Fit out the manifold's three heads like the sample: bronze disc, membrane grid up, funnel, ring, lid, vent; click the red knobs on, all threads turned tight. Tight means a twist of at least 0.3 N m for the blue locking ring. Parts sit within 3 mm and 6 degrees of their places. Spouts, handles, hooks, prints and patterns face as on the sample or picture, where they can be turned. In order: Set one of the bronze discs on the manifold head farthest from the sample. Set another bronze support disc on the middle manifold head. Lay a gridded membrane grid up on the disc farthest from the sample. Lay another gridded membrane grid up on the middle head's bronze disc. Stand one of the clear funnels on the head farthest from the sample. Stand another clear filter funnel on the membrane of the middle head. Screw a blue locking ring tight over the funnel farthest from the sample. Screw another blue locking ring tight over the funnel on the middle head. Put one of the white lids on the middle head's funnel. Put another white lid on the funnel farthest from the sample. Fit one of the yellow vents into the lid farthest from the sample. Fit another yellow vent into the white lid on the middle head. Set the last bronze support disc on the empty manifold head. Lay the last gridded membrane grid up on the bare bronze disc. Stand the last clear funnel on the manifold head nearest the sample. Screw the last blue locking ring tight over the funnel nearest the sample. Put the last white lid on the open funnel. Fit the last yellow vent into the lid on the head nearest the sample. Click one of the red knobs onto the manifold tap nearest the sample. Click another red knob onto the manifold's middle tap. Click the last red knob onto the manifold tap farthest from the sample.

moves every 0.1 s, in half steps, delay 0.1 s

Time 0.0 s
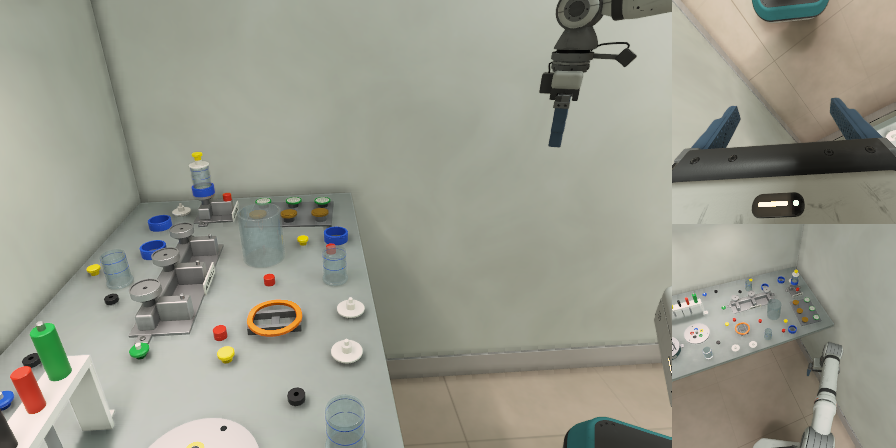C526 R607560465500600500453500412110e682493408

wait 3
Re500492500
Re499486502
R500502500e499482502
Re499480502
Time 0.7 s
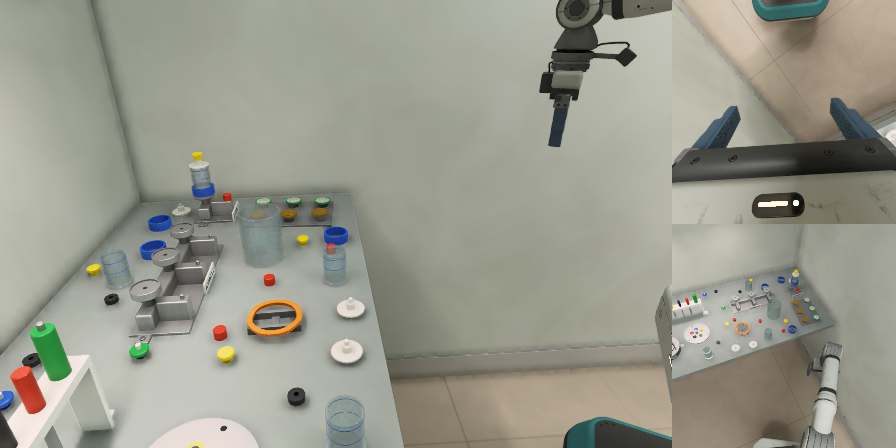C526 R607560465500600500453500412110e681491408

Re499476502
Re497472503
Re497470503
Re495466503
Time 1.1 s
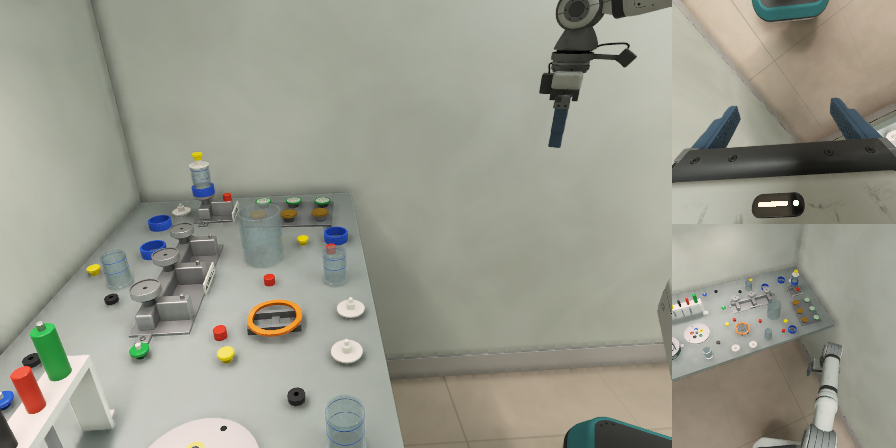C526 R607560465499600500453500412110e681486409

Re493464505
Re493460505
Re492458506
Re491456508
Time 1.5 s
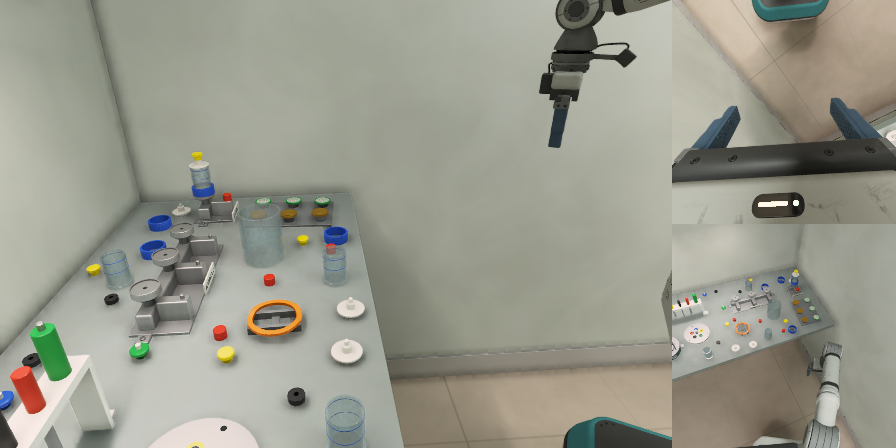C526 R607560465500600500453500412110e680478410

Re491456508
Re489456509
Re488456508
Re487456510
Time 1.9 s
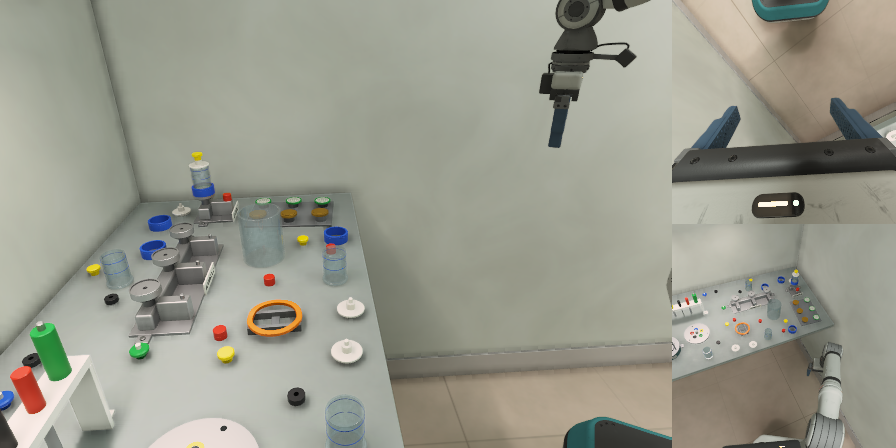C526 R607560465500600500453500412110e678471411

Re485456511
R500500500e485456511
Re484456513
Re483456514
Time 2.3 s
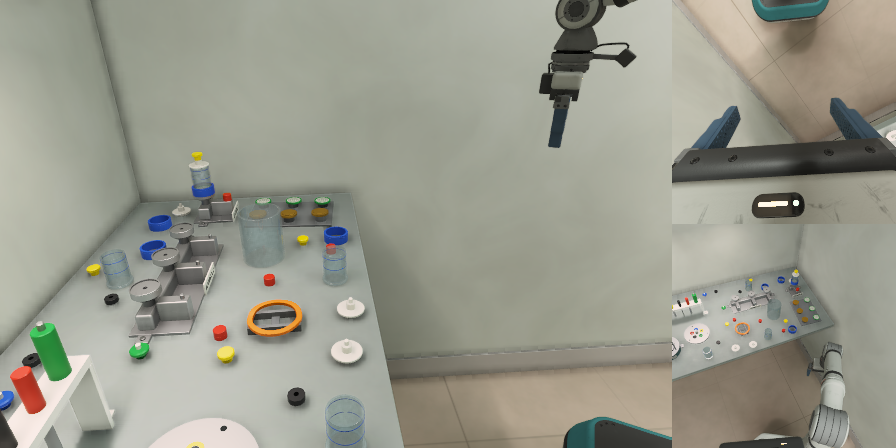C526 R607560465500600500453500412110e674460414

Re483456514
Re483458514
Re481460516
R500498500e481460516
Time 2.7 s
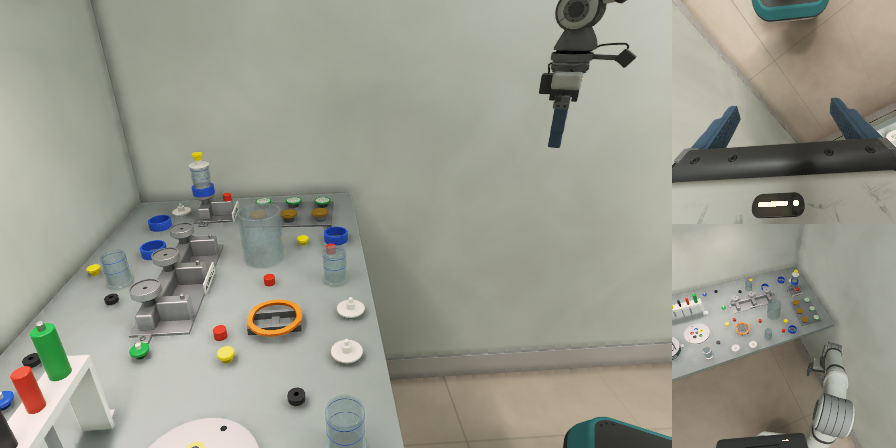C526 R607560465500600500453500412110e671452417

Re479460516
Re479460516
Re477462518
Re477464518
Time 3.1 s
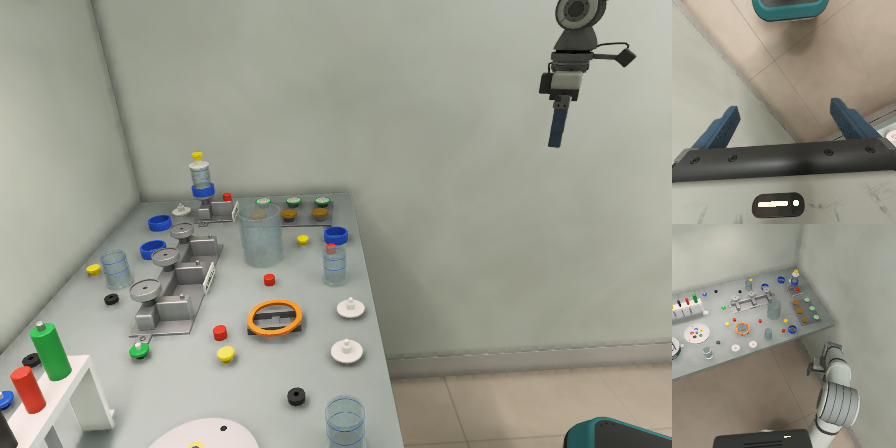C526 R607560465500600500453500412110e667446419

Re483470514
Re485476511
R500498500e489482509
Re491484508
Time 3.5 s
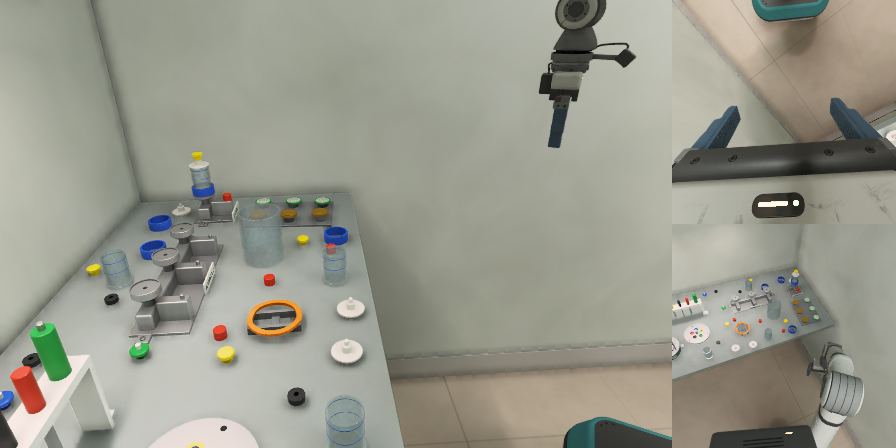C526 R607560465500600500453500412110e663438423

R500498500
Re495490503
hold
hold
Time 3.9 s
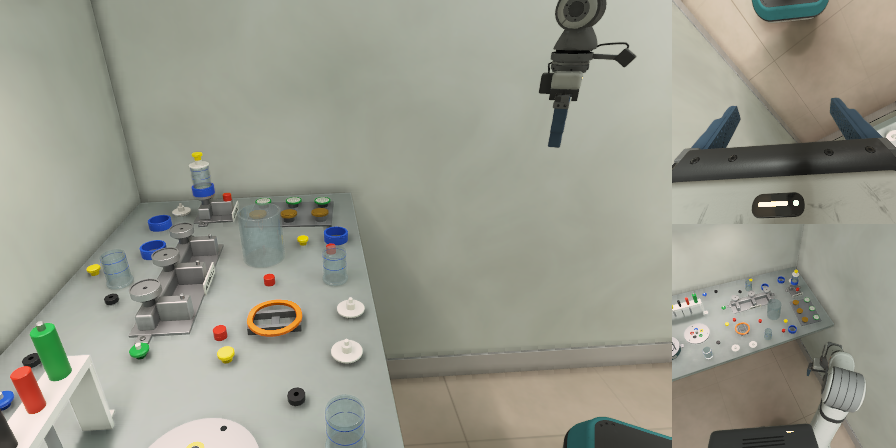C526 R607560465500600500453500412110e661436424

hold
hold
hold
B504500499
B510500498
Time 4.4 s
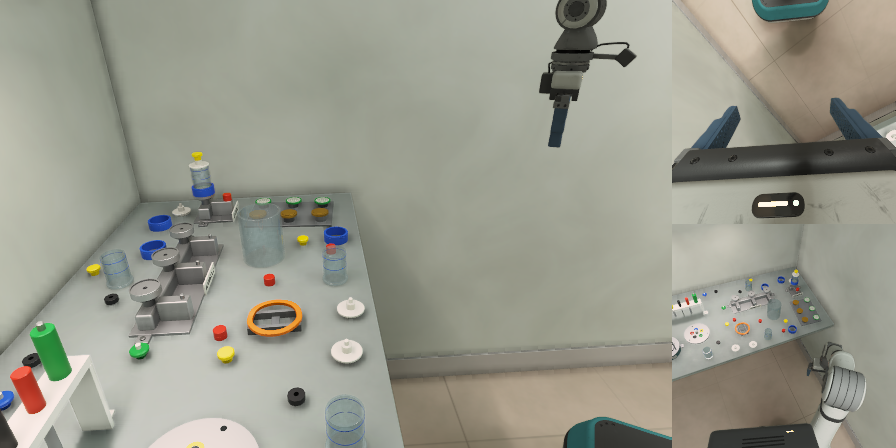C526 R607560465500600500453500412110e661437424

B517500496
B524500493
B531500490
B537499486
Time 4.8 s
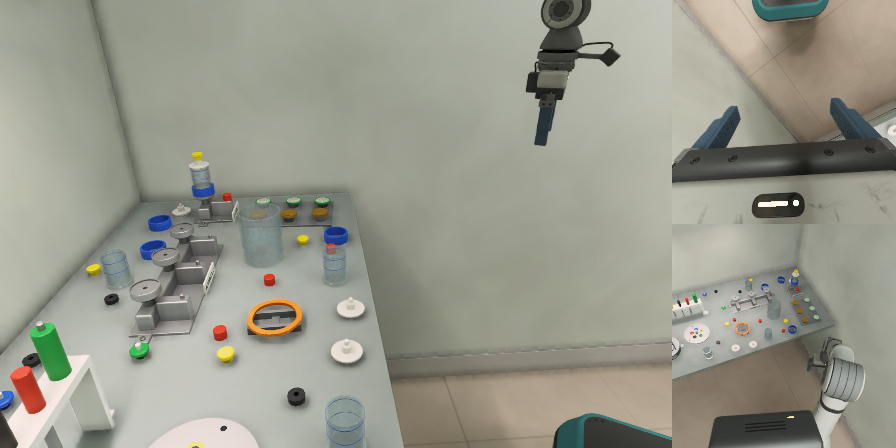C526 R600560470499600500453500412110e653437428

B542499484
B547499483
B551499483
B553499482
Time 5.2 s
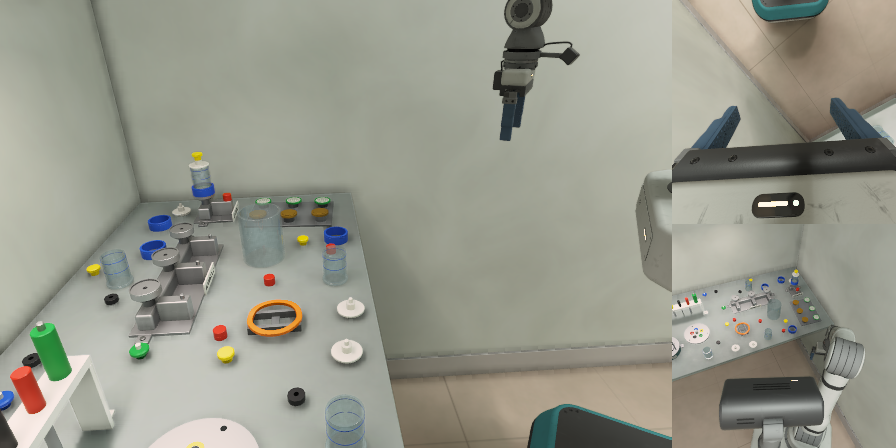C526 R585560481499600500450500413110e638437439

B554498482
B554498481
B553498482
B551497485
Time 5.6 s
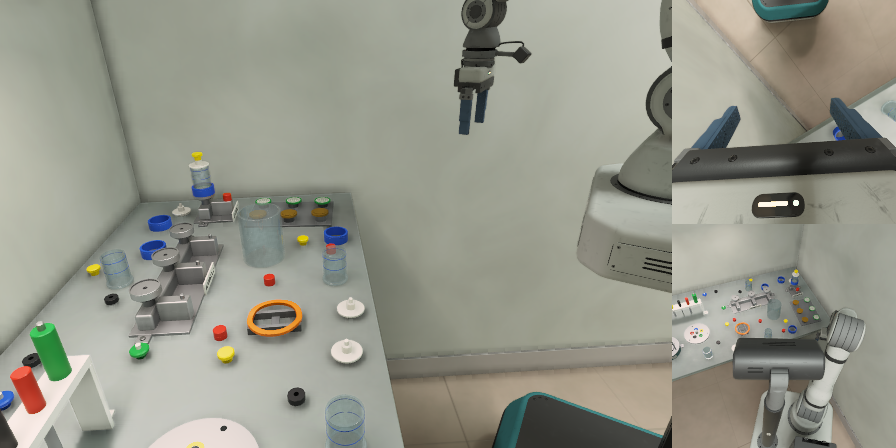C526 R571560494500600500447500415110e624437448

B548497487
B544497490
B539497493
B533497497
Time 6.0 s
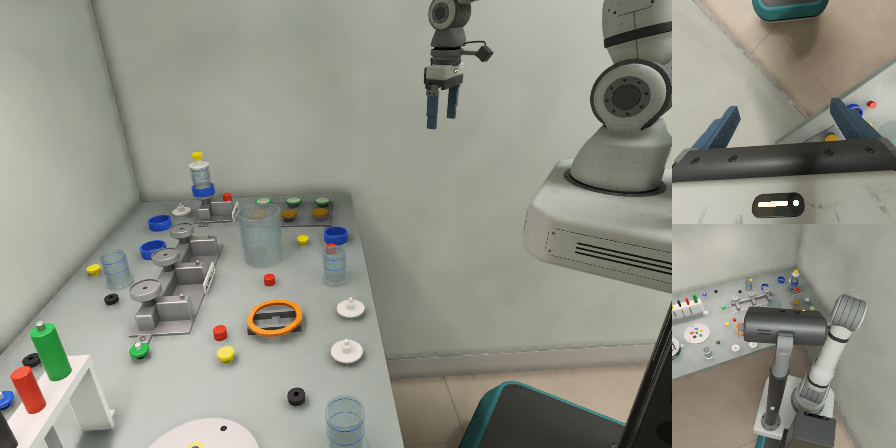C526 R558560508500600500443500418110e609437460

B526496501
B519496504
B512496505
hold
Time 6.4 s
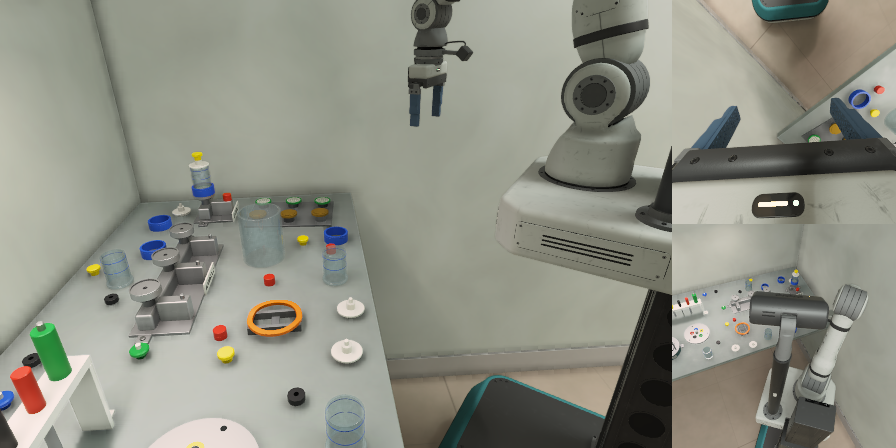C526 R551560515500600500442500419110e600437467

B506496509
B512496513
B520496519
B526497528
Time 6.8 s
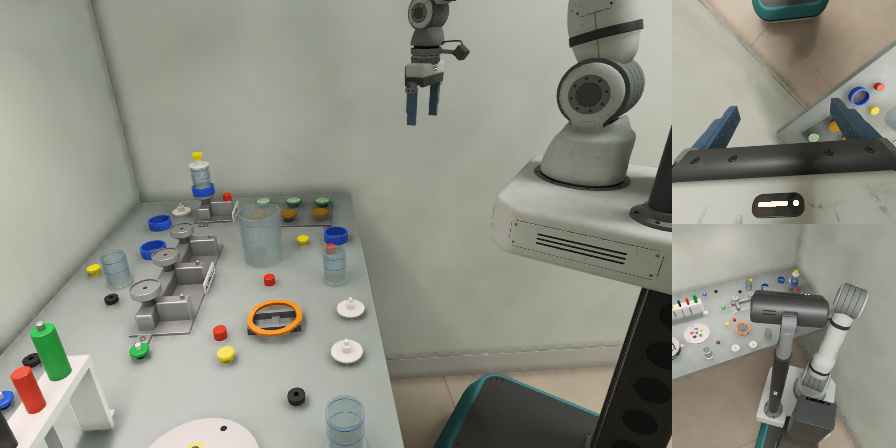C526 R548560517499600500442500419110e596437469

B533498539
B539499551
R497500497 B545501559
B549502566
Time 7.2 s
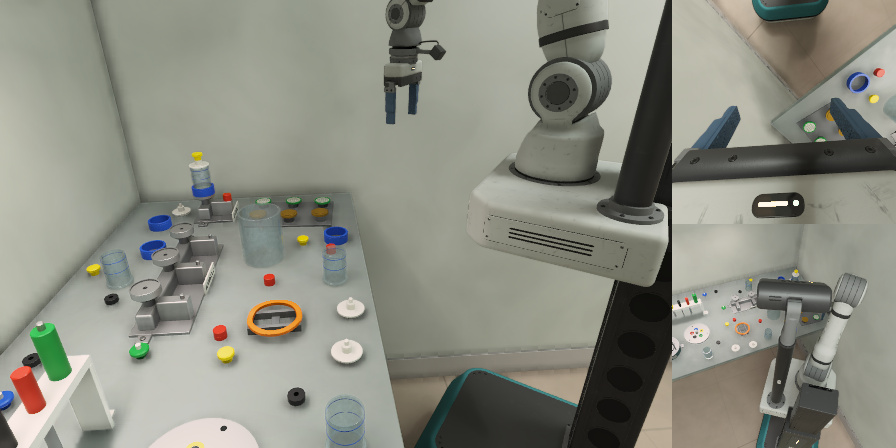C526 R533560522499600500446500416110e583437476

B553503569
B555505570
B556506570
B556507569
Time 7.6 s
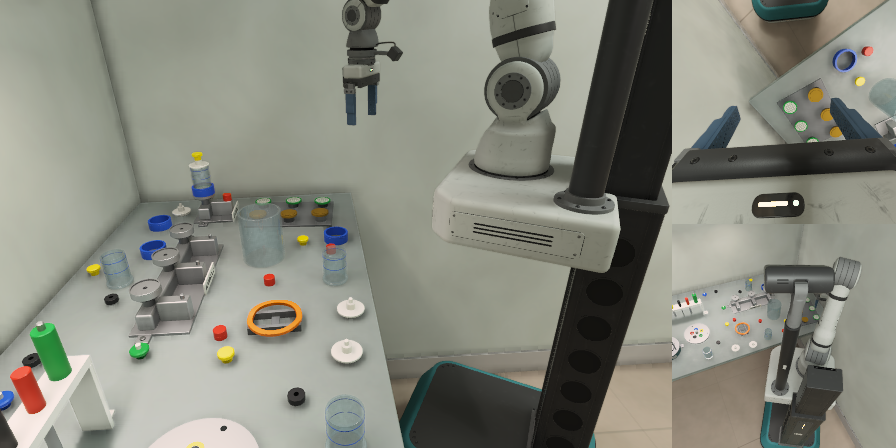C526 R506560522500600500456500410110e562437483

B555508563
B552509558
B549510550
B544510541
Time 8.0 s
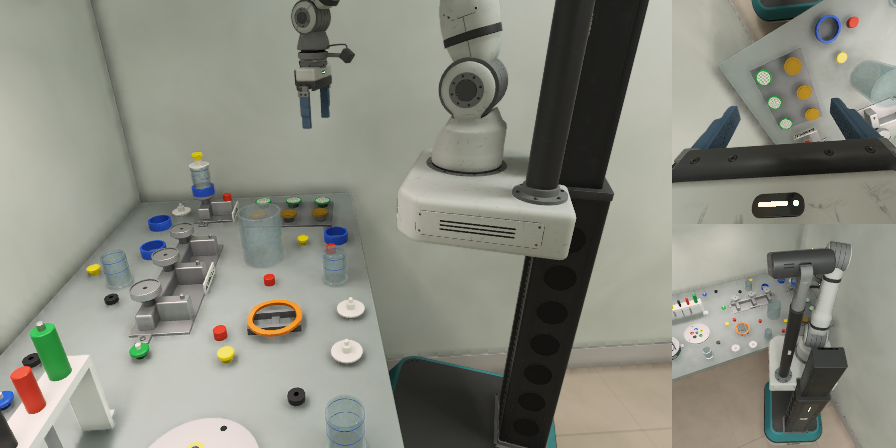C526 R482560518500600500468500405110e545437486

B540512528
B533512518
R502500501 B526512510
R503498503 B518513502
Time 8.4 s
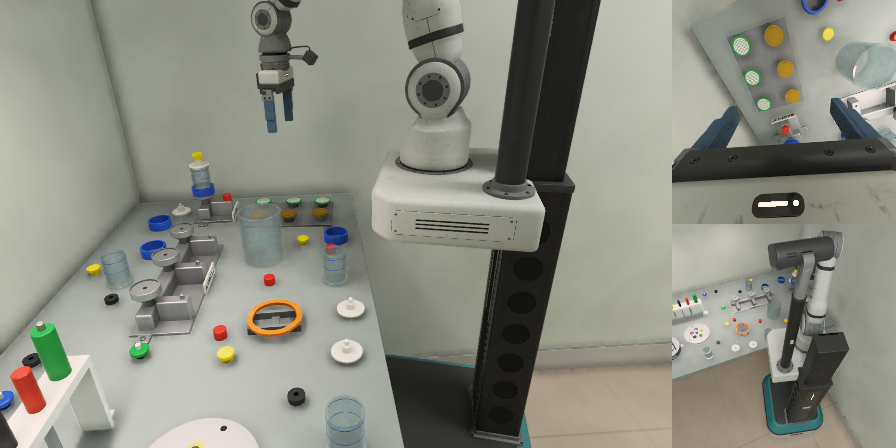C526 R462560513500600500478500402110e527437488

B510513496
hold
hold
hold
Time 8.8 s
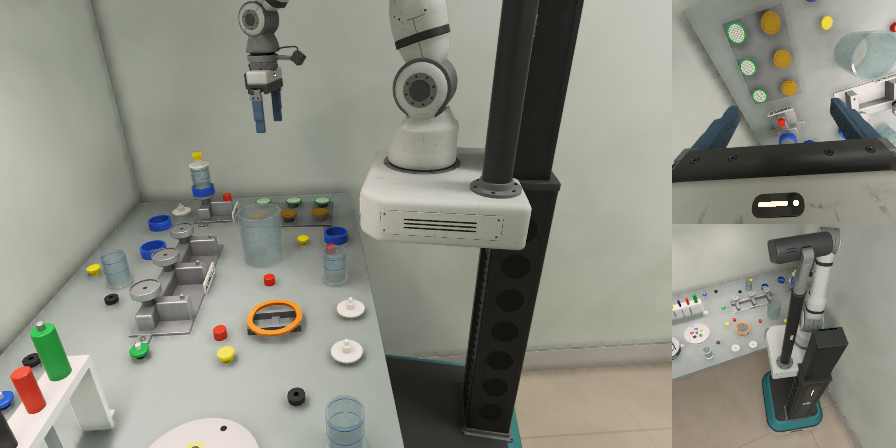C526 R458560514500600500479500402110e521437489

hold
R500500500
hold
hold
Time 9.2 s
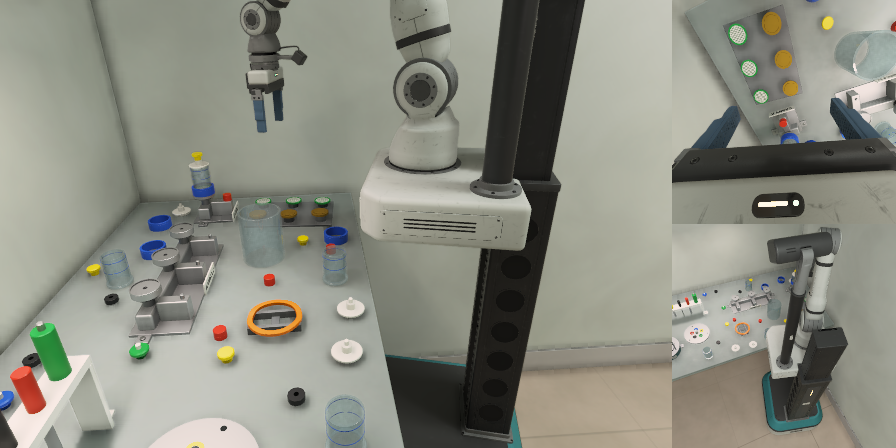C526 R458560514500600500479500402110e521437489

hold
R492520501 B500500500
R483542499500498500460
R469570500500496500460
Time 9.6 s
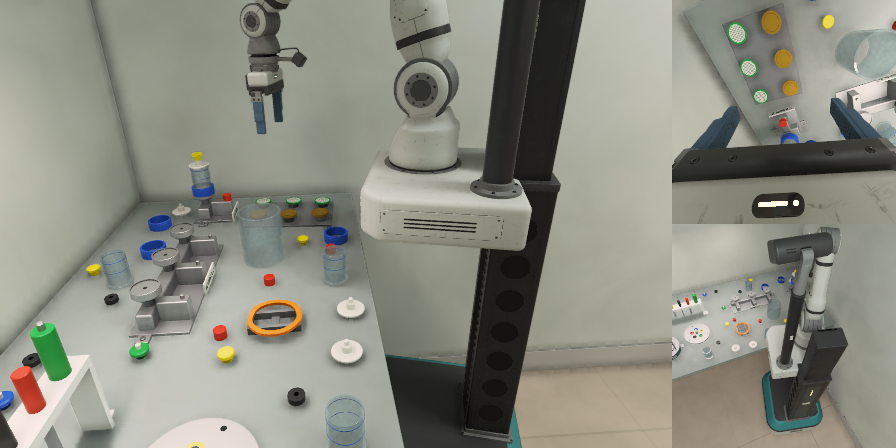C526 R456564514500600500479500402110e517438490

R464584499500494500460
R464594499500494500460
R460598501500496500465
R463600500500496500500
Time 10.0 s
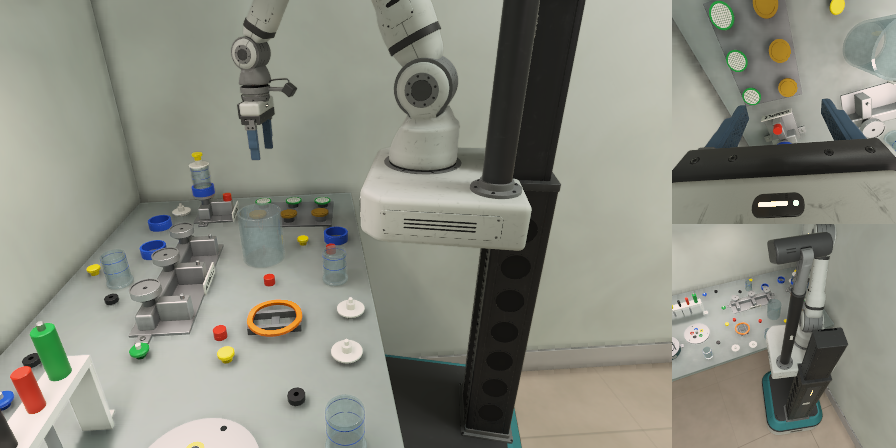C526 R449582514500600500482500402080e499446496

R470598498500496500500
R474598499
R480596499500498500500
R489580501
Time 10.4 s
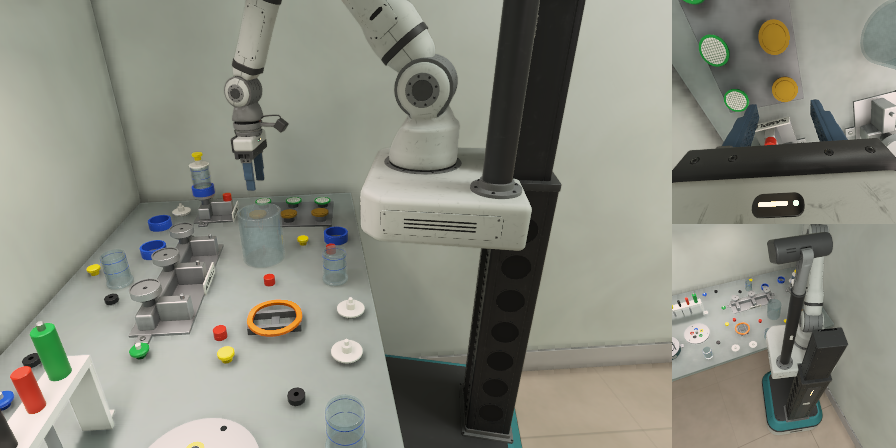C526 R444600513501600500484500401063e485456500

R497558500
R499530502
hold
hold
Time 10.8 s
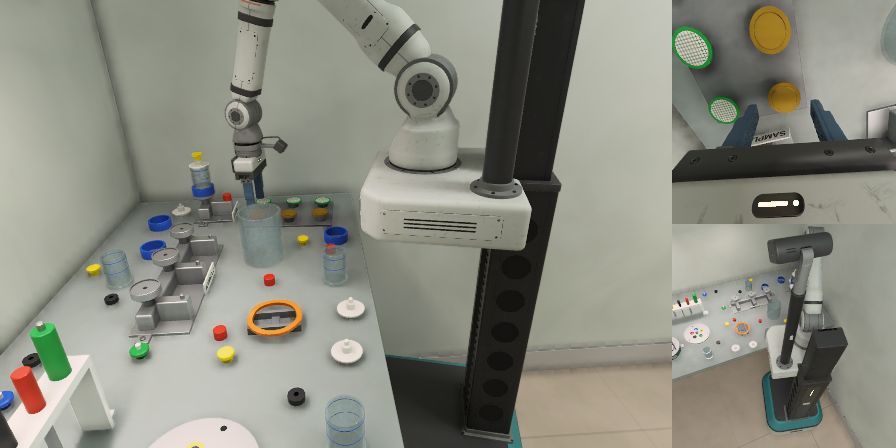C526 R443610514501600500485500401063e476465503

hold
hold
R501510498499500502500
R501522498
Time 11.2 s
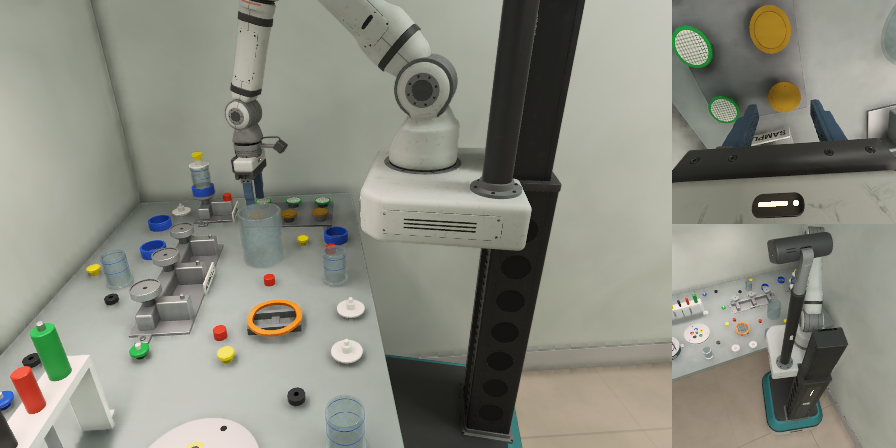C526 R443610514500600500485500401063e476465503

R503528500
R501526498
R501520498
R501516498500500500490
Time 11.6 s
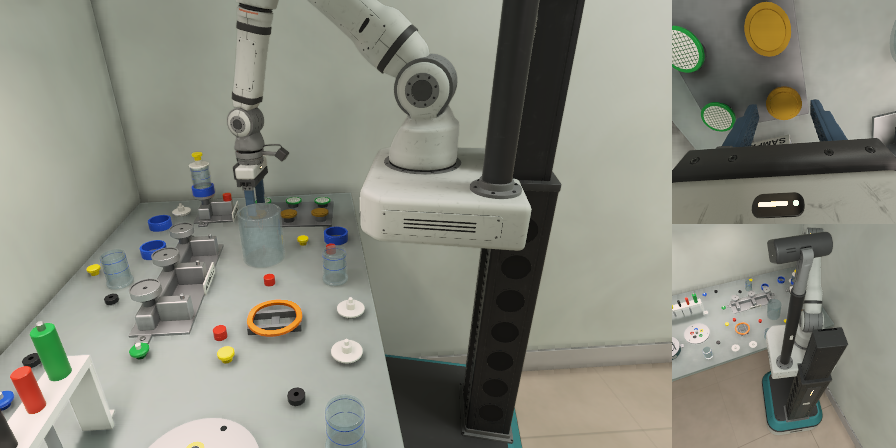C526 R443616513500600499485499401063e473468504

R500512500
R500510500
hold
R500502500
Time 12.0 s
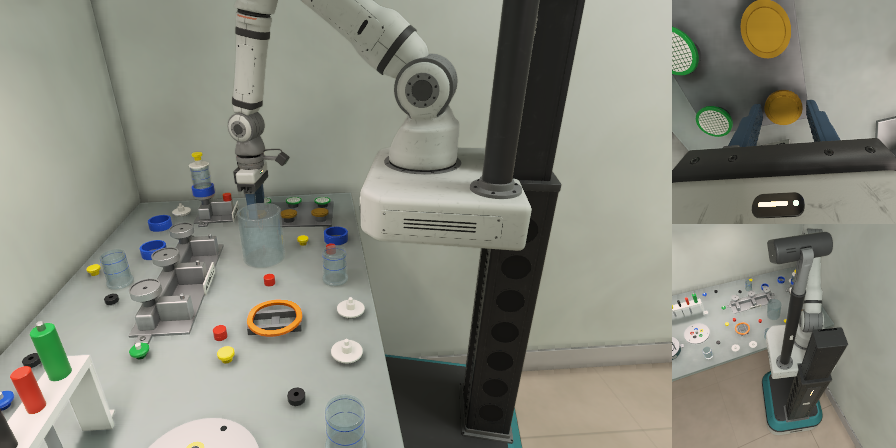C526 R443618513500600499485499401053e471470505

hold
R500500500500500500490
hold
hold
hold
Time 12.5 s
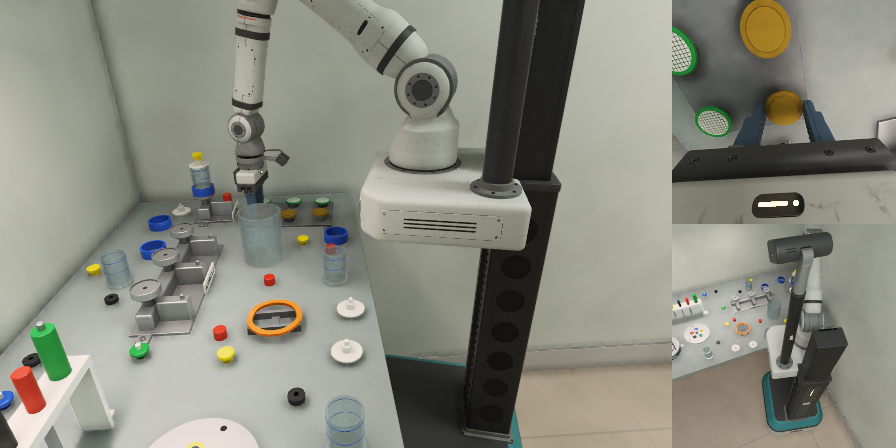C526 R443618513500600499485499401045e471471505

hold
R500500500500500500497
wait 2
R498478490500498500500
R492458478
R481448448502496501500
R472452419
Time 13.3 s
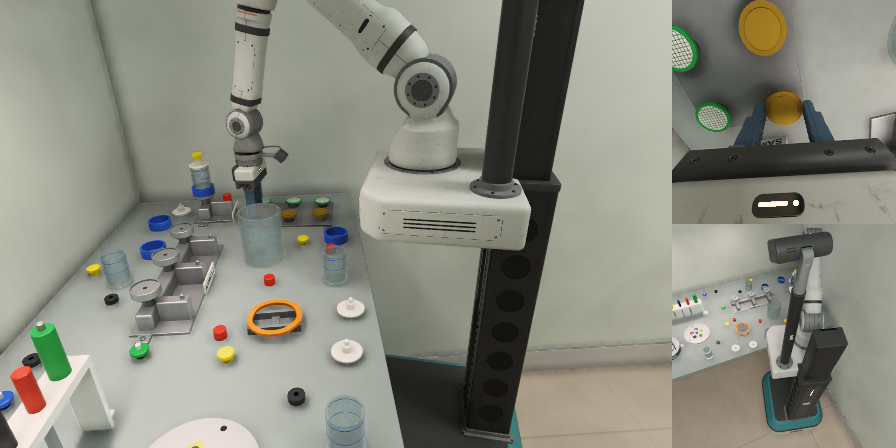C526 R442613510500600500486500401045e474466500

R462462400500494500500
R460468396500494500500
R461476394500492500500
R461478394500494500500
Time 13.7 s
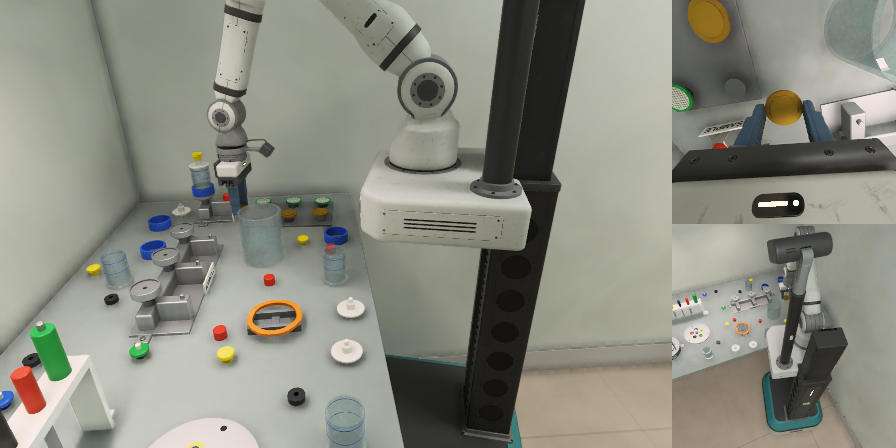C526 R436606493500600500489500401045e475462489

R462480393498494499500
R461480394498494499500
R461482394500492500500
R460482393499492502500
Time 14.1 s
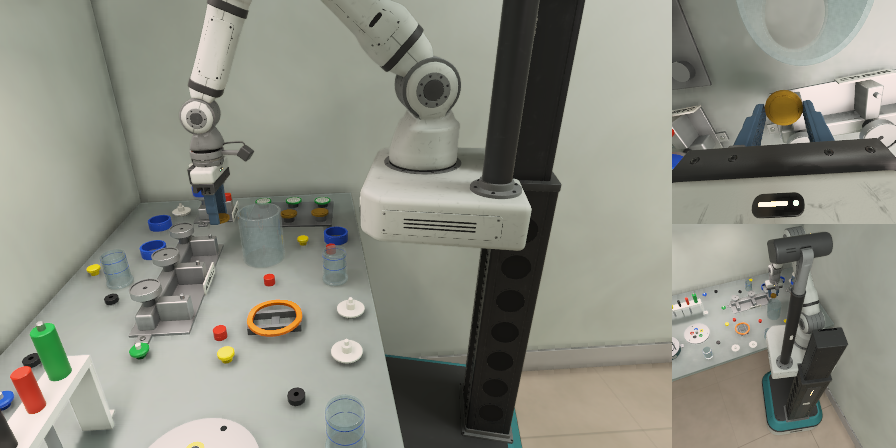C526 R427602469500600500494500400045e474462472

R460482393499494502500
R461480394498494499500
R461480394498494499500
R461482394500494500500
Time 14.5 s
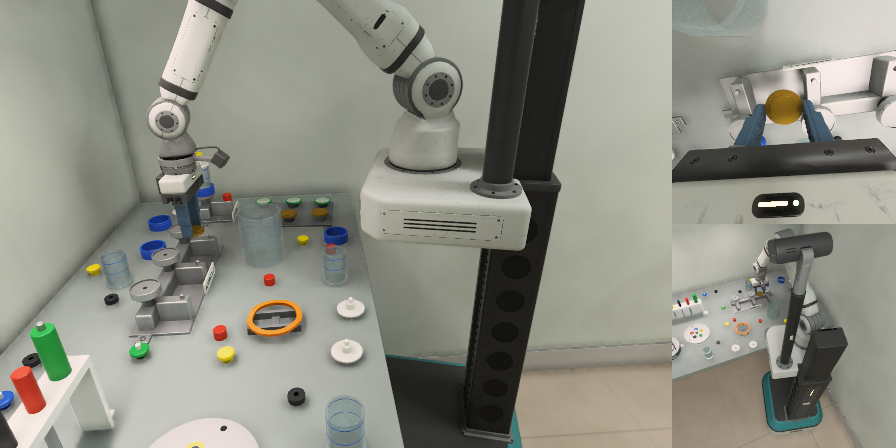C526 R419598447501600500499500400045e474465460

R461482394499494502500
R463482398499494502500
R467484415499494502500
R476488438500496500500
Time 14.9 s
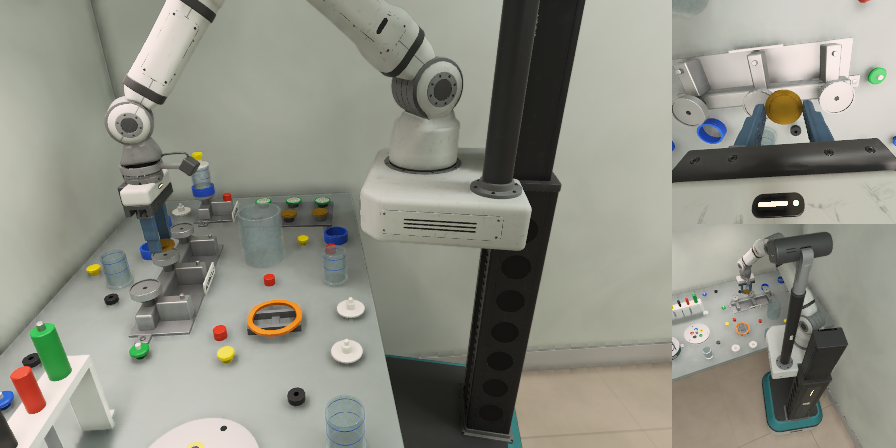C526 R413595428500600500503500400045e473469452

R487492466
hold
hold
hold
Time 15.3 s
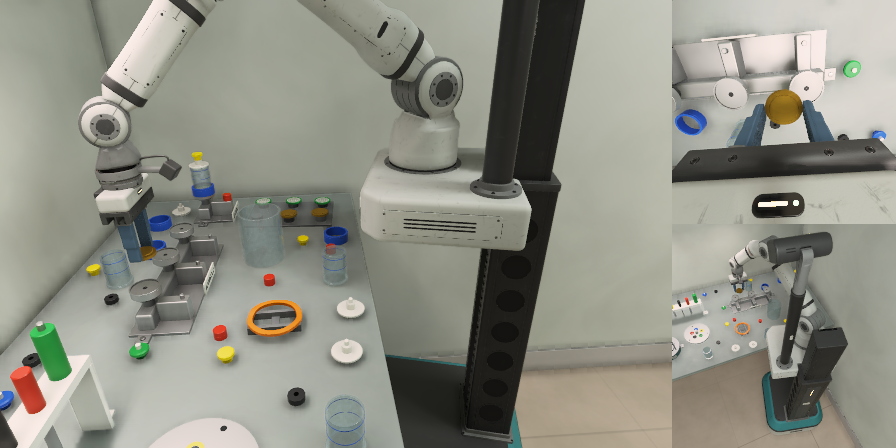C526 R410593419500600500504500400045e473471448

R500500500
hold
R502506488
R502512479497500500500
R506520468
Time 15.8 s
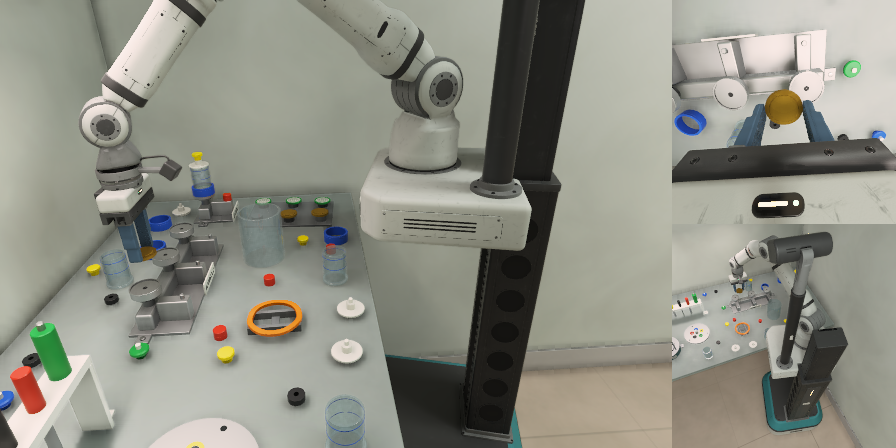C526 R410594418500600500504500400045e472472447

R504526467
R504530470
R504532477
R503528487
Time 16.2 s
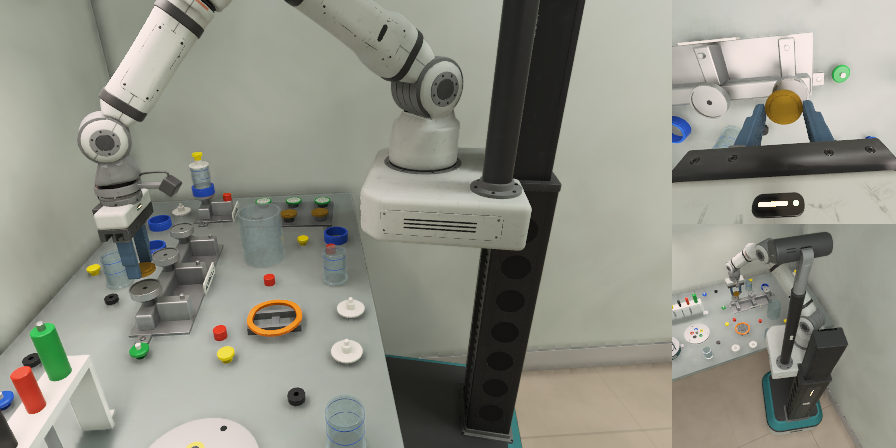C526 R411600412500600499504499400045e471477443

R501522496
R500516497
R500512500
R500510500
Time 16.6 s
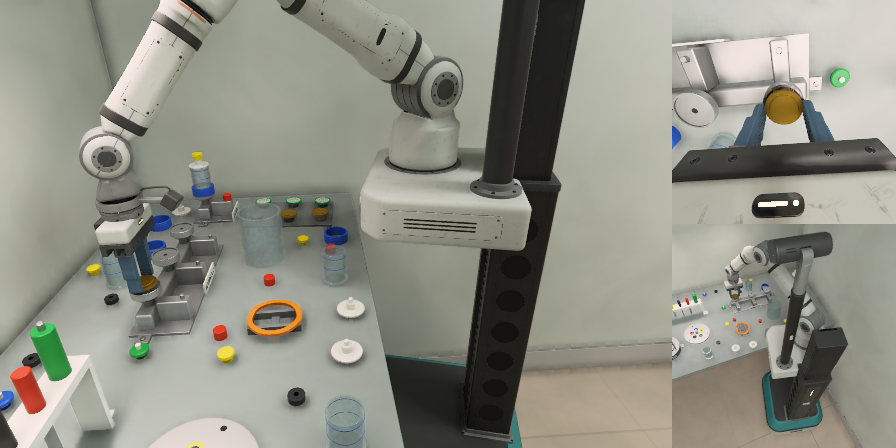C526 R411604410500600499504499400045e469479441

R500506500
R500504500
R500504500500500500510
hold
hold
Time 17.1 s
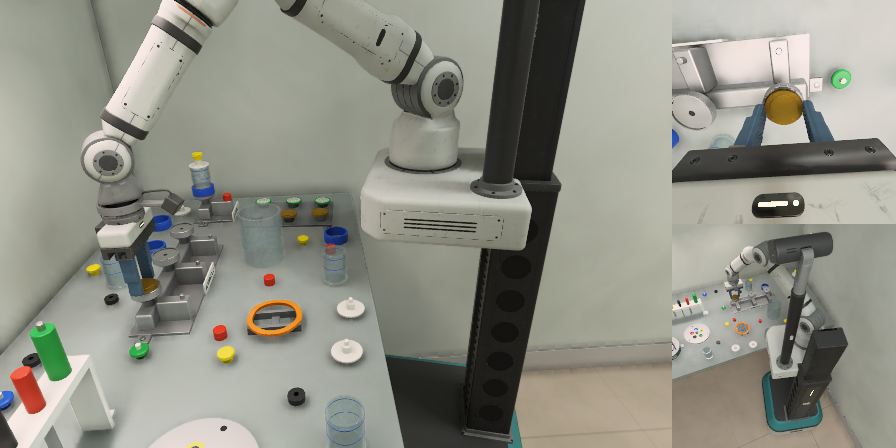C526 R411605410500600499504499400045e469479441

hold
hold
hold
R500480513502498501508
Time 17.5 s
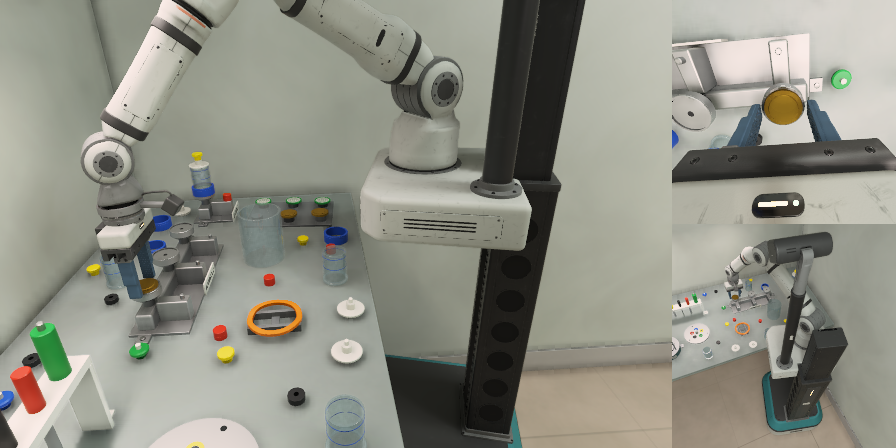C526 R411605410500600499504499400054e469480441

R497462529
R494458563500500500500
R497472594
R498488614
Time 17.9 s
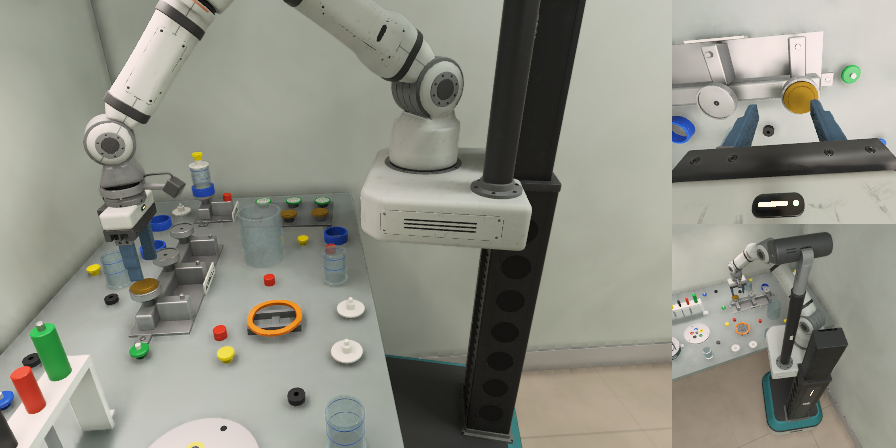C526 R410599422500600499505499400062e471473448

R503496618
R510502616
R516506615
R523508613
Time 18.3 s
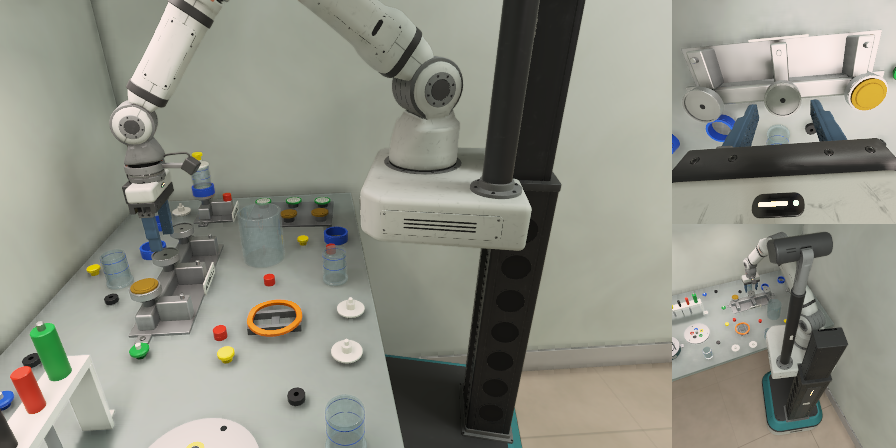C526 R411599442500600499505499400062e470470458

R530508614
R538508610
R545508608
R554508603
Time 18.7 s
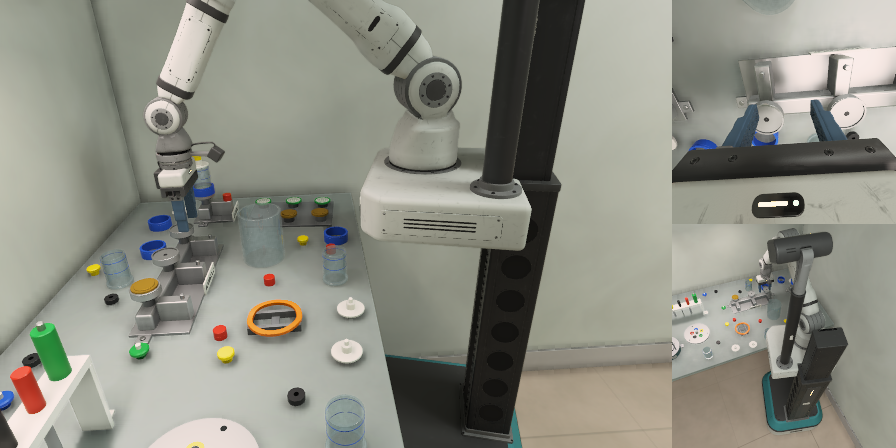C526 R418601468500600499505499400062e472465474

R561508598
R568508594
R573508590
R578508584
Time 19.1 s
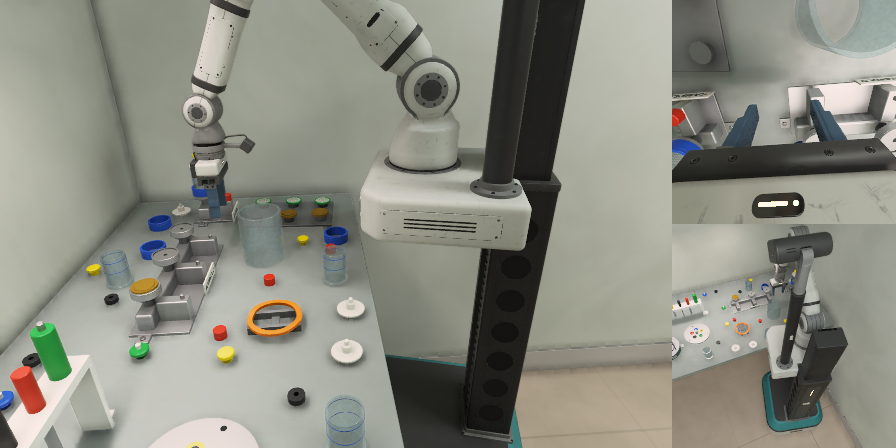C526 R429602485500600499505499400062e475462482

R584510581
R589512575
R593516570
R593522563
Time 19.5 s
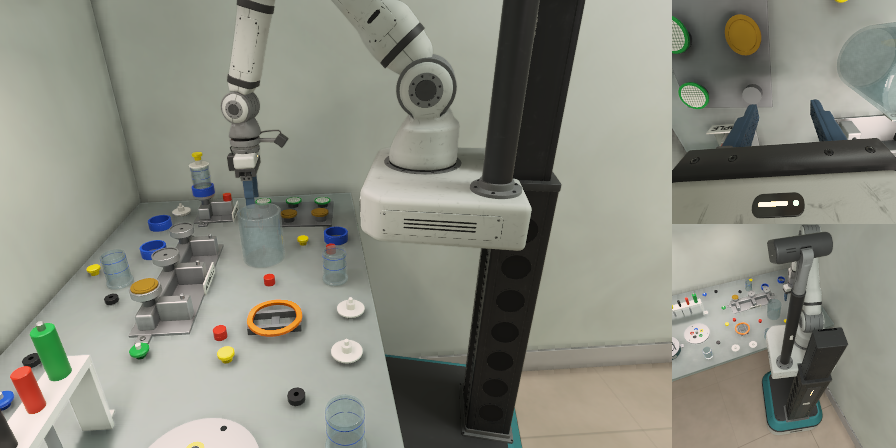C526 R449605503500600500505500400062e481458496

R590530555
R569538540
R543542523
R518530510
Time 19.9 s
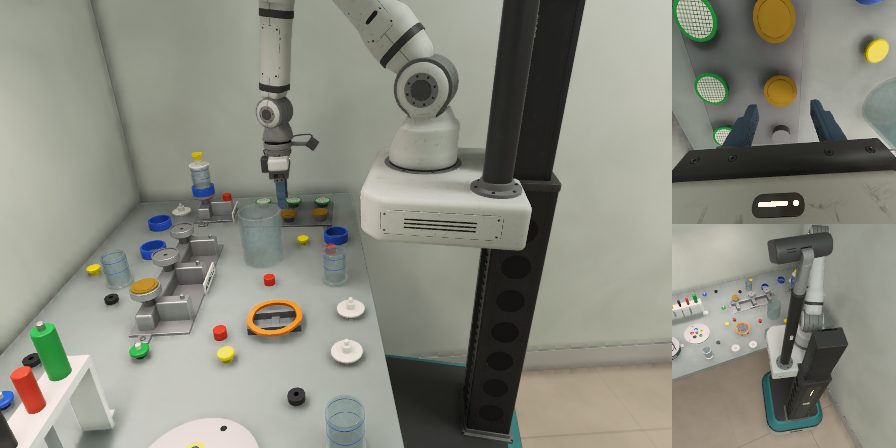C526 R462611512500600500505500400062e481460504

hold
hold
hold
hold
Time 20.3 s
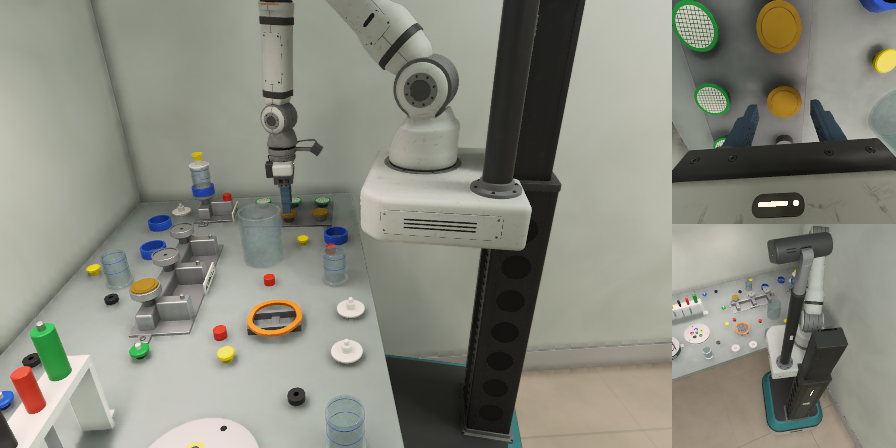C526 R464613513500600500505500400062e479463507

hold
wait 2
R497508500
R500518500498502499500
R500520500
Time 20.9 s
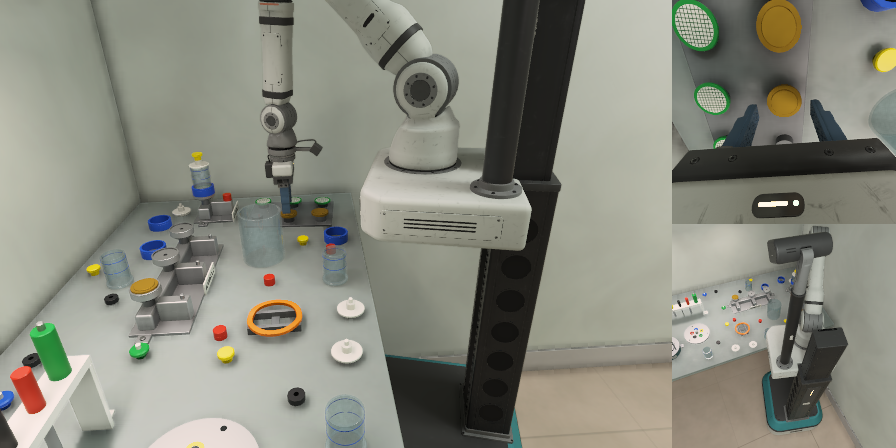C526 R463614513500600500505500400062e479463507

R502518501500500500490
R500512500
R501510498500500500500
hold
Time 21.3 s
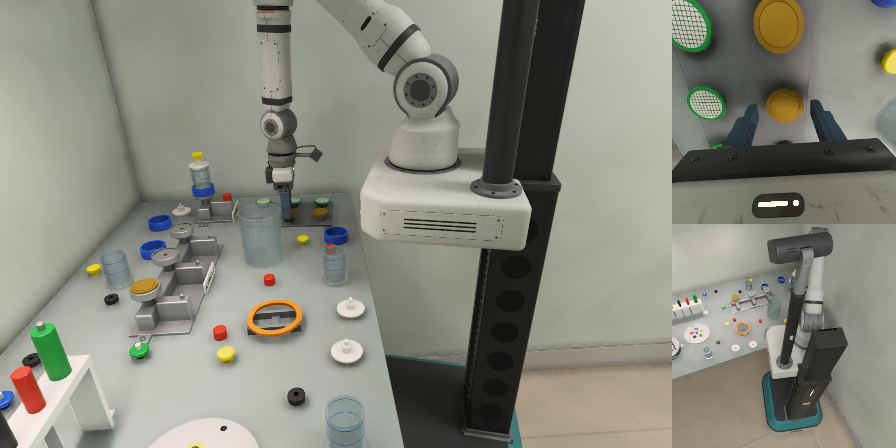C526 R463618513500600500504500400057e476467508

hold
R500500500
R500500500500500500490
hold
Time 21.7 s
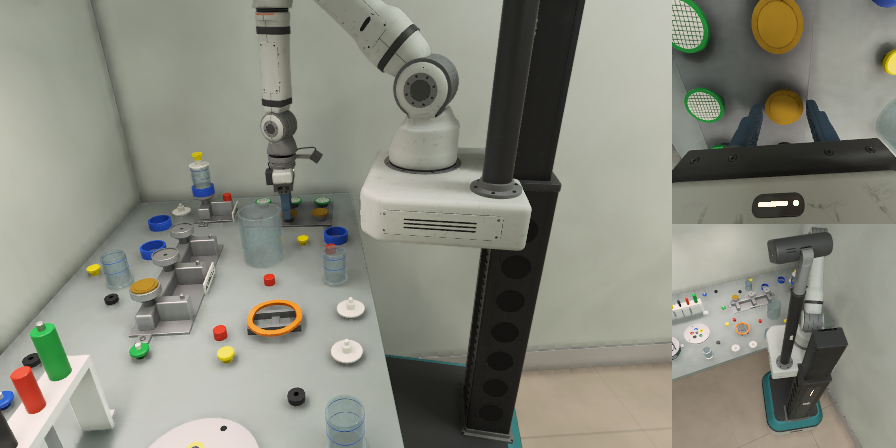C526 R463618513500600500504500400048e475467508

hold
hold
R500500500500500500497
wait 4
R503500500
hold
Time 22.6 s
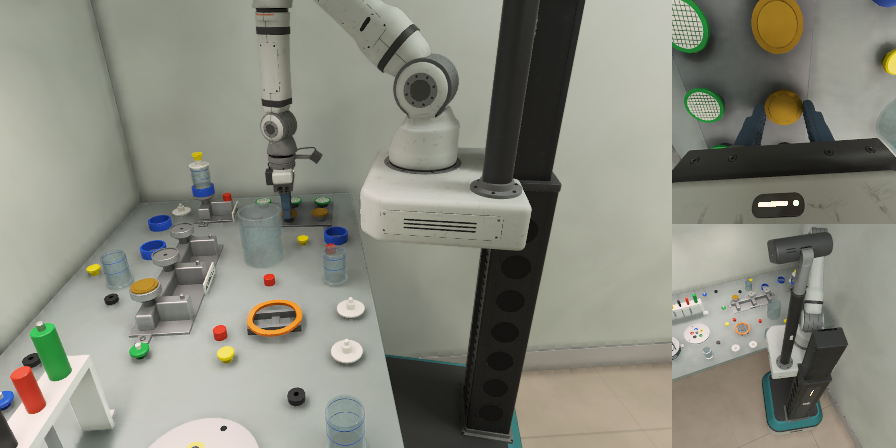C526 R463618513500600500504500400045e475467508

hold
hold
R491478495
R478458489
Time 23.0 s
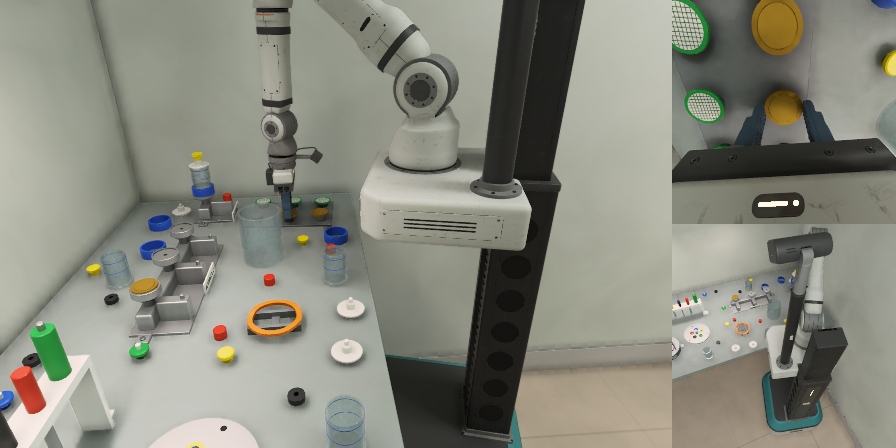C526 R463617512500600500504500400045e476466508

R452446473
R427452457
R410460445
R408468438
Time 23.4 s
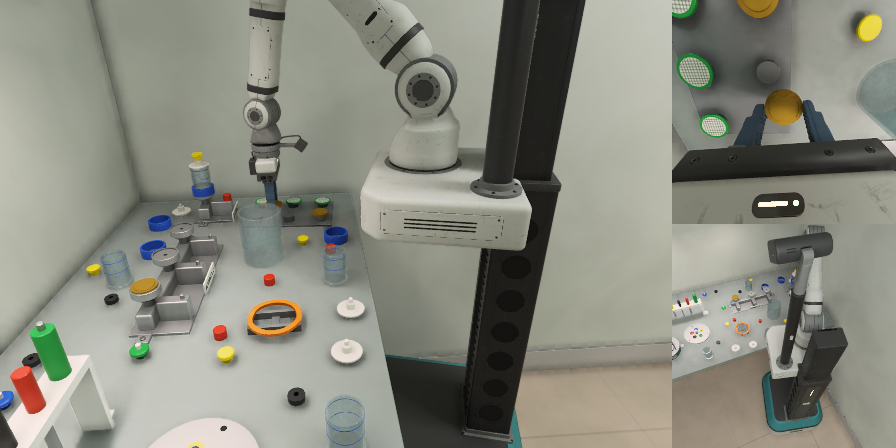C526 R453608506500600500504500400045e479461500

R412472431
R414476428
R418480423
R422480419
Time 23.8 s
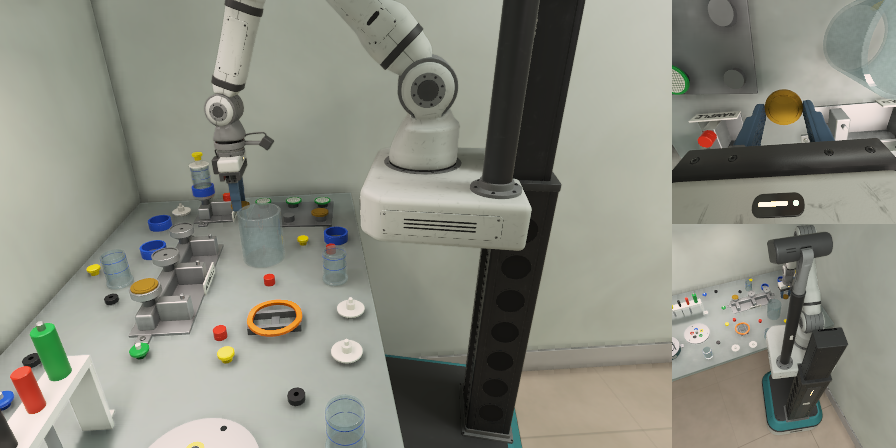C526 R433603490501600500504500400045e476461486

R427480413
R431478411
R437480408502500501500
R442478404
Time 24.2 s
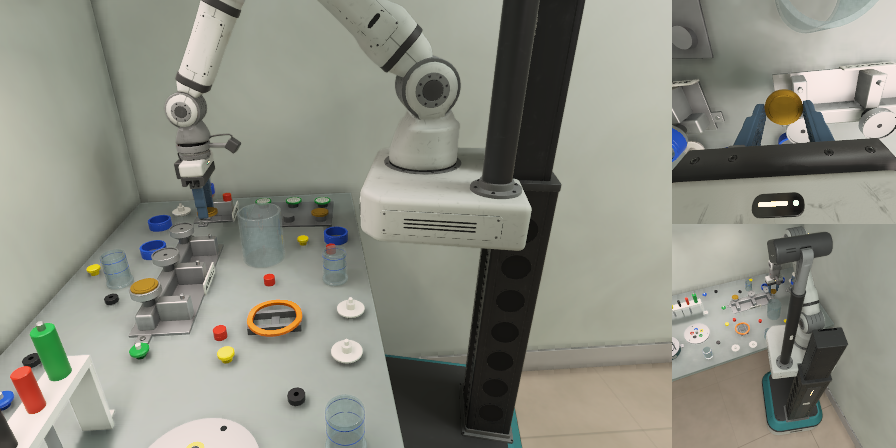C526 R420599474501600500504500400045e473463478

R449480399
R453480403
R465484418
R476488438
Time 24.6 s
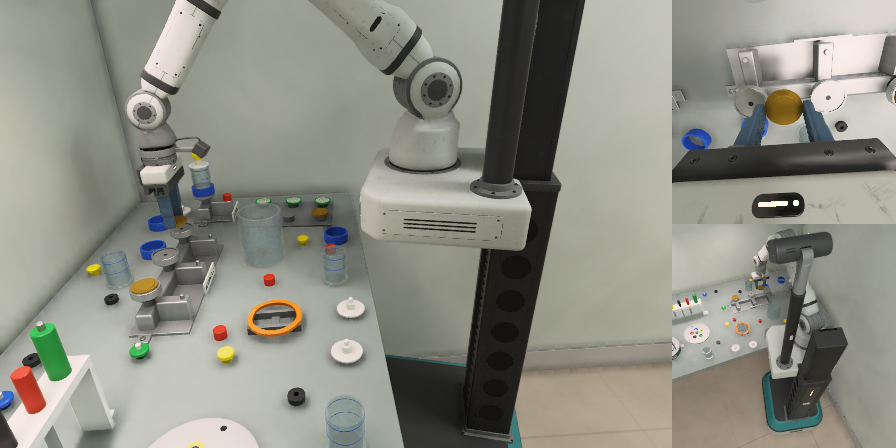C526 R410595454500600501504501400045e471466467

R489492467
hold
R500498500
hold
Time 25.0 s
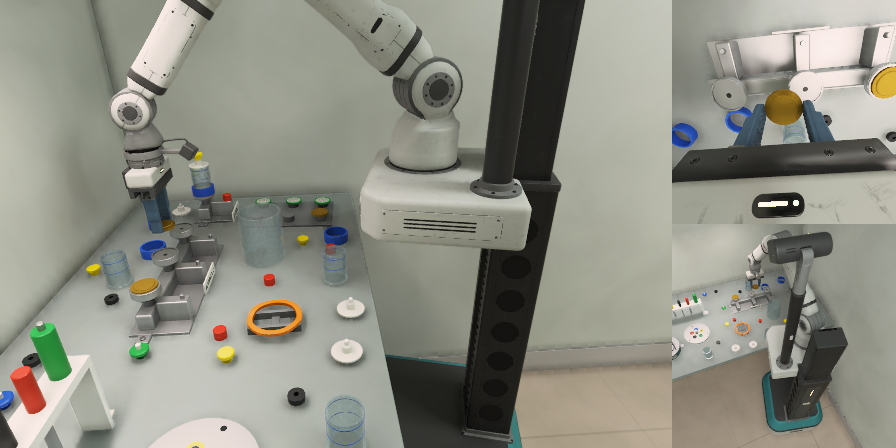C526 R408594448500600500504500400045e471468463

hold
R501504490499498502500
R502512479
R506520468
R506526468
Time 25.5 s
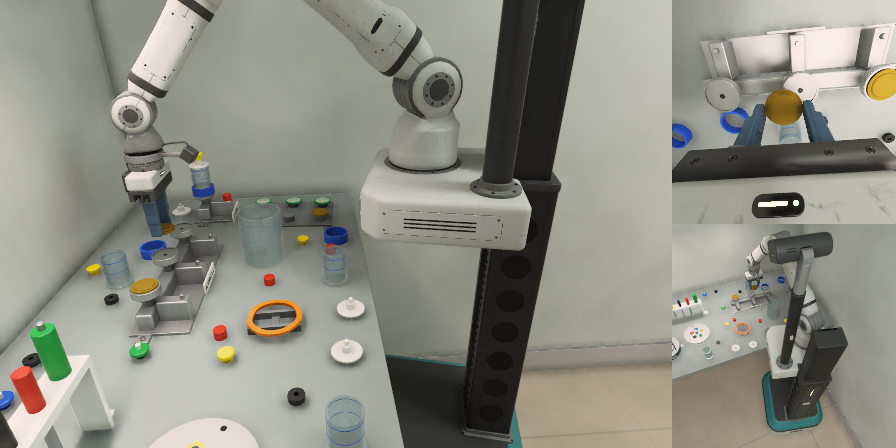C526 R409596444500600500505500400045e470469461

R505528473
R502528479
R500526487
R501522496
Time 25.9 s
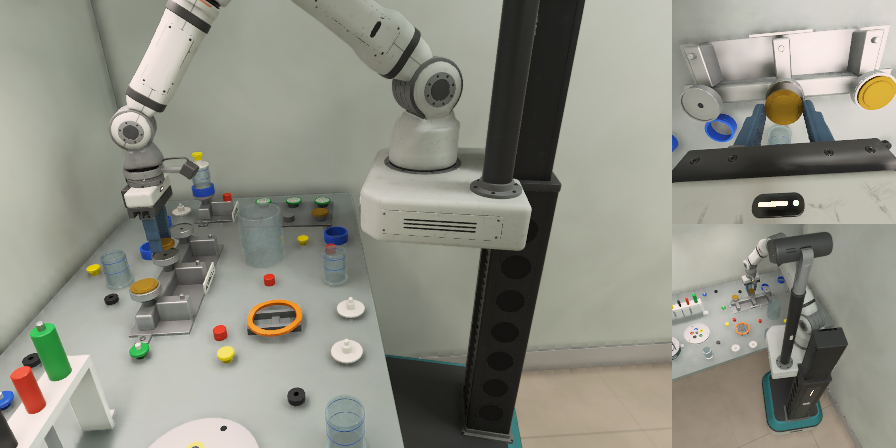C526 R409601440500600500505500400045e469471458

R501516498
R501512498
R501508498
R500506500
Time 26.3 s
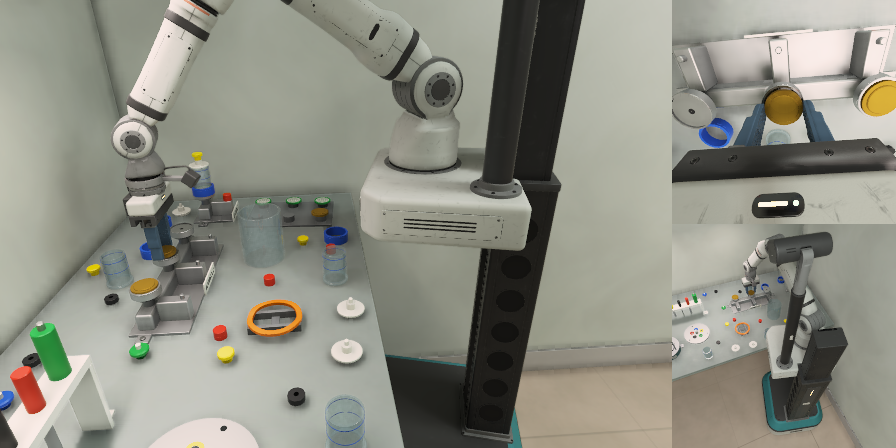C526 R409605440500600500505500400045e467474457

hold
R500504500498500499510
R500502500
hold
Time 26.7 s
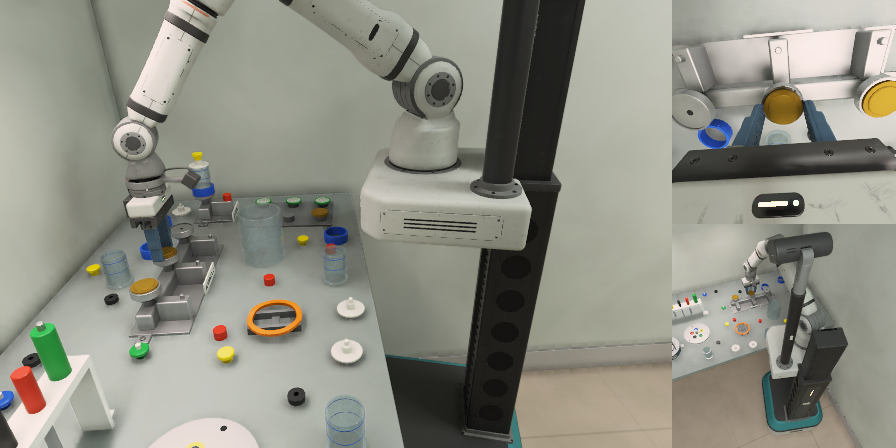C526 R409605439500600499505499400052e467474457

hold
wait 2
R502478510502500501508
R509456523502498501500
R520446554502492501500
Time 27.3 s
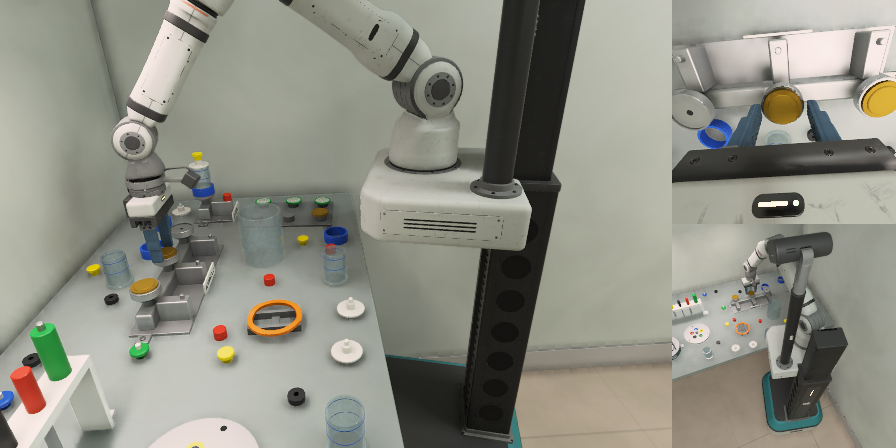C526 R409603441500600500505500400055e469471459

R531456584500488500500
R536470603500486500500
R539480609500484500500
R542490611501484498500
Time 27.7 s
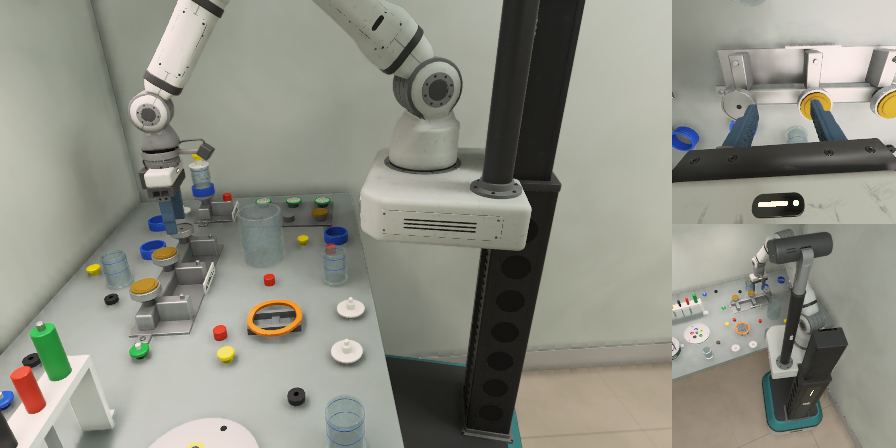C526 R414595455499600500512500401063e473464466

R541494610501484498500
R539498612501484498500
R541498610500484500500
R542498611500484500500
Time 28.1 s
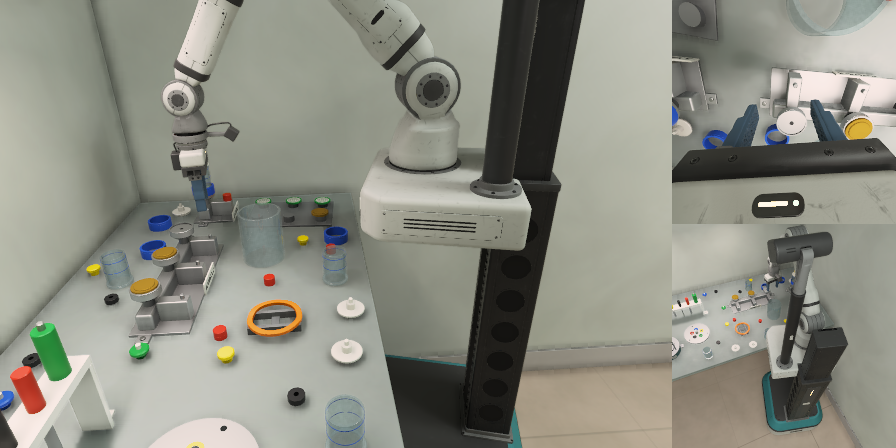C526 R422594477500600500524500403063e478459479

R539498612500484500500
R541498610501484498500
R541500610501484498500
R541504610501484498500
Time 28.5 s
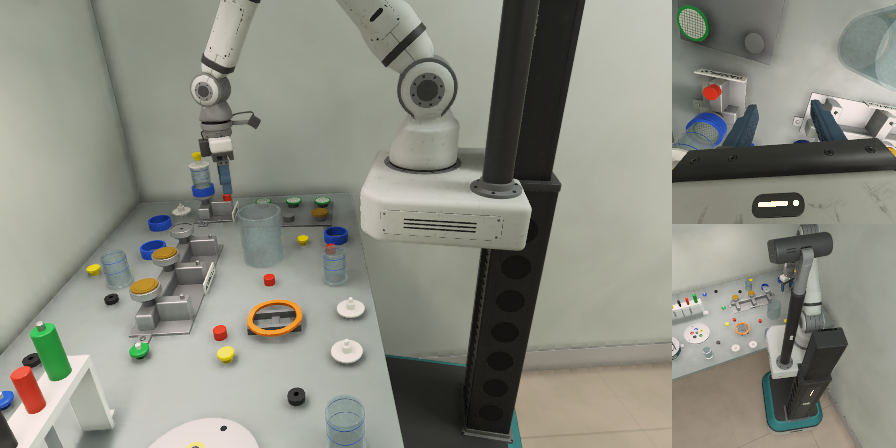C526 R430593500500600499534499406063e482457492

R538510610502484501500
R538524607502486501500
R537540599500486500500
R531566584501488498500
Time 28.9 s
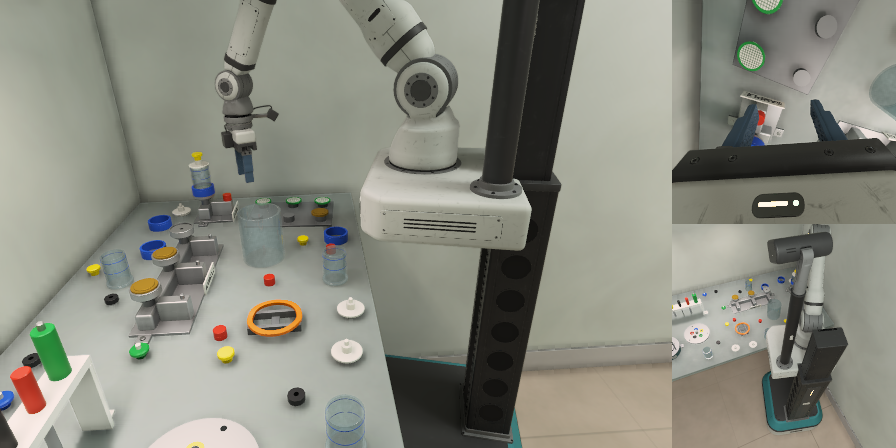C526 R439597525499600499545500411063e484459508

R523582566501490498500
R512582539
R506566518
R502536504502500501500
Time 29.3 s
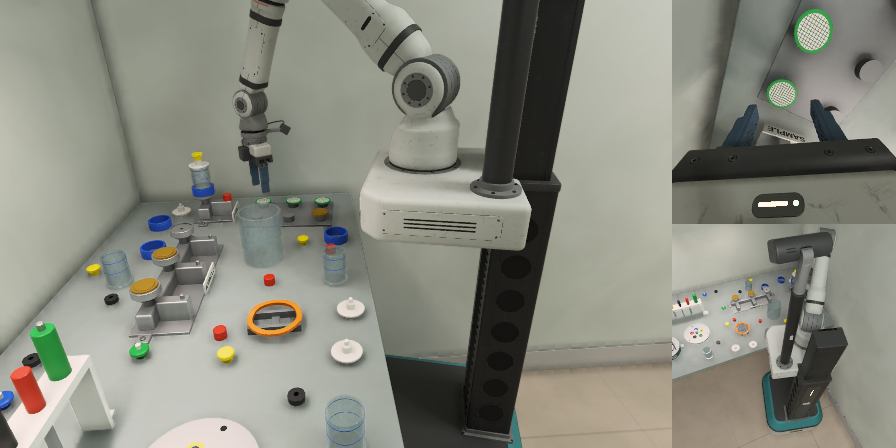C526 R443610536500600499550499414063e479468517

hold
R501500498
hold
hold
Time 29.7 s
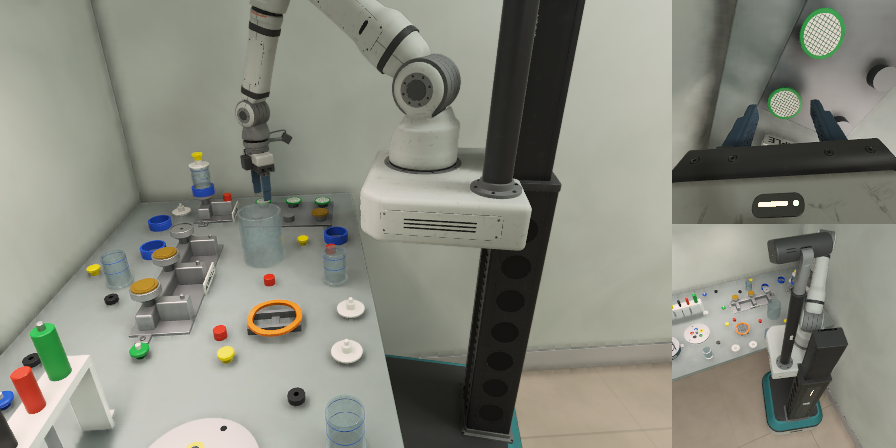C526 R443615537500600500551500414063e477471519

R500508500
R501516498
R500520500
R498516499500500500490
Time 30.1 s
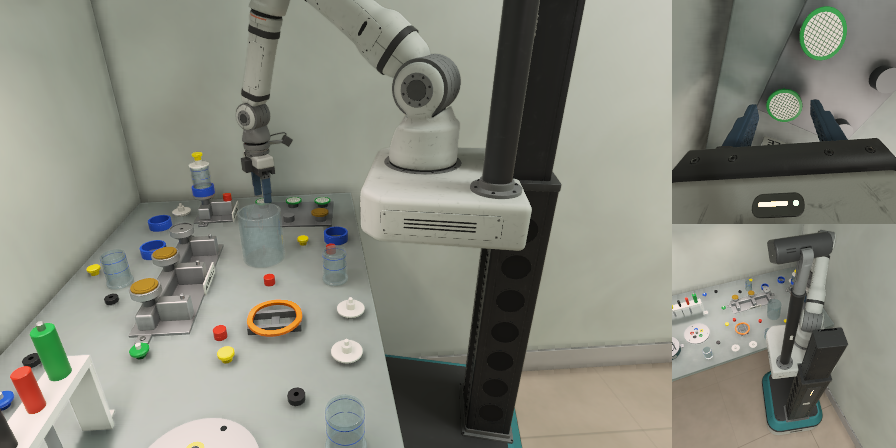C526 R443618537500600500551500414063e476473519

R500512500
R501508498
R500504500
R500502500
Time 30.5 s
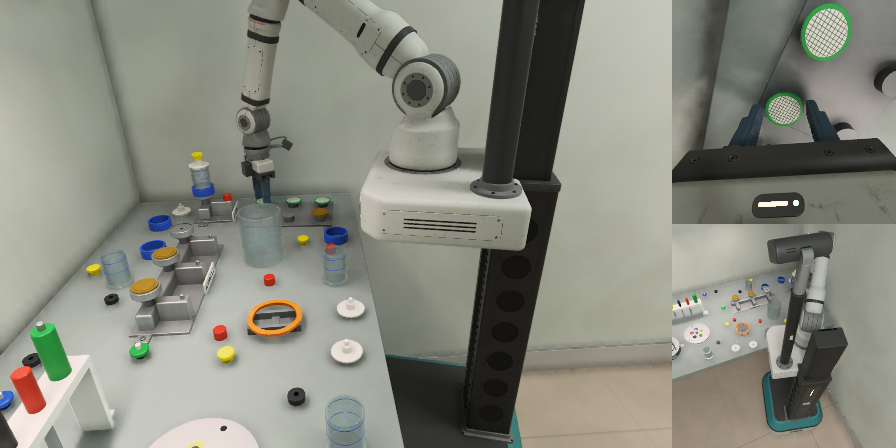C526 R443620537500600500551500414053e475474520

R500502500500500500492
hold
R500498500
R500496500
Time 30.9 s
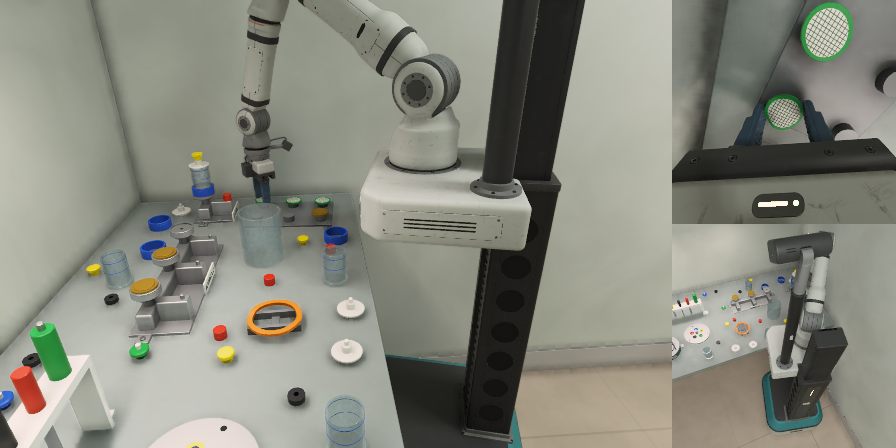C526 R443620537500600500551500414045e474475520

R500492500
R500490500
R500488500
R501492498
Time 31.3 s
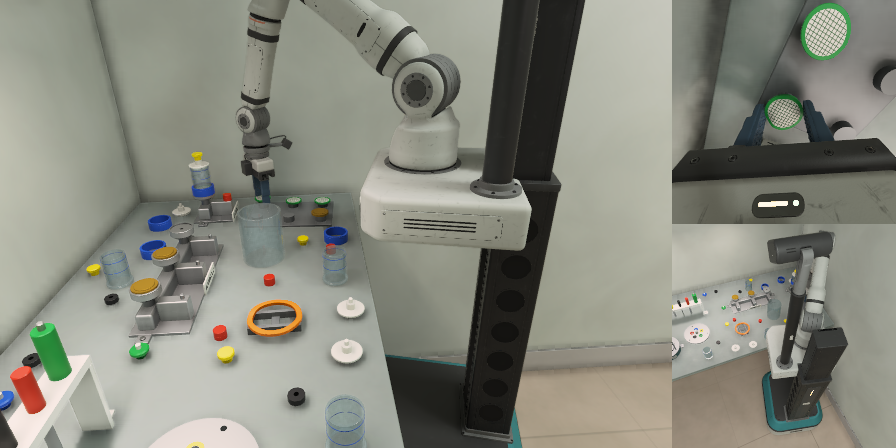C526 R443618537500600500551500414045e475473519

hold
hold
R502498501
hold
R500496500
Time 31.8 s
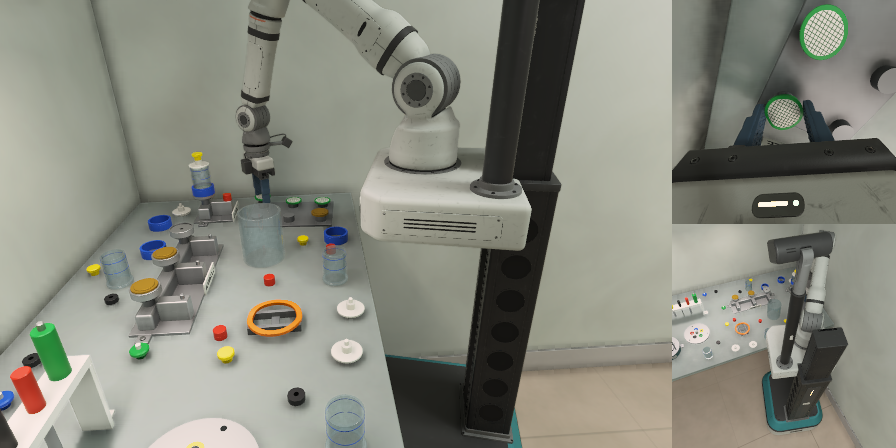C526 R443618537500600500551500414045e476473519

R498490499
R498480496
R498472490
R495468481
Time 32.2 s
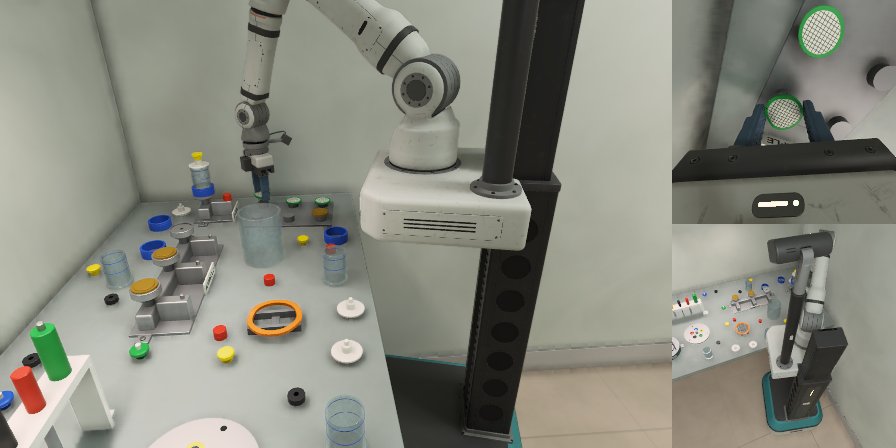C526 R443615536500600500551500414045e476471518

R493466468
R489466454500498500500
R486470442
R481474429500498500500
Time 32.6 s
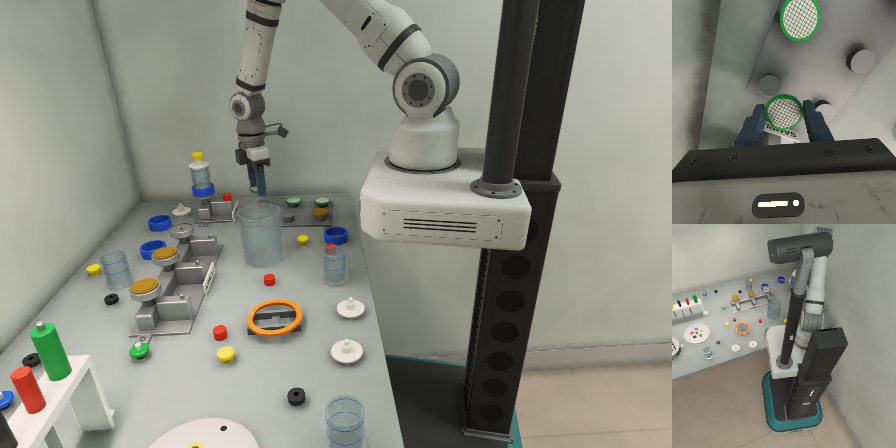C526 R442608529500600500551500414045e479466513

R477478418
R475482408500498500500
R473484399
R471486392500498500500
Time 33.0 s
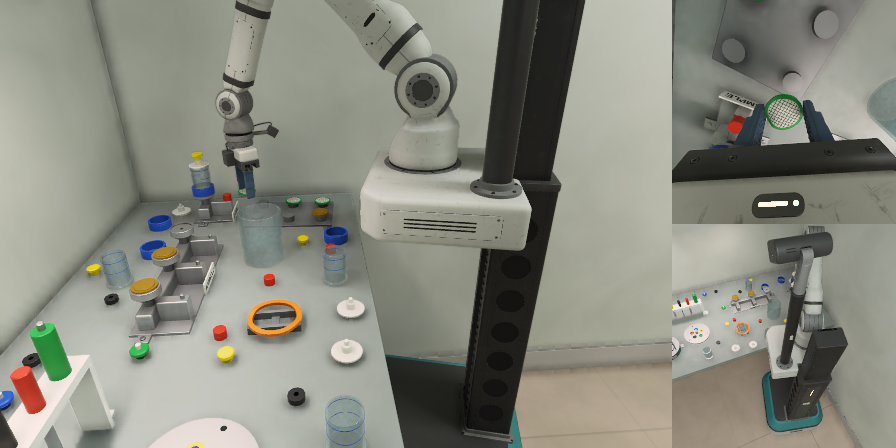C526 R437604512500600500552500415045e478462502

R472490387
R472490387498498499500
R471490389
R469490388499496502500
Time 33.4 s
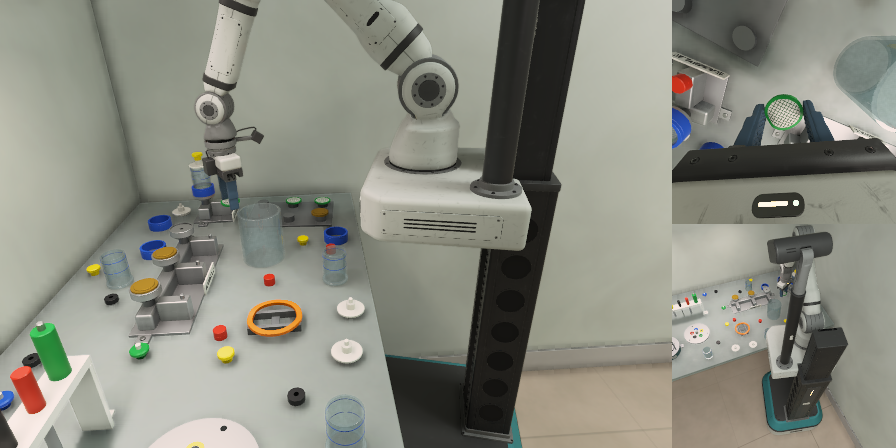C526 R431601486501600500553500415045e476461484

R469490388
R469490388
R471490389498498499500
R471490389
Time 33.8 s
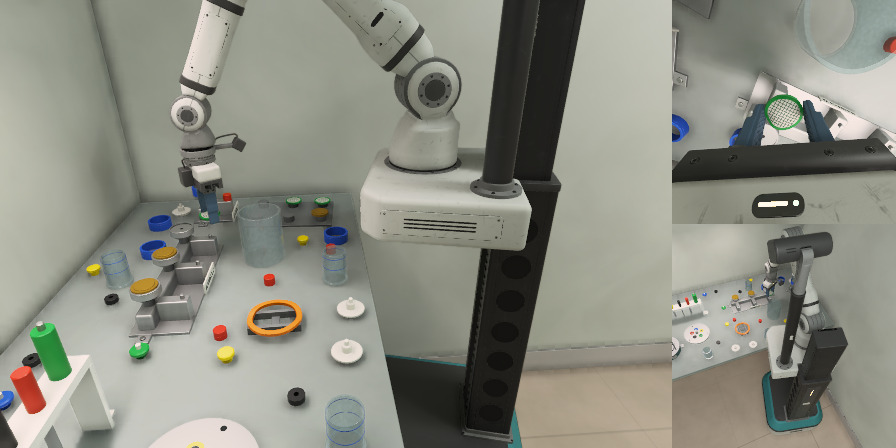C526 R425600463500600500555500416045e475462470

R472490387500498500500
R472490387499498502500
R471490389
R471492395500498500500
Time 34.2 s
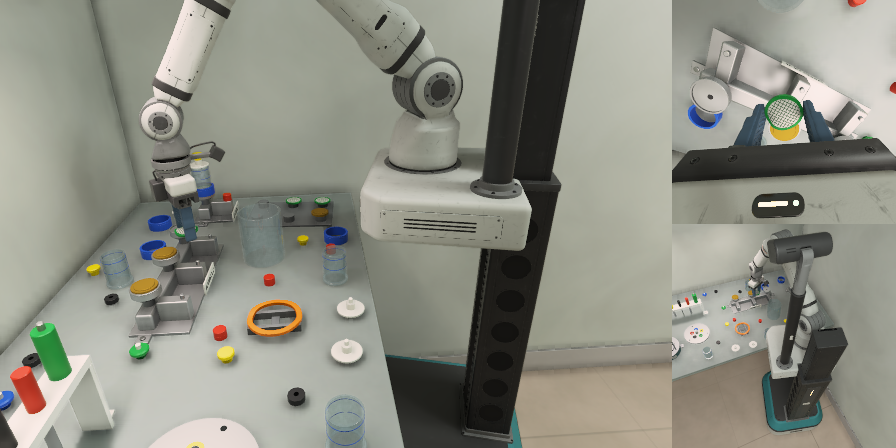C526 R420598443500600500556500417045e474464461

R475494403500498500500
R477498413
R478500424497498500500
R482502435
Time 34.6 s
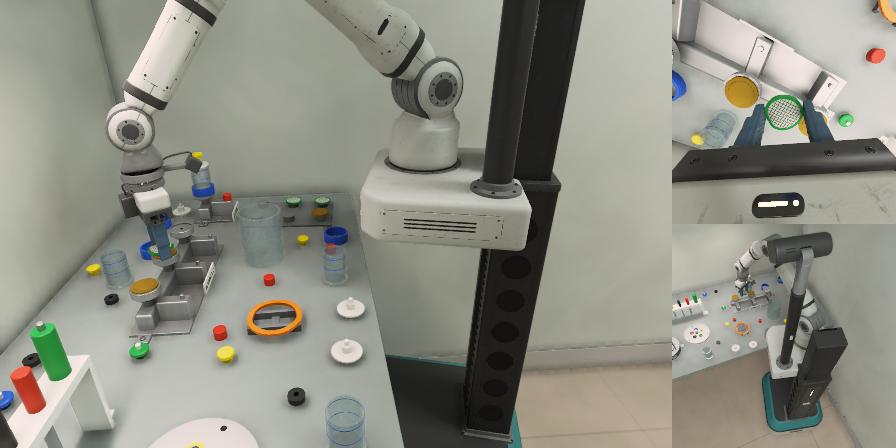C526 R414597422500600500557500418045e473470448

R485506443
R489508454500498500500
R491512464
R492516478
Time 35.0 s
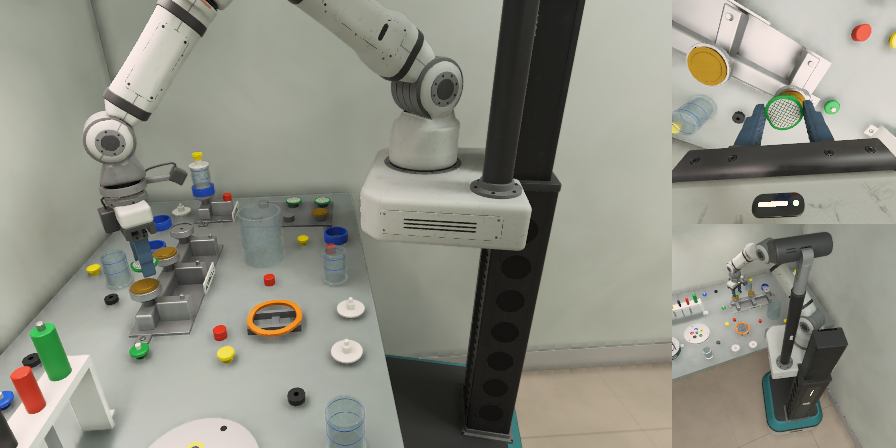C526 R412599412500600500558500418045e472475443

R496516489
R500512497
R501506498
hold
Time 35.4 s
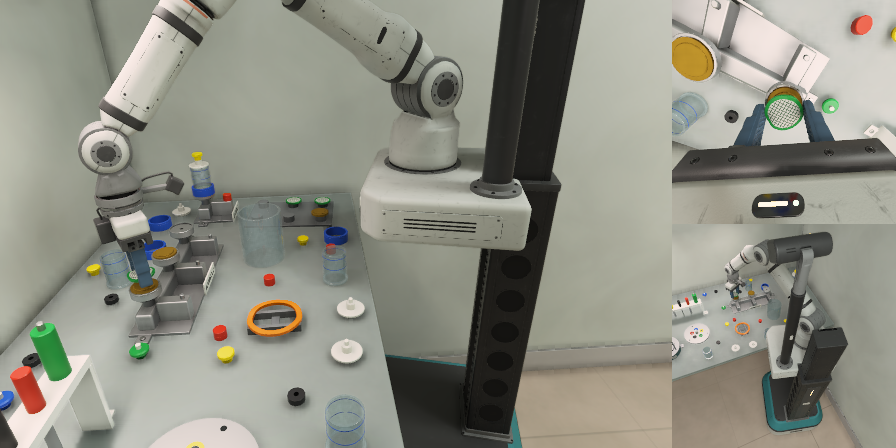C526 R411601411500600500558500418045e471477442

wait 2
R498504499
R498508499
R498512499499498502500
R500510500
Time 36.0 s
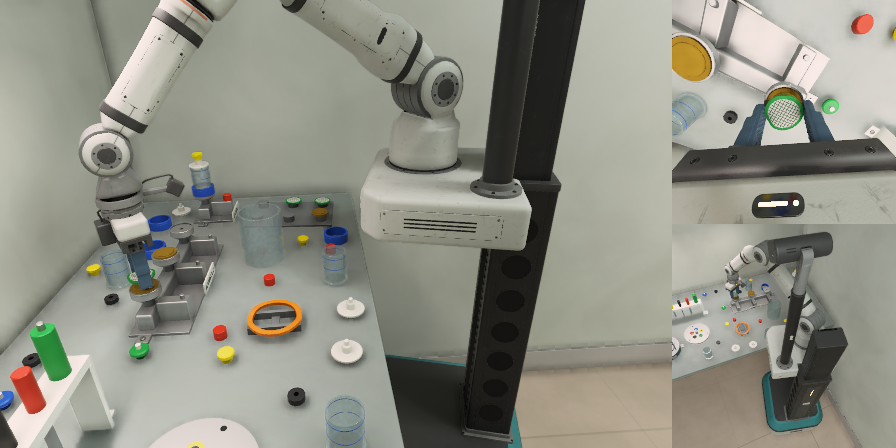C526 R411602411500600500558500418045e470478442

R502508501500500500500
R500506500
R500504500
R500502500500500500503
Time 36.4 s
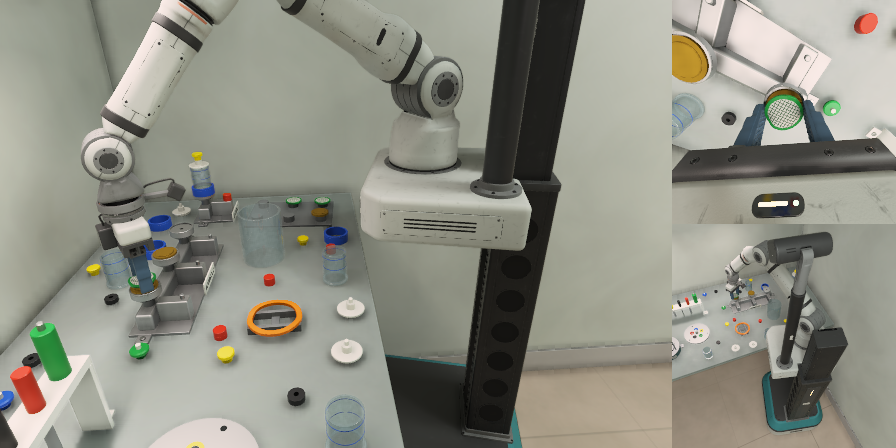C526 R411604411500600500558500419045e470479441

hold
hold
hold
R501500498500500500507
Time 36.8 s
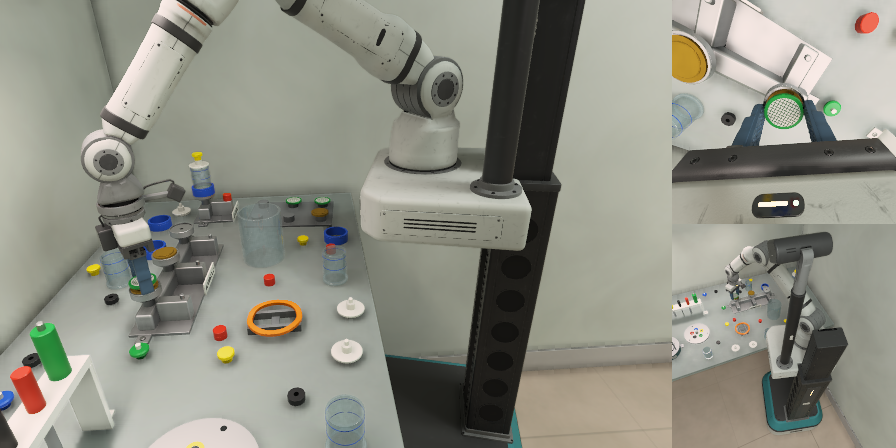C526 R411604411500600500558500419048e469479441

hold
hold
hold
R500478513500500500508
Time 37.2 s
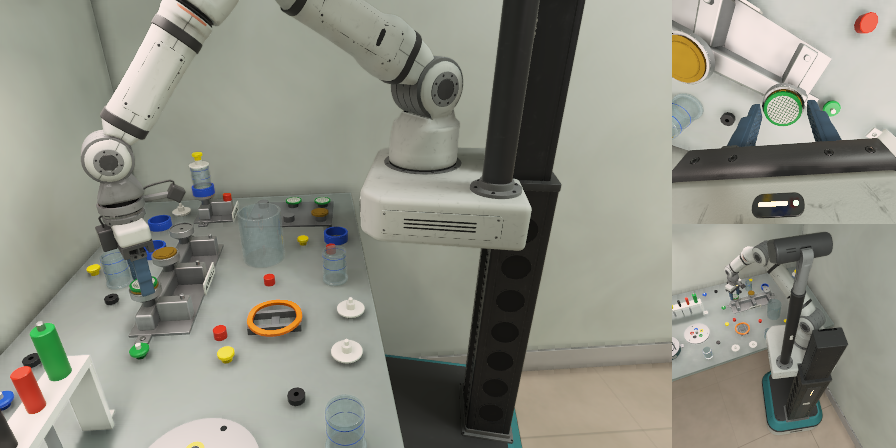C526 R411605410500600500558500419055e470479441

R498460527
R495458561
R495474593
R495488611
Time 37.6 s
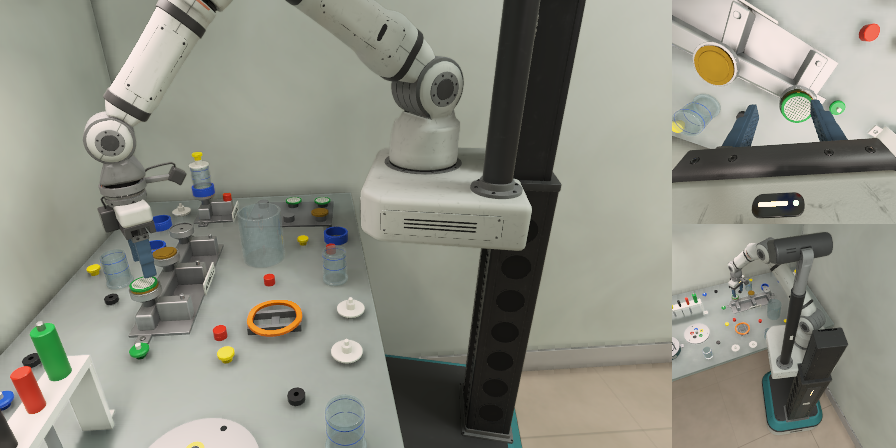C526 R411598419500600500558500419063e471474445

R500496615
R506502614
R510506616
R513508615
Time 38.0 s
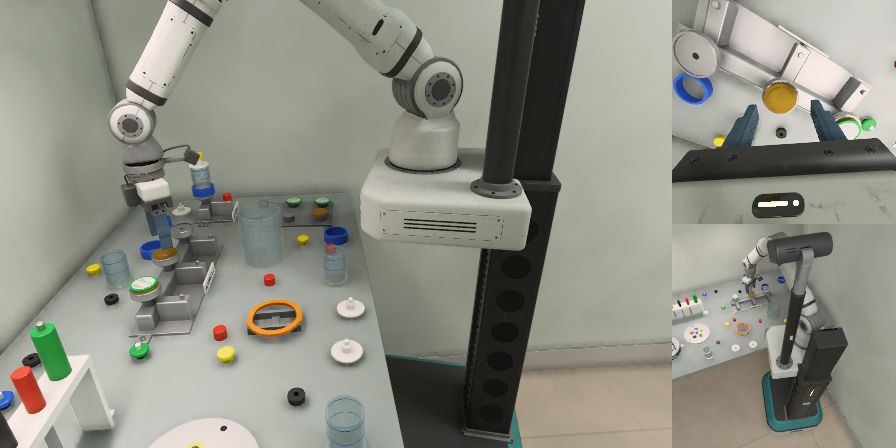C526 R411598445500600499558500419063e470469461

R518508615
R524508612502502501500
R529508611
R536508609
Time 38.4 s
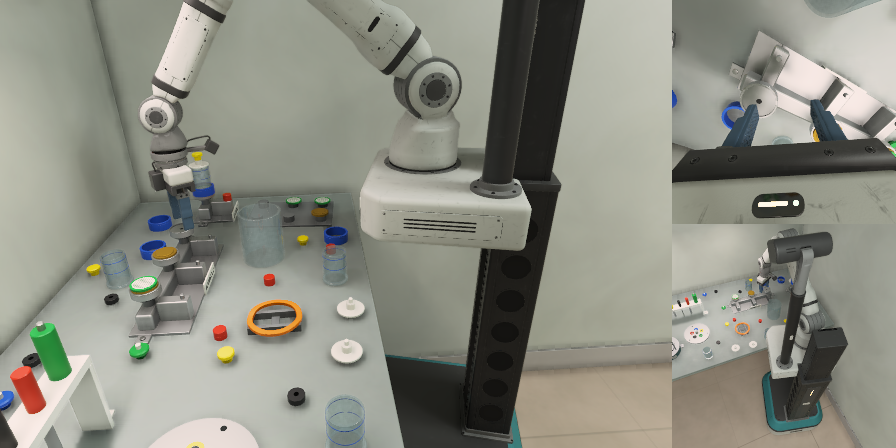C526 R414599465499600500558500418063e471466470

R540510607
R546508604
R550508602
R555508599501502498500
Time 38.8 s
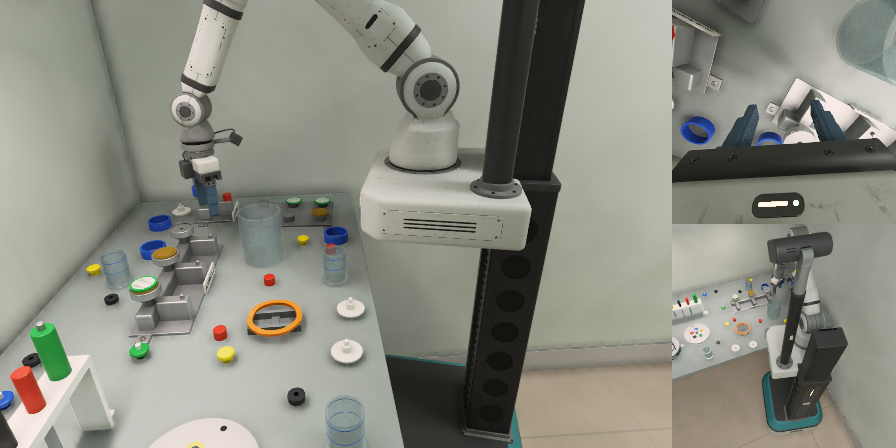C526 R424601489499600500557500418063e474463486

R559510597
R565508594
R569508592500500500500
R574508589
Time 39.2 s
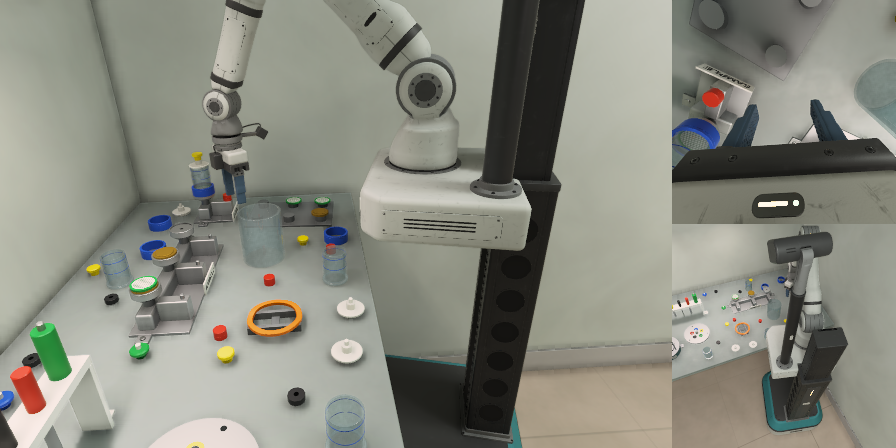C526 R435603506500600500557500418063e477462495

R577510586
R578512581
R581516578
R583524572
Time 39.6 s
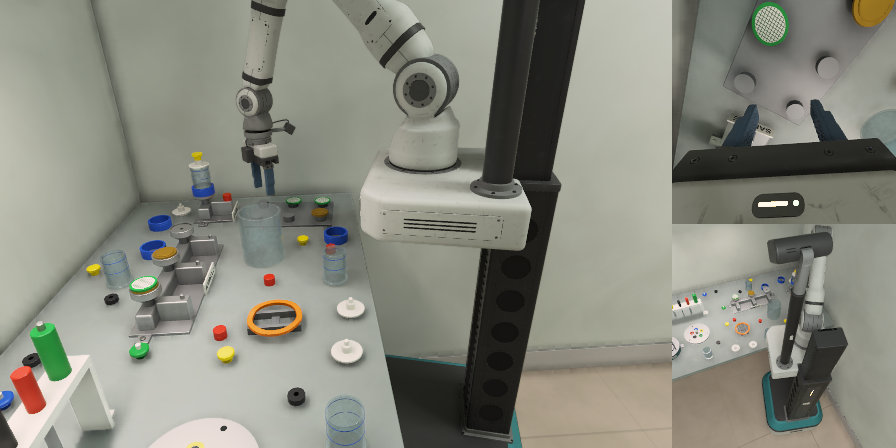C526 R452606526500600500557500418063e484460511

R581532565
R559540547
R536542528501502498500
R514528512
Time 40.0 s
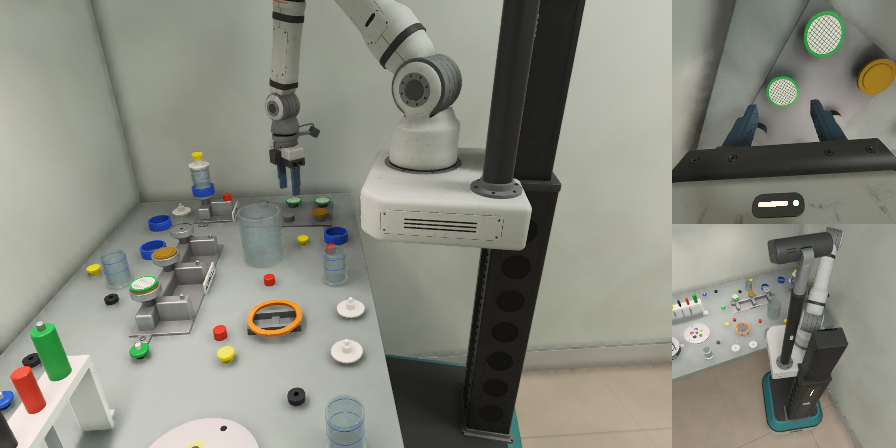C526 R464612536500600500557500418063e486463520

hold
R500500500
hold
R500500500
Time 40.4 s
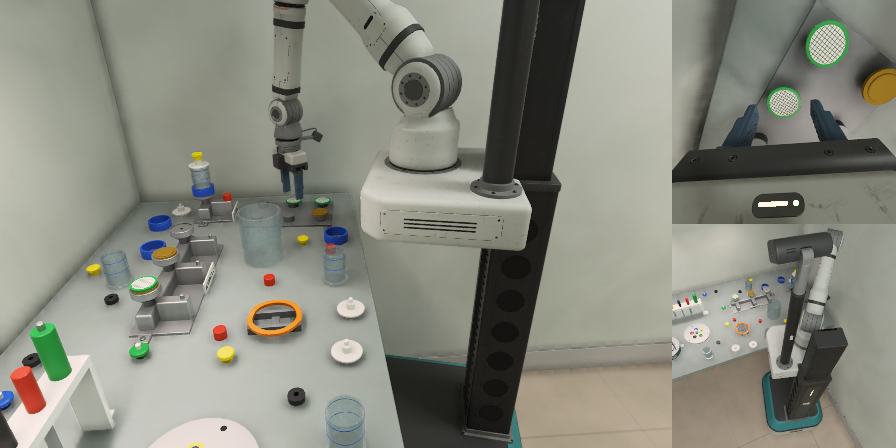C526 R465615537500600500556500417063e485466523

R500504500
R502512501499500502500
R500520500
R500520500
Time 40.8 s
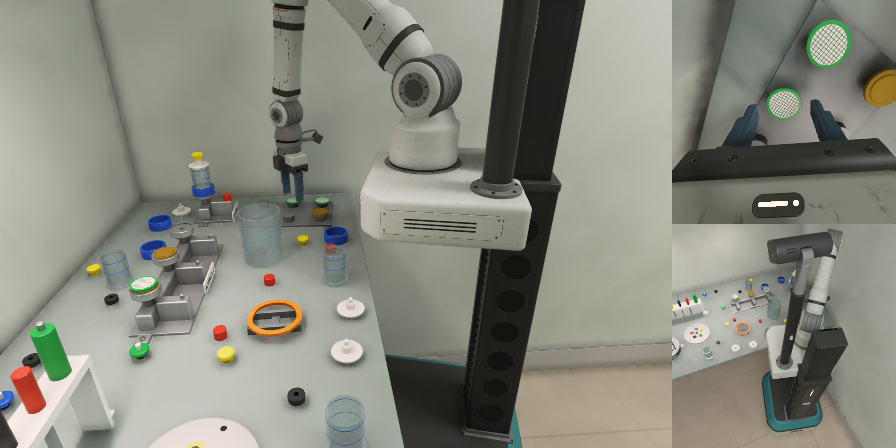C526 R465616537500600500556500417063e485466523

R500514500500500500490
R500510500
R500508500
R500504500
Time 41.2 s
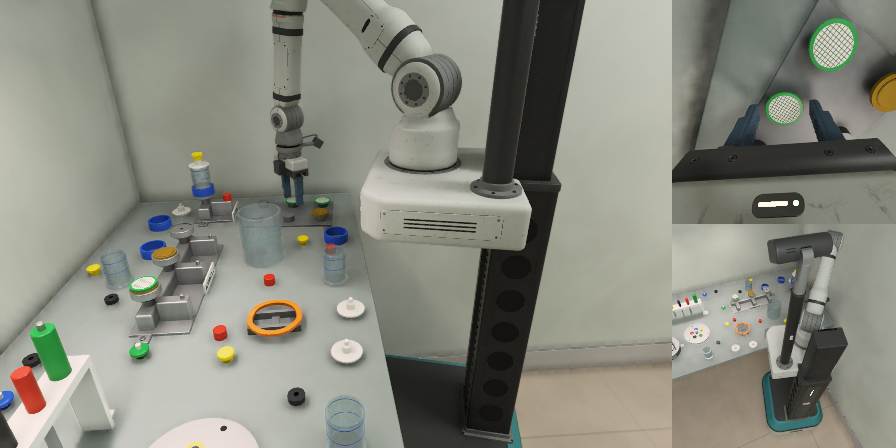C526 R465619537500600500556500417056e483469525

hold
R500500500500500500492
hold
R500500500
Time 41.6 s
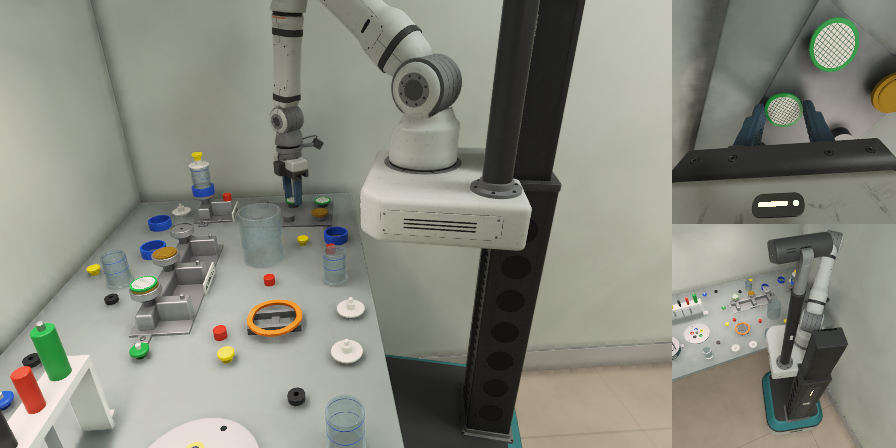C526 R465620537500600500556500417045e482470525

R502496501
R503492500
R500488500
R500488500
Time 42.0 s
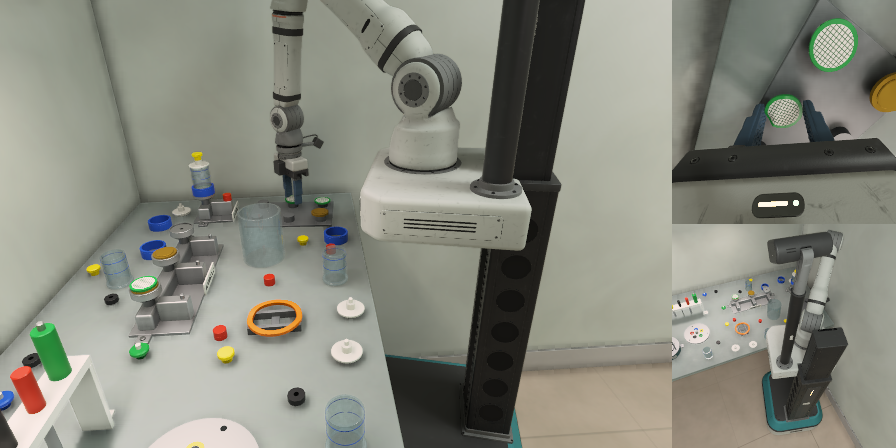C526 R465618537500600500556500417045e483469525

R500492500
hold
hold
hold
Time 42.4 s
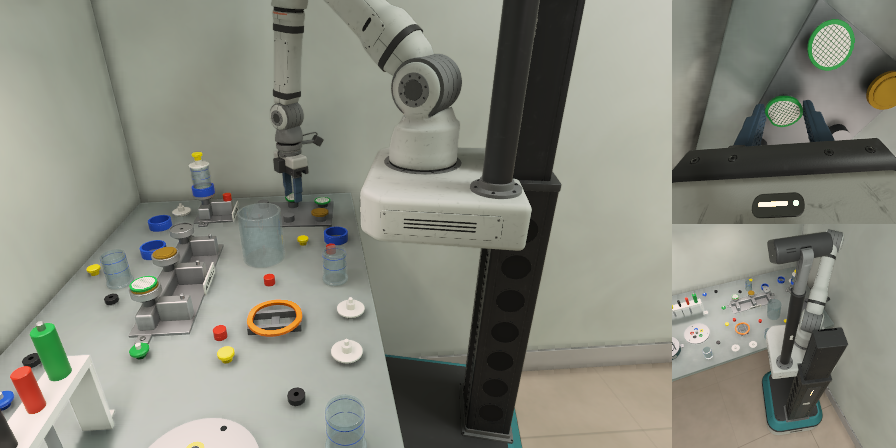C526 R465618537500600500556500417045e484468524

R498492499
R497484497
R492474494
R486470486
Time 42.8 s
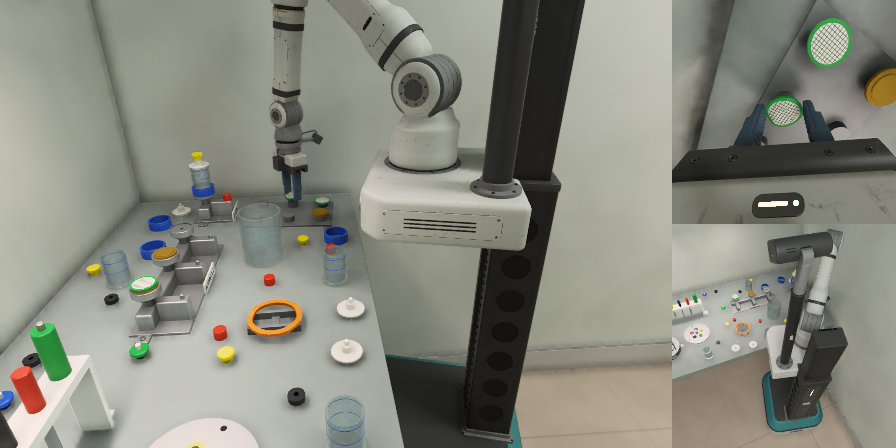C526 R465615536500600500556500417045e485466523

R475470477500498500500
R467470467
R455472457
R447474448500498500500
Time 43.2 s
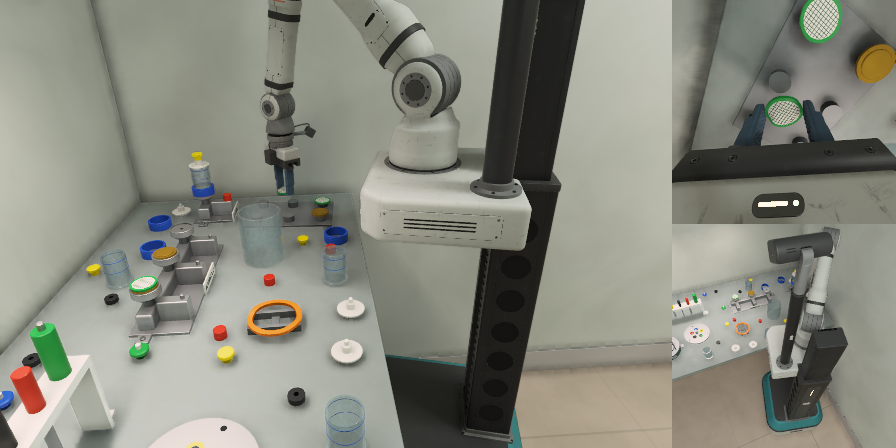C526 R458609530500600500557500418045e485461515

R439478436
R434480426500498500500
R429482417500498500500
R430484410
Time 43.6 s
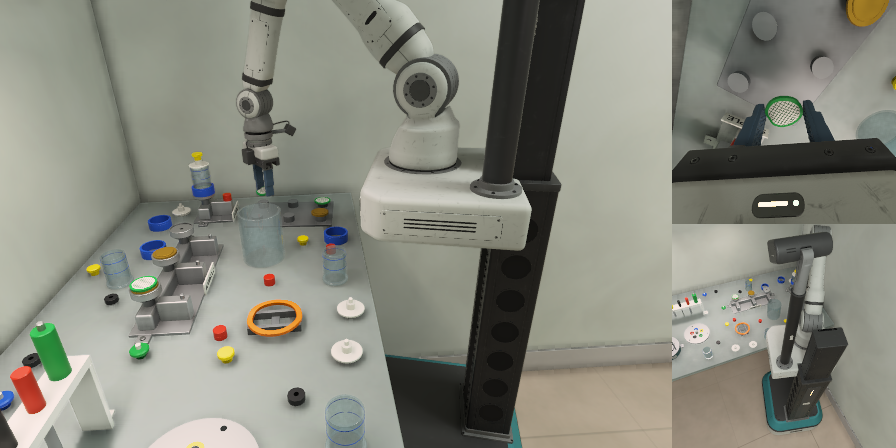C526 R447605518500600500558500418045e482460506

R431486405500498500500
R433486402
R436486399499496502500
R437486398
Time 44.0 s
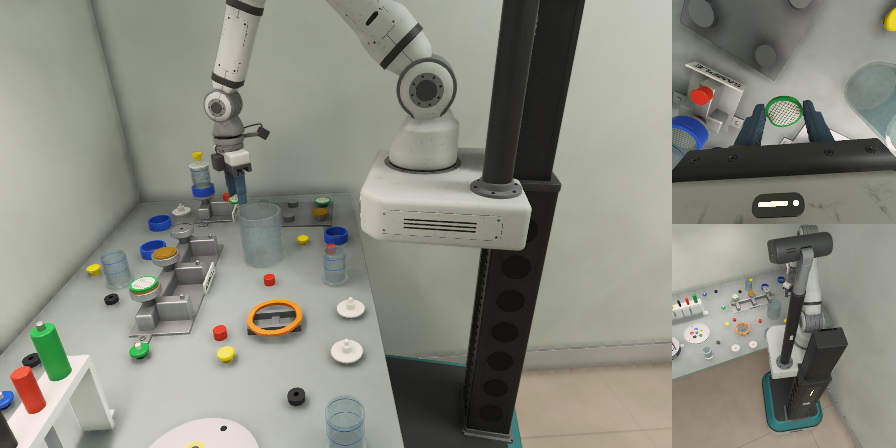C526 R433602498500600500559500419045e477461493

R441486396
R445488394500498500500
R451488393500496500500
R454488393
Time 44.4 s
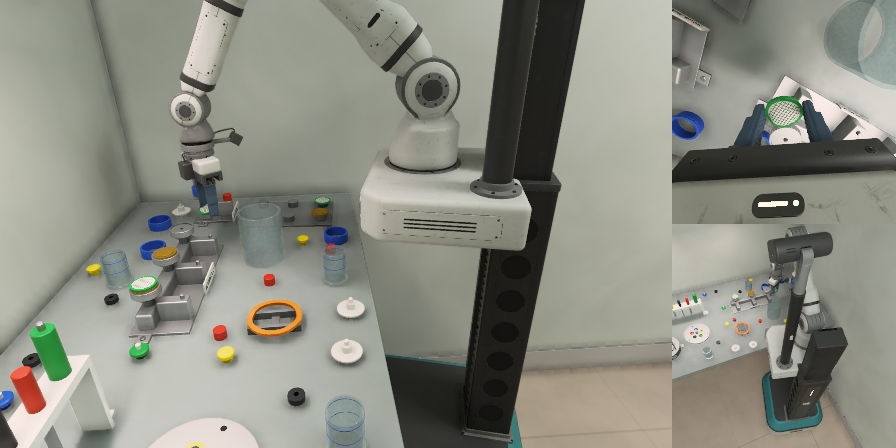C526 R421599474500600501561500421045e473463476

R460488398
R466492406500498500500
R471496416
R475498424497498500500
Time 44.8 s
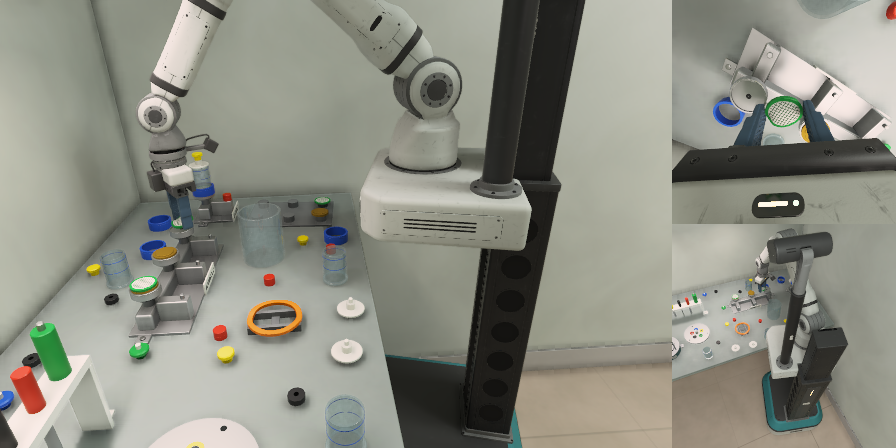C526 R413597454500600501562501421045e472466466

R482502435497498500500
R485504446
R491510458
R493512468
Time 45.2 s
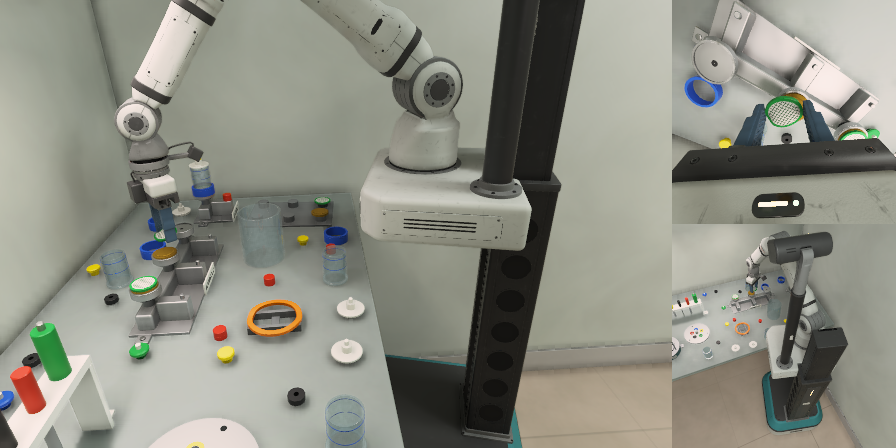C526 R410599442500600500563500422045e470470459

R496516483
R498514493
R500510497
hold
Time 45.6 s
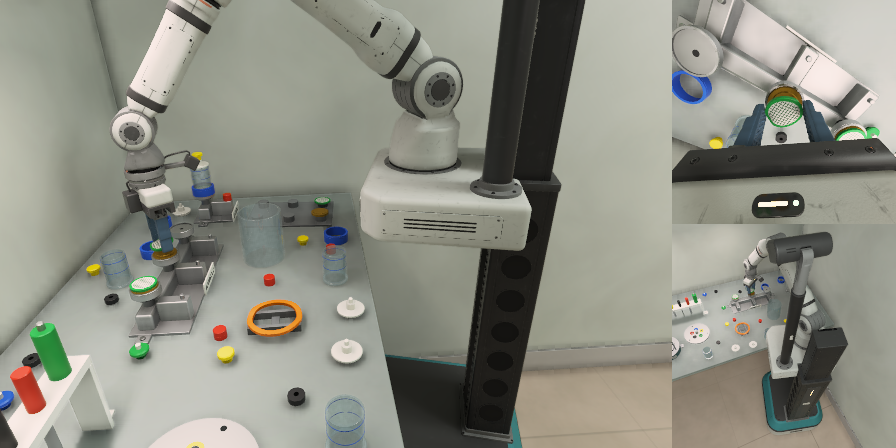C526 R410601440500600500562500422045e469472458

R500500500
hold
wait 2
R501504498
R501510498500502500500
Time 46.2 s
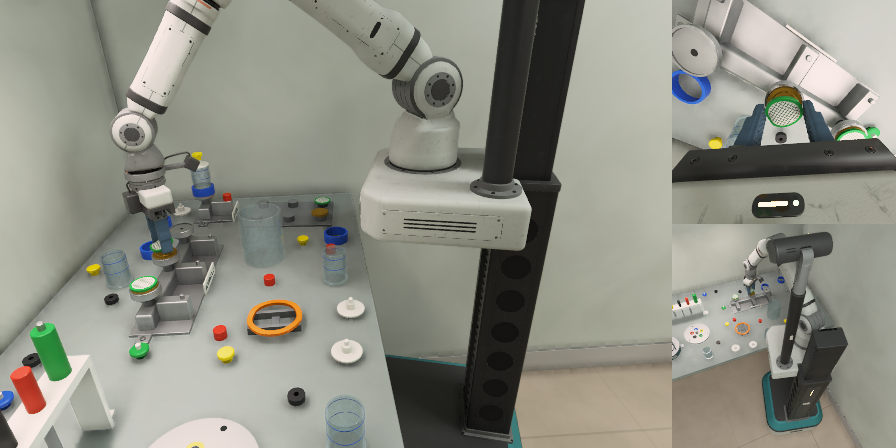C526 R410601440500600500562500422045e468472458

R501512498
R500510500
R500508500
R500506500
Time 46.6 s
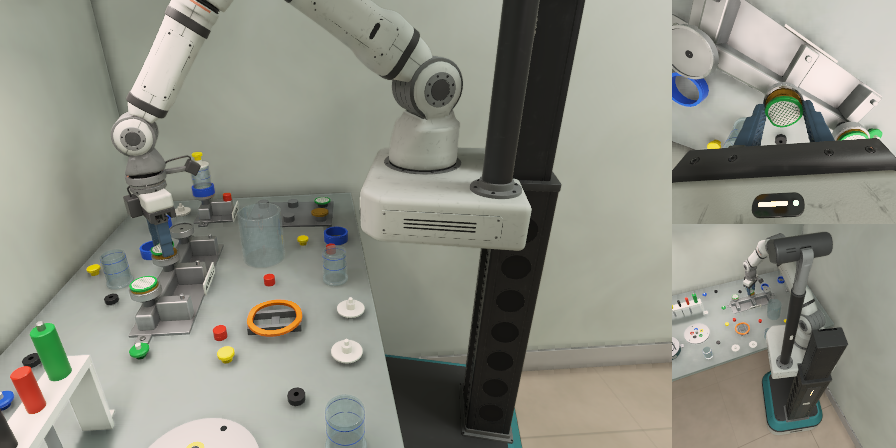C526 R410603440500600500562500421045e468473457

R500504500
R501502498500500500503
hold
hold
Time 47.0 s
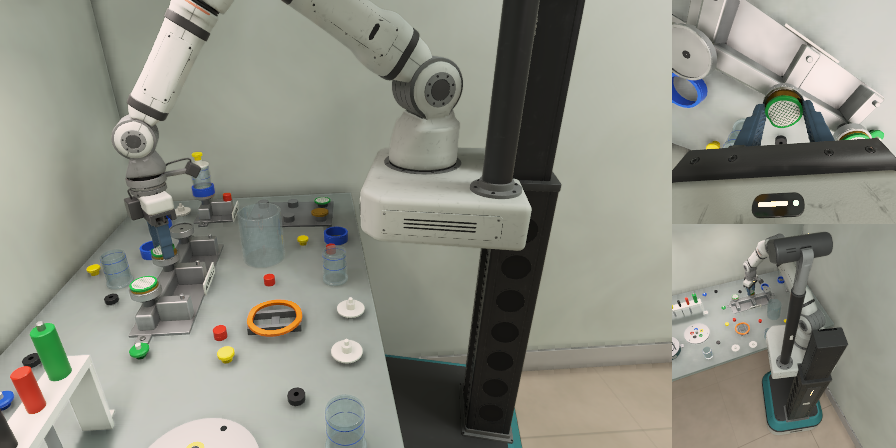C526 R410604440500600500562500421047e467474457

hold
R500500500500500500507
hold
hold
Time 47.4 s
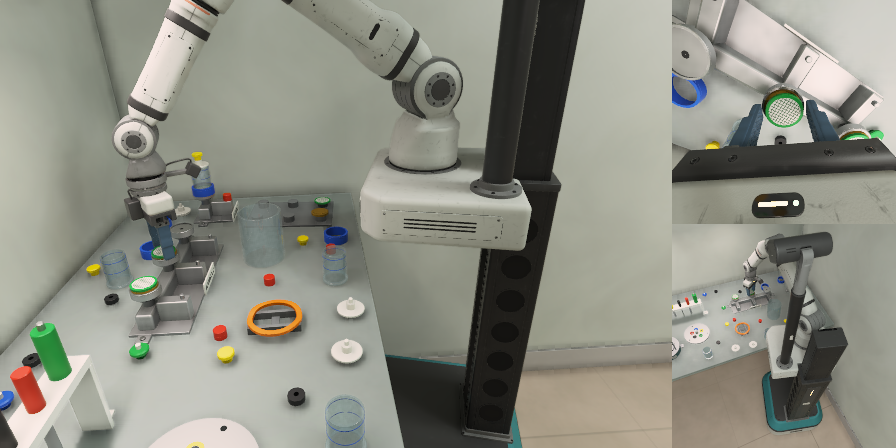C526 R410605440500600500562500421055e467474457

hold
hold
R509478492500502500510
R520458480
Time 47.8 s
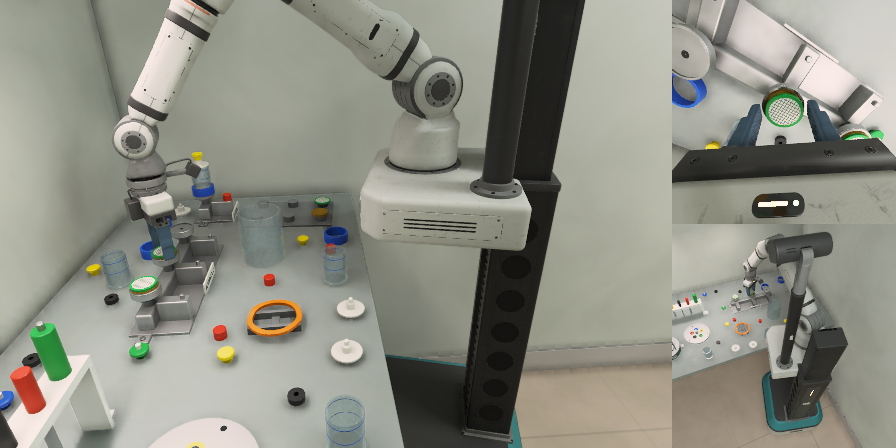C526 R410604440500600500562500421059e467474457

R543454452502504501500
R566468428500506500500
R577482411500508500500
R579492409500510500500
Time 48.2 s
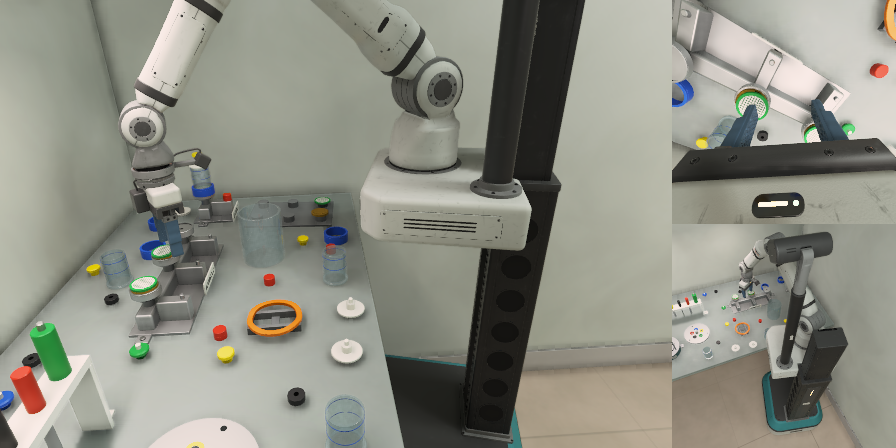C526 R422596426499600500558500419065e477465451

R580498411501510498500
R580502411500508500500
R580502411500508500500
R580502411498508499500
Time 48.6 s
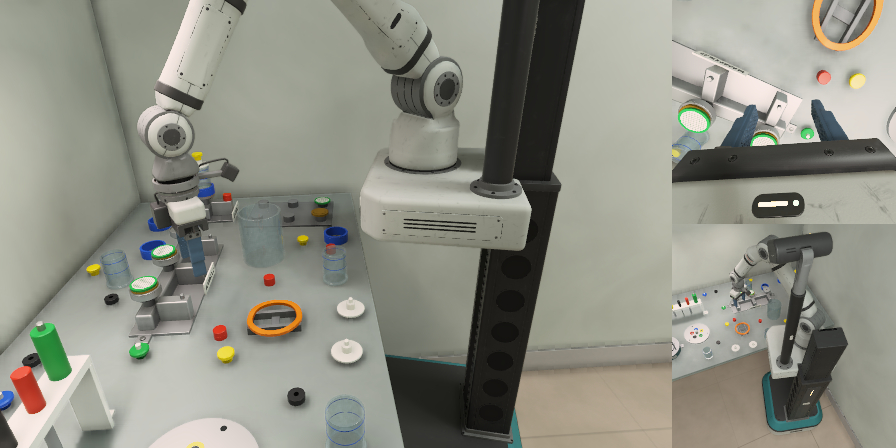C526 R438596408499600501553501415065e485463440

R579502409498508499500
R579504409498508499500
R580504411500510500500
R580502411500510500500
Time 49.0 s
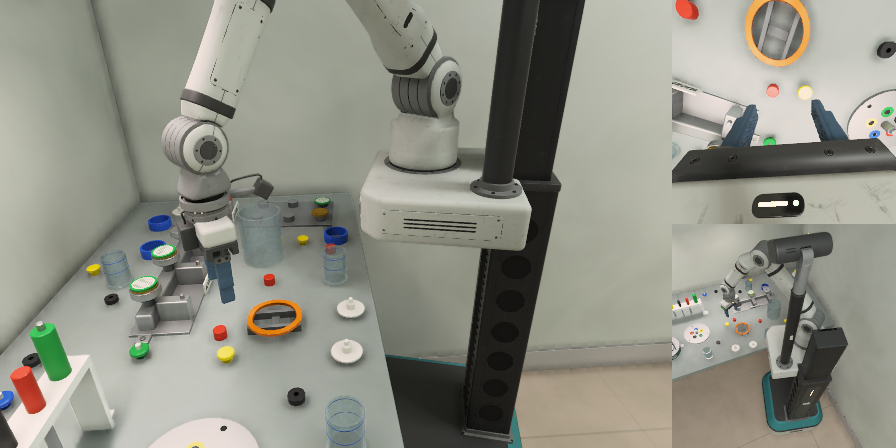C526 R455597390500600500547501412065e494463429

R580502411500508500500
R579502409498508499500
R579504409498508499500
R579504412498508499500
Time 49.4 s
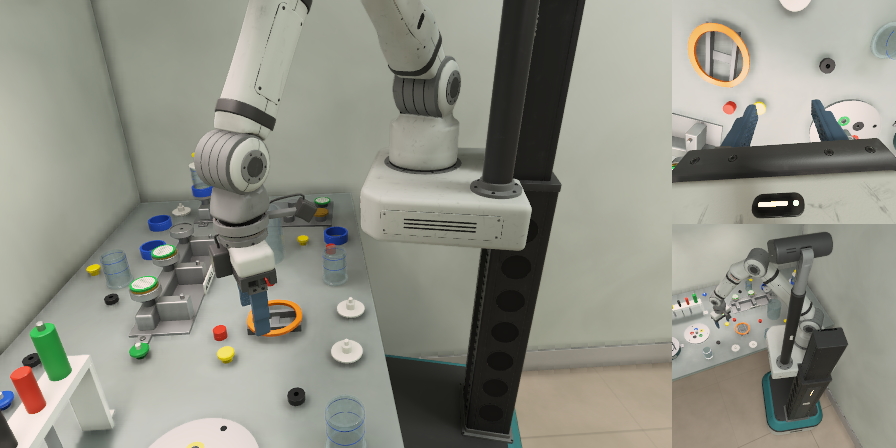C526 R471598372500600500542500409065e503465419

R579504412500508500500
R580504411500510500500
R580508411500510500500
R575512414498508499500
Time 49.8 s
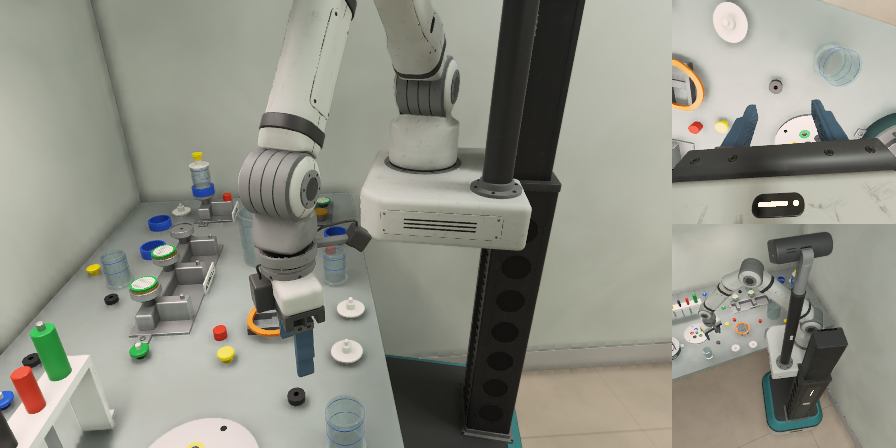C526 R486599356500600501537501407065e510468412

R559520432498506499500
R540524453
R519518477
hold
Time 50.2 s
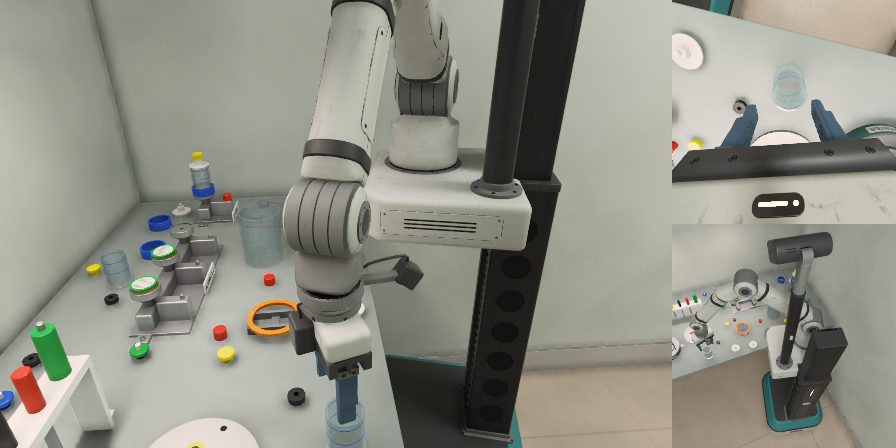C526 R497603344500600501533501406065e517475403

R500500500
hold
R500500500500502500500
hold
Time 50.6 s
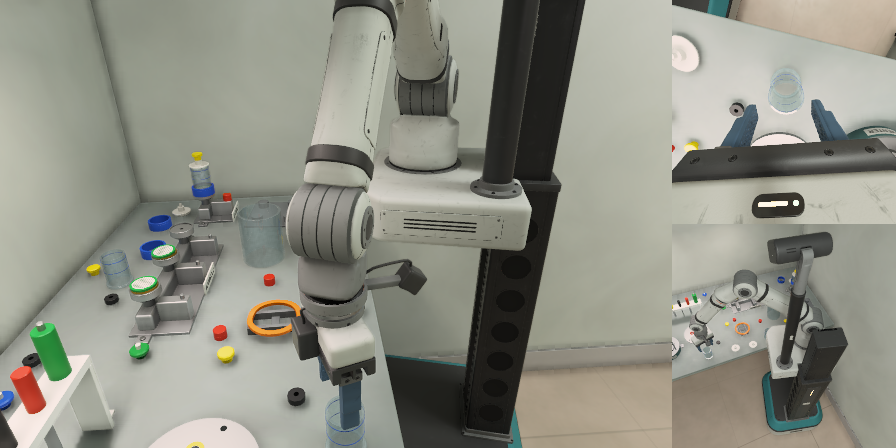C526 R497603344500600500533500406065e517475403

hold
hold
R504508498
R508514499497498500500
R510518498
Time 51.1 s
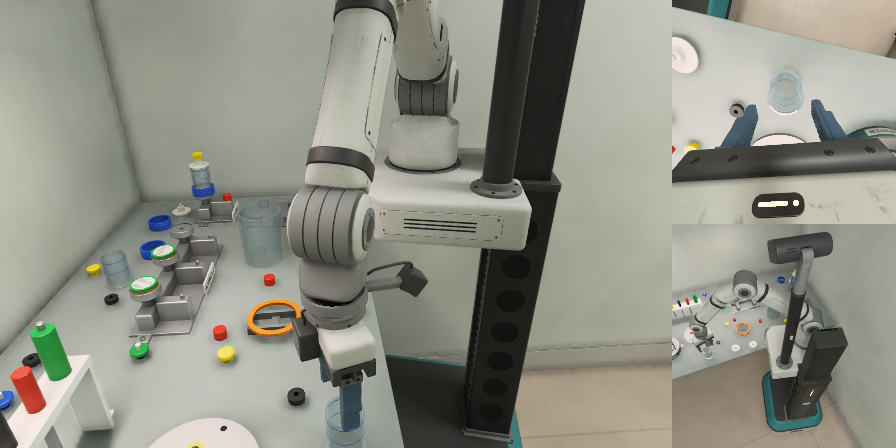C526 R498604343500600500533500405065e517475403

R506518500500500500500
R503524500
R500528500
R500526500
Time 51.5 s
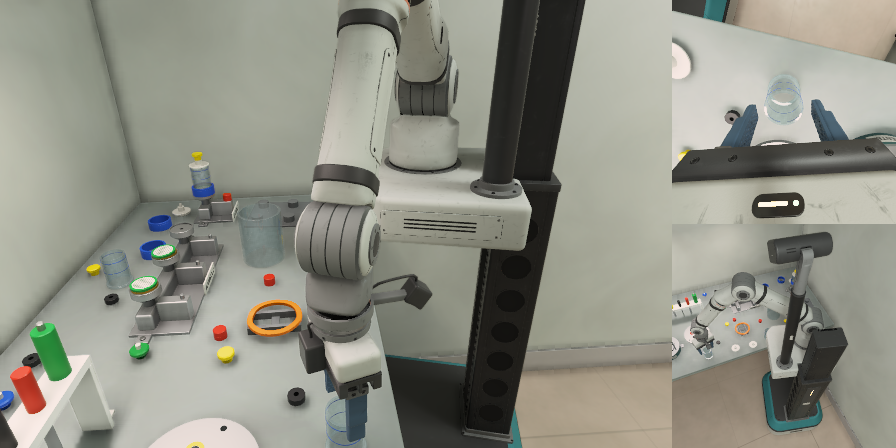C526 R499609343500600500533500406065e517478400

R500522500500500500495
R500516500
R500512500
hold
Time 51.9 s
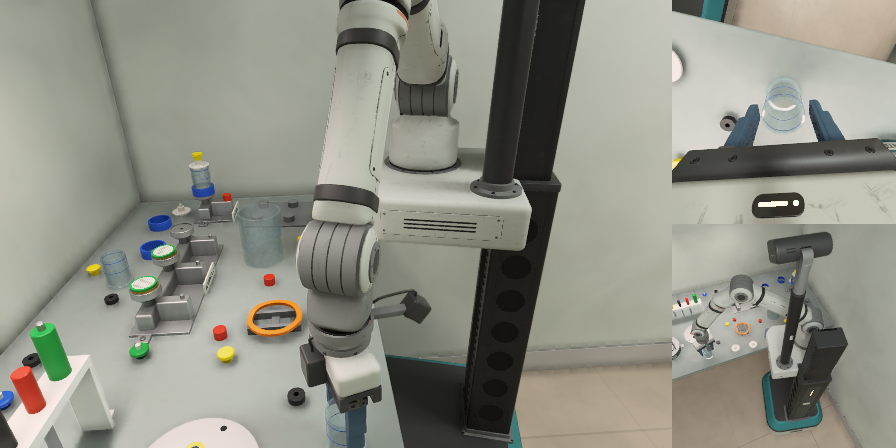C526 R499613343500600500533500406060e517480399

hold
hold
R500500500500500500486
hold
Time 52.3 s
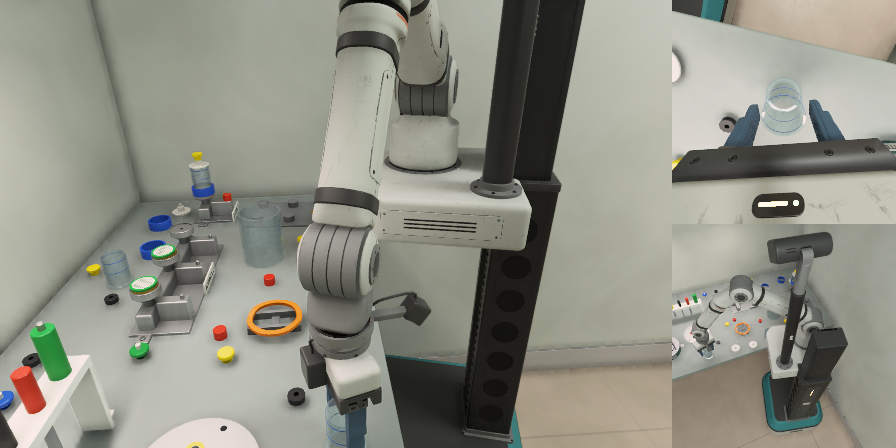C526 R499613343500600500533500406055e517481399

hold
hold
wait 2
R497474503
R489446509
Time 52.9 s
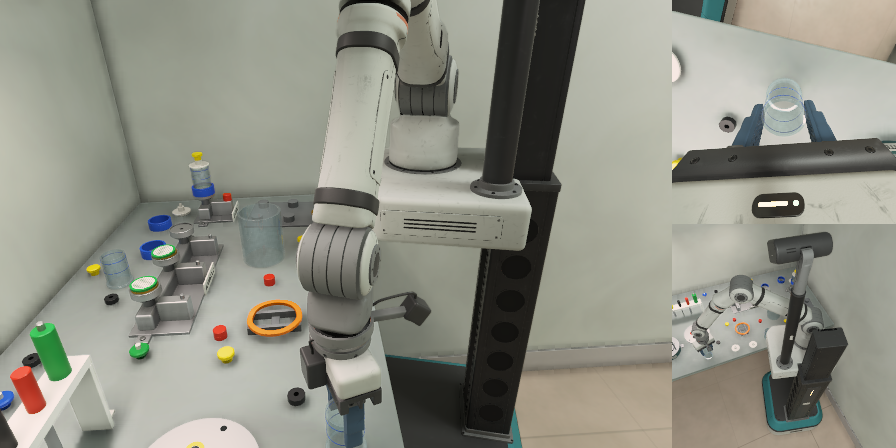C526 R499613343500600500533500406047e517481399

R468424525500504500500
R446426543500506500500
R425438558500508500500
R415454567500508500500
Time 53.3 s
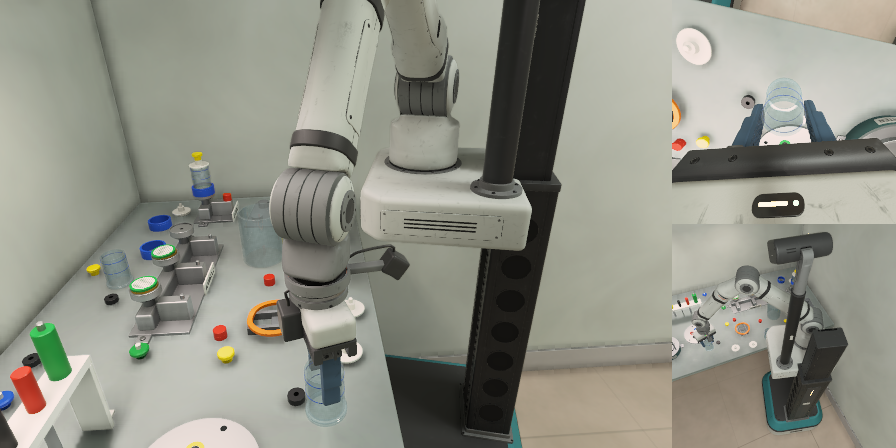C526 R491599349500600499530499405047e515472406

R411468572502508501500
R408478572502508501500
R408484572500508500500
R407488573500510500500
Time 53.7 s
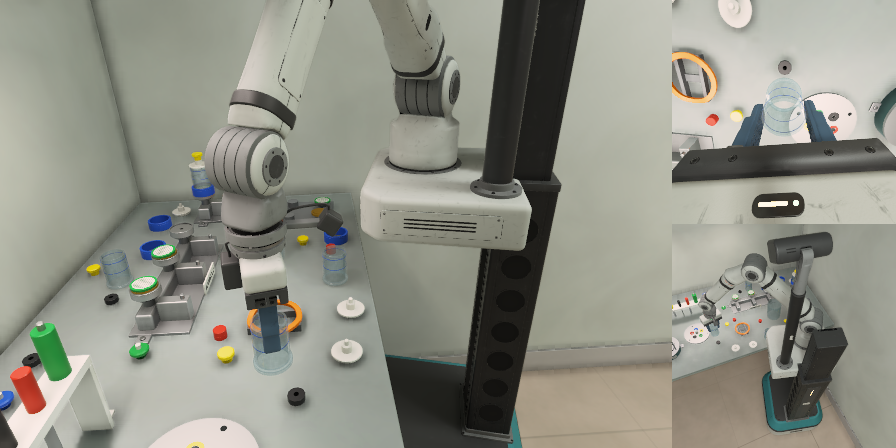C526 R472593363500600500525500403047e507465416

R407488573500510500500
R407488573502510501500
R407488573502508501500
R407488573502508501500
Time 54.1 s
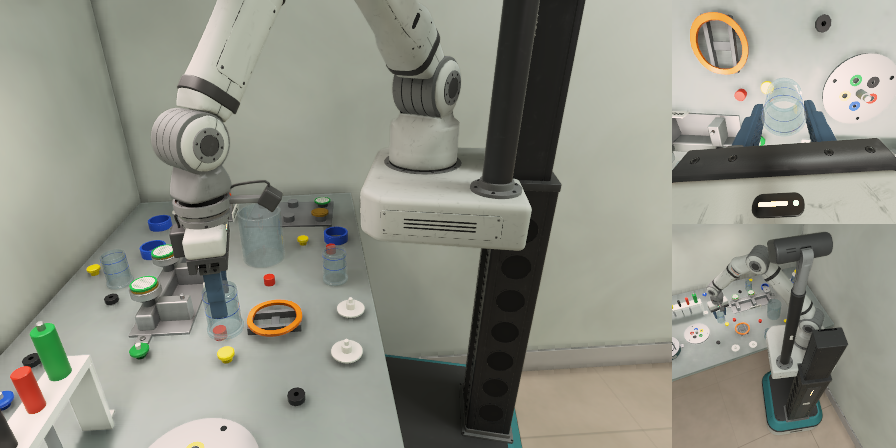C526 R453590378500600500518500402047e497464425

R407488573500508500500
R408488572500510500500
R407488573500510500500
R405490572502508501500
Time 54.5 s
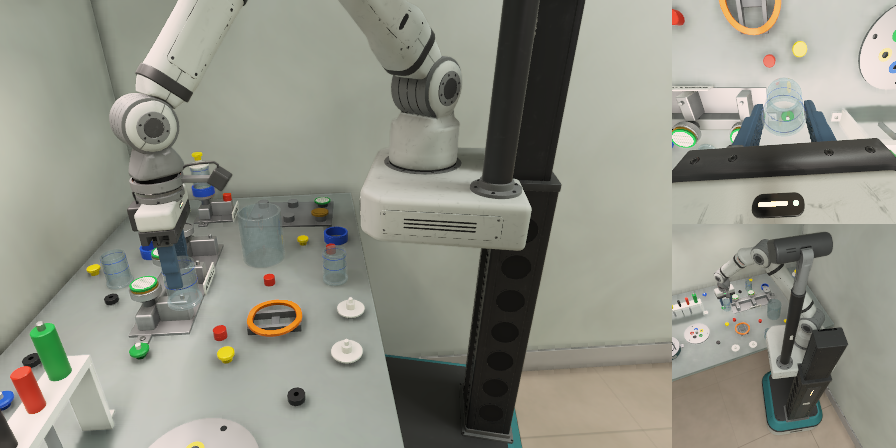C526 R432588394500600499511499401047e486465436

R405492572502508501500
R411498569500508500500
R430508556500508500500
R452516538
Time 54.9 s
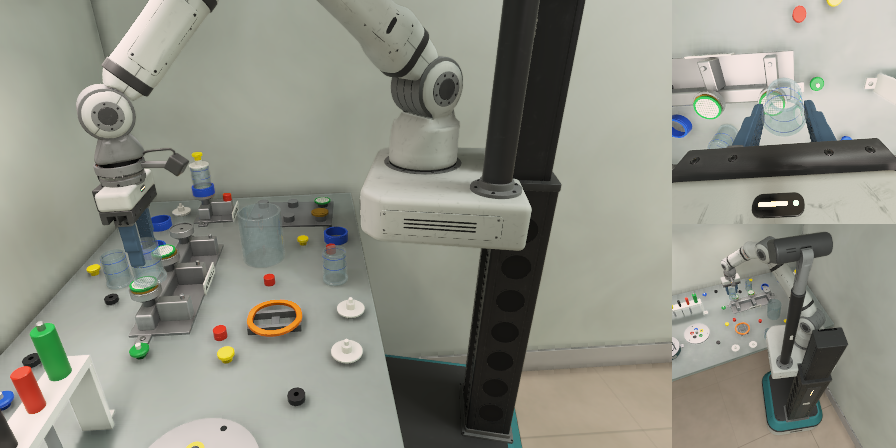C526 R414588408500600499506499400047e477469443

R476514519502502501500
hold
hold
hold
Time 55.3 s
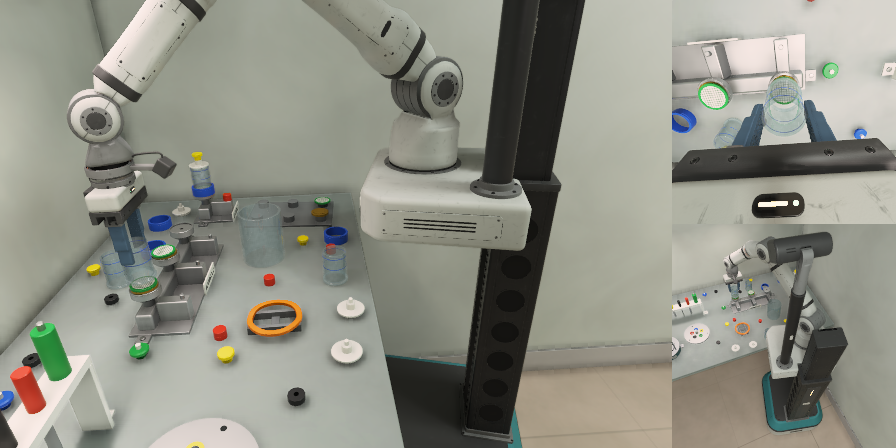C526 R411589411500600500505500400047e475471444

hold
R501504498500502500500
R501510498
R501514498
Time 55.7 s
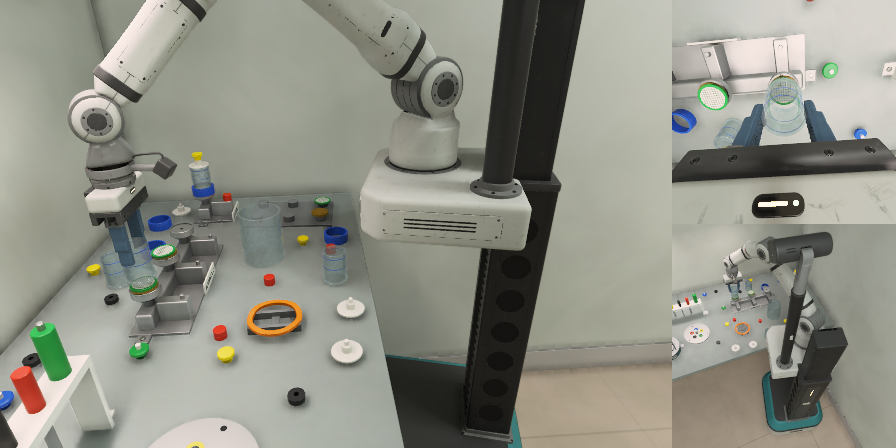C526 R411590410500600500504500400047e475471444

R501514498
R500510500
R500508500
hold
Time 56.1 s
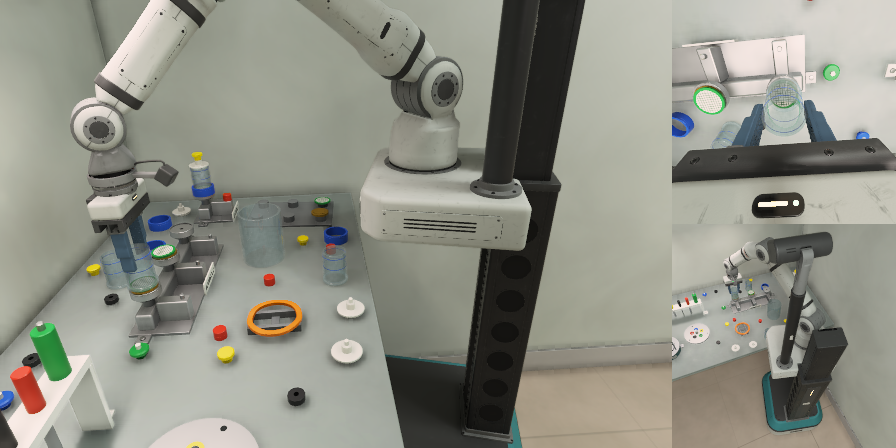C526 R411593410500600500504500400047e474472443

R500504500500500500511
hold
hold
hold
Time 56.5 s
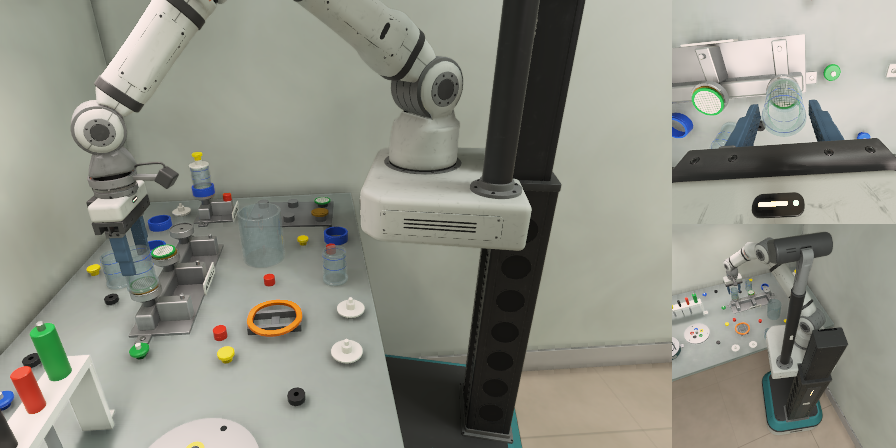C526 R411593410500600500504500400058e473473443

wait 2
R500476500
R497454503500500500506
R483438520
R465442541
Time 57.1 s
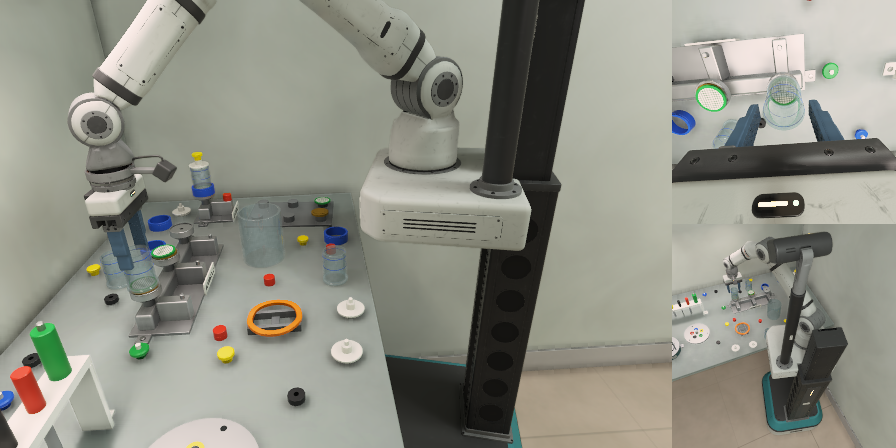C526 R411587411500600500504500400064e476469445

R444464563
R434494575
R430516580
R429526579
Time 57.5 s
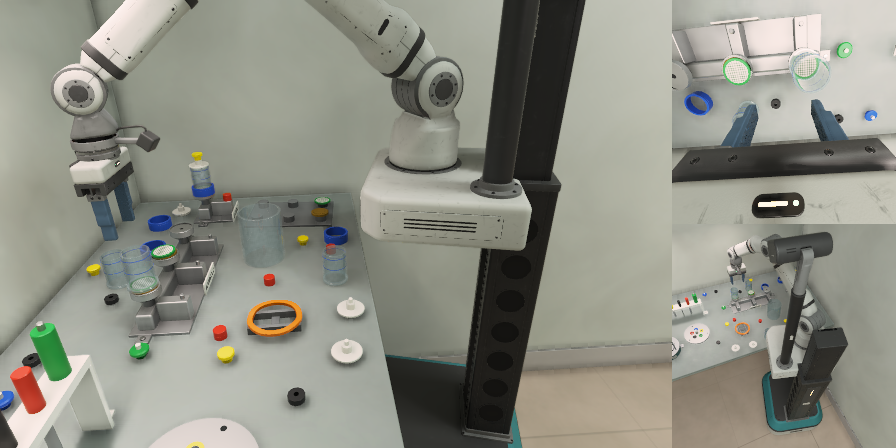C526 R399582423500600500504500400064e470472453

R431534575
R437544572
R444560563
R453572552
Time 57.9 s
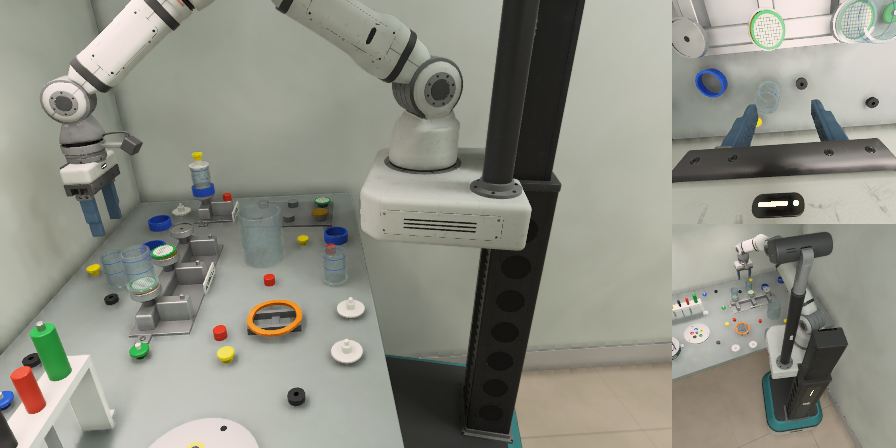C526 R386590438500600500504500400064e461483459

R471570531
R487556515
R497530503
hold
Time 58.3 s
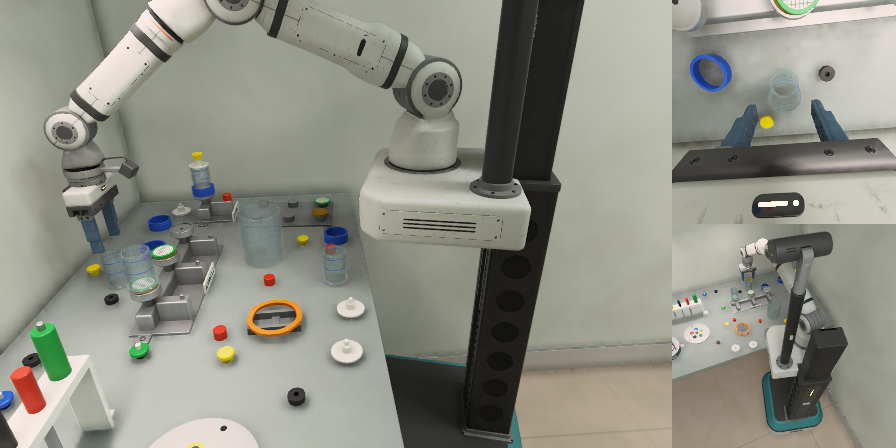C526 R380602444500600500504500400064e456490461

hold
hold
hold
R501514498
R504528498498500499500
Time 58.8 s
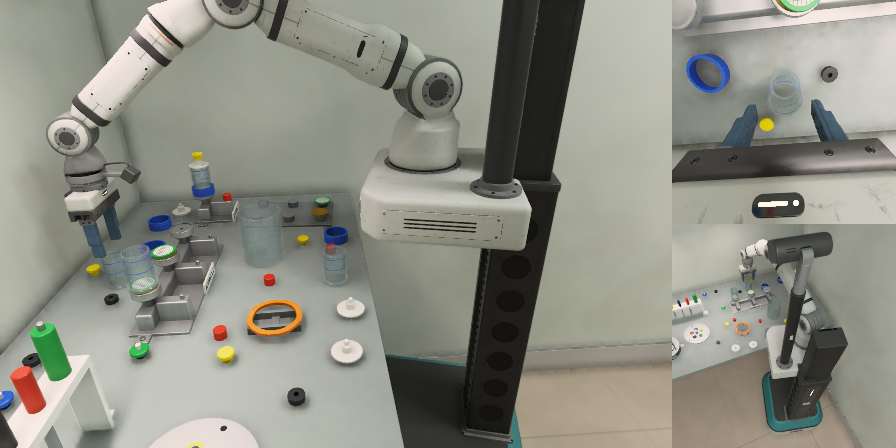C526 R380603444500600500504500400064e456491461

R504536498
R501532498
R501526498
R501522498500498500495
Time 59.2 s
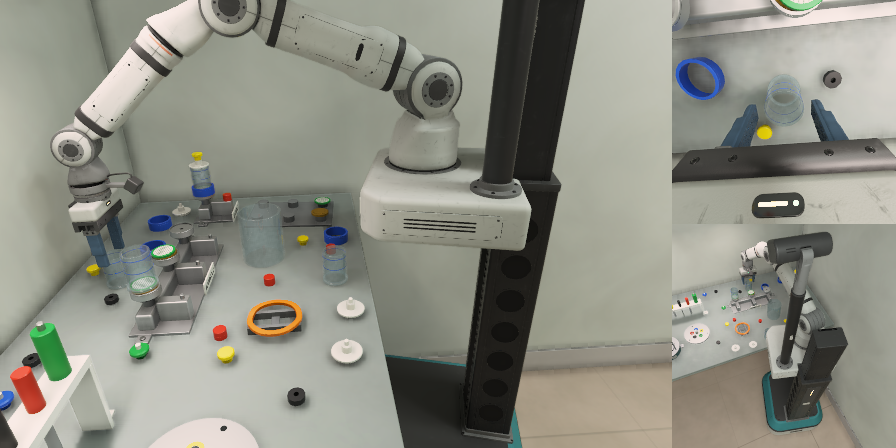C526 R381609444501600500504500400064e454495460

R500518500
R500512500
hold
hold
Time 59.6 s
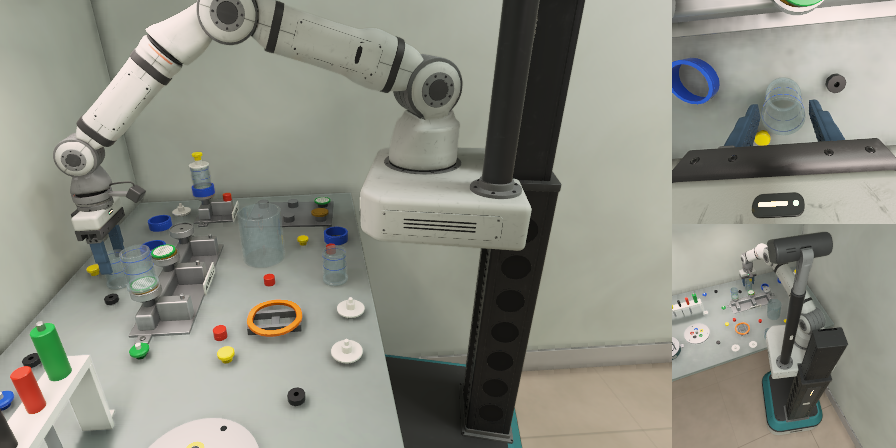C526 R381613444501600500505500400059e453497460

R500500500500500500486
hold
hold
hold
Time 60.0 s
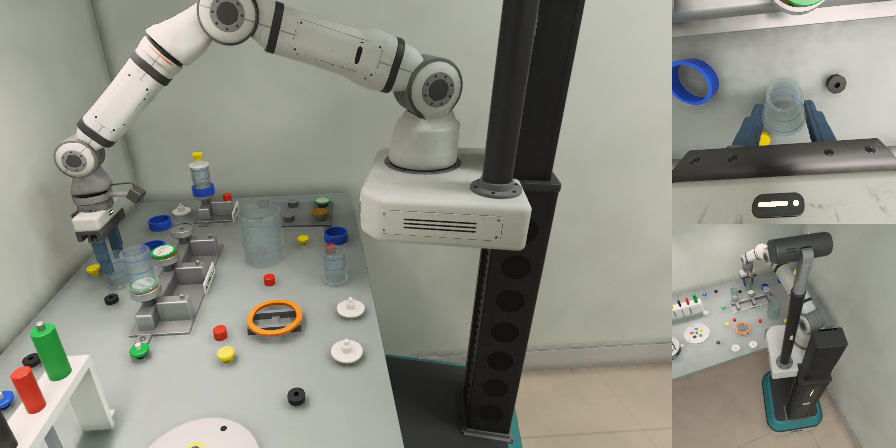C526 R381613444501600500505500400048e453498460

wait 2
R502472501
R504442501
R515408497
R532398496
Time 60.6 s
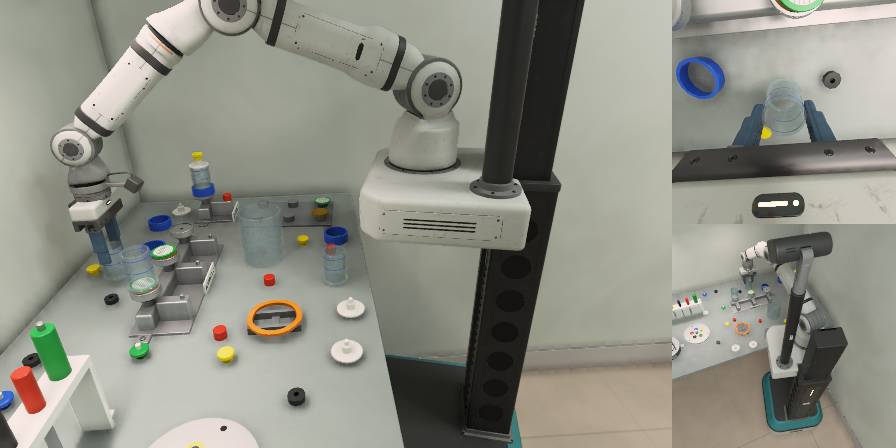C526 R381606444500600500505500400047e454494460

R556400492502500501500
R581418490
R602446484
R608472484
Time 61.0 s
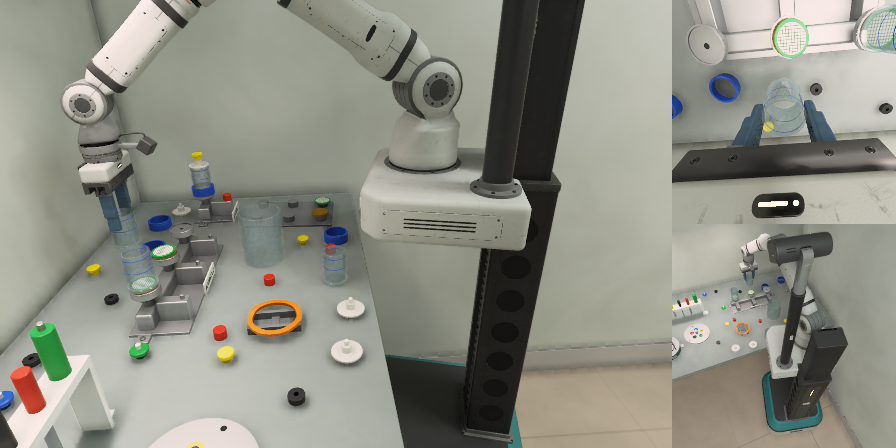C526 R397587442499600500505500400047e469471460

R587504487
R556524492
R525524498
R508510499
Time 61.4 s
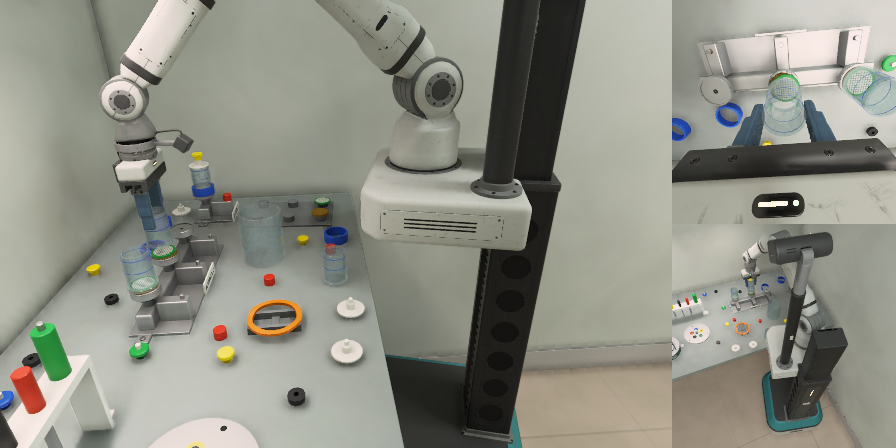C526 R410589440500600500505500400047e474465459

hold
hold
hold
hold
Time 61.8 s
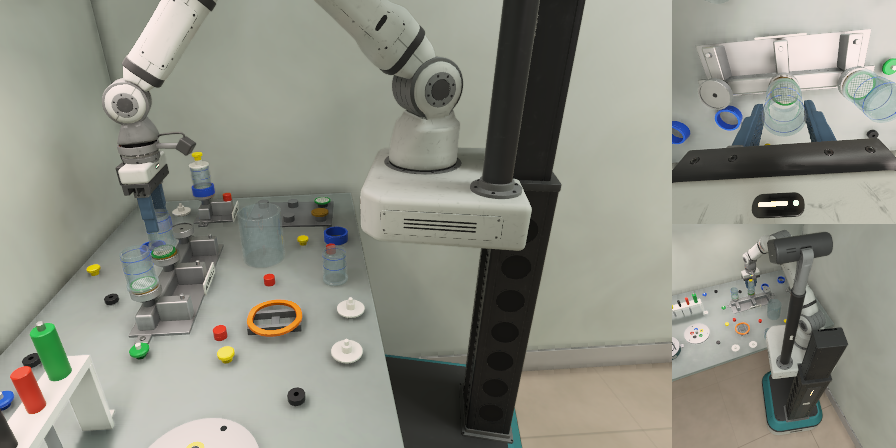C526 R410589440500600500505500400047e474465459

R498506499
R498512499498502499500
R498514499
R500512500
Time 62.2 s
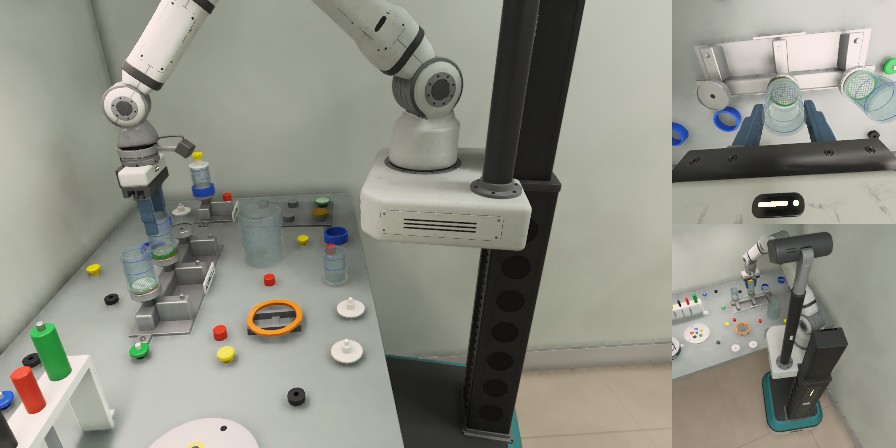C526 R409591440501600500504499400047e473466459

R501510498
R501508498
R500506500
R500504500499500502511
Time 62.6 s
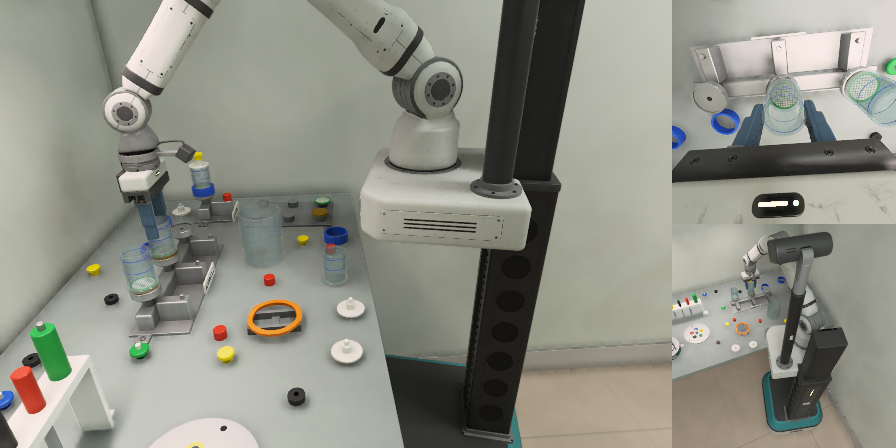C526 R410593439501600500504500400047e472467459

hold
R500504500500500500500
hold
hold
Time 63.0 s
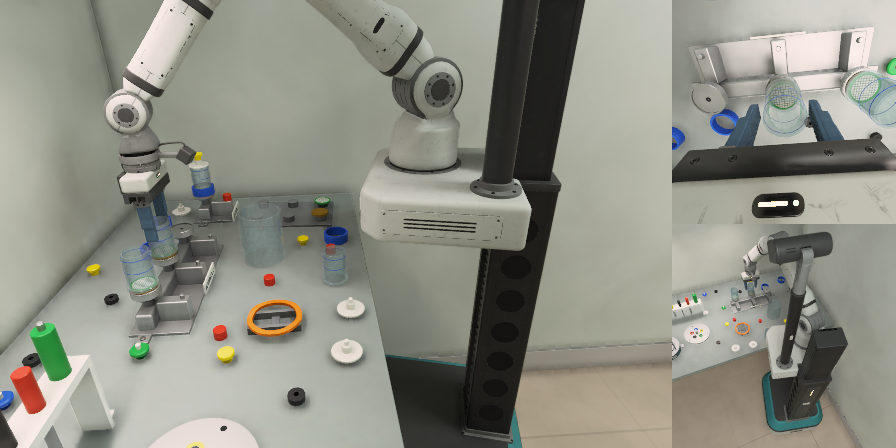C526 R410593440500600499504499400058e472468459

hold
R502476501
R499452504502496501517
R491436516502474501500
R483442530500448500500
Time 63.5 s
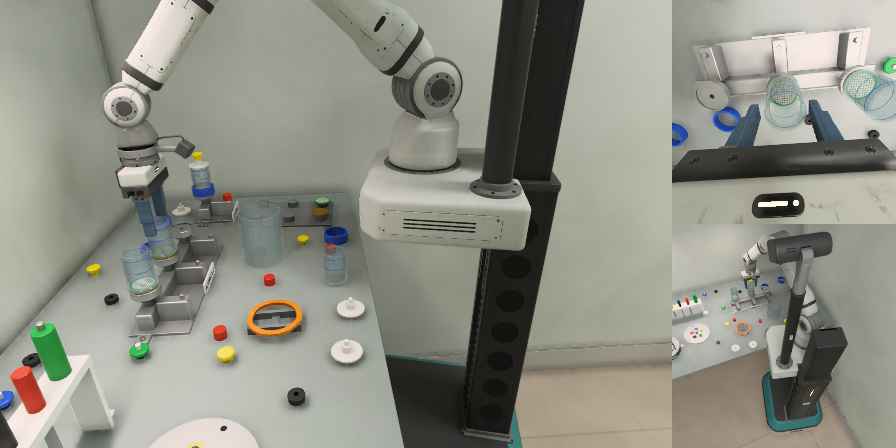C526 R409589440500600500505500400058e474465459

R474462541498428499500
R471482546500420500500
R471498546500418500500
R471504546500418500500
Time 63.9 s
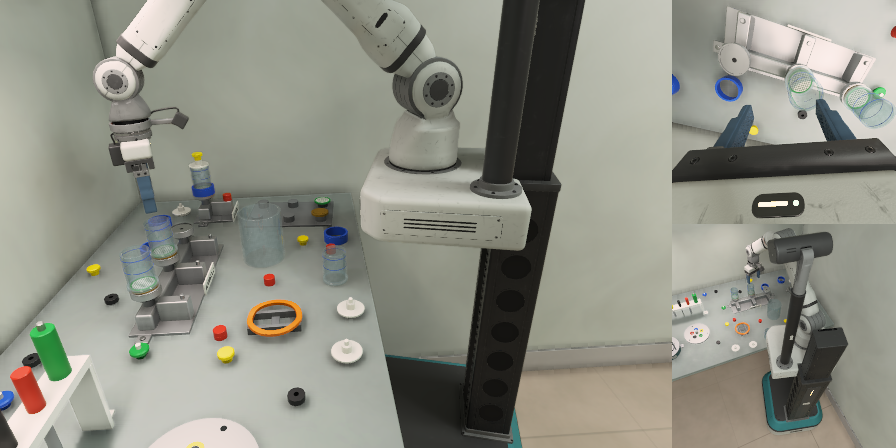C526 R404581448500600500553500415075e475463465

R470508548500416500500
R470512548500416500500
R470516548500416500500
R471520546500416500500
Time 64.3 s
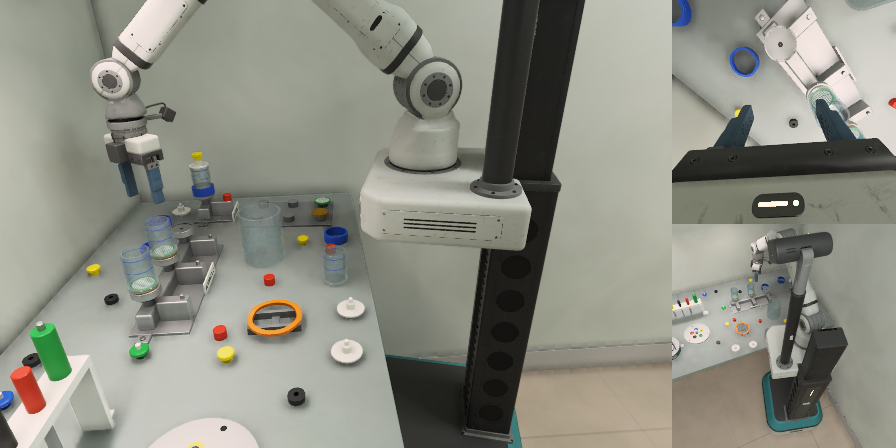C526 R399582457500600500588500452075e472466469

R471530546500416500500
R471542546500418500500
R471562546500420500500
R472578542499424502500
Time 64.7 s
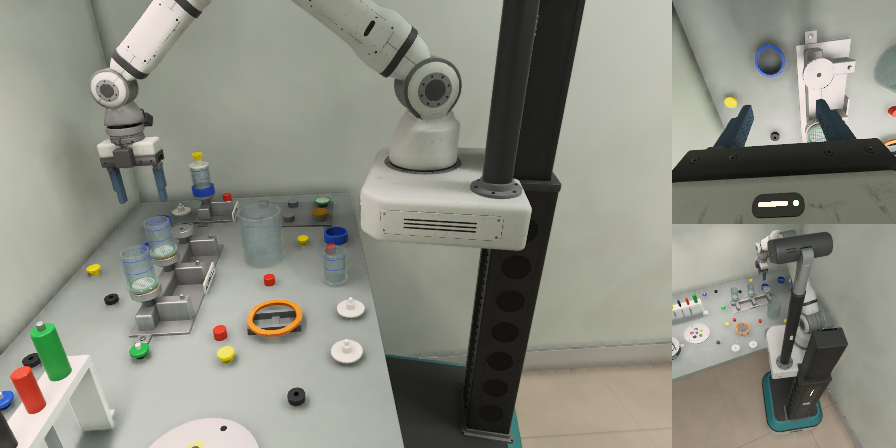C526 R393588466501600500600499509075e466472473

R480594533499440502500
R486600522500458503500
R493588512502478501500
R496566505500490500500
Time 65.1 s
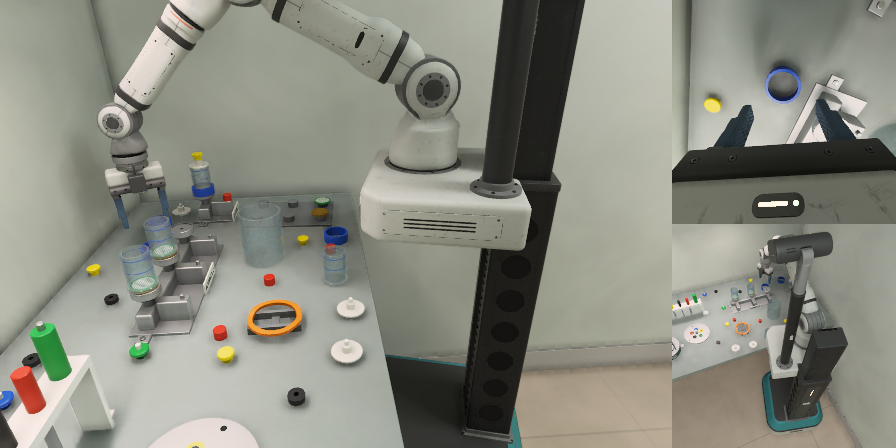C526 R388606473500600500587500549075e457484477

R499534502
hold
R501498498
hold
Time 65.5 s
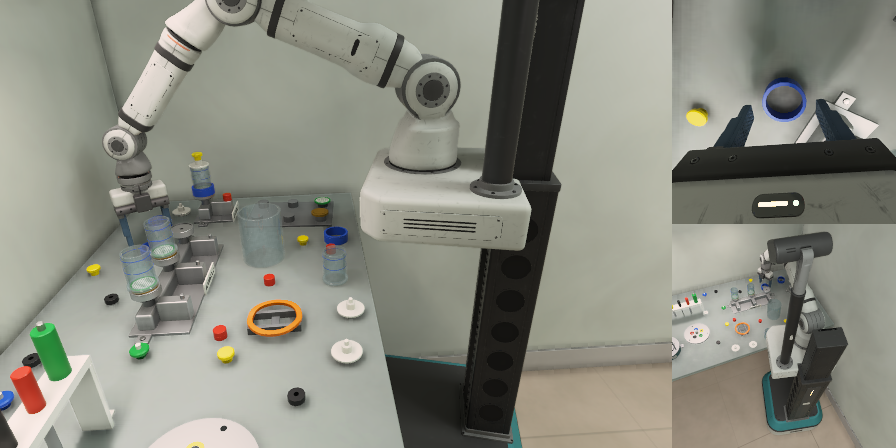C526 R388615474500600500585500553075e454490477

hold
hold
R500510500
R500522500
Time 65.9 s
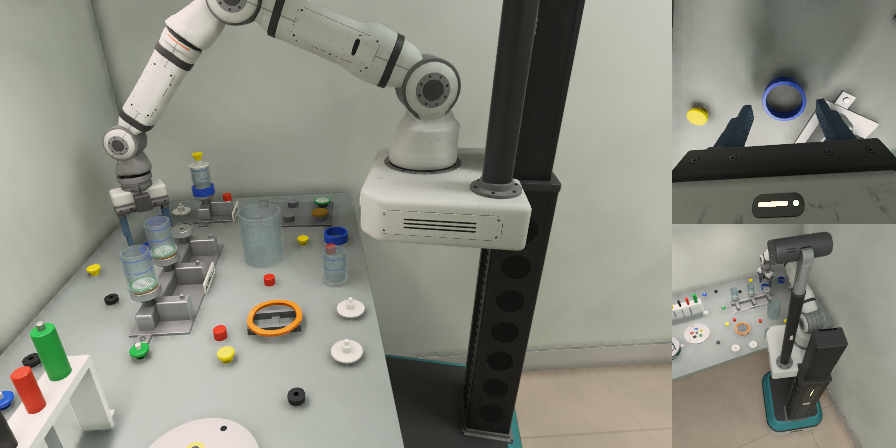C526 R388615474500600500585500553075e454491477

R502528501
R499524502
R500520500
R500516500502500501495
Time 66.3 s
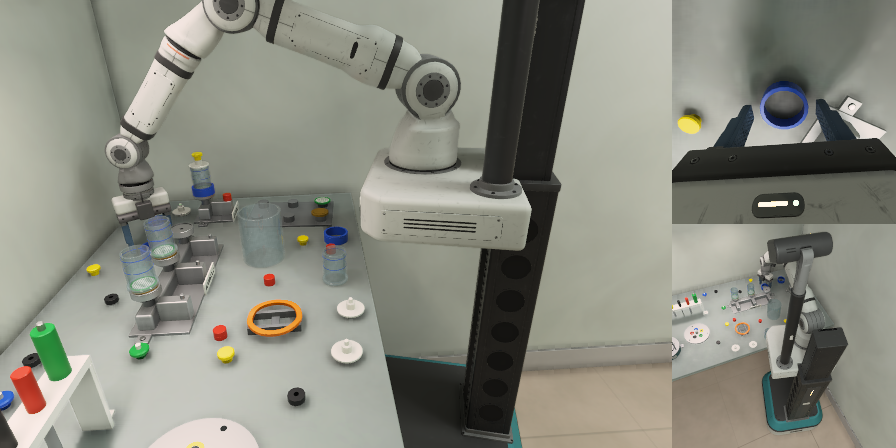C526 R388620474500600500585500553075e453493477

R500512500
R500510500
R500506500
hold
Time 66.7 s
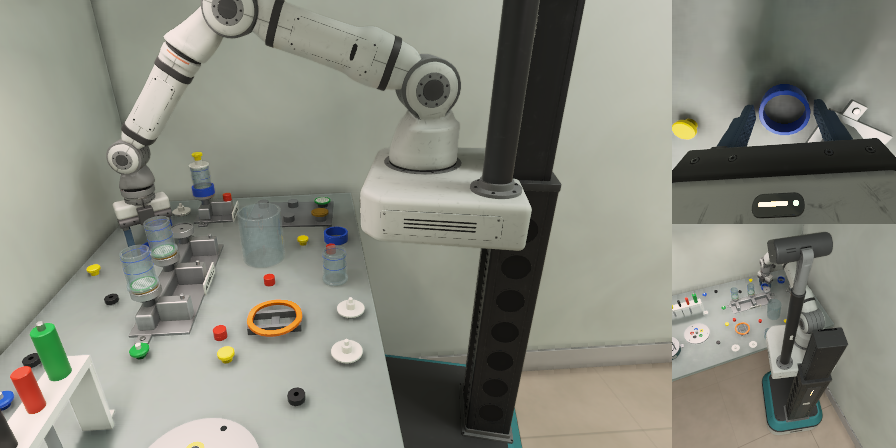C526 R388623474500600500585500553070e452496477

hold
R500500500500500500482
R500500500
hold
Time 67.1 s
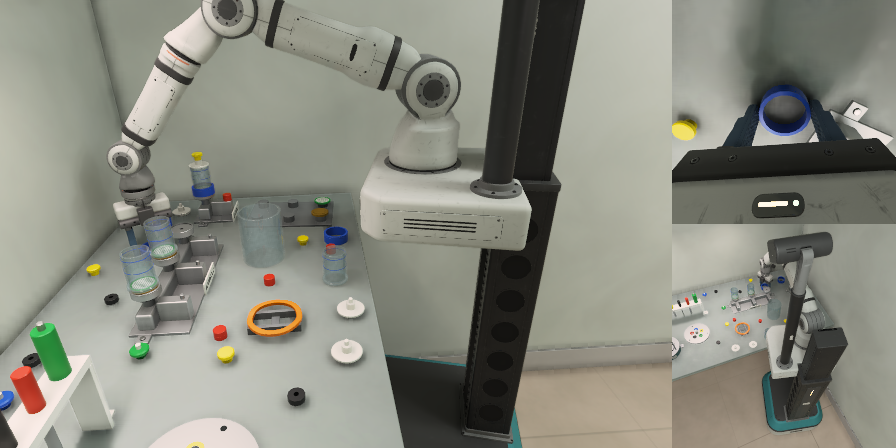C526 R388623474500600500585500553058e452496477

hold
hold
R500498500500500500494
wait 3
R503474500
R503444497
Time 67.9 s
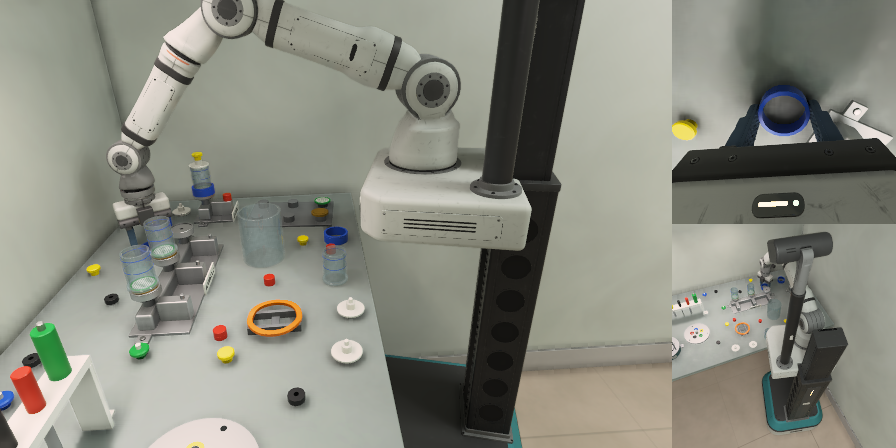C526 R388623474500600500585500553058e452496477

R504410493500496500500
R507394482500492500500
R512386471500484500500
R518390457498478499500
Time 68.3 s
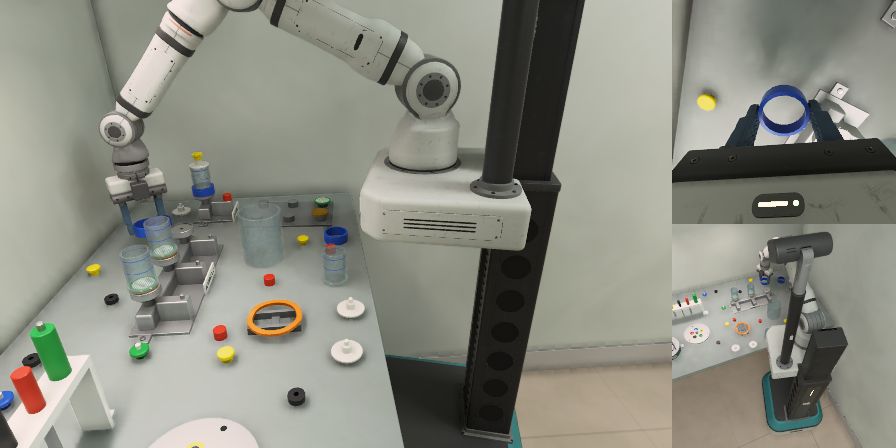C526 R389604471499600500583500556058e457485476

R521402444498468499500
R524416431500464500500
R526434425500460500500
R529450425501460498500
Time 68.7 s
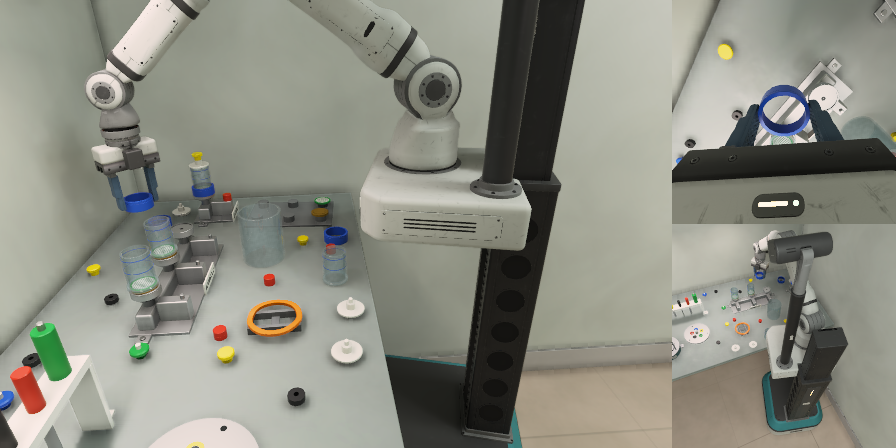C526 R393585460499600500568501573058e466471471

R528466424500458497500
R528476424498458499500
R528482424500460500500
R528484424500460500500
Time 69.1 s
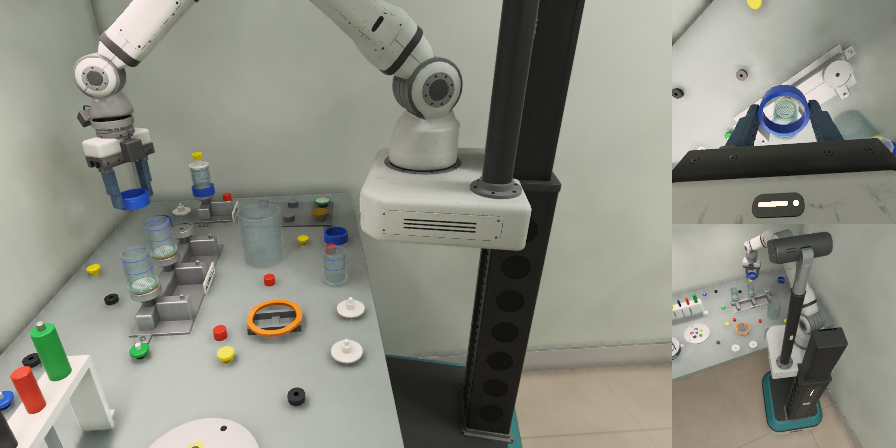C526 R400578442500600500541500591058e473465462

R528488424500460500500
R526490425498458499500
R526494425498458499500
R526496425498460499500
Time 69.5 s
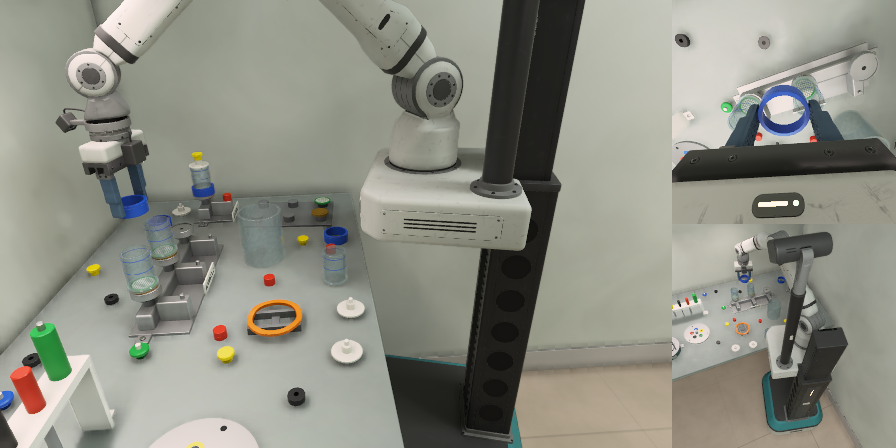C526 R404576429500600500516500599058e476464456

R528504424500460500500
R526514428500462500500
R521530441500470500500
R512538463497480500500
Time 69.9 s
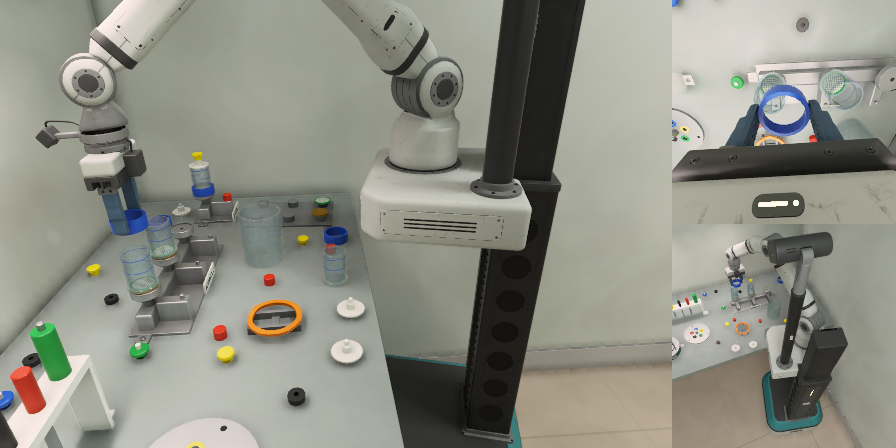C526 R410578414500600501489499599058e478465448

R506530484497490500500
hold
hold
hold
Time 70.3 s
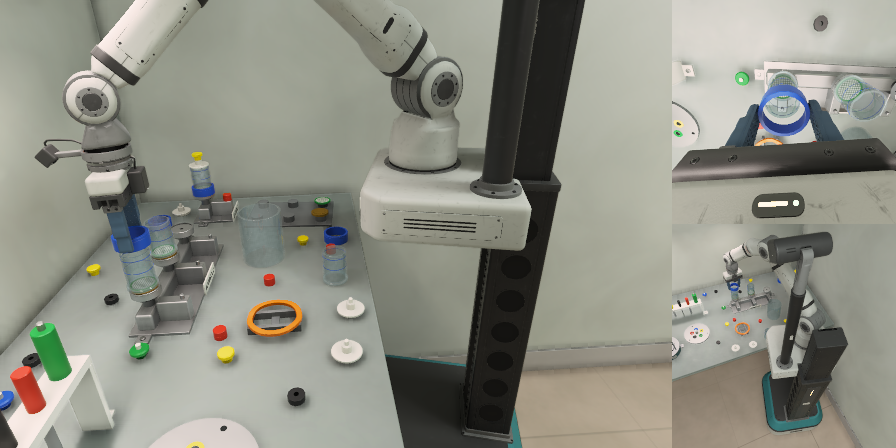C526 R411583411500600500482500598058e477467445

hold
R500504497
R498510496503500500500
R498516496
R498522499
R502524501
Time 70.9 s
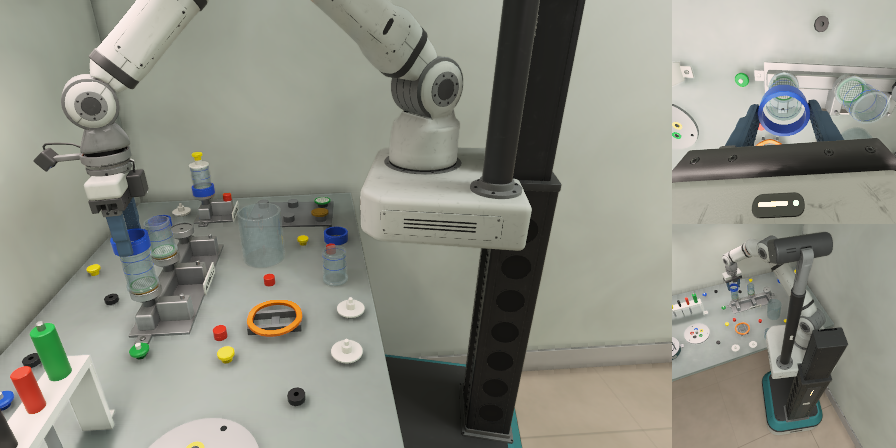C526 R411585410500600501482499598058e476469444

R502526501
R502526501
R500528500
R500532500
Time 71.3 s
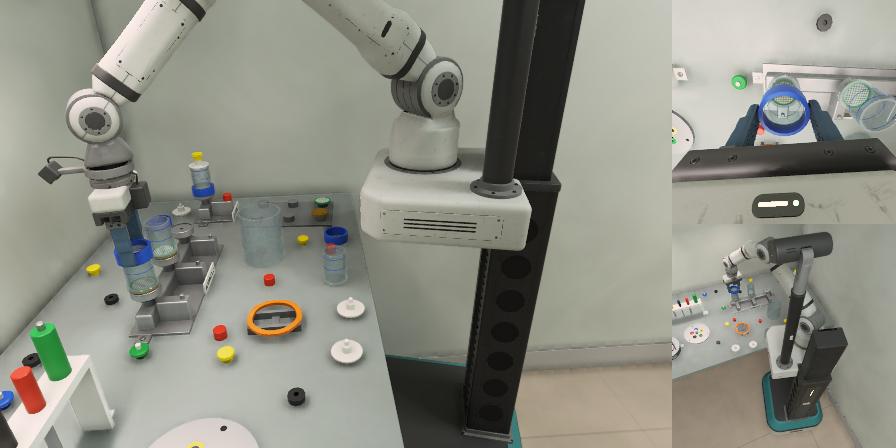C526 R411591410500600501482499598058e474472443

R500536500
R502540501
R500538500
R500532500
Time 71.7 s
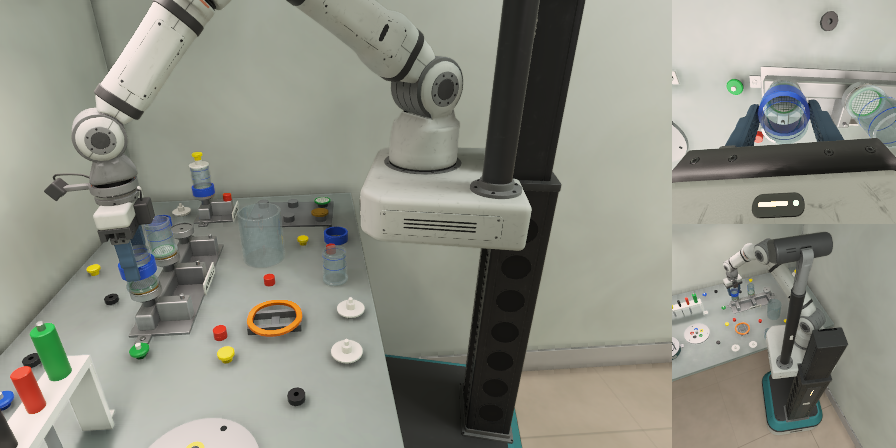C526 R411598410500600501482499598058e471476442

R500526500
R500522500
R502518501
R500514500
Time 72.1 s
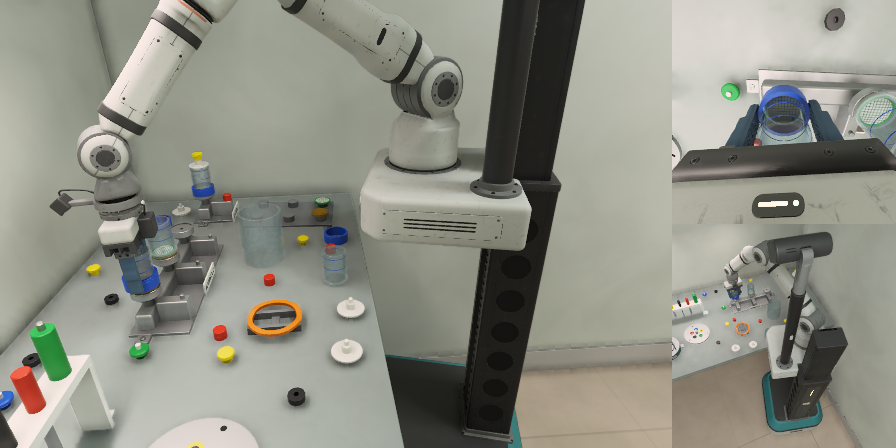C526 R411604410500600501482499598058e470479441

R500510500
hold
R500508500497500500505
R501506498500500500504
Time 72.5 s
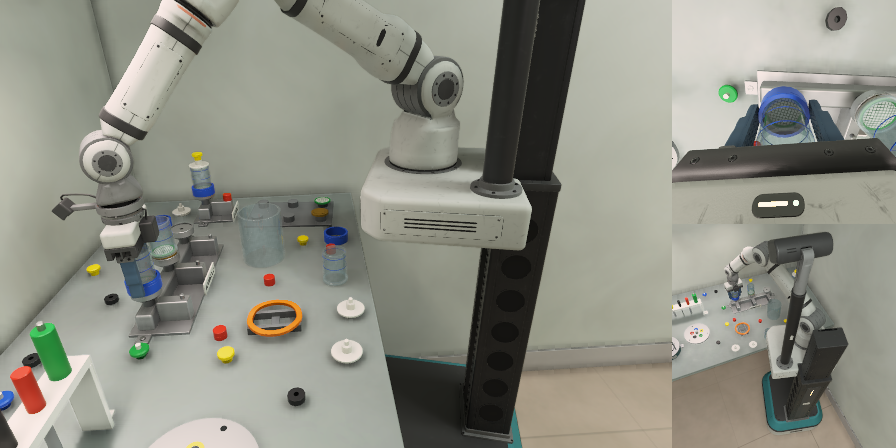C526 R411605411500600500482500598058e469480441

hold
hold
hold
hold
R501506498500526500500
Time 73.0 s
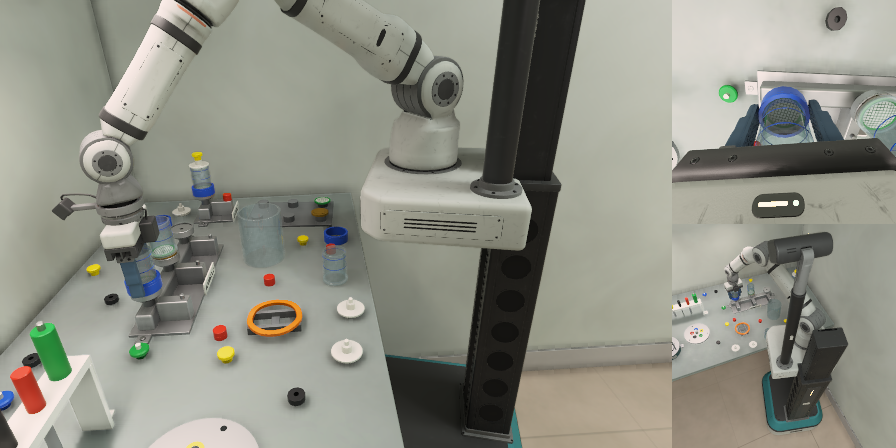C526 R411605410500600500482500598058e469480441

R501506498500556500500
R501506498500586500500
R501506498500604500500
R500506497502616501500
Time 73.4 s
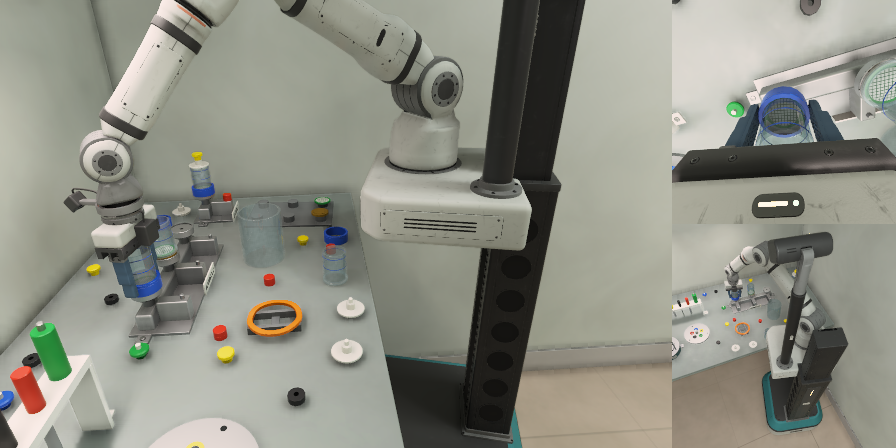C526 R411605411500600500524500597058e469480441

R500506497502618501500
R501506496502618501500
R500506494502616501500
R500506494502616501500
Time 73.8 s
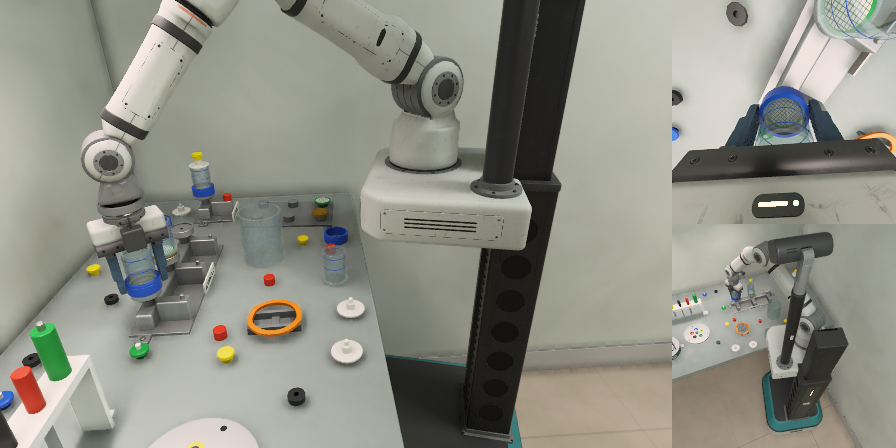C526 R411605411500600500592500540058e469479441

R498506493500618500500
R497506495500618500500
R497506495500618503500
R495504493500618503500
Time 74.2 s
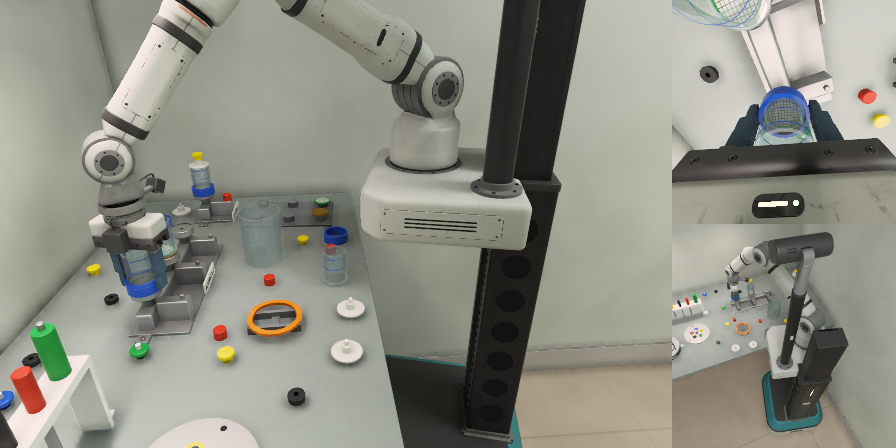C526 R412605411501600501596500471058e469480441

R495504493500618503500
R494504495500616503500
R494504495502616501500
R493504496503618503500
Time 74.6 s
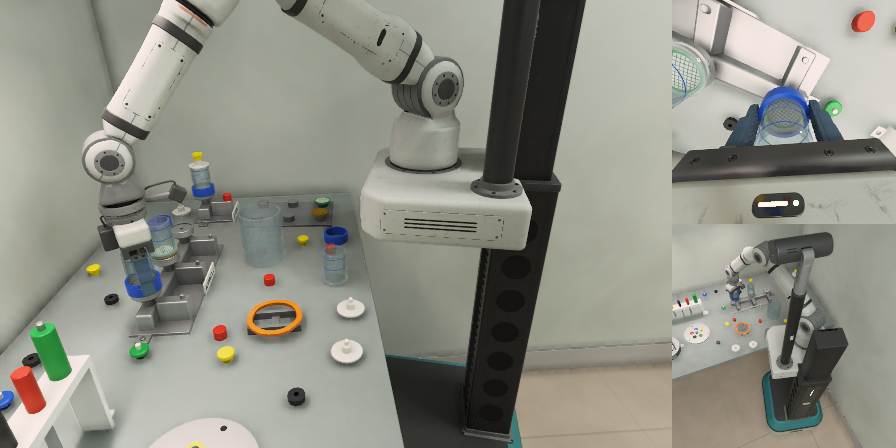C526 R412605411501600500536499407058e469480441

R493504496503618503500
R491504498503618503500
R491504498503616503500
R493504499503616503500
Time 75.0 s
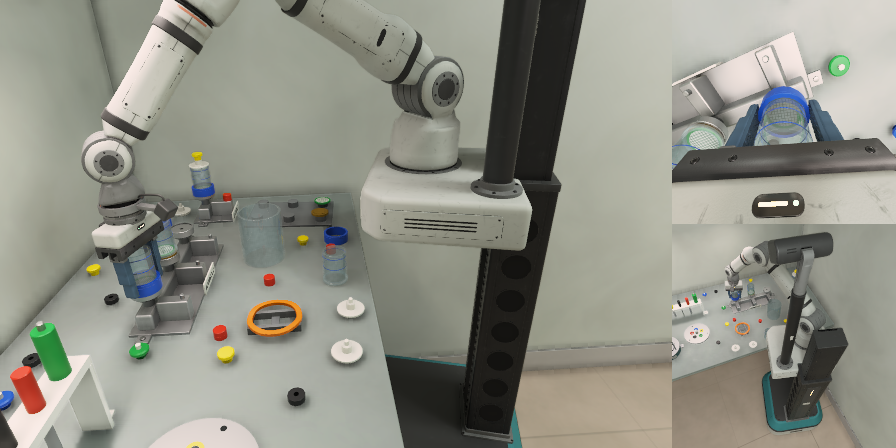C526 R412605410501600499466500406058e469480441

R492504501503618503500
R493504502504618501500
R493504502503618500500
R493502502503616500500
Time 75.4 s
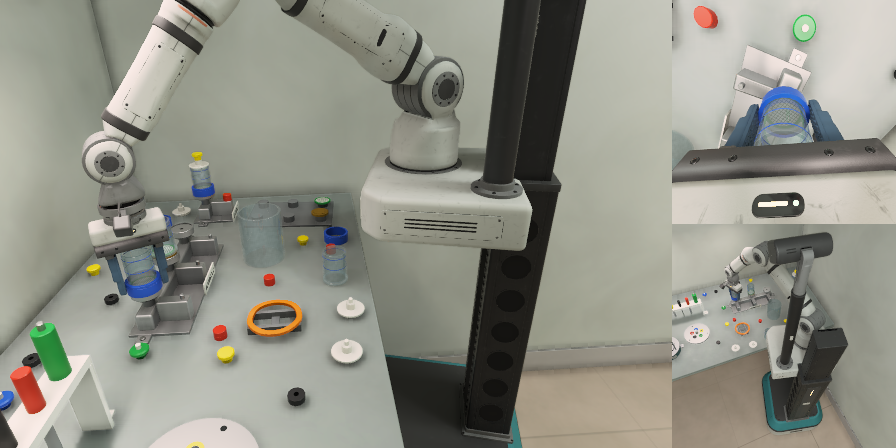C526 R412605410500600500405500469058e469480441

R496502502503618500500
R496502502503618500500
R496502502502614501500
R497502503502598501500
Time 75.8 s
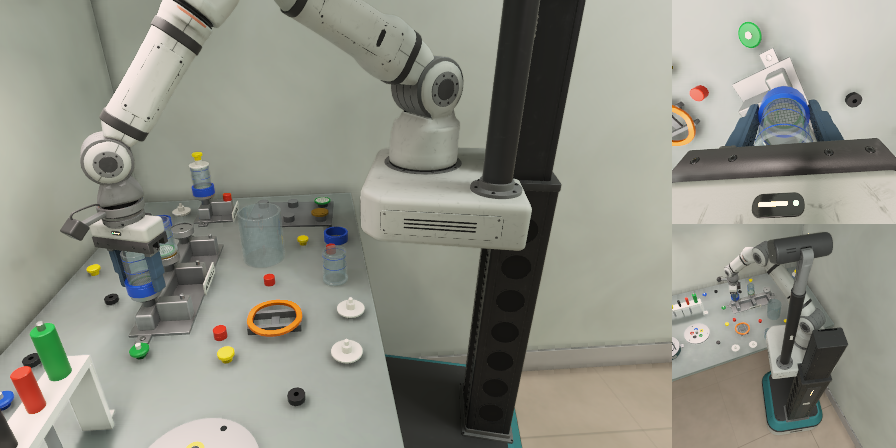C526 R411605410500600500408500539058e469480441

R499502502502578501500
R499502502502546501500
R499502502502520501500
hold
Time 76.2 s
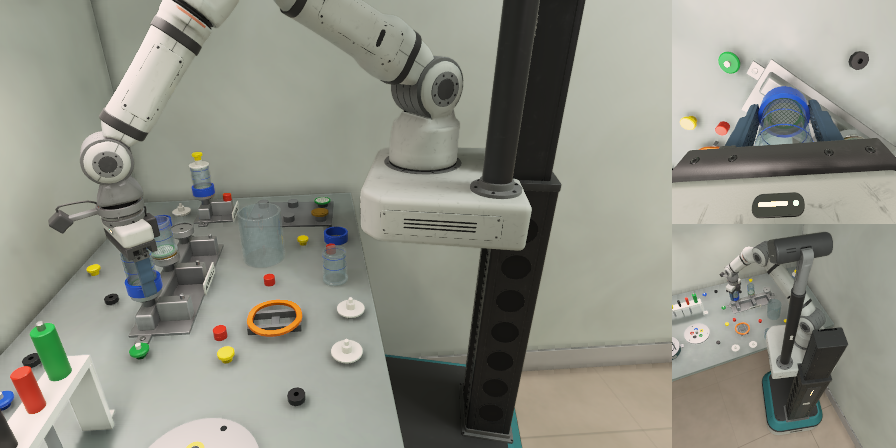C526 R411605410500600500434500575058e469480441

hold
R500500500500500500500
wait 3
R500500500500500500510
hold
hold
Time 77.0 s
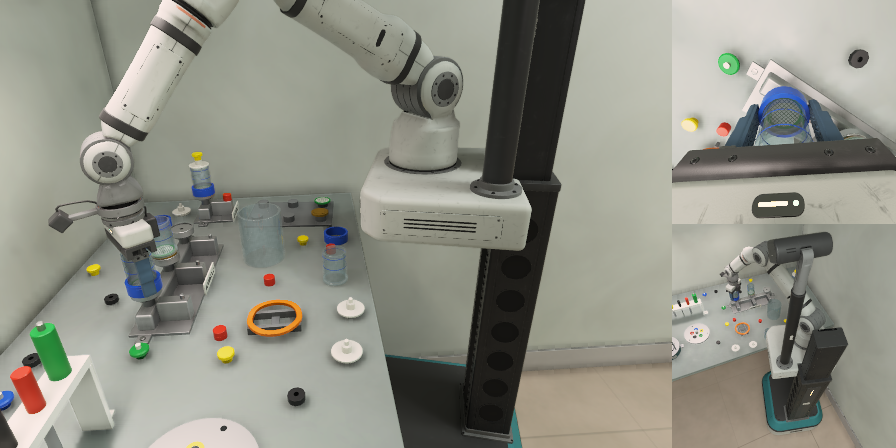C526 R411605410500600500435500576059e469480441

hold
R500500500500498500500
R500500500500478500500
R500500500500450500500
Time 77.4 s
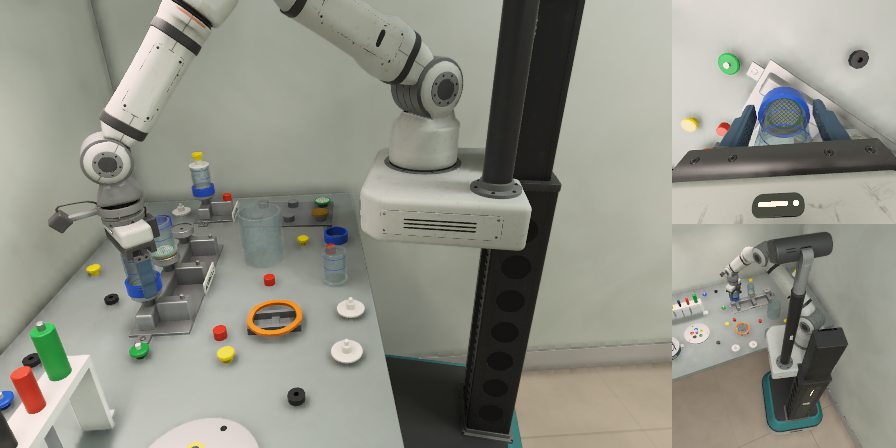C526 R411605410500600500431500572068e469480441

R500500500500420500500
R500500500500398500500
R500500500500388500500
R500500500500384500500
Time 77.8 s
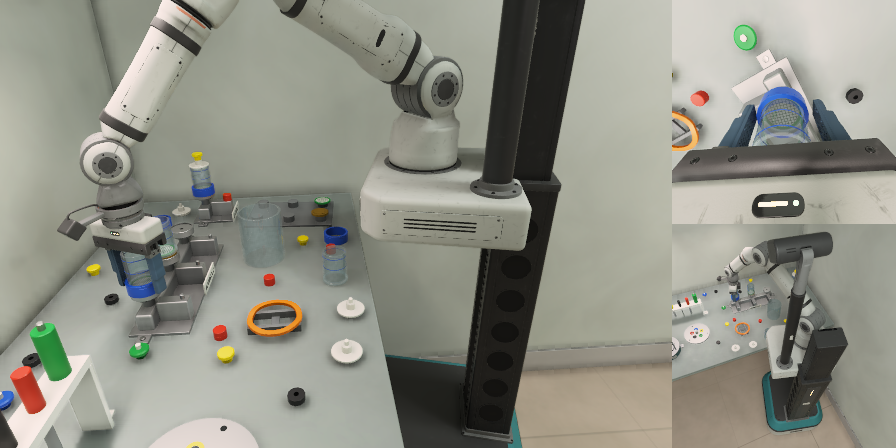C526 R411605410500600500403500525068e469480441

R502500501498382499500
R502500501498382499500
R500500500498384499500
R500500500500384500500
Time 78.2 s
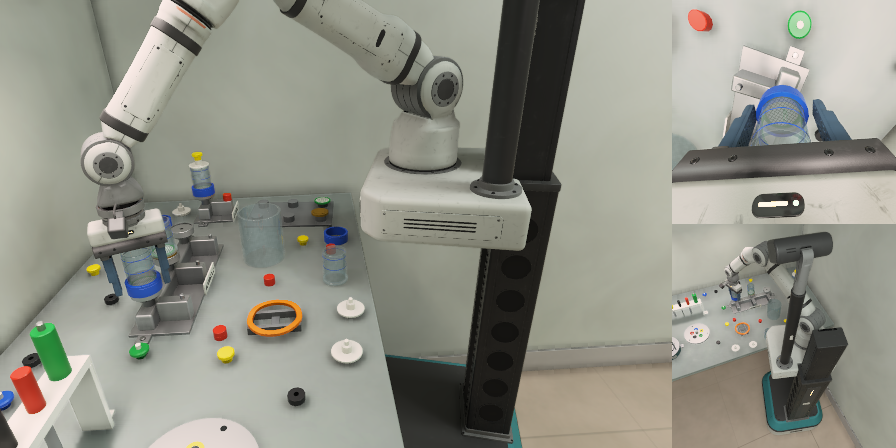C526 R411605410500600500415500447068e469480441

R500500500500384500500
R500500500500382500500
R500498500500382500500
R500498500500384500500
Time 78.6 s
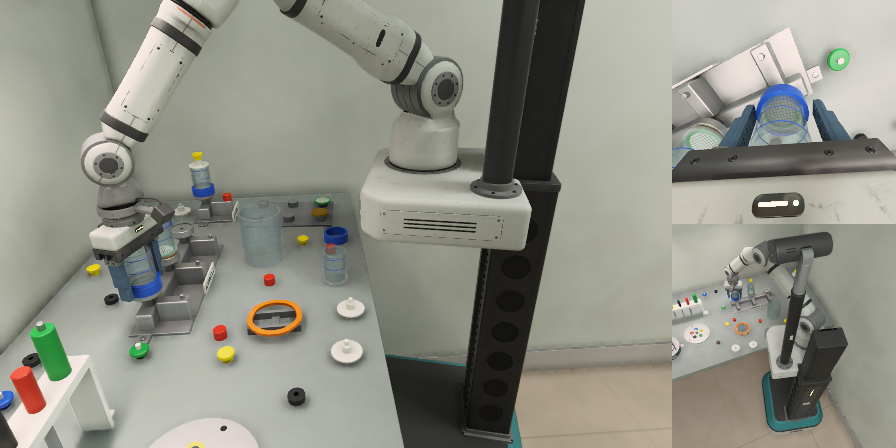C526 R411605410500600500481500402068e469480441

R500500500500384497500
R500500500500384497500
R500500500500382500500
R500500500500382500500
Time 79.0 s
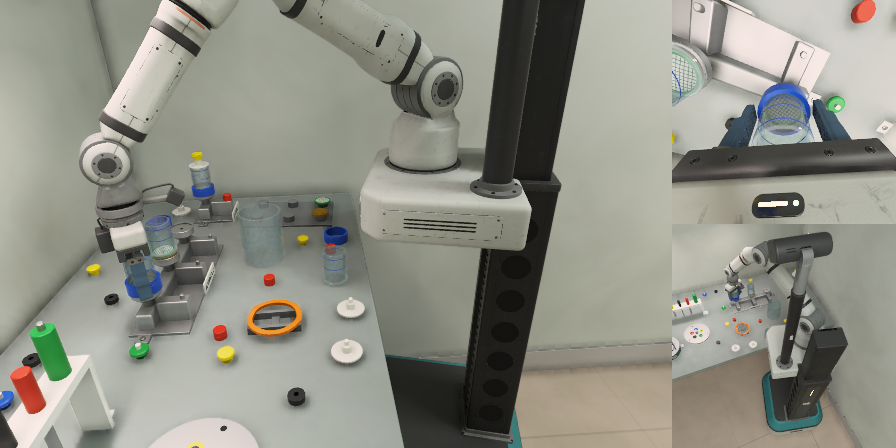C526 R411605410501600500558500418068e469480441

R502500501500382500500
R500500500498384499500
R500498500498384499500
R500498500500384500500
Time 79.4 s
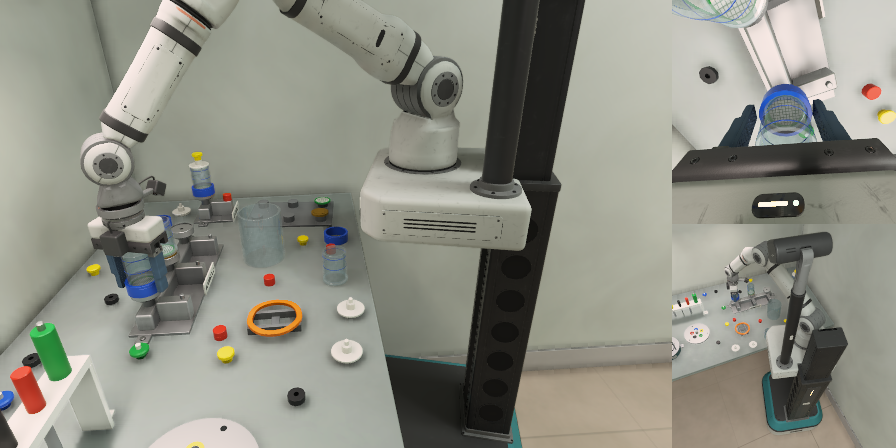C526 R411605410500600500599500487068e469480441

R500500500500384500500
R500500500500382500500
R500500500498382499500
R502500501498382499500
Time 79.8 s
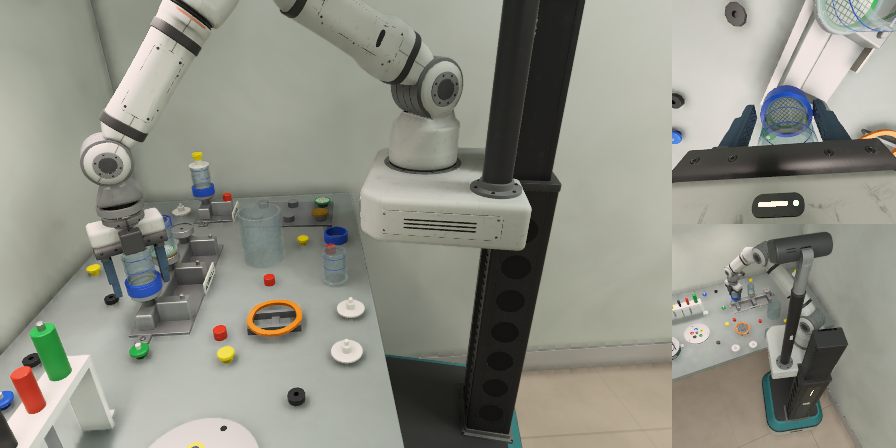C526 R411605410500600500577500563068e469480441

R500500500500384500500
R500500500500386500500
R501498498500398500500
R502500501500416500500
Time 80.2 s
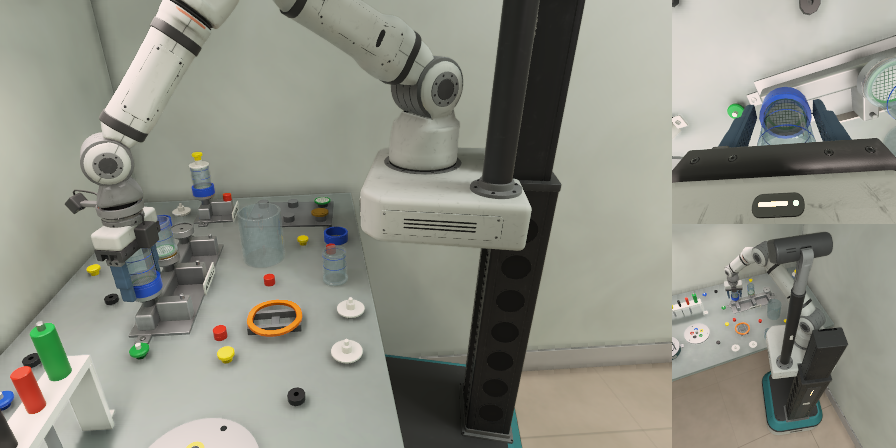C526 R411605410500600500500500600068e469480441

R500500500500448500500
R500500500
hold
R500498500500500500485
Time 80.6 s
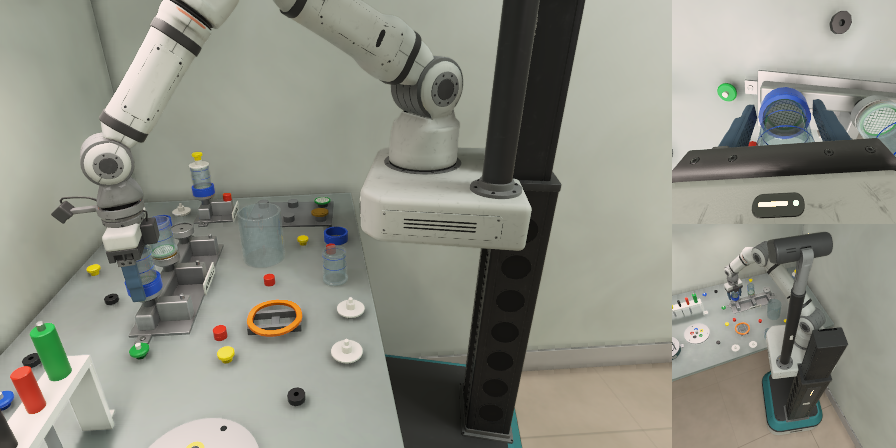C526 R411606410500600501478499597068e469480441

R500498500
hold
hold
hold
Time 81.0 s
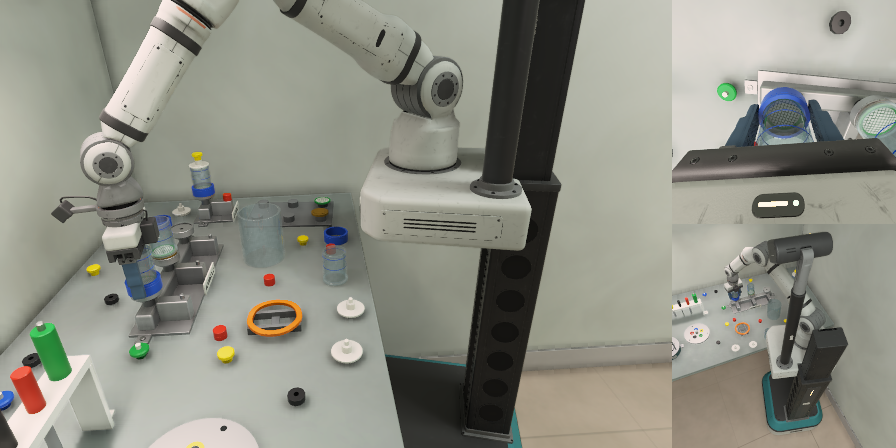C526 R411605410500600501477499597058e469480441

hold
R501500498500528500494
R501500498500558500500
R501500498500588500500
R501500498500606500500
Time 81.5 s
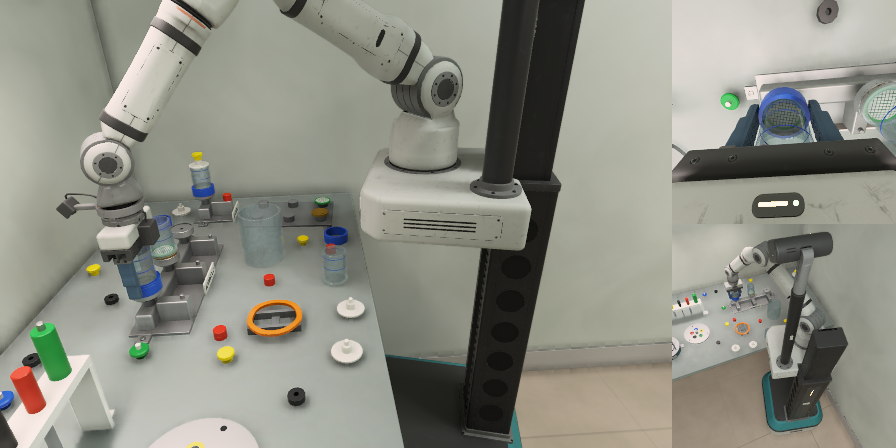C526 R411605411500600500502500600058e469480441

R501500498500618500500
R501500496502618501500
R501500496502598501500
R500500494502576501500
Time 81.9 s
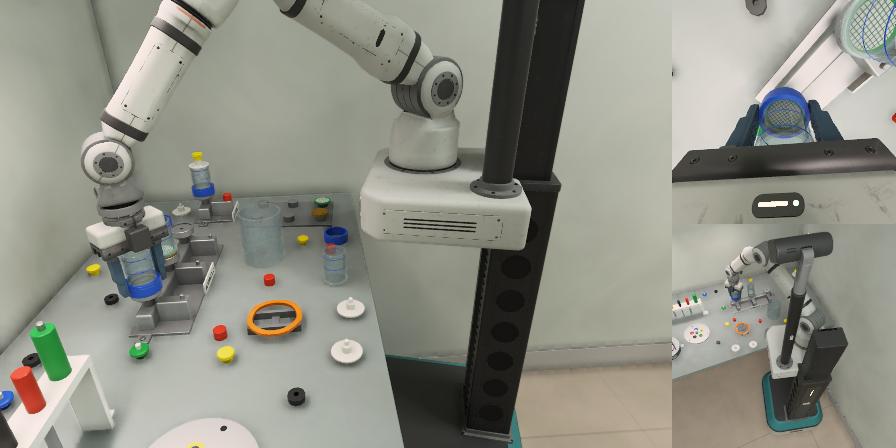C526 R411605411500600500577500564058e469480441

R500500494502562501500
R500500494502560501500
R498500493502560501500
R498500493502560501500
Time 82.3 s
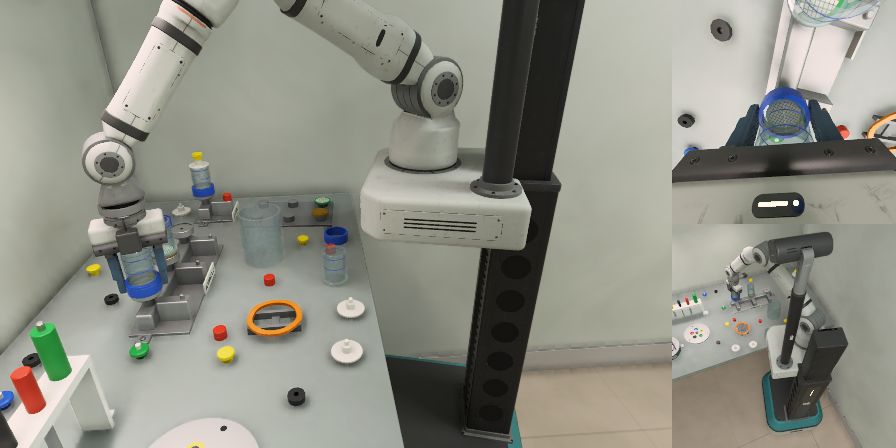C526 R411605411500600500595500532058e469480441

R498500493502558501500
R498500493500558500500
R496500492500558500500
R495500493502560501500
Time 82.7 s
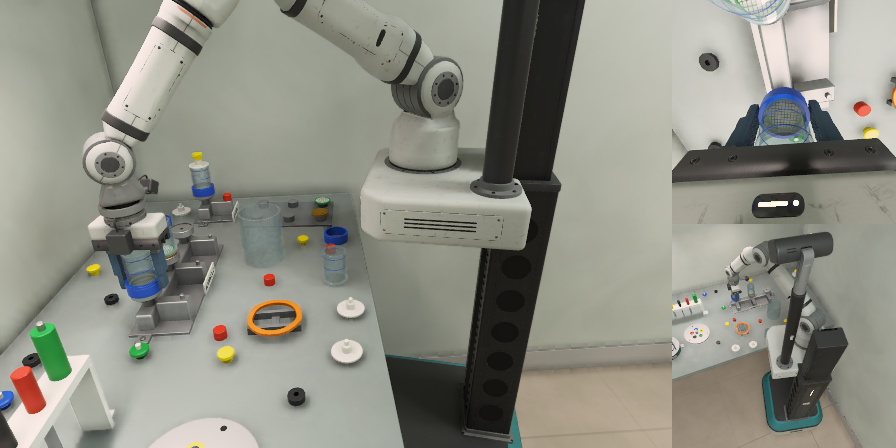C526 R412605411500600500600500492058e469480441

R495500493502560501500
R495500493502560501500
R495498493499558502500
R494498492500558503500
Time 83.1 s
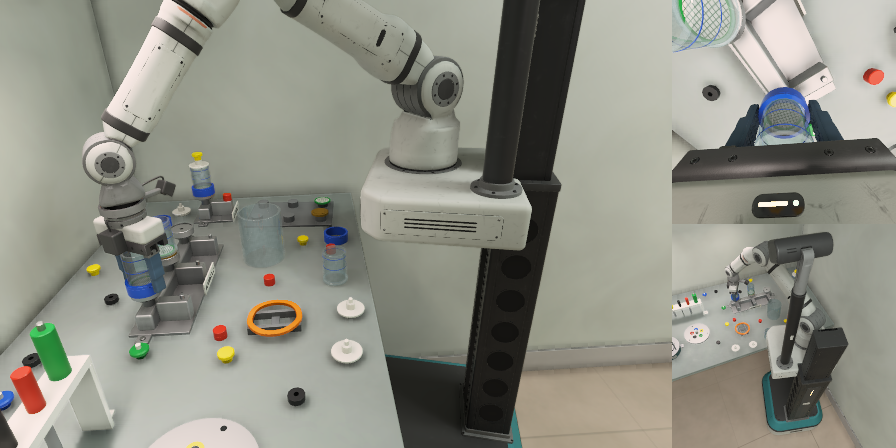C526 R412605411501600500586500448058e469480441

R492498494500560503500
R492498494500560503500
R492498494500560503500
R491498495500560503500
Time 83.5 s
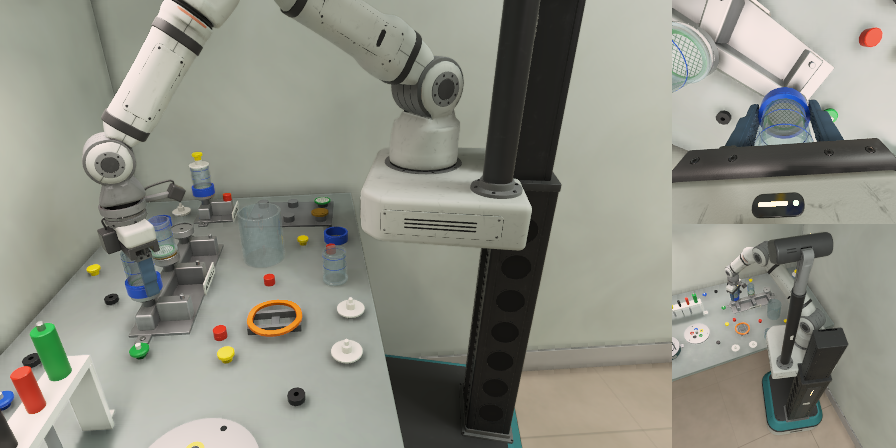C526 R412606411501600500558499419058e469480441

R491498495500560503500
R491498495500558503500
R491498495503558503500
R490498497503558503500
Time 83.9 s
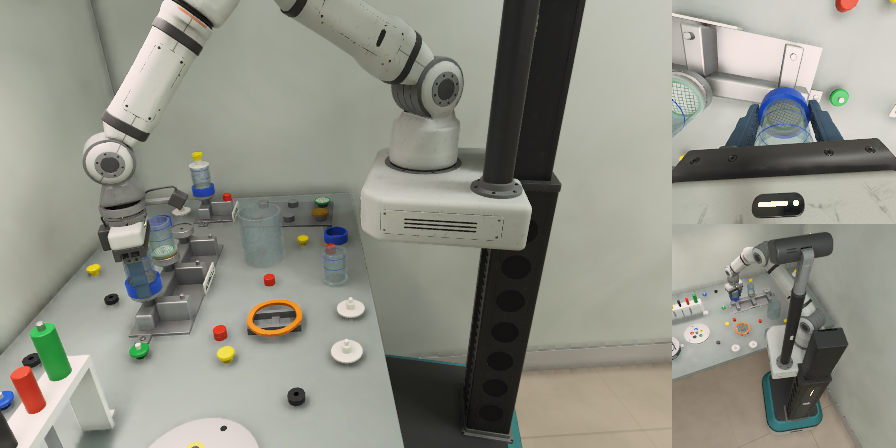C526 R412606411501600500521499402058e469480441

R491498498503560503500
R491498498503560503500
R491498498503560503500
R490498499503558503500
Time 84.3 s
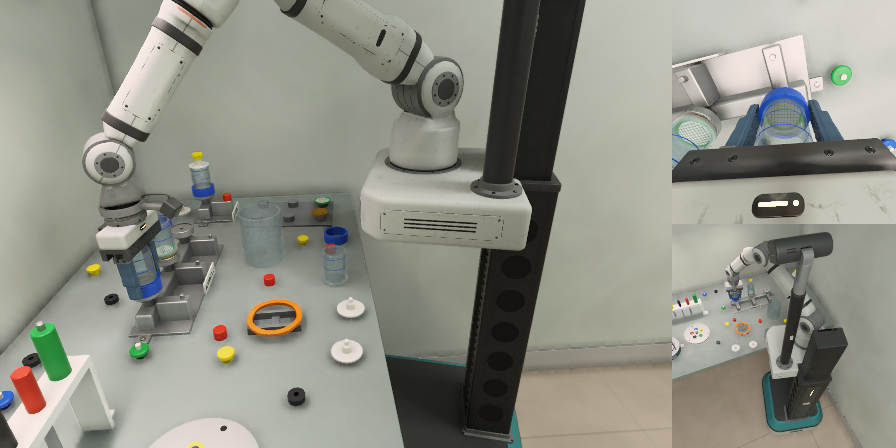C526 R412606410501600499480499402058e469480441

R490498499503558503500
R492498501503560503500
R492498501503560503500
R492498501504560501500
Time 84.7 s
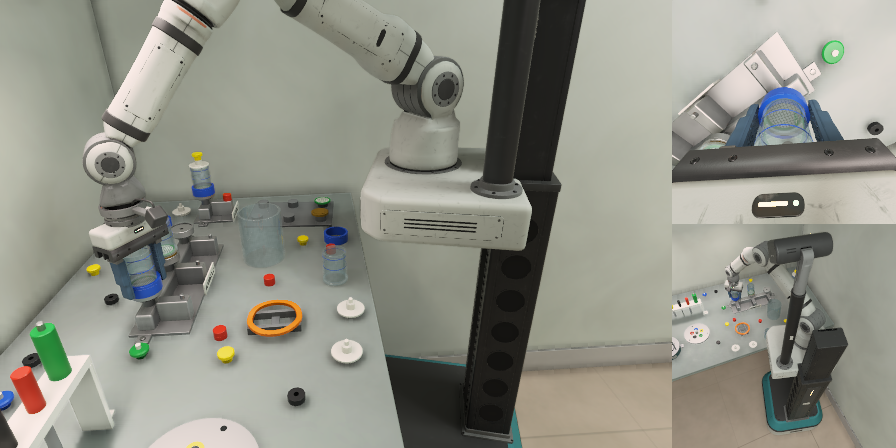C526 R412606410501600499443499418058e469480441

R492498501504558501500
R493498502504558501500
R493498502504558501500
R493498502504560501500
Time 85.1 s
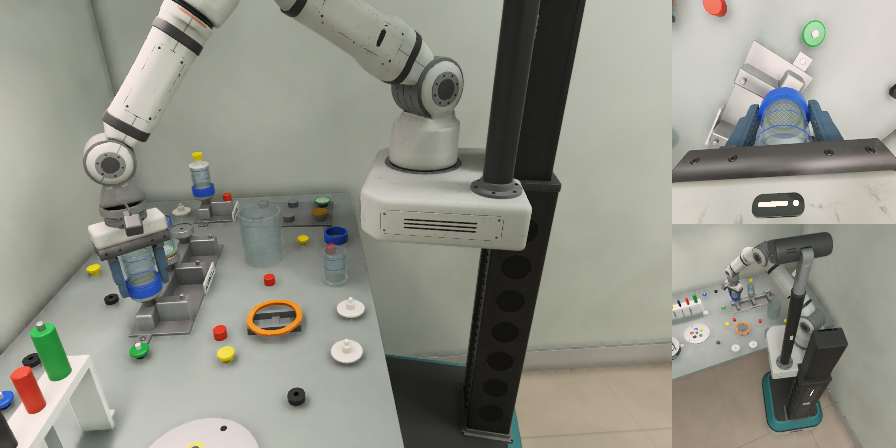C526 R412606410500600499416500446058e469480441

R493498502503560500500
R495498503503560500500
R495498503503558500500
R495498503503558500500
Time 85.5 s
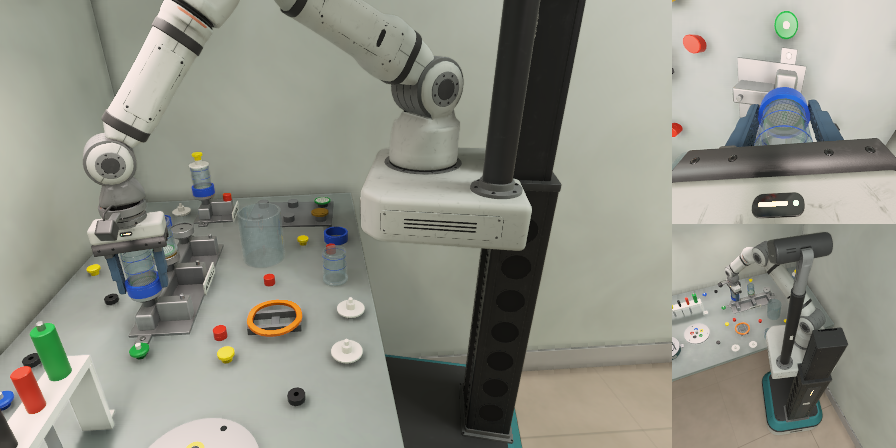C526 R412606410500600499402500480058e469480441

R495498503503560500500
R496498505503558500500
R500500500500496500500
hold
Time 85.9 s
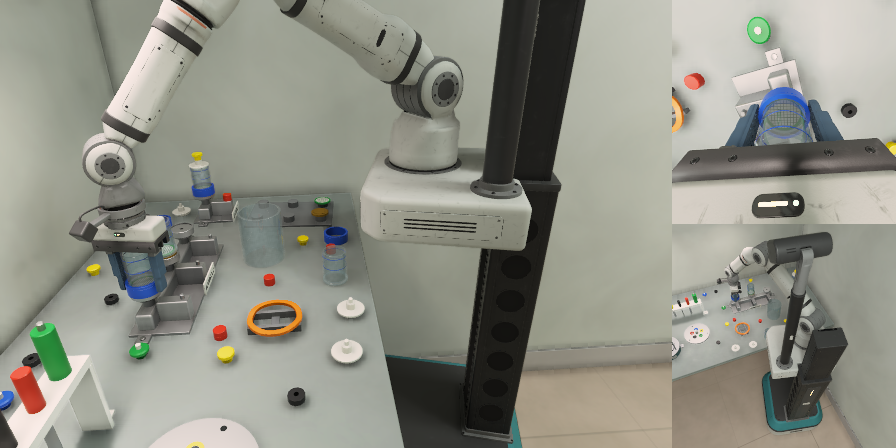C526 R411606410500600499401500511058e469480441

hold
hold
hold
R500500500500516500500
R500500500500532500500
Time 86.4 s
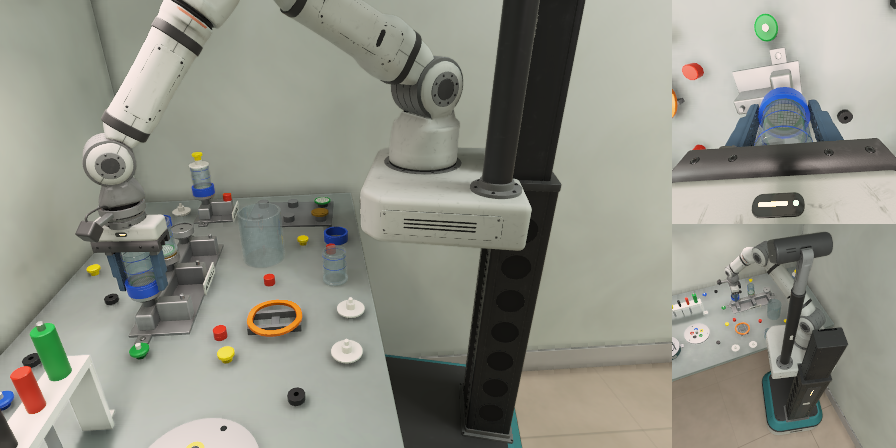C526 R411606410500600499400500503058e469480441

R500500500500538500500
R500500500500534500500
R500500500500522500500
hold
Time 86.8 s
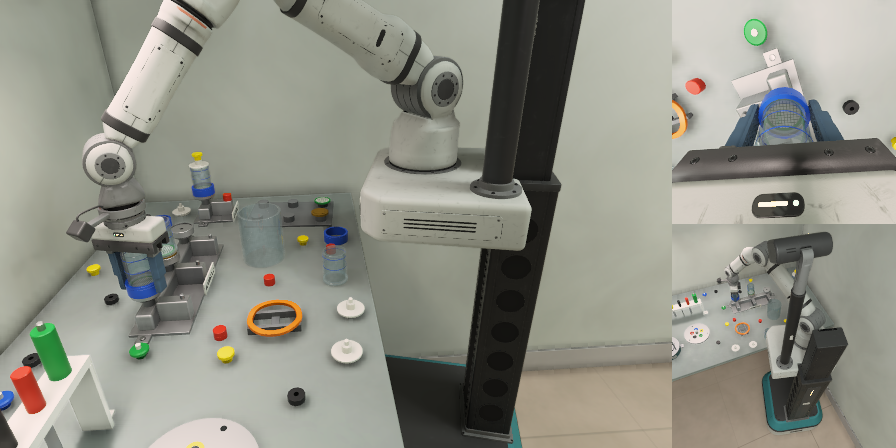C526 R411606410500600500403500523058e469480441

R502500501500510500500
hold
hold
R502500501500508500510
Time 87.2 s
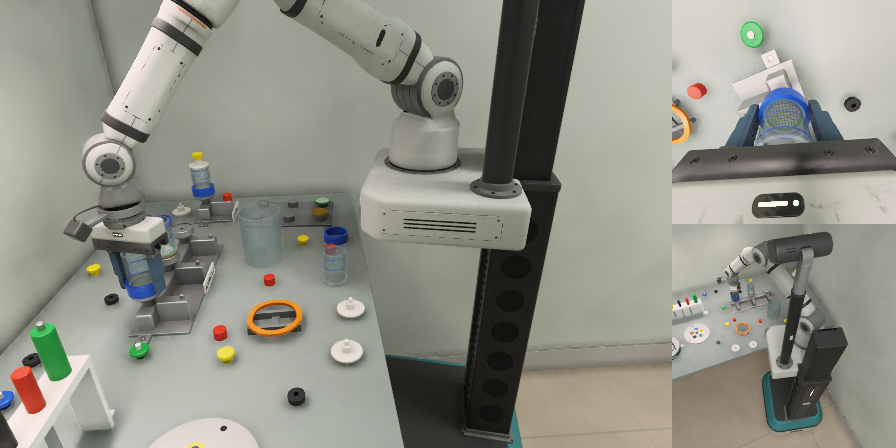C526 R411606410500600499403500525058e469480441

R502500501500508500507
hold
hold
R500492500
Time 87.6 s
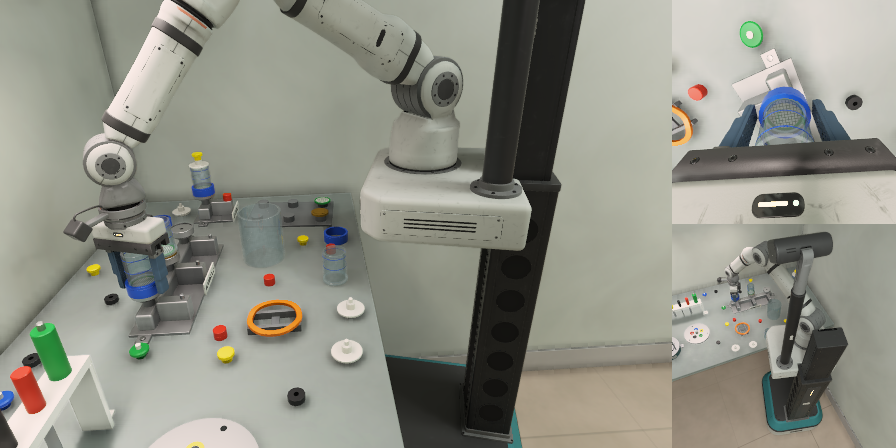C526 R412606410500600499404500527065e469480441

R500480500
R500470500
R500468500
R500474500
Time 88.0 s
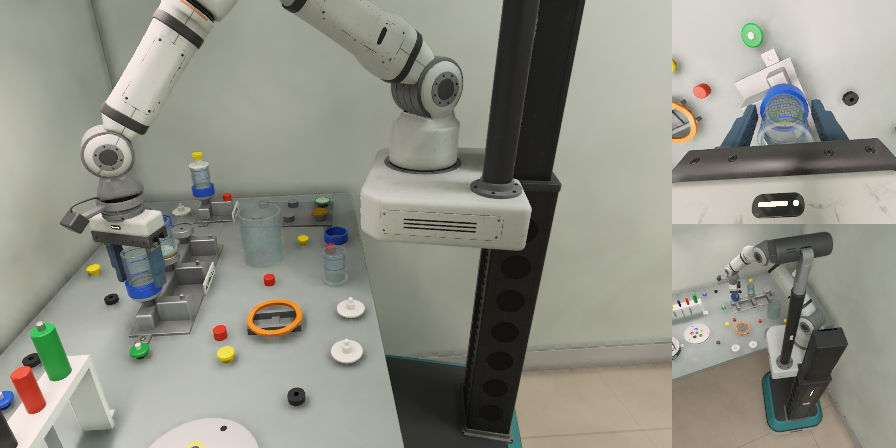C526 R411602410499600499404500528065e470478441

hold
hold
hold
R500500500500500500481
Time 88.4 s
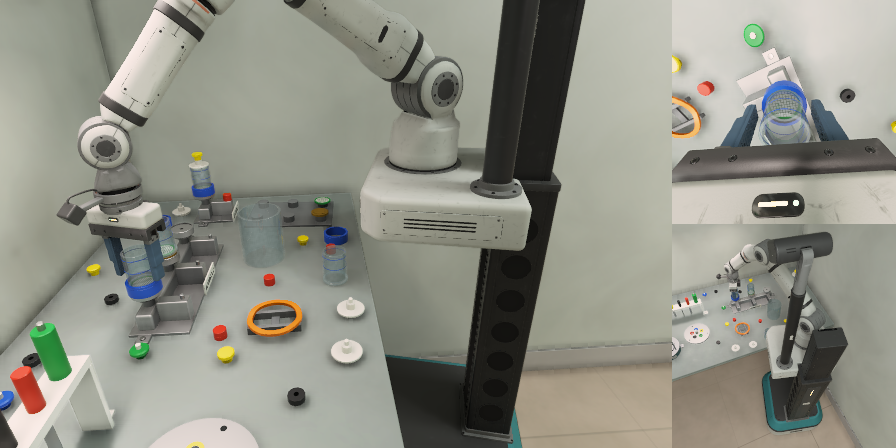C526 R411599410500600499404500528065e472476442

hold
hold
hold
hold
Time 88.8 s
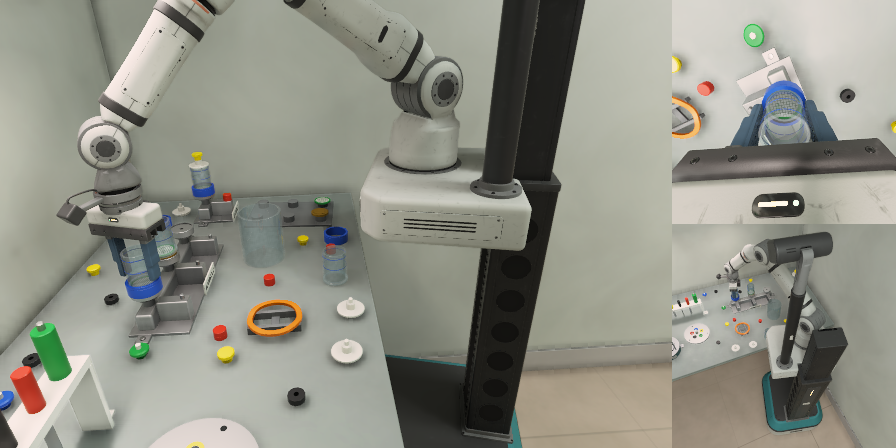C526 R411599410499600499404500528048e472476442

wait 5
R500500500500494500500
R500500500500486500500
R500500500500480500500
R500502500500474500500
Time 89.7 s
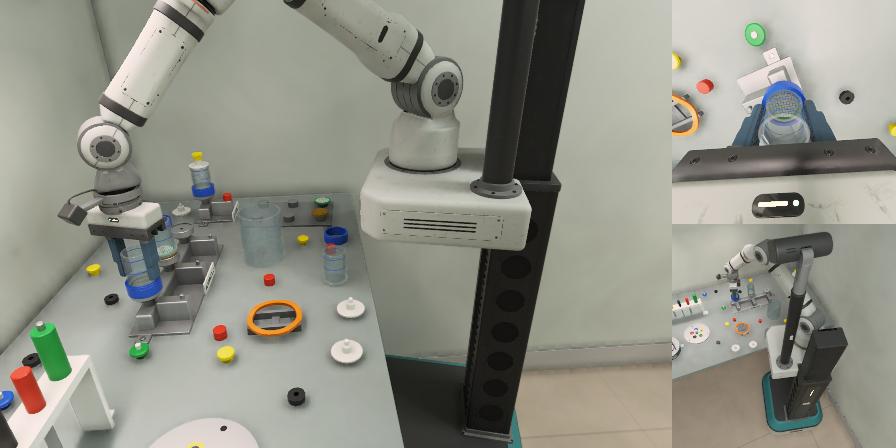C526 R411599410500600499403500522048e471476442

R500502500500470500500
R502502501500472500500
R502502501500482500500
hold
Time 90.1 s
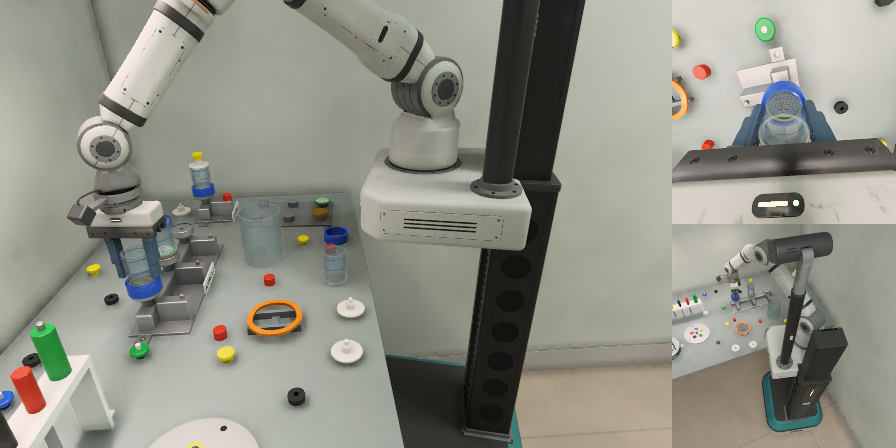C526 R411599410500600499400500505048e471476442

hold
R500500500500500500513
R500496500
R500472500
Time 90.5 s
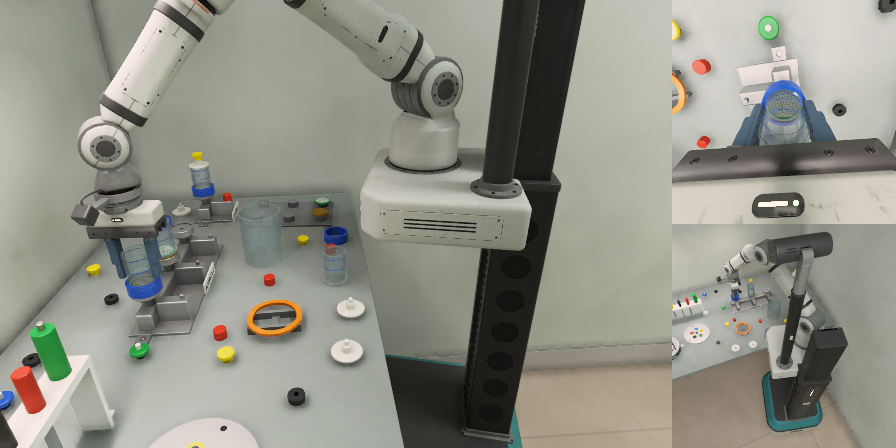C526 R411599410500600499400500502048e471476442

R500444500500500500525
R499412507500494500500
R495400522500484500500
R483418554500458500500
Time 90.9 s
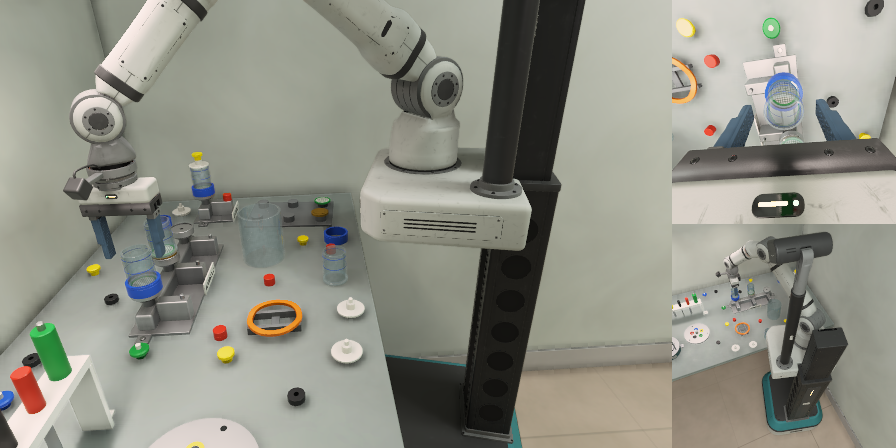C526 R411587411500600499400500499075e475471444

R472452586500432497500
R465486607500418497500
R464506611500412500500
R467522611500410500500
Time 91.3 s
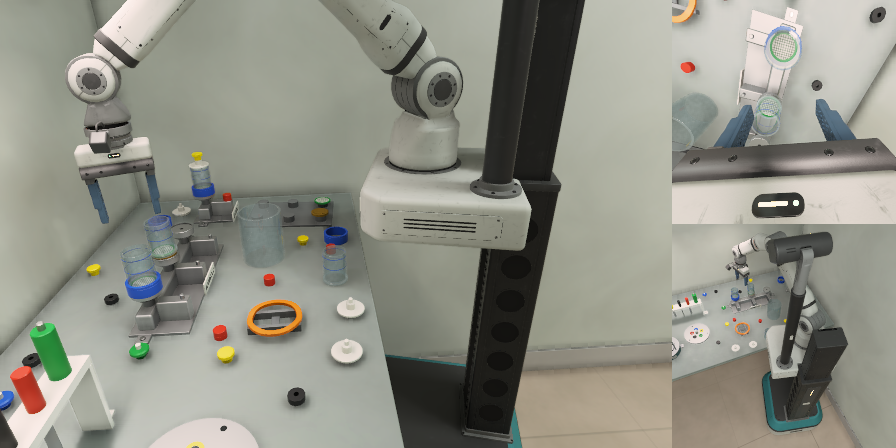C526 R405578428501600499411500454075e477465454

R465530609500410500500
R463534610500412500500
R465534609500412500500
R465532609502412501500
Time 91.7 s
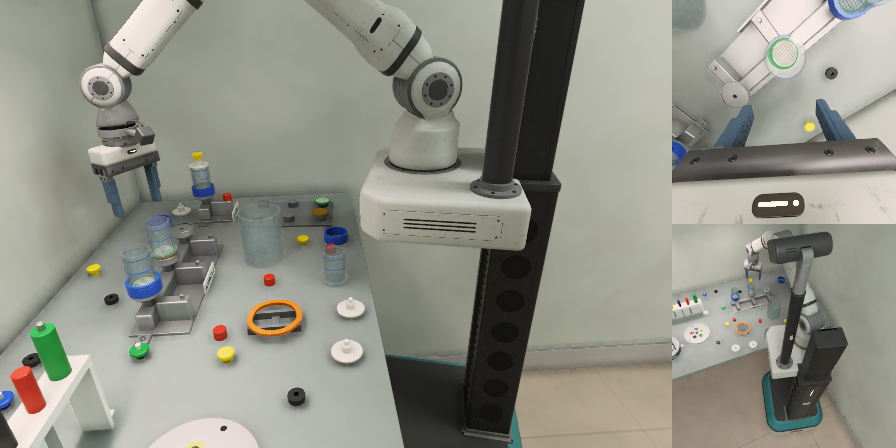C526 R398584450501600499454500411075e471467464

R465532609502410501500
R465534609500410500500
R465534609500412500500
R465534609499412502500
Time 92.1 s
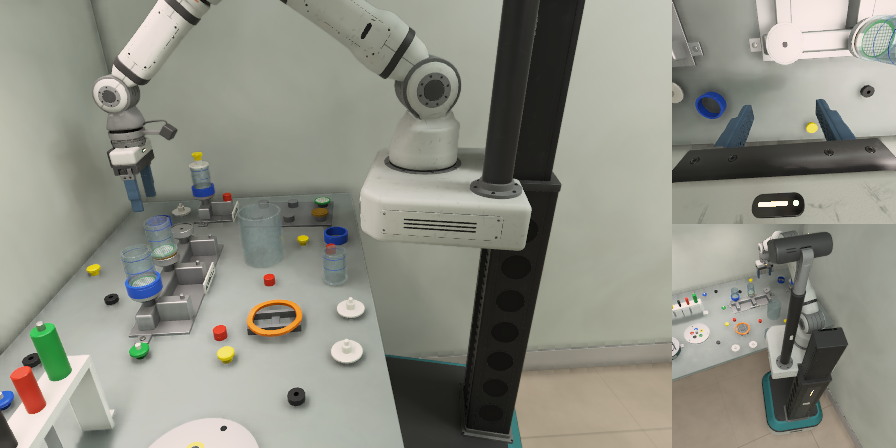C526 R390592476501600500522500402075e463475478

R464536608499412502500
R465542607500414500500
R466548605502416501500
R470558598502420501500
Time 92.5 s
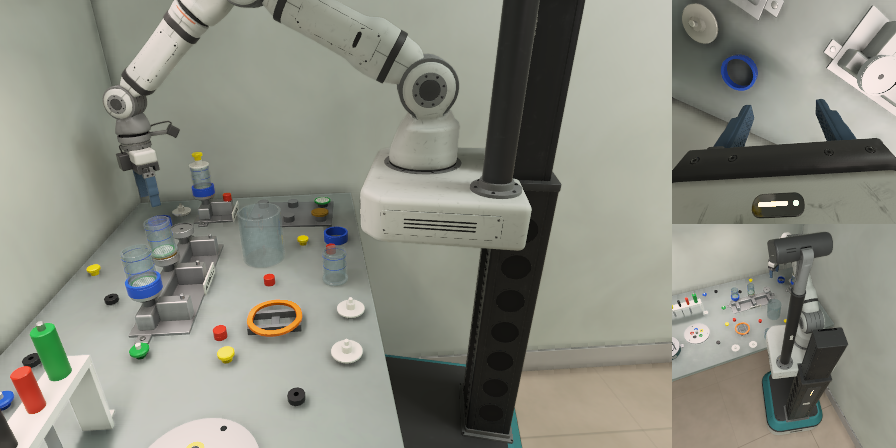C526 R383599495501600500568499427075e458483487

R472564586499428502500
R481566560500450500500
R489560532502472501500
R497536510
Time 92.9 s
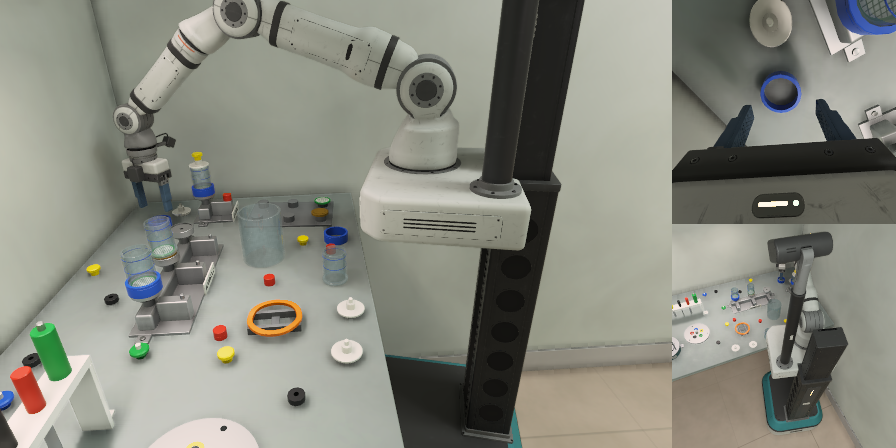C526 R378612510501600500593499462075e453497497

hold
hold
R501500498500500500500
hold
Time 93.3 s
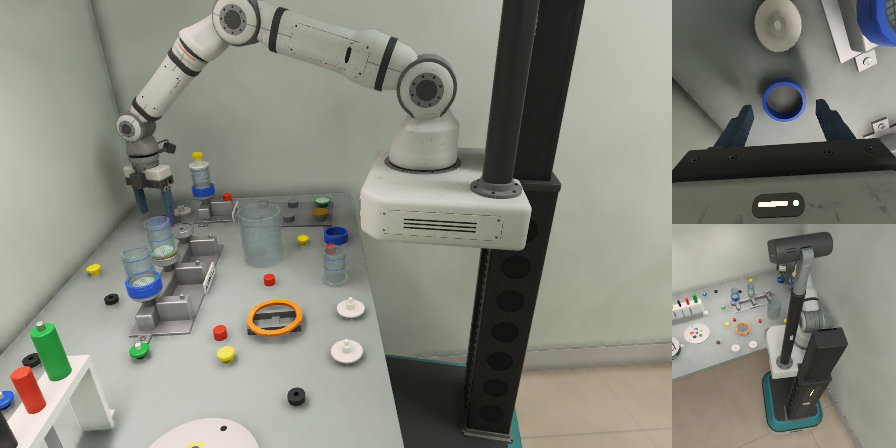C526 R378615511500600500594500465075e452500497

R500506500
R501514498497500500500
R501522498
R500524500
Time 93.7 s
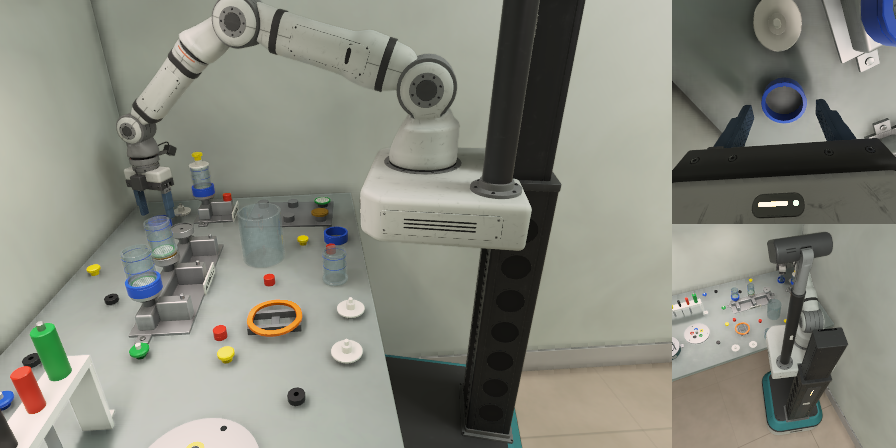C526 R378618511500600499594500465075e451502498

R500522500
R500518500
R500516500500500500495
R500512500
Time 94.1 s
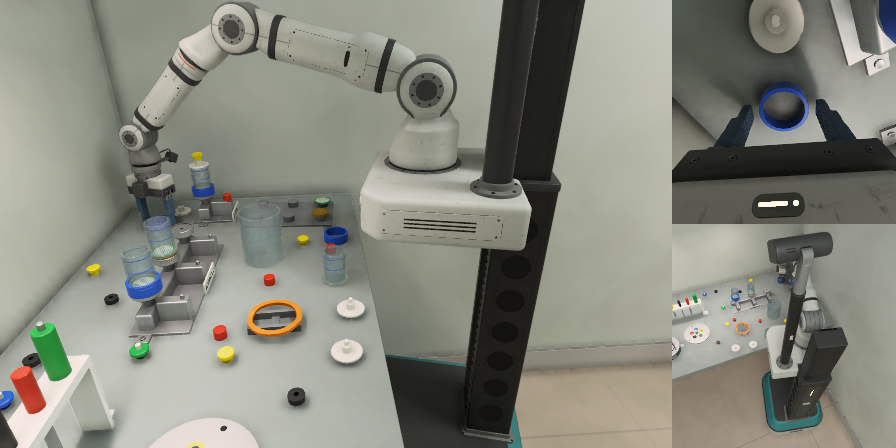C526 R378622511500600499594499465075e450505498

R500508500
hold
hold
R500498500500500500483
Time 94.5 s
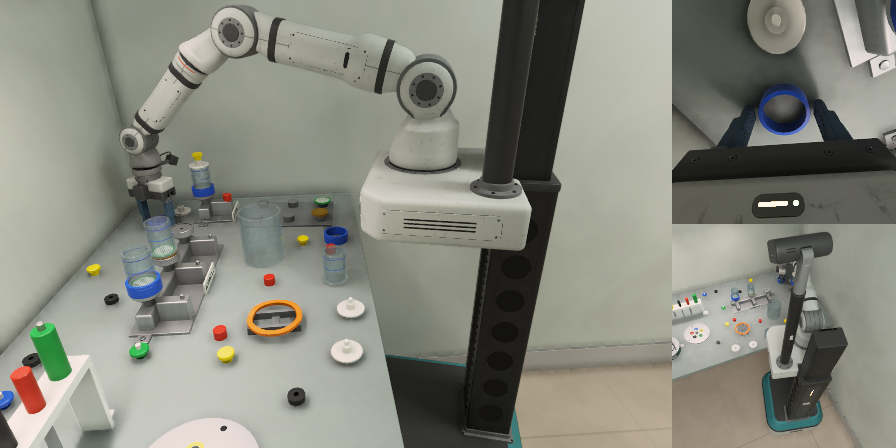C526 R378623511500600499594499465070e450506498

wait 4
R501500498500500500494
hold
hold
hold
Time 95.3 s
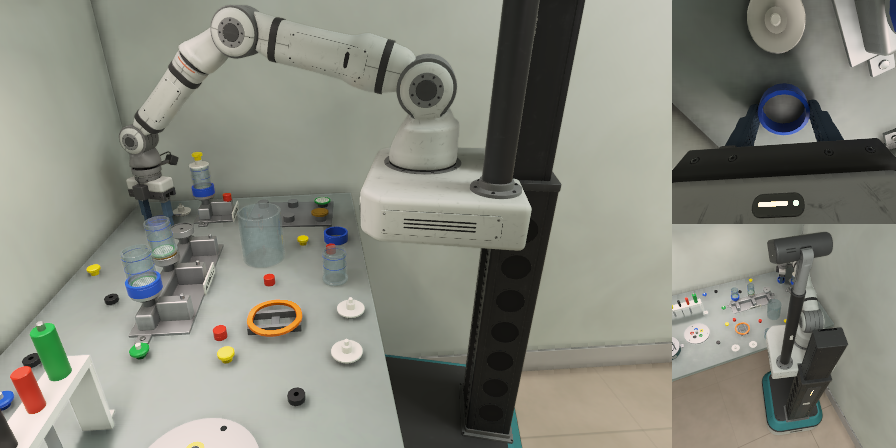C526 R378623510500600499594499465058e450506498

R504474495500496500500
R506446487502490501500
R515422463502472501500
R527418439500454500500
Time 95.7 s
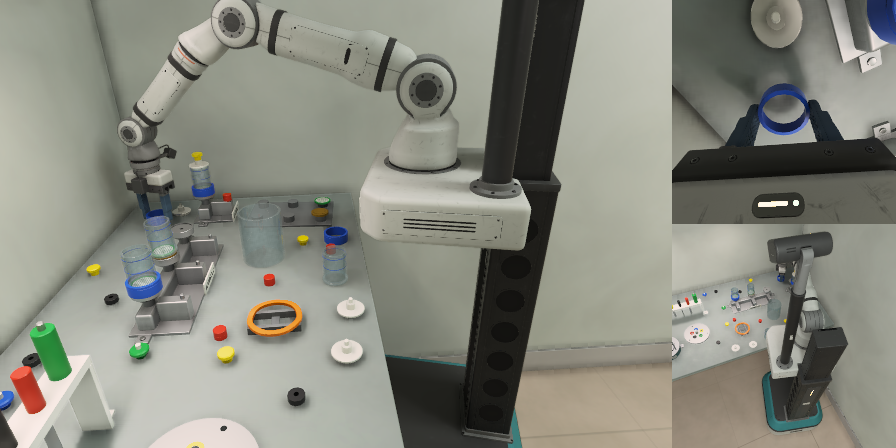C526 R379616509500600500595500469058e451501497

R536420423498440499500
R541426414498432499500
R542434410500428500500
R541440404500426500500
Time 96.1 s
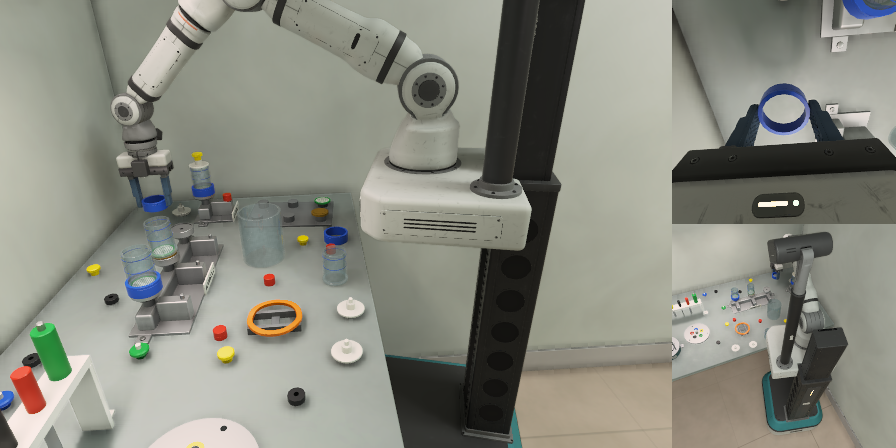C526 R387599491500600500598500518058e460481486

R543444403500426500500
R544444404500426497500
R544446404500424497500
R543446403498424499500
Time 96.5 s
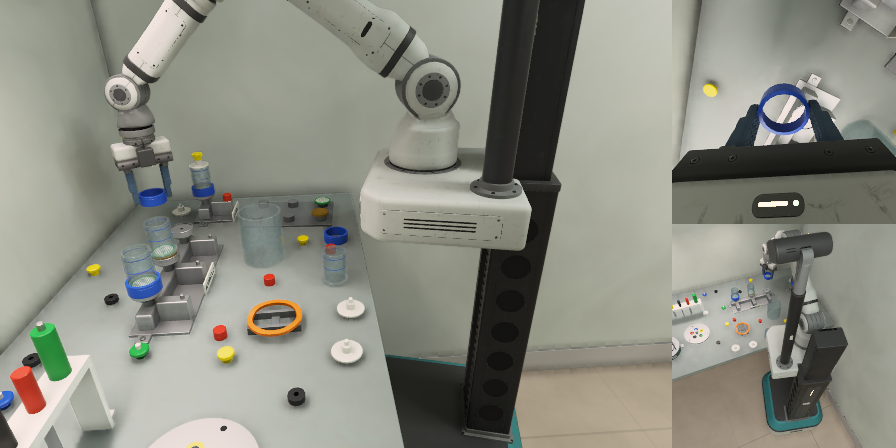C526 R396588471500600500576500566058e468469475

R544450401497424500500
R544454401500422500500
R545466400500420500500
R544482401498422499500
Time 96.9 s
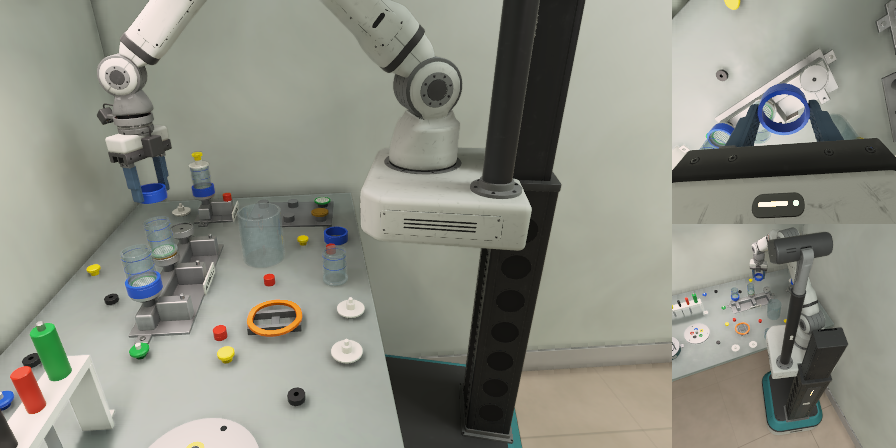C526 R405579451500600501530500595058e477461466

R533510426498442499500
R518530457498466499500
R507530482500486500500
hold
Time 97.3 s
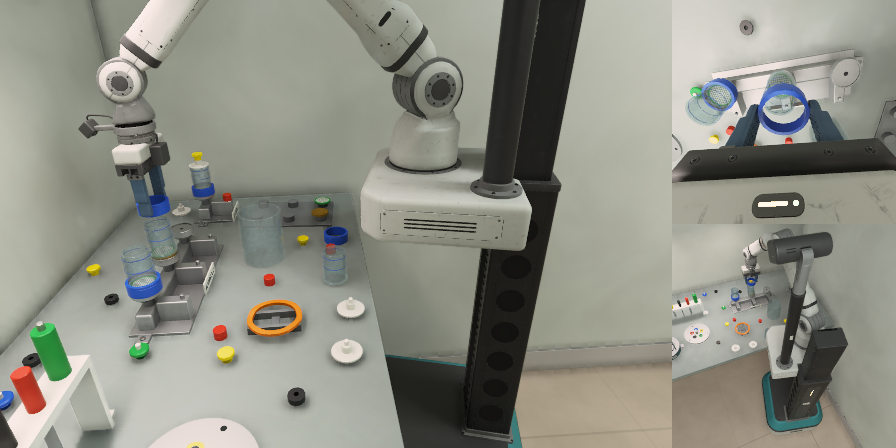C526 R410582440501600500501500600058e477462460

hold
hold
hold
hold
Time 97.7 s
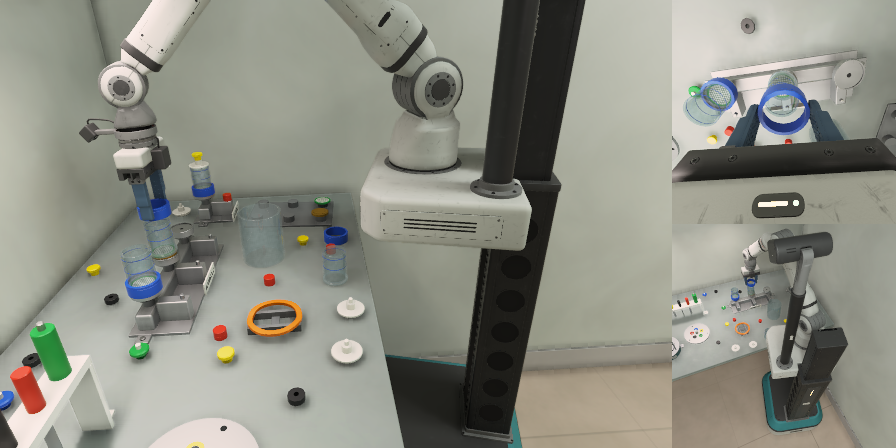C526 R410582440500600500501500600058e477462460

R501506498498500499500
R501514496
R498520496
R500522497
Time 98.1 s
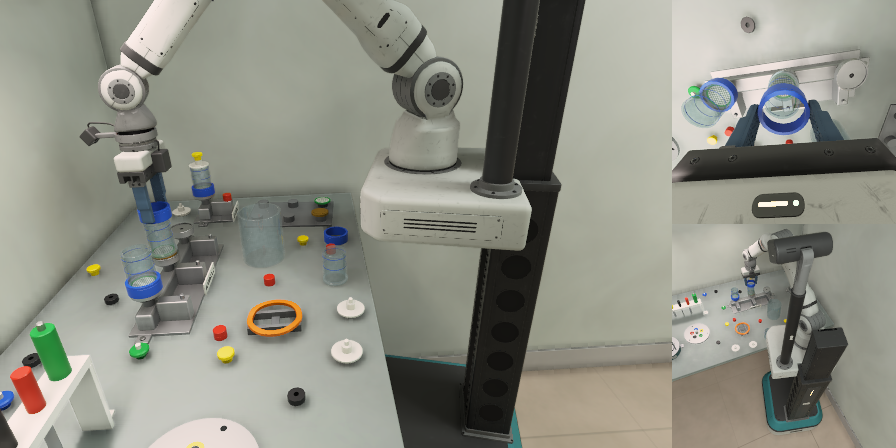C526 R410585439501600500501500600058e476463460

R500524500
R502526501
R500526500
R500526500
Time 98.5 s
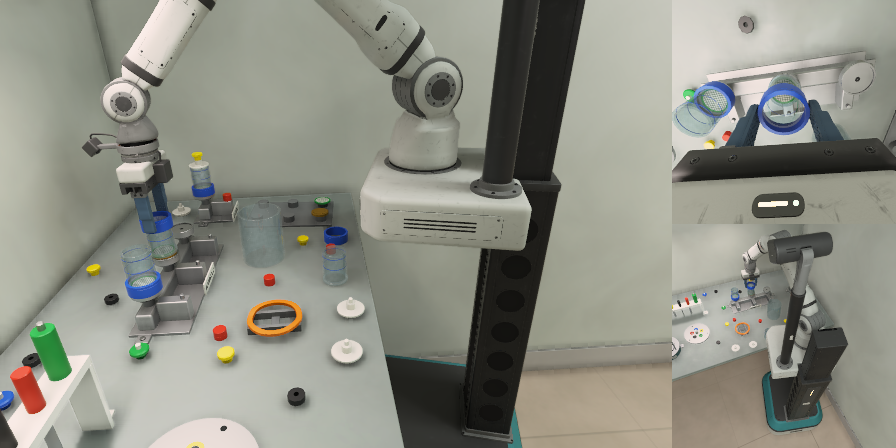C526 R410589440501600500501500600058e474465459

R500532500
R500538500
R500540503
R500538503
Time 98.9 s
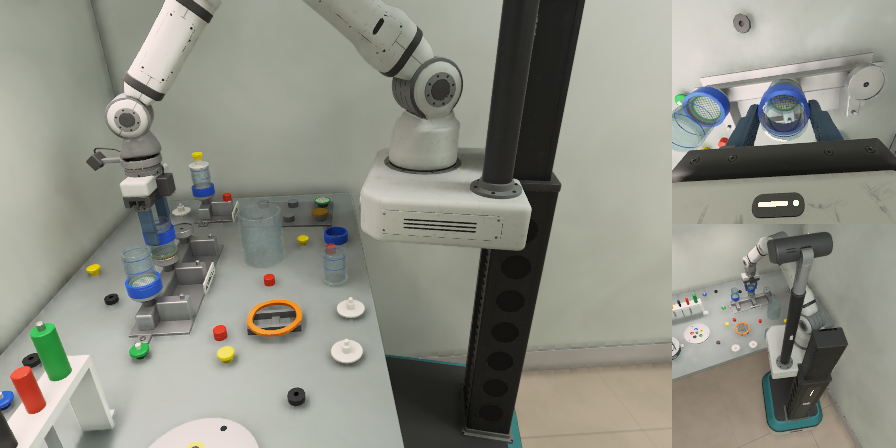C526 R410596440501600500501500600058e471468458

R500532503
R500528500
R500522500
R500518500
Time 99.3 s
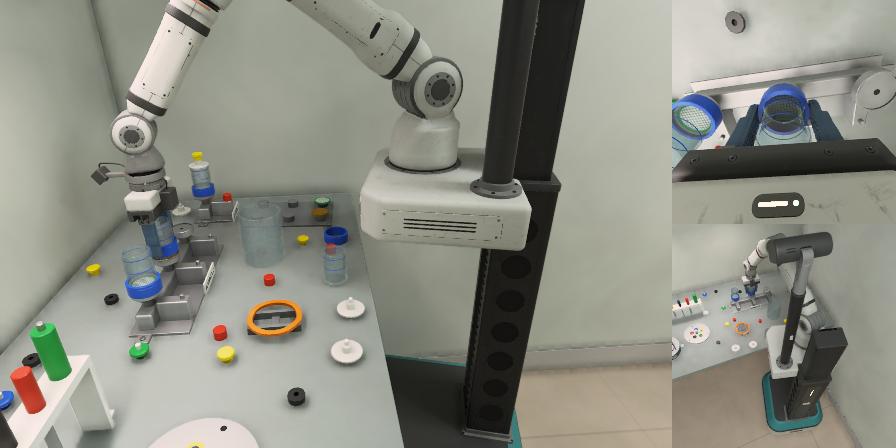C526 R410603440501600500501500600058e468473457

R500512500
R503514500
R503514500499500502500
R503514500
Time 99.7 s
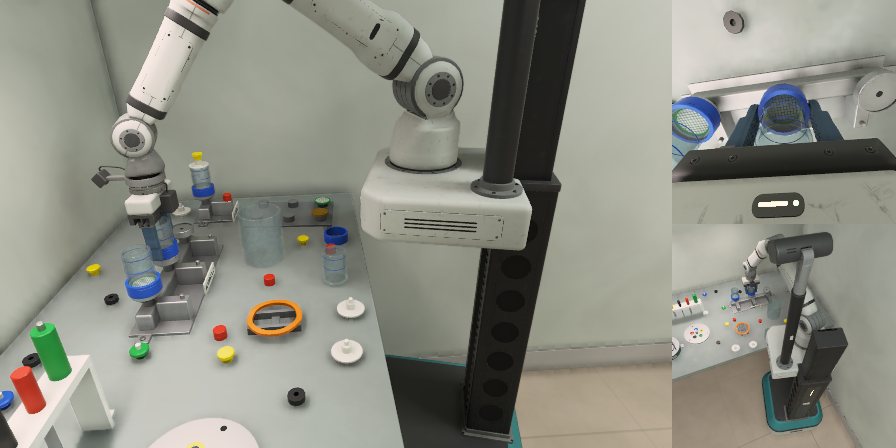C526 R410604440501600500501500600058e467474457

hold
hold
R503510500
R503506500
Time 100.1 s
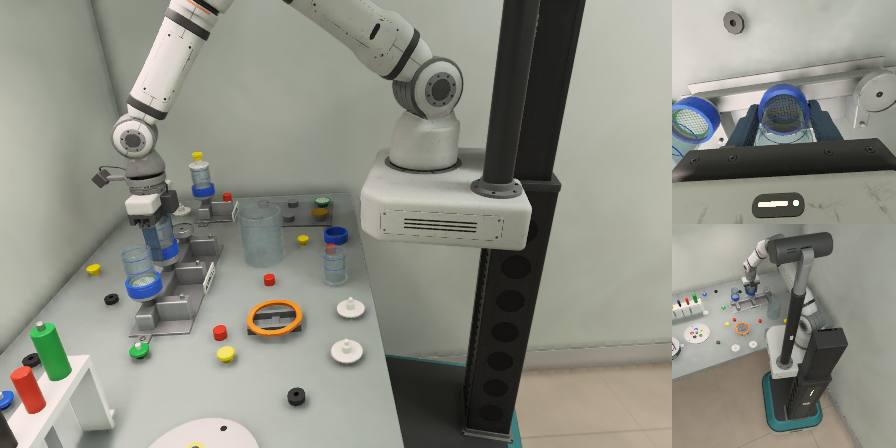C526 R410604440500600500501500600058e467474457

R503504500
R504502501
hold
hold
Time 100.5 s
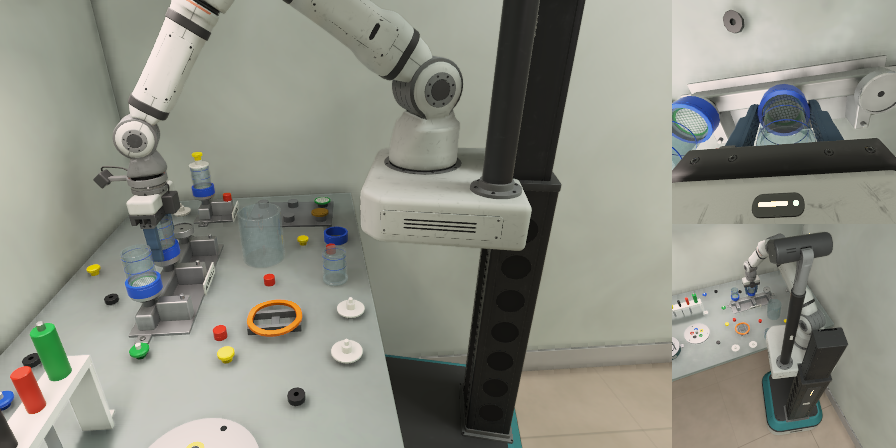C526 R410604440500600499501501600058e467473457

R502500501
R502504501
R502506501
R502506501
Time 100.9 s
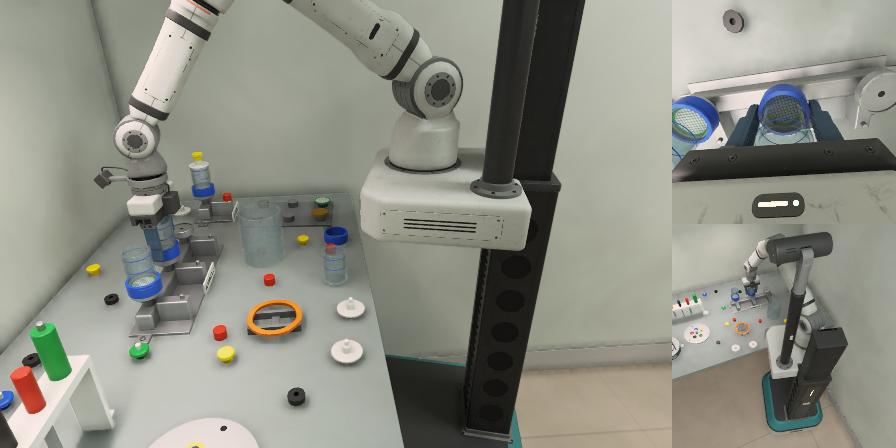C526 R410604440500600499501501600058e467473457

hold
hold
R502506501501528498500
R502506501501558498500
R502506501501588498500
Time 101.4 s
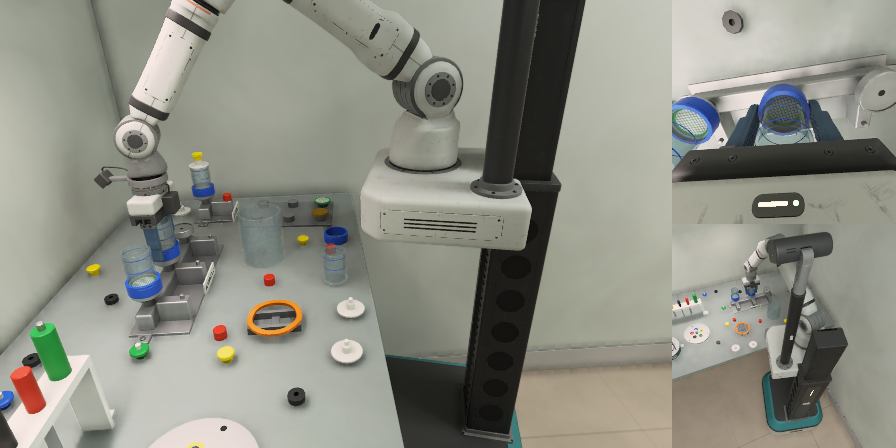C526 R410604440500600499513501599058e467474457

R502506501501604498500
R502506501501614498500
R503506503501618498500
R503506503501618498500
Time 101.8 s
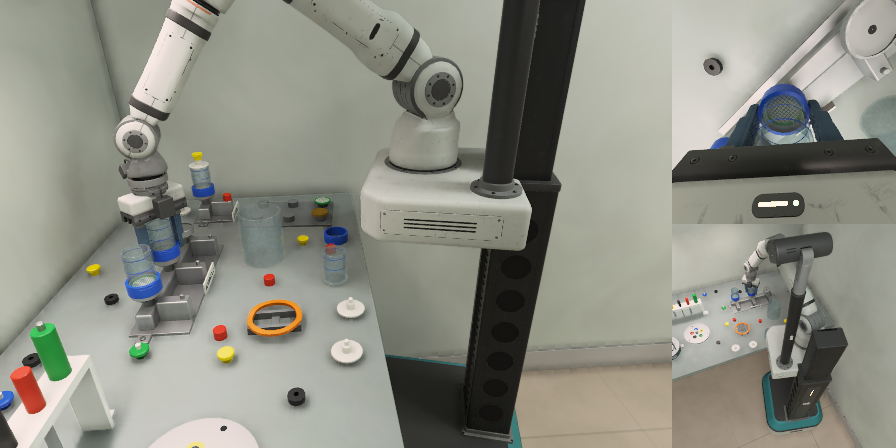C526 R410605440499600499568501574058e467473457

R503506503500618497500
R503506503500618497500
R503506503501618496500
R503506503501618496500
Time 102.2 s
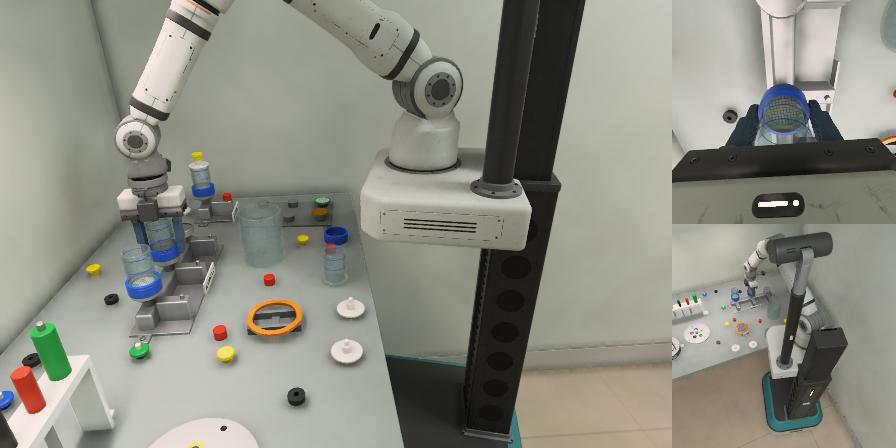C526 R410605440499600499600501501058e467473457

R505506504500618497500
R505506504500618497500
R506506502500618497500
R506506502500618497500
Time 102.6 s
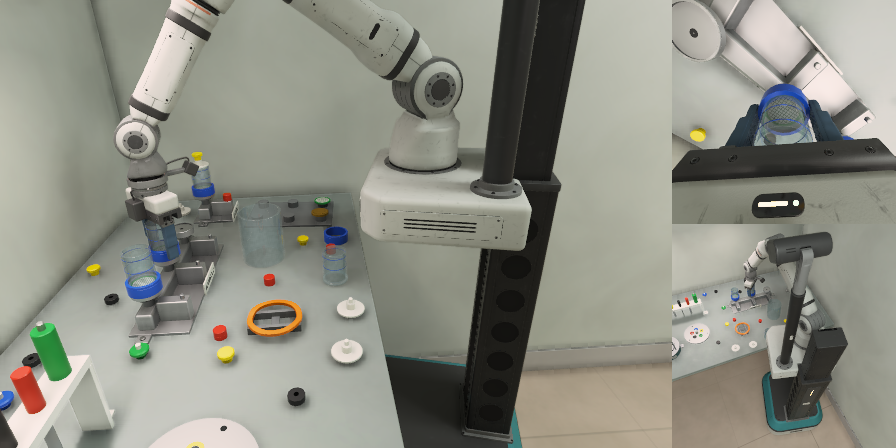C526 R410605440499600500562500421058e467474457

R506506502500618497500
R506506502500618497500
R506506502500618497500
R504504501500618497500
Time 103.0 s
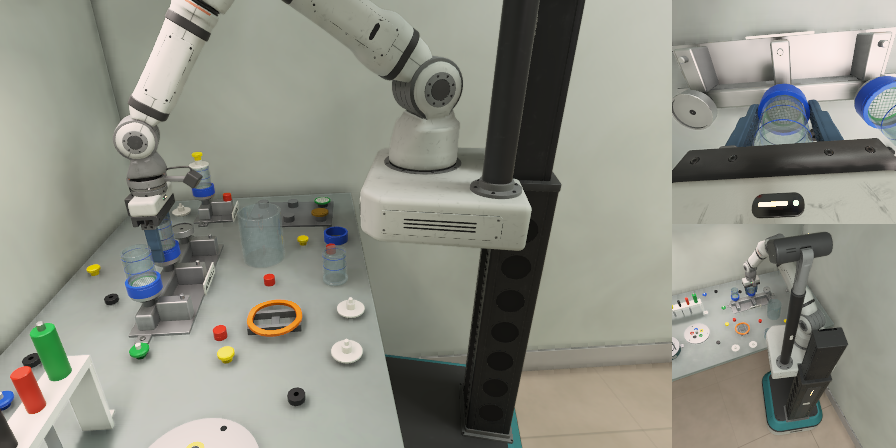C526 R410605440499600500485500401058e467474457

R504504501500618497500
R506504500498618499500
R506504500498618499500
R506504500498618499500
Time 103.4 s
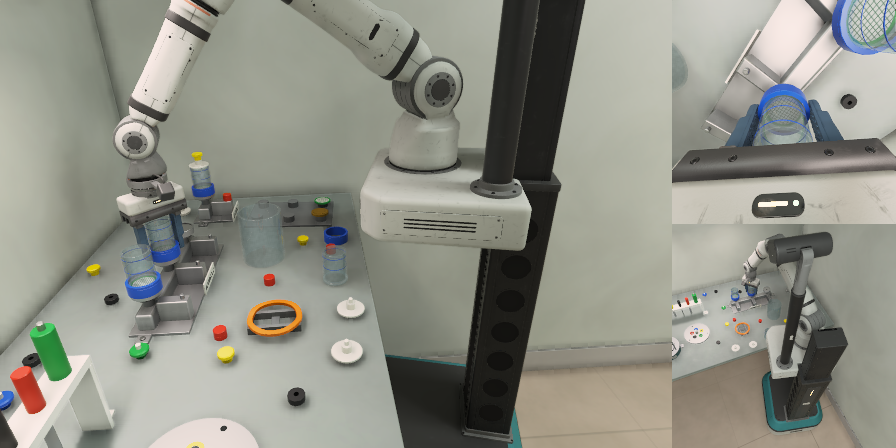C526 R410605440500600500418500443058e467474457

R506504500498618499500
R503504500498618499500
R503504500498618499500
R503504500500618500500
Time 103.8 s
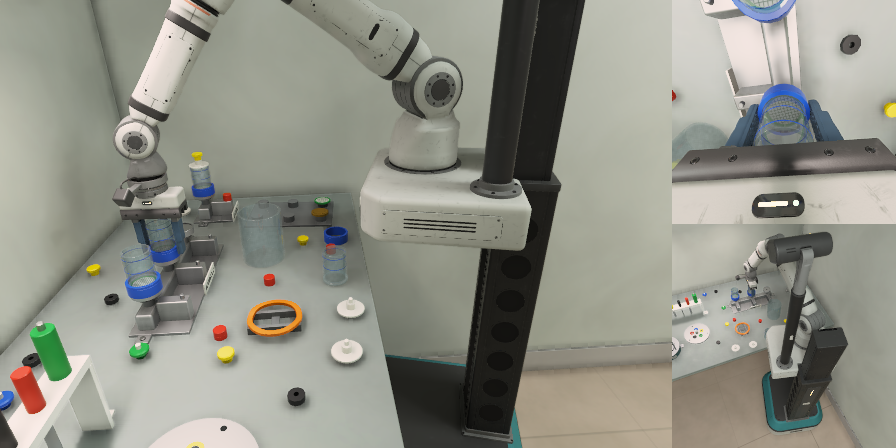C526 R410605440500600500402500520058e467474457

R503504500500614500500
R503504500498600499500
R503504500498578499500
R503504500500546500500
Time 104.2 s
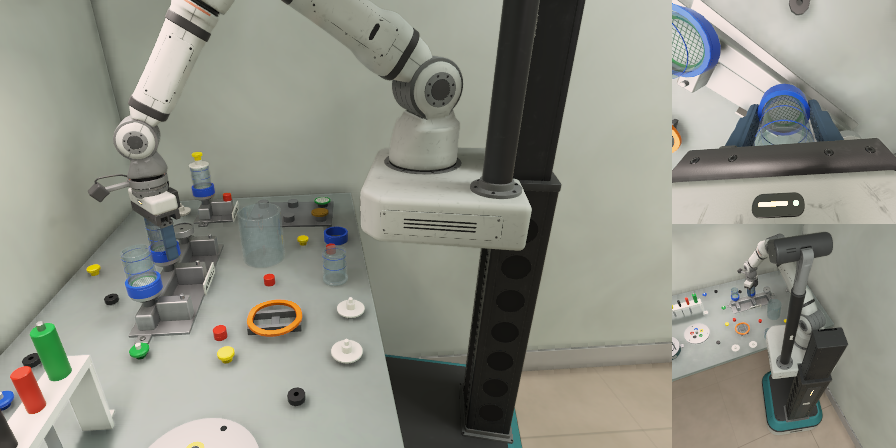C526 R410605440500600500441500581058e467474457

hold
hold
hold
R500500500
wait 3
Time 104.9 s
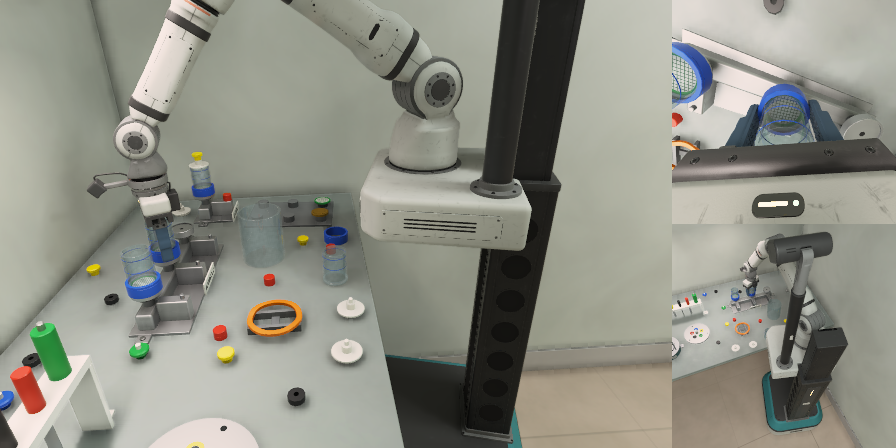C526 R410605440500600500452500588058e467474457

R500500500500500500511
hold
hold
hold
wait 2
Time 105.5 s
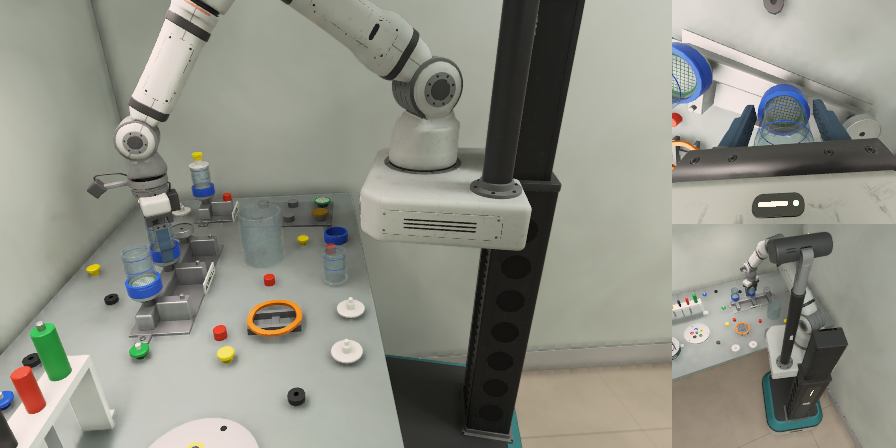C526 R410605440500600500452500588069e467474457

R500500500500490500500
R503502500498466499500
R503502500498436499500
R502502501500408500500
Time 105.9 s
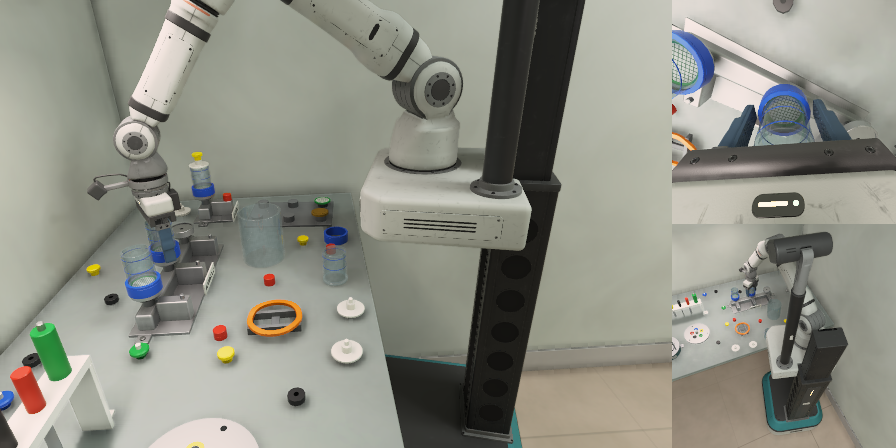C526 R411605440500600499434501575069e467474457

R500500500500392500500
R500500500500384500500
R500500500497384500500
R500500500497384500500
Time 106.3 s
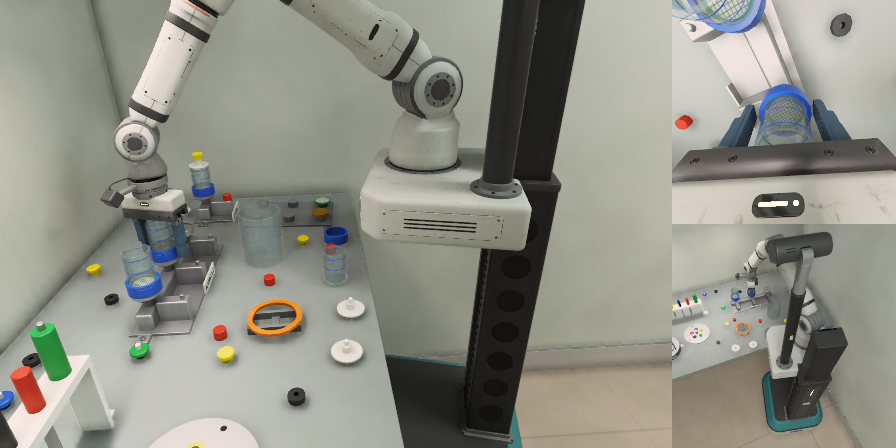C526 R410606440500600500400500507069e467474457

R500498500499384502500
R500498500500382500500
R500500500500382500500
R500500500500382500500
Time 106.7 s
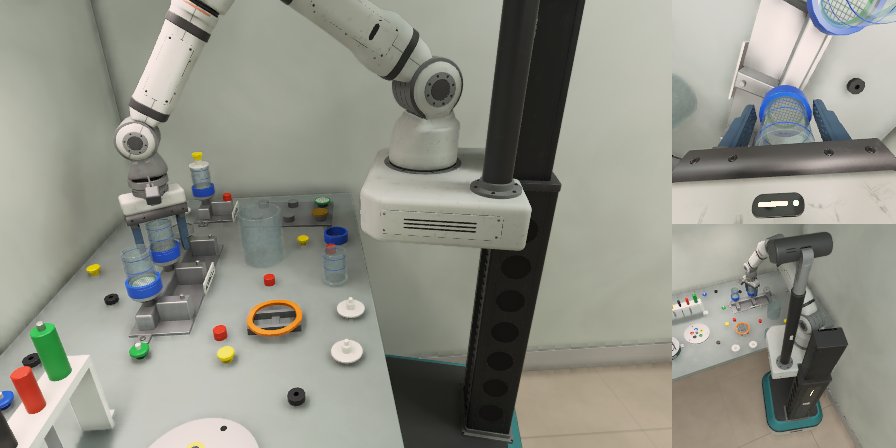C526 R410605440500600500427500432069e467474457

R500500500499384502500
R502498501497384500500
R502500501498384499500
R500500500500382500500
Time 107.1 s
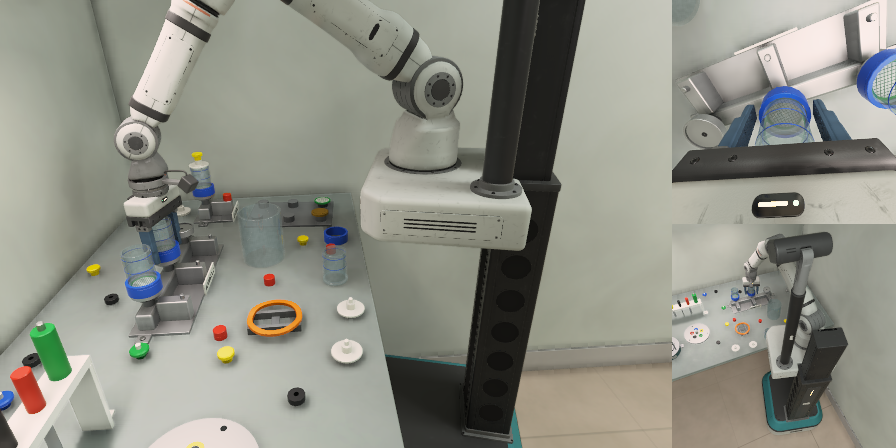C526 R410605440501600499499499400069e467474458

R500500500500382500500
R500500500499382502500
R500500500499384502500
R500500500500384500500
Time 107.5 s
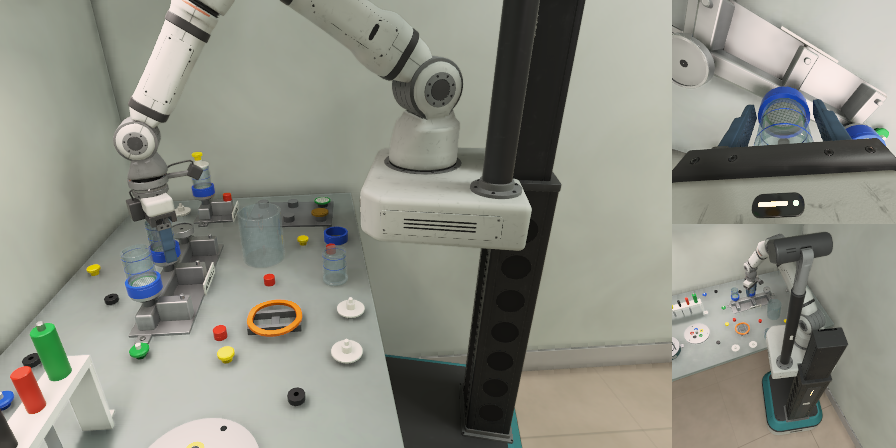C526 R410606440500600499573499431069e467474457

R500498500500384500500
R500498500500382500500
R500500500499382502500
R501500498497382500500
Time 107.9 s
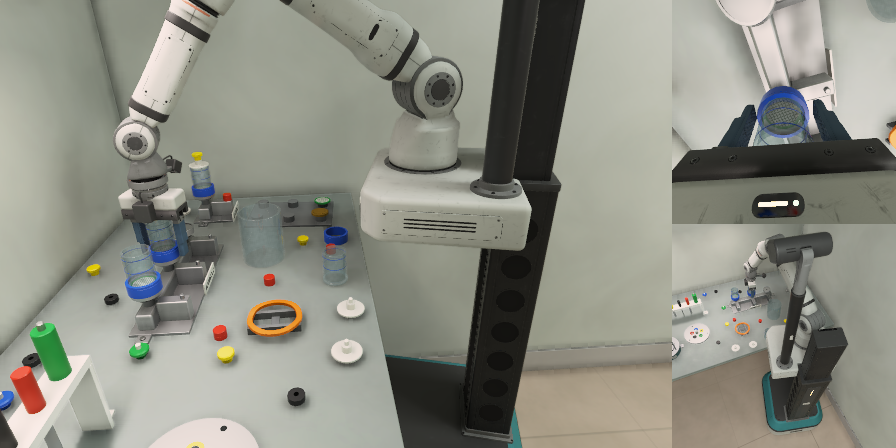C526 R410605440500600500600500507069e467474457

R501500498498384499500
R500500500500384500500
R500500500499384502500
R502500501499382502500
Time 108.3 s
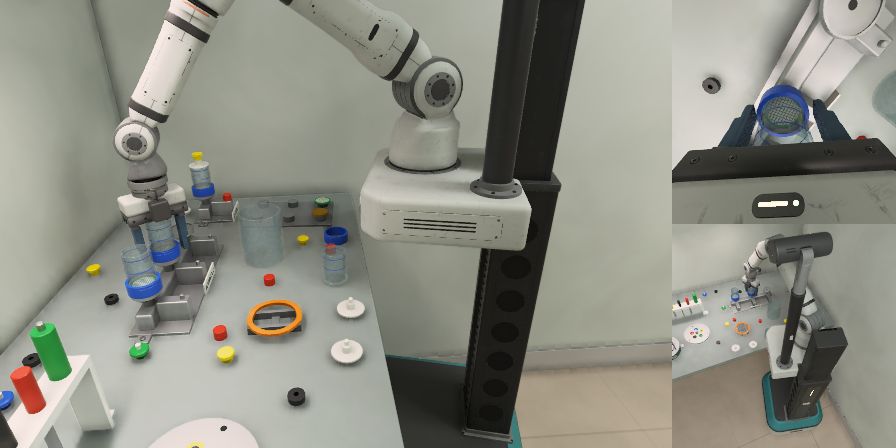C526 R410606440501600500564500577069e467474457

R502498501499390502500
R500498500500406500500
R500500500500432500500
R500500500500464500500
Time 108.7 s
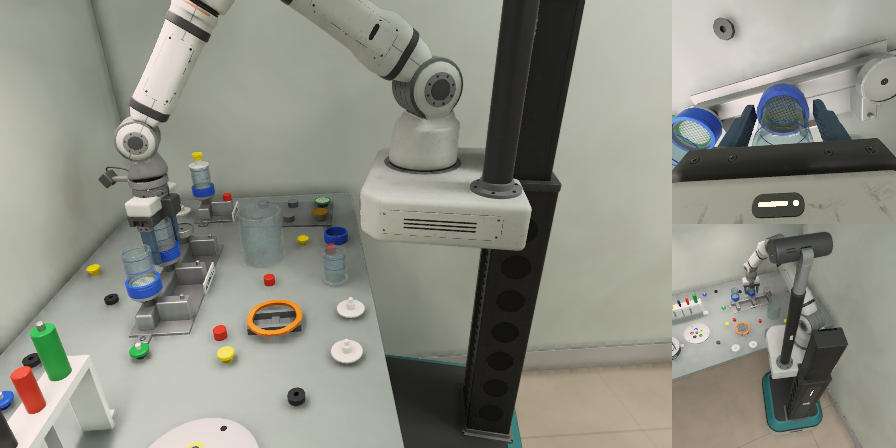C526 R410605440500600500503500600069e467474457

hold
hold
R500500500500500500484
hold
hold
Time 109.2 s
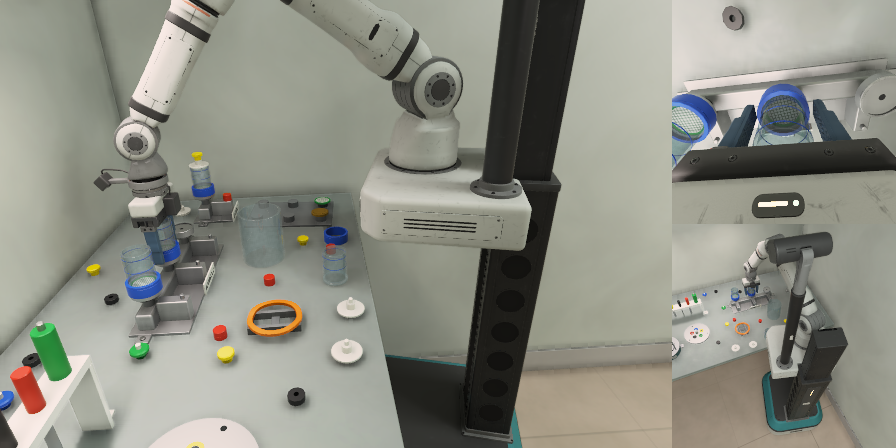C526 R410605440500600500498500600069e467474457

hold
hold
hold
R502500501500512500500
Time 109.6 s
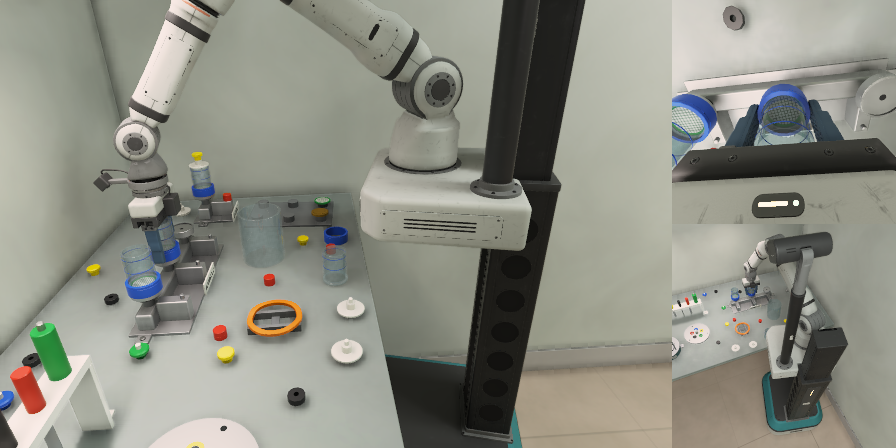C526 R410605440500600500498500600058e467474457

R502500501500536500493
R502500501500566500504
R502500501500594500500
R500500503501612498500
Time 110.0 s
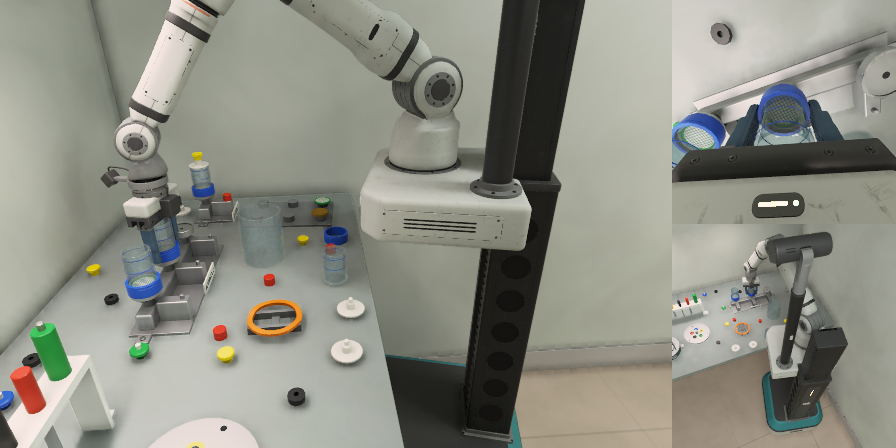C526 R410605440500600499529500596058e467474457

R500498503501620498500
R500498503501620498500
R502498504501620498500
R502498504501620498500
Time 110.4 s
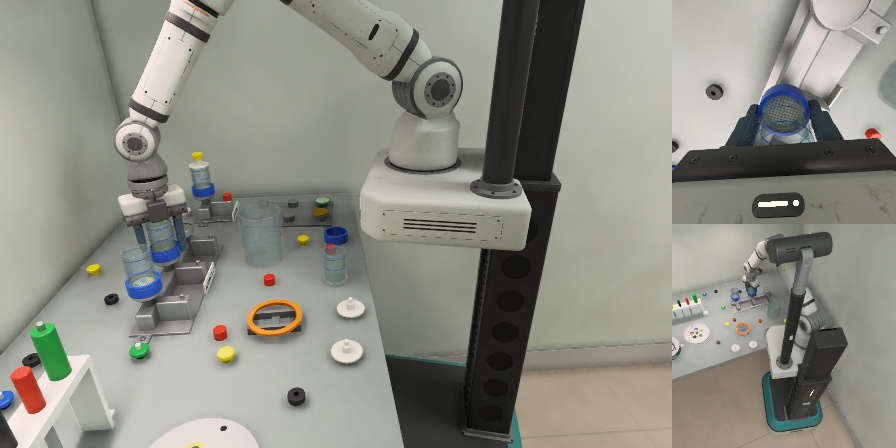C526 R410606440500600499594501535058e467474457

R502498504501622498500
R503498505501622498500
R505498504503620497500
R505498504503620497500
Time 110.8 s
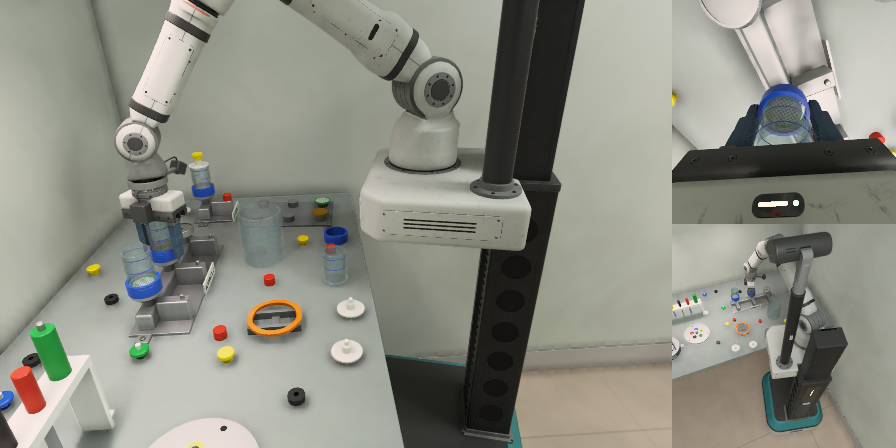C526 R410606440499600499593500463058e467474457

R505498504501620496500
R505498504500622497500
R506498502500620497500
R506498502500620497500
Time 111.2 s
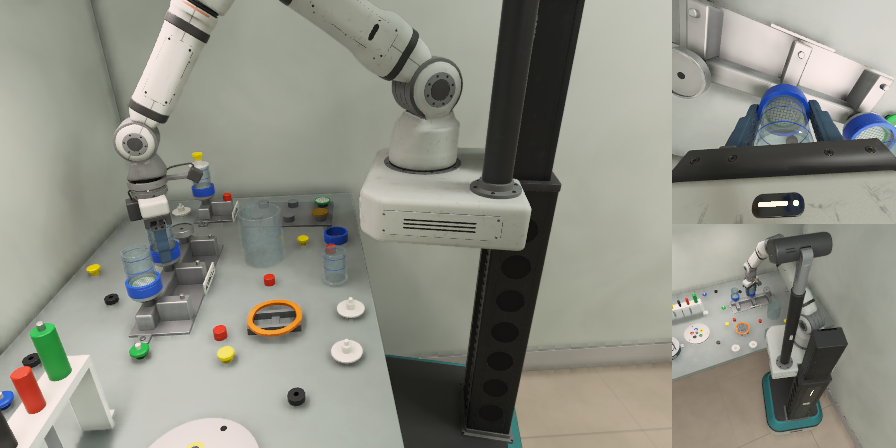C526 R410606440499600500535500406058e467474457

R506498502500620497500
R507498501500622497500
R507498501500622497500
R507498501500620497500
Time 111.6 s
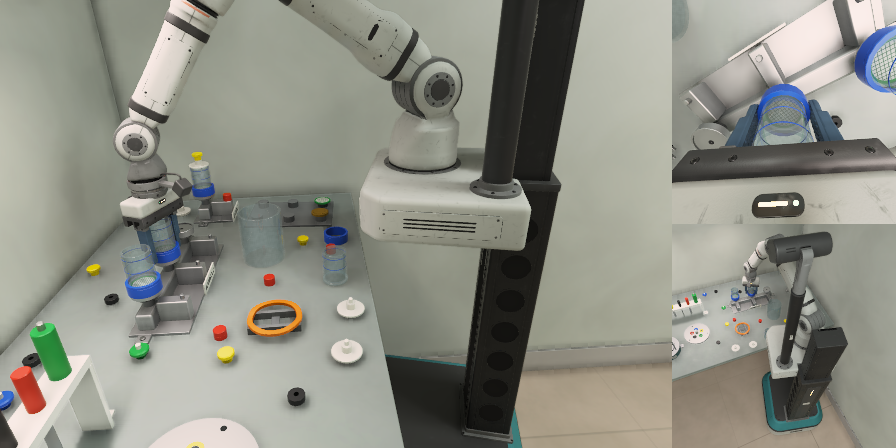C526 R410606440500600500446499416058e467474457

R506496500500620497500
R506496500500620497500
R506496500501622498500
R504496498501614498500
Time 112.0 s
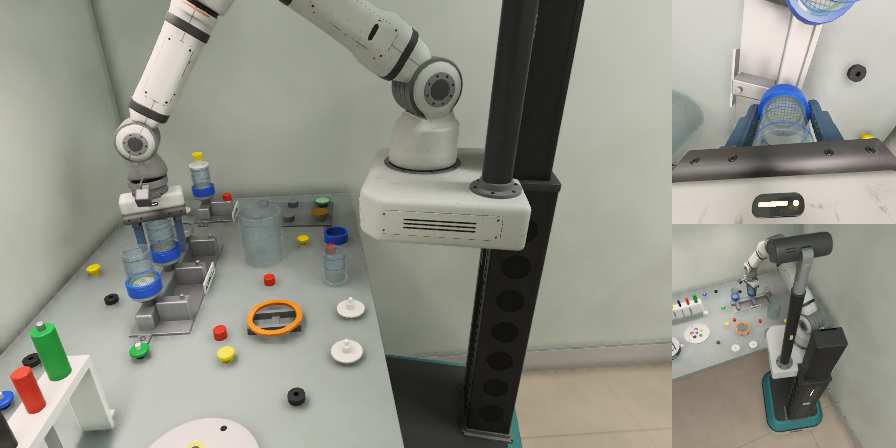C526 R410606440500600500401500483058e467474457

R504496498501596498500
R504496498500574497500
R504496498500550497500
R503496500500528497500
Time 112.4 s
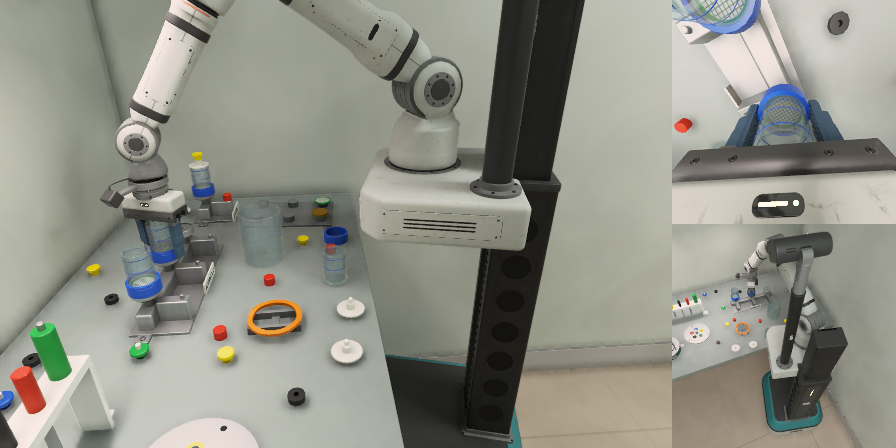C526 R410606440500600500406500533058e467474457

R503496500500512497500
R503496500
R503496500500506500500
hold
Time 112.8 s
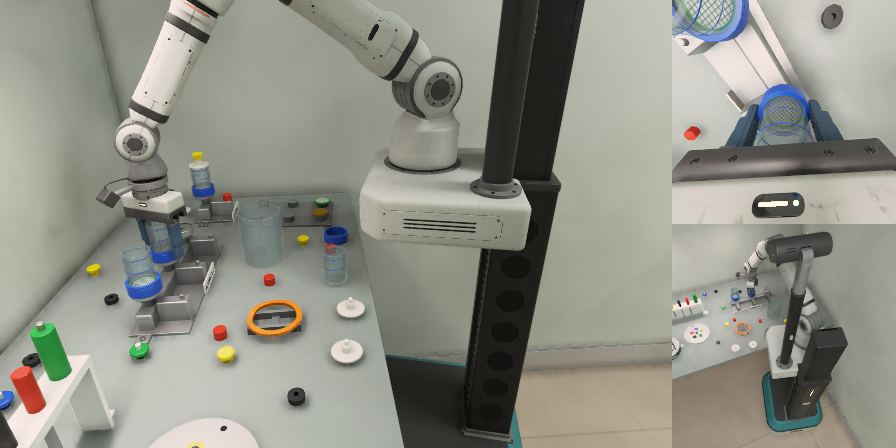C526 R410606440500600500408500539058e467474457

hold
R503496500500510500500
R503496500500514500500
hold
hold
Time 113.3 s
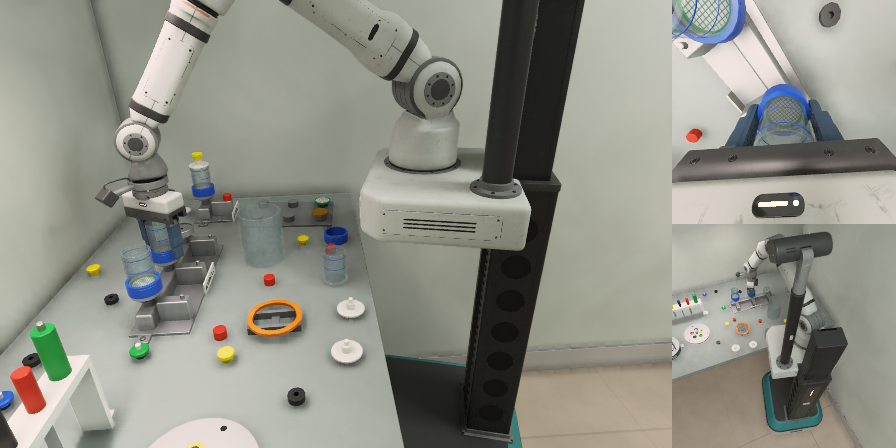C526 R410606440500600500410500543058e467474457

hold
R503496500498504499510
R503496500498504499508
hold
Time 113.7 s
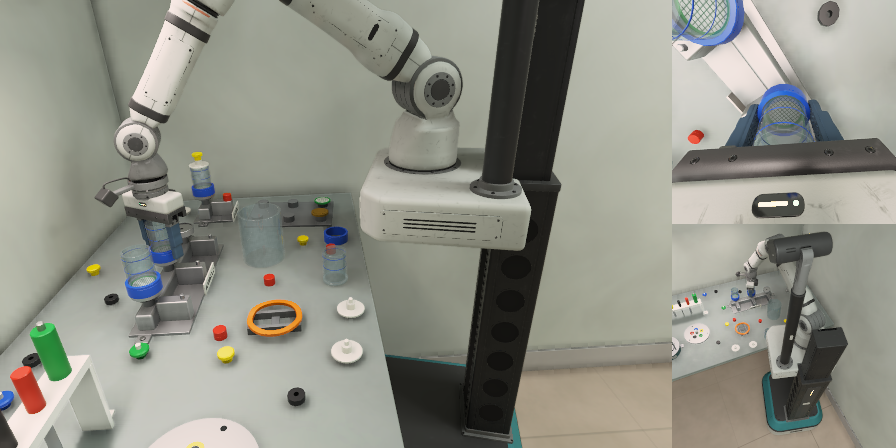C526 R410606440500600499410500544062e467474457

hold
R500494500
R500482500
R500470500
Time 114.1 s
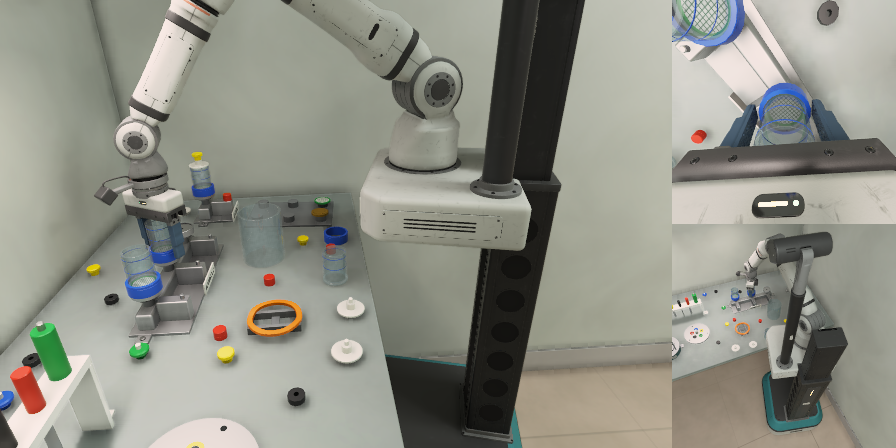C526 R410605440500600499411501545066e467474458

R500468500
R500474500
hold
hold
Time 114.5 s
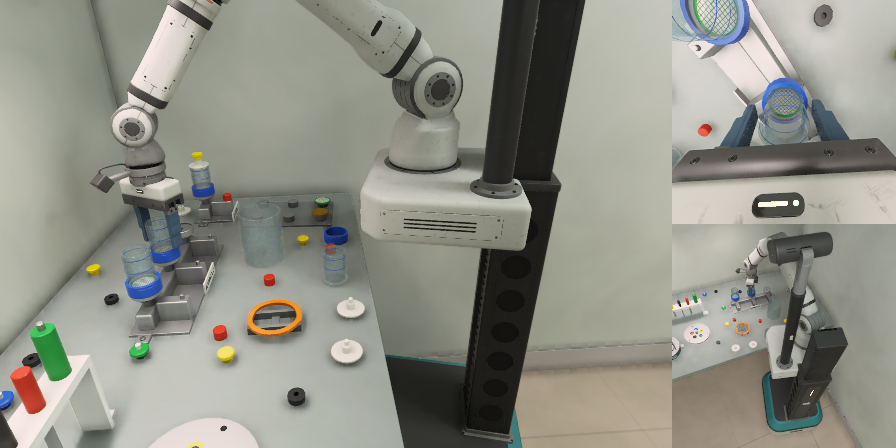C526 R410599440500600499411501545066e470470458

R500500500
R500498500500500500480
hold
hold
R500500500
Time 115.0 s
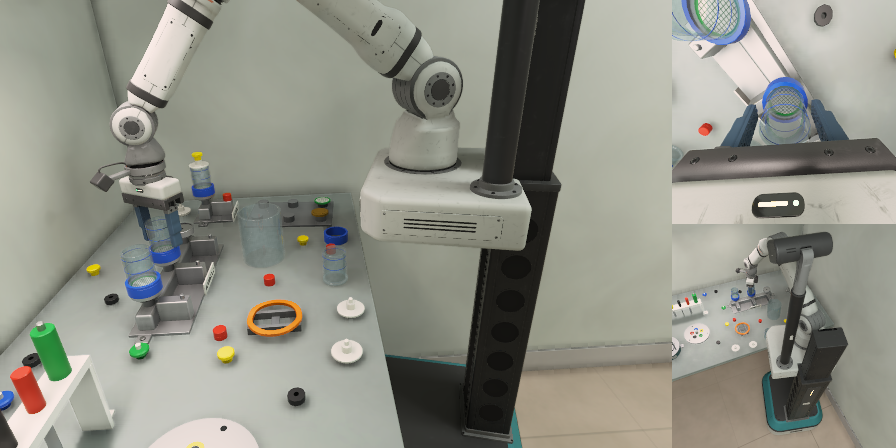C526 R411599440500600499411501545056e470470458

hold
hold
R501502498501508498500
R501502498501522498497
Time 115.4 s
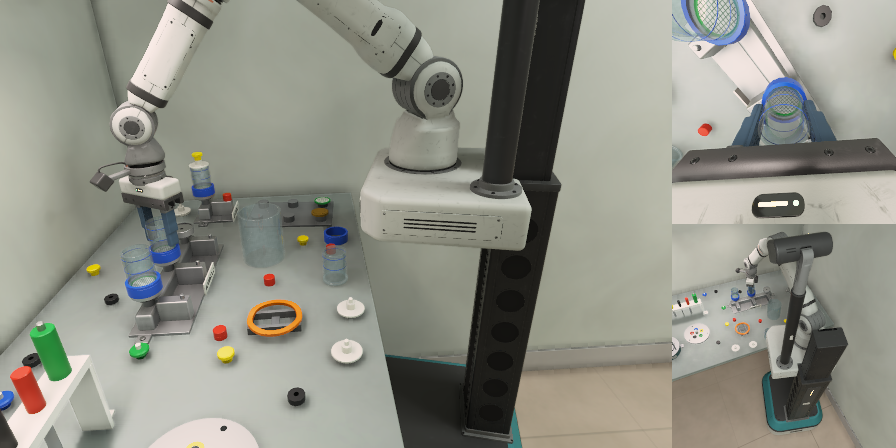C526 R410599440500600499411500545048e470470458

R503502500500526500500
R502502501500516500500
hold
hold
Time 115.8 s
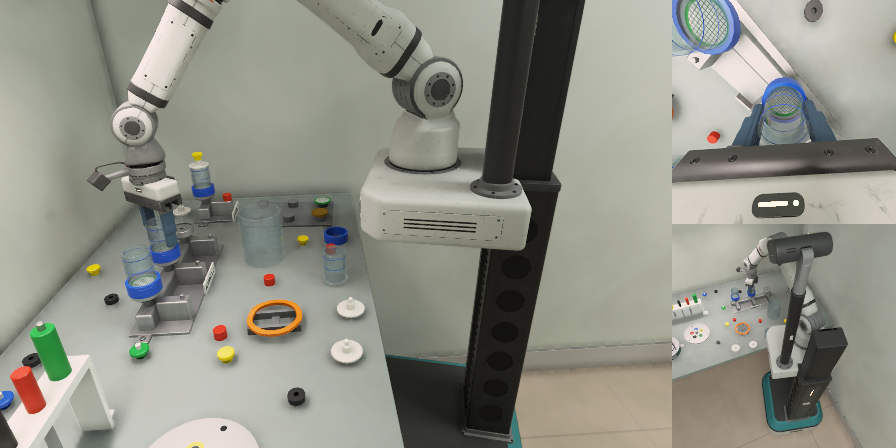C526 R410599440500600500417500556048e470470458

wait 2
R501502498500508500500
R501502498500514500500
R500502500498516499500
R500502500500514497500
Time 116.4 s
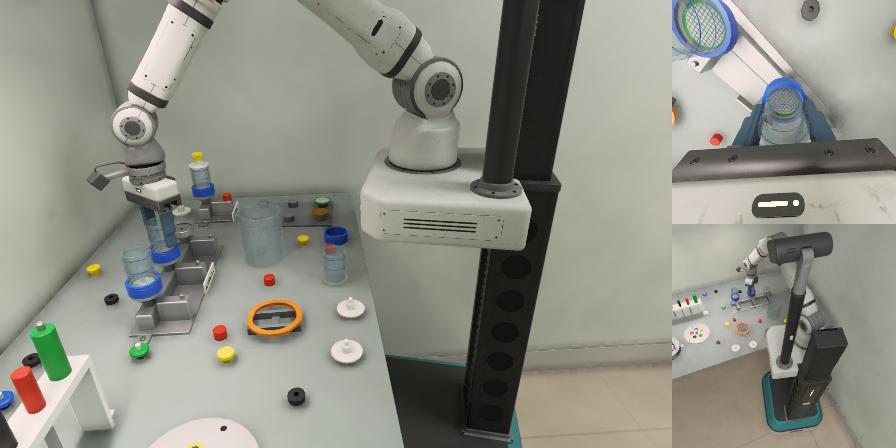C526 R410599440500600500420500560048e470470458

R502502501501510498500
hold
hold
hold
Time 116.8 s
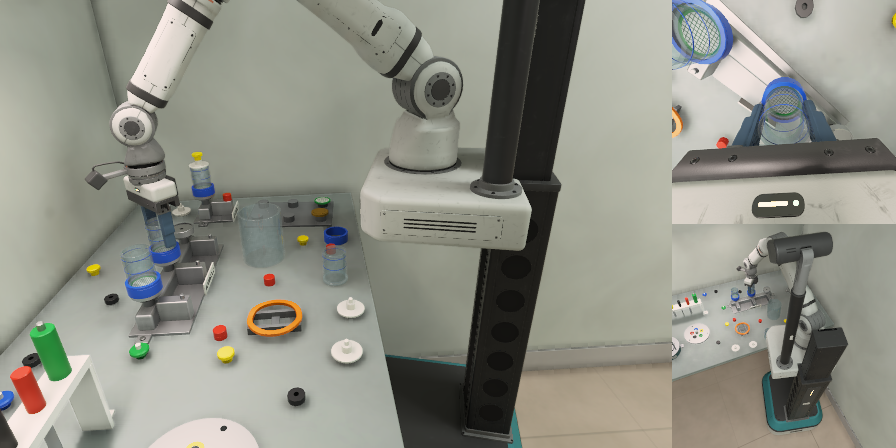C526 R410599440500600500425500566048e470470458

R500502500498510499500
R500504500500520500500
R500504500500526500500
R503504500501524498500
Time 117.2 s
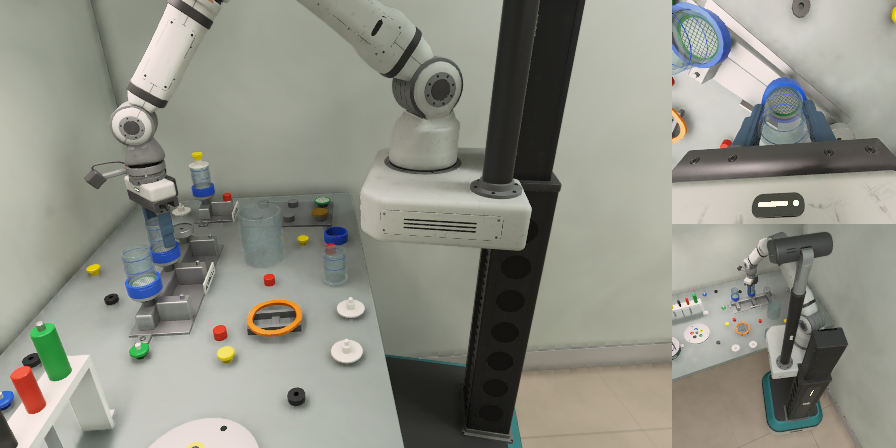C526 R410599440500600499429500570048e470470458

hold
hold
R500504500500502500500
hold
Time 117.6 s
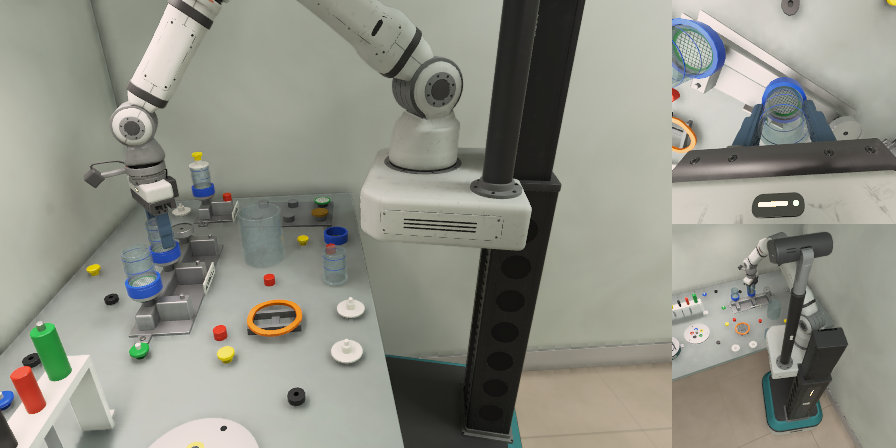C526 R410599440500600500437500578048e470470458

hold
R500502500500500497513
R502496501
R502472501
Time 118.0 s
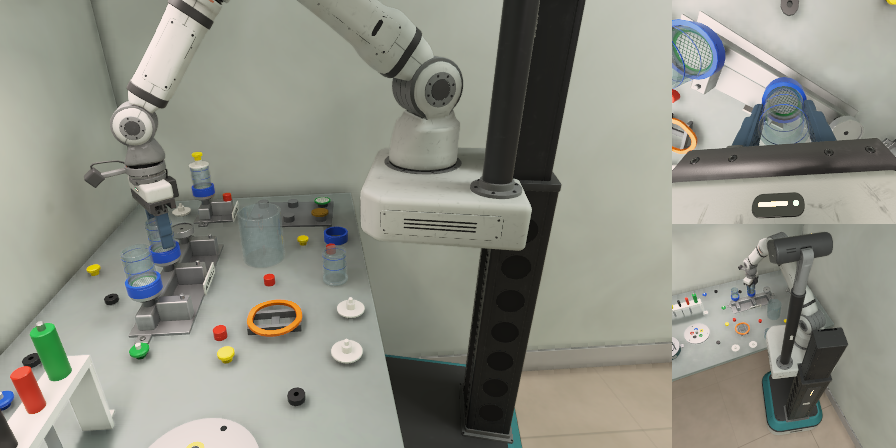C526 R410599440500600500437500578048e470470458

R499444502
R487418510500494500500
R472414521500486500473
R449440538500474500500
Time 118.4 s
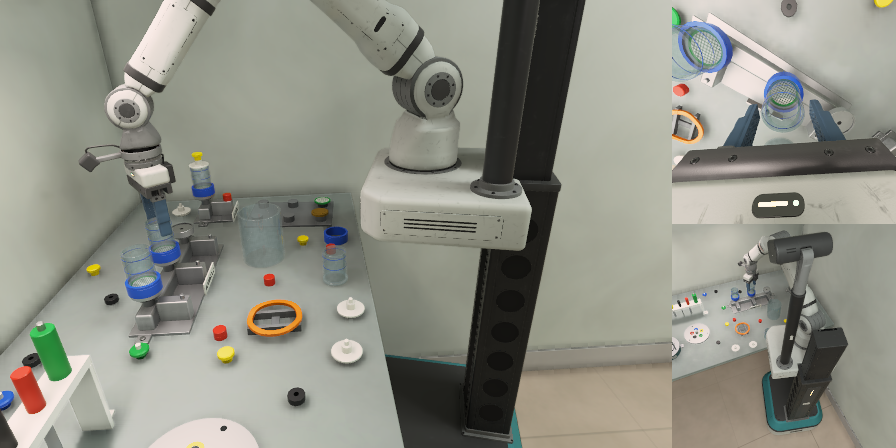C526 R409587441501600500435501576061e475464461

R436474554500464500500
R430502564500460500500
R429510569500458500500
R435516574500458500500
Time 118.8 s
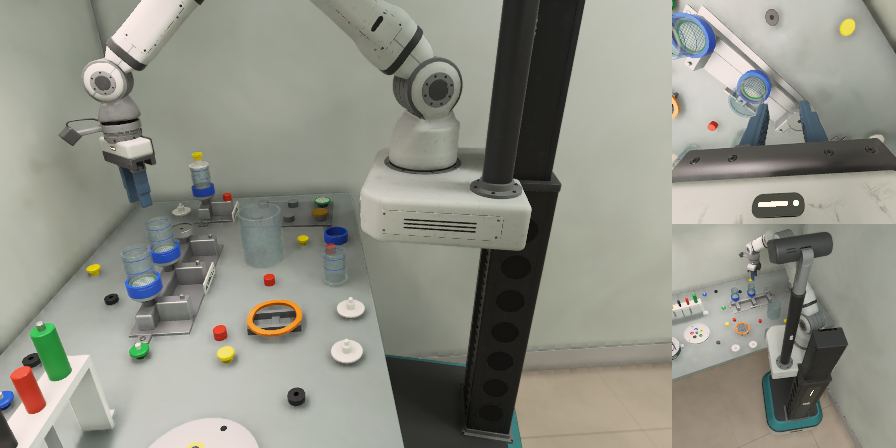C526 R396582452501600500419501558034e469469467

R440518578499458502500
R447522581499460502500
R452522585500460500500
R461522587500458500500
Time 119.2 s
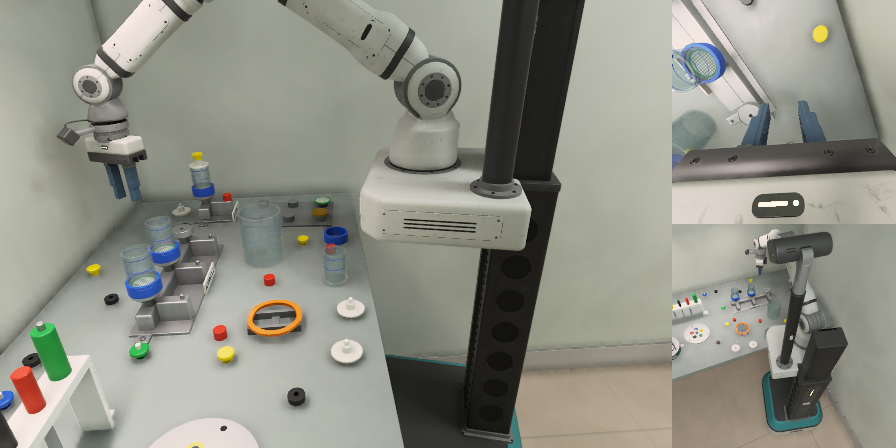C526 R384586468501600499405501532034e461478475

R467522589500458500500
R477522593499458502500
R484522596502458501500
R491522597502458501500
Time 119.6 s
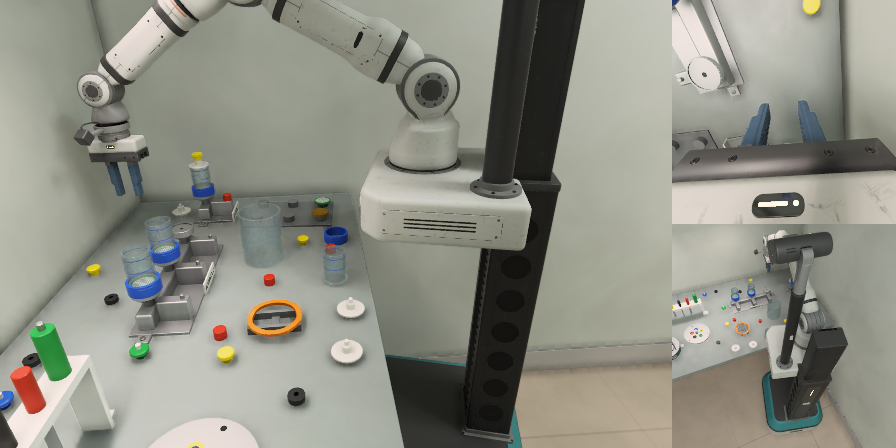C526 R378591486501600499400501503034e457485485

R500522597500460500500
R508522596499460502500
R515524597499458502500
R522530595500458500500
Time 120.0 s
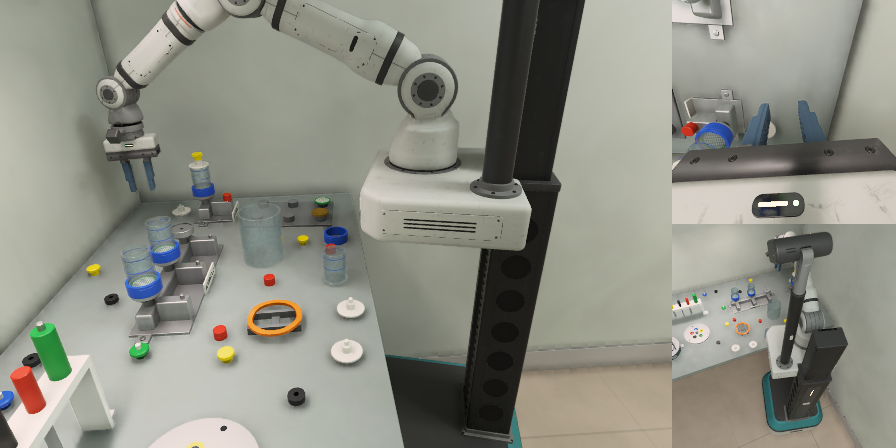C526 R377595504501600499402501479034e457488493

R526536593500458500500
R532548590500460500500
R533558582502462501500
R525562557502474501500
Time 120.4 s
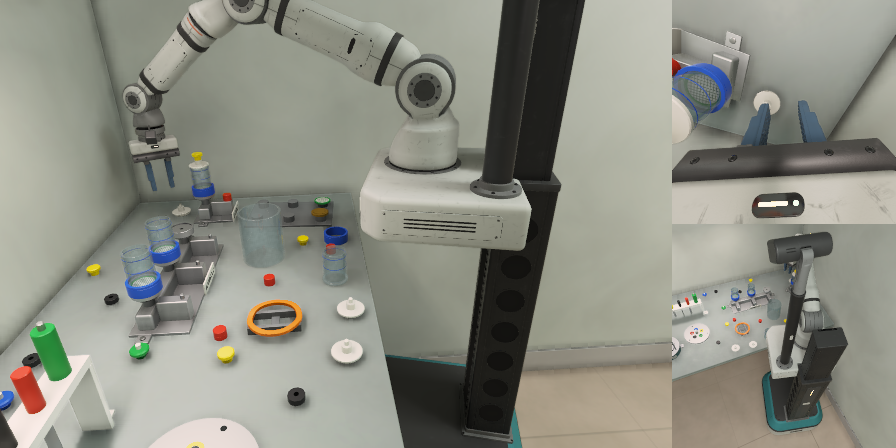C526 R383604525501600499414500448034e457492506

R515558531500486500500
R507536511500494500500
hold
hold
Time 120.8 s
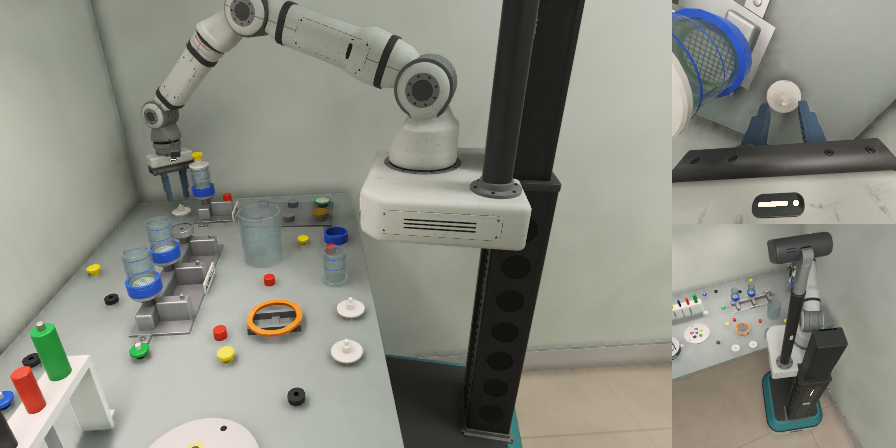C526 R386613531500600499420500440034e456497509

R500498500
hold
R500506500
R500516500
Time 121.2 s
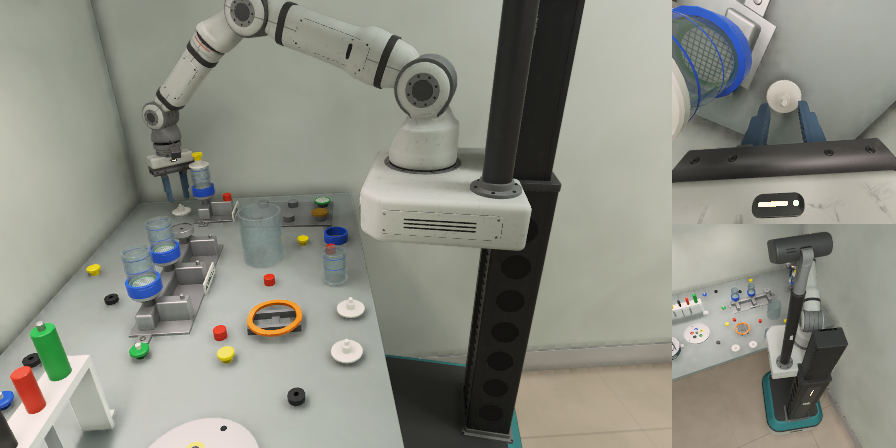C526 R386613531500600500420500440034e456497509

R500526500
R500528500
R500524500
R500518500
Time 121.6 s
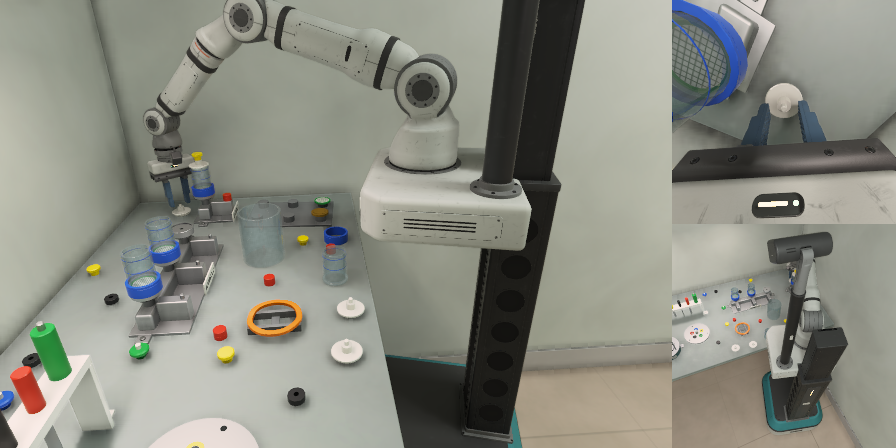C526 R386618531500600499420500440034e455500509

R500516500502502501495
R500514500
R501508498500500500500
hold
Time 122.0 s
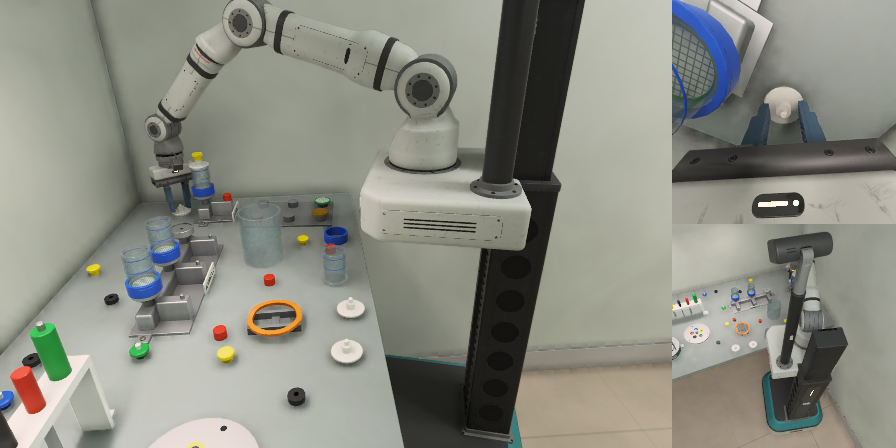C526 R386621531500600500420500441030e454502510

hold
hold
R500500500500500500480
hold
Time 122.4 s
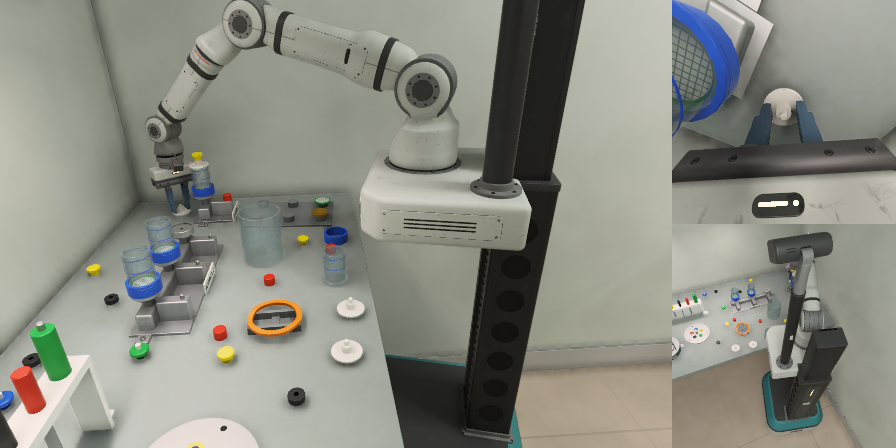C526 R386622531500600500420500440020e454503510

hold
hold
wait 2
R500474500
R500444497
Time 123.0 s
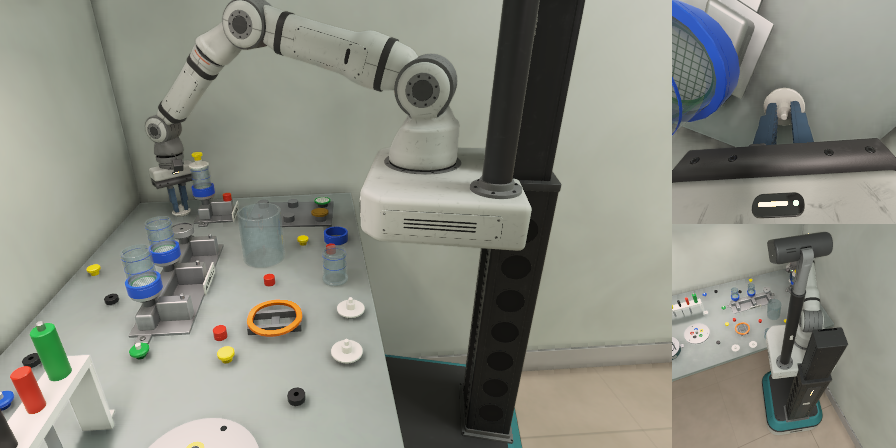C526 R386622531500600500420500440015e454503510

R502410491500498500500
R507394480500494500500
R510388464500488500500
R514394449500484500500
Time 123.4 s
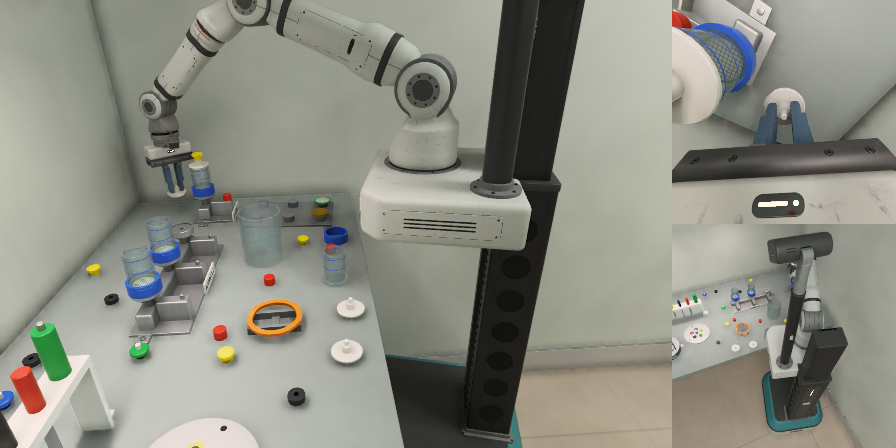C526 R386603529500600500421500438015e458491507

R518410432500480497500
R521426416500474497500
R526446401498470499500
R528460393500468500500
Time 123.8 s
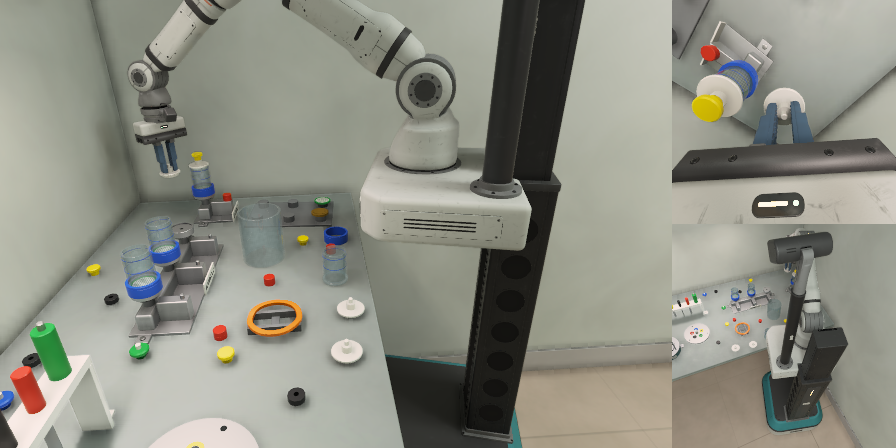C526 R390586514500600500432500426015e465476499

R529474388500466500500
R528484385498464499500
R528490385498464499500
R530490387498466499500
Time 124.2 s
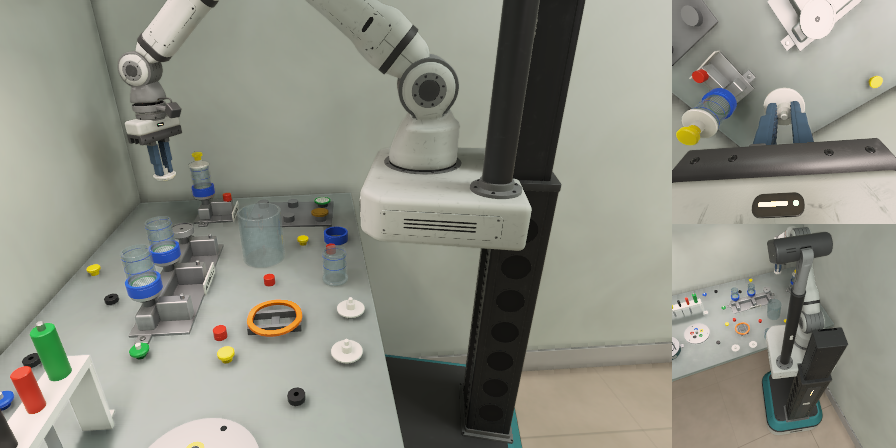C526 R397581488500600500455500411015e471466484

R530490387500466500500
R528490385499464502500
R528492385498464499500
R528492385498466499500
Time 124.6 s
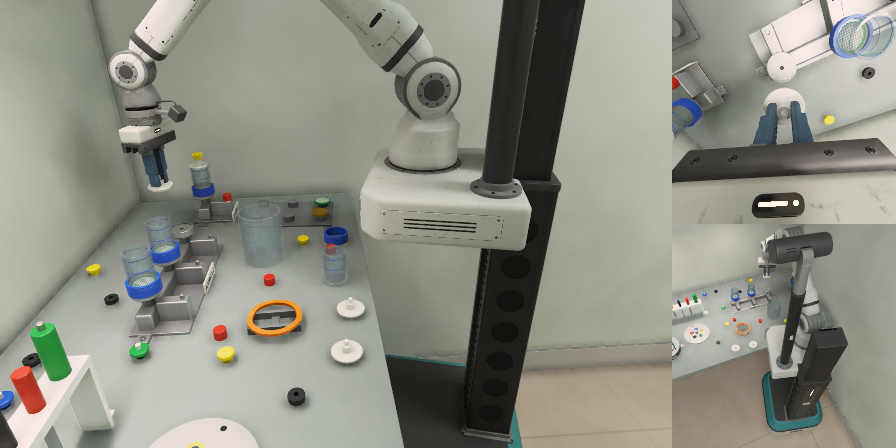C526 R403579465500600500478500402015e475461473

R530496387498466499500
R529500391497466500500
R522510414499472502500
R516518440500482500500
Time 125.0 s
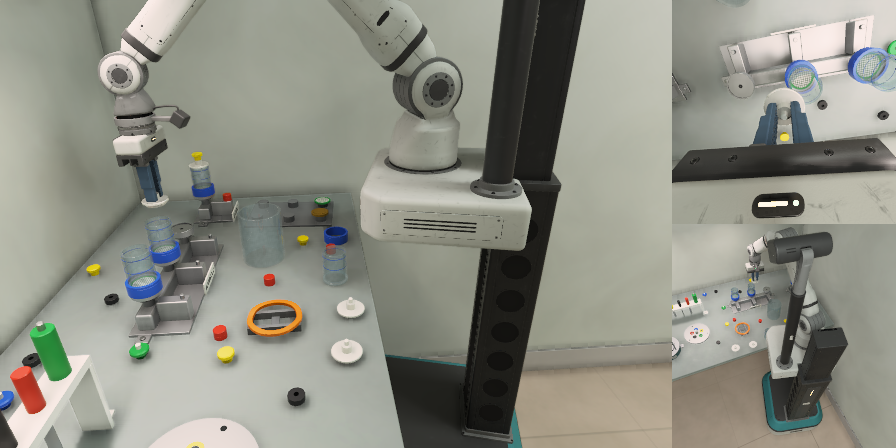C526 R409579444500600500501500400015e478461462

R507514470
R502506488498498499500
R500500500
hold
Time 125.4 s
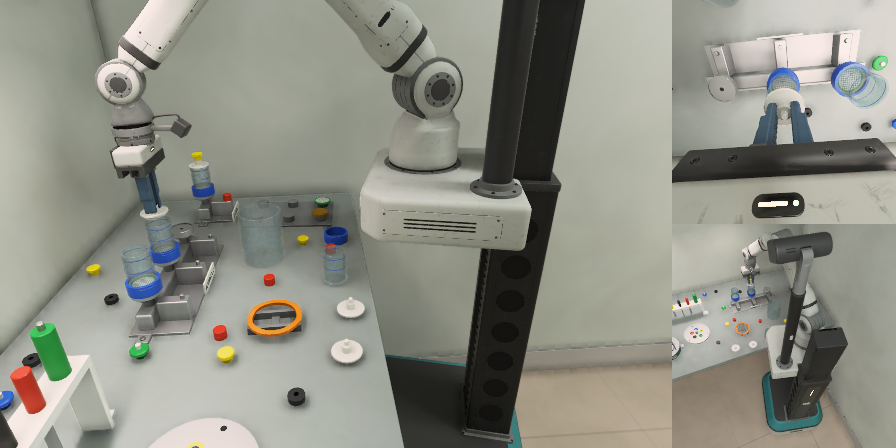C526 R410581440501600500504500400015e478462460

hold
R500508500502500501500
R500514503
R500518503
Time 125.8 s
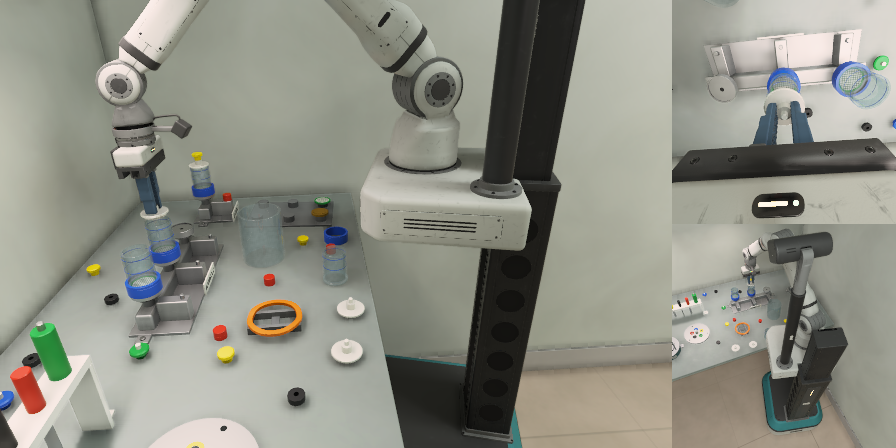C526 R410582440500600500504500400015e477462460

R499516502
R500514500
R500514500
R500516500
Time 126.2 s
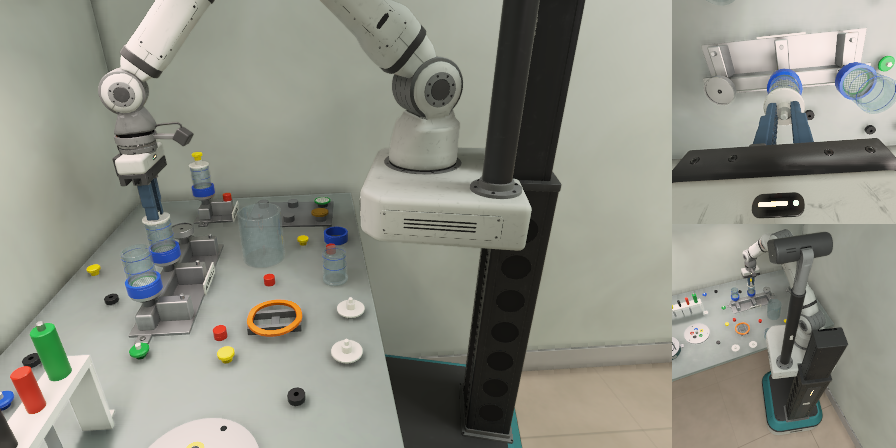C526 R410585440500600500504500400015e476463460

R500516500
R500516500
R500520500
R500520500500498500500
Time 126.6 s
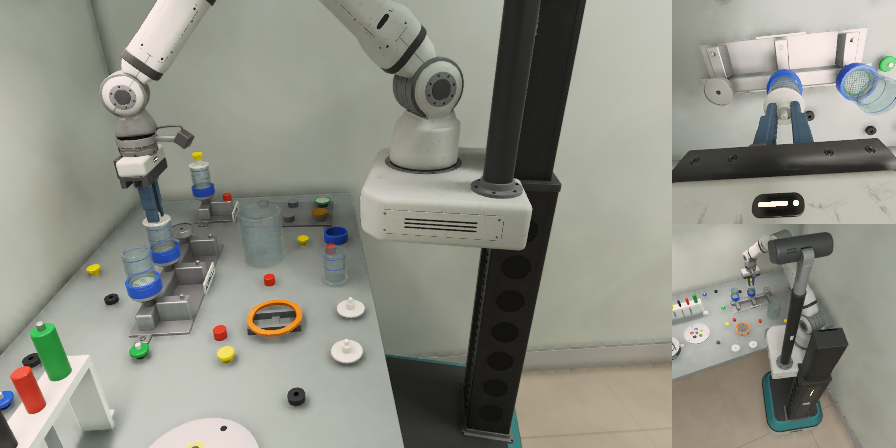C526 R410586440500600500504500400015e475464460

hold
hold
R500524500
R500526500
hold
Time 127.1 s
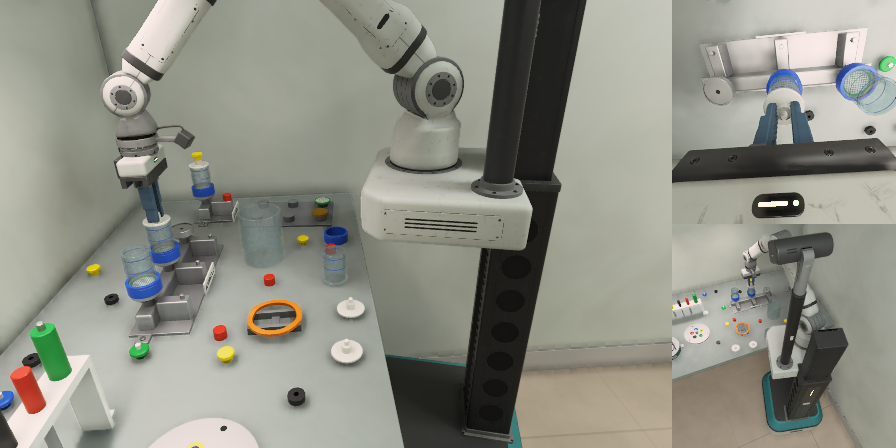C526 R410586440499600500505500400015e475464460

hold
R500514500
R500502500500500500513
R500500500
R500500500500500500500
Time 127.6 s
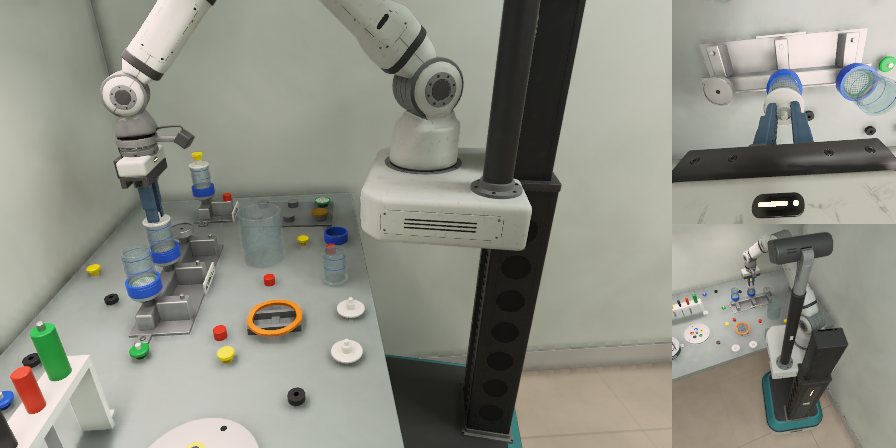C526 R409586440500600500505500400015e475464460

hold
R500500500
hold
R500496500500500500505
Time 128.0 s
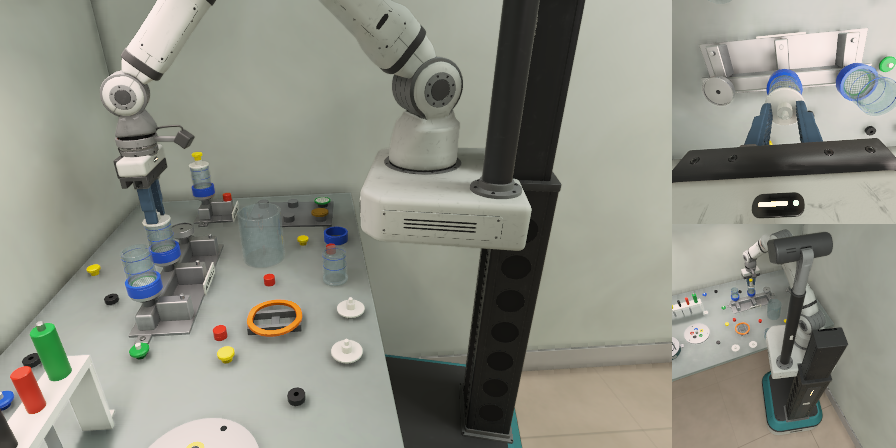C526 R410586440500600500505500400028e475464460

R503476500
R513456497
R550466487
R589494475
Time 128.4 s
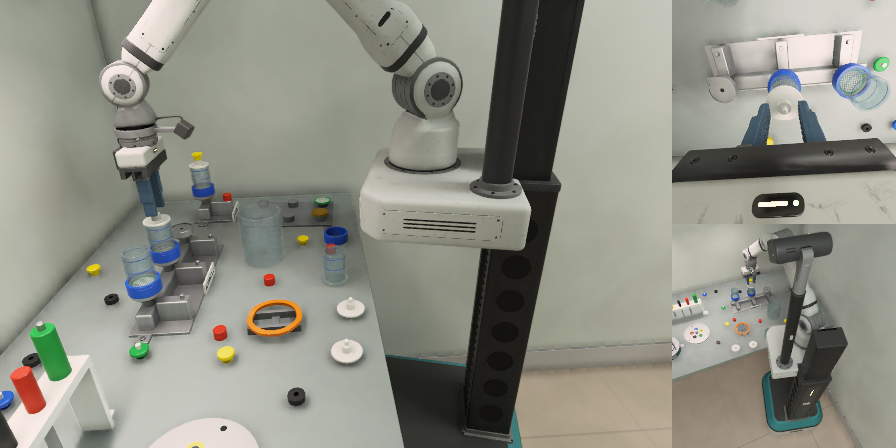C526 R411581440500600500505500400033e478461460

R608516465
R610524462
R607528460
R605530455
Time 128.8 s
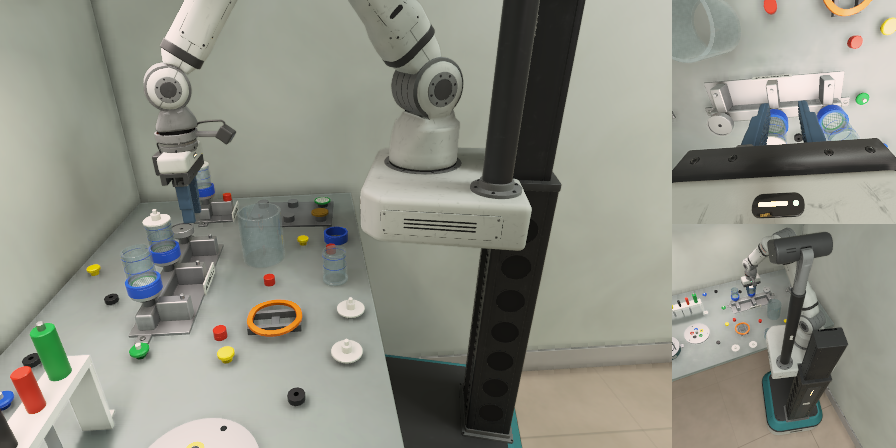C526 R433584433499600500505500400033e488454457

R602530453
R601530449
R599530445
R599530442
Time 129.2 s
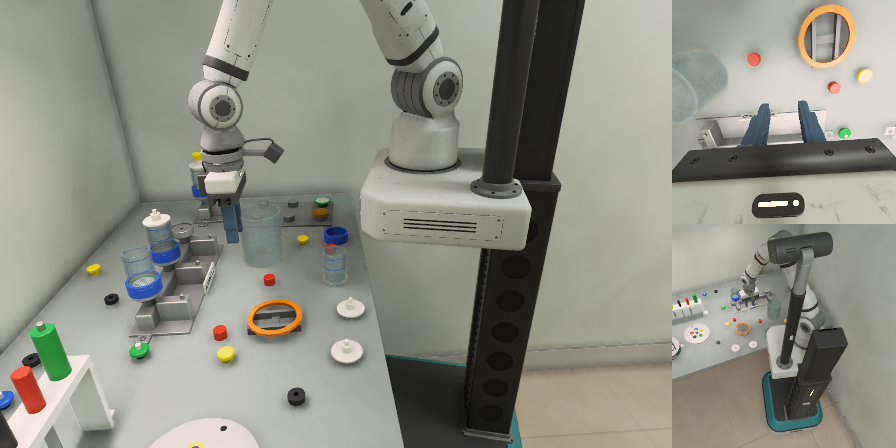C526 R456591422499600500505500400033e496451448

R596530439
R592530437
R589530431
R587530427
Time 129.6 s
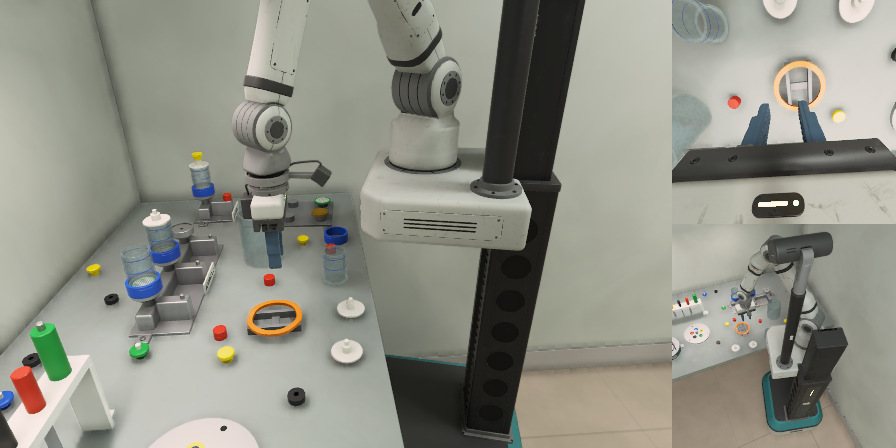C526 R475597409499600500505500400033e502453437

R584532425
R582536425
R576540423
R570544423
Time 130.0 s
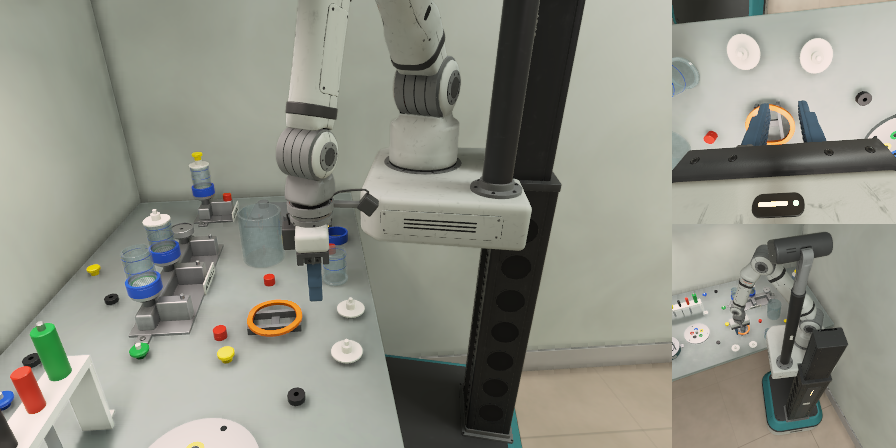C526 R492604394500600500505500400033e510458423

R553546440
R532544462
R514528483
hold
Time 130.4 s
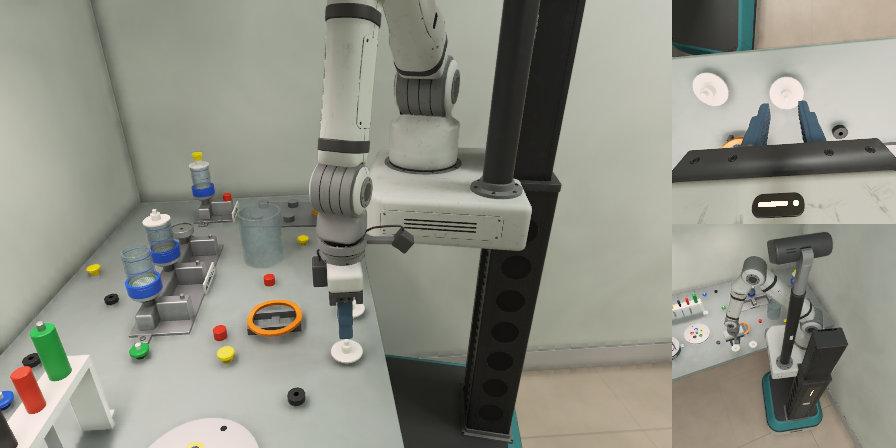C526 R500612386500600500505500400033e513464414

hold
hold
hold
R498500499
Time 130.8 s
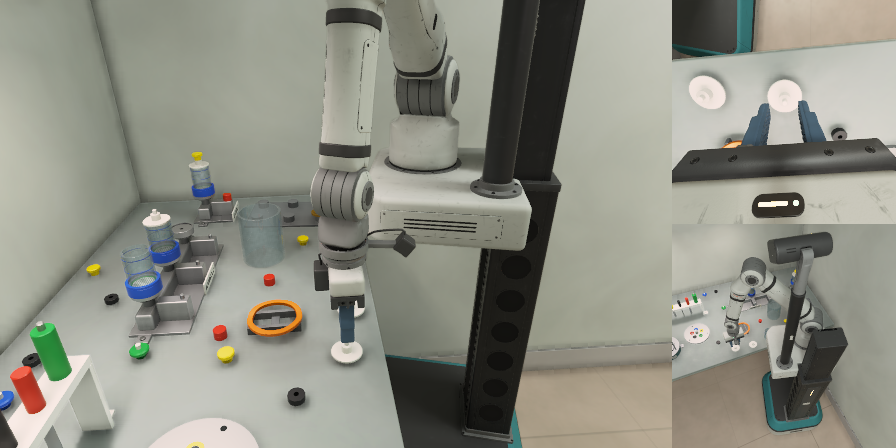C526 R500612385500600500505500400033e513465413

R498502499
R500512500
R500524500
R501530498
R501530498
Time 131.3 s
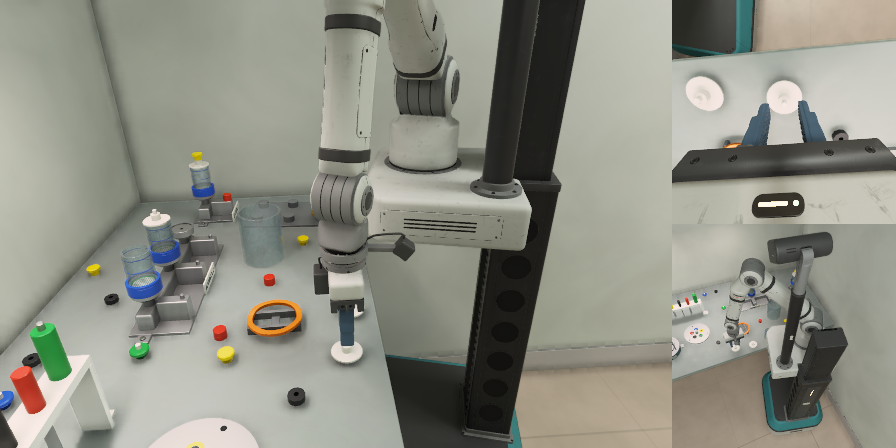C526 R500615385500600500505500400033e512467412

R500524500
R500520500500500500495
R500516500
R500512500
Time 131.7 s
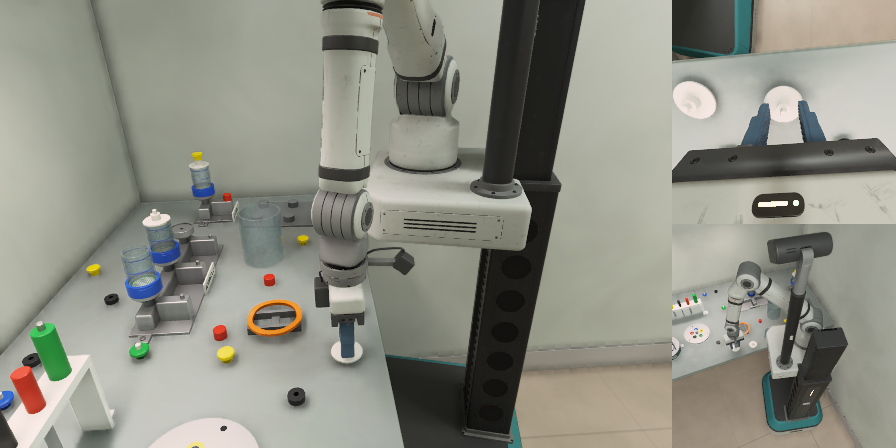C526 R500620385500600500505500400031e510472408

hold
hold
R500500500500500500480
hold
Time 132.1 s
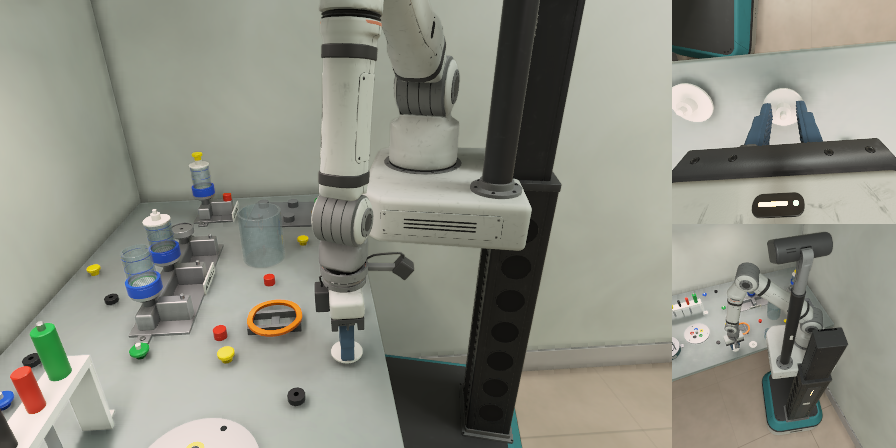C526 R500621385500600500505500400028e510472408

hold
hold
hold
hold
R493476502
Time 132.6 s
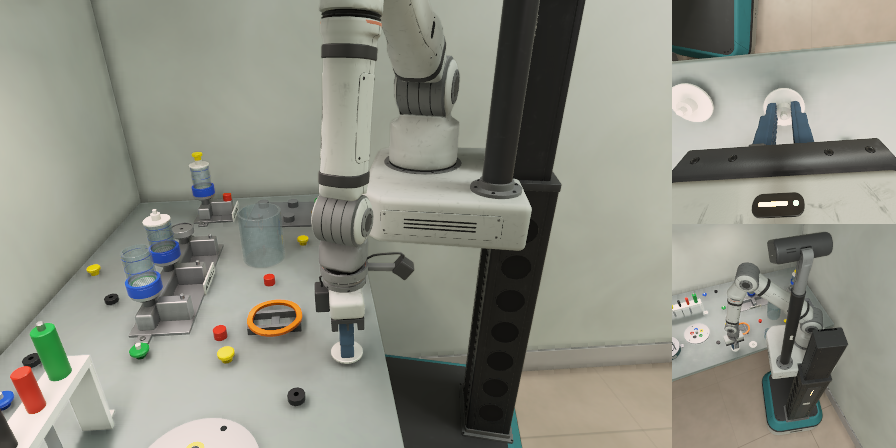C526 R500621385500600500505500400016e510472408

R482450506
R454430514
R428428523
R409432528
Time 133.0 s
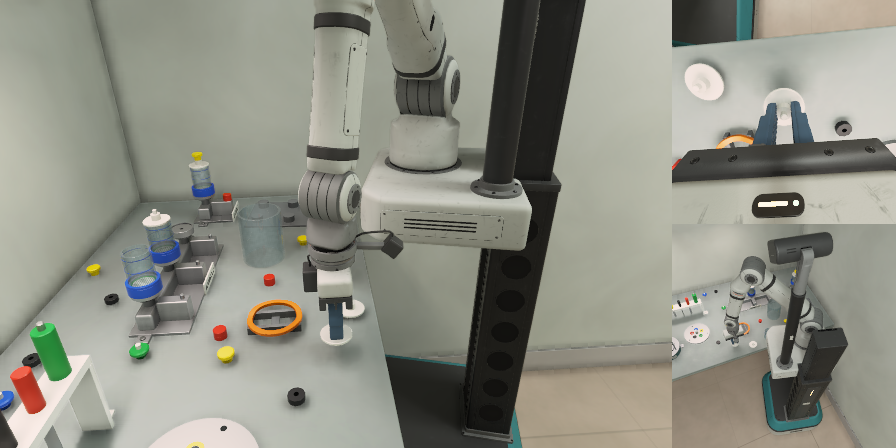C526 R494611387500600500505500400016e510466414

R402440530
R399446530
R399450530
R396452530
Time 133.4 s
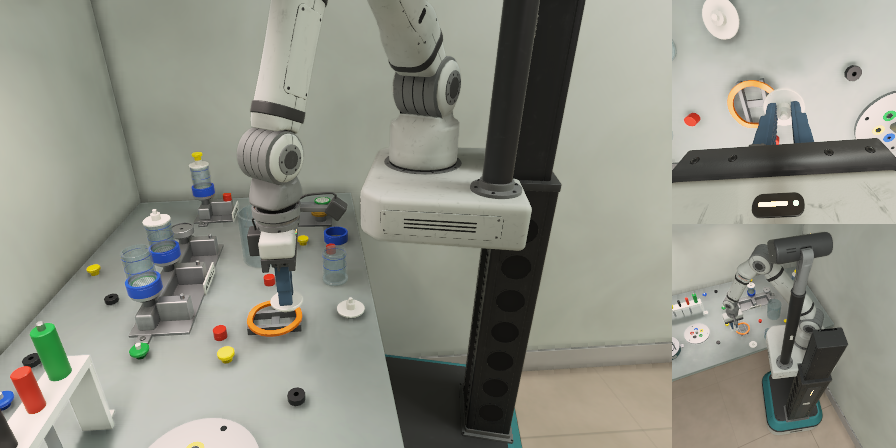C526 R471598393500600500505500400016e501458429

R396454530500500500500
R395454532
R396454530
R395454529
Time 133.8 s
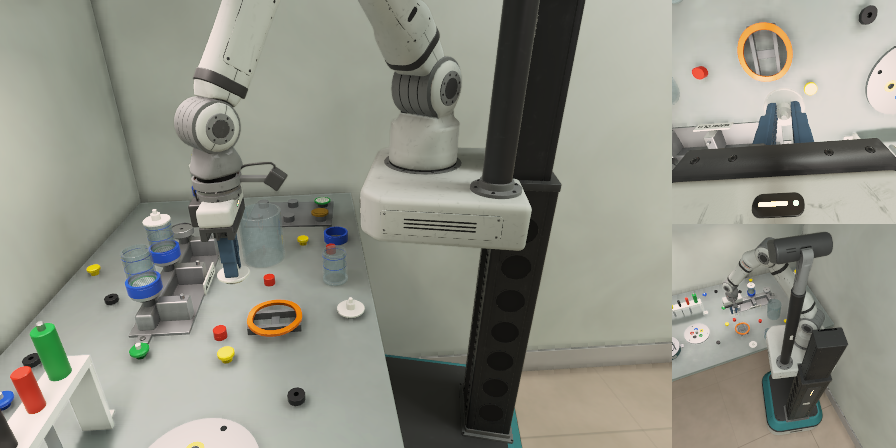C526 R453590398501600499505499400016e496457436

R396456530
R395458532
R392462532
R391470531
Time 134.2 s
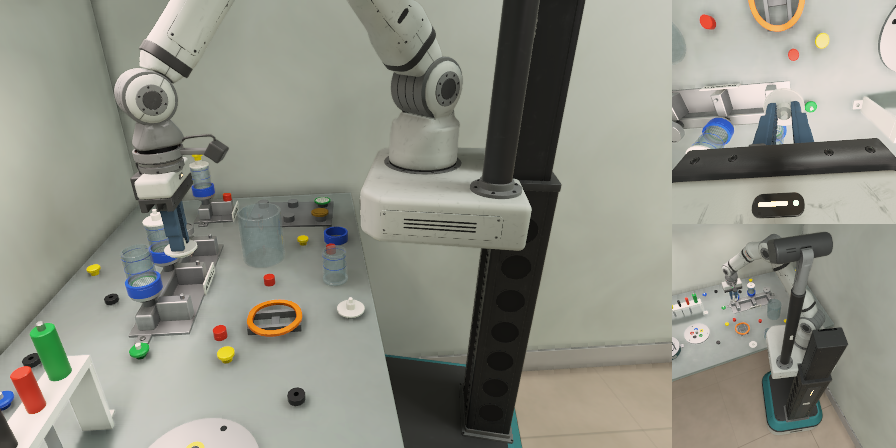C526 R431581404501600500505500400016e489459442

R396484530
R421508522
R452528514
R479526506
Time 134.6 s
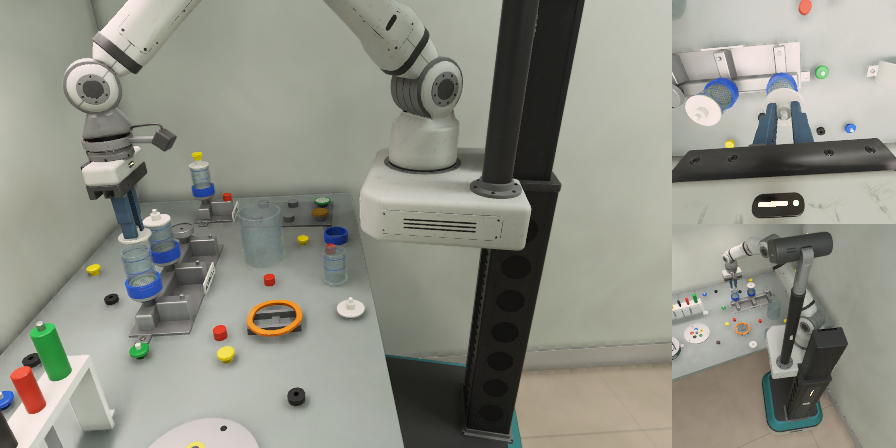C526 R412581410501600500505500400016e478467445

hold
hold
hold
hold
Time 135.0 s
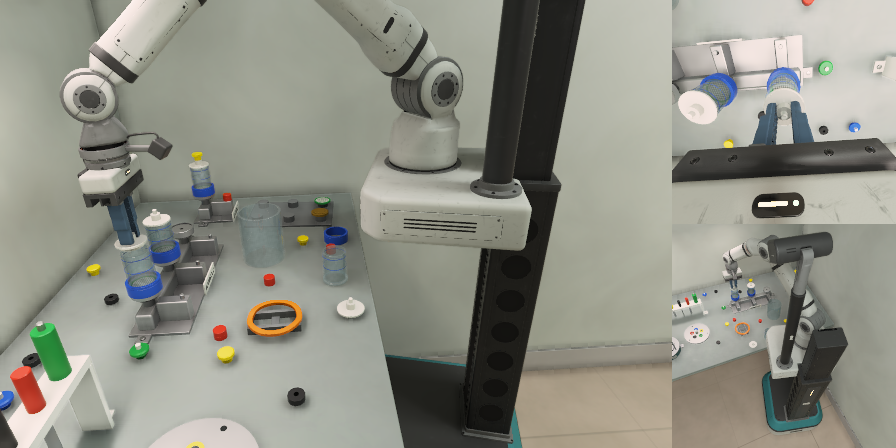C526 R411582410500600500505500400016e477467445

hold
R500504500
R502510501
R502514501
R502514501
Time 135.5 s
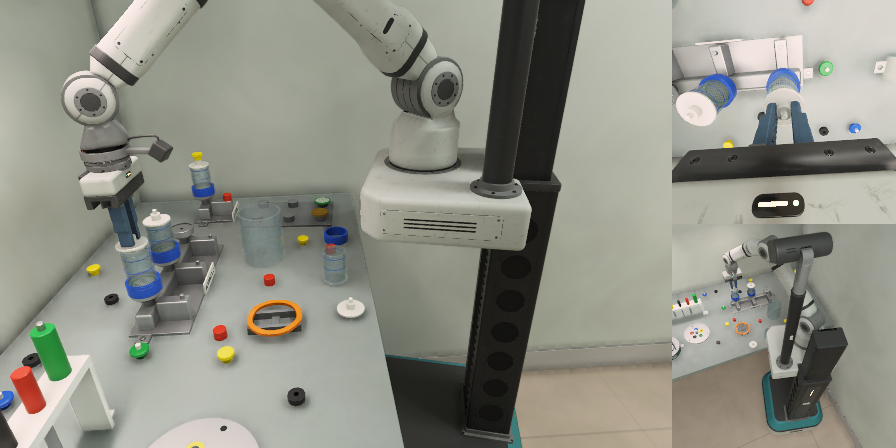C526 R411584410500600500505500400016e477468445

R500514500
R500516500
R500516500
R500516500
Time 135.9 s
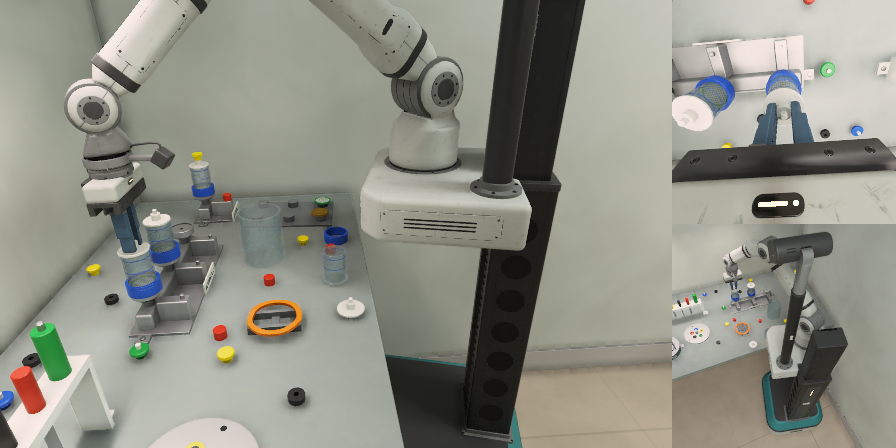C526 R411586410500600500505500400016e476469445

R501518498500502500500
R501520498
R500522500
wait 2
R501524498
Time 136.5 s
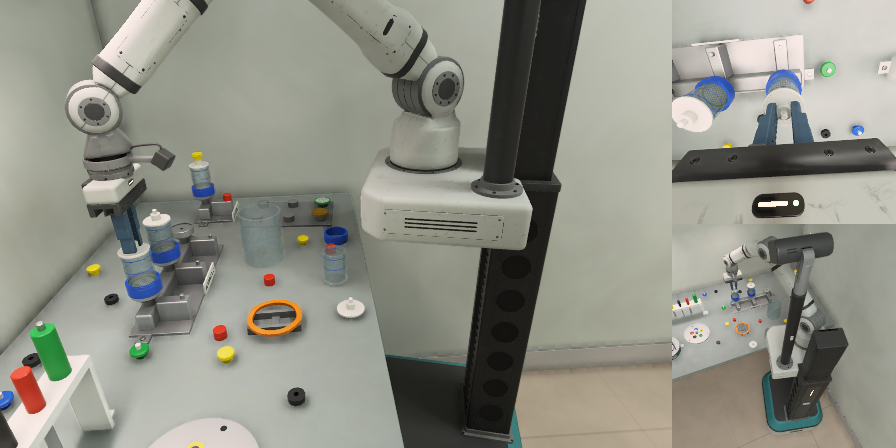C526 R411586410500600500504500400016e476470444

R501528498
hold
R500528500
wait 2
R500514500
R500504500500500500512
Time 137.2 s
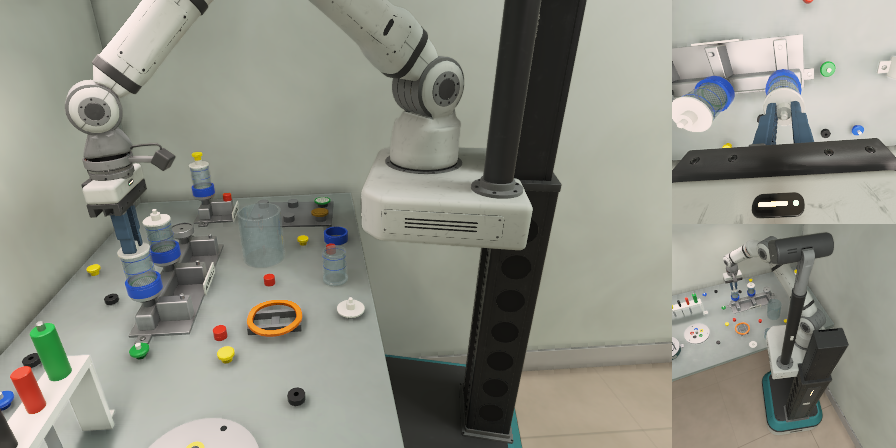C526 R411586410500600500504500400016e476470444

R500502500
hold
hold
R503496500500500500516
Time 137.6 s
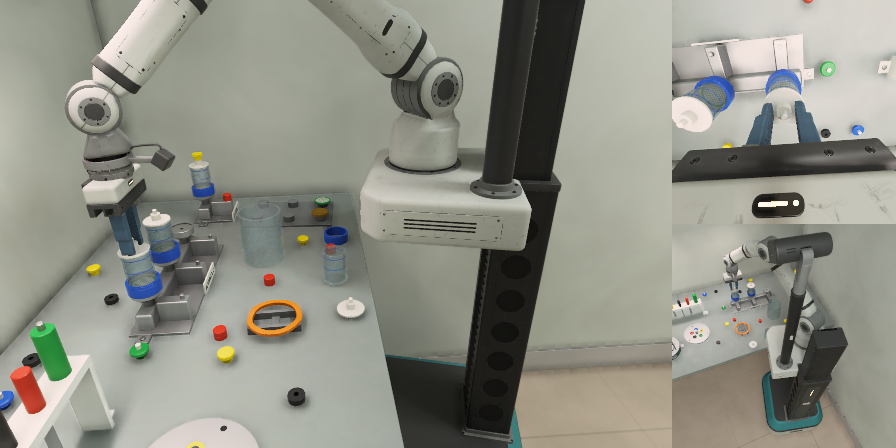C526 R411586410500600500504500400028e476469445

R503474500
R511456499
R547470497500508500500
R587504492501514498500
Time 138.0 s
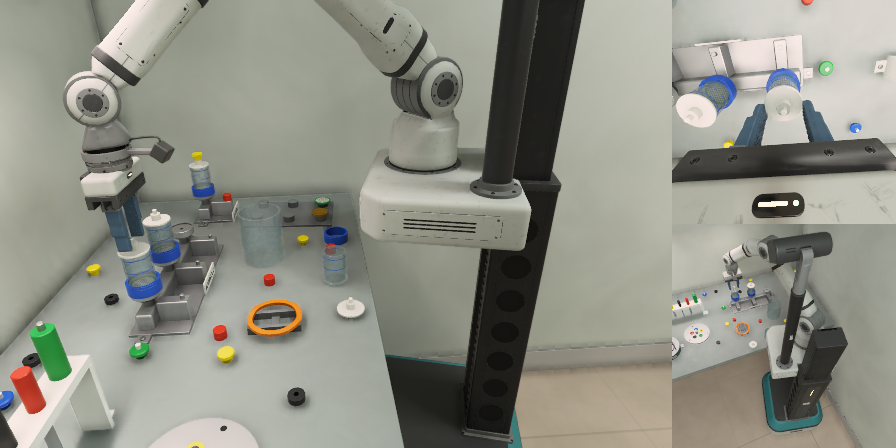C526 R413581410500600500503500400044e480465446

R606532482501518498500
R604544470500518500500
R594552454500518500500
R584558440500518500500
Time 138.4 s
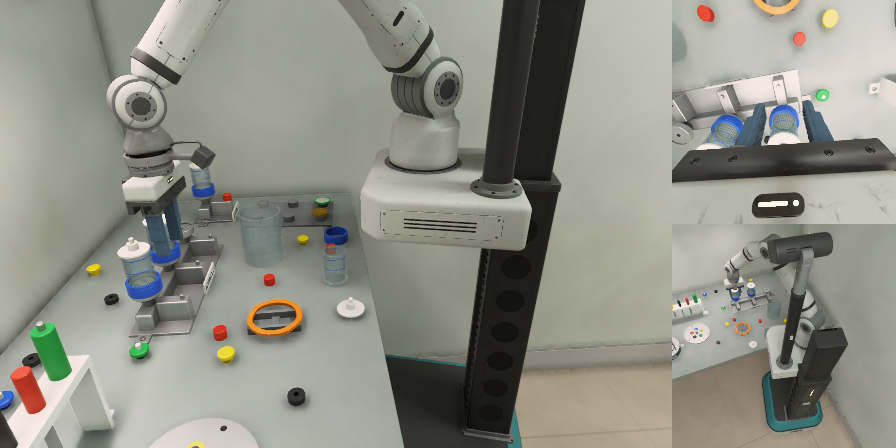C526 R431586407500600500493500400044e486461443

R572564430500518500500
R559570427498516499500
R544580430498514499500
R532586438500512500500
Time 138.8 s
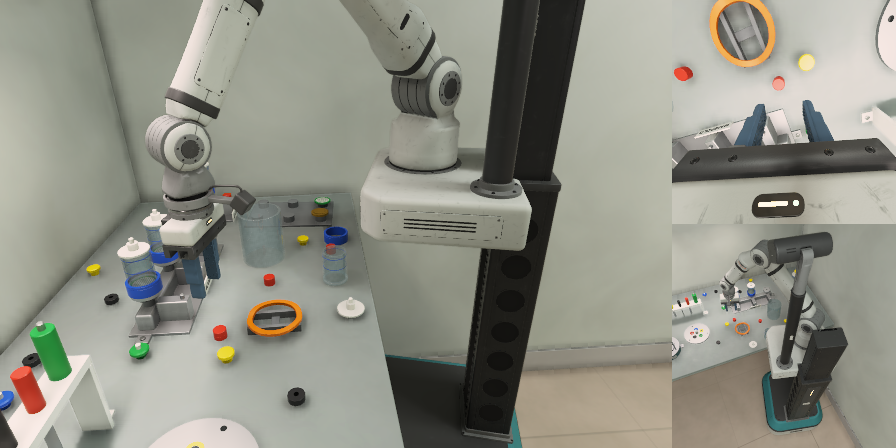C526 R446598394500600500480500402044e489465432

R520580457500508500500
R511564478
R502538494
hold
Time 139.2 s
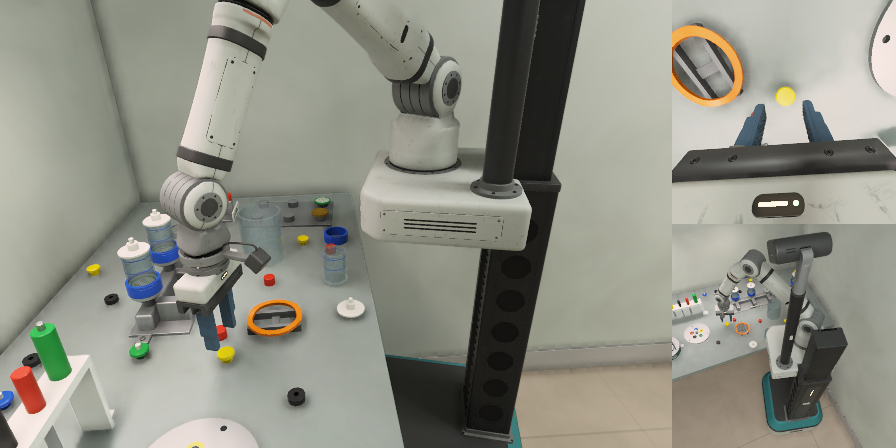C526 R451615385500600500474500403044e485478420

hold
hold
hold
R501512498
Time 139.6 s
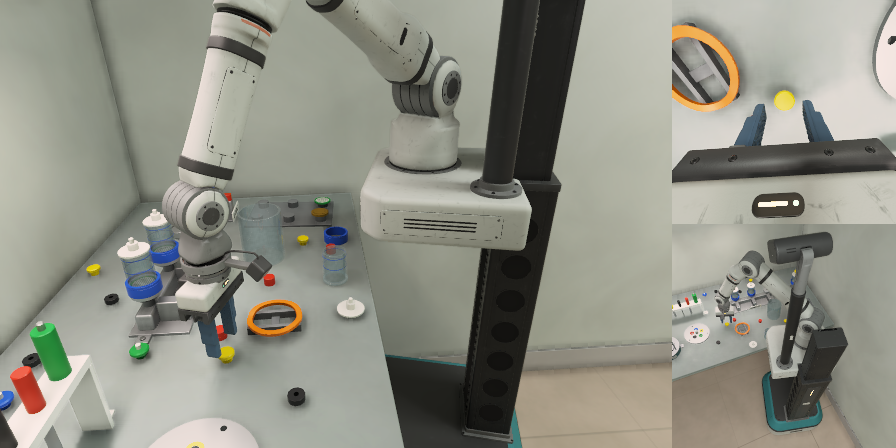C526 R451616385500600500475500403044e485478420

R504522498500502500500
R504528498
R503522497500500500495
R501516498
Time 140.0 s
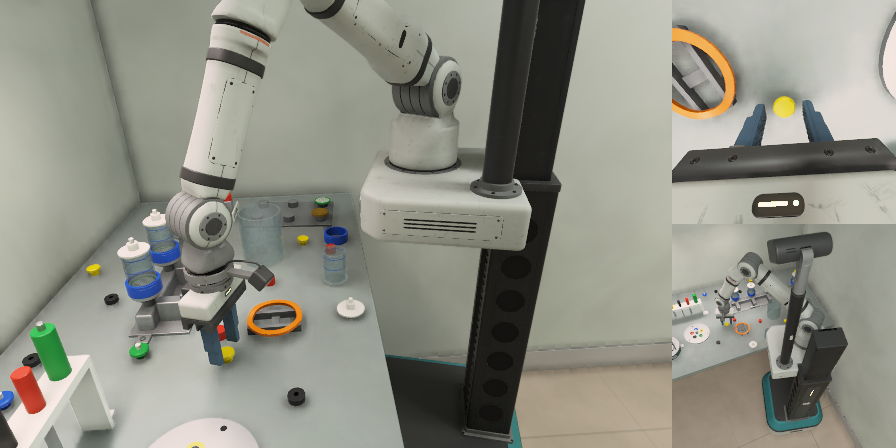C526 R451621384500600500474500403044e484481419

R500510500
R500506500
hold
hold
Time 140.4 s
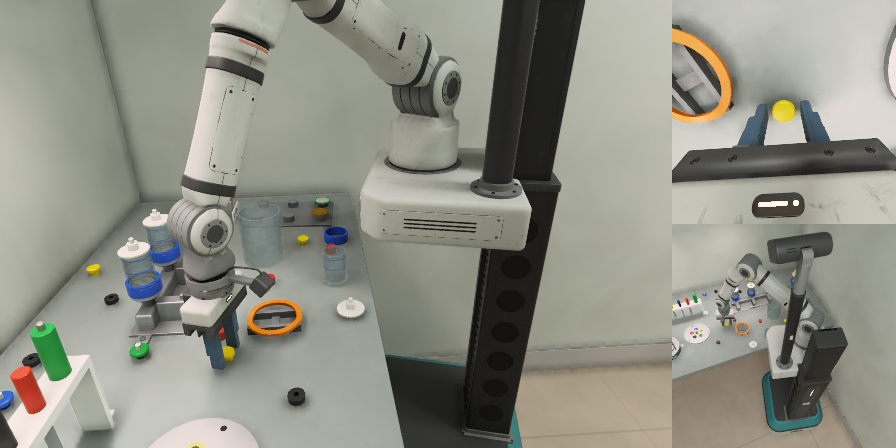C526 R451622384500600500474500403039e484483418

R500498500500500500477
hold
hold
R500500500
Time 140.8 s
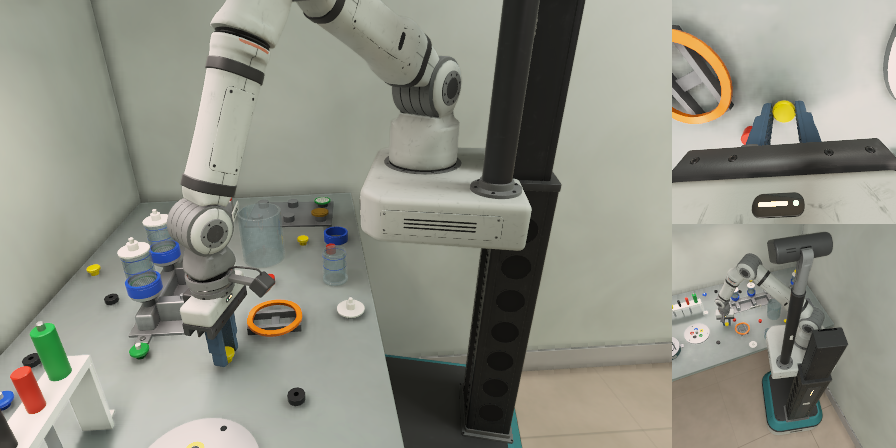C526 R451622384500600500474500403026e484483418

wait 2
R497474503
R491444508500498500500
R475416518500494500500
R457406529500490500500
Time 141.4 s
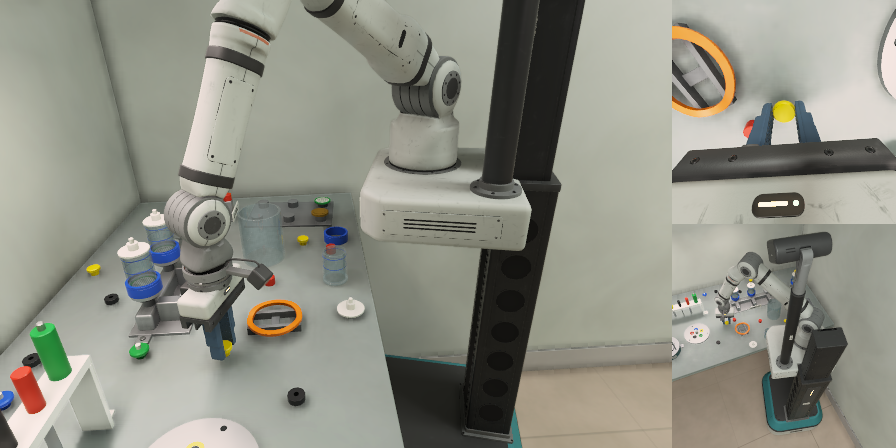C526 R450615385500600500475500403026e486476422

R442402538500488500500
R437406544500486500500
R432412547500486500500
R428416549500484500500
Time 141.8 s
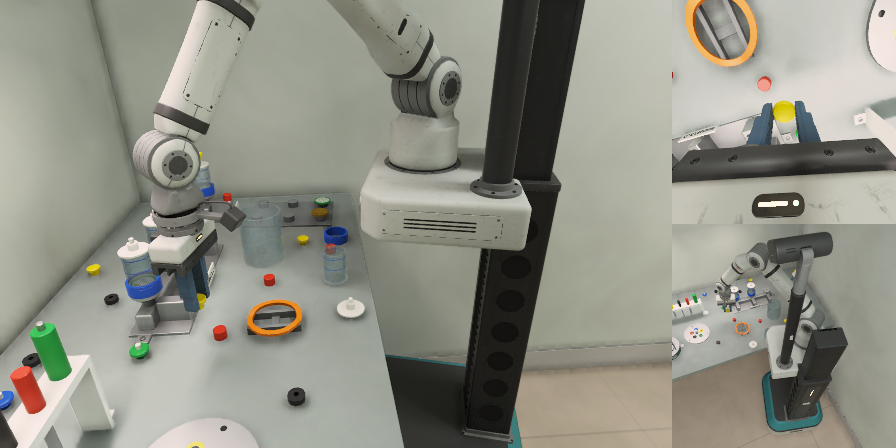C526 R439596393500600499484500401026e486466434

R425420549500484500500
R423422551500484500500
R421428554503482500500
R421440554502482501500
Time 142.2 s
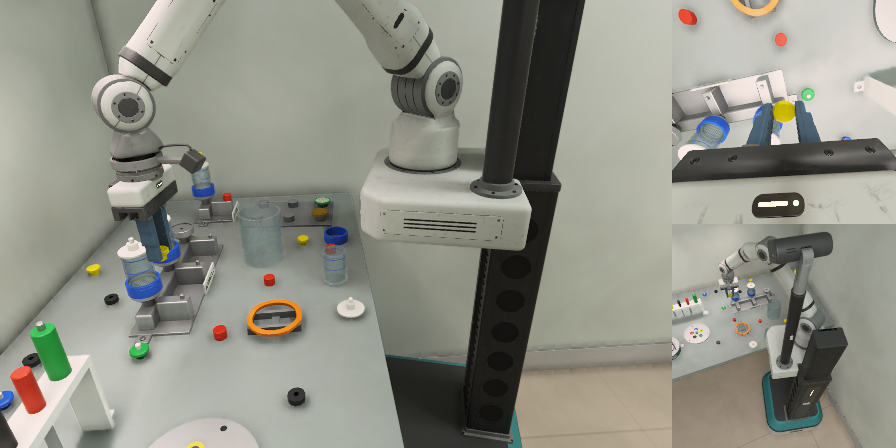C526 R425582401500600499493499400026e485463441

R437476544500486500500
R458508528500492500500
R480518512
R492510504
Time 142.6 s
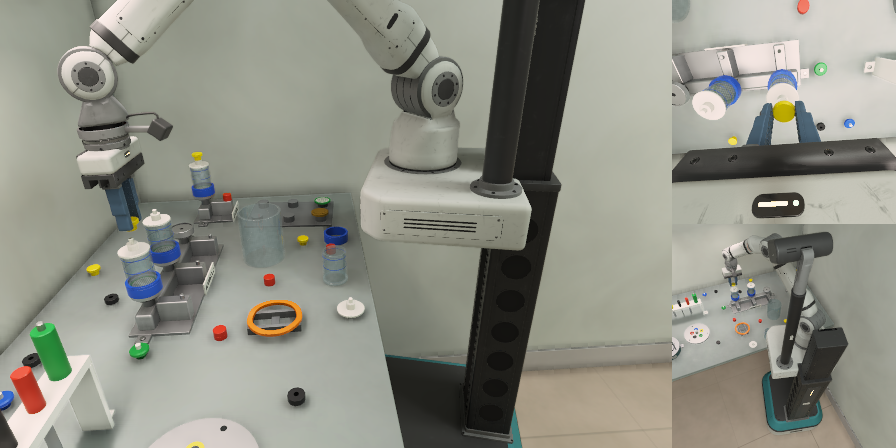C526 R411576410501600500504500400026e480465446

hold
hold
hold
R501504498500498500500
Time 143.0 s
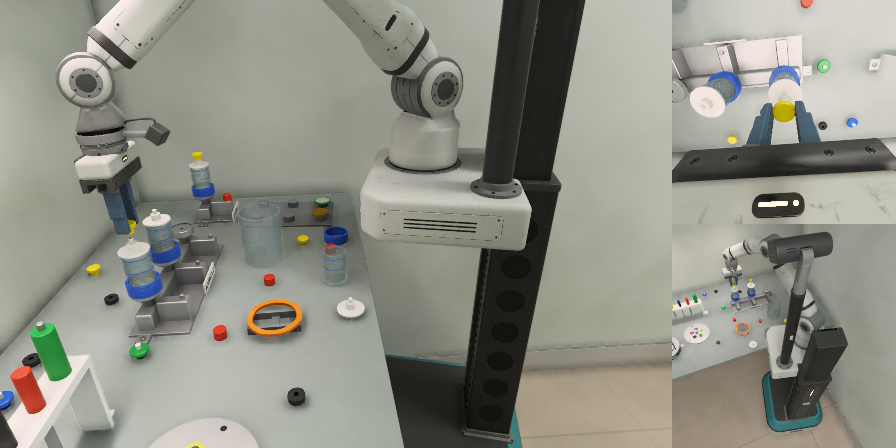C526 R411577411500600500504500400026e479465446

R501510498
R501514498
R501512498
R501512498
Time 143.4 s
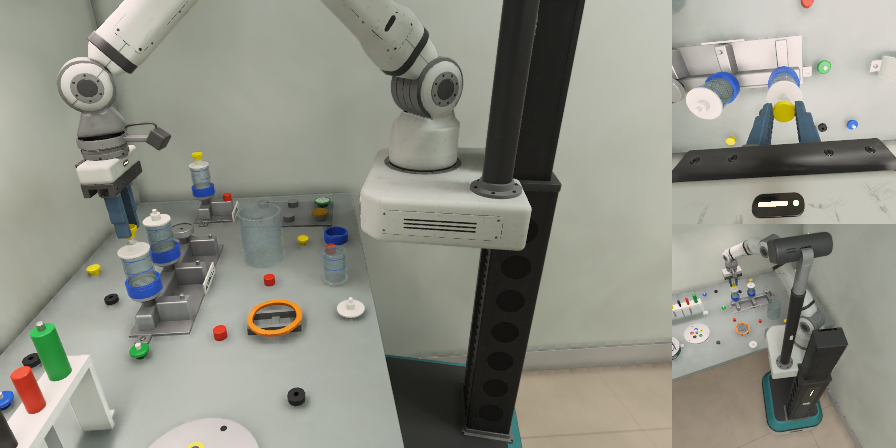C526 R411579410500600500505500400026e479466446

R500514500
R500516500
R500520500
R500524500
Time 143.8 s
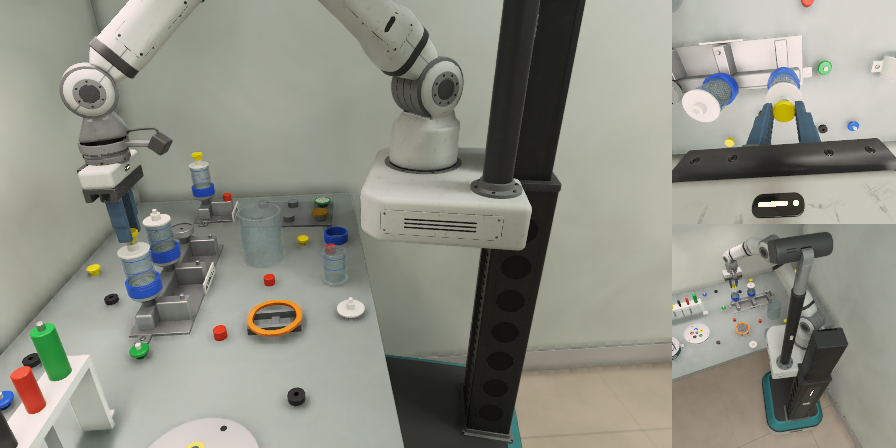C526 R411581410500600500505500400026e478467445

R500524500
R500520500
hold
hold
R500524500
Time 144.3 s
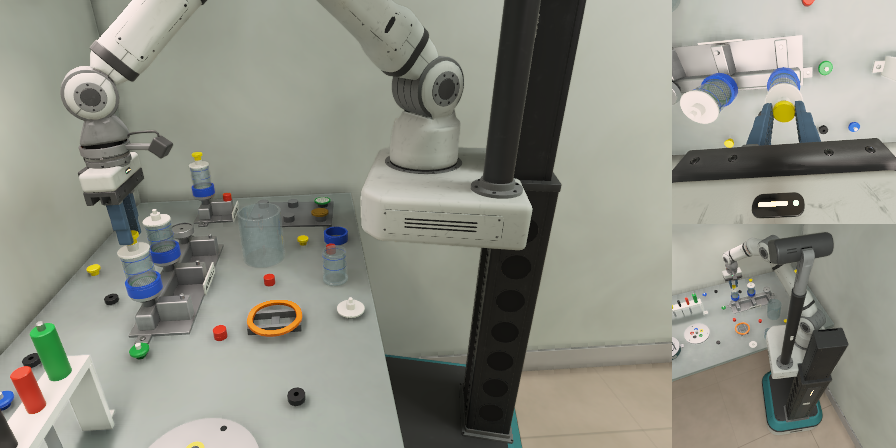C526 R411581410500600500505500400026e477467445

R500526500
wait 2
R500514500
R500502500500500500512
R500500500
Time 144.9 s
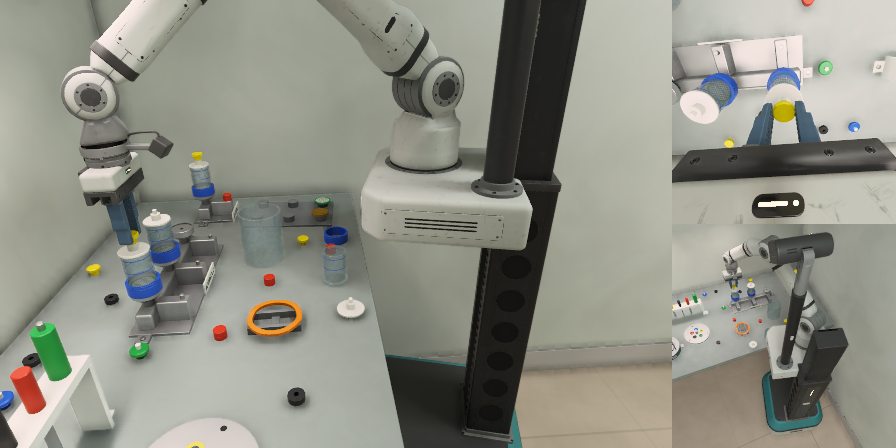C526 R411581410500600500505500400026e477467445

hold
hold
R499496502500500500506
R487486503
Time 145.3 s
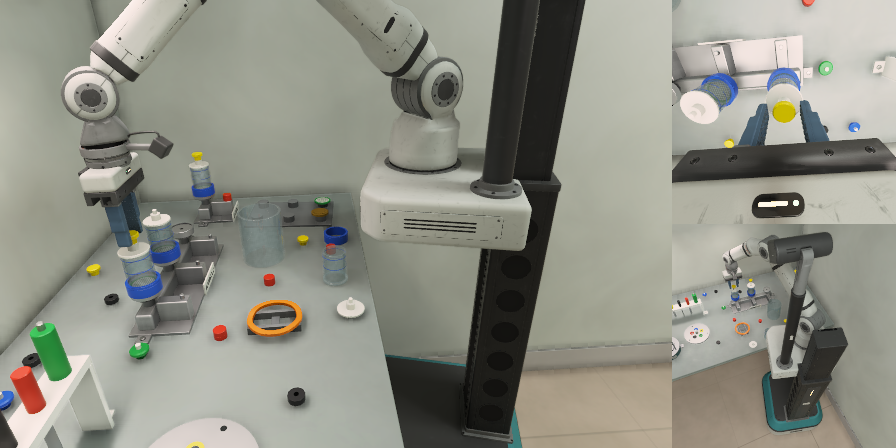C526 R411581410500600500505500400038e478467445

R472478508500500503500
R441494521499500507500
R412520533498498509500
R397540544499498510500
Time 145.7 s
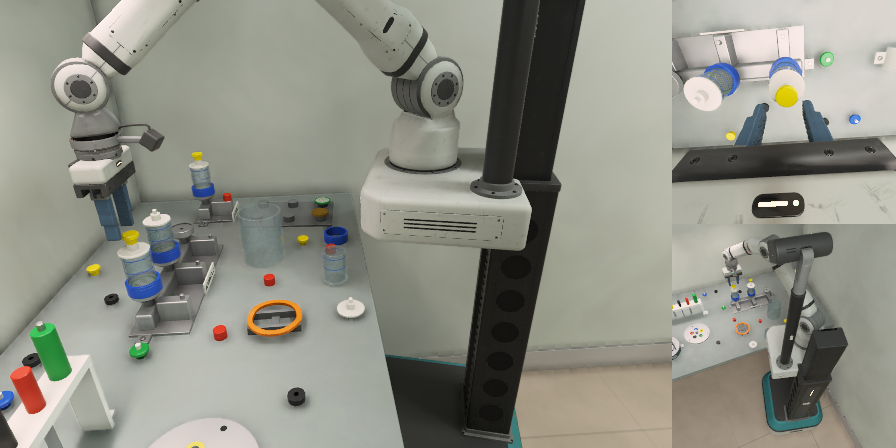C526 R405579412498600500505500400044e476468447

R399544551499498510500
R410544560499500510500
R415546567499500510500
R421550575499500510500
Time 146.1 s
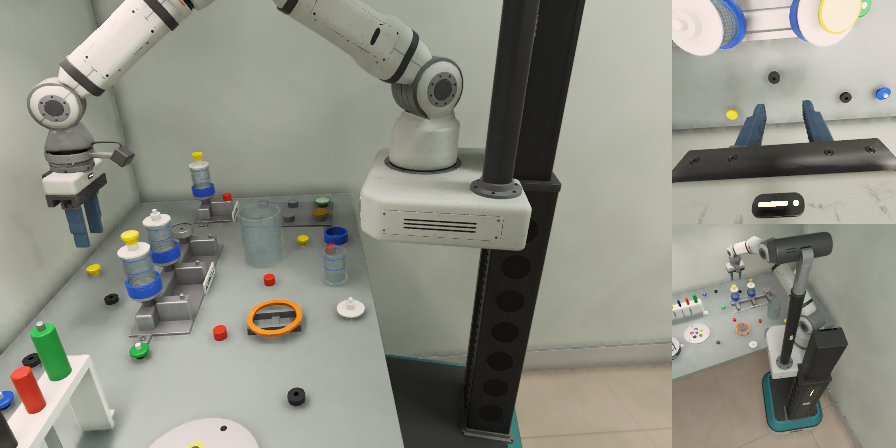C526 R383588424491600499506500400044e463483452

R429552579499500510500
R438554583501502511500
R446560586501502511500
R456568580499502510500
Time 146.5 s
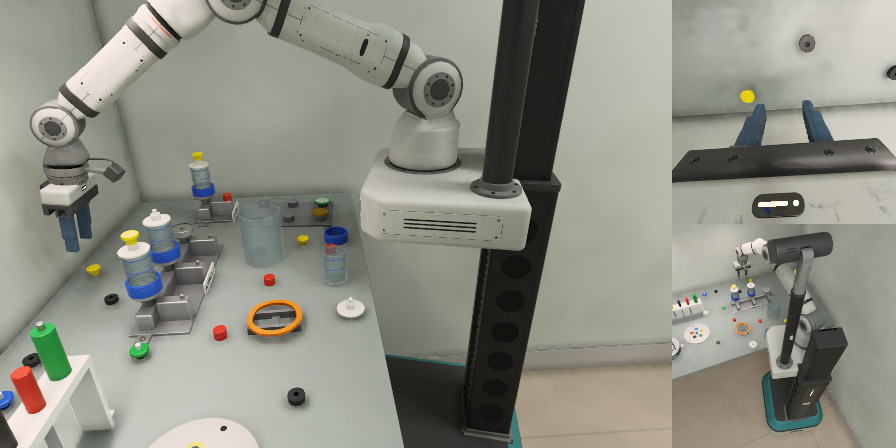C526 R369599440485599499505500400044e455493460

R467576574499500507500
R477572552500500506500
R490560528
R496532507
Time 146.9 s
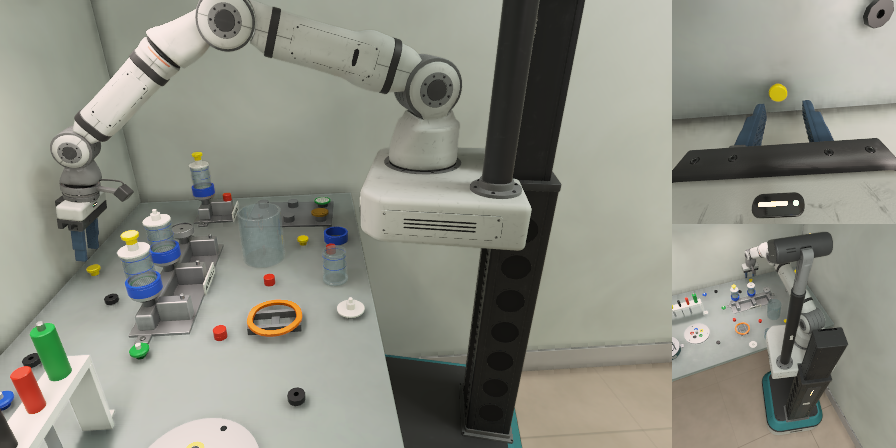C526 R363614453480598499505500400044e450503466

R500512503
hold
hold
hold
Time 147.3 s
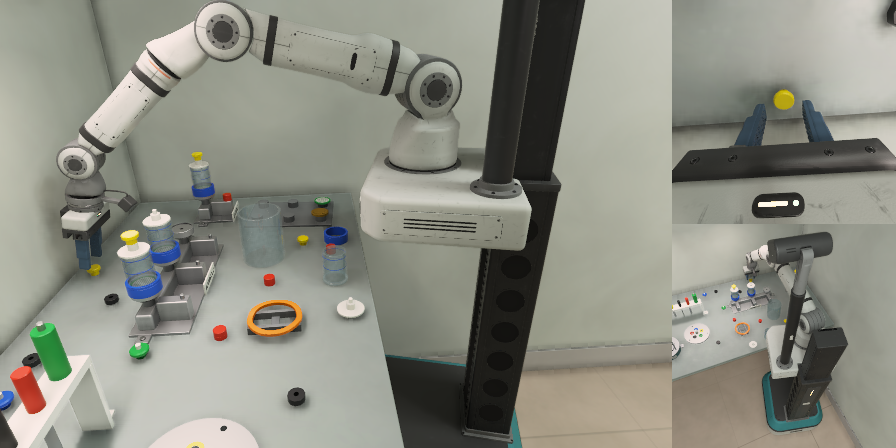C526 R363617453480598499505500400044e450505466

R501510498499500502500
R501520498
R501526498
R498520499500502500495
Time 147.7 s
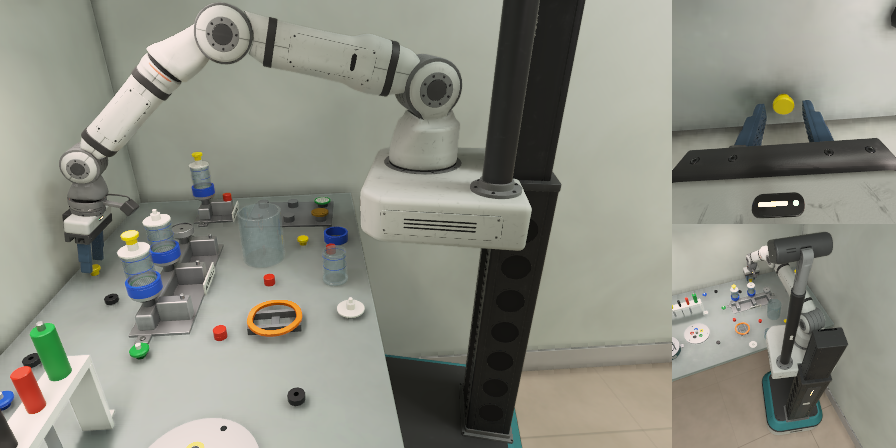C526 R363620453479598499505500400044e449506466

R500514500
R502510501500500500500
R500506500
hold
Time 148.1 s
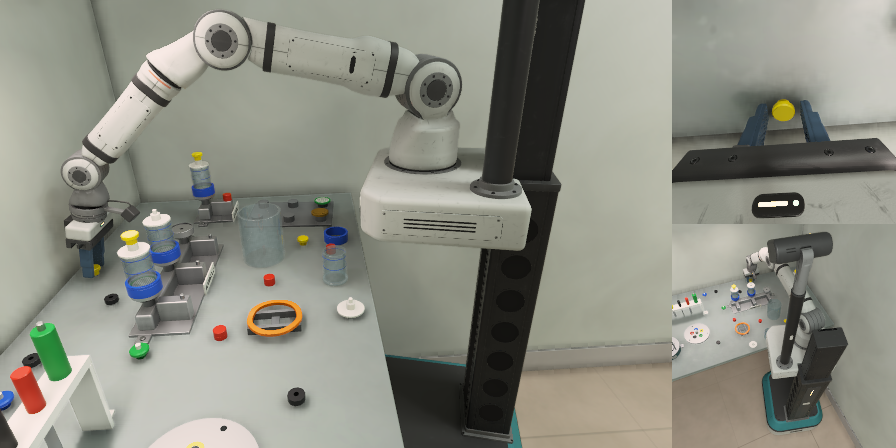C526 R363622453479598499504500400039e449508466

hold
R500498500500500500478
hold
hold
hold
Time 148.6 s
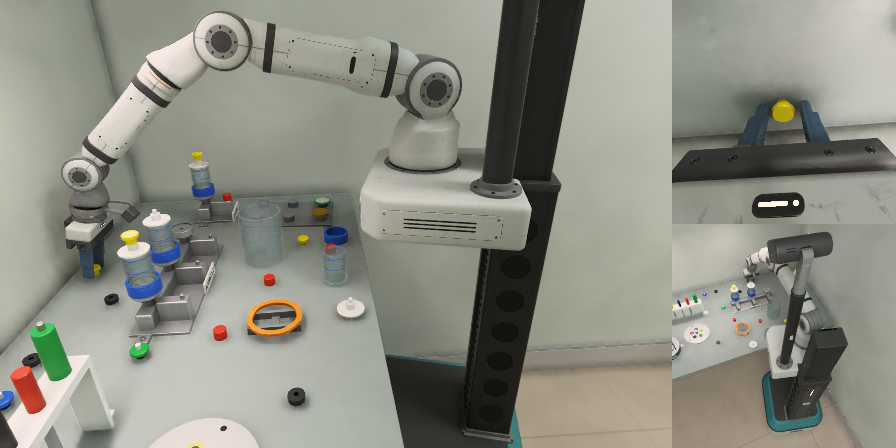C526 R363623453479598499504500400036e448508466

hold
hold
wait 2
R504478498
R510454498
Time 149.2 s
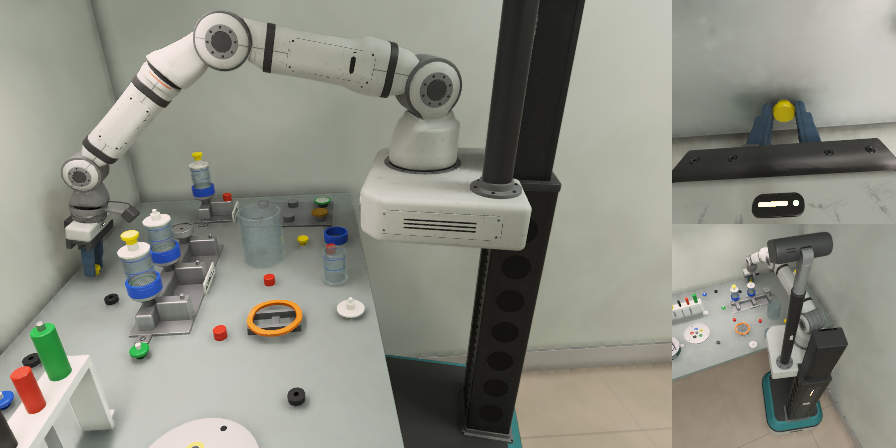C526 R363622453479598499504500400026e448508466

R524426494
R540416489
R554410485
R565414482500502500500
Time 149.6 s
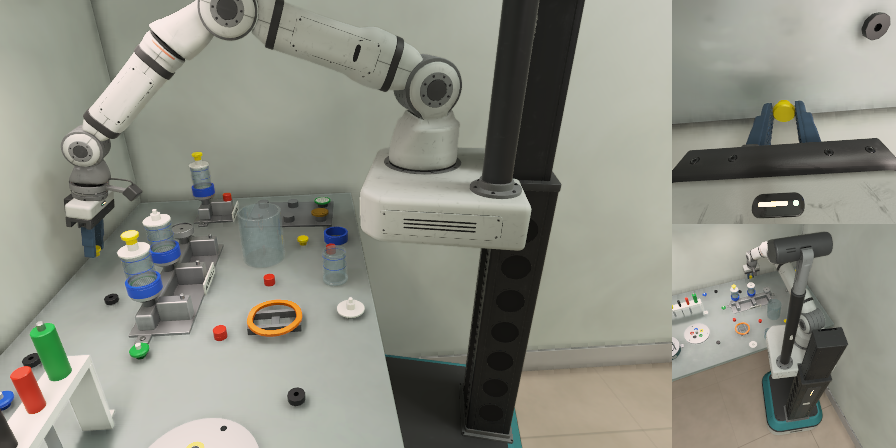C526 R368608452479598499504500400026e453496465

R569420480
R572424480
R573426478501500498500
R576428478
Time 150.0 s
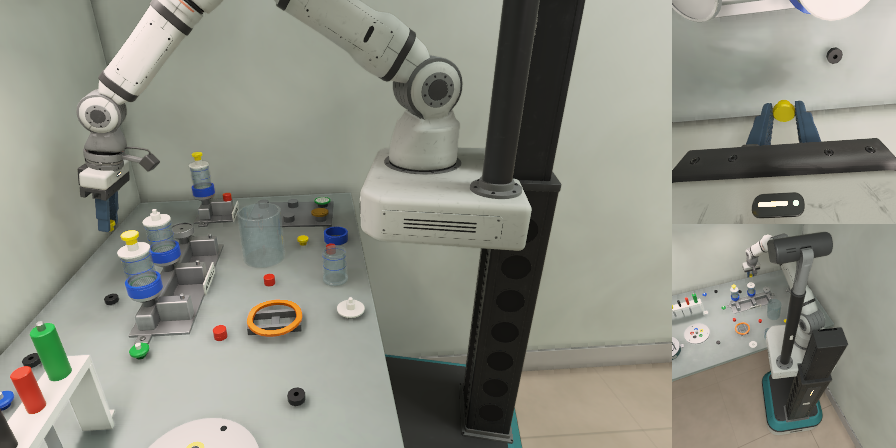C526 R384590447478598499503500400026e467472463

R579430478
R582434477
R583440476
R583454476500498497500
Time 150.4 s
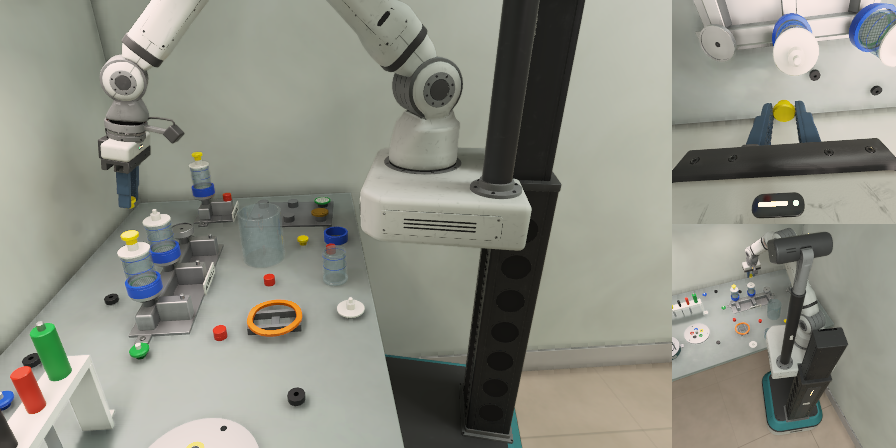C526 R398578443478598499503500400026e478461463

R562484482
R539514488
R515522494
hold
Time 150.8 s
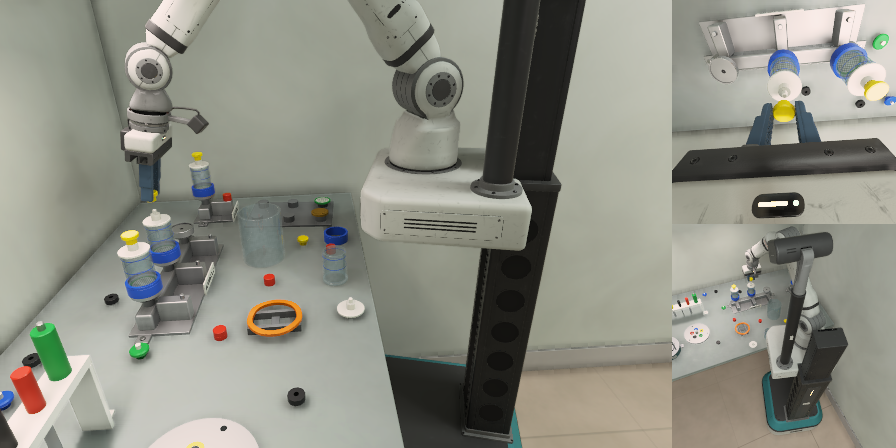C526 R410576440480598499504500400026e487454462

hold
hold
hold
R498506499
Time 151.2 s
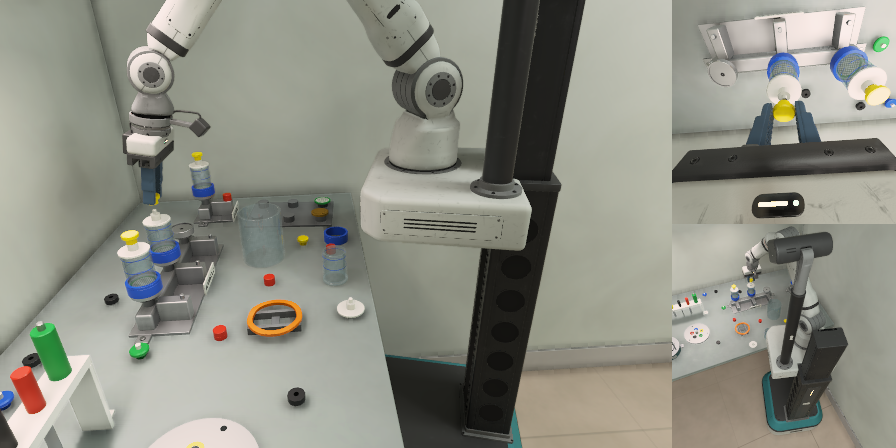C526 R410576440480598499504500400026e486454461

R498512499
R498516499
R497514500
R500514500
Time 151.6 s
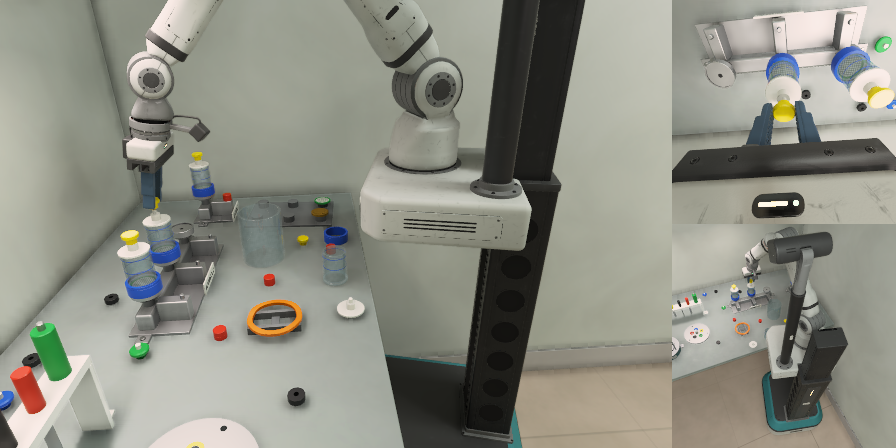C526 R409579440480598499504500400026e485455461

R500514500
R500516500
R500520500
R500522500500500500500
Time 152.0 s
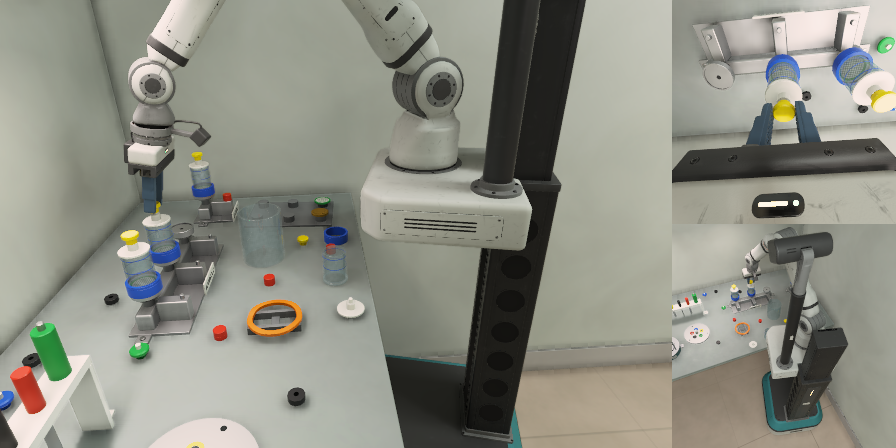C526 R409581440479598499504500400026e484456461

R500522500
R500520500
hold
hold
R500522500
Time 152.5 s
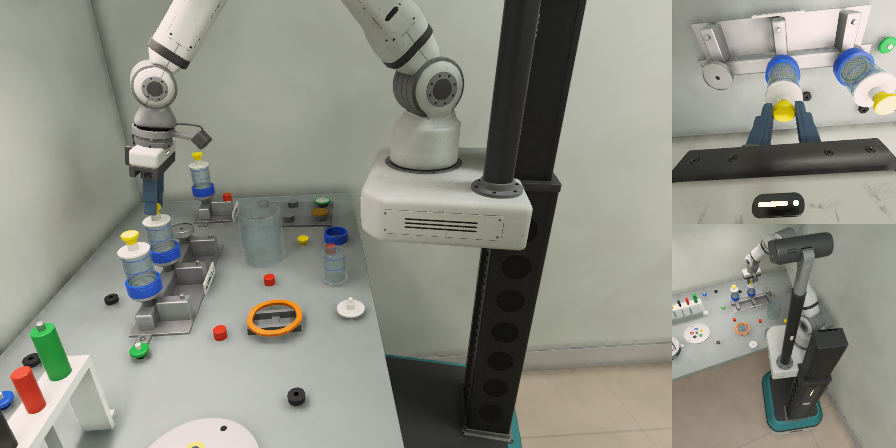C526 R409581440479598499504500400026e483457460

R500526500
hold
hold
R500514500
R500504500500500497512
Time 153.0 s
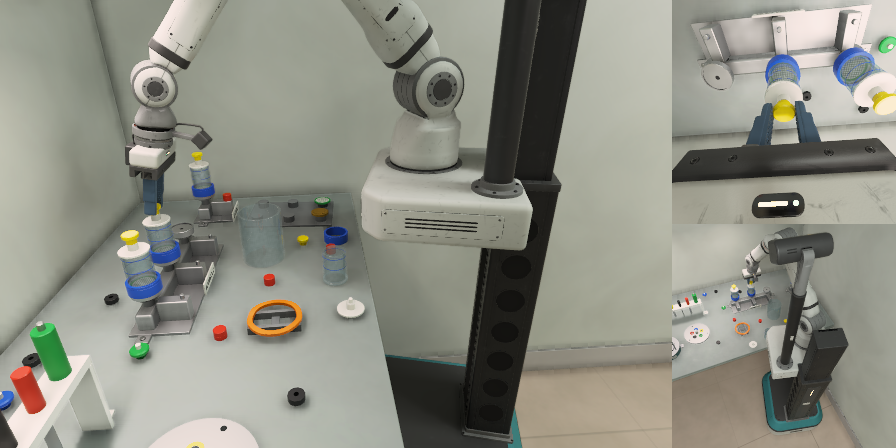C526 R409581440478598499504500400026e483456460

R500500500
hold
hold
R500496500
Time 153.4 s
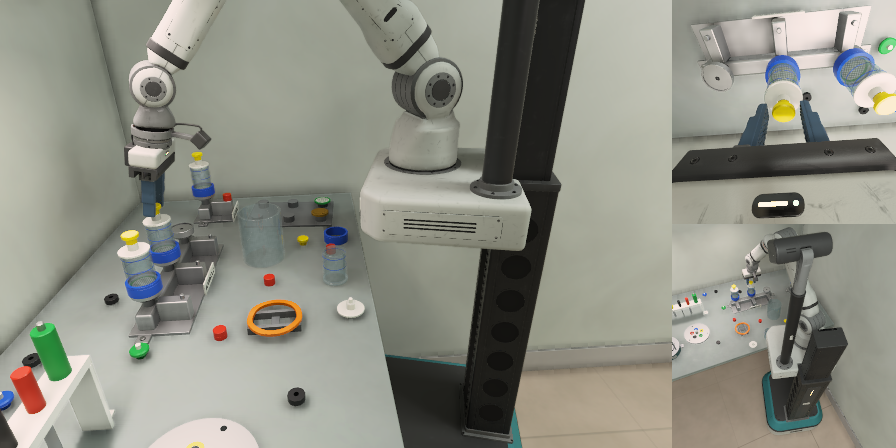C526 R409581440479598499504500400038e483457460

R500480503
R502462510501502498500
R513458537501508490500
R523470566500514482500
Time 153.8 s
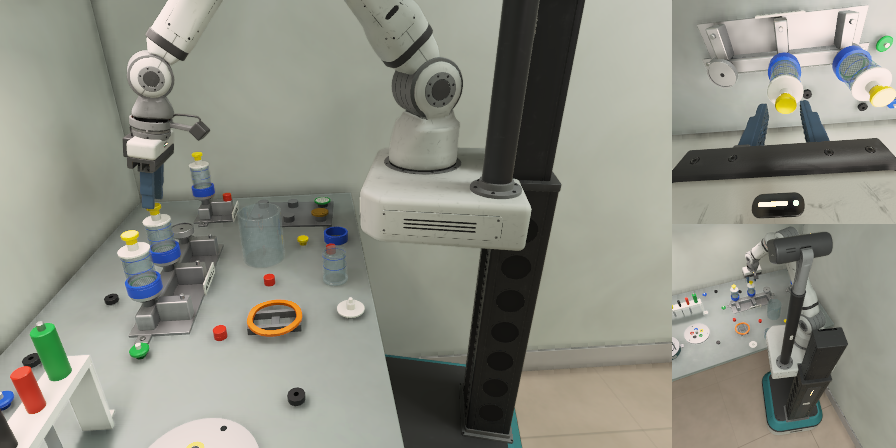C526 R410576443482598500502500400038e486454463

R526488587498516477500
R527502588499516476500
R525512570498514480500
R517516548499510486500
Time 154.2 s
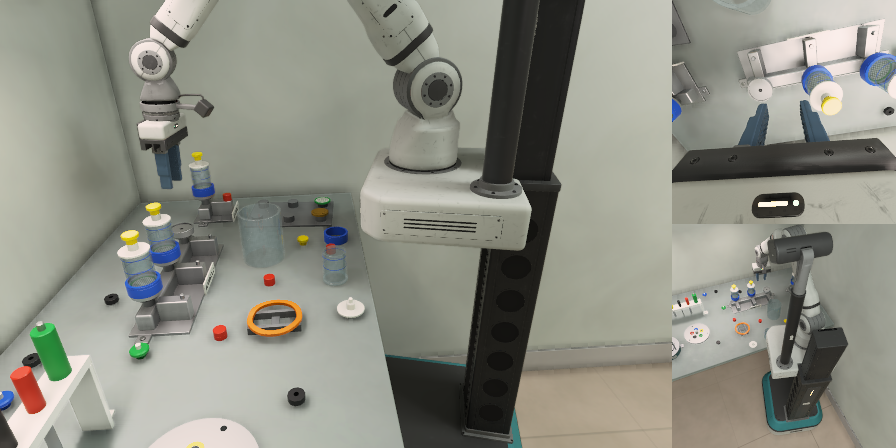C526 R415575459497600500491499400038e485453470

R509512526501506493500
hold
hold
hold
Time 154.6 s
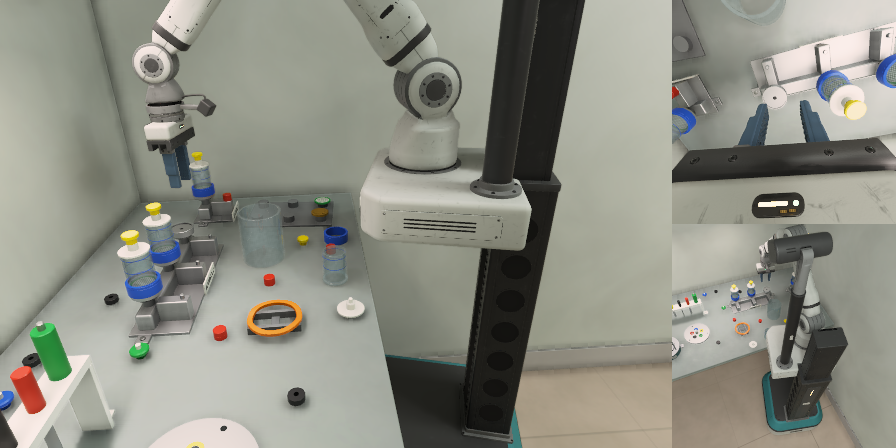C526 R416576463500600500489500401038e484454472

B497500500
B489500500
B477500500
B465500500
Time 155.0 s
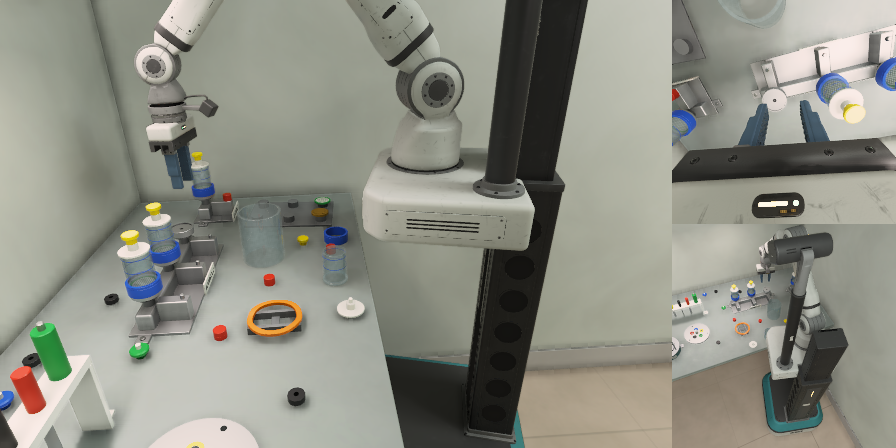C526 R420577462500600500489500401038e489454471

R504498498 B455500500
B449500499
B445500499
B445500499
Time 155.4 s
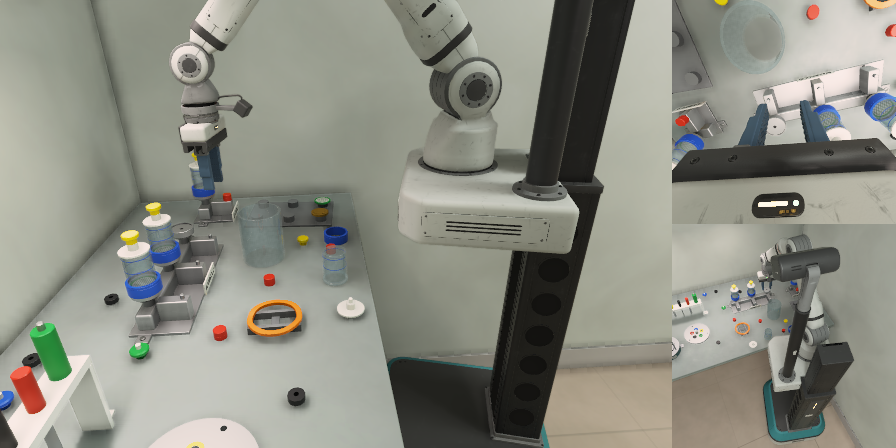C526 R437577458500600500489500401038e502454468

B448500499
B455500499
B465500499
B476500499
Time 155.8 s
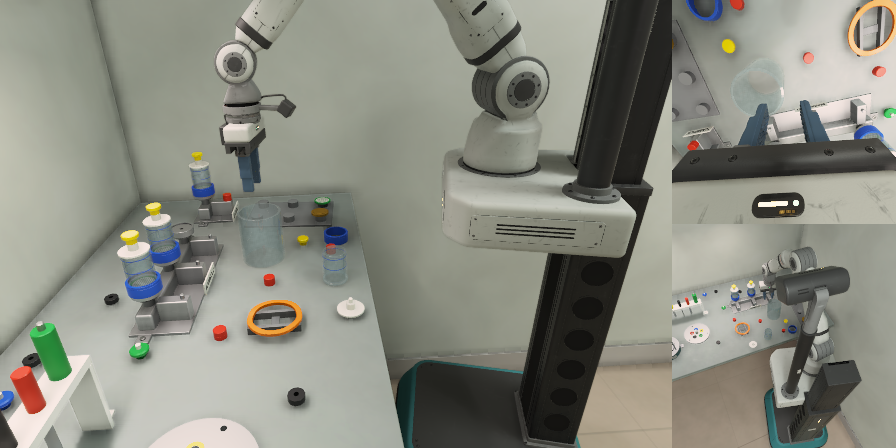C526 R457576453500600500489500401038e522454463

hold
hold
hold
hold
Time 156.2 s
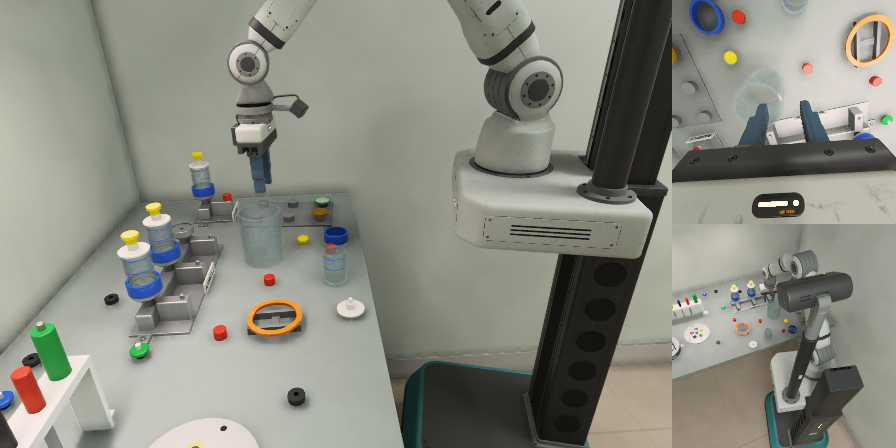C526 R460577453500600500489500401038e528454462

hold
hold
hold
R509508521500500500525 B500500500
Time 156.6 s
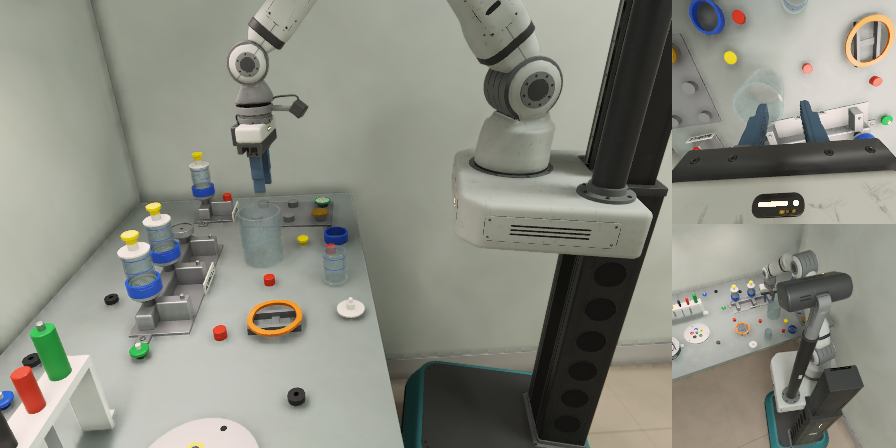C526 R460577453500600500489500401038e528454462

R518516541500498500500
R529526569
R534534584500498500500
R538538592500498500500
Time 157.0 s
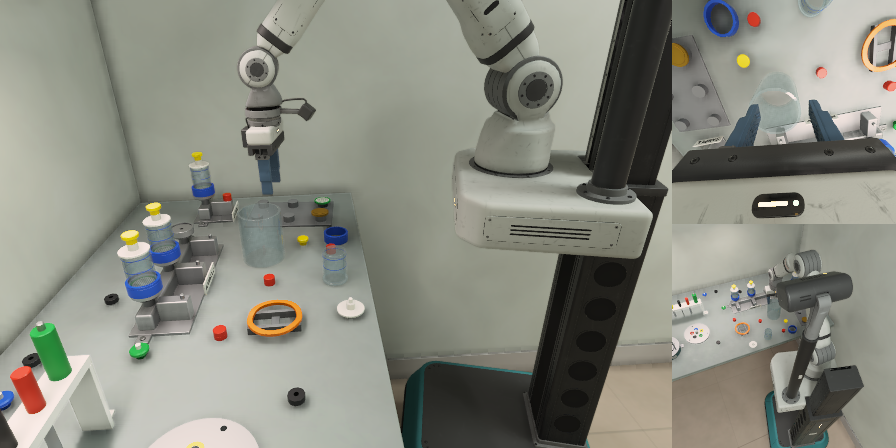C526 R465581465500600500490500401063e528454468

R538538595500496500500
R538538595500496500500
R539540593
R539542593501498498500
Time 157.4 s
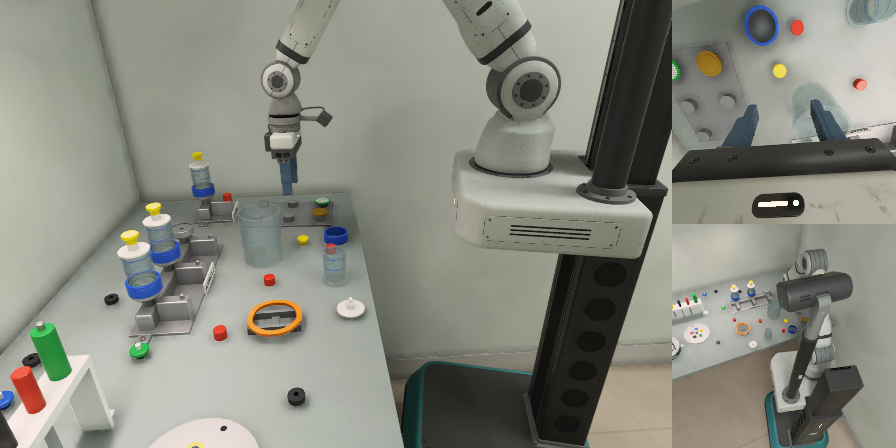C526 R473589484500600499492499400063e527455478

R538544592501496498500
R536548591500496500500
R534552586
R534562578502498501500
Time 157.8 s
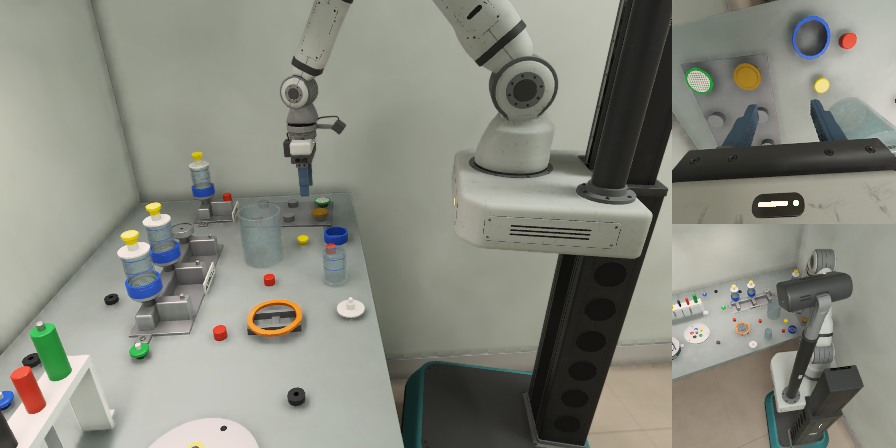C526 R480599502500600499494499400063e525459490

R529568569
R520564545501498498500
R509552523
R502530507
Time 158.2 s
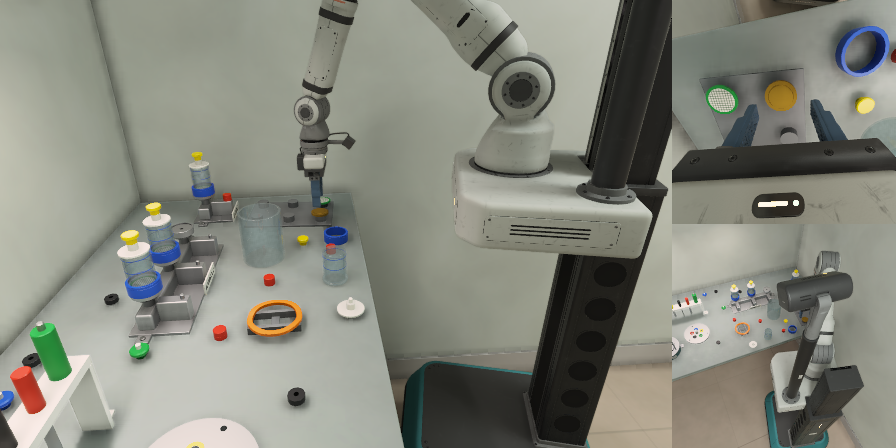C526 R484612512501600500496500400063e519468499

R500512503502500501500
hold
hold
hold
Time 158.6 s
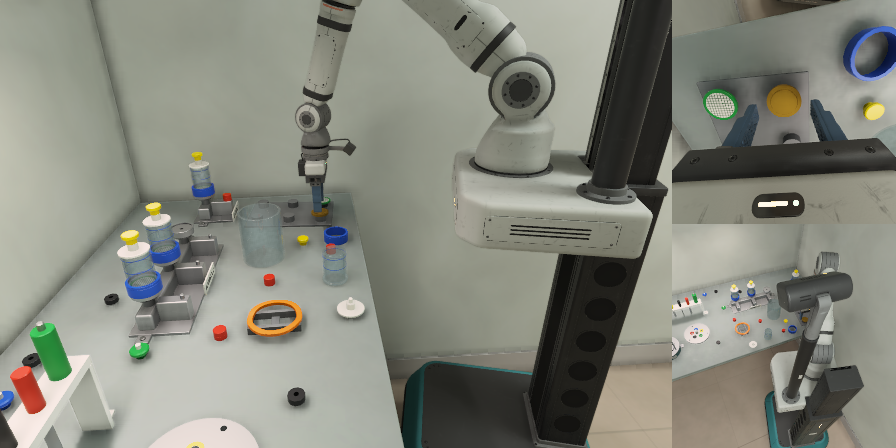C526 R484614513500600500496500400063e518469499

R501508498
R503516500
R502520501
R499516502499500502490
R500512500
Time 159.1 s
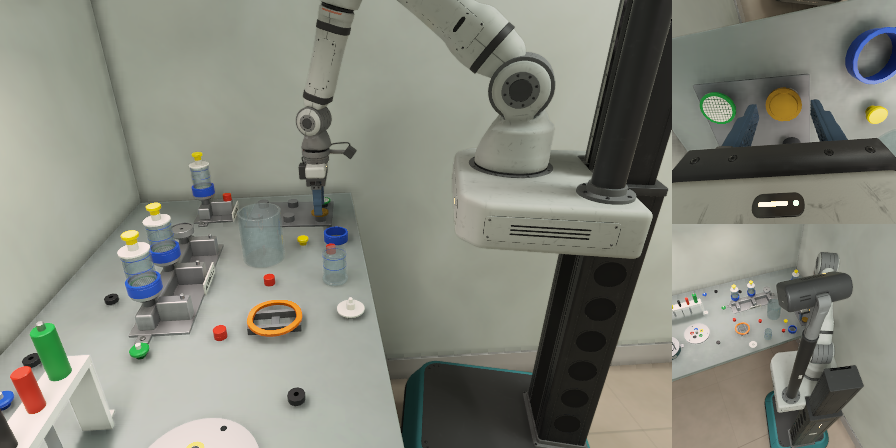C526 R485616513500600500496500400063e517471500

R501510498
hold
R500502500
hold
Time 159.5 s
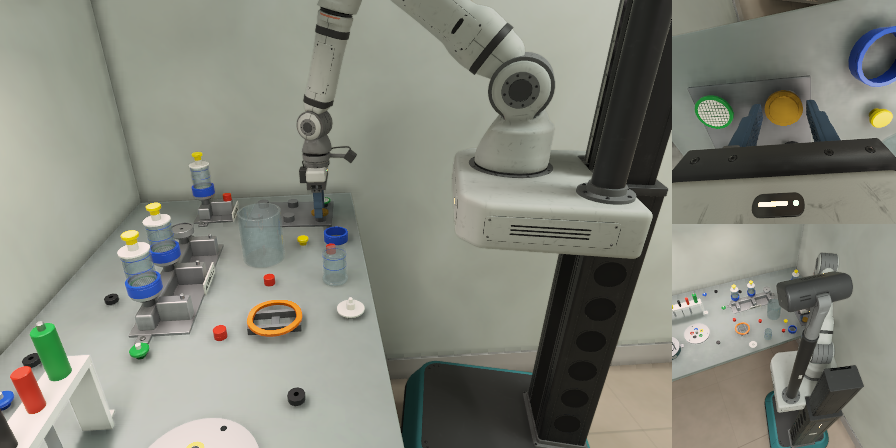C526 R485618513500600500496500400053e516472501

R500500500500500500490
hold
hold
hold
hold
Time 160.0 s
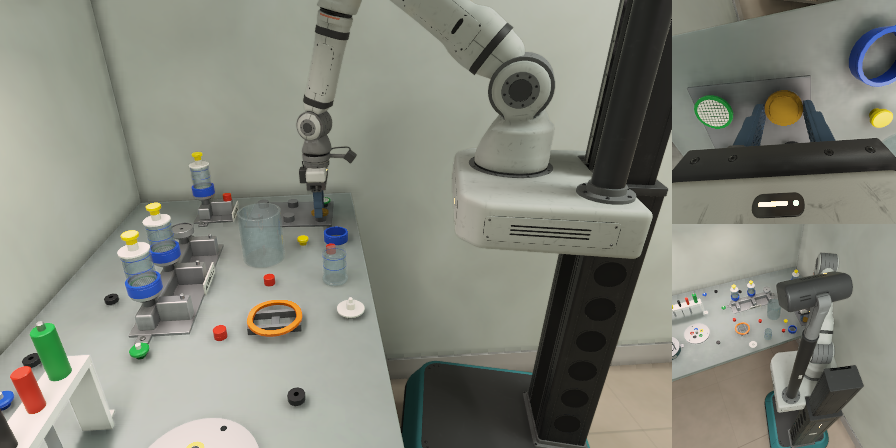C526 R485618513500600500496500400045e516472501

hold
R500500500500500500497
R500500500500500500497
R500500500500500500497
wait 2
R493478496
R479458490
R450446479501498498500
R425452465501496498500
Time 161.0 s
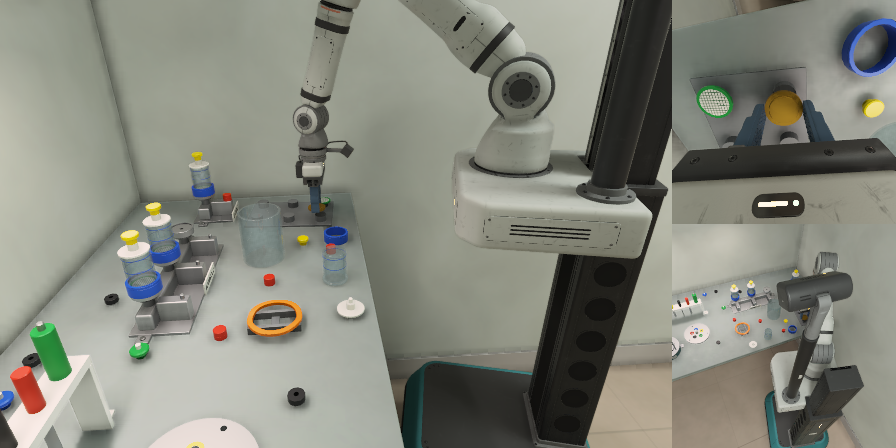C526 R480612511500600500496500400045e518469497

R404460459
R401468456500498500500
R401472456500498500500
R400476455499496502500
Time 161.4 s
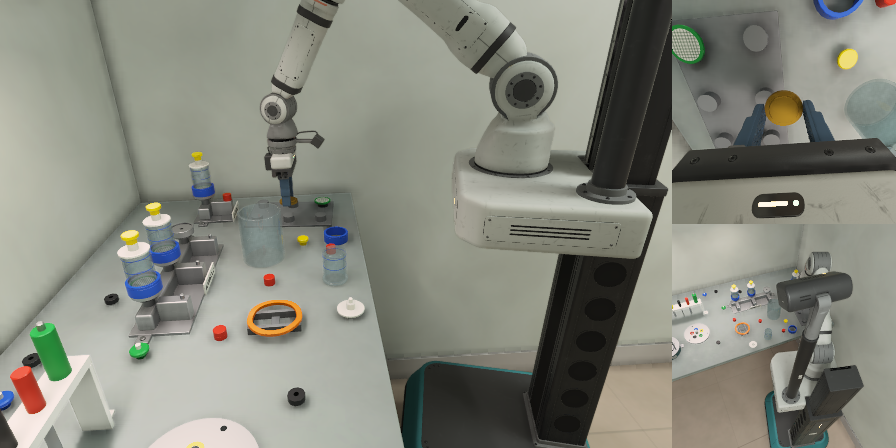C526 R463605503501600500498500400045e515469491

R398478456499496502500
R398480456500496500500
R398480456
R398480453499496502500
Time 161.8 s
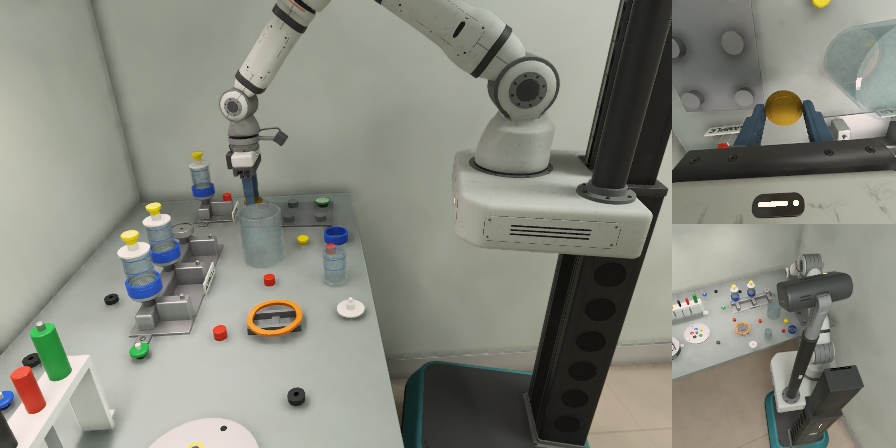C526 R442601494501600500501500400045e509475484

R400480455
R398480456499496502500
R400480455
R403480457502498501500
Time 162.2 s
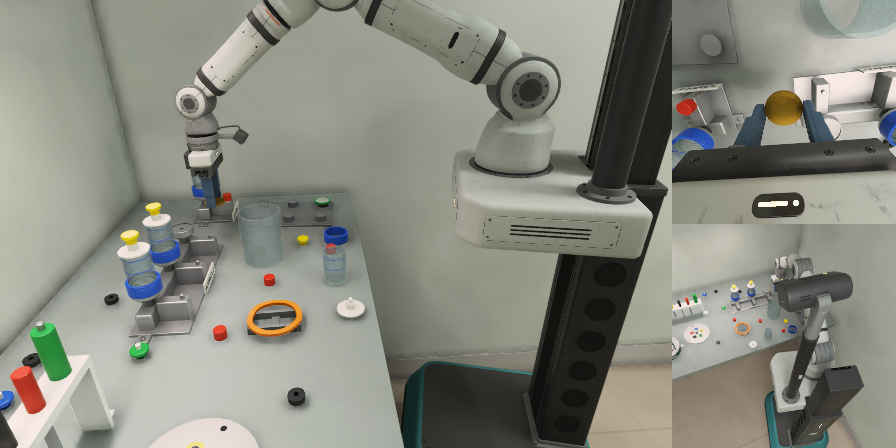C526 R419597483501600500503500400045e499490478

R417482465502498501500
R438486474
R468492486499498502500
R488496495
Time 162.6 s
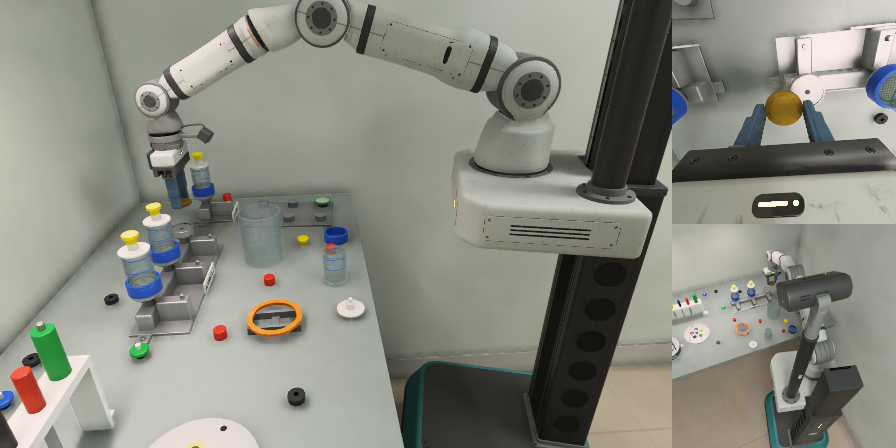C526 R407594477501600500504500400045e494501474

hold
hold
hold
R503504490
R505510478
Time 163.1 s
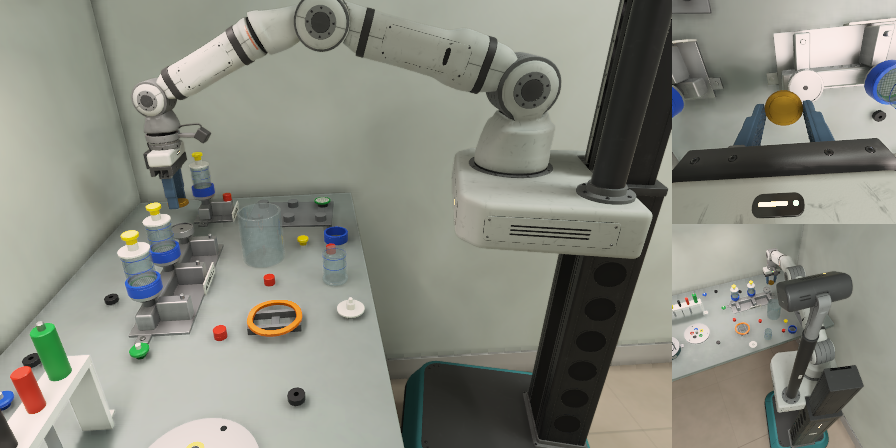C526 R406594477500600500504500400045e494502474

R507518470
R507526467
R508530472
R505530478
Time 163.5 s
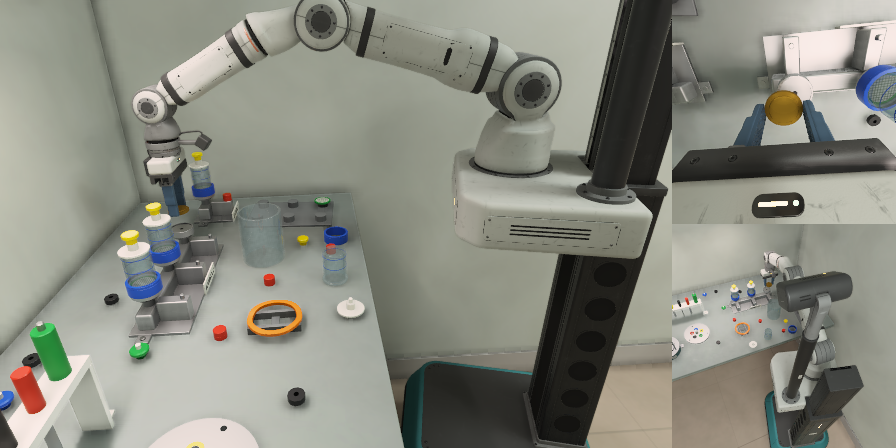C526 R408598472500600500504500400045e493502472

R503526490
R502520494
R500516497
R501512498
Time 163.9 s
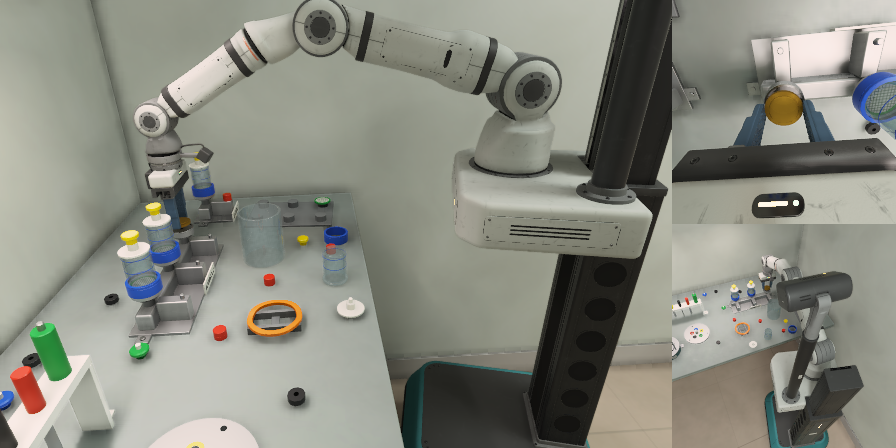C526 R408604469500600500504500400045e493505470

R500510500
hold
R500502500
R500502500500500500509
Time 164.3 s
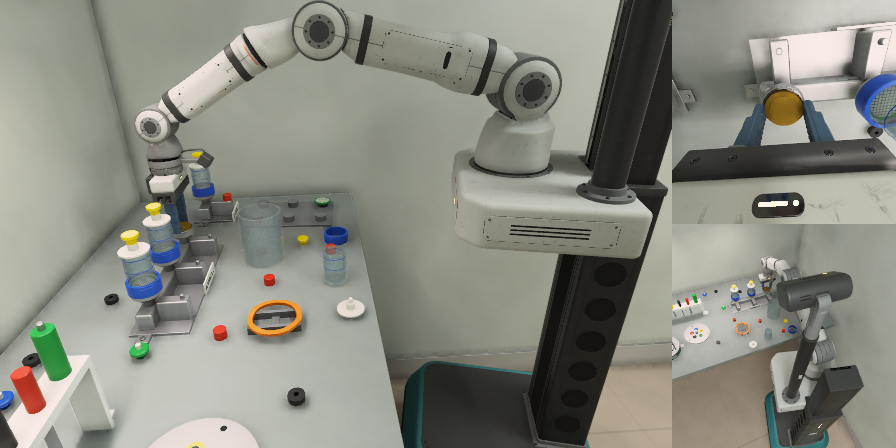C526 R408605469500600500504500400045e492506470

hold
hold
hold
hold
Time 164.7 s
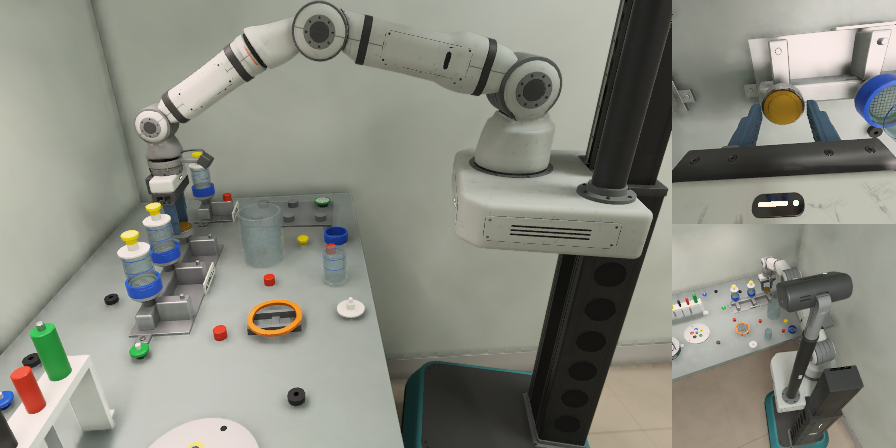C526 R408605469500600500504500400054e492506470

hold
R511482509500500500509
R524464521500496500500
R551460542502492501500
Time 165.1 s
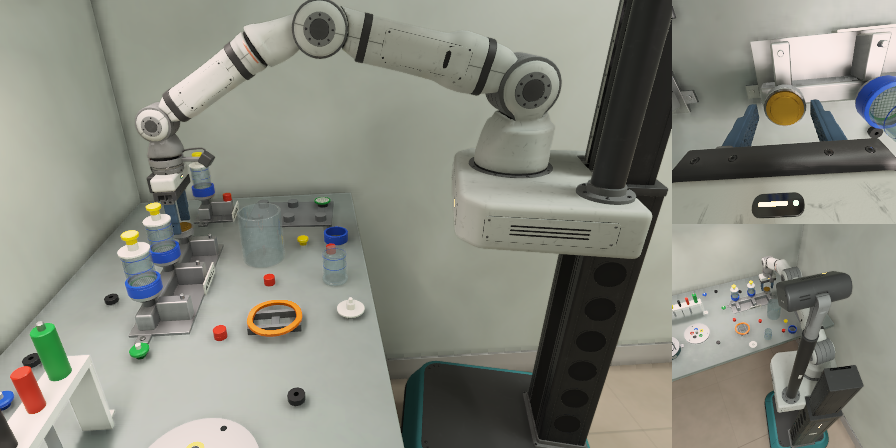C526 R410602471500600500505500400063e494501471

R575478560500488500500
R589494572500486500500
R592504574500486500500
R592510574500486500500
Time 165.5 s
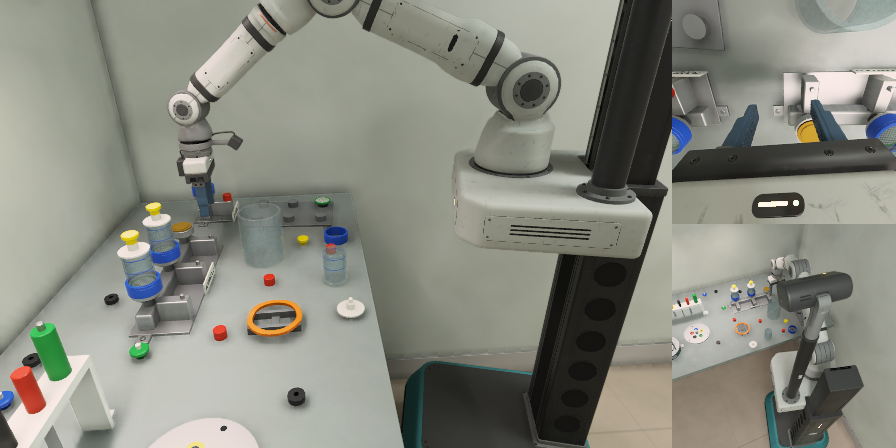C526 R424600482499600500513500401063e499489476

R592514574498486499500
R590516576500486497500
R592516574501486498500
R590516573501484498500
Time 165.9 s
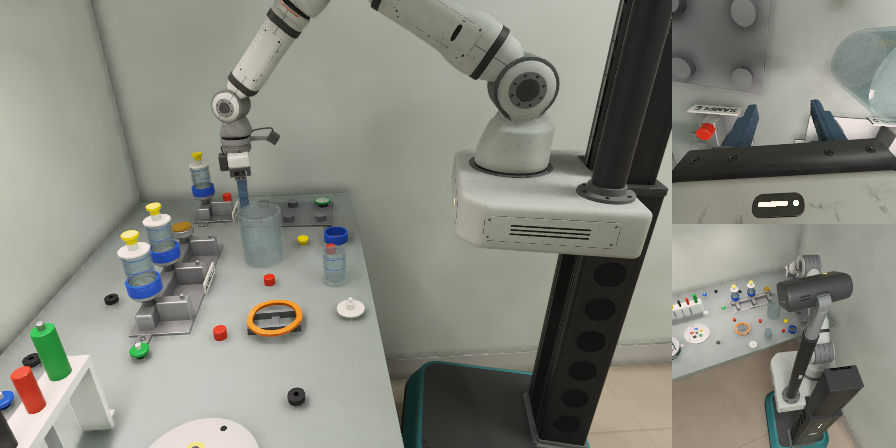C526 R442603498500600500523500403063e506478485

R590516573500484500500
R589516575500486500500
R589516575500486500500
R590516573501486498500
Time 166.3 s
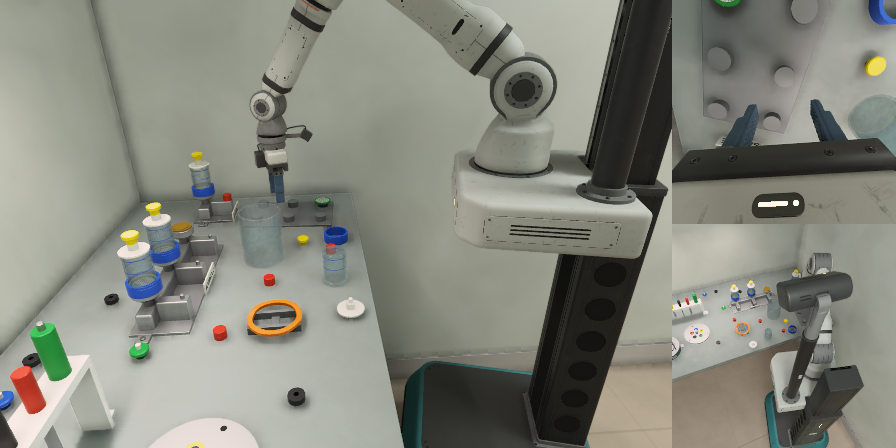C526 R462606515499600500534500406063e515472497

R590518573501486498500
R589522572500486500500
R585526569500486500500
R566528555500490500500
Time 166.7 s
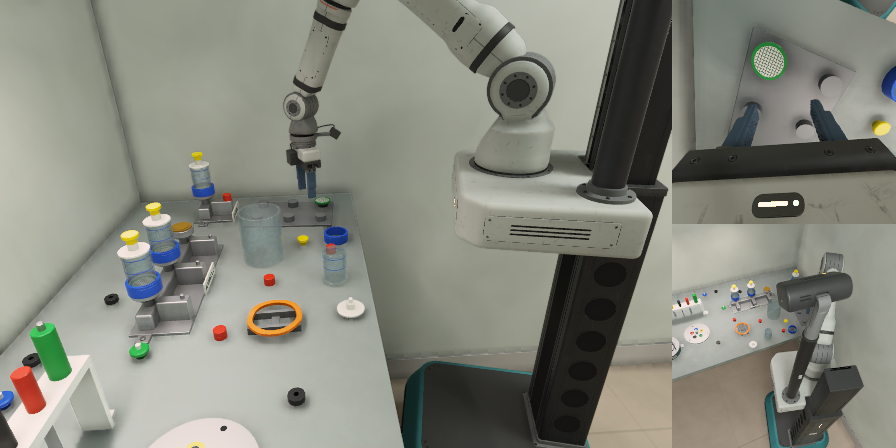C526 R478610528499600500542500409063e519470505

R544530537501494498500
R521520518
R508508506
R500500500500500500500
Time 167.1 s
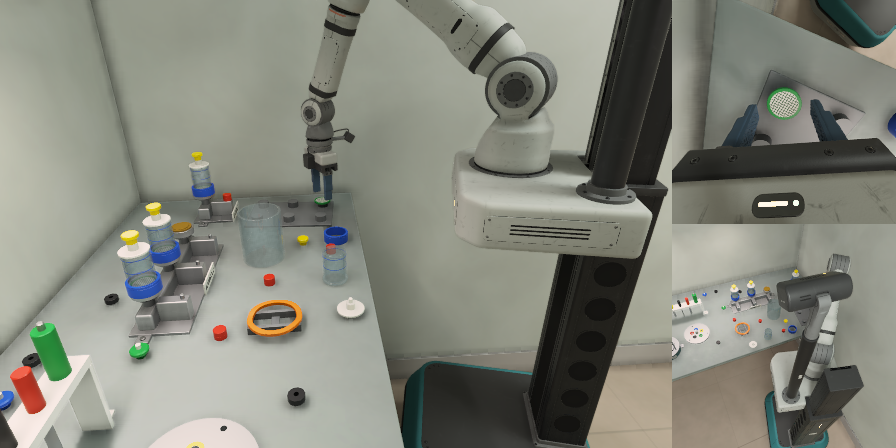C526 R486615535500600500546500411063e522473513

hold
hold
hold
R501508498
R501516498500498500500
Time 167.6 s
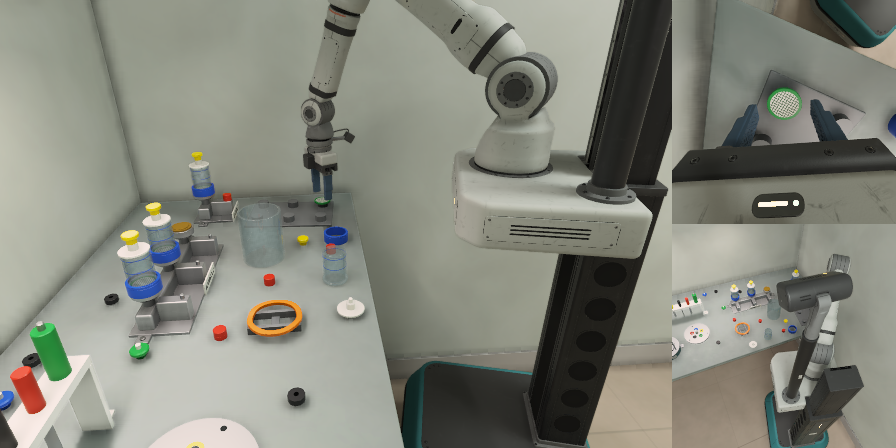C526 R486615535500600500546500411063e522473513

R500518500
R497516500500500500490
R498512499
R500508500
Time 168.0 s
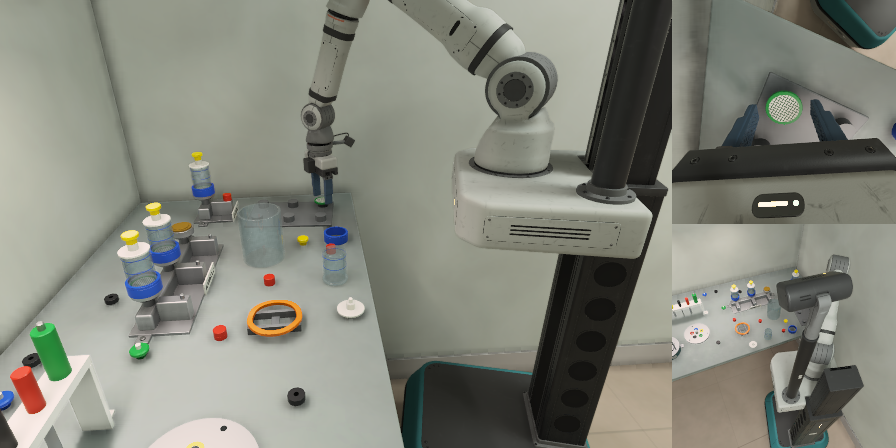C526 R486619535500600500546500411059e520476514

R500504500
hold
hold
R500500500500500500492
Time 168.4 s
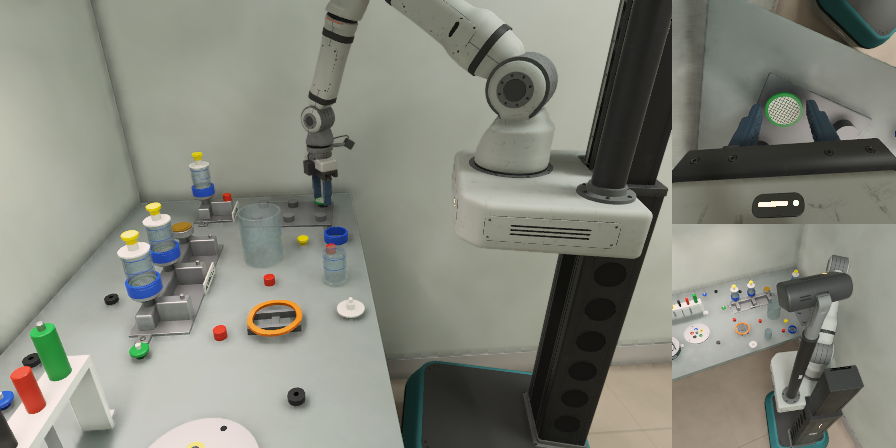C526 R486620535500600500546500411053e520476514

hold
hold
R500498500
R500494500
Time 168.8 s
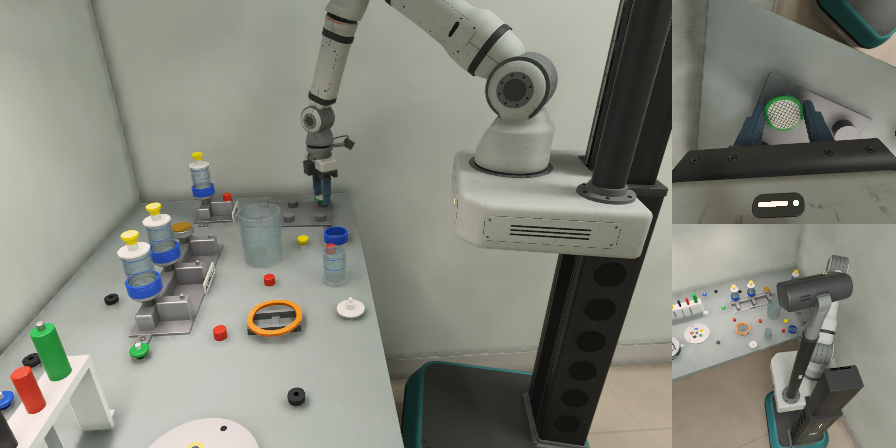C526 R486620535500600500546500411045e520476514

R500488500
R501486498
hold
R500496500
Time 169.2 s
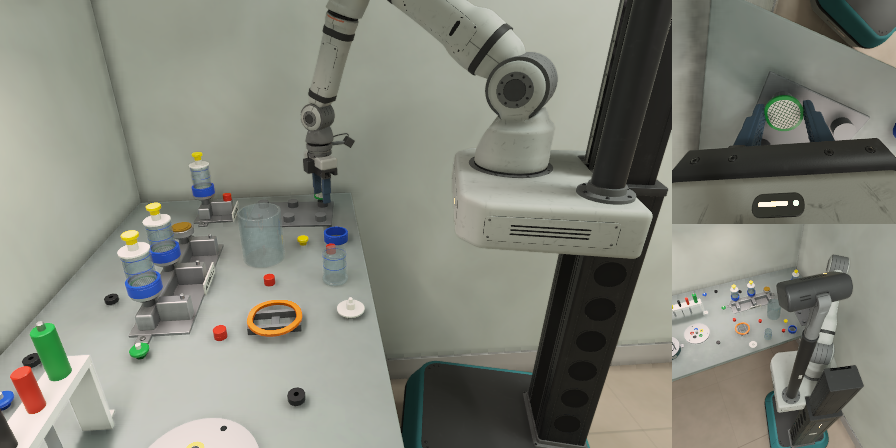C526 R486618535500600500546500411045e521474513

hold
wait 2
R500492500
R497484497
R491478492
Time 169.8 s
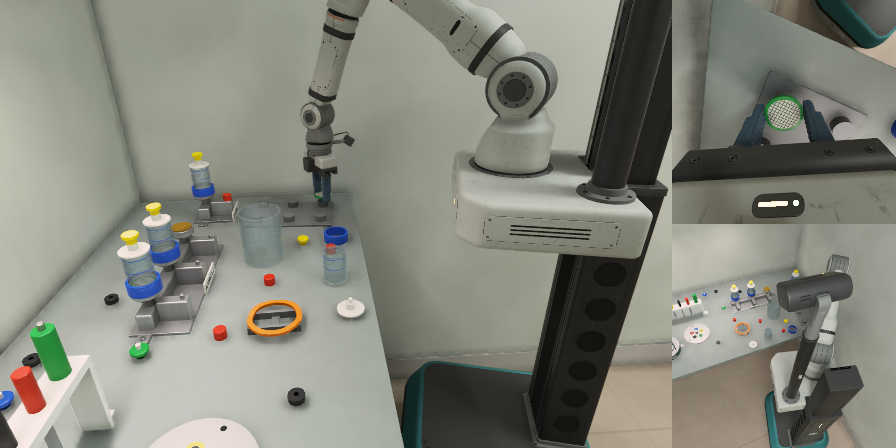C526 R486617535500600500546500411045e521474513

R483476483500498500500
R471474476
R460472467500498500500
R449474458500498500500
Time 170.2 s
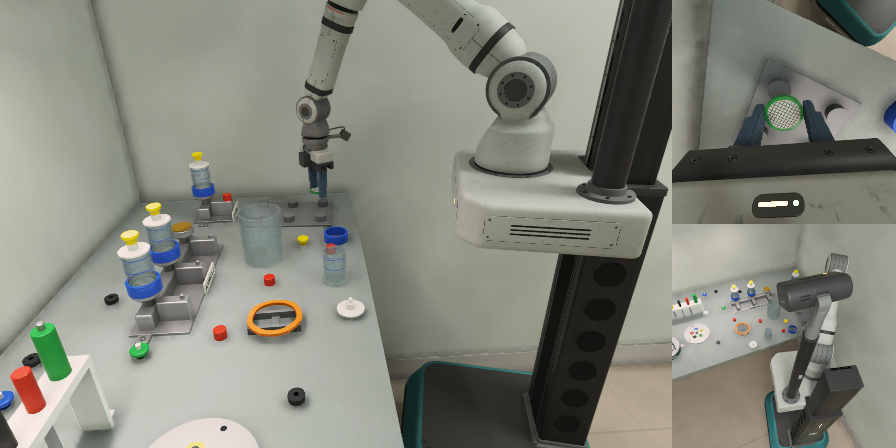C526 R481612531500600500547500412045e521471508

R441476453500496500500
R431480445
R424480438500496500500
R416482429500496500500
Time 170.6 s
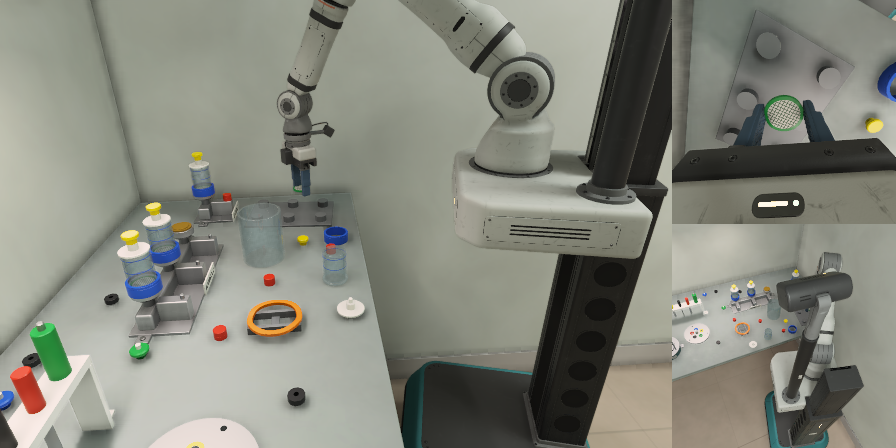C526 R471607522500600500549500413045e518470502

R411482425500496500500
R410482424500496500500
R408482426499496502500
R408484426499494502500
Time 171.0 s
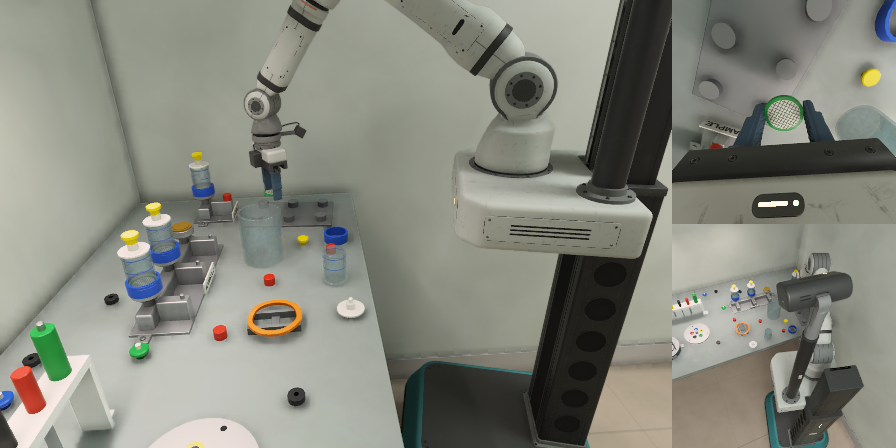C526 R451603505501600501552500414045e510475489

R408484426
R411484425500496500500
R413484427500496500500
R417486430499496502500
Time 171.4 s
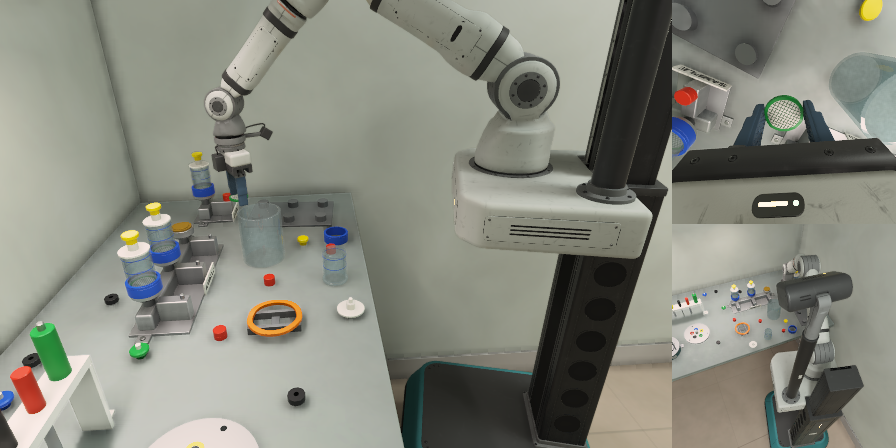C526 R433600490501600500554500416045e503483480

R422488437499496502500
R431492445499496502500
R440496450
R449502458500498500500
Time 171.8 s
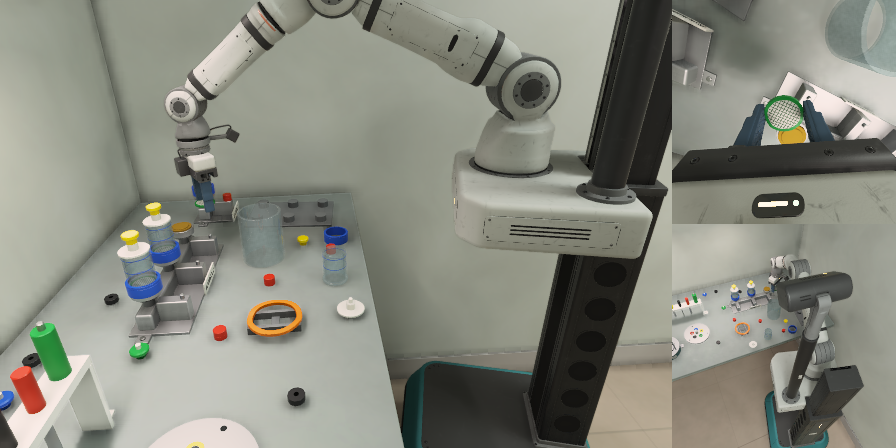C526 R418598477500600500557500417045e497493474

R457504464502498501500
R467508474
R476510479499498502500
R488516490
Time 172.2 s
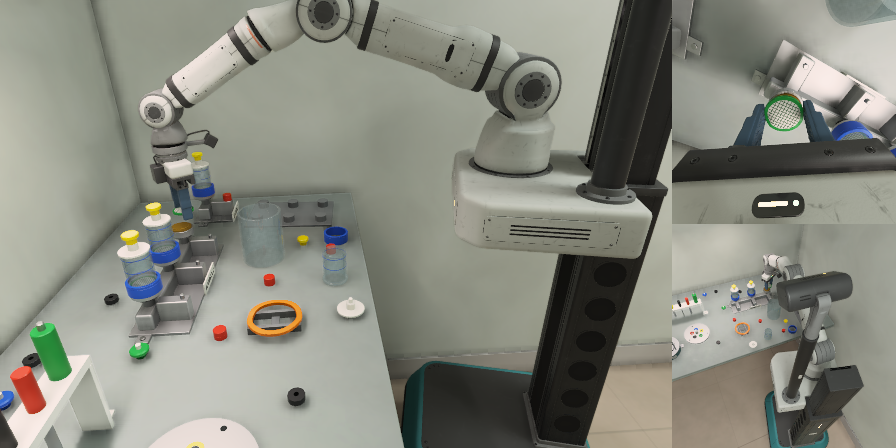C526 R410599470500600500557500418045e494501470

R494516495
R498510499
hold
hold
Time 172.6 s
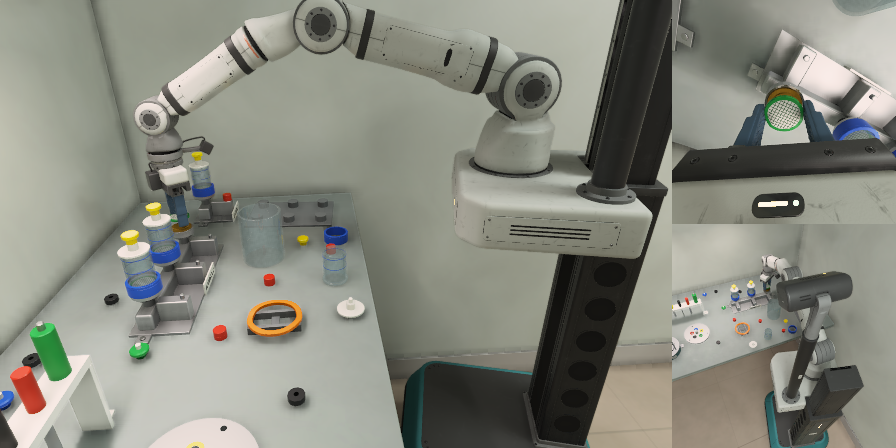C526 R409602469500600500558500418045e493503470

R500504500500502500500
R498508499
R500510497500502500500
R501510498
R500508500
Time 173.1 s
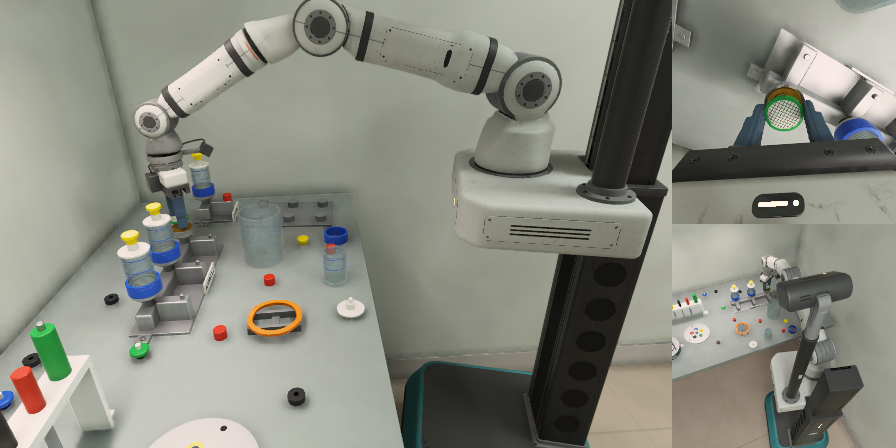C526 R408603469500600500557500418045e493505470

R500506500
R500504500
R503502500500500500503
hold
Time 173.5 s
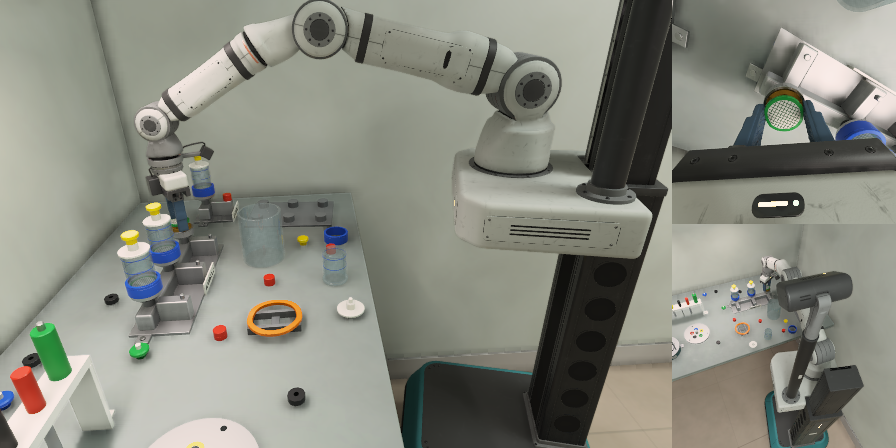C526 R408605469500600500557500418045e493505470

hold
hold
hold
hold
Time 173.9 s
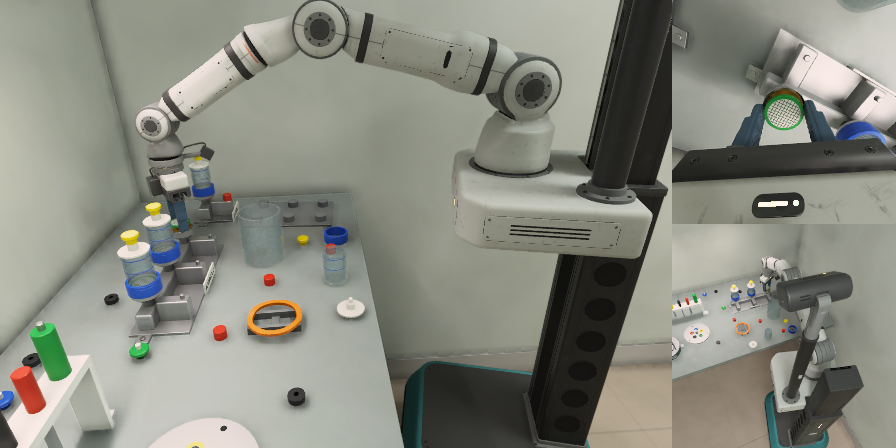C526 R409605469500600500557500418048e493505470

R500498500500500500507
hold
hold
R500500500
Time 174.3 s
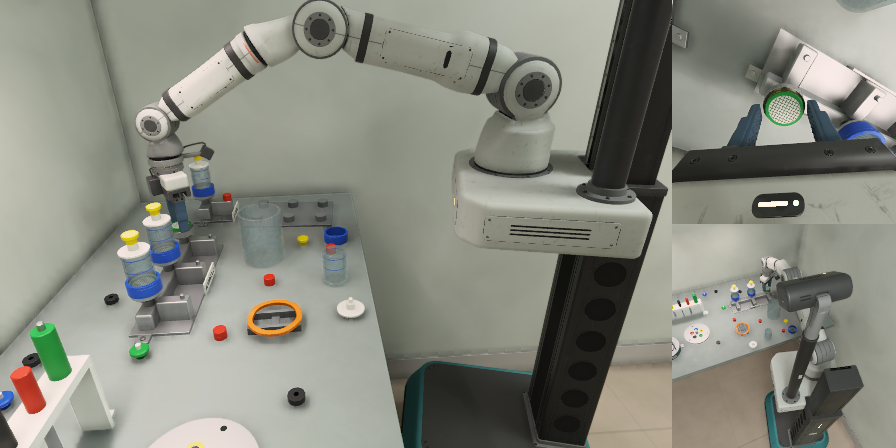C526 R408605469500600500557500418055e493505470

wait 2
R504474498500500500509
R511448496502502501500
R537428487502504501500
R569432477500506500500
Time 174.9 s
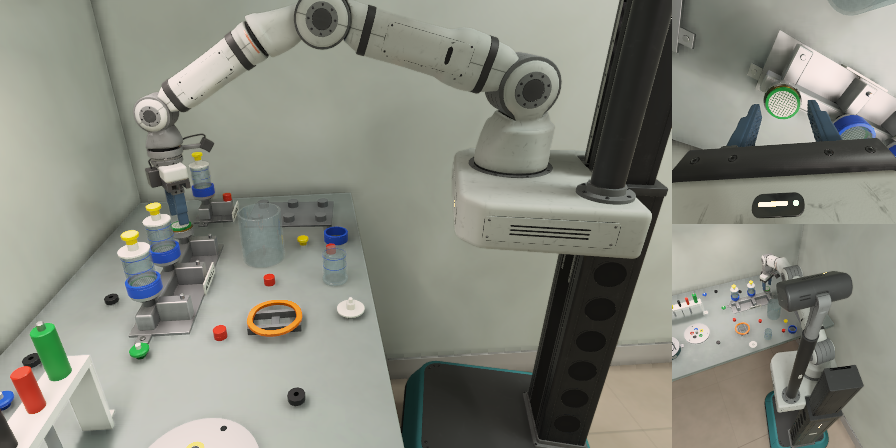C526 R411597468500600500556500417064e496497469

R592446468500508500500
R606464464500510500500
R610482462500510497500
R612492461500510497500
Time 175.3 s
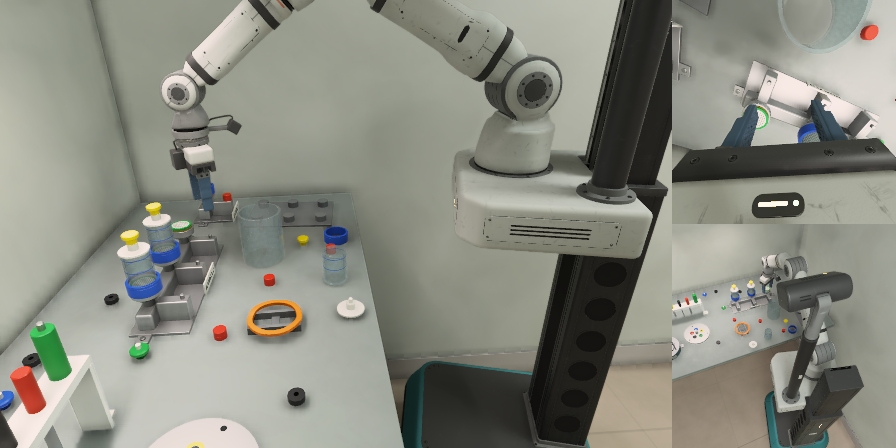C526 R429589462499600500551501414064e505479467

R610500462500510500500
R612502461500510500500
R613502462498510499500
R612502461500510497500
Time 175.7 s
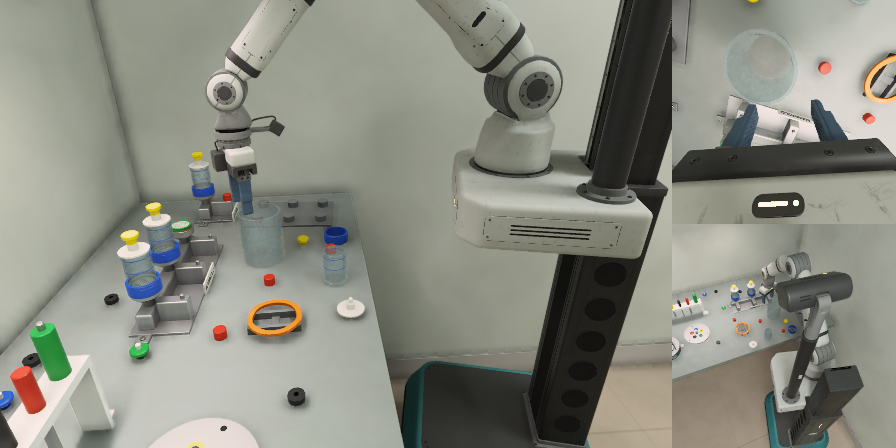C526 R451588455499600500545501411064e516465463

R610504462501510498500
R612506461500510500500
R610512462498510499500
R609520464498510499500
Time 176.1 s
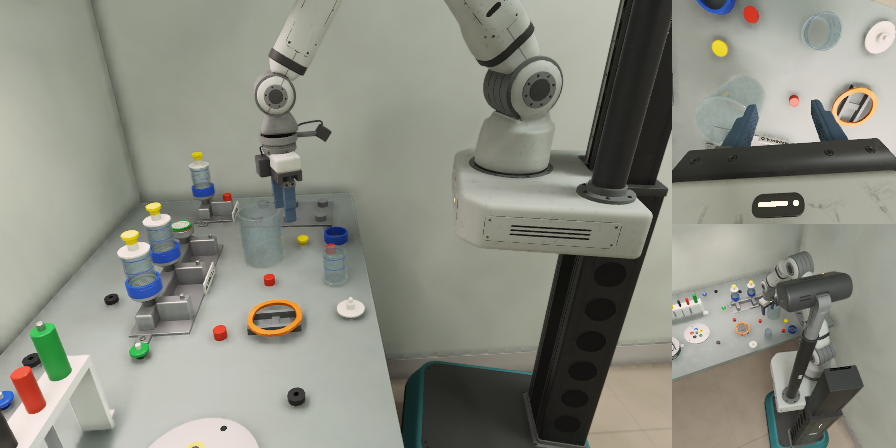C526 R474589447499600500538501408064e527456458

R601538464501510498500
R590552468501508498500
R559558479
R532556490498502499500
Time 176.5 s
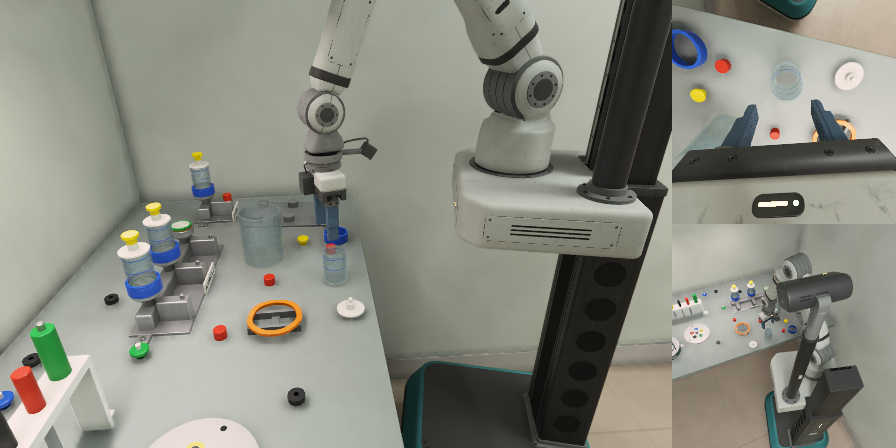C526 R494599440500600501533501405064e530454451

R510536498
hold
hold
hold
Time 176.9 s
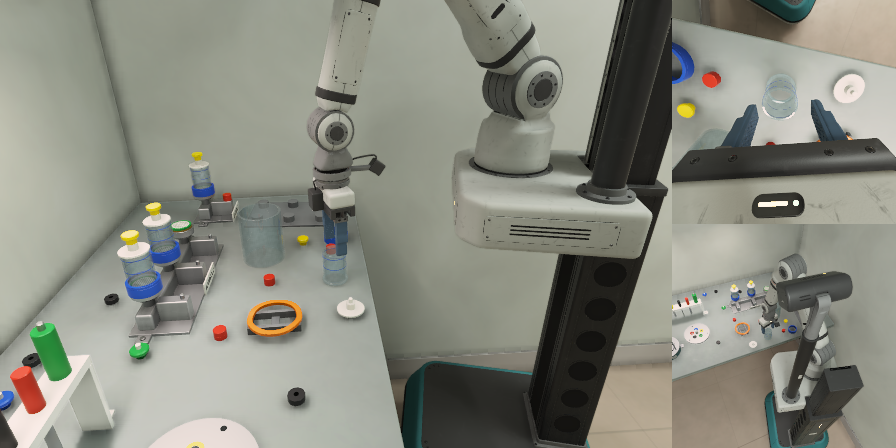C526 R496603440500600500532500405064e527457450

hold
R497508503
R496514505
R495518506500502500500
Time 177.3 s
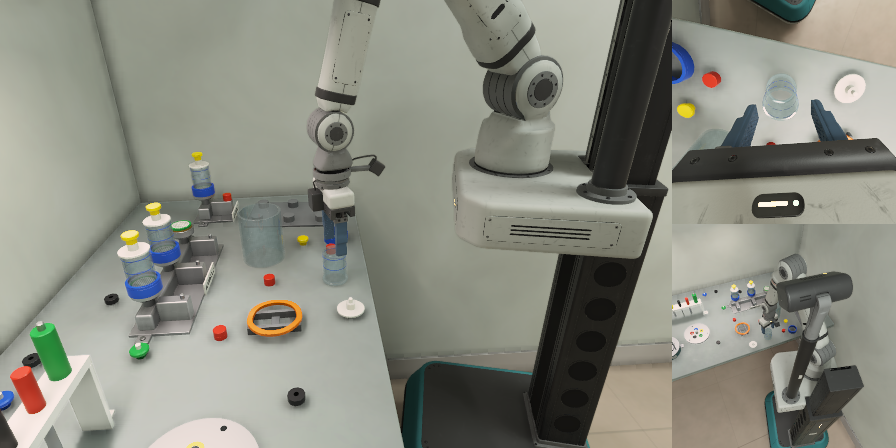C526 R495605440500600500532500405064e525458450

R495518503
R497522503
R500526500
R500524500
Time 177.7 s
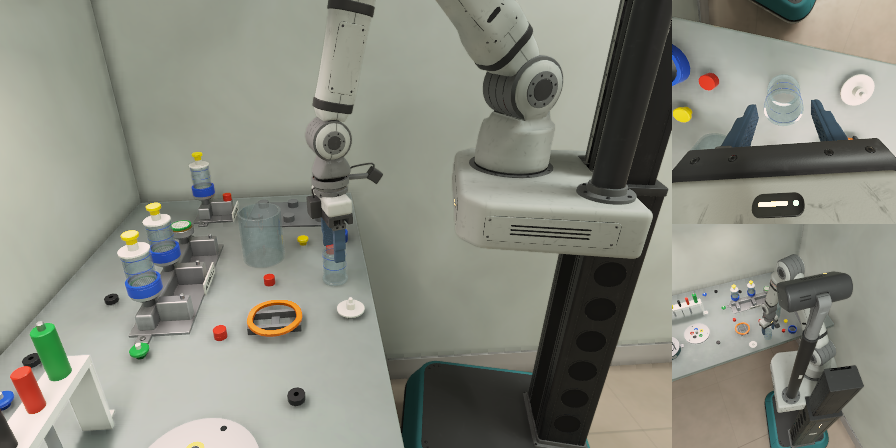C526 R494609441500600500531500405064e522462450

R500520500500500500496
R500514500
R500512500
hold
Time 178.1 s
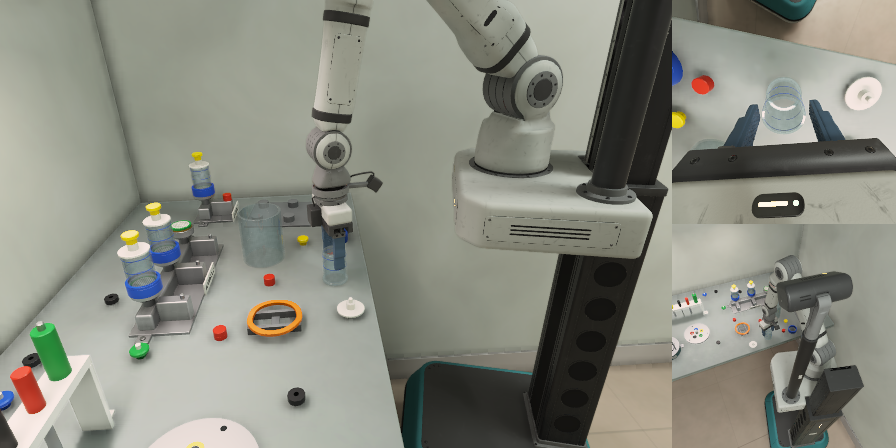C526 R494613441500600500531500405060e520464449

R500502500
hold
R500498500500500500486
hold
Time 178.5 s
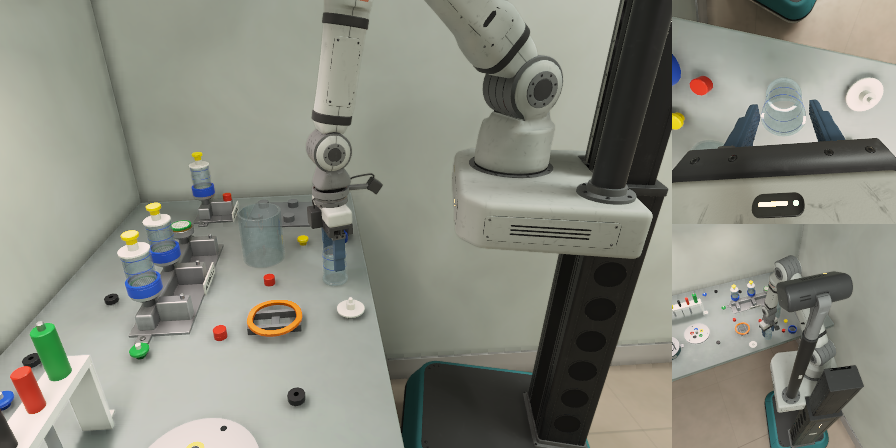C526 R494613441500600500531500405051e519465449

hold
R500500500500500500497
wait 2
R500474500
R499444502
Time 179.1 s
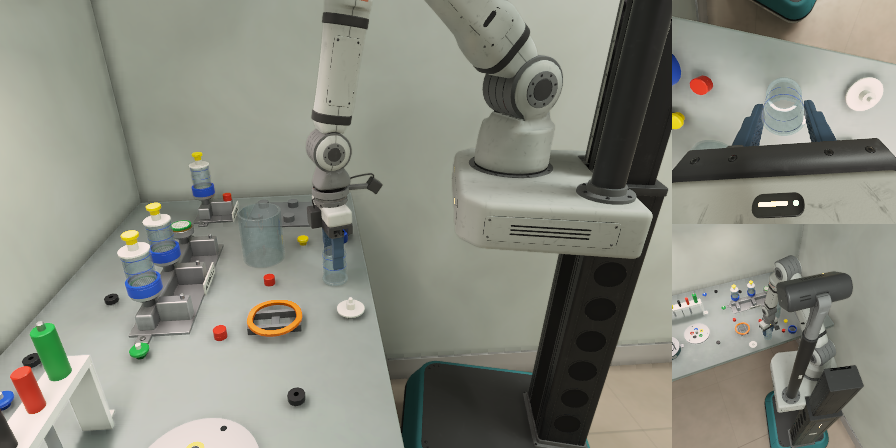C526 R494613441500600500531500405047e519465449

R491412505
R481398507500502500500
R461394512500504500500
R445402519500504500500
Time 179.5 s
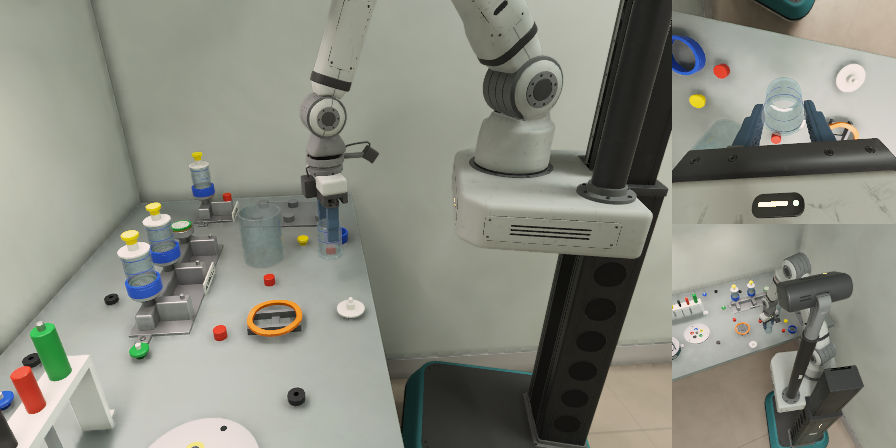C526 R490592442500600500530500405047e533452454

R426418526500506500500
R410436532500508500500
R398456534500510500500
R392474535500510500500
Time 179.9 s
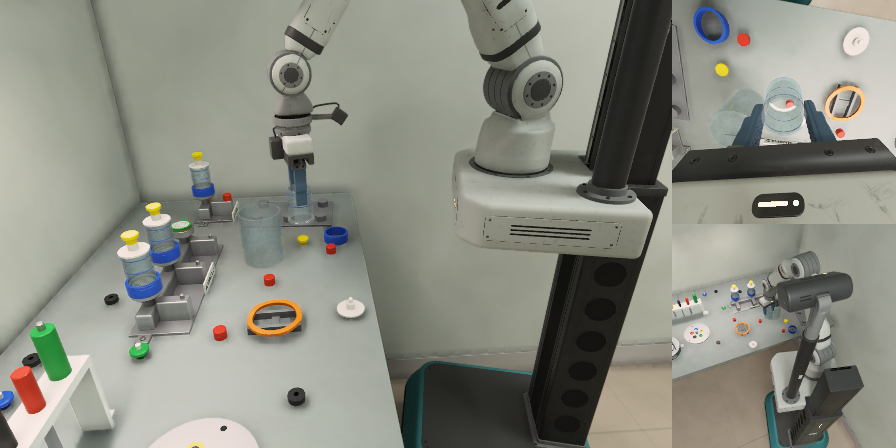C526 R473578448500600500525500403047e534450460

R391486536500510500500
R390494538500510500500
R388496539502510501500
R387496538502510501500
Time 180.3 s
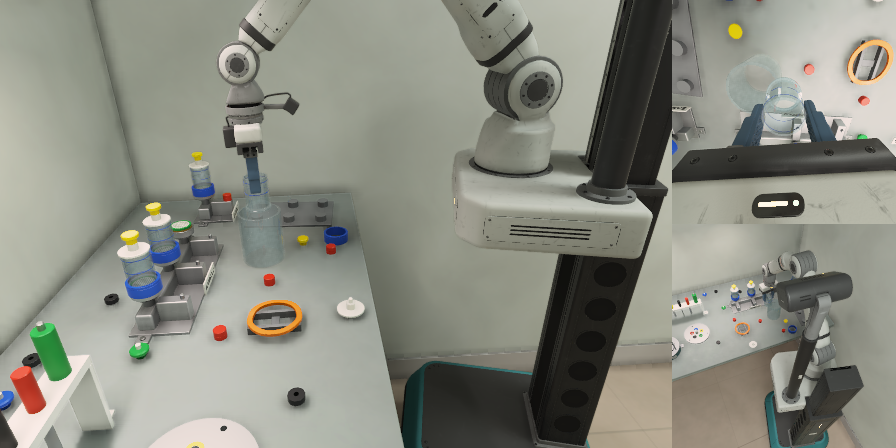C526 R451577455500600500518500402047e522459463

R387496538502512501500
R388500537500512500500
R390506538500510500500
R390514538500510503500
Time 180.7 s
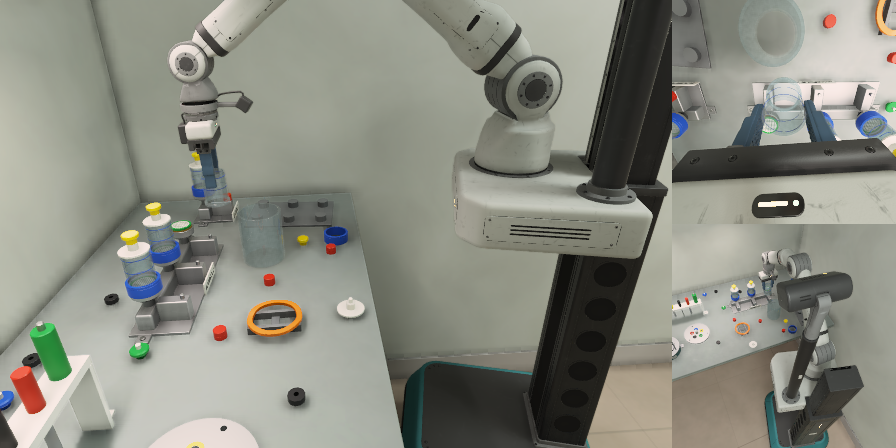C526 R431576462501600500511500401047e513468466

R397530536500510503500
R406544531500508503500
R435556521500506500500
R465554510
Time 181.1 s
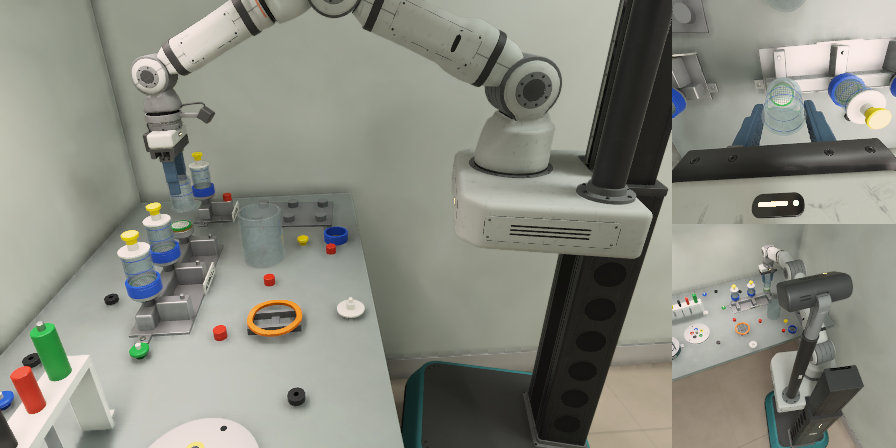C526 R409585469501600500505500400047e497494470

R490534502
R498512499500500503500
hold
hold
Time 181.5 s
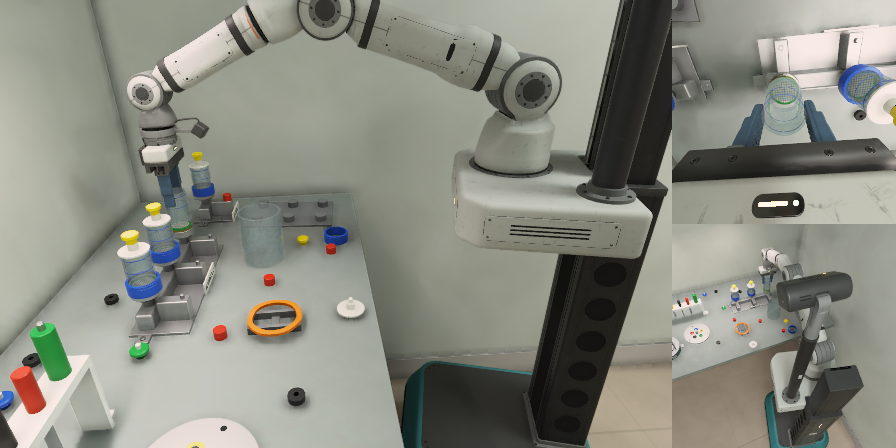C526 R408590469500600500504500400047e495498470

hold
R500498500
hold
R500496500
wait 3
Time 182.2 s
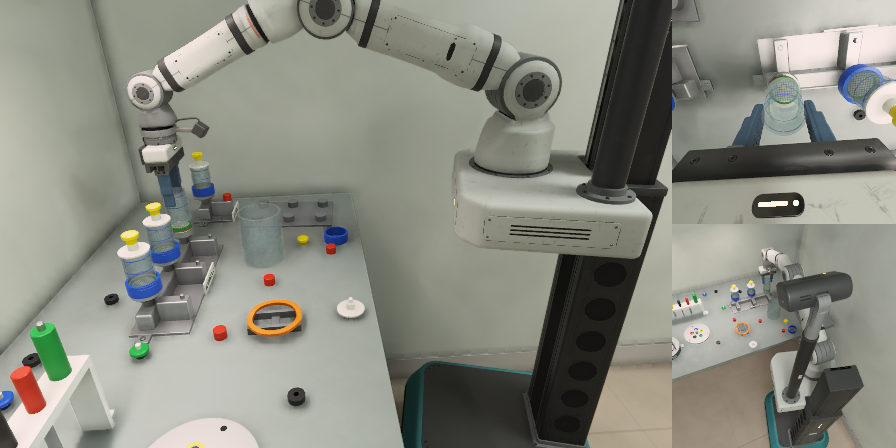C526 R408589469500600500504500400047e495497470

R500506500
R500512500
R501516498
R501514498
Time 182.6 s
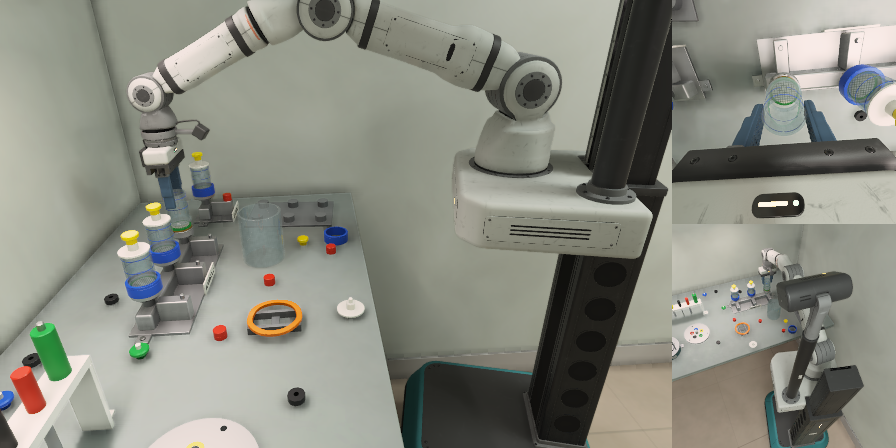C526 R408591469500600500504500400047e495498470

R501510498
R500508500
R500506500
R500504500500500500511
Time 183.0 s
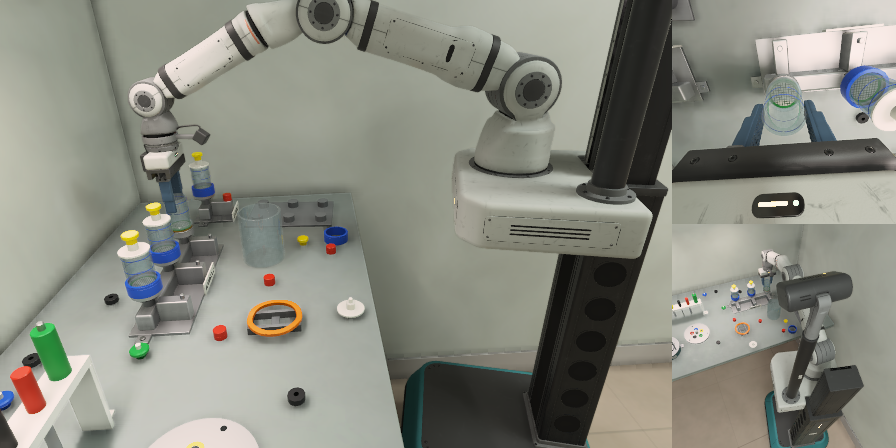C526 R408593469500600500504500400047e495499470

hold
hold
R502500501
hold
hold
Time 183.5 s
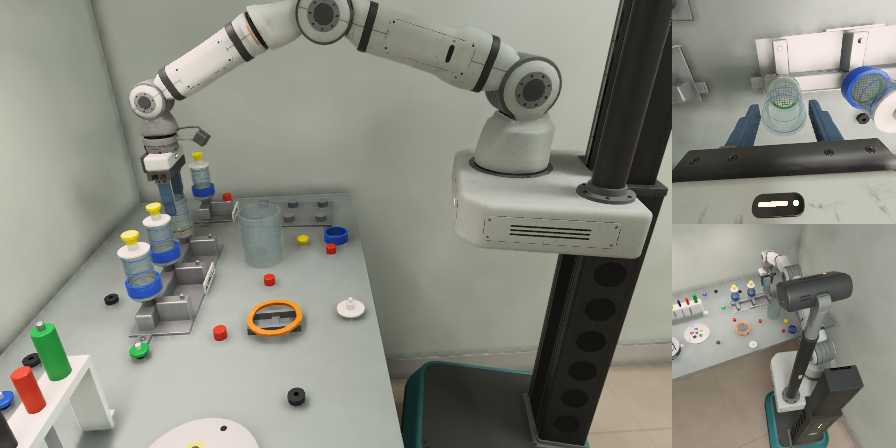C526 R408594469500600500504500400058e495499470

hold
R500472500500500500517
R507448501500496500500
R543444508500480500500
R585464514500462500500
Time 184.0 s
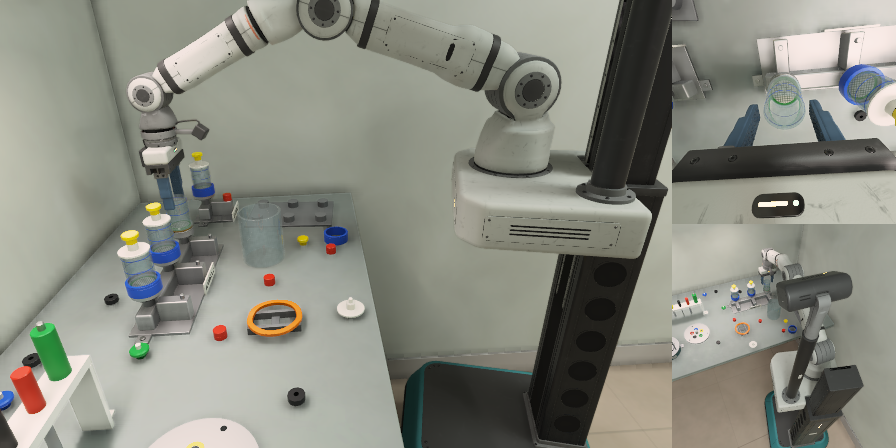C526 R408589469500600500505500400064e496496470

R612484519500452500500
R617498520500448500500
R618510521500448500500
R618514521498448499500
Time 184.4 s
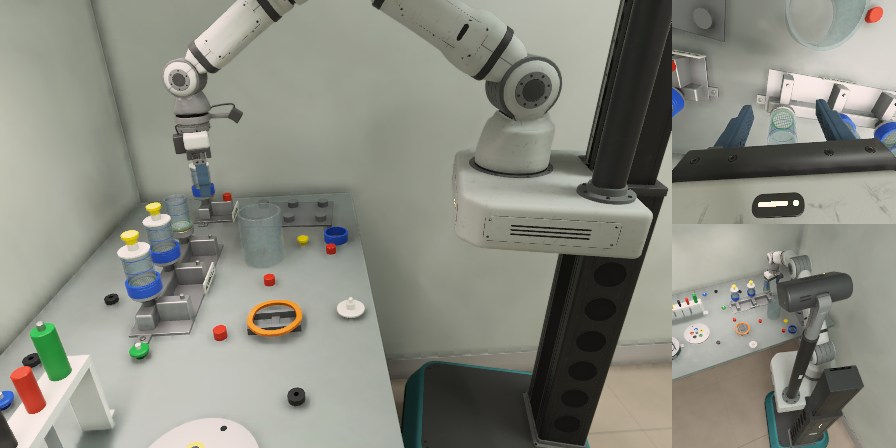C526 R428584473499600500535500406075e507475472

R619514520500448497500
R617514520501446498500
R617516520501446498500
R618518521498448499500
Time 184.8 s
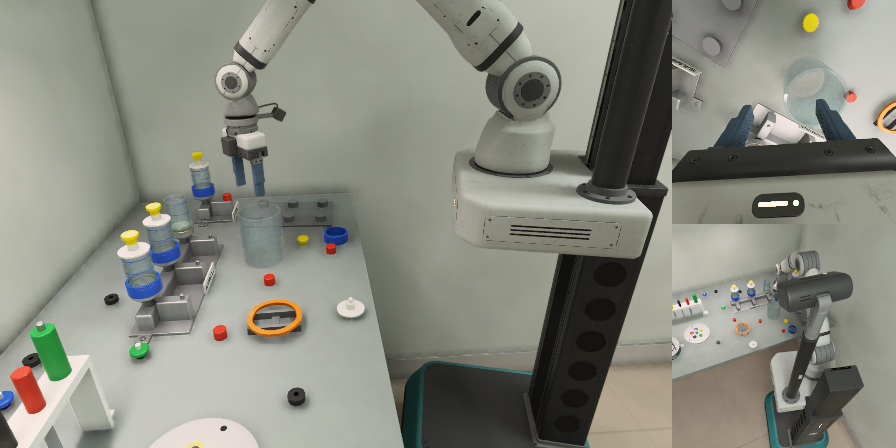C526 R451587477499600500566500425075e518462474

R617522520498448499500
R614528520500448500500
R608542518501450498500
R601556517501454498500
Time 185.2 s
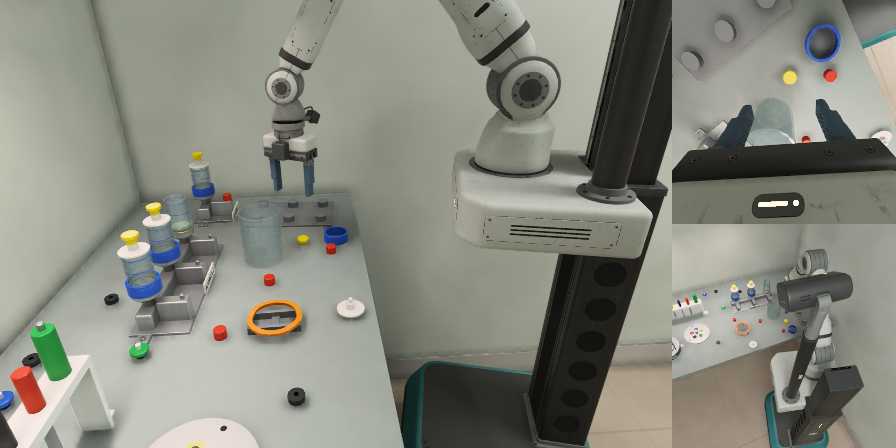C526 R475592481499600500589501454075e527455476

R582576514501462498500
R563588512500472500500
R539584507498484499500
R519566503498492499500
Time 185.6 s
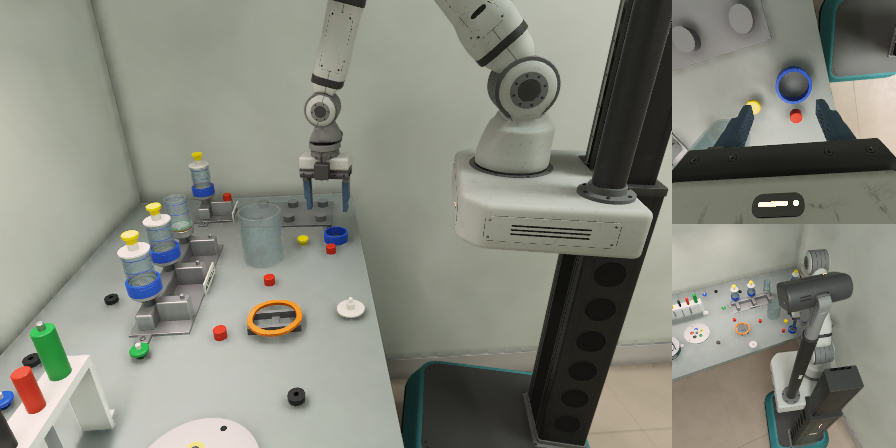C526 R493608485500600500598500481075e520461481

R504538501
hold
hold
hold
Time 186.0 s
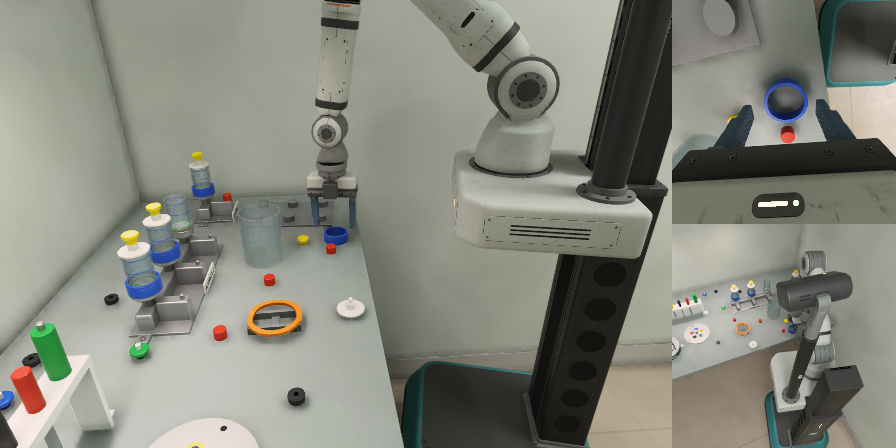C526 R495615485500600500599500484075e516465482

R501514498
R501528498
R501534498
R501528498500500500495
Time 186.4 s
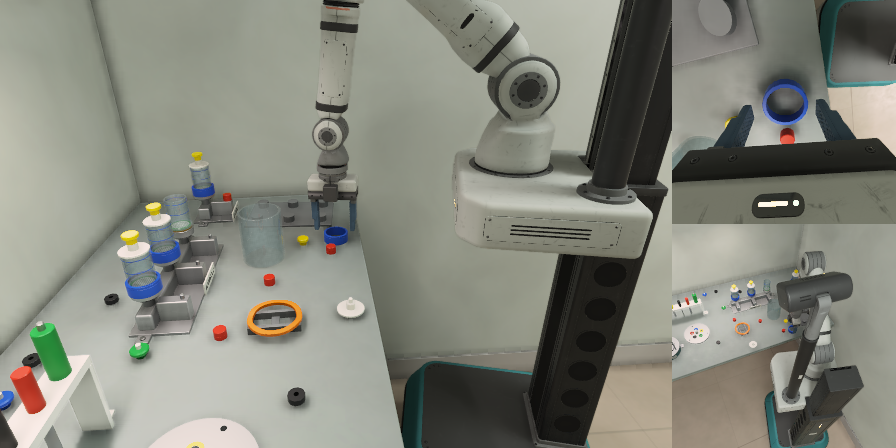C526 R495619485500600500599500483075e513469482

R503520500
R501512498
hold
hold
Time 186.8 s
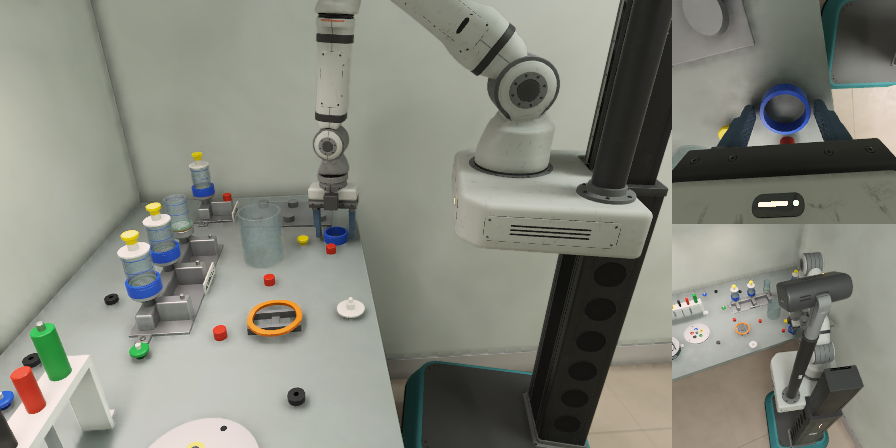C526 R495622485500600500599500483070e511471483

hold
R500500500502500501483
hold
hold
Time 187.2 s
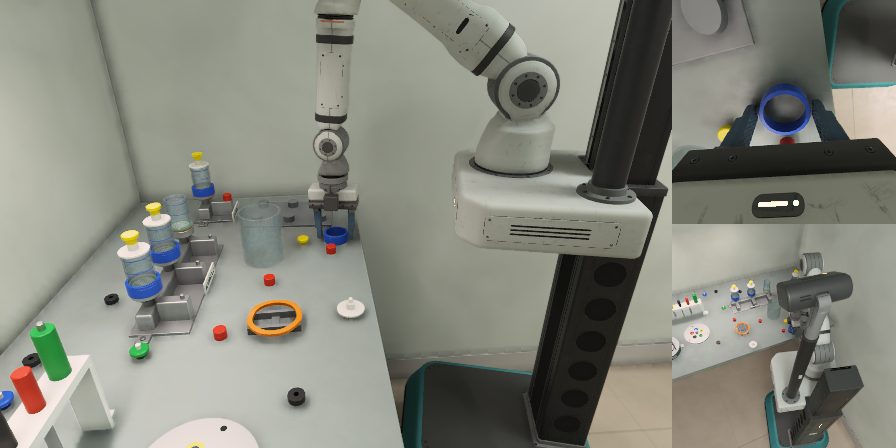C526 R495622485500600500599500483061e511472483

hold
hold
R502500501500500500494
hold
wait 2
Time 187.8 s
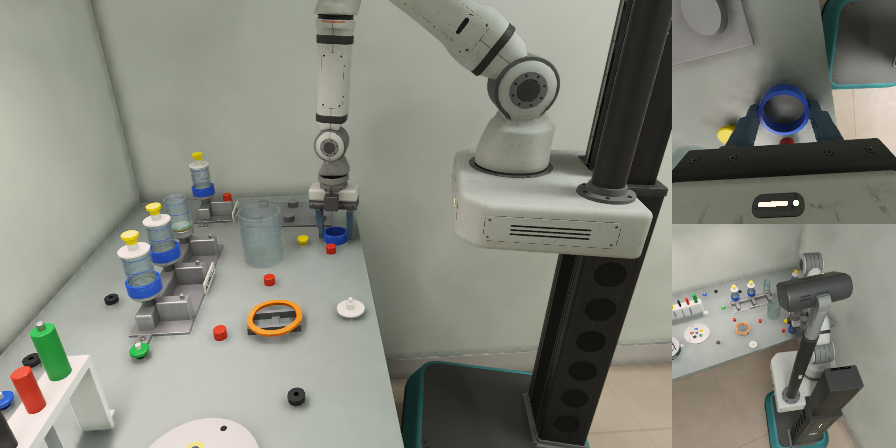C526 R495622485500600500599500483058e511472483

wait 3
R500502500
hold
hold
R498478499
R497450500500498500500
R491420498500494500500
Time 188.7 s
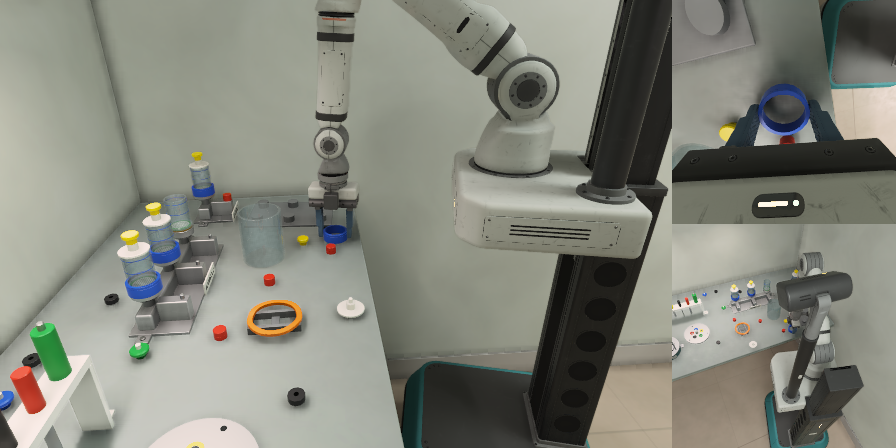C526 R495620485499600500599501483058e512470482

R483404496500490500500
R464398493500484500500
R448404490501476498500
R431416489500468497500
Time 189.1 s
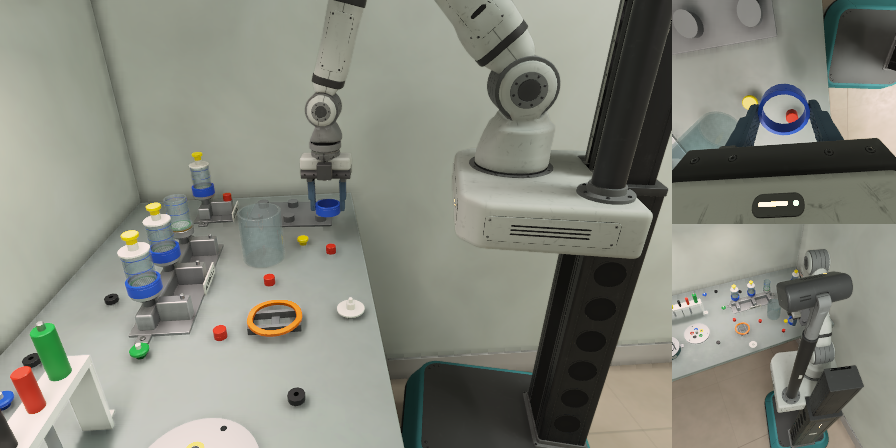C526 R488599483500600501600501495058e527455478

R417430487498460499500
R405446485499456502500
R399458483500452500500
R395470482500450500500
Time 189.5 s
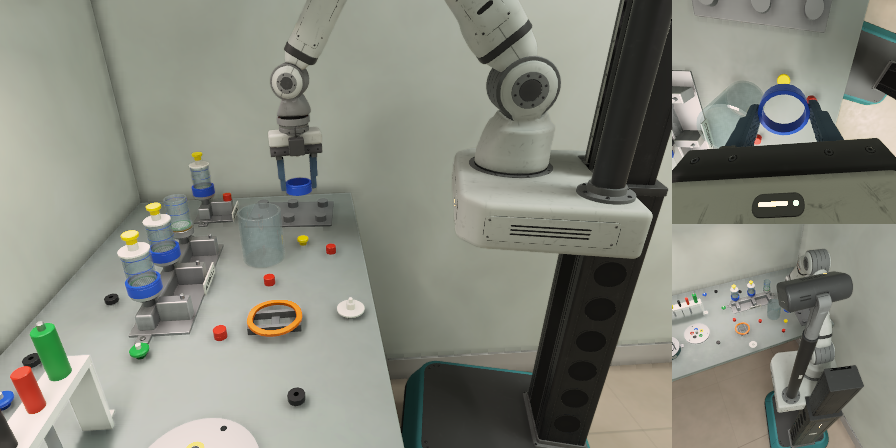C526 R473587481500600500598500520058e529453476

R392478482500448500500
R392484482499448502500
R392484482499448502500
R390484481499450502500
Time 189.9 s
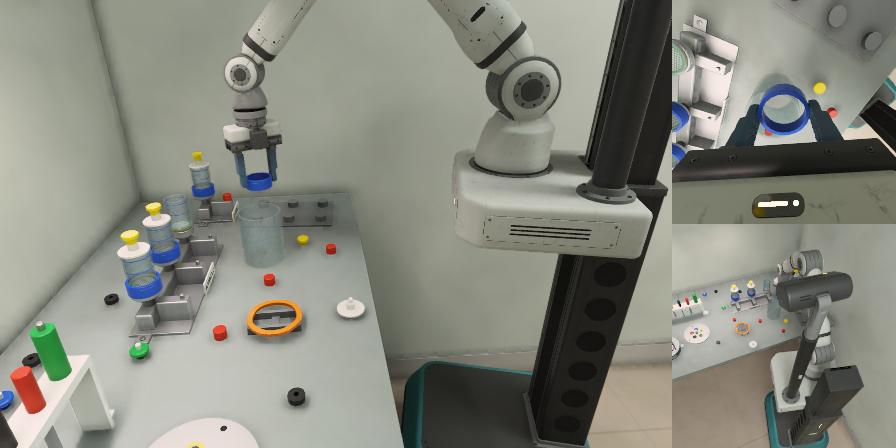C526 R451583477500600500584500554058e521460474

R390484481500450500500
R390486481500448500500
R390488481499448502500
R391492484500448503500
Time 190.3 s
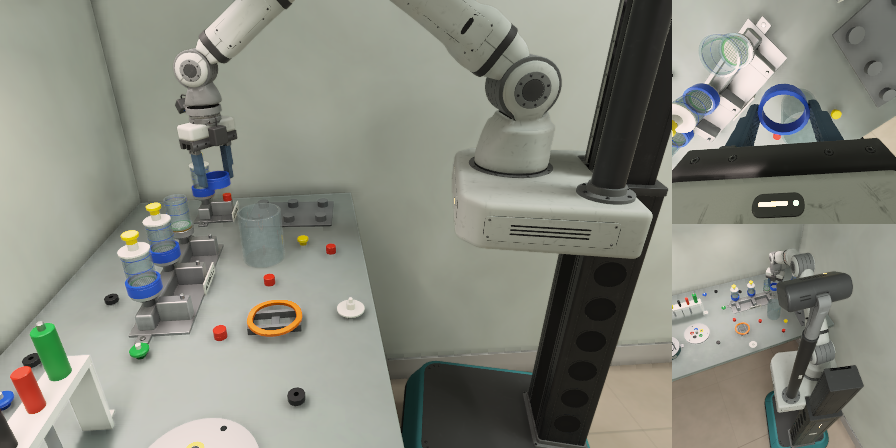C526 R429580473501600500559499581058e510471472

R396498483500452503500
R419512487499462502500
R447522492499476502500
R476518498499488502500
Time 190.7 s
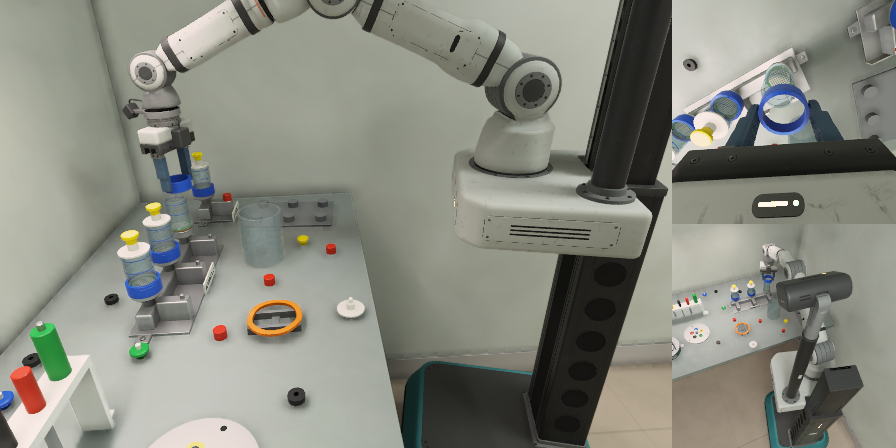C526 R410581469501600500532500595058e499489470

hold
hold
hold
hold
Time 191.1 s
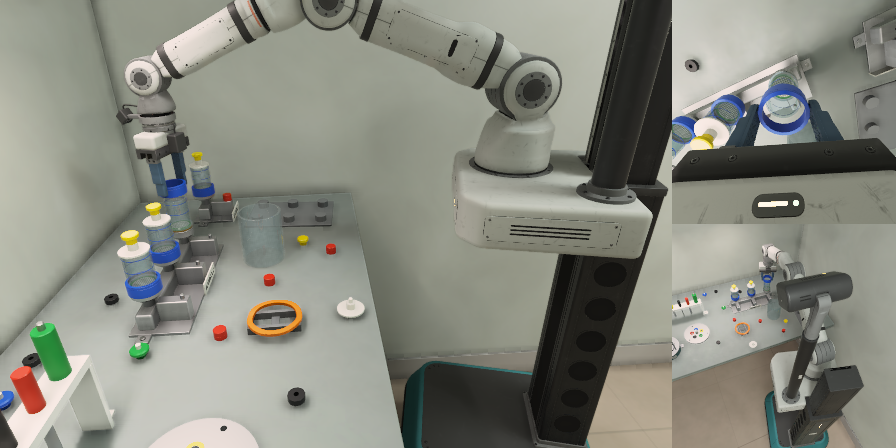C526 R409583469500600500529500596058e497494470

R500504497
R500510497501500498500
R500518497
R500522500
R500524500
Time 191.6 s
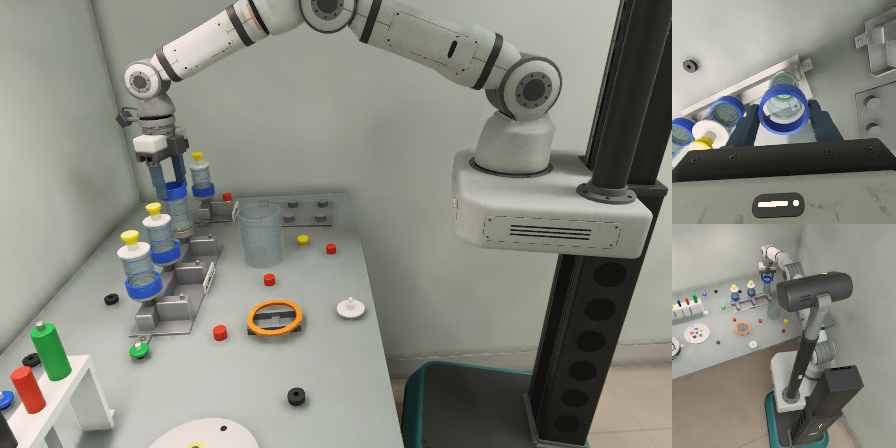C526 R408585469501600500529500596058e496496470

R500526500
R500526500
R503528500
R502532501
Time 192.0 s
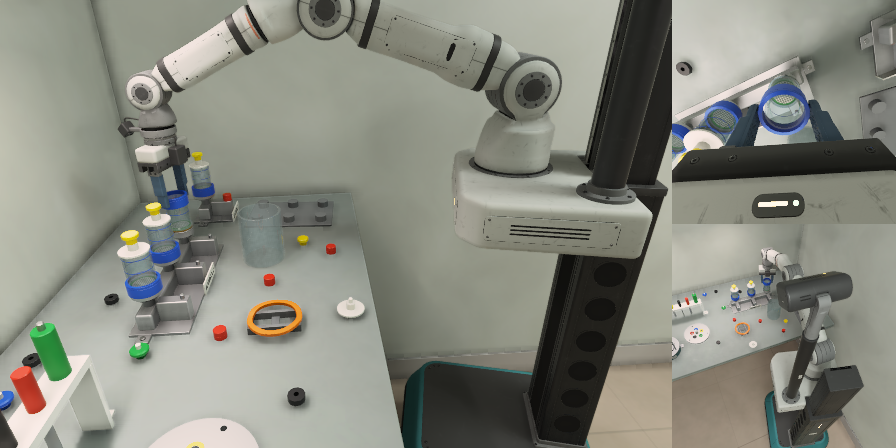C526 R408591469501600500529500596058e495498470

R500538500
R500540500
R500538500
R502532501
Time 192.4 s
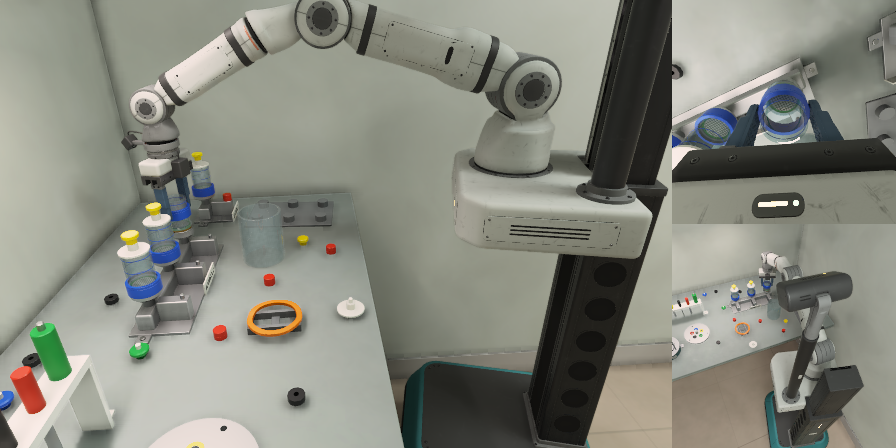C526 R408597469501600500529500596058e494501470

R500526500
R500520500
R500518500
R500514500
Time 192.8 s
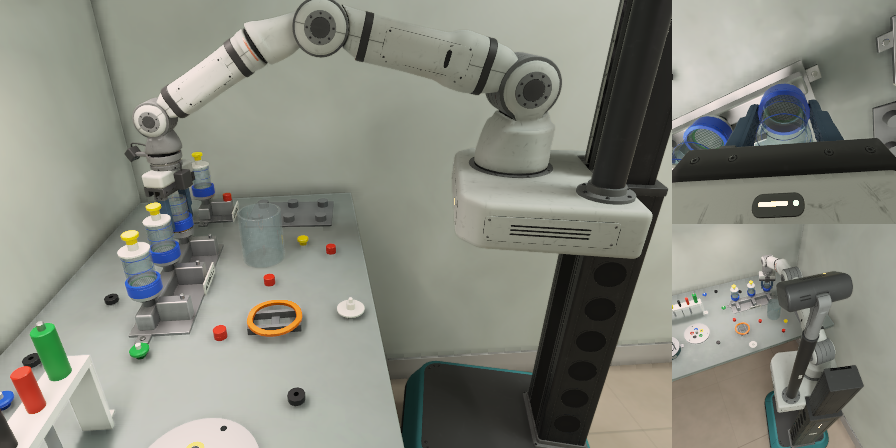C526 R408604469501600500529500596058e493505470

R502512501
hold
hold
R502508501
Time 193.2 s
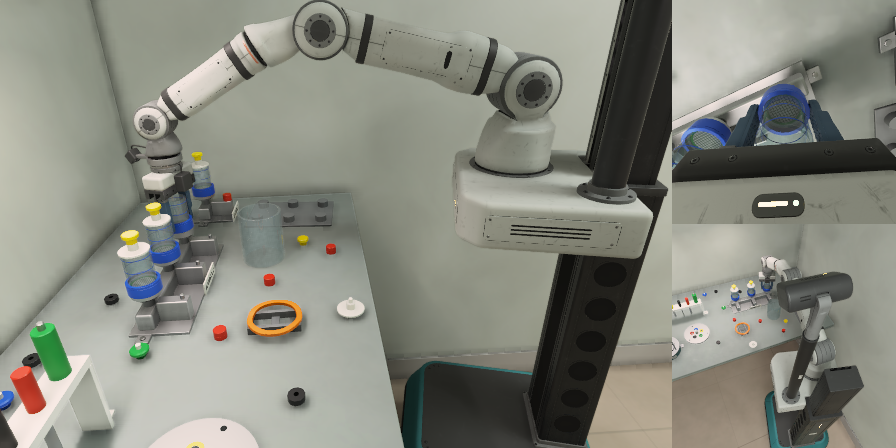C526 R408604469501600500529499596058e492506470

R502504501
R500500500500500503500
R500496500
hold
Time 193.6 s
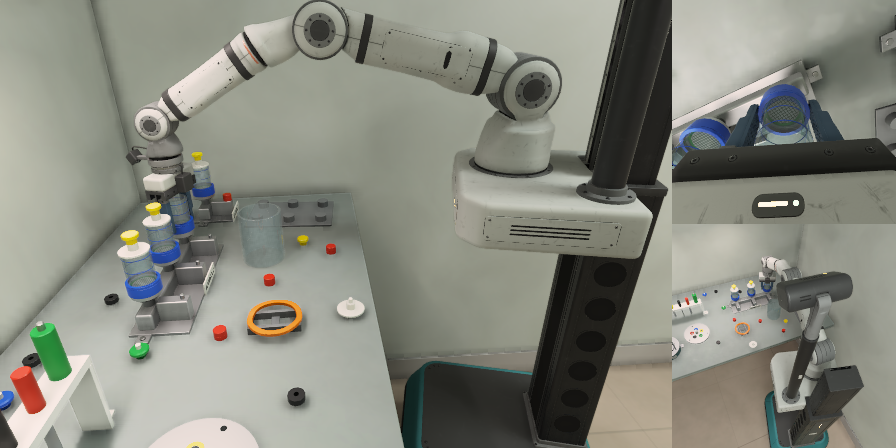C526 R409604469501600500529500596058e493505470

R503496500
R503498500
R503502500
R503504500
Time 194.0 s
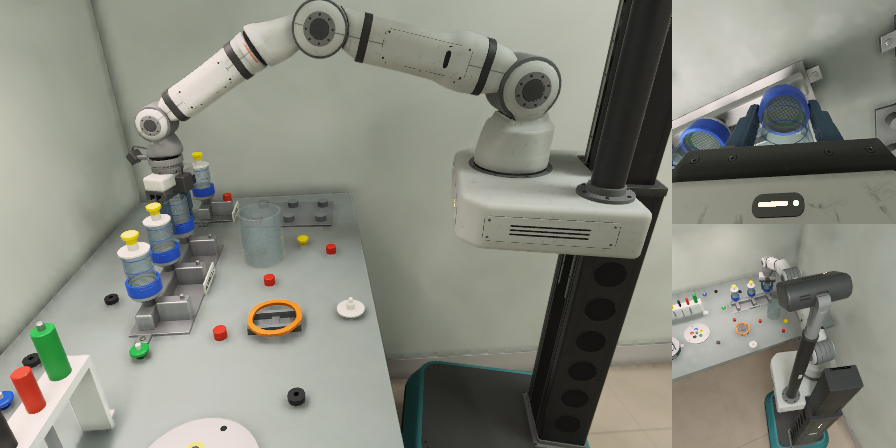C526 R409604469501600500529500596058e493505470

R503506500
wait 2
R503506500502526501500
R503506500502556501500
R503506500502588501500
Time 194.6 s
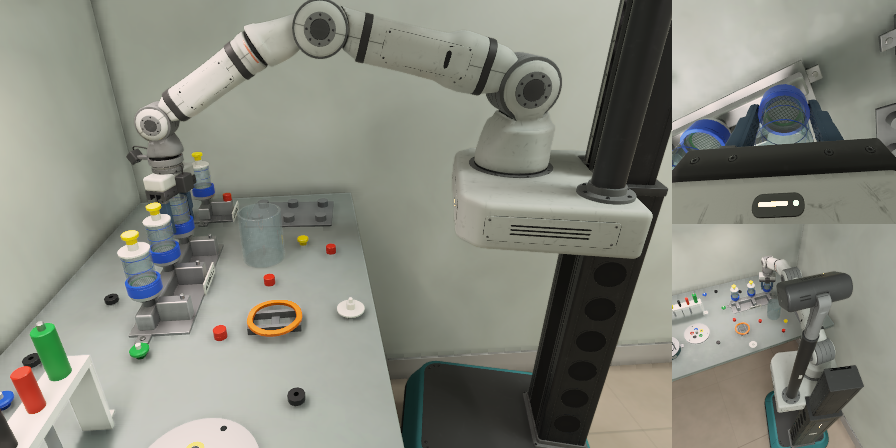C526 R409605469500600500540500592058e493505470

R503506500502606501500
R503506500502616501500
R503506500502616501500
R503506500502616501500
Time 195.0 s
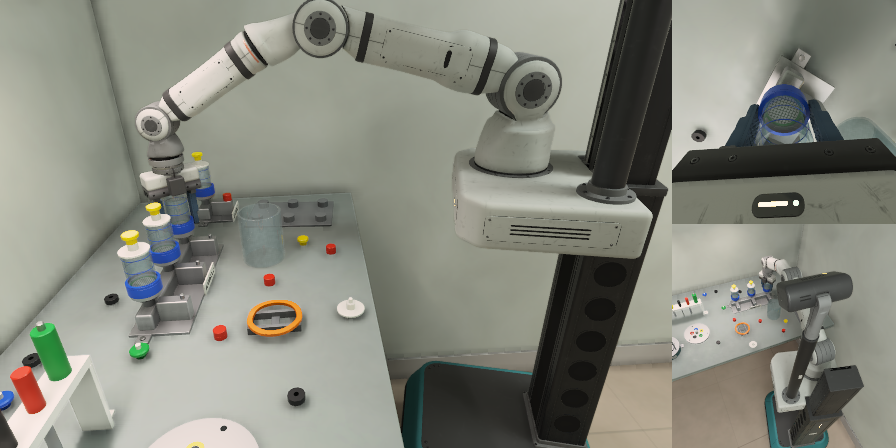C526 R409605469500600500591500543058e493505470

R503506500503618500500
R503506500503618500500
R503506500502618501500
R503506500502618501500
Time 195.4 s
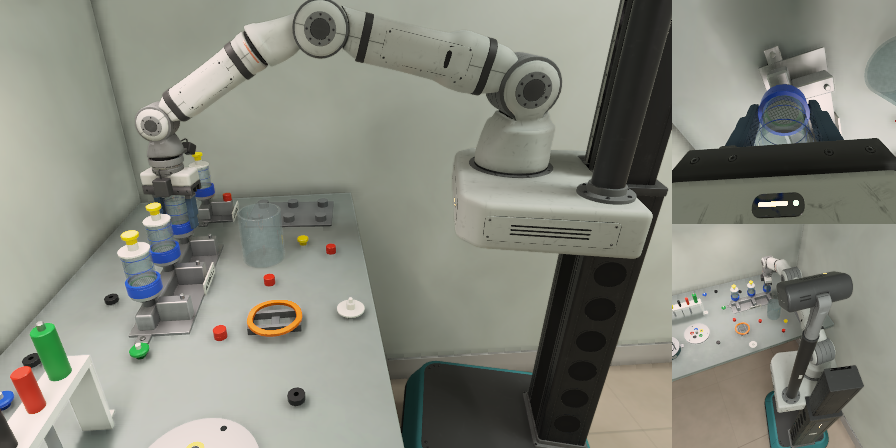C526 R409605469500600500593500464058e493505470

R503506500503618500500
R503506500503616500500
R503504500503616500500
R503504500503618500500
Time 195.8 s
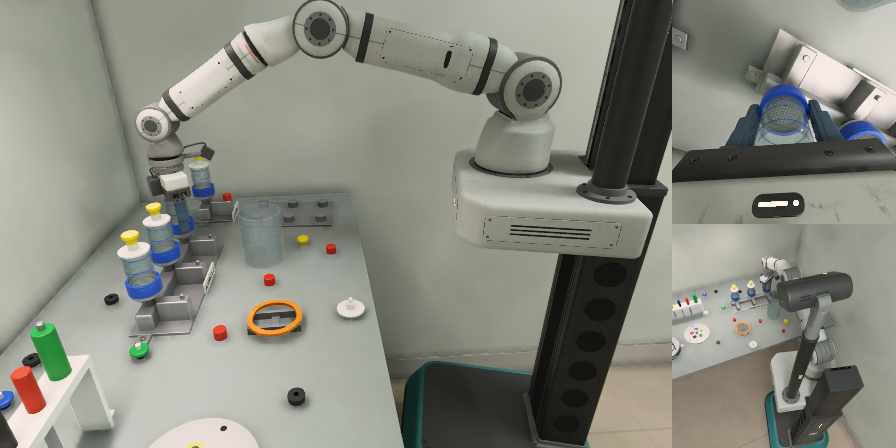C526 R409605469500600500538500408058e493505470

R503504500503618500500
R503504500503618500500
R503504500503618500500
R503504500503618500500
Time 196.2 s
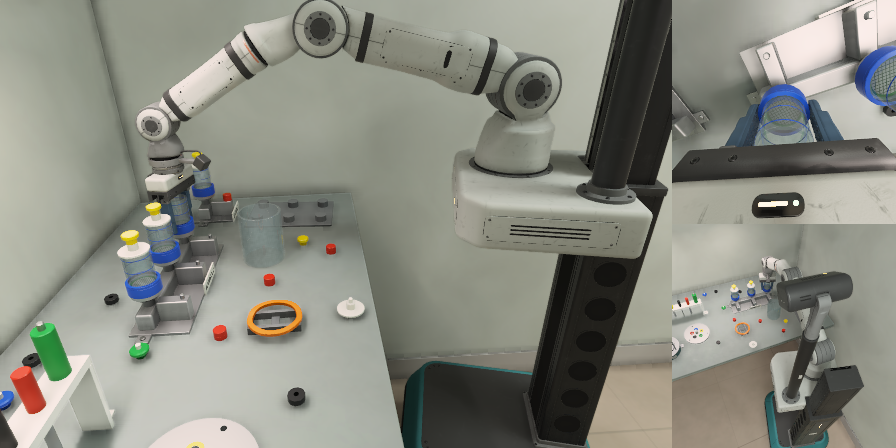C526 R409605469500600500469500405058e493505470

R503504500503618500500
R503504500501618498500
R503504500501616498500
R503504500501616498500
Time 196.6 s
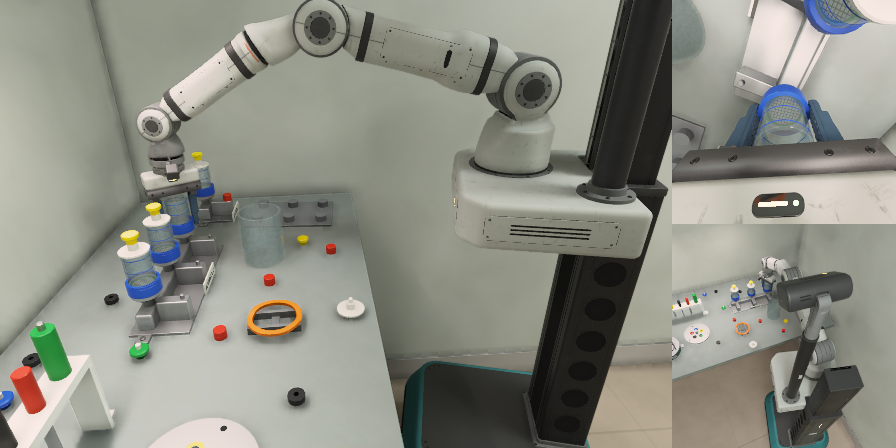C526 R409605469499600500406499467058e493505470

R503504500501616498500
R503504500501618498500
R503504500501616498500
R503504500501616498500
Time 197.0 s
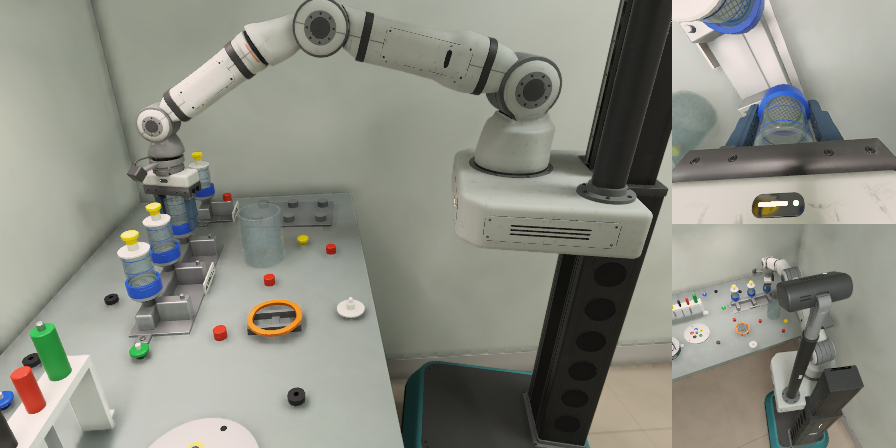C526 R409605469499600500407499537058e493505470

R503504500501614498500
R503502500501598498500
R503502500501578498500
R503502500501546498500
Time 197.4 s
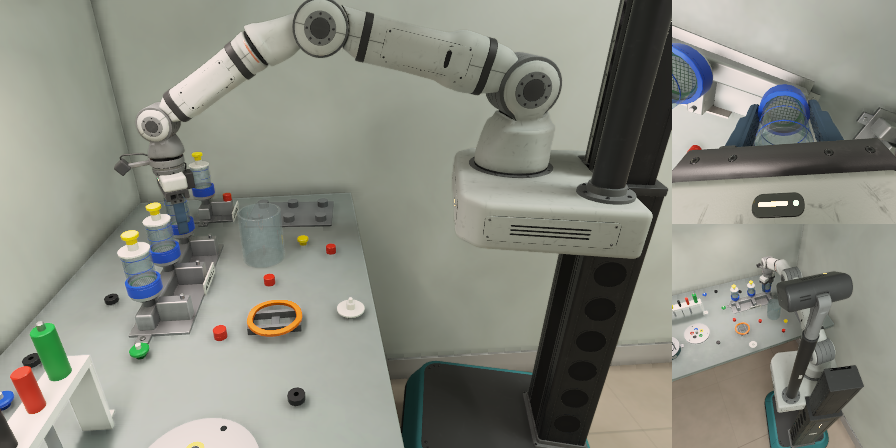C526 R409605469499600500464500593058e493505470

hold
hold
hold
R503502500501498498511
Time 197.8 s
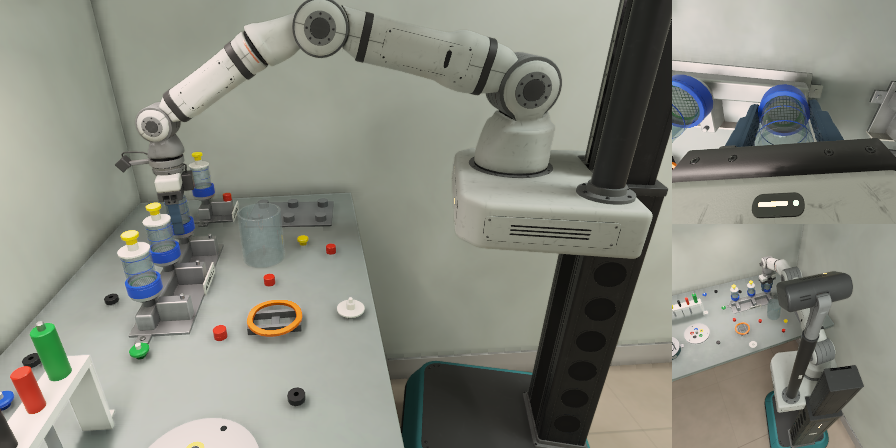C526 R409605469500600500478500597058e493505470

hold
hold
R500500500500500500500
R500500500500486500500
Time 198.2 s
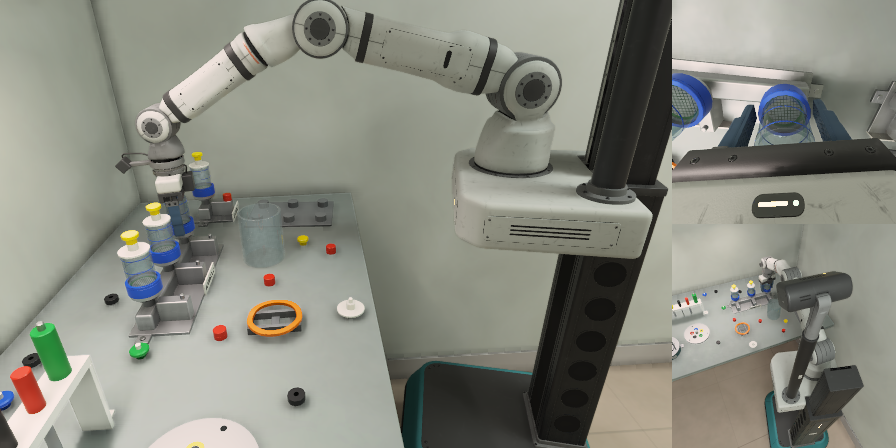C526 R409605469500600501477499597069e493505470

R500498500498460499500
R500498500498428499500
R500498500500404500500
R500500500500388500500
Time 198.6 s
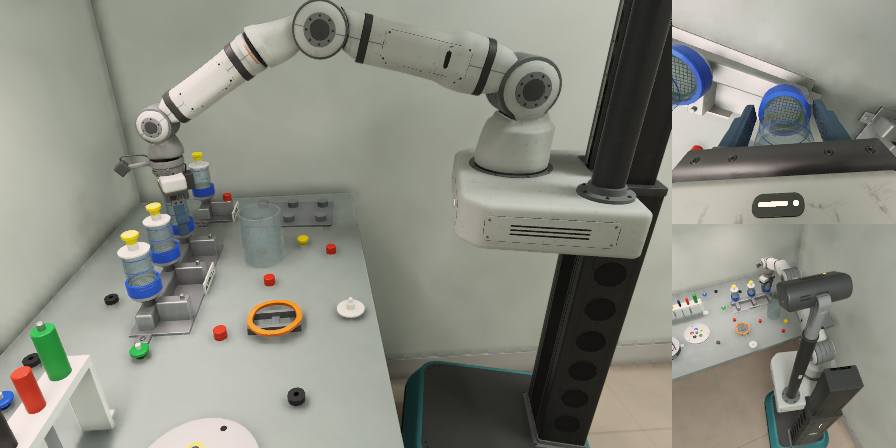C526 R409605469500600500446500584069e493505470

R500498500498384499500
R500500500498382499500
R500500500498382499500
R500500500500382500500
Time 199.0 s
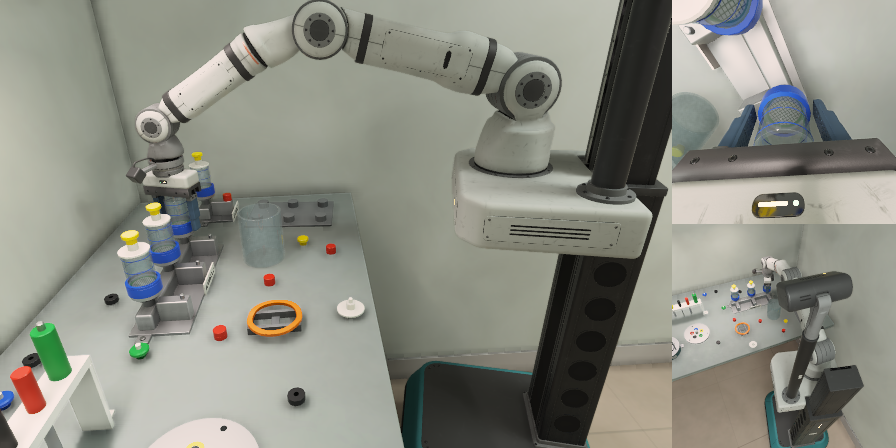C526 R409605469500600500400500508069e492505470

R500498500500384500500
R502498501498384499500
R502498501498382499500
R500500500498382499500
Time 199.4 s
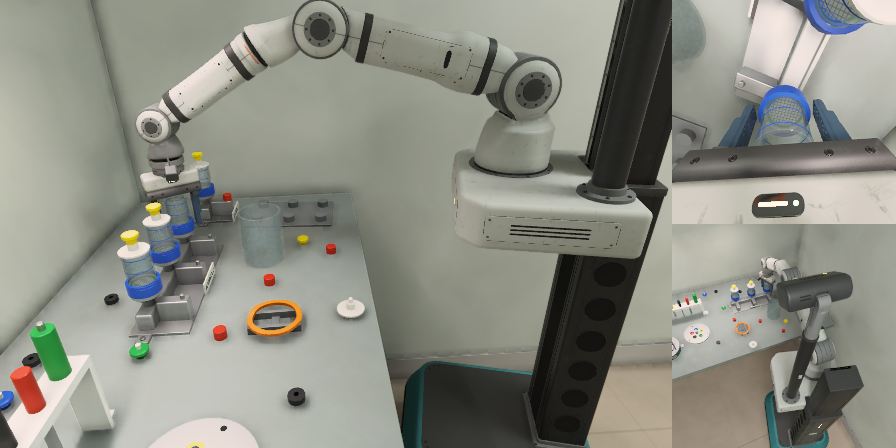C526 R409605469500600500426501433069e493505470

R500500500498382499500
R501500498498384499500
R500500500500384500500
R500498500500384500500
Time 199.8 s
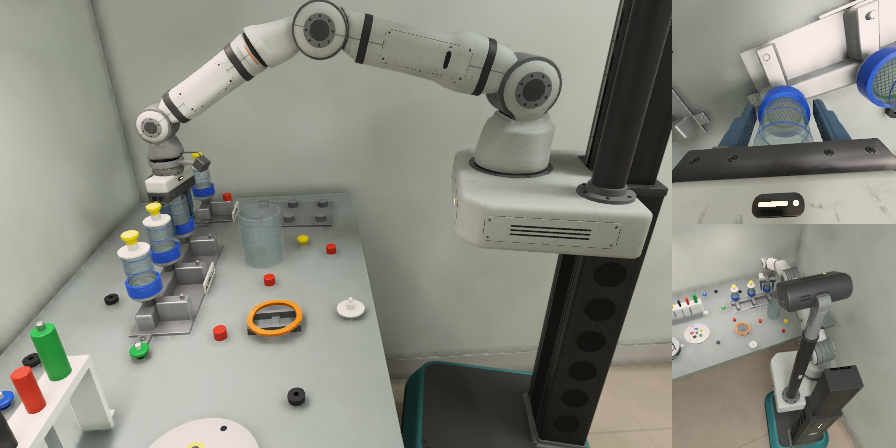C526 R409605469501600500488500401069e492506470

R500498500498382499500
R500500500498382499500
R502500501498382499500
R503500500500382500500
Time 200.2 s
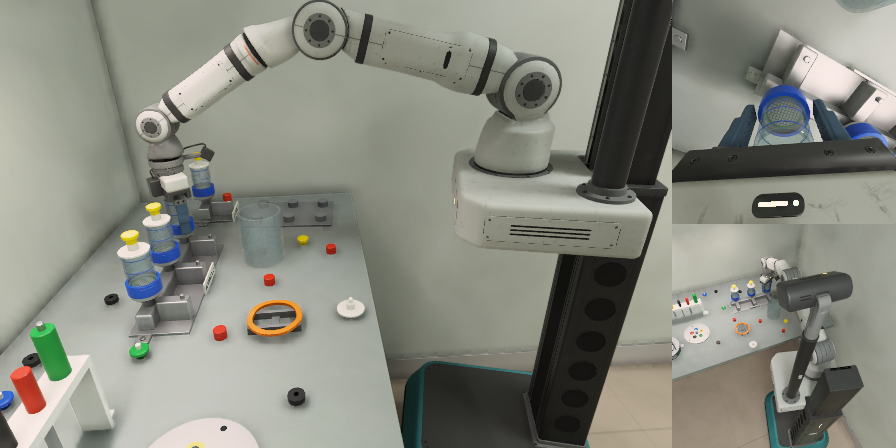C526 R409605469501600500572500431069e492506470

R501498498499384502500
R500500500498384499500
R500500500498382499500
R500500500500382500500
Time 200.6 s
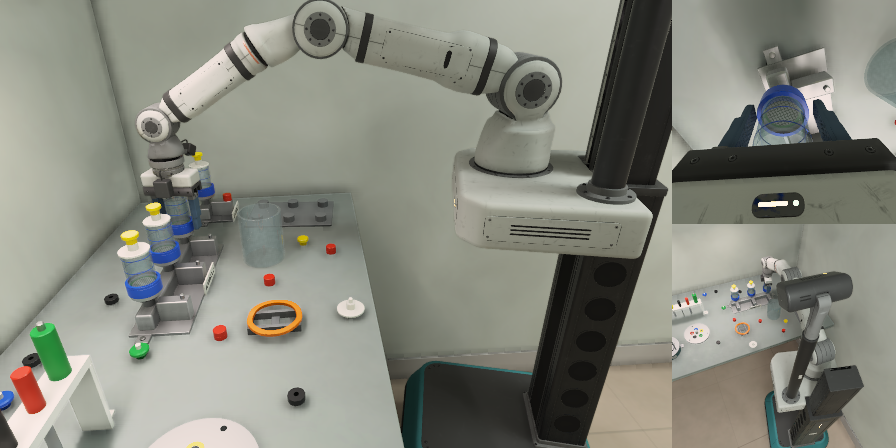C526 R409606469501600500600499505069e492506470

R500498500499382502500
R500498500500384500500
R500500500498384499500
R500500500498392499500
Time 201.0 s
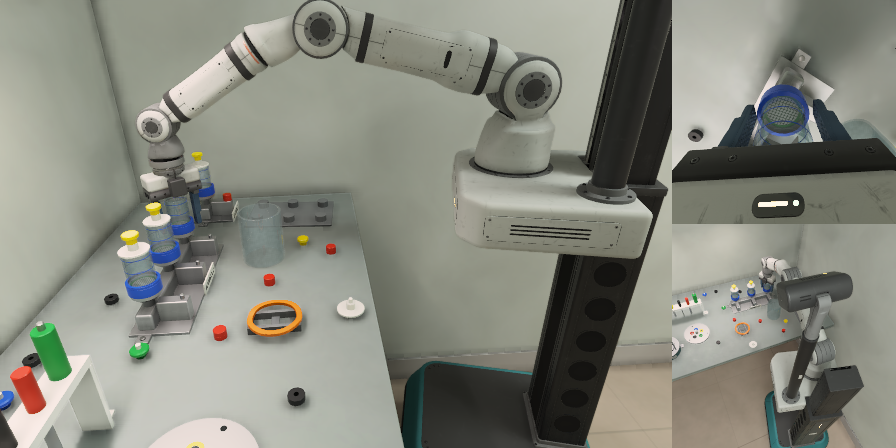C526 R409605469500600500565499576069e493505470

R502500501500410500500
R500500500500438500500
R501498498500470500500
hold
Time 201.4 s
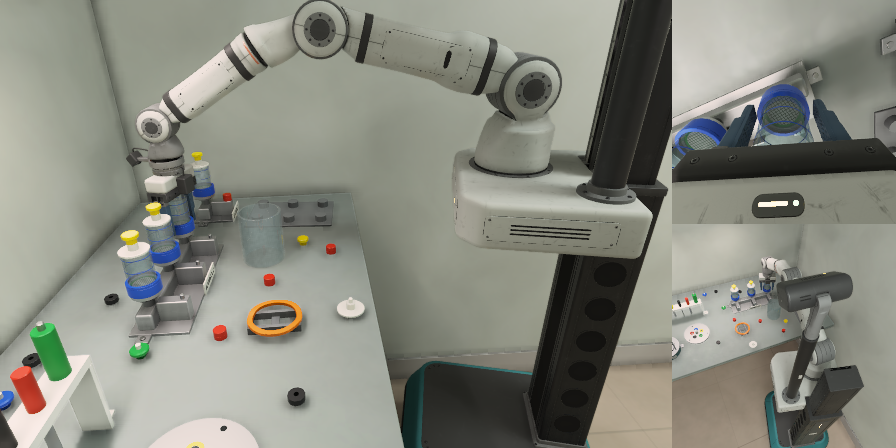C526 R409605469500600500524499597069e493505470

hold
R500500500500500500484
hold
hold
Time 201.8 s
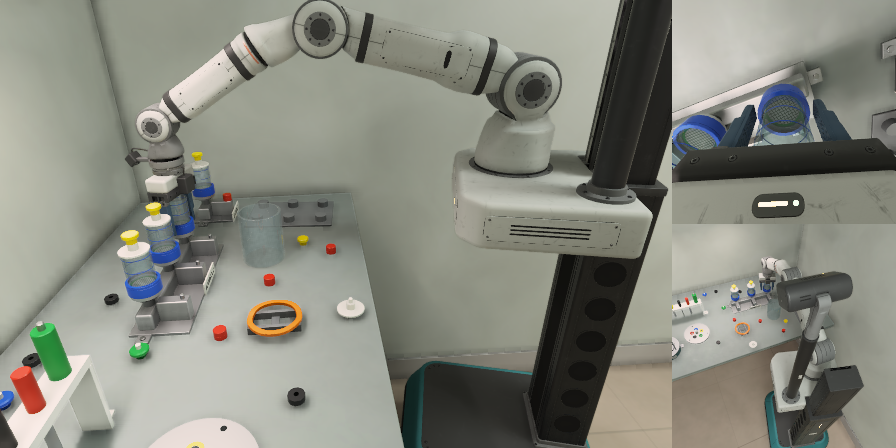C526 R409605469500600501523499597069e493505470

hold
hold
hold
hold
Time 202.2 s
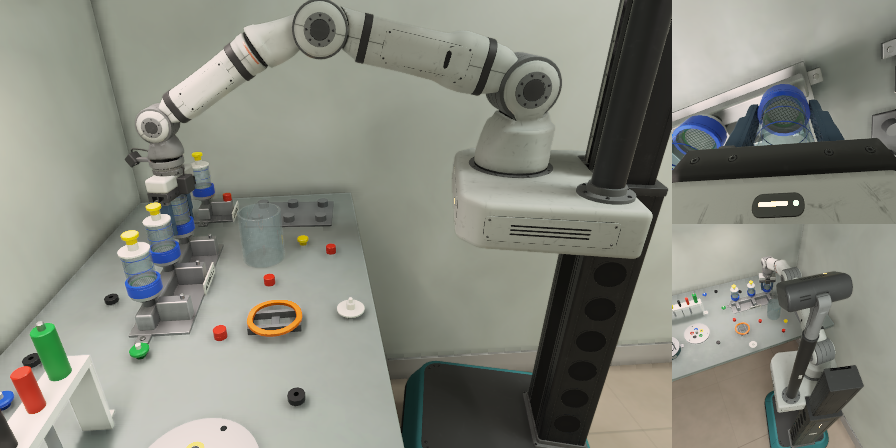C526 R409605469500600501523499597058e493505470

hold
R500500500500514500493
R500500500500540500504
R500500500500568500500
R500498500502590501500
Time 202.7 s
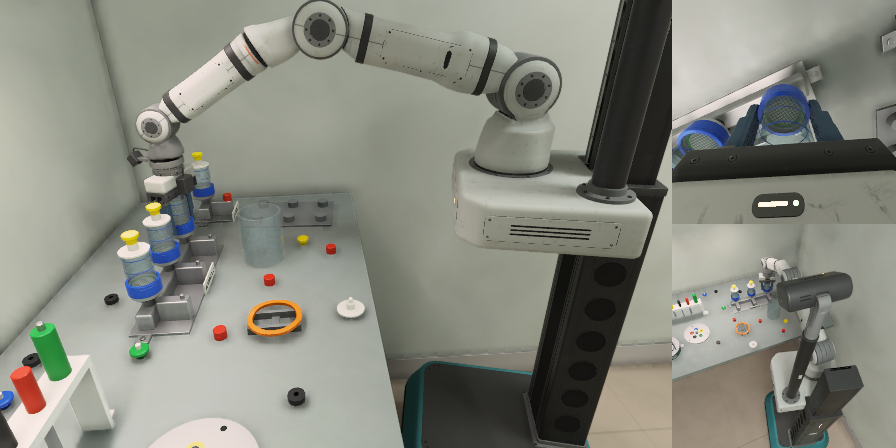C526 R409605469500600500540500592058e493505470

R500498500502604501500
R502498501502610501500
R502498501502610501500
R502498501502610501500
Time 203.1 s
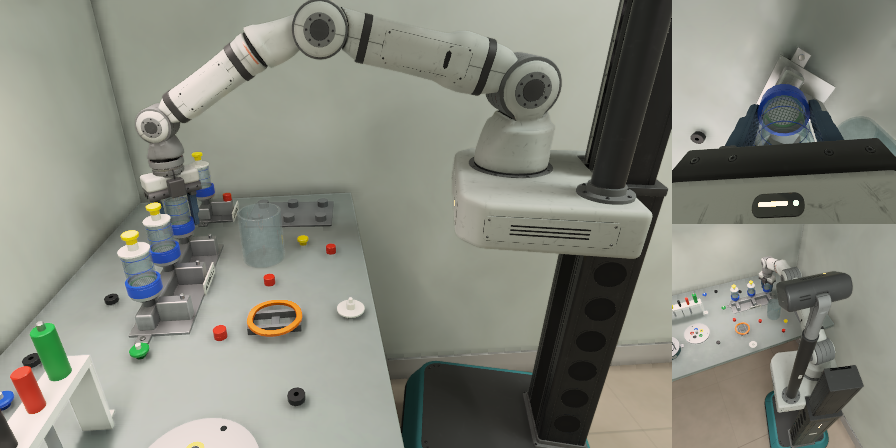C526 R409605469500600500591500543058e493505470

R502498501502610501500
R502498501502612501500
R502498501503612500500
R503498503503610500500
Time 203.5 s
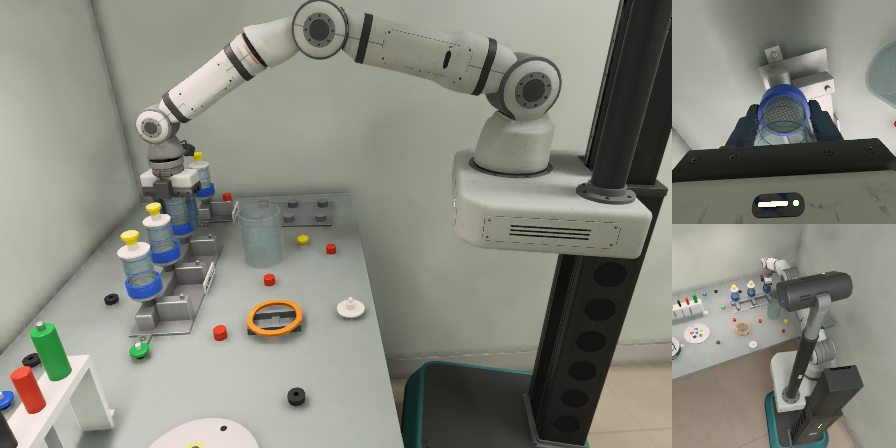C526 R409606469500600500594500467058e492506470

R503498503502610501500
R504498501502610501500
R504498501503610500500
R504498501503610500500
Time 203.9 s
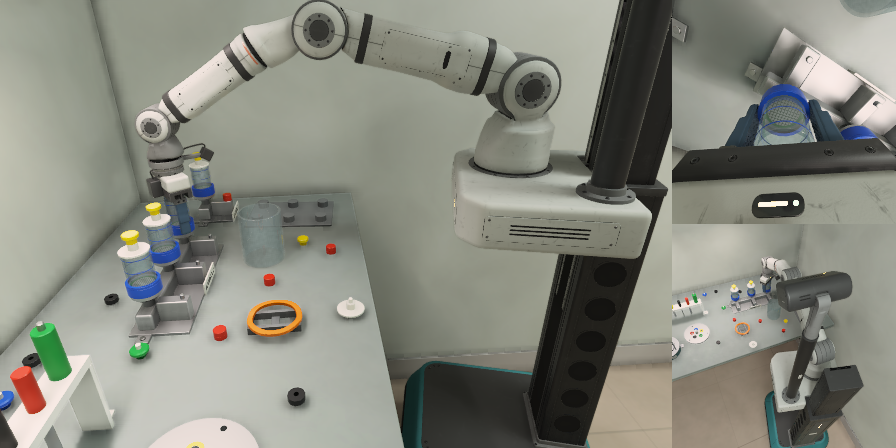C526 R408606469500600500553499415058e493505470

R504498501503612500500
R504498501503612500500
R504498501503610500500
R504498498504610498500
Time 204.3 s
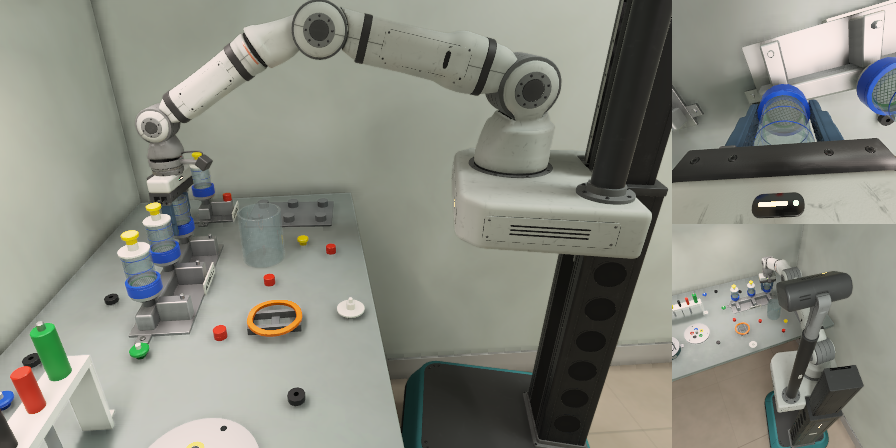C526 R408606469500600499470499405058e493505470

R504498498504610498500
R504496498504610498500
R504496498503610497500
R504496498501610498500
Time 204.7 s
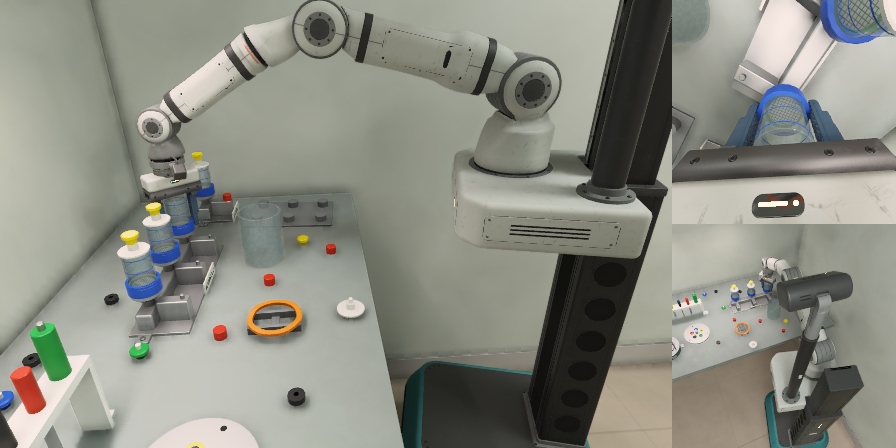C526 R409606469499600500417499444058e493505470

R504496498501610498500
R503496497501610498500
R503496497501602498500
R503496497501586498500
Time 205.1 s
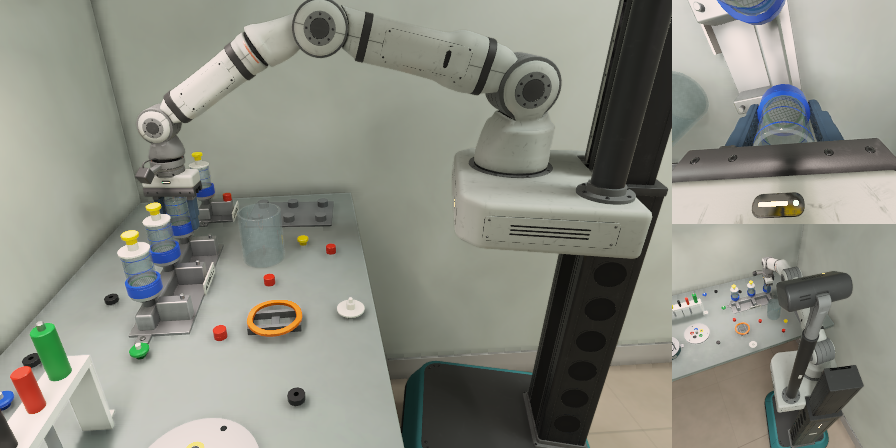C526 R409606469499600500402499518058e493505470

R501496498500562497500
R501496498498540499500
R501496498498524499500
hold
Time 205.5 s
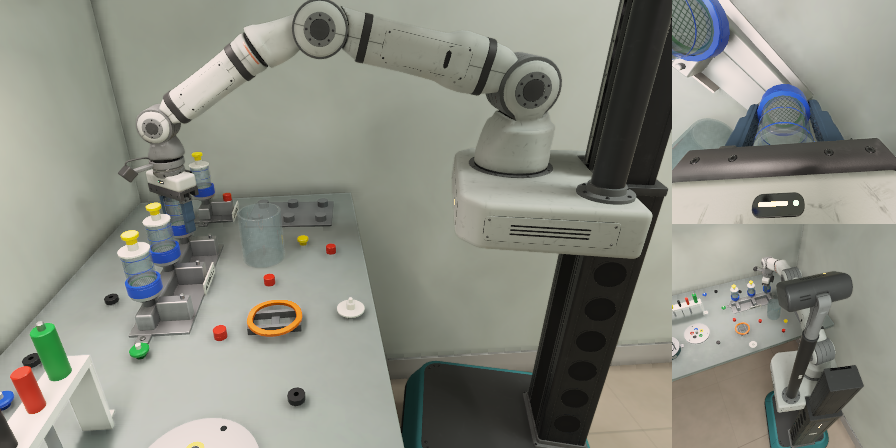C526 R409606469500600501420499560058e493505470

hold
hold
R503496500500504500510
R503496500500504500507
hold
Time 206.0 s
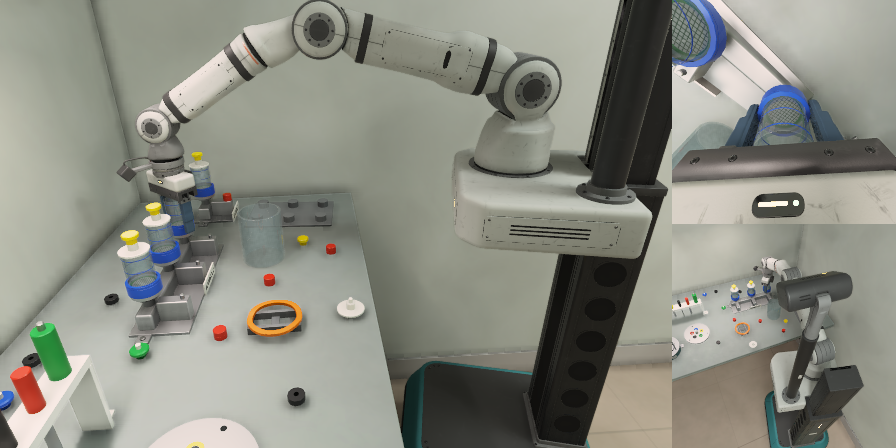C526 R409606469500600500422500562060e493505470

hold
R500496500
R500484500
R500472500
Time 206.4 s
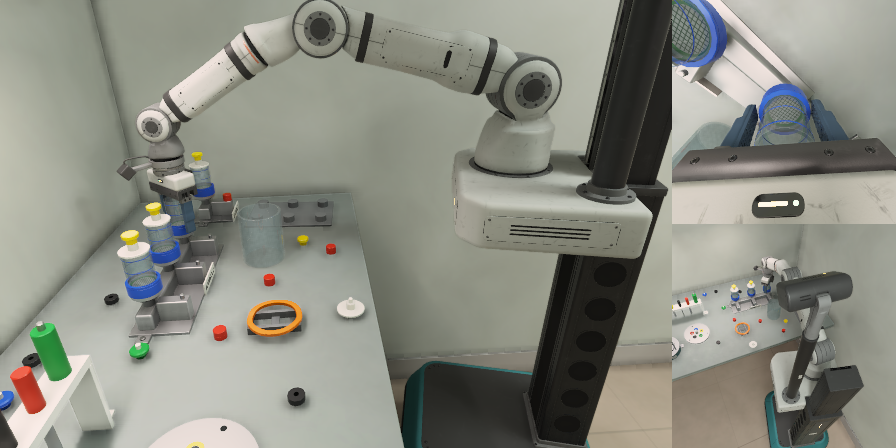C526 R409605469500600500423500563065e493505470

R501470498
R501478498
hold
hold
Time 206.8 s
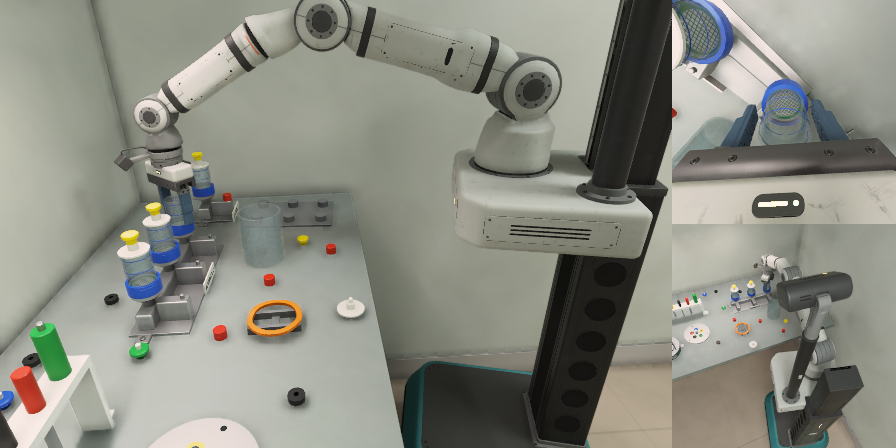C526 R409600469500600500423500564065e494502470

hold
R500500500500500500480
hold
hold
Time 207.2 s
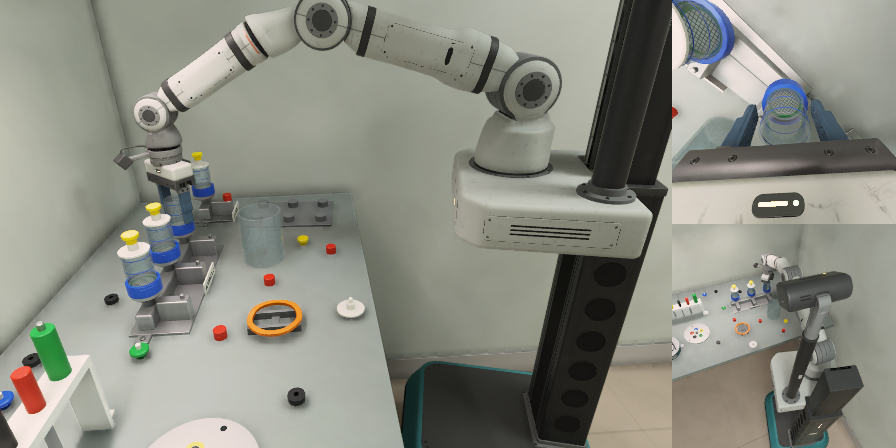C526 R409600469500600500423500564055e494502470

hold
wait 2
R502500501500502500500
R502502501500506500500
R500504500500512500500
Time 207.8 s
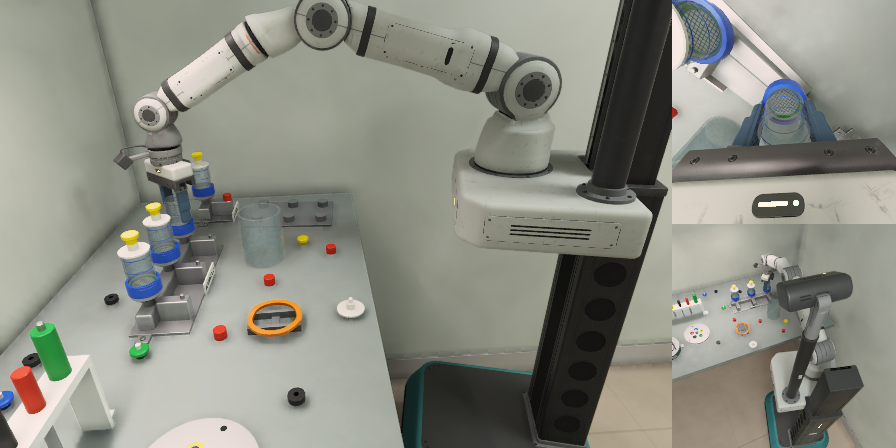C526 R409600469500600500423500564048e494502470

R500504500500518500500
R500504500500524500500
R500504500500526500500
R501504498500520500500
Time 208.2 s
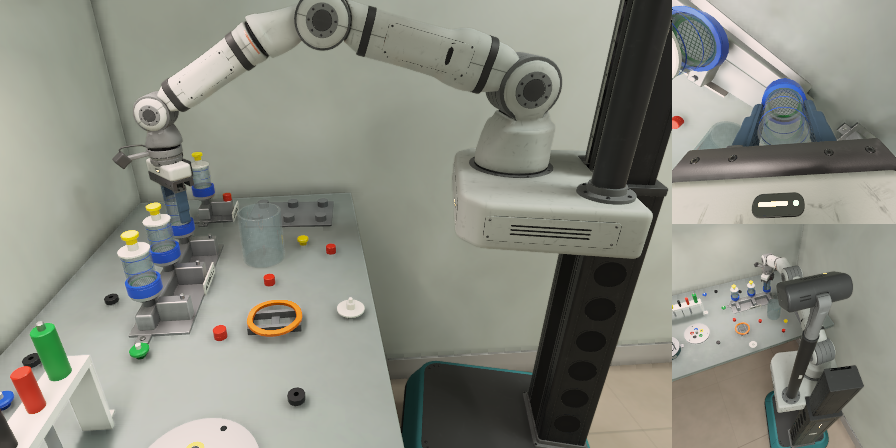C526 R409600469500600500433500574048e494502470

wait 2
R500504500
hold
R500504500500502500513
R500502500
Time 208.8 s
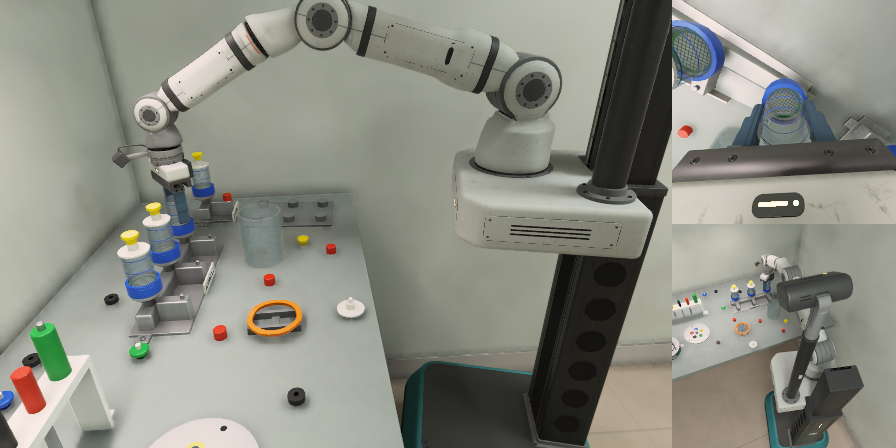C526 R409600469500600500437500578048e494502470

R500496500
R500474500
R503444500500498500500
R511418493500496500500
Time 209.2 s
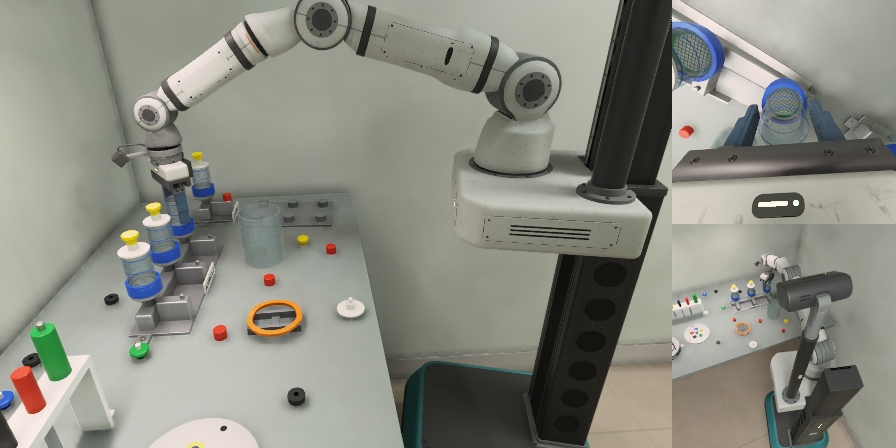C526 R409598469500600500438500579061e494501470

R526408485500490500473
R554430467500480500500
R581466450500468500500
R597500441501462498500
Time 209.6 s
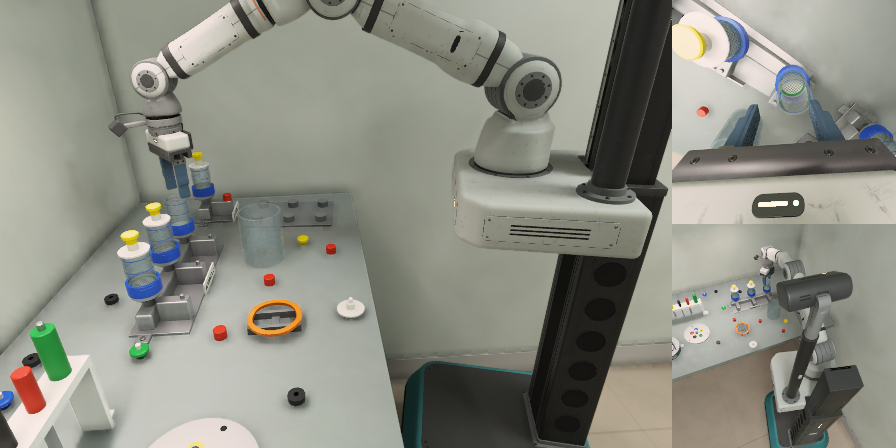C526 R414582466500600500432500574055e500487468

R598514439500462497500
R597524441498462499500
R597528441498462499500
R597532441500462500500
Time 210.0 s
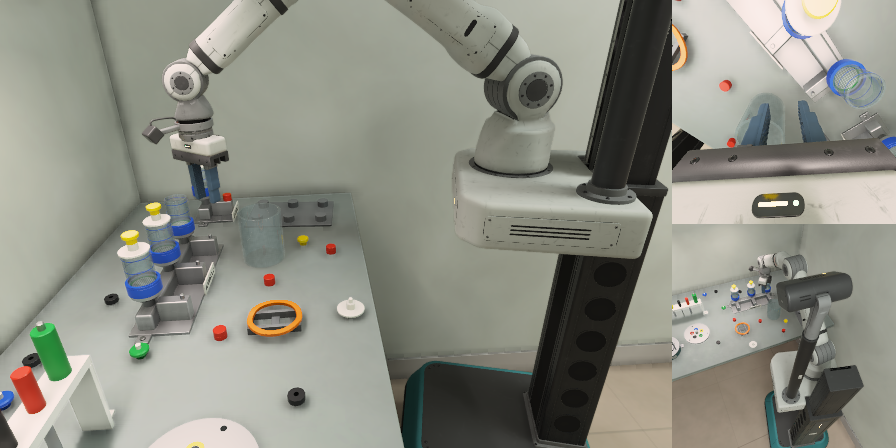C526 R436585453500600500414500550034e512470460

R597532441500464500500
R596532442498464499500
R596530442500462497500
R596530442501462498500
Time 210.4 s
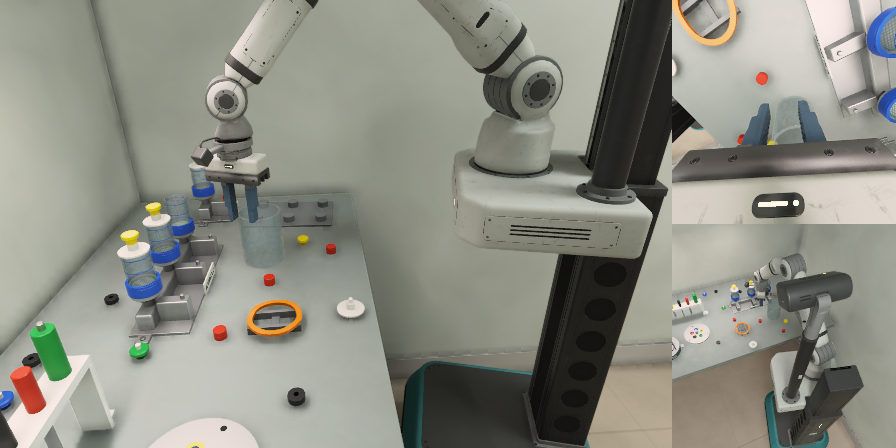C526 R456591441500600500404500526034e519464454

R597532441500462500500
R597532441498462499500
R596532442498464499500
R593534442498464499500
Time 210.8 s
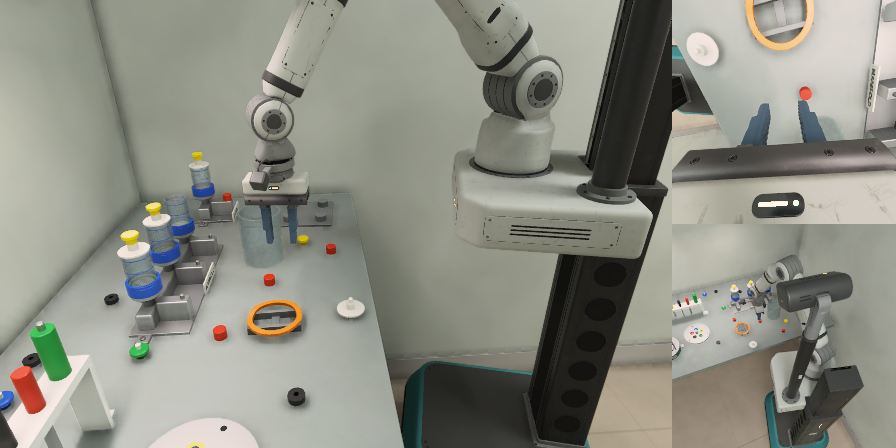C526 R473597430500600501400500503034e523461448

R593536442500464500500
R593540442500464500500
R588544446498466499500
R565546460498474499500
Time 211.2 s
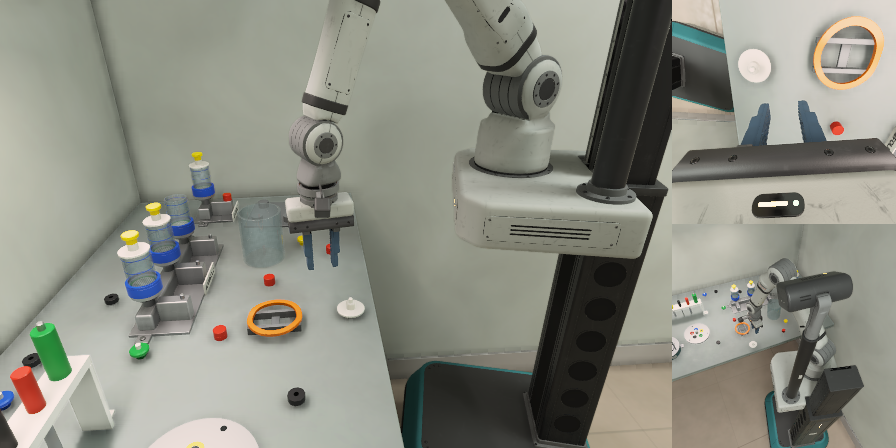C526 R494606417499600501403500475034e528462435

R541544477498484499500
R517528489
R507512495500498500500
hold
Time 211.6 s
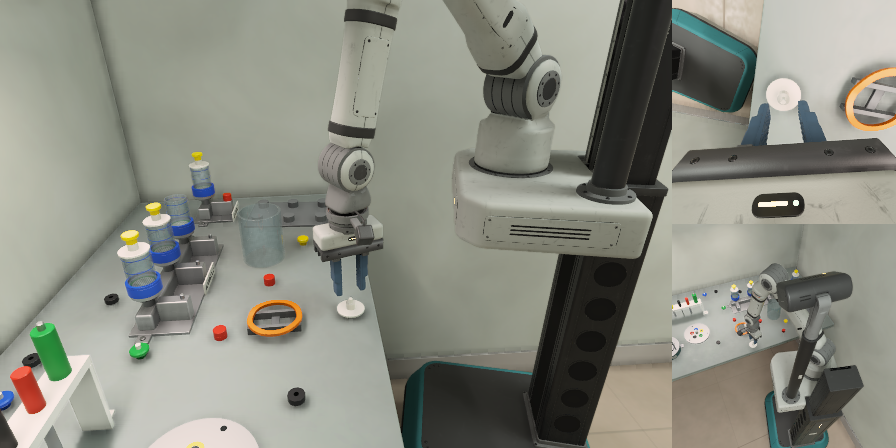C526 R502613413500600500406500465034e527465430

hold
hold
R500510500
R500522500498500499500
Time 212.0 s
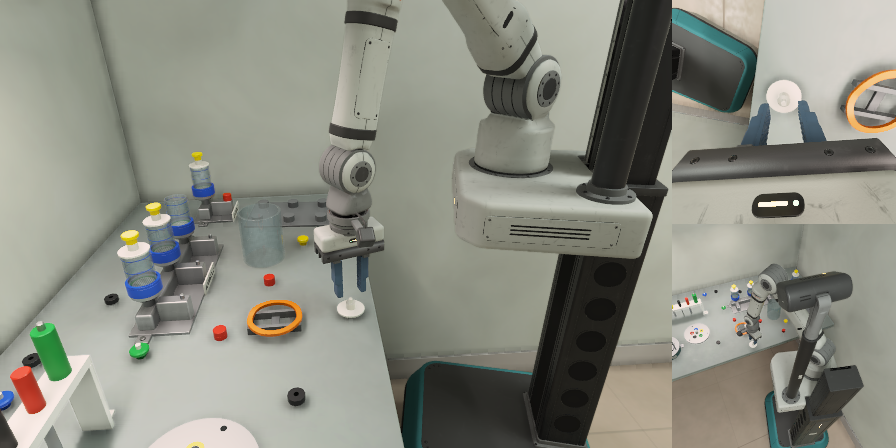C526 R502613413500600500406500465034e527465429

R502530501
R499528502
R502522501
R501518498500500500495
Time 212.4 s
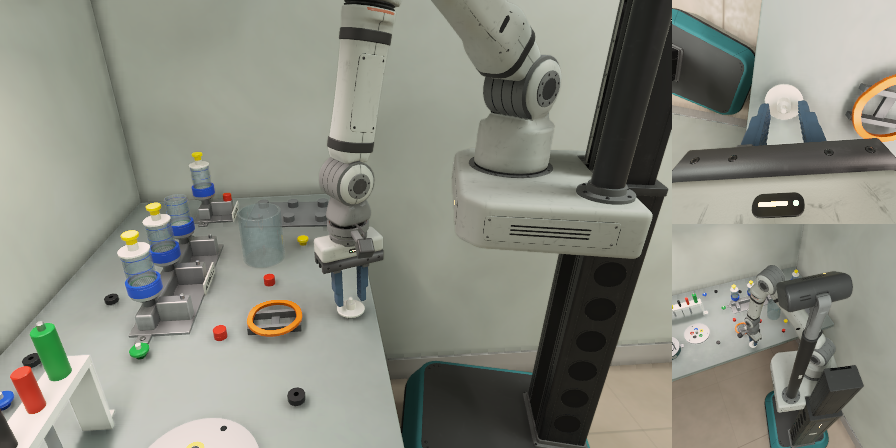C526 R502619413500600500406500465034e523470428

R501514498
R500510500
R500506500
hold
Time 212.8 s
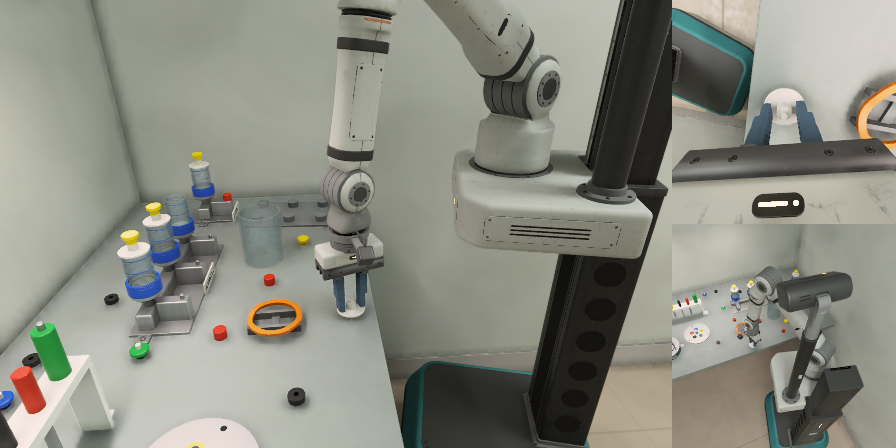C526 R502621413500600500406500465029e522472427

R500500500
R500500500500500500479
hold
hold
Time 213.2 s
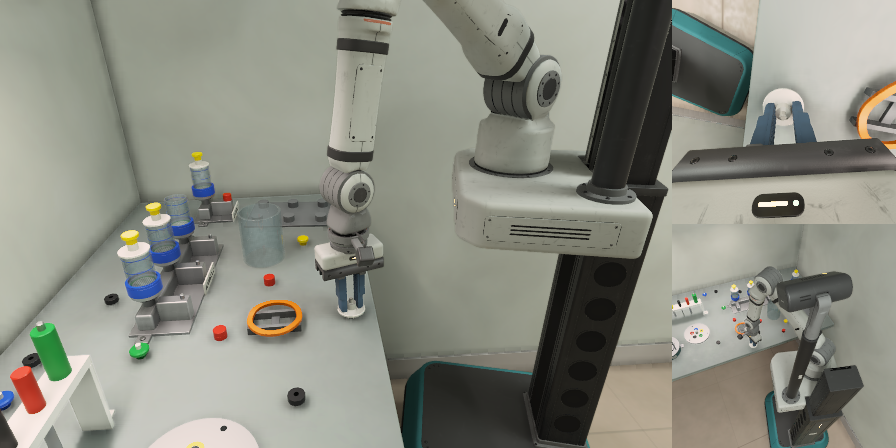C526 R502621413500600500406500465016e522472427

hold
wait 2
R496476502500498500500
R486452504500496500500
R461432512500488500500
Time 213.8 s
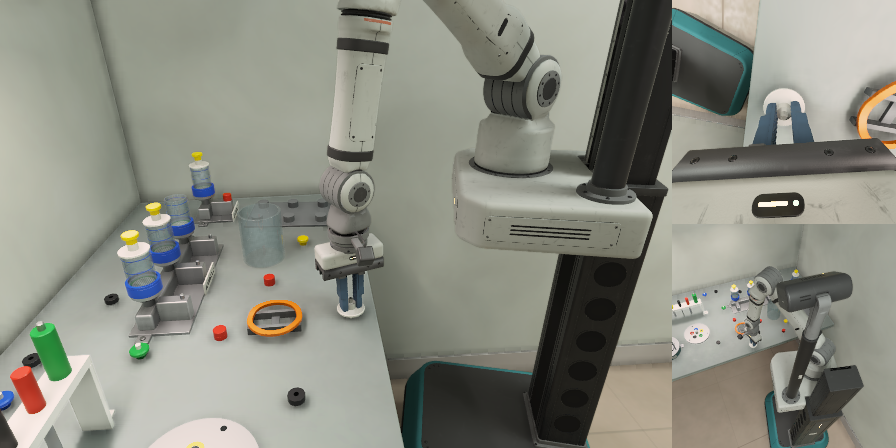C526 R502620413500600500407500464016e522471427

R438430518500478500500
R414434524500472500500
R407444529500468500500
R404454534500466500500
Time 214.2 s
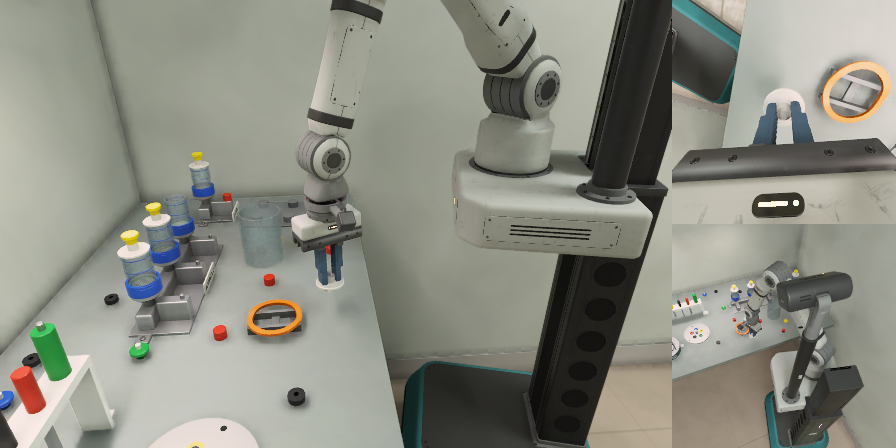C526 R491607416500600499412500453016e526463436

R401460537500466500500
R401464540502466501500
R403464544502466501500
R405466548500464500500
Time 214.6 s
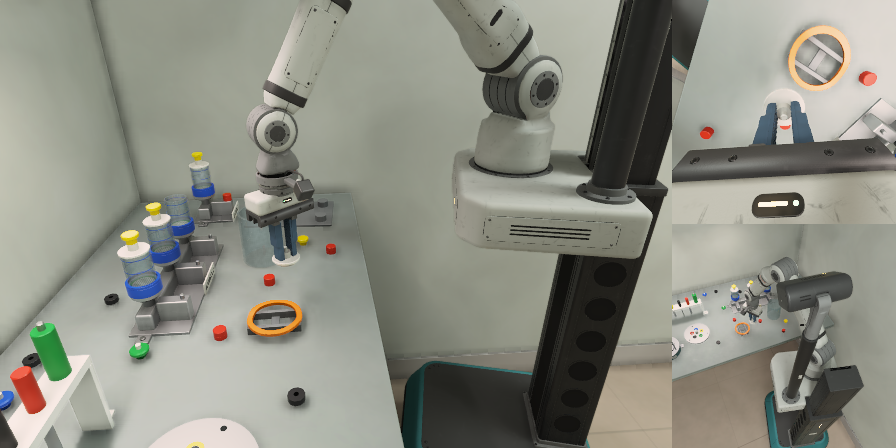C526 R468597424500600500428500431016e520464446

R405466551500464500500
R405466554500466500500
R410466555500466500500
R411466559500466500500
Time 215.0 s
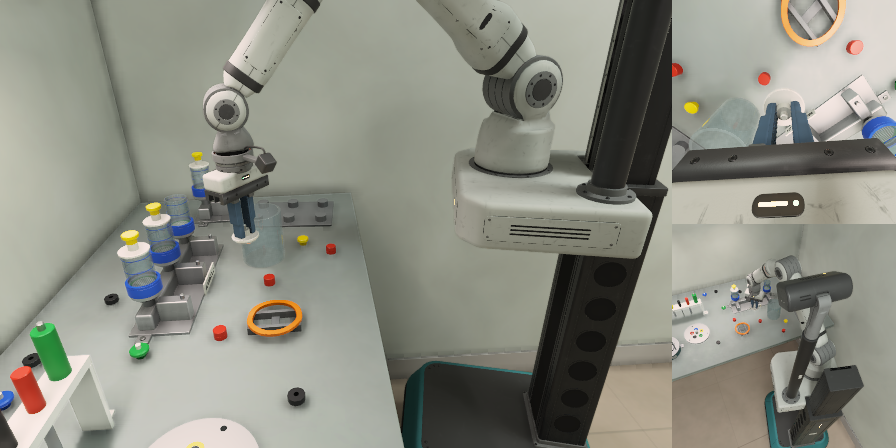C526 R451591433501600500444500417016e516467451

R413466563500464503500
R413466566500464503500
R418466567500466500500
R418468570500466500500
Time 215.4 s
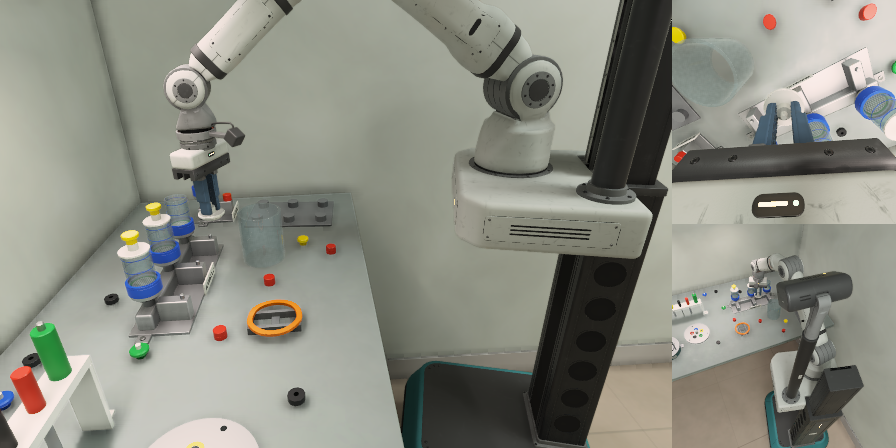C526 R431583447500600500470500405016e508475460

R418472572500464500500
R423480576500464500500
R428490576500466500500
R445510559500474503500
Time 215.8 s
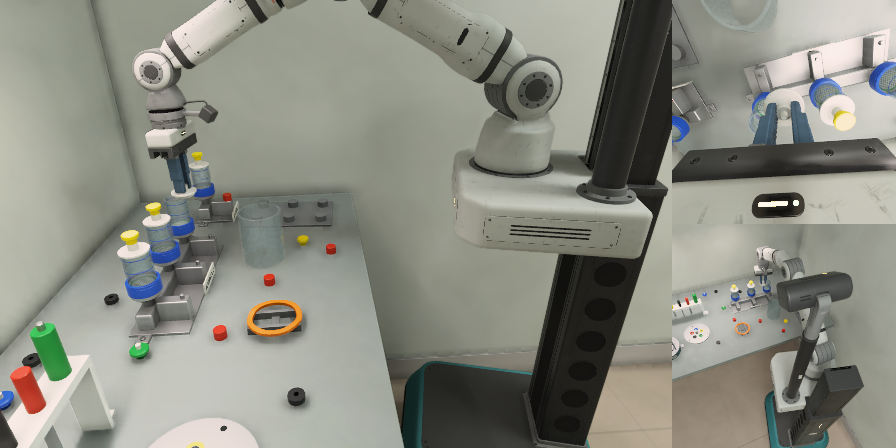C526 R417578460501600500491500400016e502484465

R466524537500484503500
R486520514502492501500
R496508505
hold
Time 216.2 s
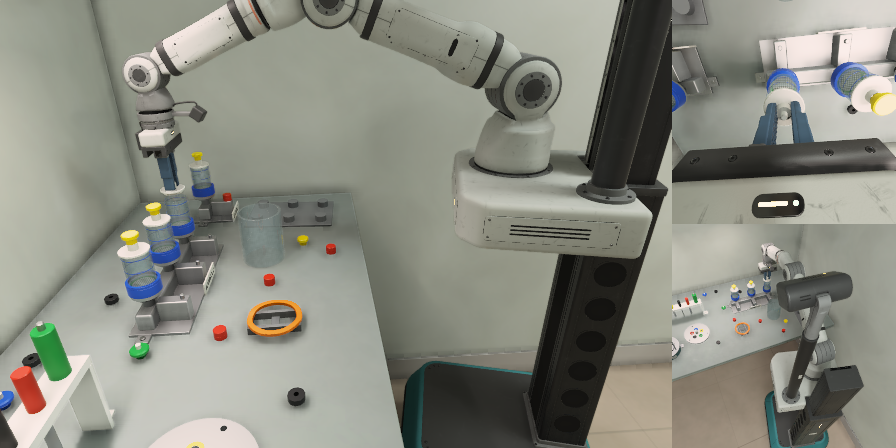C526 R408582469500600500505500400016e497494470

hold
hold
hold
R500504500
R500510500497502500500
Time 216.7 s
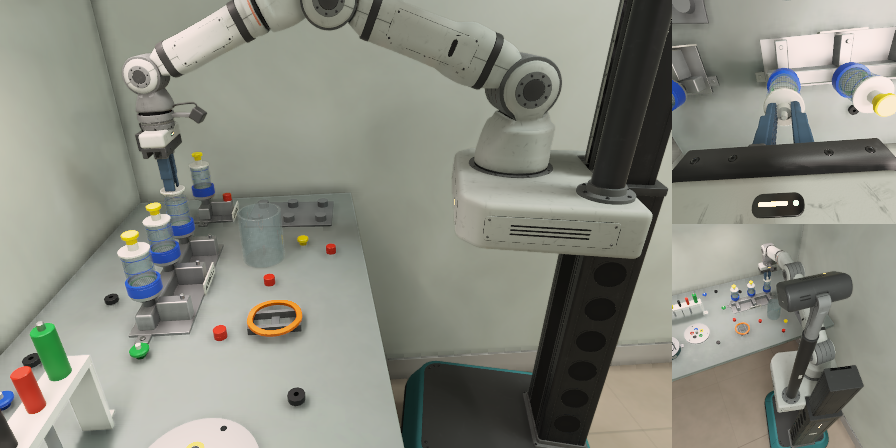C526 R408582469500600500505500400016e497494470

R500516500
R500516500
R500514500
R500514500
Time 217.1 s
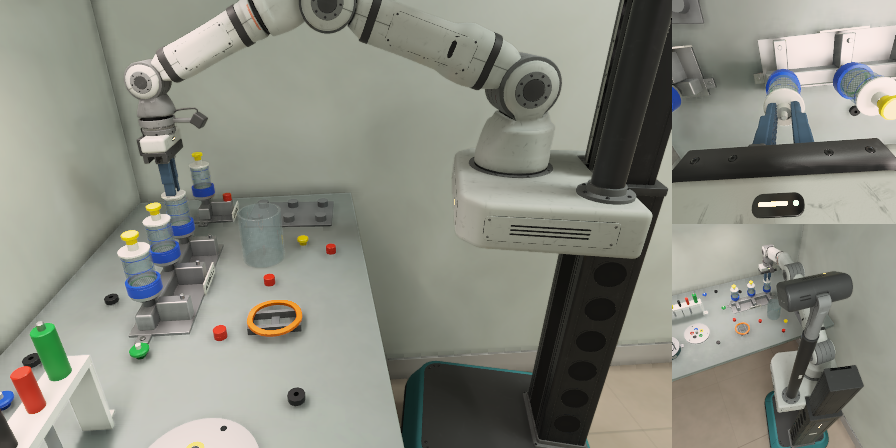C526 R408585469500600499504499400016e496495470

R500514500
R500520500
R500520497
R500520497
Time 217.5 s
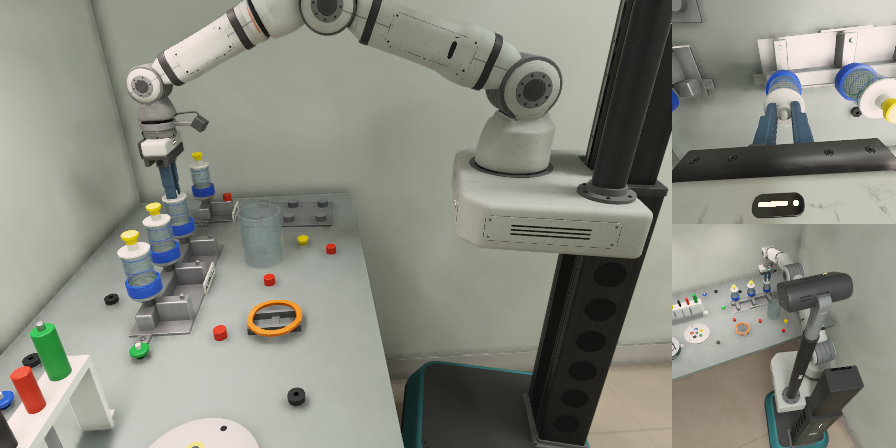C526 R408586469500600499504499400016e496496470

hold
hold
R500522497
R500526497
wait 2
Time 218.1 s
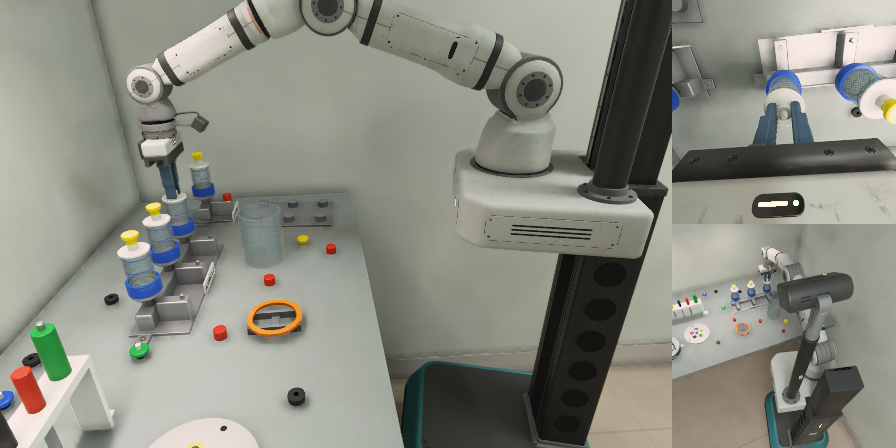C526 R408586469500600500504500400016e496496470

R498514499
R498502499498500499512
R498500499
hold
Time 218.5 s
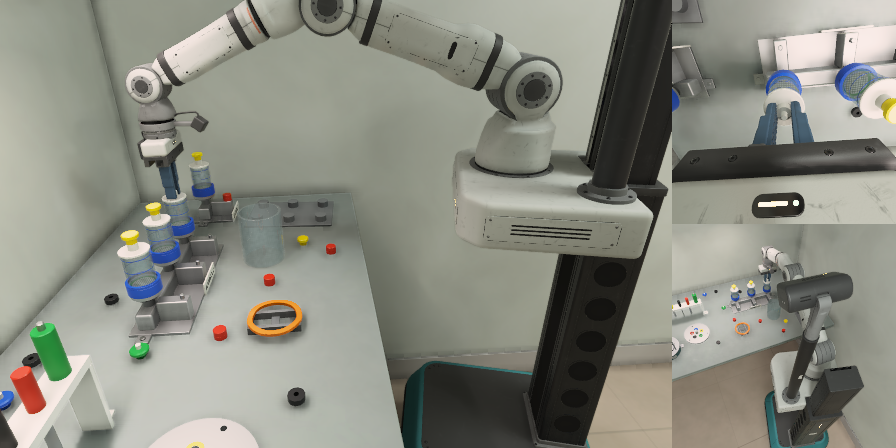C526 R408586469500600500504500400016e496496470

R501500498
hold
hold
R500496500500500500516
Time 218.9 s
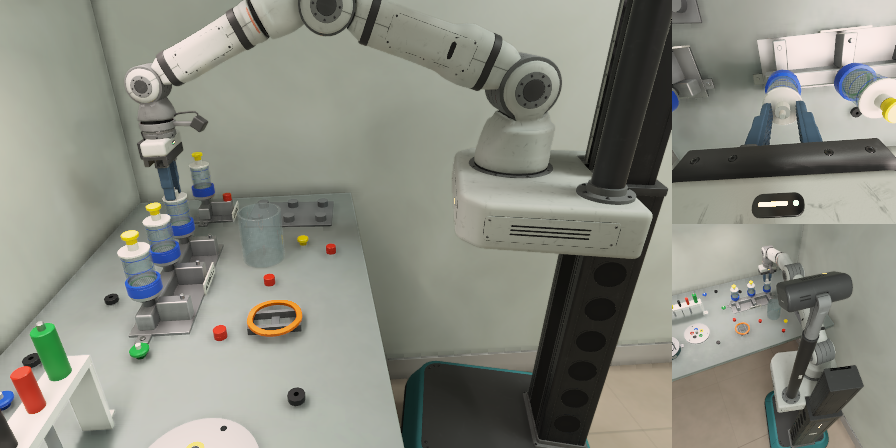C526 R408586469500600499504499400028e496496470

R503476500502498501500
R513454503
R548456509500490506500
R586474515499482507500
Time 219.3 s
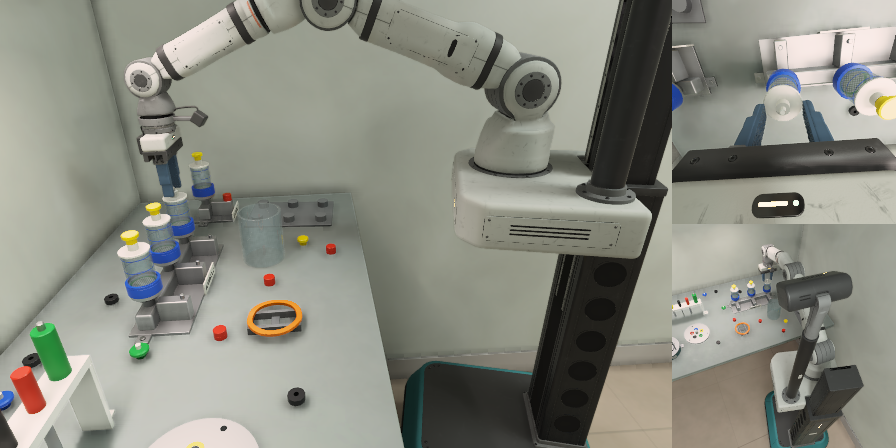C526 R409582469500600500505500400044e497492470

R612492519498478509500
R618498518498478509500
R618506518498478509500
R618508518498478509500
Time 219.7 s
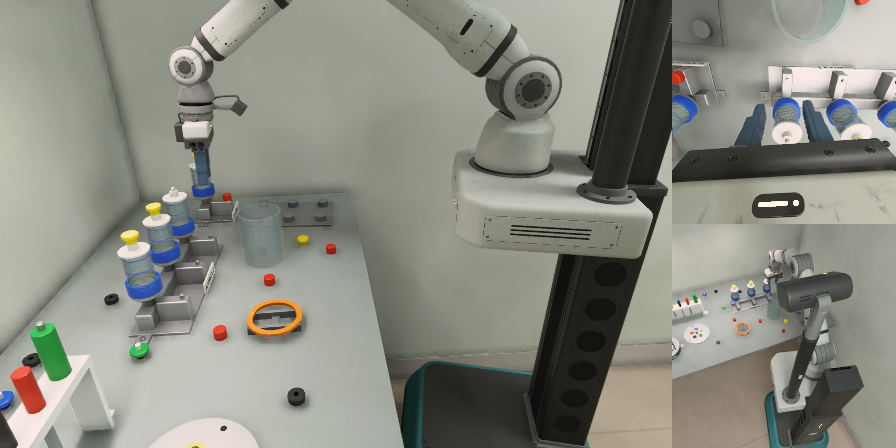C526 R428579472493600499518500402044e511470472

R618514518498478509500
R615520518498478509500
R609536516496480507500
R602552515496482507500
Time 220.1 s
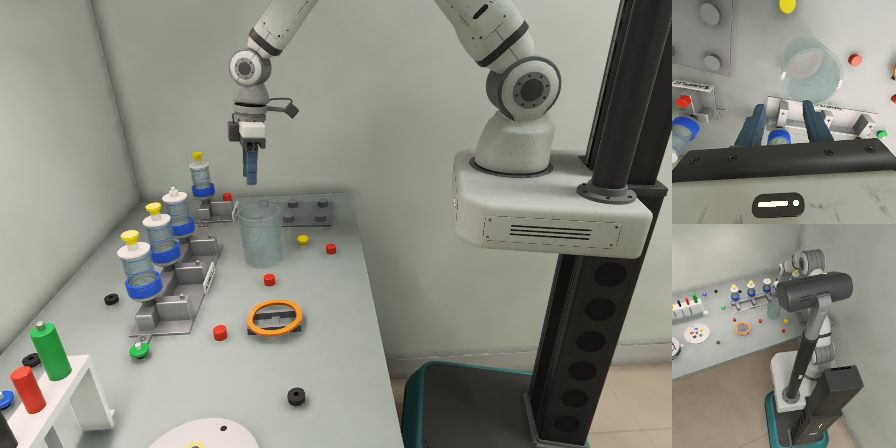C526 R452581476487599496533500406044e525456475

R589574512496484505500
R572588511496488505500
R549590507497492503500
R530582504
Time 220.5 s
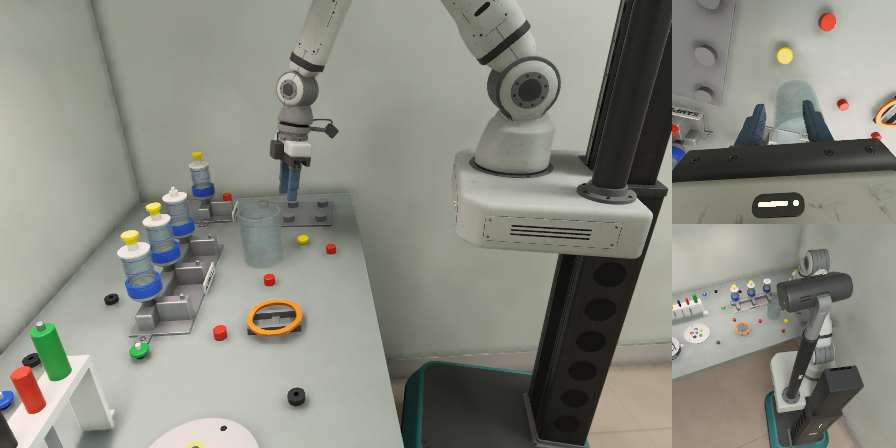C526 R471597480482598491544500410044e524458480

R517576501499498502500
R510572501
R504564501
R502540501
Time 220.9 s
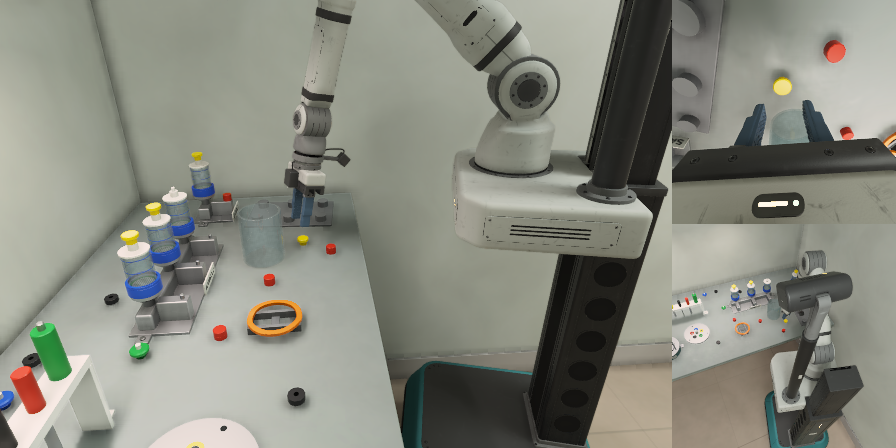C526 R475611480482598491545500411044e516465482

hold
R500500500
hold
hold
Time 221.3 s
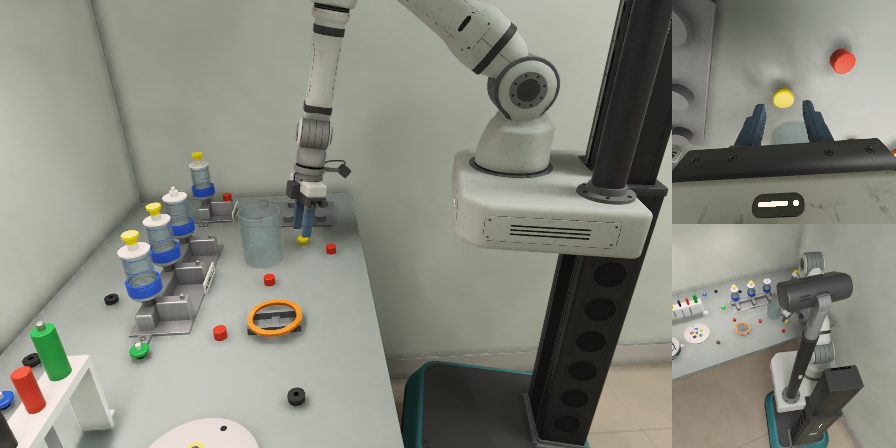C526 R475616481482598491545500411044e513469482

R500510500500500503500
R502522501
R502528501500500503500
R500522503499500502495
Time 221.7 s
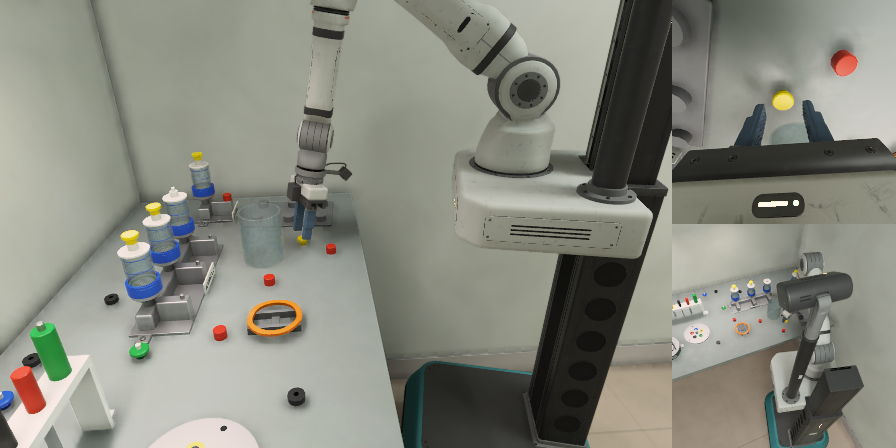C526 R476618481481598491545500411044e512471483

R500516500
R500510500
R500506500
hold
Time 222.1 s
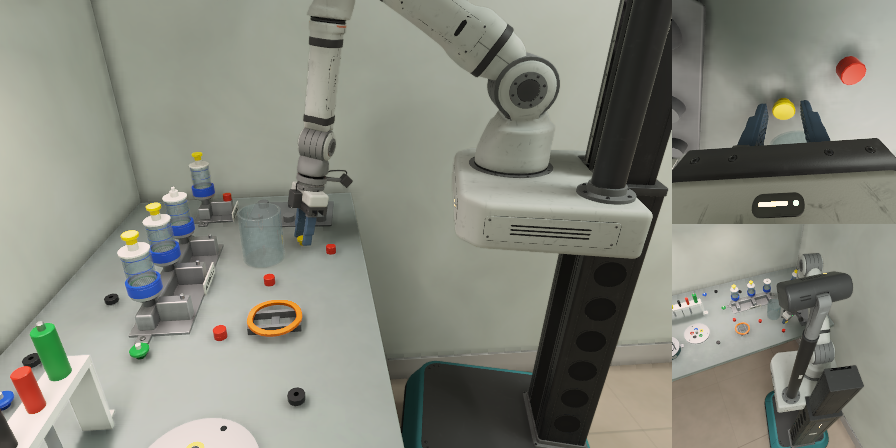C526 R476622481481598490545500411039e509474483

hold
R500498500500500500477
hold
R500500500
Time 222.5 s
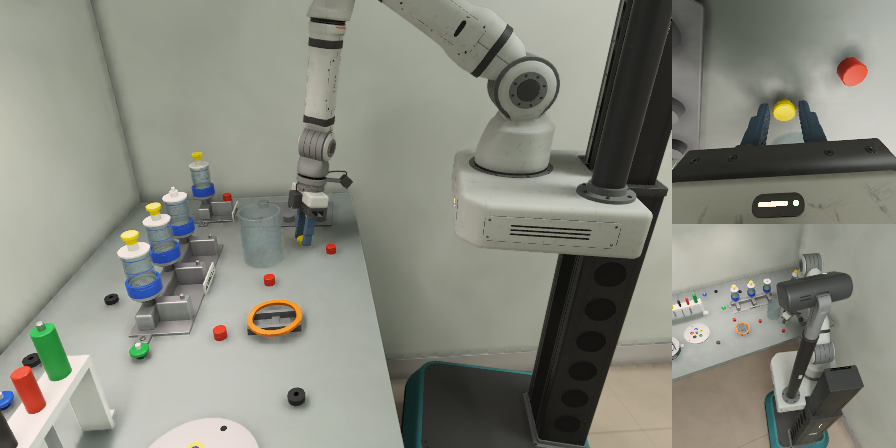C526 R476622481481598490545500411027e509474483

hold
hold
hold
R500478500
R500454500
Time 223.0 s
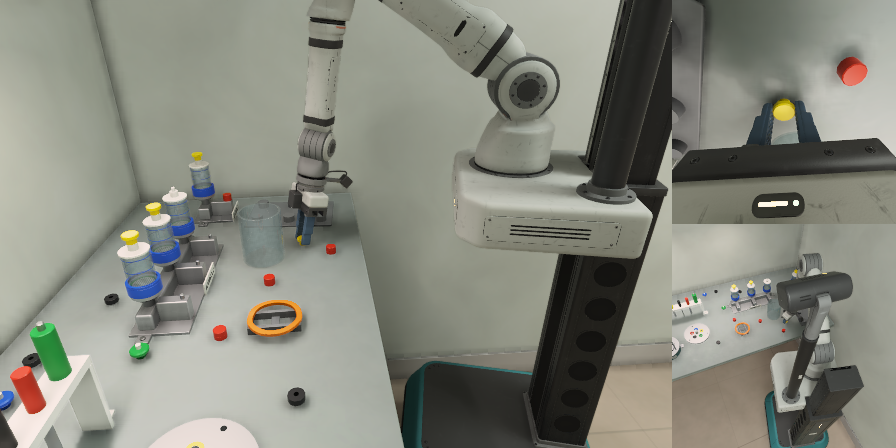C526 R476622481481598490545500411026e509474483

R497436500
R496436502
R492436504
R485430506500504497500
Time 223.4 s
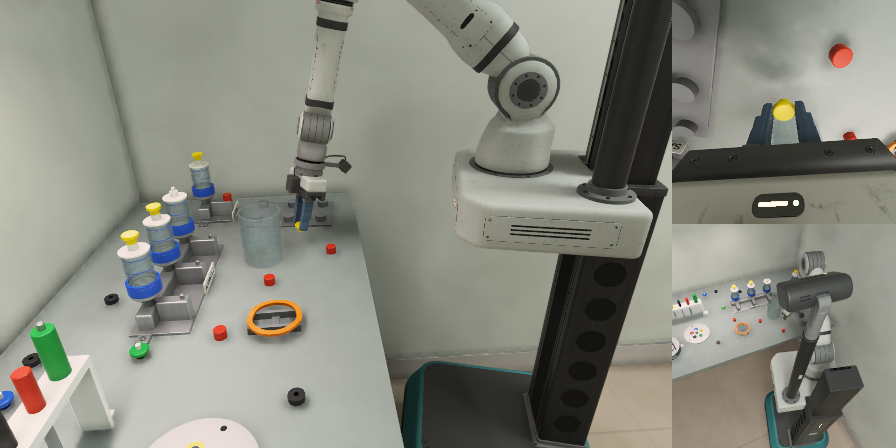C526 R474610481480598490545500411026e518463482

R474418509501508498500
R458414512501510498500
R443416515501514498500
R427424515501518498500
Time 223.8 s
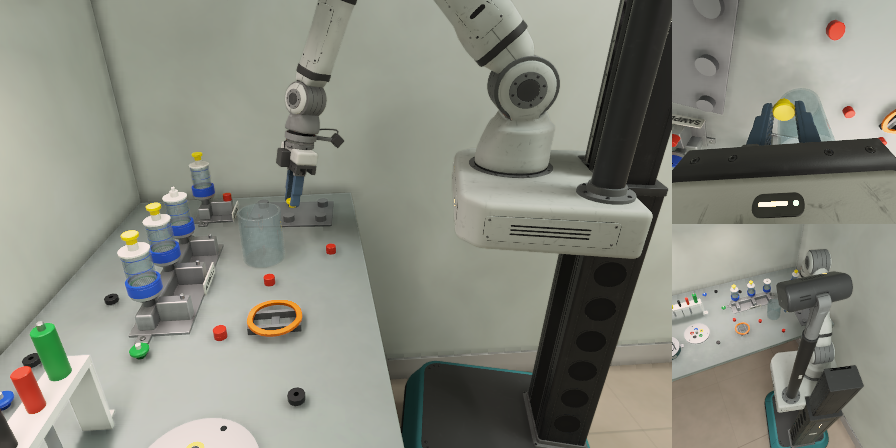C526 R468593483480598491540500408026e527455480

R414436512500520500500
R404450505500520500500
R396464499500520500500
R393472491500518500500
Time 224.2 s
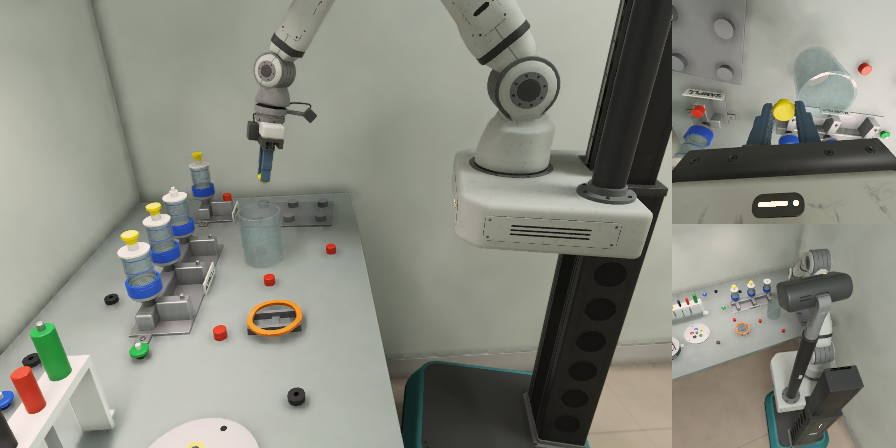C526 R452582484480598494529500404026e527455479

R394478484500518500500
R396480475502518501500
R398482466500516503500
R403484457500514503500
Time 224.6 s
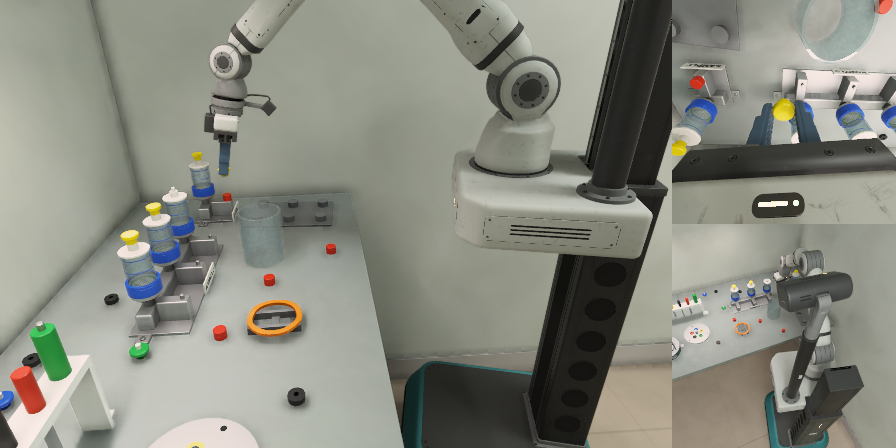C526 R428577480480598497515500401026e515466476

R405486451499514502500
R419496453500512500500
R442508464500510500500
R467512477
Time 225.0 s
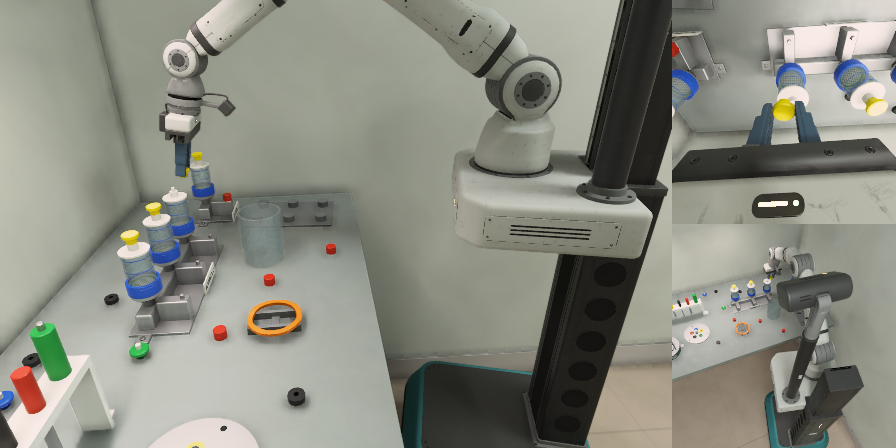C526 R412575472479598499507500400026e508475472

R486506491
hold
hold
R502506501
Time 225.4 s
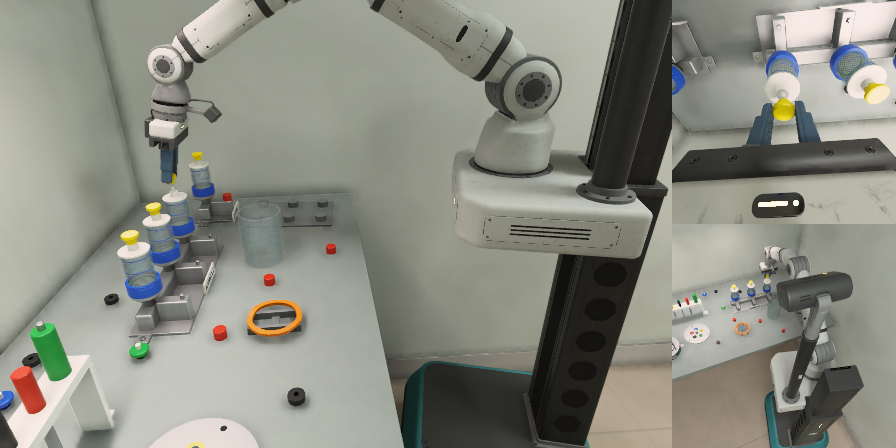C526 R408576469479598499505500400026e505479470

R502512501499502502500
R502516501
R502512501
R502512501
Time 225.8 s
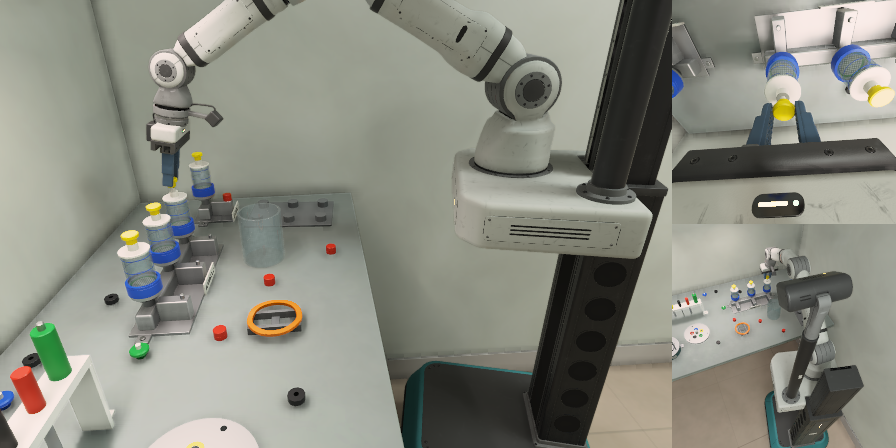C526 R408579469478598499504499400026e504480470

R500514500
R500516500
R500524500
R500526500
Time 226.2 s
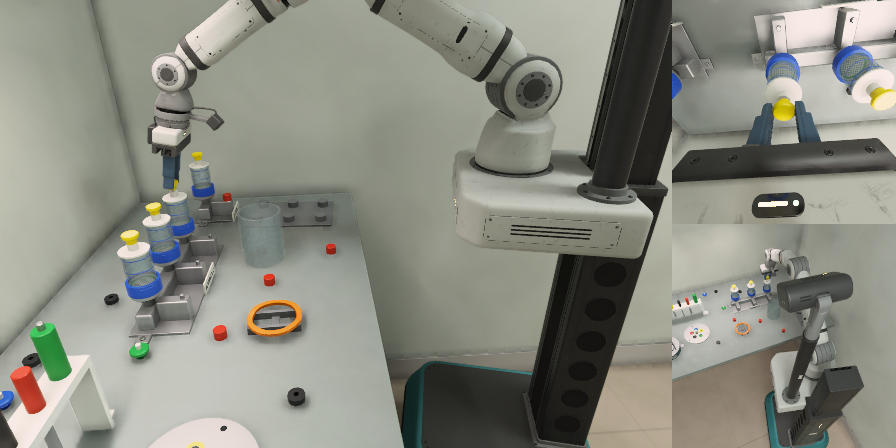C526 R408580469478597499504499400026e504480470

R501528498
R500526500
hold
hold
R500526500
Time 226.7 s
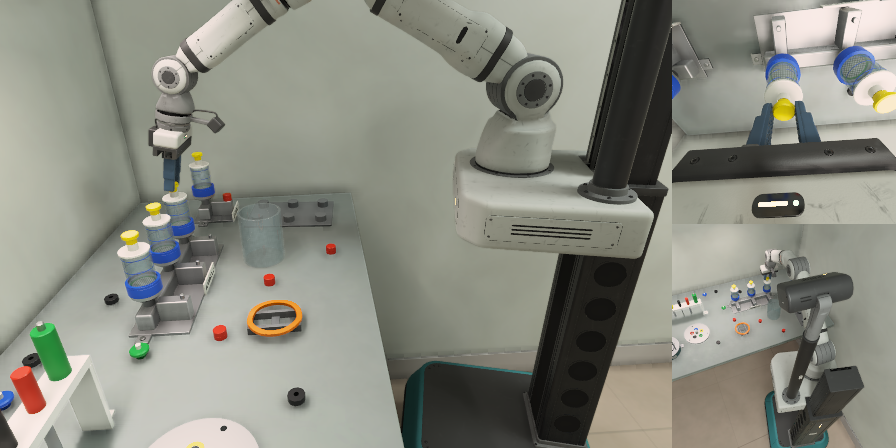C526 R408581469477597499504499400026e503481470

R501528498
hold
hold
R500516500
R500504500500500497512
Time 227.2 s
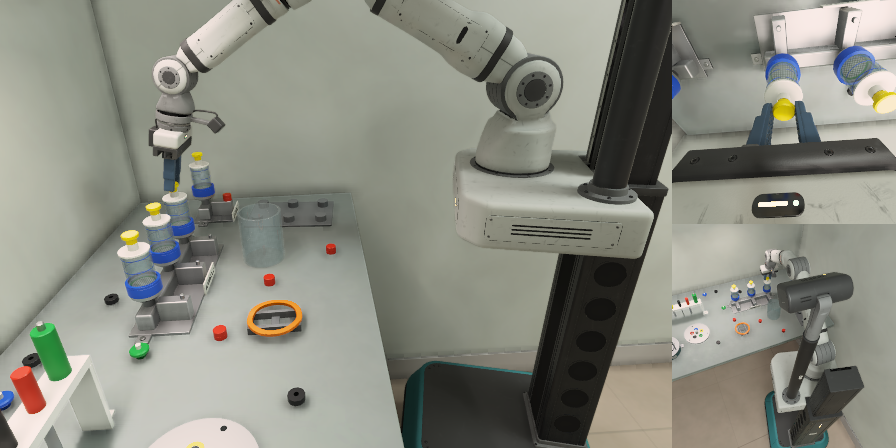C526 R408581469477597499504500400026e504481470

R500502500
hold
R501500498
R503496500
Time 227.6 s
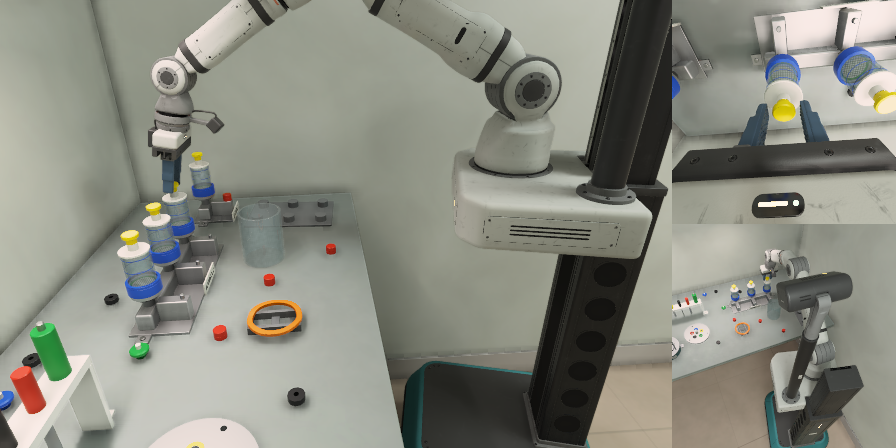C526 R408582469478598499504499400038e504481470

R513482500
R528472500
R562478500
R595498499
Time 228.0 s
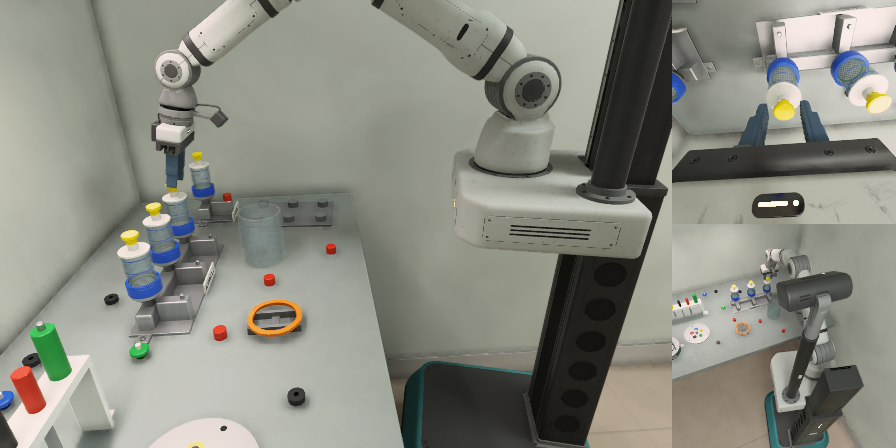C526 R412578469478598499504499400038e506477470

R613512499501502498500
R613516499
R613522499501502498500
R613524499
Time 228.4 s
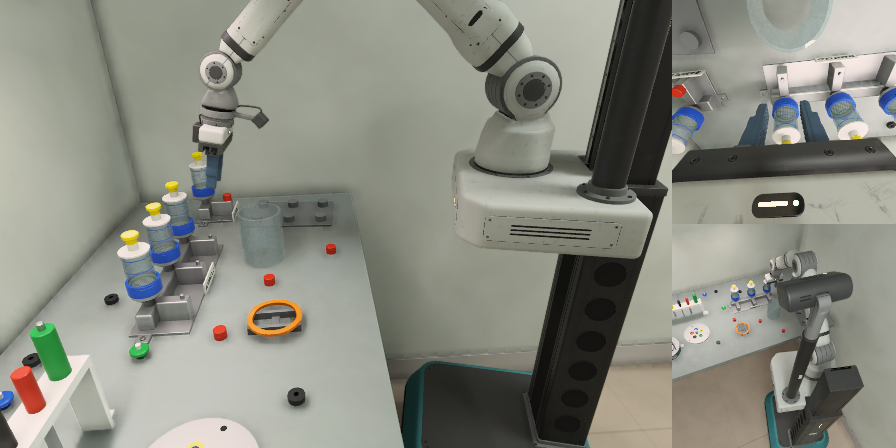C526 R436581469478598500503500400038e519461470

R613524499
R613522499498502499500
R612524500
R612528500
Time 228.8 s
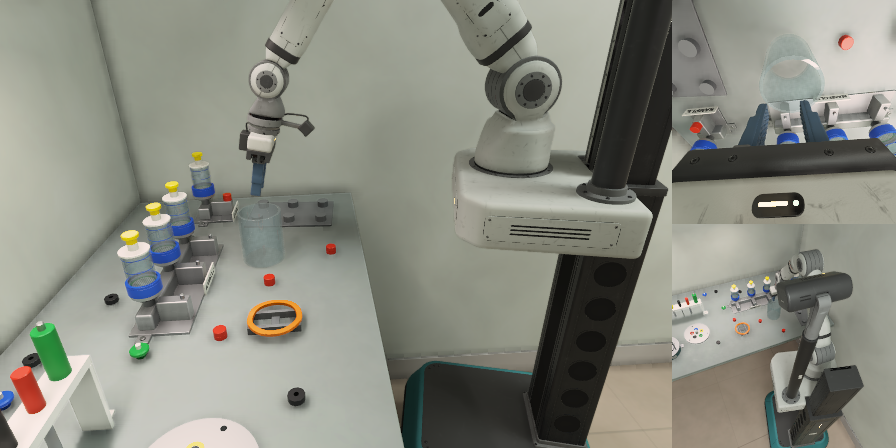C526 R457585469478598499502500400038e526455470

R608536499501502498500
R605544499
R597558500
R587572500498502499500
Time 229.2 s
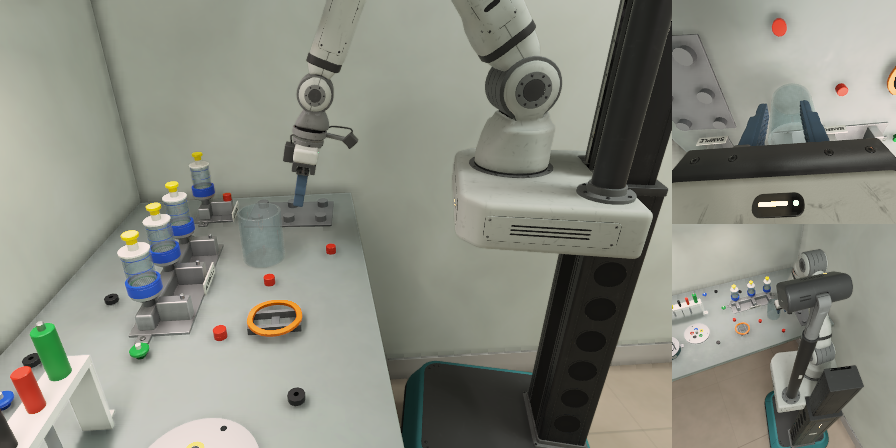C526 R478593469478598500501500400038e532451470

R568586500
R551594498
R530584499
R513566500
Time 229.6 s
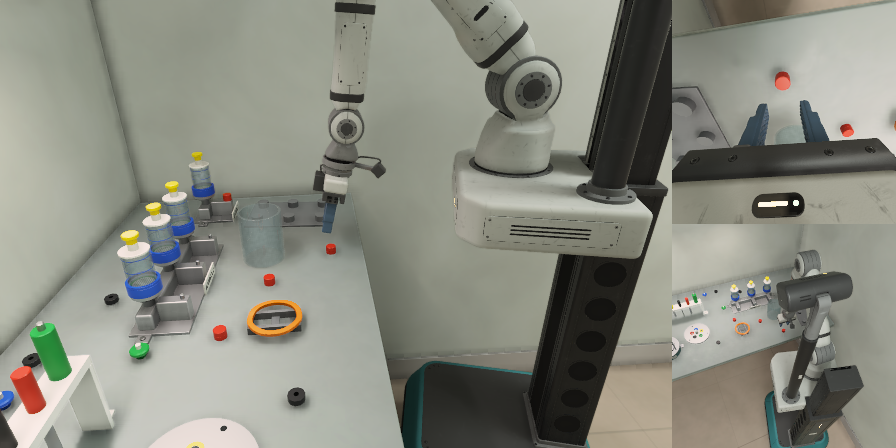C526 R492612469479598500500500400038e518462470

R503536500
hold
hold
R500498500
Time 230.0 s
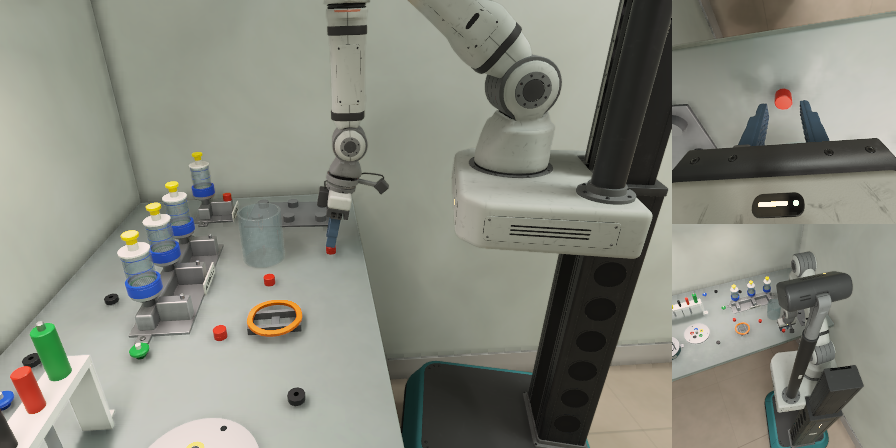C526 R492617469479598500500500400038e514466470

hold
R499506502
R499518502501500498500
R497524500
R497524500
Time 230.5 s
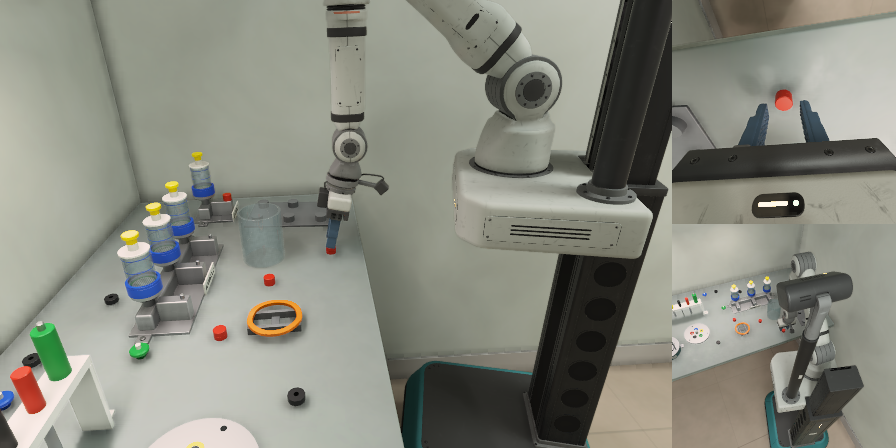C526 R492618470479598500500500400038e513468470

R500518500500500500497
R500514500
hold
R500504500
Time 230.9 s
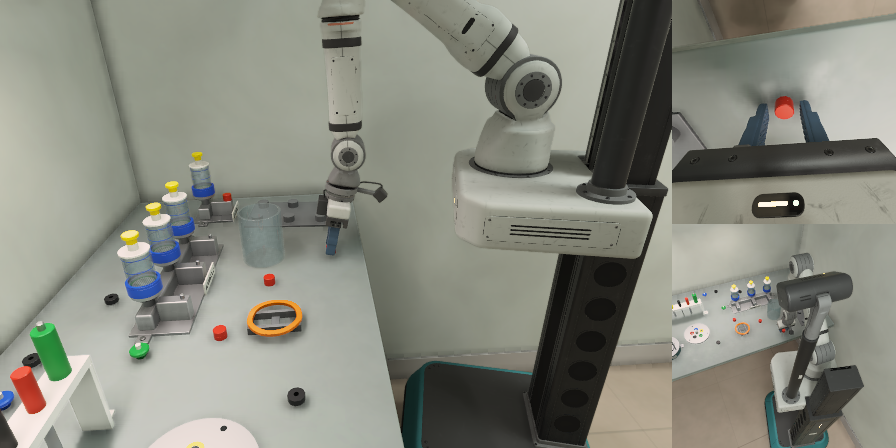C526 R492622470480598500500500400035e510472470

R500500500
R500500500500500500477
hold
hold
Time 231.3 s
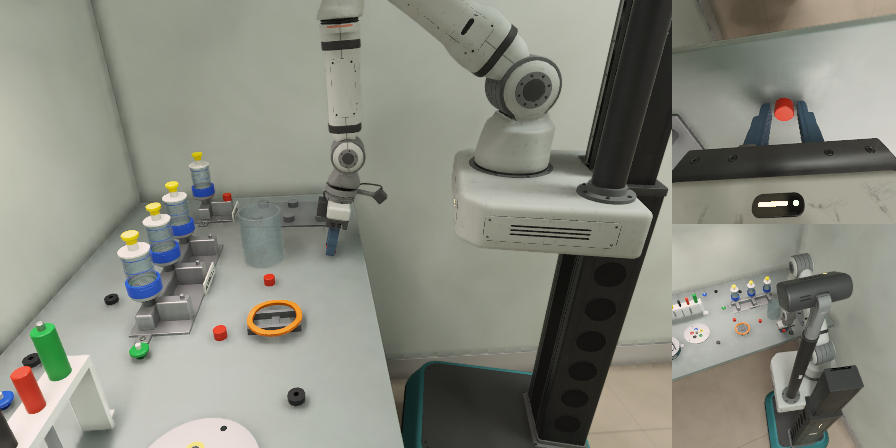C526 R492623470480598500500500400026e510472470

hold
hold
hold
R500474500
R497444500
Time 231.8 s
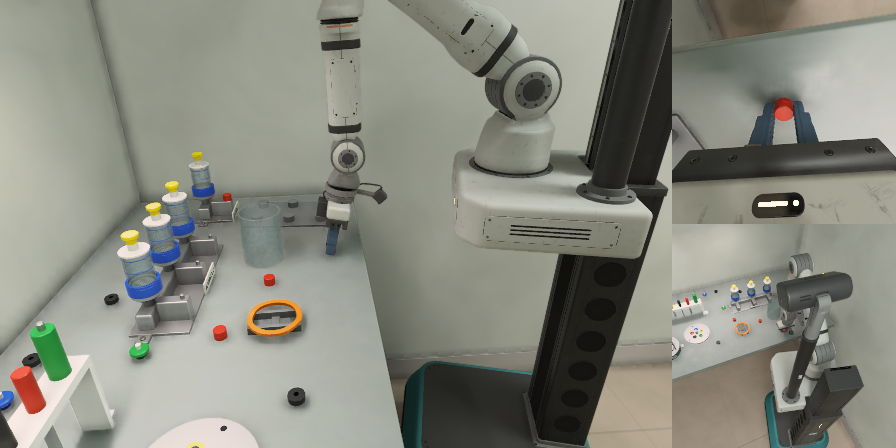C526 R492623470480598500500500400022e510472470

R492412501
R482396500
R463392500
R445398501
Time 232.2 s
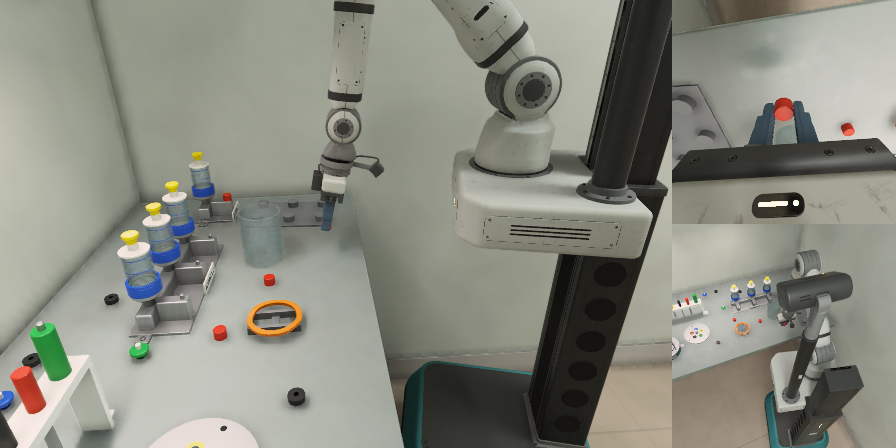C526 R489605470480598500500500400022e522459470

R423412501
R409428502
R397448502500498500500
R388464503500496500500
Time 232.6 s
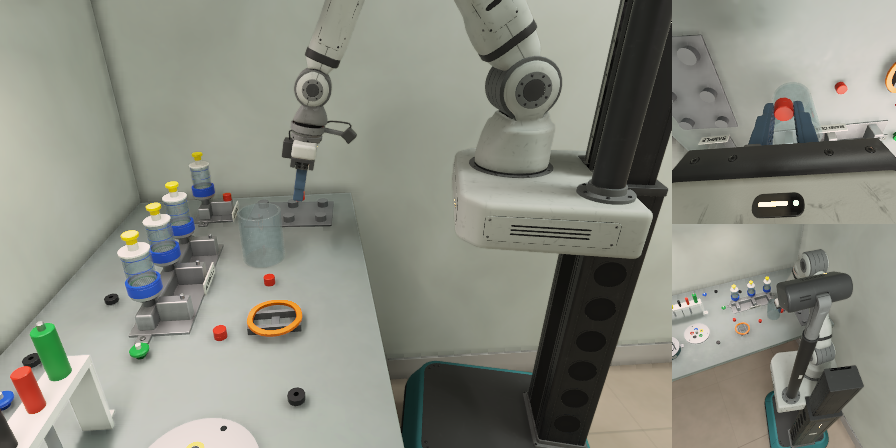C526 R470587470480598500500500400022e533450470

R382476503
R381484502499498502500
R381492502500496503500
R384500502
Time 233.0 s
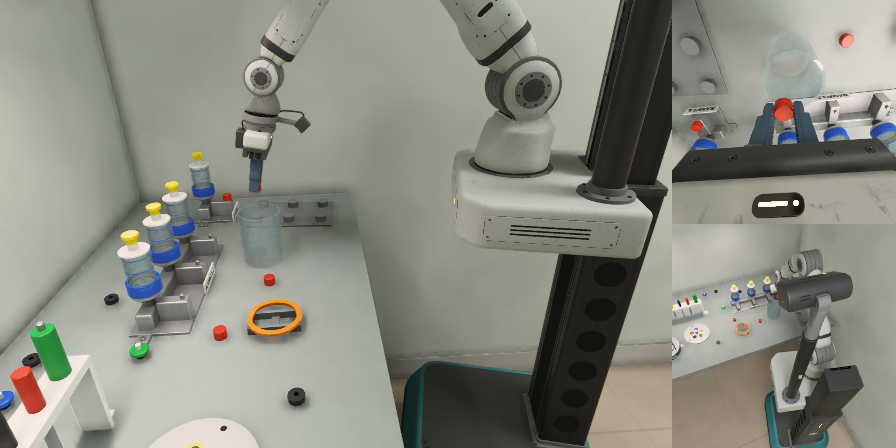C526 R449583470480598499502500400022e526455470

R392520501
R408544501500498500500
R433576501
R456596500
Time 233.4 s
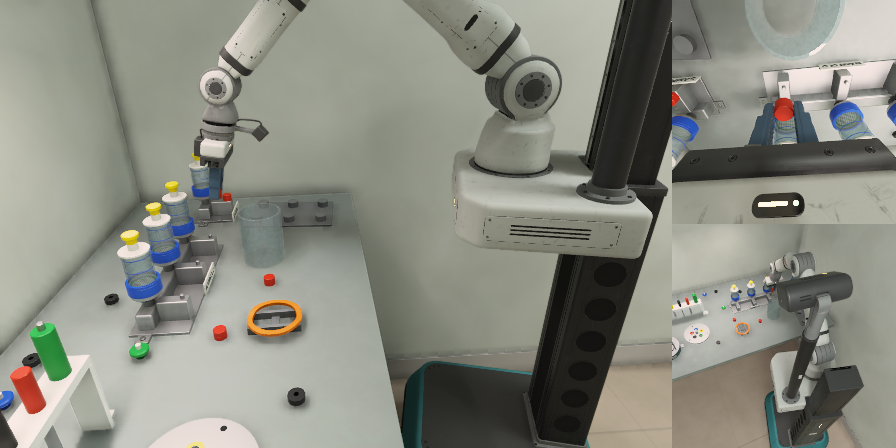C526 R429589470480598499504500400022e513468470

R474592499
R483570499
R492538501
hold
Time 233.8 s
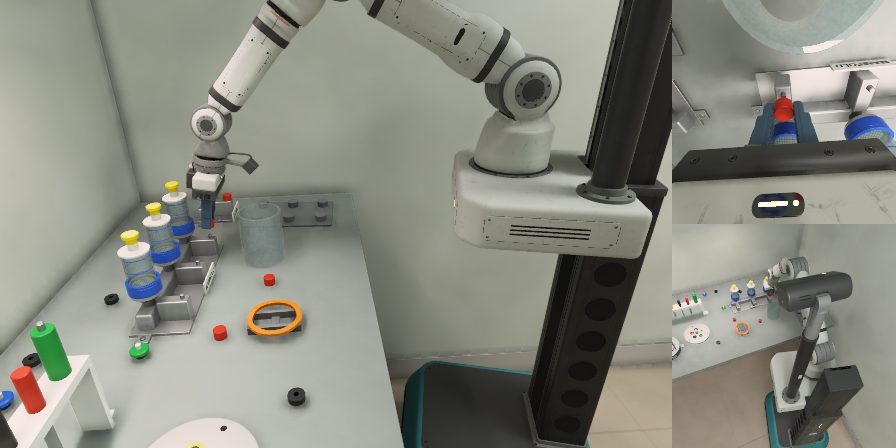C526 R423606470480598499504500400022e503482470

hold
hold
hold
R500506500
R500512500
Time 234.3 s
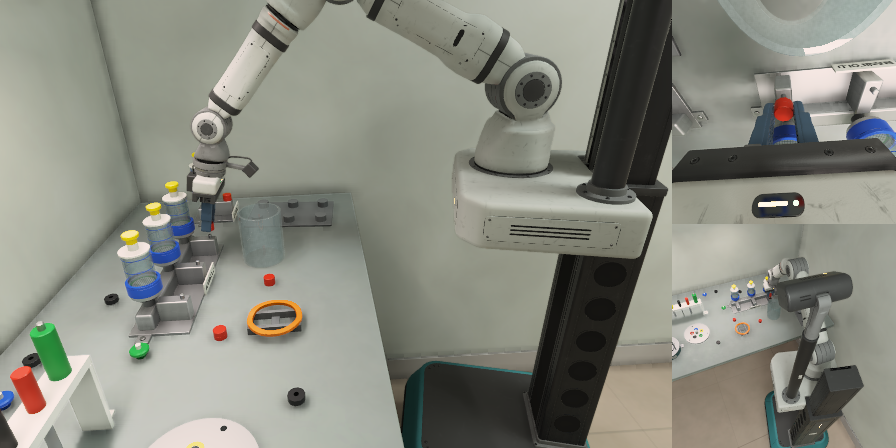C526 R423606470480598499504500400022e502483470

R500514500
R500512500
R501512498
R501512498
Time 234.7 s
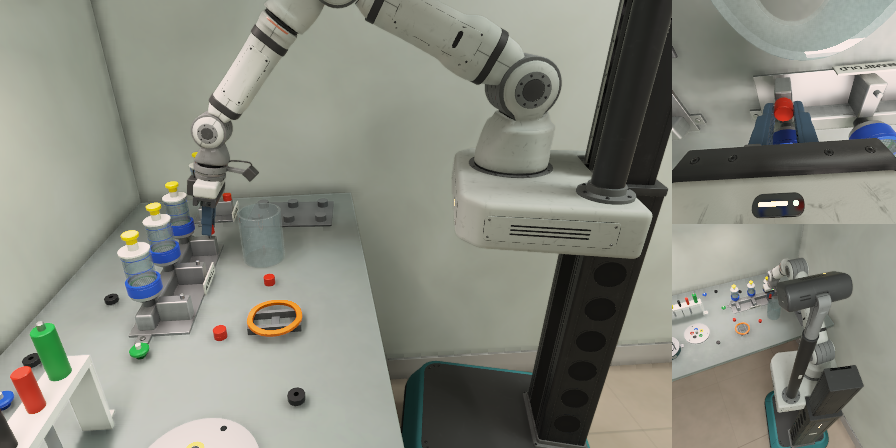C526 R423609470480598499504500400022e501485470

R500510500
R500510500
R500508500
R500506500
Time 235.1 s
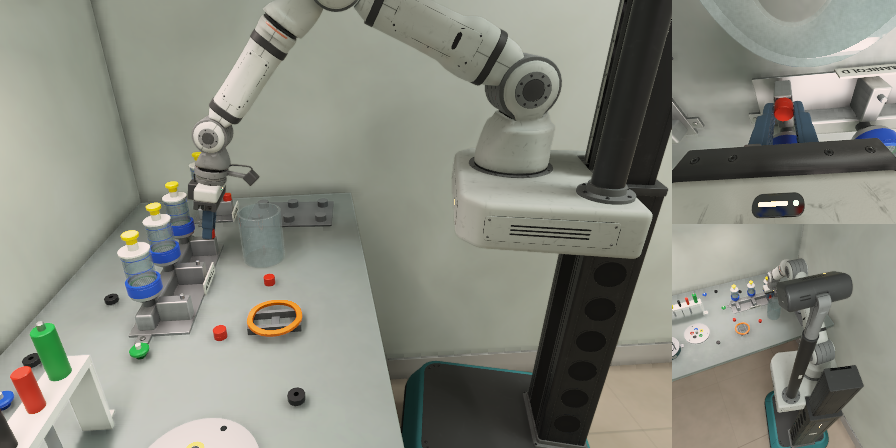C526 R423611470480598499504500400022e500486470

hold
hold
R503510500
R503516500
R503520500498500499500
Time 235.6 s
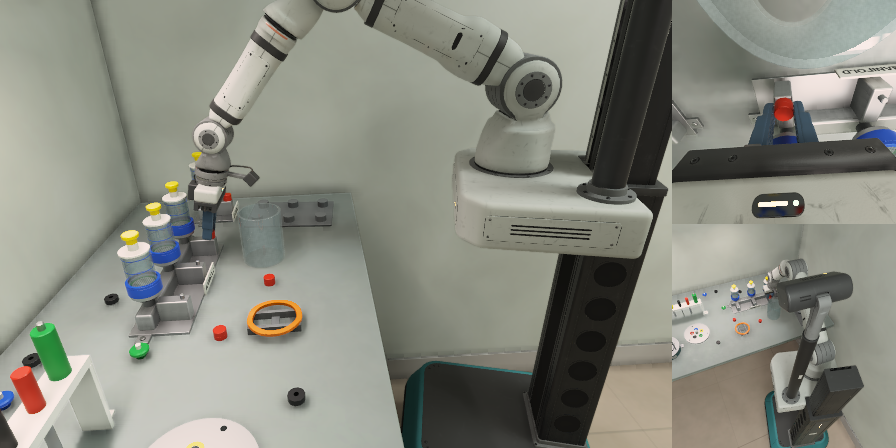C526 R423611470479598499504500400022e500487470

R503526500
R503530500
R501534498
R501540498
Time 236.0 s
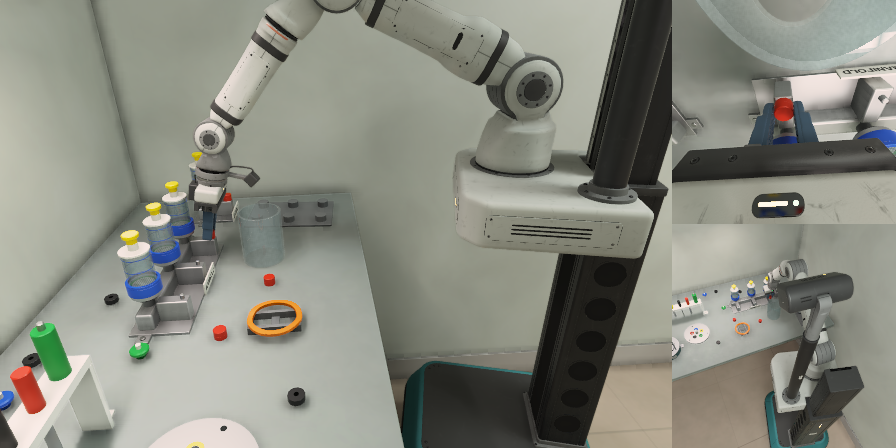C526 R423611470479598499504500400022e500487471

R501544498
hold
R501546498
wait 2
R501524498
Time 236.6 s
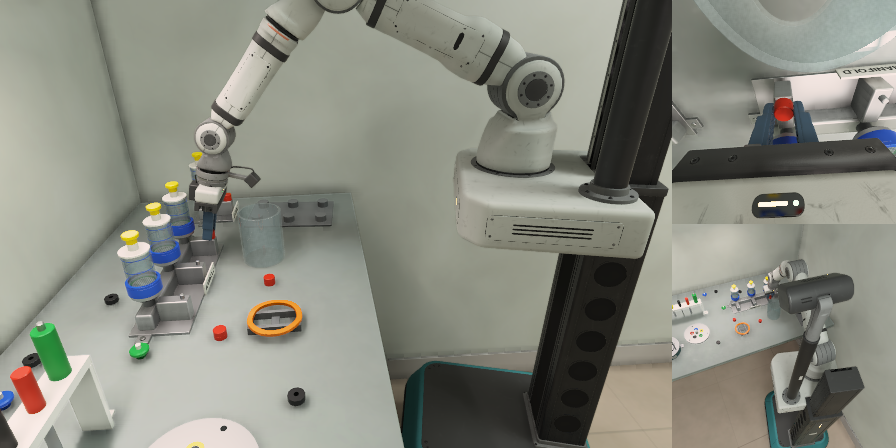C526 R423611470478598499504500400022e500487471

R501504498500500497510
R501500498500500497500
hold
hold
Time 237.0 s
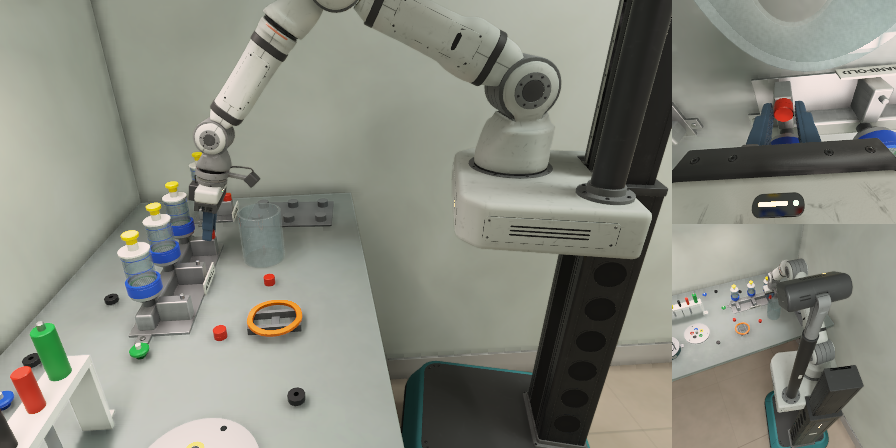C526 R423612470479598499504500400030e500487471

R502494501
R507474501
R516446500
R524416502
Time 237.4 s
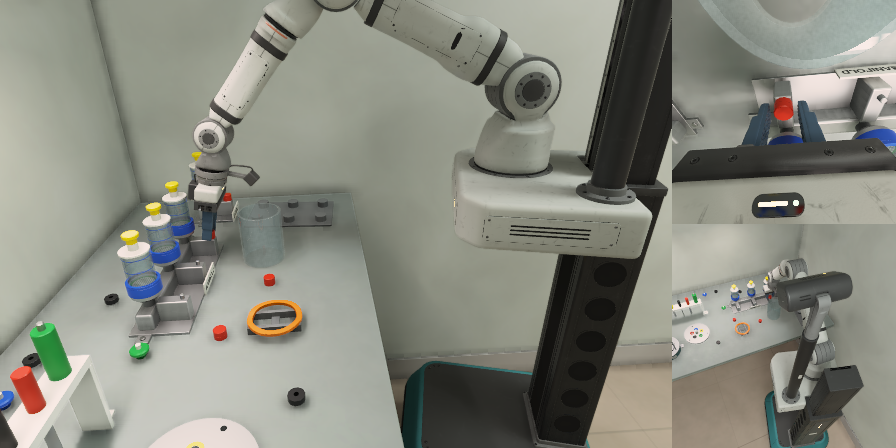C526 R424609470480598499504500400032e503482471

R531400500500502500507
R538412485501512498500
R543438468501526498500
R547466456501536498500
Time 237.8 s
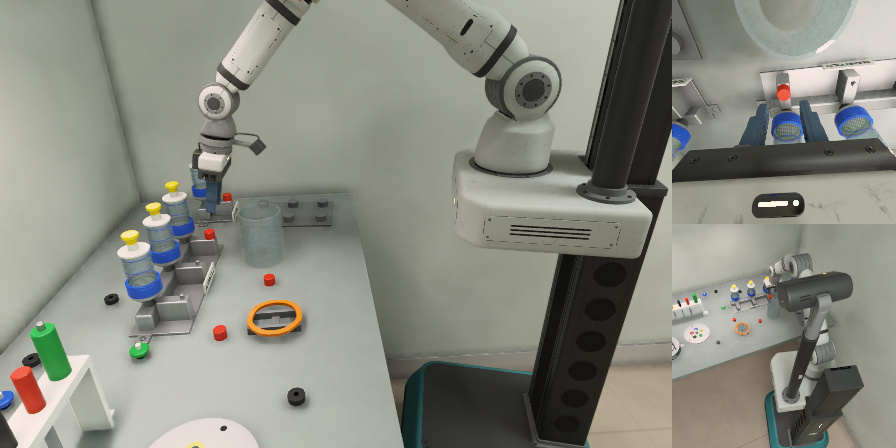C526 R429592469479598500501500400039e510471470

R548480452500540500500
R551488452500540500500
R551492449500540500500
R551496449500540500500
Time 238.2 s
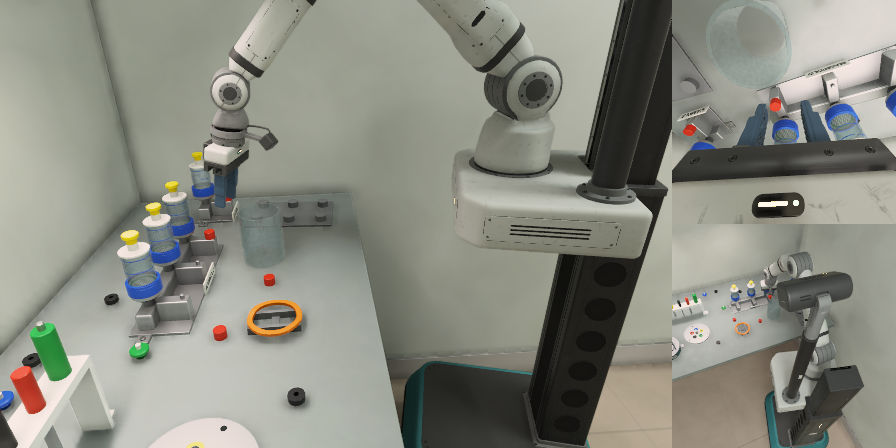C526 R441587459480598506472500404039e519462462

R552500447500542500500
R554512449500542500500
R554526449500542500500
R550554450500538500500
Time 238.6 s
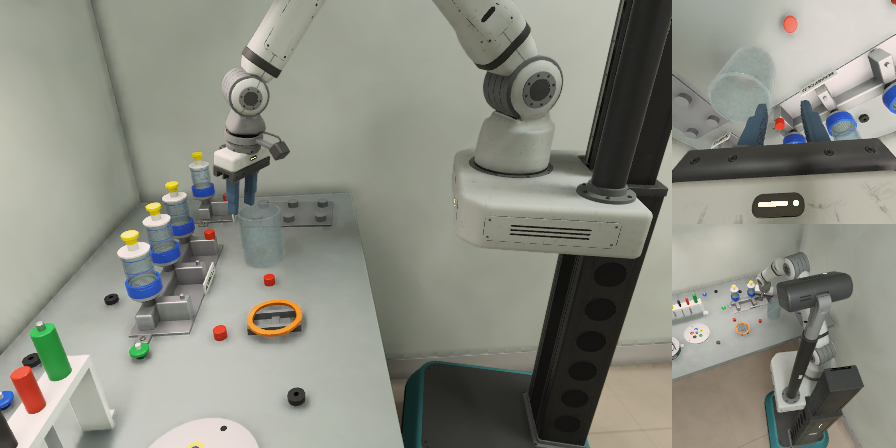C526 R450587449482598511449500414039e522460456

R546578455500534500500
R534600466500526500500
R522606477500518500500
R512594489
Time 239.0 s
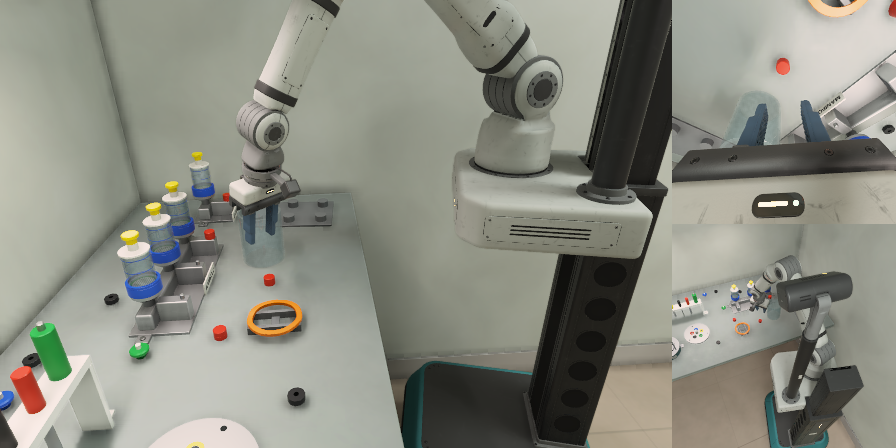C526 R460604440485598515429500429039e515470446

R504572495
R501538498
hold
R500500500
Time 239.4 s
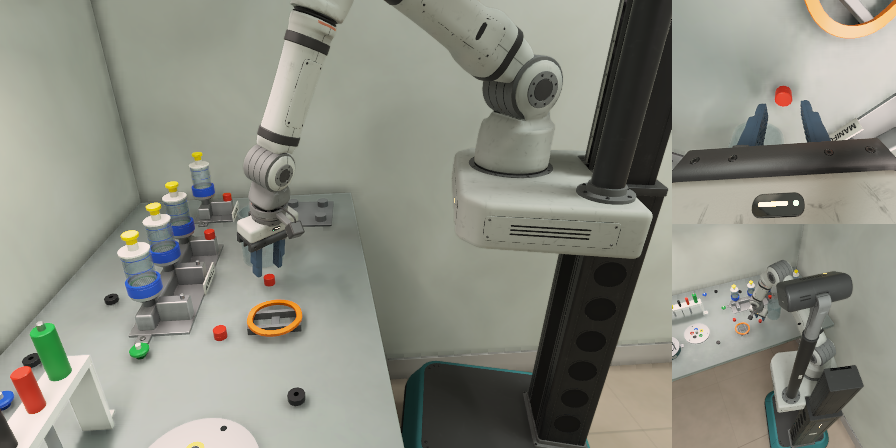C526 R461617439486598515428500431039e510476444

R500500500500502500500
hold
hold
R502510501
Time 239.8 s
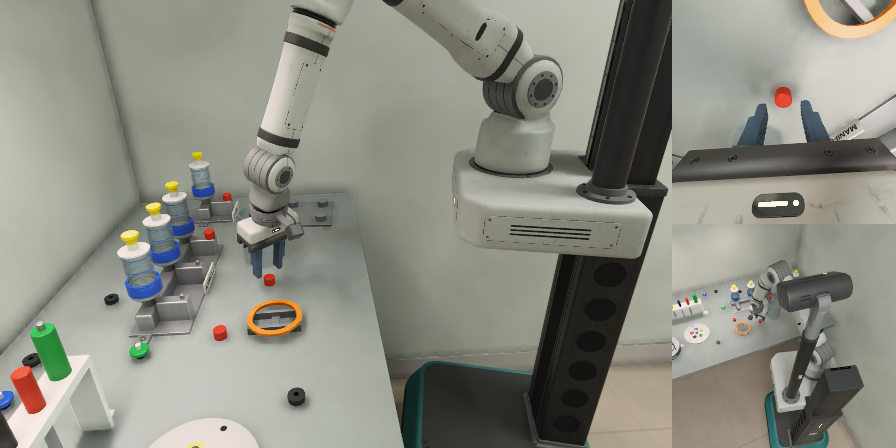C526 R461617439486598515427500432039e510477444

R503522500
R501528498
R498522499499500502495
R500516500
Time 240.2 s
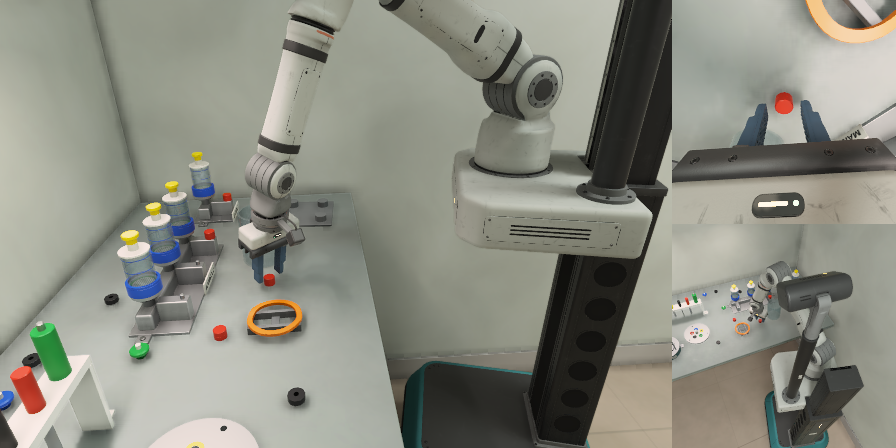C526 R461620439486598515427500432039e509479443

R500510500
R500506500
hold
hold
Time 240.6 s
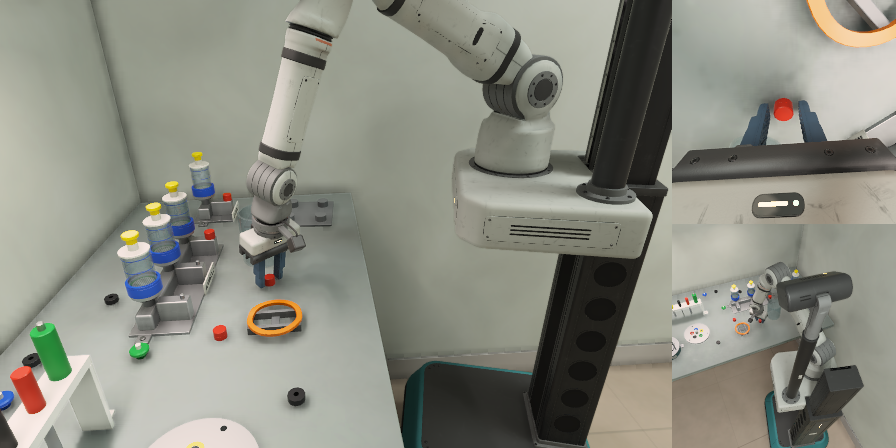C526 R461623439485598515427499432034e508481443

R500500500500500500477
hold
hold
hold
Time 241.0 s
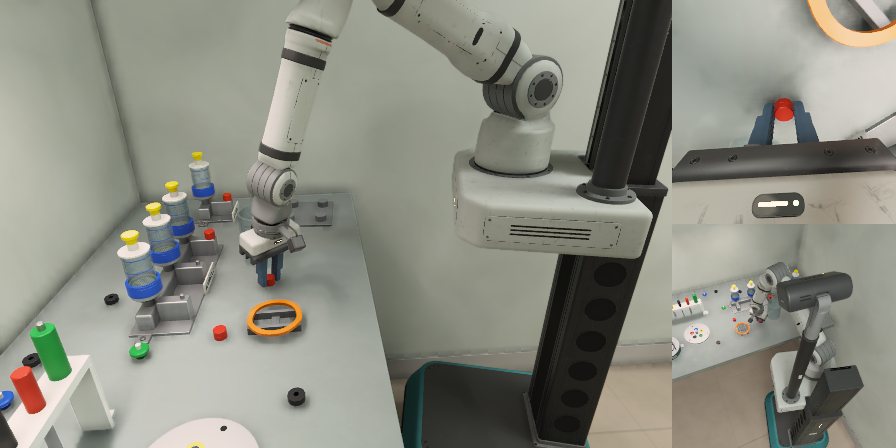C526 R461623439485598515427499432022e508481443

hold
hold
R499474502500498500500
R493446502501492498500
R476416501500480500500
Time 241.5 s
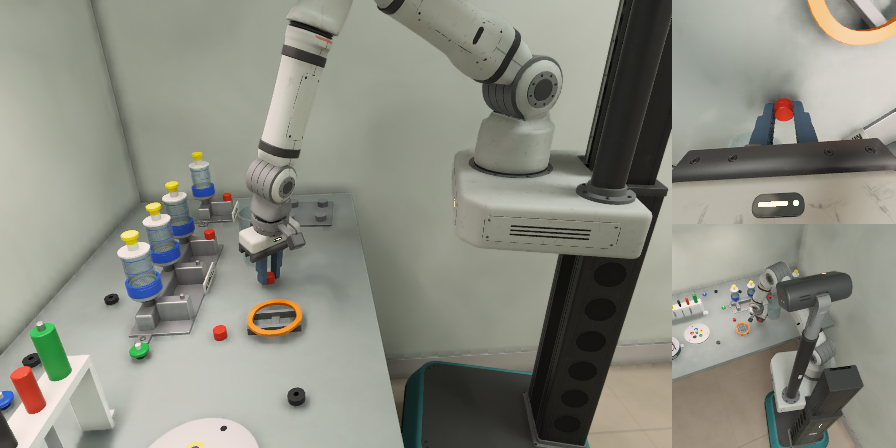C526 R460618439485598515428500430022e510477444

R458406504500464500500
R438404505500450500500
R427410506501440498500
R418418504501434498500
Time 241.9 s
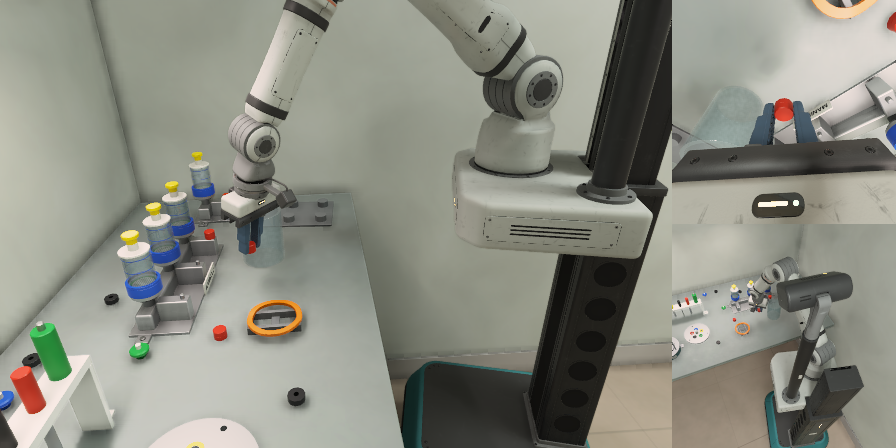C526 R451602440482598511449500414022e515470448

R414426506500430500500
R415450507498432499500
R422484505500440500500
R441540502500462500500
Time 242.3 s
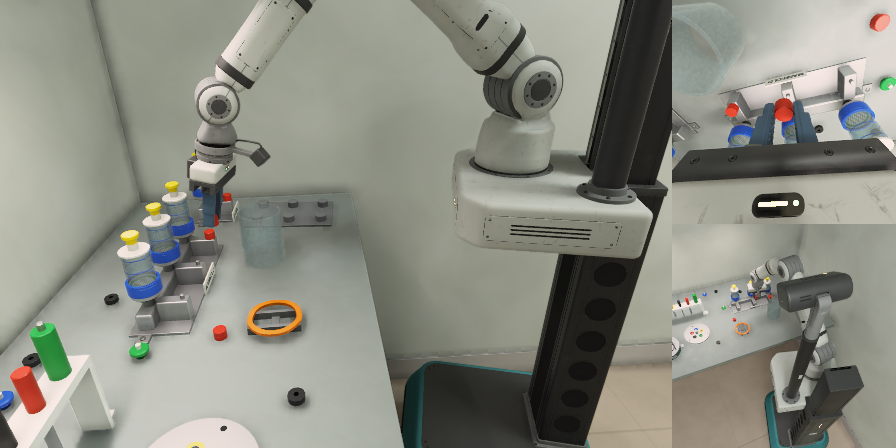C526 R432589441480598500497500400022e513470455

R459582499
R474590499
R483570499
R493536499
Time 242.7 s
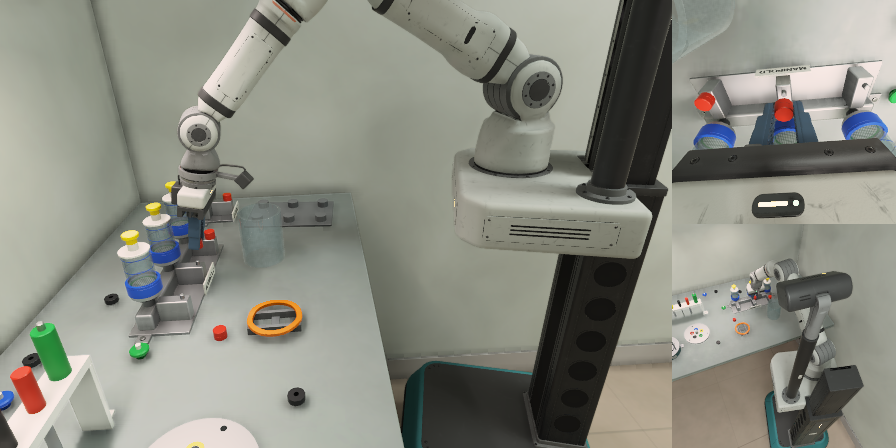C526 R425604440480598499504500400022e504482454

R497512500
hold
hold
R501506498500498500500
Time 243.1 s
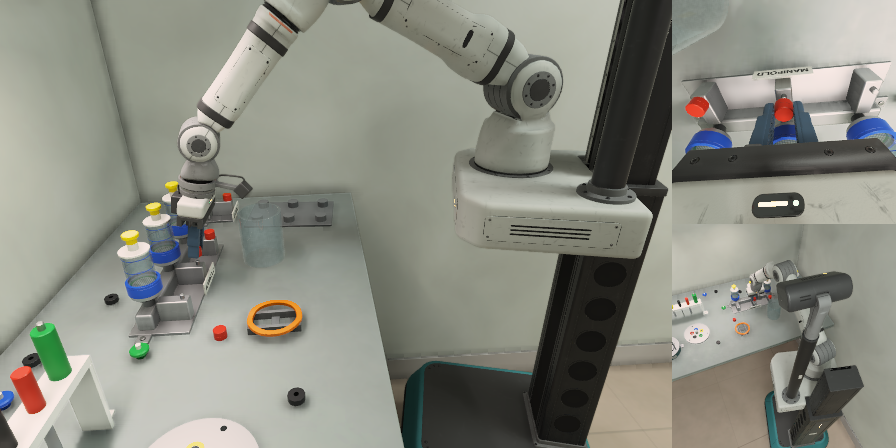C526 R425606441479598499504500400022e503484454

R501512498
R500516500
R500514500
R500512500
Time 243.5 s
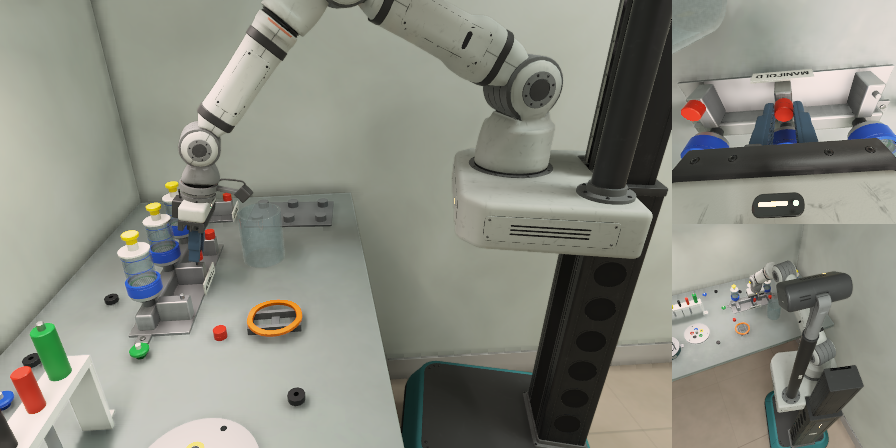C526 R425608440479598499505500400022e503485454

R500510500
R500510500
R500510500
R500508500
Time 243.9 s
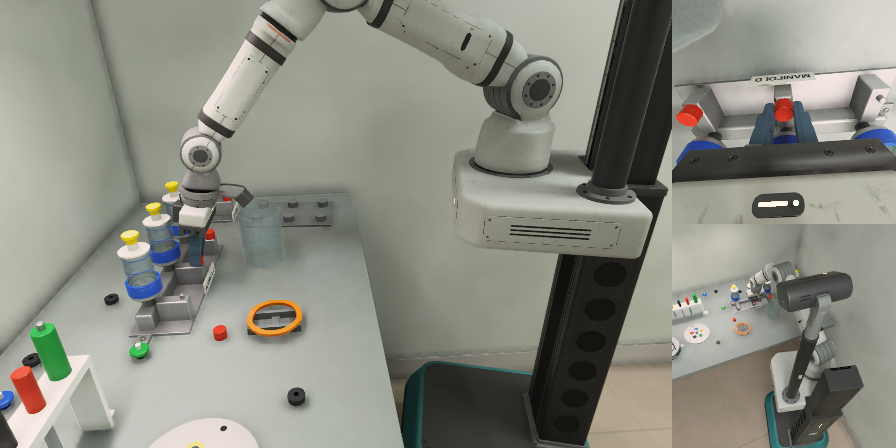C526 R425611440479598499505500400022e502486454

hold
R500506500
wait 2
R502510501
R502516501
R502522501
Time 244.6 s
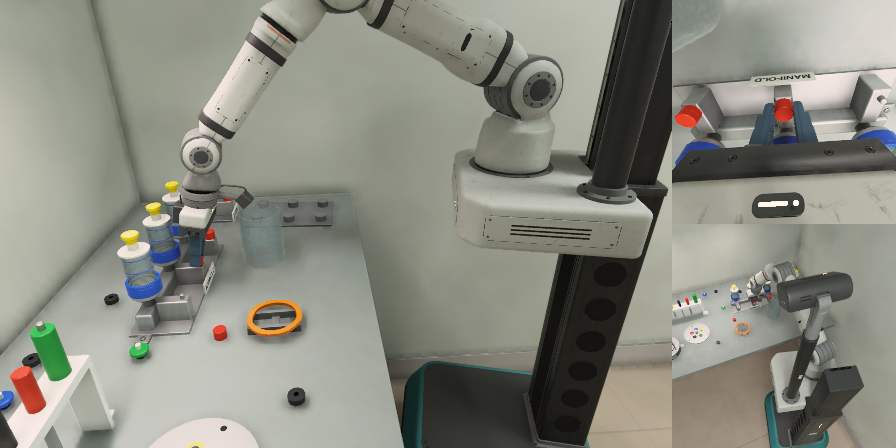C526 R425611440478598499505500400022e501487454

R502526501
R502532501
R500536500
R500540500
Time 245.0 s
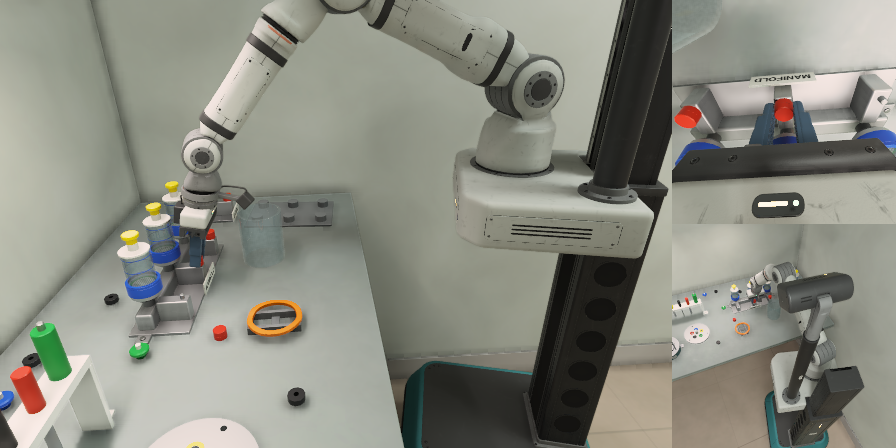C526 R425611440478598499505500400022e501487454

R500544500
R500546500
hold
hold
R500522500
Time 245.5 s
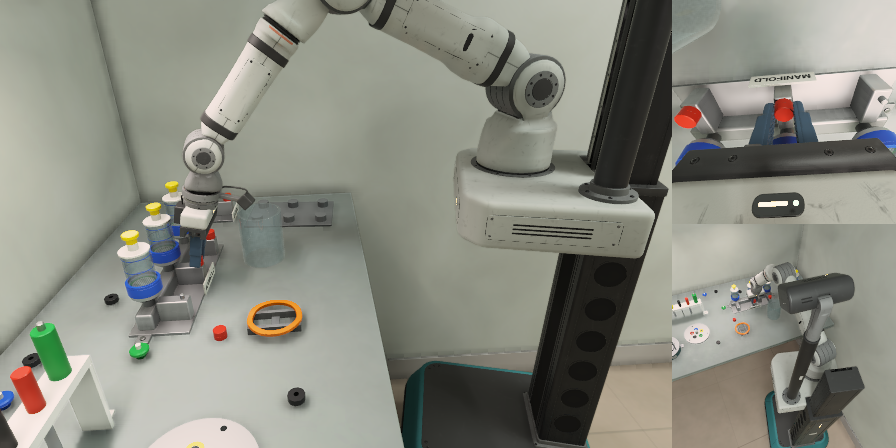C526 R425611440477597499505500400022e501488454

R500504500501500496510
R500500500
hold
hold
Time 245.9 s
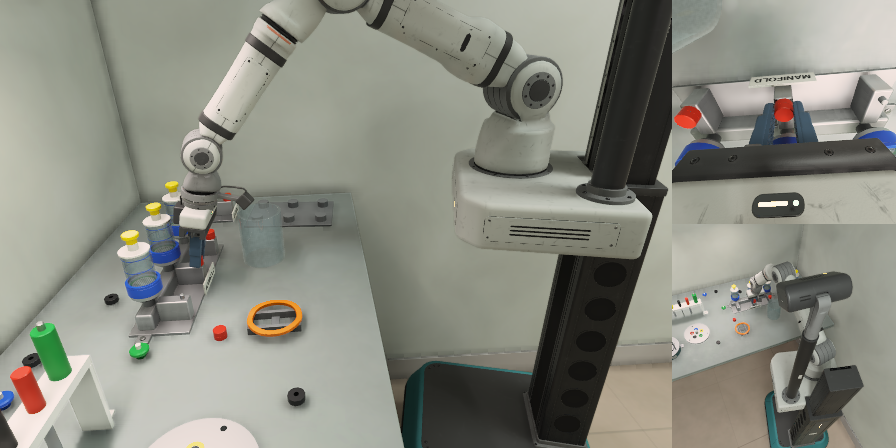C526 R425611440479598499505500400025e502487454

R503494500
R508472499
R516444500
R523414501
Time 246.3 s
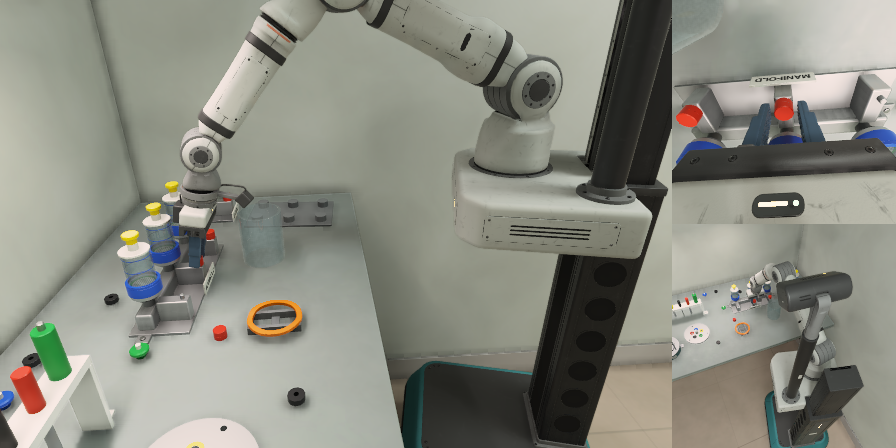C526 R425610440479598499505500400032e502485454

R527402496500500500507
R531432466
R535480430
R537526406500500497500
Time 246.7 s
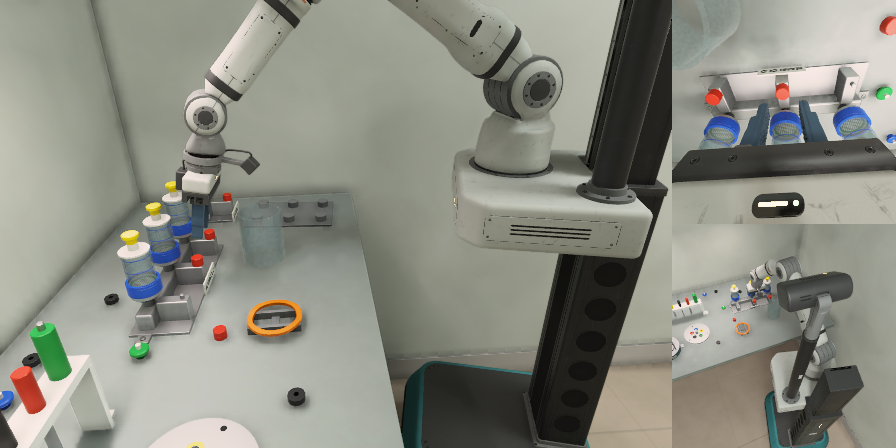C526 R431593436479598499505500400039e511472451

R534544401
R534554401500500497500
R532558399
R534562401
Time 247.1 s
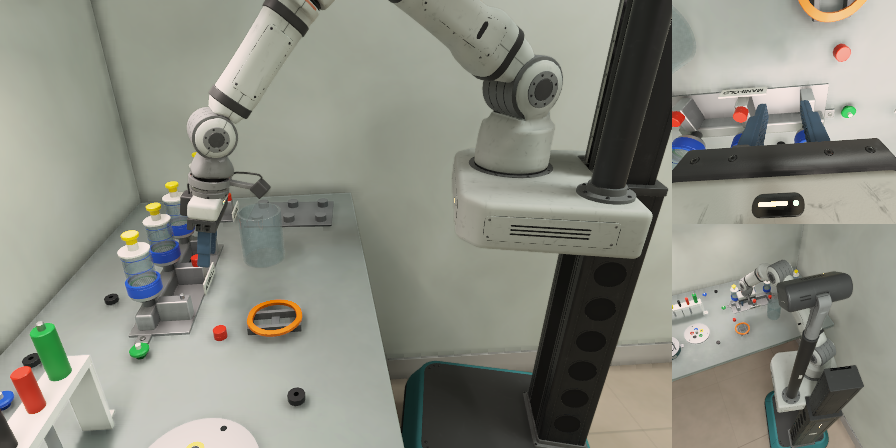C526 R439601416480598499505500400039e511478439

R533562408
R525558430
R516550453
R508530478
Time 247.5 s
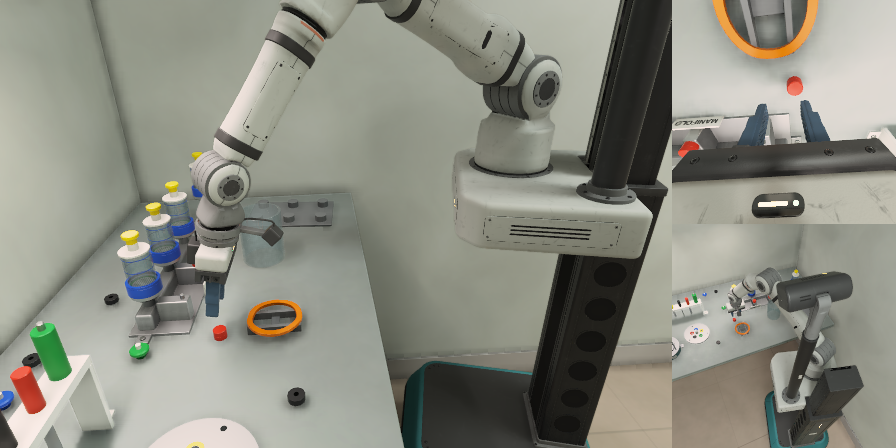C526 R444614400481598499505500400039e510486429

hold
hold
hold
hold
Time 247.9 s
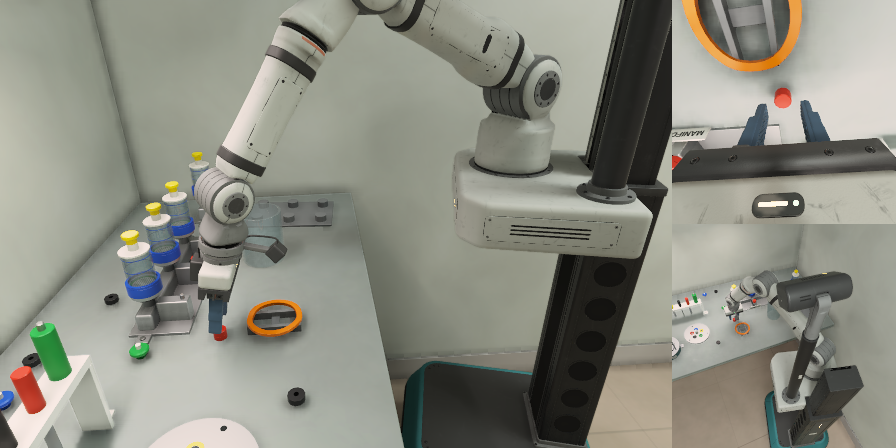C526 R445616398481598499505500400039e510487428

R499514502
R499526502
R499532502
R499524502500500503495
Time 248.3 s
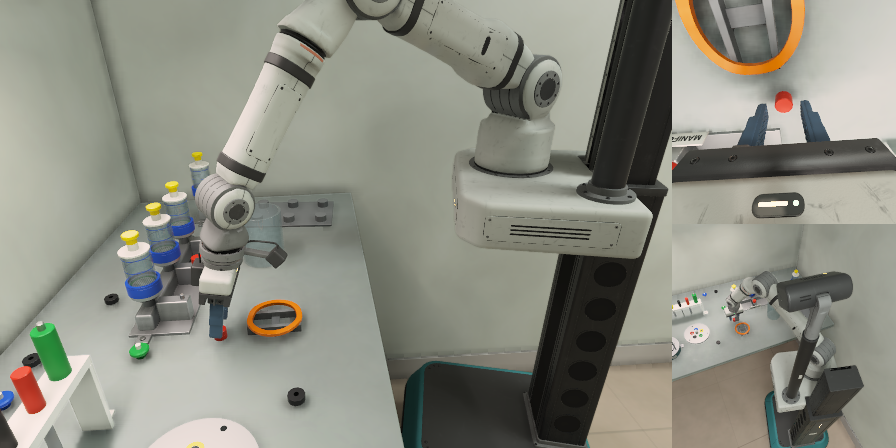C526 R445620398481598499505500400039e509490427

R500518500
R500512500
hold
hold
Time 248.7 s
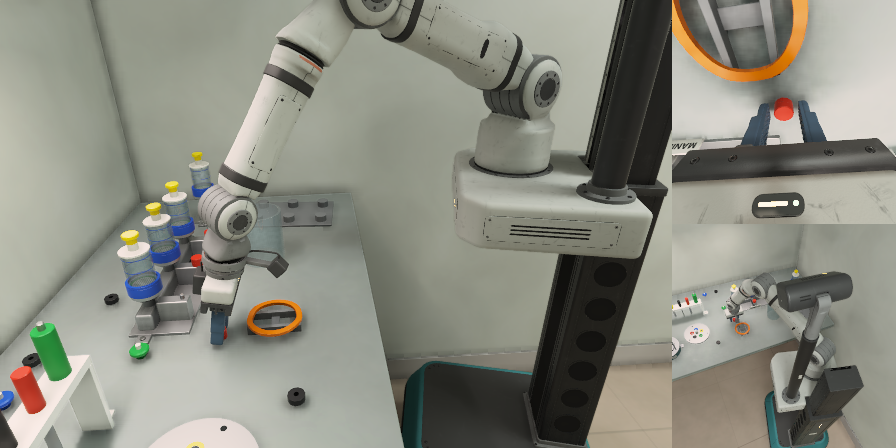C526 R445623398479598499505500400034e508492427

R502500501500500500478
hold
R500500500
hold
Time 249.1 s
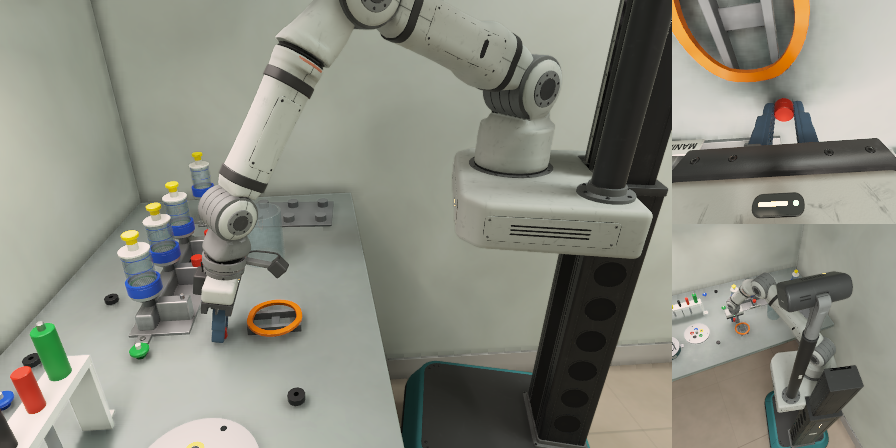C526 R445623398479598499505500400022e508492427

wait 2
R500478500
R497452503
R489424509
R483410517
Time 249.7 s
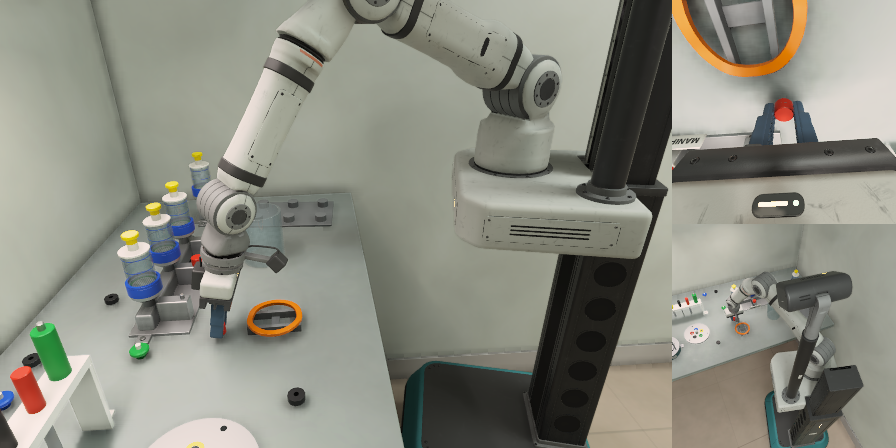C526 R445619398479598499505500400022e509489428

R472404527500502497500
R467404533
R462408539
R458418541
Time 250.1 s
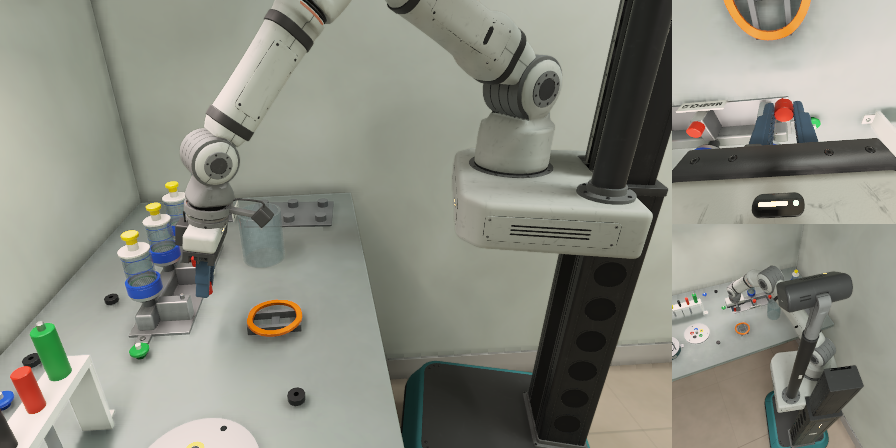C526 R440600403480598499504500400022e513479434

R458456538
R460500529501500498500
R465552517
R471580504
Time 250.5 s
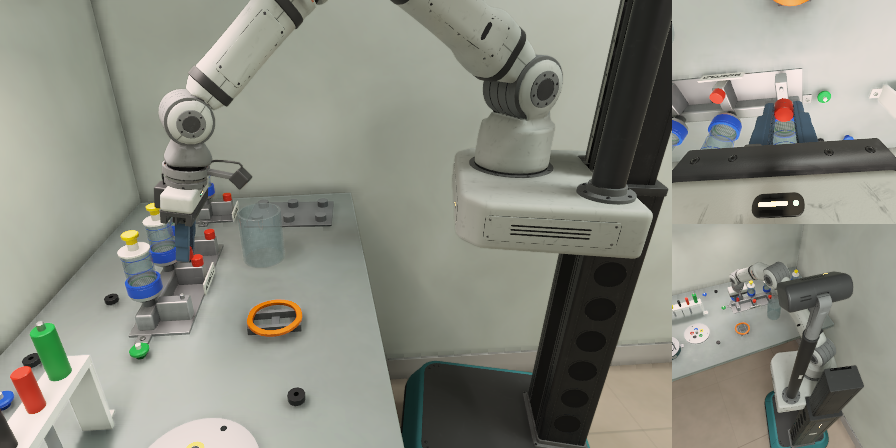C526 R431591410481598499504500400022e512477439

R480580499
R486560498
R492530501
hold
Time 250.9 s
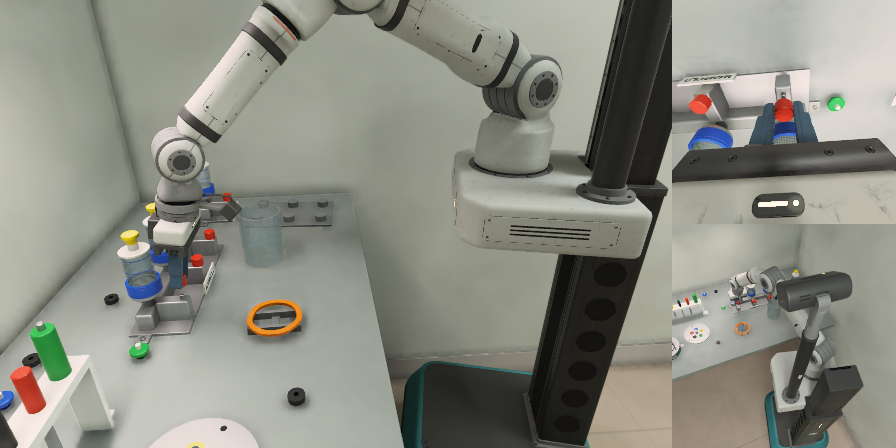C526 R427605411481598500504500400022e505488438

hold
hold
hold
R500506500499498502500
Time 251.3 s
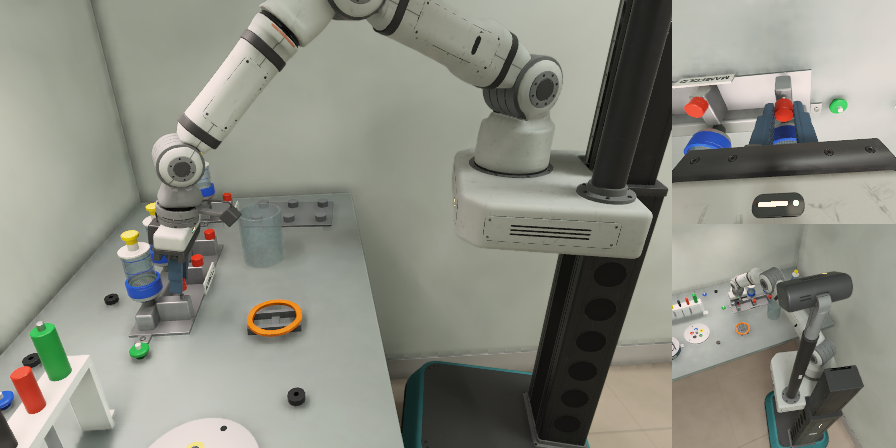C526 R426606411481598499504500400022e505489438

R501512498497498503500
R501514498
R500512500
R500512500
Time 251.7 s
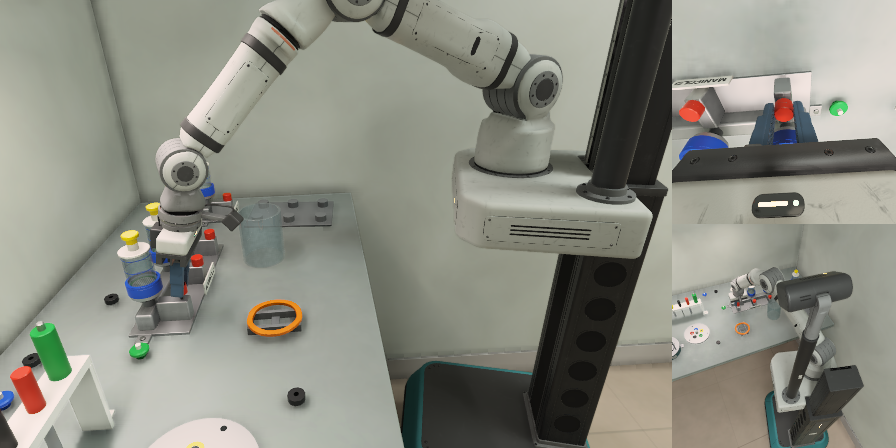C526 R426609411480598498505499400022e504490438

R500512500
R500510500
R500508500
R500508500
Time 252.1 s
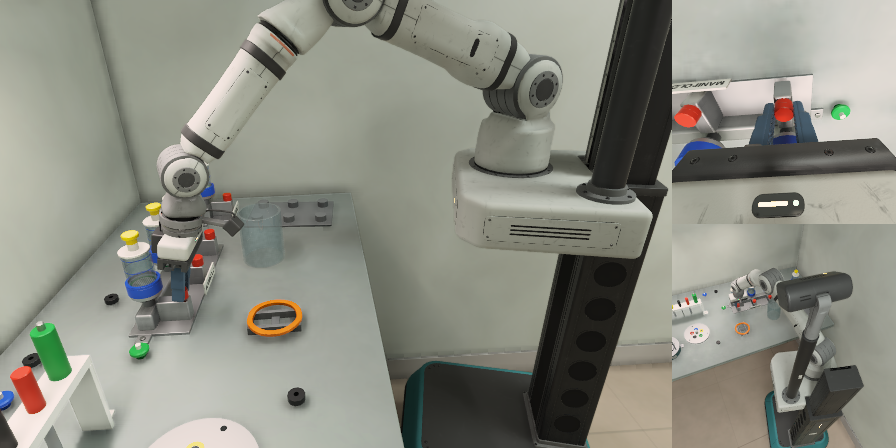C526 R426611411480598498505499400022e503492438

hold
R500508500
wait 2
R500512500
R500518500
R500522500
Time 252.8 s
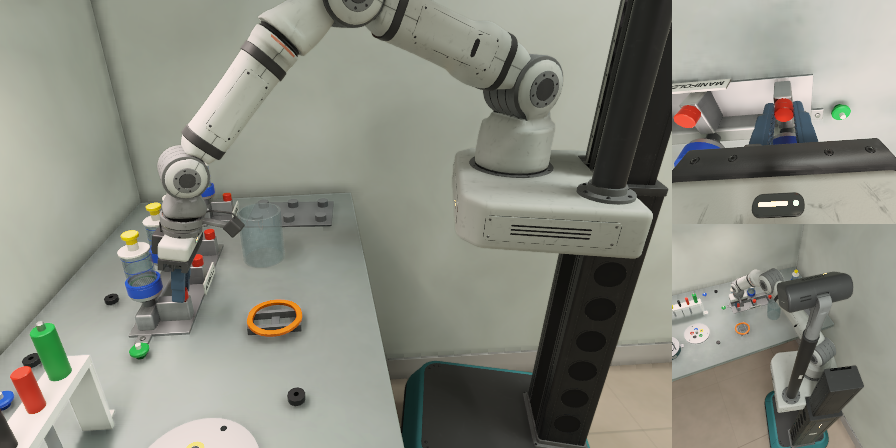C526 R426611411479598498505499400022e503492437

R500528500
R500532500
R500536500
R500542500
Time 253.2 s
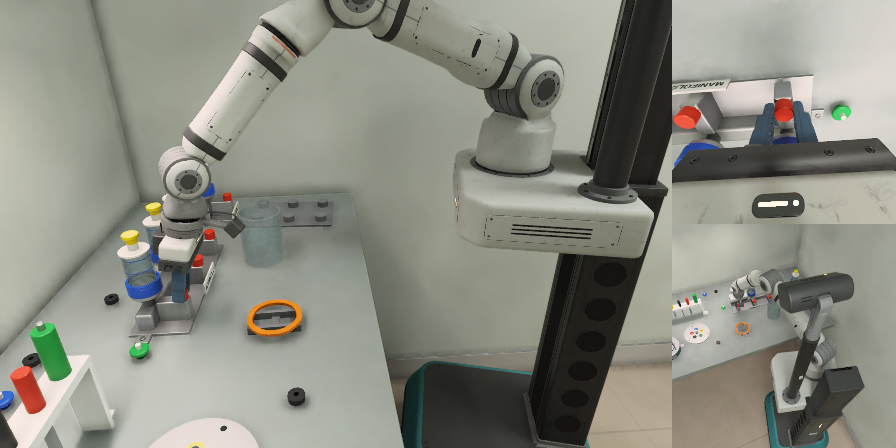C526 R426611411479598498505499400022e503492437

R500546500
hold
hold
R500526500
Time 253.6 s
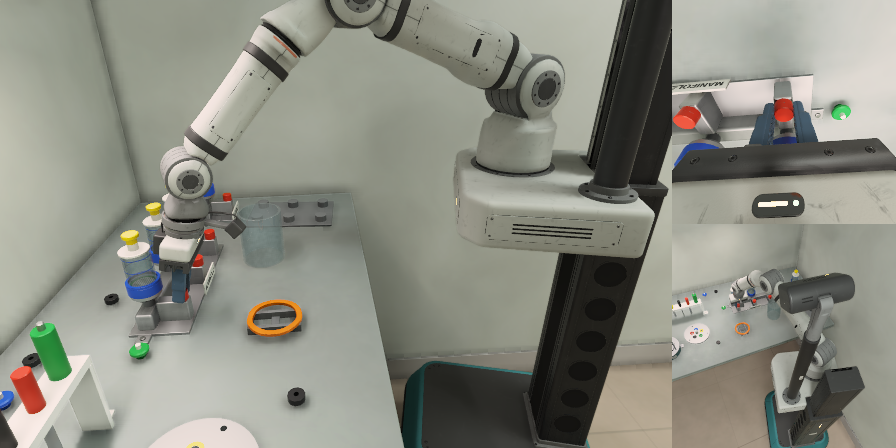C526 R426611411478598498505499400022e503493437

R500506500501500496511
R500502500
hold
hold
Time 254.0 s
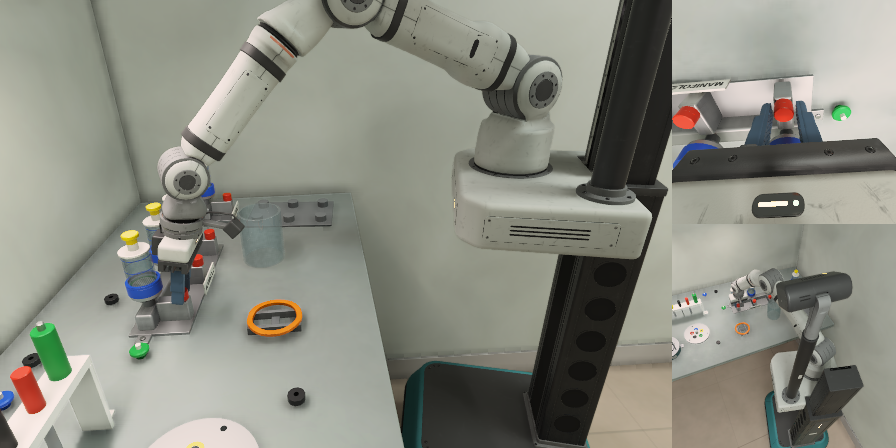C526 R426612411480598498505499400032e503492437

R501496498
R506480500
R510458501502500501500
R519430503
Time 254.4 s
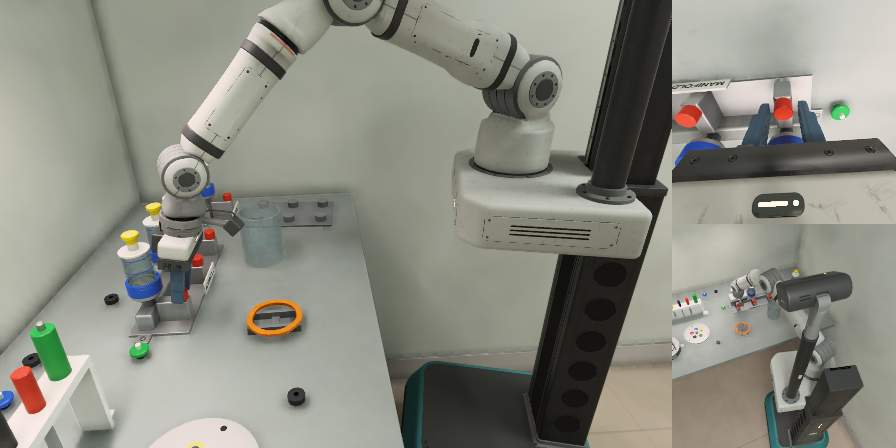C526 R427608411480598499505500400033e505489438

R523414501500500500537
R521404500
R518404500
R517404501
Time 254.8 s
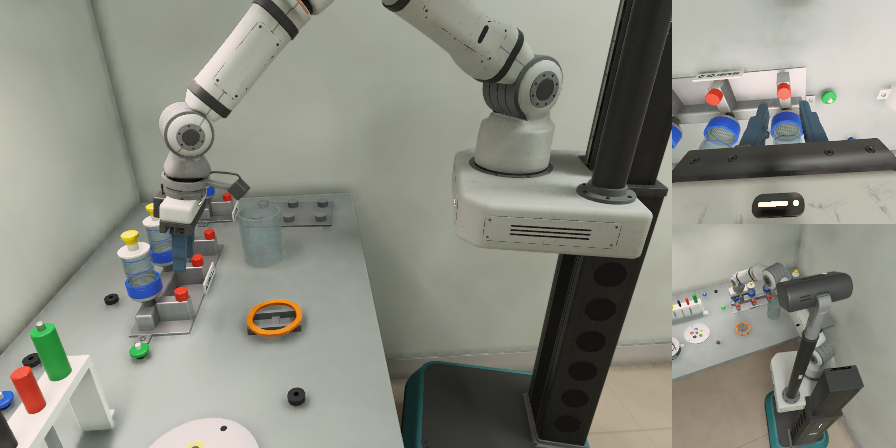C526 R431590411479598499505500400045e512476440

R520408501
R523428501
R524452499
R516478500
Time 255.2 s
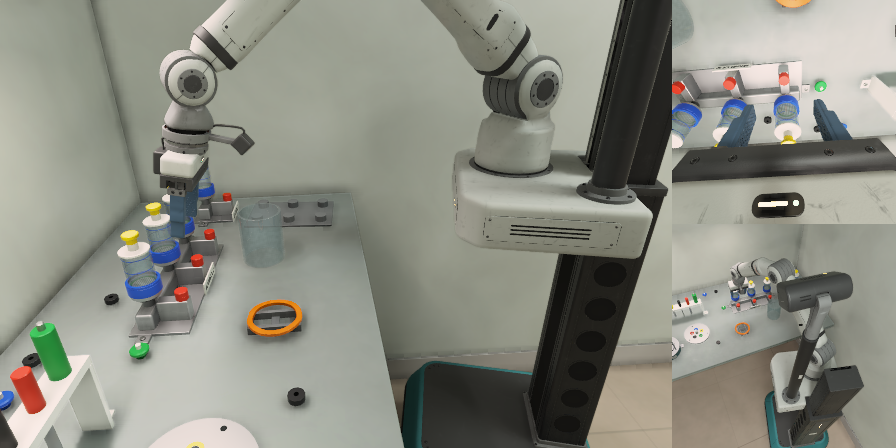C526 R435576411479598499505500400070e519468442

hold
R502500501
hold
hold
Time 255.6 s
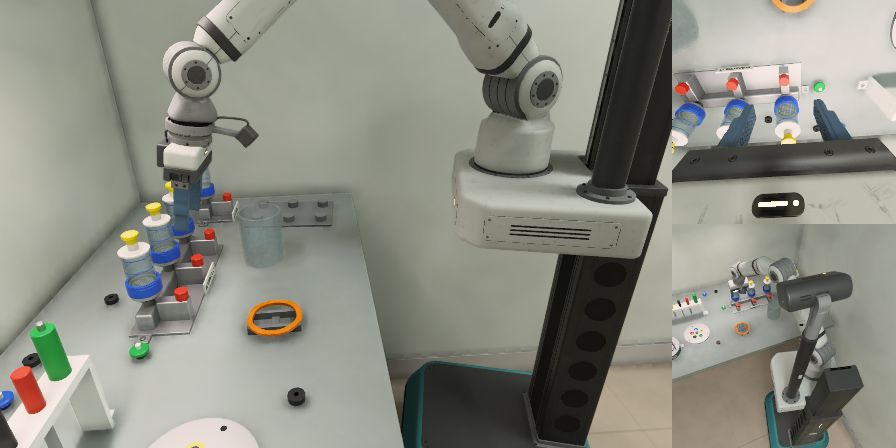C526 R436574411480598499505500400070e521465442

hold
hold
hold
hold
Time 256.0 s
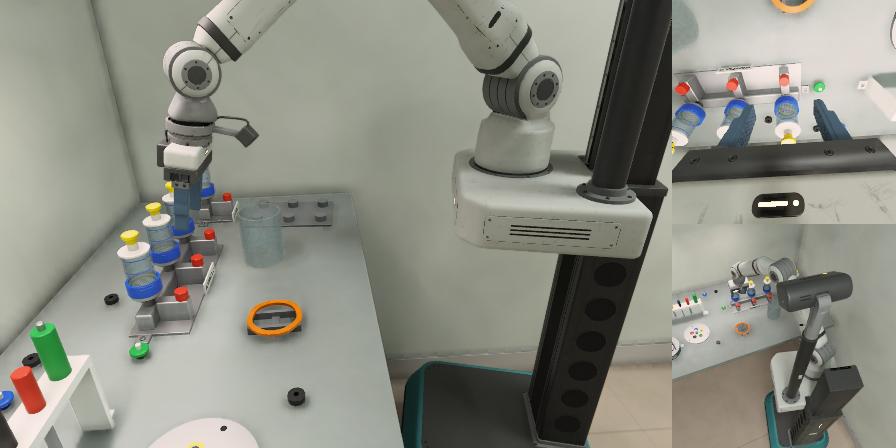C526 R436574411480598499505500400070e521465442

hold
hold
hold
hold
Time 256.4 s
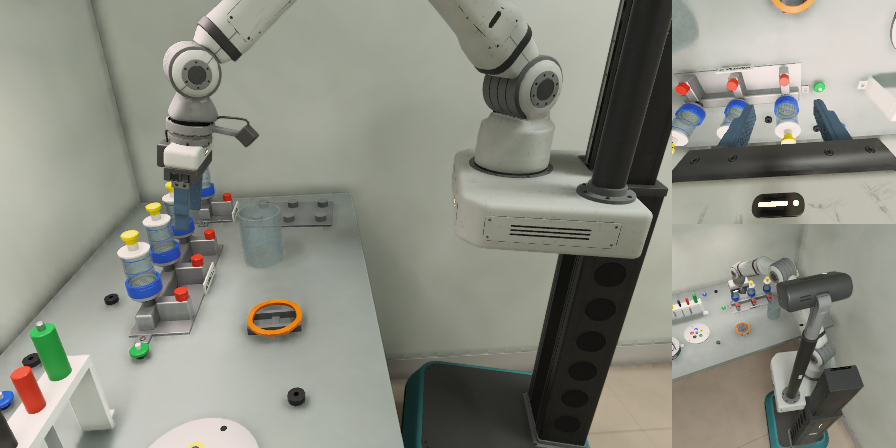C526 R436574411480598499505500400070e521465442

done
